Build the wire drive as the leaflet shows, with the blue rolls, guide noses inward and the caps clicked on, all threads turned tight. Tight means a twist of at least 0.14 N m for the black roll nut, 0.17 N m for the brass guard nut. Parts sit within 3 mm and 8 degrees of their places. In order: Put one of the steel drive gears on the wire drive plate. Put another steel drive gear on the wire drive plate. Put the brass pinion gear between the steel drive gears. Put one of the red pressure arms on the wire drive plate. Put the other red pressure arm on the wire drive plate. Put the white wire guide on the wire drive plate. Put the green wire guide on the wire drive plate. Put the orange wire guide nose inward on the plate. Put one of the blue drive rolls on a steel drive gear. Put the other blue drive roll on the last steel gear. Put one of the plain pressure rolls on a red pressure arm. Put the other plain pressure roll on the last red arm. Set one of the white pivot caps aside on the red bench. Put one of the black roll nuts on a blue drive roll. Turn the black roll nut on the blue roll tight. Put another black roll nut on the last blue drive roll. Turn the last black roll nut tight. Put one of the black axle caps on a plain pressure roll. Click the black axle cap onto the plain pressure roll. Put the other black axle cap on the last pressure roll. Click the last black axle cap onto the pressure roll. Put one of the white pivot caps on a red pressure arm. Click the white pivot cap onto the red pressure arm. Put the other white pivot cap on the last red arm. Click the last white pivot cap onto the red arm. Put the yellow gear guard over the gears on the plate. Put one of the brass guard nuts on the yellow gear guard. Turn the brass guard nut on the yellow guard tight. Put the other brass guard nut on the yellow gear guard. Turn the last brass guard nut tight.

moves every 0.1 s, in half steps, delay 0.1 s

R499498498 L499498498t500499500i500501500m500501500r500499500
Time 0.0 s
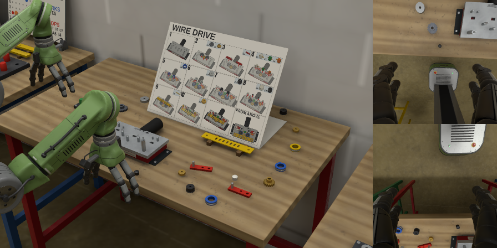C532 R444721526500600500416500555126t518426647i518574647m482574647r482426647e388685480 L384697630500600500584500445126t518574647i518426647m482426647r482574647e336649571

R508498502t500506500i500494500m500494500r500506500 Lt500494500i500506500m500506500r500494500
R523498506t500512500i500489500m500489500r500511500 Lt500488500i500512500m500512500r500488500
R545496513i500489500m500489500r500511500 Lt500488500i500512500m500512500r500488500
R565494519t500509499i500489499m500489499r500511499 Lt500491500i500511500m500511500r500489500
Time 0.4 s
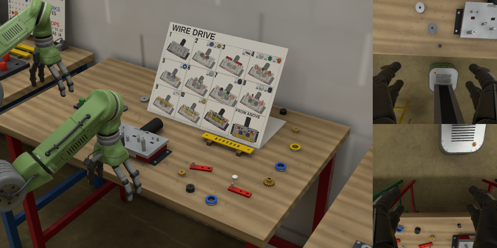C532 R449721527500600500416500555111t518437647i518564647m482564647r482436647e392684483 L384697630500600500584500445110t518563647i518437647m482437647r482563647e336649571

R580494524t500506500i500489500m500489500r500511500 Lt500494500i500511500m500511500r500489500
R590494527t500505500i500489500m500489500r500511500 Lt500495500i500511500m500511500r500489500
R594492529t500506500i500488500m500488500r500512500 Lt500495500i500511500m500511500r500489500
R594490529t500507500i500489500m500489500r500511500 Lt500494500i500511500m500511500r500489500
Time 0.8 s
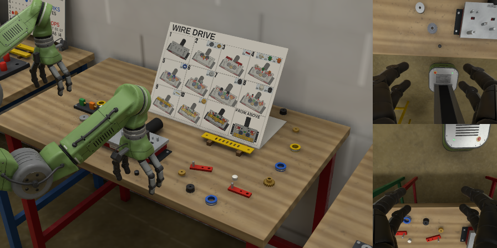C532 R471720534499600499416499555088t518445647i518549647m482549647r482451647e408682493 L384697630500600500584500445088t518555647i518451647m482451647r482549647e336649571

R593492528t500508500i500489500m500489500r500511500 Lt500493500i500511500m500511500r500489500
R590492527t500508500i500488500m500488500r500512500 Lt500492500i500511500m500511500r500489500
R580494524t500508500i500488500m500488500r500512500 Lt500491500i500512500m500512500r500488500
R569498521t500509500i500488500m500488500r500512500 Lt500491500i500512500m500512500r500488500
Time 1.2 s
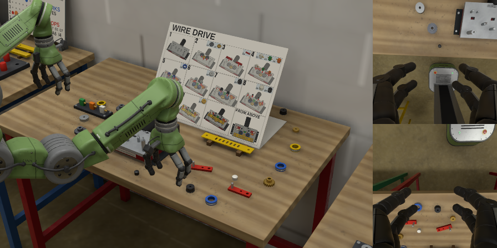C532 R488719539499600499416499555068t518454647i518538647m482538647r482462647e424678501 L384697630500600500584500445069t518547647i518462647m482462647r482538647e336649571

R549504516t500509500i500488500m500488500r500512500 Lt500491500i500512500m500512500r500488500
R530510509t500510500i500488500m500488500r500512500 Lt500490500i500510500m500510500r500490500
R512510504t500512500i500494500m500494500r500506500 Lt500488500i500506500m500506500r500494500
R503504501t500512500i500495500m500495500r500505500 Lt500488500i500504500m500504500r500496500
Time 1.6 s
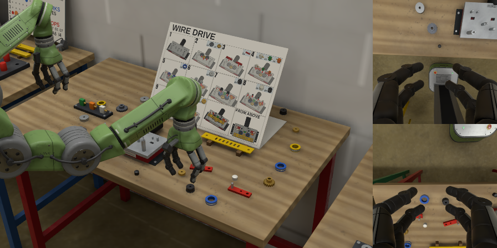C532 R496721541499600500416499555043t518466647i518525647m482525647r482475647e431676504 L384697630500600500584500445044t518534647i518474647m482474647r482526647e336649571

Rt500512500 Lt500498499i500503499m500503499r500497499
Rt500504499i500491498m500491498r500509498 Lt500492498i500515496m500515496r500485496
Rt500512496i500479493m500479493r500521493 Lt500496500i500501500m500501500r500499500
Rt500503499i500497499m500497499r500503499 Lt500493499i500507498m500507498r500493498
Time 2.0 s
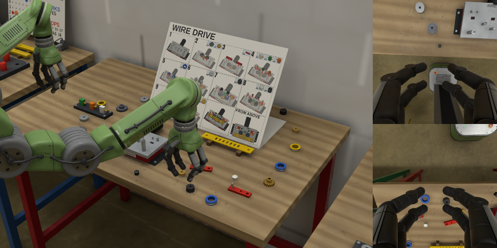C532 R496721541500600500416500555016t518479645i518512644m482512644r482488644e431677504 L384697630500600500584500445027t518525646i518482645m482482645r482518645e336649571

Rt500501501i500506502m500506502r500494502 Lt500499501i500493502m500493502r500507502
R494498499 L493498497
L493498497
Ri500503500m500503500r500497500
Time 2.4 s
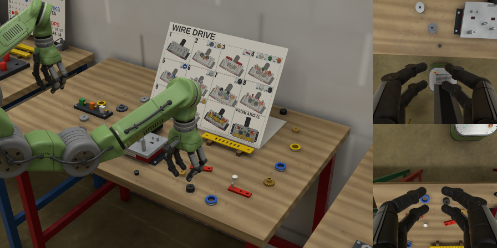C532 R496721541500600500416500555027t518478647i518521647m482521647r482479647e430677504 L384697630500600500584500445031t518524647i518477647m482477647r482523647e335649571

hold
hold
hold
B505498500
B512495500
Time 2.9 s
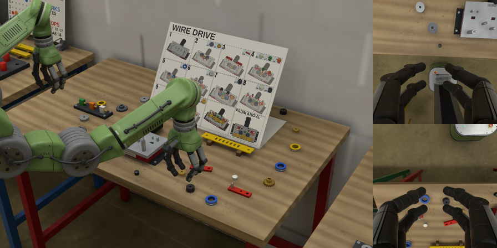C532 R496721541500600500416500555029t518477647i518522646m482522646r482478646e431677504 L384696630500600500584500445032t518524647i518476647m482476647r482524647e336649571

B521491500
B528488500
B536484500
B542482500
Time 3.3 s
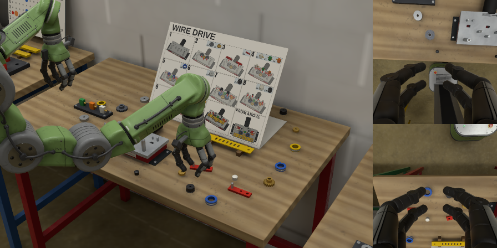C532 R508721550500600500416500555029t518477647i518522646m482522646r482478646e441677511 L396696638500600500584500445032t518524647i518476647m482476647r482524647e347649578

R502500499 B546480500
B549479500
B552478500
B553477500
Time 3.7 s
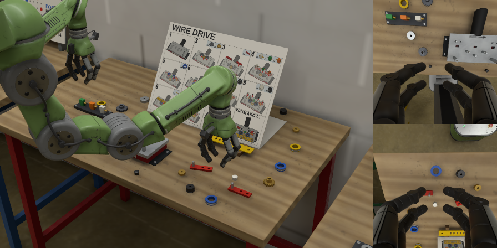C532 R528721562500600500416500555029t518477647i518522646m482522646r482478646e460677523 L416696651500600500584500445032t518524647i518476647m482476647r482524647e365649591

B552477500
B550478500
B547480499
B542482499
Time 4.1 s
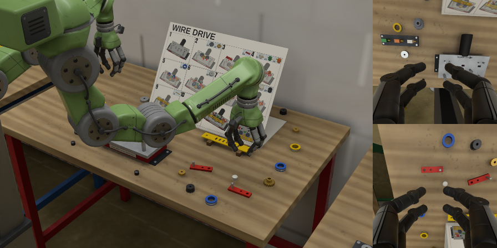C532 R547722575500600500417500555029t518477647i518522646m482522646r482478646e479677536 L436697664500600500583500445032t518524647i518476647m482476647r482524647e385649603

B536485500
B529488501
B522491500
B514494500
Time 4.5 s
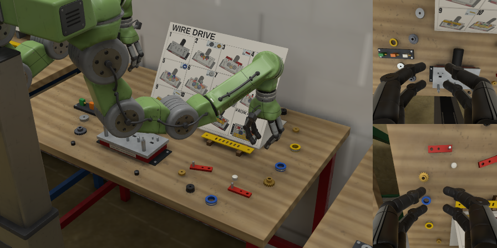C532 R557722581500600500416500555029t518477647i518522646m482522646r482478646e491677544 L445697670500600500584500445032t518524647i518476647m482476647r482524647e396649611

hold
hold
hold
hold
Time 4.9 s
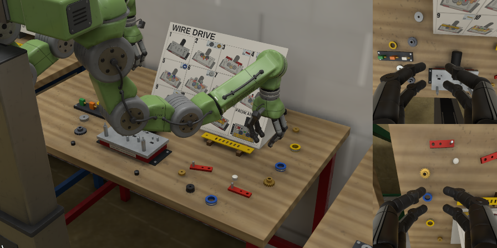C532 R557721582500600500416500555029t518477647i518522646m482522646r482478646e492677544 L446696670500600500584500445032t518524647i518476647m482476647r482524647e397649612

hold
hold
hold
hold
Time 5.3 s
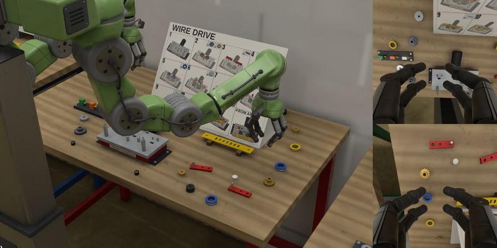C532 R558721582500600500416500555029t518477647i518522646m482522646r482478646e492677545 L446697671500600500584500445032t518524647i518476647m482476647r482524647e398649612

hold
hold
R499512491 L482508495500476500500
R503532486500502500500 L470520494500452500500
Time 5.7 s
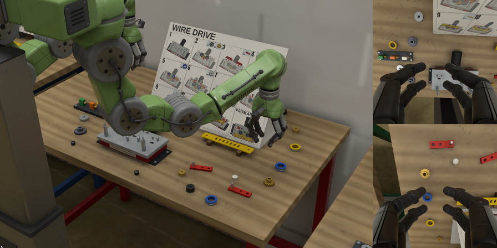C532 R558722581500600500416500555029t518477647i518522646m482522646r482478646e492677544 L445697670500600500587500451032t518524647i518476647m482476647r482524647e397650611

R506548479500504500500 L461528492500436500500
R507552478502504499500 L457528490500428500500
R505548482 L455530489500424500500
R499536488501502497500 L455530489500424500500
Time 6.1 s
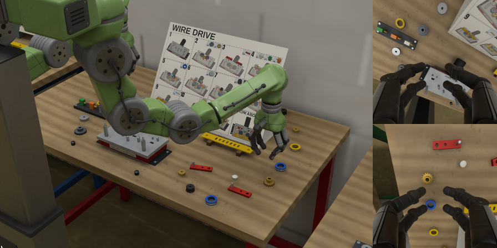C532 R559733578499600500418499557029t518477647i518522646m482522646r482478646e492682542 L437703669500600500600500499032t518524647i518476647m482476647r482524647e391657608

R497518495 L455532489500424500500
L453532490500424500500
L455530489500424500500
R497496499500500500500 L455530489498424501500
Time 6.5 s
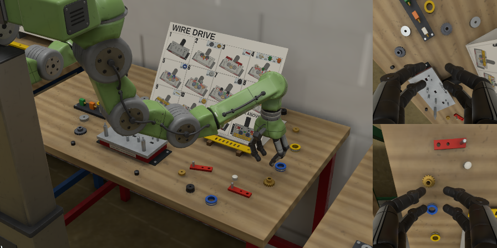C532 R559736577500600500418500557029t518477647i518522646m482522646r482478646e491683542 L427710667500600501585499553032t518524647i518476647m482476647r482524647e386666604

R499498498 L455530489498424501500
L455532489500424500500
L455530489500424500500
L456530491500424500500
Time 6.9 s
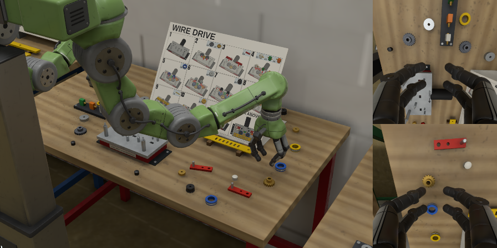C532 R560736577500600500418500557029t518477647i518522646m482522646r482478646e491683542 L418717665500600500543499590032t518524647i518476647m482476647r482524647e381673599

L456530491500424500500
L455532489498424501500
L456530488498424501500
L456530488500424500500
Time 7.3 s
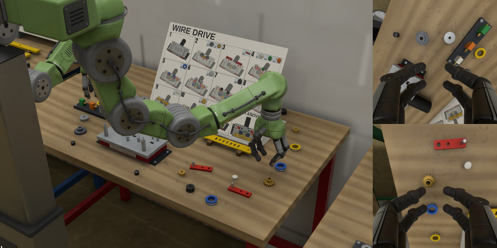C532 R559736577500600500418500557029t518477647i518522646m482522646r482478646e491683542 L409723663500600500489500599032t518524647i518476647m482476647r482524647e377680596

L456530491500424500500
L456532491500424500500
L457534490500424500500
L460534490500428500500
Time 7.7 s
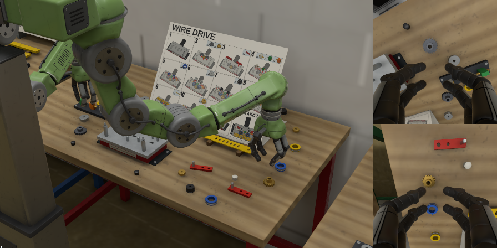C532 R559736577500600500418500557029t518477647i518522646m482522646r482478646e491683542 L399731661500600501432500573032t518524647i518476647m482476647r482524647e373687591

L470532494500446500500
L479528494498468501500
L489516498500486500500
L496504498500496500500
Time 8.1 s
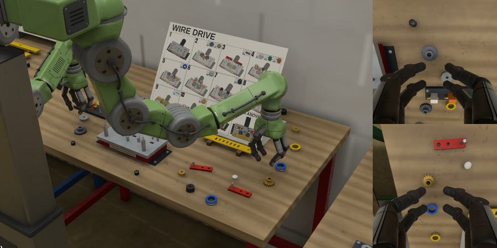C532 R559736577500600500418500557029t518477647i518522646m482522646r482478646e491683542 L395736661500600500418500557032t518524647i518476647m482476647r482524647e372691589

hold
L499498498500500500500
L499500498
L499508496
L503518493
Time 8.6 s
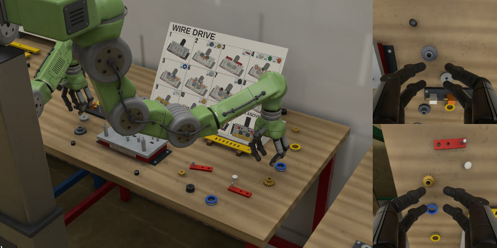C532 R559736577500600500418500557029t518477647i518522646m482522646r482478646e491683542 L396737660500600500418500557032t518524647i518476647m482476647r482524647e372691589

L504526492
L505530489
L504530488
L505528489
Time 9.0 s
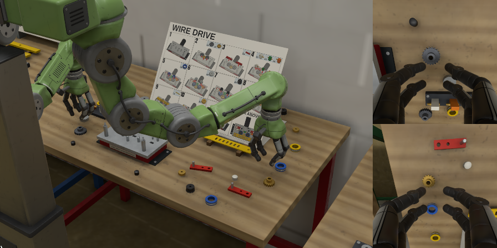C532 R559736577500600500418500557029t518477647i518522646m482522646r482478646e491683542 L397743658500600500418500557032t518524647i518476647m482476647r482524647e371693587

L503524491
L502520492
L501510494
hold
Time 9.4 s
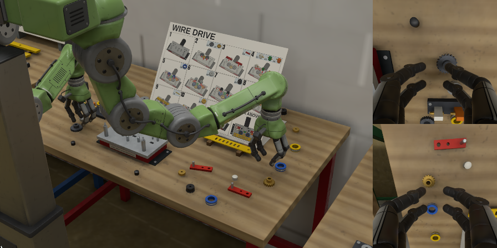C532 R559736577500600500418500557029t518477647i518522646m482522646r482478646e491683542 L398747657500600500418500557032t518524647i518476647m482476647r482524647e371695585

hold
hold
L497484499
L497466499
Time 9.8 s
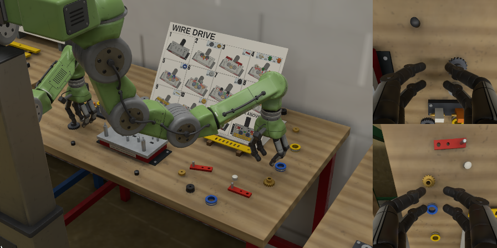C532 R559736577500600500418500557029t518477647i518522646m482522646r482478646e491683542 L398747657500600500418500557032t518524647i518476647m482476647r482524647e371694585

L499448498
L499436498
L499432498
L497440499
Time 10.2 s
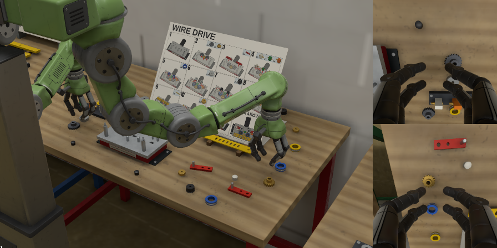C532 R559736577500600500418500557029t518477647i518522646m482522646r482478646e491683542 L398735657500600501418500557032t518524647i518476647m482476647r482524647e371690586

L498452501
L499466498
L499480498
hold
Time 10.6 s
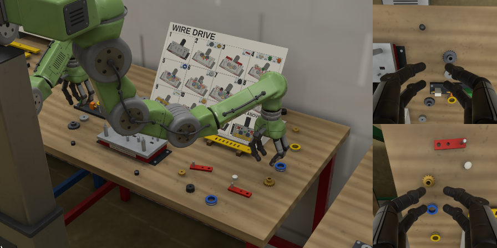C532 R559736577500600500418500557029t518477647i518522646m482522646r482478646e491683542 L398726657500600500418500557032t518524647i518476647m482476647r482524647e372687588

hold
hold
R501508494 L489510505500478500500e499498503
R506518487 L481520510500454500500e498502504
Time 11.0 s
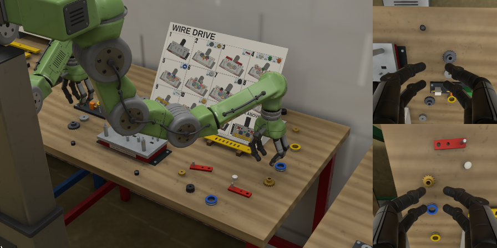C532 R560737576500600500418500557029t518477647i518522646m482522646r482478646e491683542 L397727658500600500412500548032t518524647i518476647m482476647r482524647e372686588

R508528483e503504498 L475526517500438500500e498516508
R508534483e505504497 L473528518500432500500e500512507
R505530489 L472530519500430500500
R503522493 L472532516500430500500
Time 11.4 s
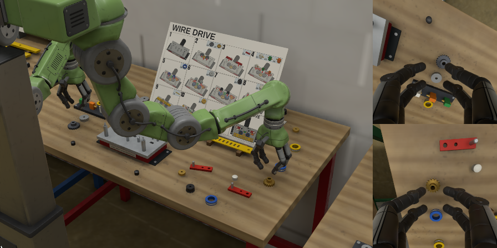C532 R562744574500600500418500557029t518477647i518522646m482522646r482478646e492684540 L391734662500600499400500501032t518524647i518476647m482476647r482524647e371689590

R499512496 L472530516501430502500
L472530516501430502500
L472532516502430499500
R497498499 L474532515502434499500
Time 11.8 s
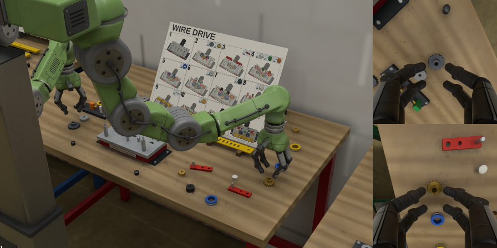C532 R562745573500600500418500557029t518477647i518522646m482522646r482478646e492685540 L386740665500600500413500451032t518524647i518476647m482476647r482524647e371693592

L481530510501450502500
L488526508501470502500
L494516502502488499500
hold
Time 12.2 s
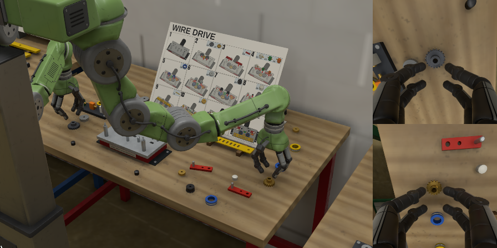C532 R562745574500600500418500557029t518477647i518522646m482522646r482478646e492685540 L384745667500600500424500435032t518524647i518476647m482476647r482524647e370696592

hold
hold
hold
L499508498
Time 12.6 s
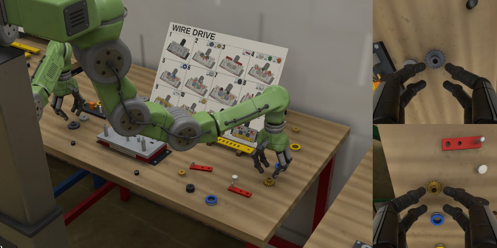C532 R562745573500600500418500557029t518477647i518522646m482522646r482478646e492685540 L384745667500600500423500436032t518524647i518476647m482476647r482524647e370696592

L499518498
L499524498
L499524498
L498522497
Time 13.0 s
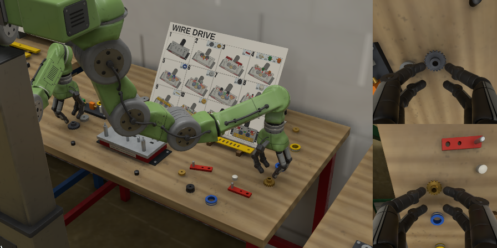C532 R562745574500600500418500557029t518477647i518522646m482522646r482478646e492685540 L384750667500600500423500436032t518524647i518476647m482476647r482524647e370697591

L498518497
hold
L499502498
hold
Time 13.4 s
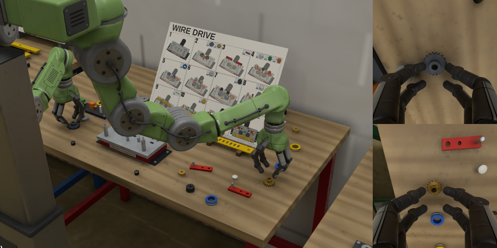C532 R562745574500600500418500557029t518477647i518522646m482522646r482478646e492685540 L384752667500600500423500436032t518524647i518476647m482476647r482524647e370697591

hold
Lt500495500i500505500m500505500r500495500
hold
Lt500495500i500506500m500506500r500494500
Lt500495500i500506500m500506500r500494500
Lt500495500i500506500m500506500r500494500
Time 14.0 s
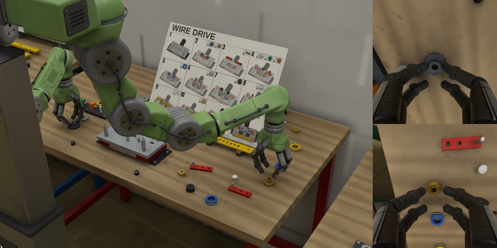C532 R562745574500600500418500557029t518477647i518522646m482522646r482478646e492685540 L384752667500600500423500436021t518519647i518482647m482482647r482518647e370697591

Lt500495500i500501500m500506500r500494500
Lt500499500m500506500r500494500
Lt500500499m500506500r500494500
Lm500506499r500494499
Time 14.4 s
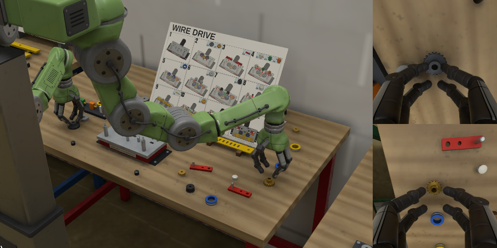C532 R562745574500600500418500557029t518477647i518522646m482522646r482478646e492685540 L384752666500600500423500436019t518517647i518482647m482489647r482511647e370697591

Lm500506499r500494499
Lt500498500i500503499m500502499r500498499
Lt500492497i500513495m500510495r500490495
Lt500485494i500522490m500518490r500482490
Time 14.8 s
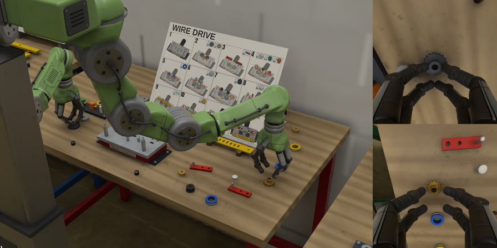C532 R562745574500600500418500557029t518477647i518522646m482522646r482478646e492685540 L384752667500600500423500436017t518516647i518483647m482493646r482507646e370697591

Lt500481491i500527486m500524486r500476486
L499490498t500482492i500526488m500522487r500478487
L499476498
L500454500500510500500i500525489
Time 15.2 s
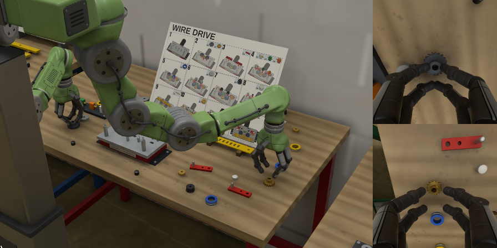C532 R562745574500600500418500557029t518477647i518522646m482522646r482478646e492685540 L384750666500600500423500436014t518515646i518485646m482495645r482505645e370697591

L498430501500526500500
L510412493500540500500
L532406479498550501500
L560418463498556501500
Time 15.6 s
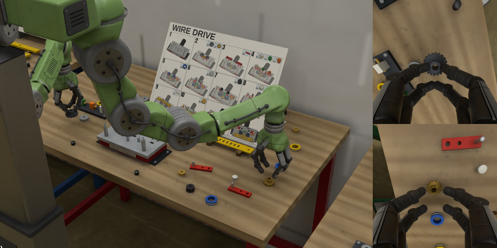C532 R562745574500600500418500557029t518477647i518522646m482522646r482478646e492685540 L387733665500600501409500458014t518515646i518485646m482495645r482505645e371692592

Re501502502 L587446450498558501500e514460481
L602472440497558499500e515470478
Re501498502 L608486436497558499500e514482481
L608490436499558498500e517492489
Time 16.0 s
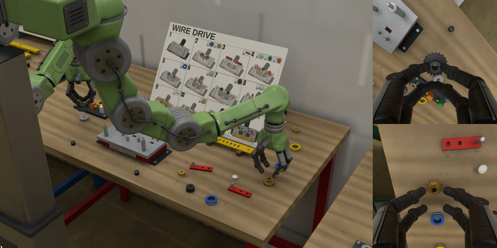C532 R562745573500600500418500557029t518477647i518522646m482522646r482478646e492685540 L407726653499600500400499499014t518515646i518485646m482495645r482505645e374686587

Re501502502 L608492436499558498500e520492494
L603492439499556498500
L597494440499552498500
L587498447499548498500
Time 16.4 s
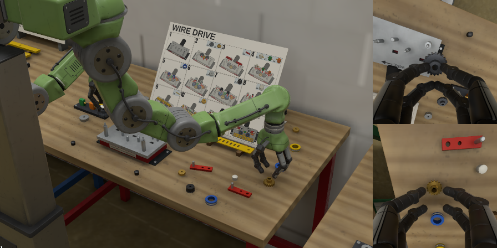C532 R562745574500600500418500557029t518477647i518522646m482522646r482478646e492685540 L432724638499600501409499542014t518515646i518485646m482495645r482505645e378684586

L573506454498540497500
L551516469498528497500
L527524482499514498500
L509522492
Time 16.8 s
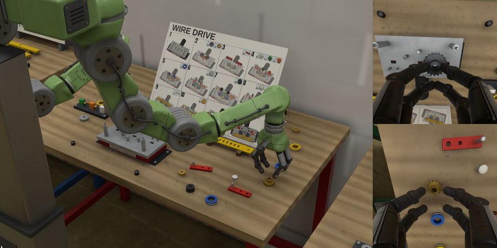C532 R562745573500600500418500557029t518477647i518522646m482522646r482478646e492685540 L441728633499600500418499557014t518515646i518485646m482495645r482505645e383685587

hold
hold
L497498499
hold
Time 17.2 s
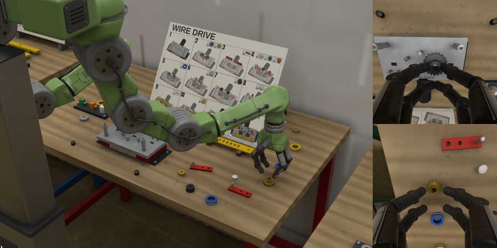C532 R562745573500600500418500557029t518477647i518522646m482522646r482478646e492685540 L441729633500600500418500557014t518515646i518485646m482495645r482505645e382686587

L498502501
L498508504
L498512504
L498514504
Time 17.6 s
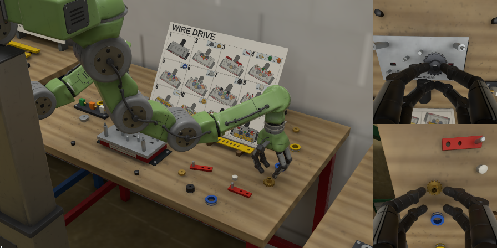C532 R562745573500600500418500557029t518477647i518522646m482522646r482478646e492685540 L441731633499600500418500557014t518515646i518485646m482495645r482505645e383687587

L497510502
hold
L497500499
hold
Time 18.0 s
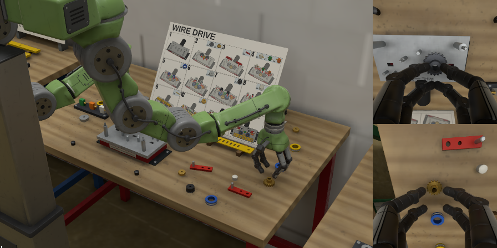C532 R562745573500600500418500557029t518477647i518522646m482522646r482478646e492685540 L442732634500600500418500557014t518515646i518485646m482495645r482505645e383687587

hold
L497500499
L497502499
L497506499
L497508499
L497510499
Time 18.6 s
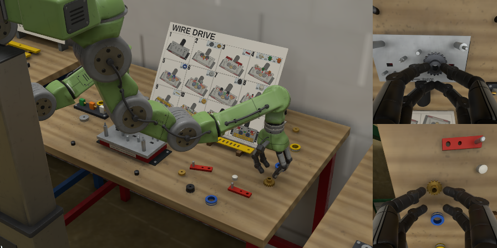C532 R562745573500600500418500557029t518477647i518522646m482522646r482478646e492685540 L442734634500600500418500557014t518515646i518485646m482495645r482505645e382688587

L497510499
L497510499
L497510499
L497510499
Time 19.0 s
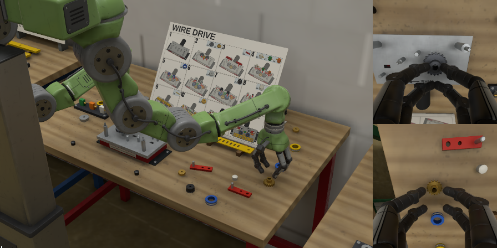C532 R562745573500600500418500557029t518477647i518522646m482522646r482478646e492685540 L441737634499600500418500557014t518515646i518485646m482495645r482505645e382689587

L497510499
L497510499
L497510499
L497508499
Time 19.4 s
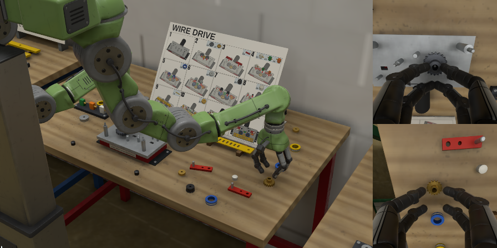C532 R562745573500600500418500557029t518477647i518522646m482522646r482478646e492685540 L442739634499600500418500557014t518515646i518485646m482495645r482505645e382690586

L497510499
L497510499
L497510499
L497508499
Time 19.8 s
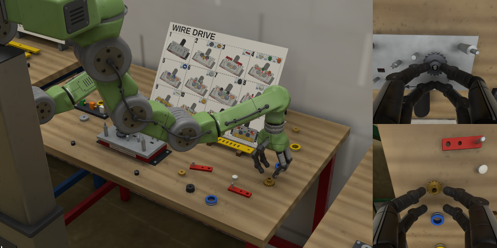C532 R562745573500600500418500557029t518477647i518522646m482522646r482478646e492685540 L442741634500600500418500557014t519515646i518485646m482495645r482505645e382691586

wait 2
L497502499t500487494i500517493m500516492r500484492
Lt500496498i500505498m500505498r500495498
Lt500501500i500499500m500499500r500501500
Lt500501500i500499500m500499500r500501500
Lt500502500i500498500m500498499r500502499
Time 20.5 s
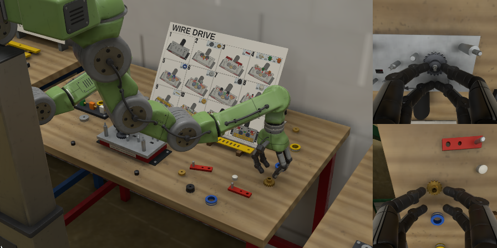C532 R562745573500600500418500557029t518477647i518522646m482522646r482478646e492685540 L442742634500600500418500557018t519517646i518483646m482493645r482507645e382691586

Lt500502500i500498500m500498499r500502499
Lt500507500i500493500m500492500r500508500
Lt500509500i500491500m500487501r500514501
Lt500510501i500490501m500487502r500513502
Lt500503500i500491501
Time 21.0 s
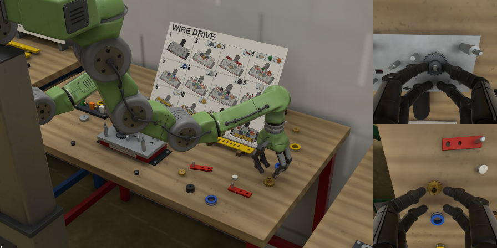C532 R562745573500600500418500557029t518477647i518522646m482522646r482478646e492685540 L441742634500600500418500557033t519526646i518477645m482482646r482518646e382691586

Lt500498501i500493502m500495501
Lt500496500i500501500r500502500
Li500505500
Lr500501500
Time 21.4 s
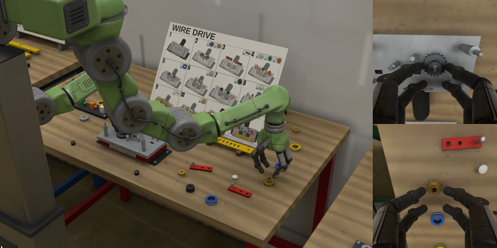C532 R562745573500600500418500557029t518477647i518522646m482522646r482478646e492685540 L441742634500600500418500557036t519524647i518472647m482478647r482522646e382691586

Lt500499500
L497496499t500501500i500500501m500498500r500502500
L497486499i500499500
L497474499
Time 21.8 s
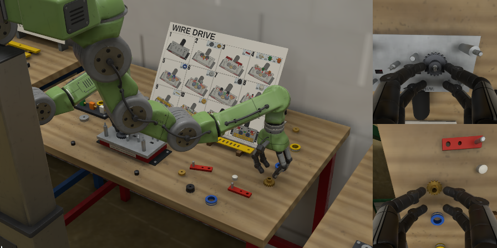C532 R562745573500600500418500557029t518477647i518522646m482522646r482478646e492685540 L441742634500600500418500557032t519524647i518476647m482477647r482523646e382691586

L497468499
L497468502
L496468512
L493470529
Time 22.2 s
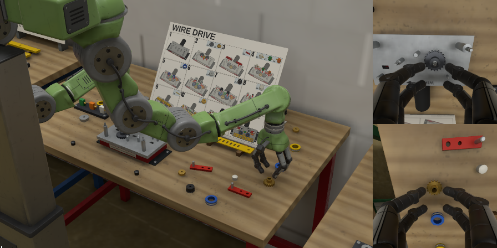C532 R562745573500600500418500557029t518477647i518522646m482522646r482478646e492685540 L441735635500600500418500557033t519525647i518475647m482476647r482524646e383689587

L488484558
L483500583
L483512598
L481516601
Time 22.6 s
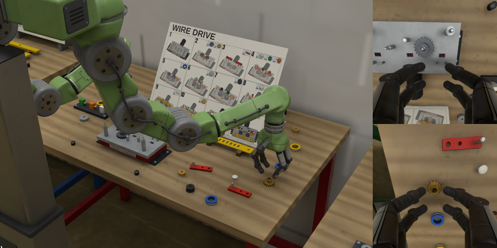C532 R562745573500600500418500557029t518477647i518522646m482522646r482478646e492685540 L439733648500600500418500557033t519525647i518475647m482476647r482524646e387686596

L481516601502498499500
L480514600
L480514600
L480516600
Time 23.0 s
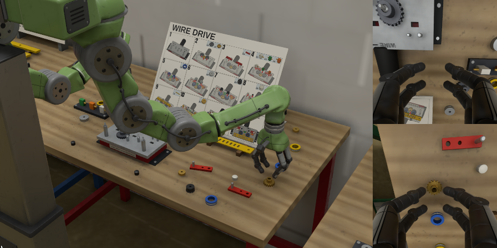C532 R562745574500600500418500557029t518477647i518522646m482522646r482478646e492685540 L436737670500600499417500556033t519525647i518475647m482476647r482524646e392683610

L481516599
L482516593
L485516579
L487516564
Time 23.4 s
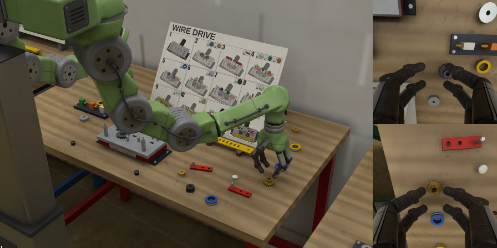C532 R562745574500600500418500557029t518477647i518522646m482522646r482478646e492685540 L433741690500600499417500556033t519525647i518475647m482476647r482524646e395675625

L492518542
L494518523
L498512508
L498502501502498499500
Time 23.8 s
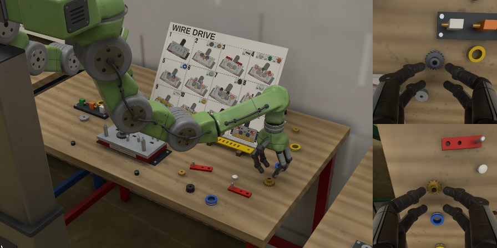C532 R562745574500600500418500557029t518477647i518522646m482522646r482478646e492685540 L432745698500600499417500556033t519525647i518475647m482476647r482524646e396672631

hold
hold
L501510497
L501520497
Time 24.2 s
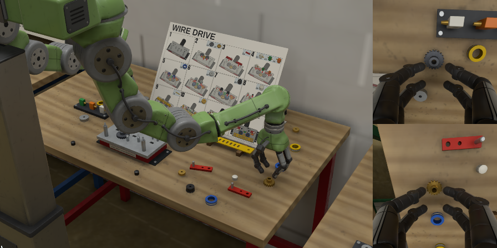C532 R562745573500600500418500557029t518477647i518522646m482522646r482478646e492685540 L432746698500600500417500556033t519525647i518475647m482476647r482524646e396672630

L499524496
L501524497
L498524497
L499516498
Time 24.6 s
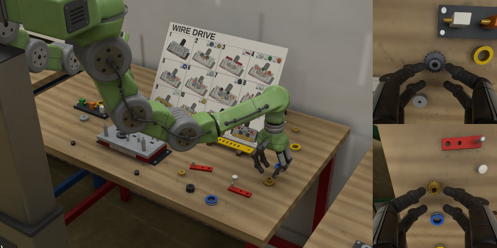C532 R562745574500600500418500557029t518477647i518522646m482522646r482478646e492685540 L432751698500600500417500556033t519525647i518475647m482476647r482524646e397672631

L497508499
hold
hold
L498496497
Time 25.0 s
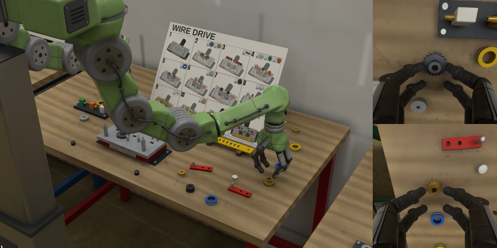C532 R562745574500600500418500557029t518477647i518522646m482522646r482478646e492685540 L432753698500600500417500556033t519525647i518475647m482476647r482524646e397672632

hold
hold
Lt500497500i500503500m500503500r500498500
Lt500495500i500505500m500505500r500496500
Lt500495500
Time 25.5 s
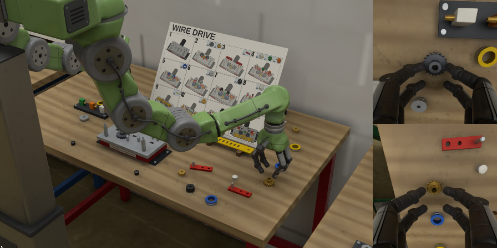C532 R562745574500600500418500557029t518477647i518522646m482522646r482478646e492685540 L432752698500600500417500556029t519522647i518477647m482478647r482523646e397672631

Lt500495500i500505500m500505500r500496500
Lt500499500i500499500m500505500r500496500
Lt500501500m500505500r500496500
Lt500501500m500505500r500496500
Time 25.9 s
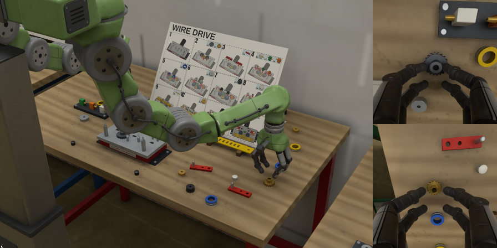C532 R562745573500600500418500557029t518477647i518522646m482522646r482478646e492685540 L432752698500600500417500556025t519519647i518478647m482483647r482518646e397672631

Lm500505500r500496500
Lm500505500r500496500
Lm500505500r500496500
Lm500505500r500496500
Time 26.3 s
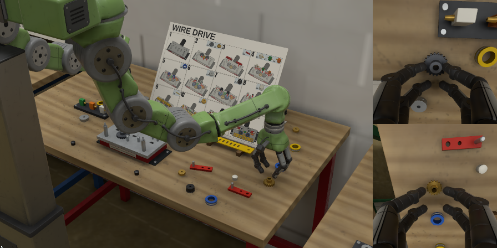C532 R562745574500600500418500557029t518477647i518522646m482522646r482478646e492685540 L432752698500600500417500556026t519520647i518477647m482488647r482515646e397672631

Lm500505500r500496500
Lm500505500r500495500
Lm500505500r500495500
Lm500503500r500495500
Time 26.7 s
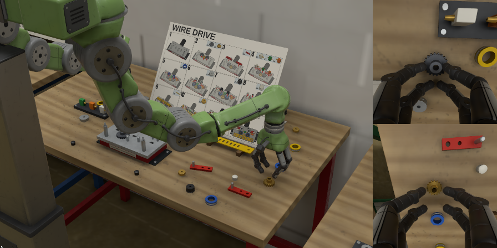C532 R562745574500600500418500557029t518477647i518522646m482522646r482478646e492685540 L432752698500600500417500556026t519520647i518477647m482494647r482509647e397672631

Lr500495500
Lt500495499i500507498m500507497r500494497
Lt500488496i500517494m500517491r500485492
Lt500482493i500526490m500526485r500476486
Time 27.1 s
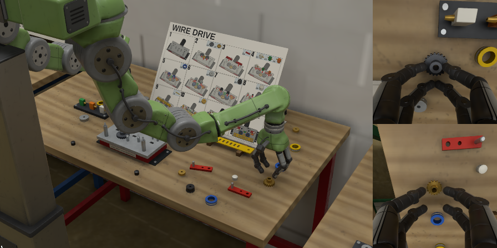C532 R562745574500600500418500557029t518477647i518522646m482522646r482478646e492685540 L432752698500600500417500556018t519516646i518482645m482495647r482507646e397672631

Lt500484493i500523490m500527484r500475486
L499494498t500484493i500522490r500475486
L499480498
L500466493
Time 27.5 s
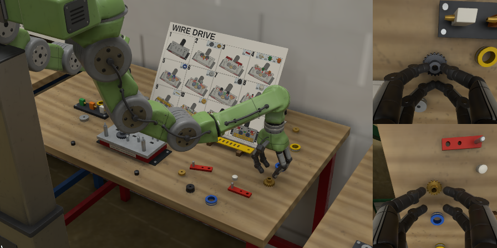C532 R562745574500600500418500557029t518477647i518522646m482522646r482478646e492685540 L432750698500600500417500556015t519515646i518484645m482497646r482507646e397672631

L508460466
L518462433
L526466409
L533470397
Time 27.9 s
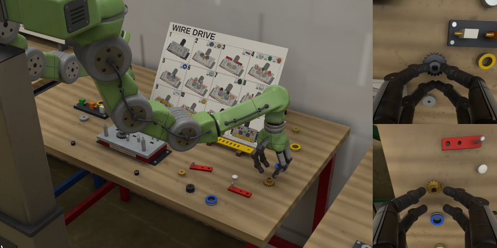C532 R562745574500600500418500557029t518477647i518522646m482522646r482478646e492685540 L437743684500600501417500556015t519515646i518484645m482497646r482507646e395679620

L535474393
L535476393
L535478393
L535478393
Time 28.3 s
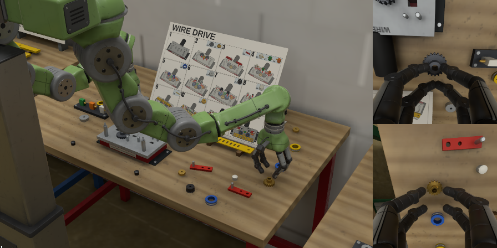C532 R562745573500600500418500557029t518477647i518522646m482522646r482478646e492685540 L443738664500600501417500556015t519515646i518484645m482497646r482507646e393685605

L535476393
L534476391
Re501502502 L532478393e495496456
L533480397
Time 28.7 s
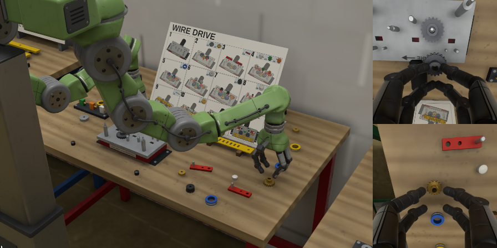C532 R562745573500600500418500557029t518477647i518522646m482522646r482478646e492685540 L451733639500600501417500556015t519515646i518484645m482497646r482507646e391686594

L529482409
L524488424
L517500446
L510510465
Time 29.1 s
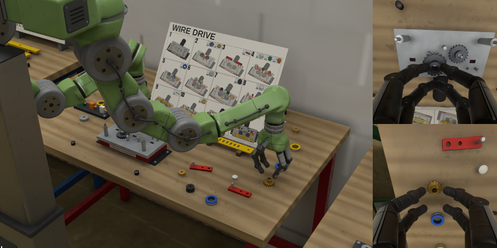C532 R562745573500600500418500557029t518477647i518522646m482522646r482478646e492686540 L456731625500600501417500556015t519515646i518484645m482497646r482507646e390687588

L503508483
hold
L497498499
hold
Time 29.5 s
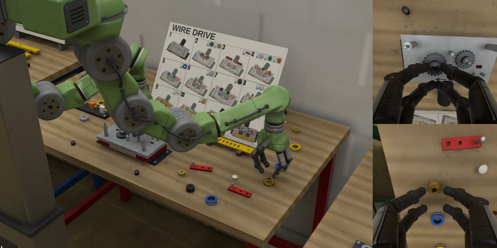C532 R562745574500600500418500557029t518477647i518522646m482522646r482478646e492686540 L456733623500600500417500556015t519515646i518484645m482497646r482507646e390687587

L496498498500502500500
L497502499
L497506499
L496508501
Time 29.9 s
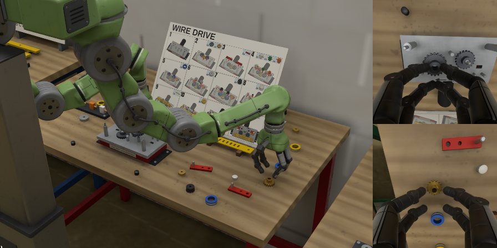C532 R562745573500600500418500557029t518477647i518522646m482522646r482478646e492686540 L456733623500600500417500556015t519515646i518484645m482497646r482507646e390688587

L496508501
L497510499
L497510499
L497510499
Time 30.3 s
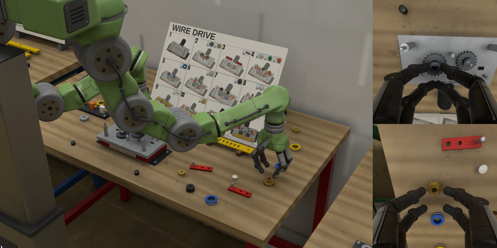C532 R562745573500600500418500557029t518477647i518522646m482522646r482478646e492686540 L456736623500600500417500556015t519515646i518484645m482497646r482507646e390688587

L497510499
L497510499
L497508499
L496510498
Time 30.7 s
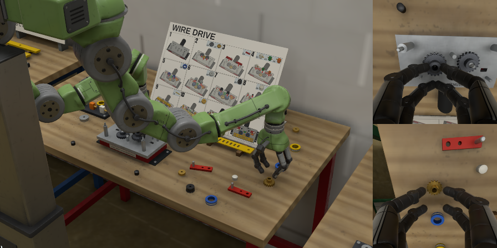C532 R562745573500600500418500557029t518477647i518522646m482522646r482478646e492686540 L456738624500600500417500556015t519515646i518484645m482497646r482507646e389689587

L496510498
L497510499
L497510499
L497510499
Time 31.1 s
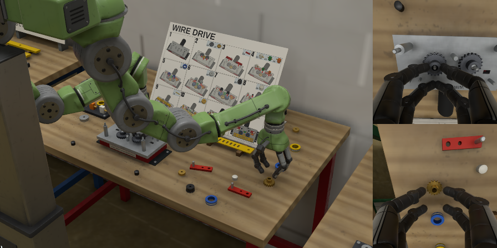C532 R562745573500600500418500557029t518477647i518522646m482522646r482478646e492686540 L456741623500600500417500556015t519515646i518484645m482497646r482507646e389690587

L497510499
L497506499
hold
L497498499
hold
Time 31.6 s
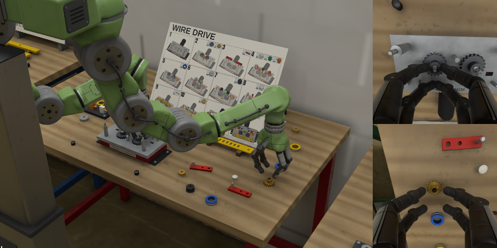C532 R562745573500600500418500557029t518477647i518522646m482522646r482478646e492686540 L456742623500600500417500556015t519515646i518484645m482497646r482507646e389691587

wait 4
L497500499t500490496i500513495m500516491r500484492
Lt500498499i500502499m500503499r500497499
Lt500501500i500499500m500499500r500501500
Lt500502500i500499500m500499500r500501500
Lt500502500i500499500m500499500r500502500
Lt500503500i500498500m500498500r500502500
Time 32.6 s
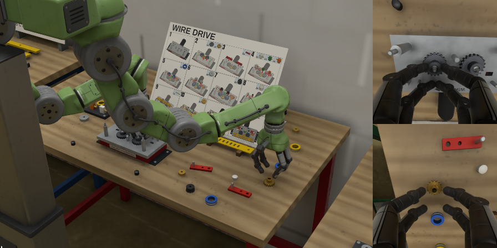C532 R562745573500600500418500557029t518477647i518522646m482522646r482478646e492686540 L456742623500600500417500556019t519517646i518482645m482494647r482509647e389691587

Lt500508501i500492501m500490500r500510500
Lt500511501i500491501m500484500r500513500
Lt500511501i500493501m500485500
Lt500503500i500494501r500507500
Lt500497500i500499501
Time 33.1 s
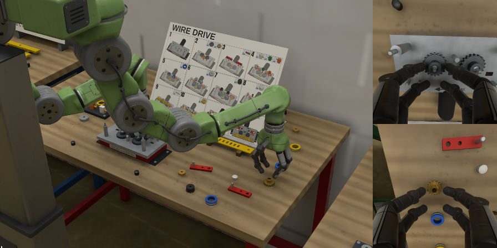C532 R562745573500600500418500557029t518477647i518522646m482522646r482478646e492686540 L456742623500600500417500556038t519528647i518474646m482480647r482521647e389691587

Lt500495500i500501500
Lt500496500i500504500
Li500504500
hold
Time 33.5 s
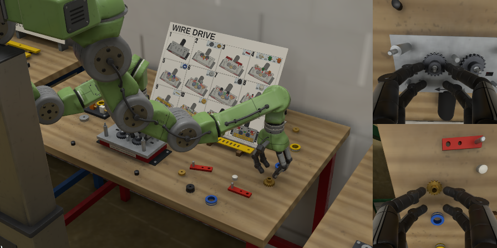C532 R562745573500600500418500557029t518477647i518522646m482522646r482478646e492686540 L456742623500600500417500556033t519523646i518475646m482477647r482523647e389691587

R498500501
R503508508
R507516510500498500500
R506524508
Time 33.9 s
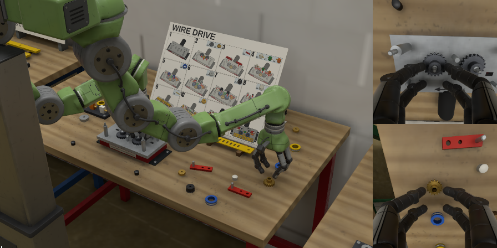C532 R563747575500600500418500557029t518477647i518522646m482522646r482478646e493685541 L456742623500600500417500556030t519523646i518477647m482477647r482523647e389691587

R502524506500498500500
R498522501
R497514499
R496508498
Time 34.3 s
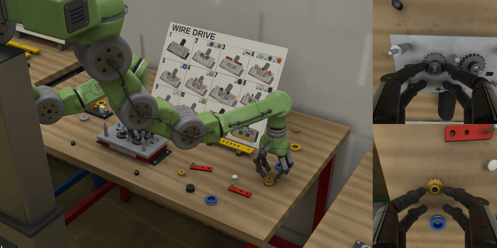C532 R564752575499600500417500556029t518477647i518522646m482522646r482478646e494685542 L456742623500600500417500556030t519523646i518477647m482477647r482523647e389691587

hold
hold
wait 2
Rt500502500i500499500m500499500r500501500
Rt500505500i500496500m500496500r500504500
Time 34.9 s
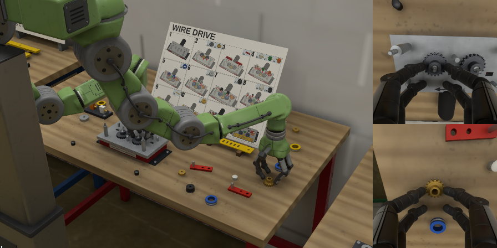C532 R564752575500600500417500556028t518478647i518522646m482522646r482478646e494685542 L456742623500600500417500556030t519523646i518477647m482477647r482523647e389691587

Rt500505500
Rt500505500i500496500m500496500r500504500
Rt500505500i500495500m500495500r500505500
Rt500505500 Li500501500
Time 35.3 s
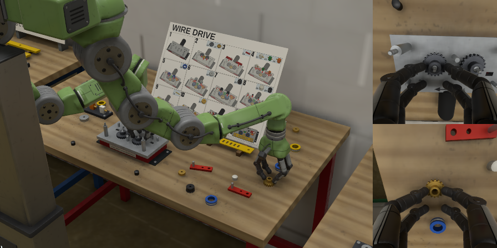C532 R564752575500600500417500556018t518484647i518518646m482518646r482482646e494685542 L456742623500600500417500556030t519523646i518477647m482477647r482523647e389691587

Rt500505500i500495500m500495500r500505500
Rt500500499i500501500m500495500r500505500
Rt500500499r500505500
Rm500495500r500505500
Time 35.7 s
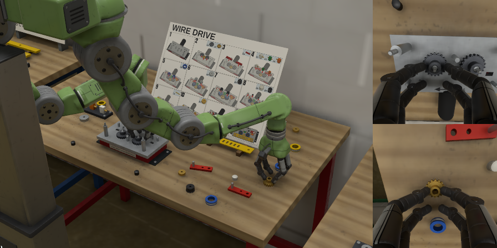C532 R564752575500600500417500556016t518485647i518517647m482512646r482488646e494685542 L456742623500600500417500556030t519523646i518477647m482477647r482523647e389691587

Rm500495500r500505500
Rm500495500r500505500
Rm500495500r500505500
Rt500502499i500497499m500498499r500502499
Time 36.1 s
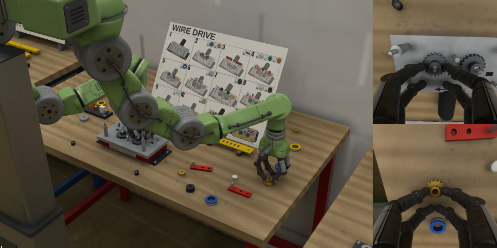C532 R564752575500600500417500556017t518485646i518518647m482507647r482493647e494685542 L456742623500600500417500556030t519523646i518477647m482477647r482523647e389691587

Rt500509497i500487495m500489494r500511494
Rt500515493i500478490m500480488r500520488
R497496499t500517492i500475488m500476486r500523486 L497498499
R497484499i500476489m500478487 L497488499
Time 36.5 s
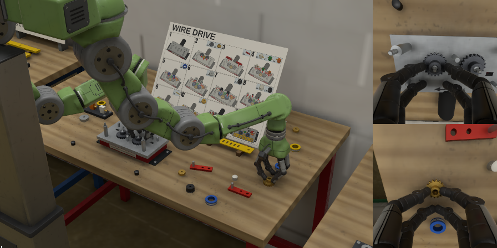C532 R563752575500600500417500556012t518487645i518515645m482505645r482495645e494685542 L456742623500600500417500556030t519523646i518477647m482477647r482523647e389691587

R496470501m500478487 L497476499
R475462509t500516492r500522487 L497468499
R446462519t500515493i500479491m500479489r500521489 L496466498i500499500
R421468529t500516493i500478490m500479488r500521488 L491464504500516500500
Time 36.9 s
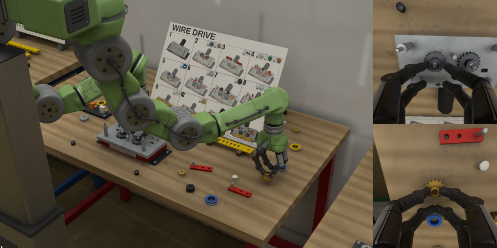C532 R557745578500600500417500556011t519487645i518515645m482505645r482495645e490686541 L456735623500600500418500557030t519523646i518477647m482477647r482523647e389689587

R404474537i500477489m500478487r500522487 L483462514500536500500
R399480540 L472470526500556500500
R399482540 L463480534500568500500
R399482540 L458486538500574500500
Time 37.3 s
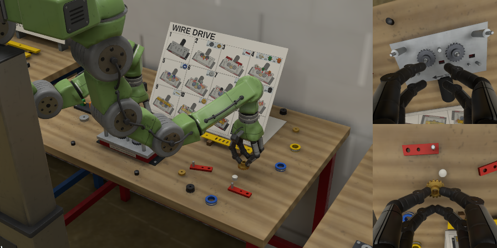C532 R539741586501600500417500556011t519487646i518515645m482505645r482495645e477691540 L451730628500600500443500582030t519523646i518477647m482477647r482523647e387685588

R398482541 L457490540500576500500
R399482540 L457492540501578502500
R399482540 L456492539501578502500
R398482541 L456492539501576502500
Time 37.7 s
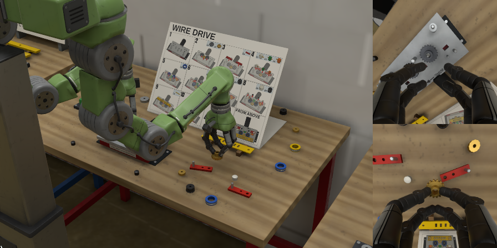C532 R518737595501600500417501556011t519487646i518515645m482505645r482495645e467693539 L442728637500600500497500600030t519523646i518477647m482477647r482523647e384682589

R399482540 L457492540500576500500
R398482538 L457492540500578500500
R398482538 L455492541502578499500
R399482540 L456492539503576501500
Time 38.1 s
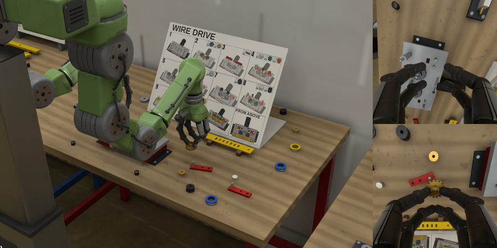C532 R497734604501600500417501556011t519487646i518515645m482505645r482495645e460693539 L433727646500600499550500586030t519523646i518477647m482477647r482523647e382678591

R399482540 L456492539503576501500
R399482540 L456492539501576502500
R401482539 L457492540500578500500
R401482539 L459492539500578500500
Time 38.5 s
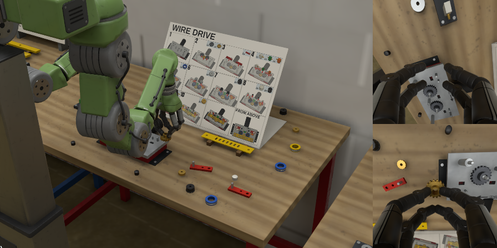C532 R476730613501600500417501556011t519487646i518515645m482505645r482495645e456692542 L424726655500600499589500546030t519523646i518477647m482477647r482523647e380674593

R401482539 L459494539502576499500
R401484539 L458496538503576501500
R404490537 L458498538501574502500e495476518
R419504530 L465504530500558500500
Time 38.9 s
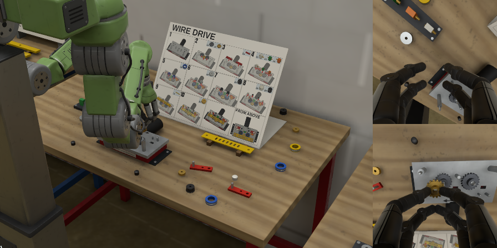C532 R455727621501600500417501556011t519487646i518515645m482505645r482495645e451690549 L416725664500600500600500492030t519523646i518477647m482477647r482523647e379670596

R436522523 L477510520500536500500
R463532513 L488510508503516501500
R488532503
R501522497 L501498497
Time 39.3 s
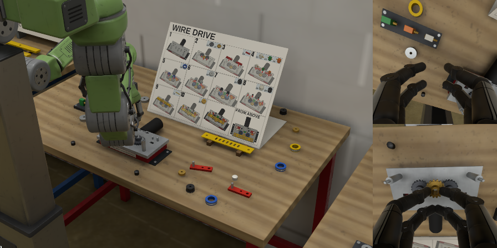C532 R446734625500600499417500556011t519487646i518515645m482505645r482495645e448693551 L412727667500600500597500475030t519523646i518477647m482477647r482523647e378670597

L501496497500500500500
Rt500513494i501483493m500483491r500517491 L501498497
Rt500507497i501490497m500490496r500510496
Ri501491497m500491496r500509496
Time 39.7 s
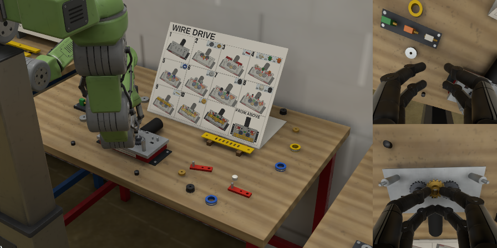C532 R446734625500600500417500556012t519487646i518515646m482505645r482495645e449693551 L412727667500600500597500475030t519523646i518477647m482477647r482523647e378670598

Ri501490497
Ri501490496
R502498496 L502498496
hold
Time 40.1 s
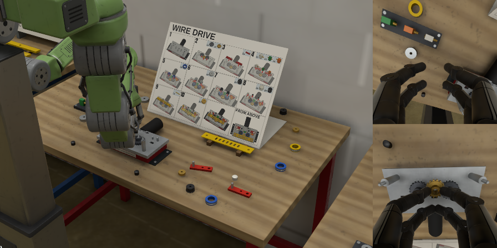C532 R446735625500600500417500556012t519487646i518516646m482506645r482494645e449693551 L413727667500600500597500475030t519523646i518477647m482477647r482523647e378670598

R503498498
Re501484494
L501498497
R501500497
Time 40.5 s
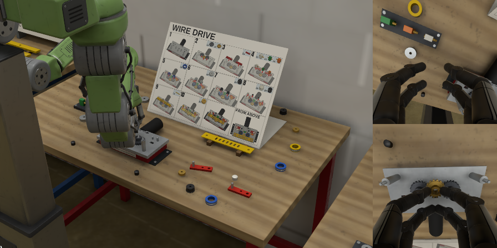C532 R447735625500600500417500556012t519487646i518516646m482506645r482494645e449692551 L413727667500600500597500475030t519523646i518477647m482477647r482523647e379670598

R501502497
R503504498
R503508498
R501510497i501488496m500489495r500511495
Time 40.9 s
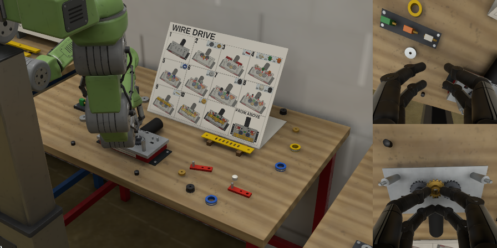C532 R447736625500600500417500556012t519487646i518516646m482506645r482494645e449693550 L413727667500600500597500475030t519523646i518477647m482477647r482523647e379670598

R501510497t499509496i501485494m500487493r500513493
R501510497t499511495i501483493m500484492r500516492
R501510497t500513494i501480491m500482490r500518490
R501510497t500515494i501478490m500480489r500521489
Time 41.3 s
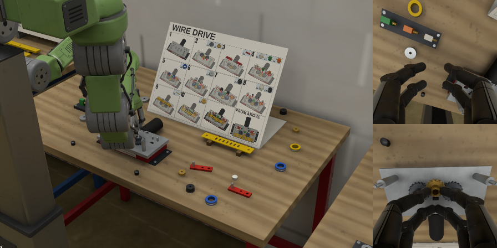C532 R447739625500600500417500556011t518488645i518515646m482505645r482495645e449693550 L413727667500600500597500475030t519523646i518477647m482477647r482523647e379670598

R501510497t500516493i501475489m500477487r500523487
R502510499i501476489
R502510499i501476488
R502510499t500516492i501476488
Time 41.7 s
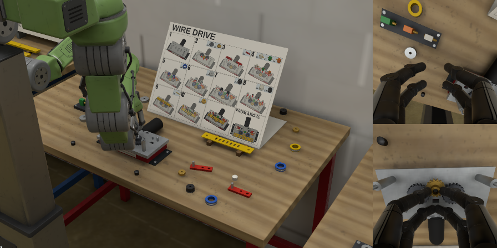C532 R447741625500600500417500556011t518488646i518515646m482505645r482495645e449694550 L413727667500600500597500475030t519523646i518477647m482477647r482523647e379670598

R502510499
R502506499i501476489
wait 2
R501498497
hold
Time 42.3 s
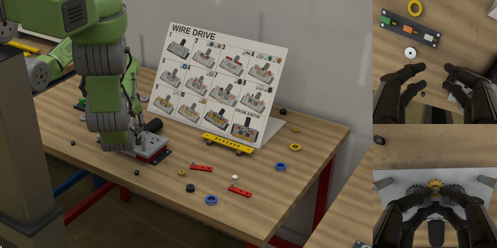C532 R447742625500600500417500556011t519488646i518515646m482505645r482495645e449694549 L413727667500600500597500475030t519523646i518477647m482477647r482523647e379670598

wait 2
Ri501476489
Ri501476489
Rm500478487r500522487
Rm500479487r500521487
Rt500511495i500483493m500485492r500514492
Rt500503499i500495498m500497498r500503498
Rt500499500i500501500m500503500r500497500
Rt500499500i500501500m500505500r500496500
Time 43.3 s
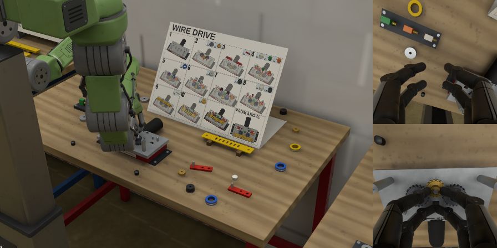C532 R447742625500600500417500556013t519487646i518516646m482507645r482494645e449694549 L413727667500600500597500475030t519523646i518477647m482477647r482523647e379670598

Rt500498500i500501500m500505500r500496500
Rt500498500i500502500r500496500
Rt500493500i500506500m500508501r500491501
Ri500508500m500511501r500489501
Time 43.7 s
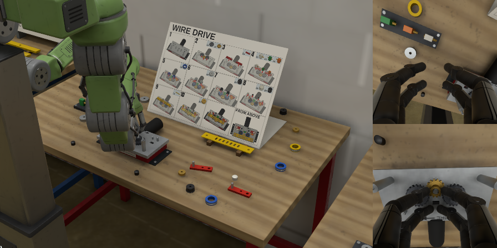C532 R447742625500600500417500556022t519482646i518520646m482514645r482487646e449694549 L413727667500600500597500475030t519523646i518477647m482477647r482523647e379670598

Rt500496500r500490501
Rm500506501
hold
Ri500502501
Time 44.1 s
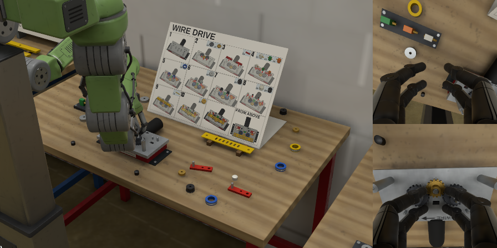C532 R447742625500600500417500556029t519479646i518525647m482521647r482479647e449694549 L413727667500600500597500475030t519523646i518477647m482477647r482523647e379670598

hold
Rr500500501
hold
R499498498 Lt500497500i500504500m500504500r500497500
R499488498 Li500505499m500505499r500496499
R502474499 L502498496t500492498i500513496m500514496r500487496
R502462499i500498500 L514500486t500499500i500502500m500502500r500498500
R508458494i500496500 L530502473t500493498i500509497m500510497r500491497
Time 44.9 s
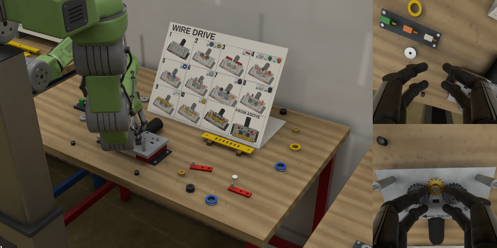C532 R447737625500600500417500556030t519479646i518526647m482521647r482479647e449693550 L414727666500600500597500475016t519517645i518485645m482486645r482514644e379670597

R535464477i500495500 L550506460t500502501i500496502m500494502r500505502
R563472458 L565508450m500495501
R583480445499498498500 L577510439
R593488441 L584510435
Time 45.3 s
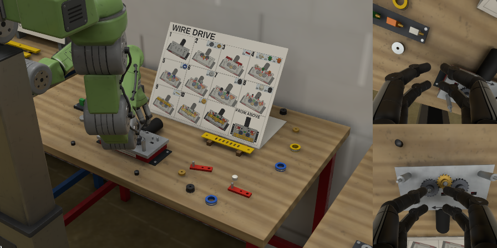C532 R456731620500600501417500556026t519480646i518521647m482521647r482479647e452692544 L424729658500600500597500475019t519518646i518483646m482483646r482518646e381672594

R595492440 L584510435
R595492440 L582510436
R593492441 L582510436
R593494441 L582510436
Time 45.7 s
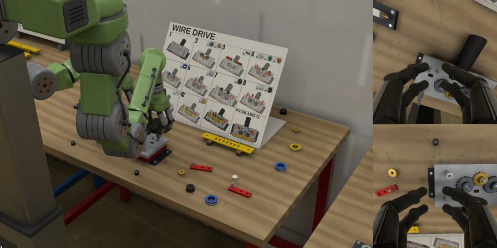C532 R476729607500600501417500555025t519480646i518521647m482521647r482479647e455692536 L442731644499600500597501475021t519519646i518482646m482481646r482519646e387674592

R591494438 L582510436
R588492434499498498500 L582510436
R586492431 L582510436
R583494426 L581510437
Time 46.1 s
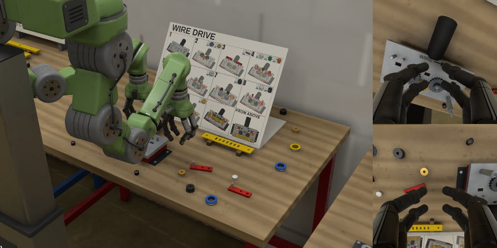C532 R497728592500600501416500555025t519480646i518521647m482521647r482479647e457690531 L462734629499600500597501475021t519519646i518482646m482481646r482519646e395675591

R577494420 L581510437
R572492417e500480478 L582510439e529502497
R568492414499498498500e499486488 L583510438e560488494
R567494413e504484488 L582510439e538490496
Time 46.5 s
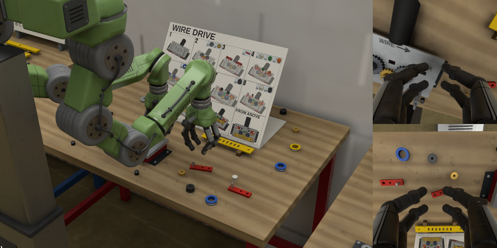C532 R511726577500600501416499555025t519480646i518521647m482521647r482479647e457687526 L477736617500600500597500475021t519519646i518482646m482481646r482519646e407673589

R566494411e503492493 L579510438e564482489
R566492411e513486494 L575508443e537488495
R564492412 L566508451e560480489
R560494417 L553510460
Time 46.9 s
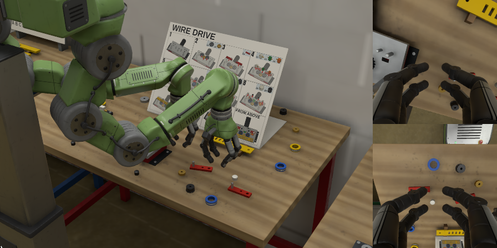C532 R527725556500600501416499554025t519480646i518521647m482521647r482479647e459684525 L496739603499600500597501475021t519519646i518482646m482481646r482519646e421670586

R554496429 L539508472
R542500441 L522514483
R529506457 L509520492
R516512473 L499526498
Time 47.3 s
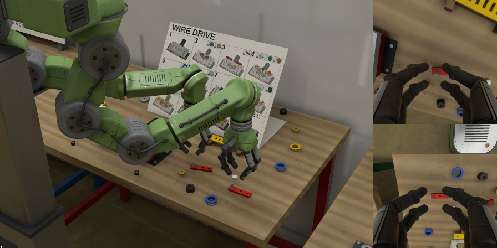C532 R536725544500600501416499554025t519480646i518521647m482521647r482479647e464683524 L502742598499600500597501475021t519519646i518482646m482481646r482519646e427667585

R505508489499498498500 L496518501
hold
hold
hold
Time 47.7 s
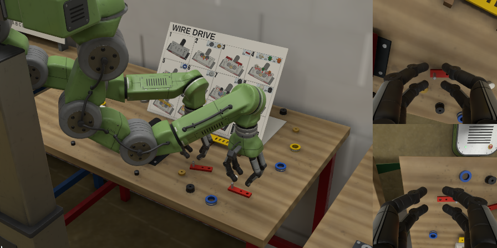C532 R537727541500600500415500553025t519480646i518521647m482521647r482479647e464684524 L502745598500600500597500475021t519519646i518482646m482481646r482519646e427668585

hold
hold
R496498501 L496498501
hold
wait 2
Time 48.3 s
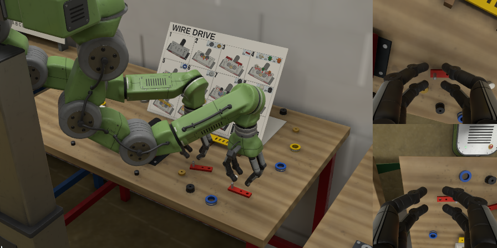C532 R537727542500600500415500553025t519480646i518521647m482521647r482479647e464684524 L502745598500600500597500475021t519519646i518482646m482481646r482519646e427668585

L497508499
L497518499
L497522499
L497520499
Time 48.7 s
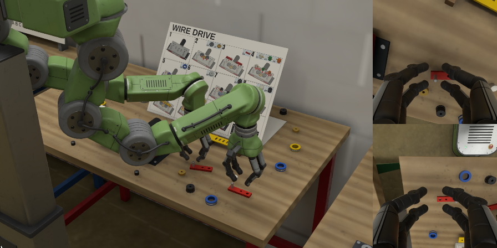C532 R537727542500600500415500553025t519480646i518521647m482521647r482479647e464684524 L502748598500600500597500475021t519519646i518482646m482481646r482519646e427669585

L496522498
L497520499
L497510499
hold
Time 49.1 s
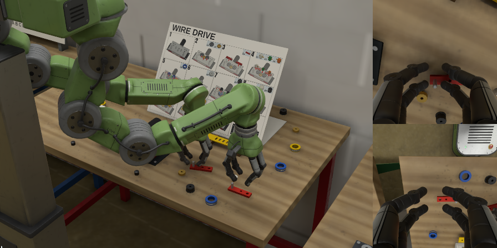C532 R537727542500600500415500553025t519480646i518521647m482521647r482479647e464684524 L502752598500600500597500475021t519519646i518482646m482481646r482519646e428670585

L497498499
hold
Lt500498500i500503500m500502500r500498500
Lt500496500i500505500m500504500r500496500
Lt500496500
Lt500496500i500505500m500504500r500496500
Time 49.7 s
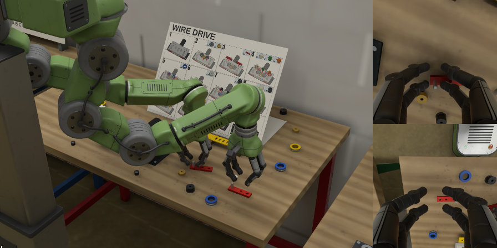C532 R537727542500600500415500553025t519480646i518521647m482521647r482479647e464684524 L502752598500600500597500475013t519515646i518486647m482484646r482516646e428670585

Lt500496500i500505500m500504500r500496500
Lt500496500i500505500m500504500r500496500
Lt500496500i500505500m500505500r500496500
Lt500496500i500505500m500505500r500496500
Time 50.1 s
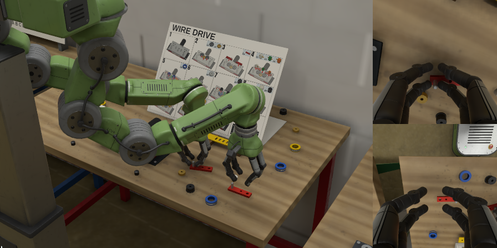C532 R537727542500600500415500553025t519480646i518521647m482521647r482479647e464684524 L502752598500600500597500475004t519511646i518490647m482488646r482512646e428670585

Lt500496500i500505500m500505500r500495500
Lt500496500i500504500m500501500r500500501
Lt500496501m500500499r500501500
L494494506t500498499i500504498m500505498r500495498
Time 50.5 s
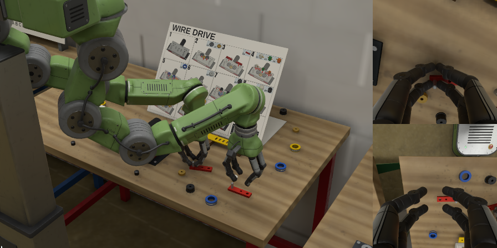C532 R537727542500600500415500553025t519480646i518521647m482521647r482479647e464684524 L502752598500600500597500475000t519507647i518493647m482489647r482512647e428670585

L491490511t500494496i500511494m500513495r500487494
L488492518t500498498i500506497m500507498r500493497
L487496520
L487502520t500498499r500494498
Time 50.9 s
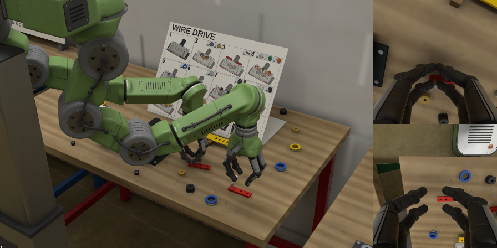C532 R537727542500600500415500553025t519480646i518521647m482521647r482479647e464684524 L500751602500600500597500475000t519508646i518495646m482491647r482511647e426670587

L488506515
L493506507
Lt500498499i500504498
L497498499
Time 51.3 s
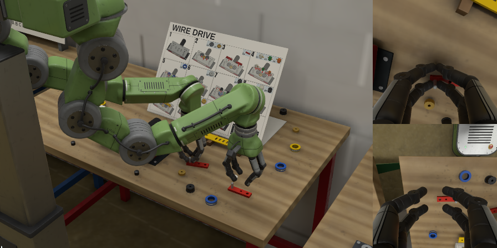C532 R537727542500600500415500553025t519480646i518521647m482521647r482479647e464684524 L499752604500600500597500475000t519508646i518495646m482491647r482511647e425671588

hold
Lt500498499
Lt500501499i500499499m500502498r500497498
Lt500507500i500491500m500495499r500503499
Lt500511501i500486501m500491500r500508500
Lm500491500r500508500
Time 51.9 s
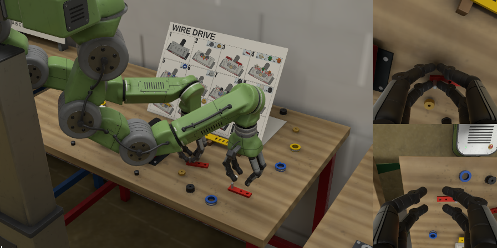C532 R537727542500600500415500553025t519480646i518521647m482521647r482479647e464684524 L499752604500600500597500475009t519514646i518489646m482487646r482513646e425671588

Lm500493501
Li500497500m500497500
hold
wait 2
L497486499
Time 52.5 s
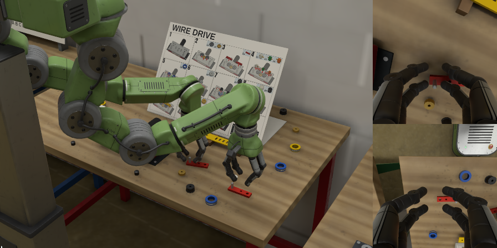C532 R537727542500600500415500553025t519480646i518521647m482521647r482479647e464684524 L499752604500600500597500475022t519519647i518481647m482481646r482519646e425671588

L496472498
L495472489
L491480479
L491484472
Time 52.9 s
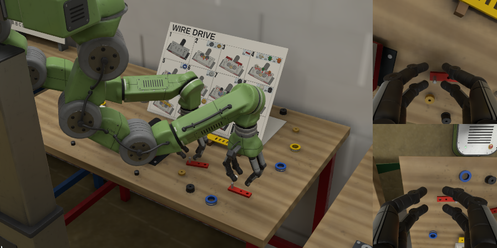C532 R537727542500600500415500553025t519480646i518521647m482521647r482479647e464684524 L499748603500600500597500475022t519519647i518481647m482481646r482519646e423671586

L490484471
L491486472
L490488473
L493490483
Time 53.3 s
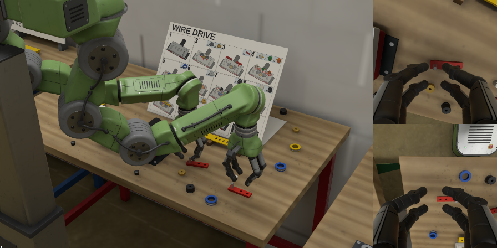C532 R537727542500600500415500553025t519480646i518521647m482521647r482479647e464684524 L497745597500600500597500475022t519519647i518481647m482481646r482519646e421672583

hold
hold
hold
L497510499500504500500
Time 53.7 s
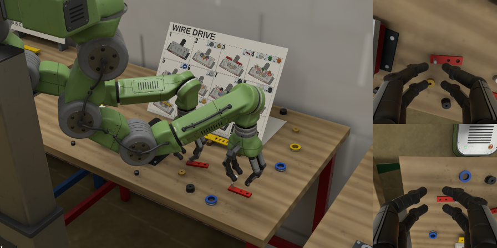C532 R537727542500600500415500553025t519480646i518521647m482521647r482479647e464684524 L497744595500600500597500475022t519519647i518481647m482481646r482519646e421672583

L496520498500506500500
L496526498500506500500
L496526498500504500500
L497524499
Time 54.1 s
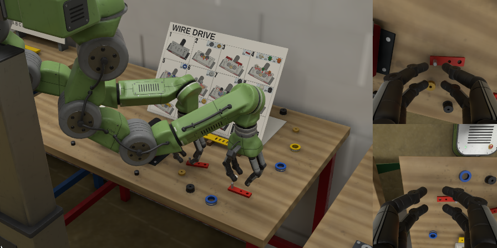C532 R537727542500600500415500553025t519480646i518521647m482521647r482479647e464684524 L496749595499600500596501472022t519519647i518481647m482481646r482519646e421673583

L497518499
L497510499
hold
L497498499
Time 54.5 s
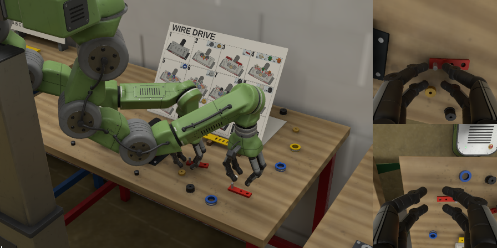C532 R537727542500600500415500553025t519480646i518521647m482521647r482479647e464684524 L496752595500600500596500471022t519519647i518481647m482481646r482519646e422674583

hold
Lt500496499i500503500m500502500r500498500
Lt500494500i500505500m500504500r500495500
Li500505500
Lt500495500i500505500m500504500r500495500
Lt500495500i500505500m500504500r500495500
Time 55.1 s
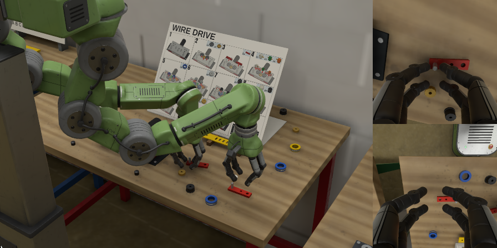C532 R537727542500600500415500553025t519480646i518521647m482521647r482479647e464684524 L497752595500600500596500471011t519513647i518486647m482485646r482515646e422674583

Lt500494500i500505500m500504500r500495500
Lt500495500i500505500m500504500r500495500
Lt500500499i500501499m500504500r500495500
Lt500501499i500501499m500504500r500495500
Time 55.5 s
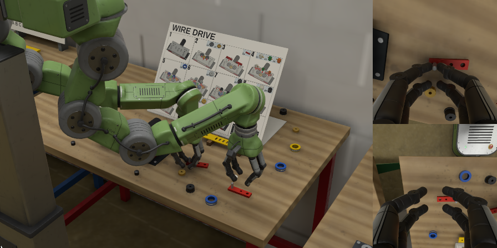C532 R537727542500600500415500553025t519480646i518521647m482521647r482479647e464684524 L497752595500600500596500471005t519510647i518488647m482489646r482509647e422674583

Lm500504500r500495500
Lm500505500
Lm500505500
Lt500495498i500507497m500506497r500493497
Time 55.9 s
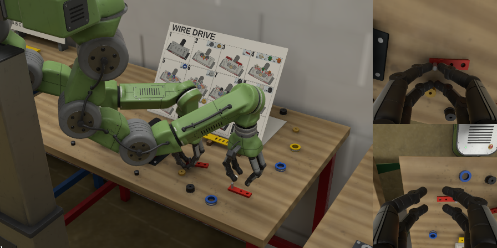C532 R537727542500600500415500553025t519480646i518521647m482521647r482479647e464684524 L496752595500600500596500471006t519511647i518489647m482492647r482506647e422674583

Lt500489495i500516493m500514492r500484492
Lt500490496i500514494m500512493r500486492
Lm500512494r500486493
Lt500491496i500513494m500513494
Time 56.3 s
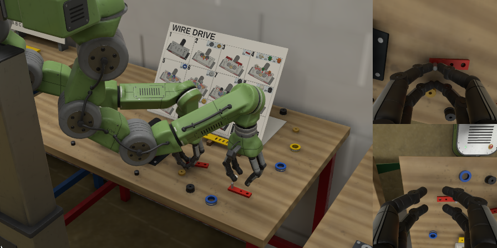C532 R537727542500600500415500553025t519480646i518521647m482521647r482479647e464684524 L496752595500600500596500471002t519509646i518491646m482493646r482504646e422674583

Li500514494r500486493
Lt500490496r500485493
R497500502t500501501i500498500m500498500r500502500 L497496499t500489495i500515493m500515493r500484492
R494506513t500503499i500493498m500494498r500507498 L497484499i500516493
R491514530t500501501i500498500m500498500r500502500 L497468499499494498500m500516492r500483491
R490524550t500501500 L496448501499468498500t500488495i500517492
R486534567500500500500 L493436504500442500500t500488494m500517491
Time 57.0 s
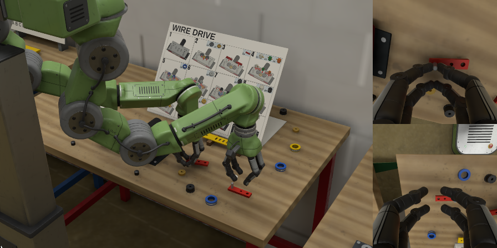C532 R536729546500600500415500553020t519481646i518517646m482518646r482483646e464686525 L496748595500600500597500476002t519509646i518491646m482493646r482504646e420673583

R485540575 L479440516501428502500t500486493i500520490m500520489r500480488
R484542578i500501500r500499500 L467452529501424502500t500484492i500523488m500522487r500477486
R486540569 L454468540498422501500t500483491i500525486m500525486r500475484
R487536557 L448480544498424501500t500481490i500527485m500526484r500473483
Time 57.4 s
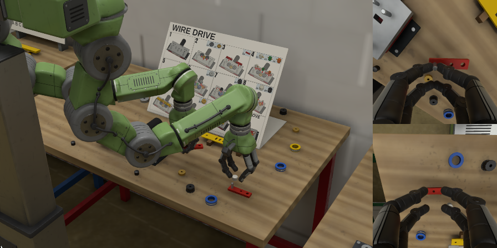C532 R534738562500600499415500553021t519481647i518519647m482519647r482481647e466689529 L492736599501600500596499527002t519509646i518491646m482494645r482504646e414674585

R491530537 L445488548501424502500
R494524521e502508503 L445494548501424502500e466508513
R496512508e501508502 L444498546499424503500
Re501506502 L445498548499424503500
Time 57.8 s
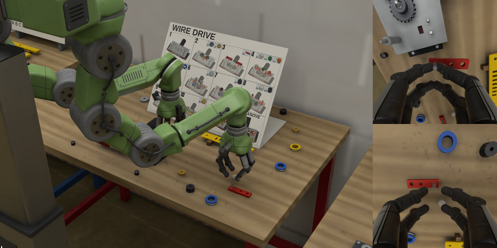C532 R533745569500600500415500553021t519481647i518519647m482519647r482481647e467691531 L480734611501600500562500579001t519508646i518491646m482494645r482504646e406677587

R497498499 L445496548500424500500
R499498498500502500500 L445496548500424500500
L444498549501424502500
R497498499 L445498548499424503500
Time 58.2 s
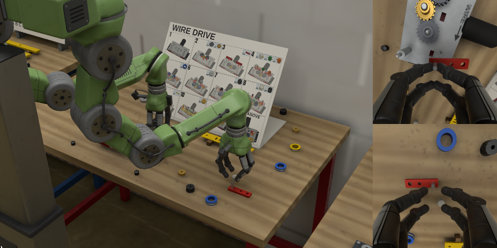C532 R533745569500600500416500554021t519481647i518519647m482519647r482481647e467692531 L470734620501600500517500599001t519508646i518491646m482494645r482504646e399681589

L445498548501424502500
L447496547500426500500
L446498545500426500500
L445498548501426502500
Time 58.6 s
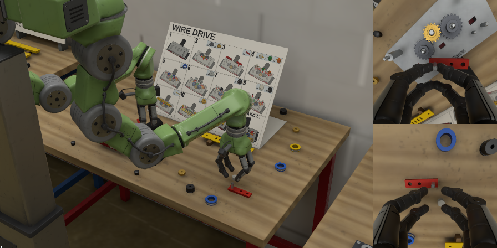C532 R533745569500600500416500554021t519481647i518519647m482519647r482481647e467692531 L458733632501600500456501590001t519508646i518491646m482494645r482504646e393684591

L446502545499426503500
L451504542500432500500
L463510531500452500500
L477514520501474502500
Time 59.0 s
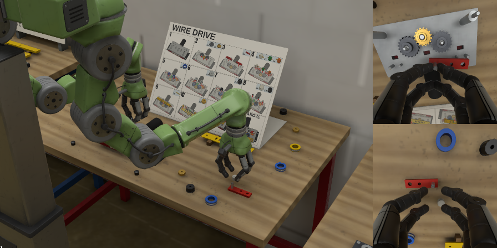C532 R533745569500600500416500554021t519481647i518519647m482519647r482481647e467692531 L448735641501600500420501560001t519508646i518491646m482494645r482504646e389686593

L488508508501490502500
hold
hold
hold
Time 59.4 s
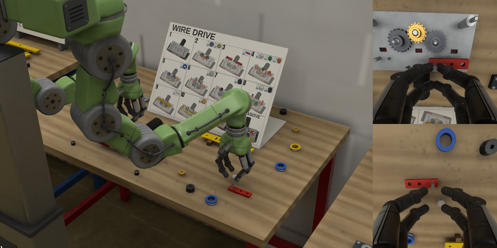C532 R533745569500600500416500554021t519481647i518519647m482519647r482481647e467692531 L447736642500600500417500556001t519508646i518491646m482494645r482504646e389686593

L498500501
L498504504
L498506504
L498508501
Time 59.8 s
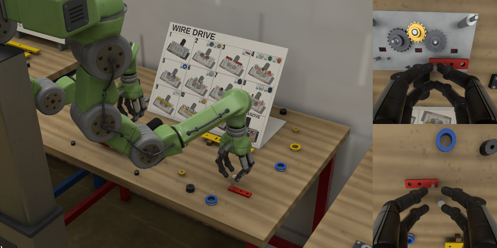C532 R533745569500600500416500554021t519481647i518519647m482519647r482481647e467692531 L447737642500600500418500557001t519508646i518491646m482494645r482504646e389687593

L497508499
L496504498
L496500498
L496502498
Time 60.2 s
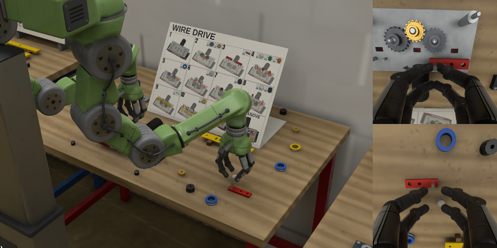C532 R533745569500600500416500554021t519481647i518519647m482519647r482481647e467692531 L447738643500600500418500557001t519508646i518491646m482494645r482504646e389687593

hold
L498502497
hold
L500502500
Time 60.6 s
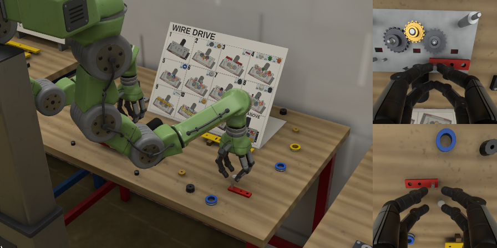C532 R533745569500600500416500554021t519481647i518519647m482519647r482481647e467692531 L447739642500600500418500557001t519508646i518491646m482494645r482504646e389687593

hold
L498502501
L497504499
L497508499
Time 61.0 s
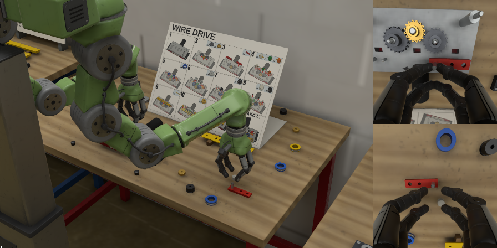C532 R533745569500600500416500554021t519481647i518519647m482519647r482481647e467692531 L447739642500600500418500557001t519508646i518490646m482494645r482504646e389687593

L497510499
L497512499
L496512501t500484492i500529483
L494510499
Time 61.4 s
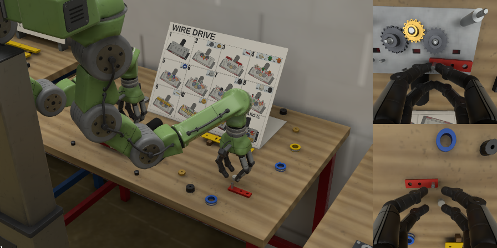C532 R533745569500600500416500554021t519481647i518519647m482519647r482481647e467692531 L447741642500600500418500557001t519506644i518489647m482494645r482504646e389688593

L496508498
L497498499
Lt500487493
Li500532481
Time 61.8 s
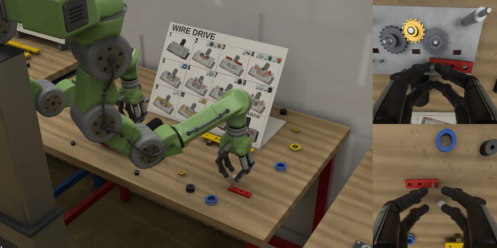C532 R533745569500600500416500554021t519481647i518519647m482519647r482481647e467692531 L447741642500600500418500557001t519506645i518489647m482494645r482504646e389688593

hold
hold
hold
hold
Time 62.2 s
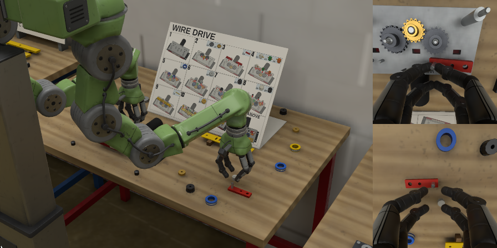C532 R533745569500600500416500554021t519481647i518519647m482519647r482481647e467692531 L447741642500600500417500556001t519506644i518489647m482494645r482504646e389688593

L496498501
hold
L494496499
hold
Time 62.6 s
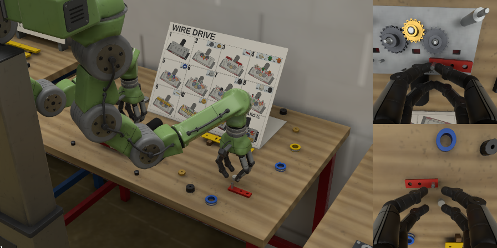C532 R533745569500600500416500554021t519481647i518519647m482519647r482481647e467692531 L447741642500600500417500556001t519506645i518489647m482494645r482504646e389688593

L498498501
hold
L498498501
L496498501
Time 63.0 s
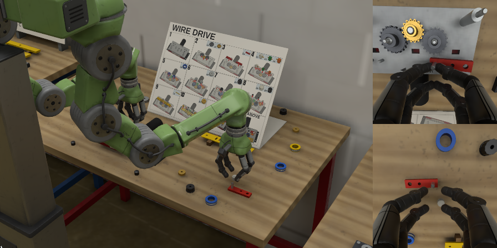C532 R533745569500600500416500554021t519481647i518519647m482519647r482481647e467692531 L447741643500600500418500557001t519507645i518490647m482494645r482504646e389688593

L495500496
hold
L498500494
L501500497
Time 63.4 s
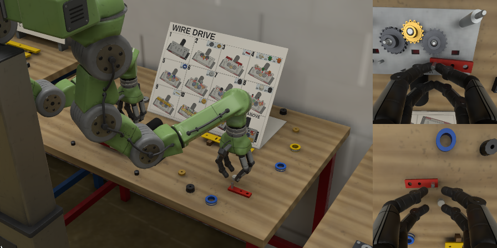C532 R533745569500600500416500554021t519481647i518519647m482519647r482481647e467692531 L447741642500600500418500557001t519507645i518490647m482494645r482504646e388688592

L502500499
L501498502t500486493i500531480
L499498503
L498498504
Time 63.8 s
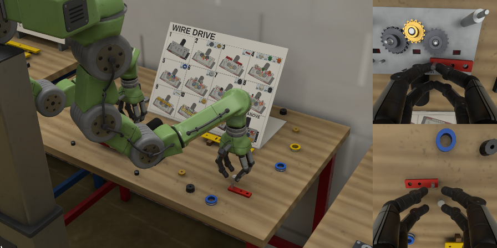C532 R533745569500600500416500554021t519481647i518519647m482519647r482481647e467692531 L447741642500600500418500557001t519507645i518490647m482494645r482504646e389688593

L494500502
L493500500
L493500497
L495502496
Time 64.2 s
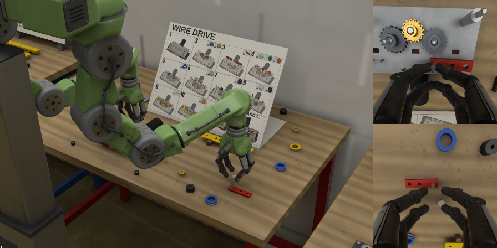C532 R533745569500600500416500554021t519481647i518519647m482519647r482481647e467692531 L447741642500600500417500556001t519507645i518490647m482494645r482504646e388688593

L498506497
L499510498
L499512498
L497498499t500487494
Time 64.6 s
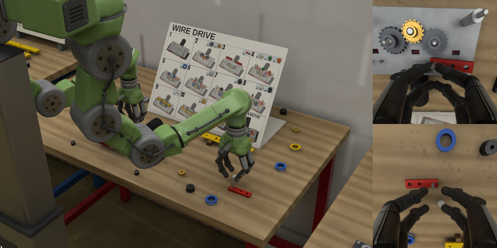C532 R533745569500600500416500554021t519481647i518519647m482519647r482481647e467692531 L447741642500600500418499557001t519506644i518489647m482494645r482504646e389688593

hold
hold
Li500532479
hold
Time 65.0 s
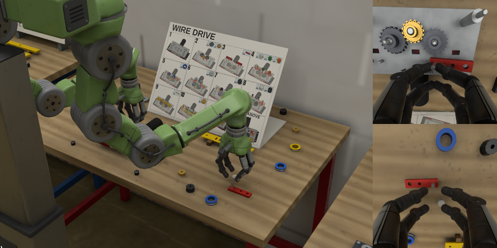C532 R533745569500600500416500554021t519481647i518519647m482519647r482481647e467692531 L447741642500600500418500557001t519507645i518490647m482494645r482504646e388688593

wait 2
L496504498
hold
L496506498t499488495
hold
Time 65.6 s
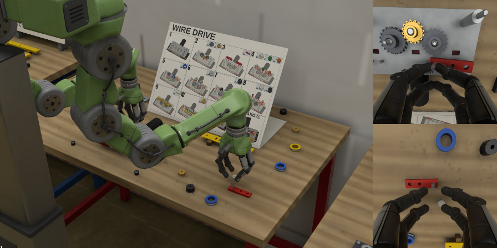C532 R533745569500600500416500554021t519481647i518519647m482519647r482481647e467692531 L447741642500600500418500557001t519507645i518490647m482494645r482504646e388688593

L497504499
L496500501
L497502499
L498502501
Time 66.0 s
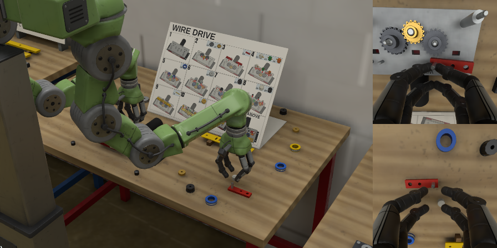C532 R533745569500600500416500554021t519481647i518519647m482519647r482481647e467692531 L447741642499600500417500556001t518507645i518490647m482494645r482504646e388688593

L497498499
L494500499
L496500501
L497498502
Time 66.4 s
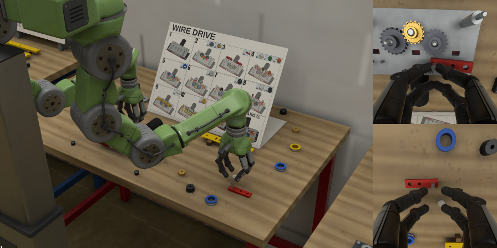C532 R533745569500600500416500554021t519481647i518519647m482519647r482481647e467692531 L447741642500600500417500556001t518507645i518490647m482494645r482504646e388688593

L497500502
L496504501i500533478
L497504499
hold
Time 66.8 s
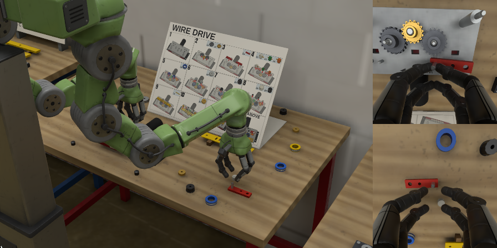C532 R533745569500600500416500554021t519481647i518519647m482519647r482481647e467692531 L446741642500600500417500556001t518507645i518490647m482494645r482504646e388688593

L496504498
L497502499
L499502503
hold
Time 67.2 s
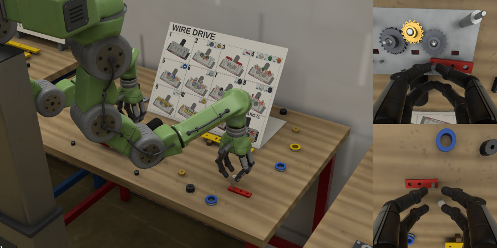C532 R533745569500600500416500554021t519481647i518519647m482519647r482481647e467692531 L447741642499600500417500556001t518507645i518490647m482494645r482504646e389688593

L500498500
L501500497
hold
L501498497
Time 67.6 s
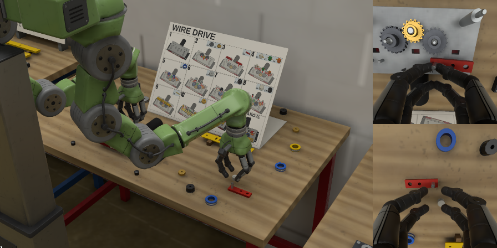C532 R533745569500600500416500554021t519481647i518519647m482519647r482481647e467692531 L447741642499600500418500557001t518507645i518490646m482494645r482504646e389688593

hold
L499502498
L497504499
L497504499
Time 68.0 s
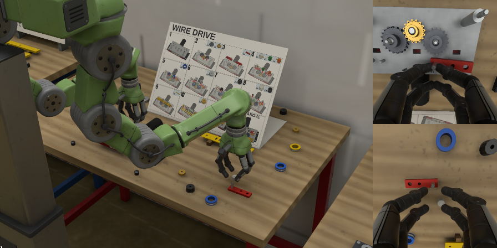C532 R533745569500600500416500554021t519481647i518519647m482519647r482481647e467692531 L447741642500600500418499557001t518507645i518490646m482494645r482504646e389688593

hold
L497506499
L496504498
L495500496
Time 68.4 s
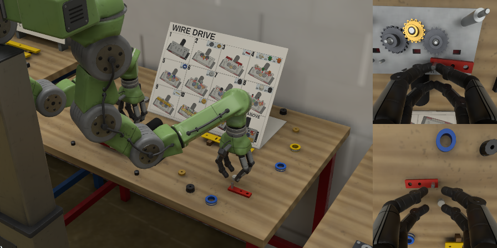C532 R533745569500600500416500554021t519481647i518519647m482519647r482481647e467692531 L447741642499600500418499557001t518507645i518490646m482494645r482504646e389688593

L496502498t501488495
L497504499
L497506499
hold
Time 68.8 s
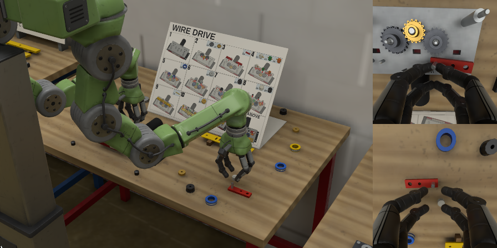C532 R533745569500600500416500554021t519481647i518519647m482519647r482481647e467692531 L447741642499600500418499557000t519506645i518498643m482494645r482504646e389688593

L494506499
L497506499t499484491i500520489m500527484
hold
L494508499
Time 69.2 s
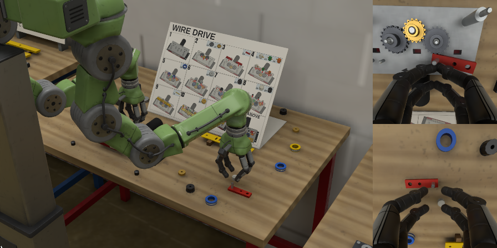C532 R533745569500600500416500554021t519481647i518519647m482519647r482481647e467692531 L447741642500600500418500557000t519506645i518496644m482494645r482504646e389688593

L494508499497500499500i500521487
L496506501496500501500i500522487
L497506499497500502500
L497506499497500502500
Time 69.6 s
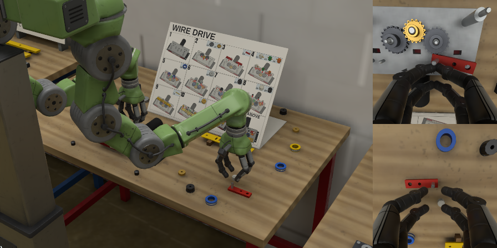C532 R533745569500600500416500554021t519481647i518519647m482519647r482481647e467692531 L448741642499600498417500556000t519506645i518496644m482494645r482504646e390688594

L496506498497500502500
L494506499496500501500
L496504498496500501500
L496506498
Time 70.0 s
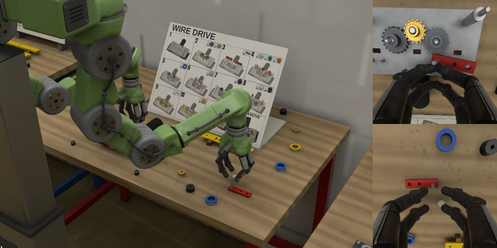C532 R533745569500600500416500554021t519481647i518519647m482519647r482481647e467692531 L448741642498600495417501556000t519506645i518496644m482494645r482504646e391687595

L496506498498500501500
L496504498
L495502496
hold
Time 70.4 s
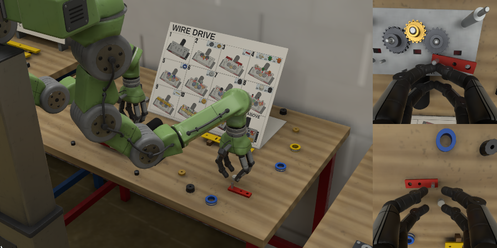C532 R533745569500600500416500554021t519481647i518519647m482519647r482481647e467692531 L447742642497600494417501556000t518506645i518496644m482494645r482504646e391687595

L496500498
L494500499
L494502499
L496504498t500485492i500519489m500524486r500475485
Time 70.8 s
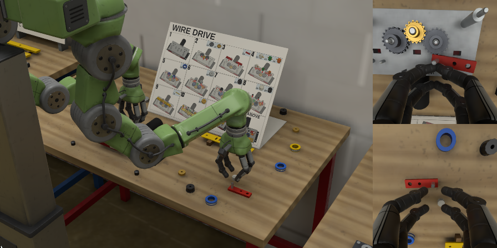C532 R533745569500600500416500554021t519481647i518519647m482519647r482481647e467692531 L447741642497600494417501556000t518506645i518496644m482494645r482504646e391687595

L496506498t500484491i500522487m500527484r500473483
hold
L497504499
L498502501
hold
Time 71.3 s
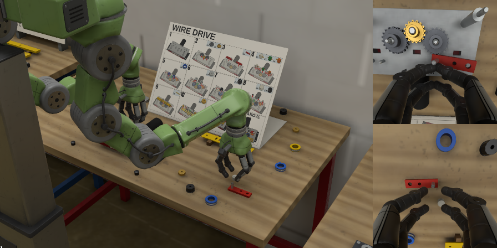C532 R533745569500600500416500554021t519481647i518519647m482519647r482481647e467692531 L447742642497600494417501556000t519506645i518496644m482494645r482504646e391687596

L499502498
L501500497
L502500499
L499498498t500485492i500520488m500525486r500474485
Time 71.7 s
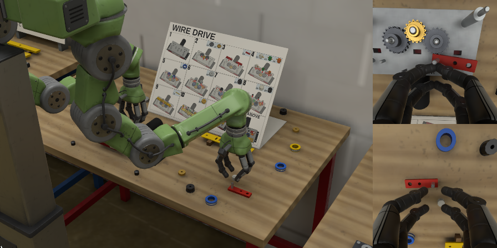C532 R533745569500600500416500554021t519481647i518519647m482519647r482481647e467692531 L448742642497600494417501556000t519506645i518496644m482494645r482504646e391687596

L498496497i500521488r500474484
L498500497t500484491i500522487m500527484r500473483
L497500499
hold
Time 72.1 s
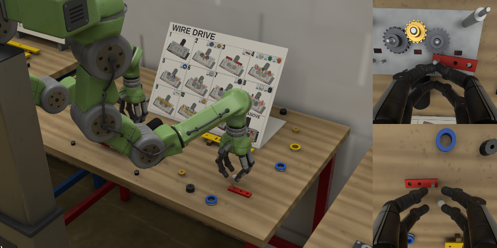C532 R533745569500600500416500554021t519481647i518519647m482519647r482481647e467692531 L448741642497600494417501556000t519506645i518496644m482494645r482504646e391687595

hold
Li500521487m500526484
Lt499485491r500474483
L497494499t499484491
L498488501
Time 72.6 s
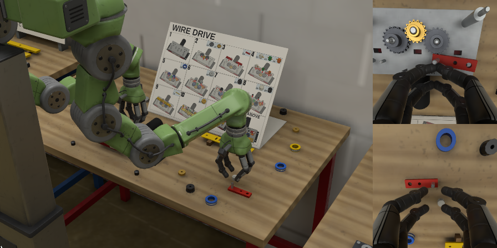C532 R533745569500600500416500554021t519481647i518519647m482519647r482481647e467692531 L448741642497600494417501556000t519506645i518497644m482494645r482504646e391687596

L500482500501500502500
L498480497507502507500r500473483
L497482492514504510500t500483491i500521487m500527484
L495484489518506512500
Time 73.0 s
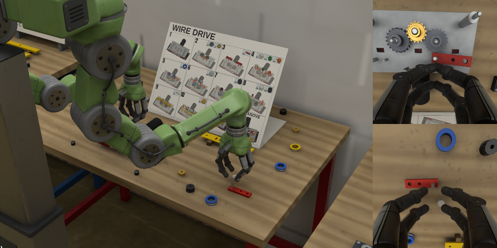C532 R533745569500600500416500554021t519481647i518519647m482519647r482481647e467692531 L447737642492600501419493558000t518506645i518497644m482494645r482504646e392685594

L496486491515506512500
L498492494508502509500
L499498498502500503500t500489494i500514493m500519490r500480489
Lt500496498i500504498m500509496r500490495
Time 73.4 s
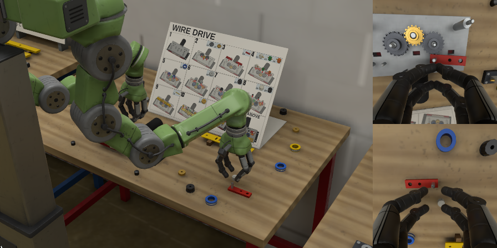C532 R533745569500600500416500554021t519481647i518519647m482519647r482481647e467692531 L447736641487599507420486558000t519507645i518496644m482494645r482504646e393685593

Lt500502500i500497501m500502499r500498499
Li500497501m500501499
Lr500498499
Lt500502500i500496501m500499499r500502499
Lt500507501i500491502m500492500r500510500
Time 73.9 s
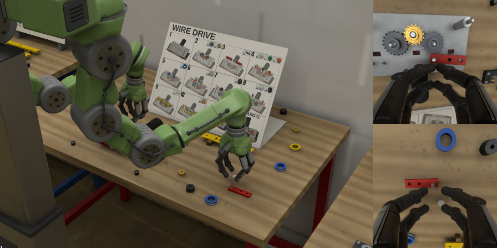C532 R533745569500600500416500554021t519481647i518519647m482519647r482481647e467692531 L447736641488599506420486558000t519509645i518493645m482492646r482505646e393685593

Lt500511501i500487502m500487501r500515501
Lr500514501
Lm500493501
Lm500498500r500503500
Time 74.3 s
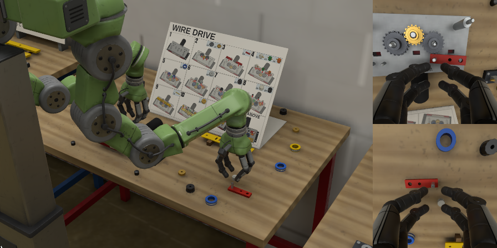C532 R533745569500600500416500554021t519481647i518519647m482519647r482481647e467692531 L447736641488599506420486558021t519519646i518482647m482480647r482519647e393685593

L498500494509504506500
L498504487516506513500
L500506486517506515500t500499500
L501508490514504510500m500501500
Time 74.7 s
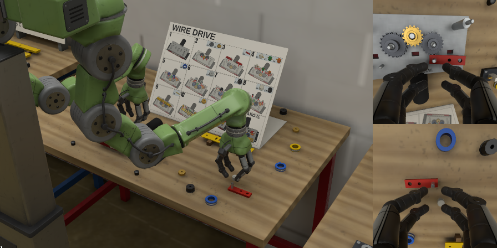C532 R533745569500600500416500554021t519481647i518519647m482519647r482481647e467692531 L447737639481597515423475559024t519520646i518480647m482480646r482520647e393685590

L499504496509502506500i500501500r500499500
hold
hold
hold
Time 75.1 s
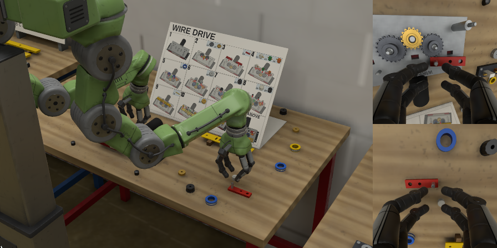C532 R533745569500600500416500554021t519481647i518519647m482519647r482481647e467692531 L447737639478596519425471559022t519519646i518481647m482481646r482520647e394685589

L492504498505502489500
L488508496510504479500
L488510496510502482500
L492508498506500491500
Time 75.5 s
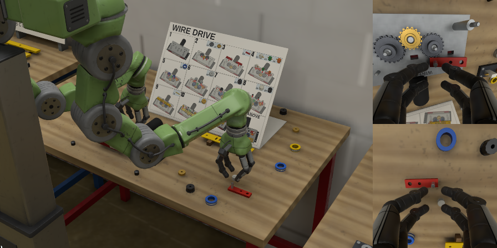C532 R533745569500600500416500554021t519481647i518519647m482519647r482481647e467692531 L446739639488596524423476559022t519519646i518481647m482481646r482519647e387689586

L496506501502500496500
hold
hold
hold
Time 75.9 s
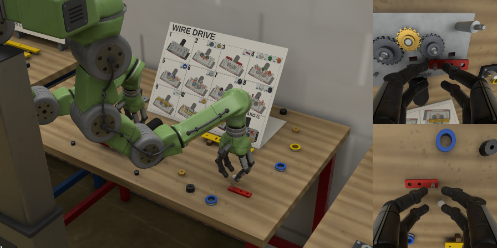C532 R533745569500600500416500554021t519481647i518519647m482519647r482481647e467692531 L446740639490596525423476559022t519519646i518481647m482481646r482519647e386690585

Lt500498500i500503500m500502500r500497500
Lt500496500i500505500m500505500r500495500
Lt500496500i500505500r500495500
Lt500496500i500505500m500505500r500495500
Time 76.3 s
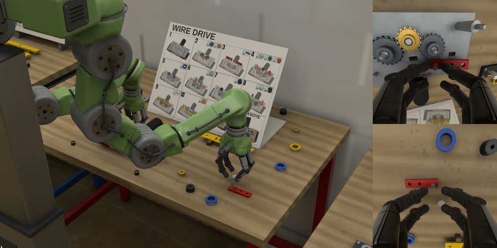C532 R533745569500600500416500554021t519481647i518519647m482519647r482481647e467692531 L446740639490596525423476559015t519516646i518485647m482484646r482516647e386690585

Lt500496500i500505500m500505500r500495500
Lt500496500i500506500m500505500r500495500
Lt500496500i500506500m500505500r500495500
Lt500496500i500506500m500505500r500495500
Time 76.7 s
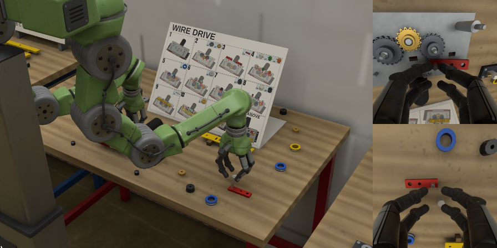C532 R533745569500600500416500554021t519481647i518519647m482519647r482481647e467692531 L446740639490596525423476559006t519512646i518489647m482489647r482511647e386690585

Lt500501500i500501499m500505500r500495500
Lt500501500m500505500r500495500
Lt500495498i500509496m500505498r500494497
Lt500486494i500520491m500515491r500484491
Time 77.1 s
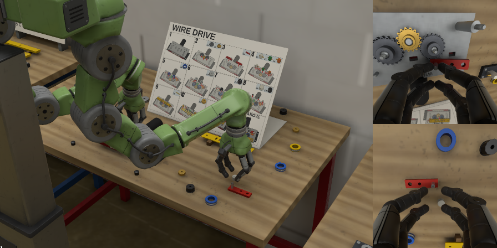C532 R533745569500600500416500554021t519481647i518519647m482519647r482481647e467692531 L446740639490596525423476559005t519512647i518490647m482493647r482506647e386690585

Lt500479490i500529484m500525484r500475484
Lt500479489i500530482m500526483r500474483
Lt500482491i500526486m500522488r500478487
Lt500488495i500518492m500514493r500486493
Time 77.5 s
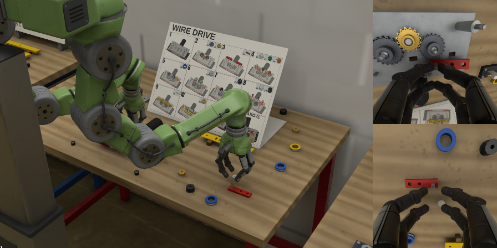C532 R533745569500600500416500554021t519481647i518519647m482519647r482481647e467692531 L446740639490596525423476559001t519510646i518492646m482495645r482505645e386690585

Lt500491496i500515494m500510495r500490495
hold
Lt500490496
hold
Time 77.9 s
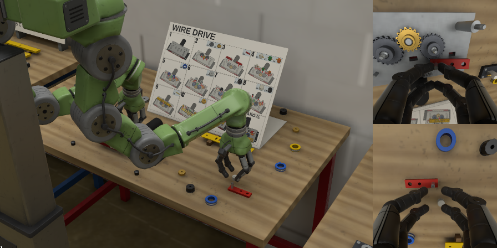C532 R533745569500600500416500554021t519481647i518519647m482519647r482481647e467692531 L446740639490596525423476559003t519511647i518492647m482494645r482505646e386690585

L499492498499500498500
L500486500493500497500
L501482504486498493500
L498482508478496488500
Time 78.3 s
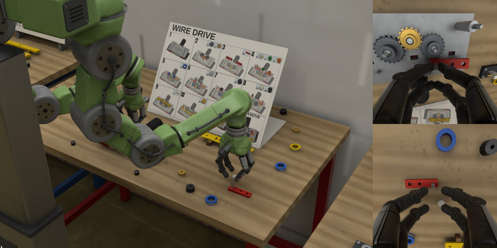C532 R533745569500600500416500554021t519481647i518519647m482519647r482481647e467692531 L446738639492598520422481559003t519511647i518492647m482494645r482505646e387689587

L498484511475494488500
L498486511473494489500
L501494509480496492500
L500500507488498496500
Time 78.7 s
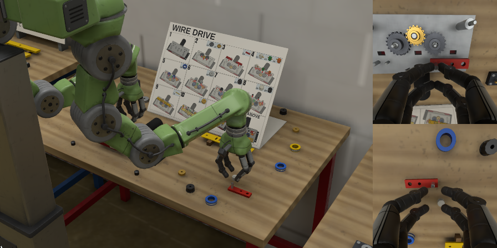C532 R533745569500600500416500554021t519481647i518519647m482519647r482481647e467692531 L447735641499600503419498558003t519511647i518492647m482494645r482505646e388687592

L499502503494498499500
hold
hold
hold
hold
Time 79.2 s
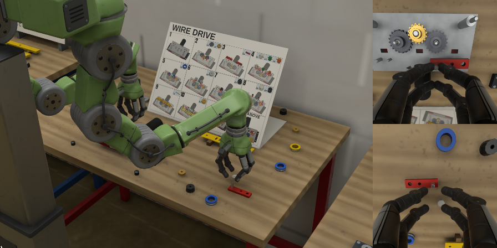C532 R533745569500600500416500554021t519481647i518519647m482519647r482481647e467692531 L447736641500600500418500558003t519511647i518492647m482494645r482505646e389687593

L497500499
hold
L497502499
L497504499
L498506501
L498504501
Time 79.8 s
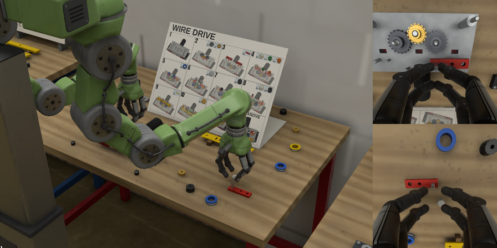C532 R533745569500600500416500554021t519481647i518519647m482519647r482481647e467692531 L447737642500600500418500557003t519511647i518492647m482494645r482505646e389687593

L497502499
L496502498
hold
L498502497
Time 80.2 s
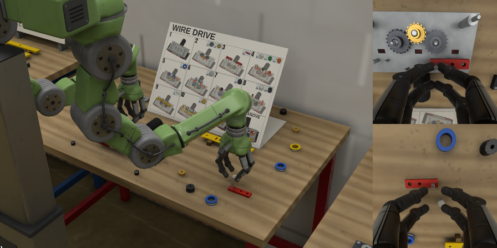C532 R533745569500600500416500554021t519481647i518519647m482519647r482481647e467692531 L447738641500600500418500557003t519511647i518492647m482494645r482505646e389687593

hold
L499502498
hold
L500502500
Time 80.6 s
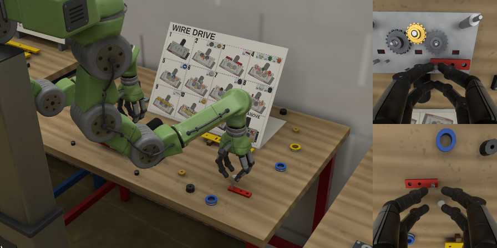C532 R533745569500600500416500554021t519481647i518519647m482519647r482481647e467692531 L447738641500600500418500558003t519511647i518492647m482494645r482505646e389688592

L498502501
L497504499
L497508499
L497512499
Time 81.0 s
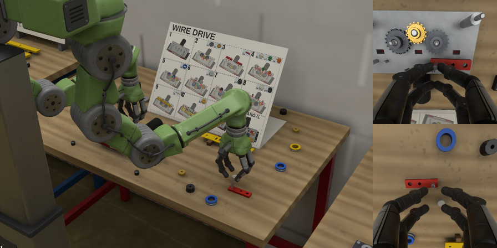C532 R533745569500600500416500554021t519481647i518519647m482519647r482481647e467692531 L447739641500600500418500557003t519510647i518491648m482494645r482505646e389688593

L496512501
L496510501t500489495i500521489m500515493r500485493
L496508501t500487494i500526486m500518491r500482490
L497498499t500486493i500529483m500521488r500479488
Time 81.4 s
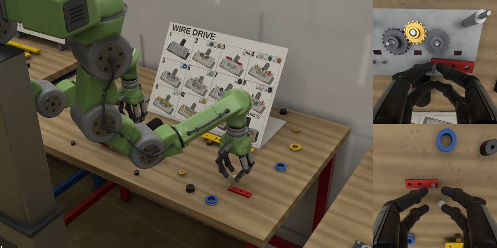C532 R533745569500600500416500554021t519481647i518519647m482519647r482481647e467692531 L448741641500600500418500557002t519508646i518490648m482494645r482505645e389688593

Lm500520489
hold
Li500528484
hold
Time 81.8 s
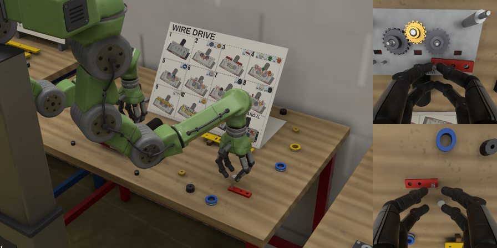C532 R533745569500600500416500554021t519481647i518519647m482519647r482481647e467692531 L448741641500600500418500557002t519509646i518491648m482494645r482505645e389688593

hold
L496498501t499484492i500532481m500524486r500476486
L496496501t499483491i500533479m500525485r500475484
hold
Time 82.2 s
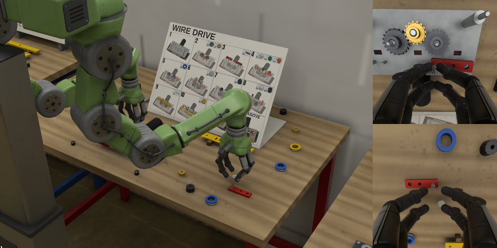C532 R533745569500600500416500554021t519481647i518519647m482519647r482481647e467692531 L447740641500600500418500557001t518509646i518491647m482495645r482505645e389688593

L496498501t500483491
Lt500487494i500527485m500520489r500481489
L498498501t500489495i500524487m500517491r500483491
Lt500494497i500518490m500510495r500490495
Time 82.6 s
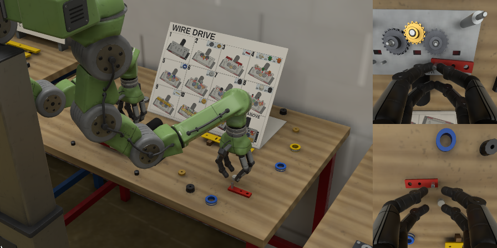C532 R533745569500600500416500554021t519481647i518519647m482519647r482481647e467692531 L447740642500600500418500557002t518509646i518491647m482494645r482505645e389688593

L497498499
L494498499i500518491
L493498497t500491497i500517492m500511495
L497500495
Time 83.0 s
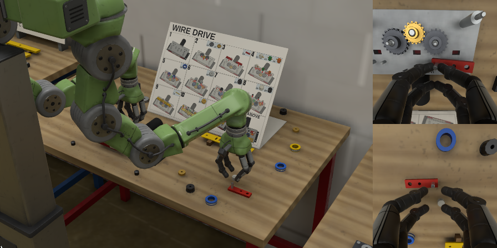C532 R533745569500600500416500554021t519481647i518519647m482519647r482481647e467692531 L447740642500600500418500558002t518511646i518492647m482494645r482505645e388688592

L499500496
L502500496
L502500499
L501500502
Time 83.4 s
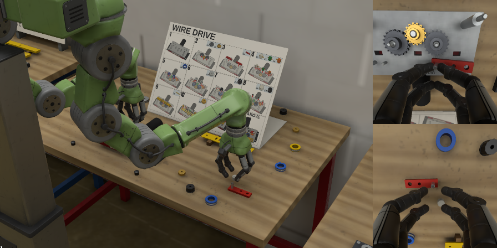C532 R533745569500600500416500554021t519481647i518519647m482519647r482481647e467692531 L447740641500600500418500558003t518510647i518492647m482494645r482505645e389688592

L499498503
L497498502
L494498502
L493500500
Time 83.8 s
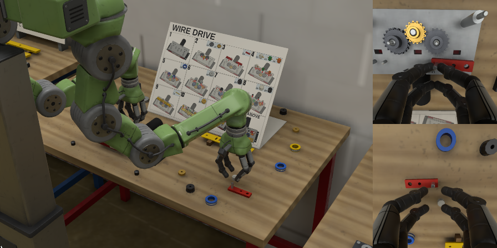C532 R533745569500600500416500554021t519481647i518519647m482519647r482481647e467692531 L447740642500600500418500558002t518510647i518492647m482494645r482505645e389688593

L493500497
L495502496
L499506498
L502508499
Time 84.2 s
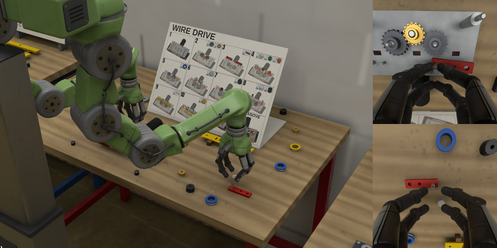C532 R533745569500600500416500554021t519481647i518519647m482519647r482481647e467692531 L447740641500600500418500557003t518510646i518491647m482494645r482505645e388688592

L500508500i499520489m500512494r500488494
Lt500490496i499523487m500515492r500485492
L497500499t500488495i499527484m500519490r500481490
Lt500486494i499529483m500520489r500479489
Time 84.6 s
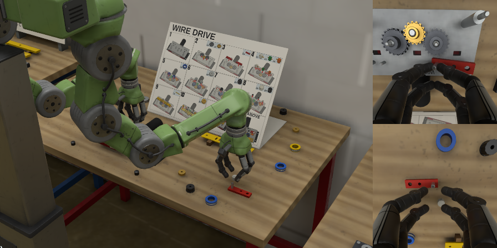C532 R533745569500600500416500554021t519481647i518519647m482519647r482481647e467692531 L447741641499600500418499557002t518510646i518492647m482494645r482505645e389688593

L497500499i499528483
Li499528483r500480489
Li499528483
hold
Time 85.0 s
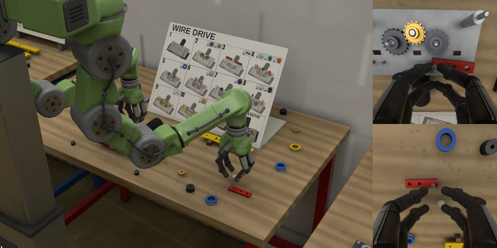C532 R533745569500600500416500554021t519481647i518519647m482519647r482481647e467692531 L447741641499600500418499557002t518509646i518492647m482494645r482505645e389688592

Li499530482m500522488r500478488
L496504498t500483492i499533479m500525485r500475485
hold
L496504498i499533478
L497504499i499533479
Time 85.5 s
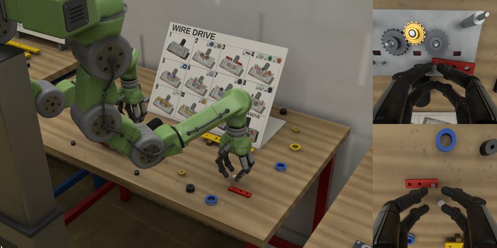C532 R533745569500600500416500554021t519481647i518519647m482519647r482481647e467692531 L447741641499600500418499557001t518509646i518491647m482494645r482504645e388689592

Li499533479
L496502498
hold
hold
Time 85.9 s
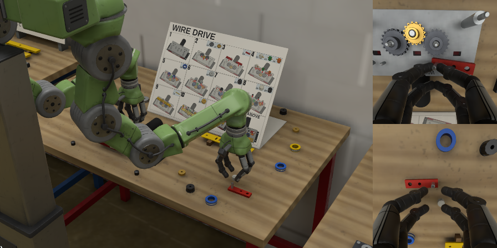C532 R533745569500600500416500554021t519481647i518519647m482519647r482481647e467692531 L447741641499600500418499558001t518509646i518491647m482494645r482504645e388689592

L497500499
L496500501
hold
L497498502i499533478
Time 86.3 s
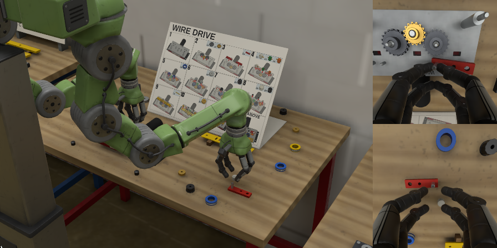C532 R533745569500600500416500554021t519481647i518519647m482519647r482481647e467692531 L447741641499600500418499558001t518509646i518491647m482494645r482504645e388689592

L498498501
L498502501
L498506501
hold
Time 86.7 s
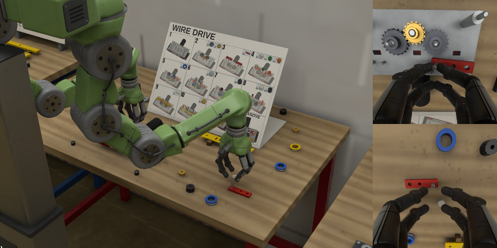C532 R533745569500600500416500554021t519481647i518519647m482519647r482481647e467692531 L447741642500600500418500557001t519509646i518492647m482494645r482504645e389688593

L494504499
L497502499
L499500498
L499502498t500484493i499533478
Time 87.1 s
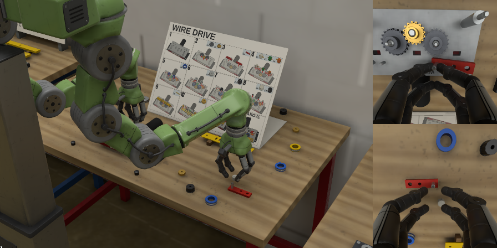C532 R533745569500600500416500554021t519481647i518519647m482519647r482481647e467692531 L447741642499600500418499557001t519509646i518492647m482494645r482504645e389688593

L499500498
L497498495i499533478
L497500495i499533478
L497500495i499533478
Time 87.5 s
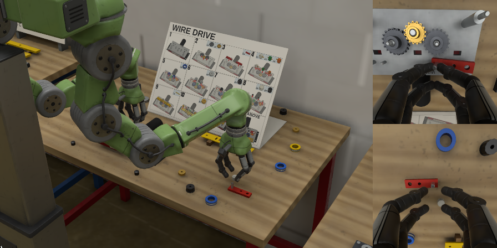C532 R533745569500600500416500554021t519481647i518519647m482519647r482481647e467692531 L447740641499600500418499557001t518509646i518492647m482494645r482504645e389689592

Li499533478
L496500498i499533478
L497504499i499533478
Li499533478
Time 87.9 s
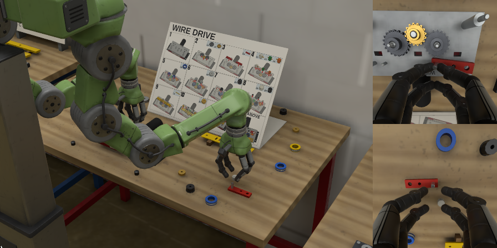C532 R533745569500600500416500554021t519481647i518519647m482519647r482481647e467692531 L447740641500600500418499558001t518509646i518492647m482494645r482504645e388689592

L496504498i499533478
L494504499i498533478
L496502501i498533478
L494500502i498533478
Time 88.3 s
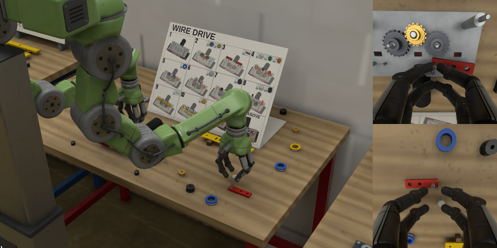C532 R533745569500600500416500554021t519481647i518519647m482519647r482481647e467692531 L447741641499600500418499558001t518509646i518492647m482494645r482504645e388689592

L491502501i498533478
L492500503i498533478
Li498534478
L495502503i498533478
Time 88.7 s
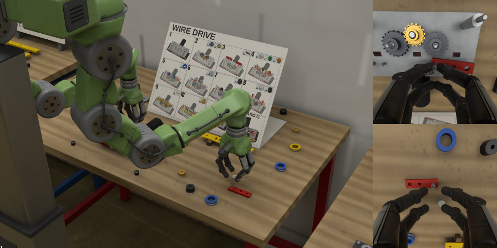C532 R533745569500600500416500554021t519481647i518519647m482519647r482481647e467692531 L447740641499600500418500558001t518509646i518492647m482494645r482504645e388689592

L496500505i498533478
Li498534477
Li498534478
L501498502i498533477
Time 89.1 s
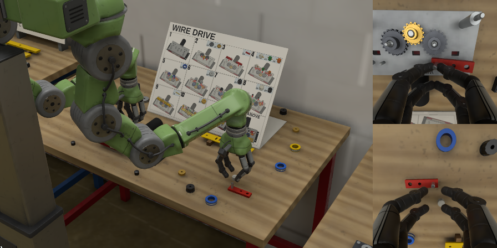C532 R533745569500600500416500554021t519481647i518519647m482519647r482481647e467692531 L447740642499600500418500558001t519509646i518492647m482494645r482504645e388688592

L501500502i498534477
L498502501t500484493i498533478m500524486
L497504499t500489496i498527484m500518491r500482491
Lt500487494i498529481m500521488r500479488
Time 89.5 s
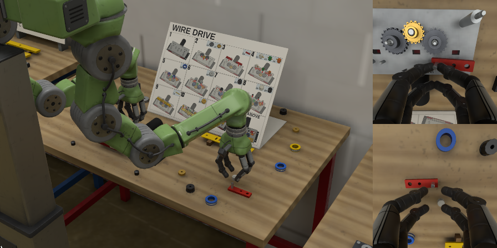C532 R533745569500600500416500554021t519481647i518519647m482519647r482481647e467692531 L447740642499600500418499557001t519510646i518492647m482494645r482504645e389688593

L496504498t500485493i498532479m500524486r500477486
Lt500483492i498533477m500525485r500475484
L500502500i498533477
Li498533478
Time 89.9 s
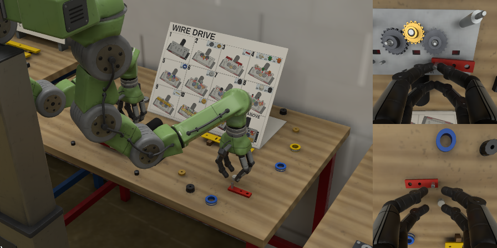C532 R533745569500600500416500554021t519481647i518519647m482519647r482481647e467692531 L447740642499600500418499558001t519510646i518492647m482494645r482504645e389688593

L501500497i498533478
L499498496i498533478
Lt500484493i498532479r500476486
L501498497t500490496i498525485m500517491r500484491
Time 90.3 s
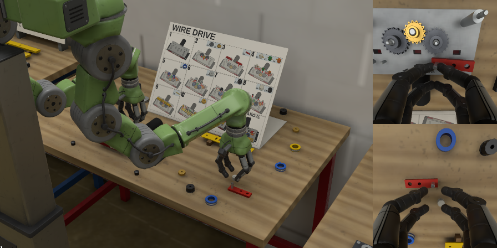C532 R533745569500600500416500554021t519481647i518519647m482519647r482481647e467692531 L447740642499600500418499558001t519510646i518492647m482494645r482504645e389688593

L501498497t500493497i499518490m500511495r500490495
L501500497i499518490
L499504498i499518491
L497504499t500492497i499518491
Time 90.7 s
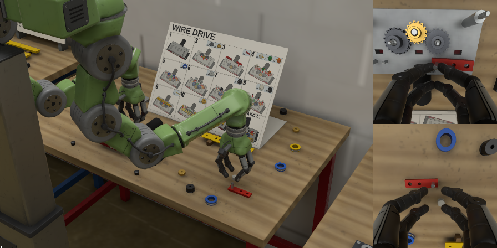C532 R533745569500600500416500554021t519481647i518519647m482519647r482481647e467692531 L448740641499600500418499558002t519512647i518493646m482494645r482505645e389688593

L497502499t500490497i499516492
L499504498t500490496i499515492
L499506498t500489496i499515493
L499506498i499515493
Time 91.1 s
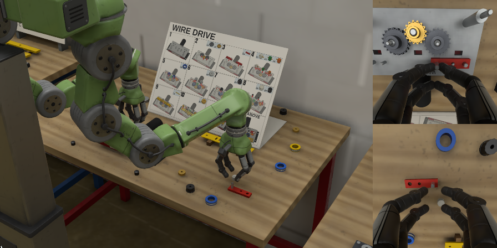C532 R533745569500600500416500554021t519481647i518519647m482519647r482481647e467692531 L448741641500600500418500558002t519512647i518494646m482494645r482505645e389689593

L499508498499500498500t500488495i499517491m500513494r500487494
Lt500486494i499520489m500516492r500484492
L496508498t500484493i499522488m500518491r500481490
L497508499498502501500t500482491i499524486m500521488r500479488
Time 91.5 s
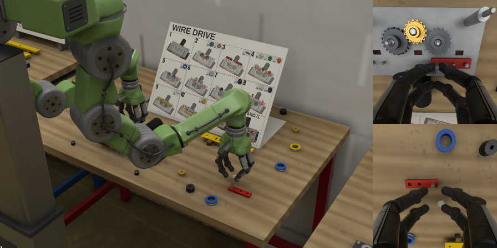C532 R533745569500600500416500554021t519481647i518519647m482519647r482481647e467692531 L448742641500600500418500558001t519512647i518494646m482494645r482505645e389689593

L497508499497502502500t500480490i499527484m500524486r500476486
L496506498497502502500t500480490i499529482m500525485r500475485
L496504498497502502500i499529482
Li499529482
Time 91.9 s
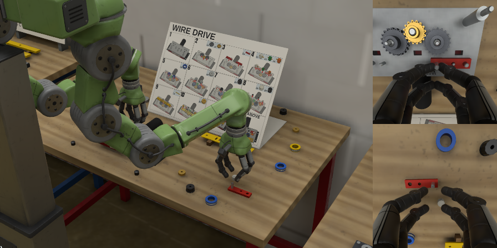C532 R533745569500600500416500554021t519481647i518519647m482519647r482481647e467692531 L448742641498600498419500559001t519511647i518494646m482495645r482505645e390688594

L496506498498500501500i499528482
L496506498498500501500
L496504498498500501500
L496502498
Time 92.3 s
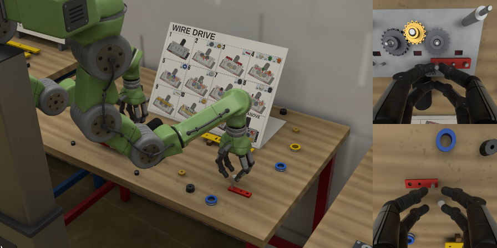C532 R533745569500600500416500554021t519481647i518519647m482519647r482481647e467692531 L448742641497600497419500559001t519511647i518494645m482495645r482505645e391688594

L498502497
L495500496
L493498500i499528483
L496500501500500500500
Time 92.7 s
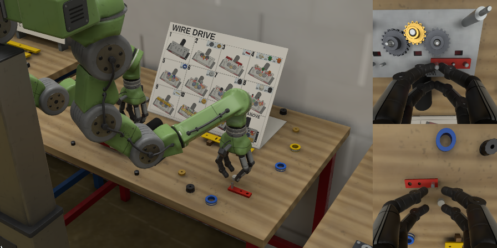C532 R533745569500600500416500554021t519481647i518519647m482519647r482481647e467692531 L448742641497600496420500559001t519511647i518494645m482495645r482505645e391688594

L498500501t500480490i499527484m500524486
L501498502t500482491i499525486m500522488r500478487
L498500501t500488495i499517492m500514493r500486493
L498504501t500490496i499514494m500510495r500490495
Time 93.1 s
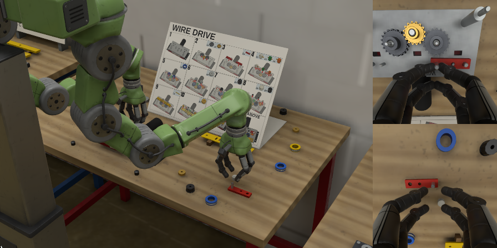C532 R533745569500600500416500554021t519481647i518519647m482519647r482481647e467692531 L448742642497600496420500559001t519511647i518494646m482494645r482505645e391687595

L497506499i499514493m500511495r500489495
L497506499t500487495i499517491m500514493r500486493
Lt500485493i499520489m500517491r500483491
L500504500t500483492i499523487m500520489r500480489
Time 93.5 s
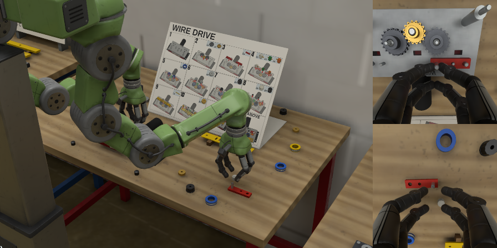C532 R533745569500600500416500554021t519481647i518519647m482519647r482481647e467692531 L448742642497600496419500559001t519511647i518494646m482494645r482505645e391687595

L501502497t500481491i499525486m500523488r500477487
Lt499479490i499528484m500525486r500475485
L499500496t499479489m500525485
hold
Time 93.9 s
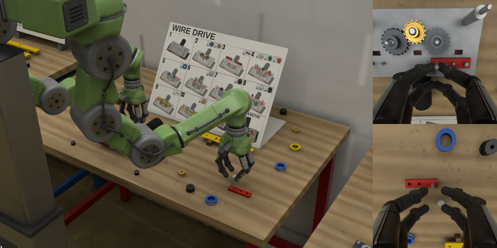C532 R533745569500600500416500554021t519481647i518519647m482519647r482481647e467692531 L448742642496600496420499559001t518511647i518494646m482495645r482505645e391687595

L500498493i499527484
L497496492
L494500492m500525485
L495504496
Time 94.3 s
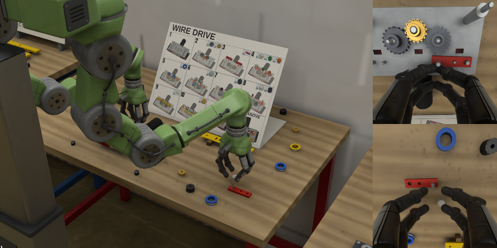C532 R533745570500600500416500554021t519481647i518519647m482519647r482481647e467692530 L449742642497600497420499560000t517507645i518499644m482495645r482505645e391687595

L495506496
L495508496
L495510496
L496510498
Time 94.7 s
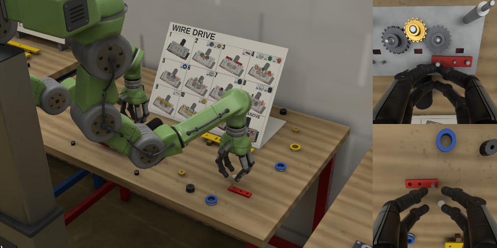C532 R533745569500600500416500554021t519481647i518519647m482519647r482481647e467692530 L449742642497600497420499559000t517507645i518498644m482495645r482505645e392688595

hold
L496508498498500501500
L498508497497500502500
L498508497497500502500t501500501i500496502m500501501r500499501
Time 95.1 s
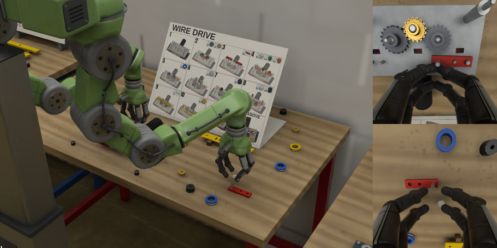C532 R533745569500600500416500554021t519481647i518519647m482519647r482481647e467692531 L449743642496600496420499559000t517507645i518498644m482495645r482505645e393687596

L496506498497502502500t501499501
hold
Lt501498501m500503500
Lt500499500i500503499m500506498r500494498
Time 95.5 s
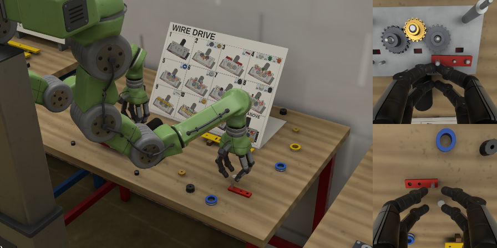C532 R533745569500600500416500554021t519481647i518519647m482519647r482481647e467692531 L449742642495600494420499560000t518507646i518494646m482493647r482507647e393686597

Lt500491496i500514494m500517492r500483492
L497506495t500484491i500525486m500527484r500473484
Lt501481489i500528483m500530481r500470481
L497506495
L494504492t501482490i500526484
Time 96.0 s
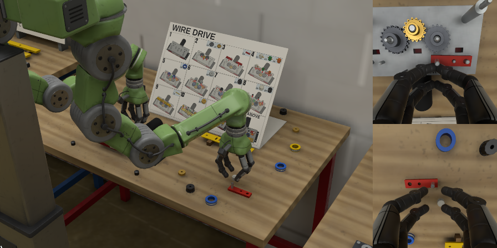C532 R533745569500600500416500554021t519481647i518519647m482519647r482481647e467692531 L449743643495600494420499560000t518506645i518496645m482495646r482505646e393686597

L492500491499498498500
L495502496
L496504498
L495506496
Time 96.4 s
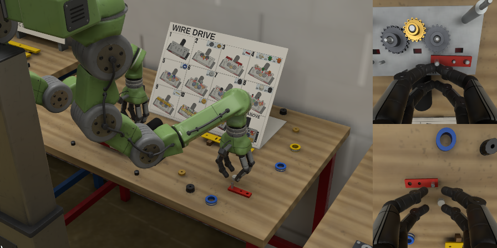C532 R533745569500600500416500554021t519481647i518519647m482519647r482481647e467692530 L449743643495600494420500560000t518506645i518496645m482495646r482505646e393687596

hold
L495508496
L495506496
L492504496
L493504497
hold
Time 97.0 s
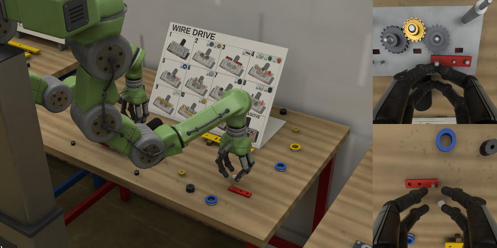C532 R533745569500600500416500554021t519481647i518519647m482519647r482481647e467692531 L449743643495600494420500560000t518506645i518496645m482495646r482505646e393687596

L496506498
L496508498
hold
L493506497
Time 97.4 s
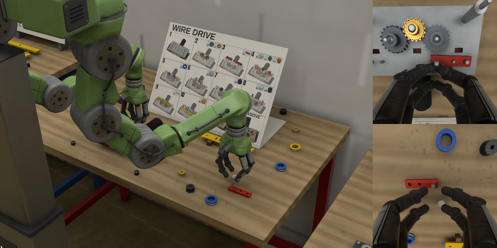C532 R533745569500600500416500554021t519481647i518519647m482519647r482481647e467692531 L449743643495600494420500560000t518506645i518496645m482495646r482505646e393687597

L493504497
L496504498
L496506498
hold
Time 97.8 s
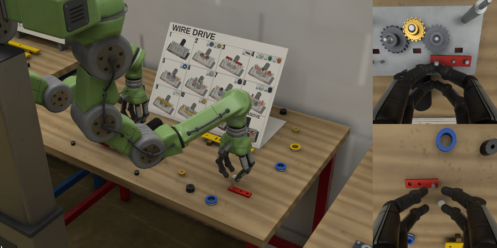C532 R533745569500600500416500554021t519481647i518519647m482519647r482481647e467692531 L449743643495600494420500559000t518506645i518496645m482495646r482505646e393687597

hold
hold
L495502496
hold
L496504498
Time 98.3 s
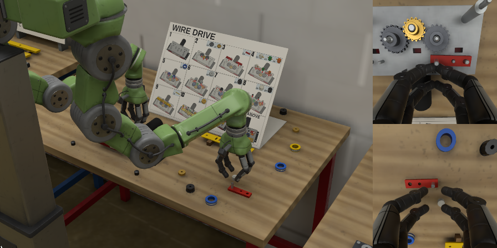C532 R533745569500600500416500554021t519481647i518519647m482519647r482481647e467692531 L449743643495600494420500559000t518506645i518496645m482495646r482505646e393687597

L496506498
hold
hold
L495506496
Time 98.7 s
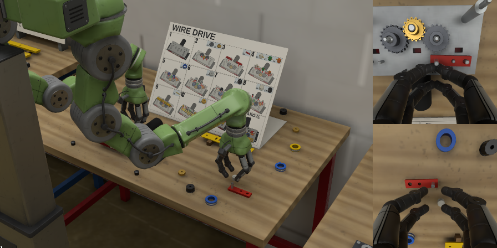C532 R533745569500600500416500554021t519481647i518519647m482519647r482481647e467692531 L449743643495600494420500559000t518506645i518496645m482495646r482505646e393687597

L495504496
L494502494
L494502492
L495500489
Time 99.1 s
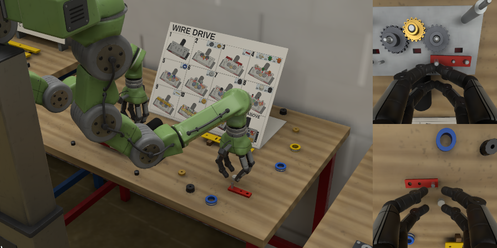C532 R533745569500600500416500554021t519481647i518519647m482519647r482481647e467692531 L449743643495600494420500560000t518506645i518496645m482495646r482505646e393687596

L494502494
L494504499
L494506499
hold
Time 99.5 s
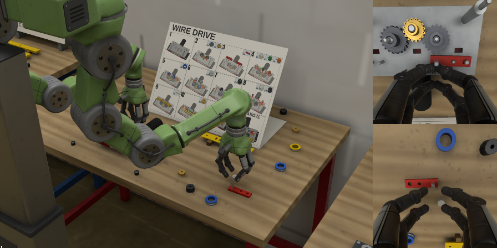C532 R533745569500600500416500554021t519481647i518519647m482519647r482481647e467692530 L449743643495600494420500560000t518506645i518496645m482495646r482505646e393687596

L496508498
L495508496
L496504493
L495504489
L497502488
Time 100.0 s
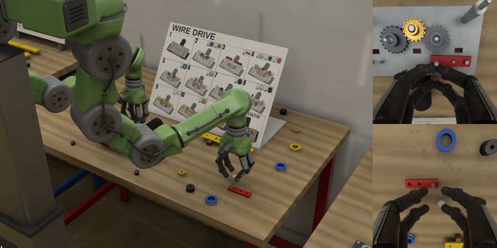C532 R533745569500600500416500554021t519481647i518519647m482519647r482481647e467692531 L449743642495600494420500560000t518506645i518496645m482495646r482505646e393687596

L494500487
L496502493
L495504496
L495506496
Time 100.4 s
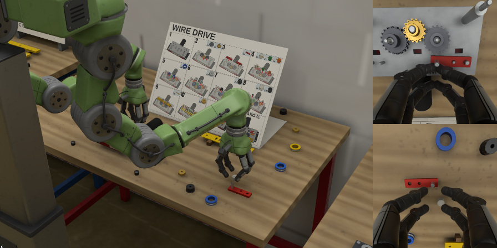C532 R533745569500600500416500554021t519481647i518519647m482519647r482481647e467692530 L449743642495600494420500560000t518506645i518496645m482495646r482505646e393687596

hold
L495508496
L496506493
L494504492
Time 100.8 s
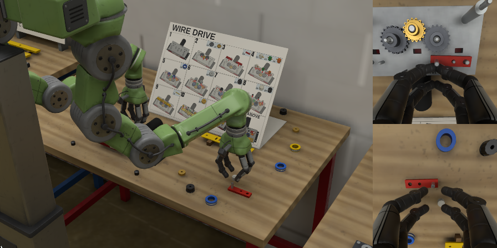C532 R533745569500600500416500554021t519481647i518519647m482519647r482481647e467692530 L449743642495600494420500560000t518506645i518496645m482495646r482505646e393687596

L494504494
L495506496
hold
L495506496
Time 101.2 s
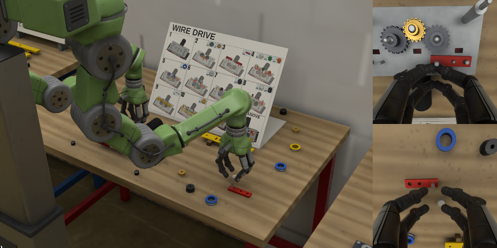C532 R533745569500600500416500554021t519481647i518519647m482519647r482481647e467692530 L449743642495600494420500560000t518506645i518496645m482495646r482505646e393687596

hold
L494504494
L493502490
hold
hold
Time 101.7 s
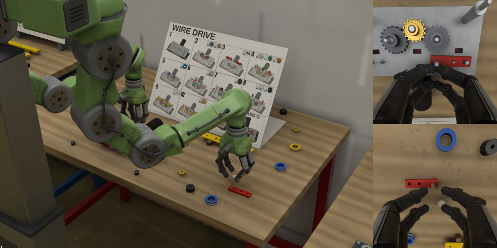C532 R533745570500600500416500554021t519481647i518519647m482519647r482481647e467692531 L449743642495600494420500560000t518506645i518496645m482495646r482505646e392687596

hold
L496498498500500500500
hold
hold
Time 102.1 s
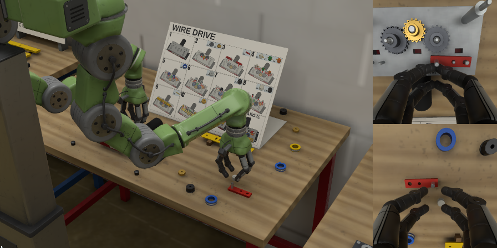C532 R533745569500600500416500554021t519481647i518519647m482519647r482481647e467692530 L449742643495600494420499560000t518506645i518496645m482495646r482505646e393687596

hold
L497498499
hold
Li500525484m500528482r500472482
Lt500483490m500527482
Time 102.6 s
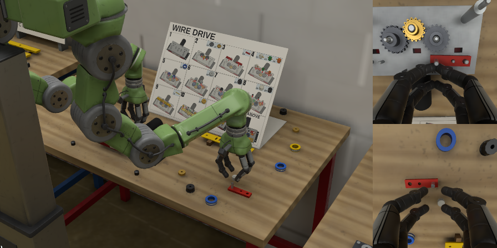C532 R533745569500600500416500554021t519481647i518519647m482519647r482481647e467692530 L449742643495600494420499560000t518506645i518496645m482495646r482505646e393687596

Lt500484490i500524484r500473482
Lt500485490m500526482r500474482
L497498499i500523485m500525483
Lt501486490i500522485r500475483
Li500521485m500524483r500476483
Lt501490493i500516489m500519487r500481487
Lt500502498i500500498m500503495r500497495
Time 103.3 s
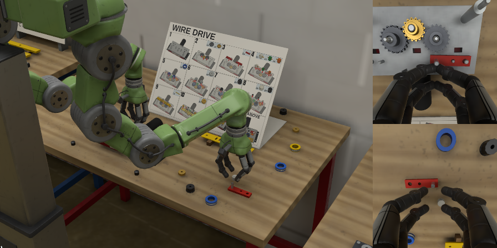C532 R533745569500600500416500554021t519481647i518519647m482519647r482481647e467692530 L449742643495600494420499560000t518506643i518497643m482495644r482505644e393687596

Lt500514502i500484503m500486501r500514501
Lt500517503i500479505m500481503r500519503
Li500478505
Lt500506501i500490502m500491502r500509502
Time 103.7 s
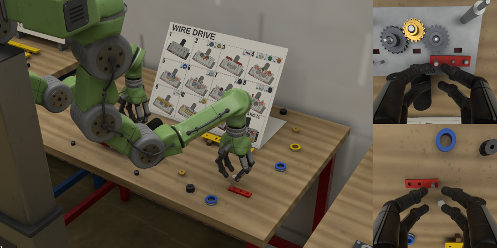C532 R533745569500600500416500554021t519481647i518519647m482519647r482481647e467692530 L448742643495600494420500560026t518522646i518480647m482479646r482520646e393687596

L497500495507500496500t500500501i500498500m500499500r500502500
L493500490514500488500t500498500i500503499m500502500r500499500
L492498488512500490500t500497500m500503500r500498500
L494500492502500496500t500496500i500503500r500498500
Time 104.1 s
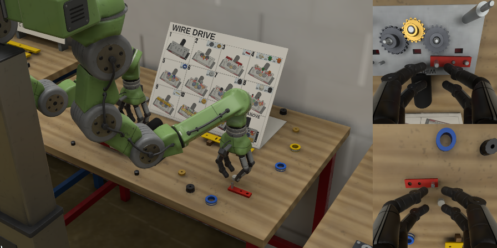C532 R533745569500600500416500554021t519481647i518519647m482519647r482481647e467692531 L448742642500600501420500560027t518521646i518478647m482479647r482522647e389689592

Lm500502500r500498500
L498500501498500501500t500497501i500502500m500502500r500498500
Lr500498500
Lt500498501
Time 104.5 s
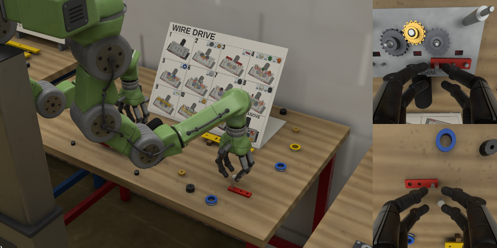C532 R533745569500600500416500554021t519481647i518519647m482519647r482481647e467692531 L448742641500600500420500560021t518518647i518480647m482481647r482519646e389689593

Lt500498500i500501500m500501500
R499504498 Li500501500r500499500
R502514496 Lt500498500i500502500m500501500r500499500
R502522496 Lt500499500
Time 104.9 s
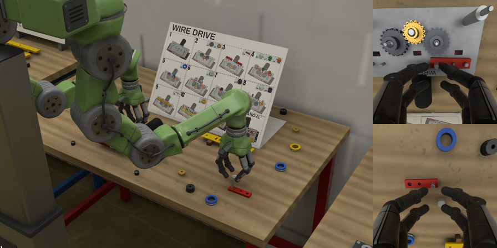C532 R533746569500600500416500554021t519481647i518519647m482519647r482481647e467692531 L448742641500600500420500560018t518516647i518481647m482482646r482518646e389689593

R501526497
R499526498
R499520498502500499500 Lt500501500
R497512499
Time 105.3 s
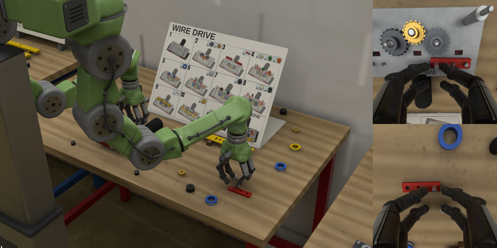C532 R534752569500600500416500554022t519481647i518519647m482519647r482481647e467693530 L448742641500600500420500560017t518516647i518483647m482482646r482518646e389689593

hold
Lt500501500
Lt500502500
Ri500499500m500499500r500501500
Rt500505500i500495500m500495500r500506500
R499498498
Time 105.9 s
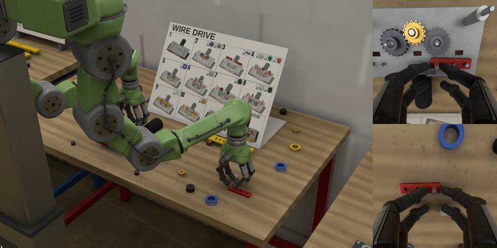C532 R534752569500600500416500554020t519482647i518518647m482518647r482482647e467694530 L448742641500600500420500560018t518517646i518483647m482482646r482518646e389689593

Rt500505500i500495500m500495500r500506500
Rt500505500i500494500m500495500r500506500 Lt500502501
Rt500505500i500494500m500495500r500506500
Rt500505500i500494500m500495500r500506500
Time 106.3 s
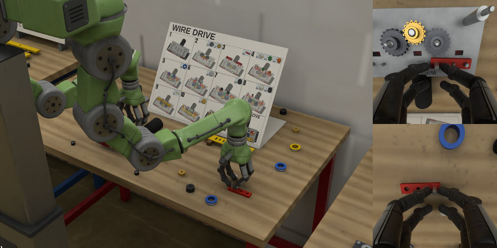C532 R534752569500600500416500554007t519489647i518512647m482512647r482489647e467694530 L448742641500600500420500560018t518517646i518483647m482482646r482518646e389689593

Rt499500500i500499500m500495500r500506500
Ri500499499m500495500
Rm500495500 Lt501502501
Rt500510496i500486494m500489495r500512494
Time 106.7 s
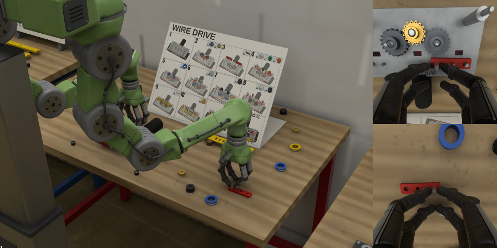C532 R534752569500600500416500554007t518488647i518512647m482507647r482494648e467693530 L448742641500600500420500560018t519517646i518483647m482482646r482518646e389689593

Rt500518492i500475488m500480488r500522487
Rt500522489i500469483m500473482r500529481 Lt500502501
hold
Rt500514493i500479489m500482490r500519489
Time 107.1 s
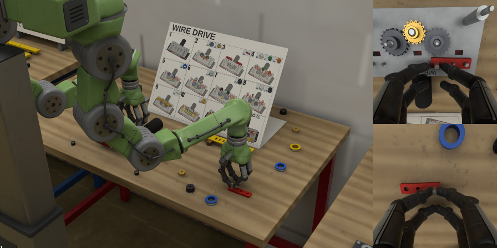C532 R534752569500600500416500554001t518491646i518508646m482506645r482496646e467694530 L448742641500600500420500560019t519517647i518483647m482482646r482518646e389689593

Rt500509496i500486494m500490495r500512494
hold
Ri500486494 Lt500503501i500499500
R497488499 L497494499t500509501i500494500m500494500r500506500
R497474499 L497482499t500511500i500493500
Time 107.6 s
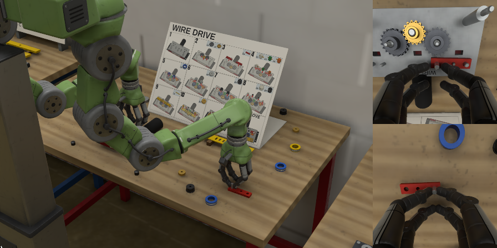C532 R534752569500600500416500554002t518491647i518509647m482507646r482496646e467693530 L448742641500600500420500560022t519520647i518482647m482481647r482519646e389689593

R484464513 L497470499t500507500
R460464531 L497466499t500500499
R438470548 L491468511i500499500
R425474561t501512495i500483492m500485493r500515492 L478470529
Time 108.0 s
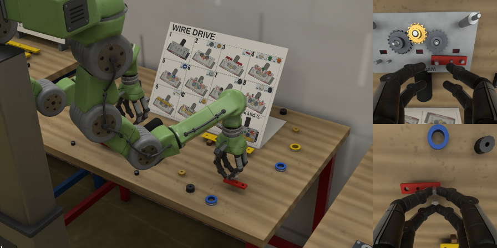C532 R525744576501600500416500554002t518491647i518509647m482507646r482496646e464692530 L447735643500600500420500560033t519525647i518476647m482476647r482524646e389687593

R420480567t501514493i500480490m500483491r500518490 L461480550498498501500
R417482570t500516492i500477488m500480489r500520488 L448494566t500499500
R417482570501502502500t500518491i500475486m500477487r500523486 L440504576500498500500
R418482568t500519489i500472484m500475485r500525484 L438508580
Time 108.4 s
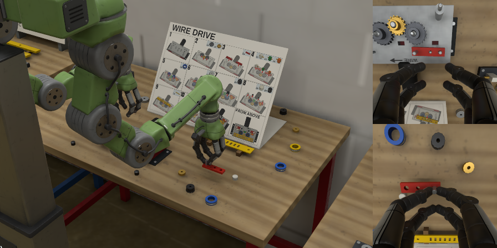C532 R508740591501600500416501555001t518491646i518509646m482506645r482496646e460692532 L436734657500600499419501558032t519524647i518476647m482476647r482524646e388685599

R417482567t500520489i500471483m500474484r500526483 L438508580502498499500
R417482567 L436508578503498501500
R418482568501502502500m500474485 L438508577503498501500
R418484568 L440510573501496502500
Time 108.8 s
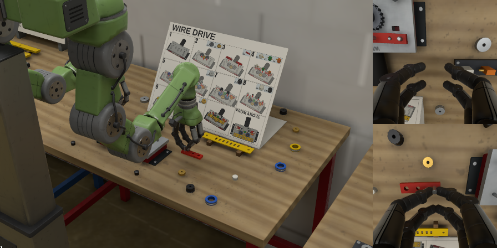C532 R493737604501600500417501555001t518492646i518509646m482506645r482496645e458692537 L425736673500600499418501558032t519524647i518476647m482476647r482524646e386684607

R418482568 L446510567
R417482567 L455510556
R422482566 L467512541
R422484563 L479516523
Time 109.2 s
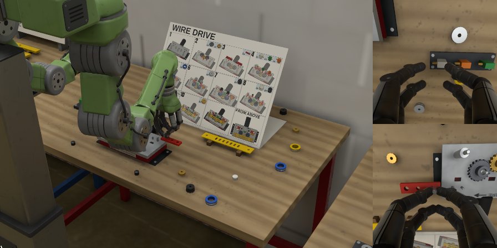C532 R476734620501600500417501556001t518492646i518509646m482506645r482496645e456690547 L415739685500600499418500557032t519524647i518476647m482476647r482524646e385682615

R428490557501502502500 L489514509
R439496550
R458506535
R476518518
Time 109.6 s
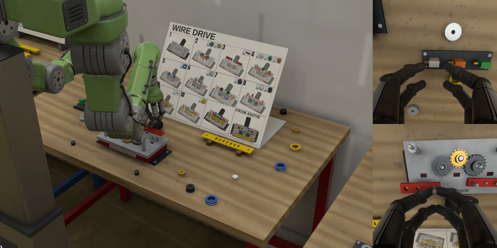C532 R462734631500600500417501556001t518492646i518509646m482506645r482496645e454688556 L414741687500600499418500557032t519524647i518476647m482476647r482524646e384682616

R490518507
hold
Rt500517492i501475487m500478488r500522487
Rt500511495i501483492m500486493r500514493
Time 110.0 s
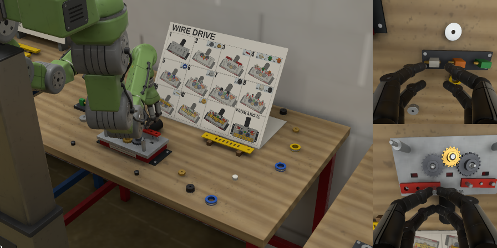C532 R462736632500600500417500556001t518492646i518509646m482506645r482496645e453688556 L414741687500600499418500557032t519524647i518476647m482476647r482524646e384682616

Rt500509496i501486494m500489495r500511494
Ri501486494
Ri501486494r500512494
R504500495i501486494 L502498496
hold
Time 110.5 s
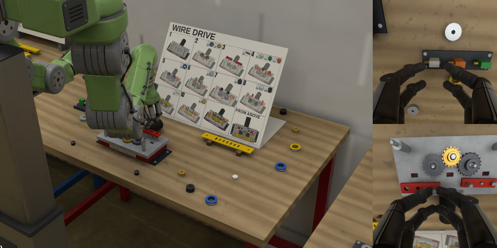C532 R462736632500600500417500556002t518491646i518509647m482506645r482495646e454689556 L414741687500600499418500557032t519524647i518476647m482476647r482524646e384682616

hold
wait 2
R501500497
R502504499
R502506499500502500500
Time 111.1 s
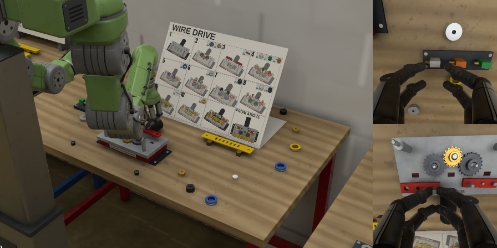C532 R462736632500600500417500556002t518491646i518509647m482506645r482495646e454689556 L414741687500600499418500557032t519524647i518476647m482476647r482524646e385682616

R502506499
R499504498
hold
R498502497
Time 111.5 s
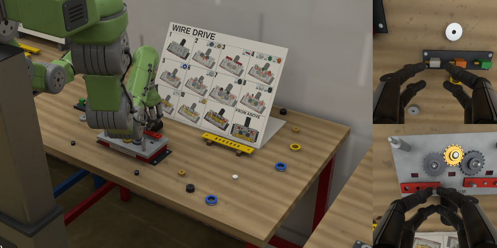C532 R462738632500600500418500557002t518491646i518509647m482506645r482495646e454689556 L414741687500600499418500557032t519524647i518476647m482476647r482524646e385682616

R499502496
R501502494i501486493
Ri501486493
R502500496i501486493
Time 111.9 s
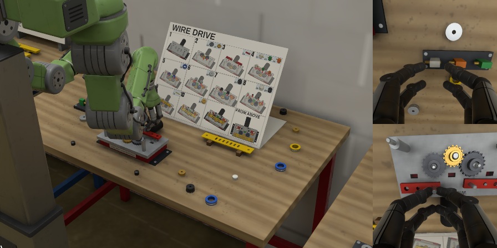C532 R462738632500600500418500557002t518491646i518509647m482506645r482495646e454689556 L414741687500600499418500557032t519524647i518476647m482476647r482524646e385682616

R503500498i501485493
R502502499i501485494
R500502500i501484492m500487494r500514493
R501506497i501485493m500489495r500512494
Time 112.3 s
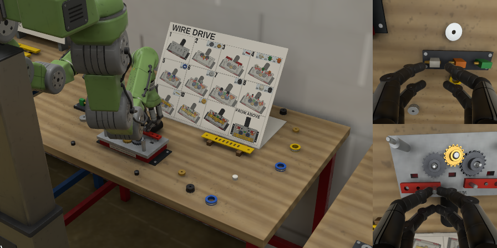C532 R462739632500600500418500557002t518491646i518509647m482506645r482495646e454689556 L414741687500600499418500557032t519524647i518476647m482476647r482524646e385682616

R501508497i501485493
R501510497i501486494
R499510496i501484493m500487494r500514493
R501510497i501485494m500489495r500512494
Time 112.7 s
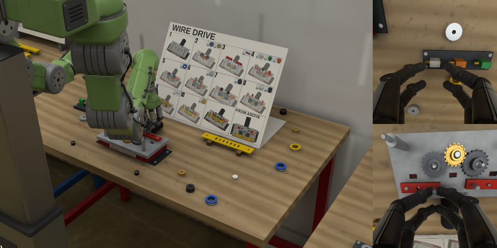C532 R462741632500600500418500557002t518491646i518509646m482506645r482495646e454690556 L414741687500600499418500557032t519524647i518476647m482476647r482524646e385682616

Ri501485494
Ri501485494
Rt500511495i501482492m500486493r500515492
Rt500513494i501480490m500483492r500518491
Rt500512495i501482492m500485493r500516492
Rt500504498i500493497m500494497r500506497
Rt500499500i500501500m500501500r500499500
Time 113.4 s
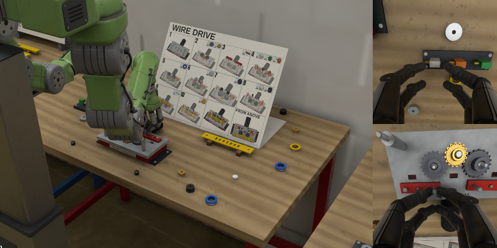C532 R462742632500600500418500557005t518489646i518511646m482508646r482493646e454690556 L414741687500600499418500557032t519524647i518476647m482476647r482524646e385682616

Rt500498500r500498500
R499502496t500498500i500502500m500502500r500498500
Rt500498500i500502500m500502500r500498500
Rt500495500i500506500m500505500r500494500
Rt500491500i500509500m500508500r500491500
Rt500490500i500509500r500491500
Rt500491501i500505501m500505501
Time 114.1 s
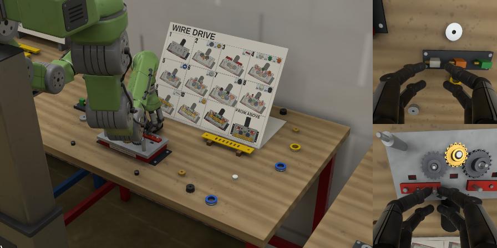C532 R462742632500600500418500557015t518485646i518516646m482513646r482487646e454690556 L414741687500600499418500557032t519524647i518476647m482476647r482524646e385682616

Ri500500501
Rt500496501
Rt500497501
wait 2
Rt500499502 L502508499
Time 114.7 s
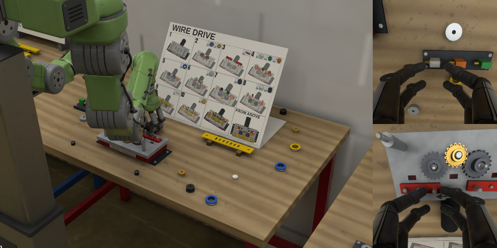C532 R462742632500600500418500557022t518480646i518518647m482517647r482483646e454690556 L414741687500600499418500557032t519524647i518476647m482476647r482524646e385682616

L503516501502498499500
L504522499
Rt500499501 L503522501
Rt501499501 L502520499
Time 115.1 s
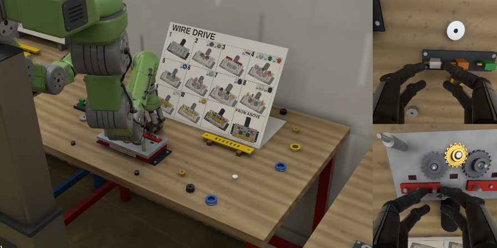C532 R462742632500600500418500557021t518480647i518518647m482517647r482483646e454690556 L415744687500600500417500556032t519524647i518476647m482476647r482524646e385683616

Rt501500501 L502516499
R501502497
hold
Rt500500499
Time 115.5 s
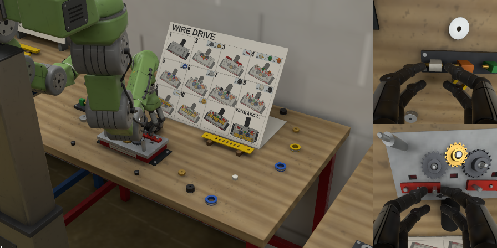C532 R462742632500600500418500557021t519481648i518518647m482517647r482483646e454690556 L415747687500600500417500556032t519524647i518476647m482476647r482524646e385684616

hold
L499500498t500497500i500503500m500503500r500498500
Rt499501500 Lt500495500i500505500m500505500r500495500
Lt500495500i500505500
Lt500495500i500502500m500505500r500495500
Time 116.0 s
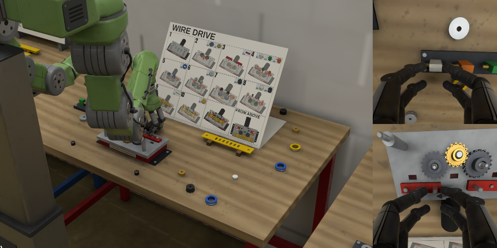C532 R462742632500600500418500557021t519481646i518518647m482517647r482483646e454690556 L415747687500600500417500556027t519521647i518478647m482479647r482521646e385684616

Lt500499500i500500499m500505500r500495500
Lm500505500r500495500
Lm500505500r500495500
L501498497m500505500r500495500
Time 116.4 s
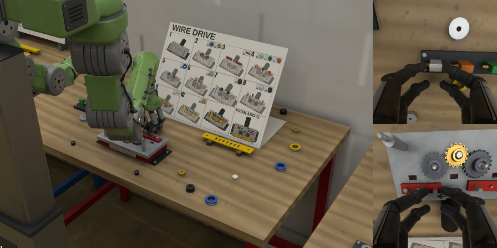C532 R462742632500600500418500557019t518482646i518518647m482517647r482483646e454690556 L415748687500600500417500556026t519519647i518477647m482485647r482516647e385684616

Lm500505500r500495500
Rt501500501 Lm500505500r500495500
Lm500505500r500495500
Lm500505500r500495500
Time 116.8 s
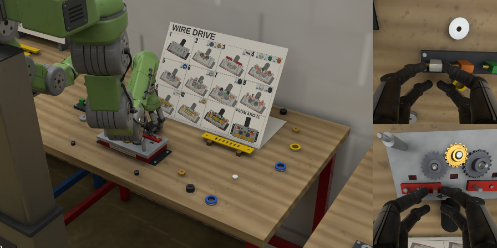C532 R462742632500600500418500557019t518482647i518518647m482517647r482483646e454690556 L415747687500600500417500556026t519519647i518477646m482491647r482510647e385684616

Rt500499500 Lm500505500r500495500
Lt500495499i500506499m500505498r500495498
Lt500488496i500516495m500514493r500486493
Lt500482492i500525490m500522486r500478486
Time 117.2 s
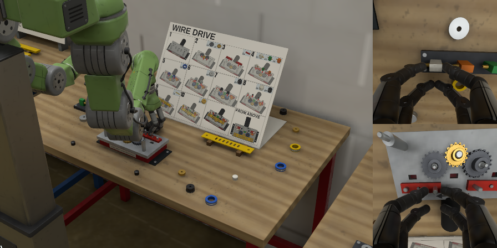C532 R462742632500600500418500557019t518482647i518518647m482517647r482483646e454690556 L415747687500600500417500556025t519518647i518477647m482494647r482507647e385684616

R499498498t500499500 L501496497t500482492i500527489m500523486r500477486
R499488498 L499486498
R501474497 L499474496i500528488
R501466497t500501500 L502462492
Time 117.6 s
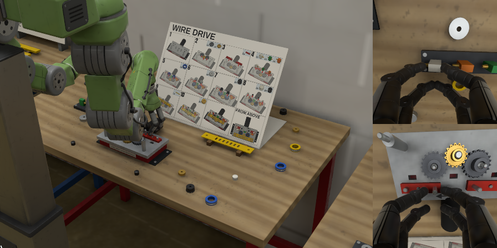C532 R462740632500600500418500557020t518481647i518518647m482517647r482483646e454690556 L415746687500600500417500556023t519515645i518476647m482495645r482505645e385683616

R504464495 L508458480
R524468489500502500500 L521458455
R548474482500506500500 L533464430
R576486474500510500500 L542468415
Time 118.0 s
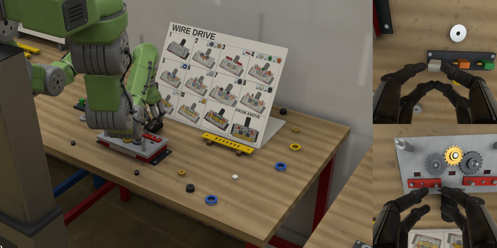C532 R465734631500600500418500558019t518482647i518518647m482517647r482483646e455688555 L418738681500600501417500556023t519515645i518476647m482495645r482505645e384684610

R595500466500512500500 L545472408
R604508465500514500500 L545474405
R604510465499514498500 L545476408
R604512465499514498500 L543480409
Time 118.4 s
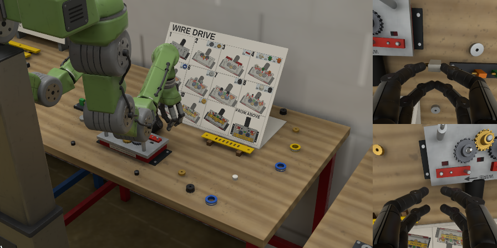C532 R485734624499600500424499565019t518482647i518518647m482517647r482483646e462689552 L427732662500600501417500556023t519515645i518476647m482495645r482505645e384686598

R602512466501514497500 L541486413
R602510466501514497500 L534504427
R602510466499514498500 L525520443
R602510466500512500500 L514530467
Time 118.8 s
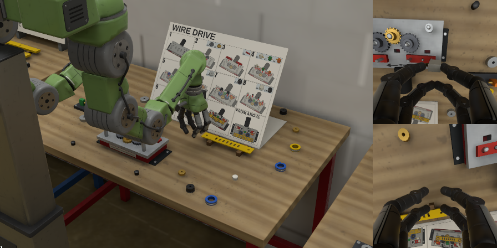C532 R510737616500600500432500574019t518482647i518518647m482517647r482483646e470688552 L435731645500600501417499556023t519515645i518476647m482495645r482505645e383688590

R602510466502512499500 L506528487
R602510466501514497500 L501518497
R602510466499514498500 L499506498
R601510464499514498500
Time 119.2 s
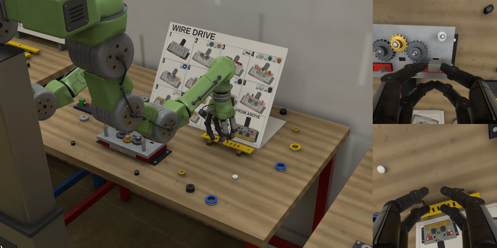C532 R532739608499600500439499580019t518482647i518518647m482517647r482483646e480686552 L436736643500600500417500556023t519515645i518476647m482495645r482505645e382689590

R601508464501514497500
R602508466501514497500
R602508466501512497500
R599510468501512497500
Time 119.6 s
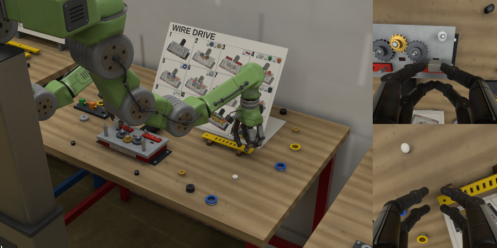C532 R552742602499600500447500585019t518482647i518518647m482517647r482483646e493679554 L436736643500600500417500556023t519515645i518476647m482495645r482505645e382689589

R594510469501512497500
R583510474502512499500
R569510478502510499500
R547512484501506497500
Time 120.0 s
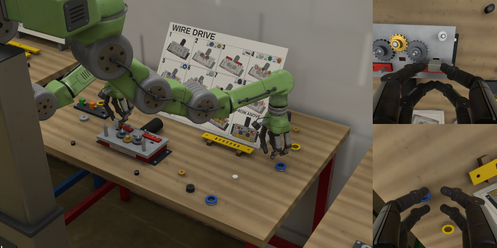C532 R571745595499600500454499589019t518482647i518518647m482517647r482483646e508668555 L436736643500600500417500556023t519515645i518476647m482495645r482505645e382689589

R525514491501504497500
R508510497
hold
hold
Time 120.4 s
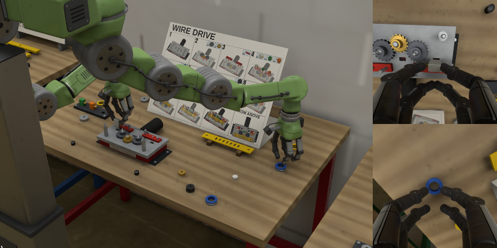C532 R577747594499600500456499590019t518482647i518518647m482517647r482483646e513662556 L436736643500600500417500556023t519515645i518476647m482495645r482505645e382689589

R494498499
hold
hold
R494496499 L496500501
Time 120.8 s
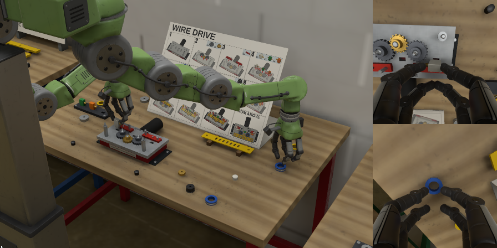C532 R577748594500600501456499590019t518482647i518518647m482517647r482483646e512663556 L436736643500600500417500556023t519515645i518476647m482495645r482505645e382689589

R493494500
hold
R494496499
hold
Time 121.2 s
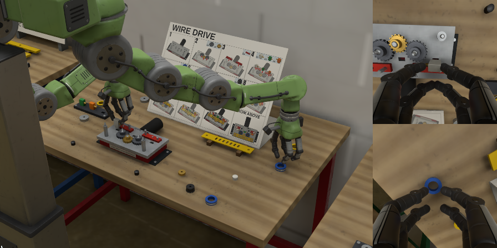C532 R576747594500600501456499590019t518482647i518518647m482517647r482483646e512663556 L436736643500600500417500556023t519515645i518476647m482495645r482505645e382690589

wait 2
L499502498
L499506498500502500500
L497510499
L497510499
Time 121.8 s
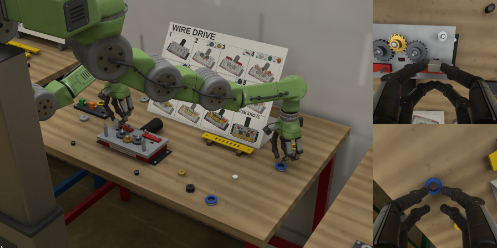C532 R576747594500600501456499590019t518482647i518518647m482517647r482483646e512663556 L436737643500600500417500556023t519515645i518476647m482495645r482505645e382690589

L497510499
L497510499
L497510499
L497510499
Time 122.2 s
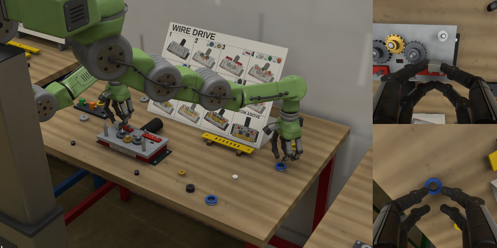C532 R576747594500600501456499590019t518482647i518518647m482517647r482483646e512663556 L436739643500600500418500557023t519515645i518476647m482495645r482505645e382691589

hold
hold
Lt500488495i500523491m500518490r500482490
Lt500495499i500509498m500507497r500493497
Lt500501500i500499500m500499500r500501500
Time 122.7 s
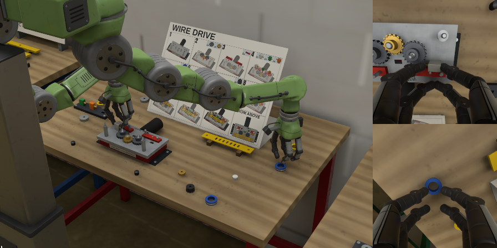C532 R576747594500600501456499590019t518482647i518518647m482517647r482483646e512663556 L436740643500600500418500557023t519515645i518476647m482495646r482505645e382691589

Lt500501500m500499500r500501500
Lt500502500i500498500m500499500r500501500
L499502498t500502500i500497500m500498500r500502500
Lt500505500i500493500m500494500r500506500
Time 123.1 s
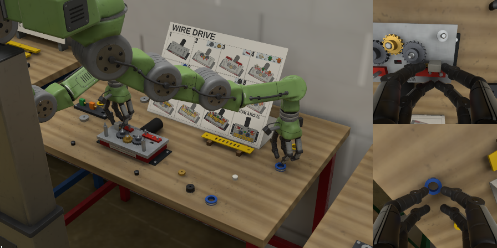C532 R576747594500600501456499590019t518482647i518518647m482517647r482483646e512663556 L436740643500600500418500557026t519517645i518475647m482493646r482507646e382691589

Lt500508500m500488500r500512500
Lt500508501m500487501r500513501
Lt500505501i500501500
Lt500499501i500504500
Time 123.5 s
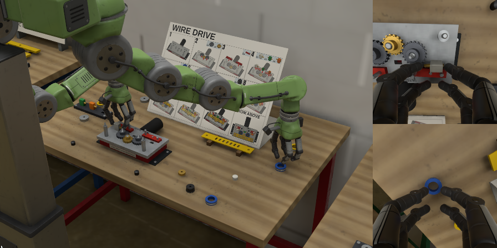C532 R576747594500600501456499590019t518482647i518518647m482517647r482483646e512663556 L436741643500600500418500557040t519526646i518469647m482482646r482518646e382691589

Lt500496500i500506499m500497500r500503500
Li500506499
hold
Li500503500
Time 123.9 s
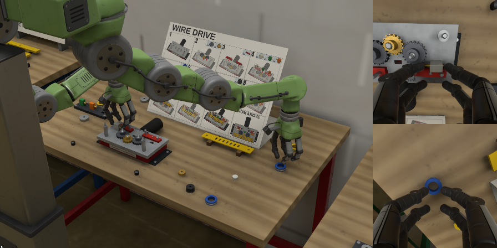C532 R576747594500600501456499590019t518482647i518518647m482517647r482483646e512663556 L436740643500600500418500557031t519523646i518476646m482478647r482523647e382691589

hold
Rt500498500i500502500m500503500r500497501 L497498499t500502500i500500501m500498500r500502500
Rt500492500i500508500m500508500r500492501 L497488499i500499500
Rt500487500i500513499m500513500r500486500 L496476501
R494496499499500498500i500512499m500512500r500488500 L492466503
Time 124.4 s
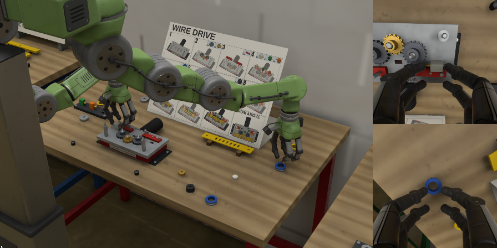C532 R576747594500600501456499590027t518478647i518521647m482521647r482479647e512663556 L436739643500600500418500557032t519524646i518476647m482476647r482524647e382690589

Rt500493500 L488464510
L472474533
R497496499500500500500 L455488559i500501500e500484526
L441498575e499486534
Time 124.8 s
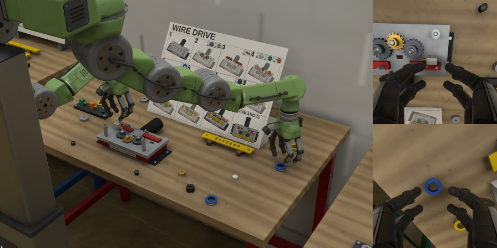C532 R576747594500600500456500590046t518469647i518531646m482531647r482469647e511663556 L432733648500600500418500557033t519525646i518475647m482476647r482524647e382688592

L439502581e499490539
R496498498 L434506582e497492543
L436506581e498490547
L436506581e497488550
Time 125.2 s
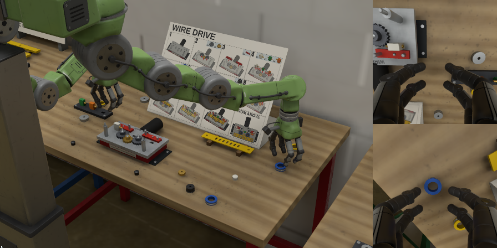C532 R576747594500600500456500590047t518469647i518531646m482531647r482469647e512663556 L418734668500600499418501557032t519525646i518476647m482476647r482524647e381685601

L436506581
L436504581
L438506580
L438506580
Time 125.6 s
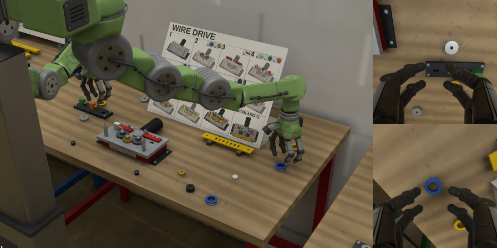C532 R576747594500600500456500590047t518469647i518531646m482531647r482469647e512663556 L405736685500600499418501557032t519525646i518476647m482476647r482524647e380682613

L440506576
L448508566
L457510555
L469512537
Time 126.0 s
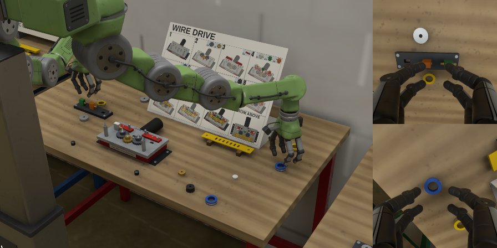C532 R576747594500600500456500590047t518469647i518531646m482531647r482469647e512663556 L394738700500600499418501557032t519525646i518476647m482476647r482524647e378678625

L483514521502498499500
L493512507
L498504501
hold
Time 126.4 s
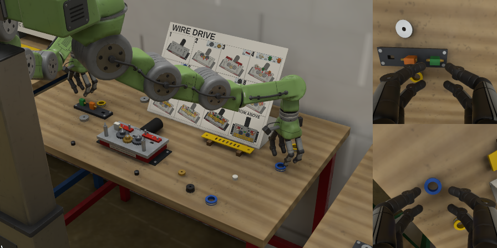C532 R576747594500600500456500590047t518469647i518531646m482531647r482469647e512663556 L392740703501600499417501556032t519525646i518476647m482476647r482524647e377677627

hold
L499508498
L500518500
L502524499
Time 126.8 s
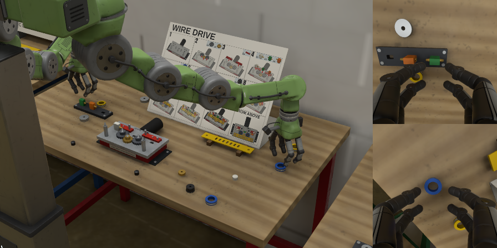C532 R576747594500600500456500590047t518469647i518531646m482531647r482469647e512663556 L392741703500600500417501556032t519525646i518476647m482476647r482524647e377677627

L502526499501502502500
L499522498
L498516497
L499508498
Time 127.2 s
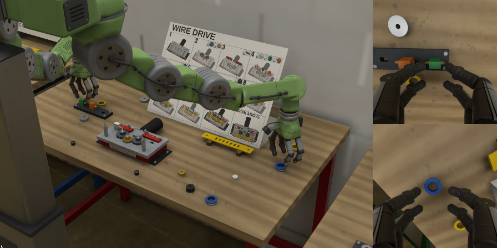C532 R576747594500600500456500590047t518469647i518531646m482531647r482469647e512663556 L392747703499600500418500557032t519525646i518476647m482476647r482524647e377678628

hold
hold
hold
Lt500496500i500505500m500505500r500495500
hold
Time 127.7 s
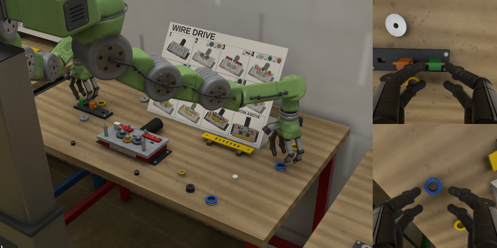C532 R576747594500600500456500590047t518469647i518531646m482531647r482469647e512663556 L392747703500600500418500557029t519523646i518478647m482477647r482523647e377678628

Lt500496500i500505500m500505500r500495500
Lt500496500i500505500m500505500r500495500
Lt500496500i500501500m500505500r500495500
Lt500496500i500500499m500505500r500495500
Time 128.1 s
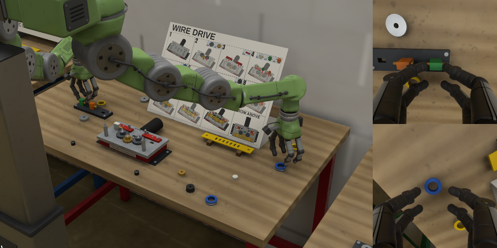C532 R576747594500600500456500590047t518469647i518531646m482531647r482469647e512663556 L393747703500600500418500557023t519519646i518480647m482483647r482518647e378678628

Lt500501500i500500499m500505500r500495500
Lm500505500r500495500
Lm500505500r500495500
Lm500505500r500495500
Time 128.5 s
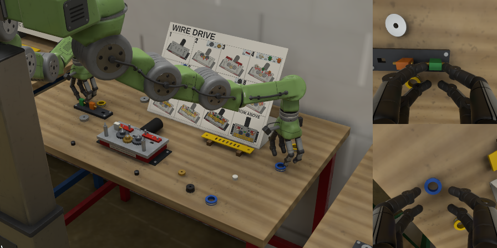C532 R576747594500600500456500590047t518469647i518531646m482531647r482469647e512663556 L392747703500600500418500557024t519520647i518479647m482488647r482512647e377678628

Lm500506500r500495500
Lm500506500r500495500
Lm500503500r500497500
Lt500492498i500511497m500509495r500490495
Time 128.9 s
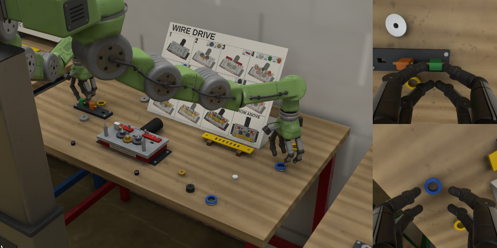C532 R576747594500600500456500590047t518469647i518531646m482531647r482469647e512663556 L392747703500600500418500557024t519520647i518479647m482493647r482508647e377678628

Lt500498500i500502500m500503499r500497499
Lt499500500i500501500m500502499r500498499
Lt500494497i500511496m500511495r500489495
Lt500486494i500521491m500521488r500479489
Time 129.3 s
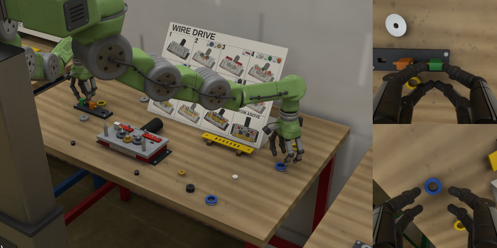C532 R576747594500600500456500590047t518469647i518531646m482531647r482469647e512663556 L392747703500600500418500557023t518519646i518480647m482494647r482507646e377678628

Lt500482493i500527488m500527485r500474485
Lt500483493m500526485
L498492497
L498480497
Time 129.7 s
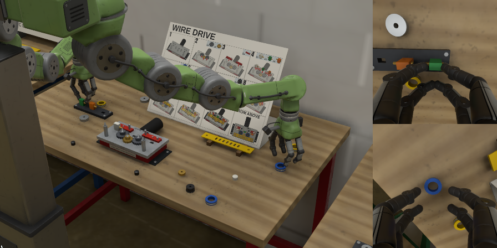C532 R576747594500600500456500590047t518469647i518531646m482531647r482469647e512663556 L392747703500600500418500557021t519517645i518480647m482495646r482505646e377678627

L499464498
L499452498
L511450483
L532450457499500498500
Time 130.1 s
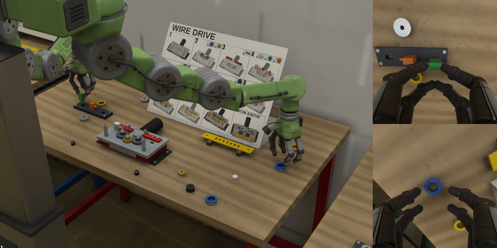C532 R576747594500600500456500590047t518469647i518531646m482531647r482469647e512663556 L394737701500600501418500557021t519516645i518480647m482495646r482505646e378677626

L552460434
L564474422
L567484417t500493498i500511495m500526485r500473485
L567488420t500508505i500491506m500501501r500499501
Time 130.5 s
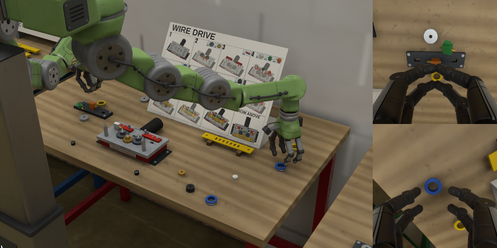C532 R576747594500600500456500590047t518469647i518531646m482531647r482469647e512663556 L406732687500600501418500557000t519507642i518496641m482495646r482505646e381681614

L542494448t500505505i500494506
L516498480t500503504i500496505
Lt500498501i500501502
Lt500495500i500505500r500497499
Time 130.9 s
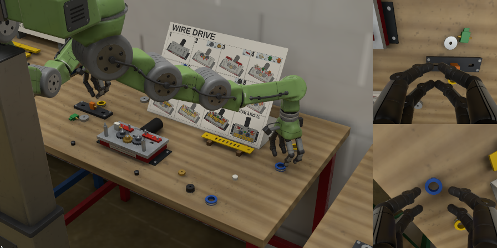C532 R576747594500600500456500590047t518469647i518531646m482531647r482469647e512663556 L411731681500600500418500557004t519511647i518490647m482494648r482507648e382682610

Lt500495500i500506500
Lt500495500
L492500496t500503500i500496500m500496499r500504499
L469508489500502500500t500509500i500490499m500490499r500509499
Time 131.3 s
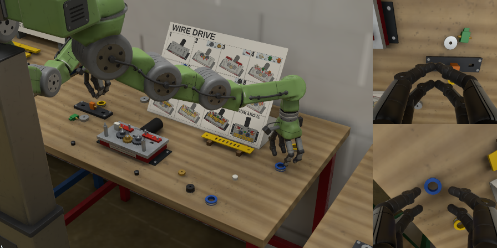C532 R576747594500600500456500590047t518469647i518531646m482531647r482469647e512663556 L411731681500600500418500557000t519507647i518493648m482493648r482507648e382682610

L450516485500504500500t500515500i500485499m500485499r500515499
L440520482500506500500t500514500i500485500m500485500r500515500
L438520483500506500500m500490500r500510500
L438520483500504500500
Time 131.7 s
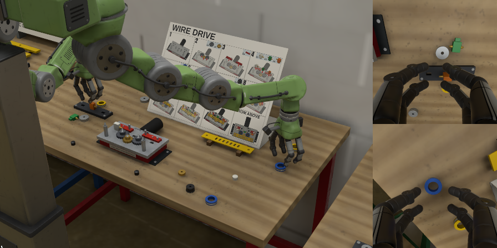C532 R576747594500600500456500590047t518469647i518531646m482531647r482469647e512663556 L398736677501600500420500560030t519524647i518477647m482477647r482523647e376685605

L441518484500504500500
L443520483501504502500
L441520484501506502500
L440520482
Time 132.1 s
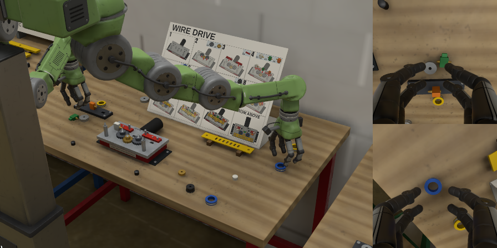C532 R576747594500600500456500590047t518469647i518531646m482531647r482469647e512663556 L386740674501600500422500563032t519524647i518476647m482476647r482524647e372688599

L448524484498504501500
L469540489
L488546496
L497530499
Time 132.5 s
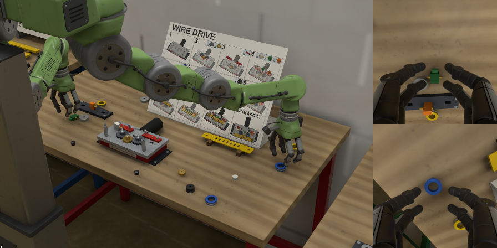C532 R576747594500600500456500590047t518469647i518531646m482531647r482469647e512663556 L380747672500600499423501564032t519524647i518476647m482476647r482524647e370690596

hold
hold
hold
hold
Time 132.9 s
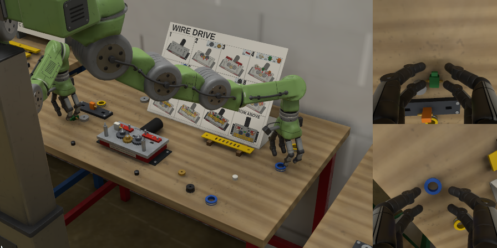C532 R576747594500600500456500590047t518469647i518531646m482531647r482469647e512663556 L380748672500600500423500564032t519524647i518476647m482476647r482524647e370690596

L499512498502500499500
L499524498
L499528498
L499524498
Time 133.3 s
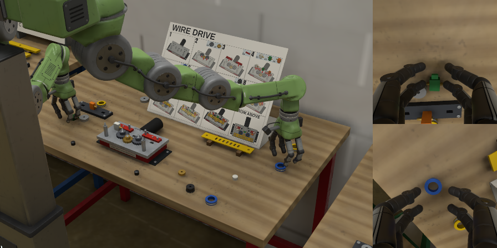C532 R576747594500600500456500590047t518469647i518531646m482531647r482469647e512663556 L380752672500600500423500564032t519524647i518476647m482476647r482524647e370691596

L499516498500498500500
hold
hold
Lt500497500i500503500m500503500r500497500
Lt500494500i500505500m500505500r500495500
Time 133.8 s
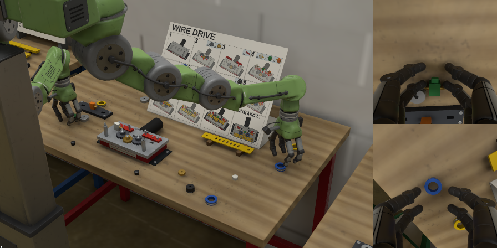C532 R576747594500600500456500590047t518469647i518531646m482531647r482469647e512663556 L380754672500600500422500563031t519524647i518476647m482477647r482523647e370692596

Lm500505500r500495500
Lt500494500i500506500m500506500r500495500
Lt500494500i500506500m500506500r500495500
Lt500494500r500495500
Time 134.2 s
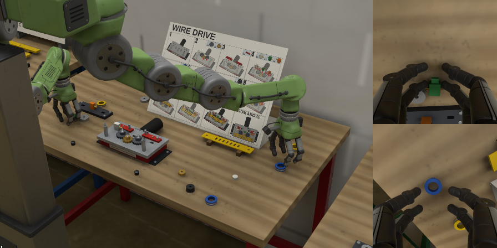C532 R576747594500600500456500590047t518469647i518531646m482531647r482469647e512663556 L381754672500600500422500563018t519516647i518482647m482482647r482518647e370692596

Lt500494500i500506500m500501500r500499500
Lt500494500i500506500
Lt500494500i500506500
Lt500494500i500506500
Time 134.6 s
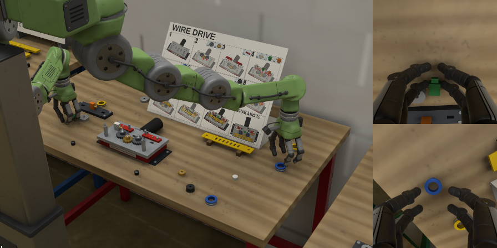C532 R576747594500600500456500590047t518469647i518531646m482531647r482469647e512663556 L380754672500600500422500563005t519510647i518488647m482482647r482518647e370692596

Lt500495500i500506500
Lt500499499i500503499m500502499r500498499
L499498498t500495497i500508496m500510497r500490497
L494484499500504500500t500490494i500515492m500517493r500483493
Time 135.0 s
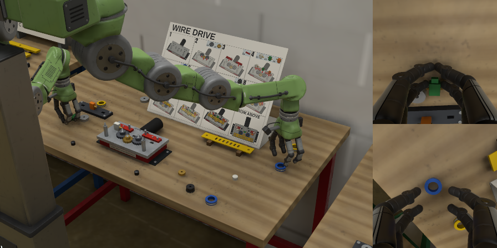C532 R576747594500600500456500590047t518469647i518531646m482531647r482469647e512663556 L381754672500600500422500563000t519506647i518492647m482482647r482518647e370692596

L491470501502508499500t500487493i500519490m500522491r500478491
L481474503502516499500
L471490507500524500500
L463498510500530500500
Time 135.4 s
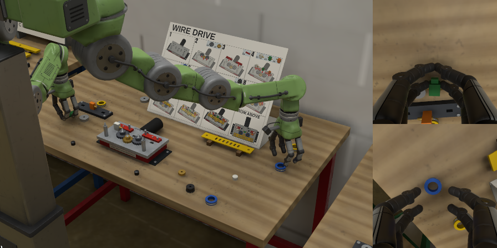C532 R576747594500600500456500590047t518469647i518531646m482531647r482469647e512663556 L378750673501600501428500569000t519504646i518494646m482484647r482516646e369691596

L464498512500532500500
L465498509501530502500t500491495i500514493m500517493r500484493
L465500509501530502500t500499499i500503498m500506498r500494498
L464500507500530500500t500500499i500501499m500505498r500495498
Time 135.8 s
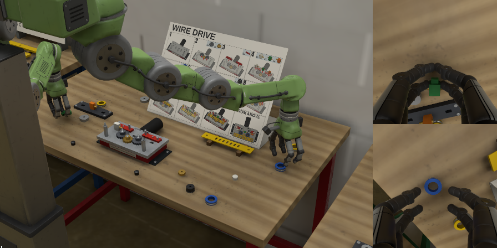C532 R576747594500600500456500590047t518469647i518531646m482531647r482469647e512663556 L371750675500600501446500584000t519505646i518494646m482484647r482517646e368690598

L463498510500530500500
L465498509500530500500r500494498
L465498509501530502500
L465500509501530502500
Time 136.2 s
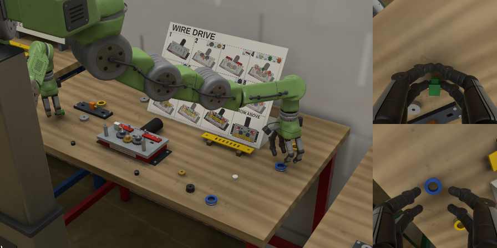C532 R576747594500600500456500590047t518469647i518531646m482531647r482469647e512663556 L362750678500600500468500595000t519506645i518493646m482483647r482517646e366689600

L465498509500530500500
L465498509500530500500
L465498509501530502500
L465500509501532502500
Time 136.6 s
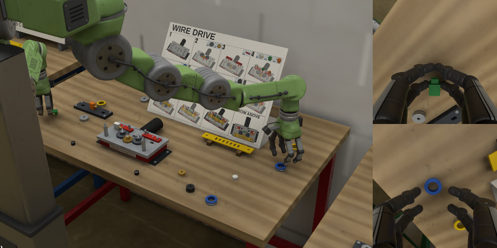C532 R576747594500600500456500590047t518469647i518531646m482531647r482469647e512663556 L356750680500600500487500599000t519506645i518493646m482483647r482517646e364687603

L465498509500532500500i500503499
L465498509500530500500
L465500509500530500500t500498499
L465500509500530500500
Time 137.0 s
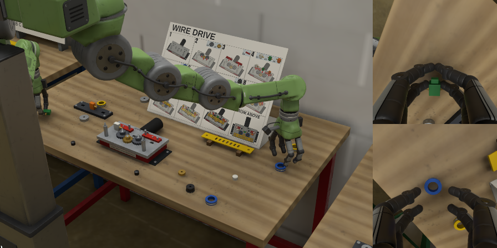C532 R576747594500600500456500590047t518469647i518531646m482531647r482469647e512663556 L349750682500600500511500599000t519506645i518493646m482483647r482517646e361686606

L467502508501528502500
L476514504501520502500t500497500
L487528502500512500500
L496522501
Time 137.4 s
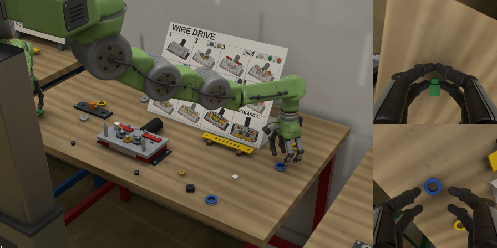C532 R576747594500600500456500590047t518469647i518531646m482531647r482469647e512663556 L343753684500600500529500596000t519506646i518493646m482483647r482517646e359685609

hold
hold
hold
hold
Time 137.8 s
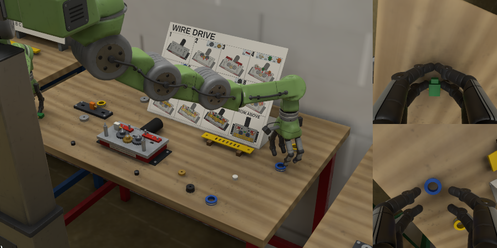C532 R576747594500600500456500590047t518469647i518531646m482531647r482469647e512663556 L343754684500600500529500596000t519505646i518492646m482483646r482517646e359685609

Lt500498499
Lt500503500i500498500m500503499r500497499
Lt500512501i500490501m500497500r500503500
Lt500517500i500485500m500494500r500506500
Lt500515500i500486500m500493500r500506500
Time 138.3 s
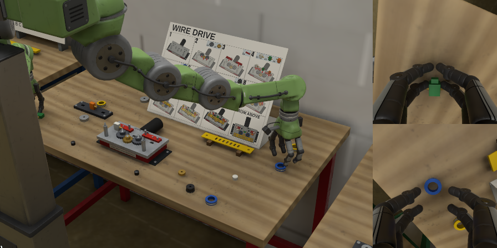C532 R576747594500600500456500590047t518469647i518531646m482531647r482469647e512663556 L343754684500600500529500596019t519518647i518483646m482480646r482521646e359685609

Lt500509500i500491500r500505500
hold
Lm500499500r500501500
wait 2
L501476497502500503500
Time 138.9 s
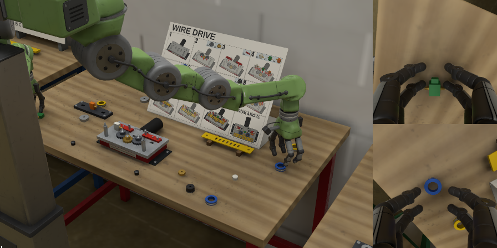C532 R576747594500600500456500590047t518469647i518531646m482531647r482469647e512663556 L343754684500600500529500596031t519524647i518477646m482476647r482524647e359685609

L502458496504500509500
L509462496506500520500
L516478492507500529500
L517486493509500535500
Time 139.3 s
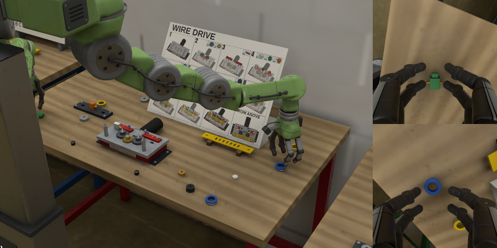C532 R576747594500600500456500590047t518469647i518531646m482531647r482469647e512663556 L344748684490599504529499596031t519524647i518477646m482476647r482524647e363686604

L517488493510500537500
L516488495512500536500
L516488495510500534500
L514488493509500535500
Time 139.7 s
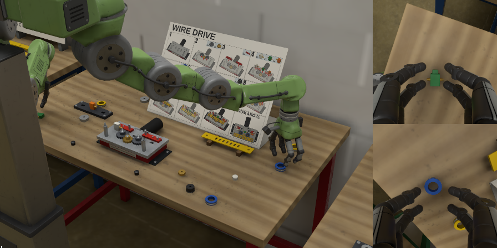C532 R576747594500600500456500590047t518469647i518531646m482531647r482469647e512663556 L347745683465593511529499596031t519524647i518477646m482476647r482524647e368688598

L514490493509500535500
L513498494509500535500
L509502496510498534500
L508506497512500536500
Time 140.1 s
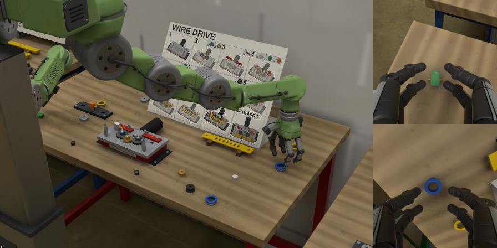C532 R576747594500600500456500590047t518469647i518531646m482531647r482469647e512663556 L350743682442580517529500596031t519524647i518477646m482476647r482524647e371690595

L506508498512500536500
L505510497509500535500
L505510497509500535500
L507510496509500535500
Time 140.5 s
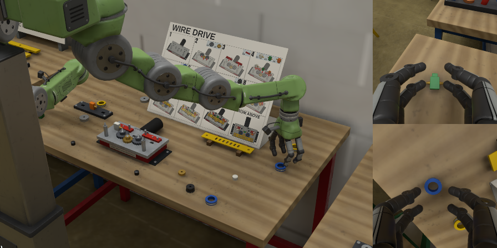C532 R576747594500600500456500590047t518469647i518531646m482531647r482469647e512663556 L351744682424561523529500596031t519524647i518477646m482476647r482524647e375692596

L507510496510500534500
L505510497510500534500
L503510498509500532500
L502504499506500520500
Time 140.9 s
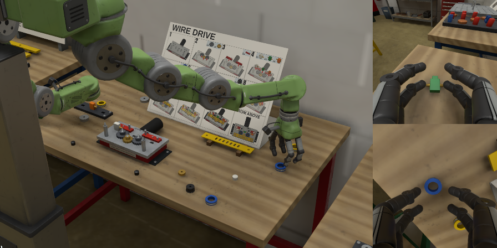C532 R576747594500600500456500590047t518469647i518531646m482531647r482469647e512663556 L352746681410535527528500596031t519524647i518477646m482476647r482524647e379693600

hold
L498500497
L498500497500500500500
hold
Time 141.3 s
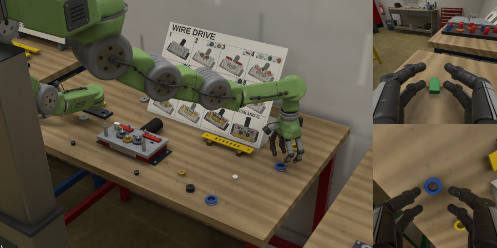C532 R576747594500600500456500590047t518469647i518531646m482531647r482469647e512663556 L352746681409532527529500596031t519524647i518477646m482476647r482524647e380693601

hold
L497506499
L499512498
L499516498
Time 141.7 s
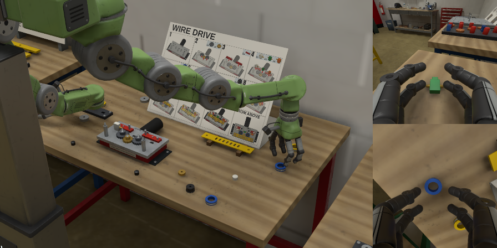C532 R576747594500600500456500590047t518469647i518531646m482531647r482469647e512663556 L352747681409531527529500596031t519524647i518477646m482476647r482524647e380693602

L499516498
L499514498
L499514498
L499508498
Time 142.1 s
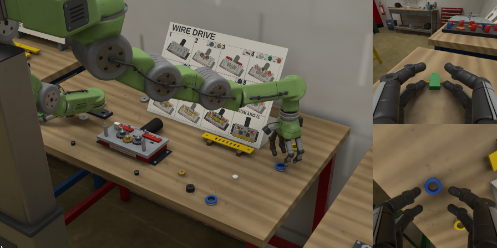C532 R576747594500600500456500590047t518469647i518531646m482531647r482469647e512663556 L352751681409531527528500596031t519524647i518477646m482476647r482524647e381693603

hold
hold
hold
Lt500495500i500504500m500505500r500495500
hold
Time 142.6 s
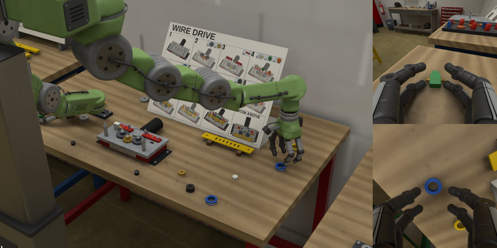C532 R576747594500600500456500590047t518469647i518531646m482531647r482469647e512663556 L353751681409531527529500596030t519523647i518477646m482476647r482524647e381693603

Lt500495500i500504500m500505500r500495500
Lt500495500i500504500m500505500r500495500
Lt500495500i500504500m500501500r500499500
Lt500495500i500504500m500500499r500500499
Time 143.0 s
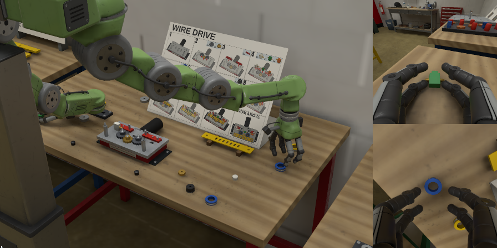C532 R576747594500600500456500590047t518469647i518531646m482531647r482469647e512663556 L353751681409531527529500596020t519517647i518481646m482479647r482521647e381693603

L497500499t500495500i500505500m500500499r500500499
Lt500495500i500504500
Lt500495500i500505500
Lt500495500i500505500
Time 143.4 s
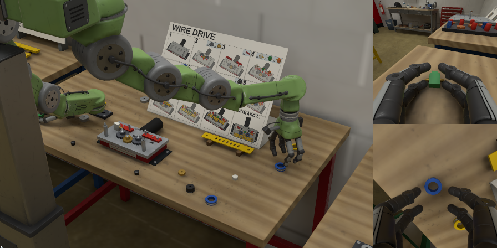C532 R576747594500600500456500590047t518469647i518531646m482531647r482469647e512663556 L353751681409531527529500596007t519510647i518487646m482479647r482521646e381693604

Lt500495500i500505500
Lt500495500i500505500
Li500505500
Li500505500
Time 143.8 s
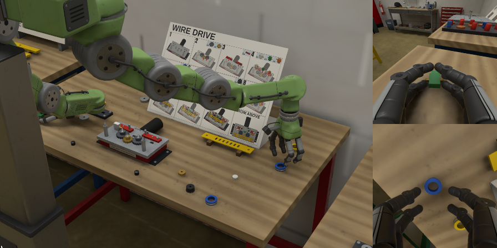C532 R576747594500600500456500590047t518469647i518531646m482531647r482469647e512663556 L353751681409531527529500596000t519505647i518491647m482479647r482521646e381693604

Lt500496497i500506497m500506498r500494498
Lt500496498i500505497r500495499
Li500504497
Lm500505499
hold
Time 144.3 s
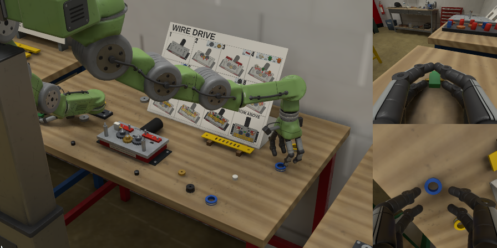C532 R576747594500600500456500590047t518469647i518531646m482531647r482469647e512663556 L353751681409531527529500596000t519505647i518492646m482479646r482521647e381693604

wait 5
Lt500498498i500504498
hold
hold
hold
hold
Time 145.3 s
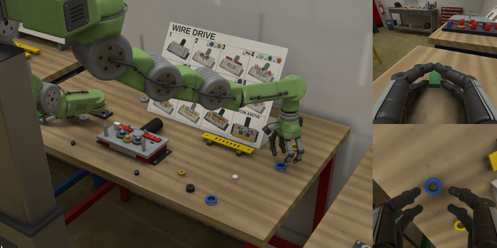C532 R576747594500600500456500590047t518469647i518531646m482531647r482469647e512663556 L353751681409531527529500596000t519505646i518492646m482479647r482521647e381693604

hold
hold
hold
hold
hold
hold
hold
hold
hold
Lt500498499
hold
hold
Li500503499
hold
hold
hold
hold
hold
hold
hold
hold
hold
hold
hold
hold
hold
hold
hold
hold
Lt500497499
hold
hold
hold
hold
hold
hold
hold
hold
hold
hold
hold
Lt500498499
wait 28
L499500498
L501500497
Lt500497499
hold
hold
hold
hold
hold
hold
Lt500498499
hold
hold
hold
hold
hold
hold
hold
hold
hold
hold
hold
hold
hold
hold
hold
hold
hold
hold
hold
hold
Lt500500499i500501499m500504499
Lt500509500i500494500m500501499r500499499
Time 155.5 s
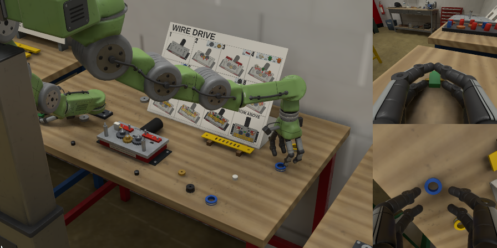C532 R576747594500600500456500590047t518469647i518531646m482531647r482469647e512663556 L353751681409531527529500596000t519506646i518492646m482479647r482521647e381693604

Lt500517501i500486501m500498500r500502500
Lt500517501i500485501
Lm500497500r500503500
hold
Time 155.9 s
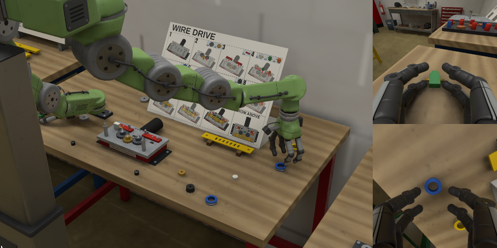C532 R576747594500600500456500590047t518469647i518531646m482531647r482469647e512663556 L353751681409531527529500596029t519523647i518478647m482477646r482523646e381693604

hold
Lm500498500r500502500
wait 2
L500498500
L502498499m500500501
Lr500499501
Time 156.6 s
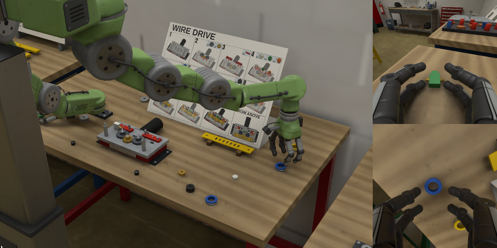C532 R576747594500600500456500590047t518469647i518531646m482531647r482469647e512663556 L353751681409531527529500596031t519524647i518476647m482475646r482525646e381693604

Lm500501500r500499500
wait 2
Lt500495500i500506500m500505500r500495500
hold
Lt500495500m500505500r500495500
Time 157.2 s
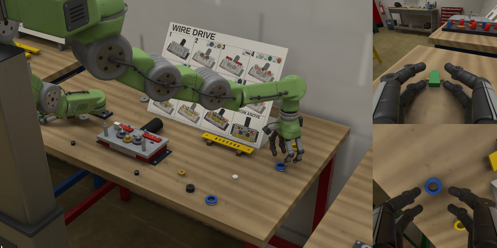C532 R576747594500600500456500590047t518469647i518531646m482531647r482469647e512663556 L353751681409531527529500596027t519521647i518478647m482478647r482522647e381693604

Lt500495500i500506500m500505500r500495500
Lt500495500i500506500m500505500r500495500
Lt500495500i500506500m500505500r500495500
Lt500495500i500506500m500500499r500500499
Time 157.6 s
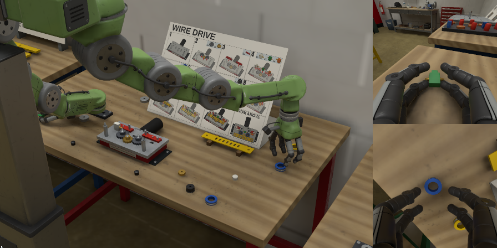C532 R576747594500600500456500590047t518469647i518531646m482531647r482469647e512663556 L353751681409531527529500596014t519515647i518485647m482482647r482518647e381693604

Lt500495500i500506500m500500499r500500499
Lt500495500i500506500
Lt500495500i500506500
Lt500495500i500505500
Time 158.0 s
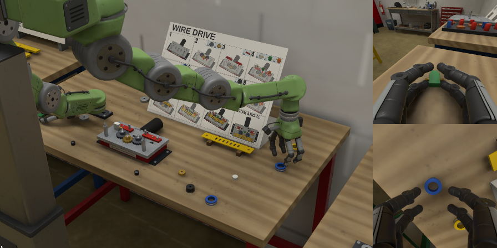C532 R576747594500600500456500590047t518469647i518531646m482531647r482469647e512663556 L353751681409531527529500596000t519508647i518493647m482482647r482518647e381693604

Lt500499499i500503498m500503499r500498499
Lt500494496i500510494m500511496r500489496
Lt500493496i500512494m500512496r500488496
Lt500498499i500504498m500505499r500495499
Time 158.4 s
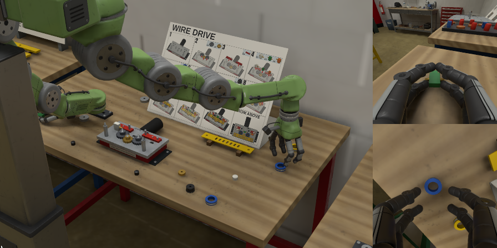C532 R576747594500600500456500590047t518469647i518531646m482531647r482469647e512663556 L353751681409531527529500596000t519507646i518495646m482483646r482517646e381693604

Lm500504499r500496499
hold
hold
hold
hold
hold
hold
hold
hold
hold
Lt500498499
hold
Li500503499
hold
hold
Li500503498
hold
hold
hold
hold
hold
Li500504499
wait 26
L502474499498502494500
L509452499494504487500
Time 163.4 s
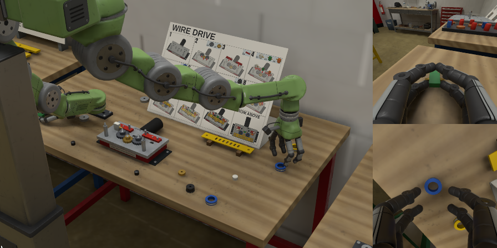C532 R576747594500600500456500590047t518469647i518531646m482531647r482469647e512663556 L353751681409532527529500596000t519508646i518495646m482483646r482517646e380693602

L516452499490508481500
L521468498486510476500
L522476500486510471500
L523478502486510471500
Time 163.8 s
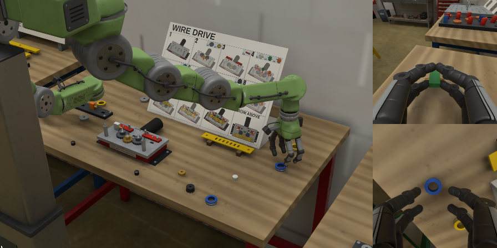C532 R576747594500600500456500590047t518469647i518531646m482531647r482469647e512663556 L358742681419551529536503593000t519508646i518495646m482483646r482517646e377692595

L523478502486512471500
L523478502486514471500
L522478500488514472500
L523478499488514472500
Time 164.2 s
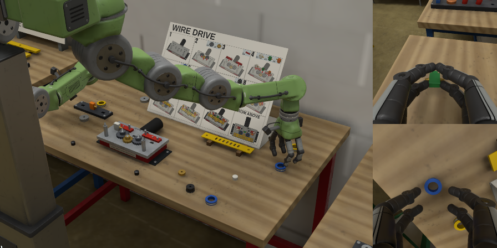C532 R576747594500600500456500590047t518469647i518531646m482531647r482469647e512663556 L364738681434569530546504589000t519508646i518495646m482483646r482517646e374690591

L523478499488514472500
L523478499488514472500
L527480494486518476500
L533482488483520482500
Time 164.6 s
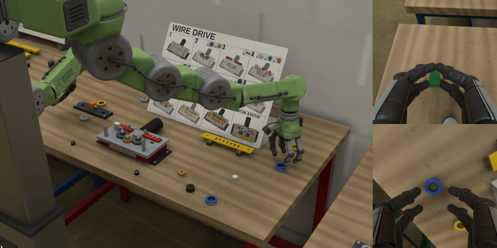C532 R576747594500600500456500590047t518469647i518531646m482531647r482469647e512663556 L371734681453583530556502583000t519508646i518495646m482483646r482517646e373688590

L541486478479522490500
L549488470475526495500
L553492465473526499500
L553492465473528499500e511476509
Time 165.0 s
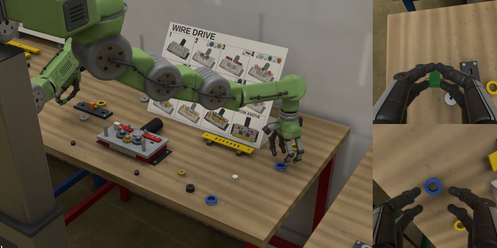C532 R576747594500600500456500590047t518469647i518531646m482531647r482469647e512663556 L380732676461589524569511572000t519508646i518495646m482483646r482517646e374685590

Re501496502 L552492466474528498500e511474509
L552492466473528496500
L551492464473528496500
L552490466475528495500
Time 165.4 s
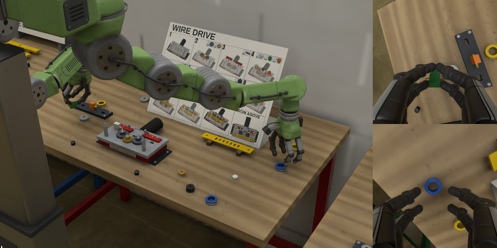C532 R576747594500600500456500590047t518469647i518531646m482531647r482469647e512663556 L393730667467593513584523550000t519508646i518495646m482483646r482517646e376680592

L552492466477528494500
L552490466477528494500
L552490466476530492500
L552490466477530491500
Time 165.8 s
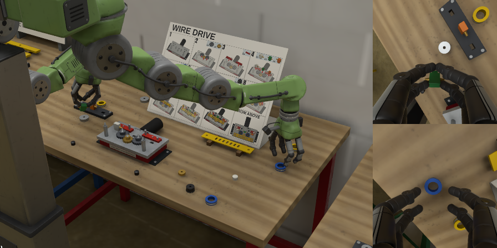C532 R576747594500600500456500590047t518469647i518531646m482531647r482469647e512663556 L403729661471596505592526530000t519508646i518495646m482483646r482517646e379676593

L552492466479528490500
L552492466479528490500
L552490466478530488500
L552490466478530488500
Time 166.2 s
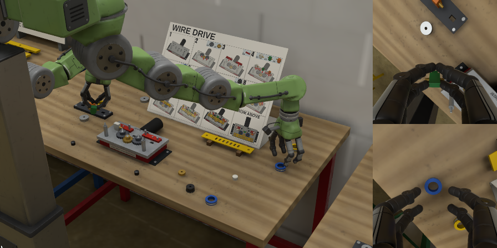C532 R576747594500600500456500590047t518469647i518531646m482531647r482469647e512663556 L416727652478597494598522502000t519508646i518495646m482483646r482517646e383672595

L551492464480530487500
L553492465481530486500
L552492466481530486500
L554494466482530488500
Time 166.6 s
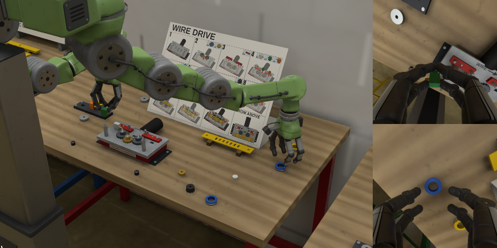C532 R576747594500600500456500590047t518469647i518531646m482531647r482469647e512663556 L427726645483597485597514480000t519508646i518495646m482483646r482517646e387669597

L562506466485530491500
L569516466487530494500
L574518468489530495500
L571522470491530494500
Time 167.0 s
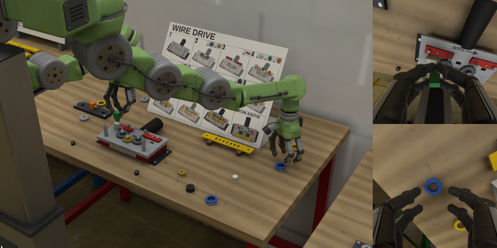C532 R576747594500600500456500590047t518469647i518531646m482531647r482469647e512663556 L443728637483596477589505455000t519508646i518495646m482483646r482517646e395668600

L556536475492524496500
L538548482494516494500
L518534491497508495500
hold
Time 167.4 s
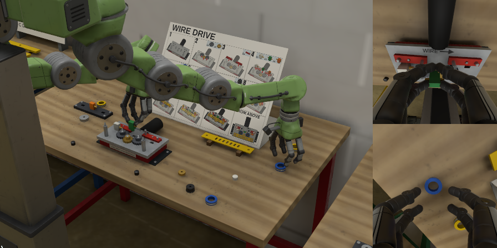C532 R577747594500600500456500590047t518469647i518531646m482531647r482469647e512663556 L452736633482595475582501443000t519508646i518495646m482483646r482517646e402670601

hold
hold
hold
L497500499
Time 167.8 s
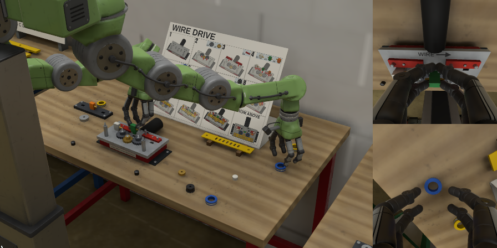C532 R576747594500600500456500590047t518469647i518531646m482531647r482469647e512663556 L452736633483595475582500443000t519508646i518495646m482483646r482517646e402671601

hold
hold
hold
hold
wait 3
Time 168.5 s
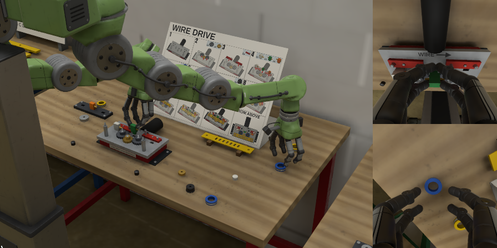C532 R576747594500600500456500590047t518469647i518531646m482531647r482469647e512663556 L452736633483595475582500443000t519508646i518495646m482483646r482517646e402671601

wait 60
L497502499501502502500
L496506498
L496506498499502503500
L497506499
hold
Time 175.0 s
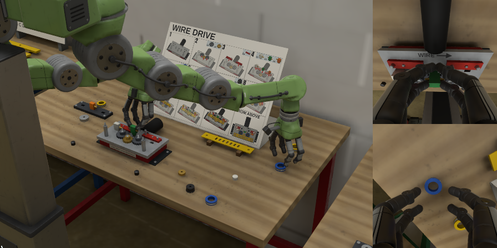C532 R576747594500600500456500590047t518469647i518531646m482531647r482469647e512663556 L452738633481595475581502442000t519508646i518495646m482483646r482517646e403671601

L496502498
hold
hold
hold
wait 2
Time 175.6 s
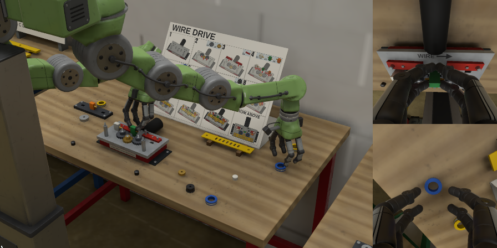C532 R576747594500600500456500590047t518469647i518531646m482531647r482469647e512663556 L452738633480595475582502442000t519508646i518495646m482483646r482517646e402671601

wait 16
L497500499
L497504499
L497508499501498497500
L497510499
L496512501
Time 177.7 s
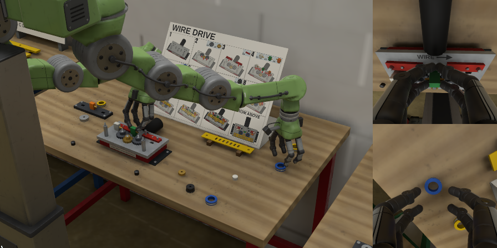C532 R576747594500600500456500590047t518469647i518531646m482531647r482469647e512663556 L452740633482595475582501443000t519508646i518495646m482483646r482517646e402672601

L496510501500498500500
hold
hold
hold
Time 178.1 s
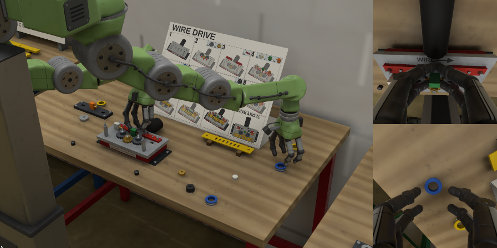C532 R576747594500600500456500590047t518469647i518531646m482531647r482469647e512663556 L452741633482595475583501444000t519508646i518495646m482482646r482517646e402673601

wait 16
Lt500500499i500501499m500504499r500497499
Lt500507500i500493500m500500499r500501500
Lt500513500i500485500m500497500r500504500
Lt500513501i500484501m500496500r500505500
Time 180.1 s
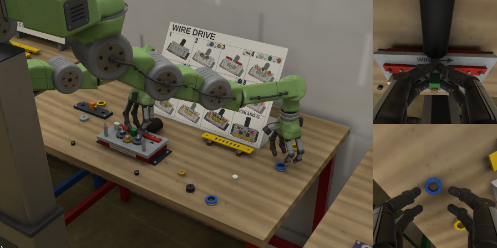C532 R576747594500600500456500590047t518469647i518531646m482531647r482469647e512663556 L452741633482595475582501443003t519511646i518492646m482482646r482518646e402673601

Lm500496501r500505501
hold
Lr500501500
hold
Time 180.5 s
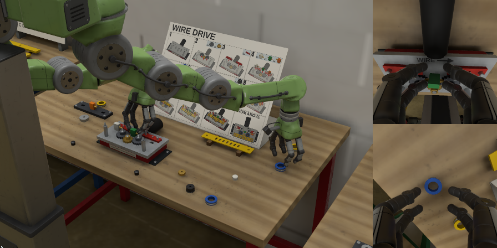C532 R576747594500600500456500590047t518469647i518531646m482531647r482469647e512663556 L452741633482595475582501443027t519522647i518479647m482478647r482523647e402673601

L497488499503500498500
L496470498506500494500
L498464497514500488500
L497470495523500485500
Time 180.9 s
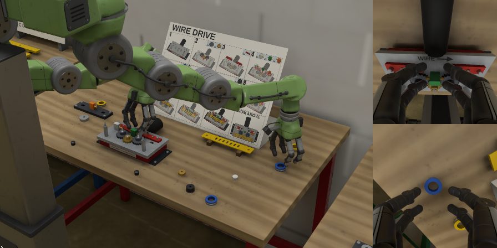C532 R577747594500600500456500590047t518469647i518531646m482531647r482469647e512663556 L452738633485596478583500444028t519522647i518478647m482478647r482522646e399673598

L494474494528500481500
L492474496530500480500
L496480498522500486500
L497492499510500493500
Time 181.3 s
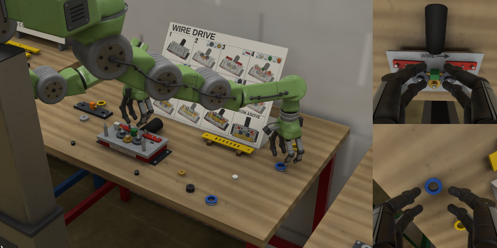C532 R576747594500600500456500590047t518469647i518531646m482531647r482469647e512663556 L452732633499600500583500444028t519522647i518478647m482478647r482522646e389678589

hold
hold
L497500502
L485500510t500502500i500498500m500498500r500502501
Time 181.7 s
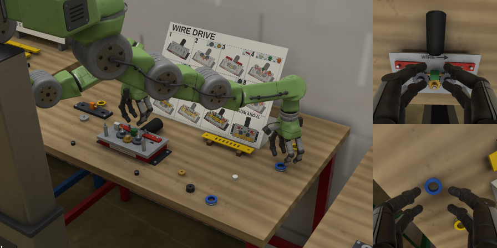C532 R576747594500600500456500590047t518469647i518531646m482531647r482469647e512663556 L452732633500600501583500444028t519522647i518478647m482478647r482522646e388678589

L471500522
L454502540r500502500
L442504553
L432506564
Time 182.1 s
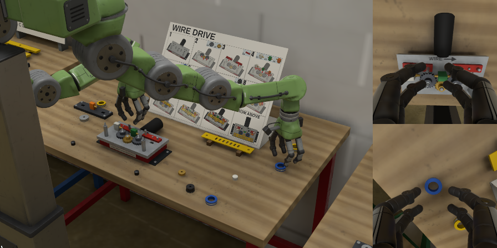C532 R576747594500600500456500590047t518469647i518531646m482531647r482469647e512663556 L444732641500600500583500444031t519524647i518476647m482476647r482524647e385678590

L426506570
L424506574500500500500
L424506574
L425506571
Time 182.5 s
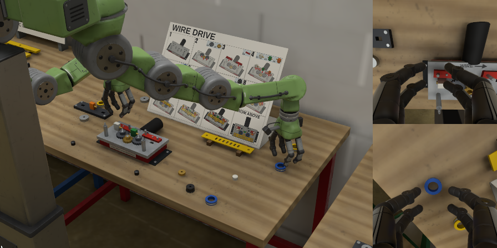C532 R576747594500600500456500590047t518469647i518531646m482531647r482469647e512663556 L429734657501600500583499444032t519524647i518476647m482476647r482524646e382678595

L424506570
L425504571
L425504571
L426506570
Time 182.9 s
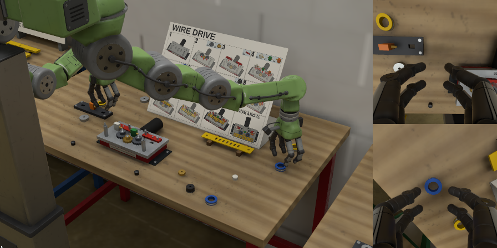C532 R576747594500600500456500590047t518469647i518531646m482531647r482469647e512663556 L415735670501600500583499444032t519524647i518476647m482476647r482524646e380677602

L429508566
L438508558
L450508548
L466512532
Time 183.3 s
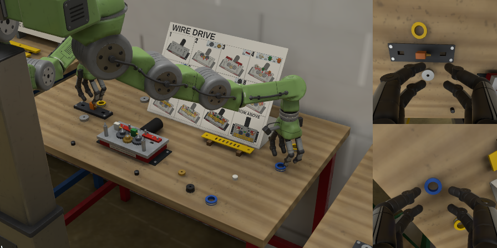C532 R576747594500600500456500590047t518469647i518531646m482531647r482469647e512663556 L402737684500600499583499444032t519524647i518476647m482476647r482524646e378675611

L479516516
L489512505
hold
hold
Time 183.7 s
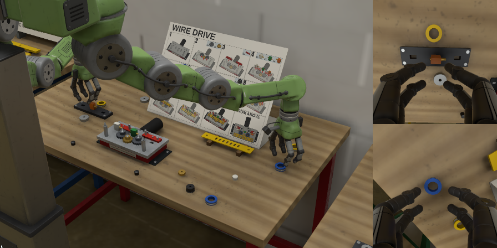C532 R576747594500600500456500590047t518469647i518531646m482531647r482469647e512663556 L398740688500600500583500444032t519524647i518476647m482476647r482524646e377675613

hold
hold
L500508500
L502518499
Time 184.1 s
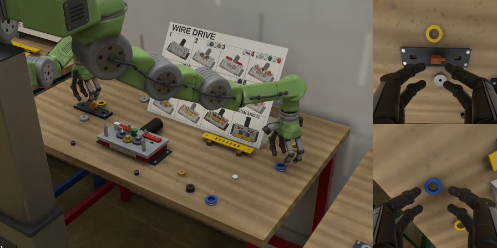C532 R576747594500600500456500590047t518469647i518531646m482531647r482469647e512663556 L398741688500600500583500444032t519524647i518476647m482476647r482524646e378676613

L501526497
L501526497500502500500
L499522498
L499516498
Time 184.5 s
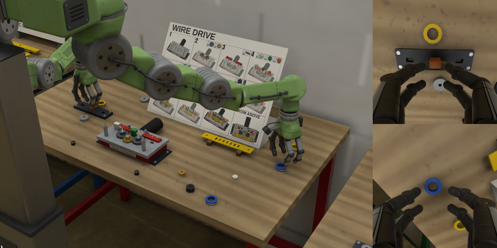C532 R576747594500600500456500590047t518469647i518531646m482531647r482469647e512663556 L399746688500600500582500443032t519524647i518476647m482476647r482524646e378677613

L499510498
L497502499
L497498499
hold
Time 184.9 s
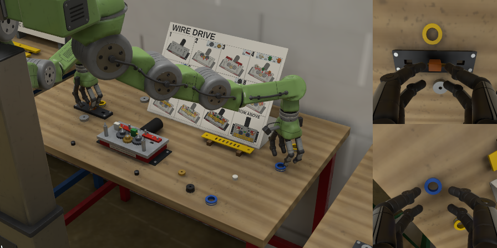C532 R576747594500600500456500590047t518469647i518531646m482531647r482469647e512663556 L399747688500600500582500443032t519524647i518476647m482476647r482524646e378678613

Lt500497500i500503500m500504500r500498500
Lt500495500i500505500m500506500r500496500
Lt500495500i500505500
Lt500495500i500505500m500506500r500496500
Lt500495500i500506500m500506500r500496500
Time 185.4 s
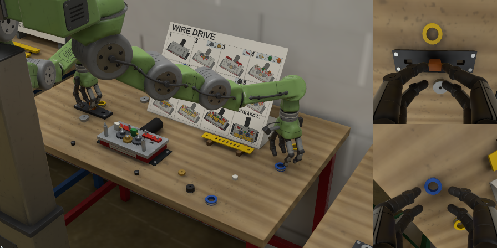C532 R576747594500600500456500590047t518469647i518531646m482531647r482469647e512663556 L399747688500600500582500443021t519518647i518481647m482483647r482520646e378678613

Lt500495500m500506500r500496500
Lt499500500i500501500m500506500r500496501
Lt500500499m500506499r500496500
Lm500506499r500495500
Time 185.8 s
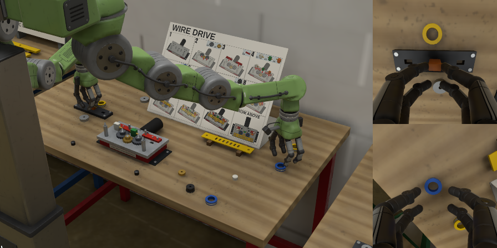C532 R576747594500600500456500590047t518469647i518531646m482531647r482469647e512663556 L399747688500600500582500443020t518518647i518482647m482489647r482516647e378678613

Lm500506500r500494500
Lm500505500r500495500
Lm500504500r500495500
Lr500494500
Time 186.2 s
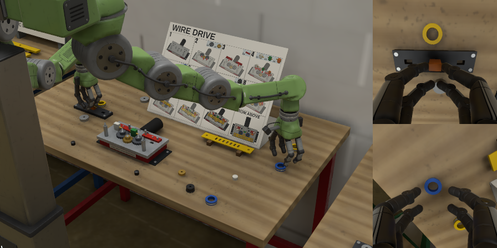C532 R576747594500600500456500590047t518469647i518531646m482531647r482469647e512663556 L399747688500600500582500443020t519518646i518482647m482494647r482510647e378678613

Lr500494500
Li500503499m500502499r500498499
Lt500492497i500513495m500512494r500490494
Lt500486494i500523490m500521488r500481488
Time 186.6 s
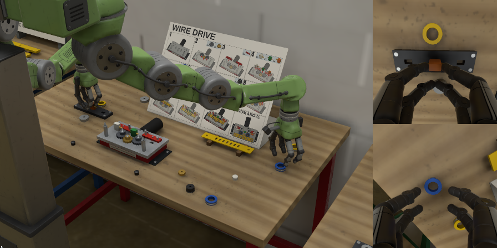C532 R576747594500600500456500590047t518469647i518531646m482531647r482469647e512663556 L399747688500600500582500443018t519518646i518484647m482496646r482507646e378678613

Lt500481492i500527487m500526484r500475485
L499496498m500525485
L499486498i500525488
L499472498500498500500
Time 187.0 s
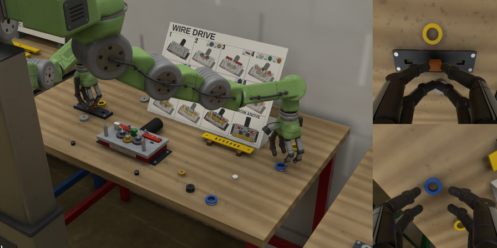C532 R576747594500600500456500590047t518469647i518531646m482531647r482469647e512663556 L399745688500600500582500443016t519517646i518484646m482497646r482507645e378677613

L499456498500486500500r500476487
L499446496500472500500
L512440485500450500500
L527438472500432500500
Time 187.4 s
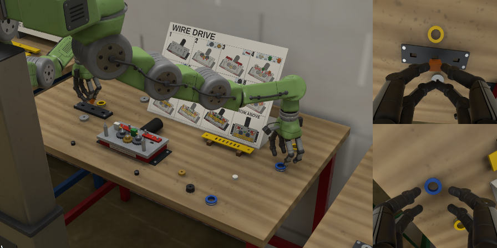C532 R576747594500600500456500590047t518469647i518531646m482531647r482469647e512663556 L400736687500600501592500461016t519516646i518484646m482497646r482507646e378675612

L544454454500424500500
L556472444499422498500
L563486436497420499500
L565492438497422499500
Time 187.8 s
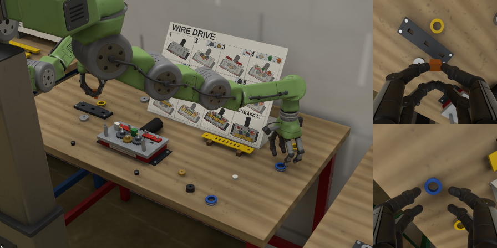C532 R576747594500600500456500590047t518469647i518531646m482531647r482469647e512663556 L411728676500600501599500517016t519516646i518484646m482497646r482507646e380677605

L565496438497422499500
L563498439499422498500
L562498438499422498500
L562496438499422498500
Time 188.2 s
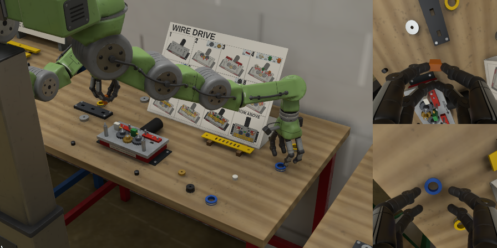C532 R576747594500600500456500590047t518469647i518531646m482531647r482469647e512663556 L425728663500600501574499568016t519516646i518484646m482497646r482507646e383681599

L563494436500422500500
L563496436497422499500
L563496439497422499500
L561494440499422498500
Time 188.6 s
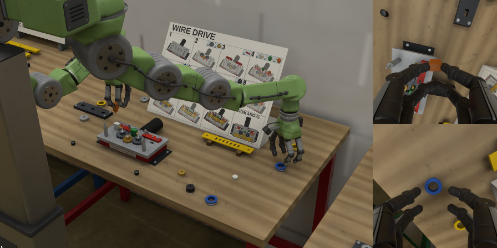C532 R576747594500600500456500590047t518469647i518531646m482531647r482469647e512663556 L440727648499600501518500598016t519516646i518484646m482497646r482507646e387683595

L563494439499420498500
L563494439499422498500
L560496439499422498500
L560496439499422498500
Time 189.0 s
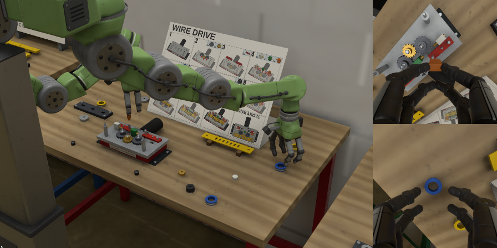C532 R576747594500600500456500590047t518469647i518531646m482531647r482469647e512663556 L452726636500600501468499595016t519516646i518484646m482497646r482507646e392686592

L563500439499422498500
L561508440499424498500
L549522451499436498500
L535536462499452498500
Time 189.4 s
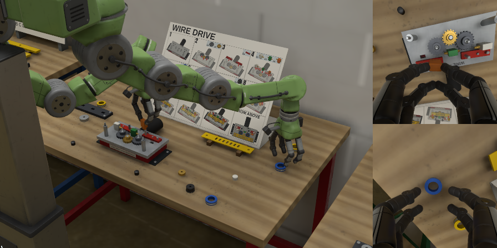C532 R576747594500600500456500590047t518469647i518531646m482531647r482469647e512663556 L465729624499600501424499565016t519516646i518484646m482497646r482507646e399688590

L519538478499474498500
L504534492
L497520499
hold
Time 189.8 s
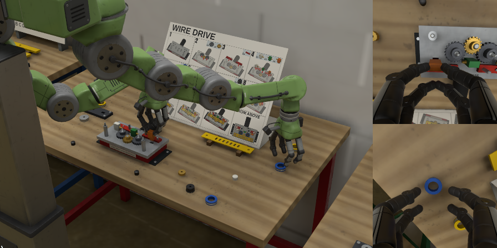C532 R576747594500600500456500590047t518469647i518531646m482531647r482469647e512663556 L468736621499600500417500556016t519516646i518484646m482497646r482507646e400691590

hold
hold
hold
L496502501
L494504502
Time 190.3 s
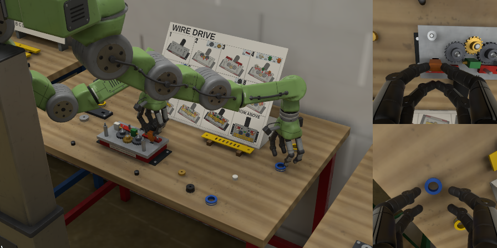C532 R576747594500600500456500590047t518469647i518531646m482531647r482469647e512663556 L468736621500600500417500556016t519516646i518484646m482497646r482507646e399691589

L496508501
L497510499
L497510499
L497508499
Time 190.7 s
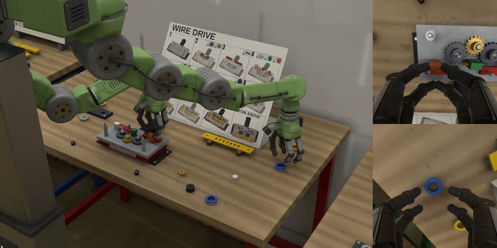C532 R576747594500600500456500590047t518469647i518531646m482531647r482469647e512663556 L468738622500600500418500557016t519516646i518484646m482497646r482507646e399691589

L497510499
L497510499
hold
hold
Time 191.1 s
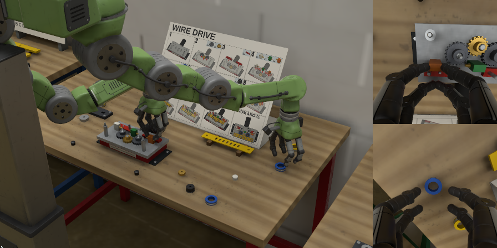C532 R576747594500600500456500590047t518469647i518531646m482531647r482469647e512663556 L468740622500600500417500556016t519516646i518484646m482497646r482507646e399692589

Lt500487494i500519492m500518490r500482490
Lt500495498i500507498m500507497r500493497
Lt500501500i500499500m500499500r500501500
Lt500501500i500499500m500499500r500501500
Lt500502500i500499500m500498500r500501500
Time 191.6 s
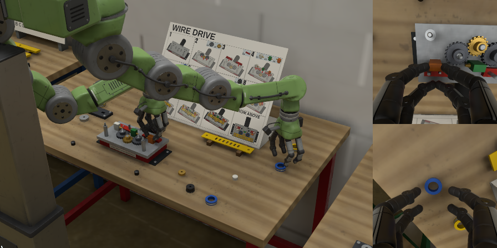C532 R576747594500600500456500590047t518469647i518531646m482531647r482469647e512663556 L468740622500600500417500556019t519518646i518482647m482495646r482509646e399692589

Lt500503500i500498500m500498500r500502500
Lt500506500i500495500m500493500r500507500
L497500499t500509500i500493499m500486500r500512500
Lt500507501i500495500m500485501
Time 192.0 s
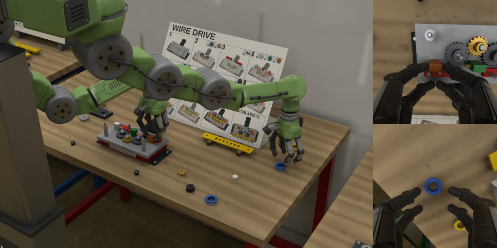C532 R576747594500600500456500590047t518469647i518531646m482531647r482469647e512663556 L467740622500600500417500556026t519522646i518479647m482491646r482512646e399692589

Lt500502500i500499500r500508500
Lt500498500m500494500
Lt500495500
hold
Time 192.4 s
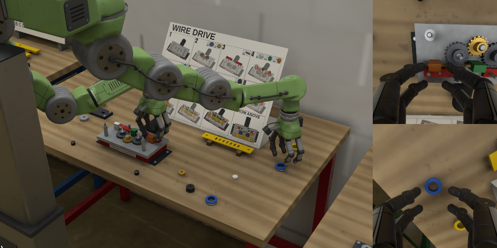C532 R576747594500600500456500590047t518469647i518531646m482531647r482469647e512663556 L468740622500600500417500556031t519525646i518477647m482478646r482522646e399692589

hold
hold
hold
R496494498e500506500 L497496499e501502502
Re496520498 Le503510501
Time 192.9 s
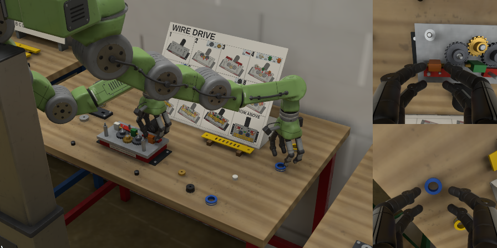C532 R576747594500600500456500590047t518469647i518531646m482531647r482469647e511664556 L468740622500600500417500556029t519522646i518477647m482478646r482522646e399692589

Re496530498 Le504516502
R494498499e497530499 L497500499e507520503
Re500524500 Le507518503
Re501514502 Le507510503
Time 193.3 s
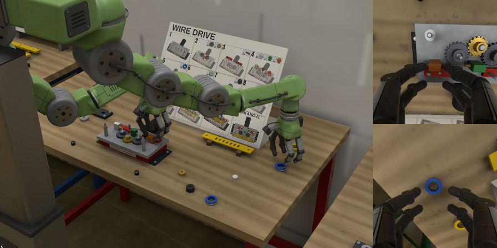C532 R576747594500600500456500590047t518469647i518531646m482531647r482469647e510671555 L467740621500600500417500557029t519522646i518477647m482478646r482522646e399696590

R496498498
hold
hold
hold
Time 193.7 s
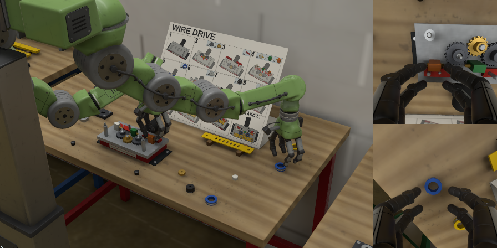C532 R576747594500600500456500590047t518469647i518531646m482531647r482469647e510672555 L467740622500600500417500556029t519522646i518477647m482478646r482522646e399696590

R499506498
R501514497
R499520496
R498522497
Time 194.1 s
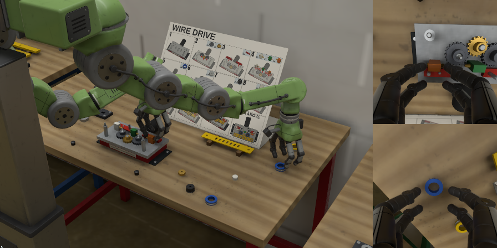C532 R577751593500600500456500590047t518469647i518531646m482531647r482469647e511670556 L467740622500600500417500556029t519522646i518477647m482478646r482522646e399696590

R496520498
R497514499
R496506498e508494504
Re504502502
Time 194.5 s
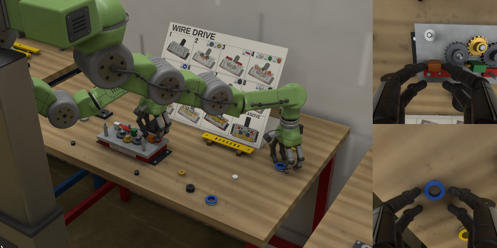C532 R577754593500600500456500590047t518469647i518531646m482531647r482469647e513667557 L467740622500600500417500557029t519522646i518477647m482478646r482522646e399697590

hold
hold
Rt500503500i500498500m500497500r500503500 Lt500504500i500497500m500497500r500503500
Rt500509500i500492500m500491500r500508500 Lt500509500i500492500m500491500r500509500
Rt500512500i500489500m500488500r500512500 Lt500509500i500492500
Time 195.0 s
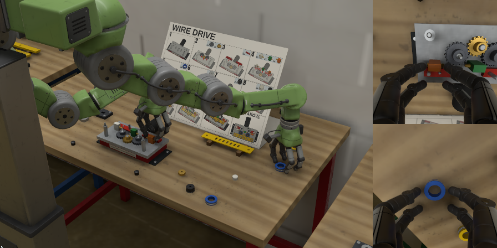C532 R577754593500600500456500590042t518472647i518530646m482529647r482471647e513668557 L467740622500600500417500557035t519526646i518475647m482475646r482525646e399697590

Rt500512500i500489500m500488500r500512500
Rt500506500m500488500r500512500 Li500497500
Rt500505498i500493498m500495498r500504498
Rt500510495i500485494m500491495r500509495
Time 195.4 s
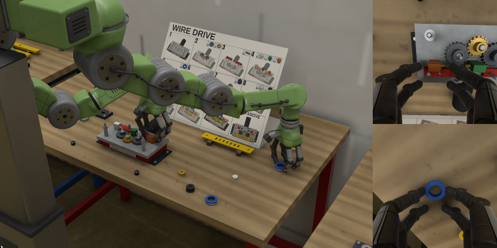C532 R577754593500600500456500590032t518478648i518525647m482516647r482484647e513668557 L467740621500600500417500556046t519531646i518469647m482469646r482531646e399697590

Rt500514494i500479492m500487493r500512493
R494494499m500489495 L497496499
R494480499t500516495i500478493m500491497r500509497 L497486499
R490466499500498500500r500505499 L496476501
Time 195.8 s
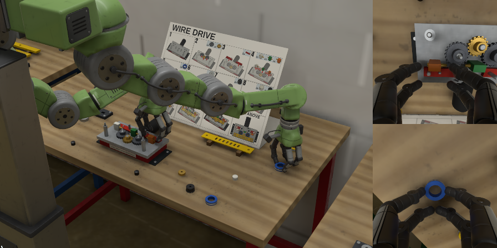C532 R577753594500600500456500590030t518478646i518524646m482506641r482493641e512670556 L468739622500600500417500556046t519532646i518469647m482469646r482531646e400696590

R463460505500496500500m500496499 L492466503
R431464512500492500500 L488460510
R404472518500488500500 L471464536
R393476523498486501500 L453474560
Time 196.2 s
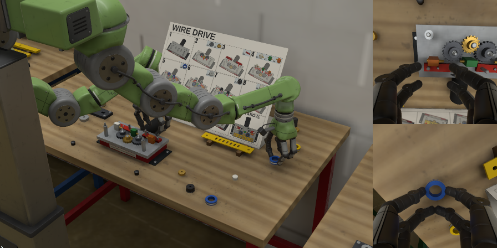C532 R568747596501600500453500588030t518479647i518525647m482506642r482494642e500683553 L466732623500600500418500557047t519532646i518469647m482469646r482531646e399694591

R388482526498486501500 L443482574
R389484528498486501500 L439484579
R390486525499486503500 L439486581
R391484524499486503500 L439486581
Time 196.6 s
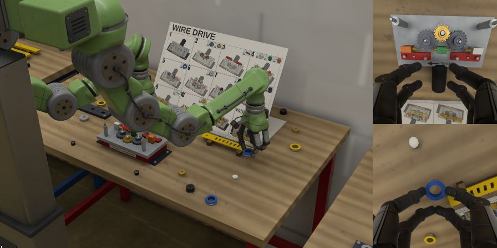C532 R545743601501600500444500583030t518479647i518525647m482506642r482494642e484692551 L455729640500600500418501557047t519532646i518469647m482469646r482531646e396691597

R388484523499488503500 L439486581
R390484525498488501500 L439486581
R390484525498486501500 L439486579
R390484525499486503500 L443488574
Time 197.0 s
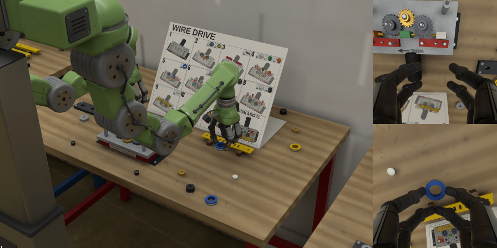C532 R522739607501600500437500577030t518479647i518525647m482506642r482494642e472696549 L442726657500600499417501557047t519532646i518469647m482469646r482531646e393688604

R390484525499486503500 L450492566
R390484525498486501500 L459496554
R390484525498486501500 L471504536
R391484524499486503500 L483510521
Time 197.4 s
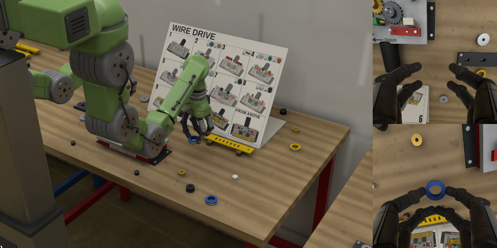C532 R496736613501600500428501570030t518479647i518525647m482506642r482494642e463697548 L432725672500600499418501557047t519532646i518469647m482469646r482531646e391687611

R391484524501486502500 L491510508
R391484524501486502500
R393484523499486503500e471466503 Le496476491
R396486521498488501500e472462504 Le496476491
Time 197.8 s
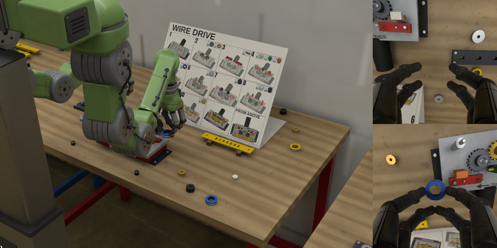C532 R477733618501600500422500563030t518479647i518525647m482506642r482494642e456695548 L431727673500600500418500557047t519532646i518469647m482469646r482531646e391687611

R407490518500490500500e475480509 Le497480492
R423496517501490502500 Le496482493
R448508513
R470516505
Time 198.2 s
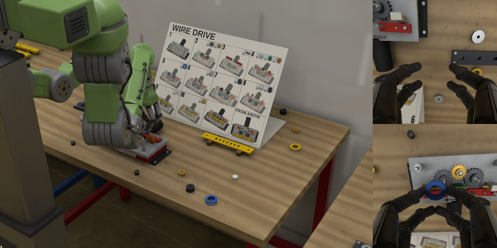C532 R457732623501600500418501557030t518479647i518525647m482506642r482494642e452692550 L431727673500600500417500556047t519532646i518469647m482469646r482531646e391687611

R487512502501498502500 Le496480493
Le496480493
hold
L498496497
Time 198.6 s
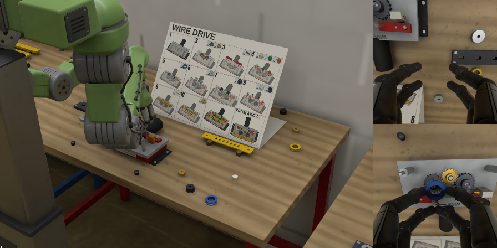C532 R456734624500600500417500556030t518479647i518525647m482506642r482494642e451693550 L431727673500600500418500557047t519532646i518469647m482469646r482531646e391685610

hold
hold
hold
R502500496 L501498497
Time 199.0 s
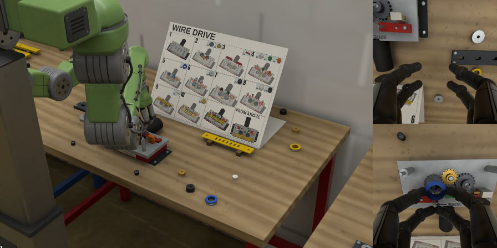C532 R456734624500600500417500556030t518479647i518525647m482506642r482494642e451693550 L431727673500600500417500556047t519532646i518469647m482469646r482531646e390685610

R505500497 L502498496
hold
hold
hold
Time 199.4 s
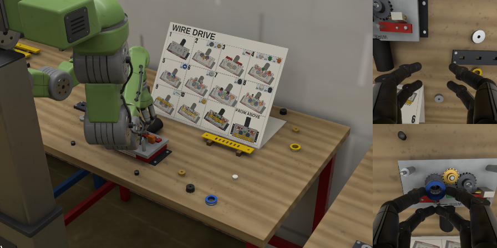C532 R456734623500600500417500556030t518479647i518525647m482506642r482494642e452693549 L431727673500600500417500556047t519532646i518469647m482469646r482531646e391685610

R498500497502500499500
R498502494508500494500
R500502493513500491500
R500506493512500492500
R498510494508500494500
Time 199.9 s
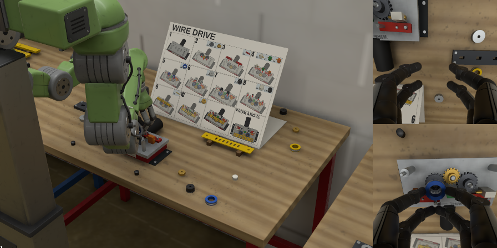C532 R456735623504600506417500556030t518479647i518525647m482506642r482494642e451696545 L431727673500600500417500556047t519532646i518469647m482469646r482531646e391685610

R498510494507500496500
R498508497507500496500
R498508497505500497500
R499506498
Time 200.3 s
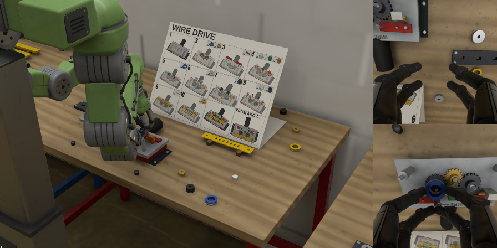C532 R456737622508599511417500556030t518479647i518525647m482506642r482494642e450698542 L431727673500600500417500556047t519532646i518469647m482469646r482531646e391685610

R502506499
R504504502
R501502502505500497500
R499502498508500494500
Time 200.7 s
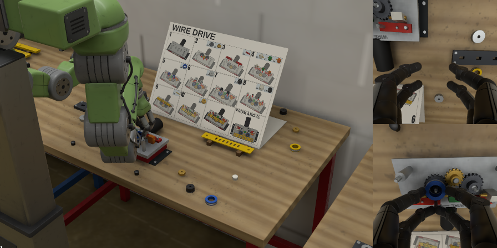C532 R457738623508599512417500556030t518479647i518525647m482506642r482494642e450699541 L431727673500600500417500556047t519532646i518469647m482469646r482531646e391685610

R498502494510500493500i500477492
R498504494510500493500
hold
hold
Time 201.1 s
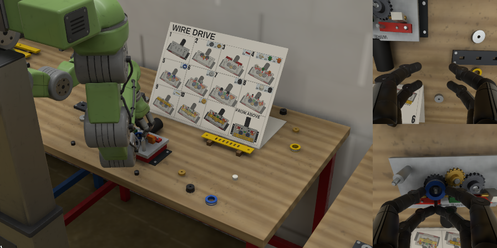C532 R456739623513598518417500556030t518479647i518525647m482506642r482494642e449701537 L431727673500600500417500556047t519532646i518469647m482469646r482531646e391685610

hold
Rt500508498i500488497m500498499r500502499
Rt500499500i500499500m500500501r500501500
Ri500501500m500501500r500499500
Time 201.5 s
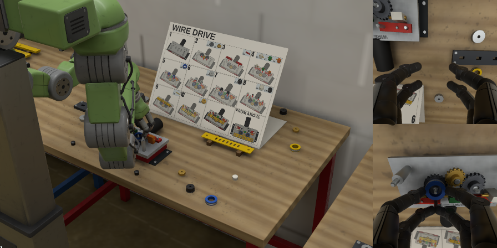C532 R456739623513597518417500556031t518478647i518525647m482506642r482493642e449701537 L431727673500600500417500556047t519532646i518469647m482469646r482531646e391685610

Rt500499500i500502500m500502500r500498500
Rt500499500i500502500m500502500r500497500
Rt500498500i500502500m500503500r500497500
Rt500493500i500507500m500515503r500486503
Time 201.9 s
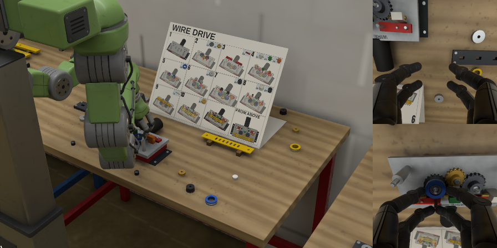C532 R457739623513597518417500556036t518476647i518528647m482509642r482491642e449701537 L431727673500600500417500556047t519532646i518469647m482469646r482531646e391685610

Rt500495499i500505499m500517503r500484503
Ri500502499m500516503r500484503
Ri500498500m500510502r500490502
Ri500497500
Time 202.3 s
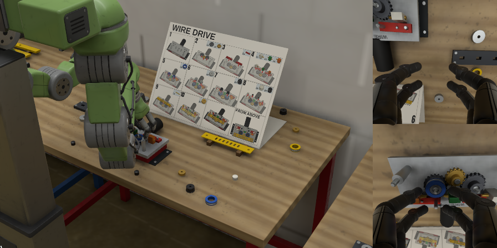C532 R456739623513597518417500556045t518471646i518532646m482525645r482476645e449701537 L431727673500600500417500556047t519532646i518469647m482469646r482531646e391685610

Rm500503501r500497501
R500500500495500503500
R501500502485500510500
R502500503477500515500
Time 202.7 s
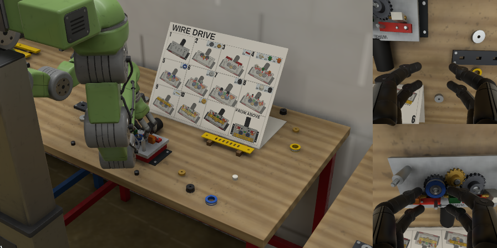C532 R456740623510599514417500556042t518471646i518529646m482528647r482472646e450700540 L431727673500600500417500556047t519532646i518469647m482469646r482531646e391685610

R504500502475500517500
R501500502480500513500
hold
R501498497497500502500
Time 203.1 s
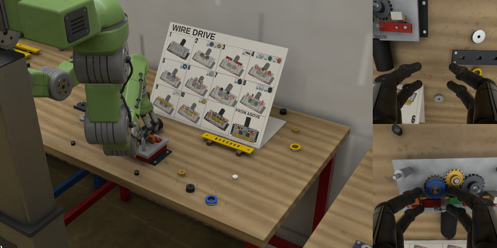C532 R457740623501600500417500556042t518471646i518529646m482528647r482472646e451696548 L432727673500600500417500556047t519532646i518469647m482469646r482531646e391685610

hold
hold
R499486498t500498500i500502500m500503500r500497500
R499472498
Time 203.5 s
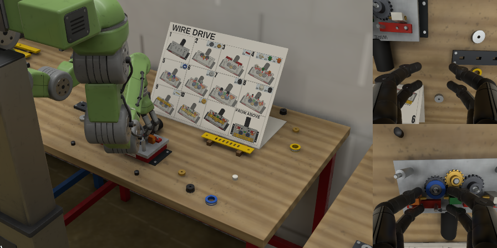C532 R457740623500600499417500556042t518471646i518529646m482528647r482472646e452696549 L431727673500600500417500556047t519532646i518469647m482469646r482531646e391685610

R501462497
R507460493
R531466475
R558476454
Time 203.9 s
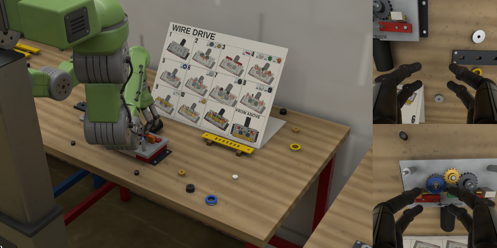C532 R459731621500600500417500556046t518469646i518531646m482531647r482469646e452692548 L431727673500600500417500556047t519532646i518469647m482469646r482531646e391685610

R577486442
R585490437 L501498497
R588492434
R588492434
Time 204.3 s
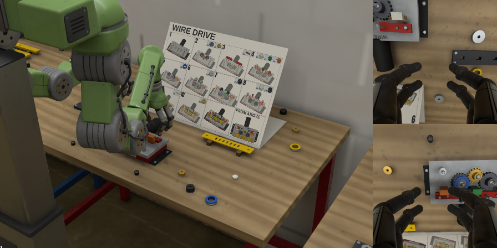C532 R476729608500600500417499556046t518469646i518531646m482531647r482469646e455691538 L432727673500600500417500556047t519532646i518469647m482469646r482531646e391685610

R587494435499498498500
R586494434
R586494434
R588494434
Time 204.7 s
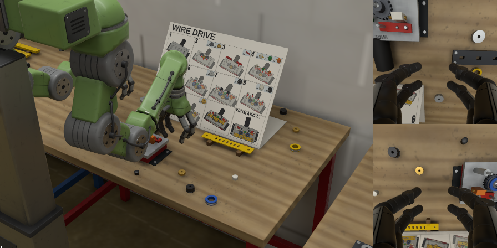C532 R495727595500600500417499555046t518469646i518531646m482531647r482469646e457690532 L431727673500600500417500556047t519532646i518469647m482469646r482531646e391685610

R588494434
R587494433
R587494435
R587492435499498498500
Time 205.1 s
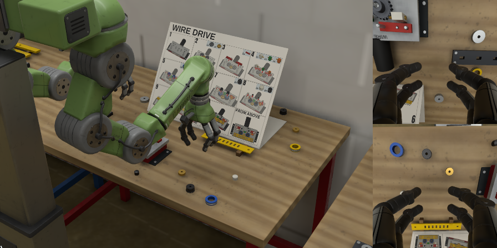C532 R511726582499600500417499555046t518469646i518531646m482531647r482469646e460688530 L432727673500600500417500556047t519532646i518469647m482469646r482531646e391685610

R587492435
R586492434
R584494435
R583494438
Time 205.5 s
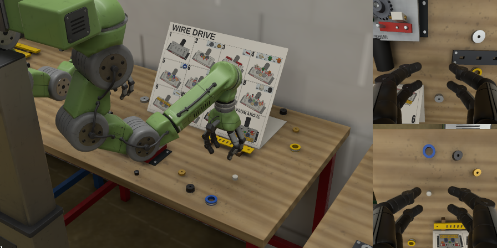C532 R529725569499600500416499555046t518469646i518531646m482531647r482469646e467685530 L432727673500600500417500556047t519532646i518469647m482469646r482531646e391685610

R573496444
R560502456
R541508468
R523512480
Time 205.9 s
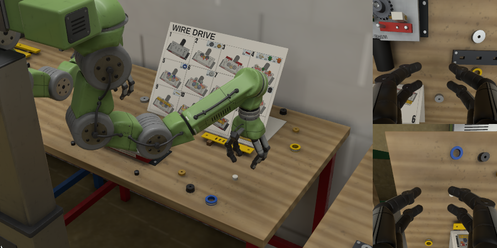C532 R543725558499600500416499555046t518469646i518531646m482531647r482469646e475684530 L432727673500600500417500556047t519532646i518469647m482469646r482531646e391685610

R511508491
hold
hold
hold
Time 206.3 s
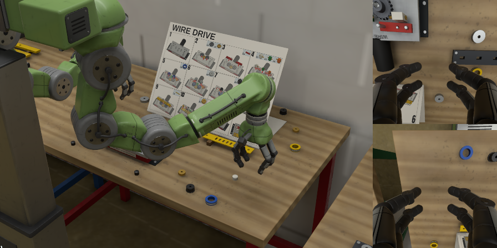C532 R546727556500600500416500555046t518469646i518531646m482531647r482469646e476685530 L432727673500600500417500556047t519532646i518469647m482469646r482531646e391685610

hold
hold
R496498501
R494498499
hold
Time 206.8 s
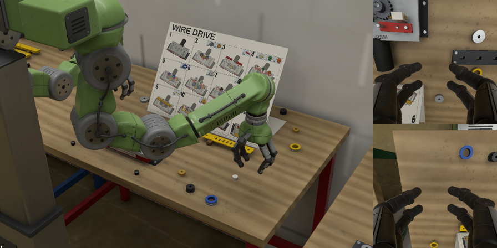C532 R545727557500600500416500554046t518469646i518531646m482531647r482469646e476685530 L432727673500600500417500556047t519532646i518469647m482469646r482531646e391685610

hold
hold
B502503500
B507513500
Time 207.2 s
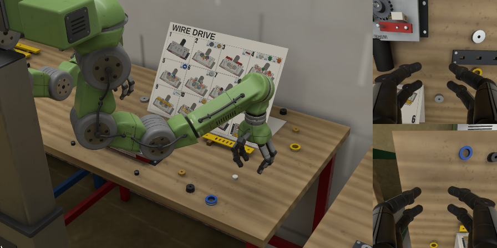C532 R545727557500600500416500554046t518469646i518531646m482531647r482469646e475685531 L432727673500600500417500556047t519532646i518469647m482469646r482531646e390685611

B514526500
B520539500
B525548500
B527552500
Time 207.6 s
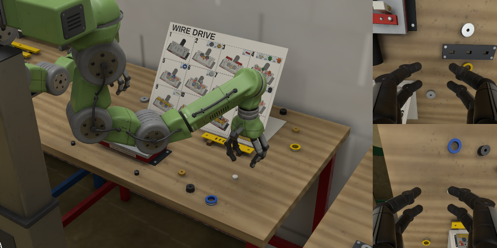C532 R537727571500600500416500554046t518469646i518531646m482531647r482469646e467685545 L424727687500600500417500556047t519532646i518469647m482469646r482531646e382685626

B527552500
B525547500
B520537500
B513525500
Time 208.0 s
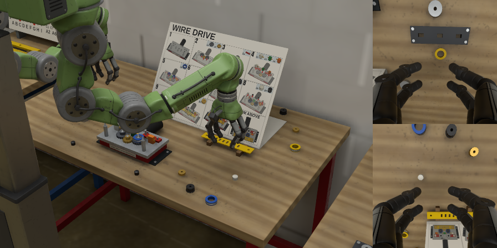C532 R525726593500600499416501555046t518469646i518531646m482531647r482469646e456685565 L411727710500600499417501556047t519532646i518469647m482469646r482531646e372685645

R505502489 B506511500
hold
hold
hold
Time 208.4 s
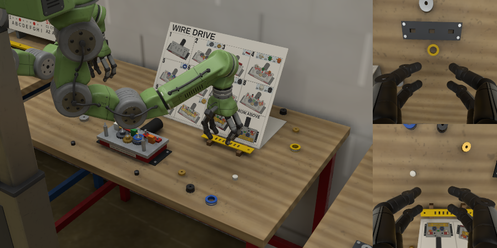C532 R525727593500600500416500555046t518469646i518531646m482531647r482469646e455685567 L411727710500600500418500557047t519532646i518469647m482469646r482531646e370685647

hold
hold
hold
hold
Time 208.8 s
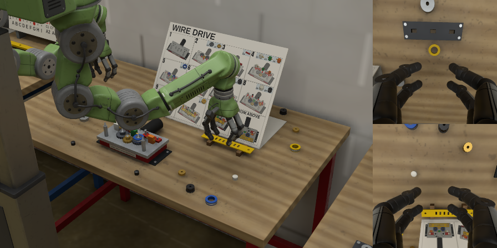C532 R525727594500600500416500554046t518469646i518531646m482531647r482469646e455685568 L411727710500600500417500556047t519532646i518469647m482469646r482531646e370685648

hold
hold
R495506482 L516504499500490500500
R492514467 L531514503500480500500
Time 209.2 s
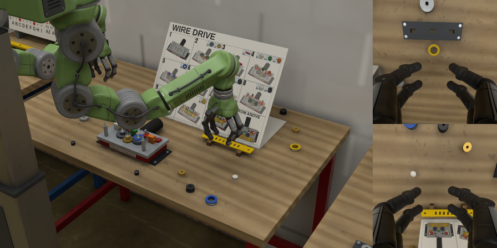C532 R524727593500600500416500555046t518469646i518531646m482531647r482469646e455685567 L412727710500600500416500554047t519532646i518469647m482469646r482531646e371685648

R488522446 L548520507500472500500
R484528429500502500500 L556524509502466499500
R481536414 L560524508502464499500
R482540407 L562524507502464499500
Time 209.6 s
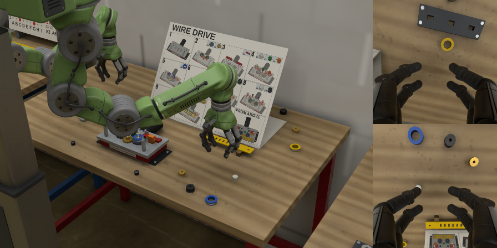C532 R521734576500600500417500555046t518469646i518531646m482531647r482469646e448689562 L426733712499600500405499530047t519532646i518469647m482469646r482531646e378685652

R482540407500502500500 L562524507502462499500
R480538412 L562526507502462499500
R484534424 L562526507501464497500
R485532438 L562526507502464496500
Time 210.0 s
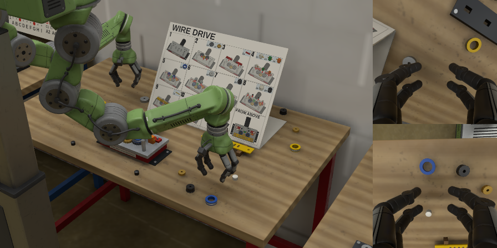C532 R518742560500600501417499556046t518469646i518531646m482531647r482469646e442692558 L437738713499600499400499507047t519532646i518469647m482469646r482531646e387681656

R490528459 L559528506503464498500
R493524476 L552528506502466499500
R497514488 L539526505501476497500
L522524505502486496500
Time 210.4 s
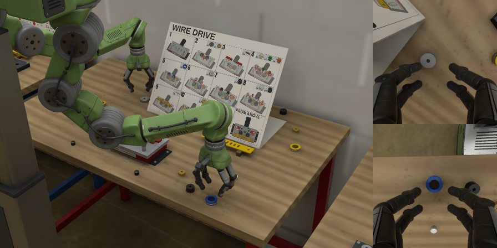C532 R517747554500600500417499556046t518469646i518531646m482531647r482469646e440694557 L450745715499600500401499483047t519532646i518469647m482469646r482531646e395673660

L508514502
L500504500501498497500
hold
hold
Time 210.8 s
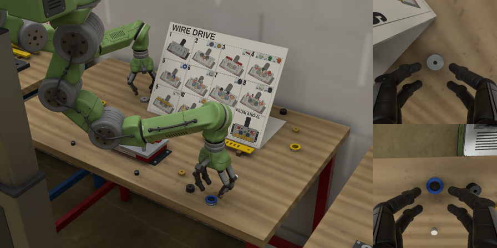C532 R517747554500600500417500556046t518469646i518531646m482531647r482469646e440694557 L450747715500600500402500481047t519532646i518469647m482469646r482531646e396672661

hold
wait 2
L494498499
hold
hold
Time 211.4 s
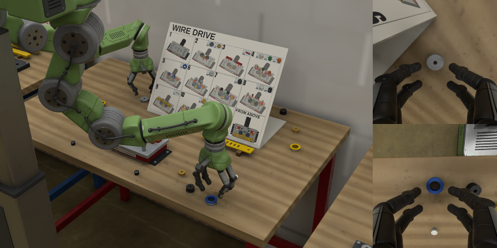C532 R517747554500600500417500556046t518469646i518531646m482531647r482469646e440694557 L450747715500600500402500481047t519532646i518469647m482469646r482531646e396673661

hold
R497508499 L497498499
R498518501
R498524501
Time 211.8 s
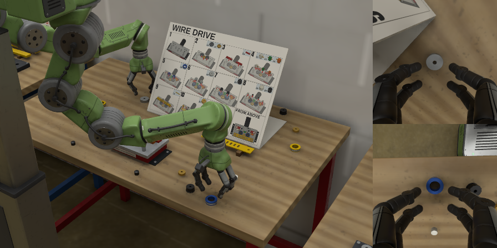C532 R517748554500600500417500556046t518469646i518531646m482531647r482469646e440695557 L450747715500600500402500481047t519532646i518469647m482469646r482531646e396673661

R497524499
R496522498
R497516499
R497508499
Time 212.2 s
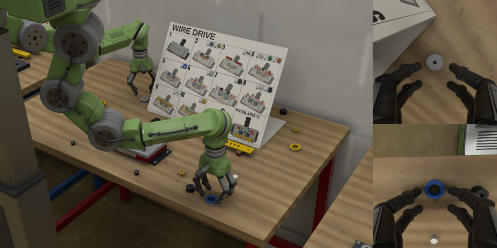C532 R517754554500600500417500556046t518469646i518531646m482531647r482469646e440696557 L450747715500600500402500481047t519532646i518469647m482469646r482531646e396673661

hold
hold
Rt500502500i500498500m500497500r500502500
Rt500508500i500492500m500492500r500508500
Rt500511500i500488500m500488500r500512500
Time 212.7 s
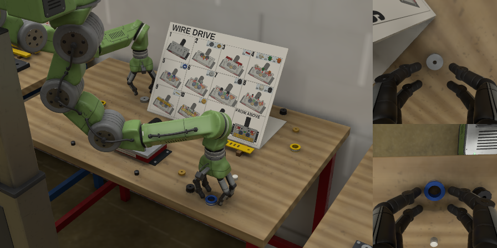C532 R517754554500600500417500556038t518473646i518527646m482527647r482473646e440696557 L450747715500600500402500481047t519532646i518469647m482469646r482531646e396673661

Rt500511500i500488500m500488500r500512500
Rt500499500i500499500m500488500r500512500
R497500499t500503499i500494498m500497499r500502499
Rt500509496i500486495m500493496r500507496
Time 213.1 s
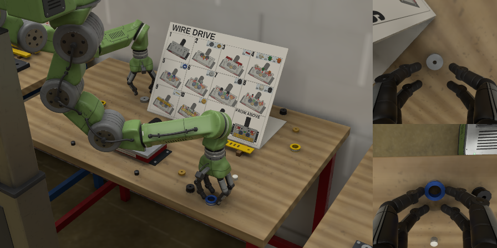C532 R517754554500600500417500556034t518475647i518525647m482516647r482484646e440696557 L450747715500600500402500481047t519532646i518469647m482469646r482531646e396673661

Rt500515495i500480493m500488493r500512494
R497496499t500515495i500479493m500487494r500513494
R497484499t500516495i500478493m500490496r500510496
R498470504499502498500
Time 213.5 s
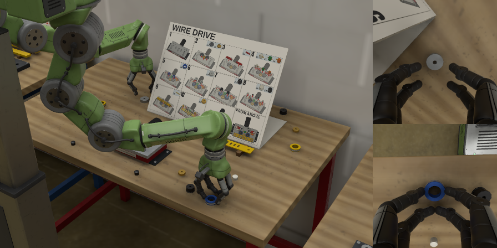C532 R517752554500600500417500556031t518477646i518524646m482506641r482493641e440696557 L450747715500600500402500481047t519532646i518469647m482469646r482531646e396673661

R493462529r500504499
R487464557i500478492m500497499
R484470580
R482476596
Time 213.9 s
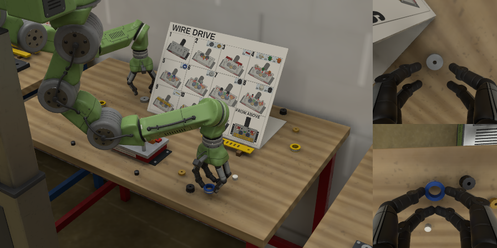C532 R515746568501600499418501557031t518477646i518524647m482506641r482493642e438694559 L450747715500600500402500481047t519532646i518469647m482469646r482531646e396673661

R482480603
R479484603
R479484603
R481482601
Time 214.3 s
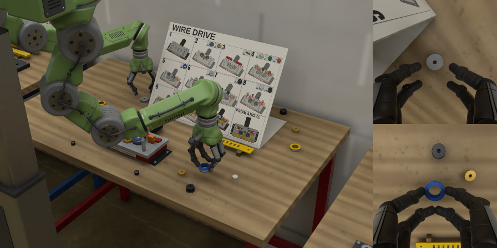C532 R512743587501600499418501557031t518477646i518524647m482506641r482493642e439694561 L450747715500600500402500481047t519532646i518469647m482469646r482531646e396673661

R480482604
R476482602
R467482599
R452480591
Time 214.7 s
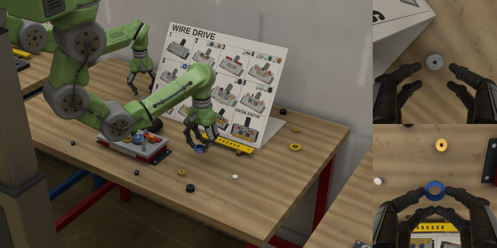C532 R507739608501600499418501557031t518477646i518524647m482506641r482493642e443693567 L450747715500600500402500481047t519532646i518469647m482469646r482531646e396673661

R434478577
R418478561
R405480541
R398482527
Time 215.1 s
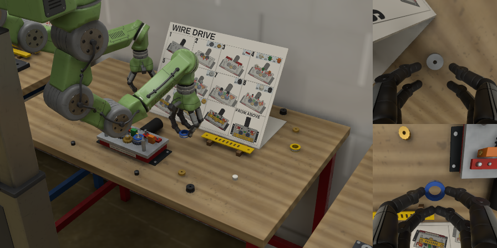C532 R491735622501600499418501557031t518477646i518524647m482506641r482493642e439693568 L450747715500600500402500481047t519532646i518469647m482469646r482531646e396673661

R396484521
R395484519
R395484519e476492478
R395484519e481484479 Le502492503
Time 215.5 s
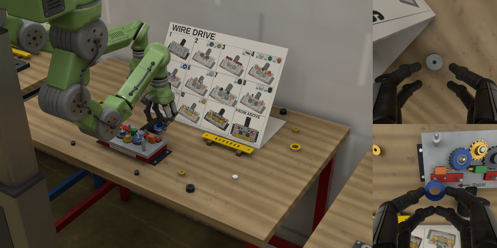C532 R466732628501600500418501557031t518477646i518524647m482506641r482493642e432693563 L450747715500600500402500481047t519532646i518469647m482469646r482531646e396672661

R400486518e486480483 Le501498502
R403488516e491486489
R413490514e494488494 Le501498502
R427494512e496488498 Le501500502
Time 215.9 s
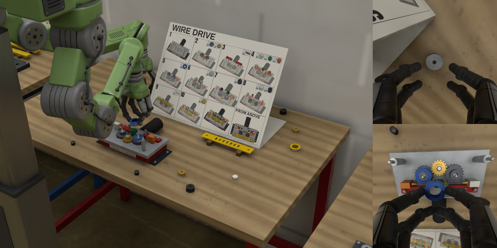C532 R449729632501600500418501557031t518477646i518524647m482506641r482493642e430689560 L450747715500600500402500481047t519532646i518469647m482469646r482531646e396672661

R449504507e499496498
R469510504
R485508503
hold
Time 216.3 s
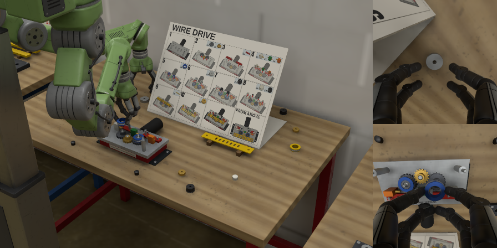C532 R442731633501600500418501557031t518477646i518524647m482506641r482493642e429689560 L450747715500600500402500481047t519532646i518469647m482469646r482531646e396673661

R499500498
hold
hold
hold
R499506498
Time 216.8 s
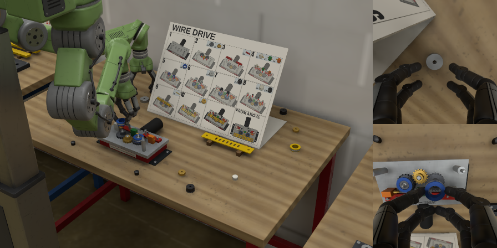C532 R442731633500600500418501557031t518477646i518524647m482506641r482493642e430689560 L450747715500600500402500481047t519532646i518469647m482469646r482531646e396673661

R497512499501498502500
R497514499
R499514498
R499508498
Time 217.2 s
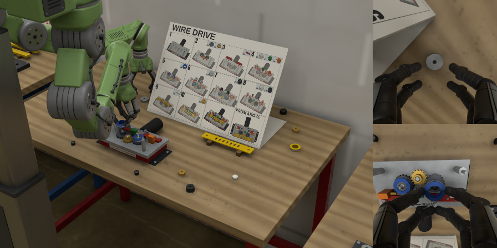C532 R441734633500600500417500556031t518477646i518524647m482506641r482493642e429691560 L450747715500600500402500481047t519532646i518469647m482469646r482531646e396673661

hold
hold
R499498498502500499500
R496500498507500496500
R494504494512500492500
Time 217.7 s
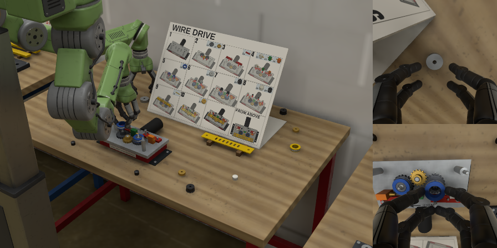C532 R441734633501600502417500556031t518477646i518524647m482506641r482493642e429692558 L450747715500600500402500481047t519532646i518469647m482469646r482531646e396673661

R496508493512500490500
R497510495509500492500
R497510495508500494500
R497510495507500496500
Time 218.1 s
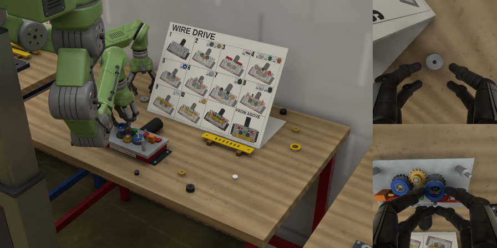C532 R441736633506599509417501556031t518477646i518524647m482506641r482493642e429695553 L450747715500600500402500481047t519532646i518469647m482469646r482531646e396673661

R498510497505500497500
R499508498
R501506502
R502502506
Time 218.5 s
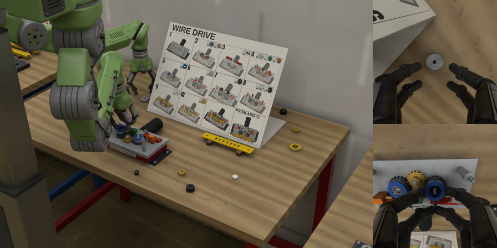C532 R441739633508599512417500556031t518477646i518524647m482506641r482493642e429696551 L450747715500600500402500481047t519532646i518469647m482469646r482531646e396673661

R501502502503500498500
R499502498508500494500
R497504495510500493500
R497504495510500493500
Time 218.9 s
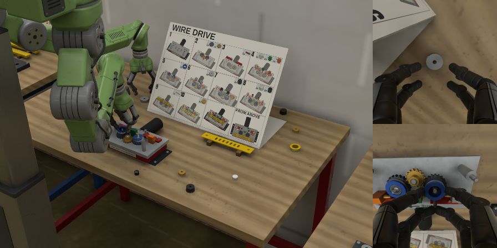C532 R441739633511598515417500556031t518477646i518524646m482506641r482493642e428697548 L450747715500600500402500481047t519532646i518469647m482469646r482531646e396673661

R498502497508500497500
hold
R499500498502500499500
hold
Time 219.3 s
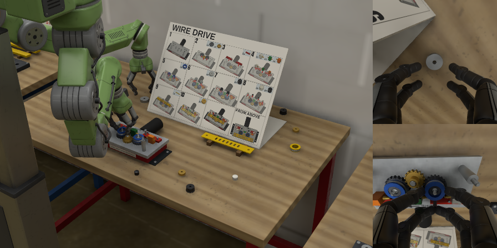C532 R441740633513597519417500556031t518477646i518524646m482506641r482493642e428697546 L450747715500600500402500481047t519532646i518469647m482469646r482531646e396673661

hold
Rt500512496i500481494r500503499
Rt500505499i500492498m500499500r500501500
Rt500499500i500501500m500501500r500499500
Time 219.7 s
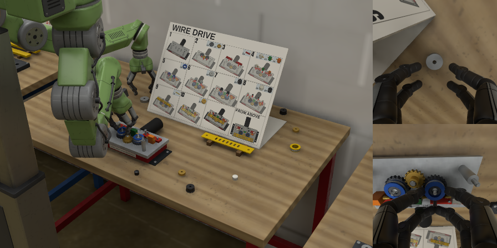C532 R441740633513597519417500556032t518476647i518524647m482507642r482493642e429697546 L450747715500600500402500481047t519532646i518469647m482469646r482531646e396673661

Rt500499500r500499500
Rt500499500i500502500m500502500r500498500
Rt500498500i500502500m500503500r500498500
Rt500496500i500504500m500506501r500494501
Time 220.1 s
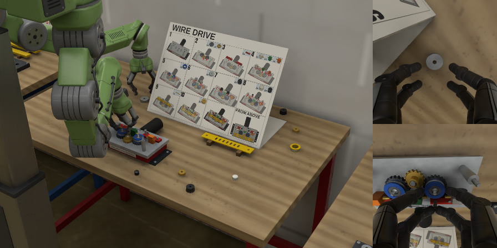C532 R441740633513597519417500556036t518475647i518527647m482508642r482491642e429697546 L450747715500600500402500481047t519532646i518469647m482469646r482531646e396673661

Rt500494500i500505500m500515503r500485503
Rt500497500i500502500m500516504r500484504
Rm500514504r500486503
R500500500498500501500t500501500i500499500m500509502r500491502
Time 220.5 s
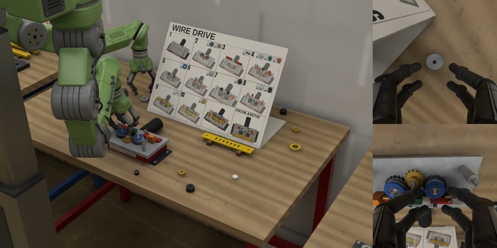C532 R441740633513597519417500556044t518470647i518530647m482524645r482476646e429697546 L450747715500600500402500481047t519532646i518469647m482469646r482531646e396673661

R500500500492500506500m500505501
R501500502482500512500
R501500504475500517500
R501500504473500518500r500499500
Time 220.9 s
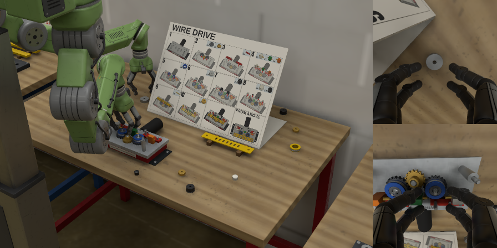C532 R441740633505600508417500556042t518471647i518530647m482528646r482472646e429696553 L450747715500600500402500481047t519532646i518469647m482469646r482531646e396673661

R499500503482500512500
hold
hold
hold
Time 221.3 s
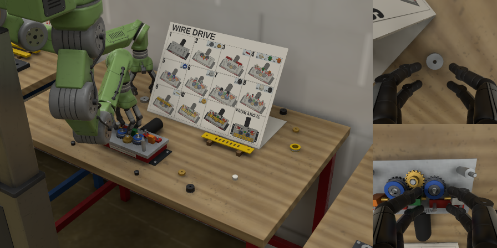C532 R441740633500600500417500556042t518471647i518530647m482528646r482471646e429694559 L450747715500600500402500481047t519532646i518469647m482469646r482531646e396673661

hold
R499486498 L489496502500530500500
R500472500499498498500 L481496508500558500500
R503462501499490498500 L478496510500570500500
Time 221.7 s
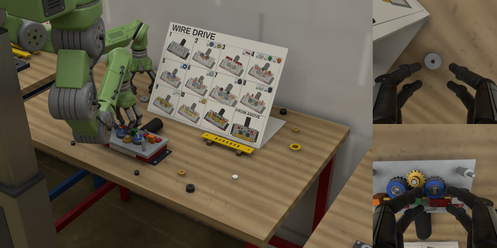C532 R442736633500600500416500555042t518471647i518530647m482528646r482471646e429693559 L448746716500600500400500508047t519532646i518469647m482469646r482531646e395674661

R510458501500476500500 L478496510501572502500
R529466505500452500500 L479492509501574502500
R549478509500430500500 L481492503500574500500
R558486512500420500500 L483490497500572500500
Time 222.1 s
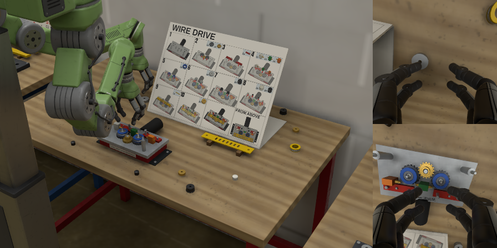C532 R447731635500600500403500526042t518471647i518530647m482528646r482471646e430688562 L444745718500600500415500553047t519532646i518469647m482469646r482531646e392675661

R561488512500420500500 L487490492500572500500
R561490512501420497500 L496490486500574500500
R561490512501418497500 L504494481500574500500
R561490512501418497500 L509494477501572502500
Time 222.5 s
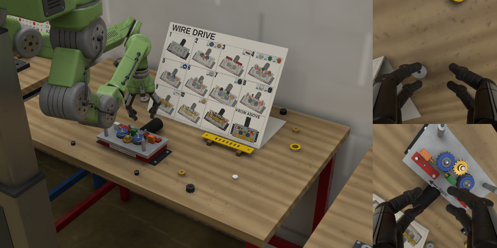C532 R461729637500600500405500467042t518471647i518530647m482528646r482471646e433683567 L444744716500600500454500589047t519532646i518469647m482469646r482531646e391678659

R563492511502418499500 L510494479501572502500
R563492511502418499500 L511494481500568500500
R560492511501418497500 L511500481498560501500
R558490512501420497500 L506512487500538500500
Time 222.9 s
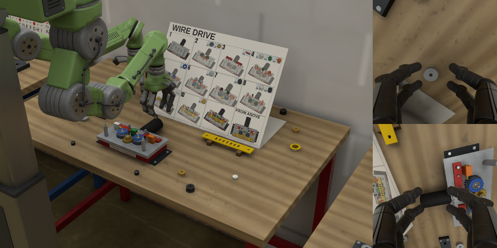C532 R474727640500600500441500420042t518471647i518530647m482528646r482471646e438678573 L446743712500600500501500600047t519532646i518469647m482469646r482531646e391678657

R561490512501418497500 L501522494
R561490512500418500500 L496518498
R559492514500418500500 Le506486506
R561492512501420497500
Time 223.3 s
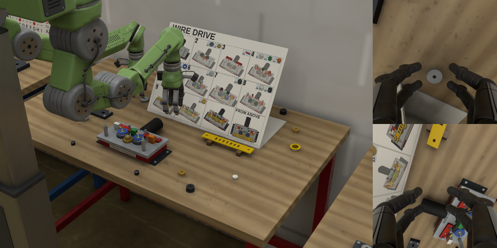C532 R488726643499600500496500400042t518471647i518530647m482528646r482471646e444673580 L446747711500600501508499600047t519532646i518469647m482469646r482531646e391678656

R560492511502420499500
R560492511502420499500 L499498498
R557496510502422499500
R546504508502442499500
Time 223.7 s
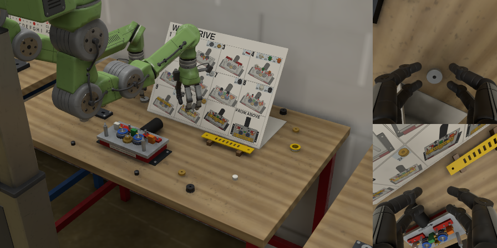C532 R501725645499600500552500415042t518471647i518530647m482528646r482471646e452668586 L446747711500600501508499600047t519532646i518469647m482469646r482531646e391678656

R530512506502466499500
R513508501501484497500
hold
R496498498
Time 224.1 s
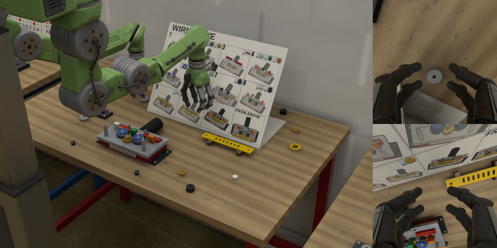C532 R505727646500600500566500425042t518471647i518530647m482528646r482471646e455668587 L447747711500600501508499600047t519532646i518469647m482469646r482531646e391678656

hold
L498500497
L499508498
L499518498
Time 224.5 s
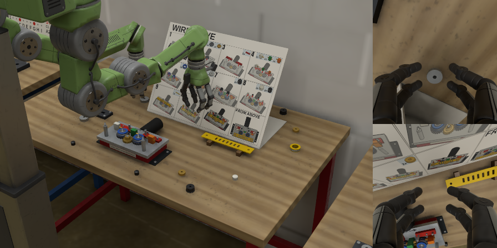C532 R505727646500600500565500424042t518471647i518530647m482528646r482471646e454668587 L446748711500600500508500600047t519532646i518469647m482469646r482531646e392678656

L497520499
L496522498
L498520497
L498520497
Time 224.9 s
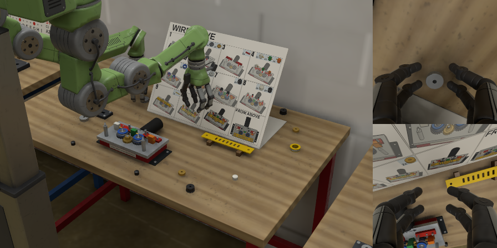C532 R505727646500600500565500424042t518471647i518530647m482528646r482471646e454668587 L447752711500600500508500600047t519532646i518469647m482469646r482531646e392678657

hold
L497502499
L497498499
hold
hold
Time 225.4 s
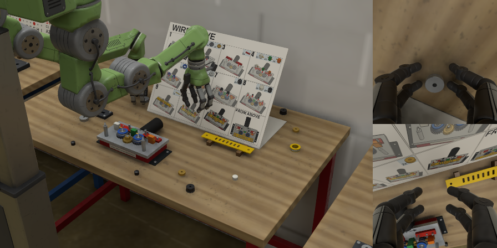C532 R505727646500600500565500424042t518471647i518530647m482528646r482471646e454668587 L447754711500600501508499600047t519532646i518469647m482469646r482531646e392678657

hold
Lt500495500i500506500m500505500r500495500
Lt500489500i500511500m500511500r500489500
Lt500488500i500512500m500512500r500489500
Lt500488500i500512500m500512500r500489500
Lt500500499i500501499m500502499r500498499
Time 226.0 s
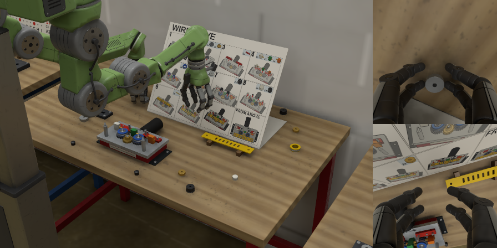C532 R505727646500600500565500424042t518471647i518530647m482528646r482471646e454668587 L447754711500600501508499600026t519521647i518479647m482475647r482525647e392678657

Lt500498498i500506497m500510497r500491497
Lt500494496i500512494m500518493r500482493
Lt500487495i500519492m500524491r500476491
Lt500490496i500515494
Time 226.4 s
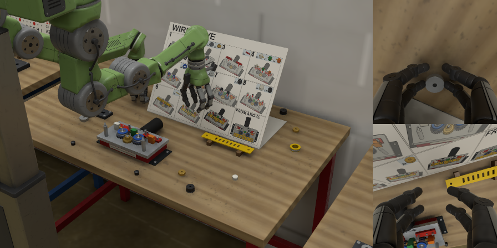C532 R505727646500600500565500424042t518471647i518530647m482528646r482471646e454668587 L446754711500600501508499600005t519513643i518491642m482476646r482524646e392678657

Lt500495498i500507497m500523491
hold
Lt500504502i500494503m500514496r500486496
Lt500511504i500485506m500504499r500496499
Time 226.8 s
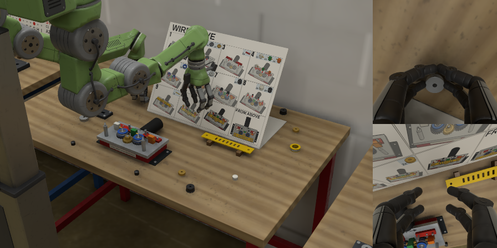C532 R505727646500600500565500424042t518471647i518530647m482528646r482471646e454668587 L446754711500600501508499600000t519509642i518496640m482477646r482524646e392678657

hold
Lt500502500i500497501m500513496r500487496
Lt500491496i500512494m500522492r500478492
Lt500488496i500516493m500524491r500476491
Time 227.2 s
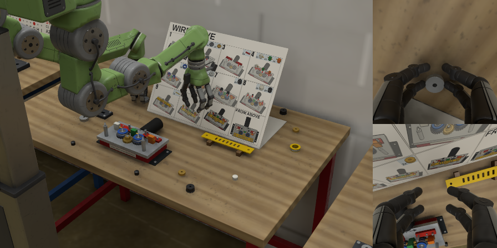C532 R505727646500600500565500424042t518471647i518530647m482528646r482471646e454668587 L447754711500600501508499600016t519518645i518485644m482476646r482525646e392678657

Lt500492497
Lt500497499i500504498
Lt500501501i500498502m500519494r500481494
Lt500508503i500489505m500509498r500491498
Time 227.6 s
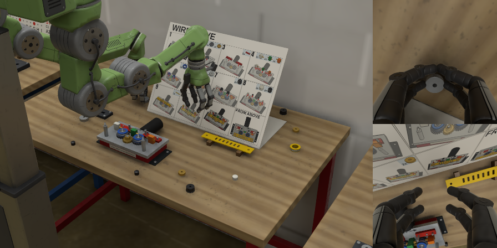C532 R505727646500600500565500424042t518471647i518530647m482528646r482471646e454668587 L447754711500600501508499600000t519510642i518495640m482477646r482524646e392678657

Lt500511504i500485506m500504499r500496499
Lt500504501i500495501m500512496r500488496
Lt500493497i500509495m500521492r500479492
Lt500489495i500515493m500524491r500476491
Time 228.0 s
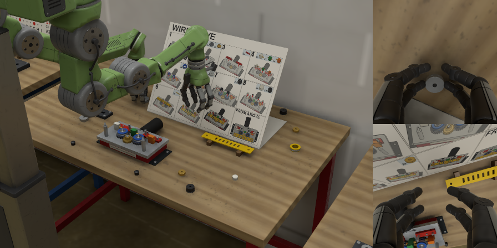C532 R505727646500600500565500424042t518471647i518530647m482528646r482471646e454668587 L446754711500600501508499600011t519515644i518488643m482476646r482524646e392678657

Lt500492497i500511496r500477492
Lt500497499i500504499
Lt500501501i500498501m500519493r500481494
Lt500508503i500489504m500509497r500491498
Lt500511503i500485505m500504499r500496499
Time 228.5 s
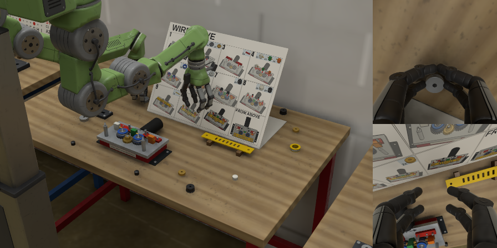C532 R505727646500600500565500424042t518471647i518530647m482528646r482471646e454668587 L447754711500600501508499600001t519511643i518494641m482477646r482524646e392678657

Lt500504502i500495503m500512497r500488497
Lt500493498i500509497m500521493r500479493
Lt500489496i500515494m500524491r500476491
hold
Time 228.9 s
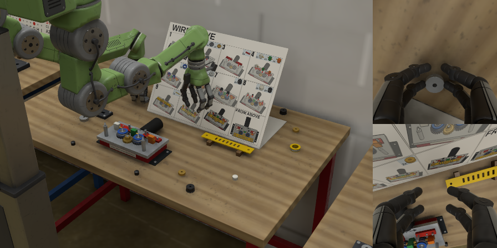C532 R505727646500600500565500424042t518471647i518530647m482528646r482471646e454668587 L447754711500600501508499600001t519511643i518494641m482477646r482524646e392678657

Li500505498r500477492
Lt500501501i500499501m500519494r500481494
Lt500508503i500489504m500509498r500491498
Lt500511504i500485505m500504499r500496499
Lt500504501i500494501m500512496r500488496
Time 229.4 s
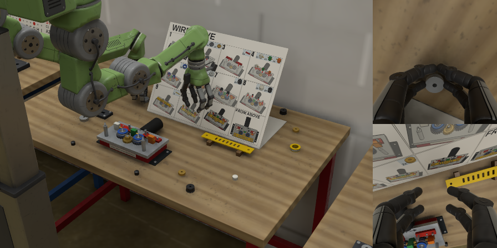C532 R505727646500600500565500424042t518471647i518530647m482528646r482471646e454668587 L447754711500600501508499600011t519515644i518489643m482476647r482524646e392678657

Lt500493497i500508496m500521492r500479492
Lt500489496i500515494m500524491r500476491
Lt500492497i500512496r500477492
Lt500497499i500505498
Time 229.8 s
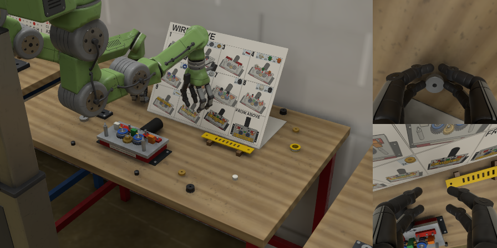C532 R505727646500600500565500424042t518471647i518530647m482528646r482471646e454668587 L446754711500600501508499600000t519509642i518495640m482477646r482523646e392678657

Lt500501501i500499501m500519494r500481494
Lt500508503i500489504m500509498r500492498
Lt500511503i500485505m500504499r500496499
Lt500504501i500494502m500512497r500488497
Lt500493497i500508496m500521492r500479492
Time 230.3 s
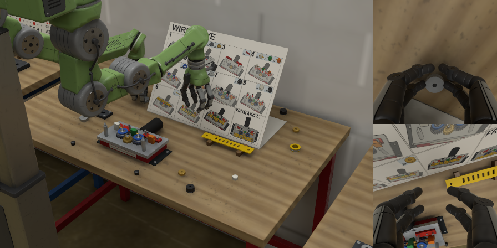C532 R505727646500600500565500424042t518471647i518530647m482528646r482471646e454668587 L447754711500600501508499600017t519518645i518485644m482476646r482524646e392678657

Lt500489496i500515494m500524491r500476492
Li500512495m500523491
L496496501t500497499i500505498r500477492
L491490504t500501501i500499501m500519494r500481494
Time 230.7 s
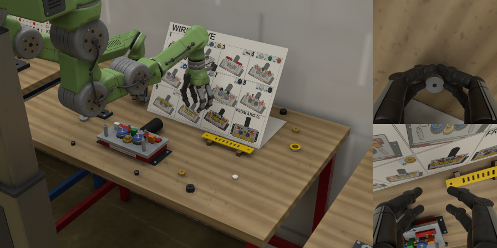C532 R505727646500600500565500424042t518471647i518530647m482528646r482471646e454668587 L446754711500600501508499600000t519509642i518496640m482477646r482523646e392678657

L484490508t500508503i500489505m500509498r500492498
L478494510497500499500t500511503i500485505m500504499r500496499
L476496511t500504501i500495502m500512496r500488496
L477496513t500494498i500509496m500521493r500479493
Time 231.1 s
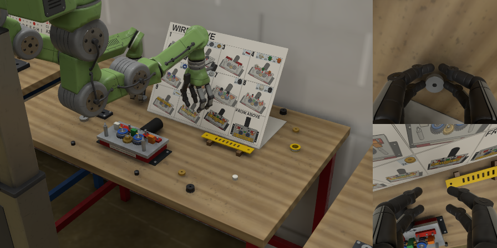C532 R505727646500600500565500424042t518471647i518530647m482528646r482471646e454668587 L443753713500600499508501600015t519517645i518486644m482476647r482524646e390679658

L479500512t500489496i500515493m500524491r500476491
L481504510i500511495
L486506504t500497498
Lt500501501i500498502m500519494r500481494
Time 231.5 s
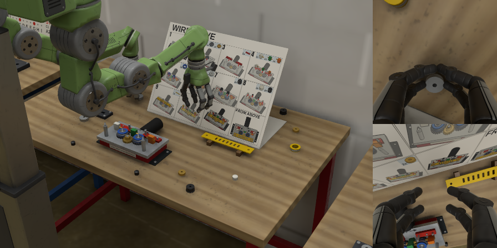C532 R505727646500600500565500424042t518471647i518530647m482528646r482471646e454668587 L439754716500600499508501600000t519509642i518496640m482477646r482523646e388679659

Lt500508503i500489505m500508498r500492498
Lt500511504i500485506m500504499r500496499
Lt500504501i500495501m500512496r500488496
Lt500493498i500509496m500521493r500479493
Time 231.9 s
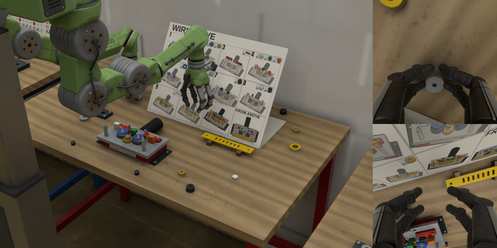C532 R505727646500600500565500424042t518471647i518530647m482528646r482471646e454668587 L439754716500600499508501600015t519518645i518486644m482476647r482524646e388679659

Lt500489495i500515493m500524491r500477491
Lt500492497i500511495r500477492
L498498497i500504498
Lt500501501i500498501m500519493r500482494
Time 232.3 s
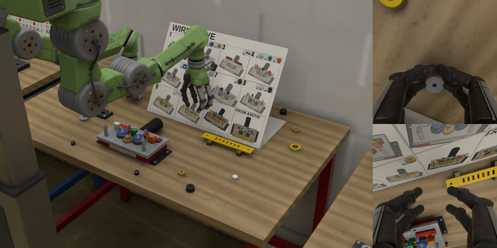C532 R505727646500600500565500424042t518471647i518530647m482528646r482471646e454668587 L439754716500600499508501600000t519509642i518496640m482477646r482523646e388679659

Lt500508503i500489505m500509498r500492498
Lt500511504i500485506m500504499r500496500
Lt500504501i500495502m500512496r500488496
Lt500496498i500505497m500517494r500483494
Lt500497499i500504498m500513496r500487496
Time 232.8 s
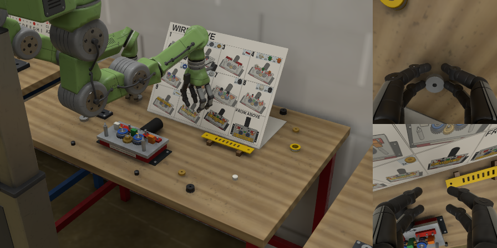C532 R505727646500600500565500424042t518471647i518530647m482528646r482471646e454668587 L439754716500600499508501600015t519517645i518486644m482476646r482524646e388679659

Lt500508502i500491502m500502499r500498499
Lt500517503i500479504m500493500r500507500
Lt500516503i500480504m500492501r500508501
Lm500492501r500508501
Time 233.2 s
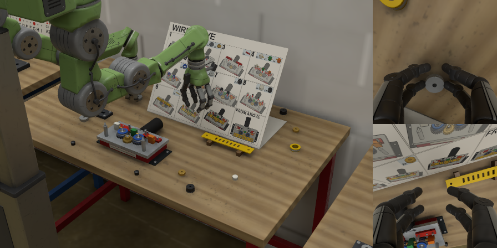C532 R505727646500600500565500424042t518471647i518530647m482528646r482471646e454668587 L439754716500600499508501600038t519528646i518474646m482472646r482528646e388679659

Lm500496500r500504500
Lt500501500r500501500
hold
hold
L496484498
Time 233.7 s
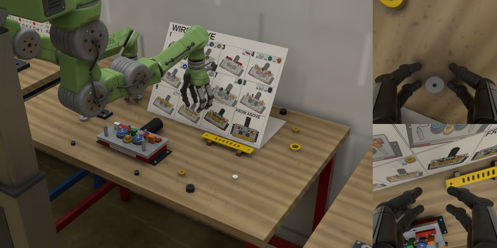C532 R505727646500600500565500424042t518471647i518530647m482528646r482471646e454668587 L439754716500600499508501600046t519532647i518469647m482468646r482532647e388679659

L499472498
L508472497
L519480497
L527484497
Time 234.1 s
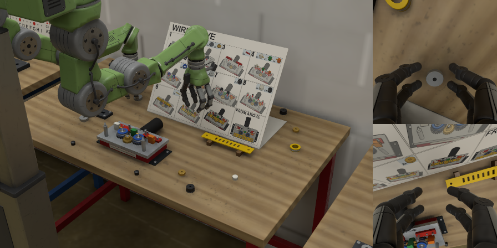C532 R505727646500600500565500424042t518471647i518530647m482528646r482471646e454668587 L442749716500600499508501600047t519532647i518469647m482468646r482532647e389678659

L528484496
L527484497
L524484496
L514490496
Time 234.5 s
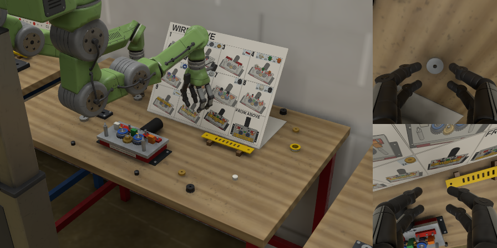C532 R505727646500600500565500424042t518471647i518530647m482528646r482471646e454668587 L448747715500600499508501600047t519532647i518469647m482468646r482532647e394673661

L503494498
hold
R497498499
L496500498
L498508497
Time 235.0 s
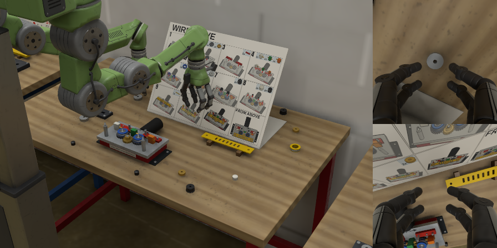C532 R505727646500600500565500424042t518471647i518530647m482528646r482471646e454668587 L448746715500600499508501600047t519532647i518469647m482468646r482532647e395673661

L498518497
L499526498
L499526498
L499522498502500499500
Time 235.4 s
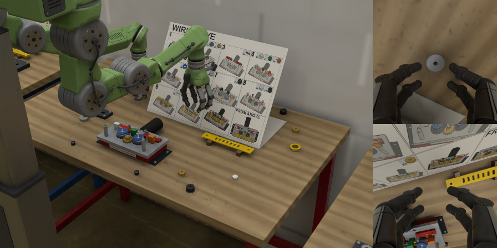C532 R505727646500600500565500424042t518471647i518530647m482528646r482471646e454668587 L449752715500600499508501600047t519532647i518469647m482468646r482532647e396671662

L496518498
hold
L496500498
hold
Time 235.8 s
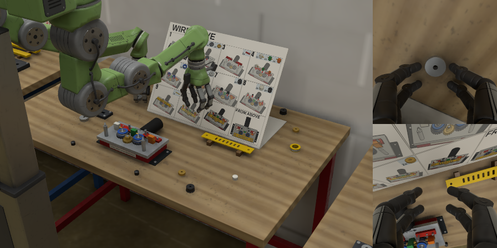C532 R505727646500600500565500424042t518471647i518530647m482528646r482471646e454668587 L449754715500600500508500600047t519532647i518469647m482468646r482532647e396671662

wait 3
Rt500498500i500502500m500503500r500497500 Lt500494500i500506500m500505500r500495500
Lt500488500i500511500m500511500r500489500
Rt500498500 Lt500487500i500512500m500512500r500488500
Lt500487500i500512500m500512500r500488500
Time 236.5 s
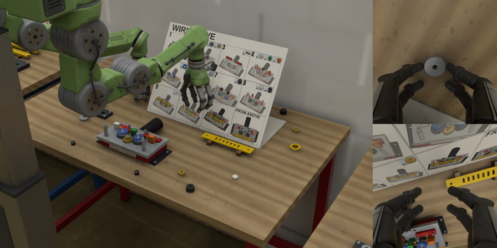C532 R505727646500600500565500424046t518469647i518531647m482531646r482469646e454668587 L449754715500600500508500600033t519524647i518475647m482476646r482524647e396671662

Lt500497499i500502499
Lt500492497i500512496m500506498r500494498
Lt500486494i500521492m500512494r500488494
Lt500481492i500527489m500517491r500483491
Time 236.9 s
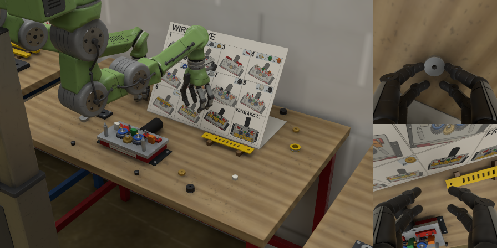C532 R505727646500600500565500424046t518469647i518531647m482531646r482468646e454668587 L449754715500600500508500600031t519522647i518475647m482486645r482514645e396671662

R504496492 L498490497t500482493m500514494r500486493
R517492479 L496474498t500481492i500528489r500491496
R530490466 L497456492500492500500t500481493r500493498
R542490455 L497440481500480500500i500528490
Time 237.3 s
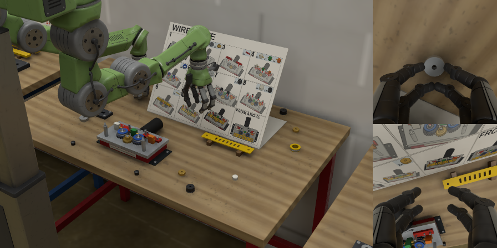C532 R509726643500600500565500424046t518469647i518531647m482531646r482468646e456667586 L449750715500600500506500600030t519521647i518475647m482494641r482506641e395673660

R540496459 L497438456500470500500
R528506470 L496452428501466502500
R515510483 L497468408499464503500
R504504492 L495480402498462501500
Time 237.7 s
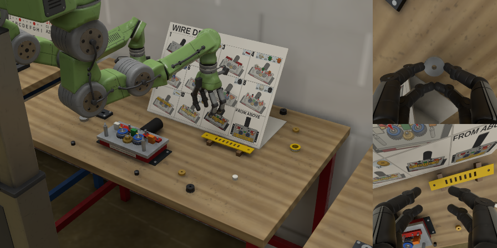C532 R516727636500600500565500424046t518469647i518531647m482531646r482468646e458667584 L448739702500600501482499598030t519521647i518475647m482494641r482506642e390682650

L497486401498462501500
L496488400498464501500
L497488401498464501500
L496488400496462501500
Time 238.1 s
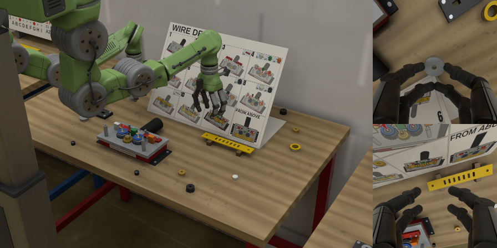C532 R516727636500600500565500424046t518469647i518531647m482531646r482468646e458667584 L447736679500600501453499588030t519521647i518475647m482494641r482506642e385689638

L498488398496462501500
L498488398498462501500
L497488401498464501500
L497488401498464501500
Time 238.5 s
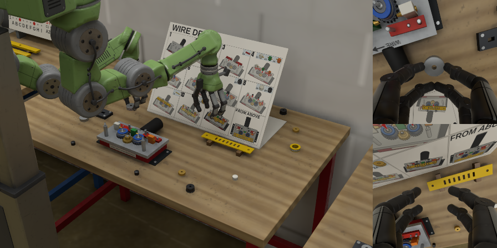C532 R516727636500600500565500424046t518469647i518531647m482531646r482468646e458667584 L447734661501600501434500575030t519521647i518475647m482494641r482506642e380693628

L497492408498466501500
L496496418498470501500
Re501502502 L497502437498478501500e490500478
L497510456498486501500
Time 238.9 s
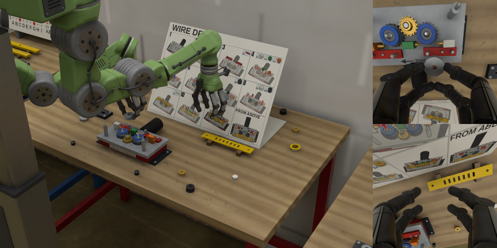C532 R516727636500600500565500424046t518469647i518531647m482531646r482468646e458668584 L447733644500600501419500559030t519521647i518475647m482494641r482506642e377695621

L496512476
L497506492
hold
hold
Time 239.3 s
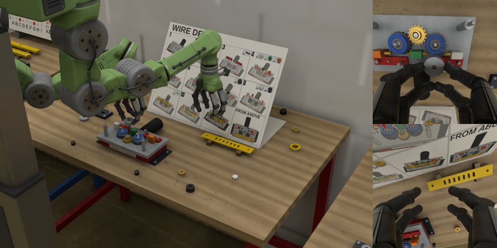C532 R516727636500600500565500424046t518469647i518531647m482531646r482468646e458668584 L447735641500600500418499557030t519521647i518475647m482494641r482506642e376696620

hold
L497500499499498498500
L497502502
L497506502500500500500
L497508502
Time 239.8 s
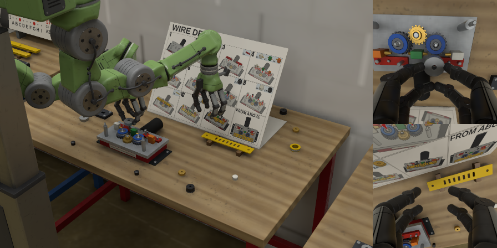C532 R516727636500600500565500424046t518469647i518531647m482531646r482468646e458668584 L447735641500600500417500556030t519521647i518475647m482494641r482506642e376696620

L497510499
L497510499
L497508499
L497510499
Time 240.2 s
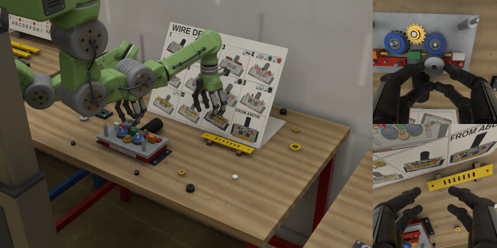C532 R516727636500600500565500424046t518469647i518531647m482531646r482468646e458668584 L447738641500600500418500557030t519521647i518475647m482494641r482506642e375697620

L497510499
L497510499
L497508499
L497504499
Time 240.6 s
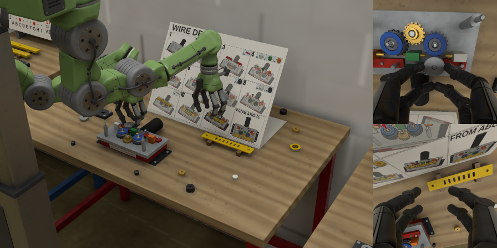C532 R516727636500600500565500424046t518469647i518531647m482531646r482468646e458668584 L446741641500600500417500556030t519521647i518475647m482494641r482506642e375698620

hold
L497500499
hold
Lt500485495i501523492m500506498r500495497
Lt500494498i500509498m500502499r500498499
Lt500501500i500499500m500499500r500501500
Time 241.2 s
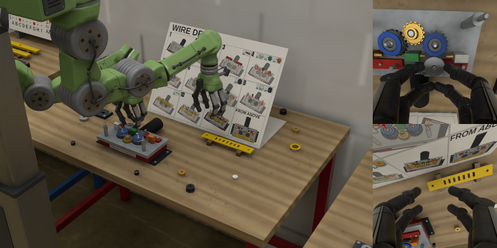C532 R516727636500600500565500424046t518469647i518531647m482531646r482468646e458668584 L447741641500600500418500557030t519522647i518475647m482494642r482506642e375698620

Lt500501500r500501500
Lt500502500i500498500m500498500r500502500
Lt500502500i500498500m500498500r500502500
Lt500505499i500496499m500493501r500507501
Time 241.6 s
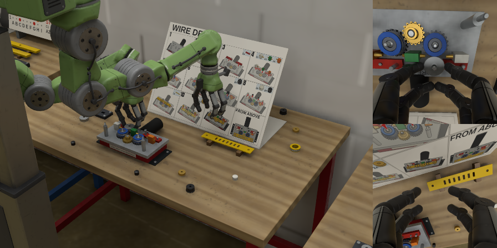C532 R516727636500600500565500424046t518469647i518531647m482531646r482468646e458668584 L447741641500600500417500557036t519524647i518473648m482491642r482508642e375698620

Lt500506499i500494499m500485503r500516503
Lt500504500i500497500m500484504r500517504
Li500501500m500486503r500514503
Lm500492502r500509502
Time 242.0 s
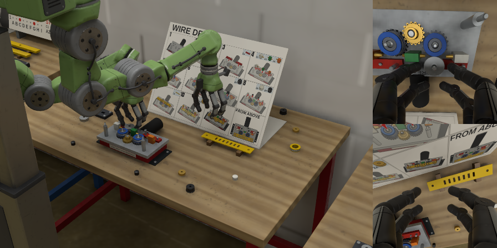C532 R516727636500600500565500424046t518469647i518531647m482531646r482468646e458668584 L447741641500600500417500557045t519530647i518468647m482478645r482522645e375698620

Lm500495501
hold
hold
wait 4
L497486499
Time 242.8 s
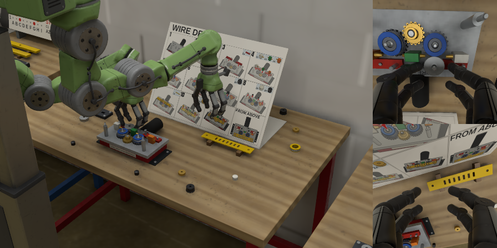C532 R516727636500600500565500424046t518469647i518531647m482531646r482468646e458668584 L447741641500600500417500557043t519529647i518471647m482472646r482528646e375698620

R496498501 L496472501
R479500504 L497460502
R461504509 L491458508
R434508517 L467466529
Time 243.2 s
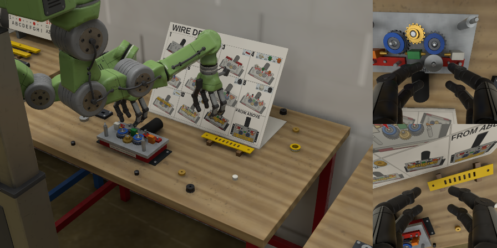C532 R512727637500600500565500424046t518469647i518531647m482531646r482468646e456669584 L446734642500600500417500556043t519529647i518471647m482472646r482528646e376695621

R412510522 L440476551
R399510526 L423484568
R394512529e456528488 L418488576
R393514530 L416492577
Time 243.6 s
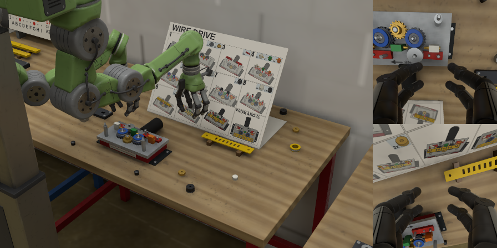C532 R495729642501600500565499424046t518469647i518531647m482531646r482468646e446673581 L434730654501600500417501556043t519529647i518471647m482471646r482528646e367694623

R393514530 L418494576
R394514529 L419494577
R394514529501500502500 L418494578
R393514527 L415494575
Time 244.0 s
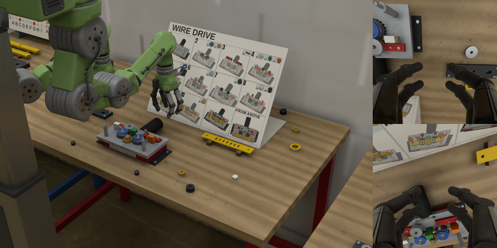C532 R473733649501600500565499424046t518469647i518531647m482531646r482468646e439677579 L417729670501600499418501557043t519529647i518471647m482471646r482528646e361692624

R393514527 L413494572
R393514527 L408494568
R394512529 L405494563
R394514529 L403492557
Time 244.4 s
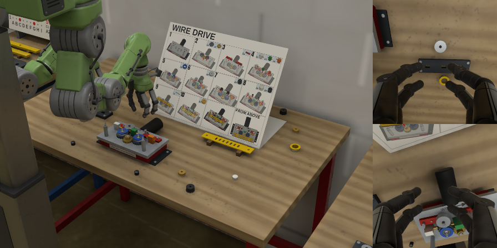C532 R448736656501600500565499424046t518469647i518531647m482531646r482468646e433679581 L396727687501600499417501557043t519529647i518471647m482471646r482528646e356690627

R394514529 L400494552
R394512529 L398494546
R394512529 L396492545
R394512529 L396492545
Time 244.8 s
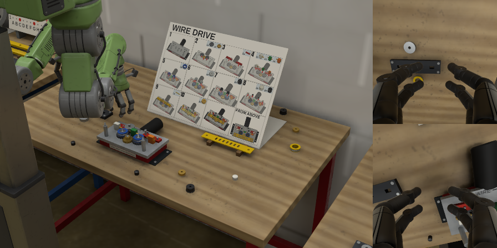C532 R425739663501600500565499424046t518469647i518531647m482531646r482468646e428681586 L375726698501600499418501557043t519529647i518471647m482471646r482528646e352688629

R396514528 L397494544
R398514527 L399494543
R401512527 L402494541
R413512524 L412494537
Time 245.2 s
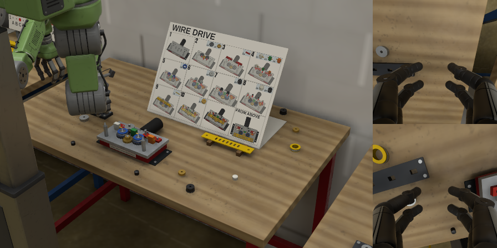C532 R403742670501600499565499424046t518469647i518531647m482531646r482468646e420681595 L353725708501600499418501557043t519529647i518471647m482471646r482528646e348686635

R429514520 L427500531
R451518513 L451508520
R473518506 L471512510
R490512499 L487508502
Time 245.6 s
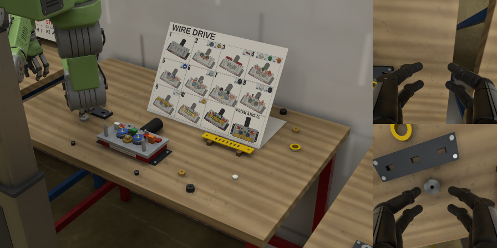C532 R391746674501600500565499424046t518469647i518531647m482531646r482468646e415680600 L342727714500600499418501557043t519529647i518471647m482471646r482528646e345686640

hold
R502498499
hold
hold
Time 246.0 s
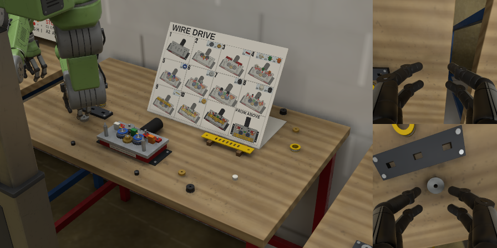C532 R391747674500600500565500424046t518469647i518531647m482531646r482468646e415681600 L341727714500600500418500557043t519529647i518471647m482471646r482528646e345686640

hold
L502498496
R502498496 L504498495
hold
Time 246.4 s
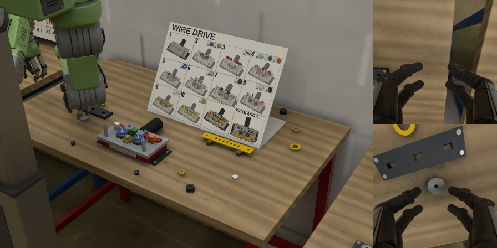C532 R391747674500600500565500424046t518469647i518531647m482531646r482468646e415681600 L341727714500600500417500556043t519529647i518471647m482471646r482528646e345686639

hold
hold
hold
R501508497
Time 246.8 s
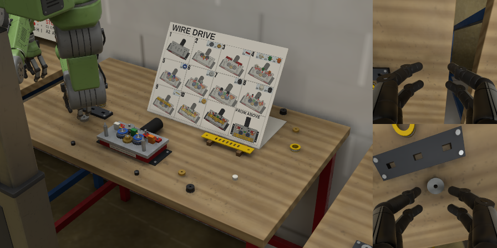C532 R391747674500600500565500424046t518469647i518531647m482531646r482468646e415681600 L341727713500600500417500557043t519529647i518471647m482471646r482528646e345686639

R502518496
R504524495
R502526496
R501522497
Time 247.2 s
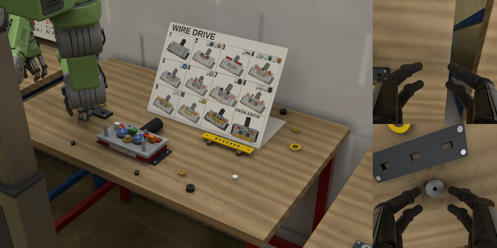C532 R392752673500600500565500424046t518469647i518531647m482531646r482468646e415682600 L342727713500600500417500557043t519529647i518471647m482471646r482528646e345686639

R501518497
hold
R501502497
hold
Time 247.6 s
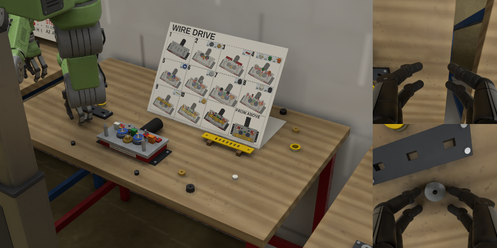C532 R392754673500600500565500424046t518469647i518531647m482531646r482468646e415683600 L341727713500600500417500557043t519529647i518471647m482471646r482528646e345686639

hold
Rt500503500i500497500m500498500r500502500
Rt500509500i500491500m500492500r500508500
Rt500512500i500488500m500489500r500512500
Rt500512500i500488500m500489500r500512500
Rt500501500i500500499m500489500r500512500
Rt500505498i500493498m500497499r500503499
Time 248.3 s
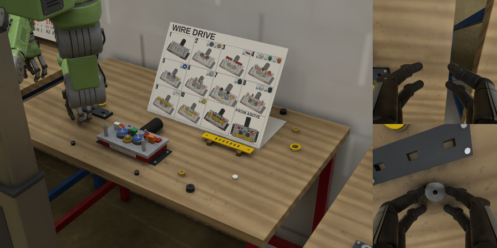C532 R392754673500600500565500424032t518477648i518526648m482521646r482480646e415683600 L341727713500600500417500557043t519529647i518471647m482471646r482528646e345686639

Rt500511496i500483494m500491496r500509496
Rt500517493i500475491m500485492r500515492
R501496497t500518493i500473490m500484492r500516492
R501484497501502502500t500519493i500472490m500488495r500512495
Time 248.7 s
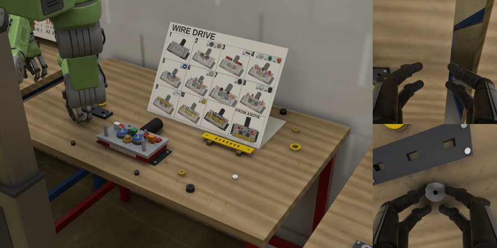C532 R392754673500600500565500424030t518478646i518525647m482507640r482494641e415683600 L342727713500600500417500557043t519529647i518471647m482471646r482528646e345686639

R501466497501508502500t500516495i500476492m500497500r500503500
R502444496500532500500t500511497i500483495m500504503r500496503
R507426496500558500500t500510497i500484495r500495502
R525428483500572500500t500512497i500482495m500501501r500498501
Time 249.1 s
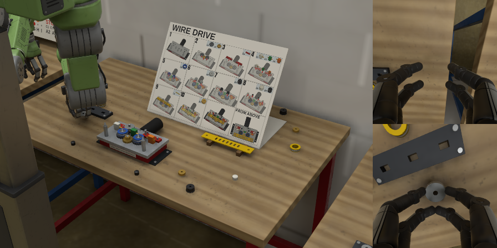C532 R392746673500600501553501415030t518478647i518524647m482508642r482493642e416681599 L341727713500600500417500557043t519529647i518471647m482471646r482528646e345686639

R546440472498578501500t500514496i500480494m500497499r500502499
R563460461497580499500t500516494i500477492m500495497r500506497
R572478457497580499500t500518493i500475491m500493496r500507496
R576490455499578498500t500519492i500473489m500493496r500508496
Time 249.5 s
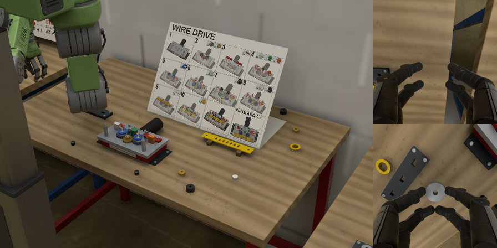C532 R402735667499600501499501400030t518478647i518525647m482507642r482493642e422683591 L342727713500600500417500557043t519529647i518471647m482471646r482528646e345686639

R576494455499578498500t500518493m500494497r500507497
R576496455497580499500i500473490
R577496454497580499500
R577496454497578499500
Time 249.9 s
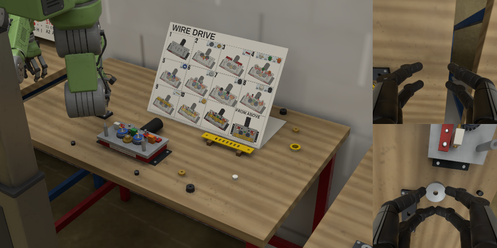C532 R420734657499600501438500421030t518479647i518525647m482506641r482494641e427686581 L341727713500600500417500557043t519529647i518471647m482471646r482528646e345686639

R576496452499578498500
R576498452499580498500
R577498454497580499500
R577498454497578499500
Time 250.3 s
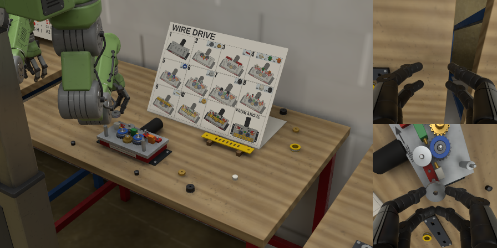C532 R433733648499600501408500461030t518479647i518525647m482506641r482494641e430689572 L342727713500600500417500557043t519529647i518471647m482471646r482528646e345686640

R577498454499578498500
R577498454499580498500
R576498455497578499500
R571500455497574499500
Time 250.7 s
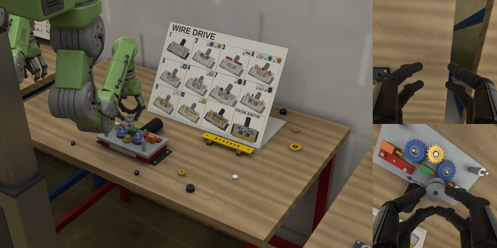C532 R449733639499600501401499517030t518479647i518525647m482506641r482494641e431691566 L342727713500600500417500557043t519529647i518471647m482471646r482528646e345686640

R563504461499566498500e502504484
R548510471499546498500e501502490
R528514481499524498500
R512510490499510498500
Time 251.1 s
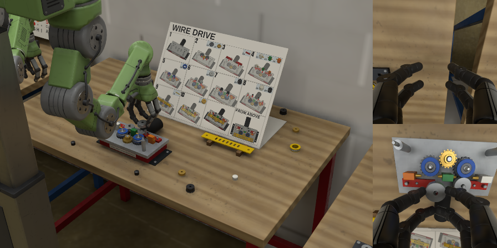C532 R461734632499600500416499554030t518479647i518525647m482506641r482494641e432692563 L342727713500600500417500556043t519529647i518471647m482471646r482528646e345686640

hold
hold
hold
hold
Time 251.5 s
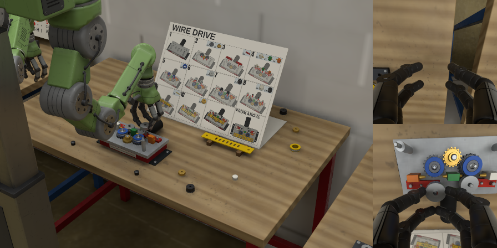C532 R462735631500600500418500557030t518479647i518525647m482506641r482494641e432692563 L342727713500600500417500557043t519529647i518471647m482471646r482528646e345686640

R501500497
R499502496
R501504494
R501508494
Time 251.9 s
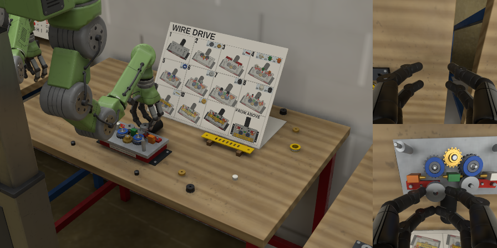C532 R462736631500600500417500556030t518479647i518525647m482506641r482494641e431693563 L342727713500600500417500557043t519529647i518471647m482471646r482528646e345686640

R501510497
R499510498
R499510498
R501510497
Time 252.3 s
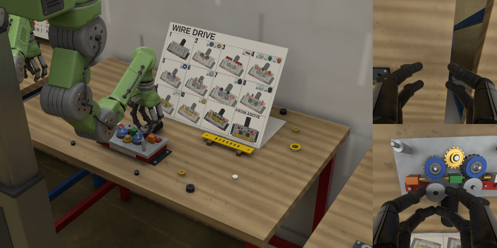C532 R462738631500600500417500556030t518479647i518525647m482506641r482494641e431694562 L342727713500600500417500557043t519529647i518471647m482471646r482528646e345686640

R501510497
R501510497
R499510498
hold
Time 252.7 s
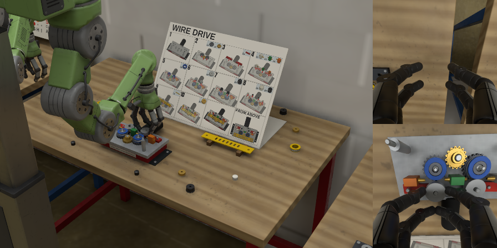C532 R462741631500600500418500557030t518479647i518525647m482506641r482494641e431695562 L342727713500600500417500557043t519529647i518471647m482471646r482528646e345686640

R501502497
hold
hold
Rt500516494i500475491m500495498r500505498
Rt500507498i500488497m500498499r500502499
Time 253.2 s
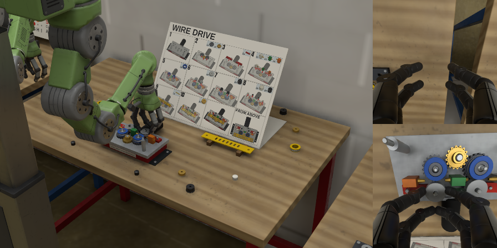C532 R462741631500600500417500556030t518479647i518525647m482506641r482494641e431695562 L342727713500600500417500557043t519529647i518471647m482471646r482528646e345686640

Rt500499500i500500501m500501500r500499500
Ri500501500
Rt500499500i500501500m500502500r500498500
Rt500498500i500502499m500502500r500498500
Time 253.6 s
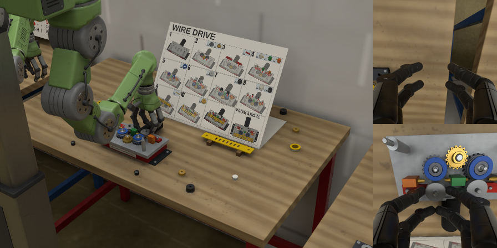C532 R462741631500600500417500556034t518477647i518527648m482508641r482492641e431695562 L342727713500600500417500557043t519529647i518471647m482471646r482528646e345686640

Rt500496499i500503499m500504500r500496500
Rt500492499i500507499m500514503r500485503
Ri500505499m500516504r500483504
Rt500498500i500501500m500515504r500485504
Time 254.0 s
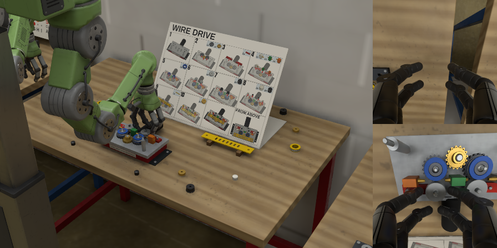C532 R462741631500600500417500556047t518469646i518532646m482521644r482479644e431695562 L342727713500600500417500557043t519529647i518471647m482471646r482528646e345686640

R499500498i500497500m500510503r500491503
Rr500495501
Rm500503501r500497501
hold
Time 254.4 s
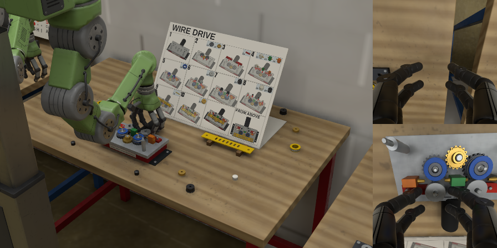C532 R462741631500600500417500556042t518471646i518529647m482528646r482472647e431695562 L342727713500600500417500557043t519529647i518471647m482471646r482528646e345686640

Rm500501500
hold
R501490497
R501478497
R501468497
R501464497
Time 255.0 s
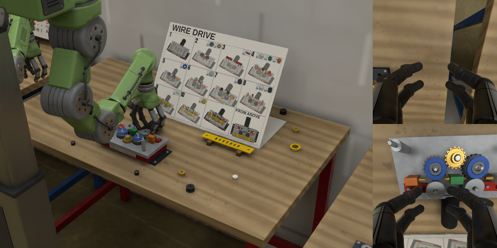C532 R462737631500600500417500556042t518471646i518529647m482529646r482471647e431693562 L342727713500600500417500557043t519529647i518471647m482471646r482528646e345686640

R520464494500504500500
R546466489500510500500
R573470483500514500500
R589476479500514500500 L502498499
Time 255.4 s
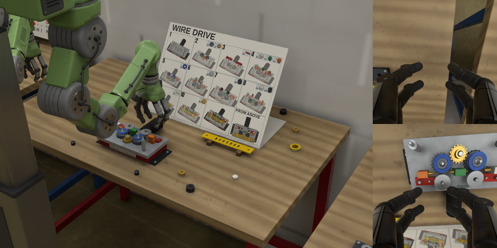C532 R471730629500600500421500561042t518471646i518529647m482529646r482471647e433690565 L341727713500600500417500557043t519529647i518471647m482471646r482528646e345686640

R596480470500516500500
R594482462500516500500
R588482452499516498500
R579482438499516498500
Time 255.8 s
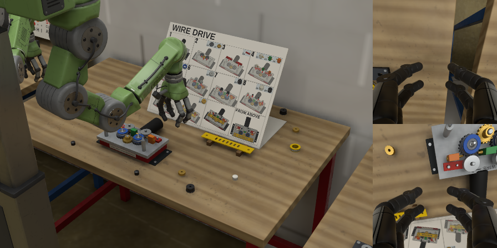C532 R492726620499600500430499571042t518471646i518529647m482529646r482471647e439687568 L342727714500600500417500557043t519529647i518471647m482471646r482528646e345686640

R570482428499516498500
R560484424499516498500
R549488429499514498500
R540492437499512498500
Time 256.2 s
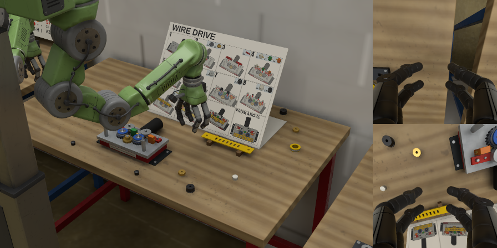C532 R503723606499600501437499578042t518471646i518529647m482529646r482471647e442684566 L342727713500600500417500556043t519529647i518471647m482471646r482528646e345686640

R530502454499508498500e502484492 Le501502502
R519510471499506498500
R509510485
hold
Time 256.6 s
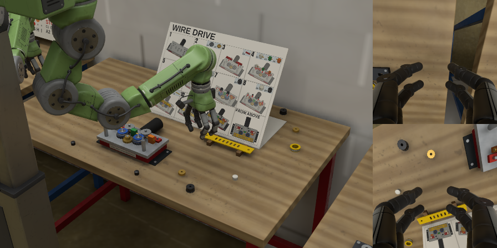C532 R508725599500600500441499580042t518471646i518529647m482529646r482471647e442683565 L342727713500600500418500557043t519529647i518471647m482471646r482528646e345686640

hold
R499500498
hold
B501499500
B503494500
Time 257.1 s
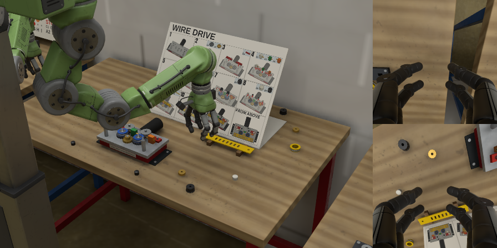C532 R508725599500600500441500580042t518471646i518529647m482529646r482471647e443683565 L342727713500600500418500557043t519529647i518471647m482471646r482528646e345686640

B507485500
B511476500
B516467500
B519458500
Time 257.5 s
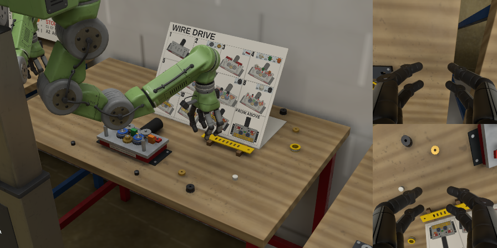C532 R515724598501600500441500580042t518471646i518529647m482529646r482471647e453683563 L349727713500600500417501556043t519529647i518471647m482471646r482528646e356686638

B523451501
B525446501
B527441500
B529438500
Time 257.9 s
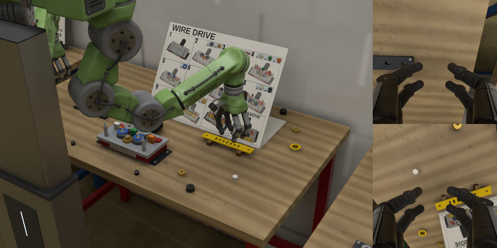C532 R539725595500600500441500580042t518471646i518529647m482529646r482471647e477683560 L373727709500600500417500556043t519529647i518471647m482471646r482528646e380686635

B530437500
B529438500
B528439500
B527442500
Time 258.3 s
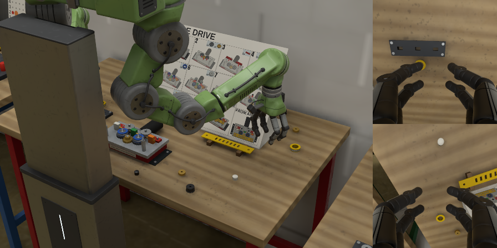C532 R572725590500600500440500580042t518471646i518529647m482529646r482471647e506683555 L406727704500600500417500556043t519529647i518471647m482471646r482528646e409686630

B525446500
B523452500
L494500499 B520459501
B515467501
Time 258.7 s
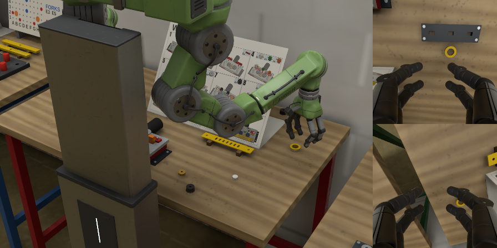C532 R595725587500600500440500580042t518471646i518529647m482529646r482471647e529683552 L429727701499600500417500556043t519529647i518471647m482471646r482528646e432686627

B511476500
B507485500
hold
hold
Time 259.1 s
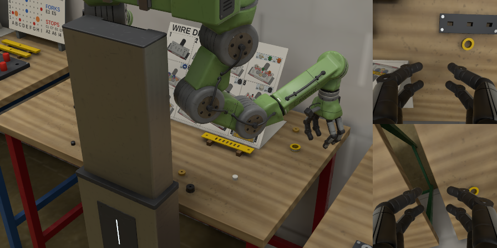C532 R603725586500600500440500580042t518471646i518529647m482529646r482471647e537683551 L436727699500600500417500556043t519529647i518471647m482471646r482528646e439686626

hold
hold
hold
hold
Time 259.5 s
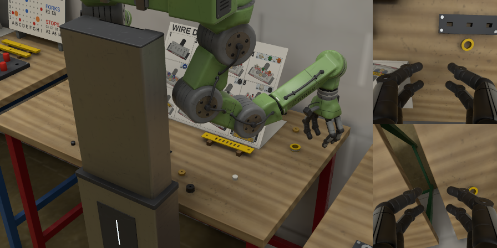C532 R602724586500600500440500580042t518471646i518529647m482529646r482471647e537683551 L435727700500600500417500556043t519529647i518471647m482471646r482528646e439686626

hold
hold
hold
R501498494499498498500r500501500
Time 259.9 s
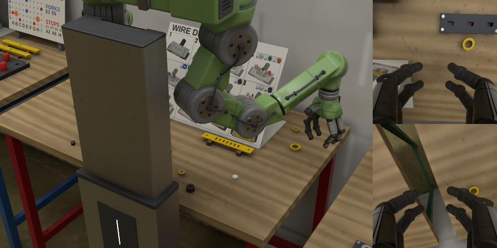C532 R603725586500600500440500580042t518471646i518529647m482529646r482471647e537683551 L436727700500600500417500556043t519529647i518471647m482471646r482528646e439686626

R522500478491494489500t500505500i500495500m500495500r500505500
R544502461484488479500
R557502455480484477500t500505500i500495500r500505500
R560500456479484476500t500505500i500495500m500495500r500504500
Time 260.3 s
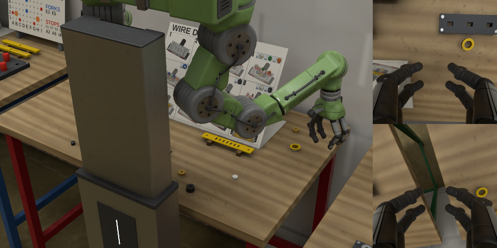C532 R610725580511599491435514575033t518476646i518525647m482524646r482476647e537684551 L435727700500600500417500556043t519529647i518471647m482471646r482528646e439686626

R561498458479484476500t500504499i500494499m500495499r500506499
R557494460479484476500t500501500i500498500m500499500r500502500
R557488463478484474500t500503499i500494498m500495498r500506498
R559486466478482474500t500508498i500488496m500488496r500512496
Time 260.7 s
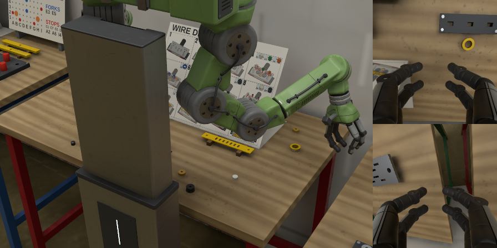C532 R623724571530593478431537563025t518479646i518520646m482521646r482480646e538686552 L435727700500600500417500556043t519529647i518471647m482471646r482528646e439686626

R558484469477482477500t500501500i500498500m500498500r500502500
R556480472477482477500t500498501i500504502m500503502r500495502
R556478475479482476500m500507503
R555476478479480476500r500495501
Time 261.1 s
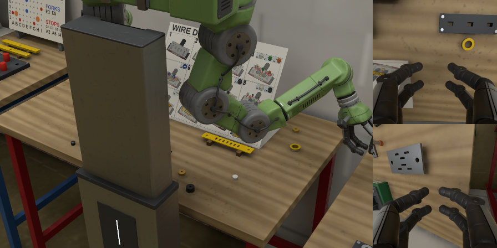C532 R635721565545584470431554548021t518481646i518518646m482518646r482482646e539688552 L435727700500600500417500556043t519529647i518471647m482471646r482528646e439686626

R553472482480480477500
R549472484478480478500
R550470489477480477500
R549468491477480477500
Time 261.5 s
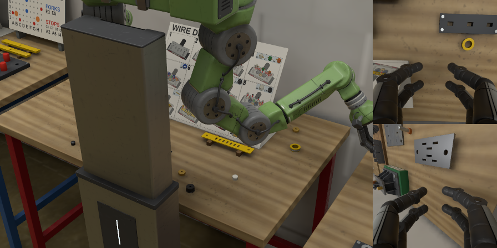C532 R646715562562571465435570529025t518480646i518521647m482521647r482479646e540690552 L435727700500600500417500556043t519529647i518471647m482471646r482528646e439686626

R547466498480480477500
R543466500480478477500
R541466504478478478500
R538468506480480480500
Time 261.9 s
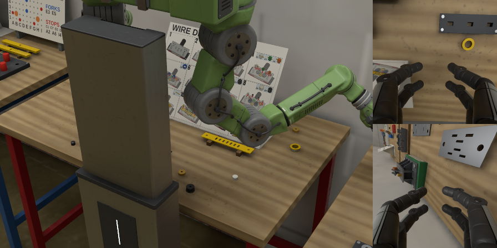C532 R657708561576555466444583508025t518479646i518521647m482521647r482479646e540691552 L435727700500600500417500556043t519529647i518471647m482471646r482528646e439686626

R522478505487486487500
R507492500
hold
R499500498502500499500
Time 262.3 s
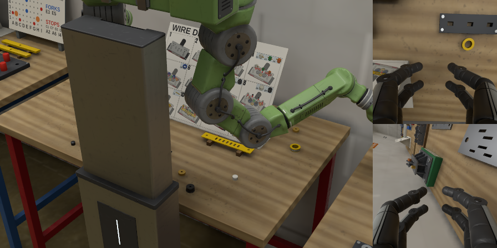C532 R661704562583546468450587497025t518479646i518521647m482521647r482479646e541692552 L435727700500600500417500556043t519529647i518471647m482471646r482528646e439686626

hold
hold
R501498497
R503494498498498497500
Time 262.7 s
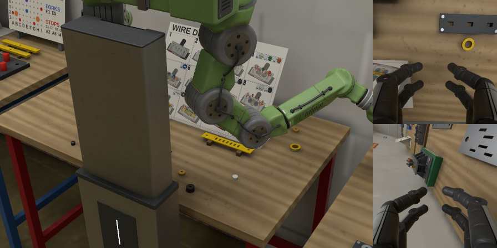C532 R661704562583546469450587497025t518479646i518521647m482521647r482479646e541692552 L435727700500600500417500556043t519529647i518471647m482471646r482528646e439686626

R509490496496496493500
R514486496493492490500e496498498
R518482495491490487500e495498496
R522478497488488482500e494502494
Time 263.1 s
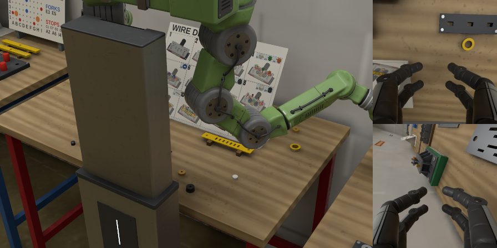C532 R665700562588537471458590489025t518479646i518521647m482521647r482479646e540692551 L435727700500600500417500556043t519529647i518471647m482471646r482528646e439686626

R524474501486484478500e494506494
R525470505485480477500e493506493
R523468509483478475500e493506493
R520466516482474473500e490506492
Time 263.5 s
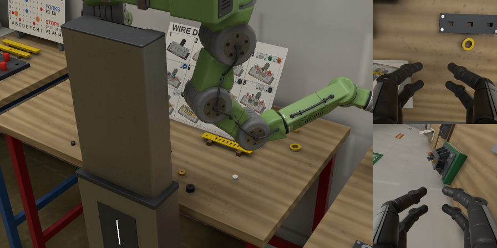C532 R670694563595521479474593475025t518479646i518521647m482521647r482479646e539693550 L435727700500600500417500556043t519529647i518471647m482471646r482528646e439686626

R517466522483472471500e490506492
R511468531480468470500e490506492
R503468544477464469500e491506494
R497460564471458467500e497506495
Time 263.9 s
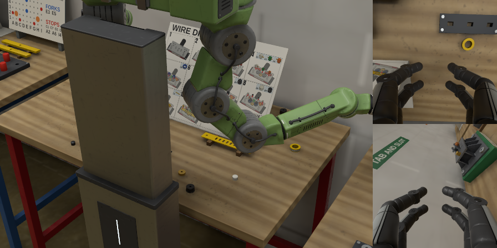C532 R673687571600499500501591458025t518479646i518521647m482521647r482479646e537694548 L435727700500600500417500556043t519529647i518471647m482471646r482528646e439686626

R490456590464454464500e504504499
R480458607460450462500
R466470616457446464500
R453484617456446467500
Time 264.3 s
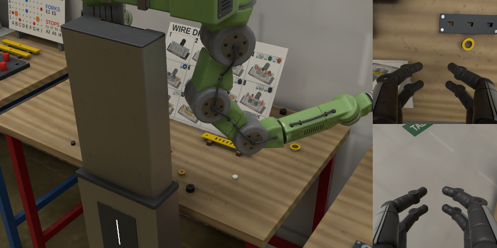C532 R670678594591480537540571442025t518479646i518521647m482521647r482479646e539695549 L435727700500600500417500556043t519529647i518471647m482471646r482528646e439686626

R441500613457444468500
R431516606456444469500
R424532596457444471500
R420544582459446474500
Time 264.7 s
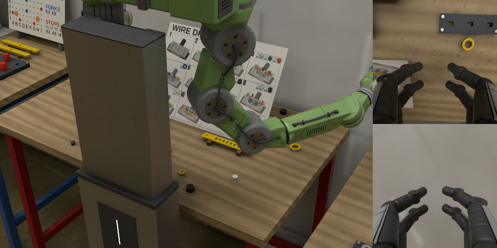C532 R655682618564481574574540446025t518479646i518521647m482521647r482479646e541695549 L435727700500600500417500556043t519529647i518471647m482471646r482528646e439686626

R420552567460448479500
R420560553461450480500
R424560538463454481500
R428562526466458484500
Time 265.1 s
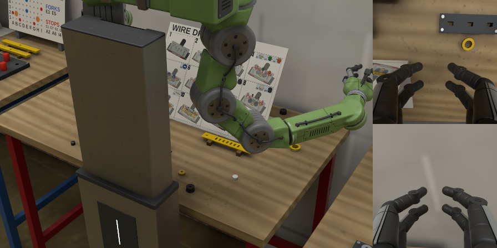C532 R638695631533498594593515468025t518479646i518521647m482521647r482479646e543695550 L435727700500600500417500556043t519529647i518471647m482471646r482528646e439686626

R436558516470462487500
R445552508473466489500
R455544501477470491500
R463538498481476493500
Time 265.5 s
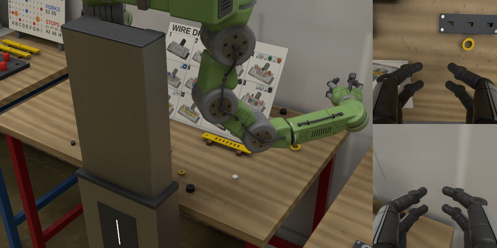C532 R624708634508517598600502492025t518479646i518521647m482521647r482479646e545694551 L435727700500600500417500556043t519529647i518471647m482471646r482528646e439686626

R471530495485482496500
R481518496489488498500
R491508497494494499500
hold
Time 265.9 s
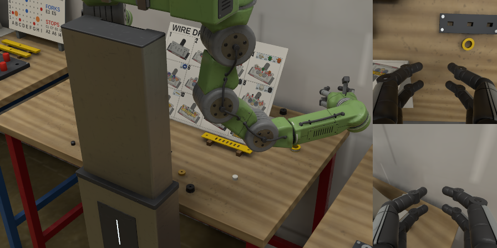C532 R621712633501524597600500499025t518479646i518521647m482521647r482479646e546694551 L435727700500600500417500556043t519529647i518471647m482471646r482528646e439686626

R499498498500498500500
hold
hold
R477516515494492499500
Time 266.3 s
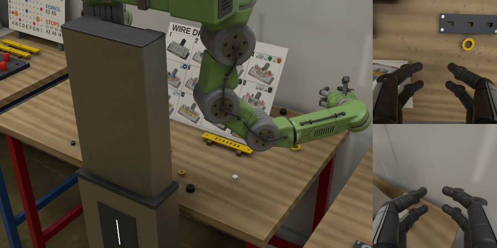C532 R621712633500524597600500499025t518479646i518521647m482521647r482479646e546694551 L435727700500600500417500556043t519529647i518471647m482471646r482528646e439686626

R453532531488484496500
R443538540486480497500
R443538540486480497500
R444538539488478496500
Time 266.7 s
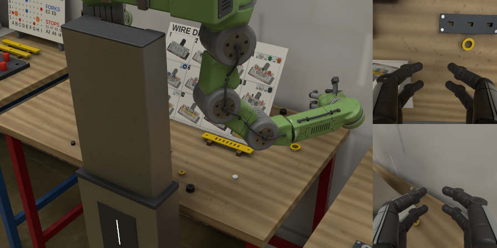C532 R610720641489533594599499512025t518479646i518521647m482521647r482479646e546694553 L435727700500600500417500556043t519529647i518471647m482471646r482528646e439686626

R444538539489478498500
R444538539490478499500
R444538539492478498500
R444540539493476500500
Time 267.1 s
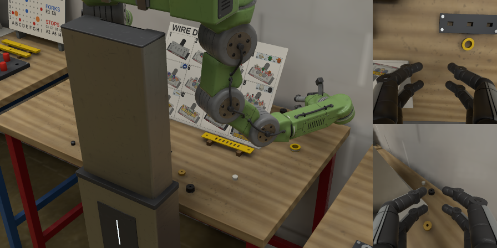C532 R598729650474540588596499528025t518479646i518521647m482521647r482479646e547694557 L435727700500600500417500556043t519529647i518471647m482471646r482528646e439686626

R448536544496478501500
R455532556497488499500
R463528568497496499500
R468524574
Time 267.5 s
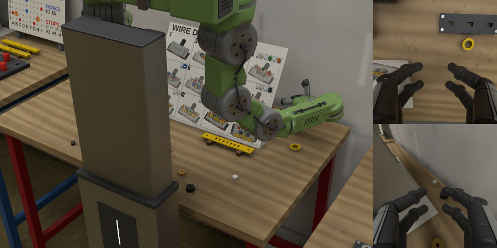C532 R588736662465542584592500539025t518479646i518521647m482521647r482479646e550693564 L435727700500600500417500556043t519529647i518471647m482471646r482528646e439686626

R468522574
R468522574
R468522571
R475518557
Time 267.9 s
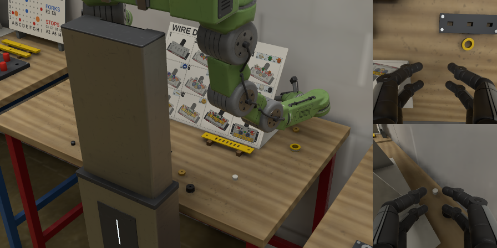C532 R581741679464542583592500539025t518479646i518521647m482521647r482479646e552691574 L435727700500600500417500556043t519529647i518471647m482471646r482528646e439686626

R483510540
R487506530
R485508529
R487506530
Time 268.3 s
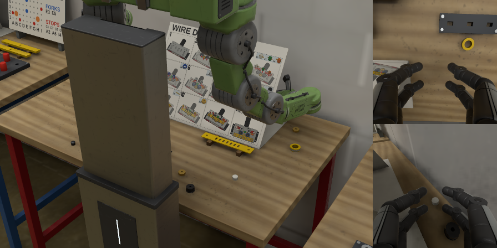C532 R577744688465542584592500539025t518479646i518521647m482521647r482479646e553689579 L435727700500600500417500556043t519529647i518471647m482471646r482528646e439686626

R487506528
R492504517
hold
hold
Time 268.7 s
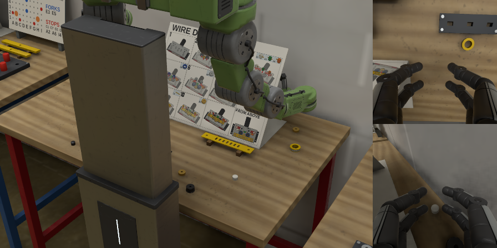C532 R576745691465542584592500538025t518479646i518521647m482521647r482479646e554688583 L435727700500600500417500556043t519529647i518471647m482471646r482528646e439686626

hold
hold
hold
R501498497
hold
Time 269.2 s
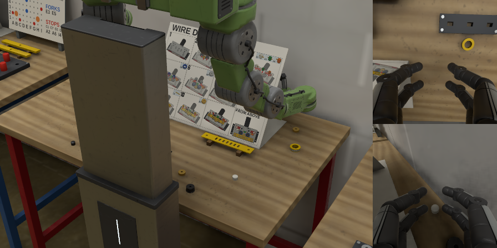C532 R576745691465542584592500538025t518479646i518521647m482521647r482479646e554688583 L435727700500600500417500556043t519529647i518471647m482471646r482528646e439686626

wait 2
R496504501
R494512506
R494516509
R496516508
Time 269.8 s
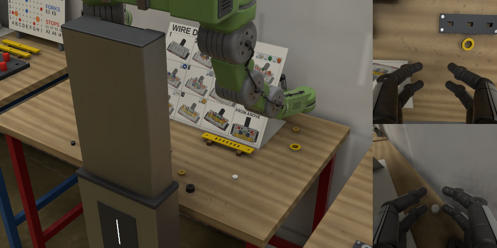C532 R576747692465542584592500538025t518479646i518521647m482521647r482479646e555687585 L435727700500600500417500556043t519529647i518471647m482471646r482528646e439686626

R497518507
R498516504
R498508501
hold
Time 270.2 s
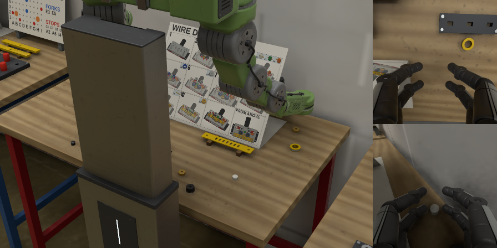C532 R575751694465542584592500538025t518479646i518521647m482521647r482479646e557685588 L435727700500600500417500556043t519529647i518471647m482471646r482528646e439686626

hold
hold
R498498497
Rt500502500i500497500m500497500r500502500
Rt500504500i500495500m500495500r500505500
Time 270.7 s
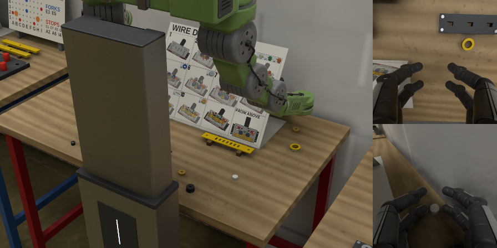C532 R575751694465542584592500538025t518479646i518521647m482521647r482479646e556685588 L435727700500600500417500556043t519529647i518471647m482471646r482528646e439686626

Rt500504500i500494500m500495500
Rt500504500i500494500m500495500r500505500
Rt500504500i500494500m500495500r500505500
Rt500504500i500494500m500495500r500505500
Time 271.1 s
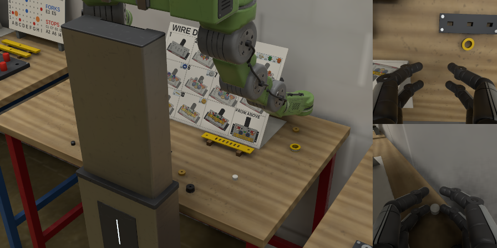C532 R575751694465542584592500538014t518484646i518515647m482516647r482484647e556685588 L435727700500600500417500556043t519529647i518471647m482471646r482528646e439686626

Rt500504501i500494500m500500499r500500499
Rt500504500i500494499m500500499r500499499
Rt500505500i500494499
Rt500506500i500495500
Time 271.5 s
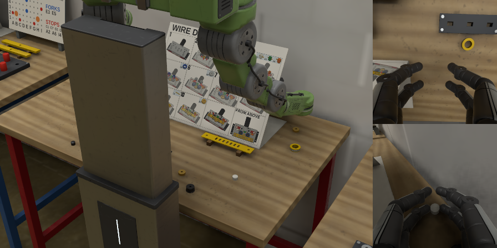C532 R575751694465542584592500538002t518489647i518508647m482516647r482483647e556685588 L435727700500600500417500556043t519529647i518471647m482471646r482528646e439686626

Rt500505500
Rt500501500i500499500m500498500r500501500
Rt500503498i500495497m500494498r500505499
hold
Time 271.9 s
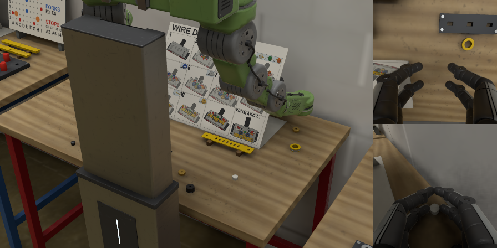C532 R575751694465542584592500538000t518492647i518506647m482515647r482483646e556685588 L435727700500600500417500556043t519529647i518471647m482471646r482528646e439686626

Rt500505498i500494497m500493498r500507498
hold
hold
hold
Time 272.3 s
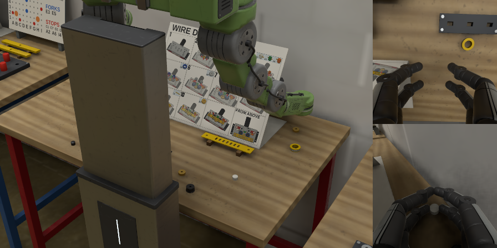C532 R575751694465542584592500538000t518493647i518505646m482514646r482484647e556685588 L435727700500600500417500556043t519529647i518471647m482471646r482528646e439686626

Ri500494498
R501496497t500503498i500495498
R501488494
R500480493
R500478493
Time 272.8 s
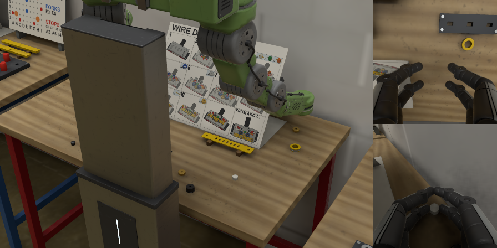C532 R575749694465542584592500538000t518493646i518505646m482514646r482484647e555686586 L435727700500600500417500556043t519529647i518471647m482471646r482528646e439686626

R505478482
R516476458t500503499
R524474439
R529474431
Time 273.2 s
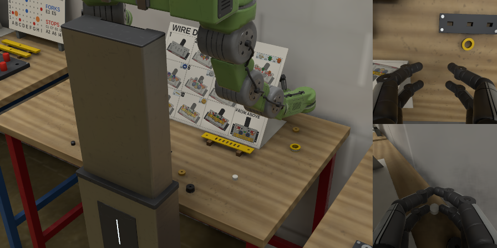C532 R577745688466543584592500538000t518493646i518505646m482514646r482484647e553690579 L435727700500600500417500556043t519529647i518471647m482471646r482528646e439686626

R530476430i500496498
R529484428
R529490428
R531494427
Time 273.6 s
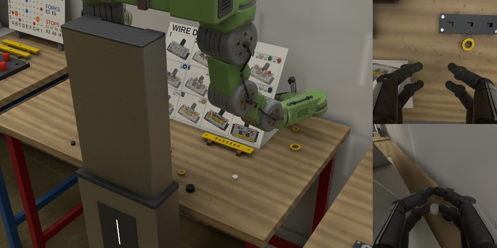C532 R584741671466543584593500538000t518492647i518505646m482514646r482484647e551693569 L435727700500600500417500556043t519529647i518471647m482471646r482528646e439686626

R531494427
R531494427
R528494426t500502498
R525494426501496502500
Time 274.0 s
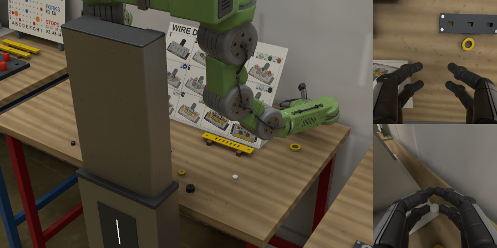C532 R590740658466542584593500538000t518493647i518505646m482514646r482484647e550694562 L435727700500600500417500556043t519529647i518471647m482471646r482528646e439686626

R520498425501492502500
R514500424500488500500
R511500423500484500500t500503499
R511500423500484500500
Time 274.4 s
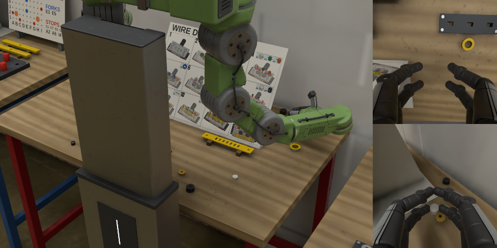C532 R593740642461542582590500543000t518492646i518505646m482514646r482484647e551694557 L435727700500600500417500556043t519529647i518471647m482471646r482528646e439686626

R507500423500486500500
R490502427500486500500
R475504433500486500500
R458506437500486500500
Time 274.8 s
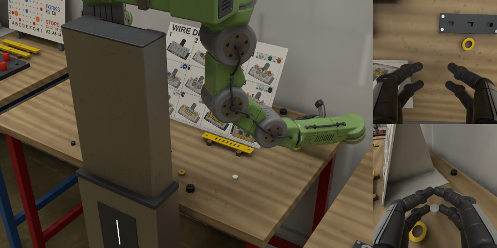C532 R592740625453542577585500552000t518492646i518505646m482514646r482484647e550694553 L436727700500600500417500556043t519529647i518471647m482471646r482528646e439686626

R451506441500486500500
R447508442501486502500
R447508442501486502500
R449508440501486502500
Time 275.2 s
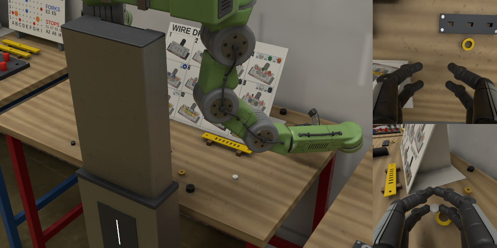C532 R581742612446543573580499560000t518492646i518505646m482514646r482484647e543694549 L435727700500600500417500556043t519529647i518471647m482471646r482528646e439686626

R450508442501486502500
R449508440501486502500i500497499
R455510450501488502500
R474518472501492502500t500502499
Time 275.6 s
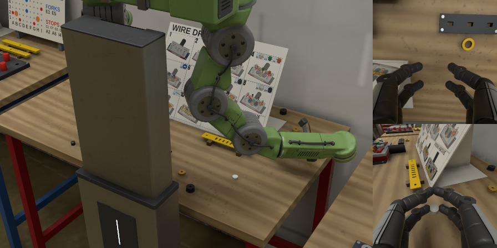C532 R571744601440542568575499566000t518492646i518505646m482514646r482484647e536693546 L435727700500600500417500556043t519529647i518471647m482471646r482528646e439686626

R492526491
R500530500
R500526500
hold
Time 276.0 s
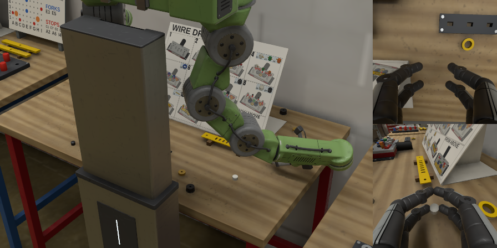C532 R570749600438541567574500568000t518492646i518505646m482514646r482484647e537695546 L436727700500600500417500556043t519529647i518471647m482471646r482528646e439686626

hold
hold
Rt500503499
R499500498
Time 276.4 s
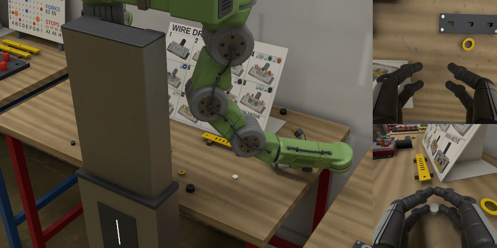C532 R570750600439541567574500567000t518492646i518505646m482514646r482484647e537695546 L435727700500600500417500556043t519529647i518471647m482471646r482528646e439686626

hold
R499502498
R499506498
R499506498
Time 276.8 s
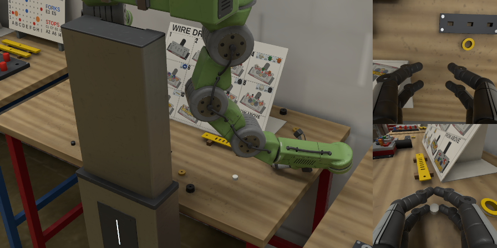C532 R569750600439541567574500567000t518492646i518505646m482514646r482484647e537695546 L435727700500600500417500556043t519529647i518471647m482471646r482528646e439686626

R499504498
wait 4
R499500498
hold
R500500500
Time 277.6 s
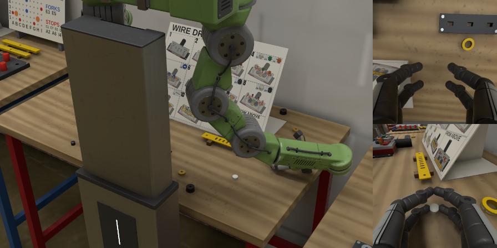C532 R569751600439542567574500567000t518492646i518505646m482514646r482484647e537696546 L435727700500600500417500556043t519529647i518471647m482471646r482528646e439686626

hold
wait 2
Rt500498500i500501500m500498499r500503499
Rt500489501i500512501m500505500r500497500
Rt500482501i500521501m500511500r500491500
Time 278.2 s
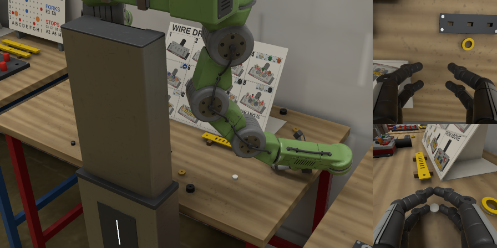C532 R569751600439542567574500567002t518489646i518507646m482515646r482483647e538696547 L435727700500600500417500556043t519529647i518471647m482471646r482528646e439686626

Rt500483500i500521500m500512500r500490500
Ri500514500r500492500
Rt500496500i500506500m500504500
Rr500498500
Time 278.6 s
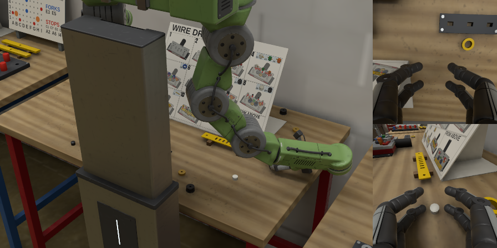C532 R569751600439542567574500567038t518472647i518527647m482526647r482474646e538696547 L435727700500600500417500556043t519529647i518471647m482471646r482528646e439686626

Rt500501500
hold
Ri500499500r500501500
Rt500501500
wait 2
R499490498
R499480498
R499474498
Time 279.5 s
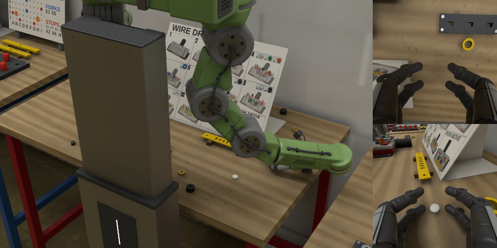C532 R569750600439542567574500567036t518474647i518526647m482526647r482475646e537695546 L435727700500600500417500556043t519529647i518471647m482471646r482528646e439686626

R500474500r500499500
R517476518496506498500
R538480542492512496500
R552482557492516496500
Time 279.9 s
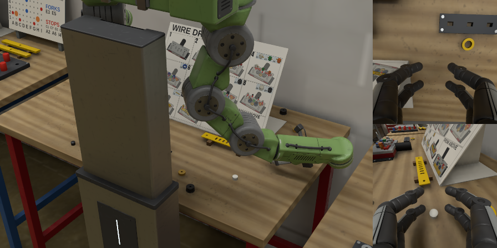C532 R572745603441544568576500565036t518474647i518526647m482526647r482474646e537694547 L435727700500600500417500556043t519529647i518471647m482471646r482528646e439686626

R553484558494518494500
R555482557494518494500
R553482558494520494500
R553482558494520494500
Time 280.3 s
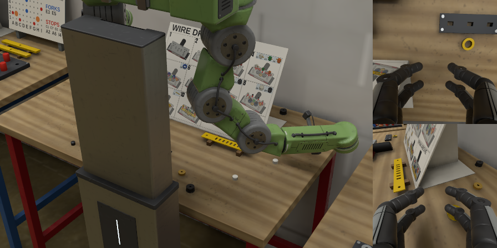C532 R584742615451549572583501556036t518474647i518526647m482526647r482474646e543694550 L436727700500600500417500556043t519529647i518471647m482471646r482528646e439686626

R550482558494520494500
R542484563494520494500
R529490569494518494500
R514496575494516494500
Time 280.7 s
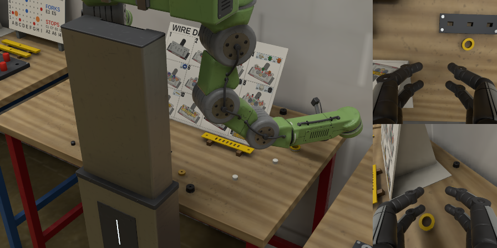C532 R594739629462554575590501544036t518474647i518526647m482526647r482474646e547693554 L435727700500600500417500556043t519529647i518471647m482471646r482528646e439686626

R501500578492514496500e498506523
R494500581492514496500
R492500582492516496500
R494500581492516496500
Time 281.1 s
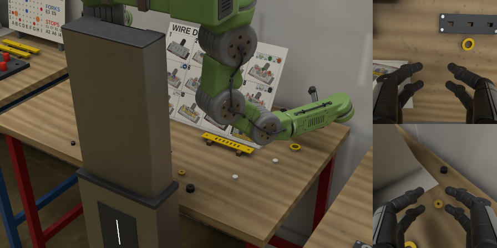C532 R595739648473560575594501534036t518474647i518526647m482526647r482474646e548693560 L435727700500600500417500556043t519529647i518471647m482471646r482528646e439687626

R492502579494514494500
R491504570496510498500
R487508557499504498500
R485512546
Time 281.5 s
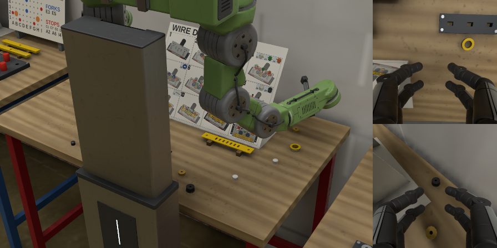C532 R594740664478563574596501528036t518474647i518526647m482526647r482474646e549692567 L435727700500600500417500556043t519529647i518471647m482471646r482528646e439687626

R484512544
R484512544
R485510546
R485510546
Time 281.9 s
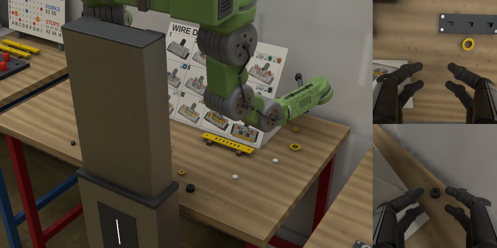C532 R591743672478563574596500528036t518474647i518526647m482526647r482474646e551690572 L435727700500600500417500556043t519529647i518471647m482471646r482528646e439687626

R485510543
R490506528
hold
R499500498
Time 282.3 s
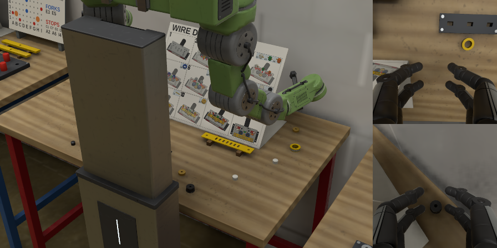C532 R589745681479563574596500528036t518474647i518526647m482526647r482474646e552689577 L435727700500600500417500556043t519529647i518471647m482471646r482528646e439687626

hold
hold
R500504500
R501512504500502500500
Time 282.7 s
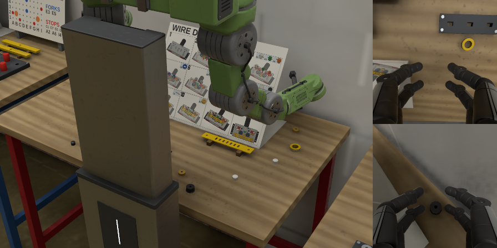C532 R589745680479563575596500527036t518474647i518526647m482526647r482474646e552689577 L435727700500600500417500556043t519529647i518471647m482471646r482528646e439687626

R499518506
R499518506
R498520504
R499516503
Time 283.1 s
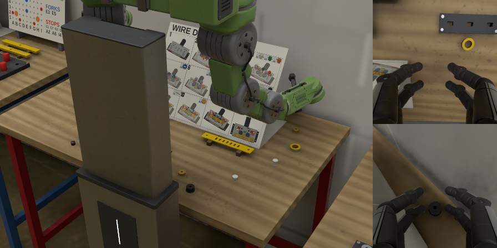C532 R589749682479563575596500527036t518474647i518526647m482526647r482474646e553689579 L435727700500600500417500556043t519529647i518471647m482471646r482528646e439687626

R497512499
hold
hold
Rt500502500i500498500m500499500r500501500
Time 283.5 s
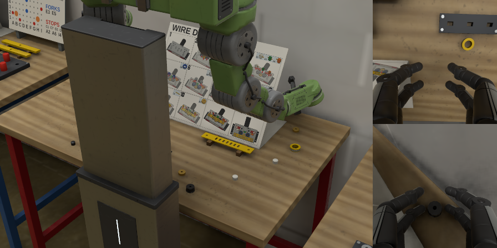C532 R588751682479563575596500527036t518474647i518526647m482526647r482474646e553689579 L435727700500600500417500556043t519529647i518471647m482471646r482528646e439687626

Rt500505500i500494500m500495500r500505500
hold
Rt500505500i500494500m500495500r500505500
Rt500505500i500494500m500495500r500505500
Rt500505500i500494500m500495500r500505500
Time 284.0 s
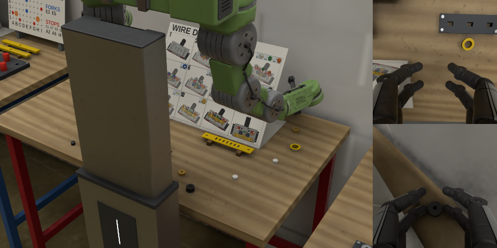C532 R588751682479563575596500527022t518481647i518519647m482521647r482479646e553689579 L435727700500600500417500556043t519529647i518471647m482471646r482528646e439687626

Rt500505500i500494500m500495500r500505500
Rt500505500i500494500m500499500r500501500
Rt500505500i500494500r500500499
Rt500505500i500494499m500500499
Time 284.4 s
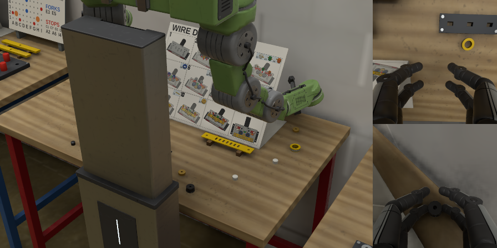C532 R588751682479563575596500527009t518487647i518512647m482519647r482480647e553689579 L435727700500600500417500556043t519529647i518471647m482471646r482528646e439687626

Rt500505500i500494500
Rt500505500i500494500
Rt500505500i500495500r500499500
Rt500503500i500499499
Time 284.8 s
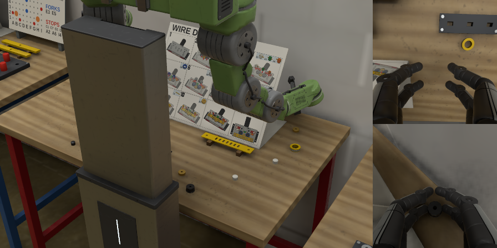C532 R588751682479563575596500527000t518492647i518507647m482520646r482480646e553689579 L435727700500600500417500556043t519529647i518471647m482471646r482528646e439687626

Rt500503498i500494497m500494499r500506499
Rt500502498i500495497m500495499r500505499
Rt500503499i500493498m500494499r500506499
Rt500503499i500494498
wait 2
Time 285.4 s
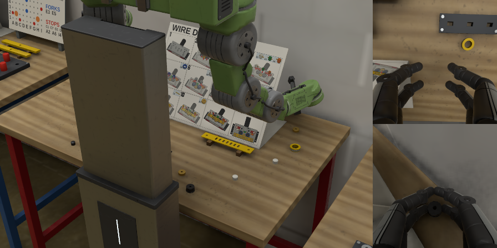C532 R588751682479563575596500527000t518492646i518505646m482518647r482481646e553689579 L435727700500600500417500556043t519529647i518471647m482471646r482528646e439687626

hold
hold
hold
hold
hold
Ri500495498
hold
Rt500502499
hold
hold
Ri500496498
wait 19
Rt500502498
hold
hold
Rt500502499i500497498
hold
hold
hold
hold
hold
hold
hold
R499492496
R501486494
R503482493
R502482489
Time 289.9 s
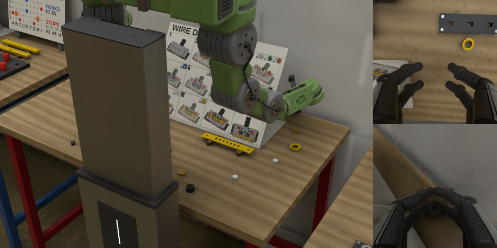C532 R589749682479563575596500527000t518492646i518505646m482518647r482480646e553689578 L435727700500600500417500556043t519529647i518471647m482471646r482528646e439687626

R506482472
R512480453
R516480441
R518480440
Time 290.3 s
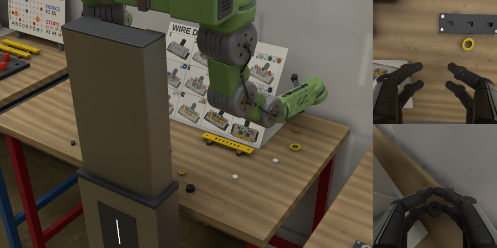C532 R591745672480563575596500526000t518492646i518505646m482518647r482480646e551691572 L435727700500600500417500556043t519529647i518471647m482471646r482528646e439687626

R522488442501498502500
R529496445501496502500
R532500447500494500500
R532500447500494500500
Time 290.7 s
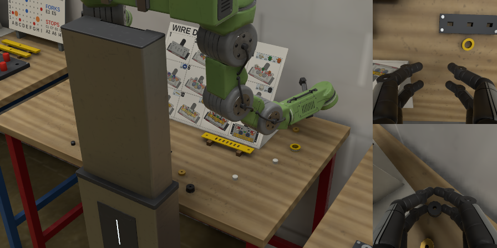C532 R597744661477563574596500529000t518492646i518505646m482518647r482481646e551692567 L435727700500600500417500556043t519529647i518471647m482471646r482528646e439687626

R531500446500496500500
R530500444500496500500
R530500444500494500500t500503499
R531500446500494500500i500496498
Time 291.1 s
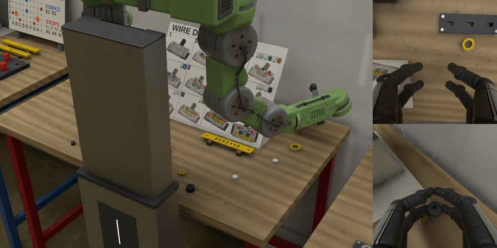C532 R604744649475563574595500532000t518492646i518505646m482518647r482481646e554691563 L435727700500600500417500556043t519529647i518471647m482471646r482528646e439687626

R531500446498496501500
R531500446498496501500
R531500446500494500500
R529502450i500496499
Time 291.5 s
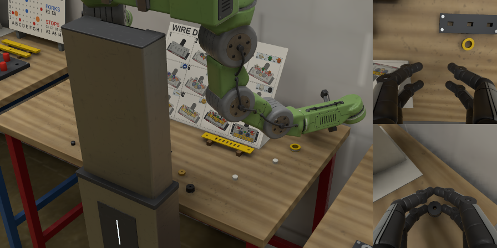C532 R609744639472563573594500535000t518493646i518505646m482518647r482481646e558690561 L435727700500600500417500556043t519529647i518471647m482471646r482528646e439687626

R518510469
R504520488t500502499
R499524498
R499524498
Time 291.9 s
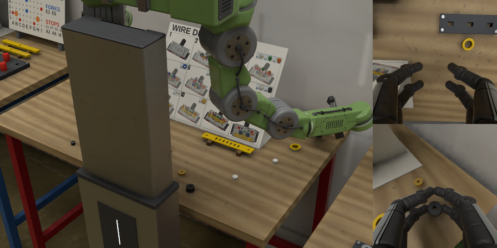C532 R612748635472563573593500536000t518492646i518505646m482518647r482481646e561690560 L435727700500600500417500556043t519529647i518471647m482471646r482528646e439687626

hold
R499504498
hold
hold
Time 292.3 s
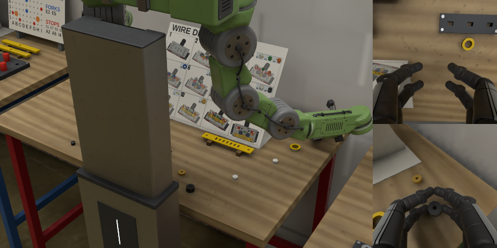C532 R612750635472563573593500536000t518492646i518505646m482518647r482481646e561690560 L435727700500600500417500556043t519529647i518471647m482471646r482528646e439687626

hold
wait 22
R499500498
R499502498i500497498
R499504498
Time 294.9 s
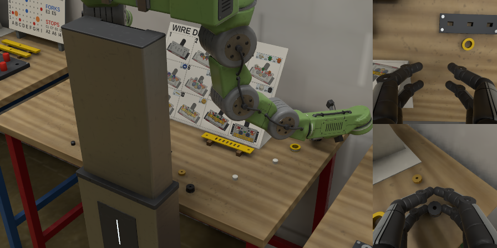C532 R612751635472563573593500536000t518492646i518505646m482518647r482481646e561690560 L435727700500600500417500556043t519529647i518471647m482471646r482528646e439687626

hold
R499502498
R499500498
hold
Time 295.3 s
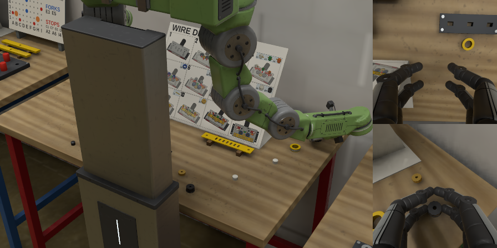C532 R612751635472563573593500536000t518492646i518505646m482518647r482480646e561690560 L435727700500600500417500556043t519529647i518471647m482471646r482528646e439687626

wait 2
Rt500501499i500498499m500496498
Rt500494500i500506500m500500499r500501499
Rt500485501i500517501m500505500r500496500
Rt500481501i500521501m500508500r500494500
Rt500486501r500493501
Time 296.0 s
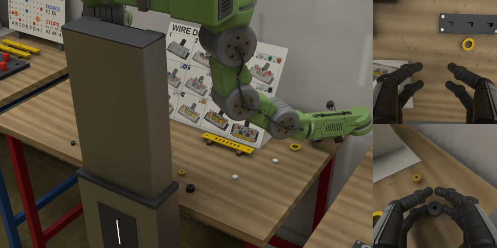C532 R612751635472563573593500536015t518483646i518514646m482520646r482479646e561690560 L435727700500600500417500556043t519529647i518471647m482471646r482528646e439687626

Rm500507500r500496500
Rt500499500m500503500r500497500
Ri500501500m500501500
Rt500501500i500499500m500499500
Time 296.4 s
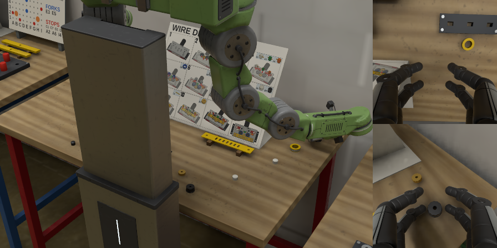C532 R612751635472563573593500536036t518474647i518526647m482526646r482474646e561690560 L435727700500600500417500556043t519529647i518471647m482471646r482528646e439687626

Ri500499500
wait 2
R499480498
R499464498499498498500
R497466499494490492500
R496484501488482486500r500501500
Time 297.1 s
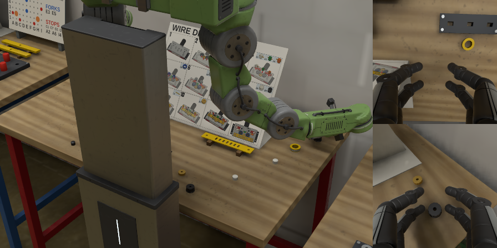C532 R612747635472564572593499537036t518474647i518526647m482526646r482473646e560690560 L436727700500600500417500556043t519529647i518471647m482471646r482528646e439687626

R498492501486478483500
R497494502486476483500
R496494501485474484500
R496492501485474484500
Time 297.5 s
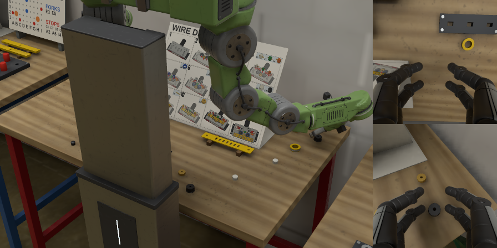C532 R611746635470574560585493552036t518474647i518526647m482526646r482474646e562687564 L435727700500600500417500556043t519529647i518471647m482471646r482528646e439687626

R496492501486474486500
R496494501487474487500
R497494499487474487500
R497494499485474488500
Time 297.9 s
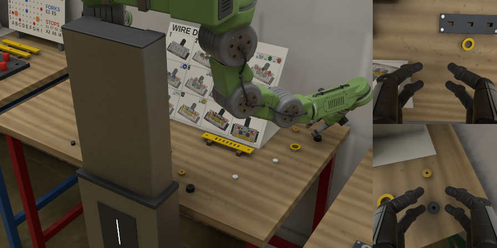C532 R610745635467584544571491570036t518474647i518526647m482526646r482474646e565684568 L435727700500600500417500556043t519529647i518471647m482471646r482528646e439687626

R496494501486472490500
R496494501487472492500
R494496499486472493500
R494494499486472493500
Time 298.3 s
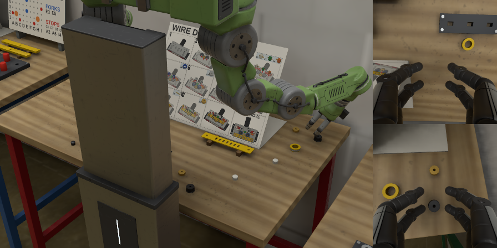C532 R610744635466589530557494582036t518474647i518526647m482526646r482474646e568680574 L435727700500600500417500556043t519529647i518471647m482471646r482528646e439687626

R496494501488472493500
R497496499492470491500
R499498498497470488500
R501500497501470483500
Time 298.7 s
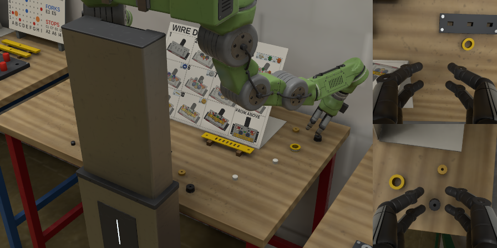C532 R609744635466593516538498593036t518474647i518526647m482526646r482474646e569677579 L435727700500600500417500556043t519529647i518471647m482471646r482528646e439687626

R501502497502470482500
R502500496502468482500
R501502497503468483500
R501502497503470483500
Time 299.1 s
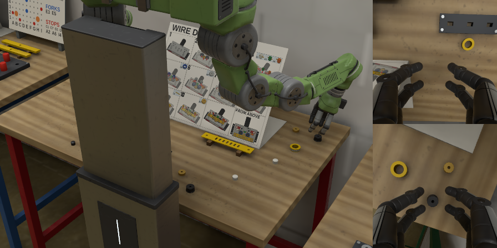C532 R610744634477597510512492599036t518474647i518526647m482526646r482474646e565680579 L435727700500600500417500556043t519529647i518471647m482471646r482528646e439687626

R502502496501470483500
R502502496499468484500
R501502497499468484500
R502500499499468484500
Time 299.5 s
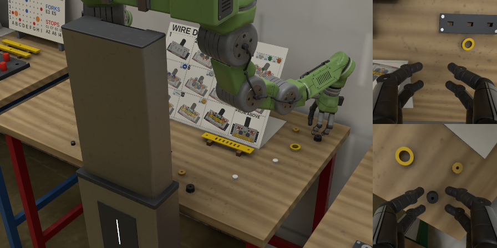C532 R611745634486599506488492599036t518474647i518526647m482526646r482474646e562683578 L435727700500600500417500556043t519529647i518471647m482471646r482528646e439687626

R502502496497468485500
R502502496497468485500
R501502497496468486500
R501502497496470486500
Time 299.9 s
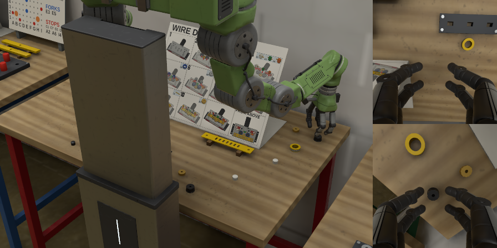C532 R612746633496600501464497593036t518474647i518526647m482526646r482474646e559685578 L435727700500600500417500556043t519529647i518471647m482471646r482528646e439687626

R501500497496480491500
hold
hold
hold
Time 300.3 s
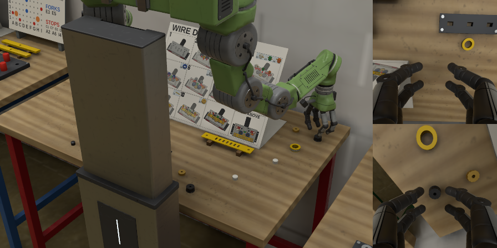C532 R612746633500600499456501590036t518474647i518526647m482526646r482474646e558686579 L435727700500600500417500556043t519529647i518471647m482471646r482528646e439687626

R499498498501468502500t500505500i500495500m500496500r500504500 Lt500494499i500506499m500504500r500496500
R499496498501436502500
R501494497502422499500m500496500r500504500 Lt500494500i500505500
R499494498502422499500t500503499i500496499m500497499r500504499 Lt500496500i500504500m500504500r500496500
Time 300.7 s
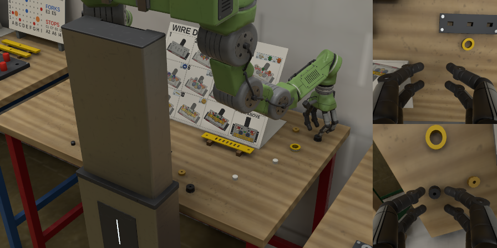C532 R612746633500600500426500568027t518479647i518522647m482523646r482478646e558686578 L435727700500600500417500556032t519524646i518476646m482475646r482525646e439687626

R499494498500422500500t500507498i500490497m500490498r500510498 Lt499500500i500501500m500501500r500499500
R499492498500420500500t500499500i500500501m500499500r500501500 Lt500495498i500508498m500508498r500492498
R499494498500420500500t500498501i500502501m500501501 Lt500499500i500502500m500501500r500499500
R501498497500424500500 Lt500496499i500505499m500505499r500495499
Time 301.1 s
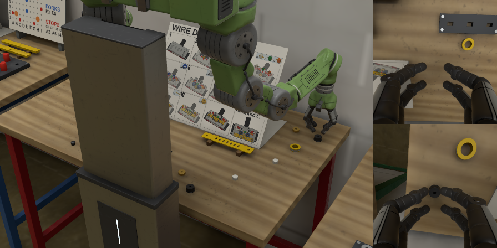C532 R612745633500600500403500523019t518482646i518517646m482518645r482483645e558687578 L435727700500600500417500556025t518521646i518480646m482479646r482521646e439687626

R501504497500438500500 Lt500492498i500511497m500511497r500489497
R499510498500456500500 Lt500499500i500502500m500501500r500499500
R499508498500476500500 Lt500503502i500496502m500497502r500503502
Lt500506502
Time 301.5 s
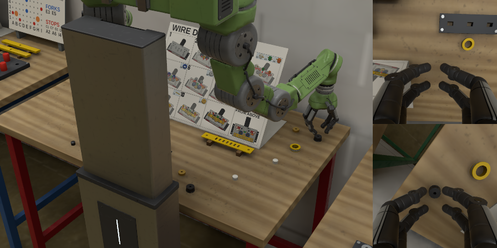C532 R612746633500600500402500483025t518479647i518521647m482521646r482480646e558688579 L435727700500600500417500556014t519516645i518486645m482485644r482515644e439687626

Lt500503501i500495501
hold
R499500498
R499508498
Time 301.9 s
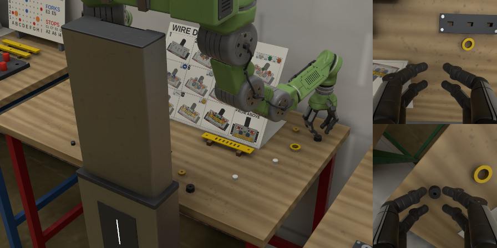C532 R612746633500600500402500481026t518479647i518521647m482521646r482480646e558688579 L435727700500600500417500556025t519521647i518479646m482479647r482521647e439687626

R499518498
R499524498
R499526498
R501524497
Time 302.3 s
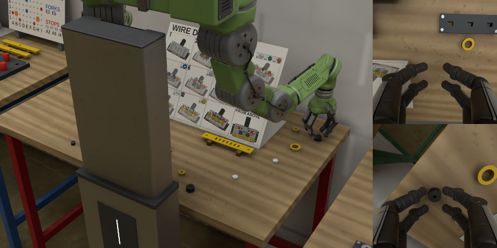C532 R612751633499600500402499481026t518479647i518521647m482521646r482480646e558688579 L435727700500600500417500556025t519521647i518479646m482479647r482521647e439687626

R499518498
hold
hold
hold
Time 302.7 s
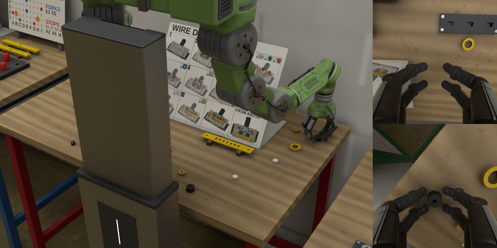C532 R612754633500600500402500481026t518479647i518521647m482521646r482480646e558689579 L435727700500600500417500556025t519521647i518479646m482479647r482521647e439687626

Rt500505500i500495500m500496500r500504500
hold
Rt500506500i500495500m500495500
Rt500505500i500494500m500495500r500504500
Rt500505500i500494500m500495500r500504500
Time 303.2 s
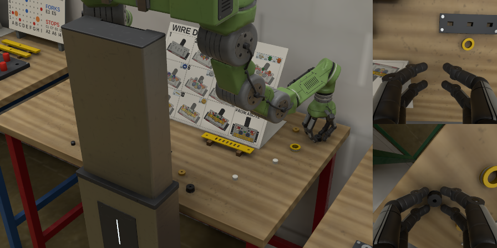C532 R612754633500600500402500481015t518485647i518516647m482517646r482483646e558689579 L435727700500600500417500556025t519521647i518479646m482479647r482521647e439687626

Rt500505500i500494500m500495500
Rt500505500i500494500m500495500r500504500
Rt500505500i500494500m500495500r500504500
Rt500505500i500494500m500495500r500504501
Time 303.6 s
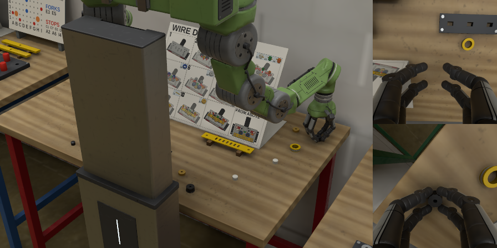C532 R612754633500600500402500481003t518491647i518509647m482511647r482488646e558689578 L435727700500600500417500556025t519521647i518479646m482479647r482521647e439687626

Rt500505500m500495500r500504501
Rm500499500r500505500
Rt500502499i500497498m500498499r500502499
R501500497t500507496i500489495m500491496r500509496
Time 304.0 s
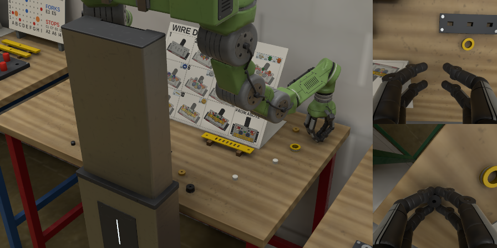C532 R612754633500600500402500481000t519494648i518507648m482509647r482491647e558689579 L435727700500600500417500556025t519521647i518479646m482479647r482521647e439687626

Rt500512494i500482491m500484492r500515492
Rt500511495i500483492m500486494r500513494
hold
R499490498
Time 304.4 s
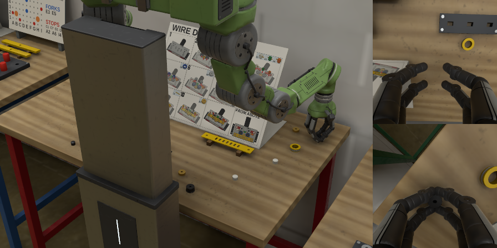C532 R612754633500600500402500481000t519495647i518506647m482505645r482494646e558689578 L435727700500600500417500556025t519521647i518479646m482479647r482521647e439687626

R496478498
R492460498499484498500
R483444497499458498500
R477432498500438500500t500511495i500483492m500487494r500513494
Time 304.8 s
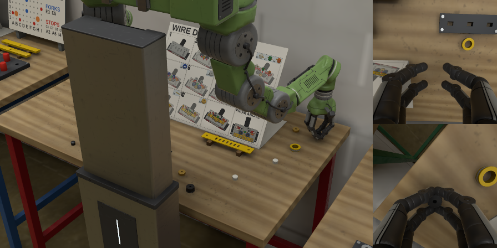C532 R611748633501600500404501473000t519495647i518506647m482505646r482494646e556689578 L435727700500600500417500556025t519521647i518479646m482479647r482521647e439687626

R472430497500428500500t500512494i500481491m500485493r500515493
R470428498500426500500t500514493i500479489m500484491r500517491
R470428498498426501500m500483491r500518491
R473430499498428501500t500513493i500480489
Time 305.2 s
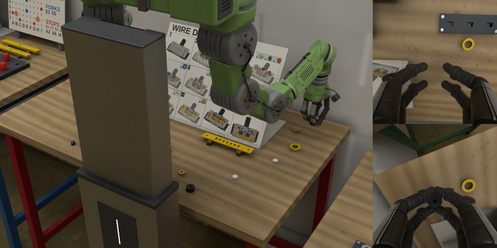C532 R605731633501600501434501425000t519497646i518503646m482502644r482496644e553687577 L435727700500600500417500556025t519521647i518479646m482479647r482521647e439687626

R474434498498432501500
R477450498498448501500
R482472498498468501500
R489488498499484503500
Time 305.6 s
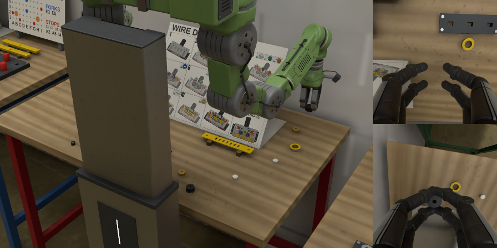C532 R601721633501600501465501406000t520497646i518503646m482502644r482496645e552684577 L435727700500600500417500556025t519521647i518479646m482479647r482521647e439687626

Rt499511495i500484491m500488494r500513493
Rt499509496i500487493m500491496r500510495
hold
hold
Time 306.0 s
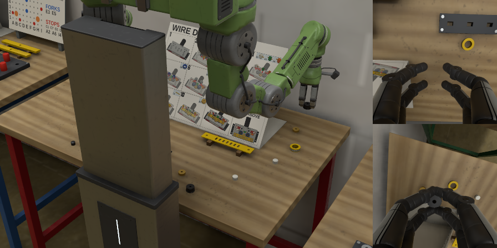C532 R600721633500600500469500405000t520497646i518503646m482502645r482496645e552684578 L435727700500600500417500556025t519521647i518479646m482479647r482521647e439687626

B497501500
B490503500
B479507500
B467510500
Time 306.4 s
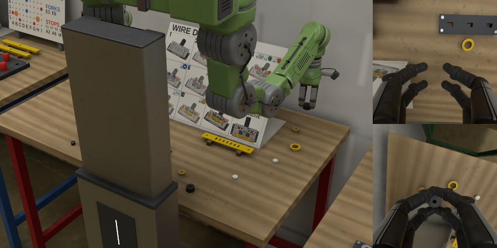C532 R598721632500600500469500405000t520497646i518504646m482502645r482496645e548684575 L434727699499600500417500556025t519521647i518479646m482479647r482521647e436687623

Rm500490495 B456513500
B448516500
B442519500
B438520500
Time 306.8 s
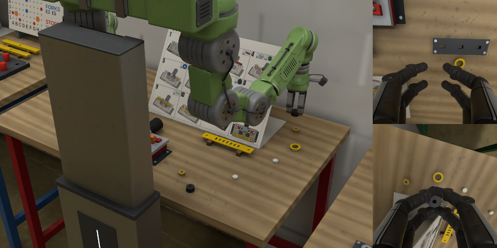C532 R582721618500600501469501405000t520497646i518504646m482502645r482496645e531684560 L418727685500600500417500556025t519521647i518479646m482479647r482521647e419687609

B436520500
B437519500
B440519500
B444518500
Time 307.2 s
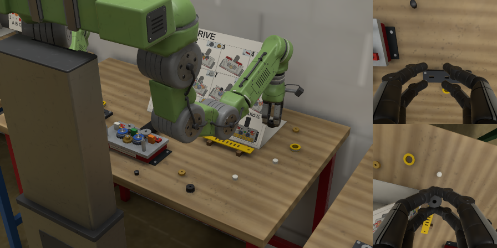C532 R560720601500600500469500405000t520497646i518504646m482502645r482496645e510684543 L396727667500600500417500556025t519521647i518479646m482479647r482521647e397687591

B451515500
B460512500
B471509500
B482506500
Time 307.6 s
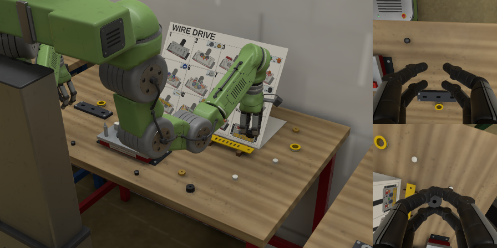C532 R544720587501600501469501405000t520497646i518504646m482502645r482496645e496684531 L379727654500600500417500556025t519521647i518479646m482479647r482521647e383687580

hold
hold
hold
hold
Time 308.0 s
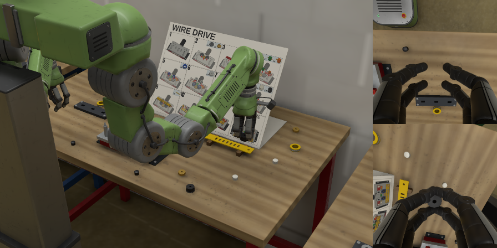C532 R542721586500600500469500405000t520497646i518504646m482502645r482496645e495684530 L378727652500600500417500556025t519521647i518479646m482479647r482521647e382687579

hold
hold
hold
hold
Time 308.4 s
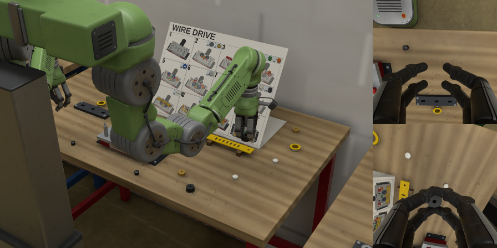C532 R542720585500600500469501405000t520497646i518504646m482502645r482496645e494684530 L378727652500600500417500556025t519521647i518479646m482479647r482521647e382687578

hold
hold
R497500499
R482500502500494500500
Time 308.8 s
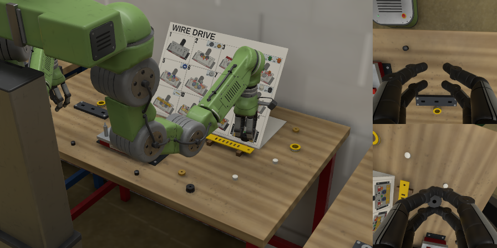C532 R542721586500600500469500405000t520497646i518504646m482502645r482496645e494684530 L378727652500600500417500556025t519521647i518479646m482479647r482521647e382687579

R462500508500488500500e483494499 Le501502502
R438502519500482500500
R419504530500476500500
R406506536500472500500
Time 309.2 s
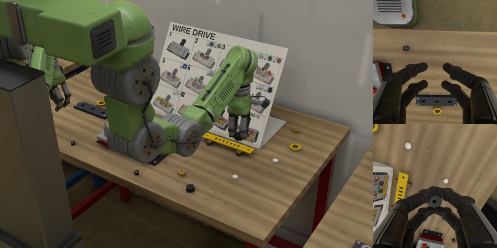C532 R533721589500600500478500402000t520497646i518504646m482502645r482496645e489684530 L378727652500600500417500556025t519521647i518479646m482479647r482521647e382687579

R400506537500470500500i500485493m500490495r500511495
R399506536500470500500i500486493r500510495
R399506536499470503500t499510495i500484492m500489494r500512494
R398508534499468503500t499511494i500483491m500487493r500514493
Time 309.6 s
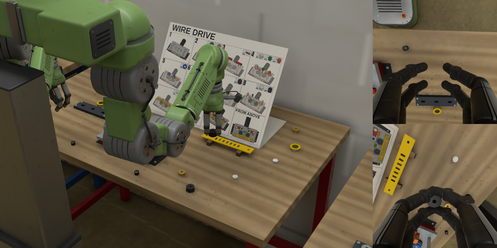C532 R512723598501600500500500400000t520497646i518503646m482502645r482496645e480685531 L378727652500600500417500556025t519521647i518479646m482479647r482521647e382687579

R397508537501468502500t499509496i500486493m500491495r500510495
R399508536501470502500t499510495i500484492m500488494r500512494
R399506536501470502500t499511494i500482490m500487493r500514493
R399506536501470502500t499510495i500485492m500489495r500512494
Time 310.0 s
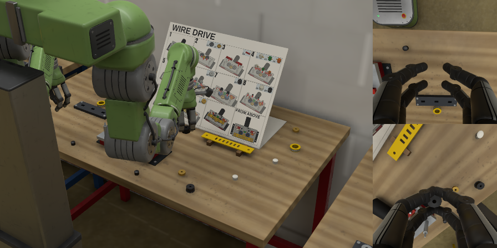C532 R490725606501600500523499403000t520497646i518504647m482502645r482496645e473685535 L378727652500600500417500556025t519521647i518479646m482479647r482521647e382687579

R399506536501468502500t499511494i500483491m500488494r500513493
R401506535501470502500t499513493i500481489m500485492r500516491
R405506534501472502500
R416508529501474502500r500516492
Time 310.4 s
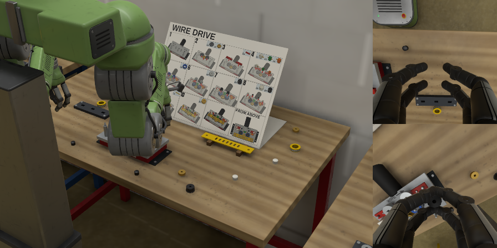C532 R468726615500600499544499410000t520498646i518504646m482502645r482496645e466684541 L378727652500600500417500556025t519521647i518479646m482479647r482521647e382687579

R430510525501478502500
R452514515501486502500
R471516507503492501500
R488512501
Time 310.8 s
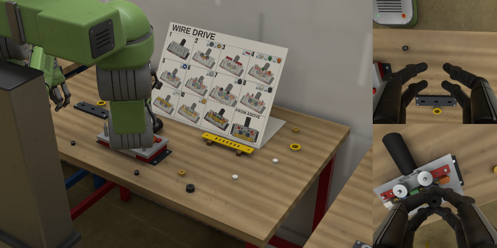C532 R455729620500600499556499417000t520498646i518504646m482502645r482495645e461684545 L378727652500600500417500556025t519521647i518479646m482479647r482521647e382687579

Rt499508496i500485493m500491495r500511494
hold
hold
Rm500491496r500511495
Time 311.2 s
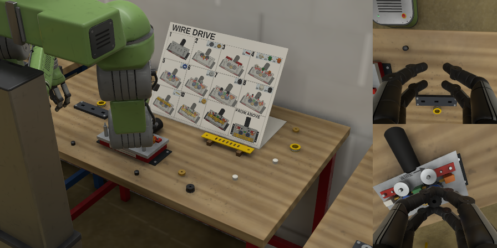C532 R454731620500600500557500418000t520498646i518505647m482502644r482495645e461684545 L378727652500600500417500556025t519521647i518479646m482479647r482521647e382687579

hold
hold
R502498496
hold
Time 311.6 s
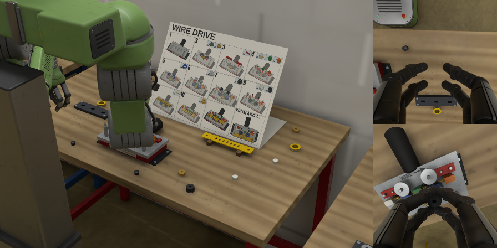C532 R454730620500600500557500418000t520498646i518504647m482502645r482495645e461684545 L378727652500600500417500556025t519521647i518479646m482479647r482521647e382687579

hold
hold
R498504494
R498512494
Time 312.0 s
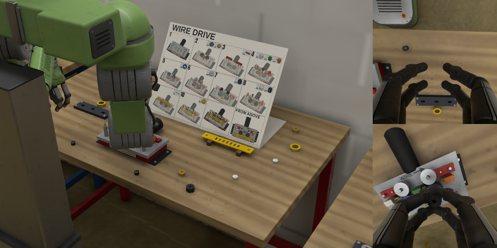C532 R454731620500600500557500418000t520498646i518505647m482502645r482495645e461685544 L378727652500600500417500556025t519521647i518479646m482479647r482521647e382687579

R498516494
R499514496
R499508496
hold
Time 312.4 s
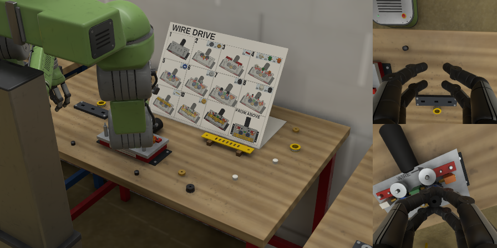C532 R454734619500600500557500418000t520498646i518505647m482502645r482495645e461686544 L378727652500600500417500556025t519521647i518479646m482479647r482521647e382687579

hold
R501500497
R499502496498500501500
R499506496
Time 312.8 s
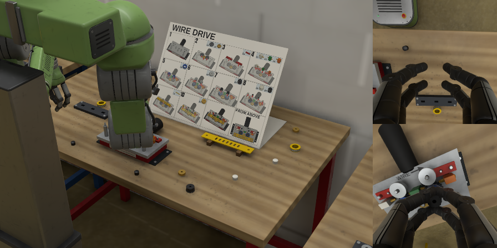C532 R454734619500600500557500418000t520498646i518504647m482502645r482495645e461686544 L378727652500600500417500556025t519521647i518479646m482479647r482521647e382687579

R501508497
R501510497
R499510498
R501510497
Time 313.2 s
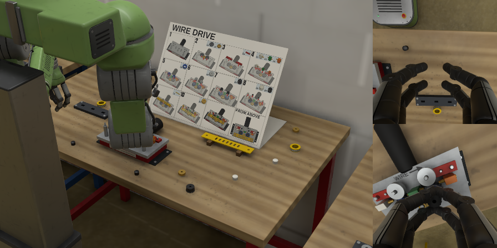C532 R454737619500600499557499418000t520498646i518505647m482502645r482495646e461686544 L378727652500600500417500556025t519521647i518479646m482479647r482521647e382687579

R501508497i500484492
R501504497i500485492
R501502497t499509496i500484492m500490495r500512494
Rt499510495i500482490m500488494r500514493
Rt499511494i500479489m500486492r500516491
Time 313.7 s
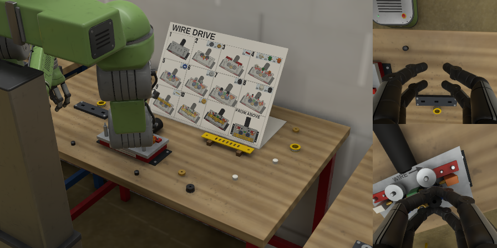C532 R454738619500600500557500418000t520498646i518505647m482502644r482495645e461687544 L378727652500600500417500556025t519521647i518479646m482479647r482521647e382687579

R501502497500508500500i500480489m500487493r500515492
R501502497500546500500t499509495i500483491m500489494r500513493
R501500497500586500500t499511495i500481490m500487494r500515493
R501500497500608500500t499512494i500479488m500485492r500516491
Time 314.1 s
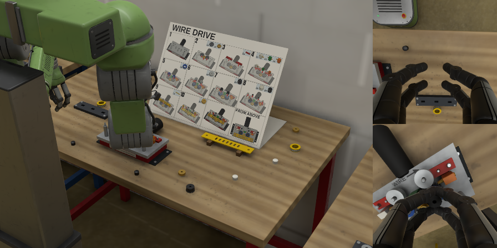C532 R454738619500600500528500404000t520497646i518505647m482502645r482496645e461686543 L378727652500600500417500556025t519521647i518479646m482479647r482521647e382687579

R501500497500614500500
R501500497500614500500i500480489
R501500497500614500500
R501500497500614500500r500516492
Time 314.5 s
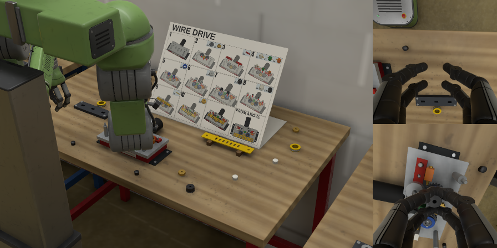C532 R454738619500600500439500420000t520498646i518504647m482502645r482496645e461684543 L378727652500600500417500556025t519521647i518479646m482479647r482521647e382687579

R501500497500614500500
R501500497500614500500
R502500496500614500500
R502500496500612500500
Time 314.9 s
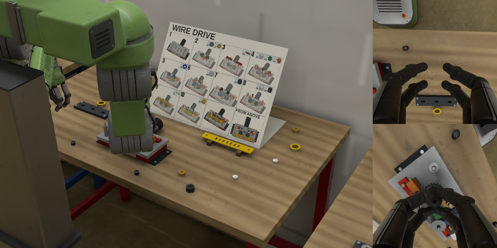C532 R454738620500600500402500481000t520497646i518505647m482502645r482496645e461681543 L378727652500600500417500556025t519521647i518479646m482479647r482521647e382687579

R502502496500612500500
R499500496500614500500
R499500496500614500500
R499502496498612501500
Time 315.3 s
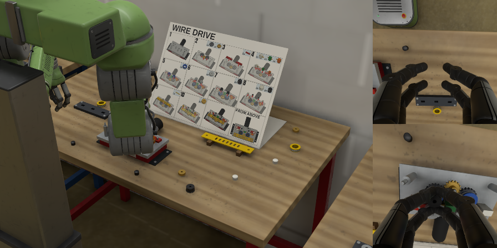C532 R454738620500600500426500568000t520498646i518505647m482503645r482496645e461678542 L378727652500600500417500556025t519521647i518479646m482479647r482521647e382687579

R499500496498612501500
R499500496500612500500
R499500496500614500500
R499500496500614500500
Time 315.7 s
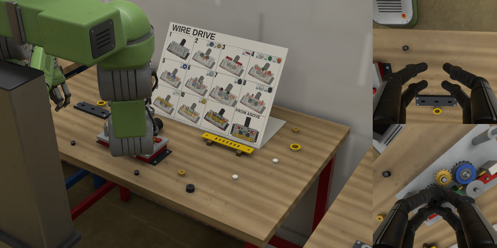C532 R454738620500600500500500600000t520498646i518505647m482503645r482497645e461674543 L378727652500600500417500556025t519521647i518479646m482479647r482521647e382687579

R499500496500612500500
R499500496500612500500
R499500496500614500500
R501500497500614500500r500515492
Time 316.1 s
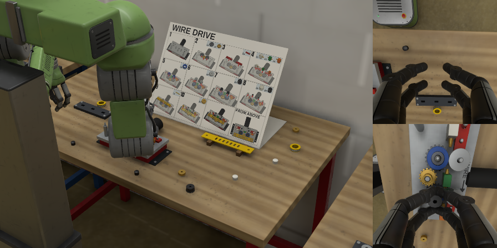C532 R454738619500600500574501567000t520498646i518505647m482504645r482497645e461671543 L378727652500600500417500556025t519521647i518479646m482479647r482521647e382687579

R501500497500614500500
R501500497500614500500
R501500497500614500500e499492503
R501500497499612498500
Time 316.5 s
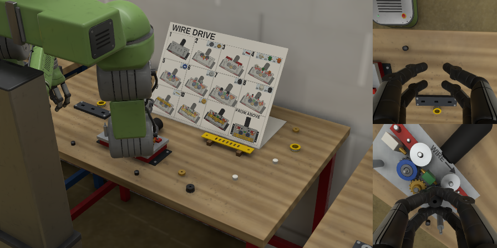C532 R454738619499600500600501491000t520498646i518505647m482503645r482497645e461667543 L378727652500600500417500556025t519521647i518479646m482479647r482521647e382687579

R501500497499604498500i500479488e498502501
R501500497500566500500
R501500497500526500500
Rt499510494i500482490m500487493r500513493
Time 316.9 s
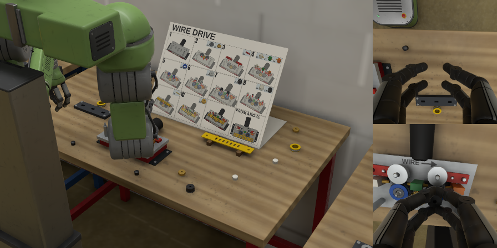C532 R454738619500600499588500453000t520497646i518505647m482503645r482497645e461667543 L378727652500600500417500556025t519521647i518479646m482479647r482521647e382687579

Rt499512494i500480489m500485492r500515492
Ri500480489m500484492
Rt499507496i500486493m500490495r500510495
Rt499497499i500499497m500502499r500498499
Rt499490501i500509500m500510502r500491501
Rt499488501i500511500m500512502r500489501
Rt499488502i500512502m500513503r500488503
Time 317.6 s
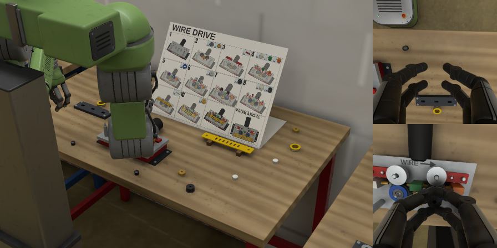C532 R454738619500600499588500453000t519492646i518507645m482507645r482493645e461668543 L378727652500600500417500556025t519521647i518479646m482479647r482521647e382687579

Rt500495500i500507501m500506501r500494501
Rt500499500i500502500m500502500r500498500
R501498497502492499500t500502500i500499500m500499500r500501500
R501498497503454501500
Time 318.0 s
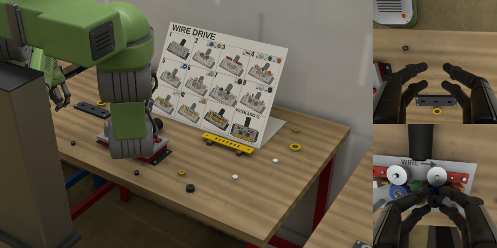C532 R454738619500600499588500453015t519485646i518516646m482515647r482485646e461668543 L378727652500600500417500556025t519521647i518479646m482479647r482521647e382687579

R501498497501410502500
R501500497500388500500
R501500497500384500500
R501498497500384500500e501520502 Le499498503
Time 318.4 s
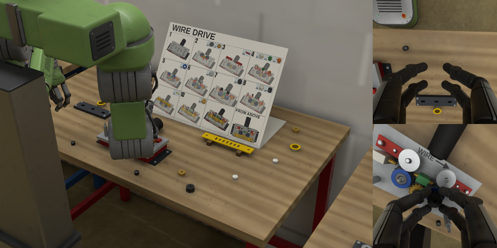C532 R454738619500600500599500516012t518486646i518514647m482514647r482486647e461670543 L378727652500600500417500556025t519521647i518479646m482479647r482521647e382687579

R501498497500384500500
R501498497500382500500
R501498497501382502500
R501498497501384502500
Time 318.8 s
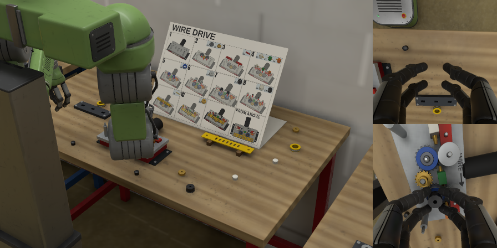C532 R454738620500600500552500585012t518486647i518514647m482514647r482486647e461674542 L378727652500600500417500556025t519521647i518479646m482479647r482521647e382687579

R499500496500384500500
R501498497500384500500
R501500497500384500500
R501500497500384500500
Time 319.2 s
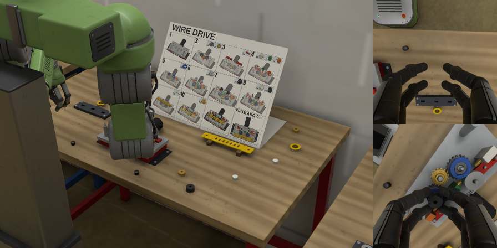C532 R454738619500600500470500596012t518486647i518514647m482514647r482486647e461677542 L378727652500600500417500556025t519521647i518479646m482479647r482521647e382687579

R501498497500384500500
R501498497500382500500
R501498497500382500500
R501498497500384500500
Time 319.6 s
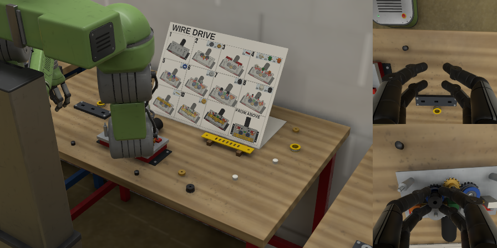C532 R454738619500600500408500540012t518486647i518514647m482514647r482486647e461679543 L378727652500600500417500556025t519521647i518479646m482479647r482521647e382687579

R501500497501384502500
R501500497500384500500
R501498497500384500500
R501498497500382500500
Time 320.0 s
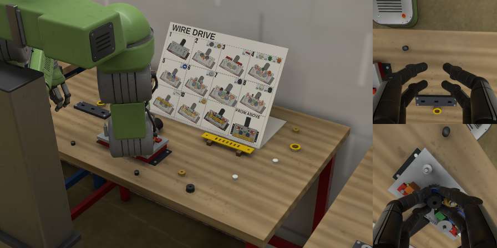C532 R454738619500600500409500458012t518486647i518514647m482514647r482486647e461682543 L378727652500600500417500556025t519521647i518479646m482479647r482521647e382687579

R501500497501384502500
R501500497501384502500
R501498497500384500500
R501498497502384499500
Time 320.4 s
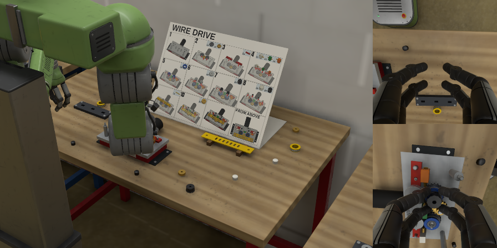C532 R454738619500600499473499404012t518486647i518514647m482514647r482486647e461684543 L378727652500600500417500556025t519521647i518479646m482479647r482521647e382687579

R501498497503384501500
R501498497500382500500
R501498497500390500500
R501498497500430500500
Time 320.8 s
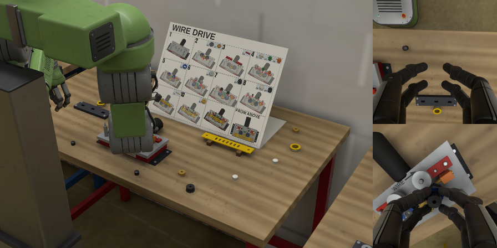C532 R454738620500600500555500416012t518486647i518514647m482514647r482486647e461686543 L378727652500600500417500556025t519521647i518479646m482479647r482521647e382687579

hold
hold
hold
Rt500505500i500495500m500495500r500505500
hold
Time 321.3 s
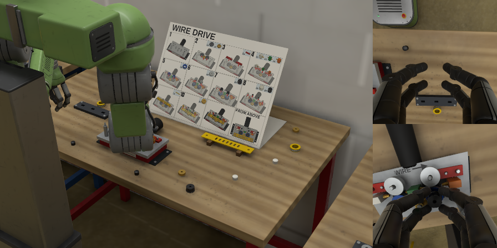C532 R454738619500600500570500429010t518487647i518514647m482514647r482486647e461686543 L378727652500600500417500556025t519521647i518479646m482479647r482521647e382687579

Rt500505500i500495500m500495500r500505500
Rt500505500i500495500m500495500r500505500
Rt500500499i500495500m500495500r500505500
Rt500501499i500498499m500499499r500501499
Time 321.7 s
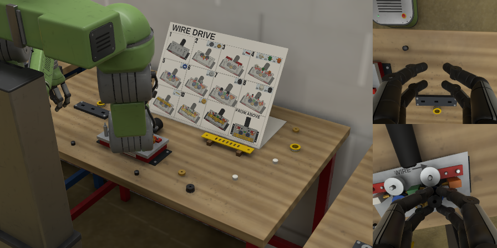C532 R454738619500600500570500429002t518491647i518510647m482508647r482491647e461686543 L378727652500600500417500556025t519521647i518479646m482479647r482521647e382687579

Rt500506497i500491496m500492496r500508496
Rt500511495i500487493m500488493r500513493
R501498497500524500500m500487494
R499498498500570500500t500509496i500488494
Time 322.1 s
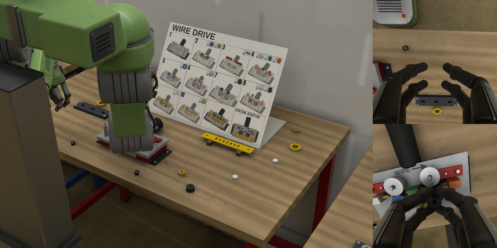C532 R454738619500600499566499424000t519493646i518506645m482506646r482494645e461686543 L378727652500600500417500556025t519521647i518479646m482479647r482521647e382687579

R501498497500604500500
R501498497500616500500t500509496i500488494m500487494r500512494
R501498497502616499500t499510495i500487493m500485492r500514493
R501498497502616499500t499511495i500485492m500483492r500516492
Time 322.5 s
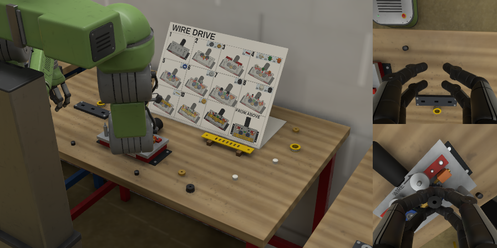C532 R454738619500600499502499400000t519494645i518505645m482506646r482495645e461684543 L378727652500600500417500556025t519521647i518479646m482479647r482521647e382687579

R501498497500616500500t499512494i500484491m500483491
R501498497500618500500
R501498497500618500500i500484492
R501498497500616500500
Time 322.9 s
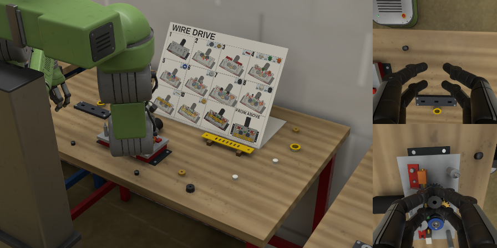C532 R454738619500600500426500433000t519494645i518505645m482506645r482495645e461681543 L378727652500600500417500556025t519521647i518479646m482479647r482521647e382687579

R501498497500616500500
R501498497500618500500
R501498497500616500500
R501498497500616500500
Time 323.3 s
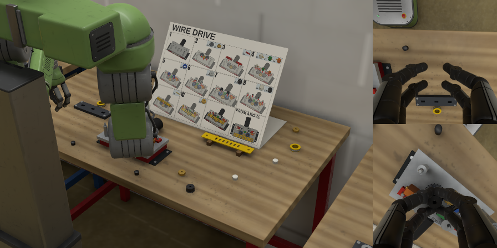C532 R454738620500600500401500512000t519494645i518505645m482506645r482495645e461677542 L378727652500600500417500556025t519521647i518479646m482479647r482521647e382687579

R501498497500616500500
R501498497500618500500
R501498494500618500500
R499498496500616500500
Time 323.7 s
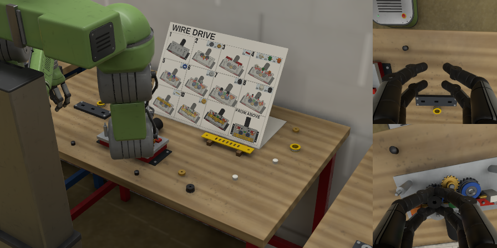C532 R454738620500600500444500583000t519494645i518505645m482506645r482495645e461674542 L378727652500600500417500556025t519521647i518479646m482479647r482521647e382687579

R499498496500598500500
R499496496500570500500r500516492
R499498496500548500500
R501498497501540502500m500482491
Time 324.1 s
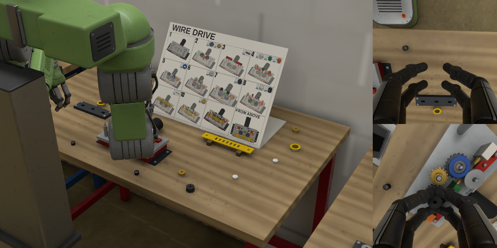C532 R454738620500600500504500600000t519494645i518505645m482506646r482495645e461671543 L378727652500600500417500556025t519521647i518479646m482479647r482521647e382687579

R499498496501538502500
R499498496500538500500t500510496i500487494m500485493r500513494
R501498497500554500500t500508497i500489495m500487494r500511495
R501498497500586500500t500509495i500487493m500485492r500513493
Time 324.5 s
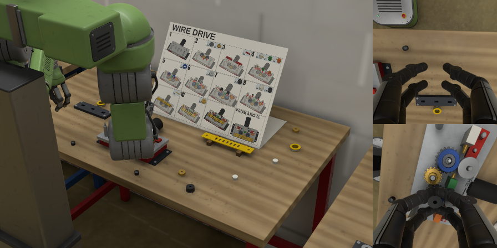C532 R454738620500600500533500594000t519494646i518505645m482507646r482495645e461670543 L378727652500600500417500556025t519521647i518479646m482479647r482521647e382687579

R499498496500608500500t500508496i500488494m500487494r500511494
R501498497500616500500t499510495i500486493m500484493r500514493
R501498497500616500500t499512495i500484492m500482492r500516492
R501498497500616500500t499512494i500483491m500481490r500516491
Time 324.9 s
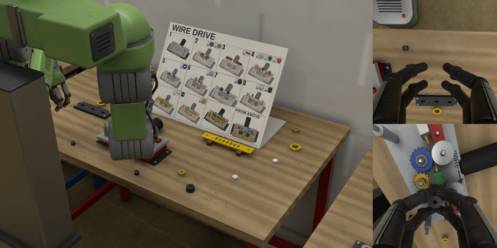C532 R454738620500600500594500534000t519494646i518505645m482506646r482495645e461666543 L378727652500600500417500556025t519521647i518479646m482479647r482521647e382687579

R499498496500616500500
R499498496500618500500
R501498497500592500500
R501498497500546500500
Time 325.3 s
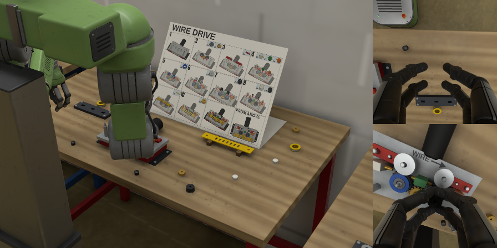C532 R454738620499600500593500463000t519494646i518505645m482506646r482495645e461662544 L378727652500600500417500556025t519521647i518479646m482479647r482521647e382687579

Rt500510495i500486493m500484492r500514493
Rt500508496i500489495m500487494r500511495
hold
Rt499507497i500490496m500489495r500509496
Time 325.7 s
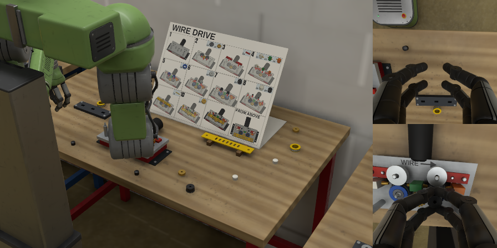C532 R454738620499600500588500453000t519494646i518505645m482506646r482495646e461662544 L378727652500600500417500556025t519521647i518479646m482479647r482521647e382687579

Rt499501499i500497498m500496498r500502498
Rt499494500i500506500m500505500r500494500
Rt500492501i500508501m500507501r500491501
Ri500508502m500507501
Ri500508502r500493502
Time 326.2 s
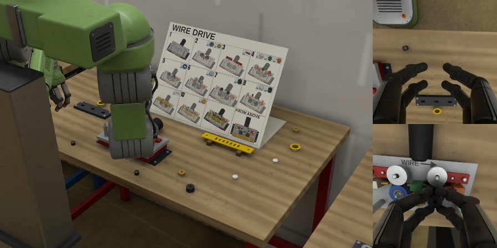C532 R454738620499600500588500453010t519486647i518512646m482513647r482487646e461662544 L378727652500600500417500556025t519521647i518479646m482479647r482521647e382687579

Rt500499500i500504501r500497501
Ri500501500r500499500
R501498497500476500500e500520500 Le499498503
R501498497500430500500r500501500
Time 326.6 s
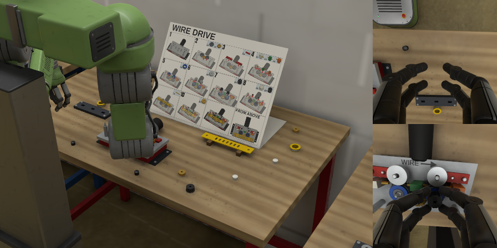C532 R454738620500600500591500459012t519486647i518515647m482514647r482486647e461663544 L378727652500600500417500556025t519521647i518479646m482479647r482521647e382687579

R499500496500396500500
R499498496500384500500
R501498497500384500500
R501498497501384502500
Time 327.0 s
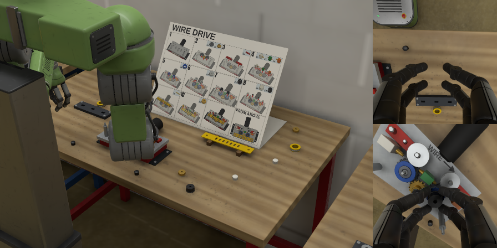C532 R454738619500600499589500546012t519486646i518515647m482514647r482486647e461667543 L378727652500600500417500556025t519521647i518479646m482479647r482521647e382687579

R501500497501384502500
R501500497500382500500
R502498499500382500500
R501498497501384502500
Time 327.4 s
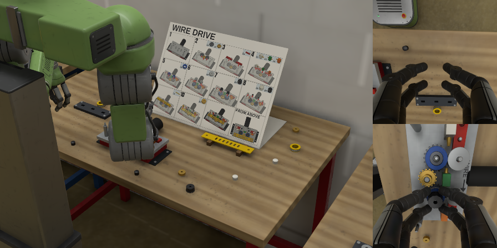C532 R454738620500600499523501597012t519486647i518514647m482514647r482486647e461670543 L378727652500600500417500556025t519521647i518479646m482479647r482521647e382687579

R501498497501384502500
R499500496500382500500
R499498498502384499500
R501498497500384500500
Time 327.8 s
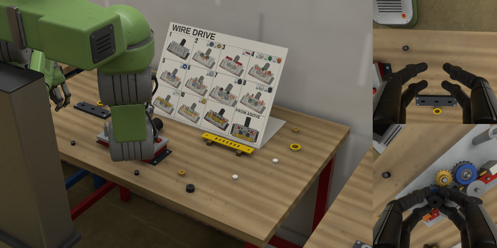C532 R454738619500600500451500587011t519486647i518514647m482514647r482486647e461673542 L378727652500600500417500556025t519521647i518479646m482479647r482521647e382687579

R501498497500384500500
R501498497500384500500
R501500497500384500500
R501498497500384500500
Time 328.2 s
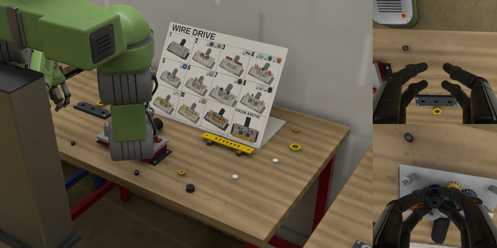C532 R454738619500600500400500510011t519486647i518514647m482513646r482486647e461676543 L378727652500600500417500556025t519521647i518479646m482479647r482521647e382687579

R501500497500382500500
R501500497500384500500
R501498497500384500500
R501498497501384502500
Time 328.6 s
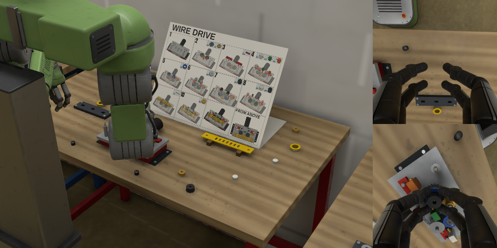C532 R454738619500600500420500439011t519486647i518514647m482514647r482486647e461679543 L378727652500600500417500556025t519521647i518479646m482479647r482521647e382687579

R501498497501382502500
R501500497500384500500
R501500497500384500500
R501498497501384502500
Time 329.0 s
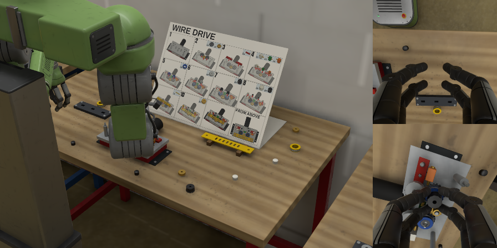C532 R454738619500600499494499400011t519486647i518514647m482514647r482486647e461682543 L378727652500600500417500556025t519521647i518479646m482479647r482521647e382687579

R501498497503384501500
R501498497502384499500
R501498497500408500500
R501498497500454500500
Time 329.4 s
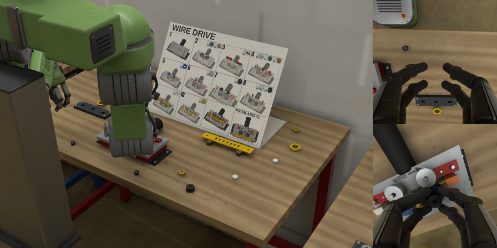C532 R454738619500600500567500425011t519486647i518514647m482514647r482486647e461684543 L378727652500600500417500556025t519521647i518479646m482479647r482521647e382687579

hold
hold
hold
Rt500505500i500495500m500495500r500506500
hold
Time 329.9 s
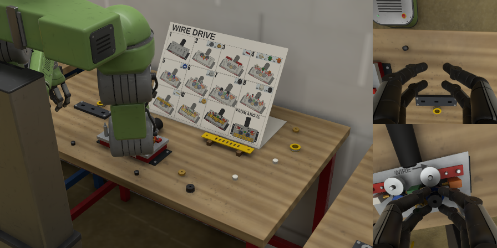C532 R454738619500600500570500429008t519488647i518512647m482512647r482488647e461684543 L378727652500600500417500556025t519521647i518479646m482479647r482521647e382687579

Rt500505500i500495500m500494500
Rt500501500i500495500m500494500r500506500
Rt500499500i500495500m500494500
Rt500502499i500497499m500497499r500503499
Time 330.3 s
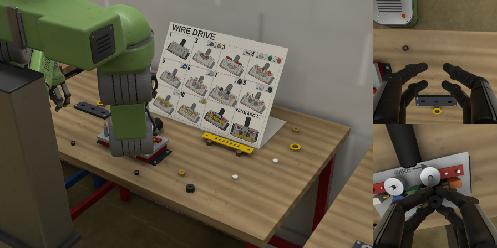C532 R454738619500600500570500429002t519490647i518508647m482507648r482493648e461684543 L378727652500600500417500556025t519521647i518479646m482479647r482521647e382687579

Rt500507498i500492496m500493496r500508496
Rt500510496i500488493m500488493r500513493
R501498497500524500500t500510496i500487493m500487493r500514492
R501498497500570500500t500508496i500487494m500487494r500515493
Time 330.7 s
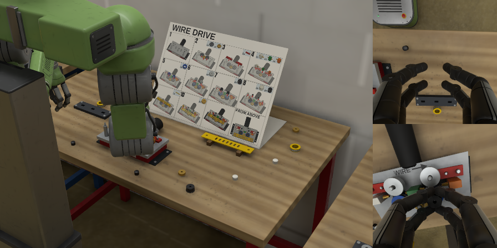C532 R454738619500600500565500424000t519494646i518506646m482505646r482494646e461684543 L378727652500600500417500556025t519521647i518479646m482479647r482521647e382687579

R501498497500604500500t500509496i500486493m500486493r500515492
R501496497500614500500i500487494m500486493r500515493
R501496497502616499500t499509496i500486493m500484492r500516492
R501496497502616499500t499510495i500485492m500483491r500517491
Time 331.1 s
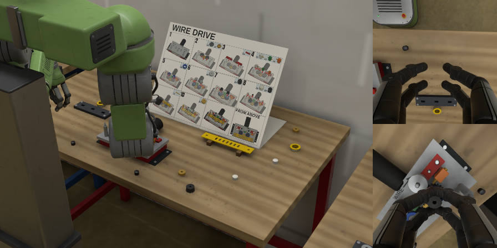C532 R454739619500600500492500400000t519495645i518503645m482504645r482497645e461681542 L378727652500600500417500556025t519521647i518479646m482479647r482521647e382687579

R501498497500618500500t499511495
R501498497500618500500
R501498497500616500500
R501498497500616500500t499512494i500484491r500517490
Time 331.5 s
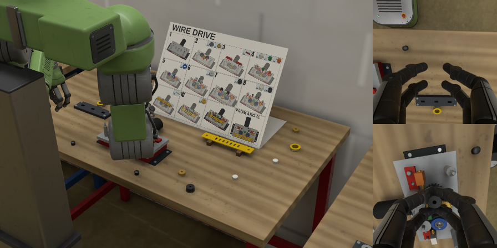C532 R454739619500600500419500441000t519495646i518503645m482504646r482497646e461678542 L378727652500600500417500556025t519521647i518479646m482479647r482521647e382687579

R501498497500616500500i500484492
R501498497500616500500
R501498497500616500500
R501498497500618500500m500482490
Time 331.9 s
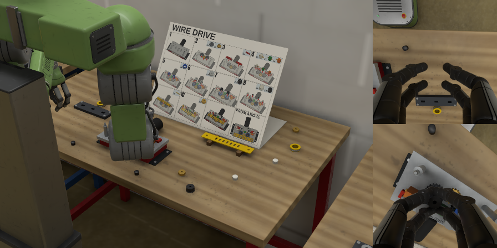C532 R454739620500600500402500522000t519495646i518503645m482504646r482498645e461675542 L378727652500600500417500556025t519521647i518479646m482479647r482521647e382687579

R499498496501618502500i500484491
R499498496501616502500e501490502
R499498496500616500500
R499498496500616500500
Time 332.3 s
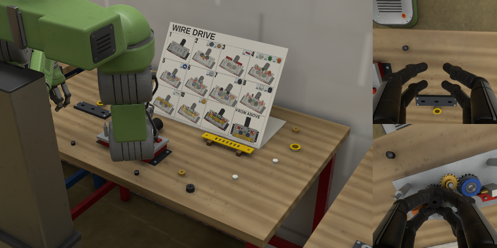C532 R454739620500600500453500588000t519495646i518503645m482505646r482498645e461672542 L378727652500600500417500556025t519521647i518479646m482479647r482521647e382687579

R499498496500616500500m500481490
R499498496500618500500
R499498496500618500500e501492502
R499498496501616502500e501500502
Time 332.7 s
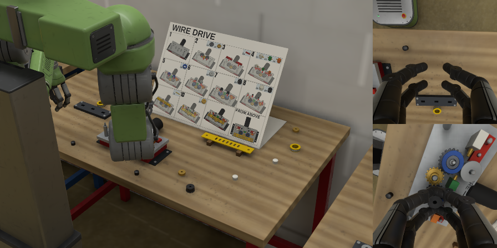C532 R454739620500600500545500589000t519496646i518503645m482505646r482498645e461669543 L378727652500600500417500556025t519521647i518479646m482479647r482521647e382687579

R501498497501616502500
R501498497500618500500e501502502 Le499498503
R499498496500618500500
R499498496500616500500e501504502 Le499498503
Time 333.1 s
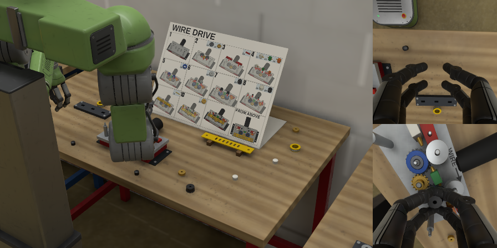C532 R454739620500600500594500534000t519496646i518503645m482505646r482498645e461669543 L378727652500600500417500556025t519521647i518479646m482479647r482521647e382687579

R501498497500616500500e501500502
R501498497500616500500
R501498497500592500500
R499498496500546500500
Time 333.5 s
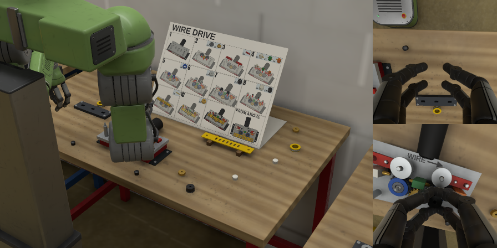C532 R454739620500600500589500454000t519496646i518503645m482505646r482498645e461667543 L378727652500600500417500556025t519521647i518479646m482479647r482521647e382687578

hold
R501498497500502500500r500517491
hold
Rt500510495i500486493m500484492r500514493
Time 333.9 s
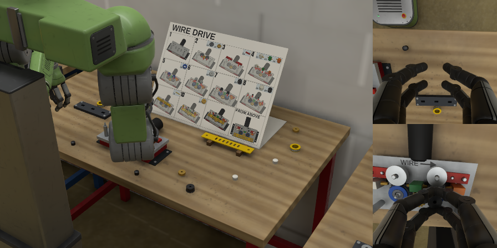C532 R454739620500600500588500452000t519496646i518503645m482505646r482498645e461667543 L378727652500600500417500556025t519521647i518479646m482479647r482521647e382687578

Rt500508496i500488494m500486493r500512494
Rt499501498i500497497m500495496r500503497
Rt499493500i500507500m500506499r500492500
Rt499491501i500511502m500510501r500488501
Rt499490502i500513503m500511502r500487502
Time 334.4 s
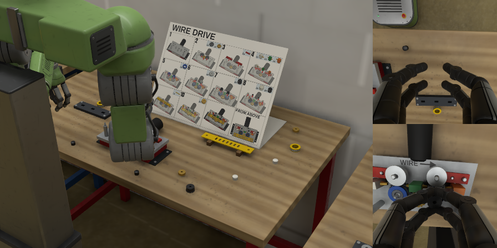C532 R454739620500600500588500452000t518491645i518507645m482508645r482493645e461667543 L378727652500600500417500556025t519521647i518479646m482479647r482521647e382687578

R499496496t500494501i500511502m500509502r500489502
Rt500498501i500504501m500503501r500496501
Ri500500499r500500501
R501500497500474500500t500501500i500498500m500499500r500502500
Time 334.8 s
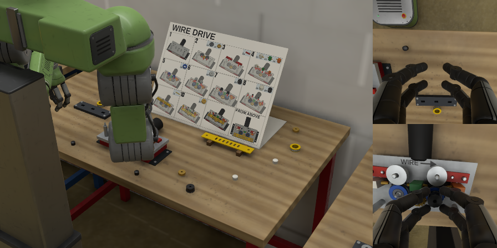C532 R454738619500600500588500452014t518485647i518516647m482515647r482484647e461667543 L378727652500600500417500556025t519521647i518479646m482479647r482521647e382687578

R501500497500430500500
R501498497501400502500
R501498497501388502500m500499500
R501498497502386499500
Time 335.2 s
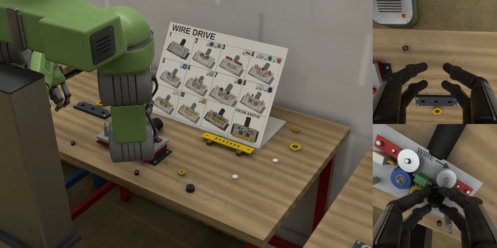C532 R454738619499600500599501514012t518486647i518514647m482515647r482486647e461669543 L378727652500600500417500556025t519521647i518479646m482479647r482521647e382687578

R501500497502388499500
R501498497500388500500
R501500497500388500500
R501498497500386500500
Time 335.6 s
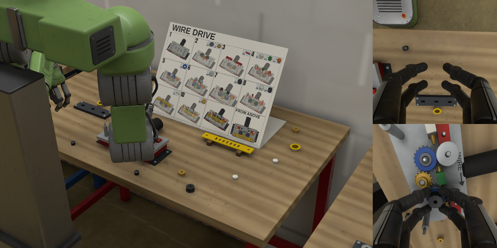C532 R454739619500600500548500588012t518486647i518514647m482514647r482486647e461672542 L378727652500600500417500556025t519521647i518479646m482479647r482521647e382687578

R501500497500386500500
R502498499500388500500
R501498497500388500500
R499498498500386500500
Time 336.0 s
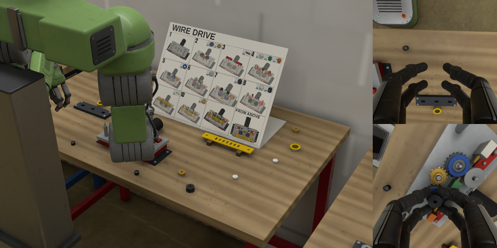C532 R454738619500600500468500595011t518486647i518514647m482514647r482486647e461675542 L378727652500600500417500556025t519521647i518479646m482479647r482521647e382687578

R499498498500386500500
R501500497500388500500
R502500496500388500500
R502500496500388500500
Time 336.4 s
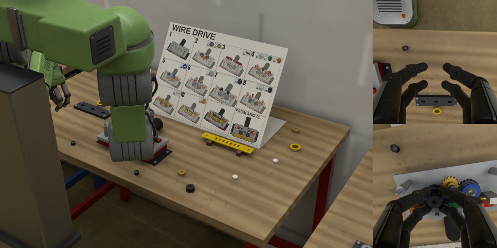C532 R454738620500600500413500549011t518486647i518514647m482514647r482486647e461678542 L378727652500600500417500556025t519521647i518479646m482479647r482521647e382687578

R501498497500386500500
R499498496500386500500
R499500498500388500500
R499500498500388500500
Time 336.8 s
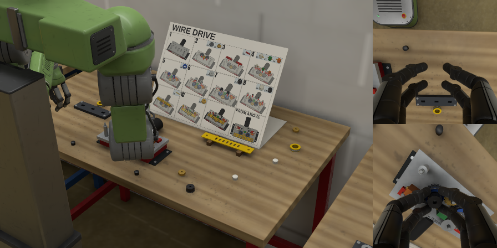C532 R454739620500600500409500460011t518486647i518514647m482514647r482486647e461680542 L378727652500600500417500556025t519521647i518479646m482479647r482521647e382687578

R501498497500388500500
R502498496500386500500
R501498497500386500500
R501498497500388500500
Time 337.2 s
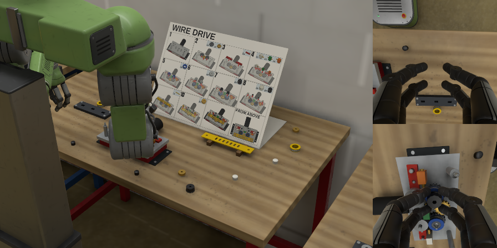C532 R454738619500600499468500405011t518486647i518514647m482514647r482486647e461683543 L378727652500600500417500556025t519521647i518479646m482479647r482521647e382687578

R501498497501388502500
R501500497501386502500
R501500497502388499500
R501498497502412499500
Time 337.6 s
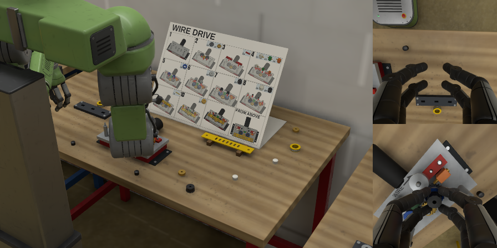C532 R454739619500600500547500412011t518486647i518514647m482514647r482486647e461685543 L378727652500600500417500556025t519521647i518479646m482479647r482521647e382687578

R501498497500456500500
R501498497
hold
hold
Rt500505500i500495500m500494500r500505500
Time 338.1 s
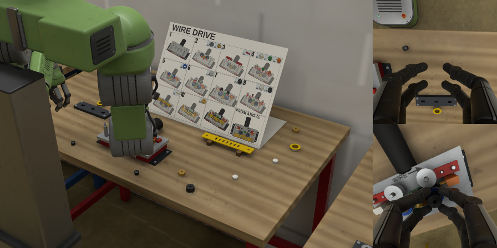C532 R454738619500600500556500417011t518486647i518514647m482514647r482486647e461686543 L378727652500600500417500556025t519521647i518479646m482479647r482521647e382687578

hold
Rt500505500i500495500r500505500
Rt500505500i500495500m500494500r500506500
R501498497500524500500t500506500i500495500r500505500
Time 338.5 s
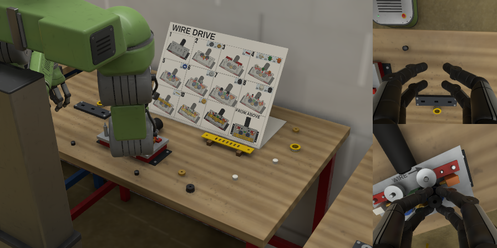C532 R454738620500600500554500416000t518492647i518508647m482507647r482492647e461685543 L378727652500600500417500556025t519521647i518479646m482479647r482521647e382687578

R501498497500570500500t500504498i500495498m500495498r500505498
R501500497500602500500t500508496i500488495m500488494r500511495
R499500496500614500500t500513493i500482491m500481490r500518491
R499498496500616500500t500515493i500480490m500478489r500520490
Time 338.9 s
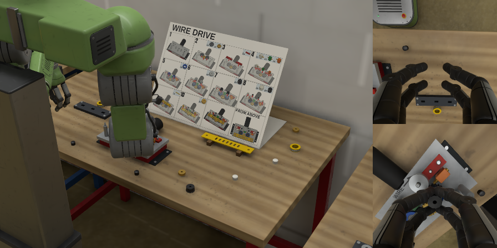C532 R454739619500600500495500400000t518493646i518505646m482506647r482494646e461683543 L378727652500600500417500556025t519521647i518479646m482479647r482521647e382687578

R501498497500616500500t500515493i500480490m500478489r500520490
R501498497500616500500
R501498497500614500500
R501498497500614500500
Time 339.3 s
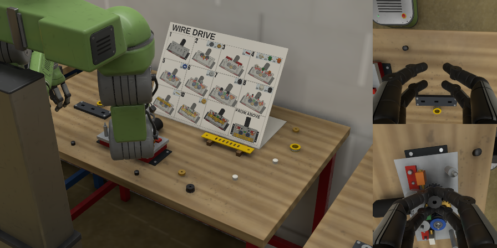C532 R454739619500600500422500437000t519494647i518505646m482505647r482495646e461680542 L378727652500600500417500556025t519521647i518479646m482479647r482521647e382687578

R501498497500616500500
R501498497500616500500
R501498497500616500500
R501498497500614500500e499490503
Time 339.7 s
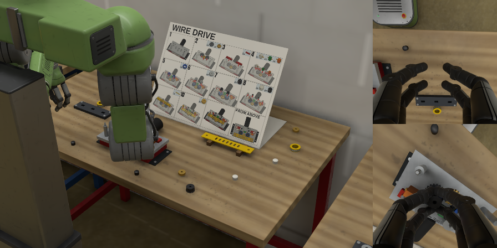C532 R454739620500600500401500517000t519494646i518505646m482505647r482495646e461677542 L378727652500600500417500556025t519521647i518479646m482479647r482521647e382687578

R501498497500616500500r500520489
R501498497500616500500
R499498496500616500500
R499498496500616500500
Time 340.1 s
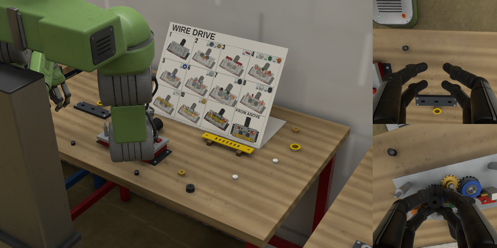C532 R454739620500600500448500585000t519494646i518505646m482506647r482495646e461674542 L378727652500600500417500556025t519521647i518479646m482479647r482521647e382687578

R501498497500616500500
R501498497500614500500
R499498496501616502500
R499498496501616502500
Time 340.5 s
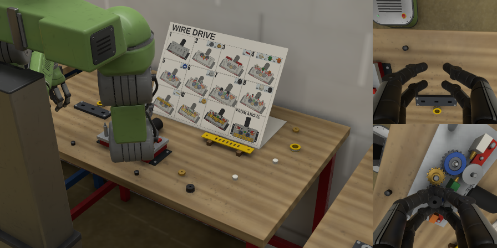C532 R454739620500600500539500592000t519494646i518505646m482506647r482495646e461670543 L378727652500600500417500556025t519521647i518479646m482479647r482521647e382687578

R501498497500616500500e499490503
R501498497500614500500e499502503
R499498496500614500500
R499498496500616500500t500513494i500484491m500481490r500517491e501500502 Le499498503
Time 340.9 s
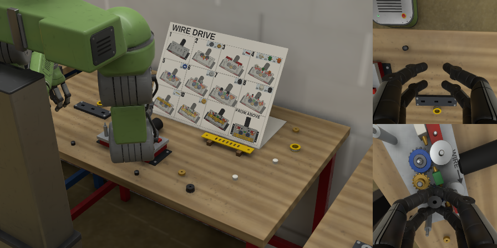C532 R453739619500600500595500532000t519494647i518504646m482506647r482496646e461669543 L378727652500600500417500556025t519521647i518479646m482479647r482521647e382687579

R501498497500616500500t500512495i500486493m500483492r500514493e499502503
R502498496500592500500t500513494i500484492m500481490r500516492
R502498496500548500500t500515493i500483491m500478489r500518491
R501498497500490500500
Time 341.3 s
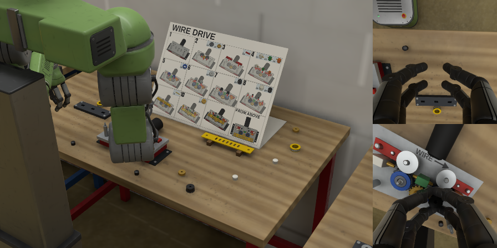C532 R453739620499600498600500490000t518492647i518502646m482507647r482497646e461668543 L378727653500600500417500556025t519521647i518479646m482479647r482521647e382687578

Rt500517492i500483490m500476488r500517489
Rr500518489
hold
hold
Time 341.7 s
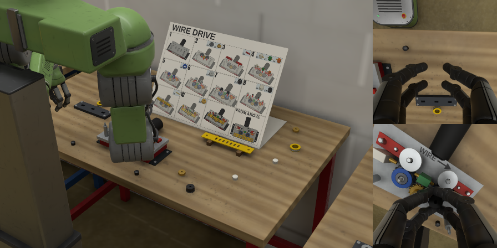C532 R453739620500600499600500497000t519493647i518503646m482507647r482497646e461669543 L378727652500600500417500556025t519521647i518479646m482479647r482521647e382687578

Rt500515492i500483490m500478488r500517490
Rt500507496i500493495m500488493r500508495
Rt500493499i500510500m500505498r500491499
Rt500484500i500520501m500516500r500480501
Rt500484500i500523501m500516500r500478501
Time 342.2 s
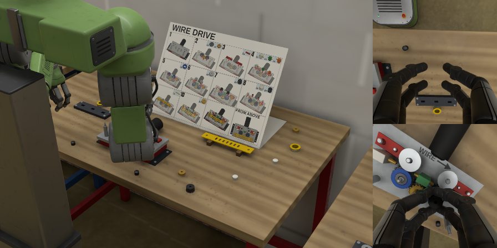C532 R453739620500600499600500497000t518488646i518503643m482510645r482496644e461669543 L378727653500600500417500556025t519521647i518479646m482479647r482521647e382687578

Ri500527503m500515501r500474502
Ri500531504m500515502r500471503
Ri500534505m500516504r500467504
Ri500538506m500517505r500463505
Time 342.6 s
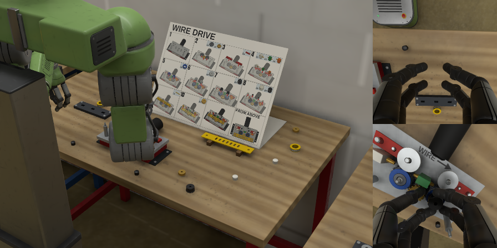C532 R453739620500600499600500496026t518476646i518518644m482520645r482482644e461669543 L378727653500600500417500556025t519521647i518479646m482479647r482521647e382687578

Ri500517503m500510503r500485502
R502498496503498501500i500495501m500499500r500505501
R502490499503480501500i500487500m500495499r500512500
R502482499502466499500r500510500
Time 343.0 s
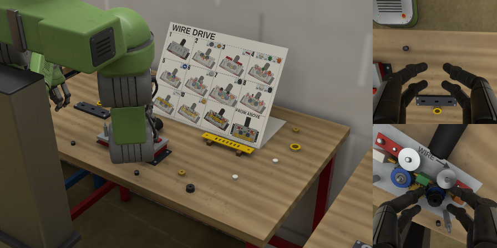C532 R454738619500600500600500501038t518476646i518530647m482527647r482470647e461669542 L378727652500600500417500556025t519521647i518479646m482479647r482521647e382687578

R502480496502474499500r500506500
R501482490i500497500m500498500
R503488476
R504494466
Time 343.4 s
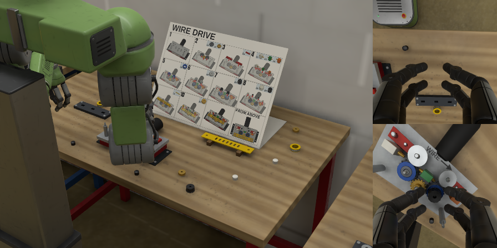C532 R454734618500600501599500512032t518476646i518524647m482524647r482476647e462669540 L378727652500600500417500556025t519521647i518479646m482479647r482521647e382687578

R505504475
R502510492
R501514497
R499514498
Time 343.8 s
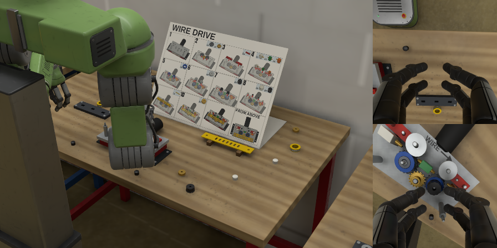C532 R454737615500600501599500512032t518476646i518524647m482524647r482476647e462670537 L378727652500600500417500556025t519521647i518479646m482479647r482521647e382687579

R501514497
R501510497
hold
hold
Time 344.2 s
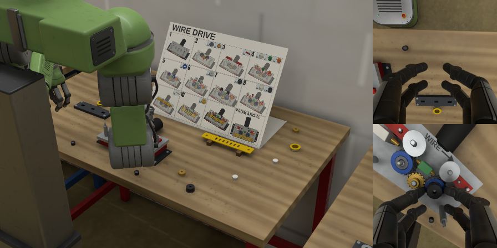C532 R454739615500600501599500512032t518476646i518524647m482524647r482476647e462671537 L378727652500600500417500556025t519521647i518479646m482479647r482521647e382687578

hold
Ri500499500m500499500r500501500
Rt500506500i500495500m500494500r500506500
Rt500511500m500490500r500510500
Ri500495500m500495500r500505500
Rt500499500i500494500m500495500r500506500
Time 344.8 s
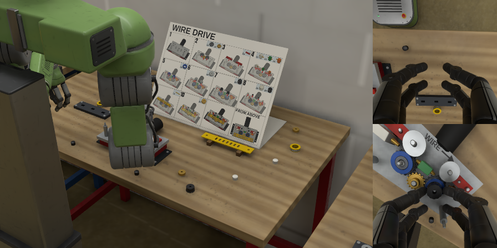C532 R454739615500600501599500512022t518481647i518520647m482518647r482482647e462671537 L378727652500600500417500556025t519521647i518479646m482479647r482521647e382687578

Rt500506497i500490497m500492497r500508497
Rt500517492i500475489m500477489r500523489
Rt500528486i500464480m500466480r500533480
Rt500530484i500462477m500469480r500530480
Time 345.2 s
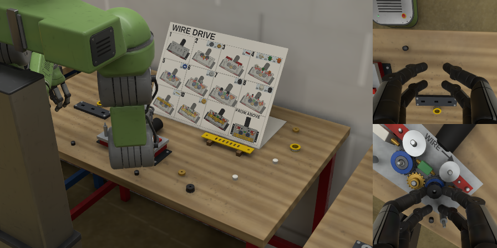C532 R454739615500600501599500512019t518482646i518517646m482505642r482495642e462671537 L378727652500600500417500556025t519521647i518479646m482479647r482521647e382687578

R499498498500508500500t500530484i500462477m500473483r500527483
R498498497500520500500t500529485
R496498498500528500500m500475484
R496498498500530500500
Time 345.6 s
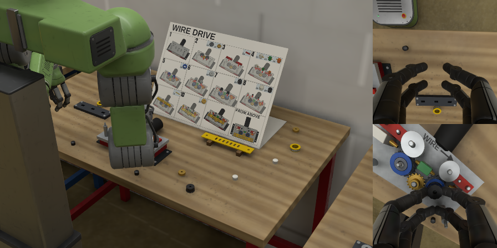C532 R454739615500600501600500500018t518483646i518518646m482505642r482495642e462670538 L378727652500600500417500556025t519521647i518479646m482479647r482521647e382687578

R496498498500530500500
R496498498500532500500t501528486i500462478r500525484
R496498498500534500500
R496498498501534502500
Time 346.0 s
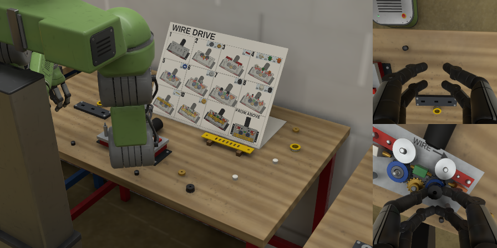C532 R453739615500600500598500479019t516483646i518518646m482505642r482495642e461669538 L378727652500600500417500556025t519521647i518479646m482479647r482521647e382687578

R496498498501526502500
Rt504528486i499463478
Rt504526487i499463479m500477485r500525485
Rt503525488i499464480m500478486r500524486
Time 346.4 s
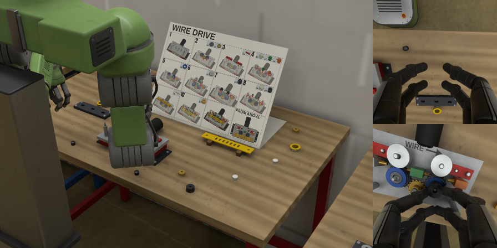C532 R452739614500600500595500468017t517484646i518518646m482504642r482495642e461668539 L378727652500600500417500556025t519521647i518479646m482479647r482521647e382687579

Rt502523489i499467482m499480488r500522487
Rt501511496i499483494m500490495r500511495
R504496502t499500500i500499500m500499500r500501500
R504492502t500499500i500501500m500501500r500499500
R504488502t500499500i500501500m500502500
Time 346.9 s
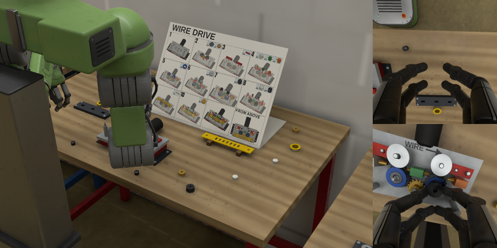C532 R452738615500600500595500468023t516482647i518520647m482506643r482492643e461668538 L378727652500600500417500556025t519521647i518479646m482479647r482521647e382687579

R503488501t501499499i500501499m500502499r500499499
Rt501498499i500502499m500502499r500498499
Rt501493499i500507499m500513502r500487502
Rt501492500i500507500m500515504r500485503
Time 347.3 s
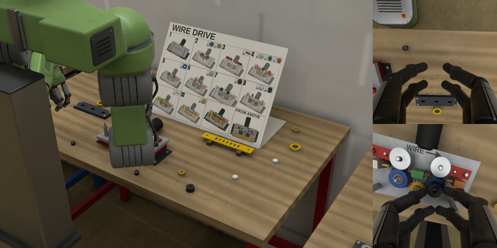C532 R452737615500600500595500468028t517478646i518523646m482509642r482490643e461668538 L378727652500600500417500556025t519521647i518479646m482479647r482521647e382687578

Rt501495500i500504500m500514503r500486503
Rt501500500i500500501m500514503r500492502
R503494493m500514503r500496501
R504480492i500499500m500515503r500498501
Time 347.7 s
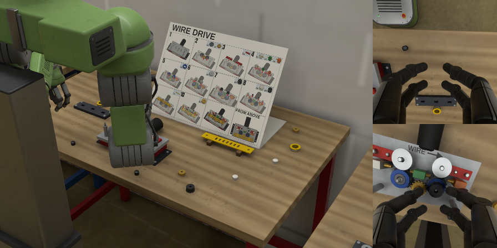C532 R452736616500600501595500468036t518474646i518526647m482519645r482476646e461667538 L378727653500600500417500556025t519521647i518479646m482479647r482521647e382687578

R504468492500488500500m500514503
R504462492500472500500r500499500
R508466487500452500500m500502500r500499500e504500495
R516476480500434500500m500495499e507508486
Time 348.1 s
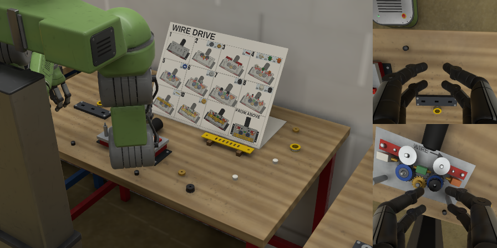C532 R453729614500600501600500493035t518475646i518526646m482531648r482475646e462666537 L378727652500600500417500556025t519521647i518479646m482479647r482521647e382687578

R523488473499424498500m500494499e509516477 Le499500503
R526494471499422498500
R527500468500422500500
R527502468500422500500
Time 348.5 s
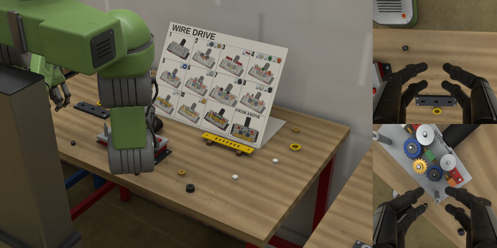C532 R458728609500600501591500542035t518475646i518526646m482526647r482475646e463669531 L378727652500600500417500556025t519521647i518479646m482479647r482521647e382687579

R527502468500422500500
R528502470499422498500
R528504470499420498500
R528506470497420499500
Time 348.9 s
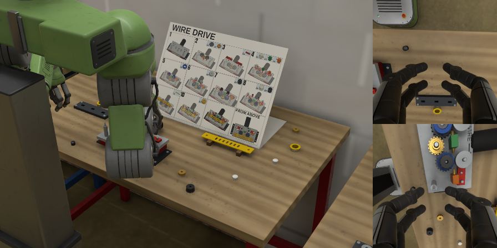C532 R464728602500600501553499585035t518475646i518526646m482526647r482475646e465673525 L378727652500600500417500556025t519521647i518479646m482479647r482521647e382687579

R527506468498422501500
R527504468500422500500
R527504468500422500500
R525504469499422498500
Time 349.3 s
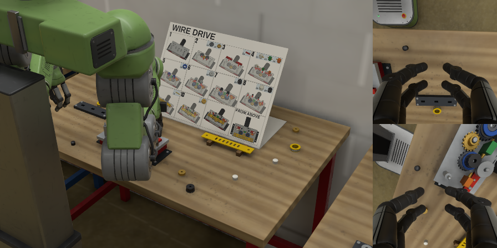C532 R470730595499600501490499600035t518475646i518526646m482526647r482475646e467676519 L378727652500600500417500556025t519521647i518479646m482479647r482521647e382687579

R526504471499422498500
R528504470500420500500
R527506468500420500500
R527504468499422498500
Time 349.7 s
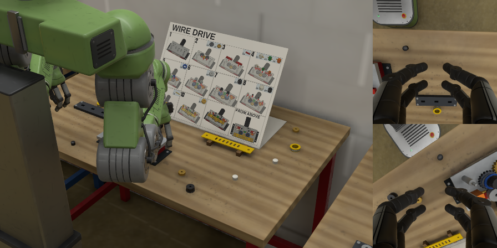C532 R475731589500600501437499578035t518475646i518526646m482526647r482475646e467680514 L378727652500600500417500556025t519521647i518479646m482479647r482521647e382687579

R526504471499422498500
R526504471500422500500
R527504468500422500500
R527506468499422498500
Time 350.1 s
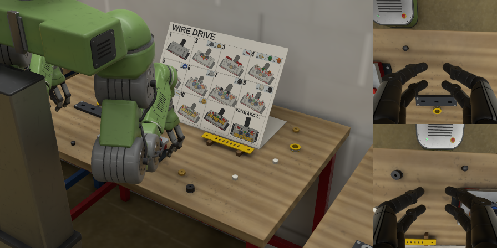C532 R481732583500600501405499531035t518475646i518526646m482526647r482475646e468684509 L378727652500600500417500556025t519521647i518479646m482479647r482521647e382687579

R525506469499420498500
R526504471500420500500
R528504470500422500500
R528504470500422500500
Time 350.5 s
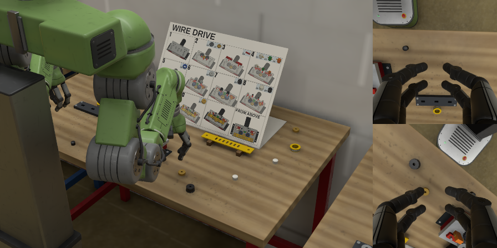C532 R486733578499600500402500481035t518475646i518526646m482526647r482475646e468687505 L378727652500600500417500556025t519521647i518479646m482479647r482521647e382687579

R525506469499422498500
R525508469501422497500
R525510469502420499500
R526510471500422500500
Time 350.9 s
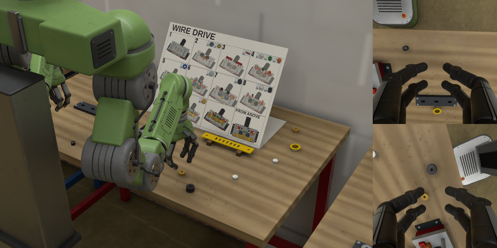C532 R491735572500600501429501430035t518475646i518526646m482526647r482475646e467692500 L378727652500600500417500556025t519521647i518479646m482479647r482521647e382687579

R525514472499422498500
R523518473499422498500
R521524477500430500500
R517534479500444500500
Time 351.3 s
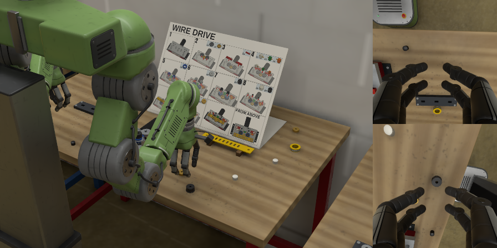C532 R497740566499600500481500402035t518475646i518526646m482526647r482475646e466696498 L378727652500600500417500556025t519521647i518479646m482479647r482521647e382687579

R512540485500466500500
R506538491499486498500
R502526496
R499512498502500499500
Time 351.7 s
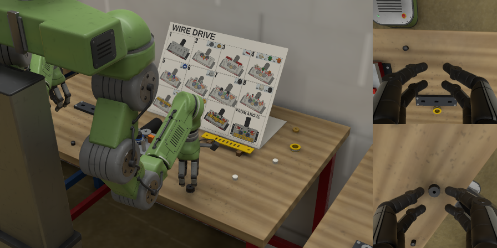C532 R498746565500600500492500400035t518475646i518526646m482526647r482475646e466700497 L378727652500600500417500556025t519521647i518479646m482479647r482521647e382687579

hold
hold
R501500497m500499499
R502508499t500504500i500495500m500495499r500504500
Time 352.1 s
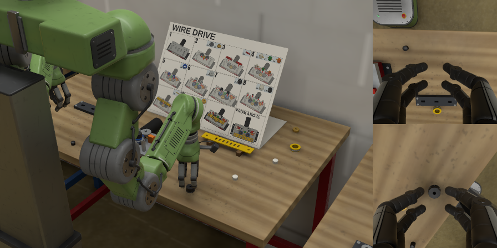C532 R498747565500600500492500400035t518475646i518526646m482526647r482475646e465700496 L378727652500600500417500556025t519521647i518479646m482479647r482521647e382687579

R502518499m500495500
R502524499500498500500t500501500i500499500m500499500r500501500
R502526499t500506498i500490497m500490497r500511497
R499522498t500501500i500499500m500499500r500501500
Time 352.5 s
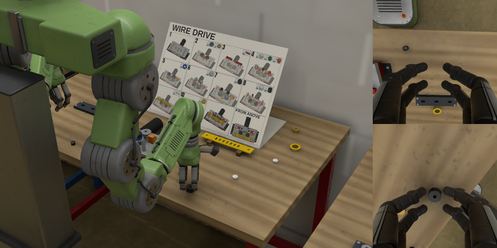C532 R498751565500600500493500400027t518478646i518521646m482521646r482478646e465702496 L378727652500600500417500556025t519521647i518479646m482479647r482521647e382687579

R499516498t500506499i500491498m500491498r500509498
R499510498500500500500t500498502i500503502m500503502r500497502
Ri500503501r500497501
Rt500497501
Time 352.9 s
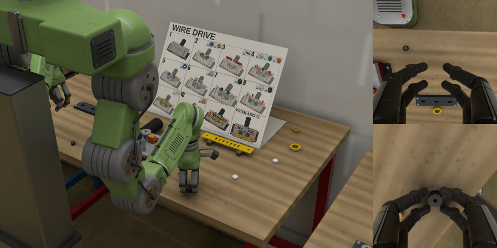C532 R498754565500600500493500400022t518480647i518519646m482519646r482481646e465702496 L378727652500600500417500556025t519521647i518479646m482479647r482521647e382687579

hold
Rt500504500i500497500m500497500r500503500
Rt500505500i500495500m500495500r500505500
Rt500505500m500494500
Rt500505500i500495500m500495500r500505500
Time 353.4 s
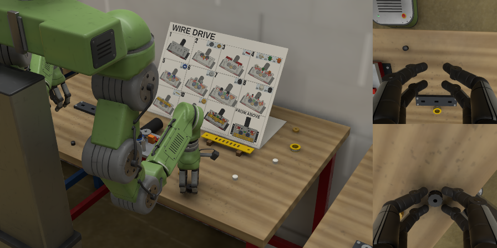C532 R498754565500600500493500400019t518483647i518518647m482517647r482482647e465702496 L378727652500600500417500556025t519521647i518479646m482479647r482521647e382687579

Rt500505500i500495500m500494500r500505500
Rt500505500i500495500m500494500r500505500
Rt500505500i500495500m500494500r500505500
Rt500505500i500495500m500494500r500505500
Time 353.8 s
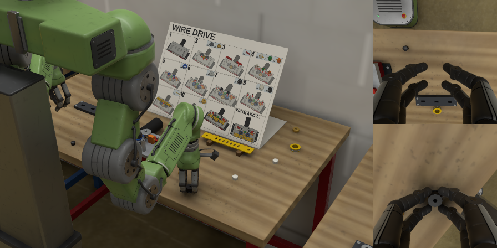C532 R498754565500600500493500400007t518489647i518512647m482511647r482488647e465702496 L378727652500600500417500556025t519521647i518479646m482479647r482521647e382687579

Rt500505500i500495500m500494500r500505500
Rt500505500i500495500r500505500
Rt500501499i500499499m500498499r500501499
Rt500507497i500491496m500490495r500509496
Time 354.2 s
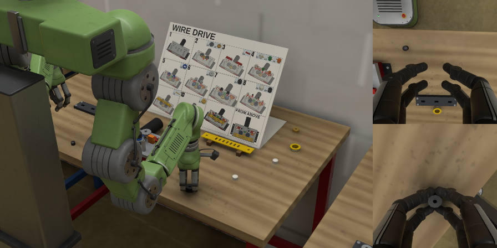C532 R498754565500600500493500400000t518493647i518508647m482506648r482492647e465702496 L378727652500600500417500556025t519521647i518479646m482479647r482521647e382687579

Rt500512494i500483492m500482491r500517492
Rt500515493i500479490m500478489r500521490
R501496497
R501484497i500483491
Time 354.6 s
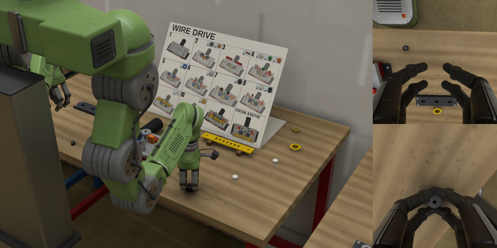C532 R498754565500600500493500400000t519498645i518504645m482501645r482495646e465702496 L378727652500600500417500556025t519521647i518479646m482479647r482521647e382687579

R501466497500498500500
R501444497500492500500t499507497i500488494m500488494r500514493
R498424501500486500500i500487494r500515493e508482516
R493410507500480500500t499508496
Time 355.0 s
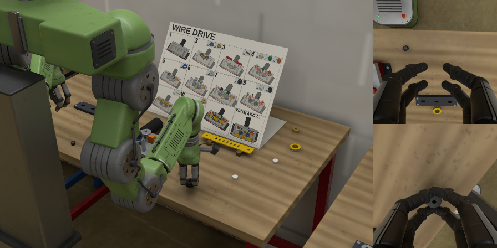C532 R498745565500600500496500400000t519498645i518504646m482501645r482494647e466700497 L378727652500600500417500556025t519521647i518479646m482479647r482521647e382687579

R483406518500478500500
R462426540498476501500
R443448559498476501500t499509496i500486493m500487493r500516492
R432472571498476501500i500485492e505452547 Le500502500
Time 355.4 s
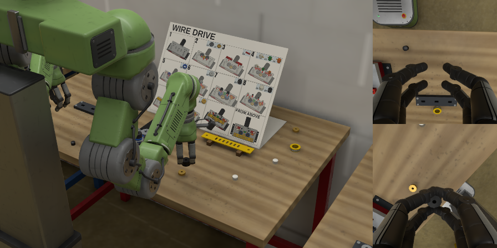C532 R492728571500600500513500401000t519498645i518504646m482501646r482495647e468691504 L378727652500600500417500556025t519521647i518479646m482479647r482521647e382687579

R427488575500478500500i500486493r500515492
R425496578503478501500t499512494i500481490m500482490r500520489
R425500576501476502500
R428498576501476502500
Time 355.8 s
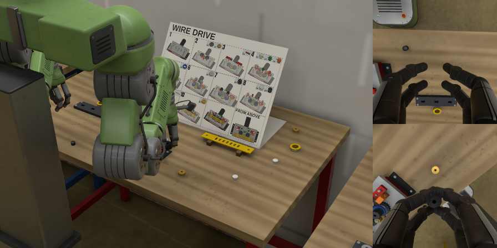C532 R475726590501600499531499405000t519498646i518504646m482501645r482494647e468686517 L378727652500600500417500556025t519521647i518479646m482479647r482521647e382687579

R426498577503478501500m500482490r500521489
R425500576504478502500t499503498i500492496m500495497r500509496
R427500575503476501500t499511494i500480489m500482490r500521489
R426498577503476501500
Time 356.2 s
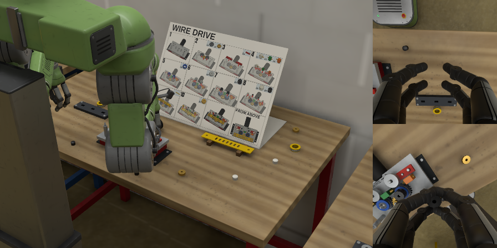C532 R462726604500600499545499411000t519498646i518504646m482501645r482494647e464683533 L378727652500600500417500556025t519521647i518479646m482479647r482521647e382687579

R426498577504478502500
R429502573504478502500r500522488
R434506570503478501500e468484571
R443516559503482501500
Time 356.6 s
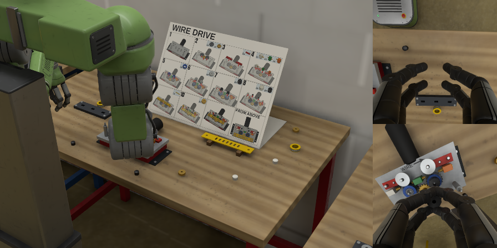C532 R445727623501600499561499421000t519498646i518505647m482500645r482493648e457679549 L378727652500600500417500556025t519521647i518479646m482479647r482521647e382687579

R458526545503486501500
R476530525
R493532507
R501520497504500502500
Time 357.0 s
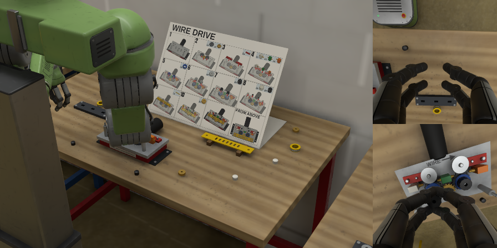C532 R439732630501600499565499424000t519499645i518505647m482500645r482493648e454678555 L378727653500600500417500556025t519521647i518479646m482479647r482521647e382687579

hold
hold
hold
R502500499t499510495i500482490m500486493r500520490
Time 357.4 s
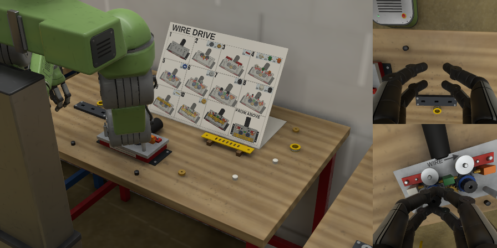C532 R439734629500600500566500424000t519499645i518506647m482500645r482492648e454679554 L378727652500600500417500556025t519521647i518479646m482479647r482521647e382687579

R502502499t499508496i500485492m500488494r500518491
R502504496
R503506493
R501508494
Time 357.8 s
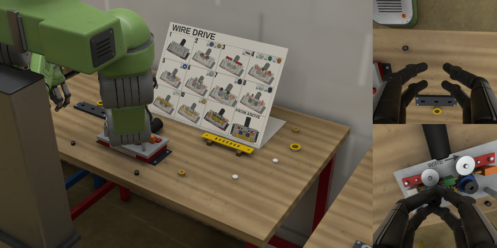C532 R439735629500600500566500424000t519499645i518506647m482500645r482493648e454679554 L378727652500600500417500556025t519521647i518479646m482479647r482521647e382687579

R501510497
R501510497
R501508497
R501506497
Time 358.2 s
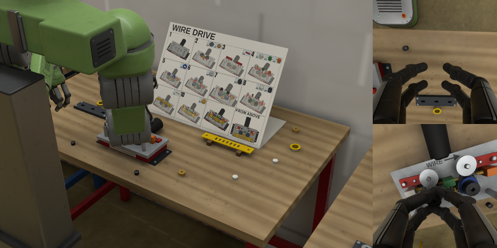C532 R439737629500600500566500424000t519499645i518507647m482500645r482493648e454680553 L378727652500600500417500556025t519521647i518479646m482479647r482521647e382687579

hold
Rt500509495i500482491m500487493r500519490
Rt500508496i500484492m500488494r500517491
R501500497500510500500
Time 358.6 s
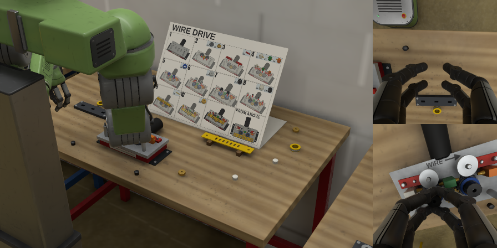C532 R439738629500600500565500424000t519499645i518506647m482500645r482493648e454680553 L378727652500600500417500556025t519521647i518479646m482479647r482521647e382687579

R502498499500552500500t499508496i500483492m500487494r500518491
R500498500500594500500t499509496i500482491m500486493r500519491
R500498500500612500500t499510495i500480490m500484492r500520490
R502498499500618500500t499511494i500479489m500482490r500522488
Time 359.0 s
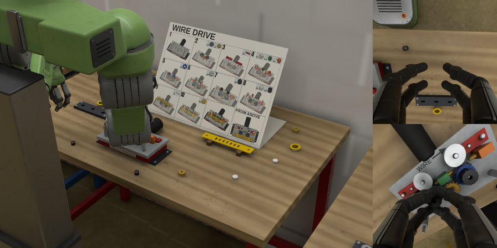C532 R439738630500600500504500400000t519499645i518506647m482501646r482494647e454678554 L378727652500600500417500556025t519521647i518479646m482479647r482521647e382687579

R502498499500618500500
R502500499500616500500i500479488e499492503
R502498499500616500500t499511494
R501498497500618500500t499502499i500491496m500495497r500509496
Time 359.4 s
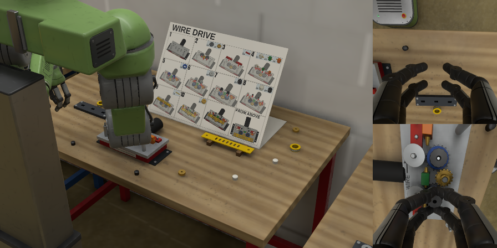C532 R439738630500600500435500424000t519499645i518506647m482501646r482494647e454676554 L378727652500600500417500556025t519521647i518479646m482479647r482521647e382688579

R501500497500618500500t499511494i500478488m500481489r500521488
R501498497500616500500
R502498496500616500500t499506497i500488494m500490495r500512494
R502498496500616500500
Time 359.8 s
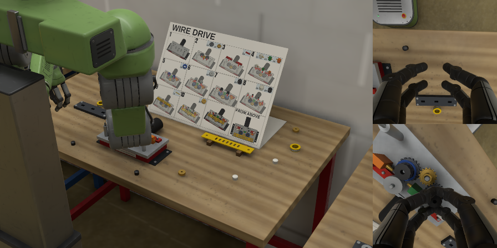C532 R439738630500600500400500499000t519498645i518505647m482502646r482496646e454673554 L378727652500600500417500556025t519521647i518479646m482479647r482521647e382688579

R501498497500618500500e499488503
R501498497500616500500t499507497i500486493m500488494r500513494
R501498497500616500500
R501498497500616500500
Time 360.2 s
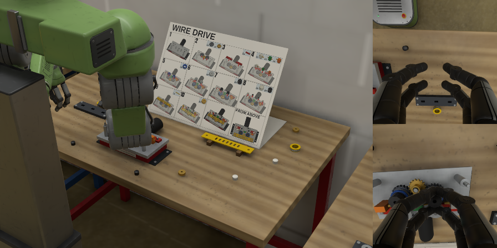C532 R439738630500600500442500581000t519498646i518505647m482503646r482497646e454670554 L378727652500600500417500556025t519521647i518479646m482479647r482521647e382688579

R501500497500616500500t499505498i500490496m500492496r500509496
R501500497500618500500t499504498i500492496m500493497r500508496e501488502
R501498497500618500500
R501500497501618502500r500507496
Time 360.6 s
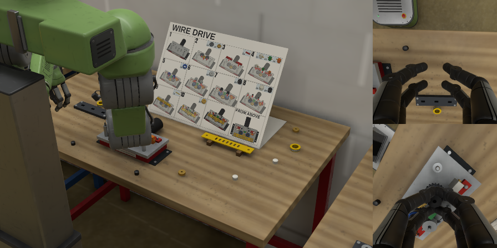C532 R439738630500600500513500599000t519497646i518504647m482503646r482497646e454667555 L378727652500600500417500556025t519521647i518479646m482479647r482521647e382687579

R501498497501616502500t499506497i500489495m500490495r500510495
R501498497500616500500t499508496i500488494m500489494r500511494
R501498497500616500500i500487494m500488494r500512494
R501498497502616499500i500487493r500513494
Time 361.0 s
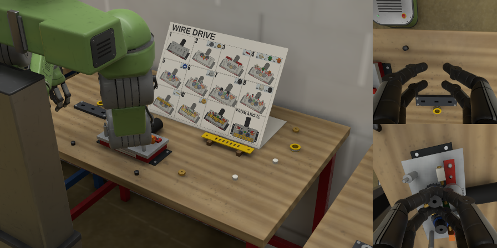C532 R439738630500600500583500555000t519497646i518504647m482503646r482496646e454663555 L378727652500600500417500556025t519521647i518479646m482479647r482521647e382688579

R501498497502616499500t499509495i500486492m500487493r500514493
R501498497500616500500t499508496i500486493m500488494r500513494
R501498497500618500500m500487494r500513493
R501498497500606500500t499510495i500484492m500484492r500515492
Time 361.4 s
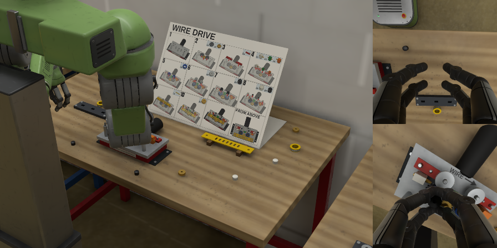C532 R439738630500600500593500464000t519497646i518504646m482503646r482497646e454660555 L378727652500600500417500556025t519521647i518479646m482479647r482521647e382687579

R501498497500564500500t499509496i500485493m500486493r500514493
R501498497500524500500i500486493m500487493r500513493
Rt499508497i500487494m500488494r500512494
Rt499506497i500490494m500490495r500510495
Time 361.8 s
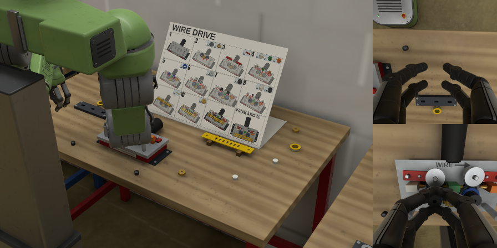C532 R439738630500600500585500447000t519497646i518504646m482503646r482497646e454660555 L378727652500600500417500556025t519521647i518479646m482479647r482521647e382687579

hold
Rt499501498i500495496m500496497r500504497
Rt499494500i500504499m500505499r500495499
Rt499489501i500509501m500511501r500490501
Rt499488501i500511501m500512501r500489501
R501498497t500491501i500510501m500511502r500489501
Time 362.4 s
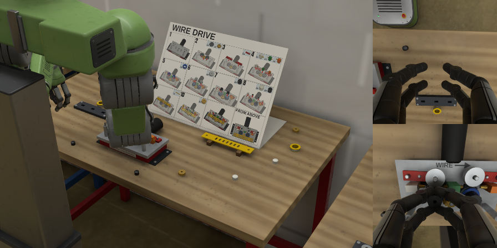C532 R439738630500600500585500447006t518488646i518511646m482510646r482489646e454660555 L378727652500600500417500556025t519521647i518479646m482479647r482521647e382687579

Rt500497500i500504500m500505500r500495500
Rt500500501m500501500r500499500
R501498497500490500500t500501500i500499500m500499500e500512500
R501498497500448500500t500501500
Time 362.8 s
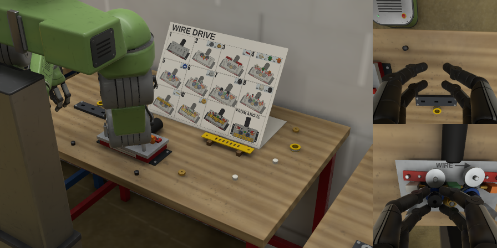C532 R439738630500600500588500453013t518485647i518515646m482515646r482485646e454661555 L378727652500600500417500556025t519521647i518479646m482479647r482521647e382688579

R501500497500406500500r500501500
R501498497501388502500
R499498496501384502500
R502498496500384500500
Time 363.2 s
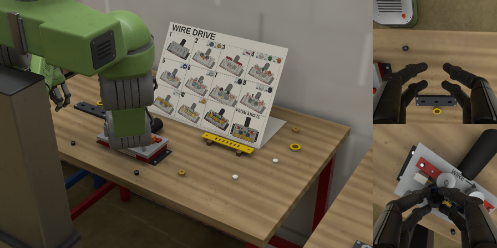C532 R439738630500600500598500522012t518486647i518514646m482514646r482486646e454665554 L378727652500600500417500556025t519521647i518479646m482479647r482521647e382688579

R501498497500384500500
R501498497500384500500
R501500497500382500500
R501500497500382500500
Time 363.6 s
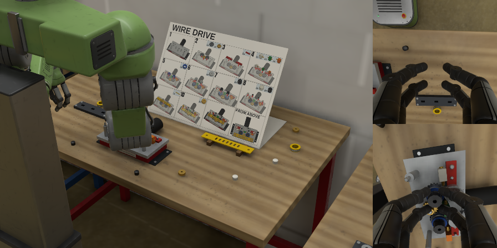C532 R439737630500600500547500588012t518486647i518514646m482512646r482486646e454668554 L378727652500600500417500556025t519521647i518479646m482479647r482521647e382688579

R501500497501384502500
R501498497501384502500
R502500496500384500500
R501498497500384500500
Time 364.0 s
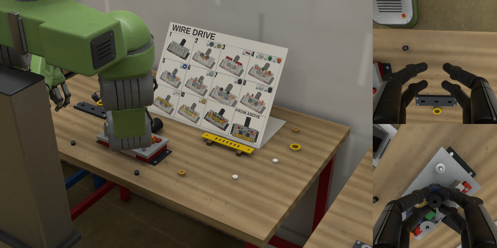C532 R439738630500600500465500594012t518486647i518514646m482514646r482486646e454671554 L378727652500600500417500556025t519521647i518479646m482479647r482521647e382688579

R501498497500382500500
R501498497500384500500
R501498497500384500500
R501498497500384500500
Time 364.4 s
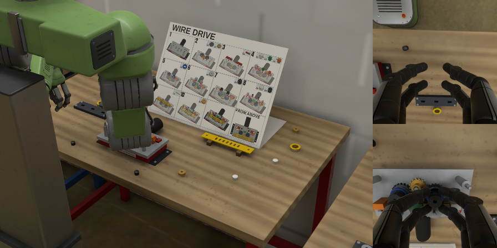C532 R439738630500600500406500535012t518486647i518514646m482514646r482486646e454674554 L378727652500600500417500556025t519521647i518479646m482479647r482521647e382688579

R501498497500384500500
R501498497500384500500
R501498497500382500500
R501498497501384502500
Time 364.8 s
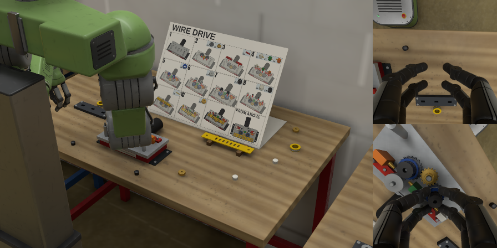C532 R439738630500600499412500452012t518486647i518514646m482514646r482486646e454676554 L378727652500600500417500556025t519521647i518479646m482479647r482521647e382688579

R501500497501384502500
R502500496502384499500
R501498497502384499500
R501498497500382500500
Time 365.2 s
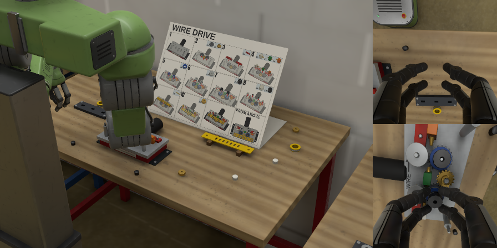C532 R439738630500600500479500402012t518486646i518514646m482514646r482486646e454679554 L378727652500600500417500556025t519521647i518479646m482479647r482521647e382688579

R501498497500384500500
R501498497500384500500
R499498496500394500500
R501498497500436500500
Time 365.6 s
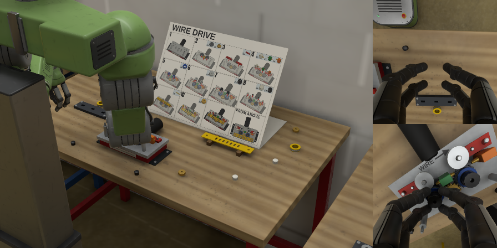C532 R439738630500600500558499418012t518486646i518514646m482514646r482486646e454681554 L378727652500600500417500556025t519521647i518479646m482479647r482521647e382688579

R501498497501476502500
hold
hold
hold
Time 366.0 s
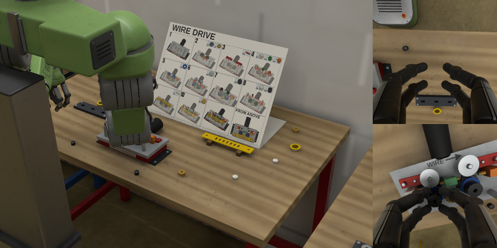C532 R439738630500600500566500425012t518486646i518515646m482514646r482486646e454681554 L378727652500600500417500556025t519521647i518479646m482479647r482521647e382688579

hold
Rt500505500i500495500m500496500r500505500
hold
Rm500495500
Rt500505500i500495500m500495500r500505500
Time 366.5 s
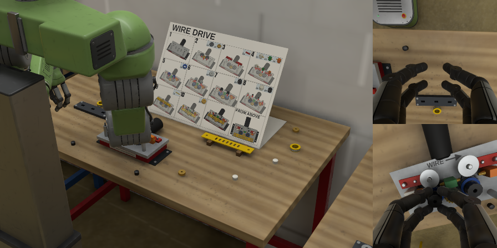C532 R439738630500600500566500425003t518491646i518510646m482510647r482490647e454681554 L378727652500600500417500556025t519521647i518479646m482479647r482521647e382688579

Rt500505500i500495500m500495500r500501500
Ri500495500m500498500
Rt500502499i500496498m500496498r500505498
Rt500507496i500490495m500489495r500512495
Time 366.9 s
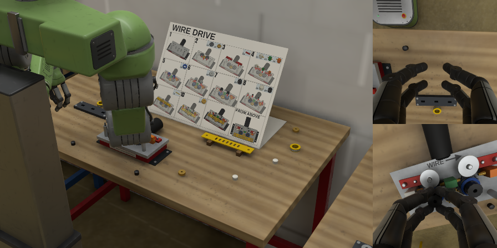C532 R439738630500600500566500425000t519493647i518508647m482508647r482490647e454681554 L378727652500600500417500556025t519521647i518479646m482479647r482521647e382688579

Rt500509495i500487493m500485493r500516493
hold
R501498497502530499500t500509496i500488494
R501498497502576499500
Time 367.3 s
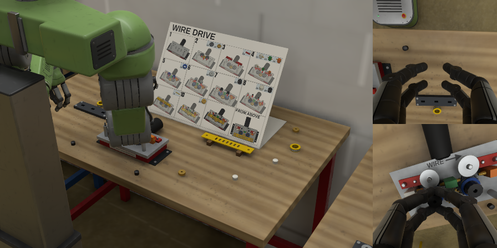C532 R439738630500600500560500420000t519494646i518506646m482506646r482495645e454681554 L378727652500600500417500556025t519521647i518479646m482479647r482521647e382688579

R501498497500606500500
R501498497500616500500t499509496i500487494m500486493r500513494
R501498497500616500500t499511495i500485493m500484492r500515493
R501498497500616500500t499512494i500483492m500482491r500517492
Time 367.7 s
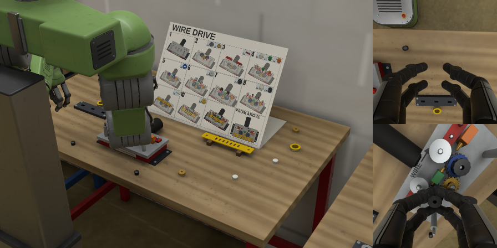C532 R439738630500600500473500404000t519494646i518506646m482506646r482495645e454679554 L378727652500600500417500556025t519521647i518479646m482479647r482521647e382688579

R501498497500598500500i500482491m500481490r500517491
R501498497500568500500t500513493
R501498497500546500500
R501498497500538500500t500511495i500485493m500484492r500514493
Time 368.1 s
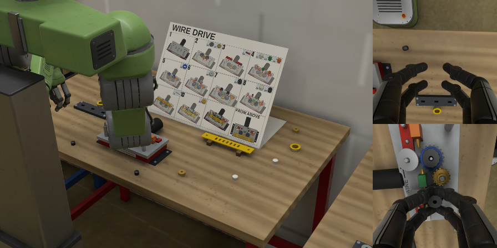C532 R439738630500600500434500425000t519495646i518505646m482506646r482496645e454677554 L378727652500600500417500556025t519521647i518479646m482479647r482521647e382688579

R501498497500538500500t500509496i500488494m500487494r500511494
R501498497500538500500
R501498497500558500500
R501498497500588500500
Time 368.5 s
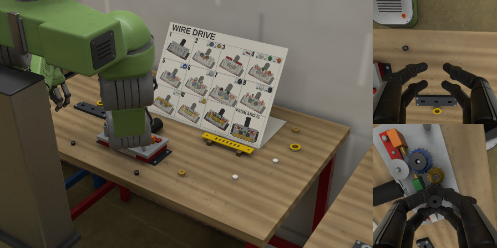C532 R439738630500600500409500459000t519494646i518505646m482507646r482495645e454675554 L378727652500600500417500556025t519521647i518479646m482479647r482521647e382688579

R501498497500610500500i500487493m500485493r500513494
R501498497503616501500t499511495i500485493m500484492r500515493
R501498497502616499500t499513494i500483492m500482491r500516492e500492500
R501498497500616500500t499513493i500482491m500481490r500517491
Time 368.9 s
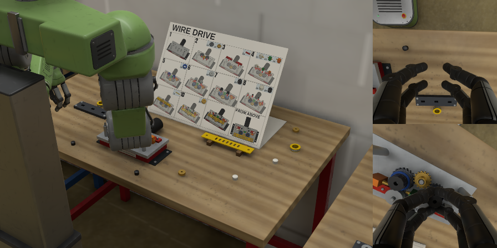C532 R439738630500600500405500531000t519494646i518505646m482506646r482495645e454673554 L378727652500600500417500556025t519521647i518479646m482479647r482521647e382688579

R501498497500598500500
R501498497501568502500
R501498497501546502500r500517491
R502498496500538500500t500511494i500485492m500484492r500515492
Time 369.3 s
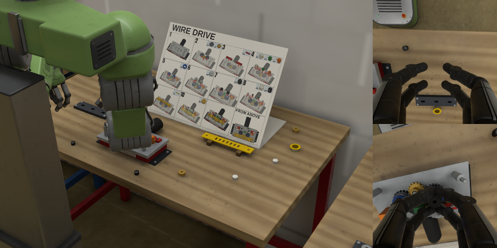C532 R439738630500600500438500578000t519494646i518505646m482506646r482495645e454671554 L378727652500600500417500556025t519521647i518479646m482479647r482521647e382688579

R501498497500538500500t500509496i500488494m500486494r500512495
R501498497500538500500
R501498497500538500500
R501498497500538500500r500512494
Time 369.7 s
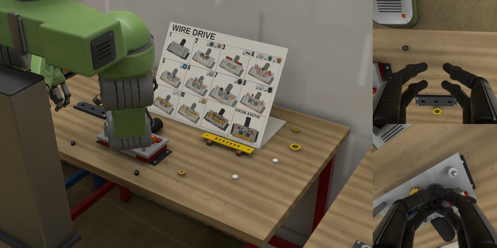C532 R439738630500600500462500593000t519494646i518505646m482506646r482495646e454669554 L378727652500600500417500556025t519521647i518479646m482479647r482521647e382688579

R501498497500538500500
R501498497500538500500
R501498497502538499500
R501498497502540499500e500502500
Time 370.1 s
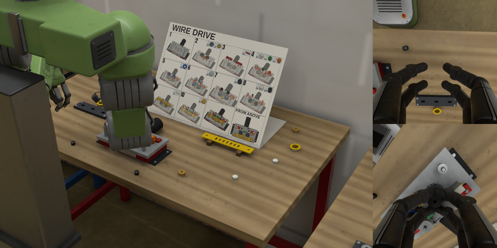C532 R439738630500600500486500599000t519494646i518505646m482506646r482495646e454668554 L378727652500600500417500556025t519521647i518479646m482479647r482521647e382688579

R501498497501558502500e500510500
R501498497501588502500
R502498496500590500500
R501498497500566500500t499511495i500486493m500484492r500514493
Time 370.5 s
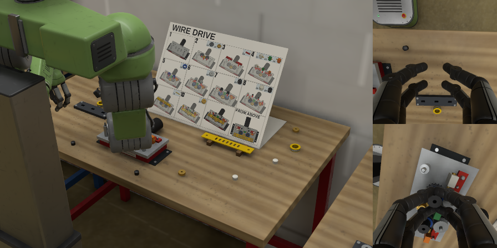C532 R439738630500600500539500592000t519494646i518505646m482507646r482495646e454668554 L378727652500600500417500556025t519521647i518479646m482479647r482521647e382688579

R501498497500546500500t499513494i500484492m500482491r500516492
R501498497500540500500t500511495i500486493m500484492r500514493
R501498497500538500500t500510495i500488494m500486493r500512494
R501498497500538500500
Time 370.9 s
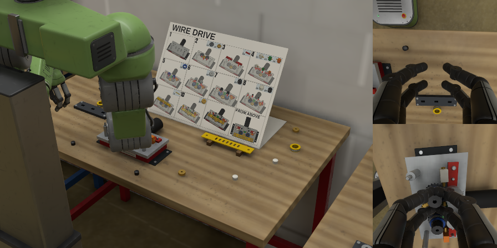C532 R439738630500600500566500575000t519494646i518505646m482506646r482495646e454666554 L378727652500600500417500556025t519521647i518479646m482479647r482521647e382688579

R501498497500558500500
R501498497502588499500
R501498497502610499500i500487493m500485492r500513493
R501498497500616500500t499512494i500485492m500483491r500515492
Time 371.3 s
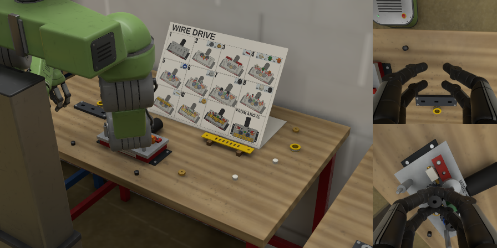C532 R439738630500600500597500526000t519494646i518505646m482506646r482495646e454663555 L378727652500600500417500556025t519521647i518479646m482479647r482521647e382688579

R501498497501616502500t499513493i500483491m500481490r500517491
R501498497500616500500t499514493i500482491m500480490r500518491
R501498497500588500500
R501498497502542499500
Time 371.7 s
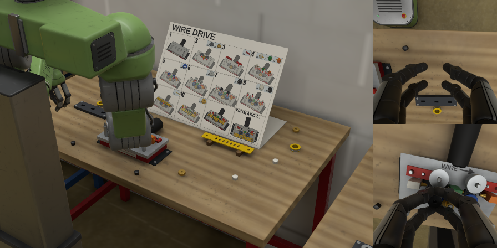C532 R439738630500600500587500451000t519494646i518505646m482506646r482496646e454662555 L378727652500600500417500556025t519521647i518479646m482479647r482521647e382688579

hold
R501498497500500500500
hold
hold
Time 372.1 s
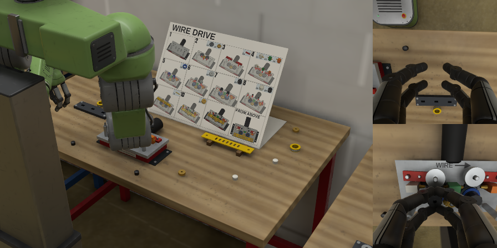C532 R439738630500600500585500447000t519494646i518505646m482506646r482496646e454662555 L378727652500600500417500556025t519521647i518479646m482479647r482521647e382688579

Rt500511494i500485492m500483491r500514492
Rt500503498i500495497m500493496r500504497
Rt500494500i500506500m500504499r500494500
Rt500492500i500509501m500507500r500491501
hold
Ri500507501m500505501r500493501
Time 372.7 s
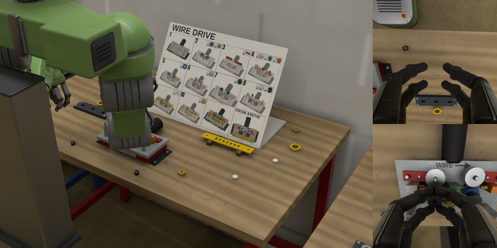C532 R439738630500600500585500447010t519487646i518513646m482512646r482488646e454662555 L378727652500600500417500556025t519521647i518479646m482479647r482521647e382688579

Ri500503501r500496501
Ri500501500r500499500
R501500497500470500500
R501500497500424500500
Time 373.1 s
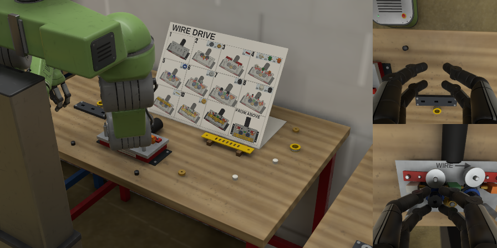C532 R439738630500600500592500461012t519486646i518514647m482514646r482486647e454662555 L378727652500600500417500556025t519521647i518479646m482479647r482521647e382688579

R501498497500394500500
R501498494500386500500
R501498494500384500500
R501498497500382500500
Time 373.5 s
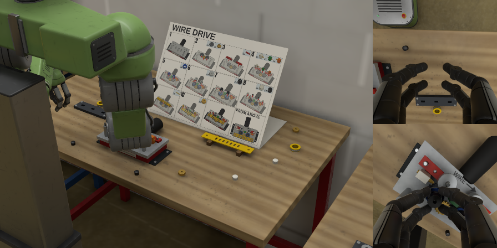C532 R439738630500600500591500542012t519486646i518514647m482514646r482486646e454665554 L378727652500600500417500556025t519521647i518479646m482479647r482521647e382688579

R501498497501382502500
R501498497500384500500
R501498497500384500500
R501498497500384500500
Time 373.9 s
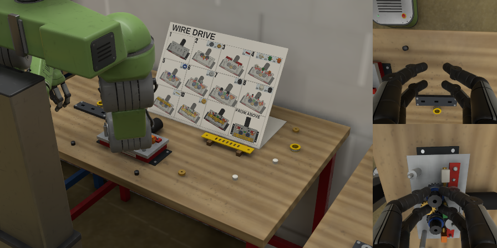C532 R439738630500600500528500596012t519486646i518514647m482514646r482486646e454668554 L378727652500600500417500556025t519521647i518479646m482479647r482521647e382688579

R501500497500384500500
R501500497500384500500
R501498497500384500500
R501498497500384500500
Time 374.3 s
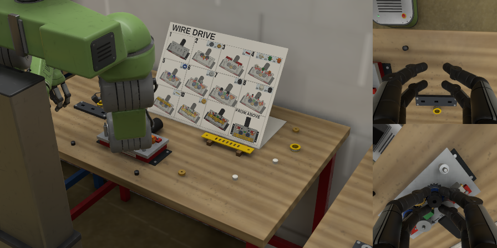C532 R439738630500600500455500589012t519486646i518514647m482514646r482486646e454671554 L378727652500600500417500556025t519521647i518479646m482479647r482521647e382688579

R501498497500382500500
R501498497500382500500
R502498496500384500500
R501498497500384500500
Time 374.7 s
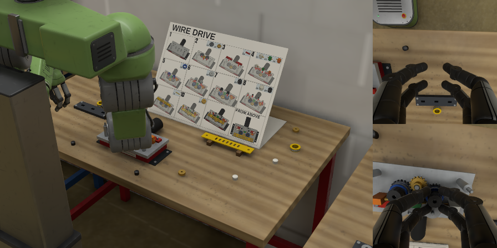C532 R439738630500600500403500524012t519486646i518514647m482514646r482486646e454674554 L378727652500600500417500556025t519521647i518479646m482479647r482521647e382688579

R501500497500384500500
R501498497500384500500
R501498497500384500500
R501498497500384500500
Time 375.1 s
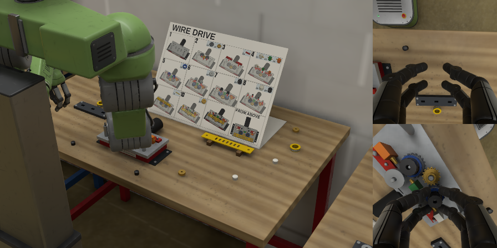C532 R439738630500600500418500443012t519486646i518514647m482514646r482486646e454677554 L378727652500600500417500556025t519521647i518479646m482479647r482521647e382688579

R501498497502382499500
R501500497502384499500
R501500497500384500500
R501498497500382500500
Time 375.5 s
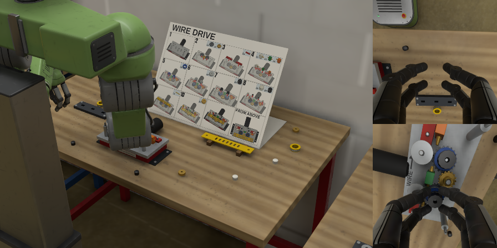C532 R439738630500600500489500401012t519486646i518514647m482514646r482486646e454679554 L378727652500600500417500556025t519521647i518479646m482479647r482521647e382688579

R501498497500382500500
R501498497500384500500
R501498497500414500500
R501498497500460500500
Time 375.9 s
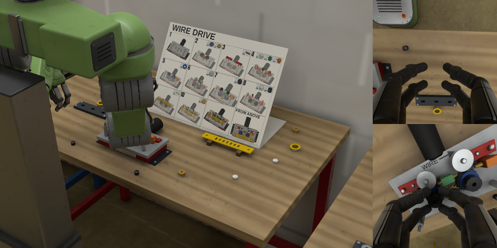C532 R439738630500600500562500422012t519486646i518514646m482514646r482486646e454681554 L378727652500600500417500556025t519521647i518479646m482479647r482521647e382688579

Re499532503
Re502532503
R502500496501500502500
hold
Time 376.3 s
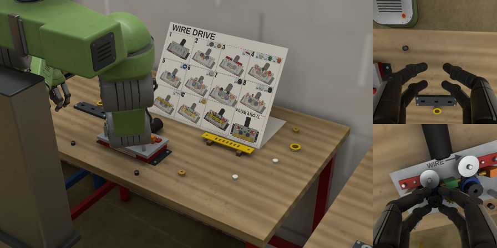C532 R439738630500600500566500425012t519486646i518514646m482514646r482486646e454681554 L378727652500600500417500556025t519521647i518479646m482479647r482521647e382688579

R499498496
Rt500504500i500496500m500495500r500505500
hold
Ri500495500
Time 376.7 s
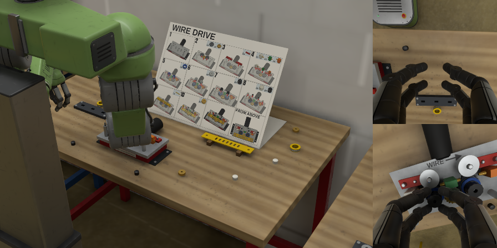C532 R439738630500600500566500425005t519490646i518511646m482510647r482490647e454682554 L378727652500600500417500556025t519521647i518479646m482479647r482521647e382688579

Rt500504500i500495500m500495500r500505500
Rt500504500i500495500m500495500r500505500
Ri500495500m500495500r500505500
Rt500504501i500500499r500500499
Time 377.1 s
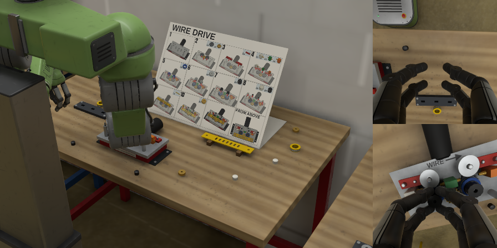C532 R439738630500600500566500425000t519492646i518508647m482507647r482492647e454682554 L378727652500600500417500556025t519521647i518479646m482479647r482521647e382688579

Rt500504498i500492496m500492496r500508496
Rt499509495i500485492m500485492r500515492
Rt499511493i500480490m500481489r500521490
R501498497500528500500r500520490
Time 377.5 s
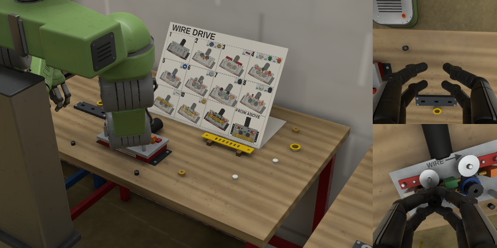C532 R439738630500600500566500425000t519495645i518506646m482505646r482494646e454682554 L378727652500600500417500556025t519521647i518479646m482479647r482521647e382688579

R501496497500574500500t500511494i500481490m500482490r500520490
R501496497500604500500t500510495i500483491m500483491r500517491
R501496497502612499500t500509496i500484492m500484492r500517491
R501496497502612499500
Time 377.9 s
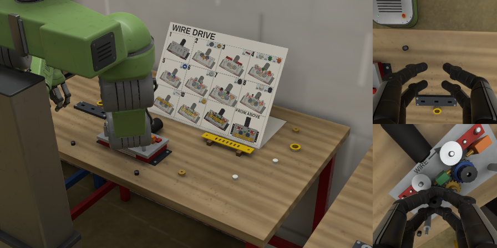C532 R439738630500600500506500400000t519497644i518503645m482503645r482496645e454680554 L378727652500600500417500556025t519521647i518479646m482479647r482521647e382688579

R502496499500614500500m500484491
R502496499500614500500t499509495i500483491m500483491r500518491
R502496499500612500500t499510495
R501498497500612500500
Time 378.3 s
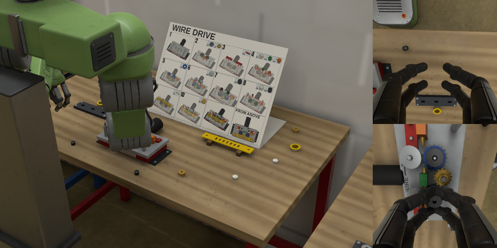C532 R439738630500600500430500428000t519497645i518504646m482503645r482497646e454677554 L378727652500600500417500556025t519521647i518479646m482479647r482521647e382688579

R501498497500614500500r500518490
R502498496500614500500i500482490
R502498496500614500500m500482490
R502498496500612500500e499490503
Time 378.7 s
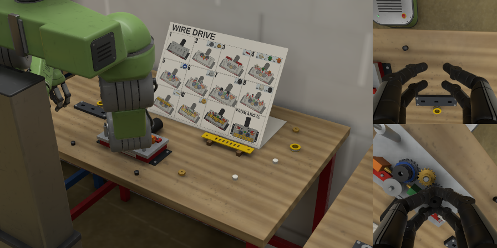C532 R439738630500600500400500503000t519497645i518504646m482503646r482497646e454673554 L378727652500600500417500556025t519521647i518479646m482479647r482521647e382688579

R501498497500614500500
R502498496502612499500
R502498496502612499500
R501498497500614500500
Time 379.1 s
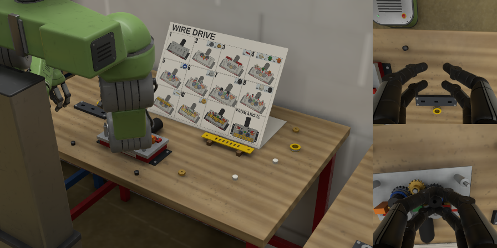C532 R439738630500600500434500575000t519497645i518504646m482503646r482497646e454671554 L378727652500600500417500556025t519521647i518479646m482479647r482521647e382688579

R501498497500614500500e501490504
R501498497500614500500e501500502
R501498494500614500500
R499498496500614500500e501502502 Le499498503
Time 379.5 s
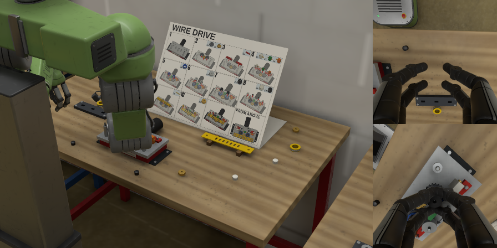C532 R439738630500600500512500599000t519497645i518504646m482503646r482497646e454669554 L378727652500600500417500556025t519521647i518479646m482479647r482521647e382688579

R501498497500612500500
R499498496500612500500
R499498496500614500500
R501498497500614500500
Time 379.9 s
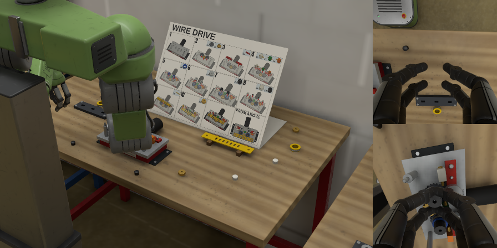C532 R439738630500600500581500558000t519497645i518504646m482503646r482497646e454667554 L378727652500600500417500556025t519521647i518479646m482479647r482521647e382688579

R501498497501614502500
R501498497503614501500
R501498497502614499500
R501498497500584500500
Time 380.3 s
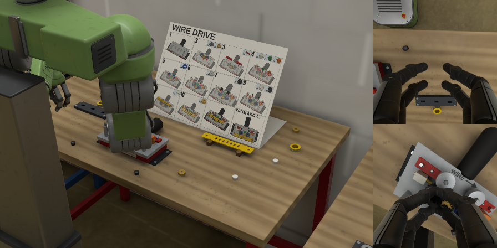C532 R439738630500600500598500479000t519497645i518504646m482503646r482497646e454663554 L378727652500600500417500556025t519521647i518479646m482479647r482521647e382688579

R501498497500540500500
hold
Rt499509495i500484491m500484491r500517491
Rt499508496i500486493m500486493r500515492
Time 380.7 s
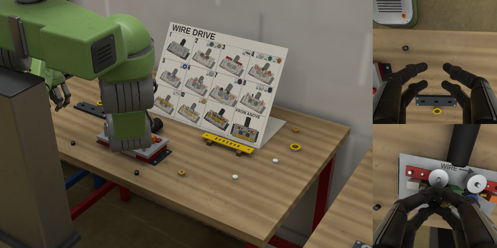C532 R439738630500600500593500462000t519497645i518504646m482503646r482497646e454662555 L378727652500600500417500556025t519521647i518479646m482479647r482521647e382688579

Rt499506497i500488494m500489494r500512494
Rt499499500i500498498m500498498r500502498
Rt499491501i500507500m500508500r500492500
Rt499489502i500510501m500511501r500490501
Rt499488502i500512502m500513502r500488501
R501498497t500494501i500509501m500511502r500490501
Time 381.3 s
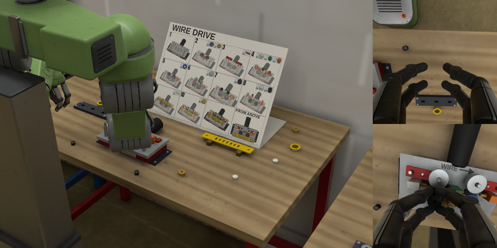C532 R439738630500600500593500462011t518486647i518513647m482513646r482487646e454662555 L378727652500600500417500556025t519521647i518479646m482479647r482521647e382688579

R501498497t500499500i500503500m500504500r500497500
Rm500499500
R501498497500472500500i500499500r500502500
R501498497500426500500m500498500
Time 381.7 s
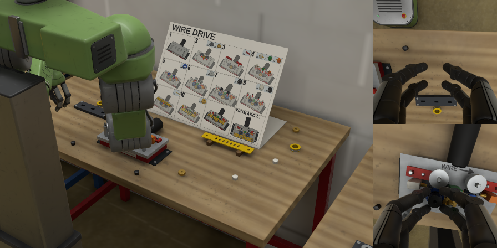C532 R439738630500600500597500476013t518486647i518515646m482514647r482485646e454663555 L378727652500600500417500556025t519521647i518479646m482479647r482521647e382688579

R499500496500396500500
R501498497500388500500
R501498497500388500500
R501498497500388500500
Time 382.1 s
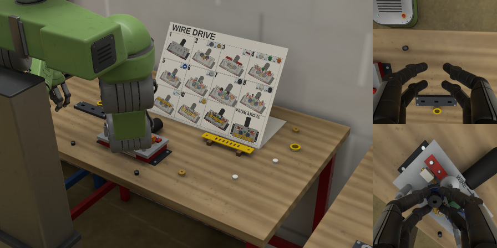C532 R439738630500600500589500546012t518486647i518514646m482514647r482486647e454666554 L378727652500600500417500556025t519521647i518479646m482479647r482521647e382688579

R501498497500388500500
R502498496500388500500
R502500496500386500500
R501500497500386500500
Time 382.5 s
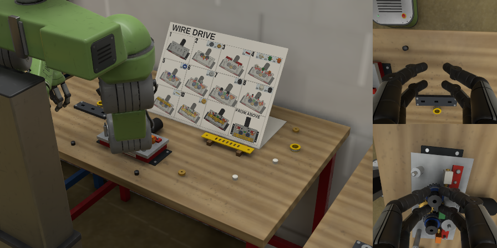C532 R439738630500600500527500596012t518486647i518514646m482514646r482486647e454669554 L378727652500600500417500556025t519521647i518479646m482479647r482521647e382688579

R501500497500388500500
R501498497500388500500
R501498497500386500500
R501496497500386500500
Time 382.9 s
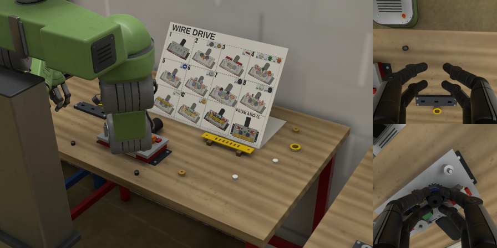C532 R439738630500600500438500579012t518486647i518514646m482514646r482486646e454672554 L378727652500600500417500556025t519521647i518479646m482479647r482521647e382688579

R501498497500388500500
R501500497500388500500
R501498497500388500500
R501498497500386500500
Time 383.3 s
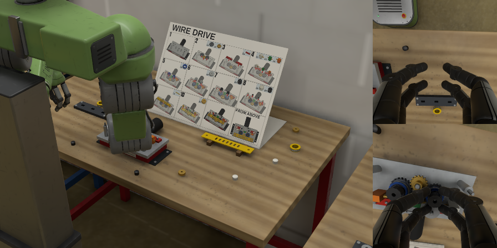C532 R439738630500600500400500508012t518486647i518514646m482514646r482486646e454675554 L378727652500600500417500556025t519521647i518479646m482479647r482521647e382688579

R501498497500386500500
R501500497500388500500
R501498497500388500500
R501498497500388500500
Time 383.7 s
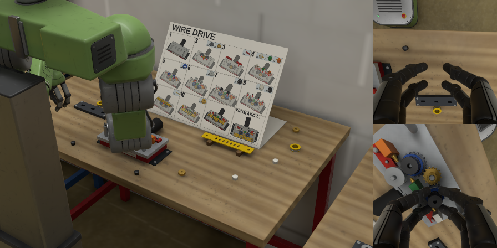C532 R439738630500600500427500432012t518486647i518514646m482514646r482486646e454677554 L378727652500600500417500556025t519521647i518479646m482479647r482521647e382688579

R501498497502388499500
R501498497502388499500
R501498497500386500500
R501498497500386500500
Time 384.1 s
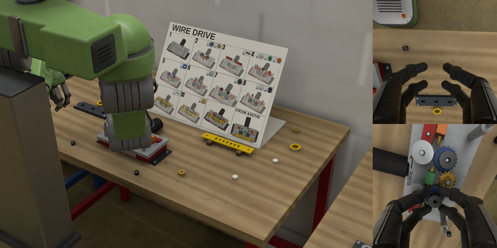C532 R439738630500600500490500400012t518486646i518514646m482514646r482486646e454680554 L378727652500600500417500556025t519521647i518479646m482479647r482521647e382688579

R501500497500388500500
R501498497500388500500
R501498497500416500500
R499498496500460500500
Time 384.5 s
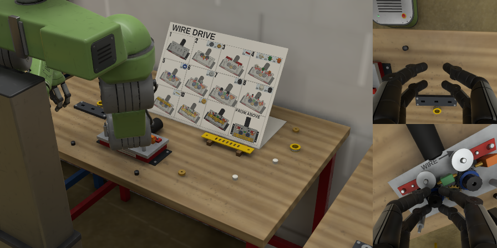C532 R439738630500600500561500421012t518486647i518514646m482514646r482486646e454682554 L378727652500600500417500556025t519521647i518479646m482479647r482521647e382688579

Re501534502
R502500496
hold
Rt500505500i500495500m500495500r500505500
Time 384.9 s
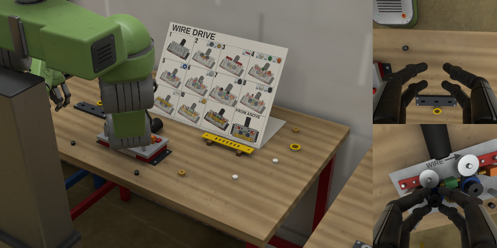C532 R439738630500600500564500423011t518486647i518514646m482514646r482486646e454682554 L378727652500600500417500556025t519521647i518479646m482479647r482521647e382688579

hold
Rt500505500r500505500
Rt500505500i500495500m500495500r500505500
Rt500505500i500495500m500495500r500505500
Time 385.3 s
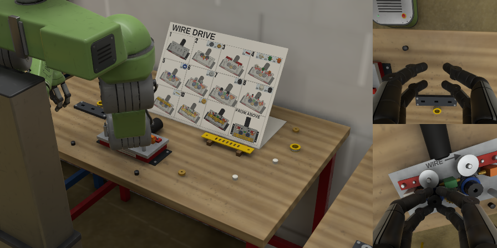C532 R439738630500600500564500423002t518491647i518509647m482509647r482491647e454682554 L378727652500600500417500556025t519521647i518479646m482479647r482521647e382688579

R501498497t500505500i500495500m500500499r500503500
Rt500503498i500495498m500494497r500506497
Rt500508495i500488493m500487493r500513493
Rt500512492i500481489m500480490r500519489
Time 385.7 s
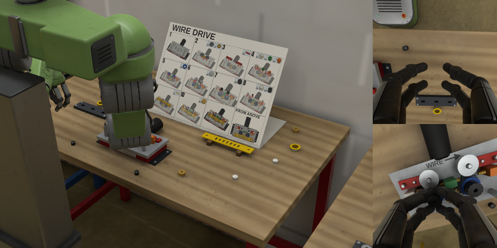C532 R439738630500600500564499423000t519494646i518507646m482506646r482493646e454682554 L378727652500600500417500556025t519521647i518479646m482479647r482521647e382688579

Rt500512493r500519490
R501496497501528502500t500512494
R501496497503574501500
R501496497502606499500t500510495i500484492m500485493r500516492
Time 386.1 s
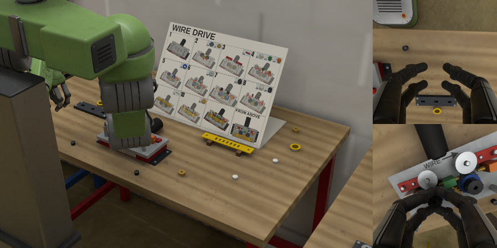C532 R439739630500600500543500410000t519497644i518504645m482502644r482496645e454681554 L378727652500600500417500556025t519521647i518479646m482479647r482521647e382688579

R501496497500614500500t499508496m500487494r500516492
R501496497500616500500t499509496i500484492m500486493r500517491
R502496499500616500500
R502496499500614500500i500484491m500485492
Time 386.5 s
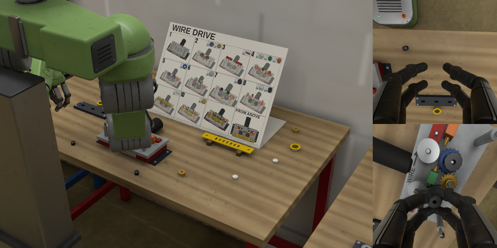C532 R439738630500600500452500412000t519498645i518504646m482503644r482496646e454678554 L378727652500600500417500556025t519521647i518479646m482479647r482521647e382688579

R501496497500614500500t499510495i500483491r500518490
R501498497500616500500
R501498497500616500500
R502498496500614500500
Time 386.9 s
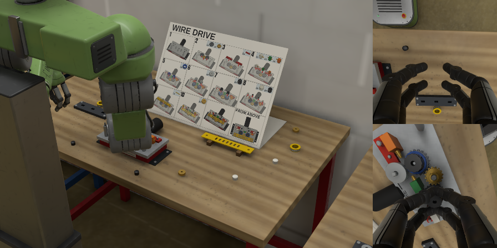C532 R439738630500600500405500468000t519498645i518504646m482502644r482496646e454675554 L378727652500600500417500556025t519521647i518479646m482479647r482521647e382688579

R502498496500614500500
R501498497500616500500m500484492e500492500
R501498497500616500500
R502498496500616500500
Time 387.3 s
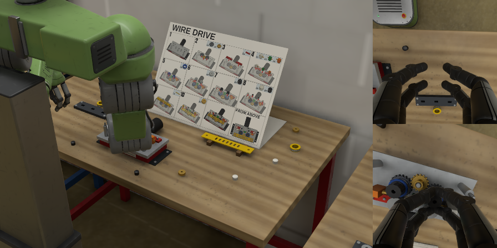C532 R439738630500600500413500549000t519497645i518504646m482502645r482496646e454672554 L378727652500600500417500556025t519521647i518479646m482479647r482521647e382688579

R502498496500616500500t500511494
R501498497502616499500
R501498497502614499500
R502498496501614502500
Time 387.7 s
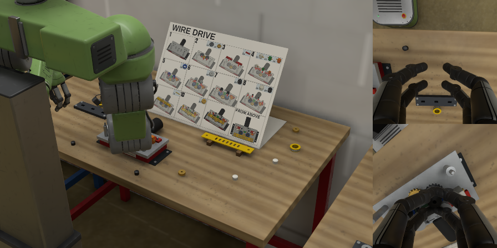C532 R439738630501600500489500599000t520498645i518504646m482502645r482496646e454668554 L378727652500600500417500556025t519521647i518479646m482479647r482521647e382688579

R502498496501616502500
R501498497500616500500t499510495
R501498497500616500500
R501498497500614500500
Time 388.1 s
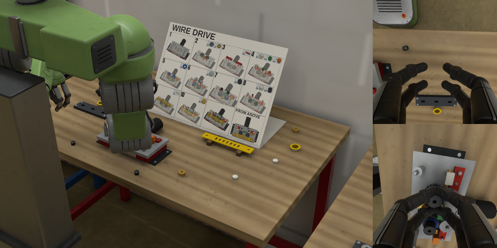C532 R439738630500600500559500581000t520497645i518504646m482503645r482496646e454664555 L378727652500600500417500556025t519521647i518479646m482479647r482521647e382688579

R501498497500614500500i500482490
R499498496500616500500t499510495i500485492m500485493r500515492
R499498496500616500500t499511494i500483491m500483491r500517491
R498498497500586500500t499513494i500482490m500481490r500518490
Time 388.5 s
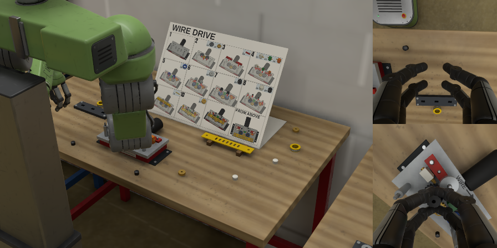C532 R439738630500600499600500501000t519496646i518504646m482506646r482496646e454662555 L378727652500600500417500556025t519521647i518479646m482479647r482521647e382688579

R496498498503542501500t499512494
Rt499511495i500485492m500483492r500516492
Rt499512494i500484491m500483491r500515492
Ri500483490m500482490r500516491
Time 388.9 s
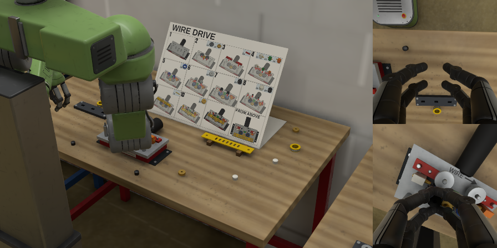C532 R439738630500600500600500491000t519496646i518504645m482504645r482498645e454663554 L378727652500600500417500556025t519521647i518479646m482479647r482521647e382688579

Rt499509495i500487492m500486492r500512493
Rt499497499i500501498m500500498r500498499
R501498497500500500500t499484501i500516501m500515501r500483502
R501498497t499480501i500520502m500520502r500478502
Rt500481501i500521502m500522502r500476502
Rt500492500i500512501m500512501r500486501
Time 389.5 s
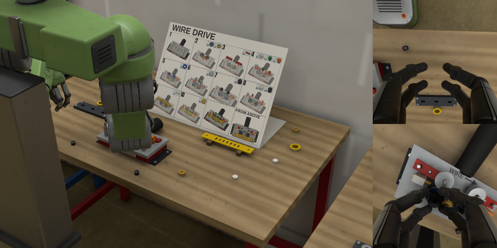C532 R439738630500600500600500491027t518478647i518520646m482520647r482480646e454663555 L378727652500600500417500556025t519521647i518479646m482479647r482521647e382688579

Ri500504500m500504500r500496500
Rt500501500
R501494497500482500500i500499500m500499500
R501484497500456500500
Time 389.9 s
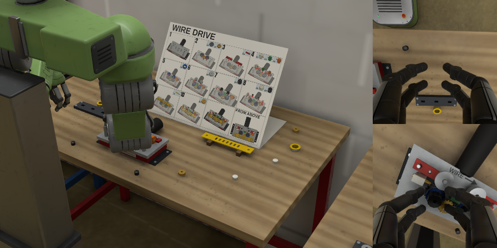C532 R439738630500600500600500496033t518476647i518525647m482525647r482475647e454663555 L378727652500600500417500556025t519521647i518479646m482479647r482521647e382688579

R501478497500438500500r500501500
R501478497500432500500
R506484487500448500500
R512492471500476500500
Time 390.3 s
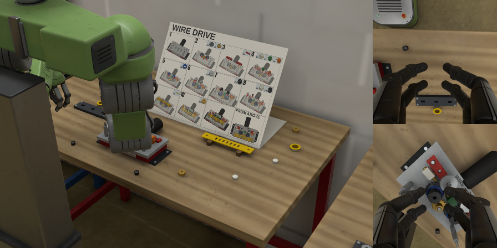C532 R439734629500600500592500538032t518476647i518524647m482524647r482476646e454663553 L378727652500600500417500556025t519521647i518479646m482479647r482521647e382688579

R512502471
R508508483
R503512493
R500514500
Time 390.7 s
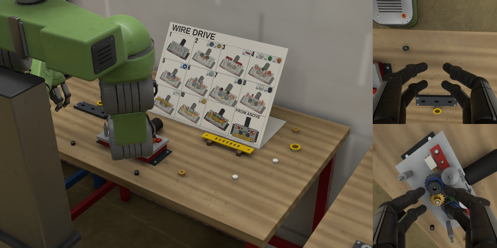C532 R441736625500600500591500541032t518476647i518524647m482524647r482476646e456665550 L378727652500600500417500556025t519521647i518479646m482479647r482521647e382688579

R500514500
R501512497
R501506494
hold
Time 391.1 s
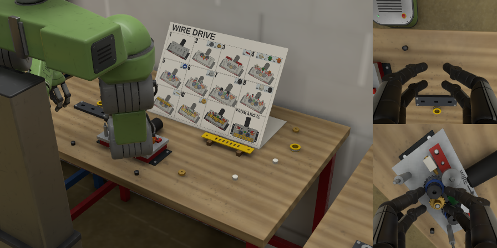C532 R441738625500600500592500540032t518476647i518524647m482524647r482476646e455666550 L378727652500600500417500556025t519521647i518479646m482479647r482521647e382688579

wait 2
Rm500499500
Rt500506500i500494500m500494500r500506500
Rt500508500i500492500m500492500r500508500
Rt500508498i500488497m500488497r500512497
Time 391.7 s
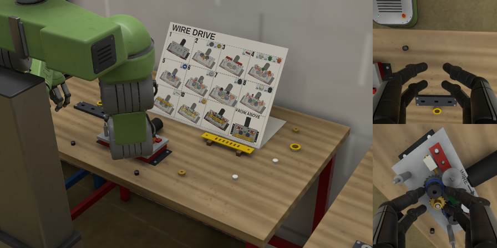C532 R441738626500600500592500540027t518479647i518522647m482522647r482478647e455666550 L378727652500600500417500556025t519521647i518479646m482479647r482521647e382688579

Rt500499500i500498500m500498500r500501500
Rt500499500i500501500m500496500r500504500
Rt500511496i500486495m500489496r500511496
Rt500522491i500470486m500473487r500527487
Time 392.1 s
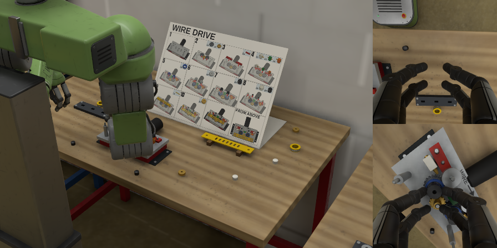C532 R441738626500600500592500540023t518480647i518520647m482515646r482484646e455666550 L378727652500600500417500556025t519521647i518479646m482479647r482521647e382688579

Rt500530485i500459476m500465477r500535477
R501498497500508500500m500473482r500527482
R498498497500520500500t500529485i500460476
R496498498500528500500r500526484
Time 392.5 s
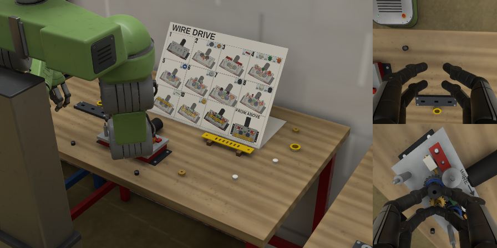C532 R441738625500600500593500537018t518483646i518517646m482505642r482495641e455665550 L378727652500600500417500556025t519521647i518479646m482479647r482521647e382688579

R495498496500530500500
R495498496500532500500
R496498498503532501500
R496498498503532501500
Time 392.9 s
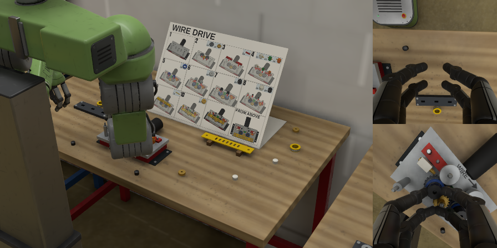C532 R439738625500600500599500513018t517483646i518517646m482505642r482495642e455664550 L378727652500600500417500556025t519521647i518479646m482479647r482521647e382688579

R497498495500532500500
R498498497500524500500
hold
hold
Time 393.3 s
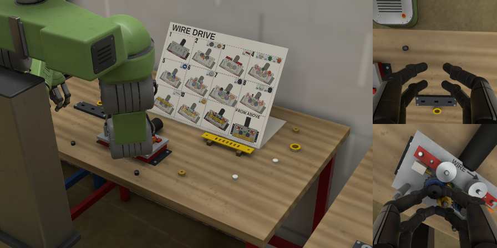C532 R439738625500600500600500497018t517483646i518517646m482505642r482495642e455664550 L378727652500600500417500556025t519521647i518479646m482479647r482521647e382688579

R501498497500504500500
R498498497500514500500
R498498497500526500500
R496498498500532500500i499460476
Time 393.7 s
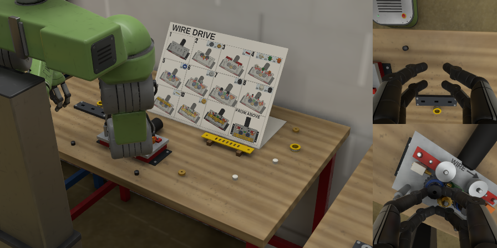C532 R438738625500600500599500489018t517483646i518517646m482505642r482495642e454664550 L378727652500600500417500556025t519521647i518479646m482479647r482521647e382688579

R496498498500534500500i499460476
R496498498500536500500i499460476
R496498498500534500500t503529485i498460476
R497498499500522500500i498460476
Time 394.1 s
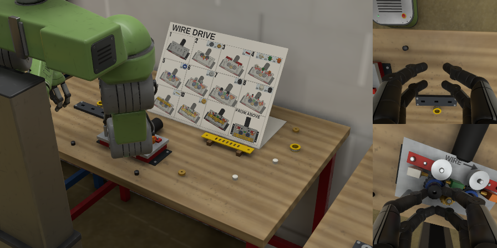C532 R437738625500600500595500469018t516483646i518517646m482505642r482495642e454664550 L378727652500600500417500556025t519521647i518479646m482479647r482521647e382688579

Ri498461476e501542497
Rt502527486i498461477m500475484r500525484e502542496
Rt502526487i498462478m500475485r500525485e504542495
Ri497463479m500476485r500524485
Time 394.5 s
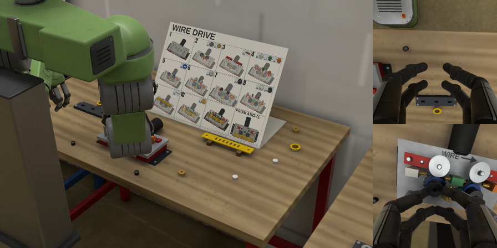C532 R437738625500600499593500463017t517484646i518517646m482505642r482495642e454664551 L378727652500600500417500556025t519521647i518479646m482479647r482521647e382688579

Ri497462478
Rt501520491i498470485m500481489r500519489
R505496504t500507497i499489496m500493497r500507497
R505494504t500499500i500500501m500501500r500499500
R503490505t500499500i500501500r500499500
R502486503t501499500i500502500m500501500r500499500
R503488501t501499499i500501499m500502500r500498500
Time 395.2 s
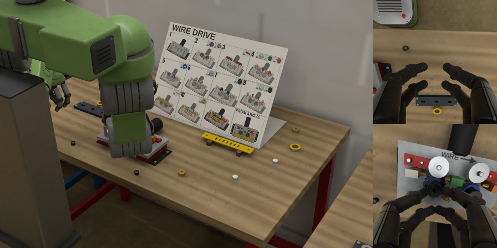C532 R437737626500600499593500462024t517480647i518521647m482507643r482493643e454663551 L378727653500600500417500556025t519521647i518479646m482479647r482521647e382688579

Rt501496499i500504499m500508501r500492501e501518494
Rt501493499i500506499m500513502r500486502e501520494
Rt501494500m500514503r500486503
Rt501498501i500502501m500511503r500489503
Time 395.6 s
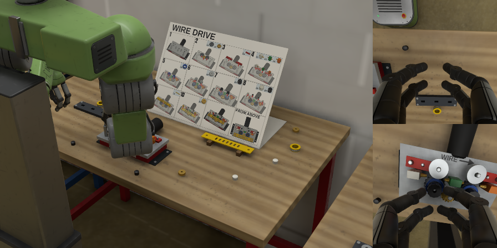C532 R437736626500600500593500462035t518474646i518525646m482518644r482482644e454665550 L378727652500600500417500556025t519521647i518479646m482479647r482521647e382688579

R501498497i500500501m500507502r500493502 L503498498
R501486497 L519498492
R502474496e502512496 L540498488e511492488
R512464492m500501500e506518491 L564498481e517486482
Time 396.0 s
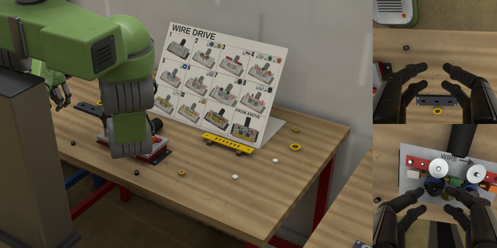C532 R437734626500600500593500463034t518475647i518525647m482524646r482475646e454665550 L382727652500600500417500556025t519521647i518479646m482479647r482521647e383688578

R526460485e512516485 L587498476e521494481
R553468472m500501500e525510472 L602496473e523494485
R578482458500500500500 L607498473
R595488452 L608498472
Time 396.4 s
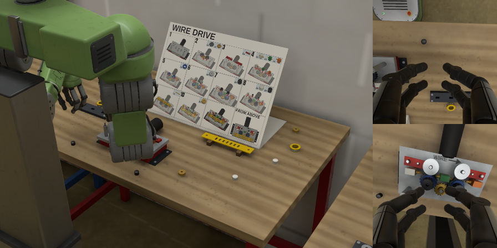C532 R445728622500600500593500462034t518475647i518525647m482525646r482475646e459668543 L399727647499600500417499556025t519521647i518479646m482479647r482521647e388686574

R598494449 L609500469
R598494449 L606496464
R598494449e533522459 L601496457
R598494449e531532463 L594498443e517492479
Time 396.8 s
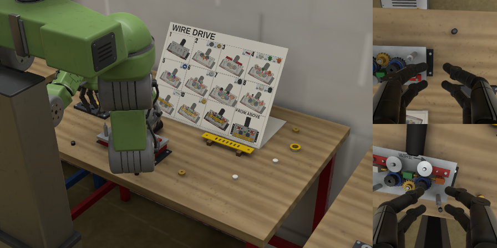C532 R468726610499600501593501462034t518475647i518525647m482525646r482475646e467672532 L424727639499600500417499556025t519521647i518479646m482479647r482521647e393688572

R600494448e528532467 L584498428e510488467
R600492448e528516470 L572496414e500490460
R600498448e526520473 L563500406e494502458
R598494452e524516479 L556498403e491498461
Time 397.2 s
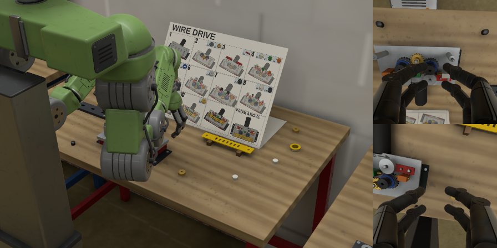C532 R486725601499600501593501463034t518475647i518525647m482525646r482475646e472677525 L439727624499600500417499556025t519521647i518479646m482479647r482521647e394686564

R592496454e524512482 L552500401e490498463
R582498458 L552502401
R568504465 L550510405
R547508476 L544532414
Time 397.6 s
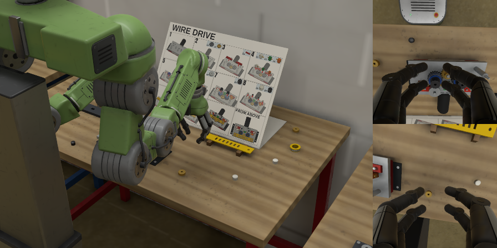C532 R505725591499600500593501463034t518475647i518525647m482525646r482475646e477679521 L450727604499600501417499556025t519521647i518479646m482479647r482521647e392687557

R528512484 L536554428
R512510492 L523570456
L510570479
L501558494
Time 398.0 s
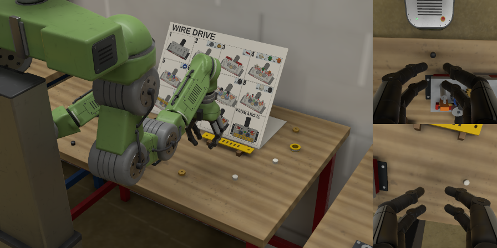C532 R511727588500600500593500463034t518475647i518525647m482525646r482475646e477680520 L457741591499600500417499556025t519521647i518479646m482479647r482521647e391695555

L497542499
L497522499
hold
hold
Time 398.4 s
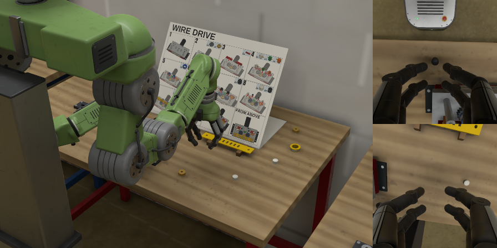C532 R510727588500600500593500463034t518475647i518525647m482525646r482475646e477680520 L457746590500600500417500556025t519521647i518479646m482479647r482521647e390698555

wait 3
L497500499
R497500499
hold
hold
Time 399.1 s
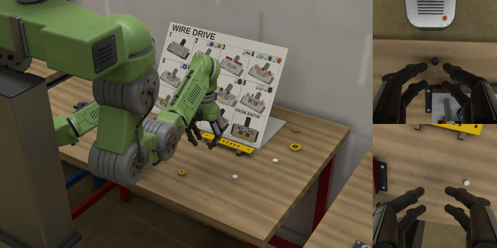C532 R510727588500600500593500463034t518475647i518525647m482525646r482475646e477680520 L456747591500600500417500556025t519521647i518479646m482479647r482521647e390698555

hold
L499510498
L500520500
L500526500
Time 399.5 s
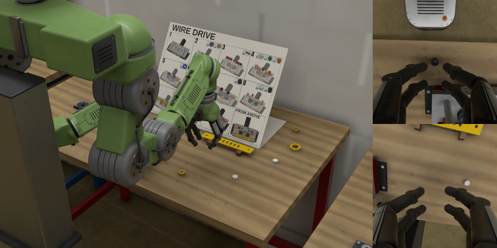C532 R510727588500600500593500463034t518475647i518525647m482525646r482475646e477680520 L457749591500600500417500556025t519521647i518479646m482479647r482521647e390699555

L499526498
L499522498
L499518498
hold
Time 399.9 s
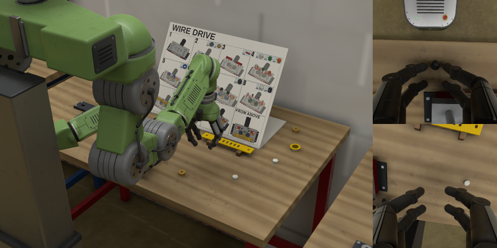C532 R510727589500600500593500463034t518475647i518525647m482525646r482475646e477680520 L457754591500600500417500556025t519521647i518479646m482479647r482521647e390701554

L499502498
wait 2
Lt500497500i500502500m500504500r500496500
Lt500495500i500504500m500506500r500494500
Lt500495500i500504500
Lt500495500i500504500m500506500r500494500
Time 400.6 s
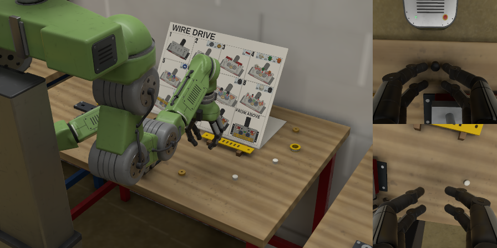C532 R510727589500600500593500463034t518475647i518525647m482525646r482475646e477680520 L457754591500600500417500556020t519517647i518481646m482483647r482517647e389701554

Lt500495500i500504500m500506500r500494500
Lt500495500i500504500m500506500r500494500
Lt500499500i500500501m500506500r500494500
Lt500501500m500506500r500494500
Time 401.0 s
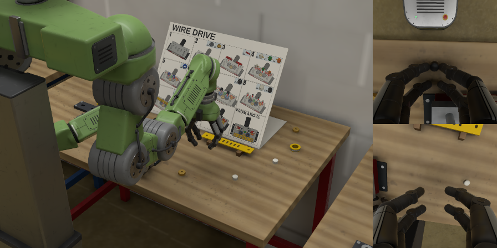C532 R510727589500600500593500463034t518475647i518525647m482525646r482475646e477680520 L457754591500600500417500556013t519513647i518484647m482490647r482510647e389701554

Lt500498499i500502499m500504499r500496499
Lt500492497i500510496m500507496r500493496
Lt500487495i500517493m500514492r500486492
Lt500485494i500522491m500518490r500482490
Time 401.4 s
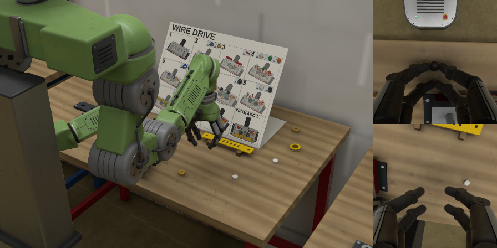C532 R510727589500600500593500463034t518475647i518525647m482525646r482475646e477680520 L457754591500600500417500556011t519512647i518485647m482494646r482506646e389701554

L499496498t500486494i500521491
L499484498t500488495i500518493m500514493r500486493
L499466498t500492497i500511496m500508496r500492496
L499442498t500494498i500509497m500506498r500494498
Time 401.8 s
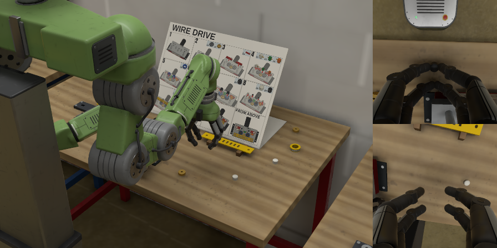C532 R510727589500600500593500463034t518475647i518525647m482525646r482475646e477680520 L457751591500600500417500556010t519512647i518485647m482494645r482505645e390700554

L498422501m500506497r500494497
L499406506t500492496i500512495m500508496r500492496
L502402513t500490496i500514495m500511495r500489495
L506416542t500488495i500516494m500512494r500488494
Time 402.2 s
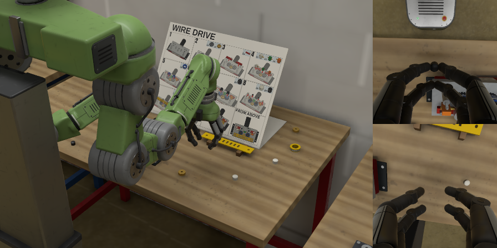C532 R510727588500600500593500463034t518475647i518525647m482525646r482475646e477680520 L457732592500600500417500556011t519512647i518485647m482494645r482506645e392692556

L507442572t500487495i500518493m500514493r500486493
L510474594t500489495i500516493m500512494r500488494
L511502603t500491496i500514494m500510495r500490495
L511516603t500490495i500516493m500512494r500488494
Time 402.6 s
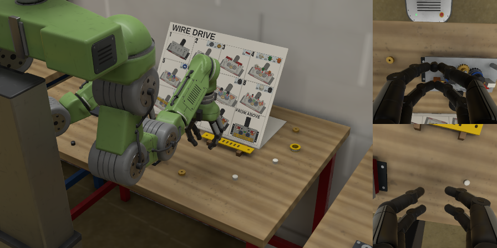C532 R510727589500600500593500463034t518475647i518525647m482525646r482475646e477680520 L460726613500600499417500556010t519512647i518485647m482494645r482506645e402686565

L512520598t500488494i500518492m500514493r500486493
L509524583t500486494i500519492m500516492r500484492
L506526568503500498500i500520491m500517491r500483491
L503530541
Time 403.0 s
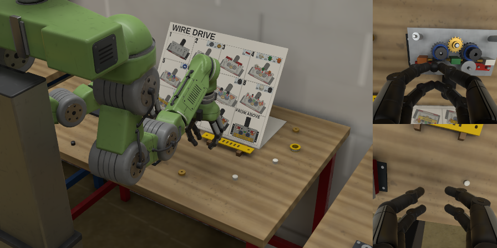C532 R510727589500600500593500463034t518475647i518525647m482525646r482475646e477680520 L462731629499600499417500556010t519511646i518485646m482495645r482505645e409687576

R499498498 L502528518
L501518504
L499506498t500488495i500517493m500514493r500486493
Lt500492497i500511496m500508497r500492497
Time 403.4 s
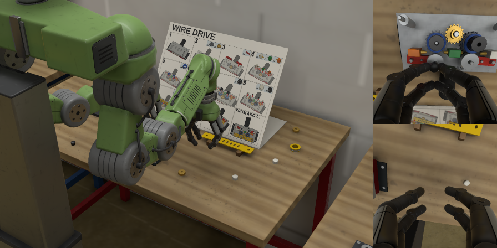C532 R510727589500600500593500463034t518475647i518525647m482525646r482475646e477680520 L462735631500600500417500556010t519511647i518485646m482495645r482505645e409689577

Lt500494498i500509497m500506498r500494498
L499500498t500493497
hold
L497500499m500507497r500493497
L496502501
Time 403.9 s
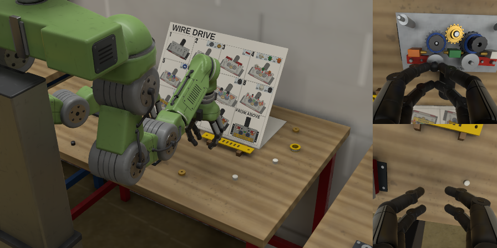C532 R510727589500600500593500462034t518475647i518525647m482525646r482475646e477680520 L462735631500600500417500556011t519512647i518485647m482494646r482506646e409689577

L496506501
L497508499
L499510498
L499510498
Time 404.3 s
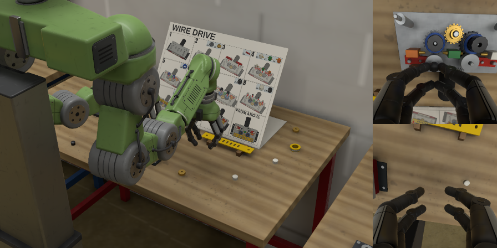C532 R510727589500600500593500463034t518475647i518525647m482525646r482475646e477680520 L462737632500600500417500556011t519512647i518485647m482494646r482506646e409690577

L499508498
hold
hold
Lt500494497i500508497m500506497r500494497
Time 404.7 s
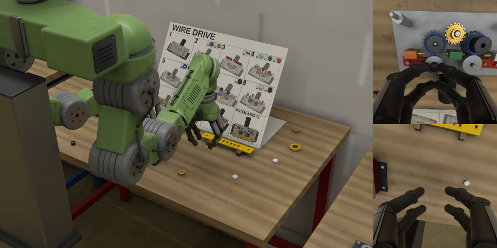C532 R510727589500600500593500463034t518475647i518525647m482525646r482475646e477680520 L462738632500600500417500556012t519512647i518484647m482493646r482506646e409690577

L499500498t500498499i500504499m500502499r500498499
Lt500501500i500499500m500499500r500501500
Lt500501500i500499500m500499500r500501500
Lt500502500i500498500m500498500r500502500
Lt500502500i500498500m500498500r500502500
Lt500504500i500495500m500495500r500505500
Lt500504500m500491501r500509501
Li500498500m500491501r500509501
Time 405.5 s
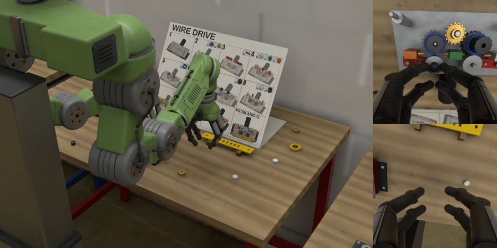C532 R510727589500600500593500463034t518475647i518525647m482525646r482475646e477680520 L462739632500600500417500556020t519516647i518481647m482490646r482510646e409690577

Li500501500
Li500503500
L499490498
L499482498
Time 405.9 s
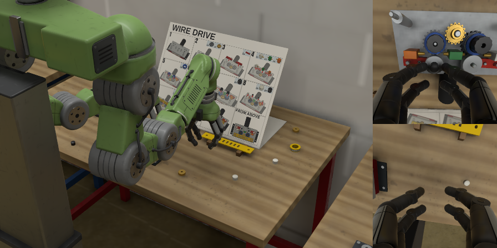C532 R510727589500600500593500463034t518475647i518525647m482525646r482475646e477680520 L462738632500600500417500556022t519518647i518481647m482482647r482518647e409690577

L499478498
L499478498
L499484498
hold
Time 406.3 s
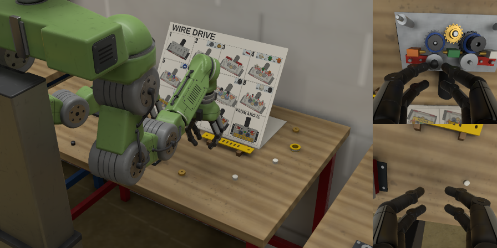C532 R510727589500600500593500463034t518475647i518525647m482525646r482475646e477680520 L462734632500600500417500556020t519518647i518482647m482482647r482518647e409688577

hold
Lt500498500i500503500m500503500r500497500
Lt500495500i500506500m500506500r500494500
Lt500495500
Lt500495500i500506500m500506500r500494500
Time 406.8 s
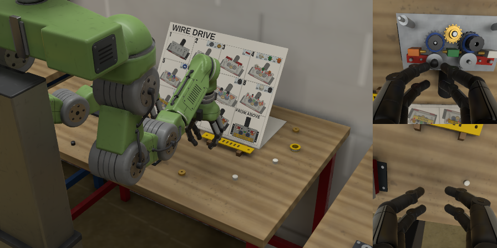C532 R510727589500600500593500463034t518475647i518525647m482525646r482475646e477680520 L462734632500600500417500556012t519514647i518486647m482486647r482514647e409688577

Lt500495500i500506500m500506500r500494500
Lt500495500i500506500m500506500r500494500
Lt500495500i500506500m500506500r500494500
Lt500495499i500505499m500505499r500495499
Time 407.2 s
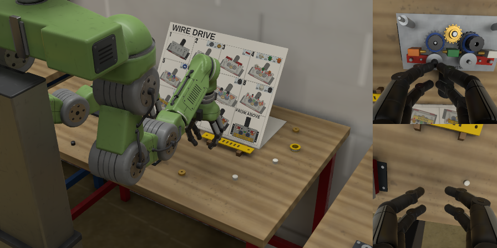C532 R510727589500600500593500463034t518475647i518525647m482525646r482475646e477680520 L462734632500600500417500556000t519508647i518493647m482493647r482507647e409688577

Lt500498499i500504498m500504498r500496498
Lt500494497i500510495m500510495r500490495
L501502497t500492496i500513494m500514494r500486494
L502506499t500496499i500506498m500506498r500493498
L500508500m500506498r500494498
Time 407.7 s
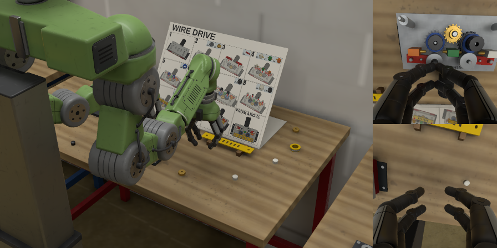C532 R510727589500600500593500463034t518475647i518525647m482525646r482475646e477680520 L462734632500600500417500556000t519507646i518495646m482494647r482506647e409689578

L499510498t500497499i500504498m500505497
L498510497r500495497
L498514497t500497498
L497516499t500496498i500505498m500507497r500494497
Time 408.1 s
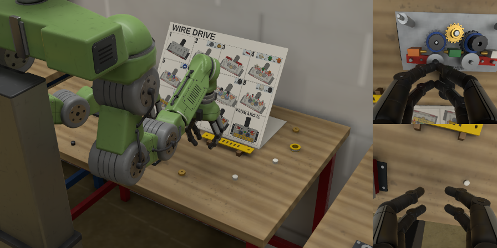C532 R510727588500600500593500463034t518475647i518525647m482525646r482475646e477680520 L462736632500600500417500556000t519507646i518495645m482494646r482506647e409689578

Lt500494497i500508498m500510496r500490496
L498500501i500507498r500491496
L497498499i500507498r500490496
Lt500493498i500509497m500511496
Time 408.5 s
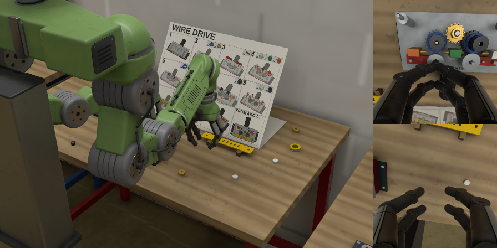C532 R510727588500600500593500463034t518475647i518525647m482525646r482475646e477680521 L462736632500600500417500556000t519507646i518495646m482494646r482506647e410689578

Lt500492497i500510496m500512495r500488495
Lt500491497i500511495m500513494r500487494
Lt500491496i500513494m500514493r500485493
Rt500502500i500497499m500498500r500501500 L496500498t500490496m500515493
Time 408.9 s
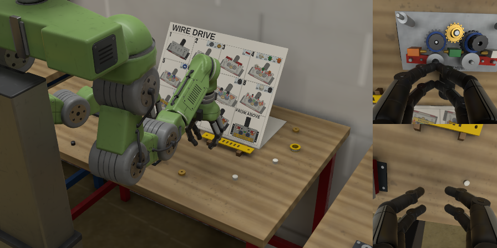C532 R510727589500600500593500463034t518475647i518525647m482525646r482475646e477680520 L462736632500600500417500556000t519507647i518495646m482494647r482506647e409689578

Rt500503499i500495498m500496499r500503499 L496484498500498500500t500496497i500507496m500508495r500492495
Rt500512496i500482494m500484495r500516495 L494466499500492500500t500506499i500494499m500495498r500505498
Rt500502500i500498500m500497500r500503500 L476458499500480500500t500514500i500484501m500485500r500515500
Rt500508498i500489497m500489497r500511497 L451462499500470500500t500514501i500483502m500484501r500516501
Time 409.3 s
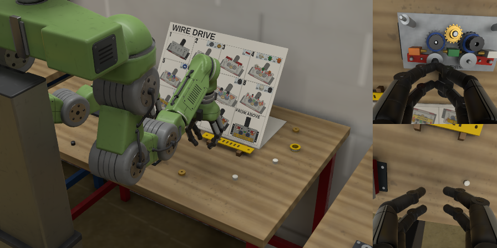C532 R510727589500600500593500463018t518482645i518516644m482517644r482483644e477680520 L461731632500600500415500553000t519509646i518494645m482493645r482507645e408687577

Rt500496502i500507503m500506503r500494503 L431472500500464500500t500510501i500487502
L422484501500462500500i500494500
Rt500495502 L418496504498460501500m500498500r500502500
L418500504498460501500
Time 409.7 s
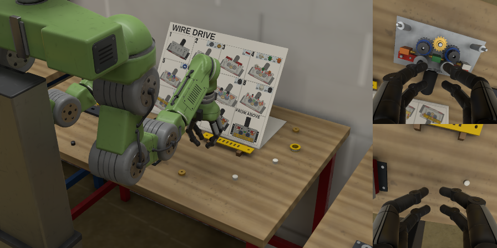C532 R510727589500600500593500462023t518480646i518519646m482520646r482480646e477680520 L447726632501600500404501529027t519522647i518479647m482478647r482522647e400688574

L418500504498460501500t500499500i500501500m500501500r500499500
L418500504499462503500
L417500502499462503500
L419498501501462502500
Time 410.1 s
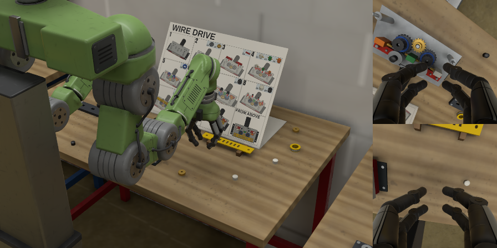C532 R510727589500600500593500462026t518479647i518521646m482521647r482479647e477680521 L430727634501600500400501500025t519521647i518479647m482479647r482521647e393689569

L419500501500460500500
L418500504498460501500i500499500
L420500502498462501500
L420500502499462503500
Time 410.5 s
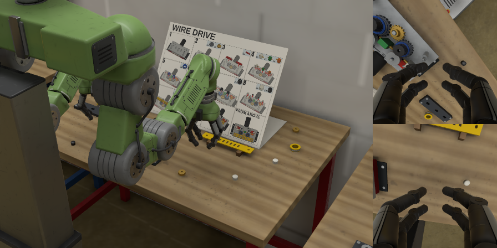C532 R510727589500600500593500462026t518479647i518521646m482521647r482479647e477680521 L410727635501600500405501468025t519521647i518479647m482479647r482521647e388690566

L420508502501462502500
L423516503501462502500
L432532502499462503500
L443548501499464503500
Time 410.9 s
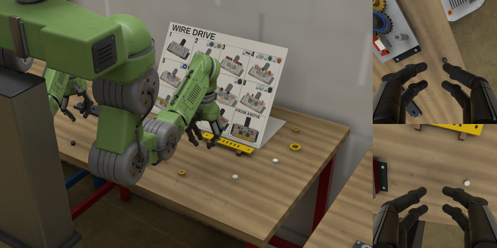C532 R510727589500600500593500463026t518479647i518521646m482521647r482479647e477680521 L396729636501600500416501446026t519521647i518479647m482479647r482521647e385694564

L461564499500476500500
L480568499
L493560497
L499542498
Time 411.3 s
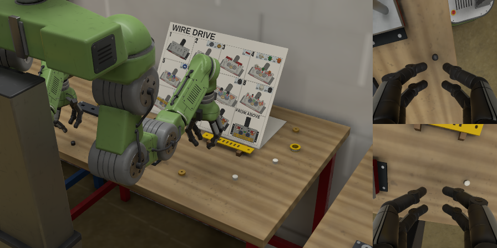C532 R510727589500600500593500463026t518479647i518521646m482521647r482479647e477680521 L389743636501600499424500434026t519521647i518479647m482479647r482521647e384702562

L501522497
L501506497
hold
hold
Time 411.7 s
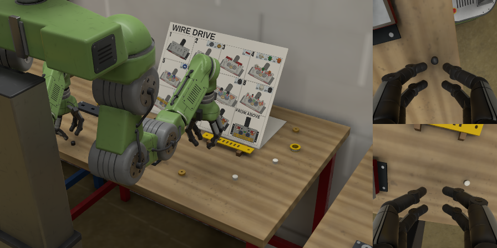C532 R510727589500600500593500463026t518479647i518521646m482521647r482479647e477680521 L389747636501600500424500435026t519521647i518479647m482479647r482521647e384704562

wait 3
R501500497 L501498497
hold
R501498497
hold
hold
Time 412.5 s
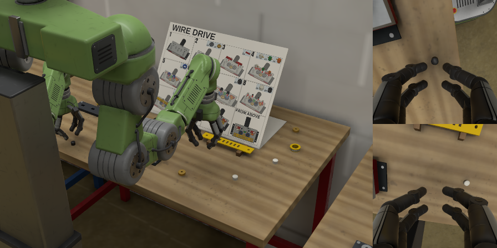C532 R510727589500600500593500462026t518479647i518521646m482521647r482479647e477680521 L389747636501600500424500435026t519521647i518479647m482479647r482521647e384704562

L501508497
L503518498
L502526499
L501526497
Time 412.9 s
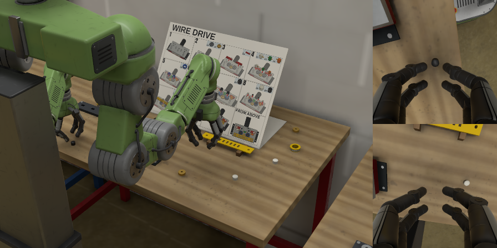C532 R510727589500600500593500462026t518479647i518521646m482521647r482479647e477680521 L390750636501600500424500435026t519521647i518479647m482479647r482521647e384705561

L501522497
L501516497
L499510498501500502500
L499502498
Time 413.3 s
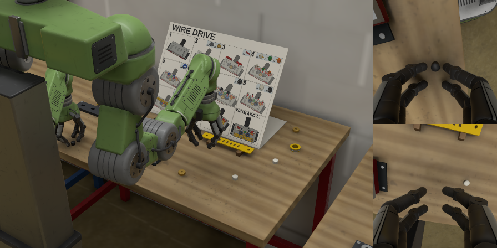C532 R510727589500600500593500463026t518479647i518521646m482521647r482479647e477680521 L390754636500600500424500435026t519521647i518479647m482479647r482521647e384706560

hold
hold
Lt500495500i500505500m500505500r500495500
hold
Lt500495500i500505500m500505500r500495500
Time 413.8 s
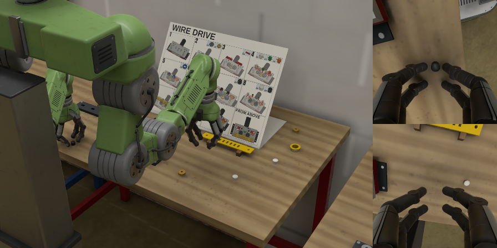C532 R510727589500600500593500463026t518479647i518521646m482521647r482479647e477680521 L390754636500600500424500435020t519517647i518481647m482482647r482518647e384706560

Lt500495500i500505500m500505500r500495500
Lt500495500i500505500m500505500r500495500
Lt500495500i500505500m500505500r500495500
Lt500500499i500501500m500505500r500494500
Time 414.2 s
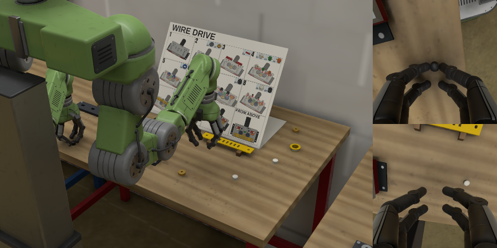C532 R510727589500600500593500463026t518479647i518521646m482521647r482479647e477680521 L390754636500600500424500435013t519513647i518484647m482487647r482513647e384706560

Li500500499m500505500r500495500
Lm500505500r500494500
Lm500506500r500494500
Lt500497499i500506498m500504498r500496498
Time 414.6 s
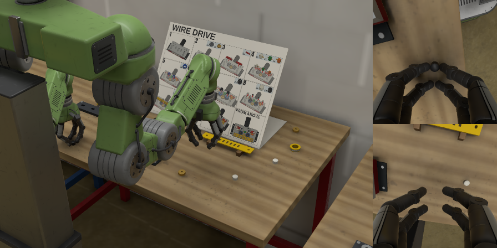C532 R510727589500600500593500463026t518479647i518521646m482521647r482479647e477680521 L390754636500600500424500435014t519514646i518484647m482492647r482507647e384706560

Lt500491497i500514495m500510495r500491495
Lt500487495i500520492m500517490r500483490
Lt500487494i500519492m500518490r500482490
L499490498t500487494i500519492
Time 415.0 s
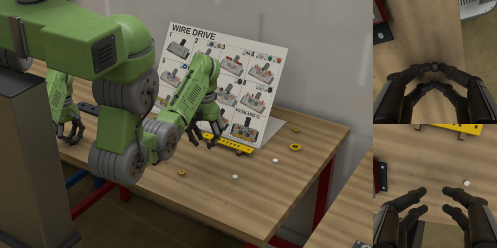C532 R510727589500600500593500463026t518479647i518521646m482521647r482479647e477680521 L390755636500600500424500435010t519513646i518487646m482495645r482505645e384706560

L499476498
L499458498500510500500
L501438497500526500500
L509420499500540500500
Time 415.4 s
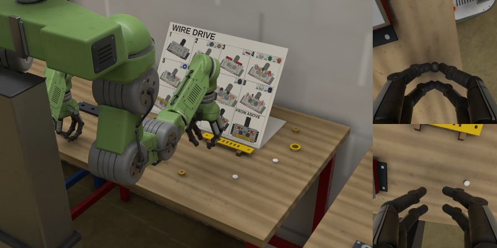C532 R510727589500600500593500463026t518479647i518521646m482521647r482479647e477680521 L390746636500600500419500441009t519512646i518487646m482495645r482505645e384703561

L522404500500550500500
L548410504500556500500
L582436508498560501500
L606466509498560501500
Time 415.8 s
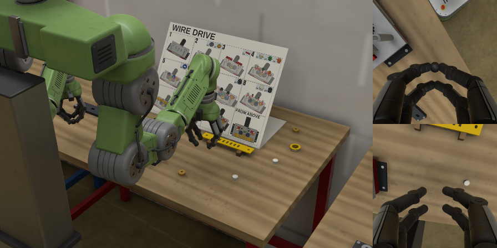C532 R510727588500600500593500462026t518479647i518521646m482521647r482479647e477680521 L400729637500600500403500477009t519512646i518487646m482495645r482505645e386693566

L616484509499560498500
L618494511499560498500
L618500511501560497500
L614502509501558497500
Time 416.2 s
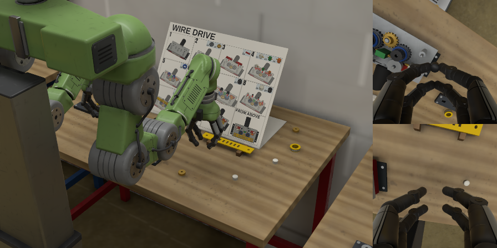C532 R511727589500600500593500463026t518479647i518521646m482521647r482479647e477680521 L424728639499600500402499521009t519512646i518487646m482495645r482505645e394690573

L605504507501554497500
L589510508502546499500
L571520506502536499500
L547528502501522497500
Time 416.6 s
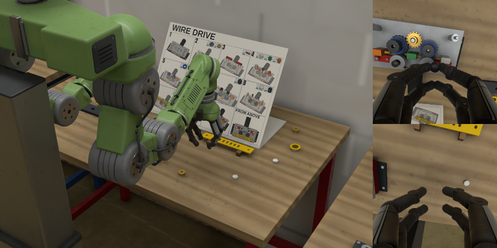C532 R511727589500600500593500463026t518479647i518521646m482521647r482479647e477680520 L444730641499600500415499553009t519512646i518487646m482495645r482505645e403689580

L520532501
L503526501502502496500
hold
L498502497
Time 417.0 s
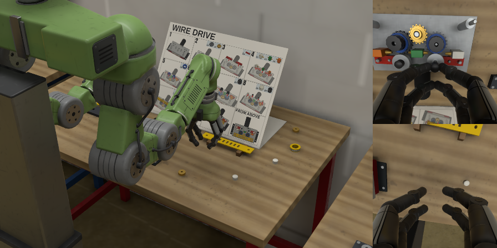C532 R511727589500600500593500463026t518479647i518521646m482521647r482479647e477680520 L447735641500600500417500556009t519512646i518487646m482495645r482505645e404692580

hold
Le498460497
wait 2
L497500499
L497504499
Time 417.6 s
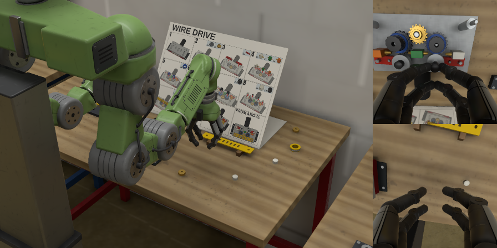C532 R511727589500600500593500462026t518479647i518521646m482521647r482479647e477680520 L447735641500600500417500556009t519512646i518487646m482495645r482505645e403692580

L499508498
L499510498
L499510498
L499510498
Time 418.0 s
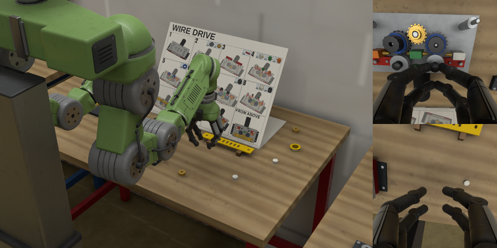C532 R511727589500600500593500463026t518479647i518521646m482521647r482479647e477680520 L447738641500600500417500556009t519512646i518487646m482495645r482505645e403693579

L499508498
hold
hold
hold
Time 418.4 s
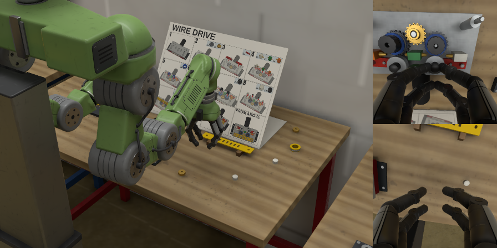C532 R511727589500600500593500463026t518479647i518521646m482521647r482479647e477680520 L447739641500600500417500556009t519512646i518487646m482495645r482505645e403694579

Lt500493497i500510496m500510495r500490495
Lt500499500i500501500m500501500r500499500
Lt500501500i500499500m500499500r500501500
Lt500502500i500499500m500499500r500501500
Li500498499m500498499r500502499
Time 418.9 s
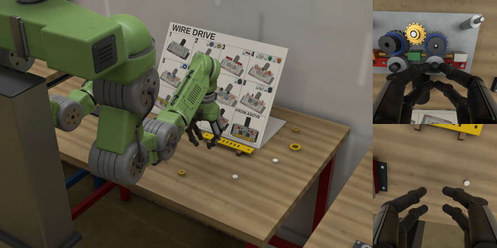C532 R511727589500600500593500463026t518479647i518521646m482521647r482479647e477680520 L447739641500600500417500556014t519514646i518485646m482493646r482507646e403694579

Lt500502500i500498500m500498500r500502500
Lt500505500i500495500m500491500r500509500
Lm500491501r500510501
Lt500502501i500498501m500492501
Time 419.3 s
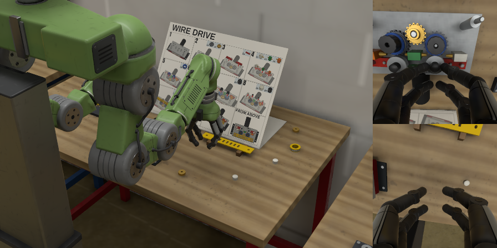C532 R511727589500600500593500463026t518479647i518521646m482521647r482479647e477680520 L447739641500600500417500556022t519519646i518481646m482487646r482513646e403694579

Li500501501m500495501
L499494498t500499500i500501500
L499484498r500501500
L499478498
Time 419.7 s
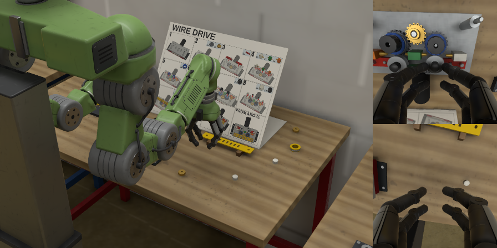C532 R511727589500600500593500463026t518479647i518521646m482521647r482479647e477680520 L447738641501600500417500556021t519518647i518481647m482482647r482518646e403693579

L498476497
L498480497
hold
hold
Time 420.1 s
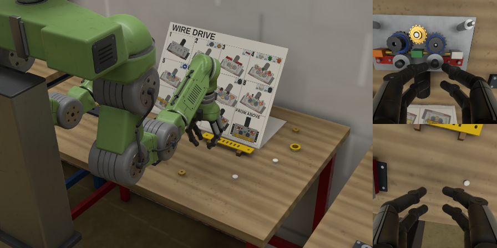C532 R511727589500600500593500463026t518479647i518521646m482521647r482479647e477680520 L447734641501600500417500556021t519518646i518481646m482482647r482518646e403692580

hold
Lt500498500i500502500m500502500r500498500
Lt500496500i500504500m500505500r500495500
Lt500496500
Lt500496500i500504500m500505500r500495500
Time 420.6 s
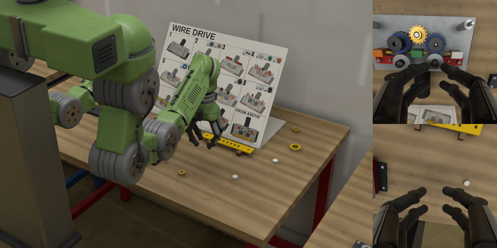C532 R511727589500600500593500463026t518479647i518521646m482521647r482479647e477680520 L447734641500600500417500556015t519515646i518484646m482485647r482515646e403691580

Lt500496500i500504500m500505500r500495500
Lt500496500i500504500m500505500r500495500
Lt500496500i500504500m500505500r500495500
Lt500496500i500504500m500506500r500495500
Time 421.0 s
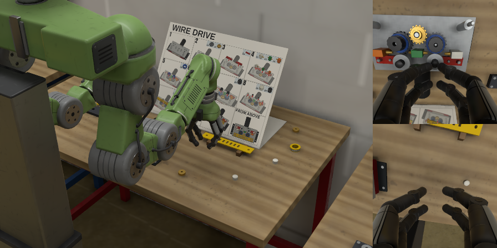C532 R511727589500600500593500463026t518479647i518521646m482521647r482479647e477680520 L447734641500600500417500556005t519510646i518489646m482491647r482509647e403691580

Lt500496500i500504500m500505500r500495500
Lt500496500i500505500m500504500r500496500
Lt500496500i500505500
L502500499t500499500i500501500m500504499r500497499
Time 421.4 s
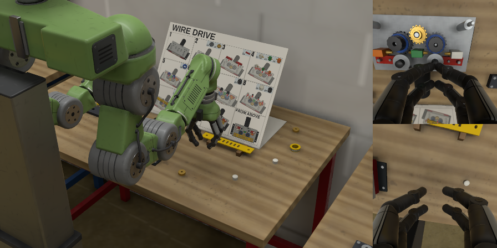C532 R511727589500600500593500463026t518479647i518521646m482521647r482479647e477680520 L447734641500600500417500556000t519506647i518492647m482493648r482507647e403691580

L502502499t500495498i500508497m500511496r500490496
L499506498t500496498i500506497m500508496r500492497
L499510498m500508496r500491496
L499510498m500507497r500492497
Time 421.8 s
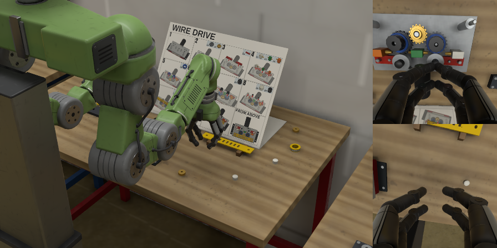C532 R511727589500600500593500463026t518479647i518521646m482521647r482479647e477680520 L447735641500600500417500556000t519506646i518493646m482494647r482506647e403692580

L499510498t500495498i500507497m500510496r500490496
L498514497t500494497i500508496m500511495r500489495
L498518497498500501500
hold
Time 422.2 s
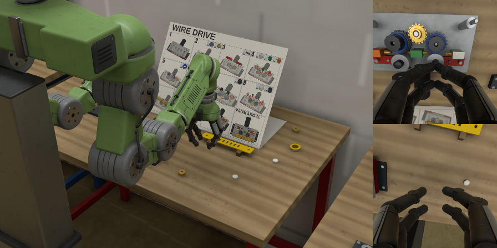C532 R510727588500600500593500463026t518479647i518521646m482521647r482479647e477680521 L447736641500600500417500556000t519506646i518493646m482494647r482506647e404692580

L500498500500500500500i500509497
L499498498
Lt500495498
hold
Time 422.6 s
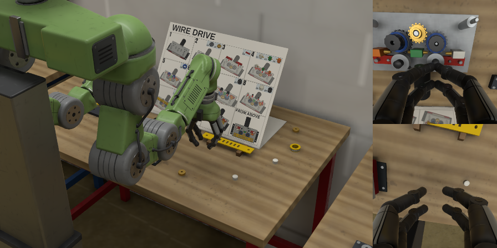C532 R511727589500600500593500462026t518479647i518521646m482521647r482479647e477680521 L447736641500600500417500556000t519505646i518494646m482494647r482506647e404692580

hold
hold
L494482499t500496498i500507497m500510495r500491496
L486466500t500503500i500499499m500501498r500499498
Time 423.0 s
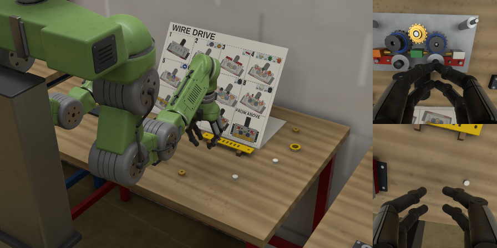C532 R511727589500600500593500462026t518479647i518521646m482521647r482479647e477680520 L447735641500600500417500556000t519506646i518494646m482494647r482506647e404692580

L456462505500500500500t500513500i500489500m500489499r500511499
L424472512t500517501i500484501m500483500r500517500
L401480517i500485501
L391484520m500490500
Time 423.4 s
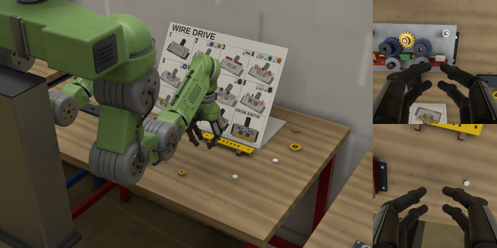C532 R511727589500600500593500463026t518479647i518521646m482521647r482479647e477680520 L433728644501600500417500556024t519521647i518481647m482481647r482519647e398689579

L388486519t500502500r500504500
L389488521
L391488520
L394488517
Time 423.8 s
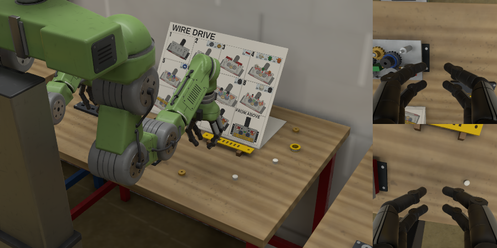C532 R510727589500600500593500462026t518479647i518521646m482521647r482479647e477680521 L407726649501600500417501556030t519523647i518477647m482477646r482523647e390687578

L405492515
L421496514
Re501502502 L443506509e485486503
L464512504
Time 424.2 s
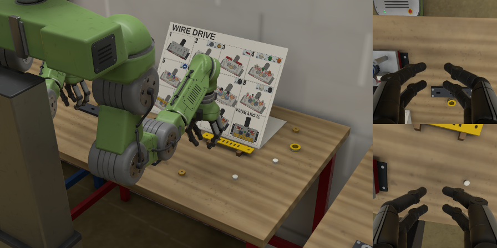C532 R510727589500600500593500462026t518479647i518521646m482521647r482479647e477680521 L393726652501600500417501556030t519523647i518477647m482477646r482523647e386685578

L484508501
hold
hold
hold
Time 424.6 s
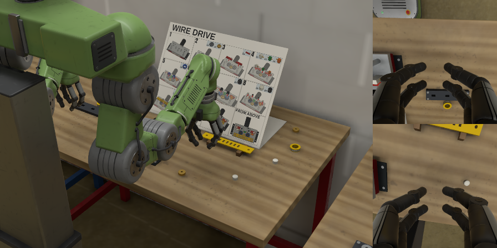C532 R510727589500600500593500463026t518479647i518521646m482521647r482479647e477680521 L391727653500600500417500556030t519523647i518477647m482477646r482523647e385684578

L501500497 B503503500
B511511500
B523523500
B532532500
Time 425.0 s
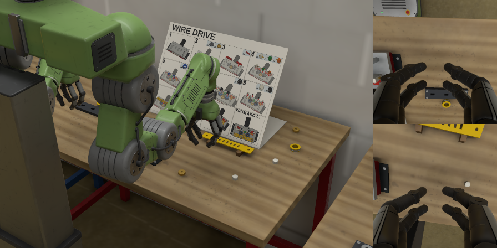C532 R509727595500600501593501462026t518479647i518521646m482521647r482479647e476680527 L389726659500600501417499556030t519523647i518477647m482477646r482523647e384685585

B536536500
B535535500
B528528500
B516517500
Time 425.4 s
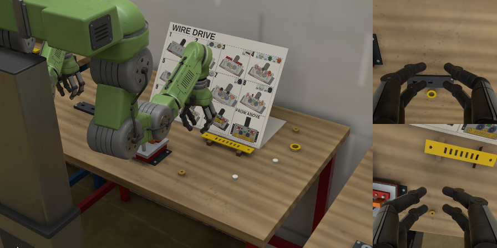C532 R505728617500600499593499462026t518479647i518521646m482521647r482479647e472680547 L385728681500600499417501556030t519523647i518477647m482477646r482523647e380685604

hold
hold
hold
hold
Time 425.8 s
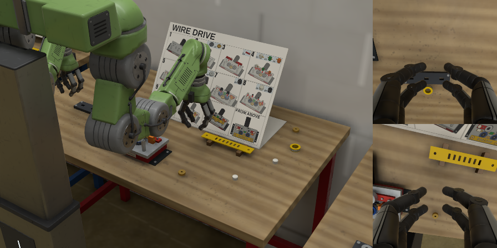C532 R505726614500600501593500462026t518479647i518521646m482521647r482479647e471680547 L385726678500600501417500556030t519523647i518477647m482477646r482523647e379685605

hold
hold
hold
hold
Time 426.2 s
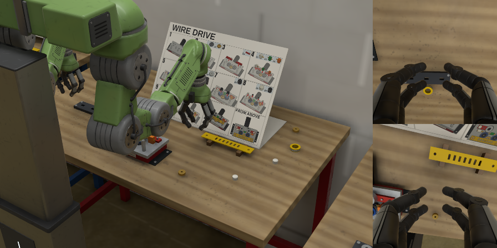C532 R504727617500600500593500463026t518479647i518521646m482521647r482479647e471680548 L385728681500600500417500556030t519523647i518477647m482477646r482523647e379685606

hold
hold
R513506484500484500500
R526512471500466500500
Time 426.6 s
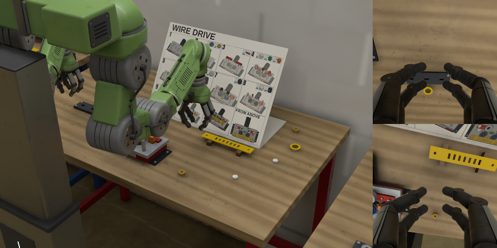C532 R506728614500600500595500470026t518479647i518521646m482521647r482479647e471681548 L385727680500600500417500556030t519523647i518477647m482477646r482523647e379685606

R540520455500446500500
R550524438500430500500
R556526429500422500500
R558528428500420500500
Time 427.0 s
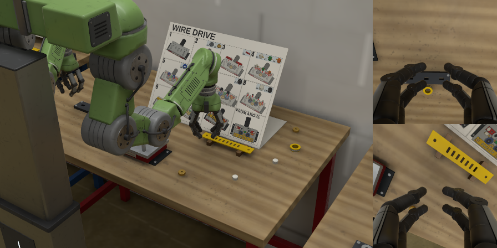C532 R515732604500600500599500513026t518479647i518521646m482521647r482479647e472686542 L385727680500600500417500556030t519523647i518477647m482477646r482523647e379685606

R559528430500420500500
R559528430499418498500
R559528430499418498500
R557530431499420498500
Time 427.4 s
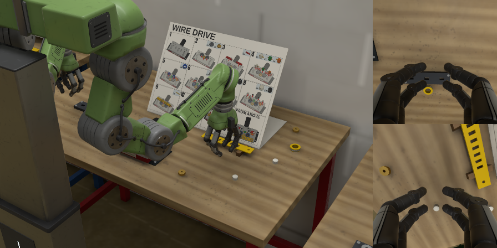C532 R528738589499600500575500566026t518479647i518521646m482521647r482479647e473693537 L385727680500600500417500556030t519523647i518477647m482477646r482523647e379685606

R552530437499426498500
R546528446501434497500
R533526459500454500500
R520524475499474498500
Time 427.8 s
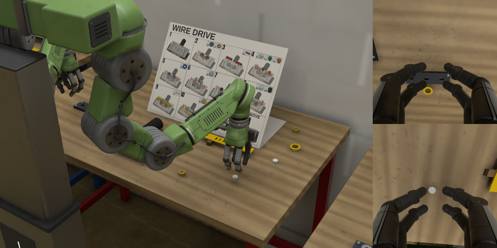C532 R537745577499600501538500593026t518479647i518521646m482521647r482479647e475698535 L385727680500600500417500556030t519523647i518477647m482477646r482523647e379685606

R508514487499488498500
hold
hold
hold
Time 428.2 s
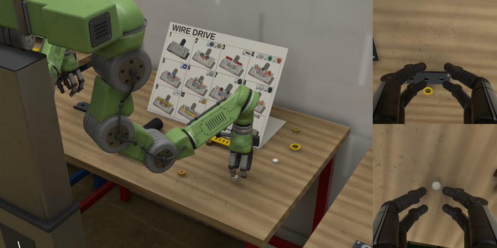C532 R538747576500600500532500595026t518479647i518521646m482521647r482479647e475699534 L385727680500600500417500556030t519523647i518477647m482477646r482523647e379685606

hold
hold
R498500501
hold
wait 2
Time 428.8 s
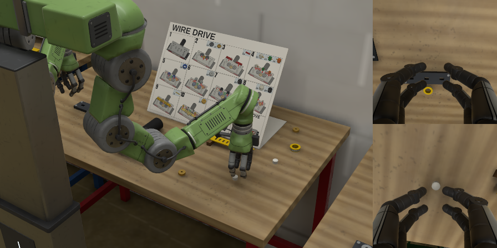C532 R538747576500600500533500595026t518479647i518521646m482521647r482479647e475699534 L385727680500600500417500556030t519523647i518477647m482477646r482523647e379685606

R500508500
R501518502
R501524502
R501526502
R500524500502502499500
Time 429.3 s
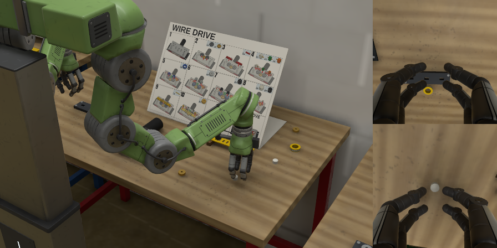C532 R539751577500600500533500595026t518479647i518521646m482521647r482479647e475700535 L385727680500600500417500556030t519523647i518477647m482477646r482523647e379685606

R499518498
R499508498
R499502498
hold
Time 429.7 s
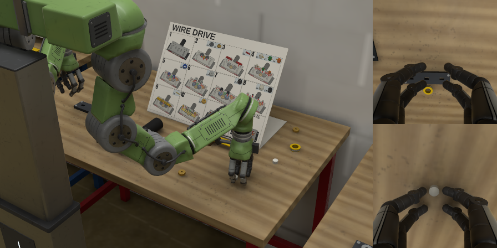C532 R539754577500600500533500594026t518479647i518521646m482521647r482479647e475701534 L385727680500600500417500556030t519523647i518477647m482477646r482523647e379685606

hold
Rt500505500i500495500m500495500r500505500
hold
Rt500505500m500495500r500505500
Rt500505500i500495500m500494500r500505500
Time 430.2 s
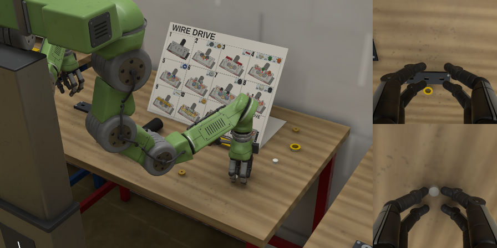C532 R539754577500600500533500594017t518483647i518517646m482517647r482483647e475701534 L385727680500600500417500556030t519523647i518477647m482477646r482523647e379685606

Rt500505500i500495500m500495500r500505500
Rt500501500i500499500m500494500r500505500
Rm500494500r500505500
Ri500500499m500494500r500505500
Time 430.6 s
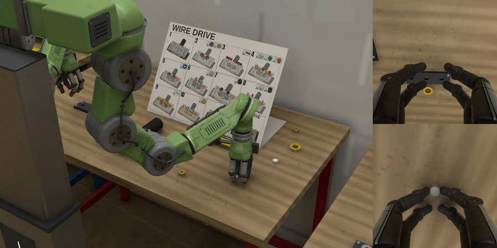C532 R539754577500600500533500594016t518484647i518516647m482511647r482488647e475701534 L385727680500600500417500556030t519523647i518477647m482477646r482523647e379685606

Rm500494500r500505500
Rm500495500r500506500
Rt500503499i500496499m500497499r500503499
Rt500509497i500488496m500490495r500510495
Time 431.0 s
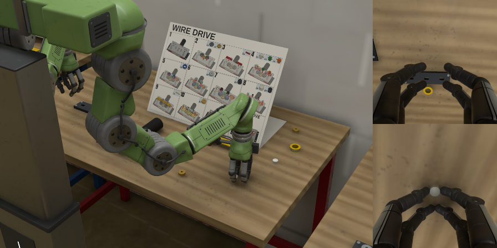C532 R539754577500600500533500594016t518485647i518517647m482507647r482493647e475701534 L385727680500600500417500556030t519523647i518477647m482477646r482523647e379685606

Rt500514494i500481492m500483490r500516490
Rt500515493i500480491m500481489r500518489
R499490498i500480492r500518491
R499474498500498500500t500514494
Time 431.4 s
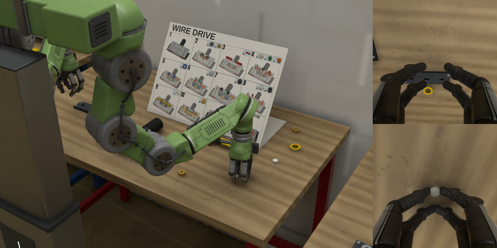C532 R539753577500600500533500594012t518487646i518515646m482505646r482494645e475701534 L385727680500600500417500556030t519523647i518477647m482477646r482523647e379685606

R499452498500492500500i500480491
R497430499500484500500r500518491e511494509 Le501498502
R482422509500478500500
R457428529498472501500
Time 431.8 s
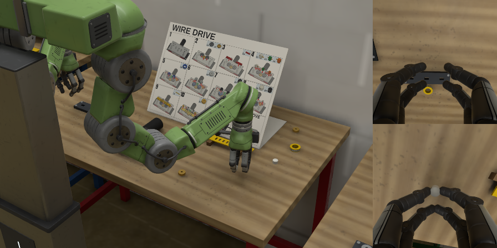C532 R536739578501600501521499598012t518487646i518515646m482505646r482494646e475699535 L385727680500600500417500556030t519523647i518477647m482477646r482523647e379684606

R432446545498470501500e479458504 Le501502502
R415470556498468501500
R408486561499468503500
R407498562499470503500
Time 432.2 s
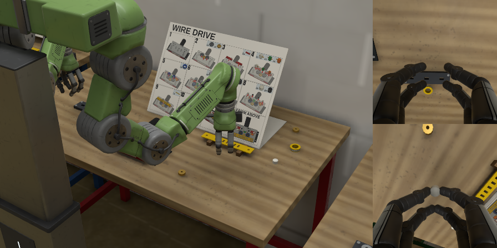C532 R521733589501600500501500600012t518487646i518515646m482505646r482494646e470693536 L385727680500600500417500556030t519523647i518477647m482477646r482523647e379685606

R409498562501470502500
R409498562501470502500
R407500562501470502500
R407500562501468502500
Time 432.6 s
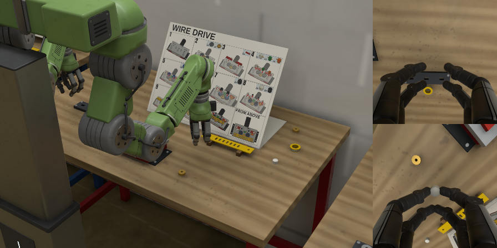C532 R502733603501600499479501598012t518487646i518515646m482505646r482494646e467692538 L385727680500600500417500556030t519523647i518477647m482477646r482523647e379685606

R407498562501468502500
R407496562501470502500
R407498562501470502500
R408498561502470503500
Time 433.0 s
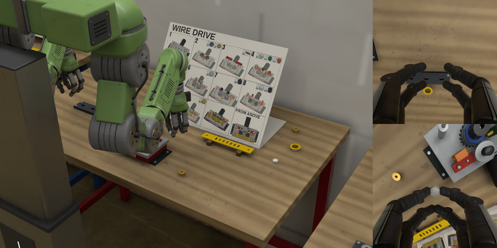C532 R483732617501600499458501591012t518487646i518515646m482505646r482494646e465690545 L385727680500600500417500556030t519523647i518477647m482477646r482523647e379685606

R408498561502470503500
R408498561501468502500
R407498562501468502500
R408496561501470502500
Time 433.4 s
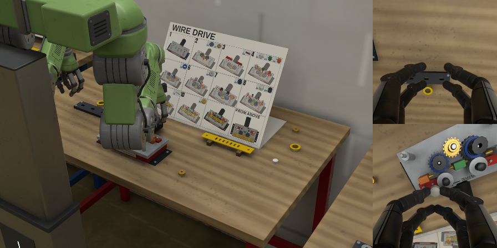C532 R463732630501600499438501579012t518487646i518515646m482505646r482494646e461688556 L385727680500600500417500556030t519523647i518477647m482477646r482523647e379685606

R409496562501470502500
R411498561501470502500
R417500555501472502500
R429500545504476502500
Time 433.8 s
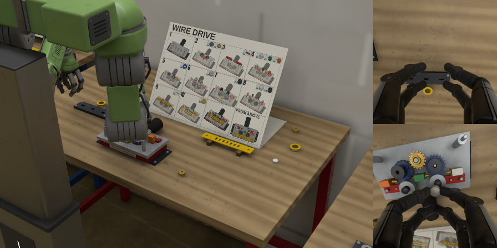C532 R445732643501600499423501564012t518487646i518515646m482505646r482494646e454684569 L385727680500600500417500556030t519523647i518477647m482477646r482523647e379685606

R447506535504482502500
R467514522503488501500
R482512509
R494506502
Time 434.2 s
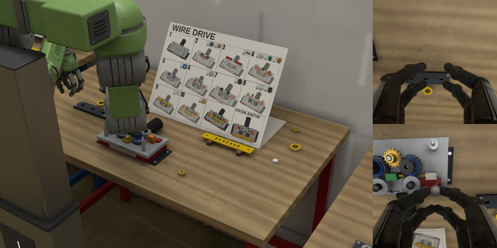C532 R437734649501600500417501556012t518487646i518515646m482505646r482494646e450682574 L385727680500600500417500556030t519523647i518477647m482477646r482523647e379685606

R499500498501500502500
hold
hold
hold
hold
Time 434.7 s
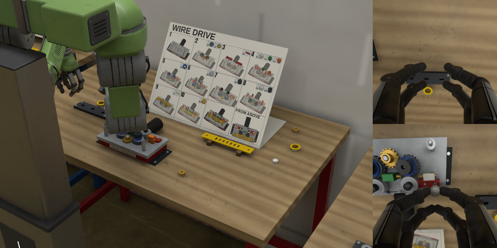C532 R436735649500600500417500556012t518487646i518515646m482505646r482494646e450683574 L385727680500600500417500556030t519523647i518477647m482477646r482523647e379685606

hold
R502498496
hold
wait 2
R499506496e501510502
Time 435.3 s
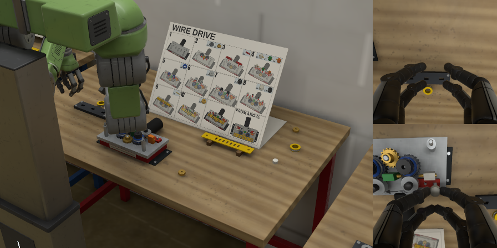C532 R437735649500600500417500556012t518487646i518515646m482505646r482494646e451683574 L385727680500600500417500556030t519523647i518477647m482477646r482523647e379685606

R499512496
R501516494
R499512496
hold
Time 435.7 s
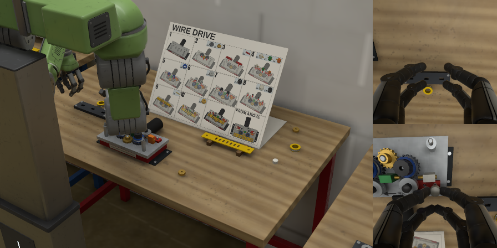C532 R436738649500600500417500556012t518487646i518515646m482505646r482494646e451685573 L385727680500600500417500556030t519523647i518477647m482477646r482523647e379685606

R501502497
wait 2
R501498497
R501500497
R499504496
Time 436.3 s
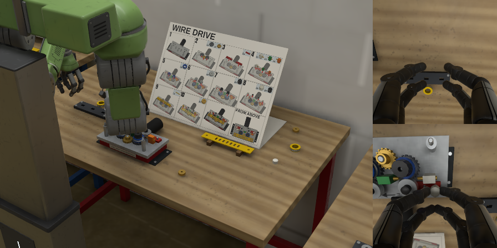C532 R436738649500600500417500556012t518487646i518515646m482505646r482494646e451685573 L385727680500600500417500556030t519523647i518477647m482477646r482523647e379685606

R501508497
R501510497
R501510497
R501510497
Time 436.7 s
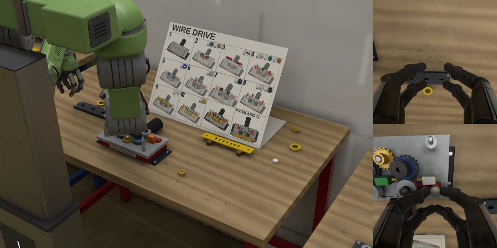C532 R436741649500600500417500556012t518487646i518515646m482505646r482494646e451686573 L385727680500600500417500556030t519523647i518477647m482477646r482523647e379685606

R501506497
hold
hold
Rt500509497i500486495m500488495r500512495
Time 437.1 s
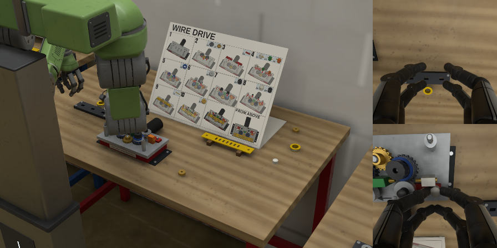C532 R436742649500600500417500556012t518487646i518515646m482505646r482494646e451686573 L385727680500600500417500556030t519523647i518477647m482477646r482523647e379685606

Rt500502499i500497499m500497499r500503499
Rt500499500i500501500m500501500r500499500
Rt500499500i500501500m500501500r500499500
Rt500498500i500501500m500502500r500498500
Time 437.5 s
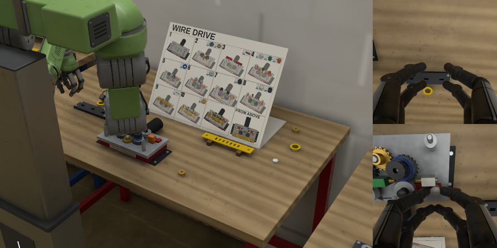C532 R436741649500600500417500556016t518485647i518517647m482507646r482492646e451686573 L385727680500600500417500556030t519523647i518477647m482477646r482523647e379685606

Rt500498499i500502499m500502499r500498499
Rt500495500i500505500m500507500r500493500
Rt500494500m500510500r500491500
Ri500503501m500510501
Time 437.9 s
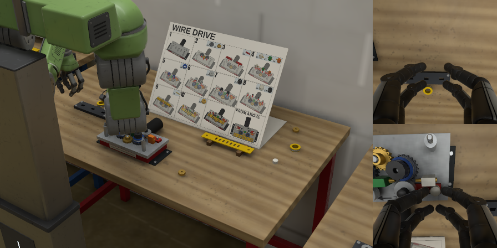C532 R436741649500600500417500556021t518483646i518520646m482512646r482487646e451686573 L385727680500600500417500556030t519523647i518477647m482477646r482523647e379685606

Rt500495501i500499500
R502498496t500496501i500497500r500497500
R501490497
R501480497t500500501
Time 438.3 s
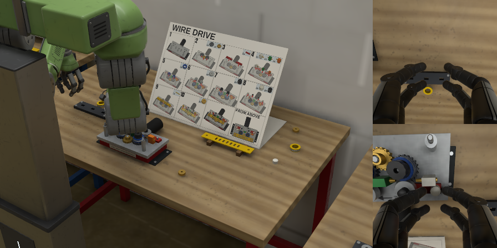C532 R436740649500600500417500556025t518478647i518519647m482518647r482482646e451686573 L385727680500600500417500556030t519523647i518477647m482477646r482523647e379685606

R501476497t500503500
R501480497t500504500
R501488497
hold
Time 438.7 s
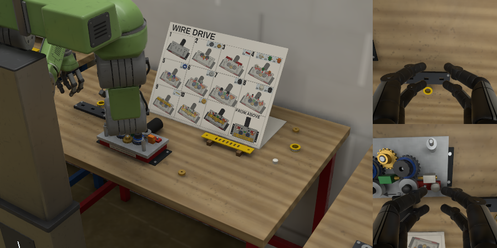C532 R436737649500600500417500556021t518482647i518518647m482518647r482482646e451685573 L385727680500600500417500556030t519523647i518477647m482477646r482523647e379685606

hold
Rt500502500i500499500m500499500
Rt500505500i500495500m500495500r500504501
Rt500505500
Rt500505500i500495500m500495500r500504500
Rt500505500i500495500m500495500r500506500
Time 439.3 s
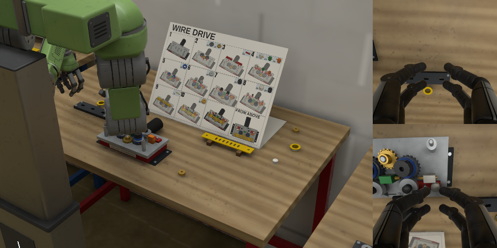C532 R436737649500600500417500556010t518487647i518514647m482513647r482485647e451685573 L385727680500600500417500556030t519523647i518477647m482477646r482523647e379685606

Rt500505500i500495500m500495500r500506500
Rt500505500i500495500m500495500
Rt500505500i500495500m500494500r500506500
Rt500505500i500495500m500495500r500506500
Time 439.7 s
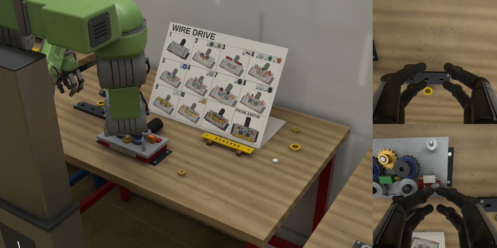C532 R436737649500600500417500556000t518493647i518508647m482507647r482491647e451685573 L385727680500600500417500556030t519523647i518477647m482477646r482523647e379685606

Rt500501499i500498499m500498499r500503499
R499500498t500506497i500492496m500492496r500508496
R499504498t500505498i500493497m500493497r500507497
R499508498t500507498i500491497m500491497r500509497
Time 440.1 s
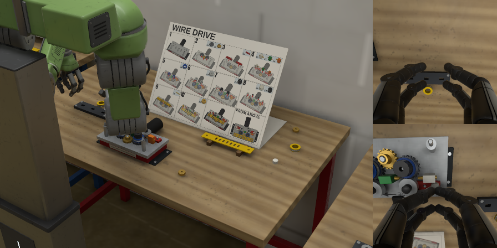C532 R436738649500600500417500556000t518495646i518507646m482506646r482494646e450685573 L385727680500600500417500556030t519523647i518477647m482477646r482523647e379685606

R501510497t500504499i500494498m500494498r500506498
R501510497
R501514497t500507497i500491496m500491496r500509496
R501518497
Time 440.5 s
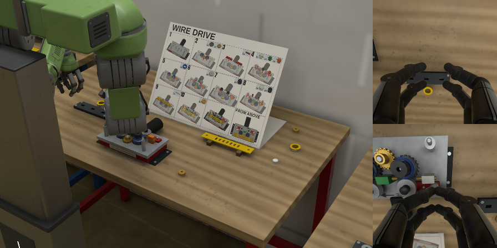C532 R436739649500600500417500556000t519495647i518507646m482506647r482494647e450685574 L385727680500600500417500556030t519523647i518477647m482477646r482523647e379685606

hold
R502500499
R501500497
hold
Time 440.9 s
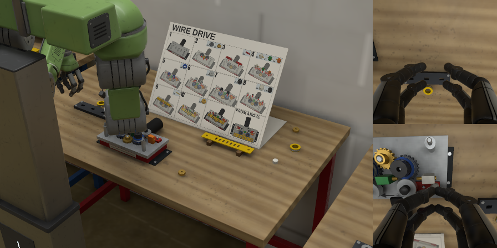C532 R436738649500600500417500556000t519495647i518507646m482506647r482494647e450685574 L385727680500600500417500556030t519523647i518477647m482477646r482523647e379685606

R499500496
hold
hold
R499484496t500506497m500492496r500508496
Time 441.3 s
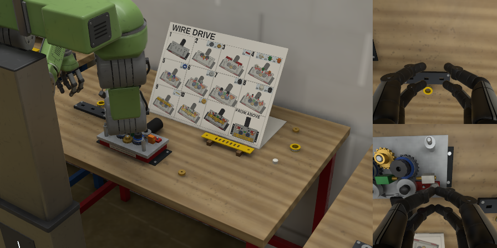C532 R436738649500600500417500556000t518495647i518507646m482506647r482494647e450685574 L385727680500600500417500556030t519523647i518477647m482477646r482523647e379685606

R506466494t500499499i500499499m500499498r500501498
R533462488t500489500i500509500m500510500r500491500
R562472478t500484500i500514500m500515500r500485500
R586486470i500514501m500514501
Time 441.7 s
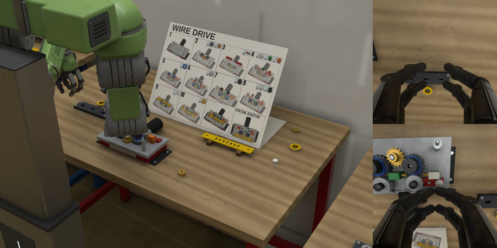C532 R442732647500600500417500556010t518486647i518512646m482512646r482488646e453684571 L384727680500600500417500556030t519523647i518477647m482477646r482523647e379685606

R599498465
R603508463
R601510464
R603510463
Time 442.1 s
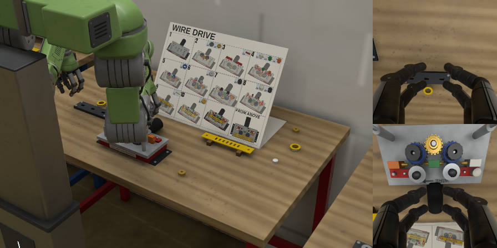C532 R466733639500600500417499556026t518479647i518521647m482521647r482479647e461687564 L385727680500600500417500556030t519523647i518477647m482477646r482523647e379685606

R601508464
R601510464e533518481 Le501498502
R603510463e531518485
R604510465
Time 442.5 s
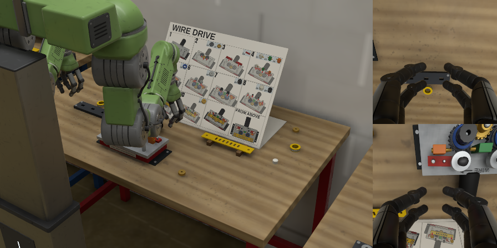C532 R488736631499600500417499556027t518479647i518521647m482521647r482479647e468691559 L385727680500600500417500556030t519523647i518477647m482477646r482523647e379685606

R602508466
R601508464
R601508464
R602508466
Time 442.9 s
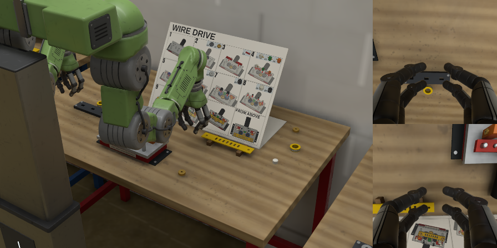C532 R509738624499600500417499556027t518479647i518521647m482521647r482479647e475692557 L385727680500600500417500556030t519523647i518477647m482477646r482523647e379685606

R601510464
R603508463
R603510463
R601510464
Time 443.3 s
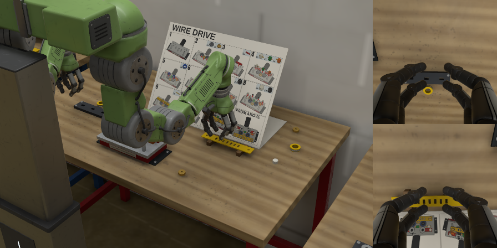C532 R529740617499600500417499556027t518479647i518521647m482521647r482479647e484692556 L385727680500600500417500556030t519523647i518477647m482477646r482523647e379685606

R599508465
R599508465
R601508464
R599508465
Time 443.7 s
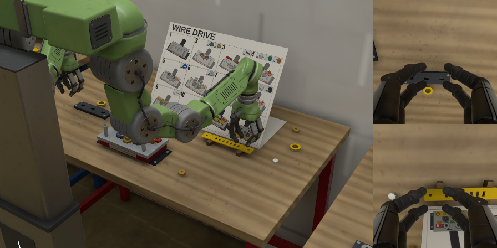C532 R550742610499600500417499556027t518479647i518521647m482521647r482479647e495689557 L385727680500600500417500556030t519523647i518477647m482477646r482523647e379685606

R594508469
R584510471
R568512476
R545514485
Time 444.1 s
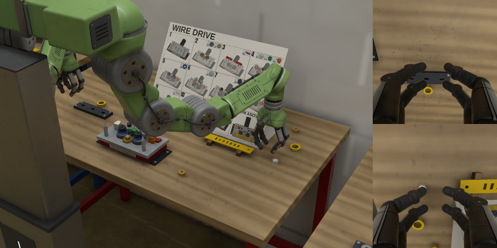C532 R568745604499600500417499556027t518479647i518521647m482521647r482479647e506685558 L385727680500600500417500556030t519523647i518477647m482477646r482523647e379685606

R525516491
R509512496
R502502499
hold
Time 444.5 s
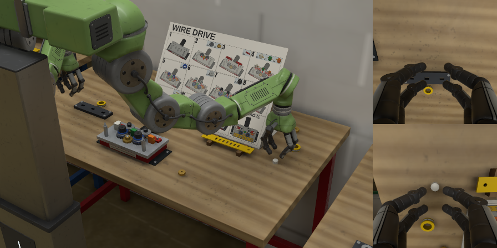C532 R572747603500600500417500556027t518479647i518521647m482521647r482479647e509684558 L385727680500600500417500556030t519523647i518477647m482477646r482523647e379685606

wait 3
R497498499
hold
R497498499
hold
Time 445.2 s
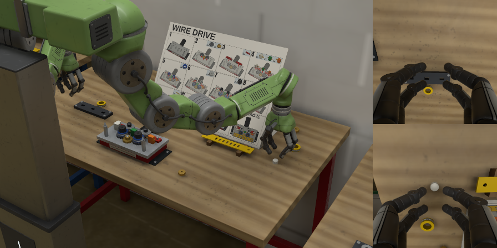C532 R572747603500600500417500556027t518479647i518521647m482521647r482479647e508684558 L385727680500600500417500556030t519523647i518477647m482477646r482523647e379685606

hold
R500508500
R501518502
R500524500
R498524501
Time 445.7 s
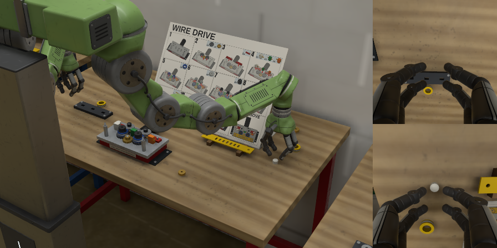C532 R572750603500600500417500556027t518479647i518521647m482521647r482479647e509685559 L385727680500600500417500556030t519523647i518477647m482477646r482523647e379685606

R499520498
R499514498
R497508499
R497502499
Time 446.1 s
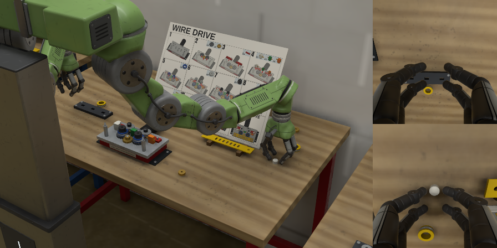C532 R572754603500600500417500556027t518479647i518521647m482521647r482479647e509685559 L385727680500600500417500556030t519523647i518477647m482477646r482523647e379685606

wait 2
Rt500503500i500496500m500497500r500503500
Rt500505500i500494500m500495500r500505500
Rm500495500
Rt500505500i500494500m500494500r500505500
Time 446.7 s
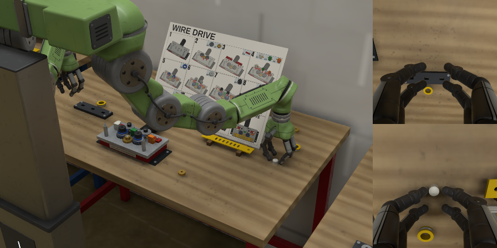C532 R572754603500600500417500556018t518483647i518517647m482517647r482482647e509685559 L385727680500600500417500556030t519523647i518477647m482477646r482523647e379685606

Rt500505500i500494500m500494500r500505500
Rt500502500i500497500m500494500r500505500
Rt500499500i500499499m500494500r500505500
Rm500494500r500505500
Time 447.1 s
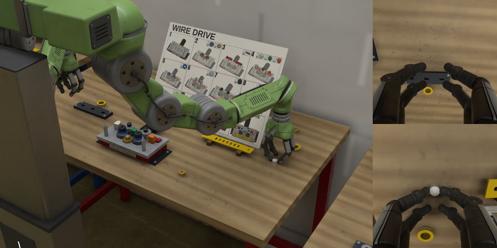C532 R572754603500600500417500556015t518484647i518516648m482511647r482488647e509685559 L385727680500600500417500556030t519523647i518477647m482477646r482523647e379685606

Rm500494500r500505500
Rm500495500r500505500
Rr500505500
Rt500505498i500495498m500495498r500504498
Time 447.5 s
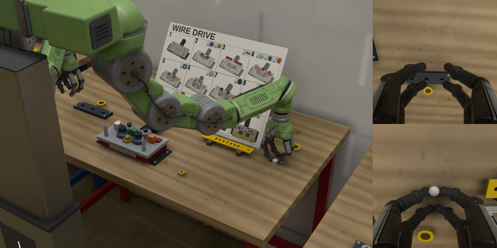C532 R572754603500600500417500556016t518483647i518516647m482506647r482492647e509685559 L385727680500600500417500556030t519523647i518477647m482477646r482523647e379685606

Rt500510496i500487495m500488493r500511494
Rt500514494i500481492m500481489r500518490
R499496498t500514494i500480491m500481489r500518490
R499482498
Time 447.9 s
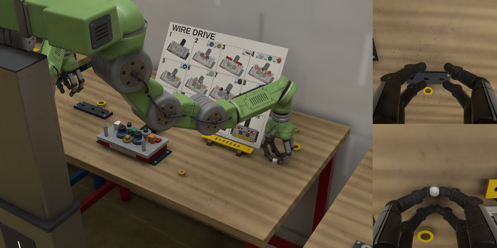C532 R572754603500600500417500556012t518485646i518514646m482504646r482493646e509685559 L385727680500600500417500556030t519523647i518477647m482477646r482523647e379685606

R493468500t500513495i500481492
R464462504
R433466511
R407474516
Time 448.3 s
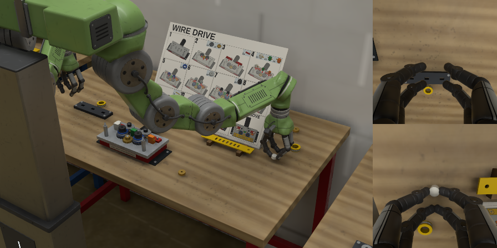C532 R568748604500600500417500556012t518485646i518513646m482504646r482494646e503687557 L385727680500600500417500556030t519523647i518477647m482477646r482523647e379685606

R393480520
R389486521
R389486521
R389486521
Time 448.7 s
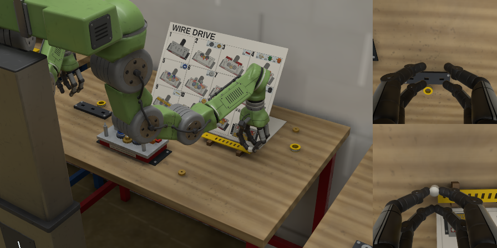C532 R546744609501600500417501556012t518485646i518513646m482504646r482494646e489692554 L385727680500600500417500556030t519523647i518477647m482477646r482523647e379685606

R389488521
R391488520
R391486520
R389486521
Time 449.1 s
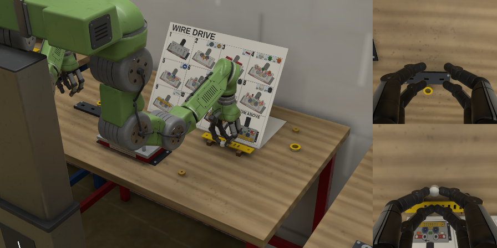C532 R523741613501600500417501556012t518485646i518513646m482504646r482494646e477693551 L385727680500600500417500556030t519523647i518477647m482477646r482523647e379685606

R389488521
R389486521
R389486521
R391486520
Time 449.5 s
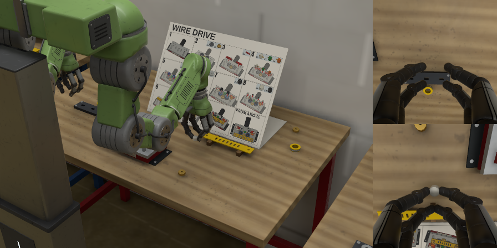C532 R500738618501600500417501556012t518485646i518513646m482504646r482494646e469692549 L385727680500600500417500556030t519523647i518477647m482477646r482523647e379685606

R394488517
R405492515
R422498513
R444506510
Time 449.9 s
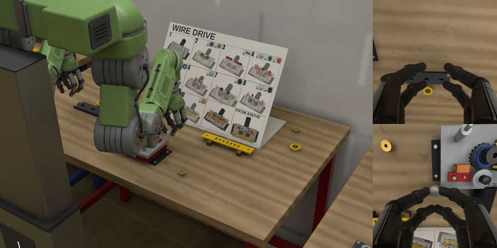C532 R477736623501600500417501556012t518485646i518513646m482504646r482494646e464690549 L385727680500600500417500556030t519523647i518477647m482477646r482523647e379685606

R466512506
R486510500
hold
hold
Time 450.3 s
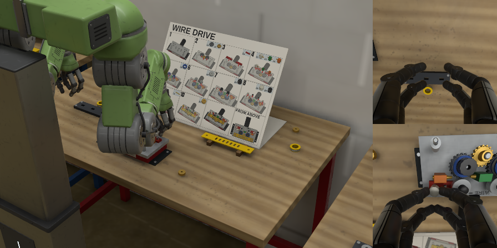C532 R473738624501600500417501556012t518485646i518513646m482504646r482494646e463690549 L385727680500600500417500556030t519523647i518477647m482477646r482523647e379685606

hold
R499498498
R499500498
R501502497
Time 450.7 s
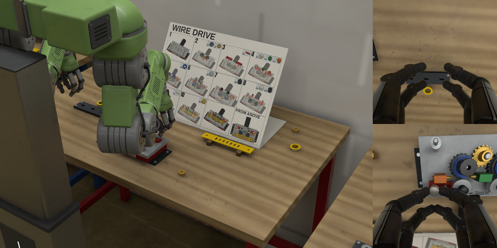C532 R472738624500600500417500556012t518485646i518513646m482504646r482494646e463690549 L385727680500600500417500556030t519523647i518477647m482477646r482523647e379685606

R501506497
R501510497
R501510497
R501510497
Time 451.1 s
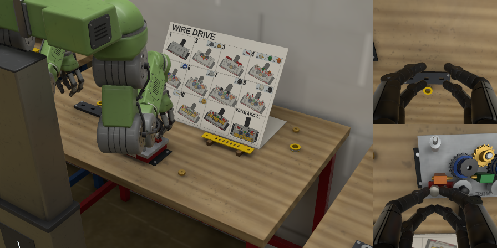C532 R473740624500600500417500556012t518485646i518513646m482504646r482494646e463691549 L385727680500600500417500556030t519523647i518477647m482477646r482523647e379685606

R501508497
hold
hold
hold
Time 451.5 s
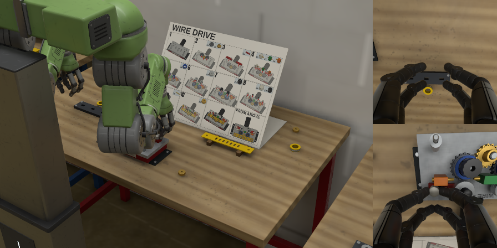C532 R473741624500600500417500556011t518485646i518513646m482504646r482494646e463692548 L385727680500600500417500556030t519523647i518477647m482477646r482523647e379685606

hold
hold
R502500496
hold
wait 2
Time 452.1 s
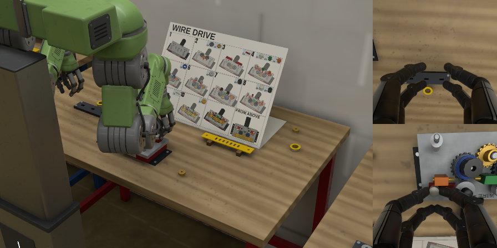C532 R473741624500600500417500556011t518486646i518513646m482504646r482494646e463692548 L385727680500600500417500556030t519523647i518477647m482477646r482523647e379685606

Rt500507497i500490496m500490495r500510495
Rt500501500i500499500m500499500r500501500
Rt500499500i500501500m500501500r500499500
Rt500498500i500501500m500501500r500499500
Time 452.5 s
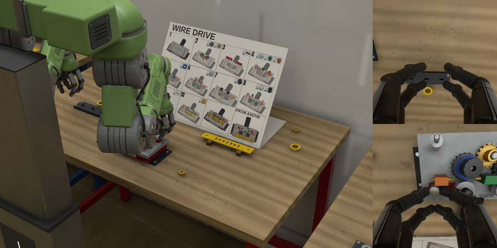C532 R473741624500600500417500556014t518484647i518515646m482506646r482492646e463692548 L385727680500600500417500556030t519523647i518477647m482477646r482523647e379685606

Rt500498499i500501499m500502499r500498499
Rt500498500i500502500m500502500r500498500
Rt500497500i500504500m500504500r500496500
Rt500498500i500503500m500503500r500497500
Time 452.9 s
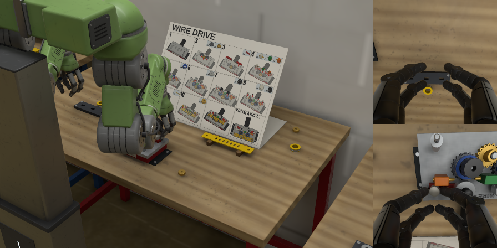C532 R473741624500600500417500556019t518482646i518517646m482508646r482490646e463692548 L385727680500600500417500556030t519523647i518477647m482477646r482523647e379685606

Rt500500501i500501500m500507500r500493500
Rt500501500m500509500r500494500
R499494498r500494500
R501486497r500497501
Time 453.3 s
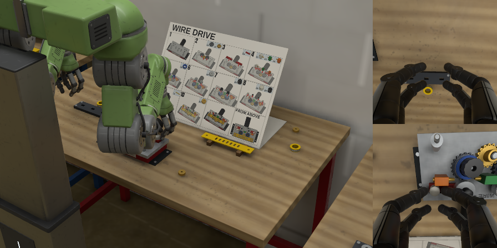C532 R473741624500600500417500556020t518482646i518518646m482517646r482483646e463692548 L385727680500600500417500556030t519523647i518477647m482477646r482523647e379685606

R501480497
R501478497
R501482497
R501488497
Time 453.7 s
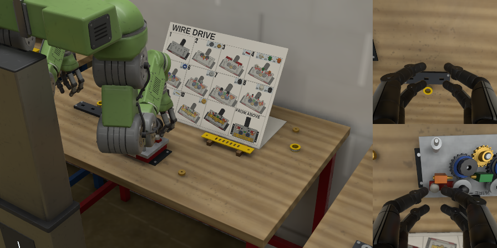C532 R473737624500600500417500556020t518482646i518518646m482518646r482482647e463690549 L385727680500600500417500556030t519523647i518477647m482477646r482523647e379685606

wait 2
Rr500499500
Rt500504500i500496500m500496500r500505500
hold
Rt500504501r500505500
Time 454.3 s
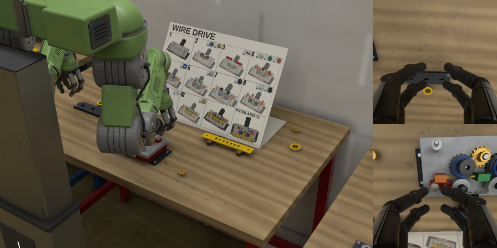C532 R473737624500600500417500556017t518484646i518517646m482517646r482483647e463690549 L385727680500600500417500556030t519523647i518477647m482477646r482523647e379685606

Rt500504500i500496500m500496500r500506499
Rt500505500i500496500m500496500r500505500
Rt500506500r500505500
Rt500505500i500496500m500496500r500504500
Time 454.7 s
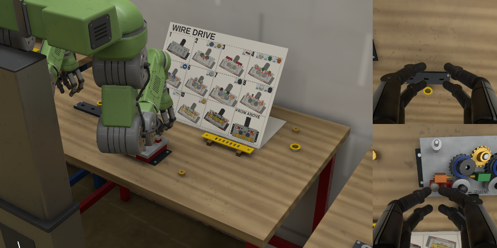C532 R473737624500600500417500556006t518490647i518512646m482512646r482490647e463690549 L385727680500600500417500556030t519523647i518477647m482477646r482523647e379685606

Rt500505500i500496500m500496500r500505500
Rt500504500i500496500m500496500r500505500
Ri500496500m500496500
R501500497i500495500m500495500r500502500
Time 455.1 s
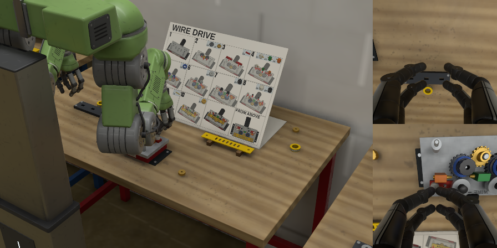C532 R473737624500600500417500556000t518495647i518509647m482508647r482494647e463690549 L385727680500600500417500556030t519523647i518477647m482477646r482523647e379685606

R499502498t500503499i500497499m500497499r500504498
R499504498t500505498i500494498m500494498r500507497
R501508497
R501510497m500494497
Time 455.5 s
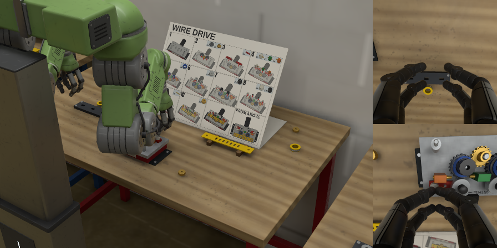C532 R473737624500600500417500556000t518495647i518508647m482507647r482495647e463690549 L385727680500600500417500556030t519523647i518477647m482477646r482523647e379685606

R501512497
R501514497t500506497i500492496m500492496r500509496
R501518497t500507497i500491496m500491496r500510496
hold
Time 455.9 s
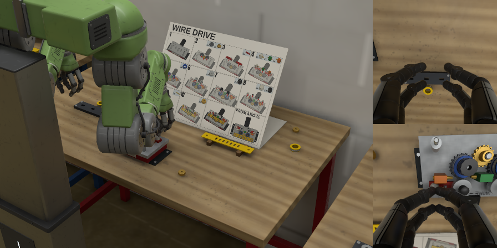C532 R473738624500600500417500556000t519495647i518508647m482507646r482495647e463690549 L384727680500600500417500556030t519523647i518477647m482477646r482523647e379685606

R502500499
hold
hold
hold
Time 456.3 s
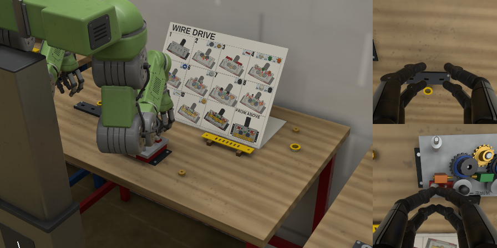C532 R473738624500600500417500556000t519496646i518508647m482507646r482496647e463690549 L385727680500600500417500556030t519523647i518477647m482477646r482523647e379685606

hold
Rt500507497i500489496m500490496r500511495
R499498496t500506497
R499484496500496500500t500497499i500498498m500499498r500501498
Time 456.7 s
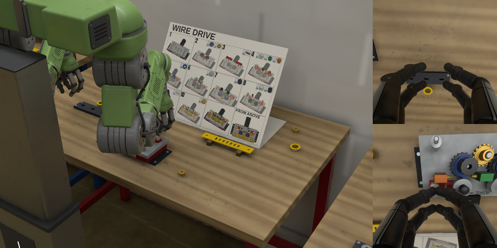C532 R473738624500600500417500556000t518496646i518508647m482507647r482496647e463690549 L385727680500600500417500556030t519523647i518477647m482477646r482523647e379685606

R509472496500488500500t500483501i500513500m500514500r500484500
R539476498501468502500t500477500i500523500m500523500r500474500
R569490500501448502500t500477501i500523501m500522501
R587502500500434500500t500487499r500484500
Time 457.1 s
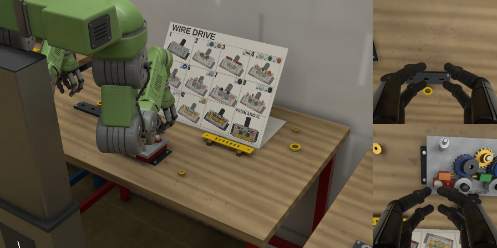C532 R478734624499600500409499542026t518478647i518521647m482521647r482480647e465689550 L384727680500600500417500556030t519523647i518477647m482477646r482523647e379685606

R594508500502428499500
R595512499502426499500
R595514499501426497500t500499500
R594514498501426497500
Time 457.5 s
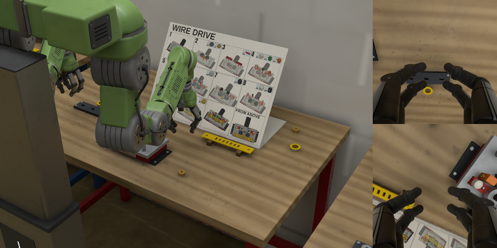C532 R498737624499600500400499491045t518470646i518531647m482531647r482469647e472692555 L385727680500600500417500556030t519523647i518477647m482477646r482523647e379685606

R594512498501426497500
R593512499502428499500
R591514500502430499500
R581516499502438499500
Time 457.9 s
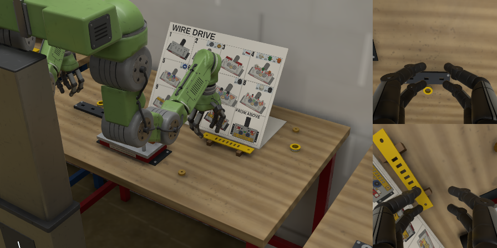C532 R518740624499600500419499441046t518469646i518531647m482531647r482469647e481693560 L385727680500600500417500556030t519523647i518477647m482477646r482523647e379685606

R565516500502450496500
R542516499502466496500
R525516498501482497500
R511510498
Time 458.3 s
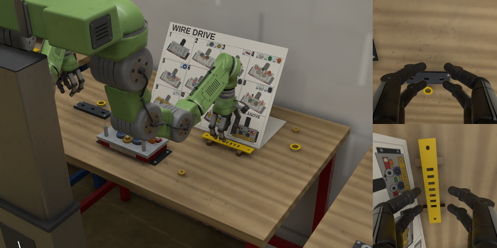C532 R530744624499600500443499418046t518469646i518531647m482531647r482469647e486694562 L385727680500600500417500556030t519523647i518477647m482477646r482523647e379685606

hold
R499500498502500499500
hold
R499498498
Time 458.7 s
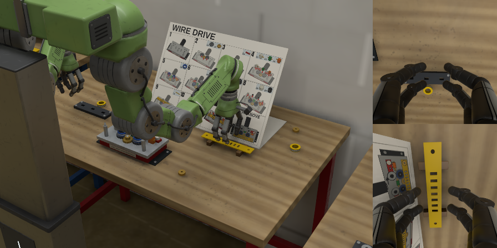C532 R531745624500600500443500418046t518469646i518531647m482531647r482469647e486694562 L385727680500600500417500556030t519523647i518477647m482477646r482523647e379685606

hold
hold
R499504498
R500514500
R500522500
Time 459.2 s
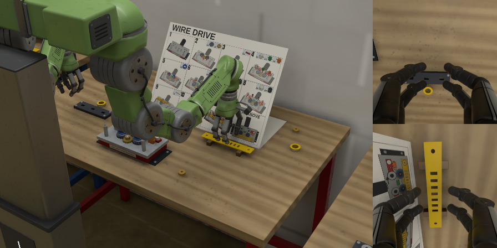C532 R531746624500600500443500418046t518469646i518531647m482531647r482469647e486694562 L385727680500600500417500556030t519523647i518477647m482477646r482523647e379685606

R499524498
R499524498
R499520498
R499512498
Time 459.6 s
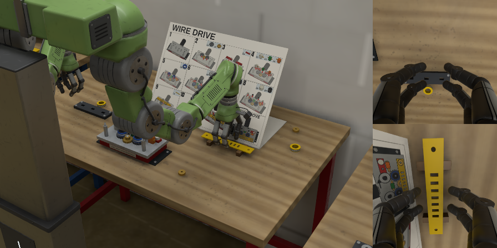C532 R531751624500600500443500418046t518469646i518531647m482531647r482469647e486696562 L385727680500600500417500556030t519523647i518477647m482477646r482523647e379685606

hold
hold
Ri500499500m500499500r500501500
Rt500506500i500493500m500493500r500506500
Rt500511500i500488500m500488500r500512500
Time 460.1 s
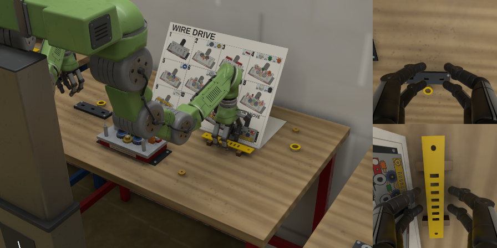C532 R531752625500600500443500418040t518472646i518528647m482528647r482472647e486696562 L385727680500600500417500556030t519523647i518477647m482477646r482523647e379685606

Rt500512500i500487500m500487500r500512500
Rt500512500i500488500m500488500r500512500
Rt500502499i500494498m500494498r500505498
Rt500509496i500484493m500484493r500515494
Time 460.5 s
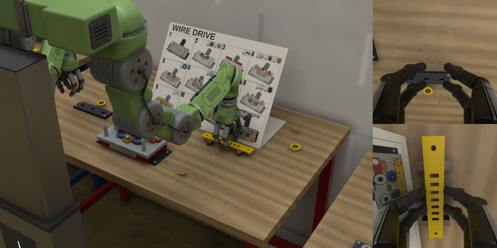C532 R531752625500600500443500418028t518478648i518522648m482522648r482478648e486696562 L385727680500600500417500556030t519523647i518477647m482477646r482523647e379685606

Rt500516492i500475487m500474487r500524488
Rt500517492r500526488
R499490498t500517493i500477490m500476490
R499474498m500477490r500525489
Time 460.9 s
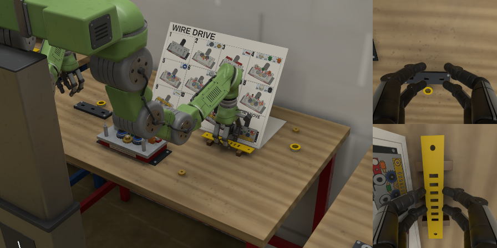C532 R531751624500600500443500418026t518478646i518520646m482520646r482478646e486696562 L385727680500600500417500556030t519523647i518477647m482477646r482523647e379685606

R486462497
R465454494
R440456492
R417464490
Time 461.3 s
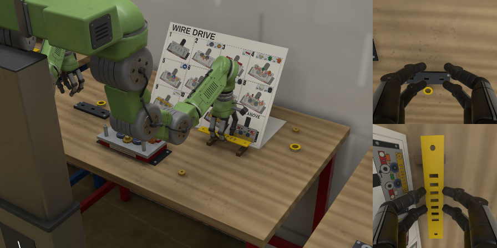C532 R522742624500600501443501418026t518478646i518520646m482521646r482479646e483695560 L385727680500600500417500556030t519523647i518477647m482477646r482523647e379685606

R401472491e456510477
R397476489e456510477
R397480489
R398480491
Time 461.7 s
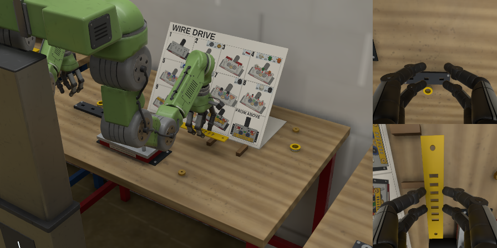C532 R503738622501600501443501418026t518478646i518520646m482521646r482479646e473697554 L385727680500600500417500556030t519523647i518477647m482477646r482523647e379685606

R398482491
R397480489
R397480489
R397480489
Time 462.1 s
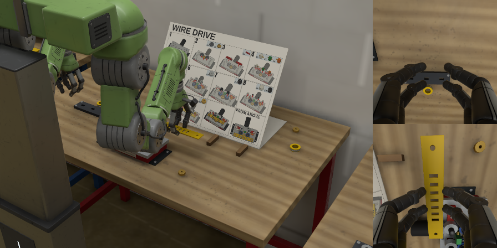C532 R481734621501600501443501418026t518478646i518520646m482521646r482479646e465695549 L385727680500600500417500556030t519523647i518477647m482477646r482523647e379685606

R397480489
R397480489
R398480491
R402482490
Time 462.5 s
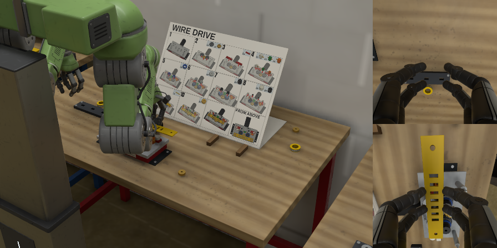C532 R460730619501600500443501418026t518478646i518520646m482521646r482479646e460692546 L385727680500600500417500556030t519523647i518477647m482477646r482523647e379685606

R410486490
R422492491
R445502493
R468512495
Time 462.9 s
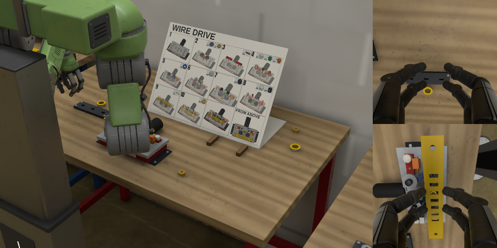C532 R444728618501600500443500418026t518478646i518520646m482521646r482479646e456689546 L385727680500600500417500556030t519523647i518477647m482477646r482523647e379685606

R485514496
R495506496
hold
hold
hold
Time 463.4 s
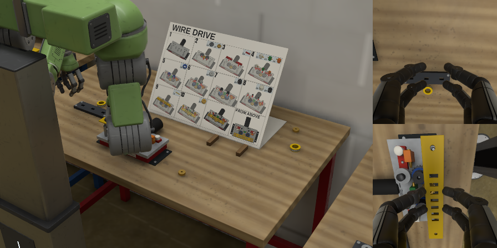C532 R442730618500600500443500418026t518478646i518520646m482521646r482479646e456690546 L385727680500600500417500556030t519523647i518477647m482477646r482523647e379685606

R501500497
R499504498
R499508498
R499510496
R501510497
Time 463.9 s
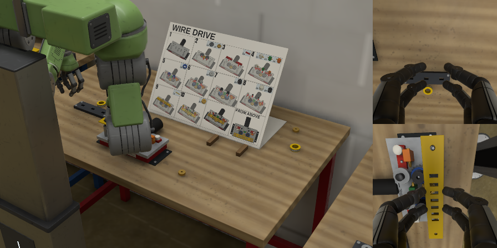C532 R441731618500600500443500418026t518478646i518520646m482521646r482479646e456691545 L385727680500600500417500556030t519523647i518477647m482477646r482523647e379685606

R501510497i500478492m500476490
R501510497
R501510497
R501508497
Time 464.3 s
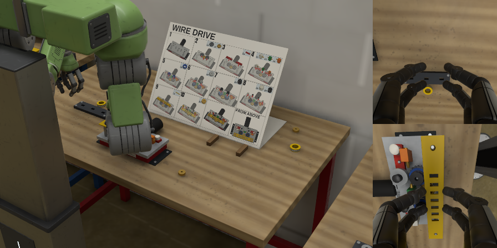C532 R441734618500600500443500418026t518479646i518521646m482521646r482479646e456693545 L385727680500600500417500556030t519523647i518477647m482477646r482523647e379685606

R501508497
hold
hold
hold
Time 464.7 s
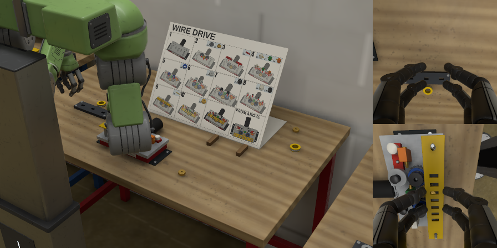C532 R441735618500600500443500418029t518477646i518522646m482522646r482477647e456693545 L385727680500600500417500556030t519523647i518477647m482477646r482523647e379685606

hold
Rt500514495i500480493m500479492r500521492
Rt500506498i500491497m500491497r500509497
Rt500499500i500501500m500501500r500500501
Rt500499500r500499500
Rt500498500i500502500m500501500r500499500
Rt500498500i500502500m500502500r500498499
Rt500498500i500502500
R501500497m500502500r500498500
Rt500500499m500501500
Rt500501500
Rr500498500
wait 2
R501486497r500498501
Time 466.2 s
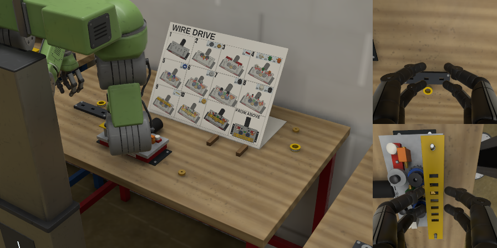C532 R441735618500600500443500418033t518476646i518525646m482525646r482475646e456693545 L385727680500600500417500556030t519523647i518477647m482477646r482523647e379685606

R501474497
R501466497i500501500
R503464498500504500500t500499500m500502500
R524466493500524500500t500498500i500502500
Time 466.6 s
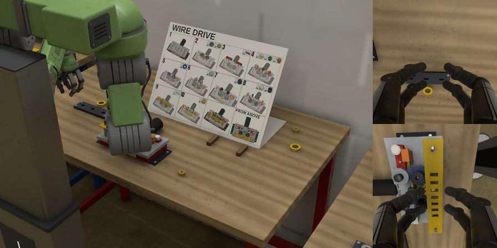C532 R442729618500600500442500418034t518476646i518525646m482525646r482473647e456690545 L385727680500600500417500556030t519523647i518477647m482477646r482523647e379685606

R550472489500546500500t500498501
R574484485500564500500
R586494481500572500500
R590500481500576500500t500499500
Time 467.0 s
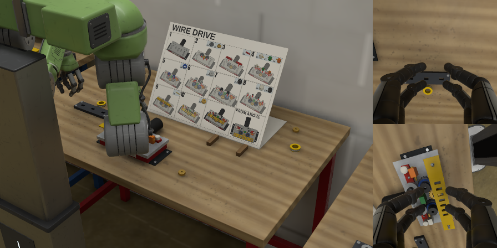C532 R453725616500600500418500443037t518474647i518527646m482527647r482473647e459686541 L385727680500600500417500556030t519523647i518477647m482477646r482523647e379685606

R592502483500576500500
R592504483499576498500e514482486 Le500502500
R592504480499576498500
R590502481499576498500
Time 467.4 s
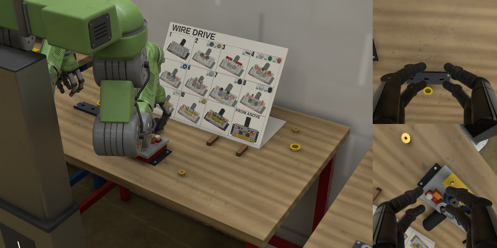C532 R472726612499600500400499496038t518473647i518527646m482527647r482473647e462683538 L385727680500600500417500556030t519523647i518477647m482477646r482523647e379685606

R592502483499576498500e516504502
R592502483501576497500e516508506
R592502483501576497500e519502507
R590502481500576500500
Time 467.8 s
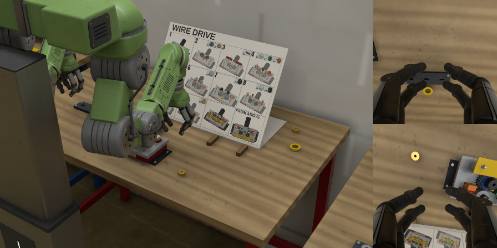C532 R492727608500600500414500551038t518473647i518527646m482527647r482473647e466683539 L385727680500600500417500556030t519523647i518477647m482477646r482523647e379685606

R589504479500576500500
R591502478501576497500
R590502477501576497500
R587502469499576498500
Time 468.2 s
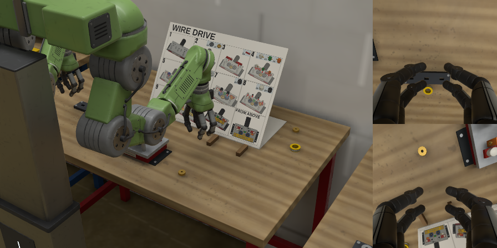C532 R511728604499600500455499589038t518473647i518527646m482527647r482473647e471681541 L385727680500600500417500556030t519523647i518477647m482477646r482523647e379685606

R584502461499576498500
R578500451501574497500e522502497
R571502444501574497500e518506491
R561504443502568499500e514504488
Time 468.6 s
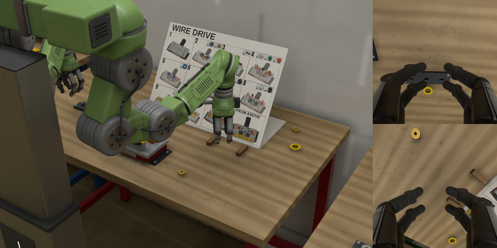C532 R529729595499600500509500600038t518473647i518527646m482527647r482473647e476680540 L385727680500600500417500556030t519523647i518477647m482477646r482523647e379686606

R550506448500558500500
R532514462499538498500
R519516478499522498500
R507512488
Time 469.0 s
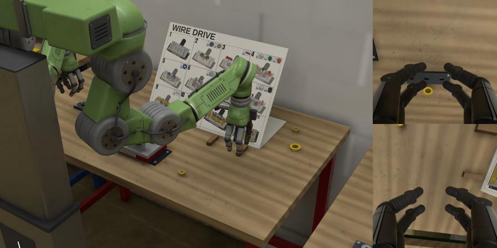C532 R538731586499600500545500589038t518473647i518527646m482527647r482473647e478680539 L385727680500600500417500556030t519523647i518477647m482477646r482523647e379686606

hold
hold
hold
hold
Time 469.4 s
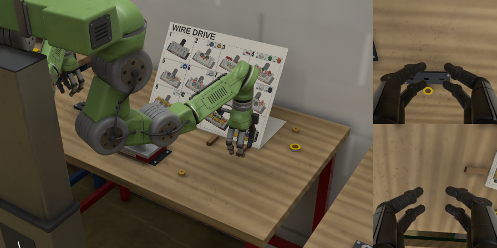C532 R538732585500600500546500589038t518473647i518527646m482527647r482473647e478680538 L385727680500600500417500556030t519523647i518477647m482477646r482523647e379686606

hold
B506495500
B515488500
B526479500
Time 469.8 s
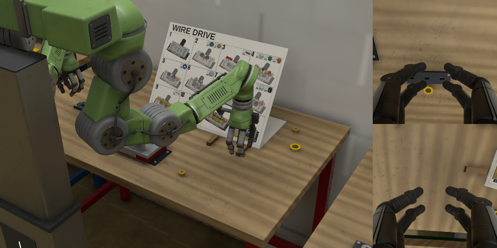C532 R542731586500600500546499589038t518473647i518527646m482527647r482473647e481680540 L388727681501600500417501556030t519523647i518477647m482477646r482523647e382686607

B535471500
B543465500
B547462500
B549460500
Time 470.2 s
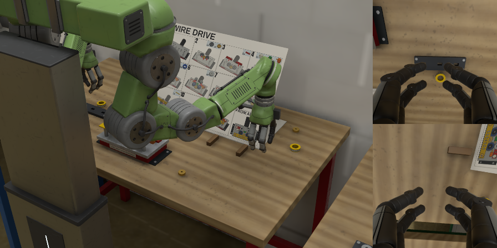C532 R566732594499600500546500589038t518473647i518527646m482527647r482473647e502680546 L413727689500600500417500556030t519523647i518477647m482477646r482523647e403686614

B548460500
B545463500
B539468500
B531475500
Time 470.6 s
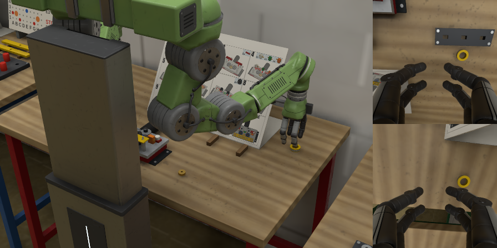C532 R589732601499600500546500589038t518473647i518527646m482527647r482473647e526680553 L435727696500600500417500556030t519523647i518477647m482477646r482523647e427686621

B521483499
B511491499
hold
hold
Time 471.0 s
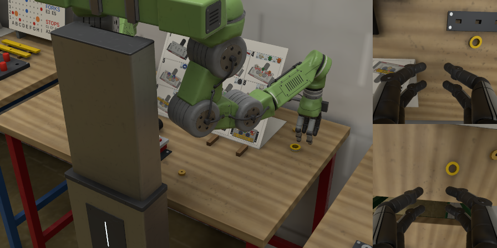C532 R594732602499600500546500589038t518473647i518527646m482527647r482473647e533680555 L441727698500600500417500556030t519523647i518477647m482477646r482523647e434686623

hold
hold
hold
hold
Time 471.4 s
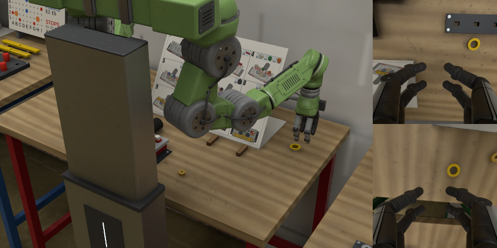C532 R593732602500600500546500589038t518473647i518527646m482527647r482473647e533680556 L440727698500600500418500557030t519523647i518477647m482477646r482523647e434686624

hold
hold
hold
hold
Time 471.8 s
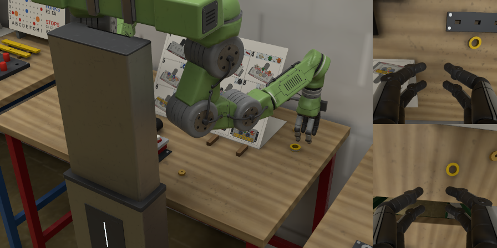C532 R593732602500600500546500589038t518473647i518527646m482527647r482473647e533680556 L440727697500600500417500557030t519523647i518477647m482477646r482523647e434686624

R506504513t500501500i500499500m500499500r500501500
R517512529t500506498i500492498m500492498r500508498
R526518547t500502500i500498500m500498500r500502500
R532522560t500505499i500493498m500492498r500508498
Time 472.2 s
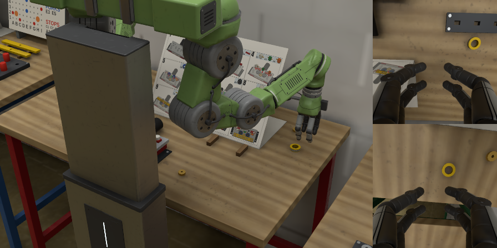C532 R597734608499600500546500589030t518476646i518523646m482522646r482478646e537680560 L440727698500600500417500557030t519523647i518477647m482477646r482523647e434686624

R534524566t500499501i500502501m500503501r500497501
R534524569501500497500i500502501
R532524570
R526524572
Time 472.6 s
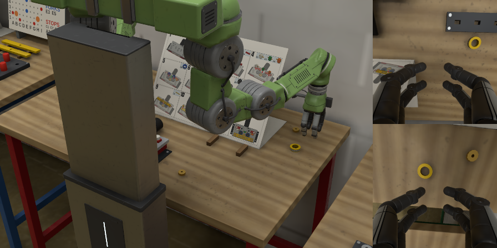C532 R604740623499600499546501589032t518476647i518524646m482524646r482476646e547679571 L440727698500600500418500557030t519523647i518477647m482477646r482523647e434686623

R509526575t500499500
R492526575
R476522566
R469516554
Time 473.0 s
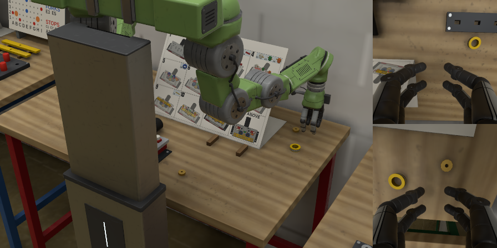C532 R604746638500600499546501589033t518475647i518524647m482525647r482475647e552676582 L440727698500600500417500557030t519523647i518477647m482477646r482523647e434686623

R469510540
R476506525
R486504512
R495500503
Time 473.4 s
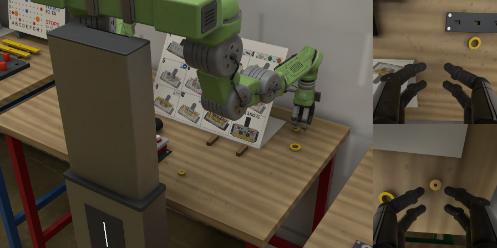C532 R599747645500600499546500589033t518475647i518524647m482525647r482475647e550676585 L440727698500600500417500556030t519523647i518477647m482477646r482523647e434686623

hold
hold
R501508497
R501518497
R499524498
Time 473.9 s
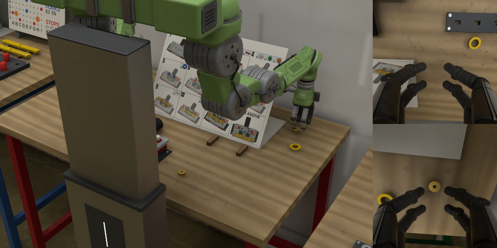C532 R599749645500600500546500589033t518475647i518524647m482525647r482475647e551677586 L440727698500600500417500557030t519523647i518477647m482477646r482523647e434686623

R499524498
R500520500
R499514498
R498508497
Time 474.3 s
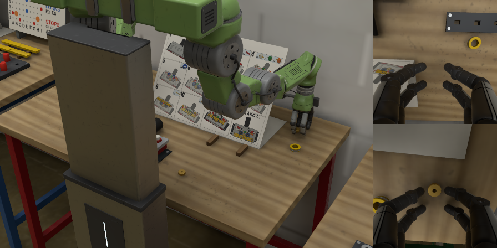C532 R599754645500600500546500589033t518475647i518524647m482525647r482475647e551678586 L440727698500600500417500557030t519523647i518477647m482477646r482523647e434686623

hold
hold
Rt500505500i500495500m500495500r500505500
hold
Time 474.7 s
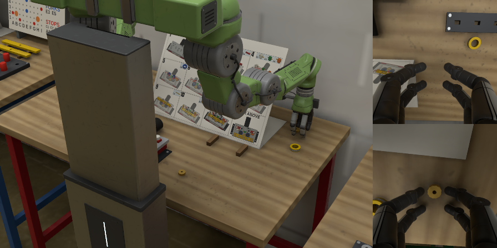C532 R599754645500600500546500589034t518475647i518525647m482525647r482475647e551678586 L440727698500600500417500557030t519523647i518477647m482477646r482523647e434686623

Rt500505500m500495500r500505500
Rt500505500i500495500m500495500r500505500
Rt500505500i500495500m500495500r500505500
Rt500505500i500495500m500495500r500505500
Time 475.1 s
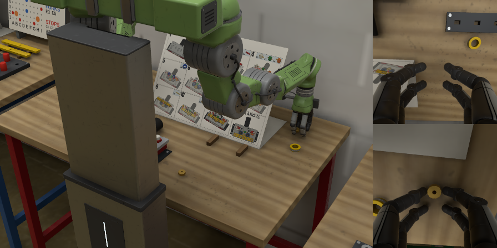C532 R599754645500600500546500589021t518482647i518519647m482518647r482482647e551678586 L440727698500600500417500557030t519523647i518477647m482477646r482523647e434686623

Rt500499500i500499500m500495500r500505500
R501500497t500499500m500495500r500505500
Ri500500499m500495500r500505500
Rm500495500r500505500
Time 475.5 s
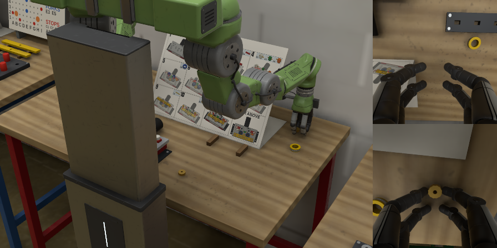C532 R599754645500600500546500589022t519481647i518519647m482513647r482487647e551678586 L440727698500600500417500557030t519523647i518477647m482477646r482523647e434686623

Rm500495500r500505500
Rm500495500r500505500
Rm500495500r500505500
Rt500504499i500497499m500497498r500504498
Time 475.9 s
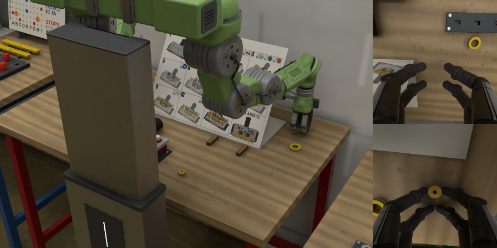C532 R599754645500600500546500589022t519481647i518520646m482508647r482492647e551678586 L440727698500600500417500557030t519523647i518477647m482477646r482523647e434686623

Rt500509497i500488497m500490495r500510495
Rt500514495i500481493m500483491r500517491
R501492497t500514494i500479492m500482490r500518490
R504480492t500514494m500482491
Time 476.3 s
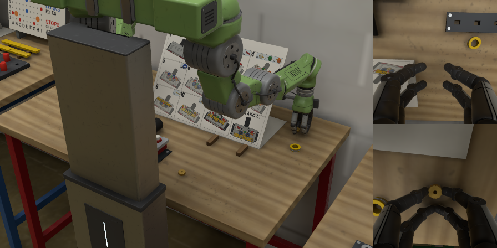C532 R599754645500600500546500589018t519484646i518518646m482506645r482495646e551678586 L440727698500600500417500557030t519523647i518477647m482477646r482523647e434686623

R518470481
R535464465501500502500
R541458446
R540452430e506502462
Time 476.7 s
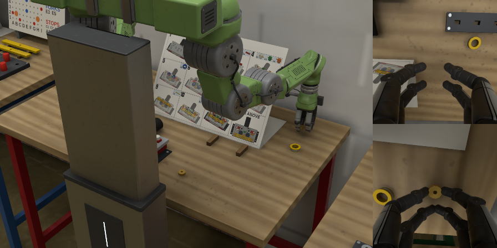C532 R604748640500600500546500589017t519484646i518518646m482505645r482495645e553677582 L440727698500600500417500557030t519523647i518477647m482477646r482523647e434686623

R525456433500484500500
R507466452500454500500
R493474468500434500500
R488476474499428498500
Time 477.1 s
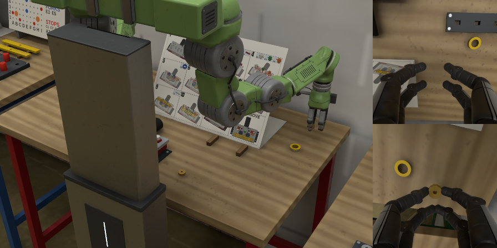C532 R609740628500600501526499596017t519484646i518518646m482505645r482495645e551679575 L440727697500600500417500556030t519523647i518477647m482477646r482523647e434686623

R485476474497426499500
R485476474498428501500
R487476473498428501500
R487478473500428500500
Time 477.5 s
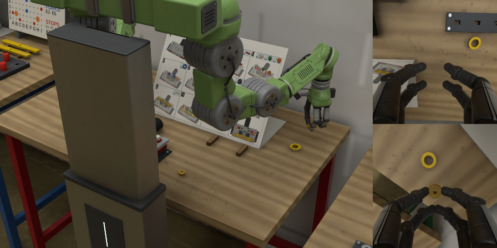C532 R606735623500600501473499596017t519484646i518518646m482505645r482495645e548680571 L440727698500600500418500557030t519523647i518477647m482477646r482523647e434686624

R485478474500428500500
R484478472498426501500
R485476474498426501500
R485476474498428501500
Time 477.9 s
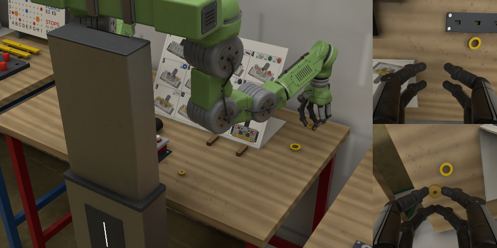C532 R603730618500600501427500569017t519484646i518518646m482505645r482495645e545682567 L440727698500600500417500557030t519523647i518477647m482477646r482523647e434686624

R485476474500428500500
R487478473500428500500
R487478473498428501500
R485476474498428501500
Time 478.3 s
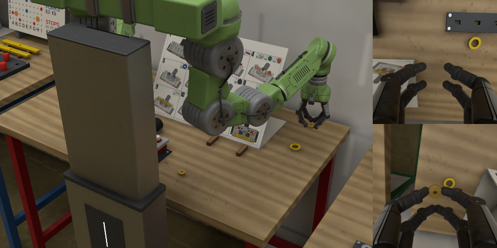C532 R599725612500600500401500516017t519484646i518518646m482505645r482495645e542683564 L440727698500600500417500557030t519523647i518477647m482477646r482523647e434686624

R485476474500430500500e488488486
R486480476500436500500
R490484481500454500500
R495492489498478501500
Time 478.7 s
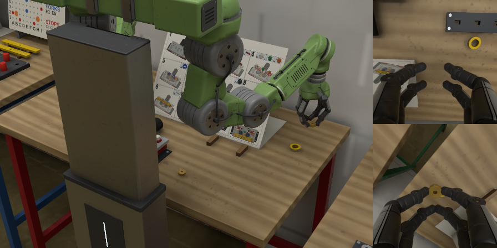C532 R597721607500600501404501471017t519484646i518518646m482505645r482495645e539682561 L440727698500600500418500557030t519523647i518477647m482477646r482523647e434685623

R498498497498494501500
hold
hold
R499498498
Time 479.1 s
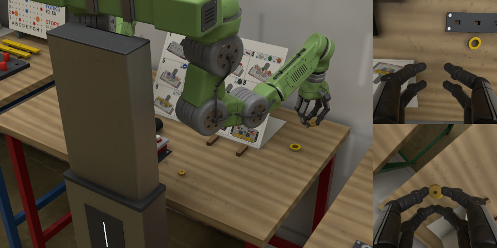C532 R597721607500600500405500469017t519484646i518518646m482505645r482495645e539682561 L440727698500600500418500557030t519523647i518477647m482477646r482523647e434685623

hold
B495503500
B486508500
B475514500
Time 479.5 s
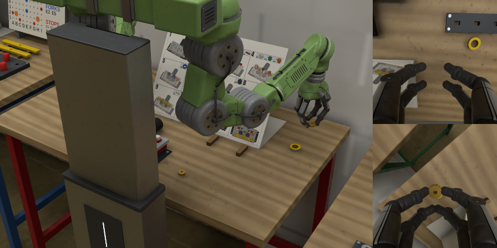C532 R595721606499600500405499469017t519484646i518518646m482505645r482495645e536681560 L439727697500600500418500557030t519523647i518477647m482477646r482523647e432685622

B465519500
B456524500
B450528500
B445531500
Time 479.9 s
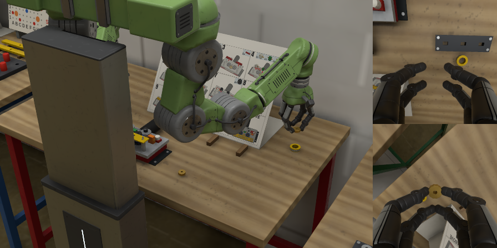C532 R576721596500600500405500469017t519484646i518518646m482505645r482495645e519681550 L420727687500600500417500556030t519523647i518477647m482477646r482523647e414685612

B442532500
R501500502 B442533500
B444532500
B447530500
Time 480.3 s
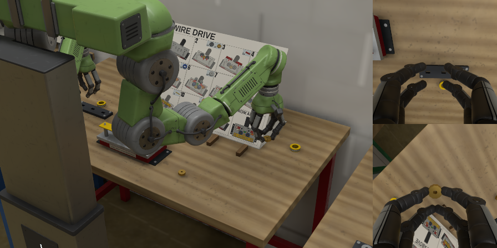C532 R551721583500600500405500469017t519484646i518518646m482505645r482495645e494681538 L395727674500600500418500557030t519523647i518477647m482477646r482523647e389685600

B451527500
B458523500
B466518500
B476513500
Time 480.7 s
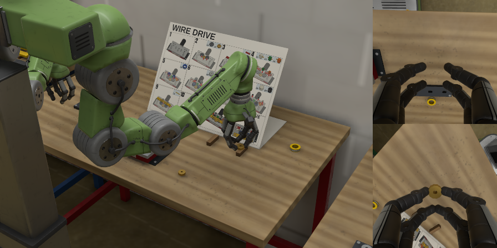C532 R532720573500600500405500469017t519484646i518518646m482505645r482495645e476681528 L376727664501600500418500557030t519523647i518477647m482477646r482523647e371685590

B487508500
hold
hold
hold
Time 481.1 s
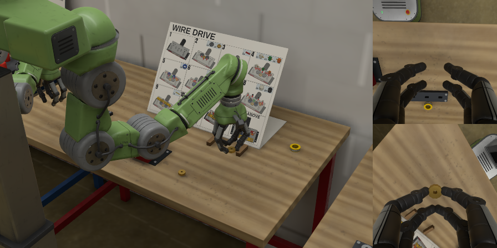C532 R530721572500600500405500469017t519484646i518518646m482505645r482495645e472681526 L373727663500600500418500557030t519523647i518477647m482477646r482523647e367685589

hold
hold
hold
hold
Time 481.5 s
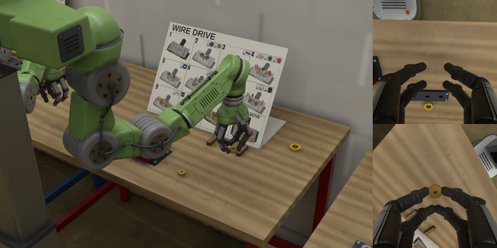C532 R530721572500600500405500469017t519484646i518518646m482505645r482495645e472681526 L373727663500600500418500557030t519523647i518477647m482477646r482523647e367685588

hold
hold
hold
R482498505500488500500
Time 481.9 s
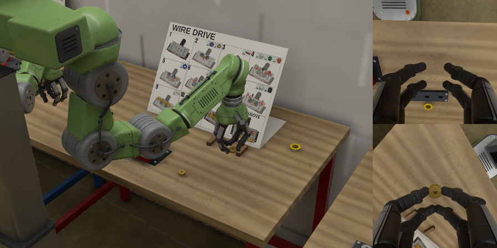C532 R530721572500600500405500469017t519484646i518518646m482505645r482495645e472681526 L373727663500600500418500557030t519523647i518477647m482477646r482523647e367685589

R458498513500476500500e478494495 Le500502500
R433500525500460500500
R412500534500446500500
R396500542500432500500
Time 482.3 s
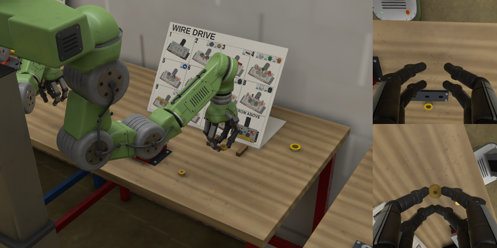C532 R514721579500600500421500439017t519484646i518518646m482505645r482495645e466682525 L373727663500600500417500557030t519523647i518477647m482477646r482523647e367685589

R388500548500426500500e458502494 Le501502502
R380502551501422502500
R379502549501422502500
R379502549501422502500
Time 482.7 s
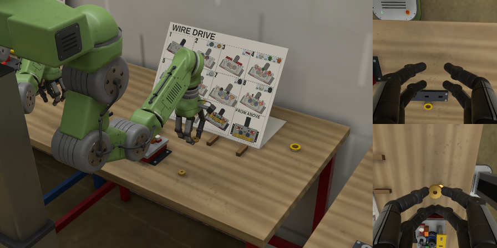C532 R490721590501600500466500406017t519484646i518518646m482505645r482495645e457683524 L373727663500600500417500556030t519523647i518477647m482477646r482523647e367686589

R382500549499422503500
R385500547499424503500
R393502545501430502500
R407504537501440502500
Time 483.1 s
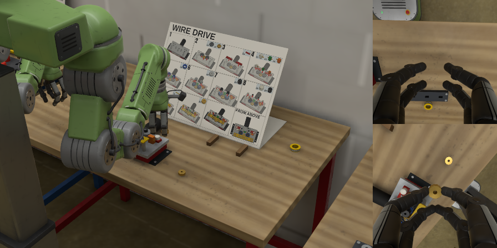C532 R466722600501600500518500402017t519484646i518518646m482505645r482495645e452684528 L373727663500600500418500557030t519523647i518477647m482477646r482523647e367686589

R424506531501452502500
R447512521501468502500
R469514511501482502500t500513495i500480491
R486510504501492502500
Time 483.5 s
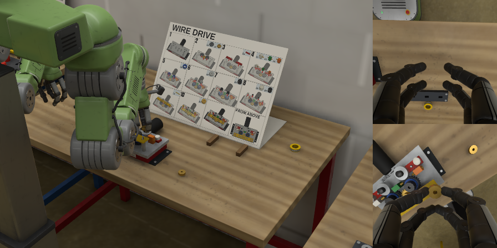C532 R457724605501600500538499408017t519484646i518518646m482505645r482495645e450686532 L373727663500600500418500557030t519523647i518477647m482477646r482523647e367686589

hold
hold
hold
R498504497501500502500
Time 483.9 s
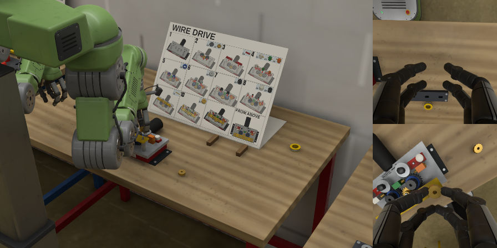C532 R456725605500600500539500408017t519484646i518517646m482505645r482495645e450686532 L373727663500600500418500557030t519523647i518477647m482477646r482523647e367686589

R495512496
R497516495
R498514497
R499508498
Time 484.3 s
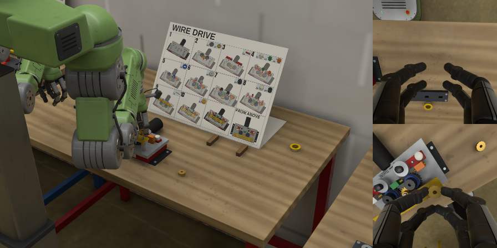C532 R455728605500600500539500408017t519484646i518517646m482505645r482495645e450688531 L373727663500600500418500557030t519523647i518477647m482477646r482523647e367686589

hold
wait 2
R501500497
R501502497
R501506497
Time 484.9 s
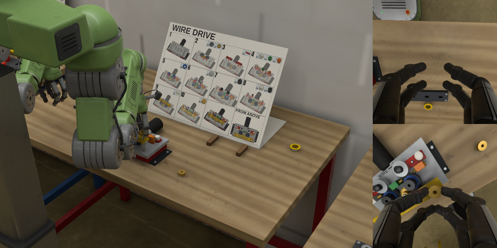C532 R455729605500600500539500408017t519484646i518517646m482505645r482495645e450689531 L373727663500600500418500557030t519523647i518477647m482477646r482523647e367686589

R501510497
R501510497
R501510497
R501508497
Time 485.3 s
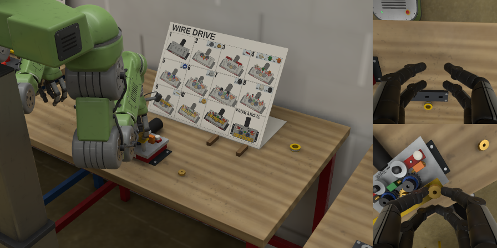C532 R455731605500600500539500408017t519484646i518517645m482505645r482495645e450690531 L373727663500600500418500557030t519523647i518477647m482477646r482523647e367686589

R499506496
hold
hold
R499498506500548500500
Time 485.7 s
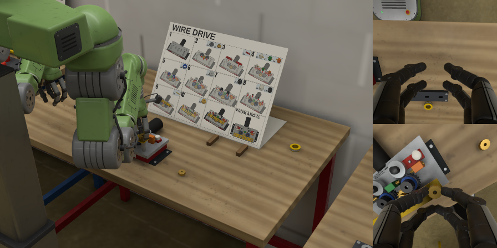C532 R455732604500600500539500408017t519484646i518517645m482505645r482495645e450691530 L373727663500600500418500557030t519523647i518477647m482477646r482523647e367686589

R498498511500596500500
R500498514500616500500
R503498515500618500500
R507498514500620500500
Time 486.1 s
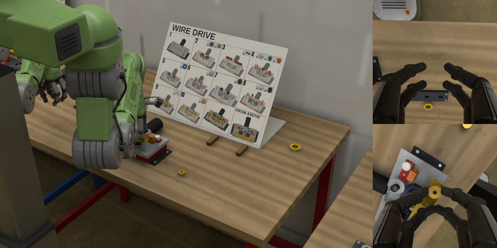C532 R455732608500600500464500407017t519484646i518517645m482505645r482495645e450686532 L373727663500600500418500557030t519523647i518477647m482477646r482523647e367686589

R510498512500618500500
R513498508500618500500
R514498507500618500500
R517498503500618500500
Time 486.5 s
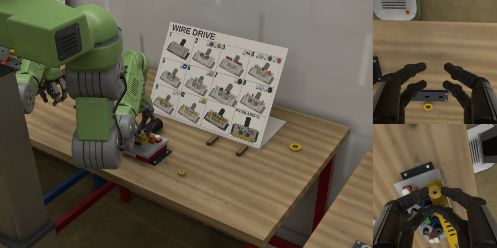C532 R458732610500600500405500468017t519484646i518517645m482505645r482495645e450681534 L373727663500600500418500557030t519523647i518477647m482477646r482523647e367686589

R516498499500618500500e506488501
R517498496500618500500
R516498492500618500500
R514498488500618500500e503490491
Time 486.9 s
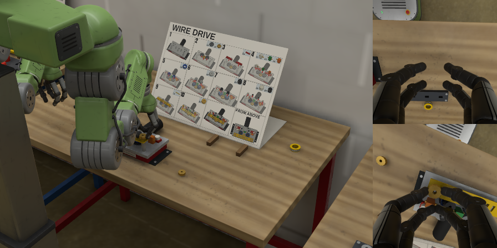C532 R461732610500600500409500542017t519483647i518517645m482505645r482495645e451678534 L373727663500600500418500557030t519523647i518477647m482477646r482523647e367686589

R513498487500618500500e503500491
R509498485500618500500e501504487
R505498482500618500500e500506486
R502498482500618500500e499506484
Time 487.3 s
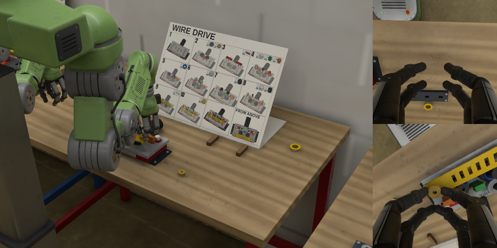C532 R464732607500600500483500599017t519483647i518517645m482505645r482495645e452678531 L373727663500600500417500557030t519523647i518477647m482477646r482523647e367686589

R500498481500620500500e499508484
R495498482500620500500e497506485
R491498482500618500500e497510485 Le500498500
R488498486500618500500e497506488
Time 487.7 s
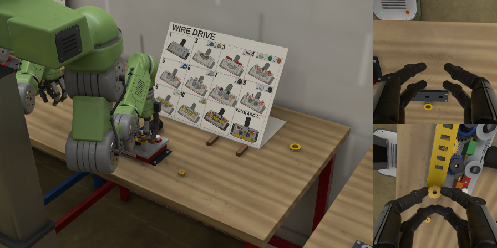C532 R463732603500600500556500583017t518483647i518517645m482505645r482495645e451680528 L373727663500600500417500557030t519523647i518477647m482477646r482523647e367686589

R485498488500618500500e496500491
R485498491500618500500i500481493e496502493
R482500495500618500500e495506496 Le501500502
R483498499500618500500e497500499
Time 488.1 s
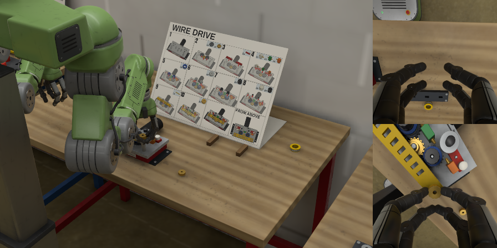C532 R459732602500600500600500500017t518483647i518517646m482505645r482495645e450681526 L373727663500600500418500557030t519523647i518477647m482477646r482523647e367685589

R484498501500610500500e497492502
R491500501500570500500
R497500499500528500500
hold
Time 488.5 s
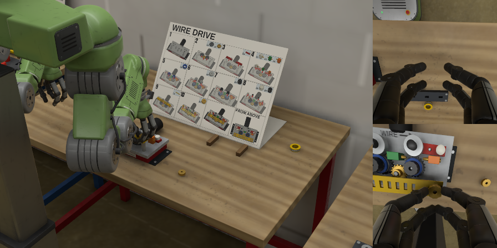C532 R457732602500600500586500450017t518484647i518517646m482505645r482495645e450679526 L373727663500600500418500557030t519523647i518477647m482477646r482523647e367685589

hold
Rt500511496i500485495m500487494r500513494
Rt500504499i500495498m500495498r500505498
Rt500499500i500501500m500501500r500499500
Rt500499500i500501500m500501500r500499500
Rt500498500i500502500m500502500r500498500
Rt500498500i500502500m500502500r500498500
Rt500494500i500506500m500507500r500493500
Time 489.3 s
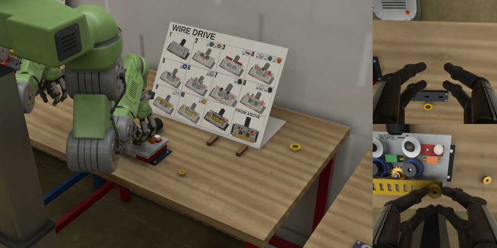C532 R457732602500600500586500449023t518481647i518520646m482508646r482492646e450679526 L373727663500600500418500557030t519523647i518477647m482477646r482523647e367685589

Ri500505500m500512500r500488500
Rt500498499i500503500m500512500r500488500
Rt500502499i500499500
R501498497502492499500i500497500m500504501r500496501
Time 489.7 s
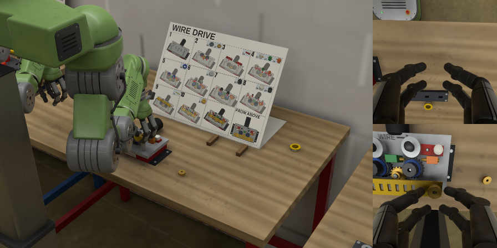C532 R457732602500600500586500449031t518477647i518524646m482518646r482482646e450679526 L373727663500600500418500557030t519523647i518477647m482477646r482523647e367685589

R507498496502454499500r500498501
R513500494500412500500
R516500495500392500500
R518500498500390500500
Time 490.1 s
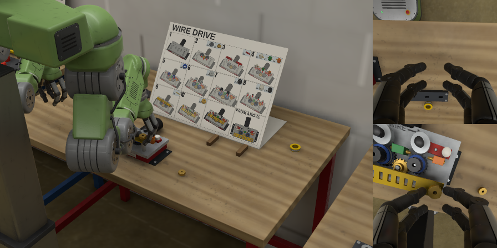C532 R459732602500600500600500500027t518479646i518521646m482521647r482479647e450682526 L373727663500600500418500557030t519523647i518477647m482477646r482523647e367685589

R517498501500388500500
R515498504500388500500
R513498508500388500500
R512500511500388500500
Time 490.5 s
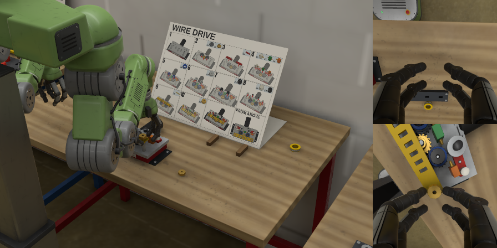C532 R462732603500600500568500573026t518479646i518521646m482521647r482479647e451685528 L373727663500600500418500557030t519523647i518477647m482477646r482523647e367685589

R509500513500388500500
R504500514500390500500
R502498513502390499500
R497498514502388499500
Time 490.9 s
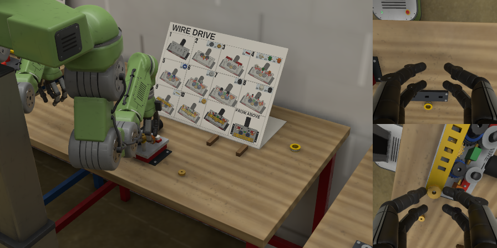C532 R464732606500600500503500600026t518479646i518521646m482521647r482479647e452687532 L373727663500600500418500557030t519523647i518477647m482477646r482523647e367685589

R494498513500388500500
R492498513500388500500
R489498509500388500500
R486500507500388500500
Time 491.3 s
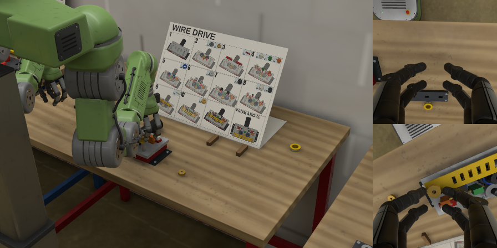C532 R462732610500600500422500563026t518479646i518521646m482521647r482479647e452690536 L373727663500600500418500557030t519523647i518477647m482477646r482523647e367685589

R483500504500388500500
R484498501500388500500e497506507
R484498498501390502500e496500501
R484498494500390500500e496500498
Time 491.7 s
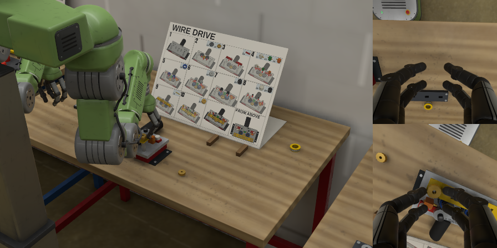C532 R459732611500600500400500496026t518479646i518521646m482521647r482479647e451691537 L373727663500600500418500557030t519523647i518477647m482477646r482523647e367685589

R485500488500388500500e496502493
R487498487500388500500e496500491
R488498486501388502500e496496486 Le501500502
R492500484500388500500e498500487
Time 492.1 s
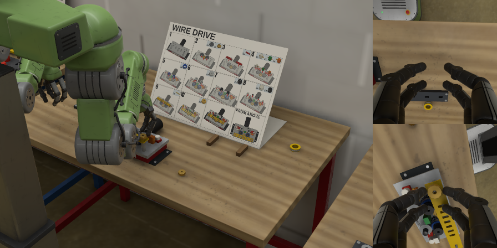C532 R456732609500600500435500424026t518479646i518521646m482521647r482479647e450691535 L373727663500600500417500556030t519523647i518477647m482477646r482523647e367685589

R497500481500388500500e499500484 Le501504502
R498500479500388500500e499500484
R501498480500388500500e501508487
R504500481500388500500e501514487
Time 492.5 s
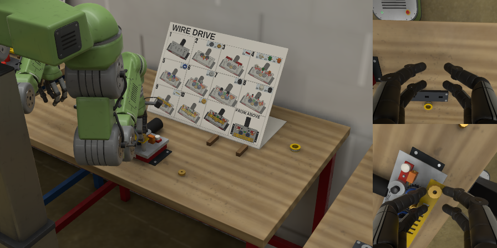C532 R455732605500600500522500402026t518479646i518521646m482521647r482479647e450692532 L373727663500600500417500557030t519523647i518477647m482477646r482523647e367685589

R508500483501390502500
R510498486500396500500
R508498490500432500500
hold
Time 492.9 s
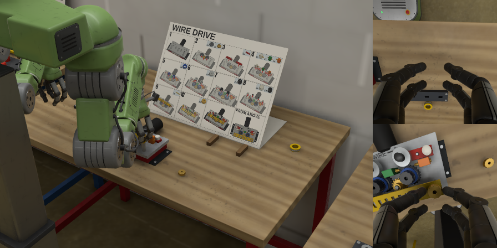C532 R456732603500600500577500436026t518479646i518521646m482521647r482479647e450695530 L373727663500600500417500556030t519523647i518477647m482477646r482523647e367686589

hold
hold
Rt500504501i500496501m500494500r500506500
hold
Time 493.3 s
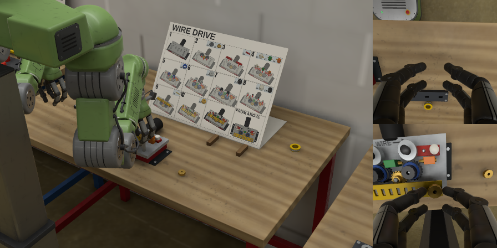C532 R456732602500600500580500440025t518479646i518521647m482520647r482479647e450695530 L373727663500600500417500557030t519523647i518477647m482477646r482523647e367686589

Rt500504500i500495500
Rt500502499i500496499m500497499r500503499
R501500497t500507497i500488495m500490496r500510496
Rt500512495i500481492m500484493r500516493
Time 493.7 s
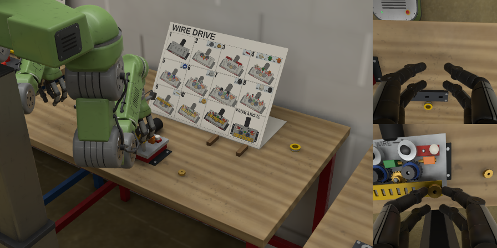C532 R457732602500600500580500439020t518482647i518518647m482514646r482486646e450695530 L373727663500600500418500557030t519523647i518477647m482477646r482523647e367686589

R498500501500524500500t500513494i500480491m500484492r500517492
R492498506500568500500t500515495i500479492m500488495
R491498511500600500500i500480492r500509496
R492498513502610499500t500514495
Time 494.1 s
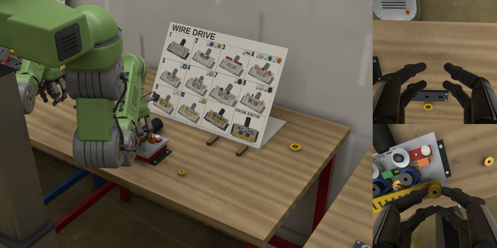C532 R455732604500600500548500412018t518483646i518518646m482506643r482494642e450692531 L373727663500600500418500557030t519523647i518477647m482477646r482523647e367686589

R496498512502612499500
R500498514500612500500t500512495i500481493m500493497r500507497
R503498515500612500500t500511496i500483494m500495498r500506498
R506498513500612500500t500510496i500484494m500496498r500505498e502486513
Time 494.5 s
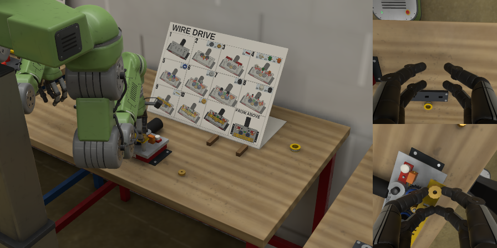C532 R455732608500600499459500409018t518483646i518518647m482506643r482493643e450687533 L373727663500600500418500557030t519523647i518477647m482477646r482523647e367686589

R509498511502612499500t500509497i500485495m500497499r500504499
R511500509502612499500t500509497i500486495m500498499r500503499
R514500507500612500500t500508497i500487495r500502499
R515498504501612502500i500488496m500499499r500502499
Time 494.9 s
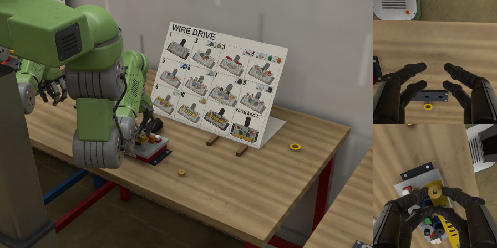C532 R458732610500600499409500459018t518483647i518518647m482506643r482493643e450684535 L373727663500600500418500557030t519523647i518477647m482477646r482523647e367686589

R516498502502612499500t500507497i500489496r500501499
R516500499500610500500r500501500
R516500495500610500500t500508497i500488496r500502499
R515498490500612500500t500511496i500485495m500495498r500505498
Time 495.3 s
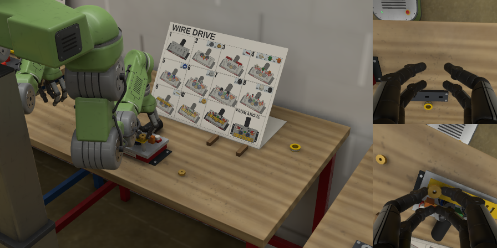C532 R461732610500600500408500538019t518482647i518517647m482507643r482493643e451680534 L373727663500600500418500557030t519523647i518477647m482477646r482523647e367686589

R514498488502612499500t500512495i500483493m500493497r500507496e502490489
R512498485502612499500t500513495r500507497e502498489
R508498483500612500500e501500487
R505500482500612500500e501502487
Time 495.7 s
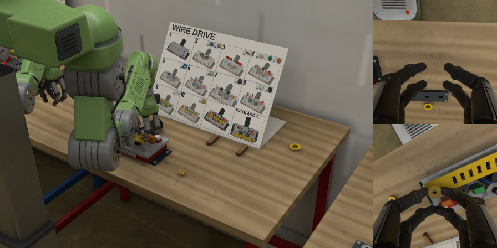C532 R463732607500600500475500597018t518483646i518517646m482506643r482494643e452678532 L373727663500600500417500557030t519523647i518477647m482477646r482523647e367686589

R502498482500612500500e498506487
R500498481500612500500e498506487
R495498482500612500500e498506487
R492498484500612500500t501512495i499484494e497504485
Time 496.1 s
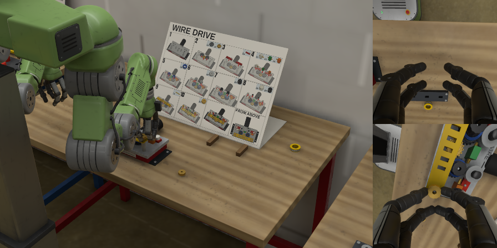C532 R463732604500600500545500589018t518483646i518517646m482506643r482494643e451680528 L373727663500600500417500557030t519523647i518477647m482477646r482523647e367686589

R488500486500612500500e497502488
R487498487500612500500e496504491
R485498491500612500500e497504492
R484500494500612500500e497500495
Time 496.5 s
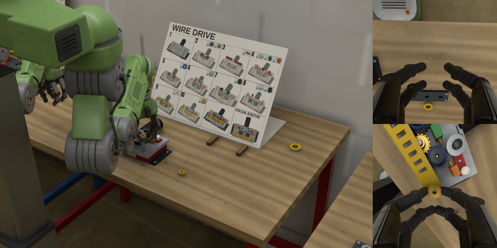C532 R460732602500600500598500518018t519483646i518517647m482506643r482494643e450680526 L373727663500600500418500557030t519523647i518477647m482477646r482523647e367686589

R482498498500612500500e497500499
R484498501500612500500e497498502
R487498502500588500500e498496501
R494498502500544500500e498496501
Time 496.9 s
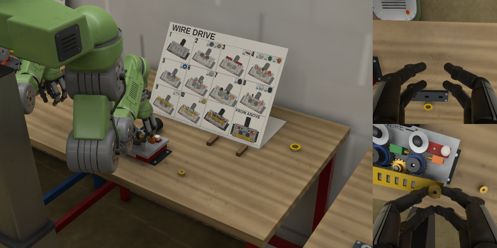C532 R457732602500600499587500451018t519483646i518517647m482506643r482494643e450680526 L373727663500600500418500557030t519523647i518477647m482477646r482523647e367686589

hold
hold
R501498497503500501500t500509497i500487495m500495498r500505498
Rt500503499i500495499m500498499r500502499
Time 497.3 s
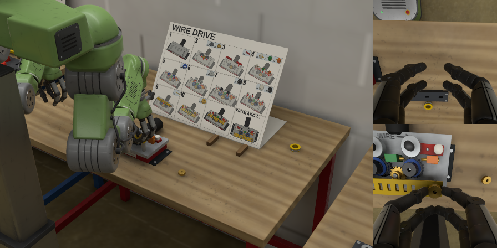C532 R457732602500600500586500450018t519483646i518517647m482506643r482494643e450680526 L373727663500600500418500557030t519523647i518477647m482477646r482523647e367686589

R501498497500500500500t500499500i500501500m500501500r500499500
Rt500499500i500501500
Rt500498500i500502500m500502500r500498500
Rt500498500i500502500m500503500r500498500
R501500497t500497499i500503499m500503500r500497500
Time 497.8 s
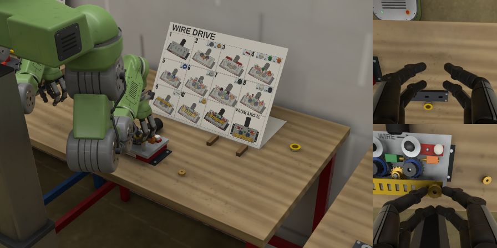C532 R457732602500600500586500450024t519480647i518520647m482509643r482491643e450680526 L373727663500600500417500557030t519523647i518477647m482477646r482523647e367686589

Rt500498500i500502500m500505501r500495501
Rt500499500i500501500m500509502r500491502
Rm500509502r500491502
R501500497500492500500m500508502r500492502
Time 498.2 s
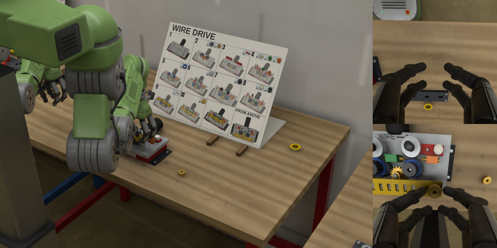C532 R457732602500600500586500450027t519478646i518522647m482516645r482484645e450680526 L373727663500600500418500557030t519523647i518477647m482477646r482523647e367686589

R507500496500454500500m500505502
R513498494500414500500r500497501
R517498496500394500500m500502501r500498501
R518498498500388500500
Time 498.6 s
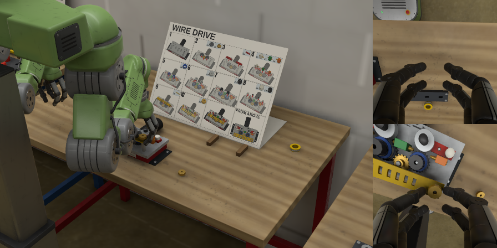C532 R460732602500600500600500510027t519478646i518522647m482521647r482479646e450682526 L373727663500600500418500557030t519523647i518477647m482477646r482523647e367686589

R517500501500388500500
R515500504500388500500
R513500508500388500500
R512498511500388500500
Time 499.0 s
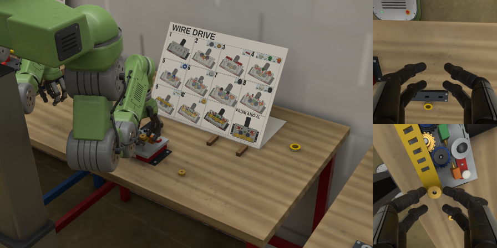C532 R462732603500600500568500573027t519478646i518522647m482521647r482479647e451685528 L373727663500600500418500557030t519523647i518477647m482477646r482523647e367686589

R509498513501388502500
R504498514501388502500
R502498513500388500500
R497500514500388500500
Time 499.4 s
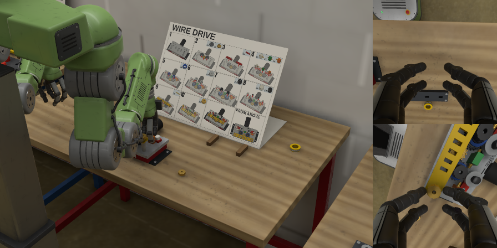C532 R464732606500600500493500600027t519478646i518522647m482521647r482479647e452687532 L373727663500600500418500557030t519523647i518477647m482477646r482523647e367686589

R494500513502388499500
R492498513502390499500
R489498509500390500500
R486498507500388500500
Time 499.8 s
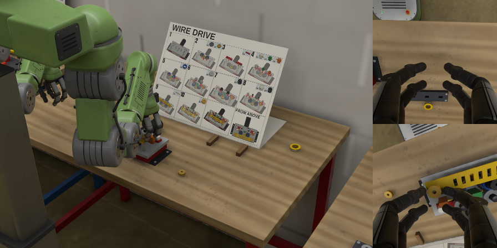C532 R462732610500600500422500563027t519478646i518522647m482521647r482479647e452690536 L373727663500600500418500557030t519523647i518477647m482477646r482523647e367686589

R483500504500388500500
R484500501500388500500e497506507
R483498497500388500500e496500501
R484498494500388500500e496500498
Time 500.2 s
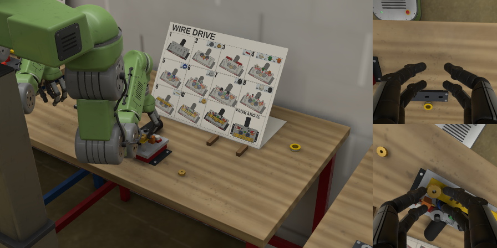C532 R458732611500600500401500486027t519478646i518522647m482521647r482479647e451691537 L373727663500600500418500557030t519523647i518477647m482477646r482523647e367686589

R486498490500388500500e497500495
R487500487500388500500e497500492
R488500486501388502500e498500489
R492500484501390502500e497498485 Le501502502
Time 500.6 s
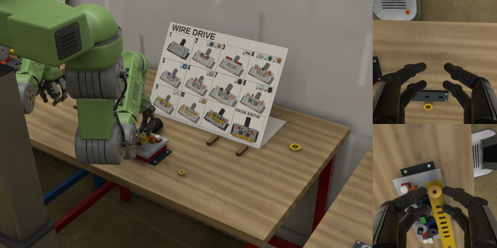C532 R455732609500600500443500418027t519478646i518522647m482521647r482479647e450692535 L373727663500600500418500557030t519523647i518477647m482477646r482523647e367685589

R495498482500388500500e498498482 Le501504502
R498498479500388500500
R501498480500388500500
R507500481500388500500e501510487 Le501502502
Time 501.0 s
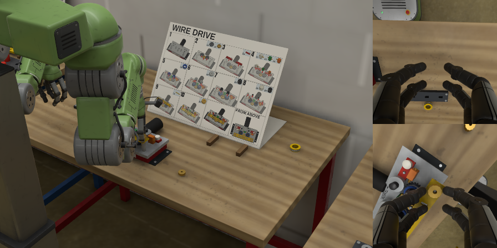C532 R455732605500600500522500402027t519478646i518522647m482521647r482479647e450693532 L373727663500600500418500557030t519523647i518477647m482477646r482523647e367686589

R508500483500388500500
R509500485500396500500
R508498490500434500500
R504498495500476500500
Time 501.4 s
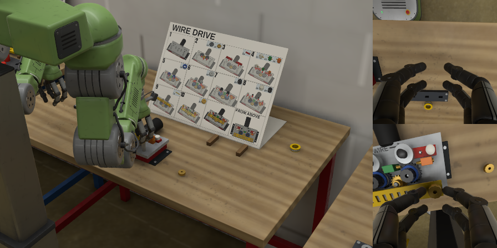C532 R456732602500600500579500438027t519478646i518522647m482521647r482479647e450695530 L373727663500600500418500557030t519523647i518477647m482477646r482523647e367686589

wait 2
Rt500502500i500496500m500497500r500503500
Rt500505500i500494500m500495500r500505500
Rm500495500
Rt500505500i500499499m500496500r500504500
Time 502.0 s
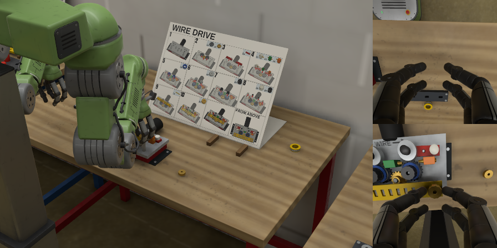C532 R457732603500600500580500439022t519481647i518519647m482518647r482482647e450695530 L373727663500600500418500557030t519523647i518477647m482477646r482523647e367686589

Rt500503499i500493498m500496499r500504499
Rt500508497i500486495m500489496r500511496
R501500497t500512494i500478491m500483492r500517492
Rt500513495m500485493r500515493
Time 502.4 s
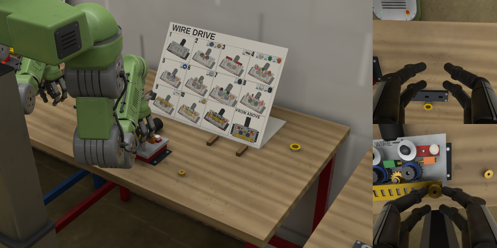C532 R457732603500600500580500439020t519482647i518518647m482511645r482489645e450695530 L373727663500600500418500557030t519523647i518477647m482477646r482523647e367686589

R499498498500508500500t500515494i500477491m500489495r500511495
R494498502500546500500
R490498507500586500500i500478491
R491500511500606500500
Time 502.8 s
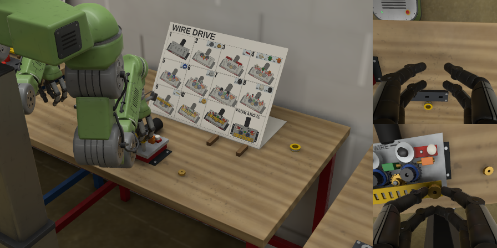C532 R456732604500600500556500417018t519483646i518517647m482506642r482494642e450693530 L373727663500600500418500557030t519523647i518477647m482477646r482523647e367686589

R494500513500610500500
R497498514502612499500
R500498514502612499500
R504498514503612501500
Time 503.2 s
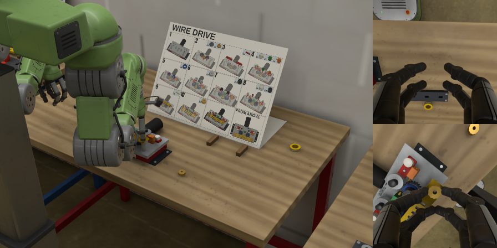C532 R455732607500600500488500401018t519483646i518517647m482506642r482494642e450688533 L373727663500600500418500557030t519523647i518477647m482477646r482523647e367686589

R507498514501612502500
R510498512500612500500
R513498508500612500500e504490509
R513498506502612499500
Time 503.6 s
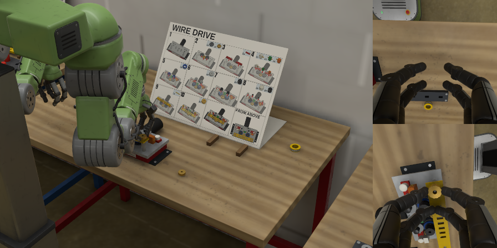C532 R457732610500600500414500449018t519483646i518517647m482506642r482494642e450685535 L373727663500600500418500557030t519523647i518477647m482477646r482523647e367686589

R517498503502612499500
R516498499500612500500
R517498496500612500500t499514495i500479492m500492497r500508497
R514498493500612500500
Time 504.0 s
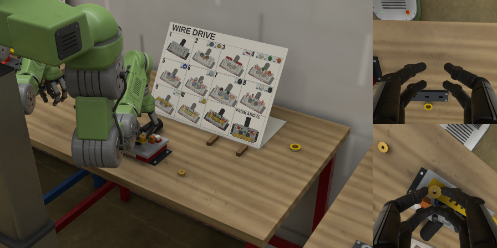C532 R460732610500600500402500519018t519483646i518517647m482506642r482494642e451681534 L373727663500600500418500557030t519523647i518477647m482477646r482523647e367686589

R515498490500612500500
R513500487500612500500t500514495i500481493m500493497r500507497
R511500483500612500500t500512495i500483493m500495497r500505497e501496487
R508500483500612500500t500511496i500484494m500496498r500504498e501506487 Le500496500
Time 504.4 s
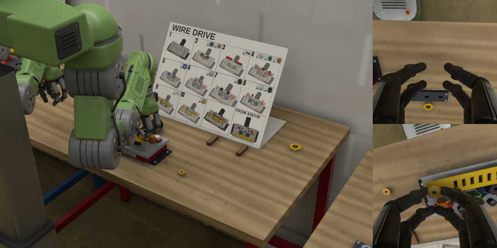C532 R463732608500600500456500590018t518482647i518517647m482506643r482494643e452678532 L373727663500600500417500557030t519523647i518477647m482477646r482523647e367686589

R505500482500612500500i500486495m500497499r500503499e500510486
R501500480500610500500t500511496e498508487
R497500481500612500500i500485495e497506485
R493500483500612500500i500485494e496504486
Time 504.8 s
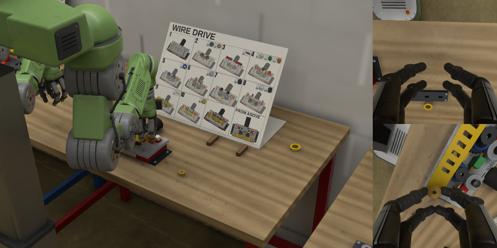C532 R463732605500600500525500597019t518482647i518517647m482506643r482493643e451680529 L373727663500600500417500556030t519523647i518477647m482477646r482523647e367686589

R492500484500612500500e497504488
R488500486500612500500t500510497i500486495m500497499r500502499e496506491
R485500488500612500500e496502493
R485500491500612500500i499487495m500498499e497502495
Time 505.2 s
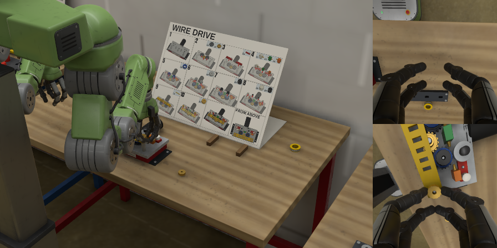C532 R461732602500600500588500547019t518482647i518517647m482506643r482493643e450680526 L373727663500600500418500557030t519523647i518477647m482477646r482523647e367686589

R482500495498614501500i499487495r500502499e496500498
R482500498498612501500t501508497i499488496m500500499r500501500e497500502
R484500501500604500500i499489496m500501500r500499500e498498504
R491500501500566500500t500507497i499489496e498496501
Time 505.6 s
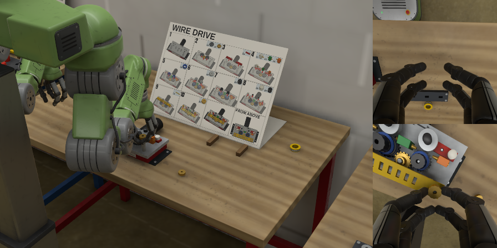C532 R458732602500600500595500468019t518482647i518518647m482507643r482493644e450680526 L373727663500600500418500557030t519523647i518477647m482477646r482523647e367686589

R496500498500526500500i499489496
Rt500508497i499487495m500498499r500502499
Rt500511496i499484494m500495498r500505498
Rt500509497i499487495
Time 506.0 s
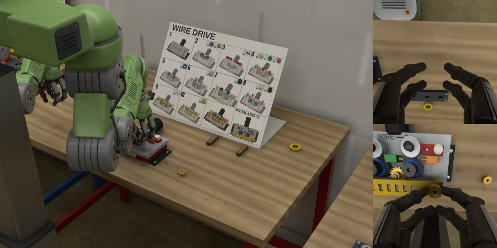C532 R457732602500600500586500449019t519482647i518518647m482507643r482492643e450680526 L373727663500600500417500557030t519523647i518477647m482477646r482523647e367686589

Rt500503499i500496499m500499500r500501500
Rt500499500i500501500m500502500r500498500
Rt500498500i500502500m500503500r500497500
Rt500498500i500502500m500503500r500497500
Rt500497500i500502500m500504501r500496501
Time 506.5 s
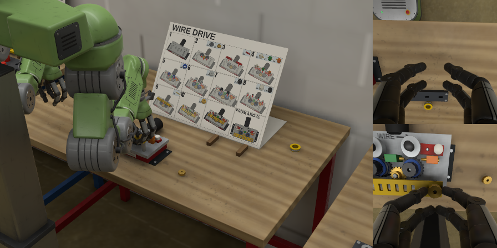C532 R457732602500600500586500449023t519481647i518520647m482508643r482491643e450680526 L373727663500600500417500557030t519523647i518477647m482477646r482523647e367686589

Rt500496500i500503500m500504501r500496501
Rt500496500
Rt500497500r500498500
hold
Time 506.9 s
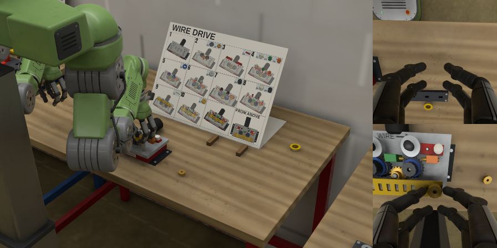C532 R457732602500600500586500449030t519477646i518523647m482512644r482487644e450680526 L373727663500600500418500557030t519523647i518477647m482477646r482523647e367686589

R502498499500492500500
R508498497500454500500
R513498494500412500500t500501500m500504501r500496501
R516498495500392500500t500502500i500499500m500506502r500494502
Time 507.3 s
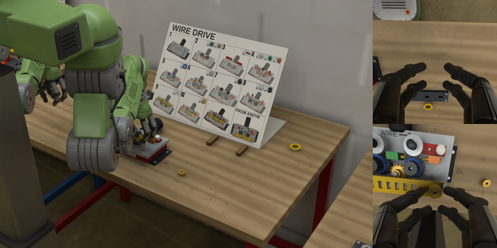C532 R458732602500600500595500470031t519476647i518523647m482513644r482487644e450681526 L373727663500600500418500557030t519523647i518477647m482477646r482523647e367686589

R518500498500388500500m500507502r500493502
R517500501500388500500i500499499m500506501e505524511 Le501498502
R515498504501388502500m500504501r500497501e504526514 Le500496500
R513500508500388500500r500498501
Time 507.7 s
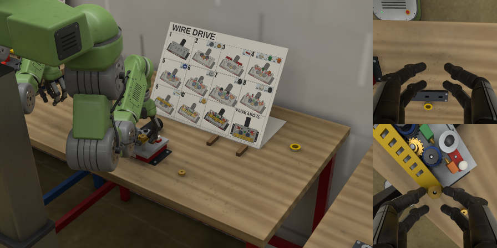C532 R461732602500600500587500549028t519478646i518522647m482520646r482480646e451686528 L373727663500600500418500557030t519523647i518477647m482477646r482523647e367686589

R512498511500388500500
R509498513500388500500
R504500514500388500500
R502500513500388500500
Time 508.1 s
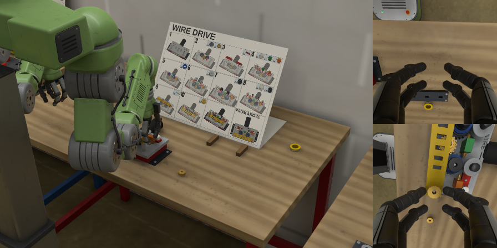C532 R463732605500600500523500597027t519478646i518522646m482521647r482479647e452688532 L373727663500600500418500557030t519523647i518477647m482477646r482523647e367685589

R497498514500390500500
R494498513500388500500
R492498513500388500500
R489498509501388502500
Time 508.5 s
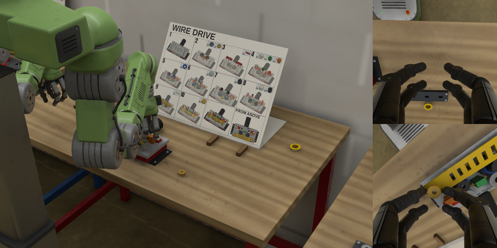C532 R463732608500600499445501583027t519478646i518522646m482521647r482479647e452691536 L373727663500600500418500557030t519523647i518477647m482477646r482523647e367685589

R486500507501388502500e496502508
R484500505500388500500e495498503
R484498501502388499500e494498502
R483498497500390500500e494502499
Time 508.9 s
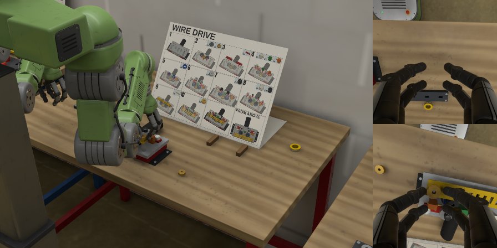C532 R460732611500600500401500516027t519478646i518522646m482521647r482479647e451691537 L373727663500600500418500557030t519523647i518477647m482477646r482523647e367685589

R484498494500390500500e495500496
R485498491500388500500e494500492
R487498487501388502500e495500489
R490500485501388502500e497502488
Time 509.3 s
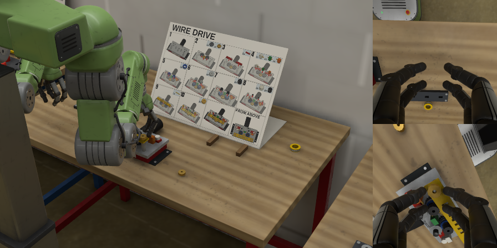C532 R456732610500600500421500439027t519478646i518522646m482521647r482479647e450691535 L373727663500600500418500557030t519523647i518477647m482477646r482523647e367685589

R492500484500388500500e497504488
R495500482500388500500e498502487
R498500479500388500500e500502486
R501498480500390500500e500504486
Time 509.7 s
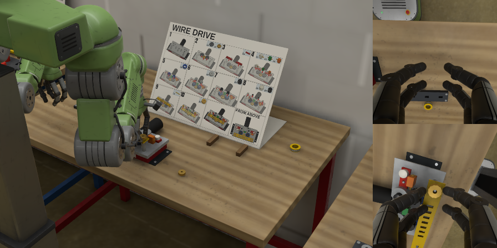C532 R455732606500600500501500400027t519478646i518522646m482521647r482479647e450692532 L373727663500600500417500556030t519523647i518477647m482477646r482523647e367685589

R504498481500388500500
R510500482500388500500
R512500485500396500500
R508500490500434500500
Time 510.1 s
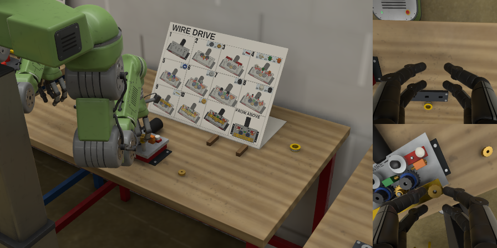C532 R456732603500600500566500425027t519478646i518522646m482521647r482479647e450695530 L373727663500600500418500557030t519523647i518477647m482477646r482523647e367685589

R502498496
R501498497500496500500
hold
R501500497
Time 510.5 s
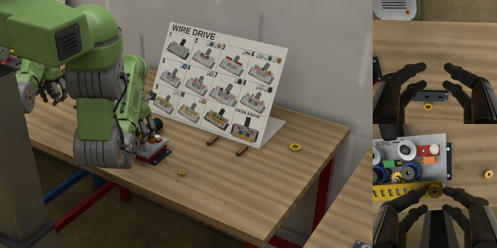C532 R456732602500600500580500440027t519478646i518522646m482521647r482479647e450695530 L373727663500600500418500557030t519523647i518477647m482477646r482523647e367685589

Rt500503500i500498500m500497500r500503500
Rt500505500i500496500m500495500r500505500
Rr500505500
Rt500505500i500496500m500496500r500504500
Rt500503499i500496499m500496499r500504499
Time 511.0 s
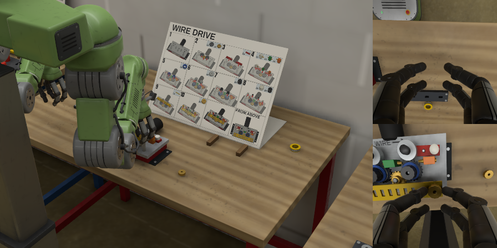C532 R457732603500600500580500440022t519481647i518520647m482517647r482483647e450695530 L373727663500600500418500557030t519523647i518477647m482477646r482523647e367685589

Rt500508497i500488496m500489496r500511496
Rt500513494i500481492m500483492r500517492
Ri500480492m500485493r500515493
R499498498500508500500t500515494i500479492m500489495r500511495
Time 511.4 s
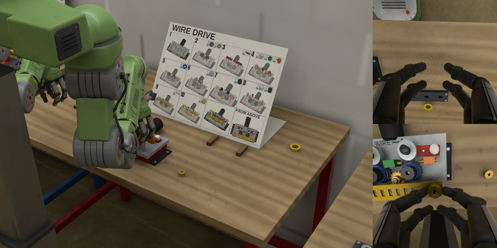C532 R457732603500600500580500440019t519483646i518518646m482506642r482494643e450695530 L373727663500600500418500557030t519523647i518477647m482477646r482523647e367685589

R494498502500546500500
R490498507500586500500
R491498511500608500500
R494498513500612500500
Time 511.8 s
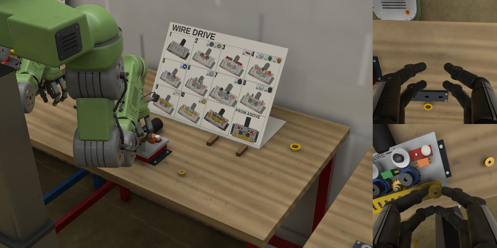C532 R455732604500600499539499408019t519483646i518518646m482506642r482494643e450692531 L373727663500600500418500557030t519523647i518477647m482477646r482523647e367685589

R497498514502612499500
R500498514502612499500
R502498513502612499500
R506498513501612502500e503486512
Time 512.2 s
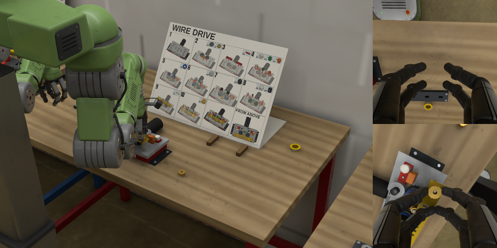C532 R455732607500600499469500405019t519483646i518518646m482506642r482494643e450687533 L373727663500600500418500557030t519523647i518477647m482477646r482523647e367685589

R509498511501612502500
R511498509500612500500
R513498506502612499500
R515498504502612499500
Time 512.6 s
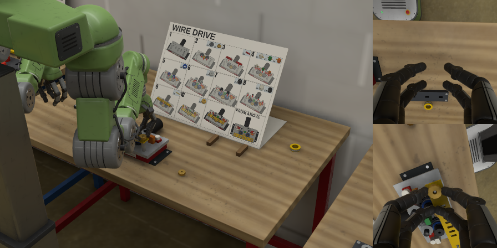C532 R457732610500600500409500458019t519483646i518518646m482506642r482494643e450684535 L373727663500600500418500557030t519523647i518477647m482477646r482523647e367685589

R516498499500612500500
R517498496500612500500
R516498495500612500500
R513498491500612500500
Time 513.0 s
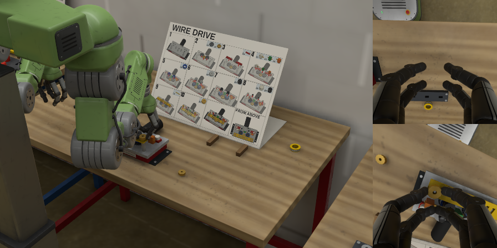C532 R461732610500600500407500538019t519483646i518518646m482506642r482494643e451679534 L373727663500600500418500557030t519523647i518477647m482477646r482523647e367685589

R511498488500612500500e502490489
R510498486502610499500e502500489
R506498484502612499500e501502487
R505498482500612500500e501504487
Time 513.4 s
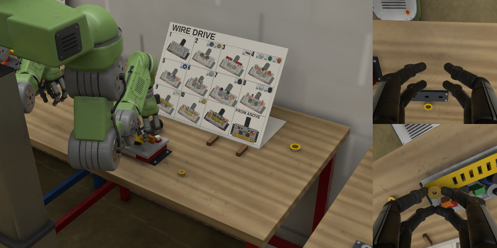C532 R463732607500600500464500593019t519483646i518517646m482506642r482494643e451678531 L373727663500600500418500557030t519523647i518477647m482477646r482523647e367685589

R502500482500612500500e499506488
R498500482500612500500e498506487
R495500482500612500500e497504485
R493498483500604500500e497502488
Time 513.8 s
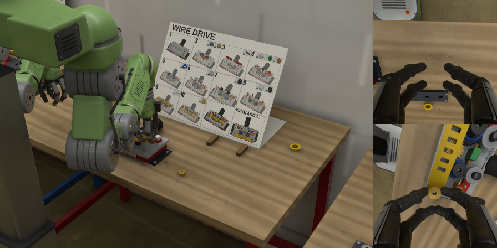C532 R463732604500600500544500590018t519483646i518517646m482506642r482494643e451679528 L373727663500600500417500557030t519523647i518477647m482477646r482523647e367685589

R497498488500566500500t500514495i500482493m500492497r500508497e497502492
R500500493500524500500e499502498
hold
Rt500512495i500483493m500494497r500506497
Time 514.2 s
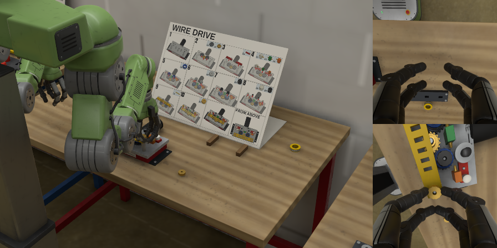C532 R462732603500600500575500566018t518483647i518517646m482506643r482494643e451680527 L373727663500600500418500557030t519523647i518477647m482477646r482523647e367685589

R501500497500500500500t500508497i500488496m500496498r500504498
Rt500503499i500496499m500499499r500502499
Rt500499500i500501500m500501500r500499500
Rt500499500i500501500m500501500r500499500
Rt500498500i500502500m500501500r500498500
Rt500498500i500502500m500502500r500498500
R501498497t500496500i500504500m500504500r500496500
Rt500498500i500503500m500505501r500495501
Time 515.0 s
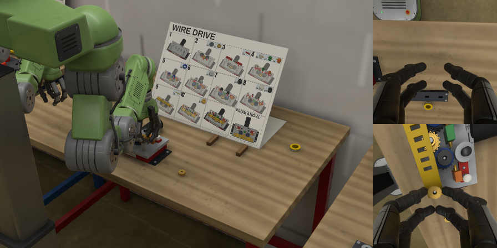C532 R462733603500600500575500566025t518480647i518521647m482509643r482491643e451680527 L373727663500600500418500557030t519523647i518477647m482477646r482523647e367685589

Ri500501500m500509502r500491502
Ri500499500m500509503r500491503
R502500499500492500500m500508502r500492502
R505500504500454500500
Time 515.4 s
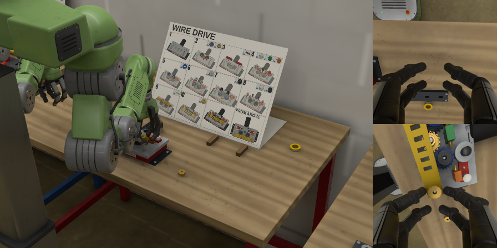C532 R462732603500600500575500566027t518478647i518522647m482517645r482483646e451680527 L373727663500600500418500557030t519523647i518477647m482477646r482523647e367685589

R508498509500420500500m500503501
R506498506500436500500
R503500501500474500500r500499501
hold
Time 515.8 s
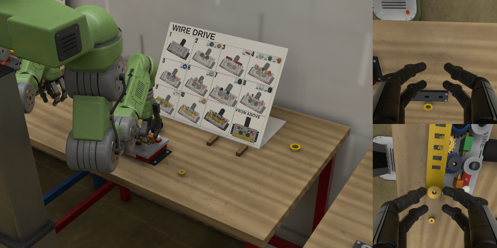C532 R463733604500600500542500591027t518478647i518521647m482521647r482479646e451681529 L373727663500600500418500557030t519523647i518477647m482477646r482523647e367685589

Rr500499500
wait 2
Rt500503500i500497500m500497500r500503500
Rt500506500i500495500m500495500r500504500
Ri500495500m500495500r500504500
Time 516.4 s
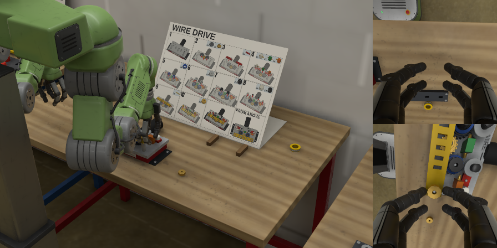C532 R463733604500600500542500591023t518480647i518519647m482519647r482480646e451681529 L373727663500600500418500557030t519523647i518477647m482477646r482523647e367685589

Rt500501500i500495500m500495500r500505500
Rt500500499i500499500m500496500r500504500
Rt500508497i500492497m500493497r500506498
Rt500519493i500477490m500479490r500520491
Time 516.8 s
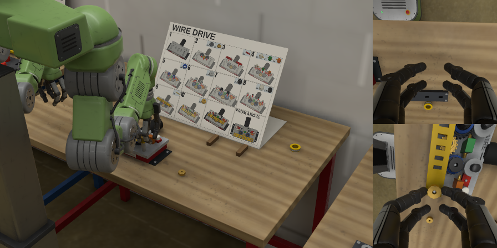C532 R463733604500600500542500591021t518481647i518518647m482514646r482485646e451681529 L373727663500600500418500557030t519523647i518477647m482477646r482523647e367685589

Rt500529486i500464479m500468480r500532481
R501498497500502500500t500531484i500460476m500469480r500531480
R499498496500512500500t500529485i500461477m500475484r500525484
R498498494500524500500t501527487i500463479m500478487r500523487
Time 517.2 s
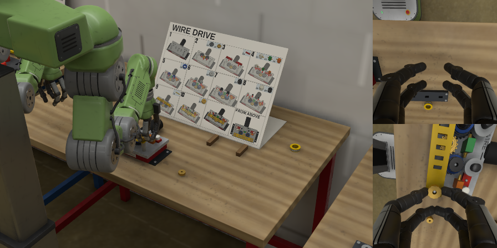C532 R463733604500600500547500588018t517484647i518517647m482504641r482494642e451681529 L373727663500600500418500557030t519523647i518477647m482477646r482523647e367685589

R498498494500532500500t501526487i500464480m500479488r500521488
R498498494500534500500t501524489i500465482m500480489r500520489
R498498494500532500500i500467483m500481490r500519490
R498498494500532500500t501523489i500468483m500482490r500518490e501500497
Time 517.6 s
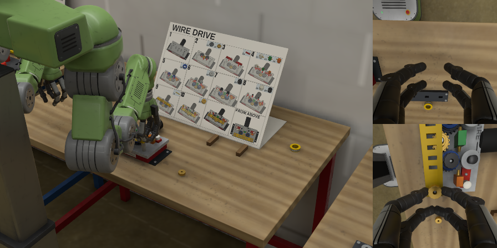C532 R462733603500600500564500577018t518483647i518517647m482504642r482494642e451680528 L373727663500600500417500557030t519523647i518477647m482477646r482523647e367685589

R498498494500534500500t501522490i500469484m500483491r500517491
R500498493500534500500i500470485m500484491r500516491
R500498493500532500500t500520491i500471486m500485492r500515492e501502497 Le500498500
R499498491500532500500t501520491i500472486m500486492
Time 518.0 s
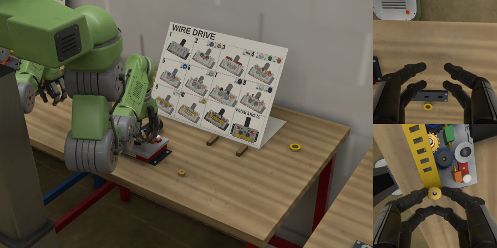C532 R462732603500600500580500561019t517483647i518518647m482504642r482494643e451680527 L373727663500600500417500556030t519523647i518477647m482477646r482523647e367685589

R497500492500534500500i500472487m500487493r500514493
R497500495500532500500t502520491i500472487r500513493
R498500494500522500500m500488494r500513494
R499500496t503520492i500472487r500512494
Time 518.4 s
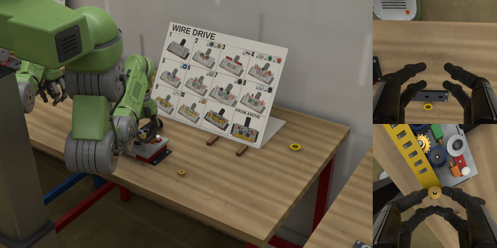C532 R461732602500600500590500544022t516482647i518520648m482504642r482493643e450679526 L373727663500600500418500557030t519523647i518477647m482477646r482523647e367685589

Rm500489494
Rt503519492i500472487
R501500497500508500500t503518492i500473488m500490495r500511495
R499500496500520500500i500474488r500510495
R497500495500532500500m500491495
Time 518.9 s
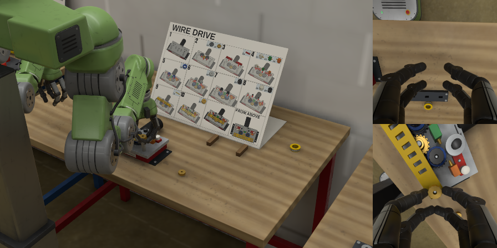C532 R461732602500600500591500542022t515482647i518520648m482504642r482493643e450679526 L373727663500600500418500557030t519523647i518477647m482477646r482523647e367685589

R497500495500538500500i500473488m500490495r500511495
R495500496501540502500t503521492i500470487m500488494r500513494
R493500500501540502500t503522491i500468486m500486493r500514493
R493500504500536500500t503523490i500468485m500486492r500515492
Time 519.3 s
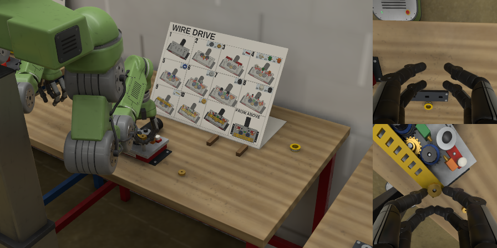C532 R460733600500600499599500515022t516482647i518520648m482504642r482493643e450677525 L373727662500600500418500557030t519523647i518477647m482477646r482523647e367685589

R494498509502524499500t503522490
Rt502520492i500474488m500488494r500513494
R499498513t502518493i500476489m500490495r500511495
hold
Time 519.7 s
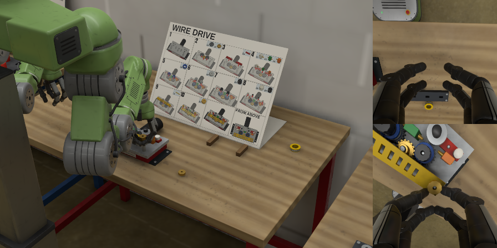C532 R460733600500600499600500505018t516483647i518517647m482504642r482493643e450677525 L373727662500600500418500557030t519523647i518477647m482477646r482523647e367685589

R499498513503504501500t502517493i500478490m500491496r500509495
R497498514503516501500t502516493m500492496r500509496
R494498513503528501500i500479490e501510504 Le500498500
R494498513504534499500t503516494i500480491r500508496e499518503 Le500496500
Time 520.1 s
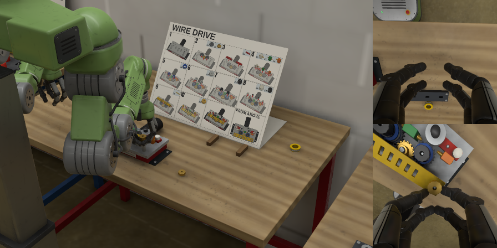C532 R459733600500600498600500495017t515483647i518516647m482505643r482493643e450677525 L373727662500600500417500556030t519523647i518477647m482477646r482523647e367685589

R494498513504534499500
R498496516503522501500t504516493i500479490m500491495r500510495
R501496516502510499500
Rt505514494i500481492m500492496r500508496
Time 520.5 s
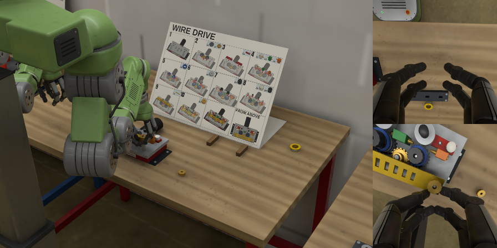C532 R458733599499600498598501481015t514484646i518515646m482504642r482493643e450678525 L373726662500600500417500556030t519523647i518477647m482477646r482523647e367685589

Rm500493497
Rt504513495i500482493
Rt504509496i500488495m500499499r500502499
R502492518t503501499i500499499m500510503r500492502
R502488518t504494500i500507501m500517504r500485504
R502484518504502499500t504493500i500508500m500517503r500485503
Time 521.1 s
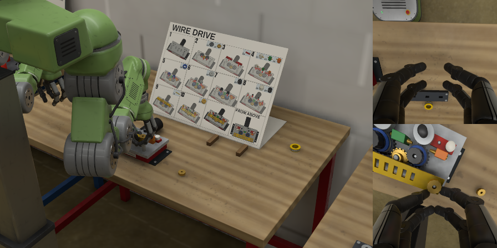C532 R458733599500600498598500480017t514483647i518516646m482509644r482490644e450678525 L373727662500600500418500557030t519523647i518477647m482477646r482523647e367685589

Rt504494500i500508501m500511502
Rt502497500i500504500
Rt501499500i500501500
Rt501501500m500501500
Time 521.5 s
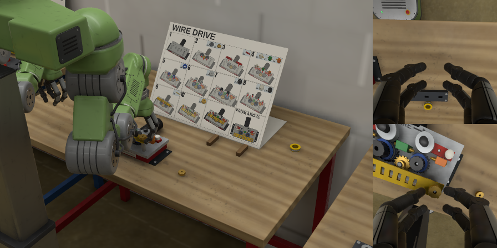C532 R458731603500600499598500479031t518476647i518524647m482522647r482477646e450677526 L373727663500600500417500556030t519523647i518477647m482477646r482523647e367685589

hold
hold
R501500497
R501500497
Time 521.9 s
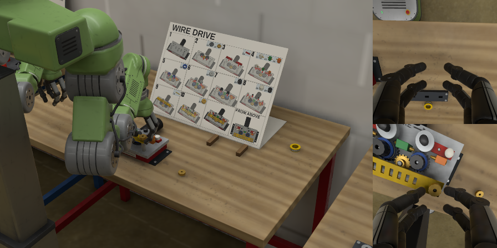C532 R458731602500600500598500479030t519477647i518524647m482523647r482477646e450677526 L373727663500600500417500556030t519523647i518477647m482477646r482523647e367685589

hold
hold
hold
R499486496t500498500i500501500m500502500r500498500
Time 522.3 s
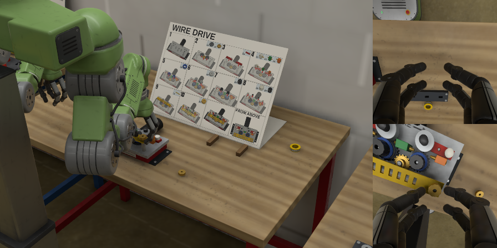C532 R458731602500600500598500479030t519477647i518524647m482523647r482477646e450677525 L373727663500600500418500557030t519523647i518477647m482477646r482523647e367685588

R501474497500498500500
R503466498500486500500
R507466496500468500500i500501500
R516480492500448500500
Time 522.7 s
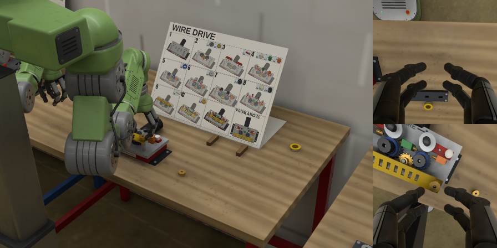C532 R459725601500600500600500490033t519475647i518524647m482525647r482475646e450675526 L373727663500600500418500557030t519523647i518477647m482477646r482523647e367685588

R528500488500434500500
R532512486500426500500
R533516485500424500500
R532518486500424500500
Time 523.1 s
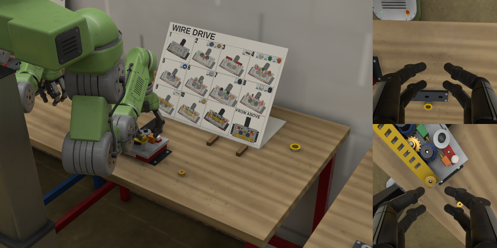C532 R465726599500600500591500541033t519475647i518525647m482525647r482475646e451679525 L373727663500600500418500557030t519523647i518477647m482477646r482523647e367685588

R530518487500426500500
R530518487500426500500
R532518486500424500500
R530518487500424500500
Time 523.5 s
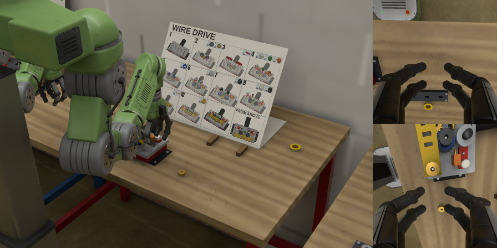C532 R472730597499600500556500583033t519475647i518525647m482525647r482475646e452684524 L373727663500600500418500557030t519523647i518477647m482477646r482523647e367685588

R530518487500424500500
R530518487502424499500
R530520487502424499500
R530520487499426498500
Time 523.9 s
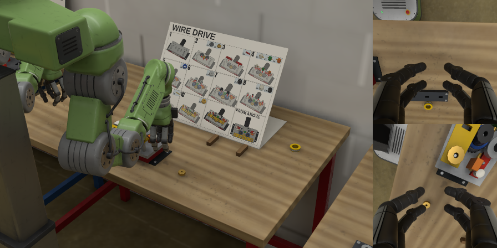C532 R478734594499600500503500600033t519475647i518525647m482525647r482475646e453689523 L373727663500600500418500557030t519523647i518477647m482477646r482523647e367685588

R530518487499426498500
R530520487500424500500
R530520487502424499500
R530520487502426499500
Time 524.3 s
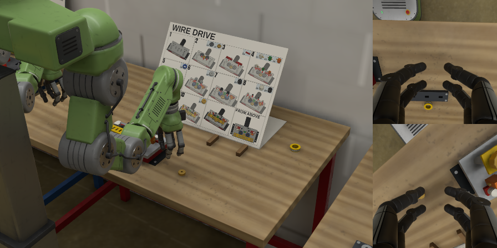C532 R484739592500600500450500587033t519475647i518525647m482525647r482475646e455694523 L373727663500600500418500557030t519523647i518477647m482477646r482523647e367685588

R528520488500426500500
R528520488500424500500
R527522490500428500500
R521524491502444499500
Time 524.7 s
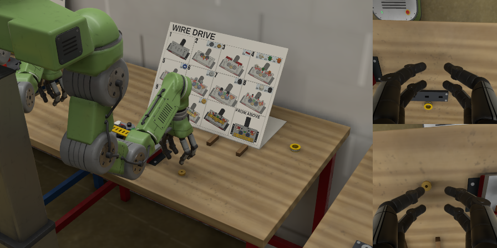C532 R491743590499600500413499549033t519475647i518525647m482525647r482475646e456698523 L373727663500600500418500557030t519523647i518477647m482477646r482523647e367685588

R513524491501464497500
R508514494499484498500
R502504496500496500500
hold
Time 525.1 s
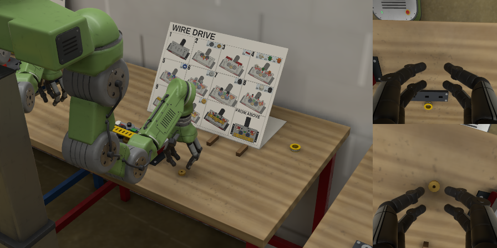C532 R493747589500600500406500534033t519475647i518525647m482525647r482475646e457700523 L373727663500600500418500557030t519523647i518477647m482477646r482523647e367685588

hold
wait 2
R500498500
hold
hold
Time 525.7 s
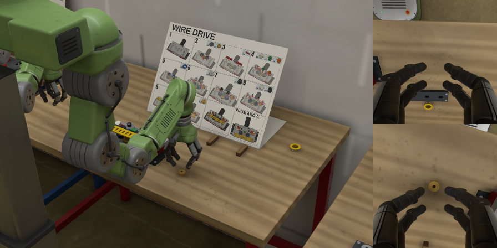C532 R492747589500600500406500534033t519475647i518525647m482525647r482475646e456700523 L373727663500600500418500557030t519523647i518477647m482477646r482523647e367685588

R499500498
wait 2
R501508497
R502518499
R502526499
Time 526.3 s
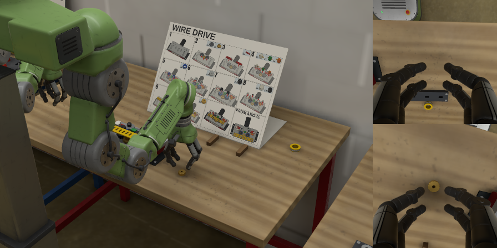C532 R493749589500600500406500534033t519475647i518525647m482525647r482475646e456700523 L373727663500600500418500557030t519523647i518477647m482477646r482523647e367685588

R501526497
R499524496
R501518497
hold
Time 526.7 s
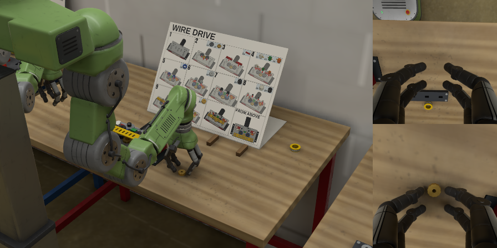C532 R493754589500600500406500534033t519475647i518525647m482525647r482475646e456702522 L373727663500600500418500557030t519523647i518477647m482477646r482523647e367685588

hold
R499500498
hold
Rt500503500i500497500m500497500r500502500
Rt500505500i500495500m500495500r500505500
Rt500505500
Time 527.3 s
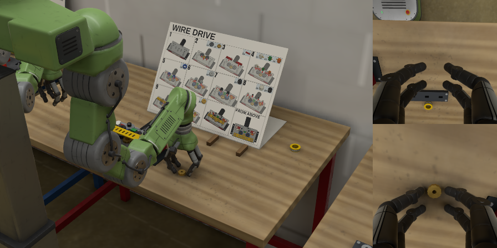C532 R493754589500600500406500534031t519477647i518524647m482524647r482476646e456702522 L373727663500600500418500557030t519523647i518477647m482477646r482523647e367685588

Rt500505500i500495500m500495500r500505500
Rt500505500i500495500m500495500r500505500
Rt500505500i500495500m500495500r500505500
Rt500501500i500499500m500495500r500505500
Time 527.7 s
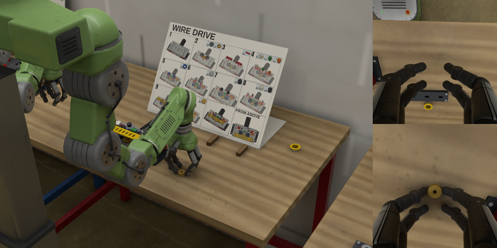C532 R493754589500600500406500534021t519482647i518519647m482517647r482482646e456702522 L373727663500600500418500557030t519523647i518477647m482477646r482523647e367685588

Rm500495500r500505500
Rt500500499i500500499m500495500r500505500
Rm500495500r500505500
Rm500495500r500505500
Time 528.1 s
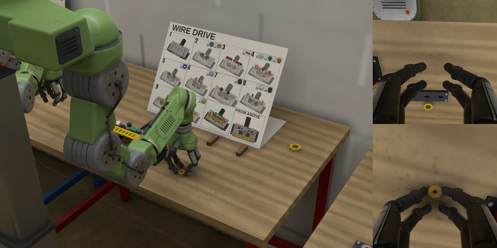C532 R493754589500600500406500534022t519482647i518520647m482512647r482488647e456702522 L373727663500600500418500557030t519523647i518477647m482477646r482523647e367685588

Rm500495500r500505500
Rm500495500r500505500
Rm500495500r500505500
Rt500503499i500496499m500497499r500503499
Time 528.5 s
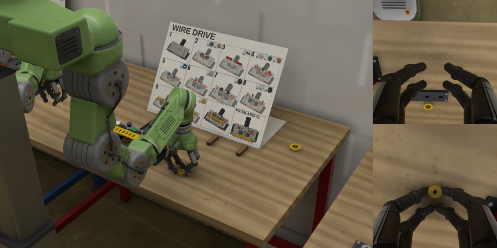C532 R493754589500600500406500534022t519482647i518520646m482507647r482492647e456702522 L373727663500600500418500557030t519523647i518477647m482477646r482523647e367685588

Rt500508497i500488496m500491495r500510495
Rt500513495i500481493m500483490r500517490
Rt500513495i500481492m500482490r500518490
R501496497t500513495i500481493
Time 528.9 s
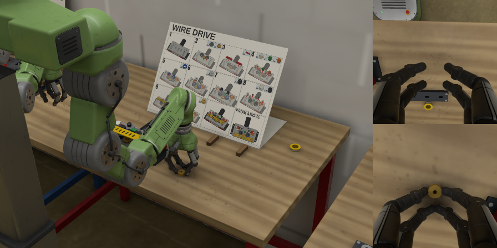C532 R493754589500600500406500534018t519483646i518518646m482505645r482495645e456702522 L373727663500600500418500557030t519523647i518477647m482477646r482523647e367685588

R499482498500496500500
R499462498500490500500i500482493
R500438500500470500500
R499418498500446500500
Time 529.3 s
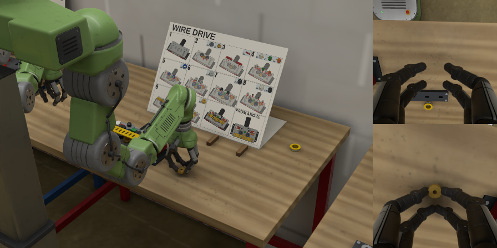C532 R493749589500600500404500528018t519483646i518517646m482505645r482495645e456700523 L373727663500600500418500557030t519523647i518477647m482477646r482523647e367685588

R491406504500428500500
R474404512500420500500
R447424525500418500500
R423448536498418501500
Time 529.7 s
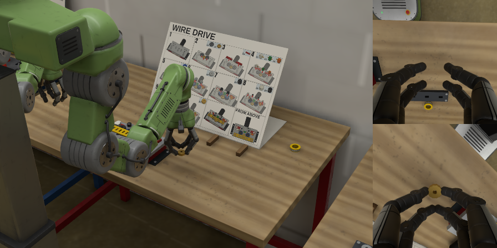C532 R487729592500600501405501469018t519483646i518517646m482505645r482495645e457693526 L373727663500600500417500557030t519523647i518477647m482477646r482523647e367685588

R410472545498418501500
R407488547500420500500
R404498547500420500500
R403498545501420502500
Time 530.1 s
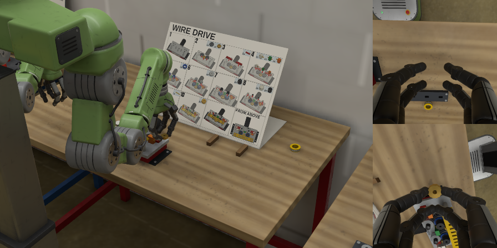C532 R470725601501600500433500426018t519483646i518517646m482505645r482495645e453691532 L373727663500600500418500557030t519523647i518477647m482477646r482523647e367685588

R404498544501420502500
R406498546501420502500
R404498547501420502500
R404500547501420502500
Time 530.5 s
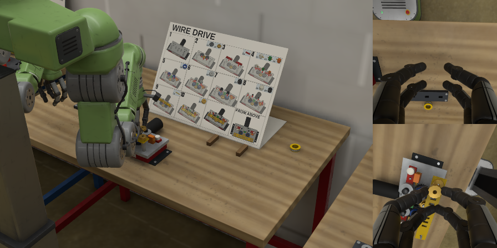C532 R450725612501600500486500401018t519483646i518517646m482505645r482495645e448690541 L373727663500600500418500557030t519523647i518477647m482477646r482523647e367685588

R406500546501420502500
R407498545501422502500
R416500539501430502500
R430504532501440502500
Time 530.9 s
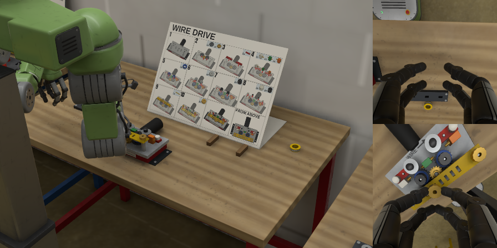C532 R428726623501600499548499412018t519483646i518517646m482505645r482495645e440690553 L373727663500600500418500557030t519523647i518477647m482477646r482523647e367685588

R452510522503460501500
R472514512504478502500
R489510505
R497502499501498502500
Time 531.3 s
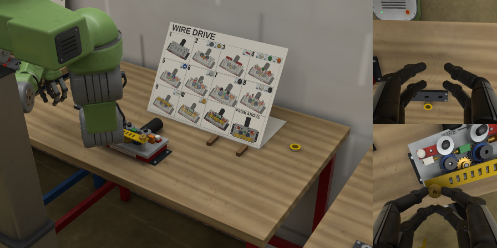C532 R420728627500600500565500424018t519483646i518517646m482505645r482495645e437692556 L373727663500600500418500557030t519523647i518477647m482477646r482523647e367685588

hold
R502498496
hold
R502502496
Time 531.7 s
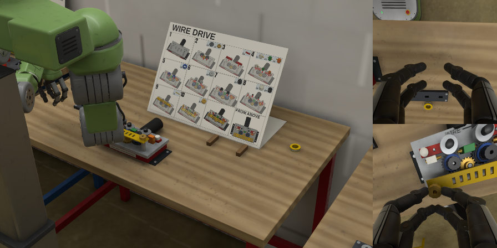C532 R420728627500600500565500424018t519483646i518517646m482505645r482495645e437692556 L373727663500600500418500557030t519523647i518477647m482477646r482523647e367685588

R502506496
R502508496
R502508496
R502508496
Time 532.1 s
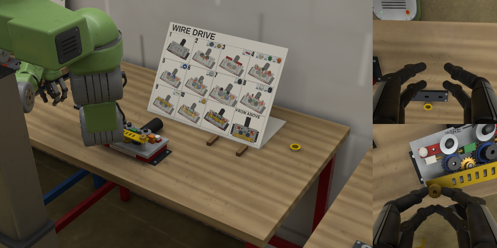C532 R421730627500600500565500424018t519483646i518517646m482505645r482495645e437693556 L373727663500600500417500557030t519523647i518477647m482477646r482523647e367685588

R501510497
R501506497503500501500
hold
hold
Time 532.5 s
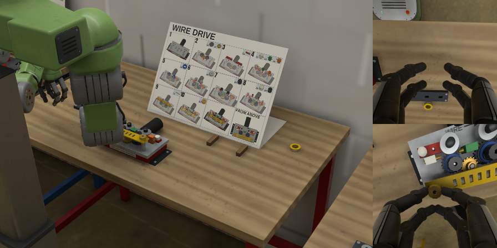C532 R421732627500600501565501424018t519483646i518517646m482505645r482495645e437694555 L373727663500600500417500557030t519523647i518477647m482477646r482523647e367685588

hold
hold
R498498504500546500500
R494498509500592500500
R494498513500612500500
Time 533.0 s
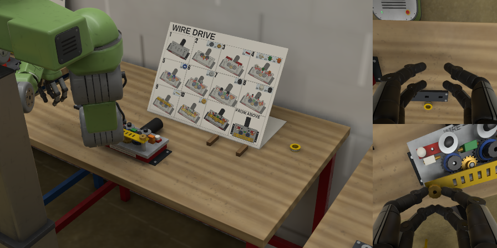C532 R420732628500600501547501412018t519483646i518517646m482505645r482495645e437692556 L373727663500600500417500557030t519523647i518477647m482477646r482523647e367685588

R498500516500614500500
R502498513501614502500
R506498513501612502500
R509500511500612500500
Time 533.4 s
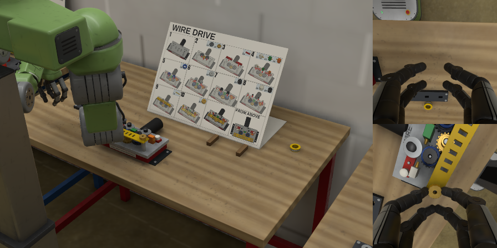C532 R420732631500600501466500406018t519483646i518517646m482505645r482495645e436688558 L373727663500600500418500557030t519523647i518477647m482477646r482523647e367685588

R511498509500614500500
R514498507501614502500
R515498504501612502500
R517498501500612500500
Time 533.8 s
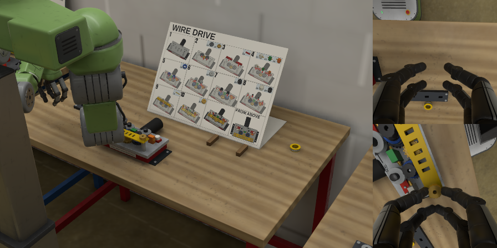C532 R423732634500600500408500462018t519483646i518517646m482505645r482495645e438684559 L373727663500600500418500557030t519523647i518477647m482477646r482523647e367685588

R518500498500612500500
R517500493500614500500
R516498492500614500500
R514498488500612500500
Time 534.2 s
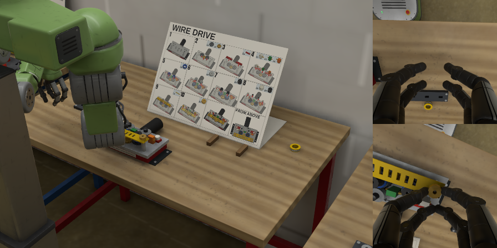C532 R427732634500600500414500551018t519483646i518517646m482505645r482495645e439681558 L373727663500600500418500557030t519523647i518477647m482477646r482523647e367685588

R512498485501612502500
R510500482501614502500e504498485
R507500481500614500500e504500485
R502498482500614500500
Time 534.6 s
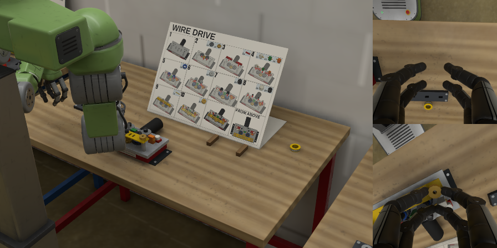C532 R429732631500600500480499598018t519483646i518517646m482505645r482495645e440681555 L373727663500600500418500557030t519523647i518477647m482477646r482523647e367684588

R500498481500614500500
R495498482500614500500
R493500483500612500500
R490500485501612502500
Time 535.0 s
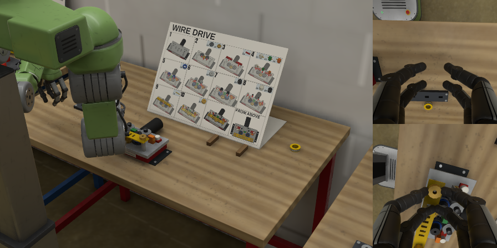C532 R428732627500600500559500581018t519483646i518517646m482505645r482495645e440677551 L373727663500600500418500557030t519523647i518477647m482477646r482523647e367684588

R487498487501614502500
R486498490500614500500
R484498494498612501500e494488502
R483498497500612500500
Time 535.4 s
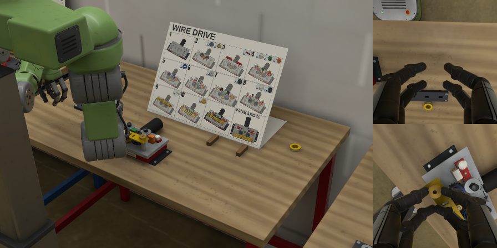C532 R425732625500600500598500521018t519483646i518517646m482505645r482495645e439674550 L373727663500600500418500557030t519523647i518477647m482477646r482523647e367684588

R484498498500606500500
R490498499501568502500
hold
R501498497500504500500
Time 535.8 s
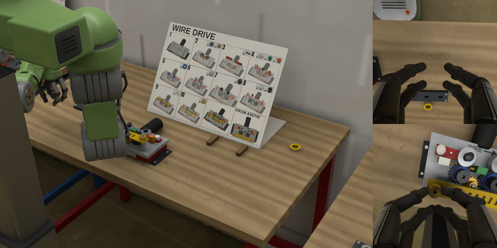C532 R422732626500600501592501462018t519483646i518517646m482505645r482495645e439672550 L373727663500600500418500557030t519523647i518477647m482477646r482523647e367684588

hold
hold
Rt500510497i500486495m500487494r500513494
Rt500503499i500495499m500495498r500505498
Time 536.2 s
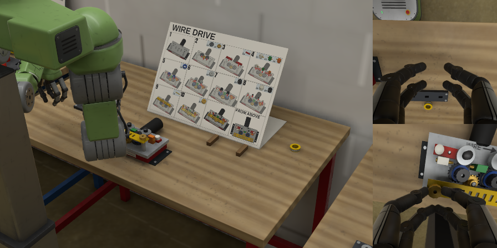C532 R422732626500600500592500462022t519481647i518519646m482507646r482493646e439672550 L373727663500600500418500557030t519523647i518477647m482477646r482523647e367684588

Rt500499500i500501500m500501500r500499500
Rt500499500i500501500m500501500r500499500
Rt500498500i500502500m500502500r500498500
Rt500498500i500502500m500502500r500498500
Rt500495500i500505500m500507500r500493500
Ri500505500m500512500r500488500
Rt500498500i500503500m500512500r500488500
Rt500501500i500499500
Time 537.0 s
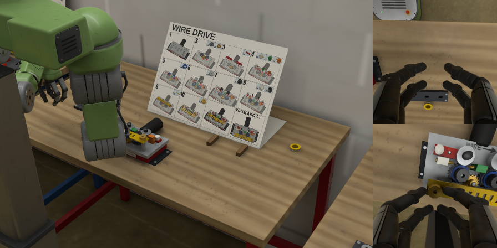C532 R422732626500600500592500462031t519477647i518524646m482517646r482483646e439672550 L373727663500600500418500557030t519523647i518477647m482477646r482523647e367684588

R502500496500492500500r500496501
R507500496500454500500m500502501
R514498496500414500500
R518498498500394500500
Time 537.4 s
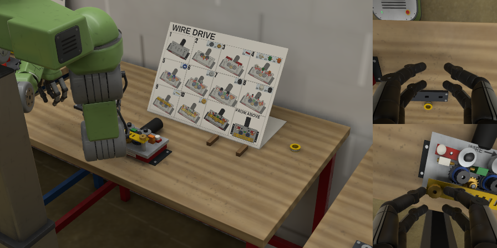C532 R424732626500600500600500493028t519478647i518522646m482521647r482479647e439673550 L373727663500600500418500557030t519523647i518477647m482477646r482523647e367684588

R517498501500388500500
R517498503500388500500e504524507 Le501498502
R516500506500388500500
R513500508500388500500
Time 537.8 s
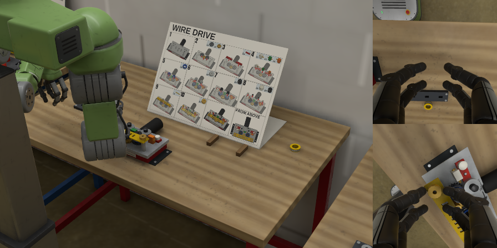C532 R427732627500600500573500568028t519478647i518522646m482522647r482479647e440677551 L373727663500600500418500557030t519523647i518477647m482477646r482523647e367684588

R509496513500388500500
R504498514500388500500
R503500512501388502500
R502500513503388501500
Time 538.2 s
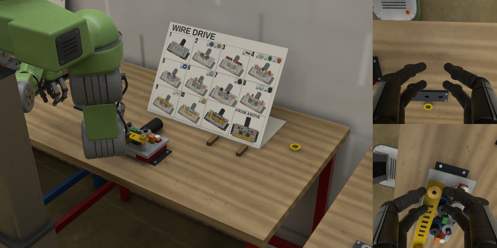C532 R428732630500600500510500599028t519478647i518522646m482522647r482479647e440679554 L373727663500600500418500557030t519523647i518477647m482477646r482523647e367684588

R497498514502388499500
R492498513500388500500
R489498509500388500500
R488498508500388500500
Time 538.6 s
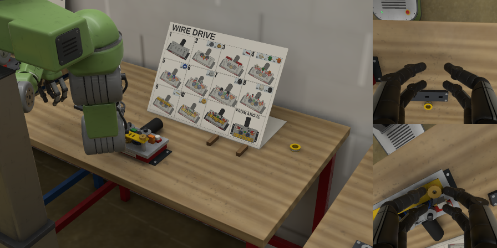C532 R427732633500600500434500575028t519478647i518522646m482522647r482479647e440681558 L373727663500600500418500557030t519523647i518477647m482477646r482523647e367684588

R484498505502388499500
R484498501502390499500
R483498497500388500500
R485498496500388500500
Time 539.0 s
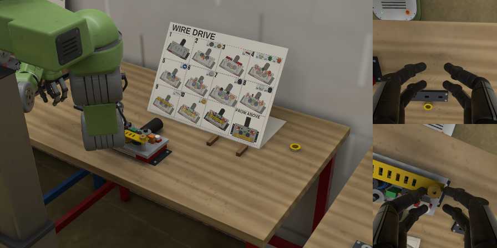C532 R424732634500600500400500503028t519478647i518522646m482522647r482479647e438682559 L373727663500600500418500557030t519523647i518477647m482477646r482523647e367684588

R486500493500388500500
R485498488500388500500
R486498486501388502500
R491498482500388500500
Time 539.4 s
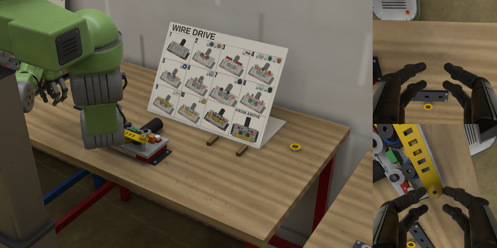C532 R421732633500600500430500429028t519478647i518522646m482522647r482479647e437685558 L373727663500600500418500557030t519523647i518477647m482477646r482523647e367684588

R495498482500390500500
R498498482500390500500
R501500480500388500500
R504500481500388500500
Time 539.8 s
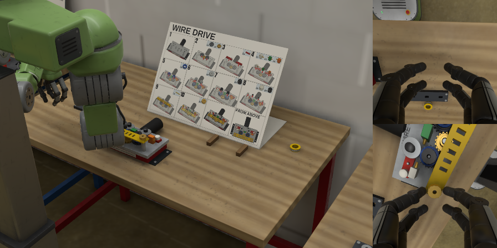C532 R420732629500600500514500401028t519478647i518522646m482522647r482479647e437689556 L373727663500600500418500557030t519523647i518477647m482477646r482523647e367684588

R507500481500388500500
R511498483500388500500
R512498485500396500500
R509498492500436500500
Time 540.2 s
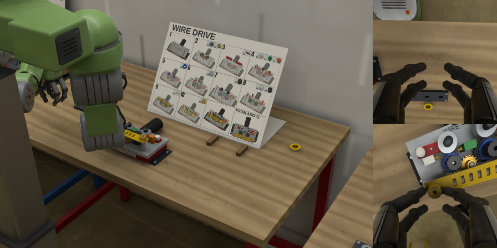C532 R422732626500600500581500442028t519478647i518522646m482522647r482479647e437692554 L373727663500600500418500557030t519523647i518477647m482477646r482523647e367684588

R504498495500476500500
hold
R501500497
hold
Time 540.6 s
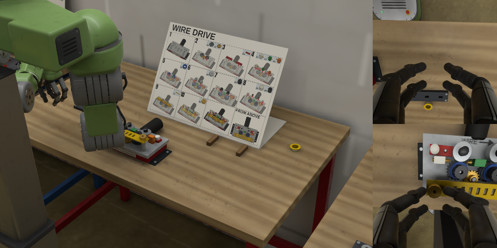C532 R422732626500600500587500451028t519478647i518522646m482522647r482479647e438693554 L373727663500600500418500557030t519523647i518477647m482477646r482523647e367684588

Rt500503500i500498500m500496500r500503500
R501498497t500505500i500496500m500494500r500506500
Ri500496500
Rt499500500i500496500m500496500
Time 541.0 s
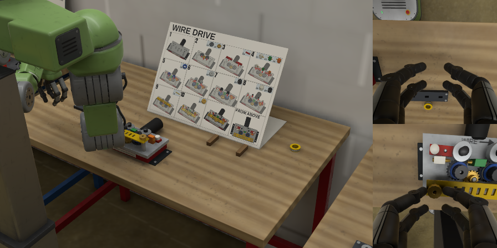C532 R422732626500600500587500451023t519481647i518520646m482518647r482482647e438692554 L373727663500600500418500557030t519523647i518477647m482477646r482523647e367684588

Rt500501500i500499500
Rt500507498i500492498m500492497r500508497
Rt500513495i500485494m500485493r500515493
Rt500515494i500480492m500481491r500519491
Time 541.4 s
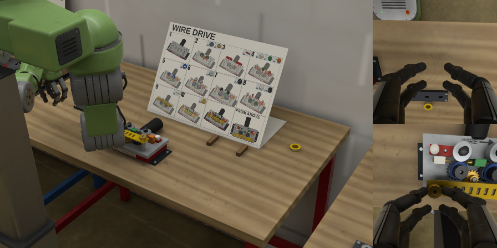C532 R422732626500600500587500451019t518483646i518518646m482507643r482493643e438693554 L373727663500600500418500557030t519523647i518477647m482477646r482523647e367684588

R501498497500508500500i500481492m500487494r500513494
R496498501500546500500t500514495m500490496r500510496
R490498507500586500500
R491498511502608499500
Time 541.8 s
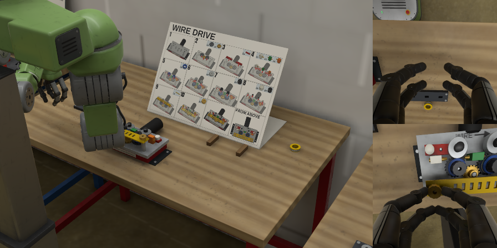C532 R420732627500600500559500419018t518483646i518518646m482506643r482494643e437691555 L373727663500600500418500557030t519523647i518477647m482477646r482523647e367684588

R492498513503612501500i500482493m500491496r500509496
R496498512501612502500t500512495i500484494m500493497r500507497
R500498514500612500500t500511496i500485495m500494498r500506498
R503498515500612500500t500510496i500487495m500495498r500504498
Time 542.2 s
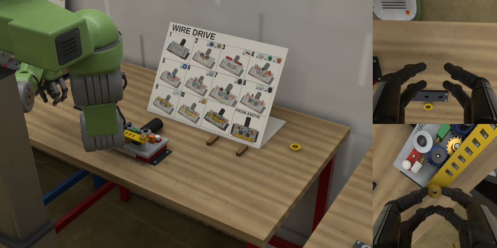C532 R420732630500600500491500400018t518483647i518518646m482506643r482494643e436686557 L373727663500600500418500557030t519523647i518477647m482477646r482523647e367684588

R506498513500612500500t500509497i500487496m500496499
R509498511501612502500t500508497i499488496m500497499r500503499
R511498509500612500500i499489496m500498499r500502499
R513498506500612500500t500507497i499490496m500498499
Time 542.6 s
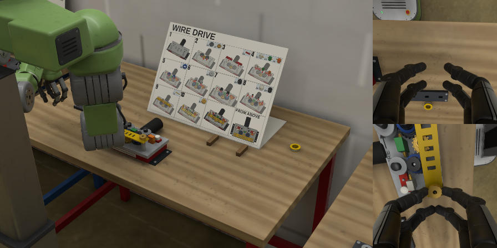C532 R422732634500600500415500447019t518483647i518518646m482507644r482493644e437682559 L373727663500600500418500557030t519523647i518477647m482477646r482523647e367684588

R515498504500612500500i499491497m500499500r500501500
R517498501502612499500i499491497
R517498496502612499500t501509497i499489496m500497498r500503499
R517498493501612502500t501510497i499488496m500495498r500505498
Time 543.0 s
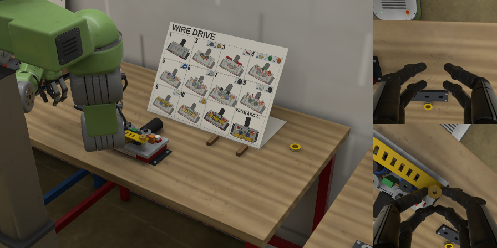C532 R425732634500600500401500516019t518482647i518518646m482507644r482493644e438679558 L373727663500600500418500557030t519523647i518477647m482477646r482523647e367684588

R516498492501612502500i499488496m500496498
R513498487500612500500i499488496r500504498
R512498485500612500500t500509497i499489497m500497499r500503499
R508498483500612500500t500508497i499491497m500499499r500501499
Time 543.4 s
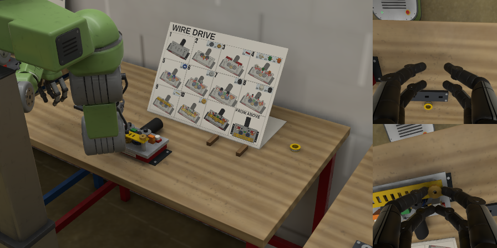C532 R428732632500600501445500583019t519483647i518518646m482506644r482494644e440676556 L373727663500600500418500557030t519523647i518477647m482477646r482523647e367684588

R505498482498612501500t500507498i499492498
R502498482500612500500t500506498i499493498m500501500r500499500
R500498481500612500500i499493498
R495498482501612502500i499493497
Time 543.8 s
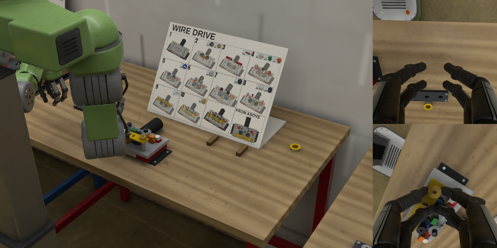C532 R428732628500600500533500594020t519482647i518518647m482508644r482492644e441672552 L373727663500600500418500557030t519523647i518477647m482477646r482523647e367684588

R492498484501612502500i499492497m500499500r500501500
R490498485500610500500i499492497
R487498487500612500500t500508497i499491497m500498499r500502499
R485498491500612500500i499491497
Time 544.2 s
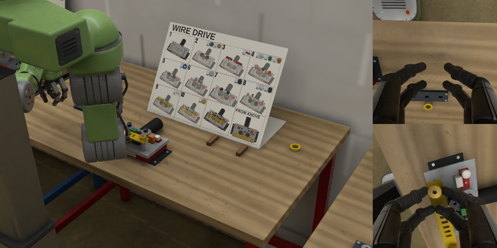C532 R426732626500600500587500550019t519482647i518518646m482507644r482493644e440669550 L373727663500600500418500557030t519523647i518477647m482477646r482523647e367684588

R484498494500612500500t500507497i499492497
R483498497501612502500i499491497m500499500r500501500
R484498498501604502500t500508497i499490496m500498499r500502499
R490498499500568500500t500509497i499488496m500496499r500504499
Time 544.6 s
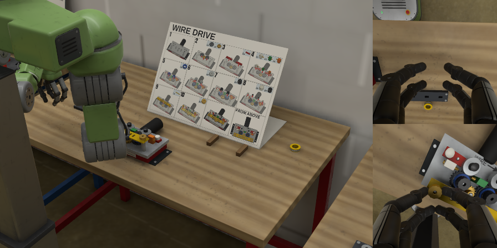C532 R423732626500600500596500472019t519483647i518518646m482507644r482493644e439664550 L373727663500600500418500557030t519523647i518477647m482477646r482523647e367684588

Rt500510497i499487495m500495498r500505498
Ri499486495
Rt500508497i499487496m500496498r500504498
Rt500507497i499489496m500498499r500502499
Rt500506498i499491497m500499500r500500499
R502498496t500505498i499492497m500501500r500499500
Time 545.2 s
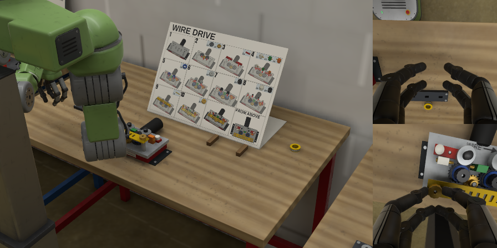C532 R422732626500600500592500462019t518483647i518518646m482507644r482492644e438663550 L373727663500600500418500557030t519523647i518477647m482477646r482523647e367684588

Ri499492497
R502498496t500506498i499491497m500499500r500501500
Rt500508497i499489496m500497499r500503499
Rt500510496i499487496m500495498r500505498
Ri499488496
Rt500505498i499494498m500498499r500502499
Rt500499500i500501500m500501500r500499500
Rm500502500r500498500
Rt500498500i500502500m500502500r500498500
Rt500498500i500502500m500503500r500497500
Rt500497500i500503500m500503501r500496501
Rt500497500i500503500m500504501r500496501
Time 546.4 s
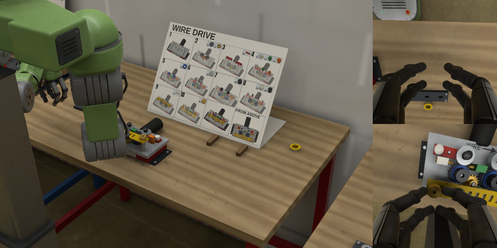C532 R423732626500600500592500462024t518480647i518520646m482509644r482491644e439663550 L373727663500600500418500557030t519523647i518477647m482477646r482523647e367684588

Rt500499500i500501500m500509502r500492502
Rm500509502r500492502
Rm500508502r500492502
R505498497500476500500m500505501
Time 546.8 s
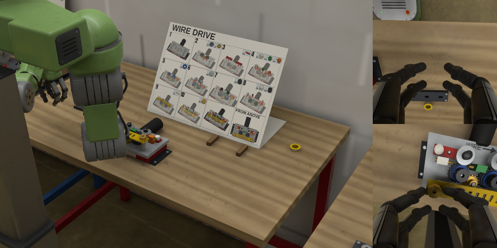C532 R422732626500600500592500462028t518478647i518522647m482518646r482482646e439663550 L373727663500600500418500557030t519523647i518477647m482477646r482523647e367684588

R511498495500432500500
R517498496500400500500m500502500r500498500
R518500498500390500500
R516500502500388500500r500499500
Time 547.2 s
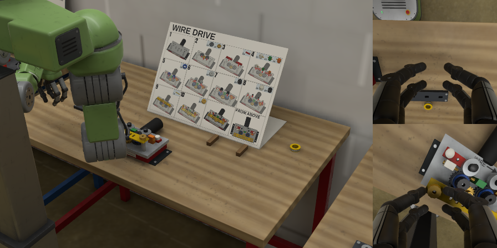C532 R425732625500600500599500513028t518478647i518522647m482521646r482479646e440666549 L373727663500600500418500557030t519523647i518477647m482477646r482523647e367684588

R515498504500388500500
R513498508500388500500
R510498512501388502500
R509500513500388500500
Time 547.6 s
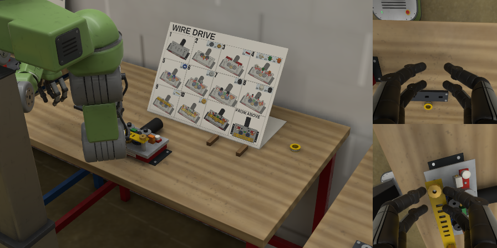C532 R428732628500600500549500587028t518478647i518522647m482521646r482479646e441669551 L373727663500600500418500557030t519523647i518477647m482477646r482523647e367684588

R506498513502388499500
R502498513502388499500
R497498514500388500500
R494498513500388500500
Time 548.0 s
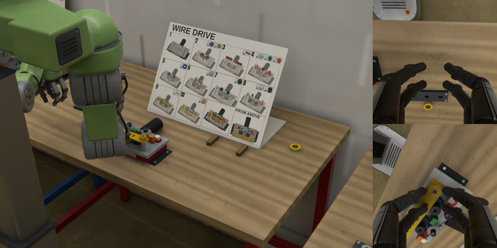C532 R428732631500600500470500595028t518478647i518522647m482521646r482479646e440671555 L373727663500600500418500557030t519523647i518477647m482477646r482523647e367684588

R492498513500390500500
R489498509500388500500
R486498504500388500500
R484498501501388502500
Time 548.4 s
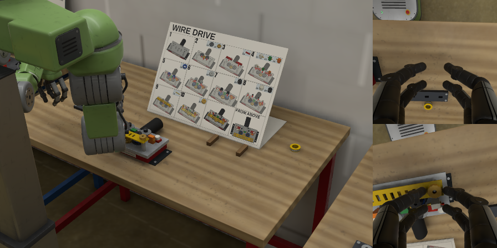C532 R427732634500600500414500552028t518478647i518522647m482521646r482479646e439673558 L373727663500600500418500557030t519523647i518477647m482477646r482523647e367684588

R483498499503388501500
R483500497502388499500
R484500494500388500500
R486498490500388500500
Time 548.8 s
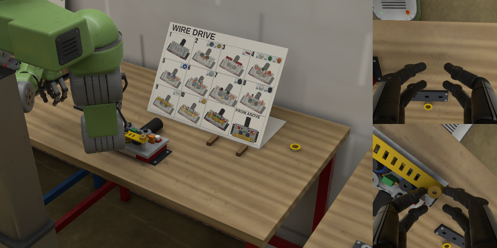C532 R423732634500600500404500473028t518478647i518522647m482521646r482479646e438676558 L373727663500600500418500557030t519523647i518477647m482477646r482523647e367684588

R487498487500388500500
R489500483500390500500
R492498484500390500500
R497500481502388499500
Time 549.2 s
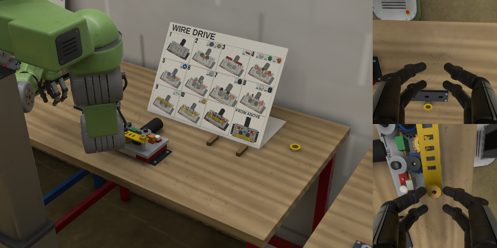C532 R420732632500600500454500411028t518478647i518522647m482521646r482479646e437680557 L373727663500600500418500557030t519523647i518477647m482477646r482523647e367684588

R500498481502388499500
R503500479500388500500
R505498482500388500500
R511498483500388500500
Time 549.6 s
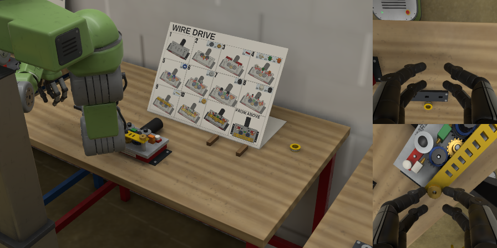C532 R420732628500600500534500406028t518478647i518522647m482521646r482479646e437685553 L373727663500600500418500557030t519523647i518477647m482477646r482523647e367684588

R512498485500388500500
R510500486500414500500
R506500494500458500500
R502500496500488500500
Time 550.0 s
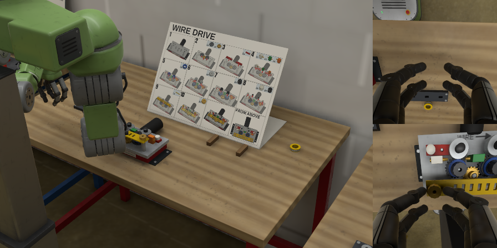C532 R422732626500600501586501449028t518478647i518522647m482521646r482479646e438688552 L373727663500600500418500557030t519523647i518477647m482477646r482523647e367684588

hold
Re497532514
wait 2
Rt500506499i500495500m500495500r500504500
hold
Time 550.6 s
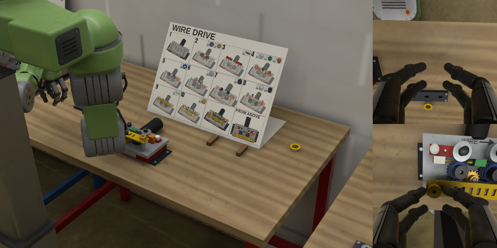C532 R422732626500600501587500451027t518478647i518522647m482521646r482479646e438688552 L373727663500600500418500557030t519523647i518477647m482477646r482523647e367684588

Rt500506500i500495500r500504500
R501498497t500501500i500499500m500499500r500501500
Rt500506498i500491497m500493498r500507498
Rt500511495i500483493m500486494r500514494
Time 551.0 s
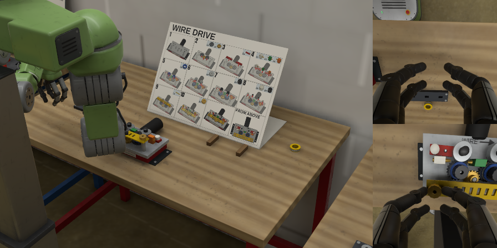C532 R422732626500600501587501451022t518481647i518519647m482517646r482483646e438688552 L373727663500600500418500557030t519523647i518477647m482477646r482523647e367684588

Rt500515494i500479491m500482492r500518492
Rt500514494i500481492m500487494r500513494
R497498499500524500500t500515494i500480492m500492497r500508497
R493496504500568500500
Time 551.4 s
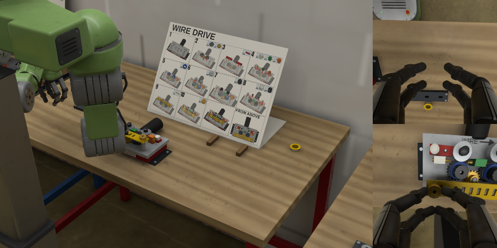C532 R422732626500600500586501449019t518482646i518517646m482506642r482494642e438687552 L373727663500600500418500557030t519523647i518477647m482477646r482523647e367684588

R489496509500600500500
R492498513500612500500r500508497
R494498513500612500500
R497498514500612500500
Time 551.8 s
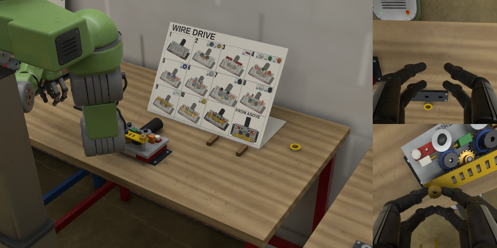C532 R420732628500600500532500405018t518483646i518517646m482506642r482494642e437682555 L373727663500600500418500557030t519523647i518477647m482477646r482523647e367684588

R502496513500612500500
R506496513500612500500
R508498512502612499500
R511498509502612499500
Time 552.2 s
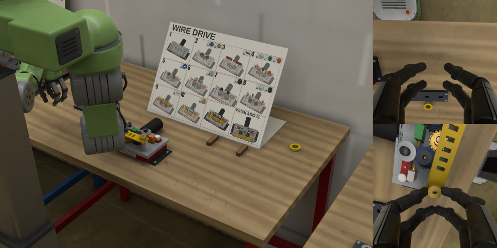C532 R420732632500600500452499412018t518483646i518517646m482506642r482494642e437678557 L373727663500600500418500557030t519523647i518477647m482477646r482523647e367684588

R514496507500612500500
R516496506500612500500
R516498502500612500500e506488506
R518498498500610500500
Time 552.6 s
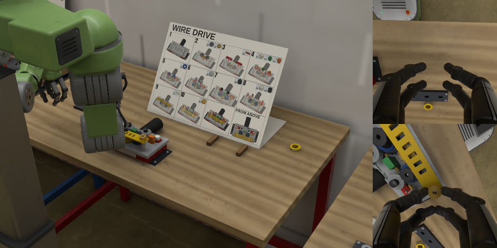C532 R423732634500600500403500475018t518483646i518517646m482506642r482494642e438674558 L373727663500600500418500557030t519523647i518477647m482477646r482523647e367684588

R518498495500612500500
R516496492500612500500
R516496487500612500500
R514498486500612500500
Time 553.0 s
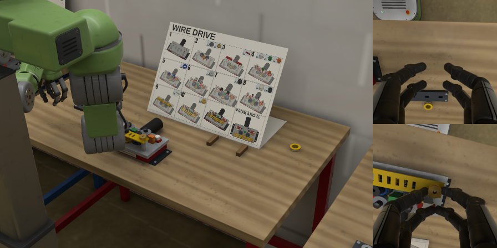C532 R427732633500600500422500562018t518483646i518517646m482506642r482494642e440671557 L373727663500600500418500557030t519523647i518477647m482477646r482523647e367684588

R511498483500612500500
R507496481500612500500e504494485
R504498481500612500500e503506486
R501498480500612500500e501500487
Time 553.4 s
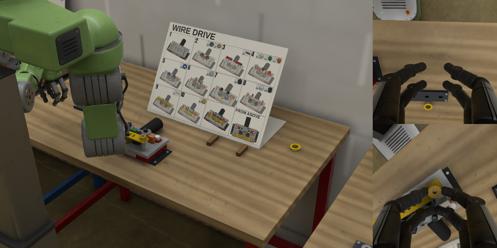C532 R429732631500600500482500598018t518483646i518518646m482506642r482494642e441670553 L373727663500600500418500557030t519523647i518477647m482477646r482523647e367684588

R497496481500612500500e501502487
R493498483500612500500e499500488
R491498482500612500500e498502489
R488498486500612500500e497500492
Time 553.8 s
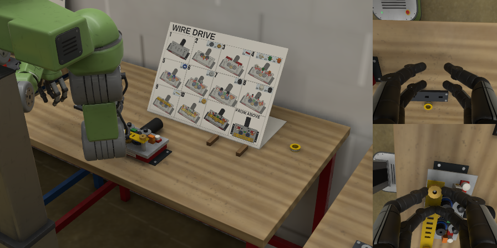C532 R427732627500600500568500574018t518483646i518518646m482506642r482494642e440670550 L373727663500600500418500557030t519523647i518477647m482477646r482523647e367684588

R485498488500612500500e497502495
R485496491501612502500e496500498
R485498496501612502500
R484498498500612500500e493496504
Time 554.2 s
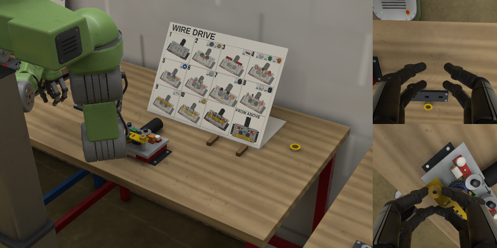C532 R425732625500600500599500511018t518483646i518517646m482506642r482494642e439670549 L373727663500600500418500557030t519523647i518477647m482477646r482523647e367684588

R487498499500588500500e494500506
R494498499500544500500
hold
hold
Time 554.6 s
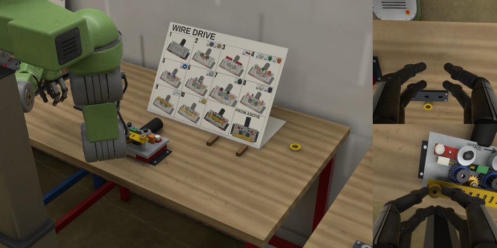C532 R422732626500600500592500462018t518483646i518517646m482506642r482494642e439670550 L373727663500600500418500557030t519523647i518477647m482477646r482523647e367684588

hold
Rt500507497i500489496m500496498r500504498
Rt499500500i500499500m500499500r500501500
Rt500499500i500501500m500501500r500499500
R501498497t500499500i500502500m500502500r500498500
Rt500498500i500502500m500502500r500498500
Rt500498500i500503500m500503500r500497500
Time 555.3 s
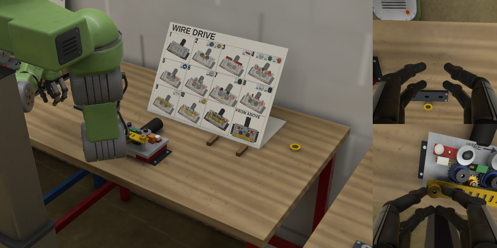C532 R422732626500600500592500462024t518480647i518520647m482508643r482492643e439670550 L373727663500600500418500557030t519523647i518477647m482477646r482523647e367684588

R501498497t500497500
Rt500499500i500501500m500507502r500493502
Rm500509503r500491503
Rm500509503r500491503
R505498497500476500500m500507502r500493502
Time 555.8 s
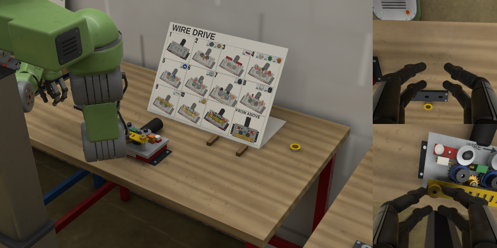C532 R422732626500600500592500462027t518478647i518522647m482517645r482483645e439669550 L373727663500600500418500557030t519523647i518477647m482477646r482523647e367684588

R511498495500434500500
R516500495500402500500
R518500498501390502500m500502500
R517498503501388502500r500499500
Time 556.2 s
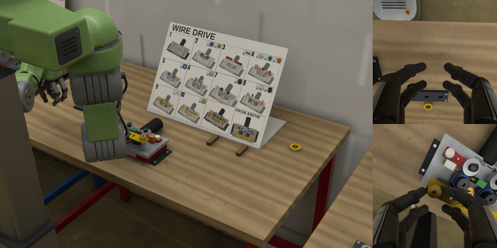C532 R425732625500600500599500513027t518478647i518521647m482520646r482480646e440672549 L373727663500600500418500557030t519523647i518477647m482477646r482523647e367684588

R516498506500388500500
R513498508500388500500
R509498511500388500500
R508500512502388499500
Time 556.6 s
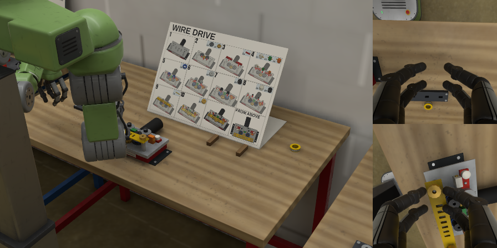C532 R428732627500600500558500581027t518478647i518521647m482522646r482479646e440675552 L373727663500600500418500557030t519523647i518477647m482477646r482523647e367684588

R504498514502388499500
R502498513500388500500
R499498513500388500500
R494500513500388500500
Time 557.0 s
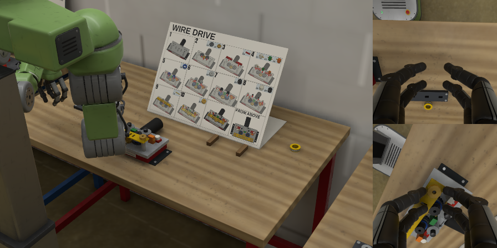C532 R428732631500600500470500595027t518478647i518522647m482522646r482479646e440677555 L373727663500600500418500557030t519523647i518477647m482477646r482523647e367684588

R492498513500388500500
R489498509500388500500
R487498506501388502500
R483498504501390502500
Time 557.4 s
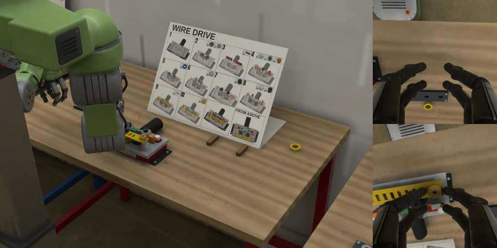C532 R427732634500600500414500552027t518478647i518522647m482522646r482479646e439678558 L373727663500600500418500557030t519523647i518477647m482477646r482523647e367684588

R483498499502390499500
R483498497502388499500
R486500493500388500500
R486498490500388500500
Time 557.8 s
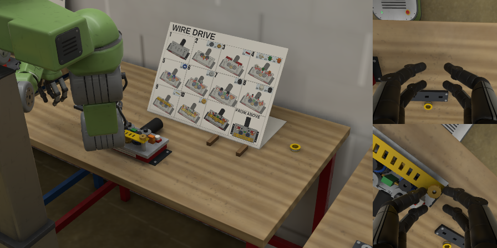C532 R423732634500600500404500473027t518478647i518522647m482522646r482479646e437681559 L373727663500600500418500557030t519523647i518477647m482477646r482523647e367684588

R487498487500388500500
R489498483500388500500
R492500481500388500500
R495498482500388500500
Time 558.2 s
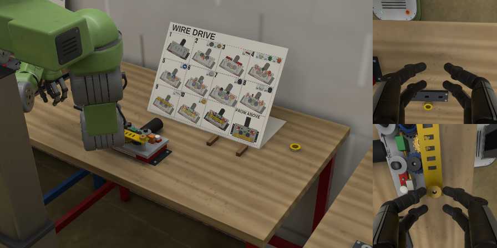C532 R420732632500600500455500411027t518478647i518522647m482522646r482479646e437684557 L373727663500600500418500557030t519523647i518477647m482477646r482523647e367684588

R498500479500390500500
R501500480500390500500
R507500481500388500500
R511498483500388500500
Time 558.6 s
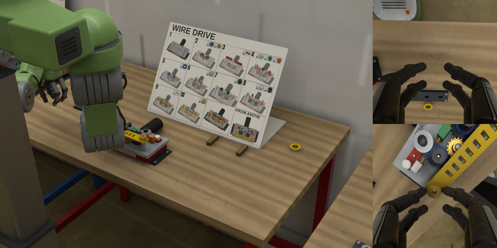C532 R420732628500600500534500406027t518478647i518521647m482522646r482479646e437688555 L373727663500600500418500557030t519523647i518477647m482477646r482523647e367684588

R512498485500388500500
R509498489500414500500
R507500493500456500500
R502500496
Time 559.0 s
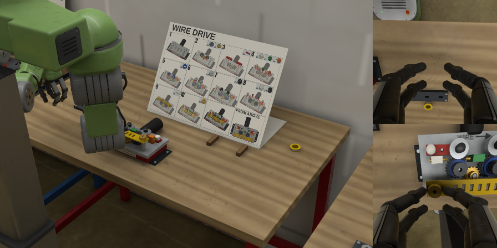C532 R422732626500600500587500451027t518478647i518521647m482522646r482479646e438691553 L373727663500600500418500557030t519523647i518477647m482477646r482523647e367684588

hold
hold
R501498497t500505500i500495500m500496500r500504500
hold
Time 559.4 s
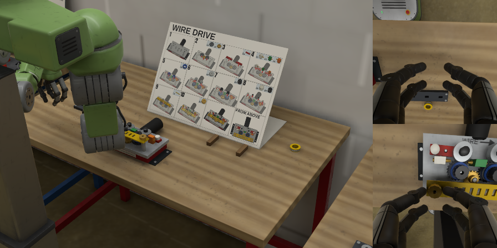C532 R422732626500600500587500451025t518479647i518521647m482521646r482479646e438691553 L373727663500600500418500557030t519523647i518477647m482477646r482523647e367684588

Rt500505500i500495500m500496500r500504500
Rt500500499i500500499m500496500r500504500
Rt500506498i500492497m500495498r500506498
Rt500511495i500484494m500488495r500512495
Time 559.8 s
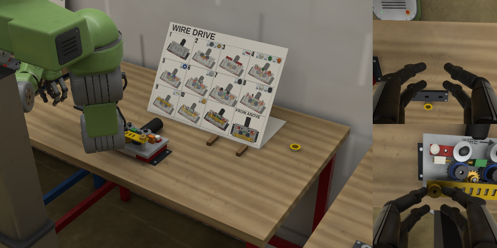C532 R422732626500600500587500451021t518482647i518519646m482515645r482486645e438691553 L373727663500600500418500557030t519523647i518477647m482477646r482523647e367684588

Rt500516494i500478491m500483492r500517492
Ri500479492m500486494r500513494
R497498499500526500500m500492497r500508497
R492498503500572500500
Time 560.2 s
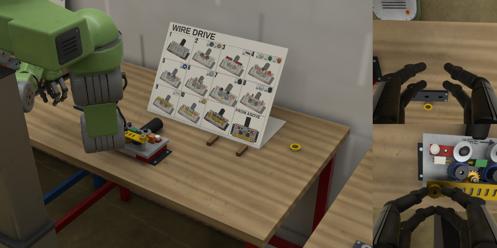C532 R421732626500600500579500439019t518483646i518518646m482506642r482494642e438690553 L373727663500600500418500557030t519523647i518477647m482477646r482523647e367684588

R488498508500606500500t500513495i500483493m500496499r500504499
R491498511500616500500t500511496i500485494m500498499r500502499
R494498513500618500500t500513495i500483493m500496498r500504498
R498498516500618500500t500514494i500481492m500494497r500506497
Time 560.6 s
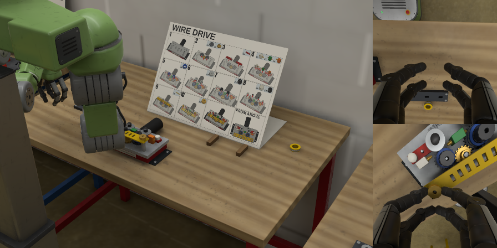C532 R420732629500600499518500402019t518482646i518518646m482507642r482494642e437686556 L373727663500600500418500557030t519523647i518477647m482477646r482523647e367684588

R503498515502618499500t500515494i500480492m500493497r500507497
R504498514502618499500
R508498512501618502500
R512498511501618502500e505486511
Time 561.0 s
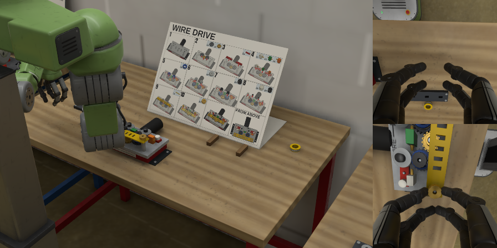C532 R421732633500600500428500430019t518483646i518518646m482506642r482494642e437681558 L373727663500600500418500557030t519523647i518477647m482477646r482523647e367684588

R514498507500618500500
R517498503500618500500
R517498501500618500500
R518498495500618500500
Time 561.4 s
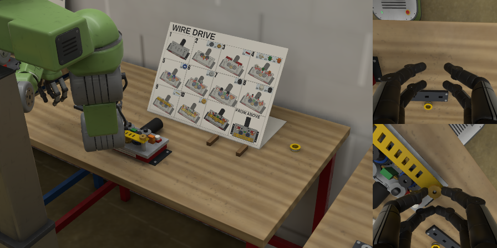C532 R425732634500600500400500509019t518483646i518517646m482506642r482494642e438678559 L373727663500600500418500557030t519523647i518477647m482477646r482523647e367684588

R517498493500618500500
R515498490500618500500
R511498488500600500500
R508498490500570500500
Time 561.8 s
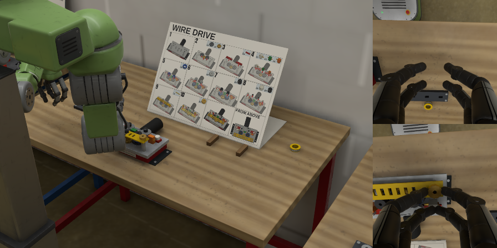C532 R428732633500600500435500576019t518483646i518518646m482506642r482494642e440675557 L373727663500600500418500557030t519523647i518477647m482477646r482523647e367684588

R504498492500548500500
R503498493500540500500
R502498492500538500500
R504498492500538500500
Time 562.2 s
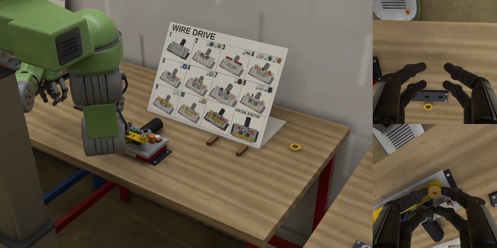C532 R428732632500600500460500592019t518483646i518518646m482506642r482494642e440674555 L373727663500600500418500557030t519523647i518477647m482477646r482523647e367684588

R503498491500556500500
R502498484500588500500e501498487
R501498480500610500500e502498484
R498498479500618500500
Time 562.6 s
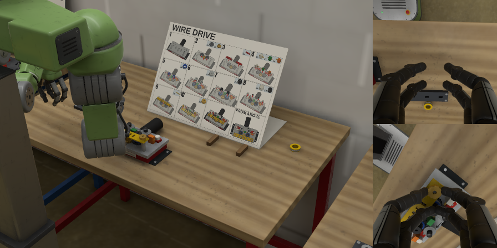C532 R428732629500600500514500599019t518483646i518518646m482506642r482494642e441673553 L373727663500600500418500557030t519523647i518477647m482477646r482523647e367684588

R498498482500592500500
R498498489500546500500
hold
R501498497500502500500
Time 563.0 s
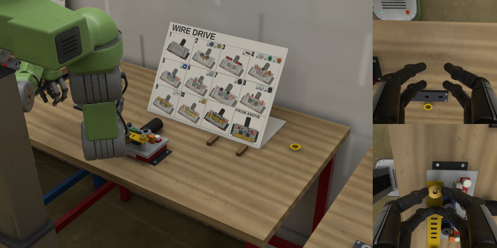C532 R428732627500600500553500585017t518484646i518517646m482506642r482494642e441671551 L373727663500600500418500557030t519523647i518477647m482477646r482523647e367684588

hold
hold
R499498496500512500500t501521491i499471486m500485492r500515492
R498498494500526500500t501525487i499464480m500478487r500522487
R498498494500532500500t501526487i499464480
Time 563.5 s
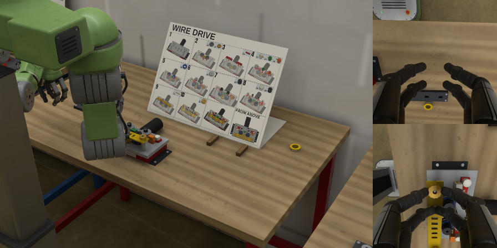C532 R428732627500600500561500580017t518484646i518517646m482506642r482495642e440671551 L373727663500600500418500557030t519523647i518477647m482477646r482523647e367684588

R498498494500532500500i499464480m500478487r500522487
R498498494500532500500i499465481m500479488r500521488
R497498495500532500500
R497498495500532500500t501525488i499466482m500480489r500520488
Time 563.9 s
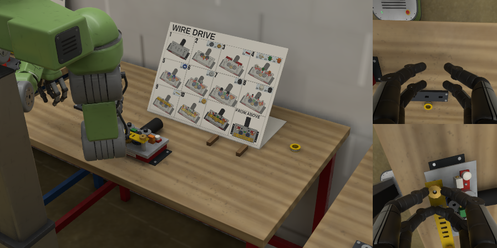C532 R427732626500600500575500566016t518484646i518517646m482505642r482495642e440669550 L373727663500600500418500557030t519523647i518477647m482477646r482523647e367684588

R497498495502532499500
R497498495502532499500t501524488i499467482m500481489r500519489
R497498495501532502500t501524489i499467483e499506498
R497498495501532502500
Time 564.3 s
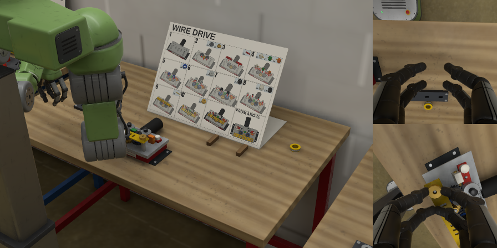C532 R426732626500600500588500547016t518484646i518517646m482505642r482495642e440669550 L373727663500600500418500557030t519523647i518477647m482477646r482523647e367684588

R497498495500530500500t501523489i499468484m500482490r500518490
R499498496500520500500i499468484
Ri499468484m500483490r500517490
R501498497t501522490i499469485m500483491r500517491
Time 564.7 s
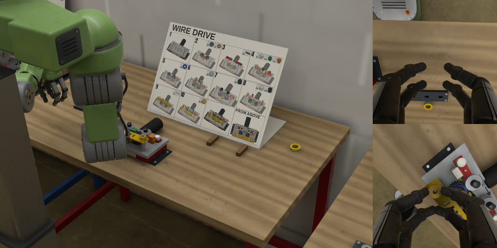C532 R425732626500600500595500531017t518484646i518517646m482505642r482495642e440669549 L373727663500600500417500557030t519523647i518477647m482477646r482523647e367684588

R501498497500502500500i499469485m500484491
Ri499469485r500516491
Ri499470485
R501500497500504500500t501521491i499470486m500485492
R498500497500516500500i499470486r500515492
R497498495500528500500i499470486
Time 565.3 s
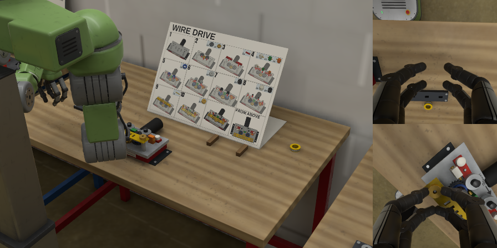C532 R425732626500600500596500529017t518484646i518517646m482505642r482495642e440669550 L373727663500600500418500557030t519523647i518477647m482477646r482523647e367684588

R495498496500534500500i499471486
R495500496500536500500t501520491i498471486m500486493r500514492
R495500496500538500500i498472487m500487493r500513493
R496500498500536500500t501519491i498473487
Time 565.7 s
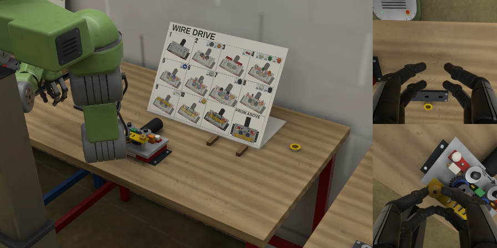C532 R424732625500600500600500505017t517484647i518517647m482506642r482495642e439667549 L373727663500600500418500557030t519523647i518477647m482477646r482523647e367684588

R498500497500522500500i498473488m500487494
Ri498473488
R501500497i498473487
R501500497500502500500i498473487
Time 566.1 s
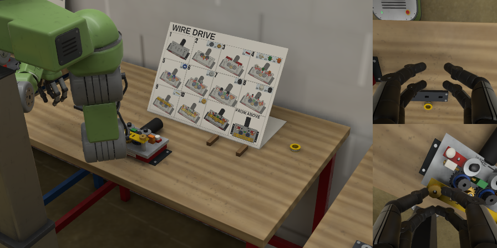C532 R424732625500600500600500493018t517484647i518517647m482506642r482495642e439667550 L373727663500600500418500557030t519523647i518477647m482477646r482523647e367684588

R501500497500504500500i498473487
R499500496500512500500i498473487
R498500497500522500500i498473487m500487493
R496500498500526500500i497472487
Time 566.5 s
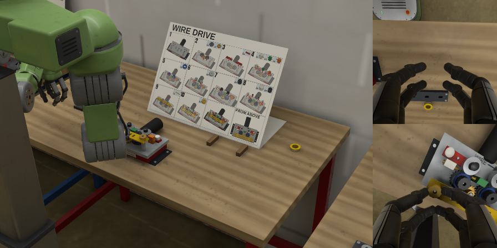C532 R423732625500600500599500486018t517484647i518518647m482506642r482495642e439666550 L373727663500600500418500557030t519523647i518477647m482477646r482523647e367684588

R497498499500526500500t502520491i497472487
R498498501500526500500i497472487m500486493
R499498506503526501500i497472487r500514493
R501498504503518501500i497472487
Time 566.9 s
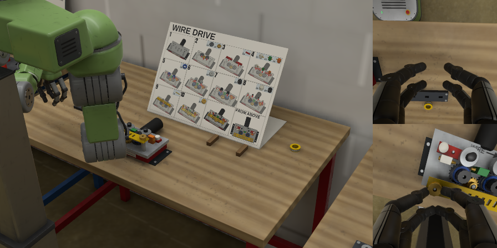C532 R422732625500600500595500468016t517484646i518517646m482506642r482495642e439665550 L373727663500600500418500557030t519523647i518477647m482477646r482523647e367684588

Ri497472487e501532504
R503498505500502500500i497473487
Ri497473487r500513493
Ri497473488m500487493
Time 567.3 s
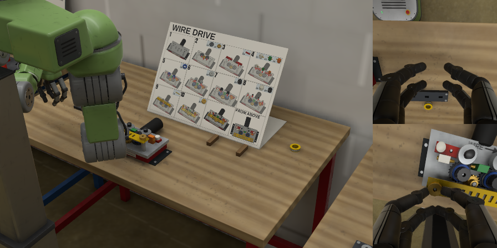C532 R422732625500600500594500466016t517484646i518517646m482506642r482495642e438665550 L373727663500600500418500557030t519523647i518477647m482477646r482523647e367684588

Rt501514494i497479491m500490495r500510495
R505496504t500505499i499493498m500496499r500504499
R505494504t500499500i500501500m500501500r500499500
R503490505t500499500m500501500r500499500
R502488503t501499499i500502499m500502499r500498499
R502490499t501499500i500502500m500502500r500498500
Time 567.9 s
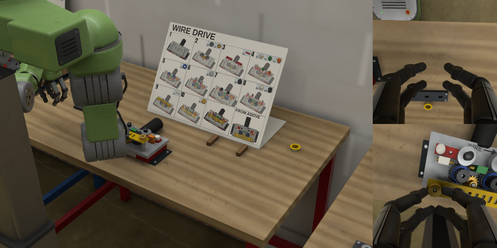C532 R423731626500600500594500465022t517481647i518520647m482508643r482493643e439665550 L373727663500600500417500557030t519523647i518477647m482477646r482523647e367684588

Rt501495500i500505500m500508501r500492501
Rt501495500m500511503r500489503
Ri500502500m500511503r500488503
Rt500499500m500508503r500491503
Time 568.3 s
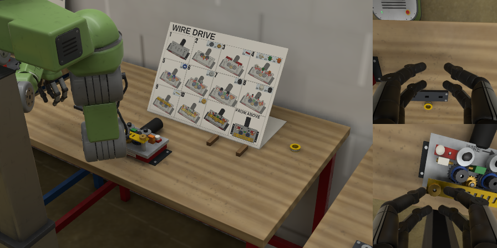C532 R423731626500600500594500465031t518477647i518524647m482517645r482483645e439664550 L373727663500600500418500557030t519523647i518477647m482477646r482523647e367684588

R501496497t500499500i500501500m500507502r500493502
R501486497t500499500m500505501r500495501
R502474496m500504500r500496500
R508466494i500501500
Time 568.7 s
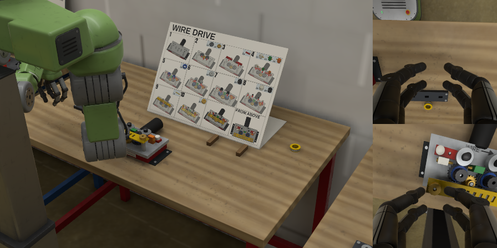C532 R423727626500600500594500465033t518475647i518524647m482524647r482476647e439663550 L373727663500600500418500557030t519523647i518477647m482477646r482523647e367684588

R518464491
R546474479
R574486470
R591494464
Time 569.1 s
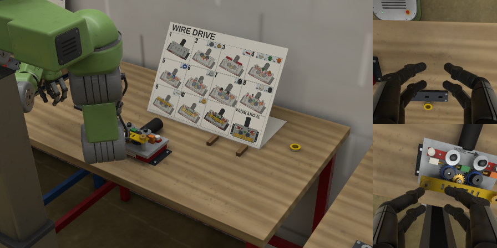C532 R431723622500600500594500465033t518475647i518525647m482525646r482475646e442662545 L373727663500600500418500557030t519523647i518477647m482477646r482523647e367684588

R597498462
R599502461
R597502462
R596502463
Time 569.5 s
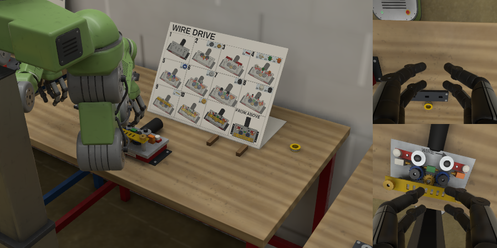C532 R452723614500600501594501465033t518475647i518525647m482525646r482475646e449669537 L373727663500600500418500557030t519523647i518477647m482477646r482523647e367684588

R597502462
R596502460
R596502460
R594502464
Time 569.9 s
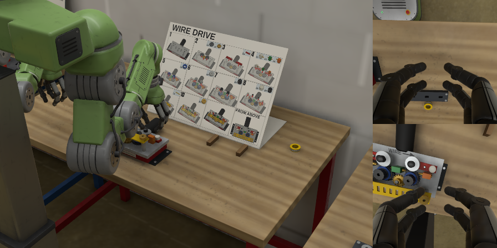C532 R472723606499600500594501465033t518475647i518525647m482525646r482475646e454672532 L373727663500600500418500557030t519523647i518477647m482477646r482523647e367684588

R589504465
R577506468
R564508474
R544510483
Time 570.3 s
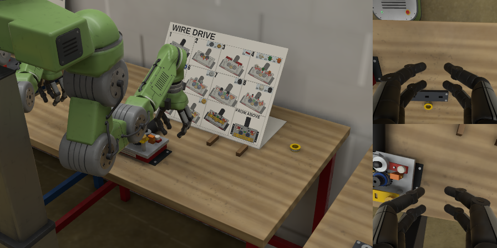C532 R490725600499600500594501465033t518475647i518525647m482525646r482475646e458674530 L373727663500600500418500557030t519523647i518477647m482477646r482523647e367684588

R526514488
R512510492
hold
hold
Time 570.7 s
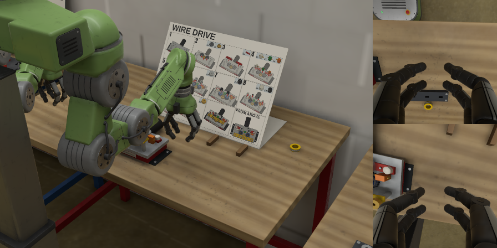C532 R493727599500600500594500465033t518475647i518525647m482525646r482475646e459675530 L373727663500600500418500557030t519523647i518477647m482477646r482523647e367684588

hold
hold
R499500498
R497500499
hold
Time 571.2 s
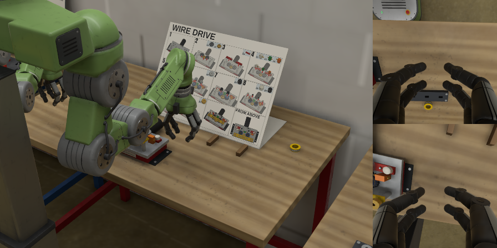C532 R492727599500600500594500465033t518475647i518525647m482525646r482475646e459675530 L373727663500600500418500557030t519523647i518477647m482477646r482523647e367684588

hold
hold
hold
hold
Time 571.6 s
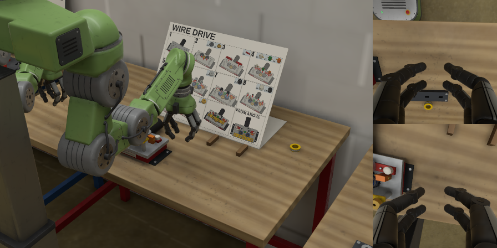C532 R492727599500600500594500465033t518475647i518525647m482525646r482475646e459675530 L373727663500600500418500557030t519523647i518477647m482477646r482523647e367684588

hold
hold
hold
hold
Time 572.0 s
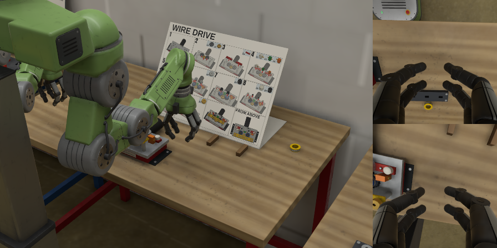C532 R492727599500600500594500465033t518475647i518525647m482525646r482475646e459675530 L373727663500600500418500557030t519523647i518477647m482477646r482523647e367684588

done
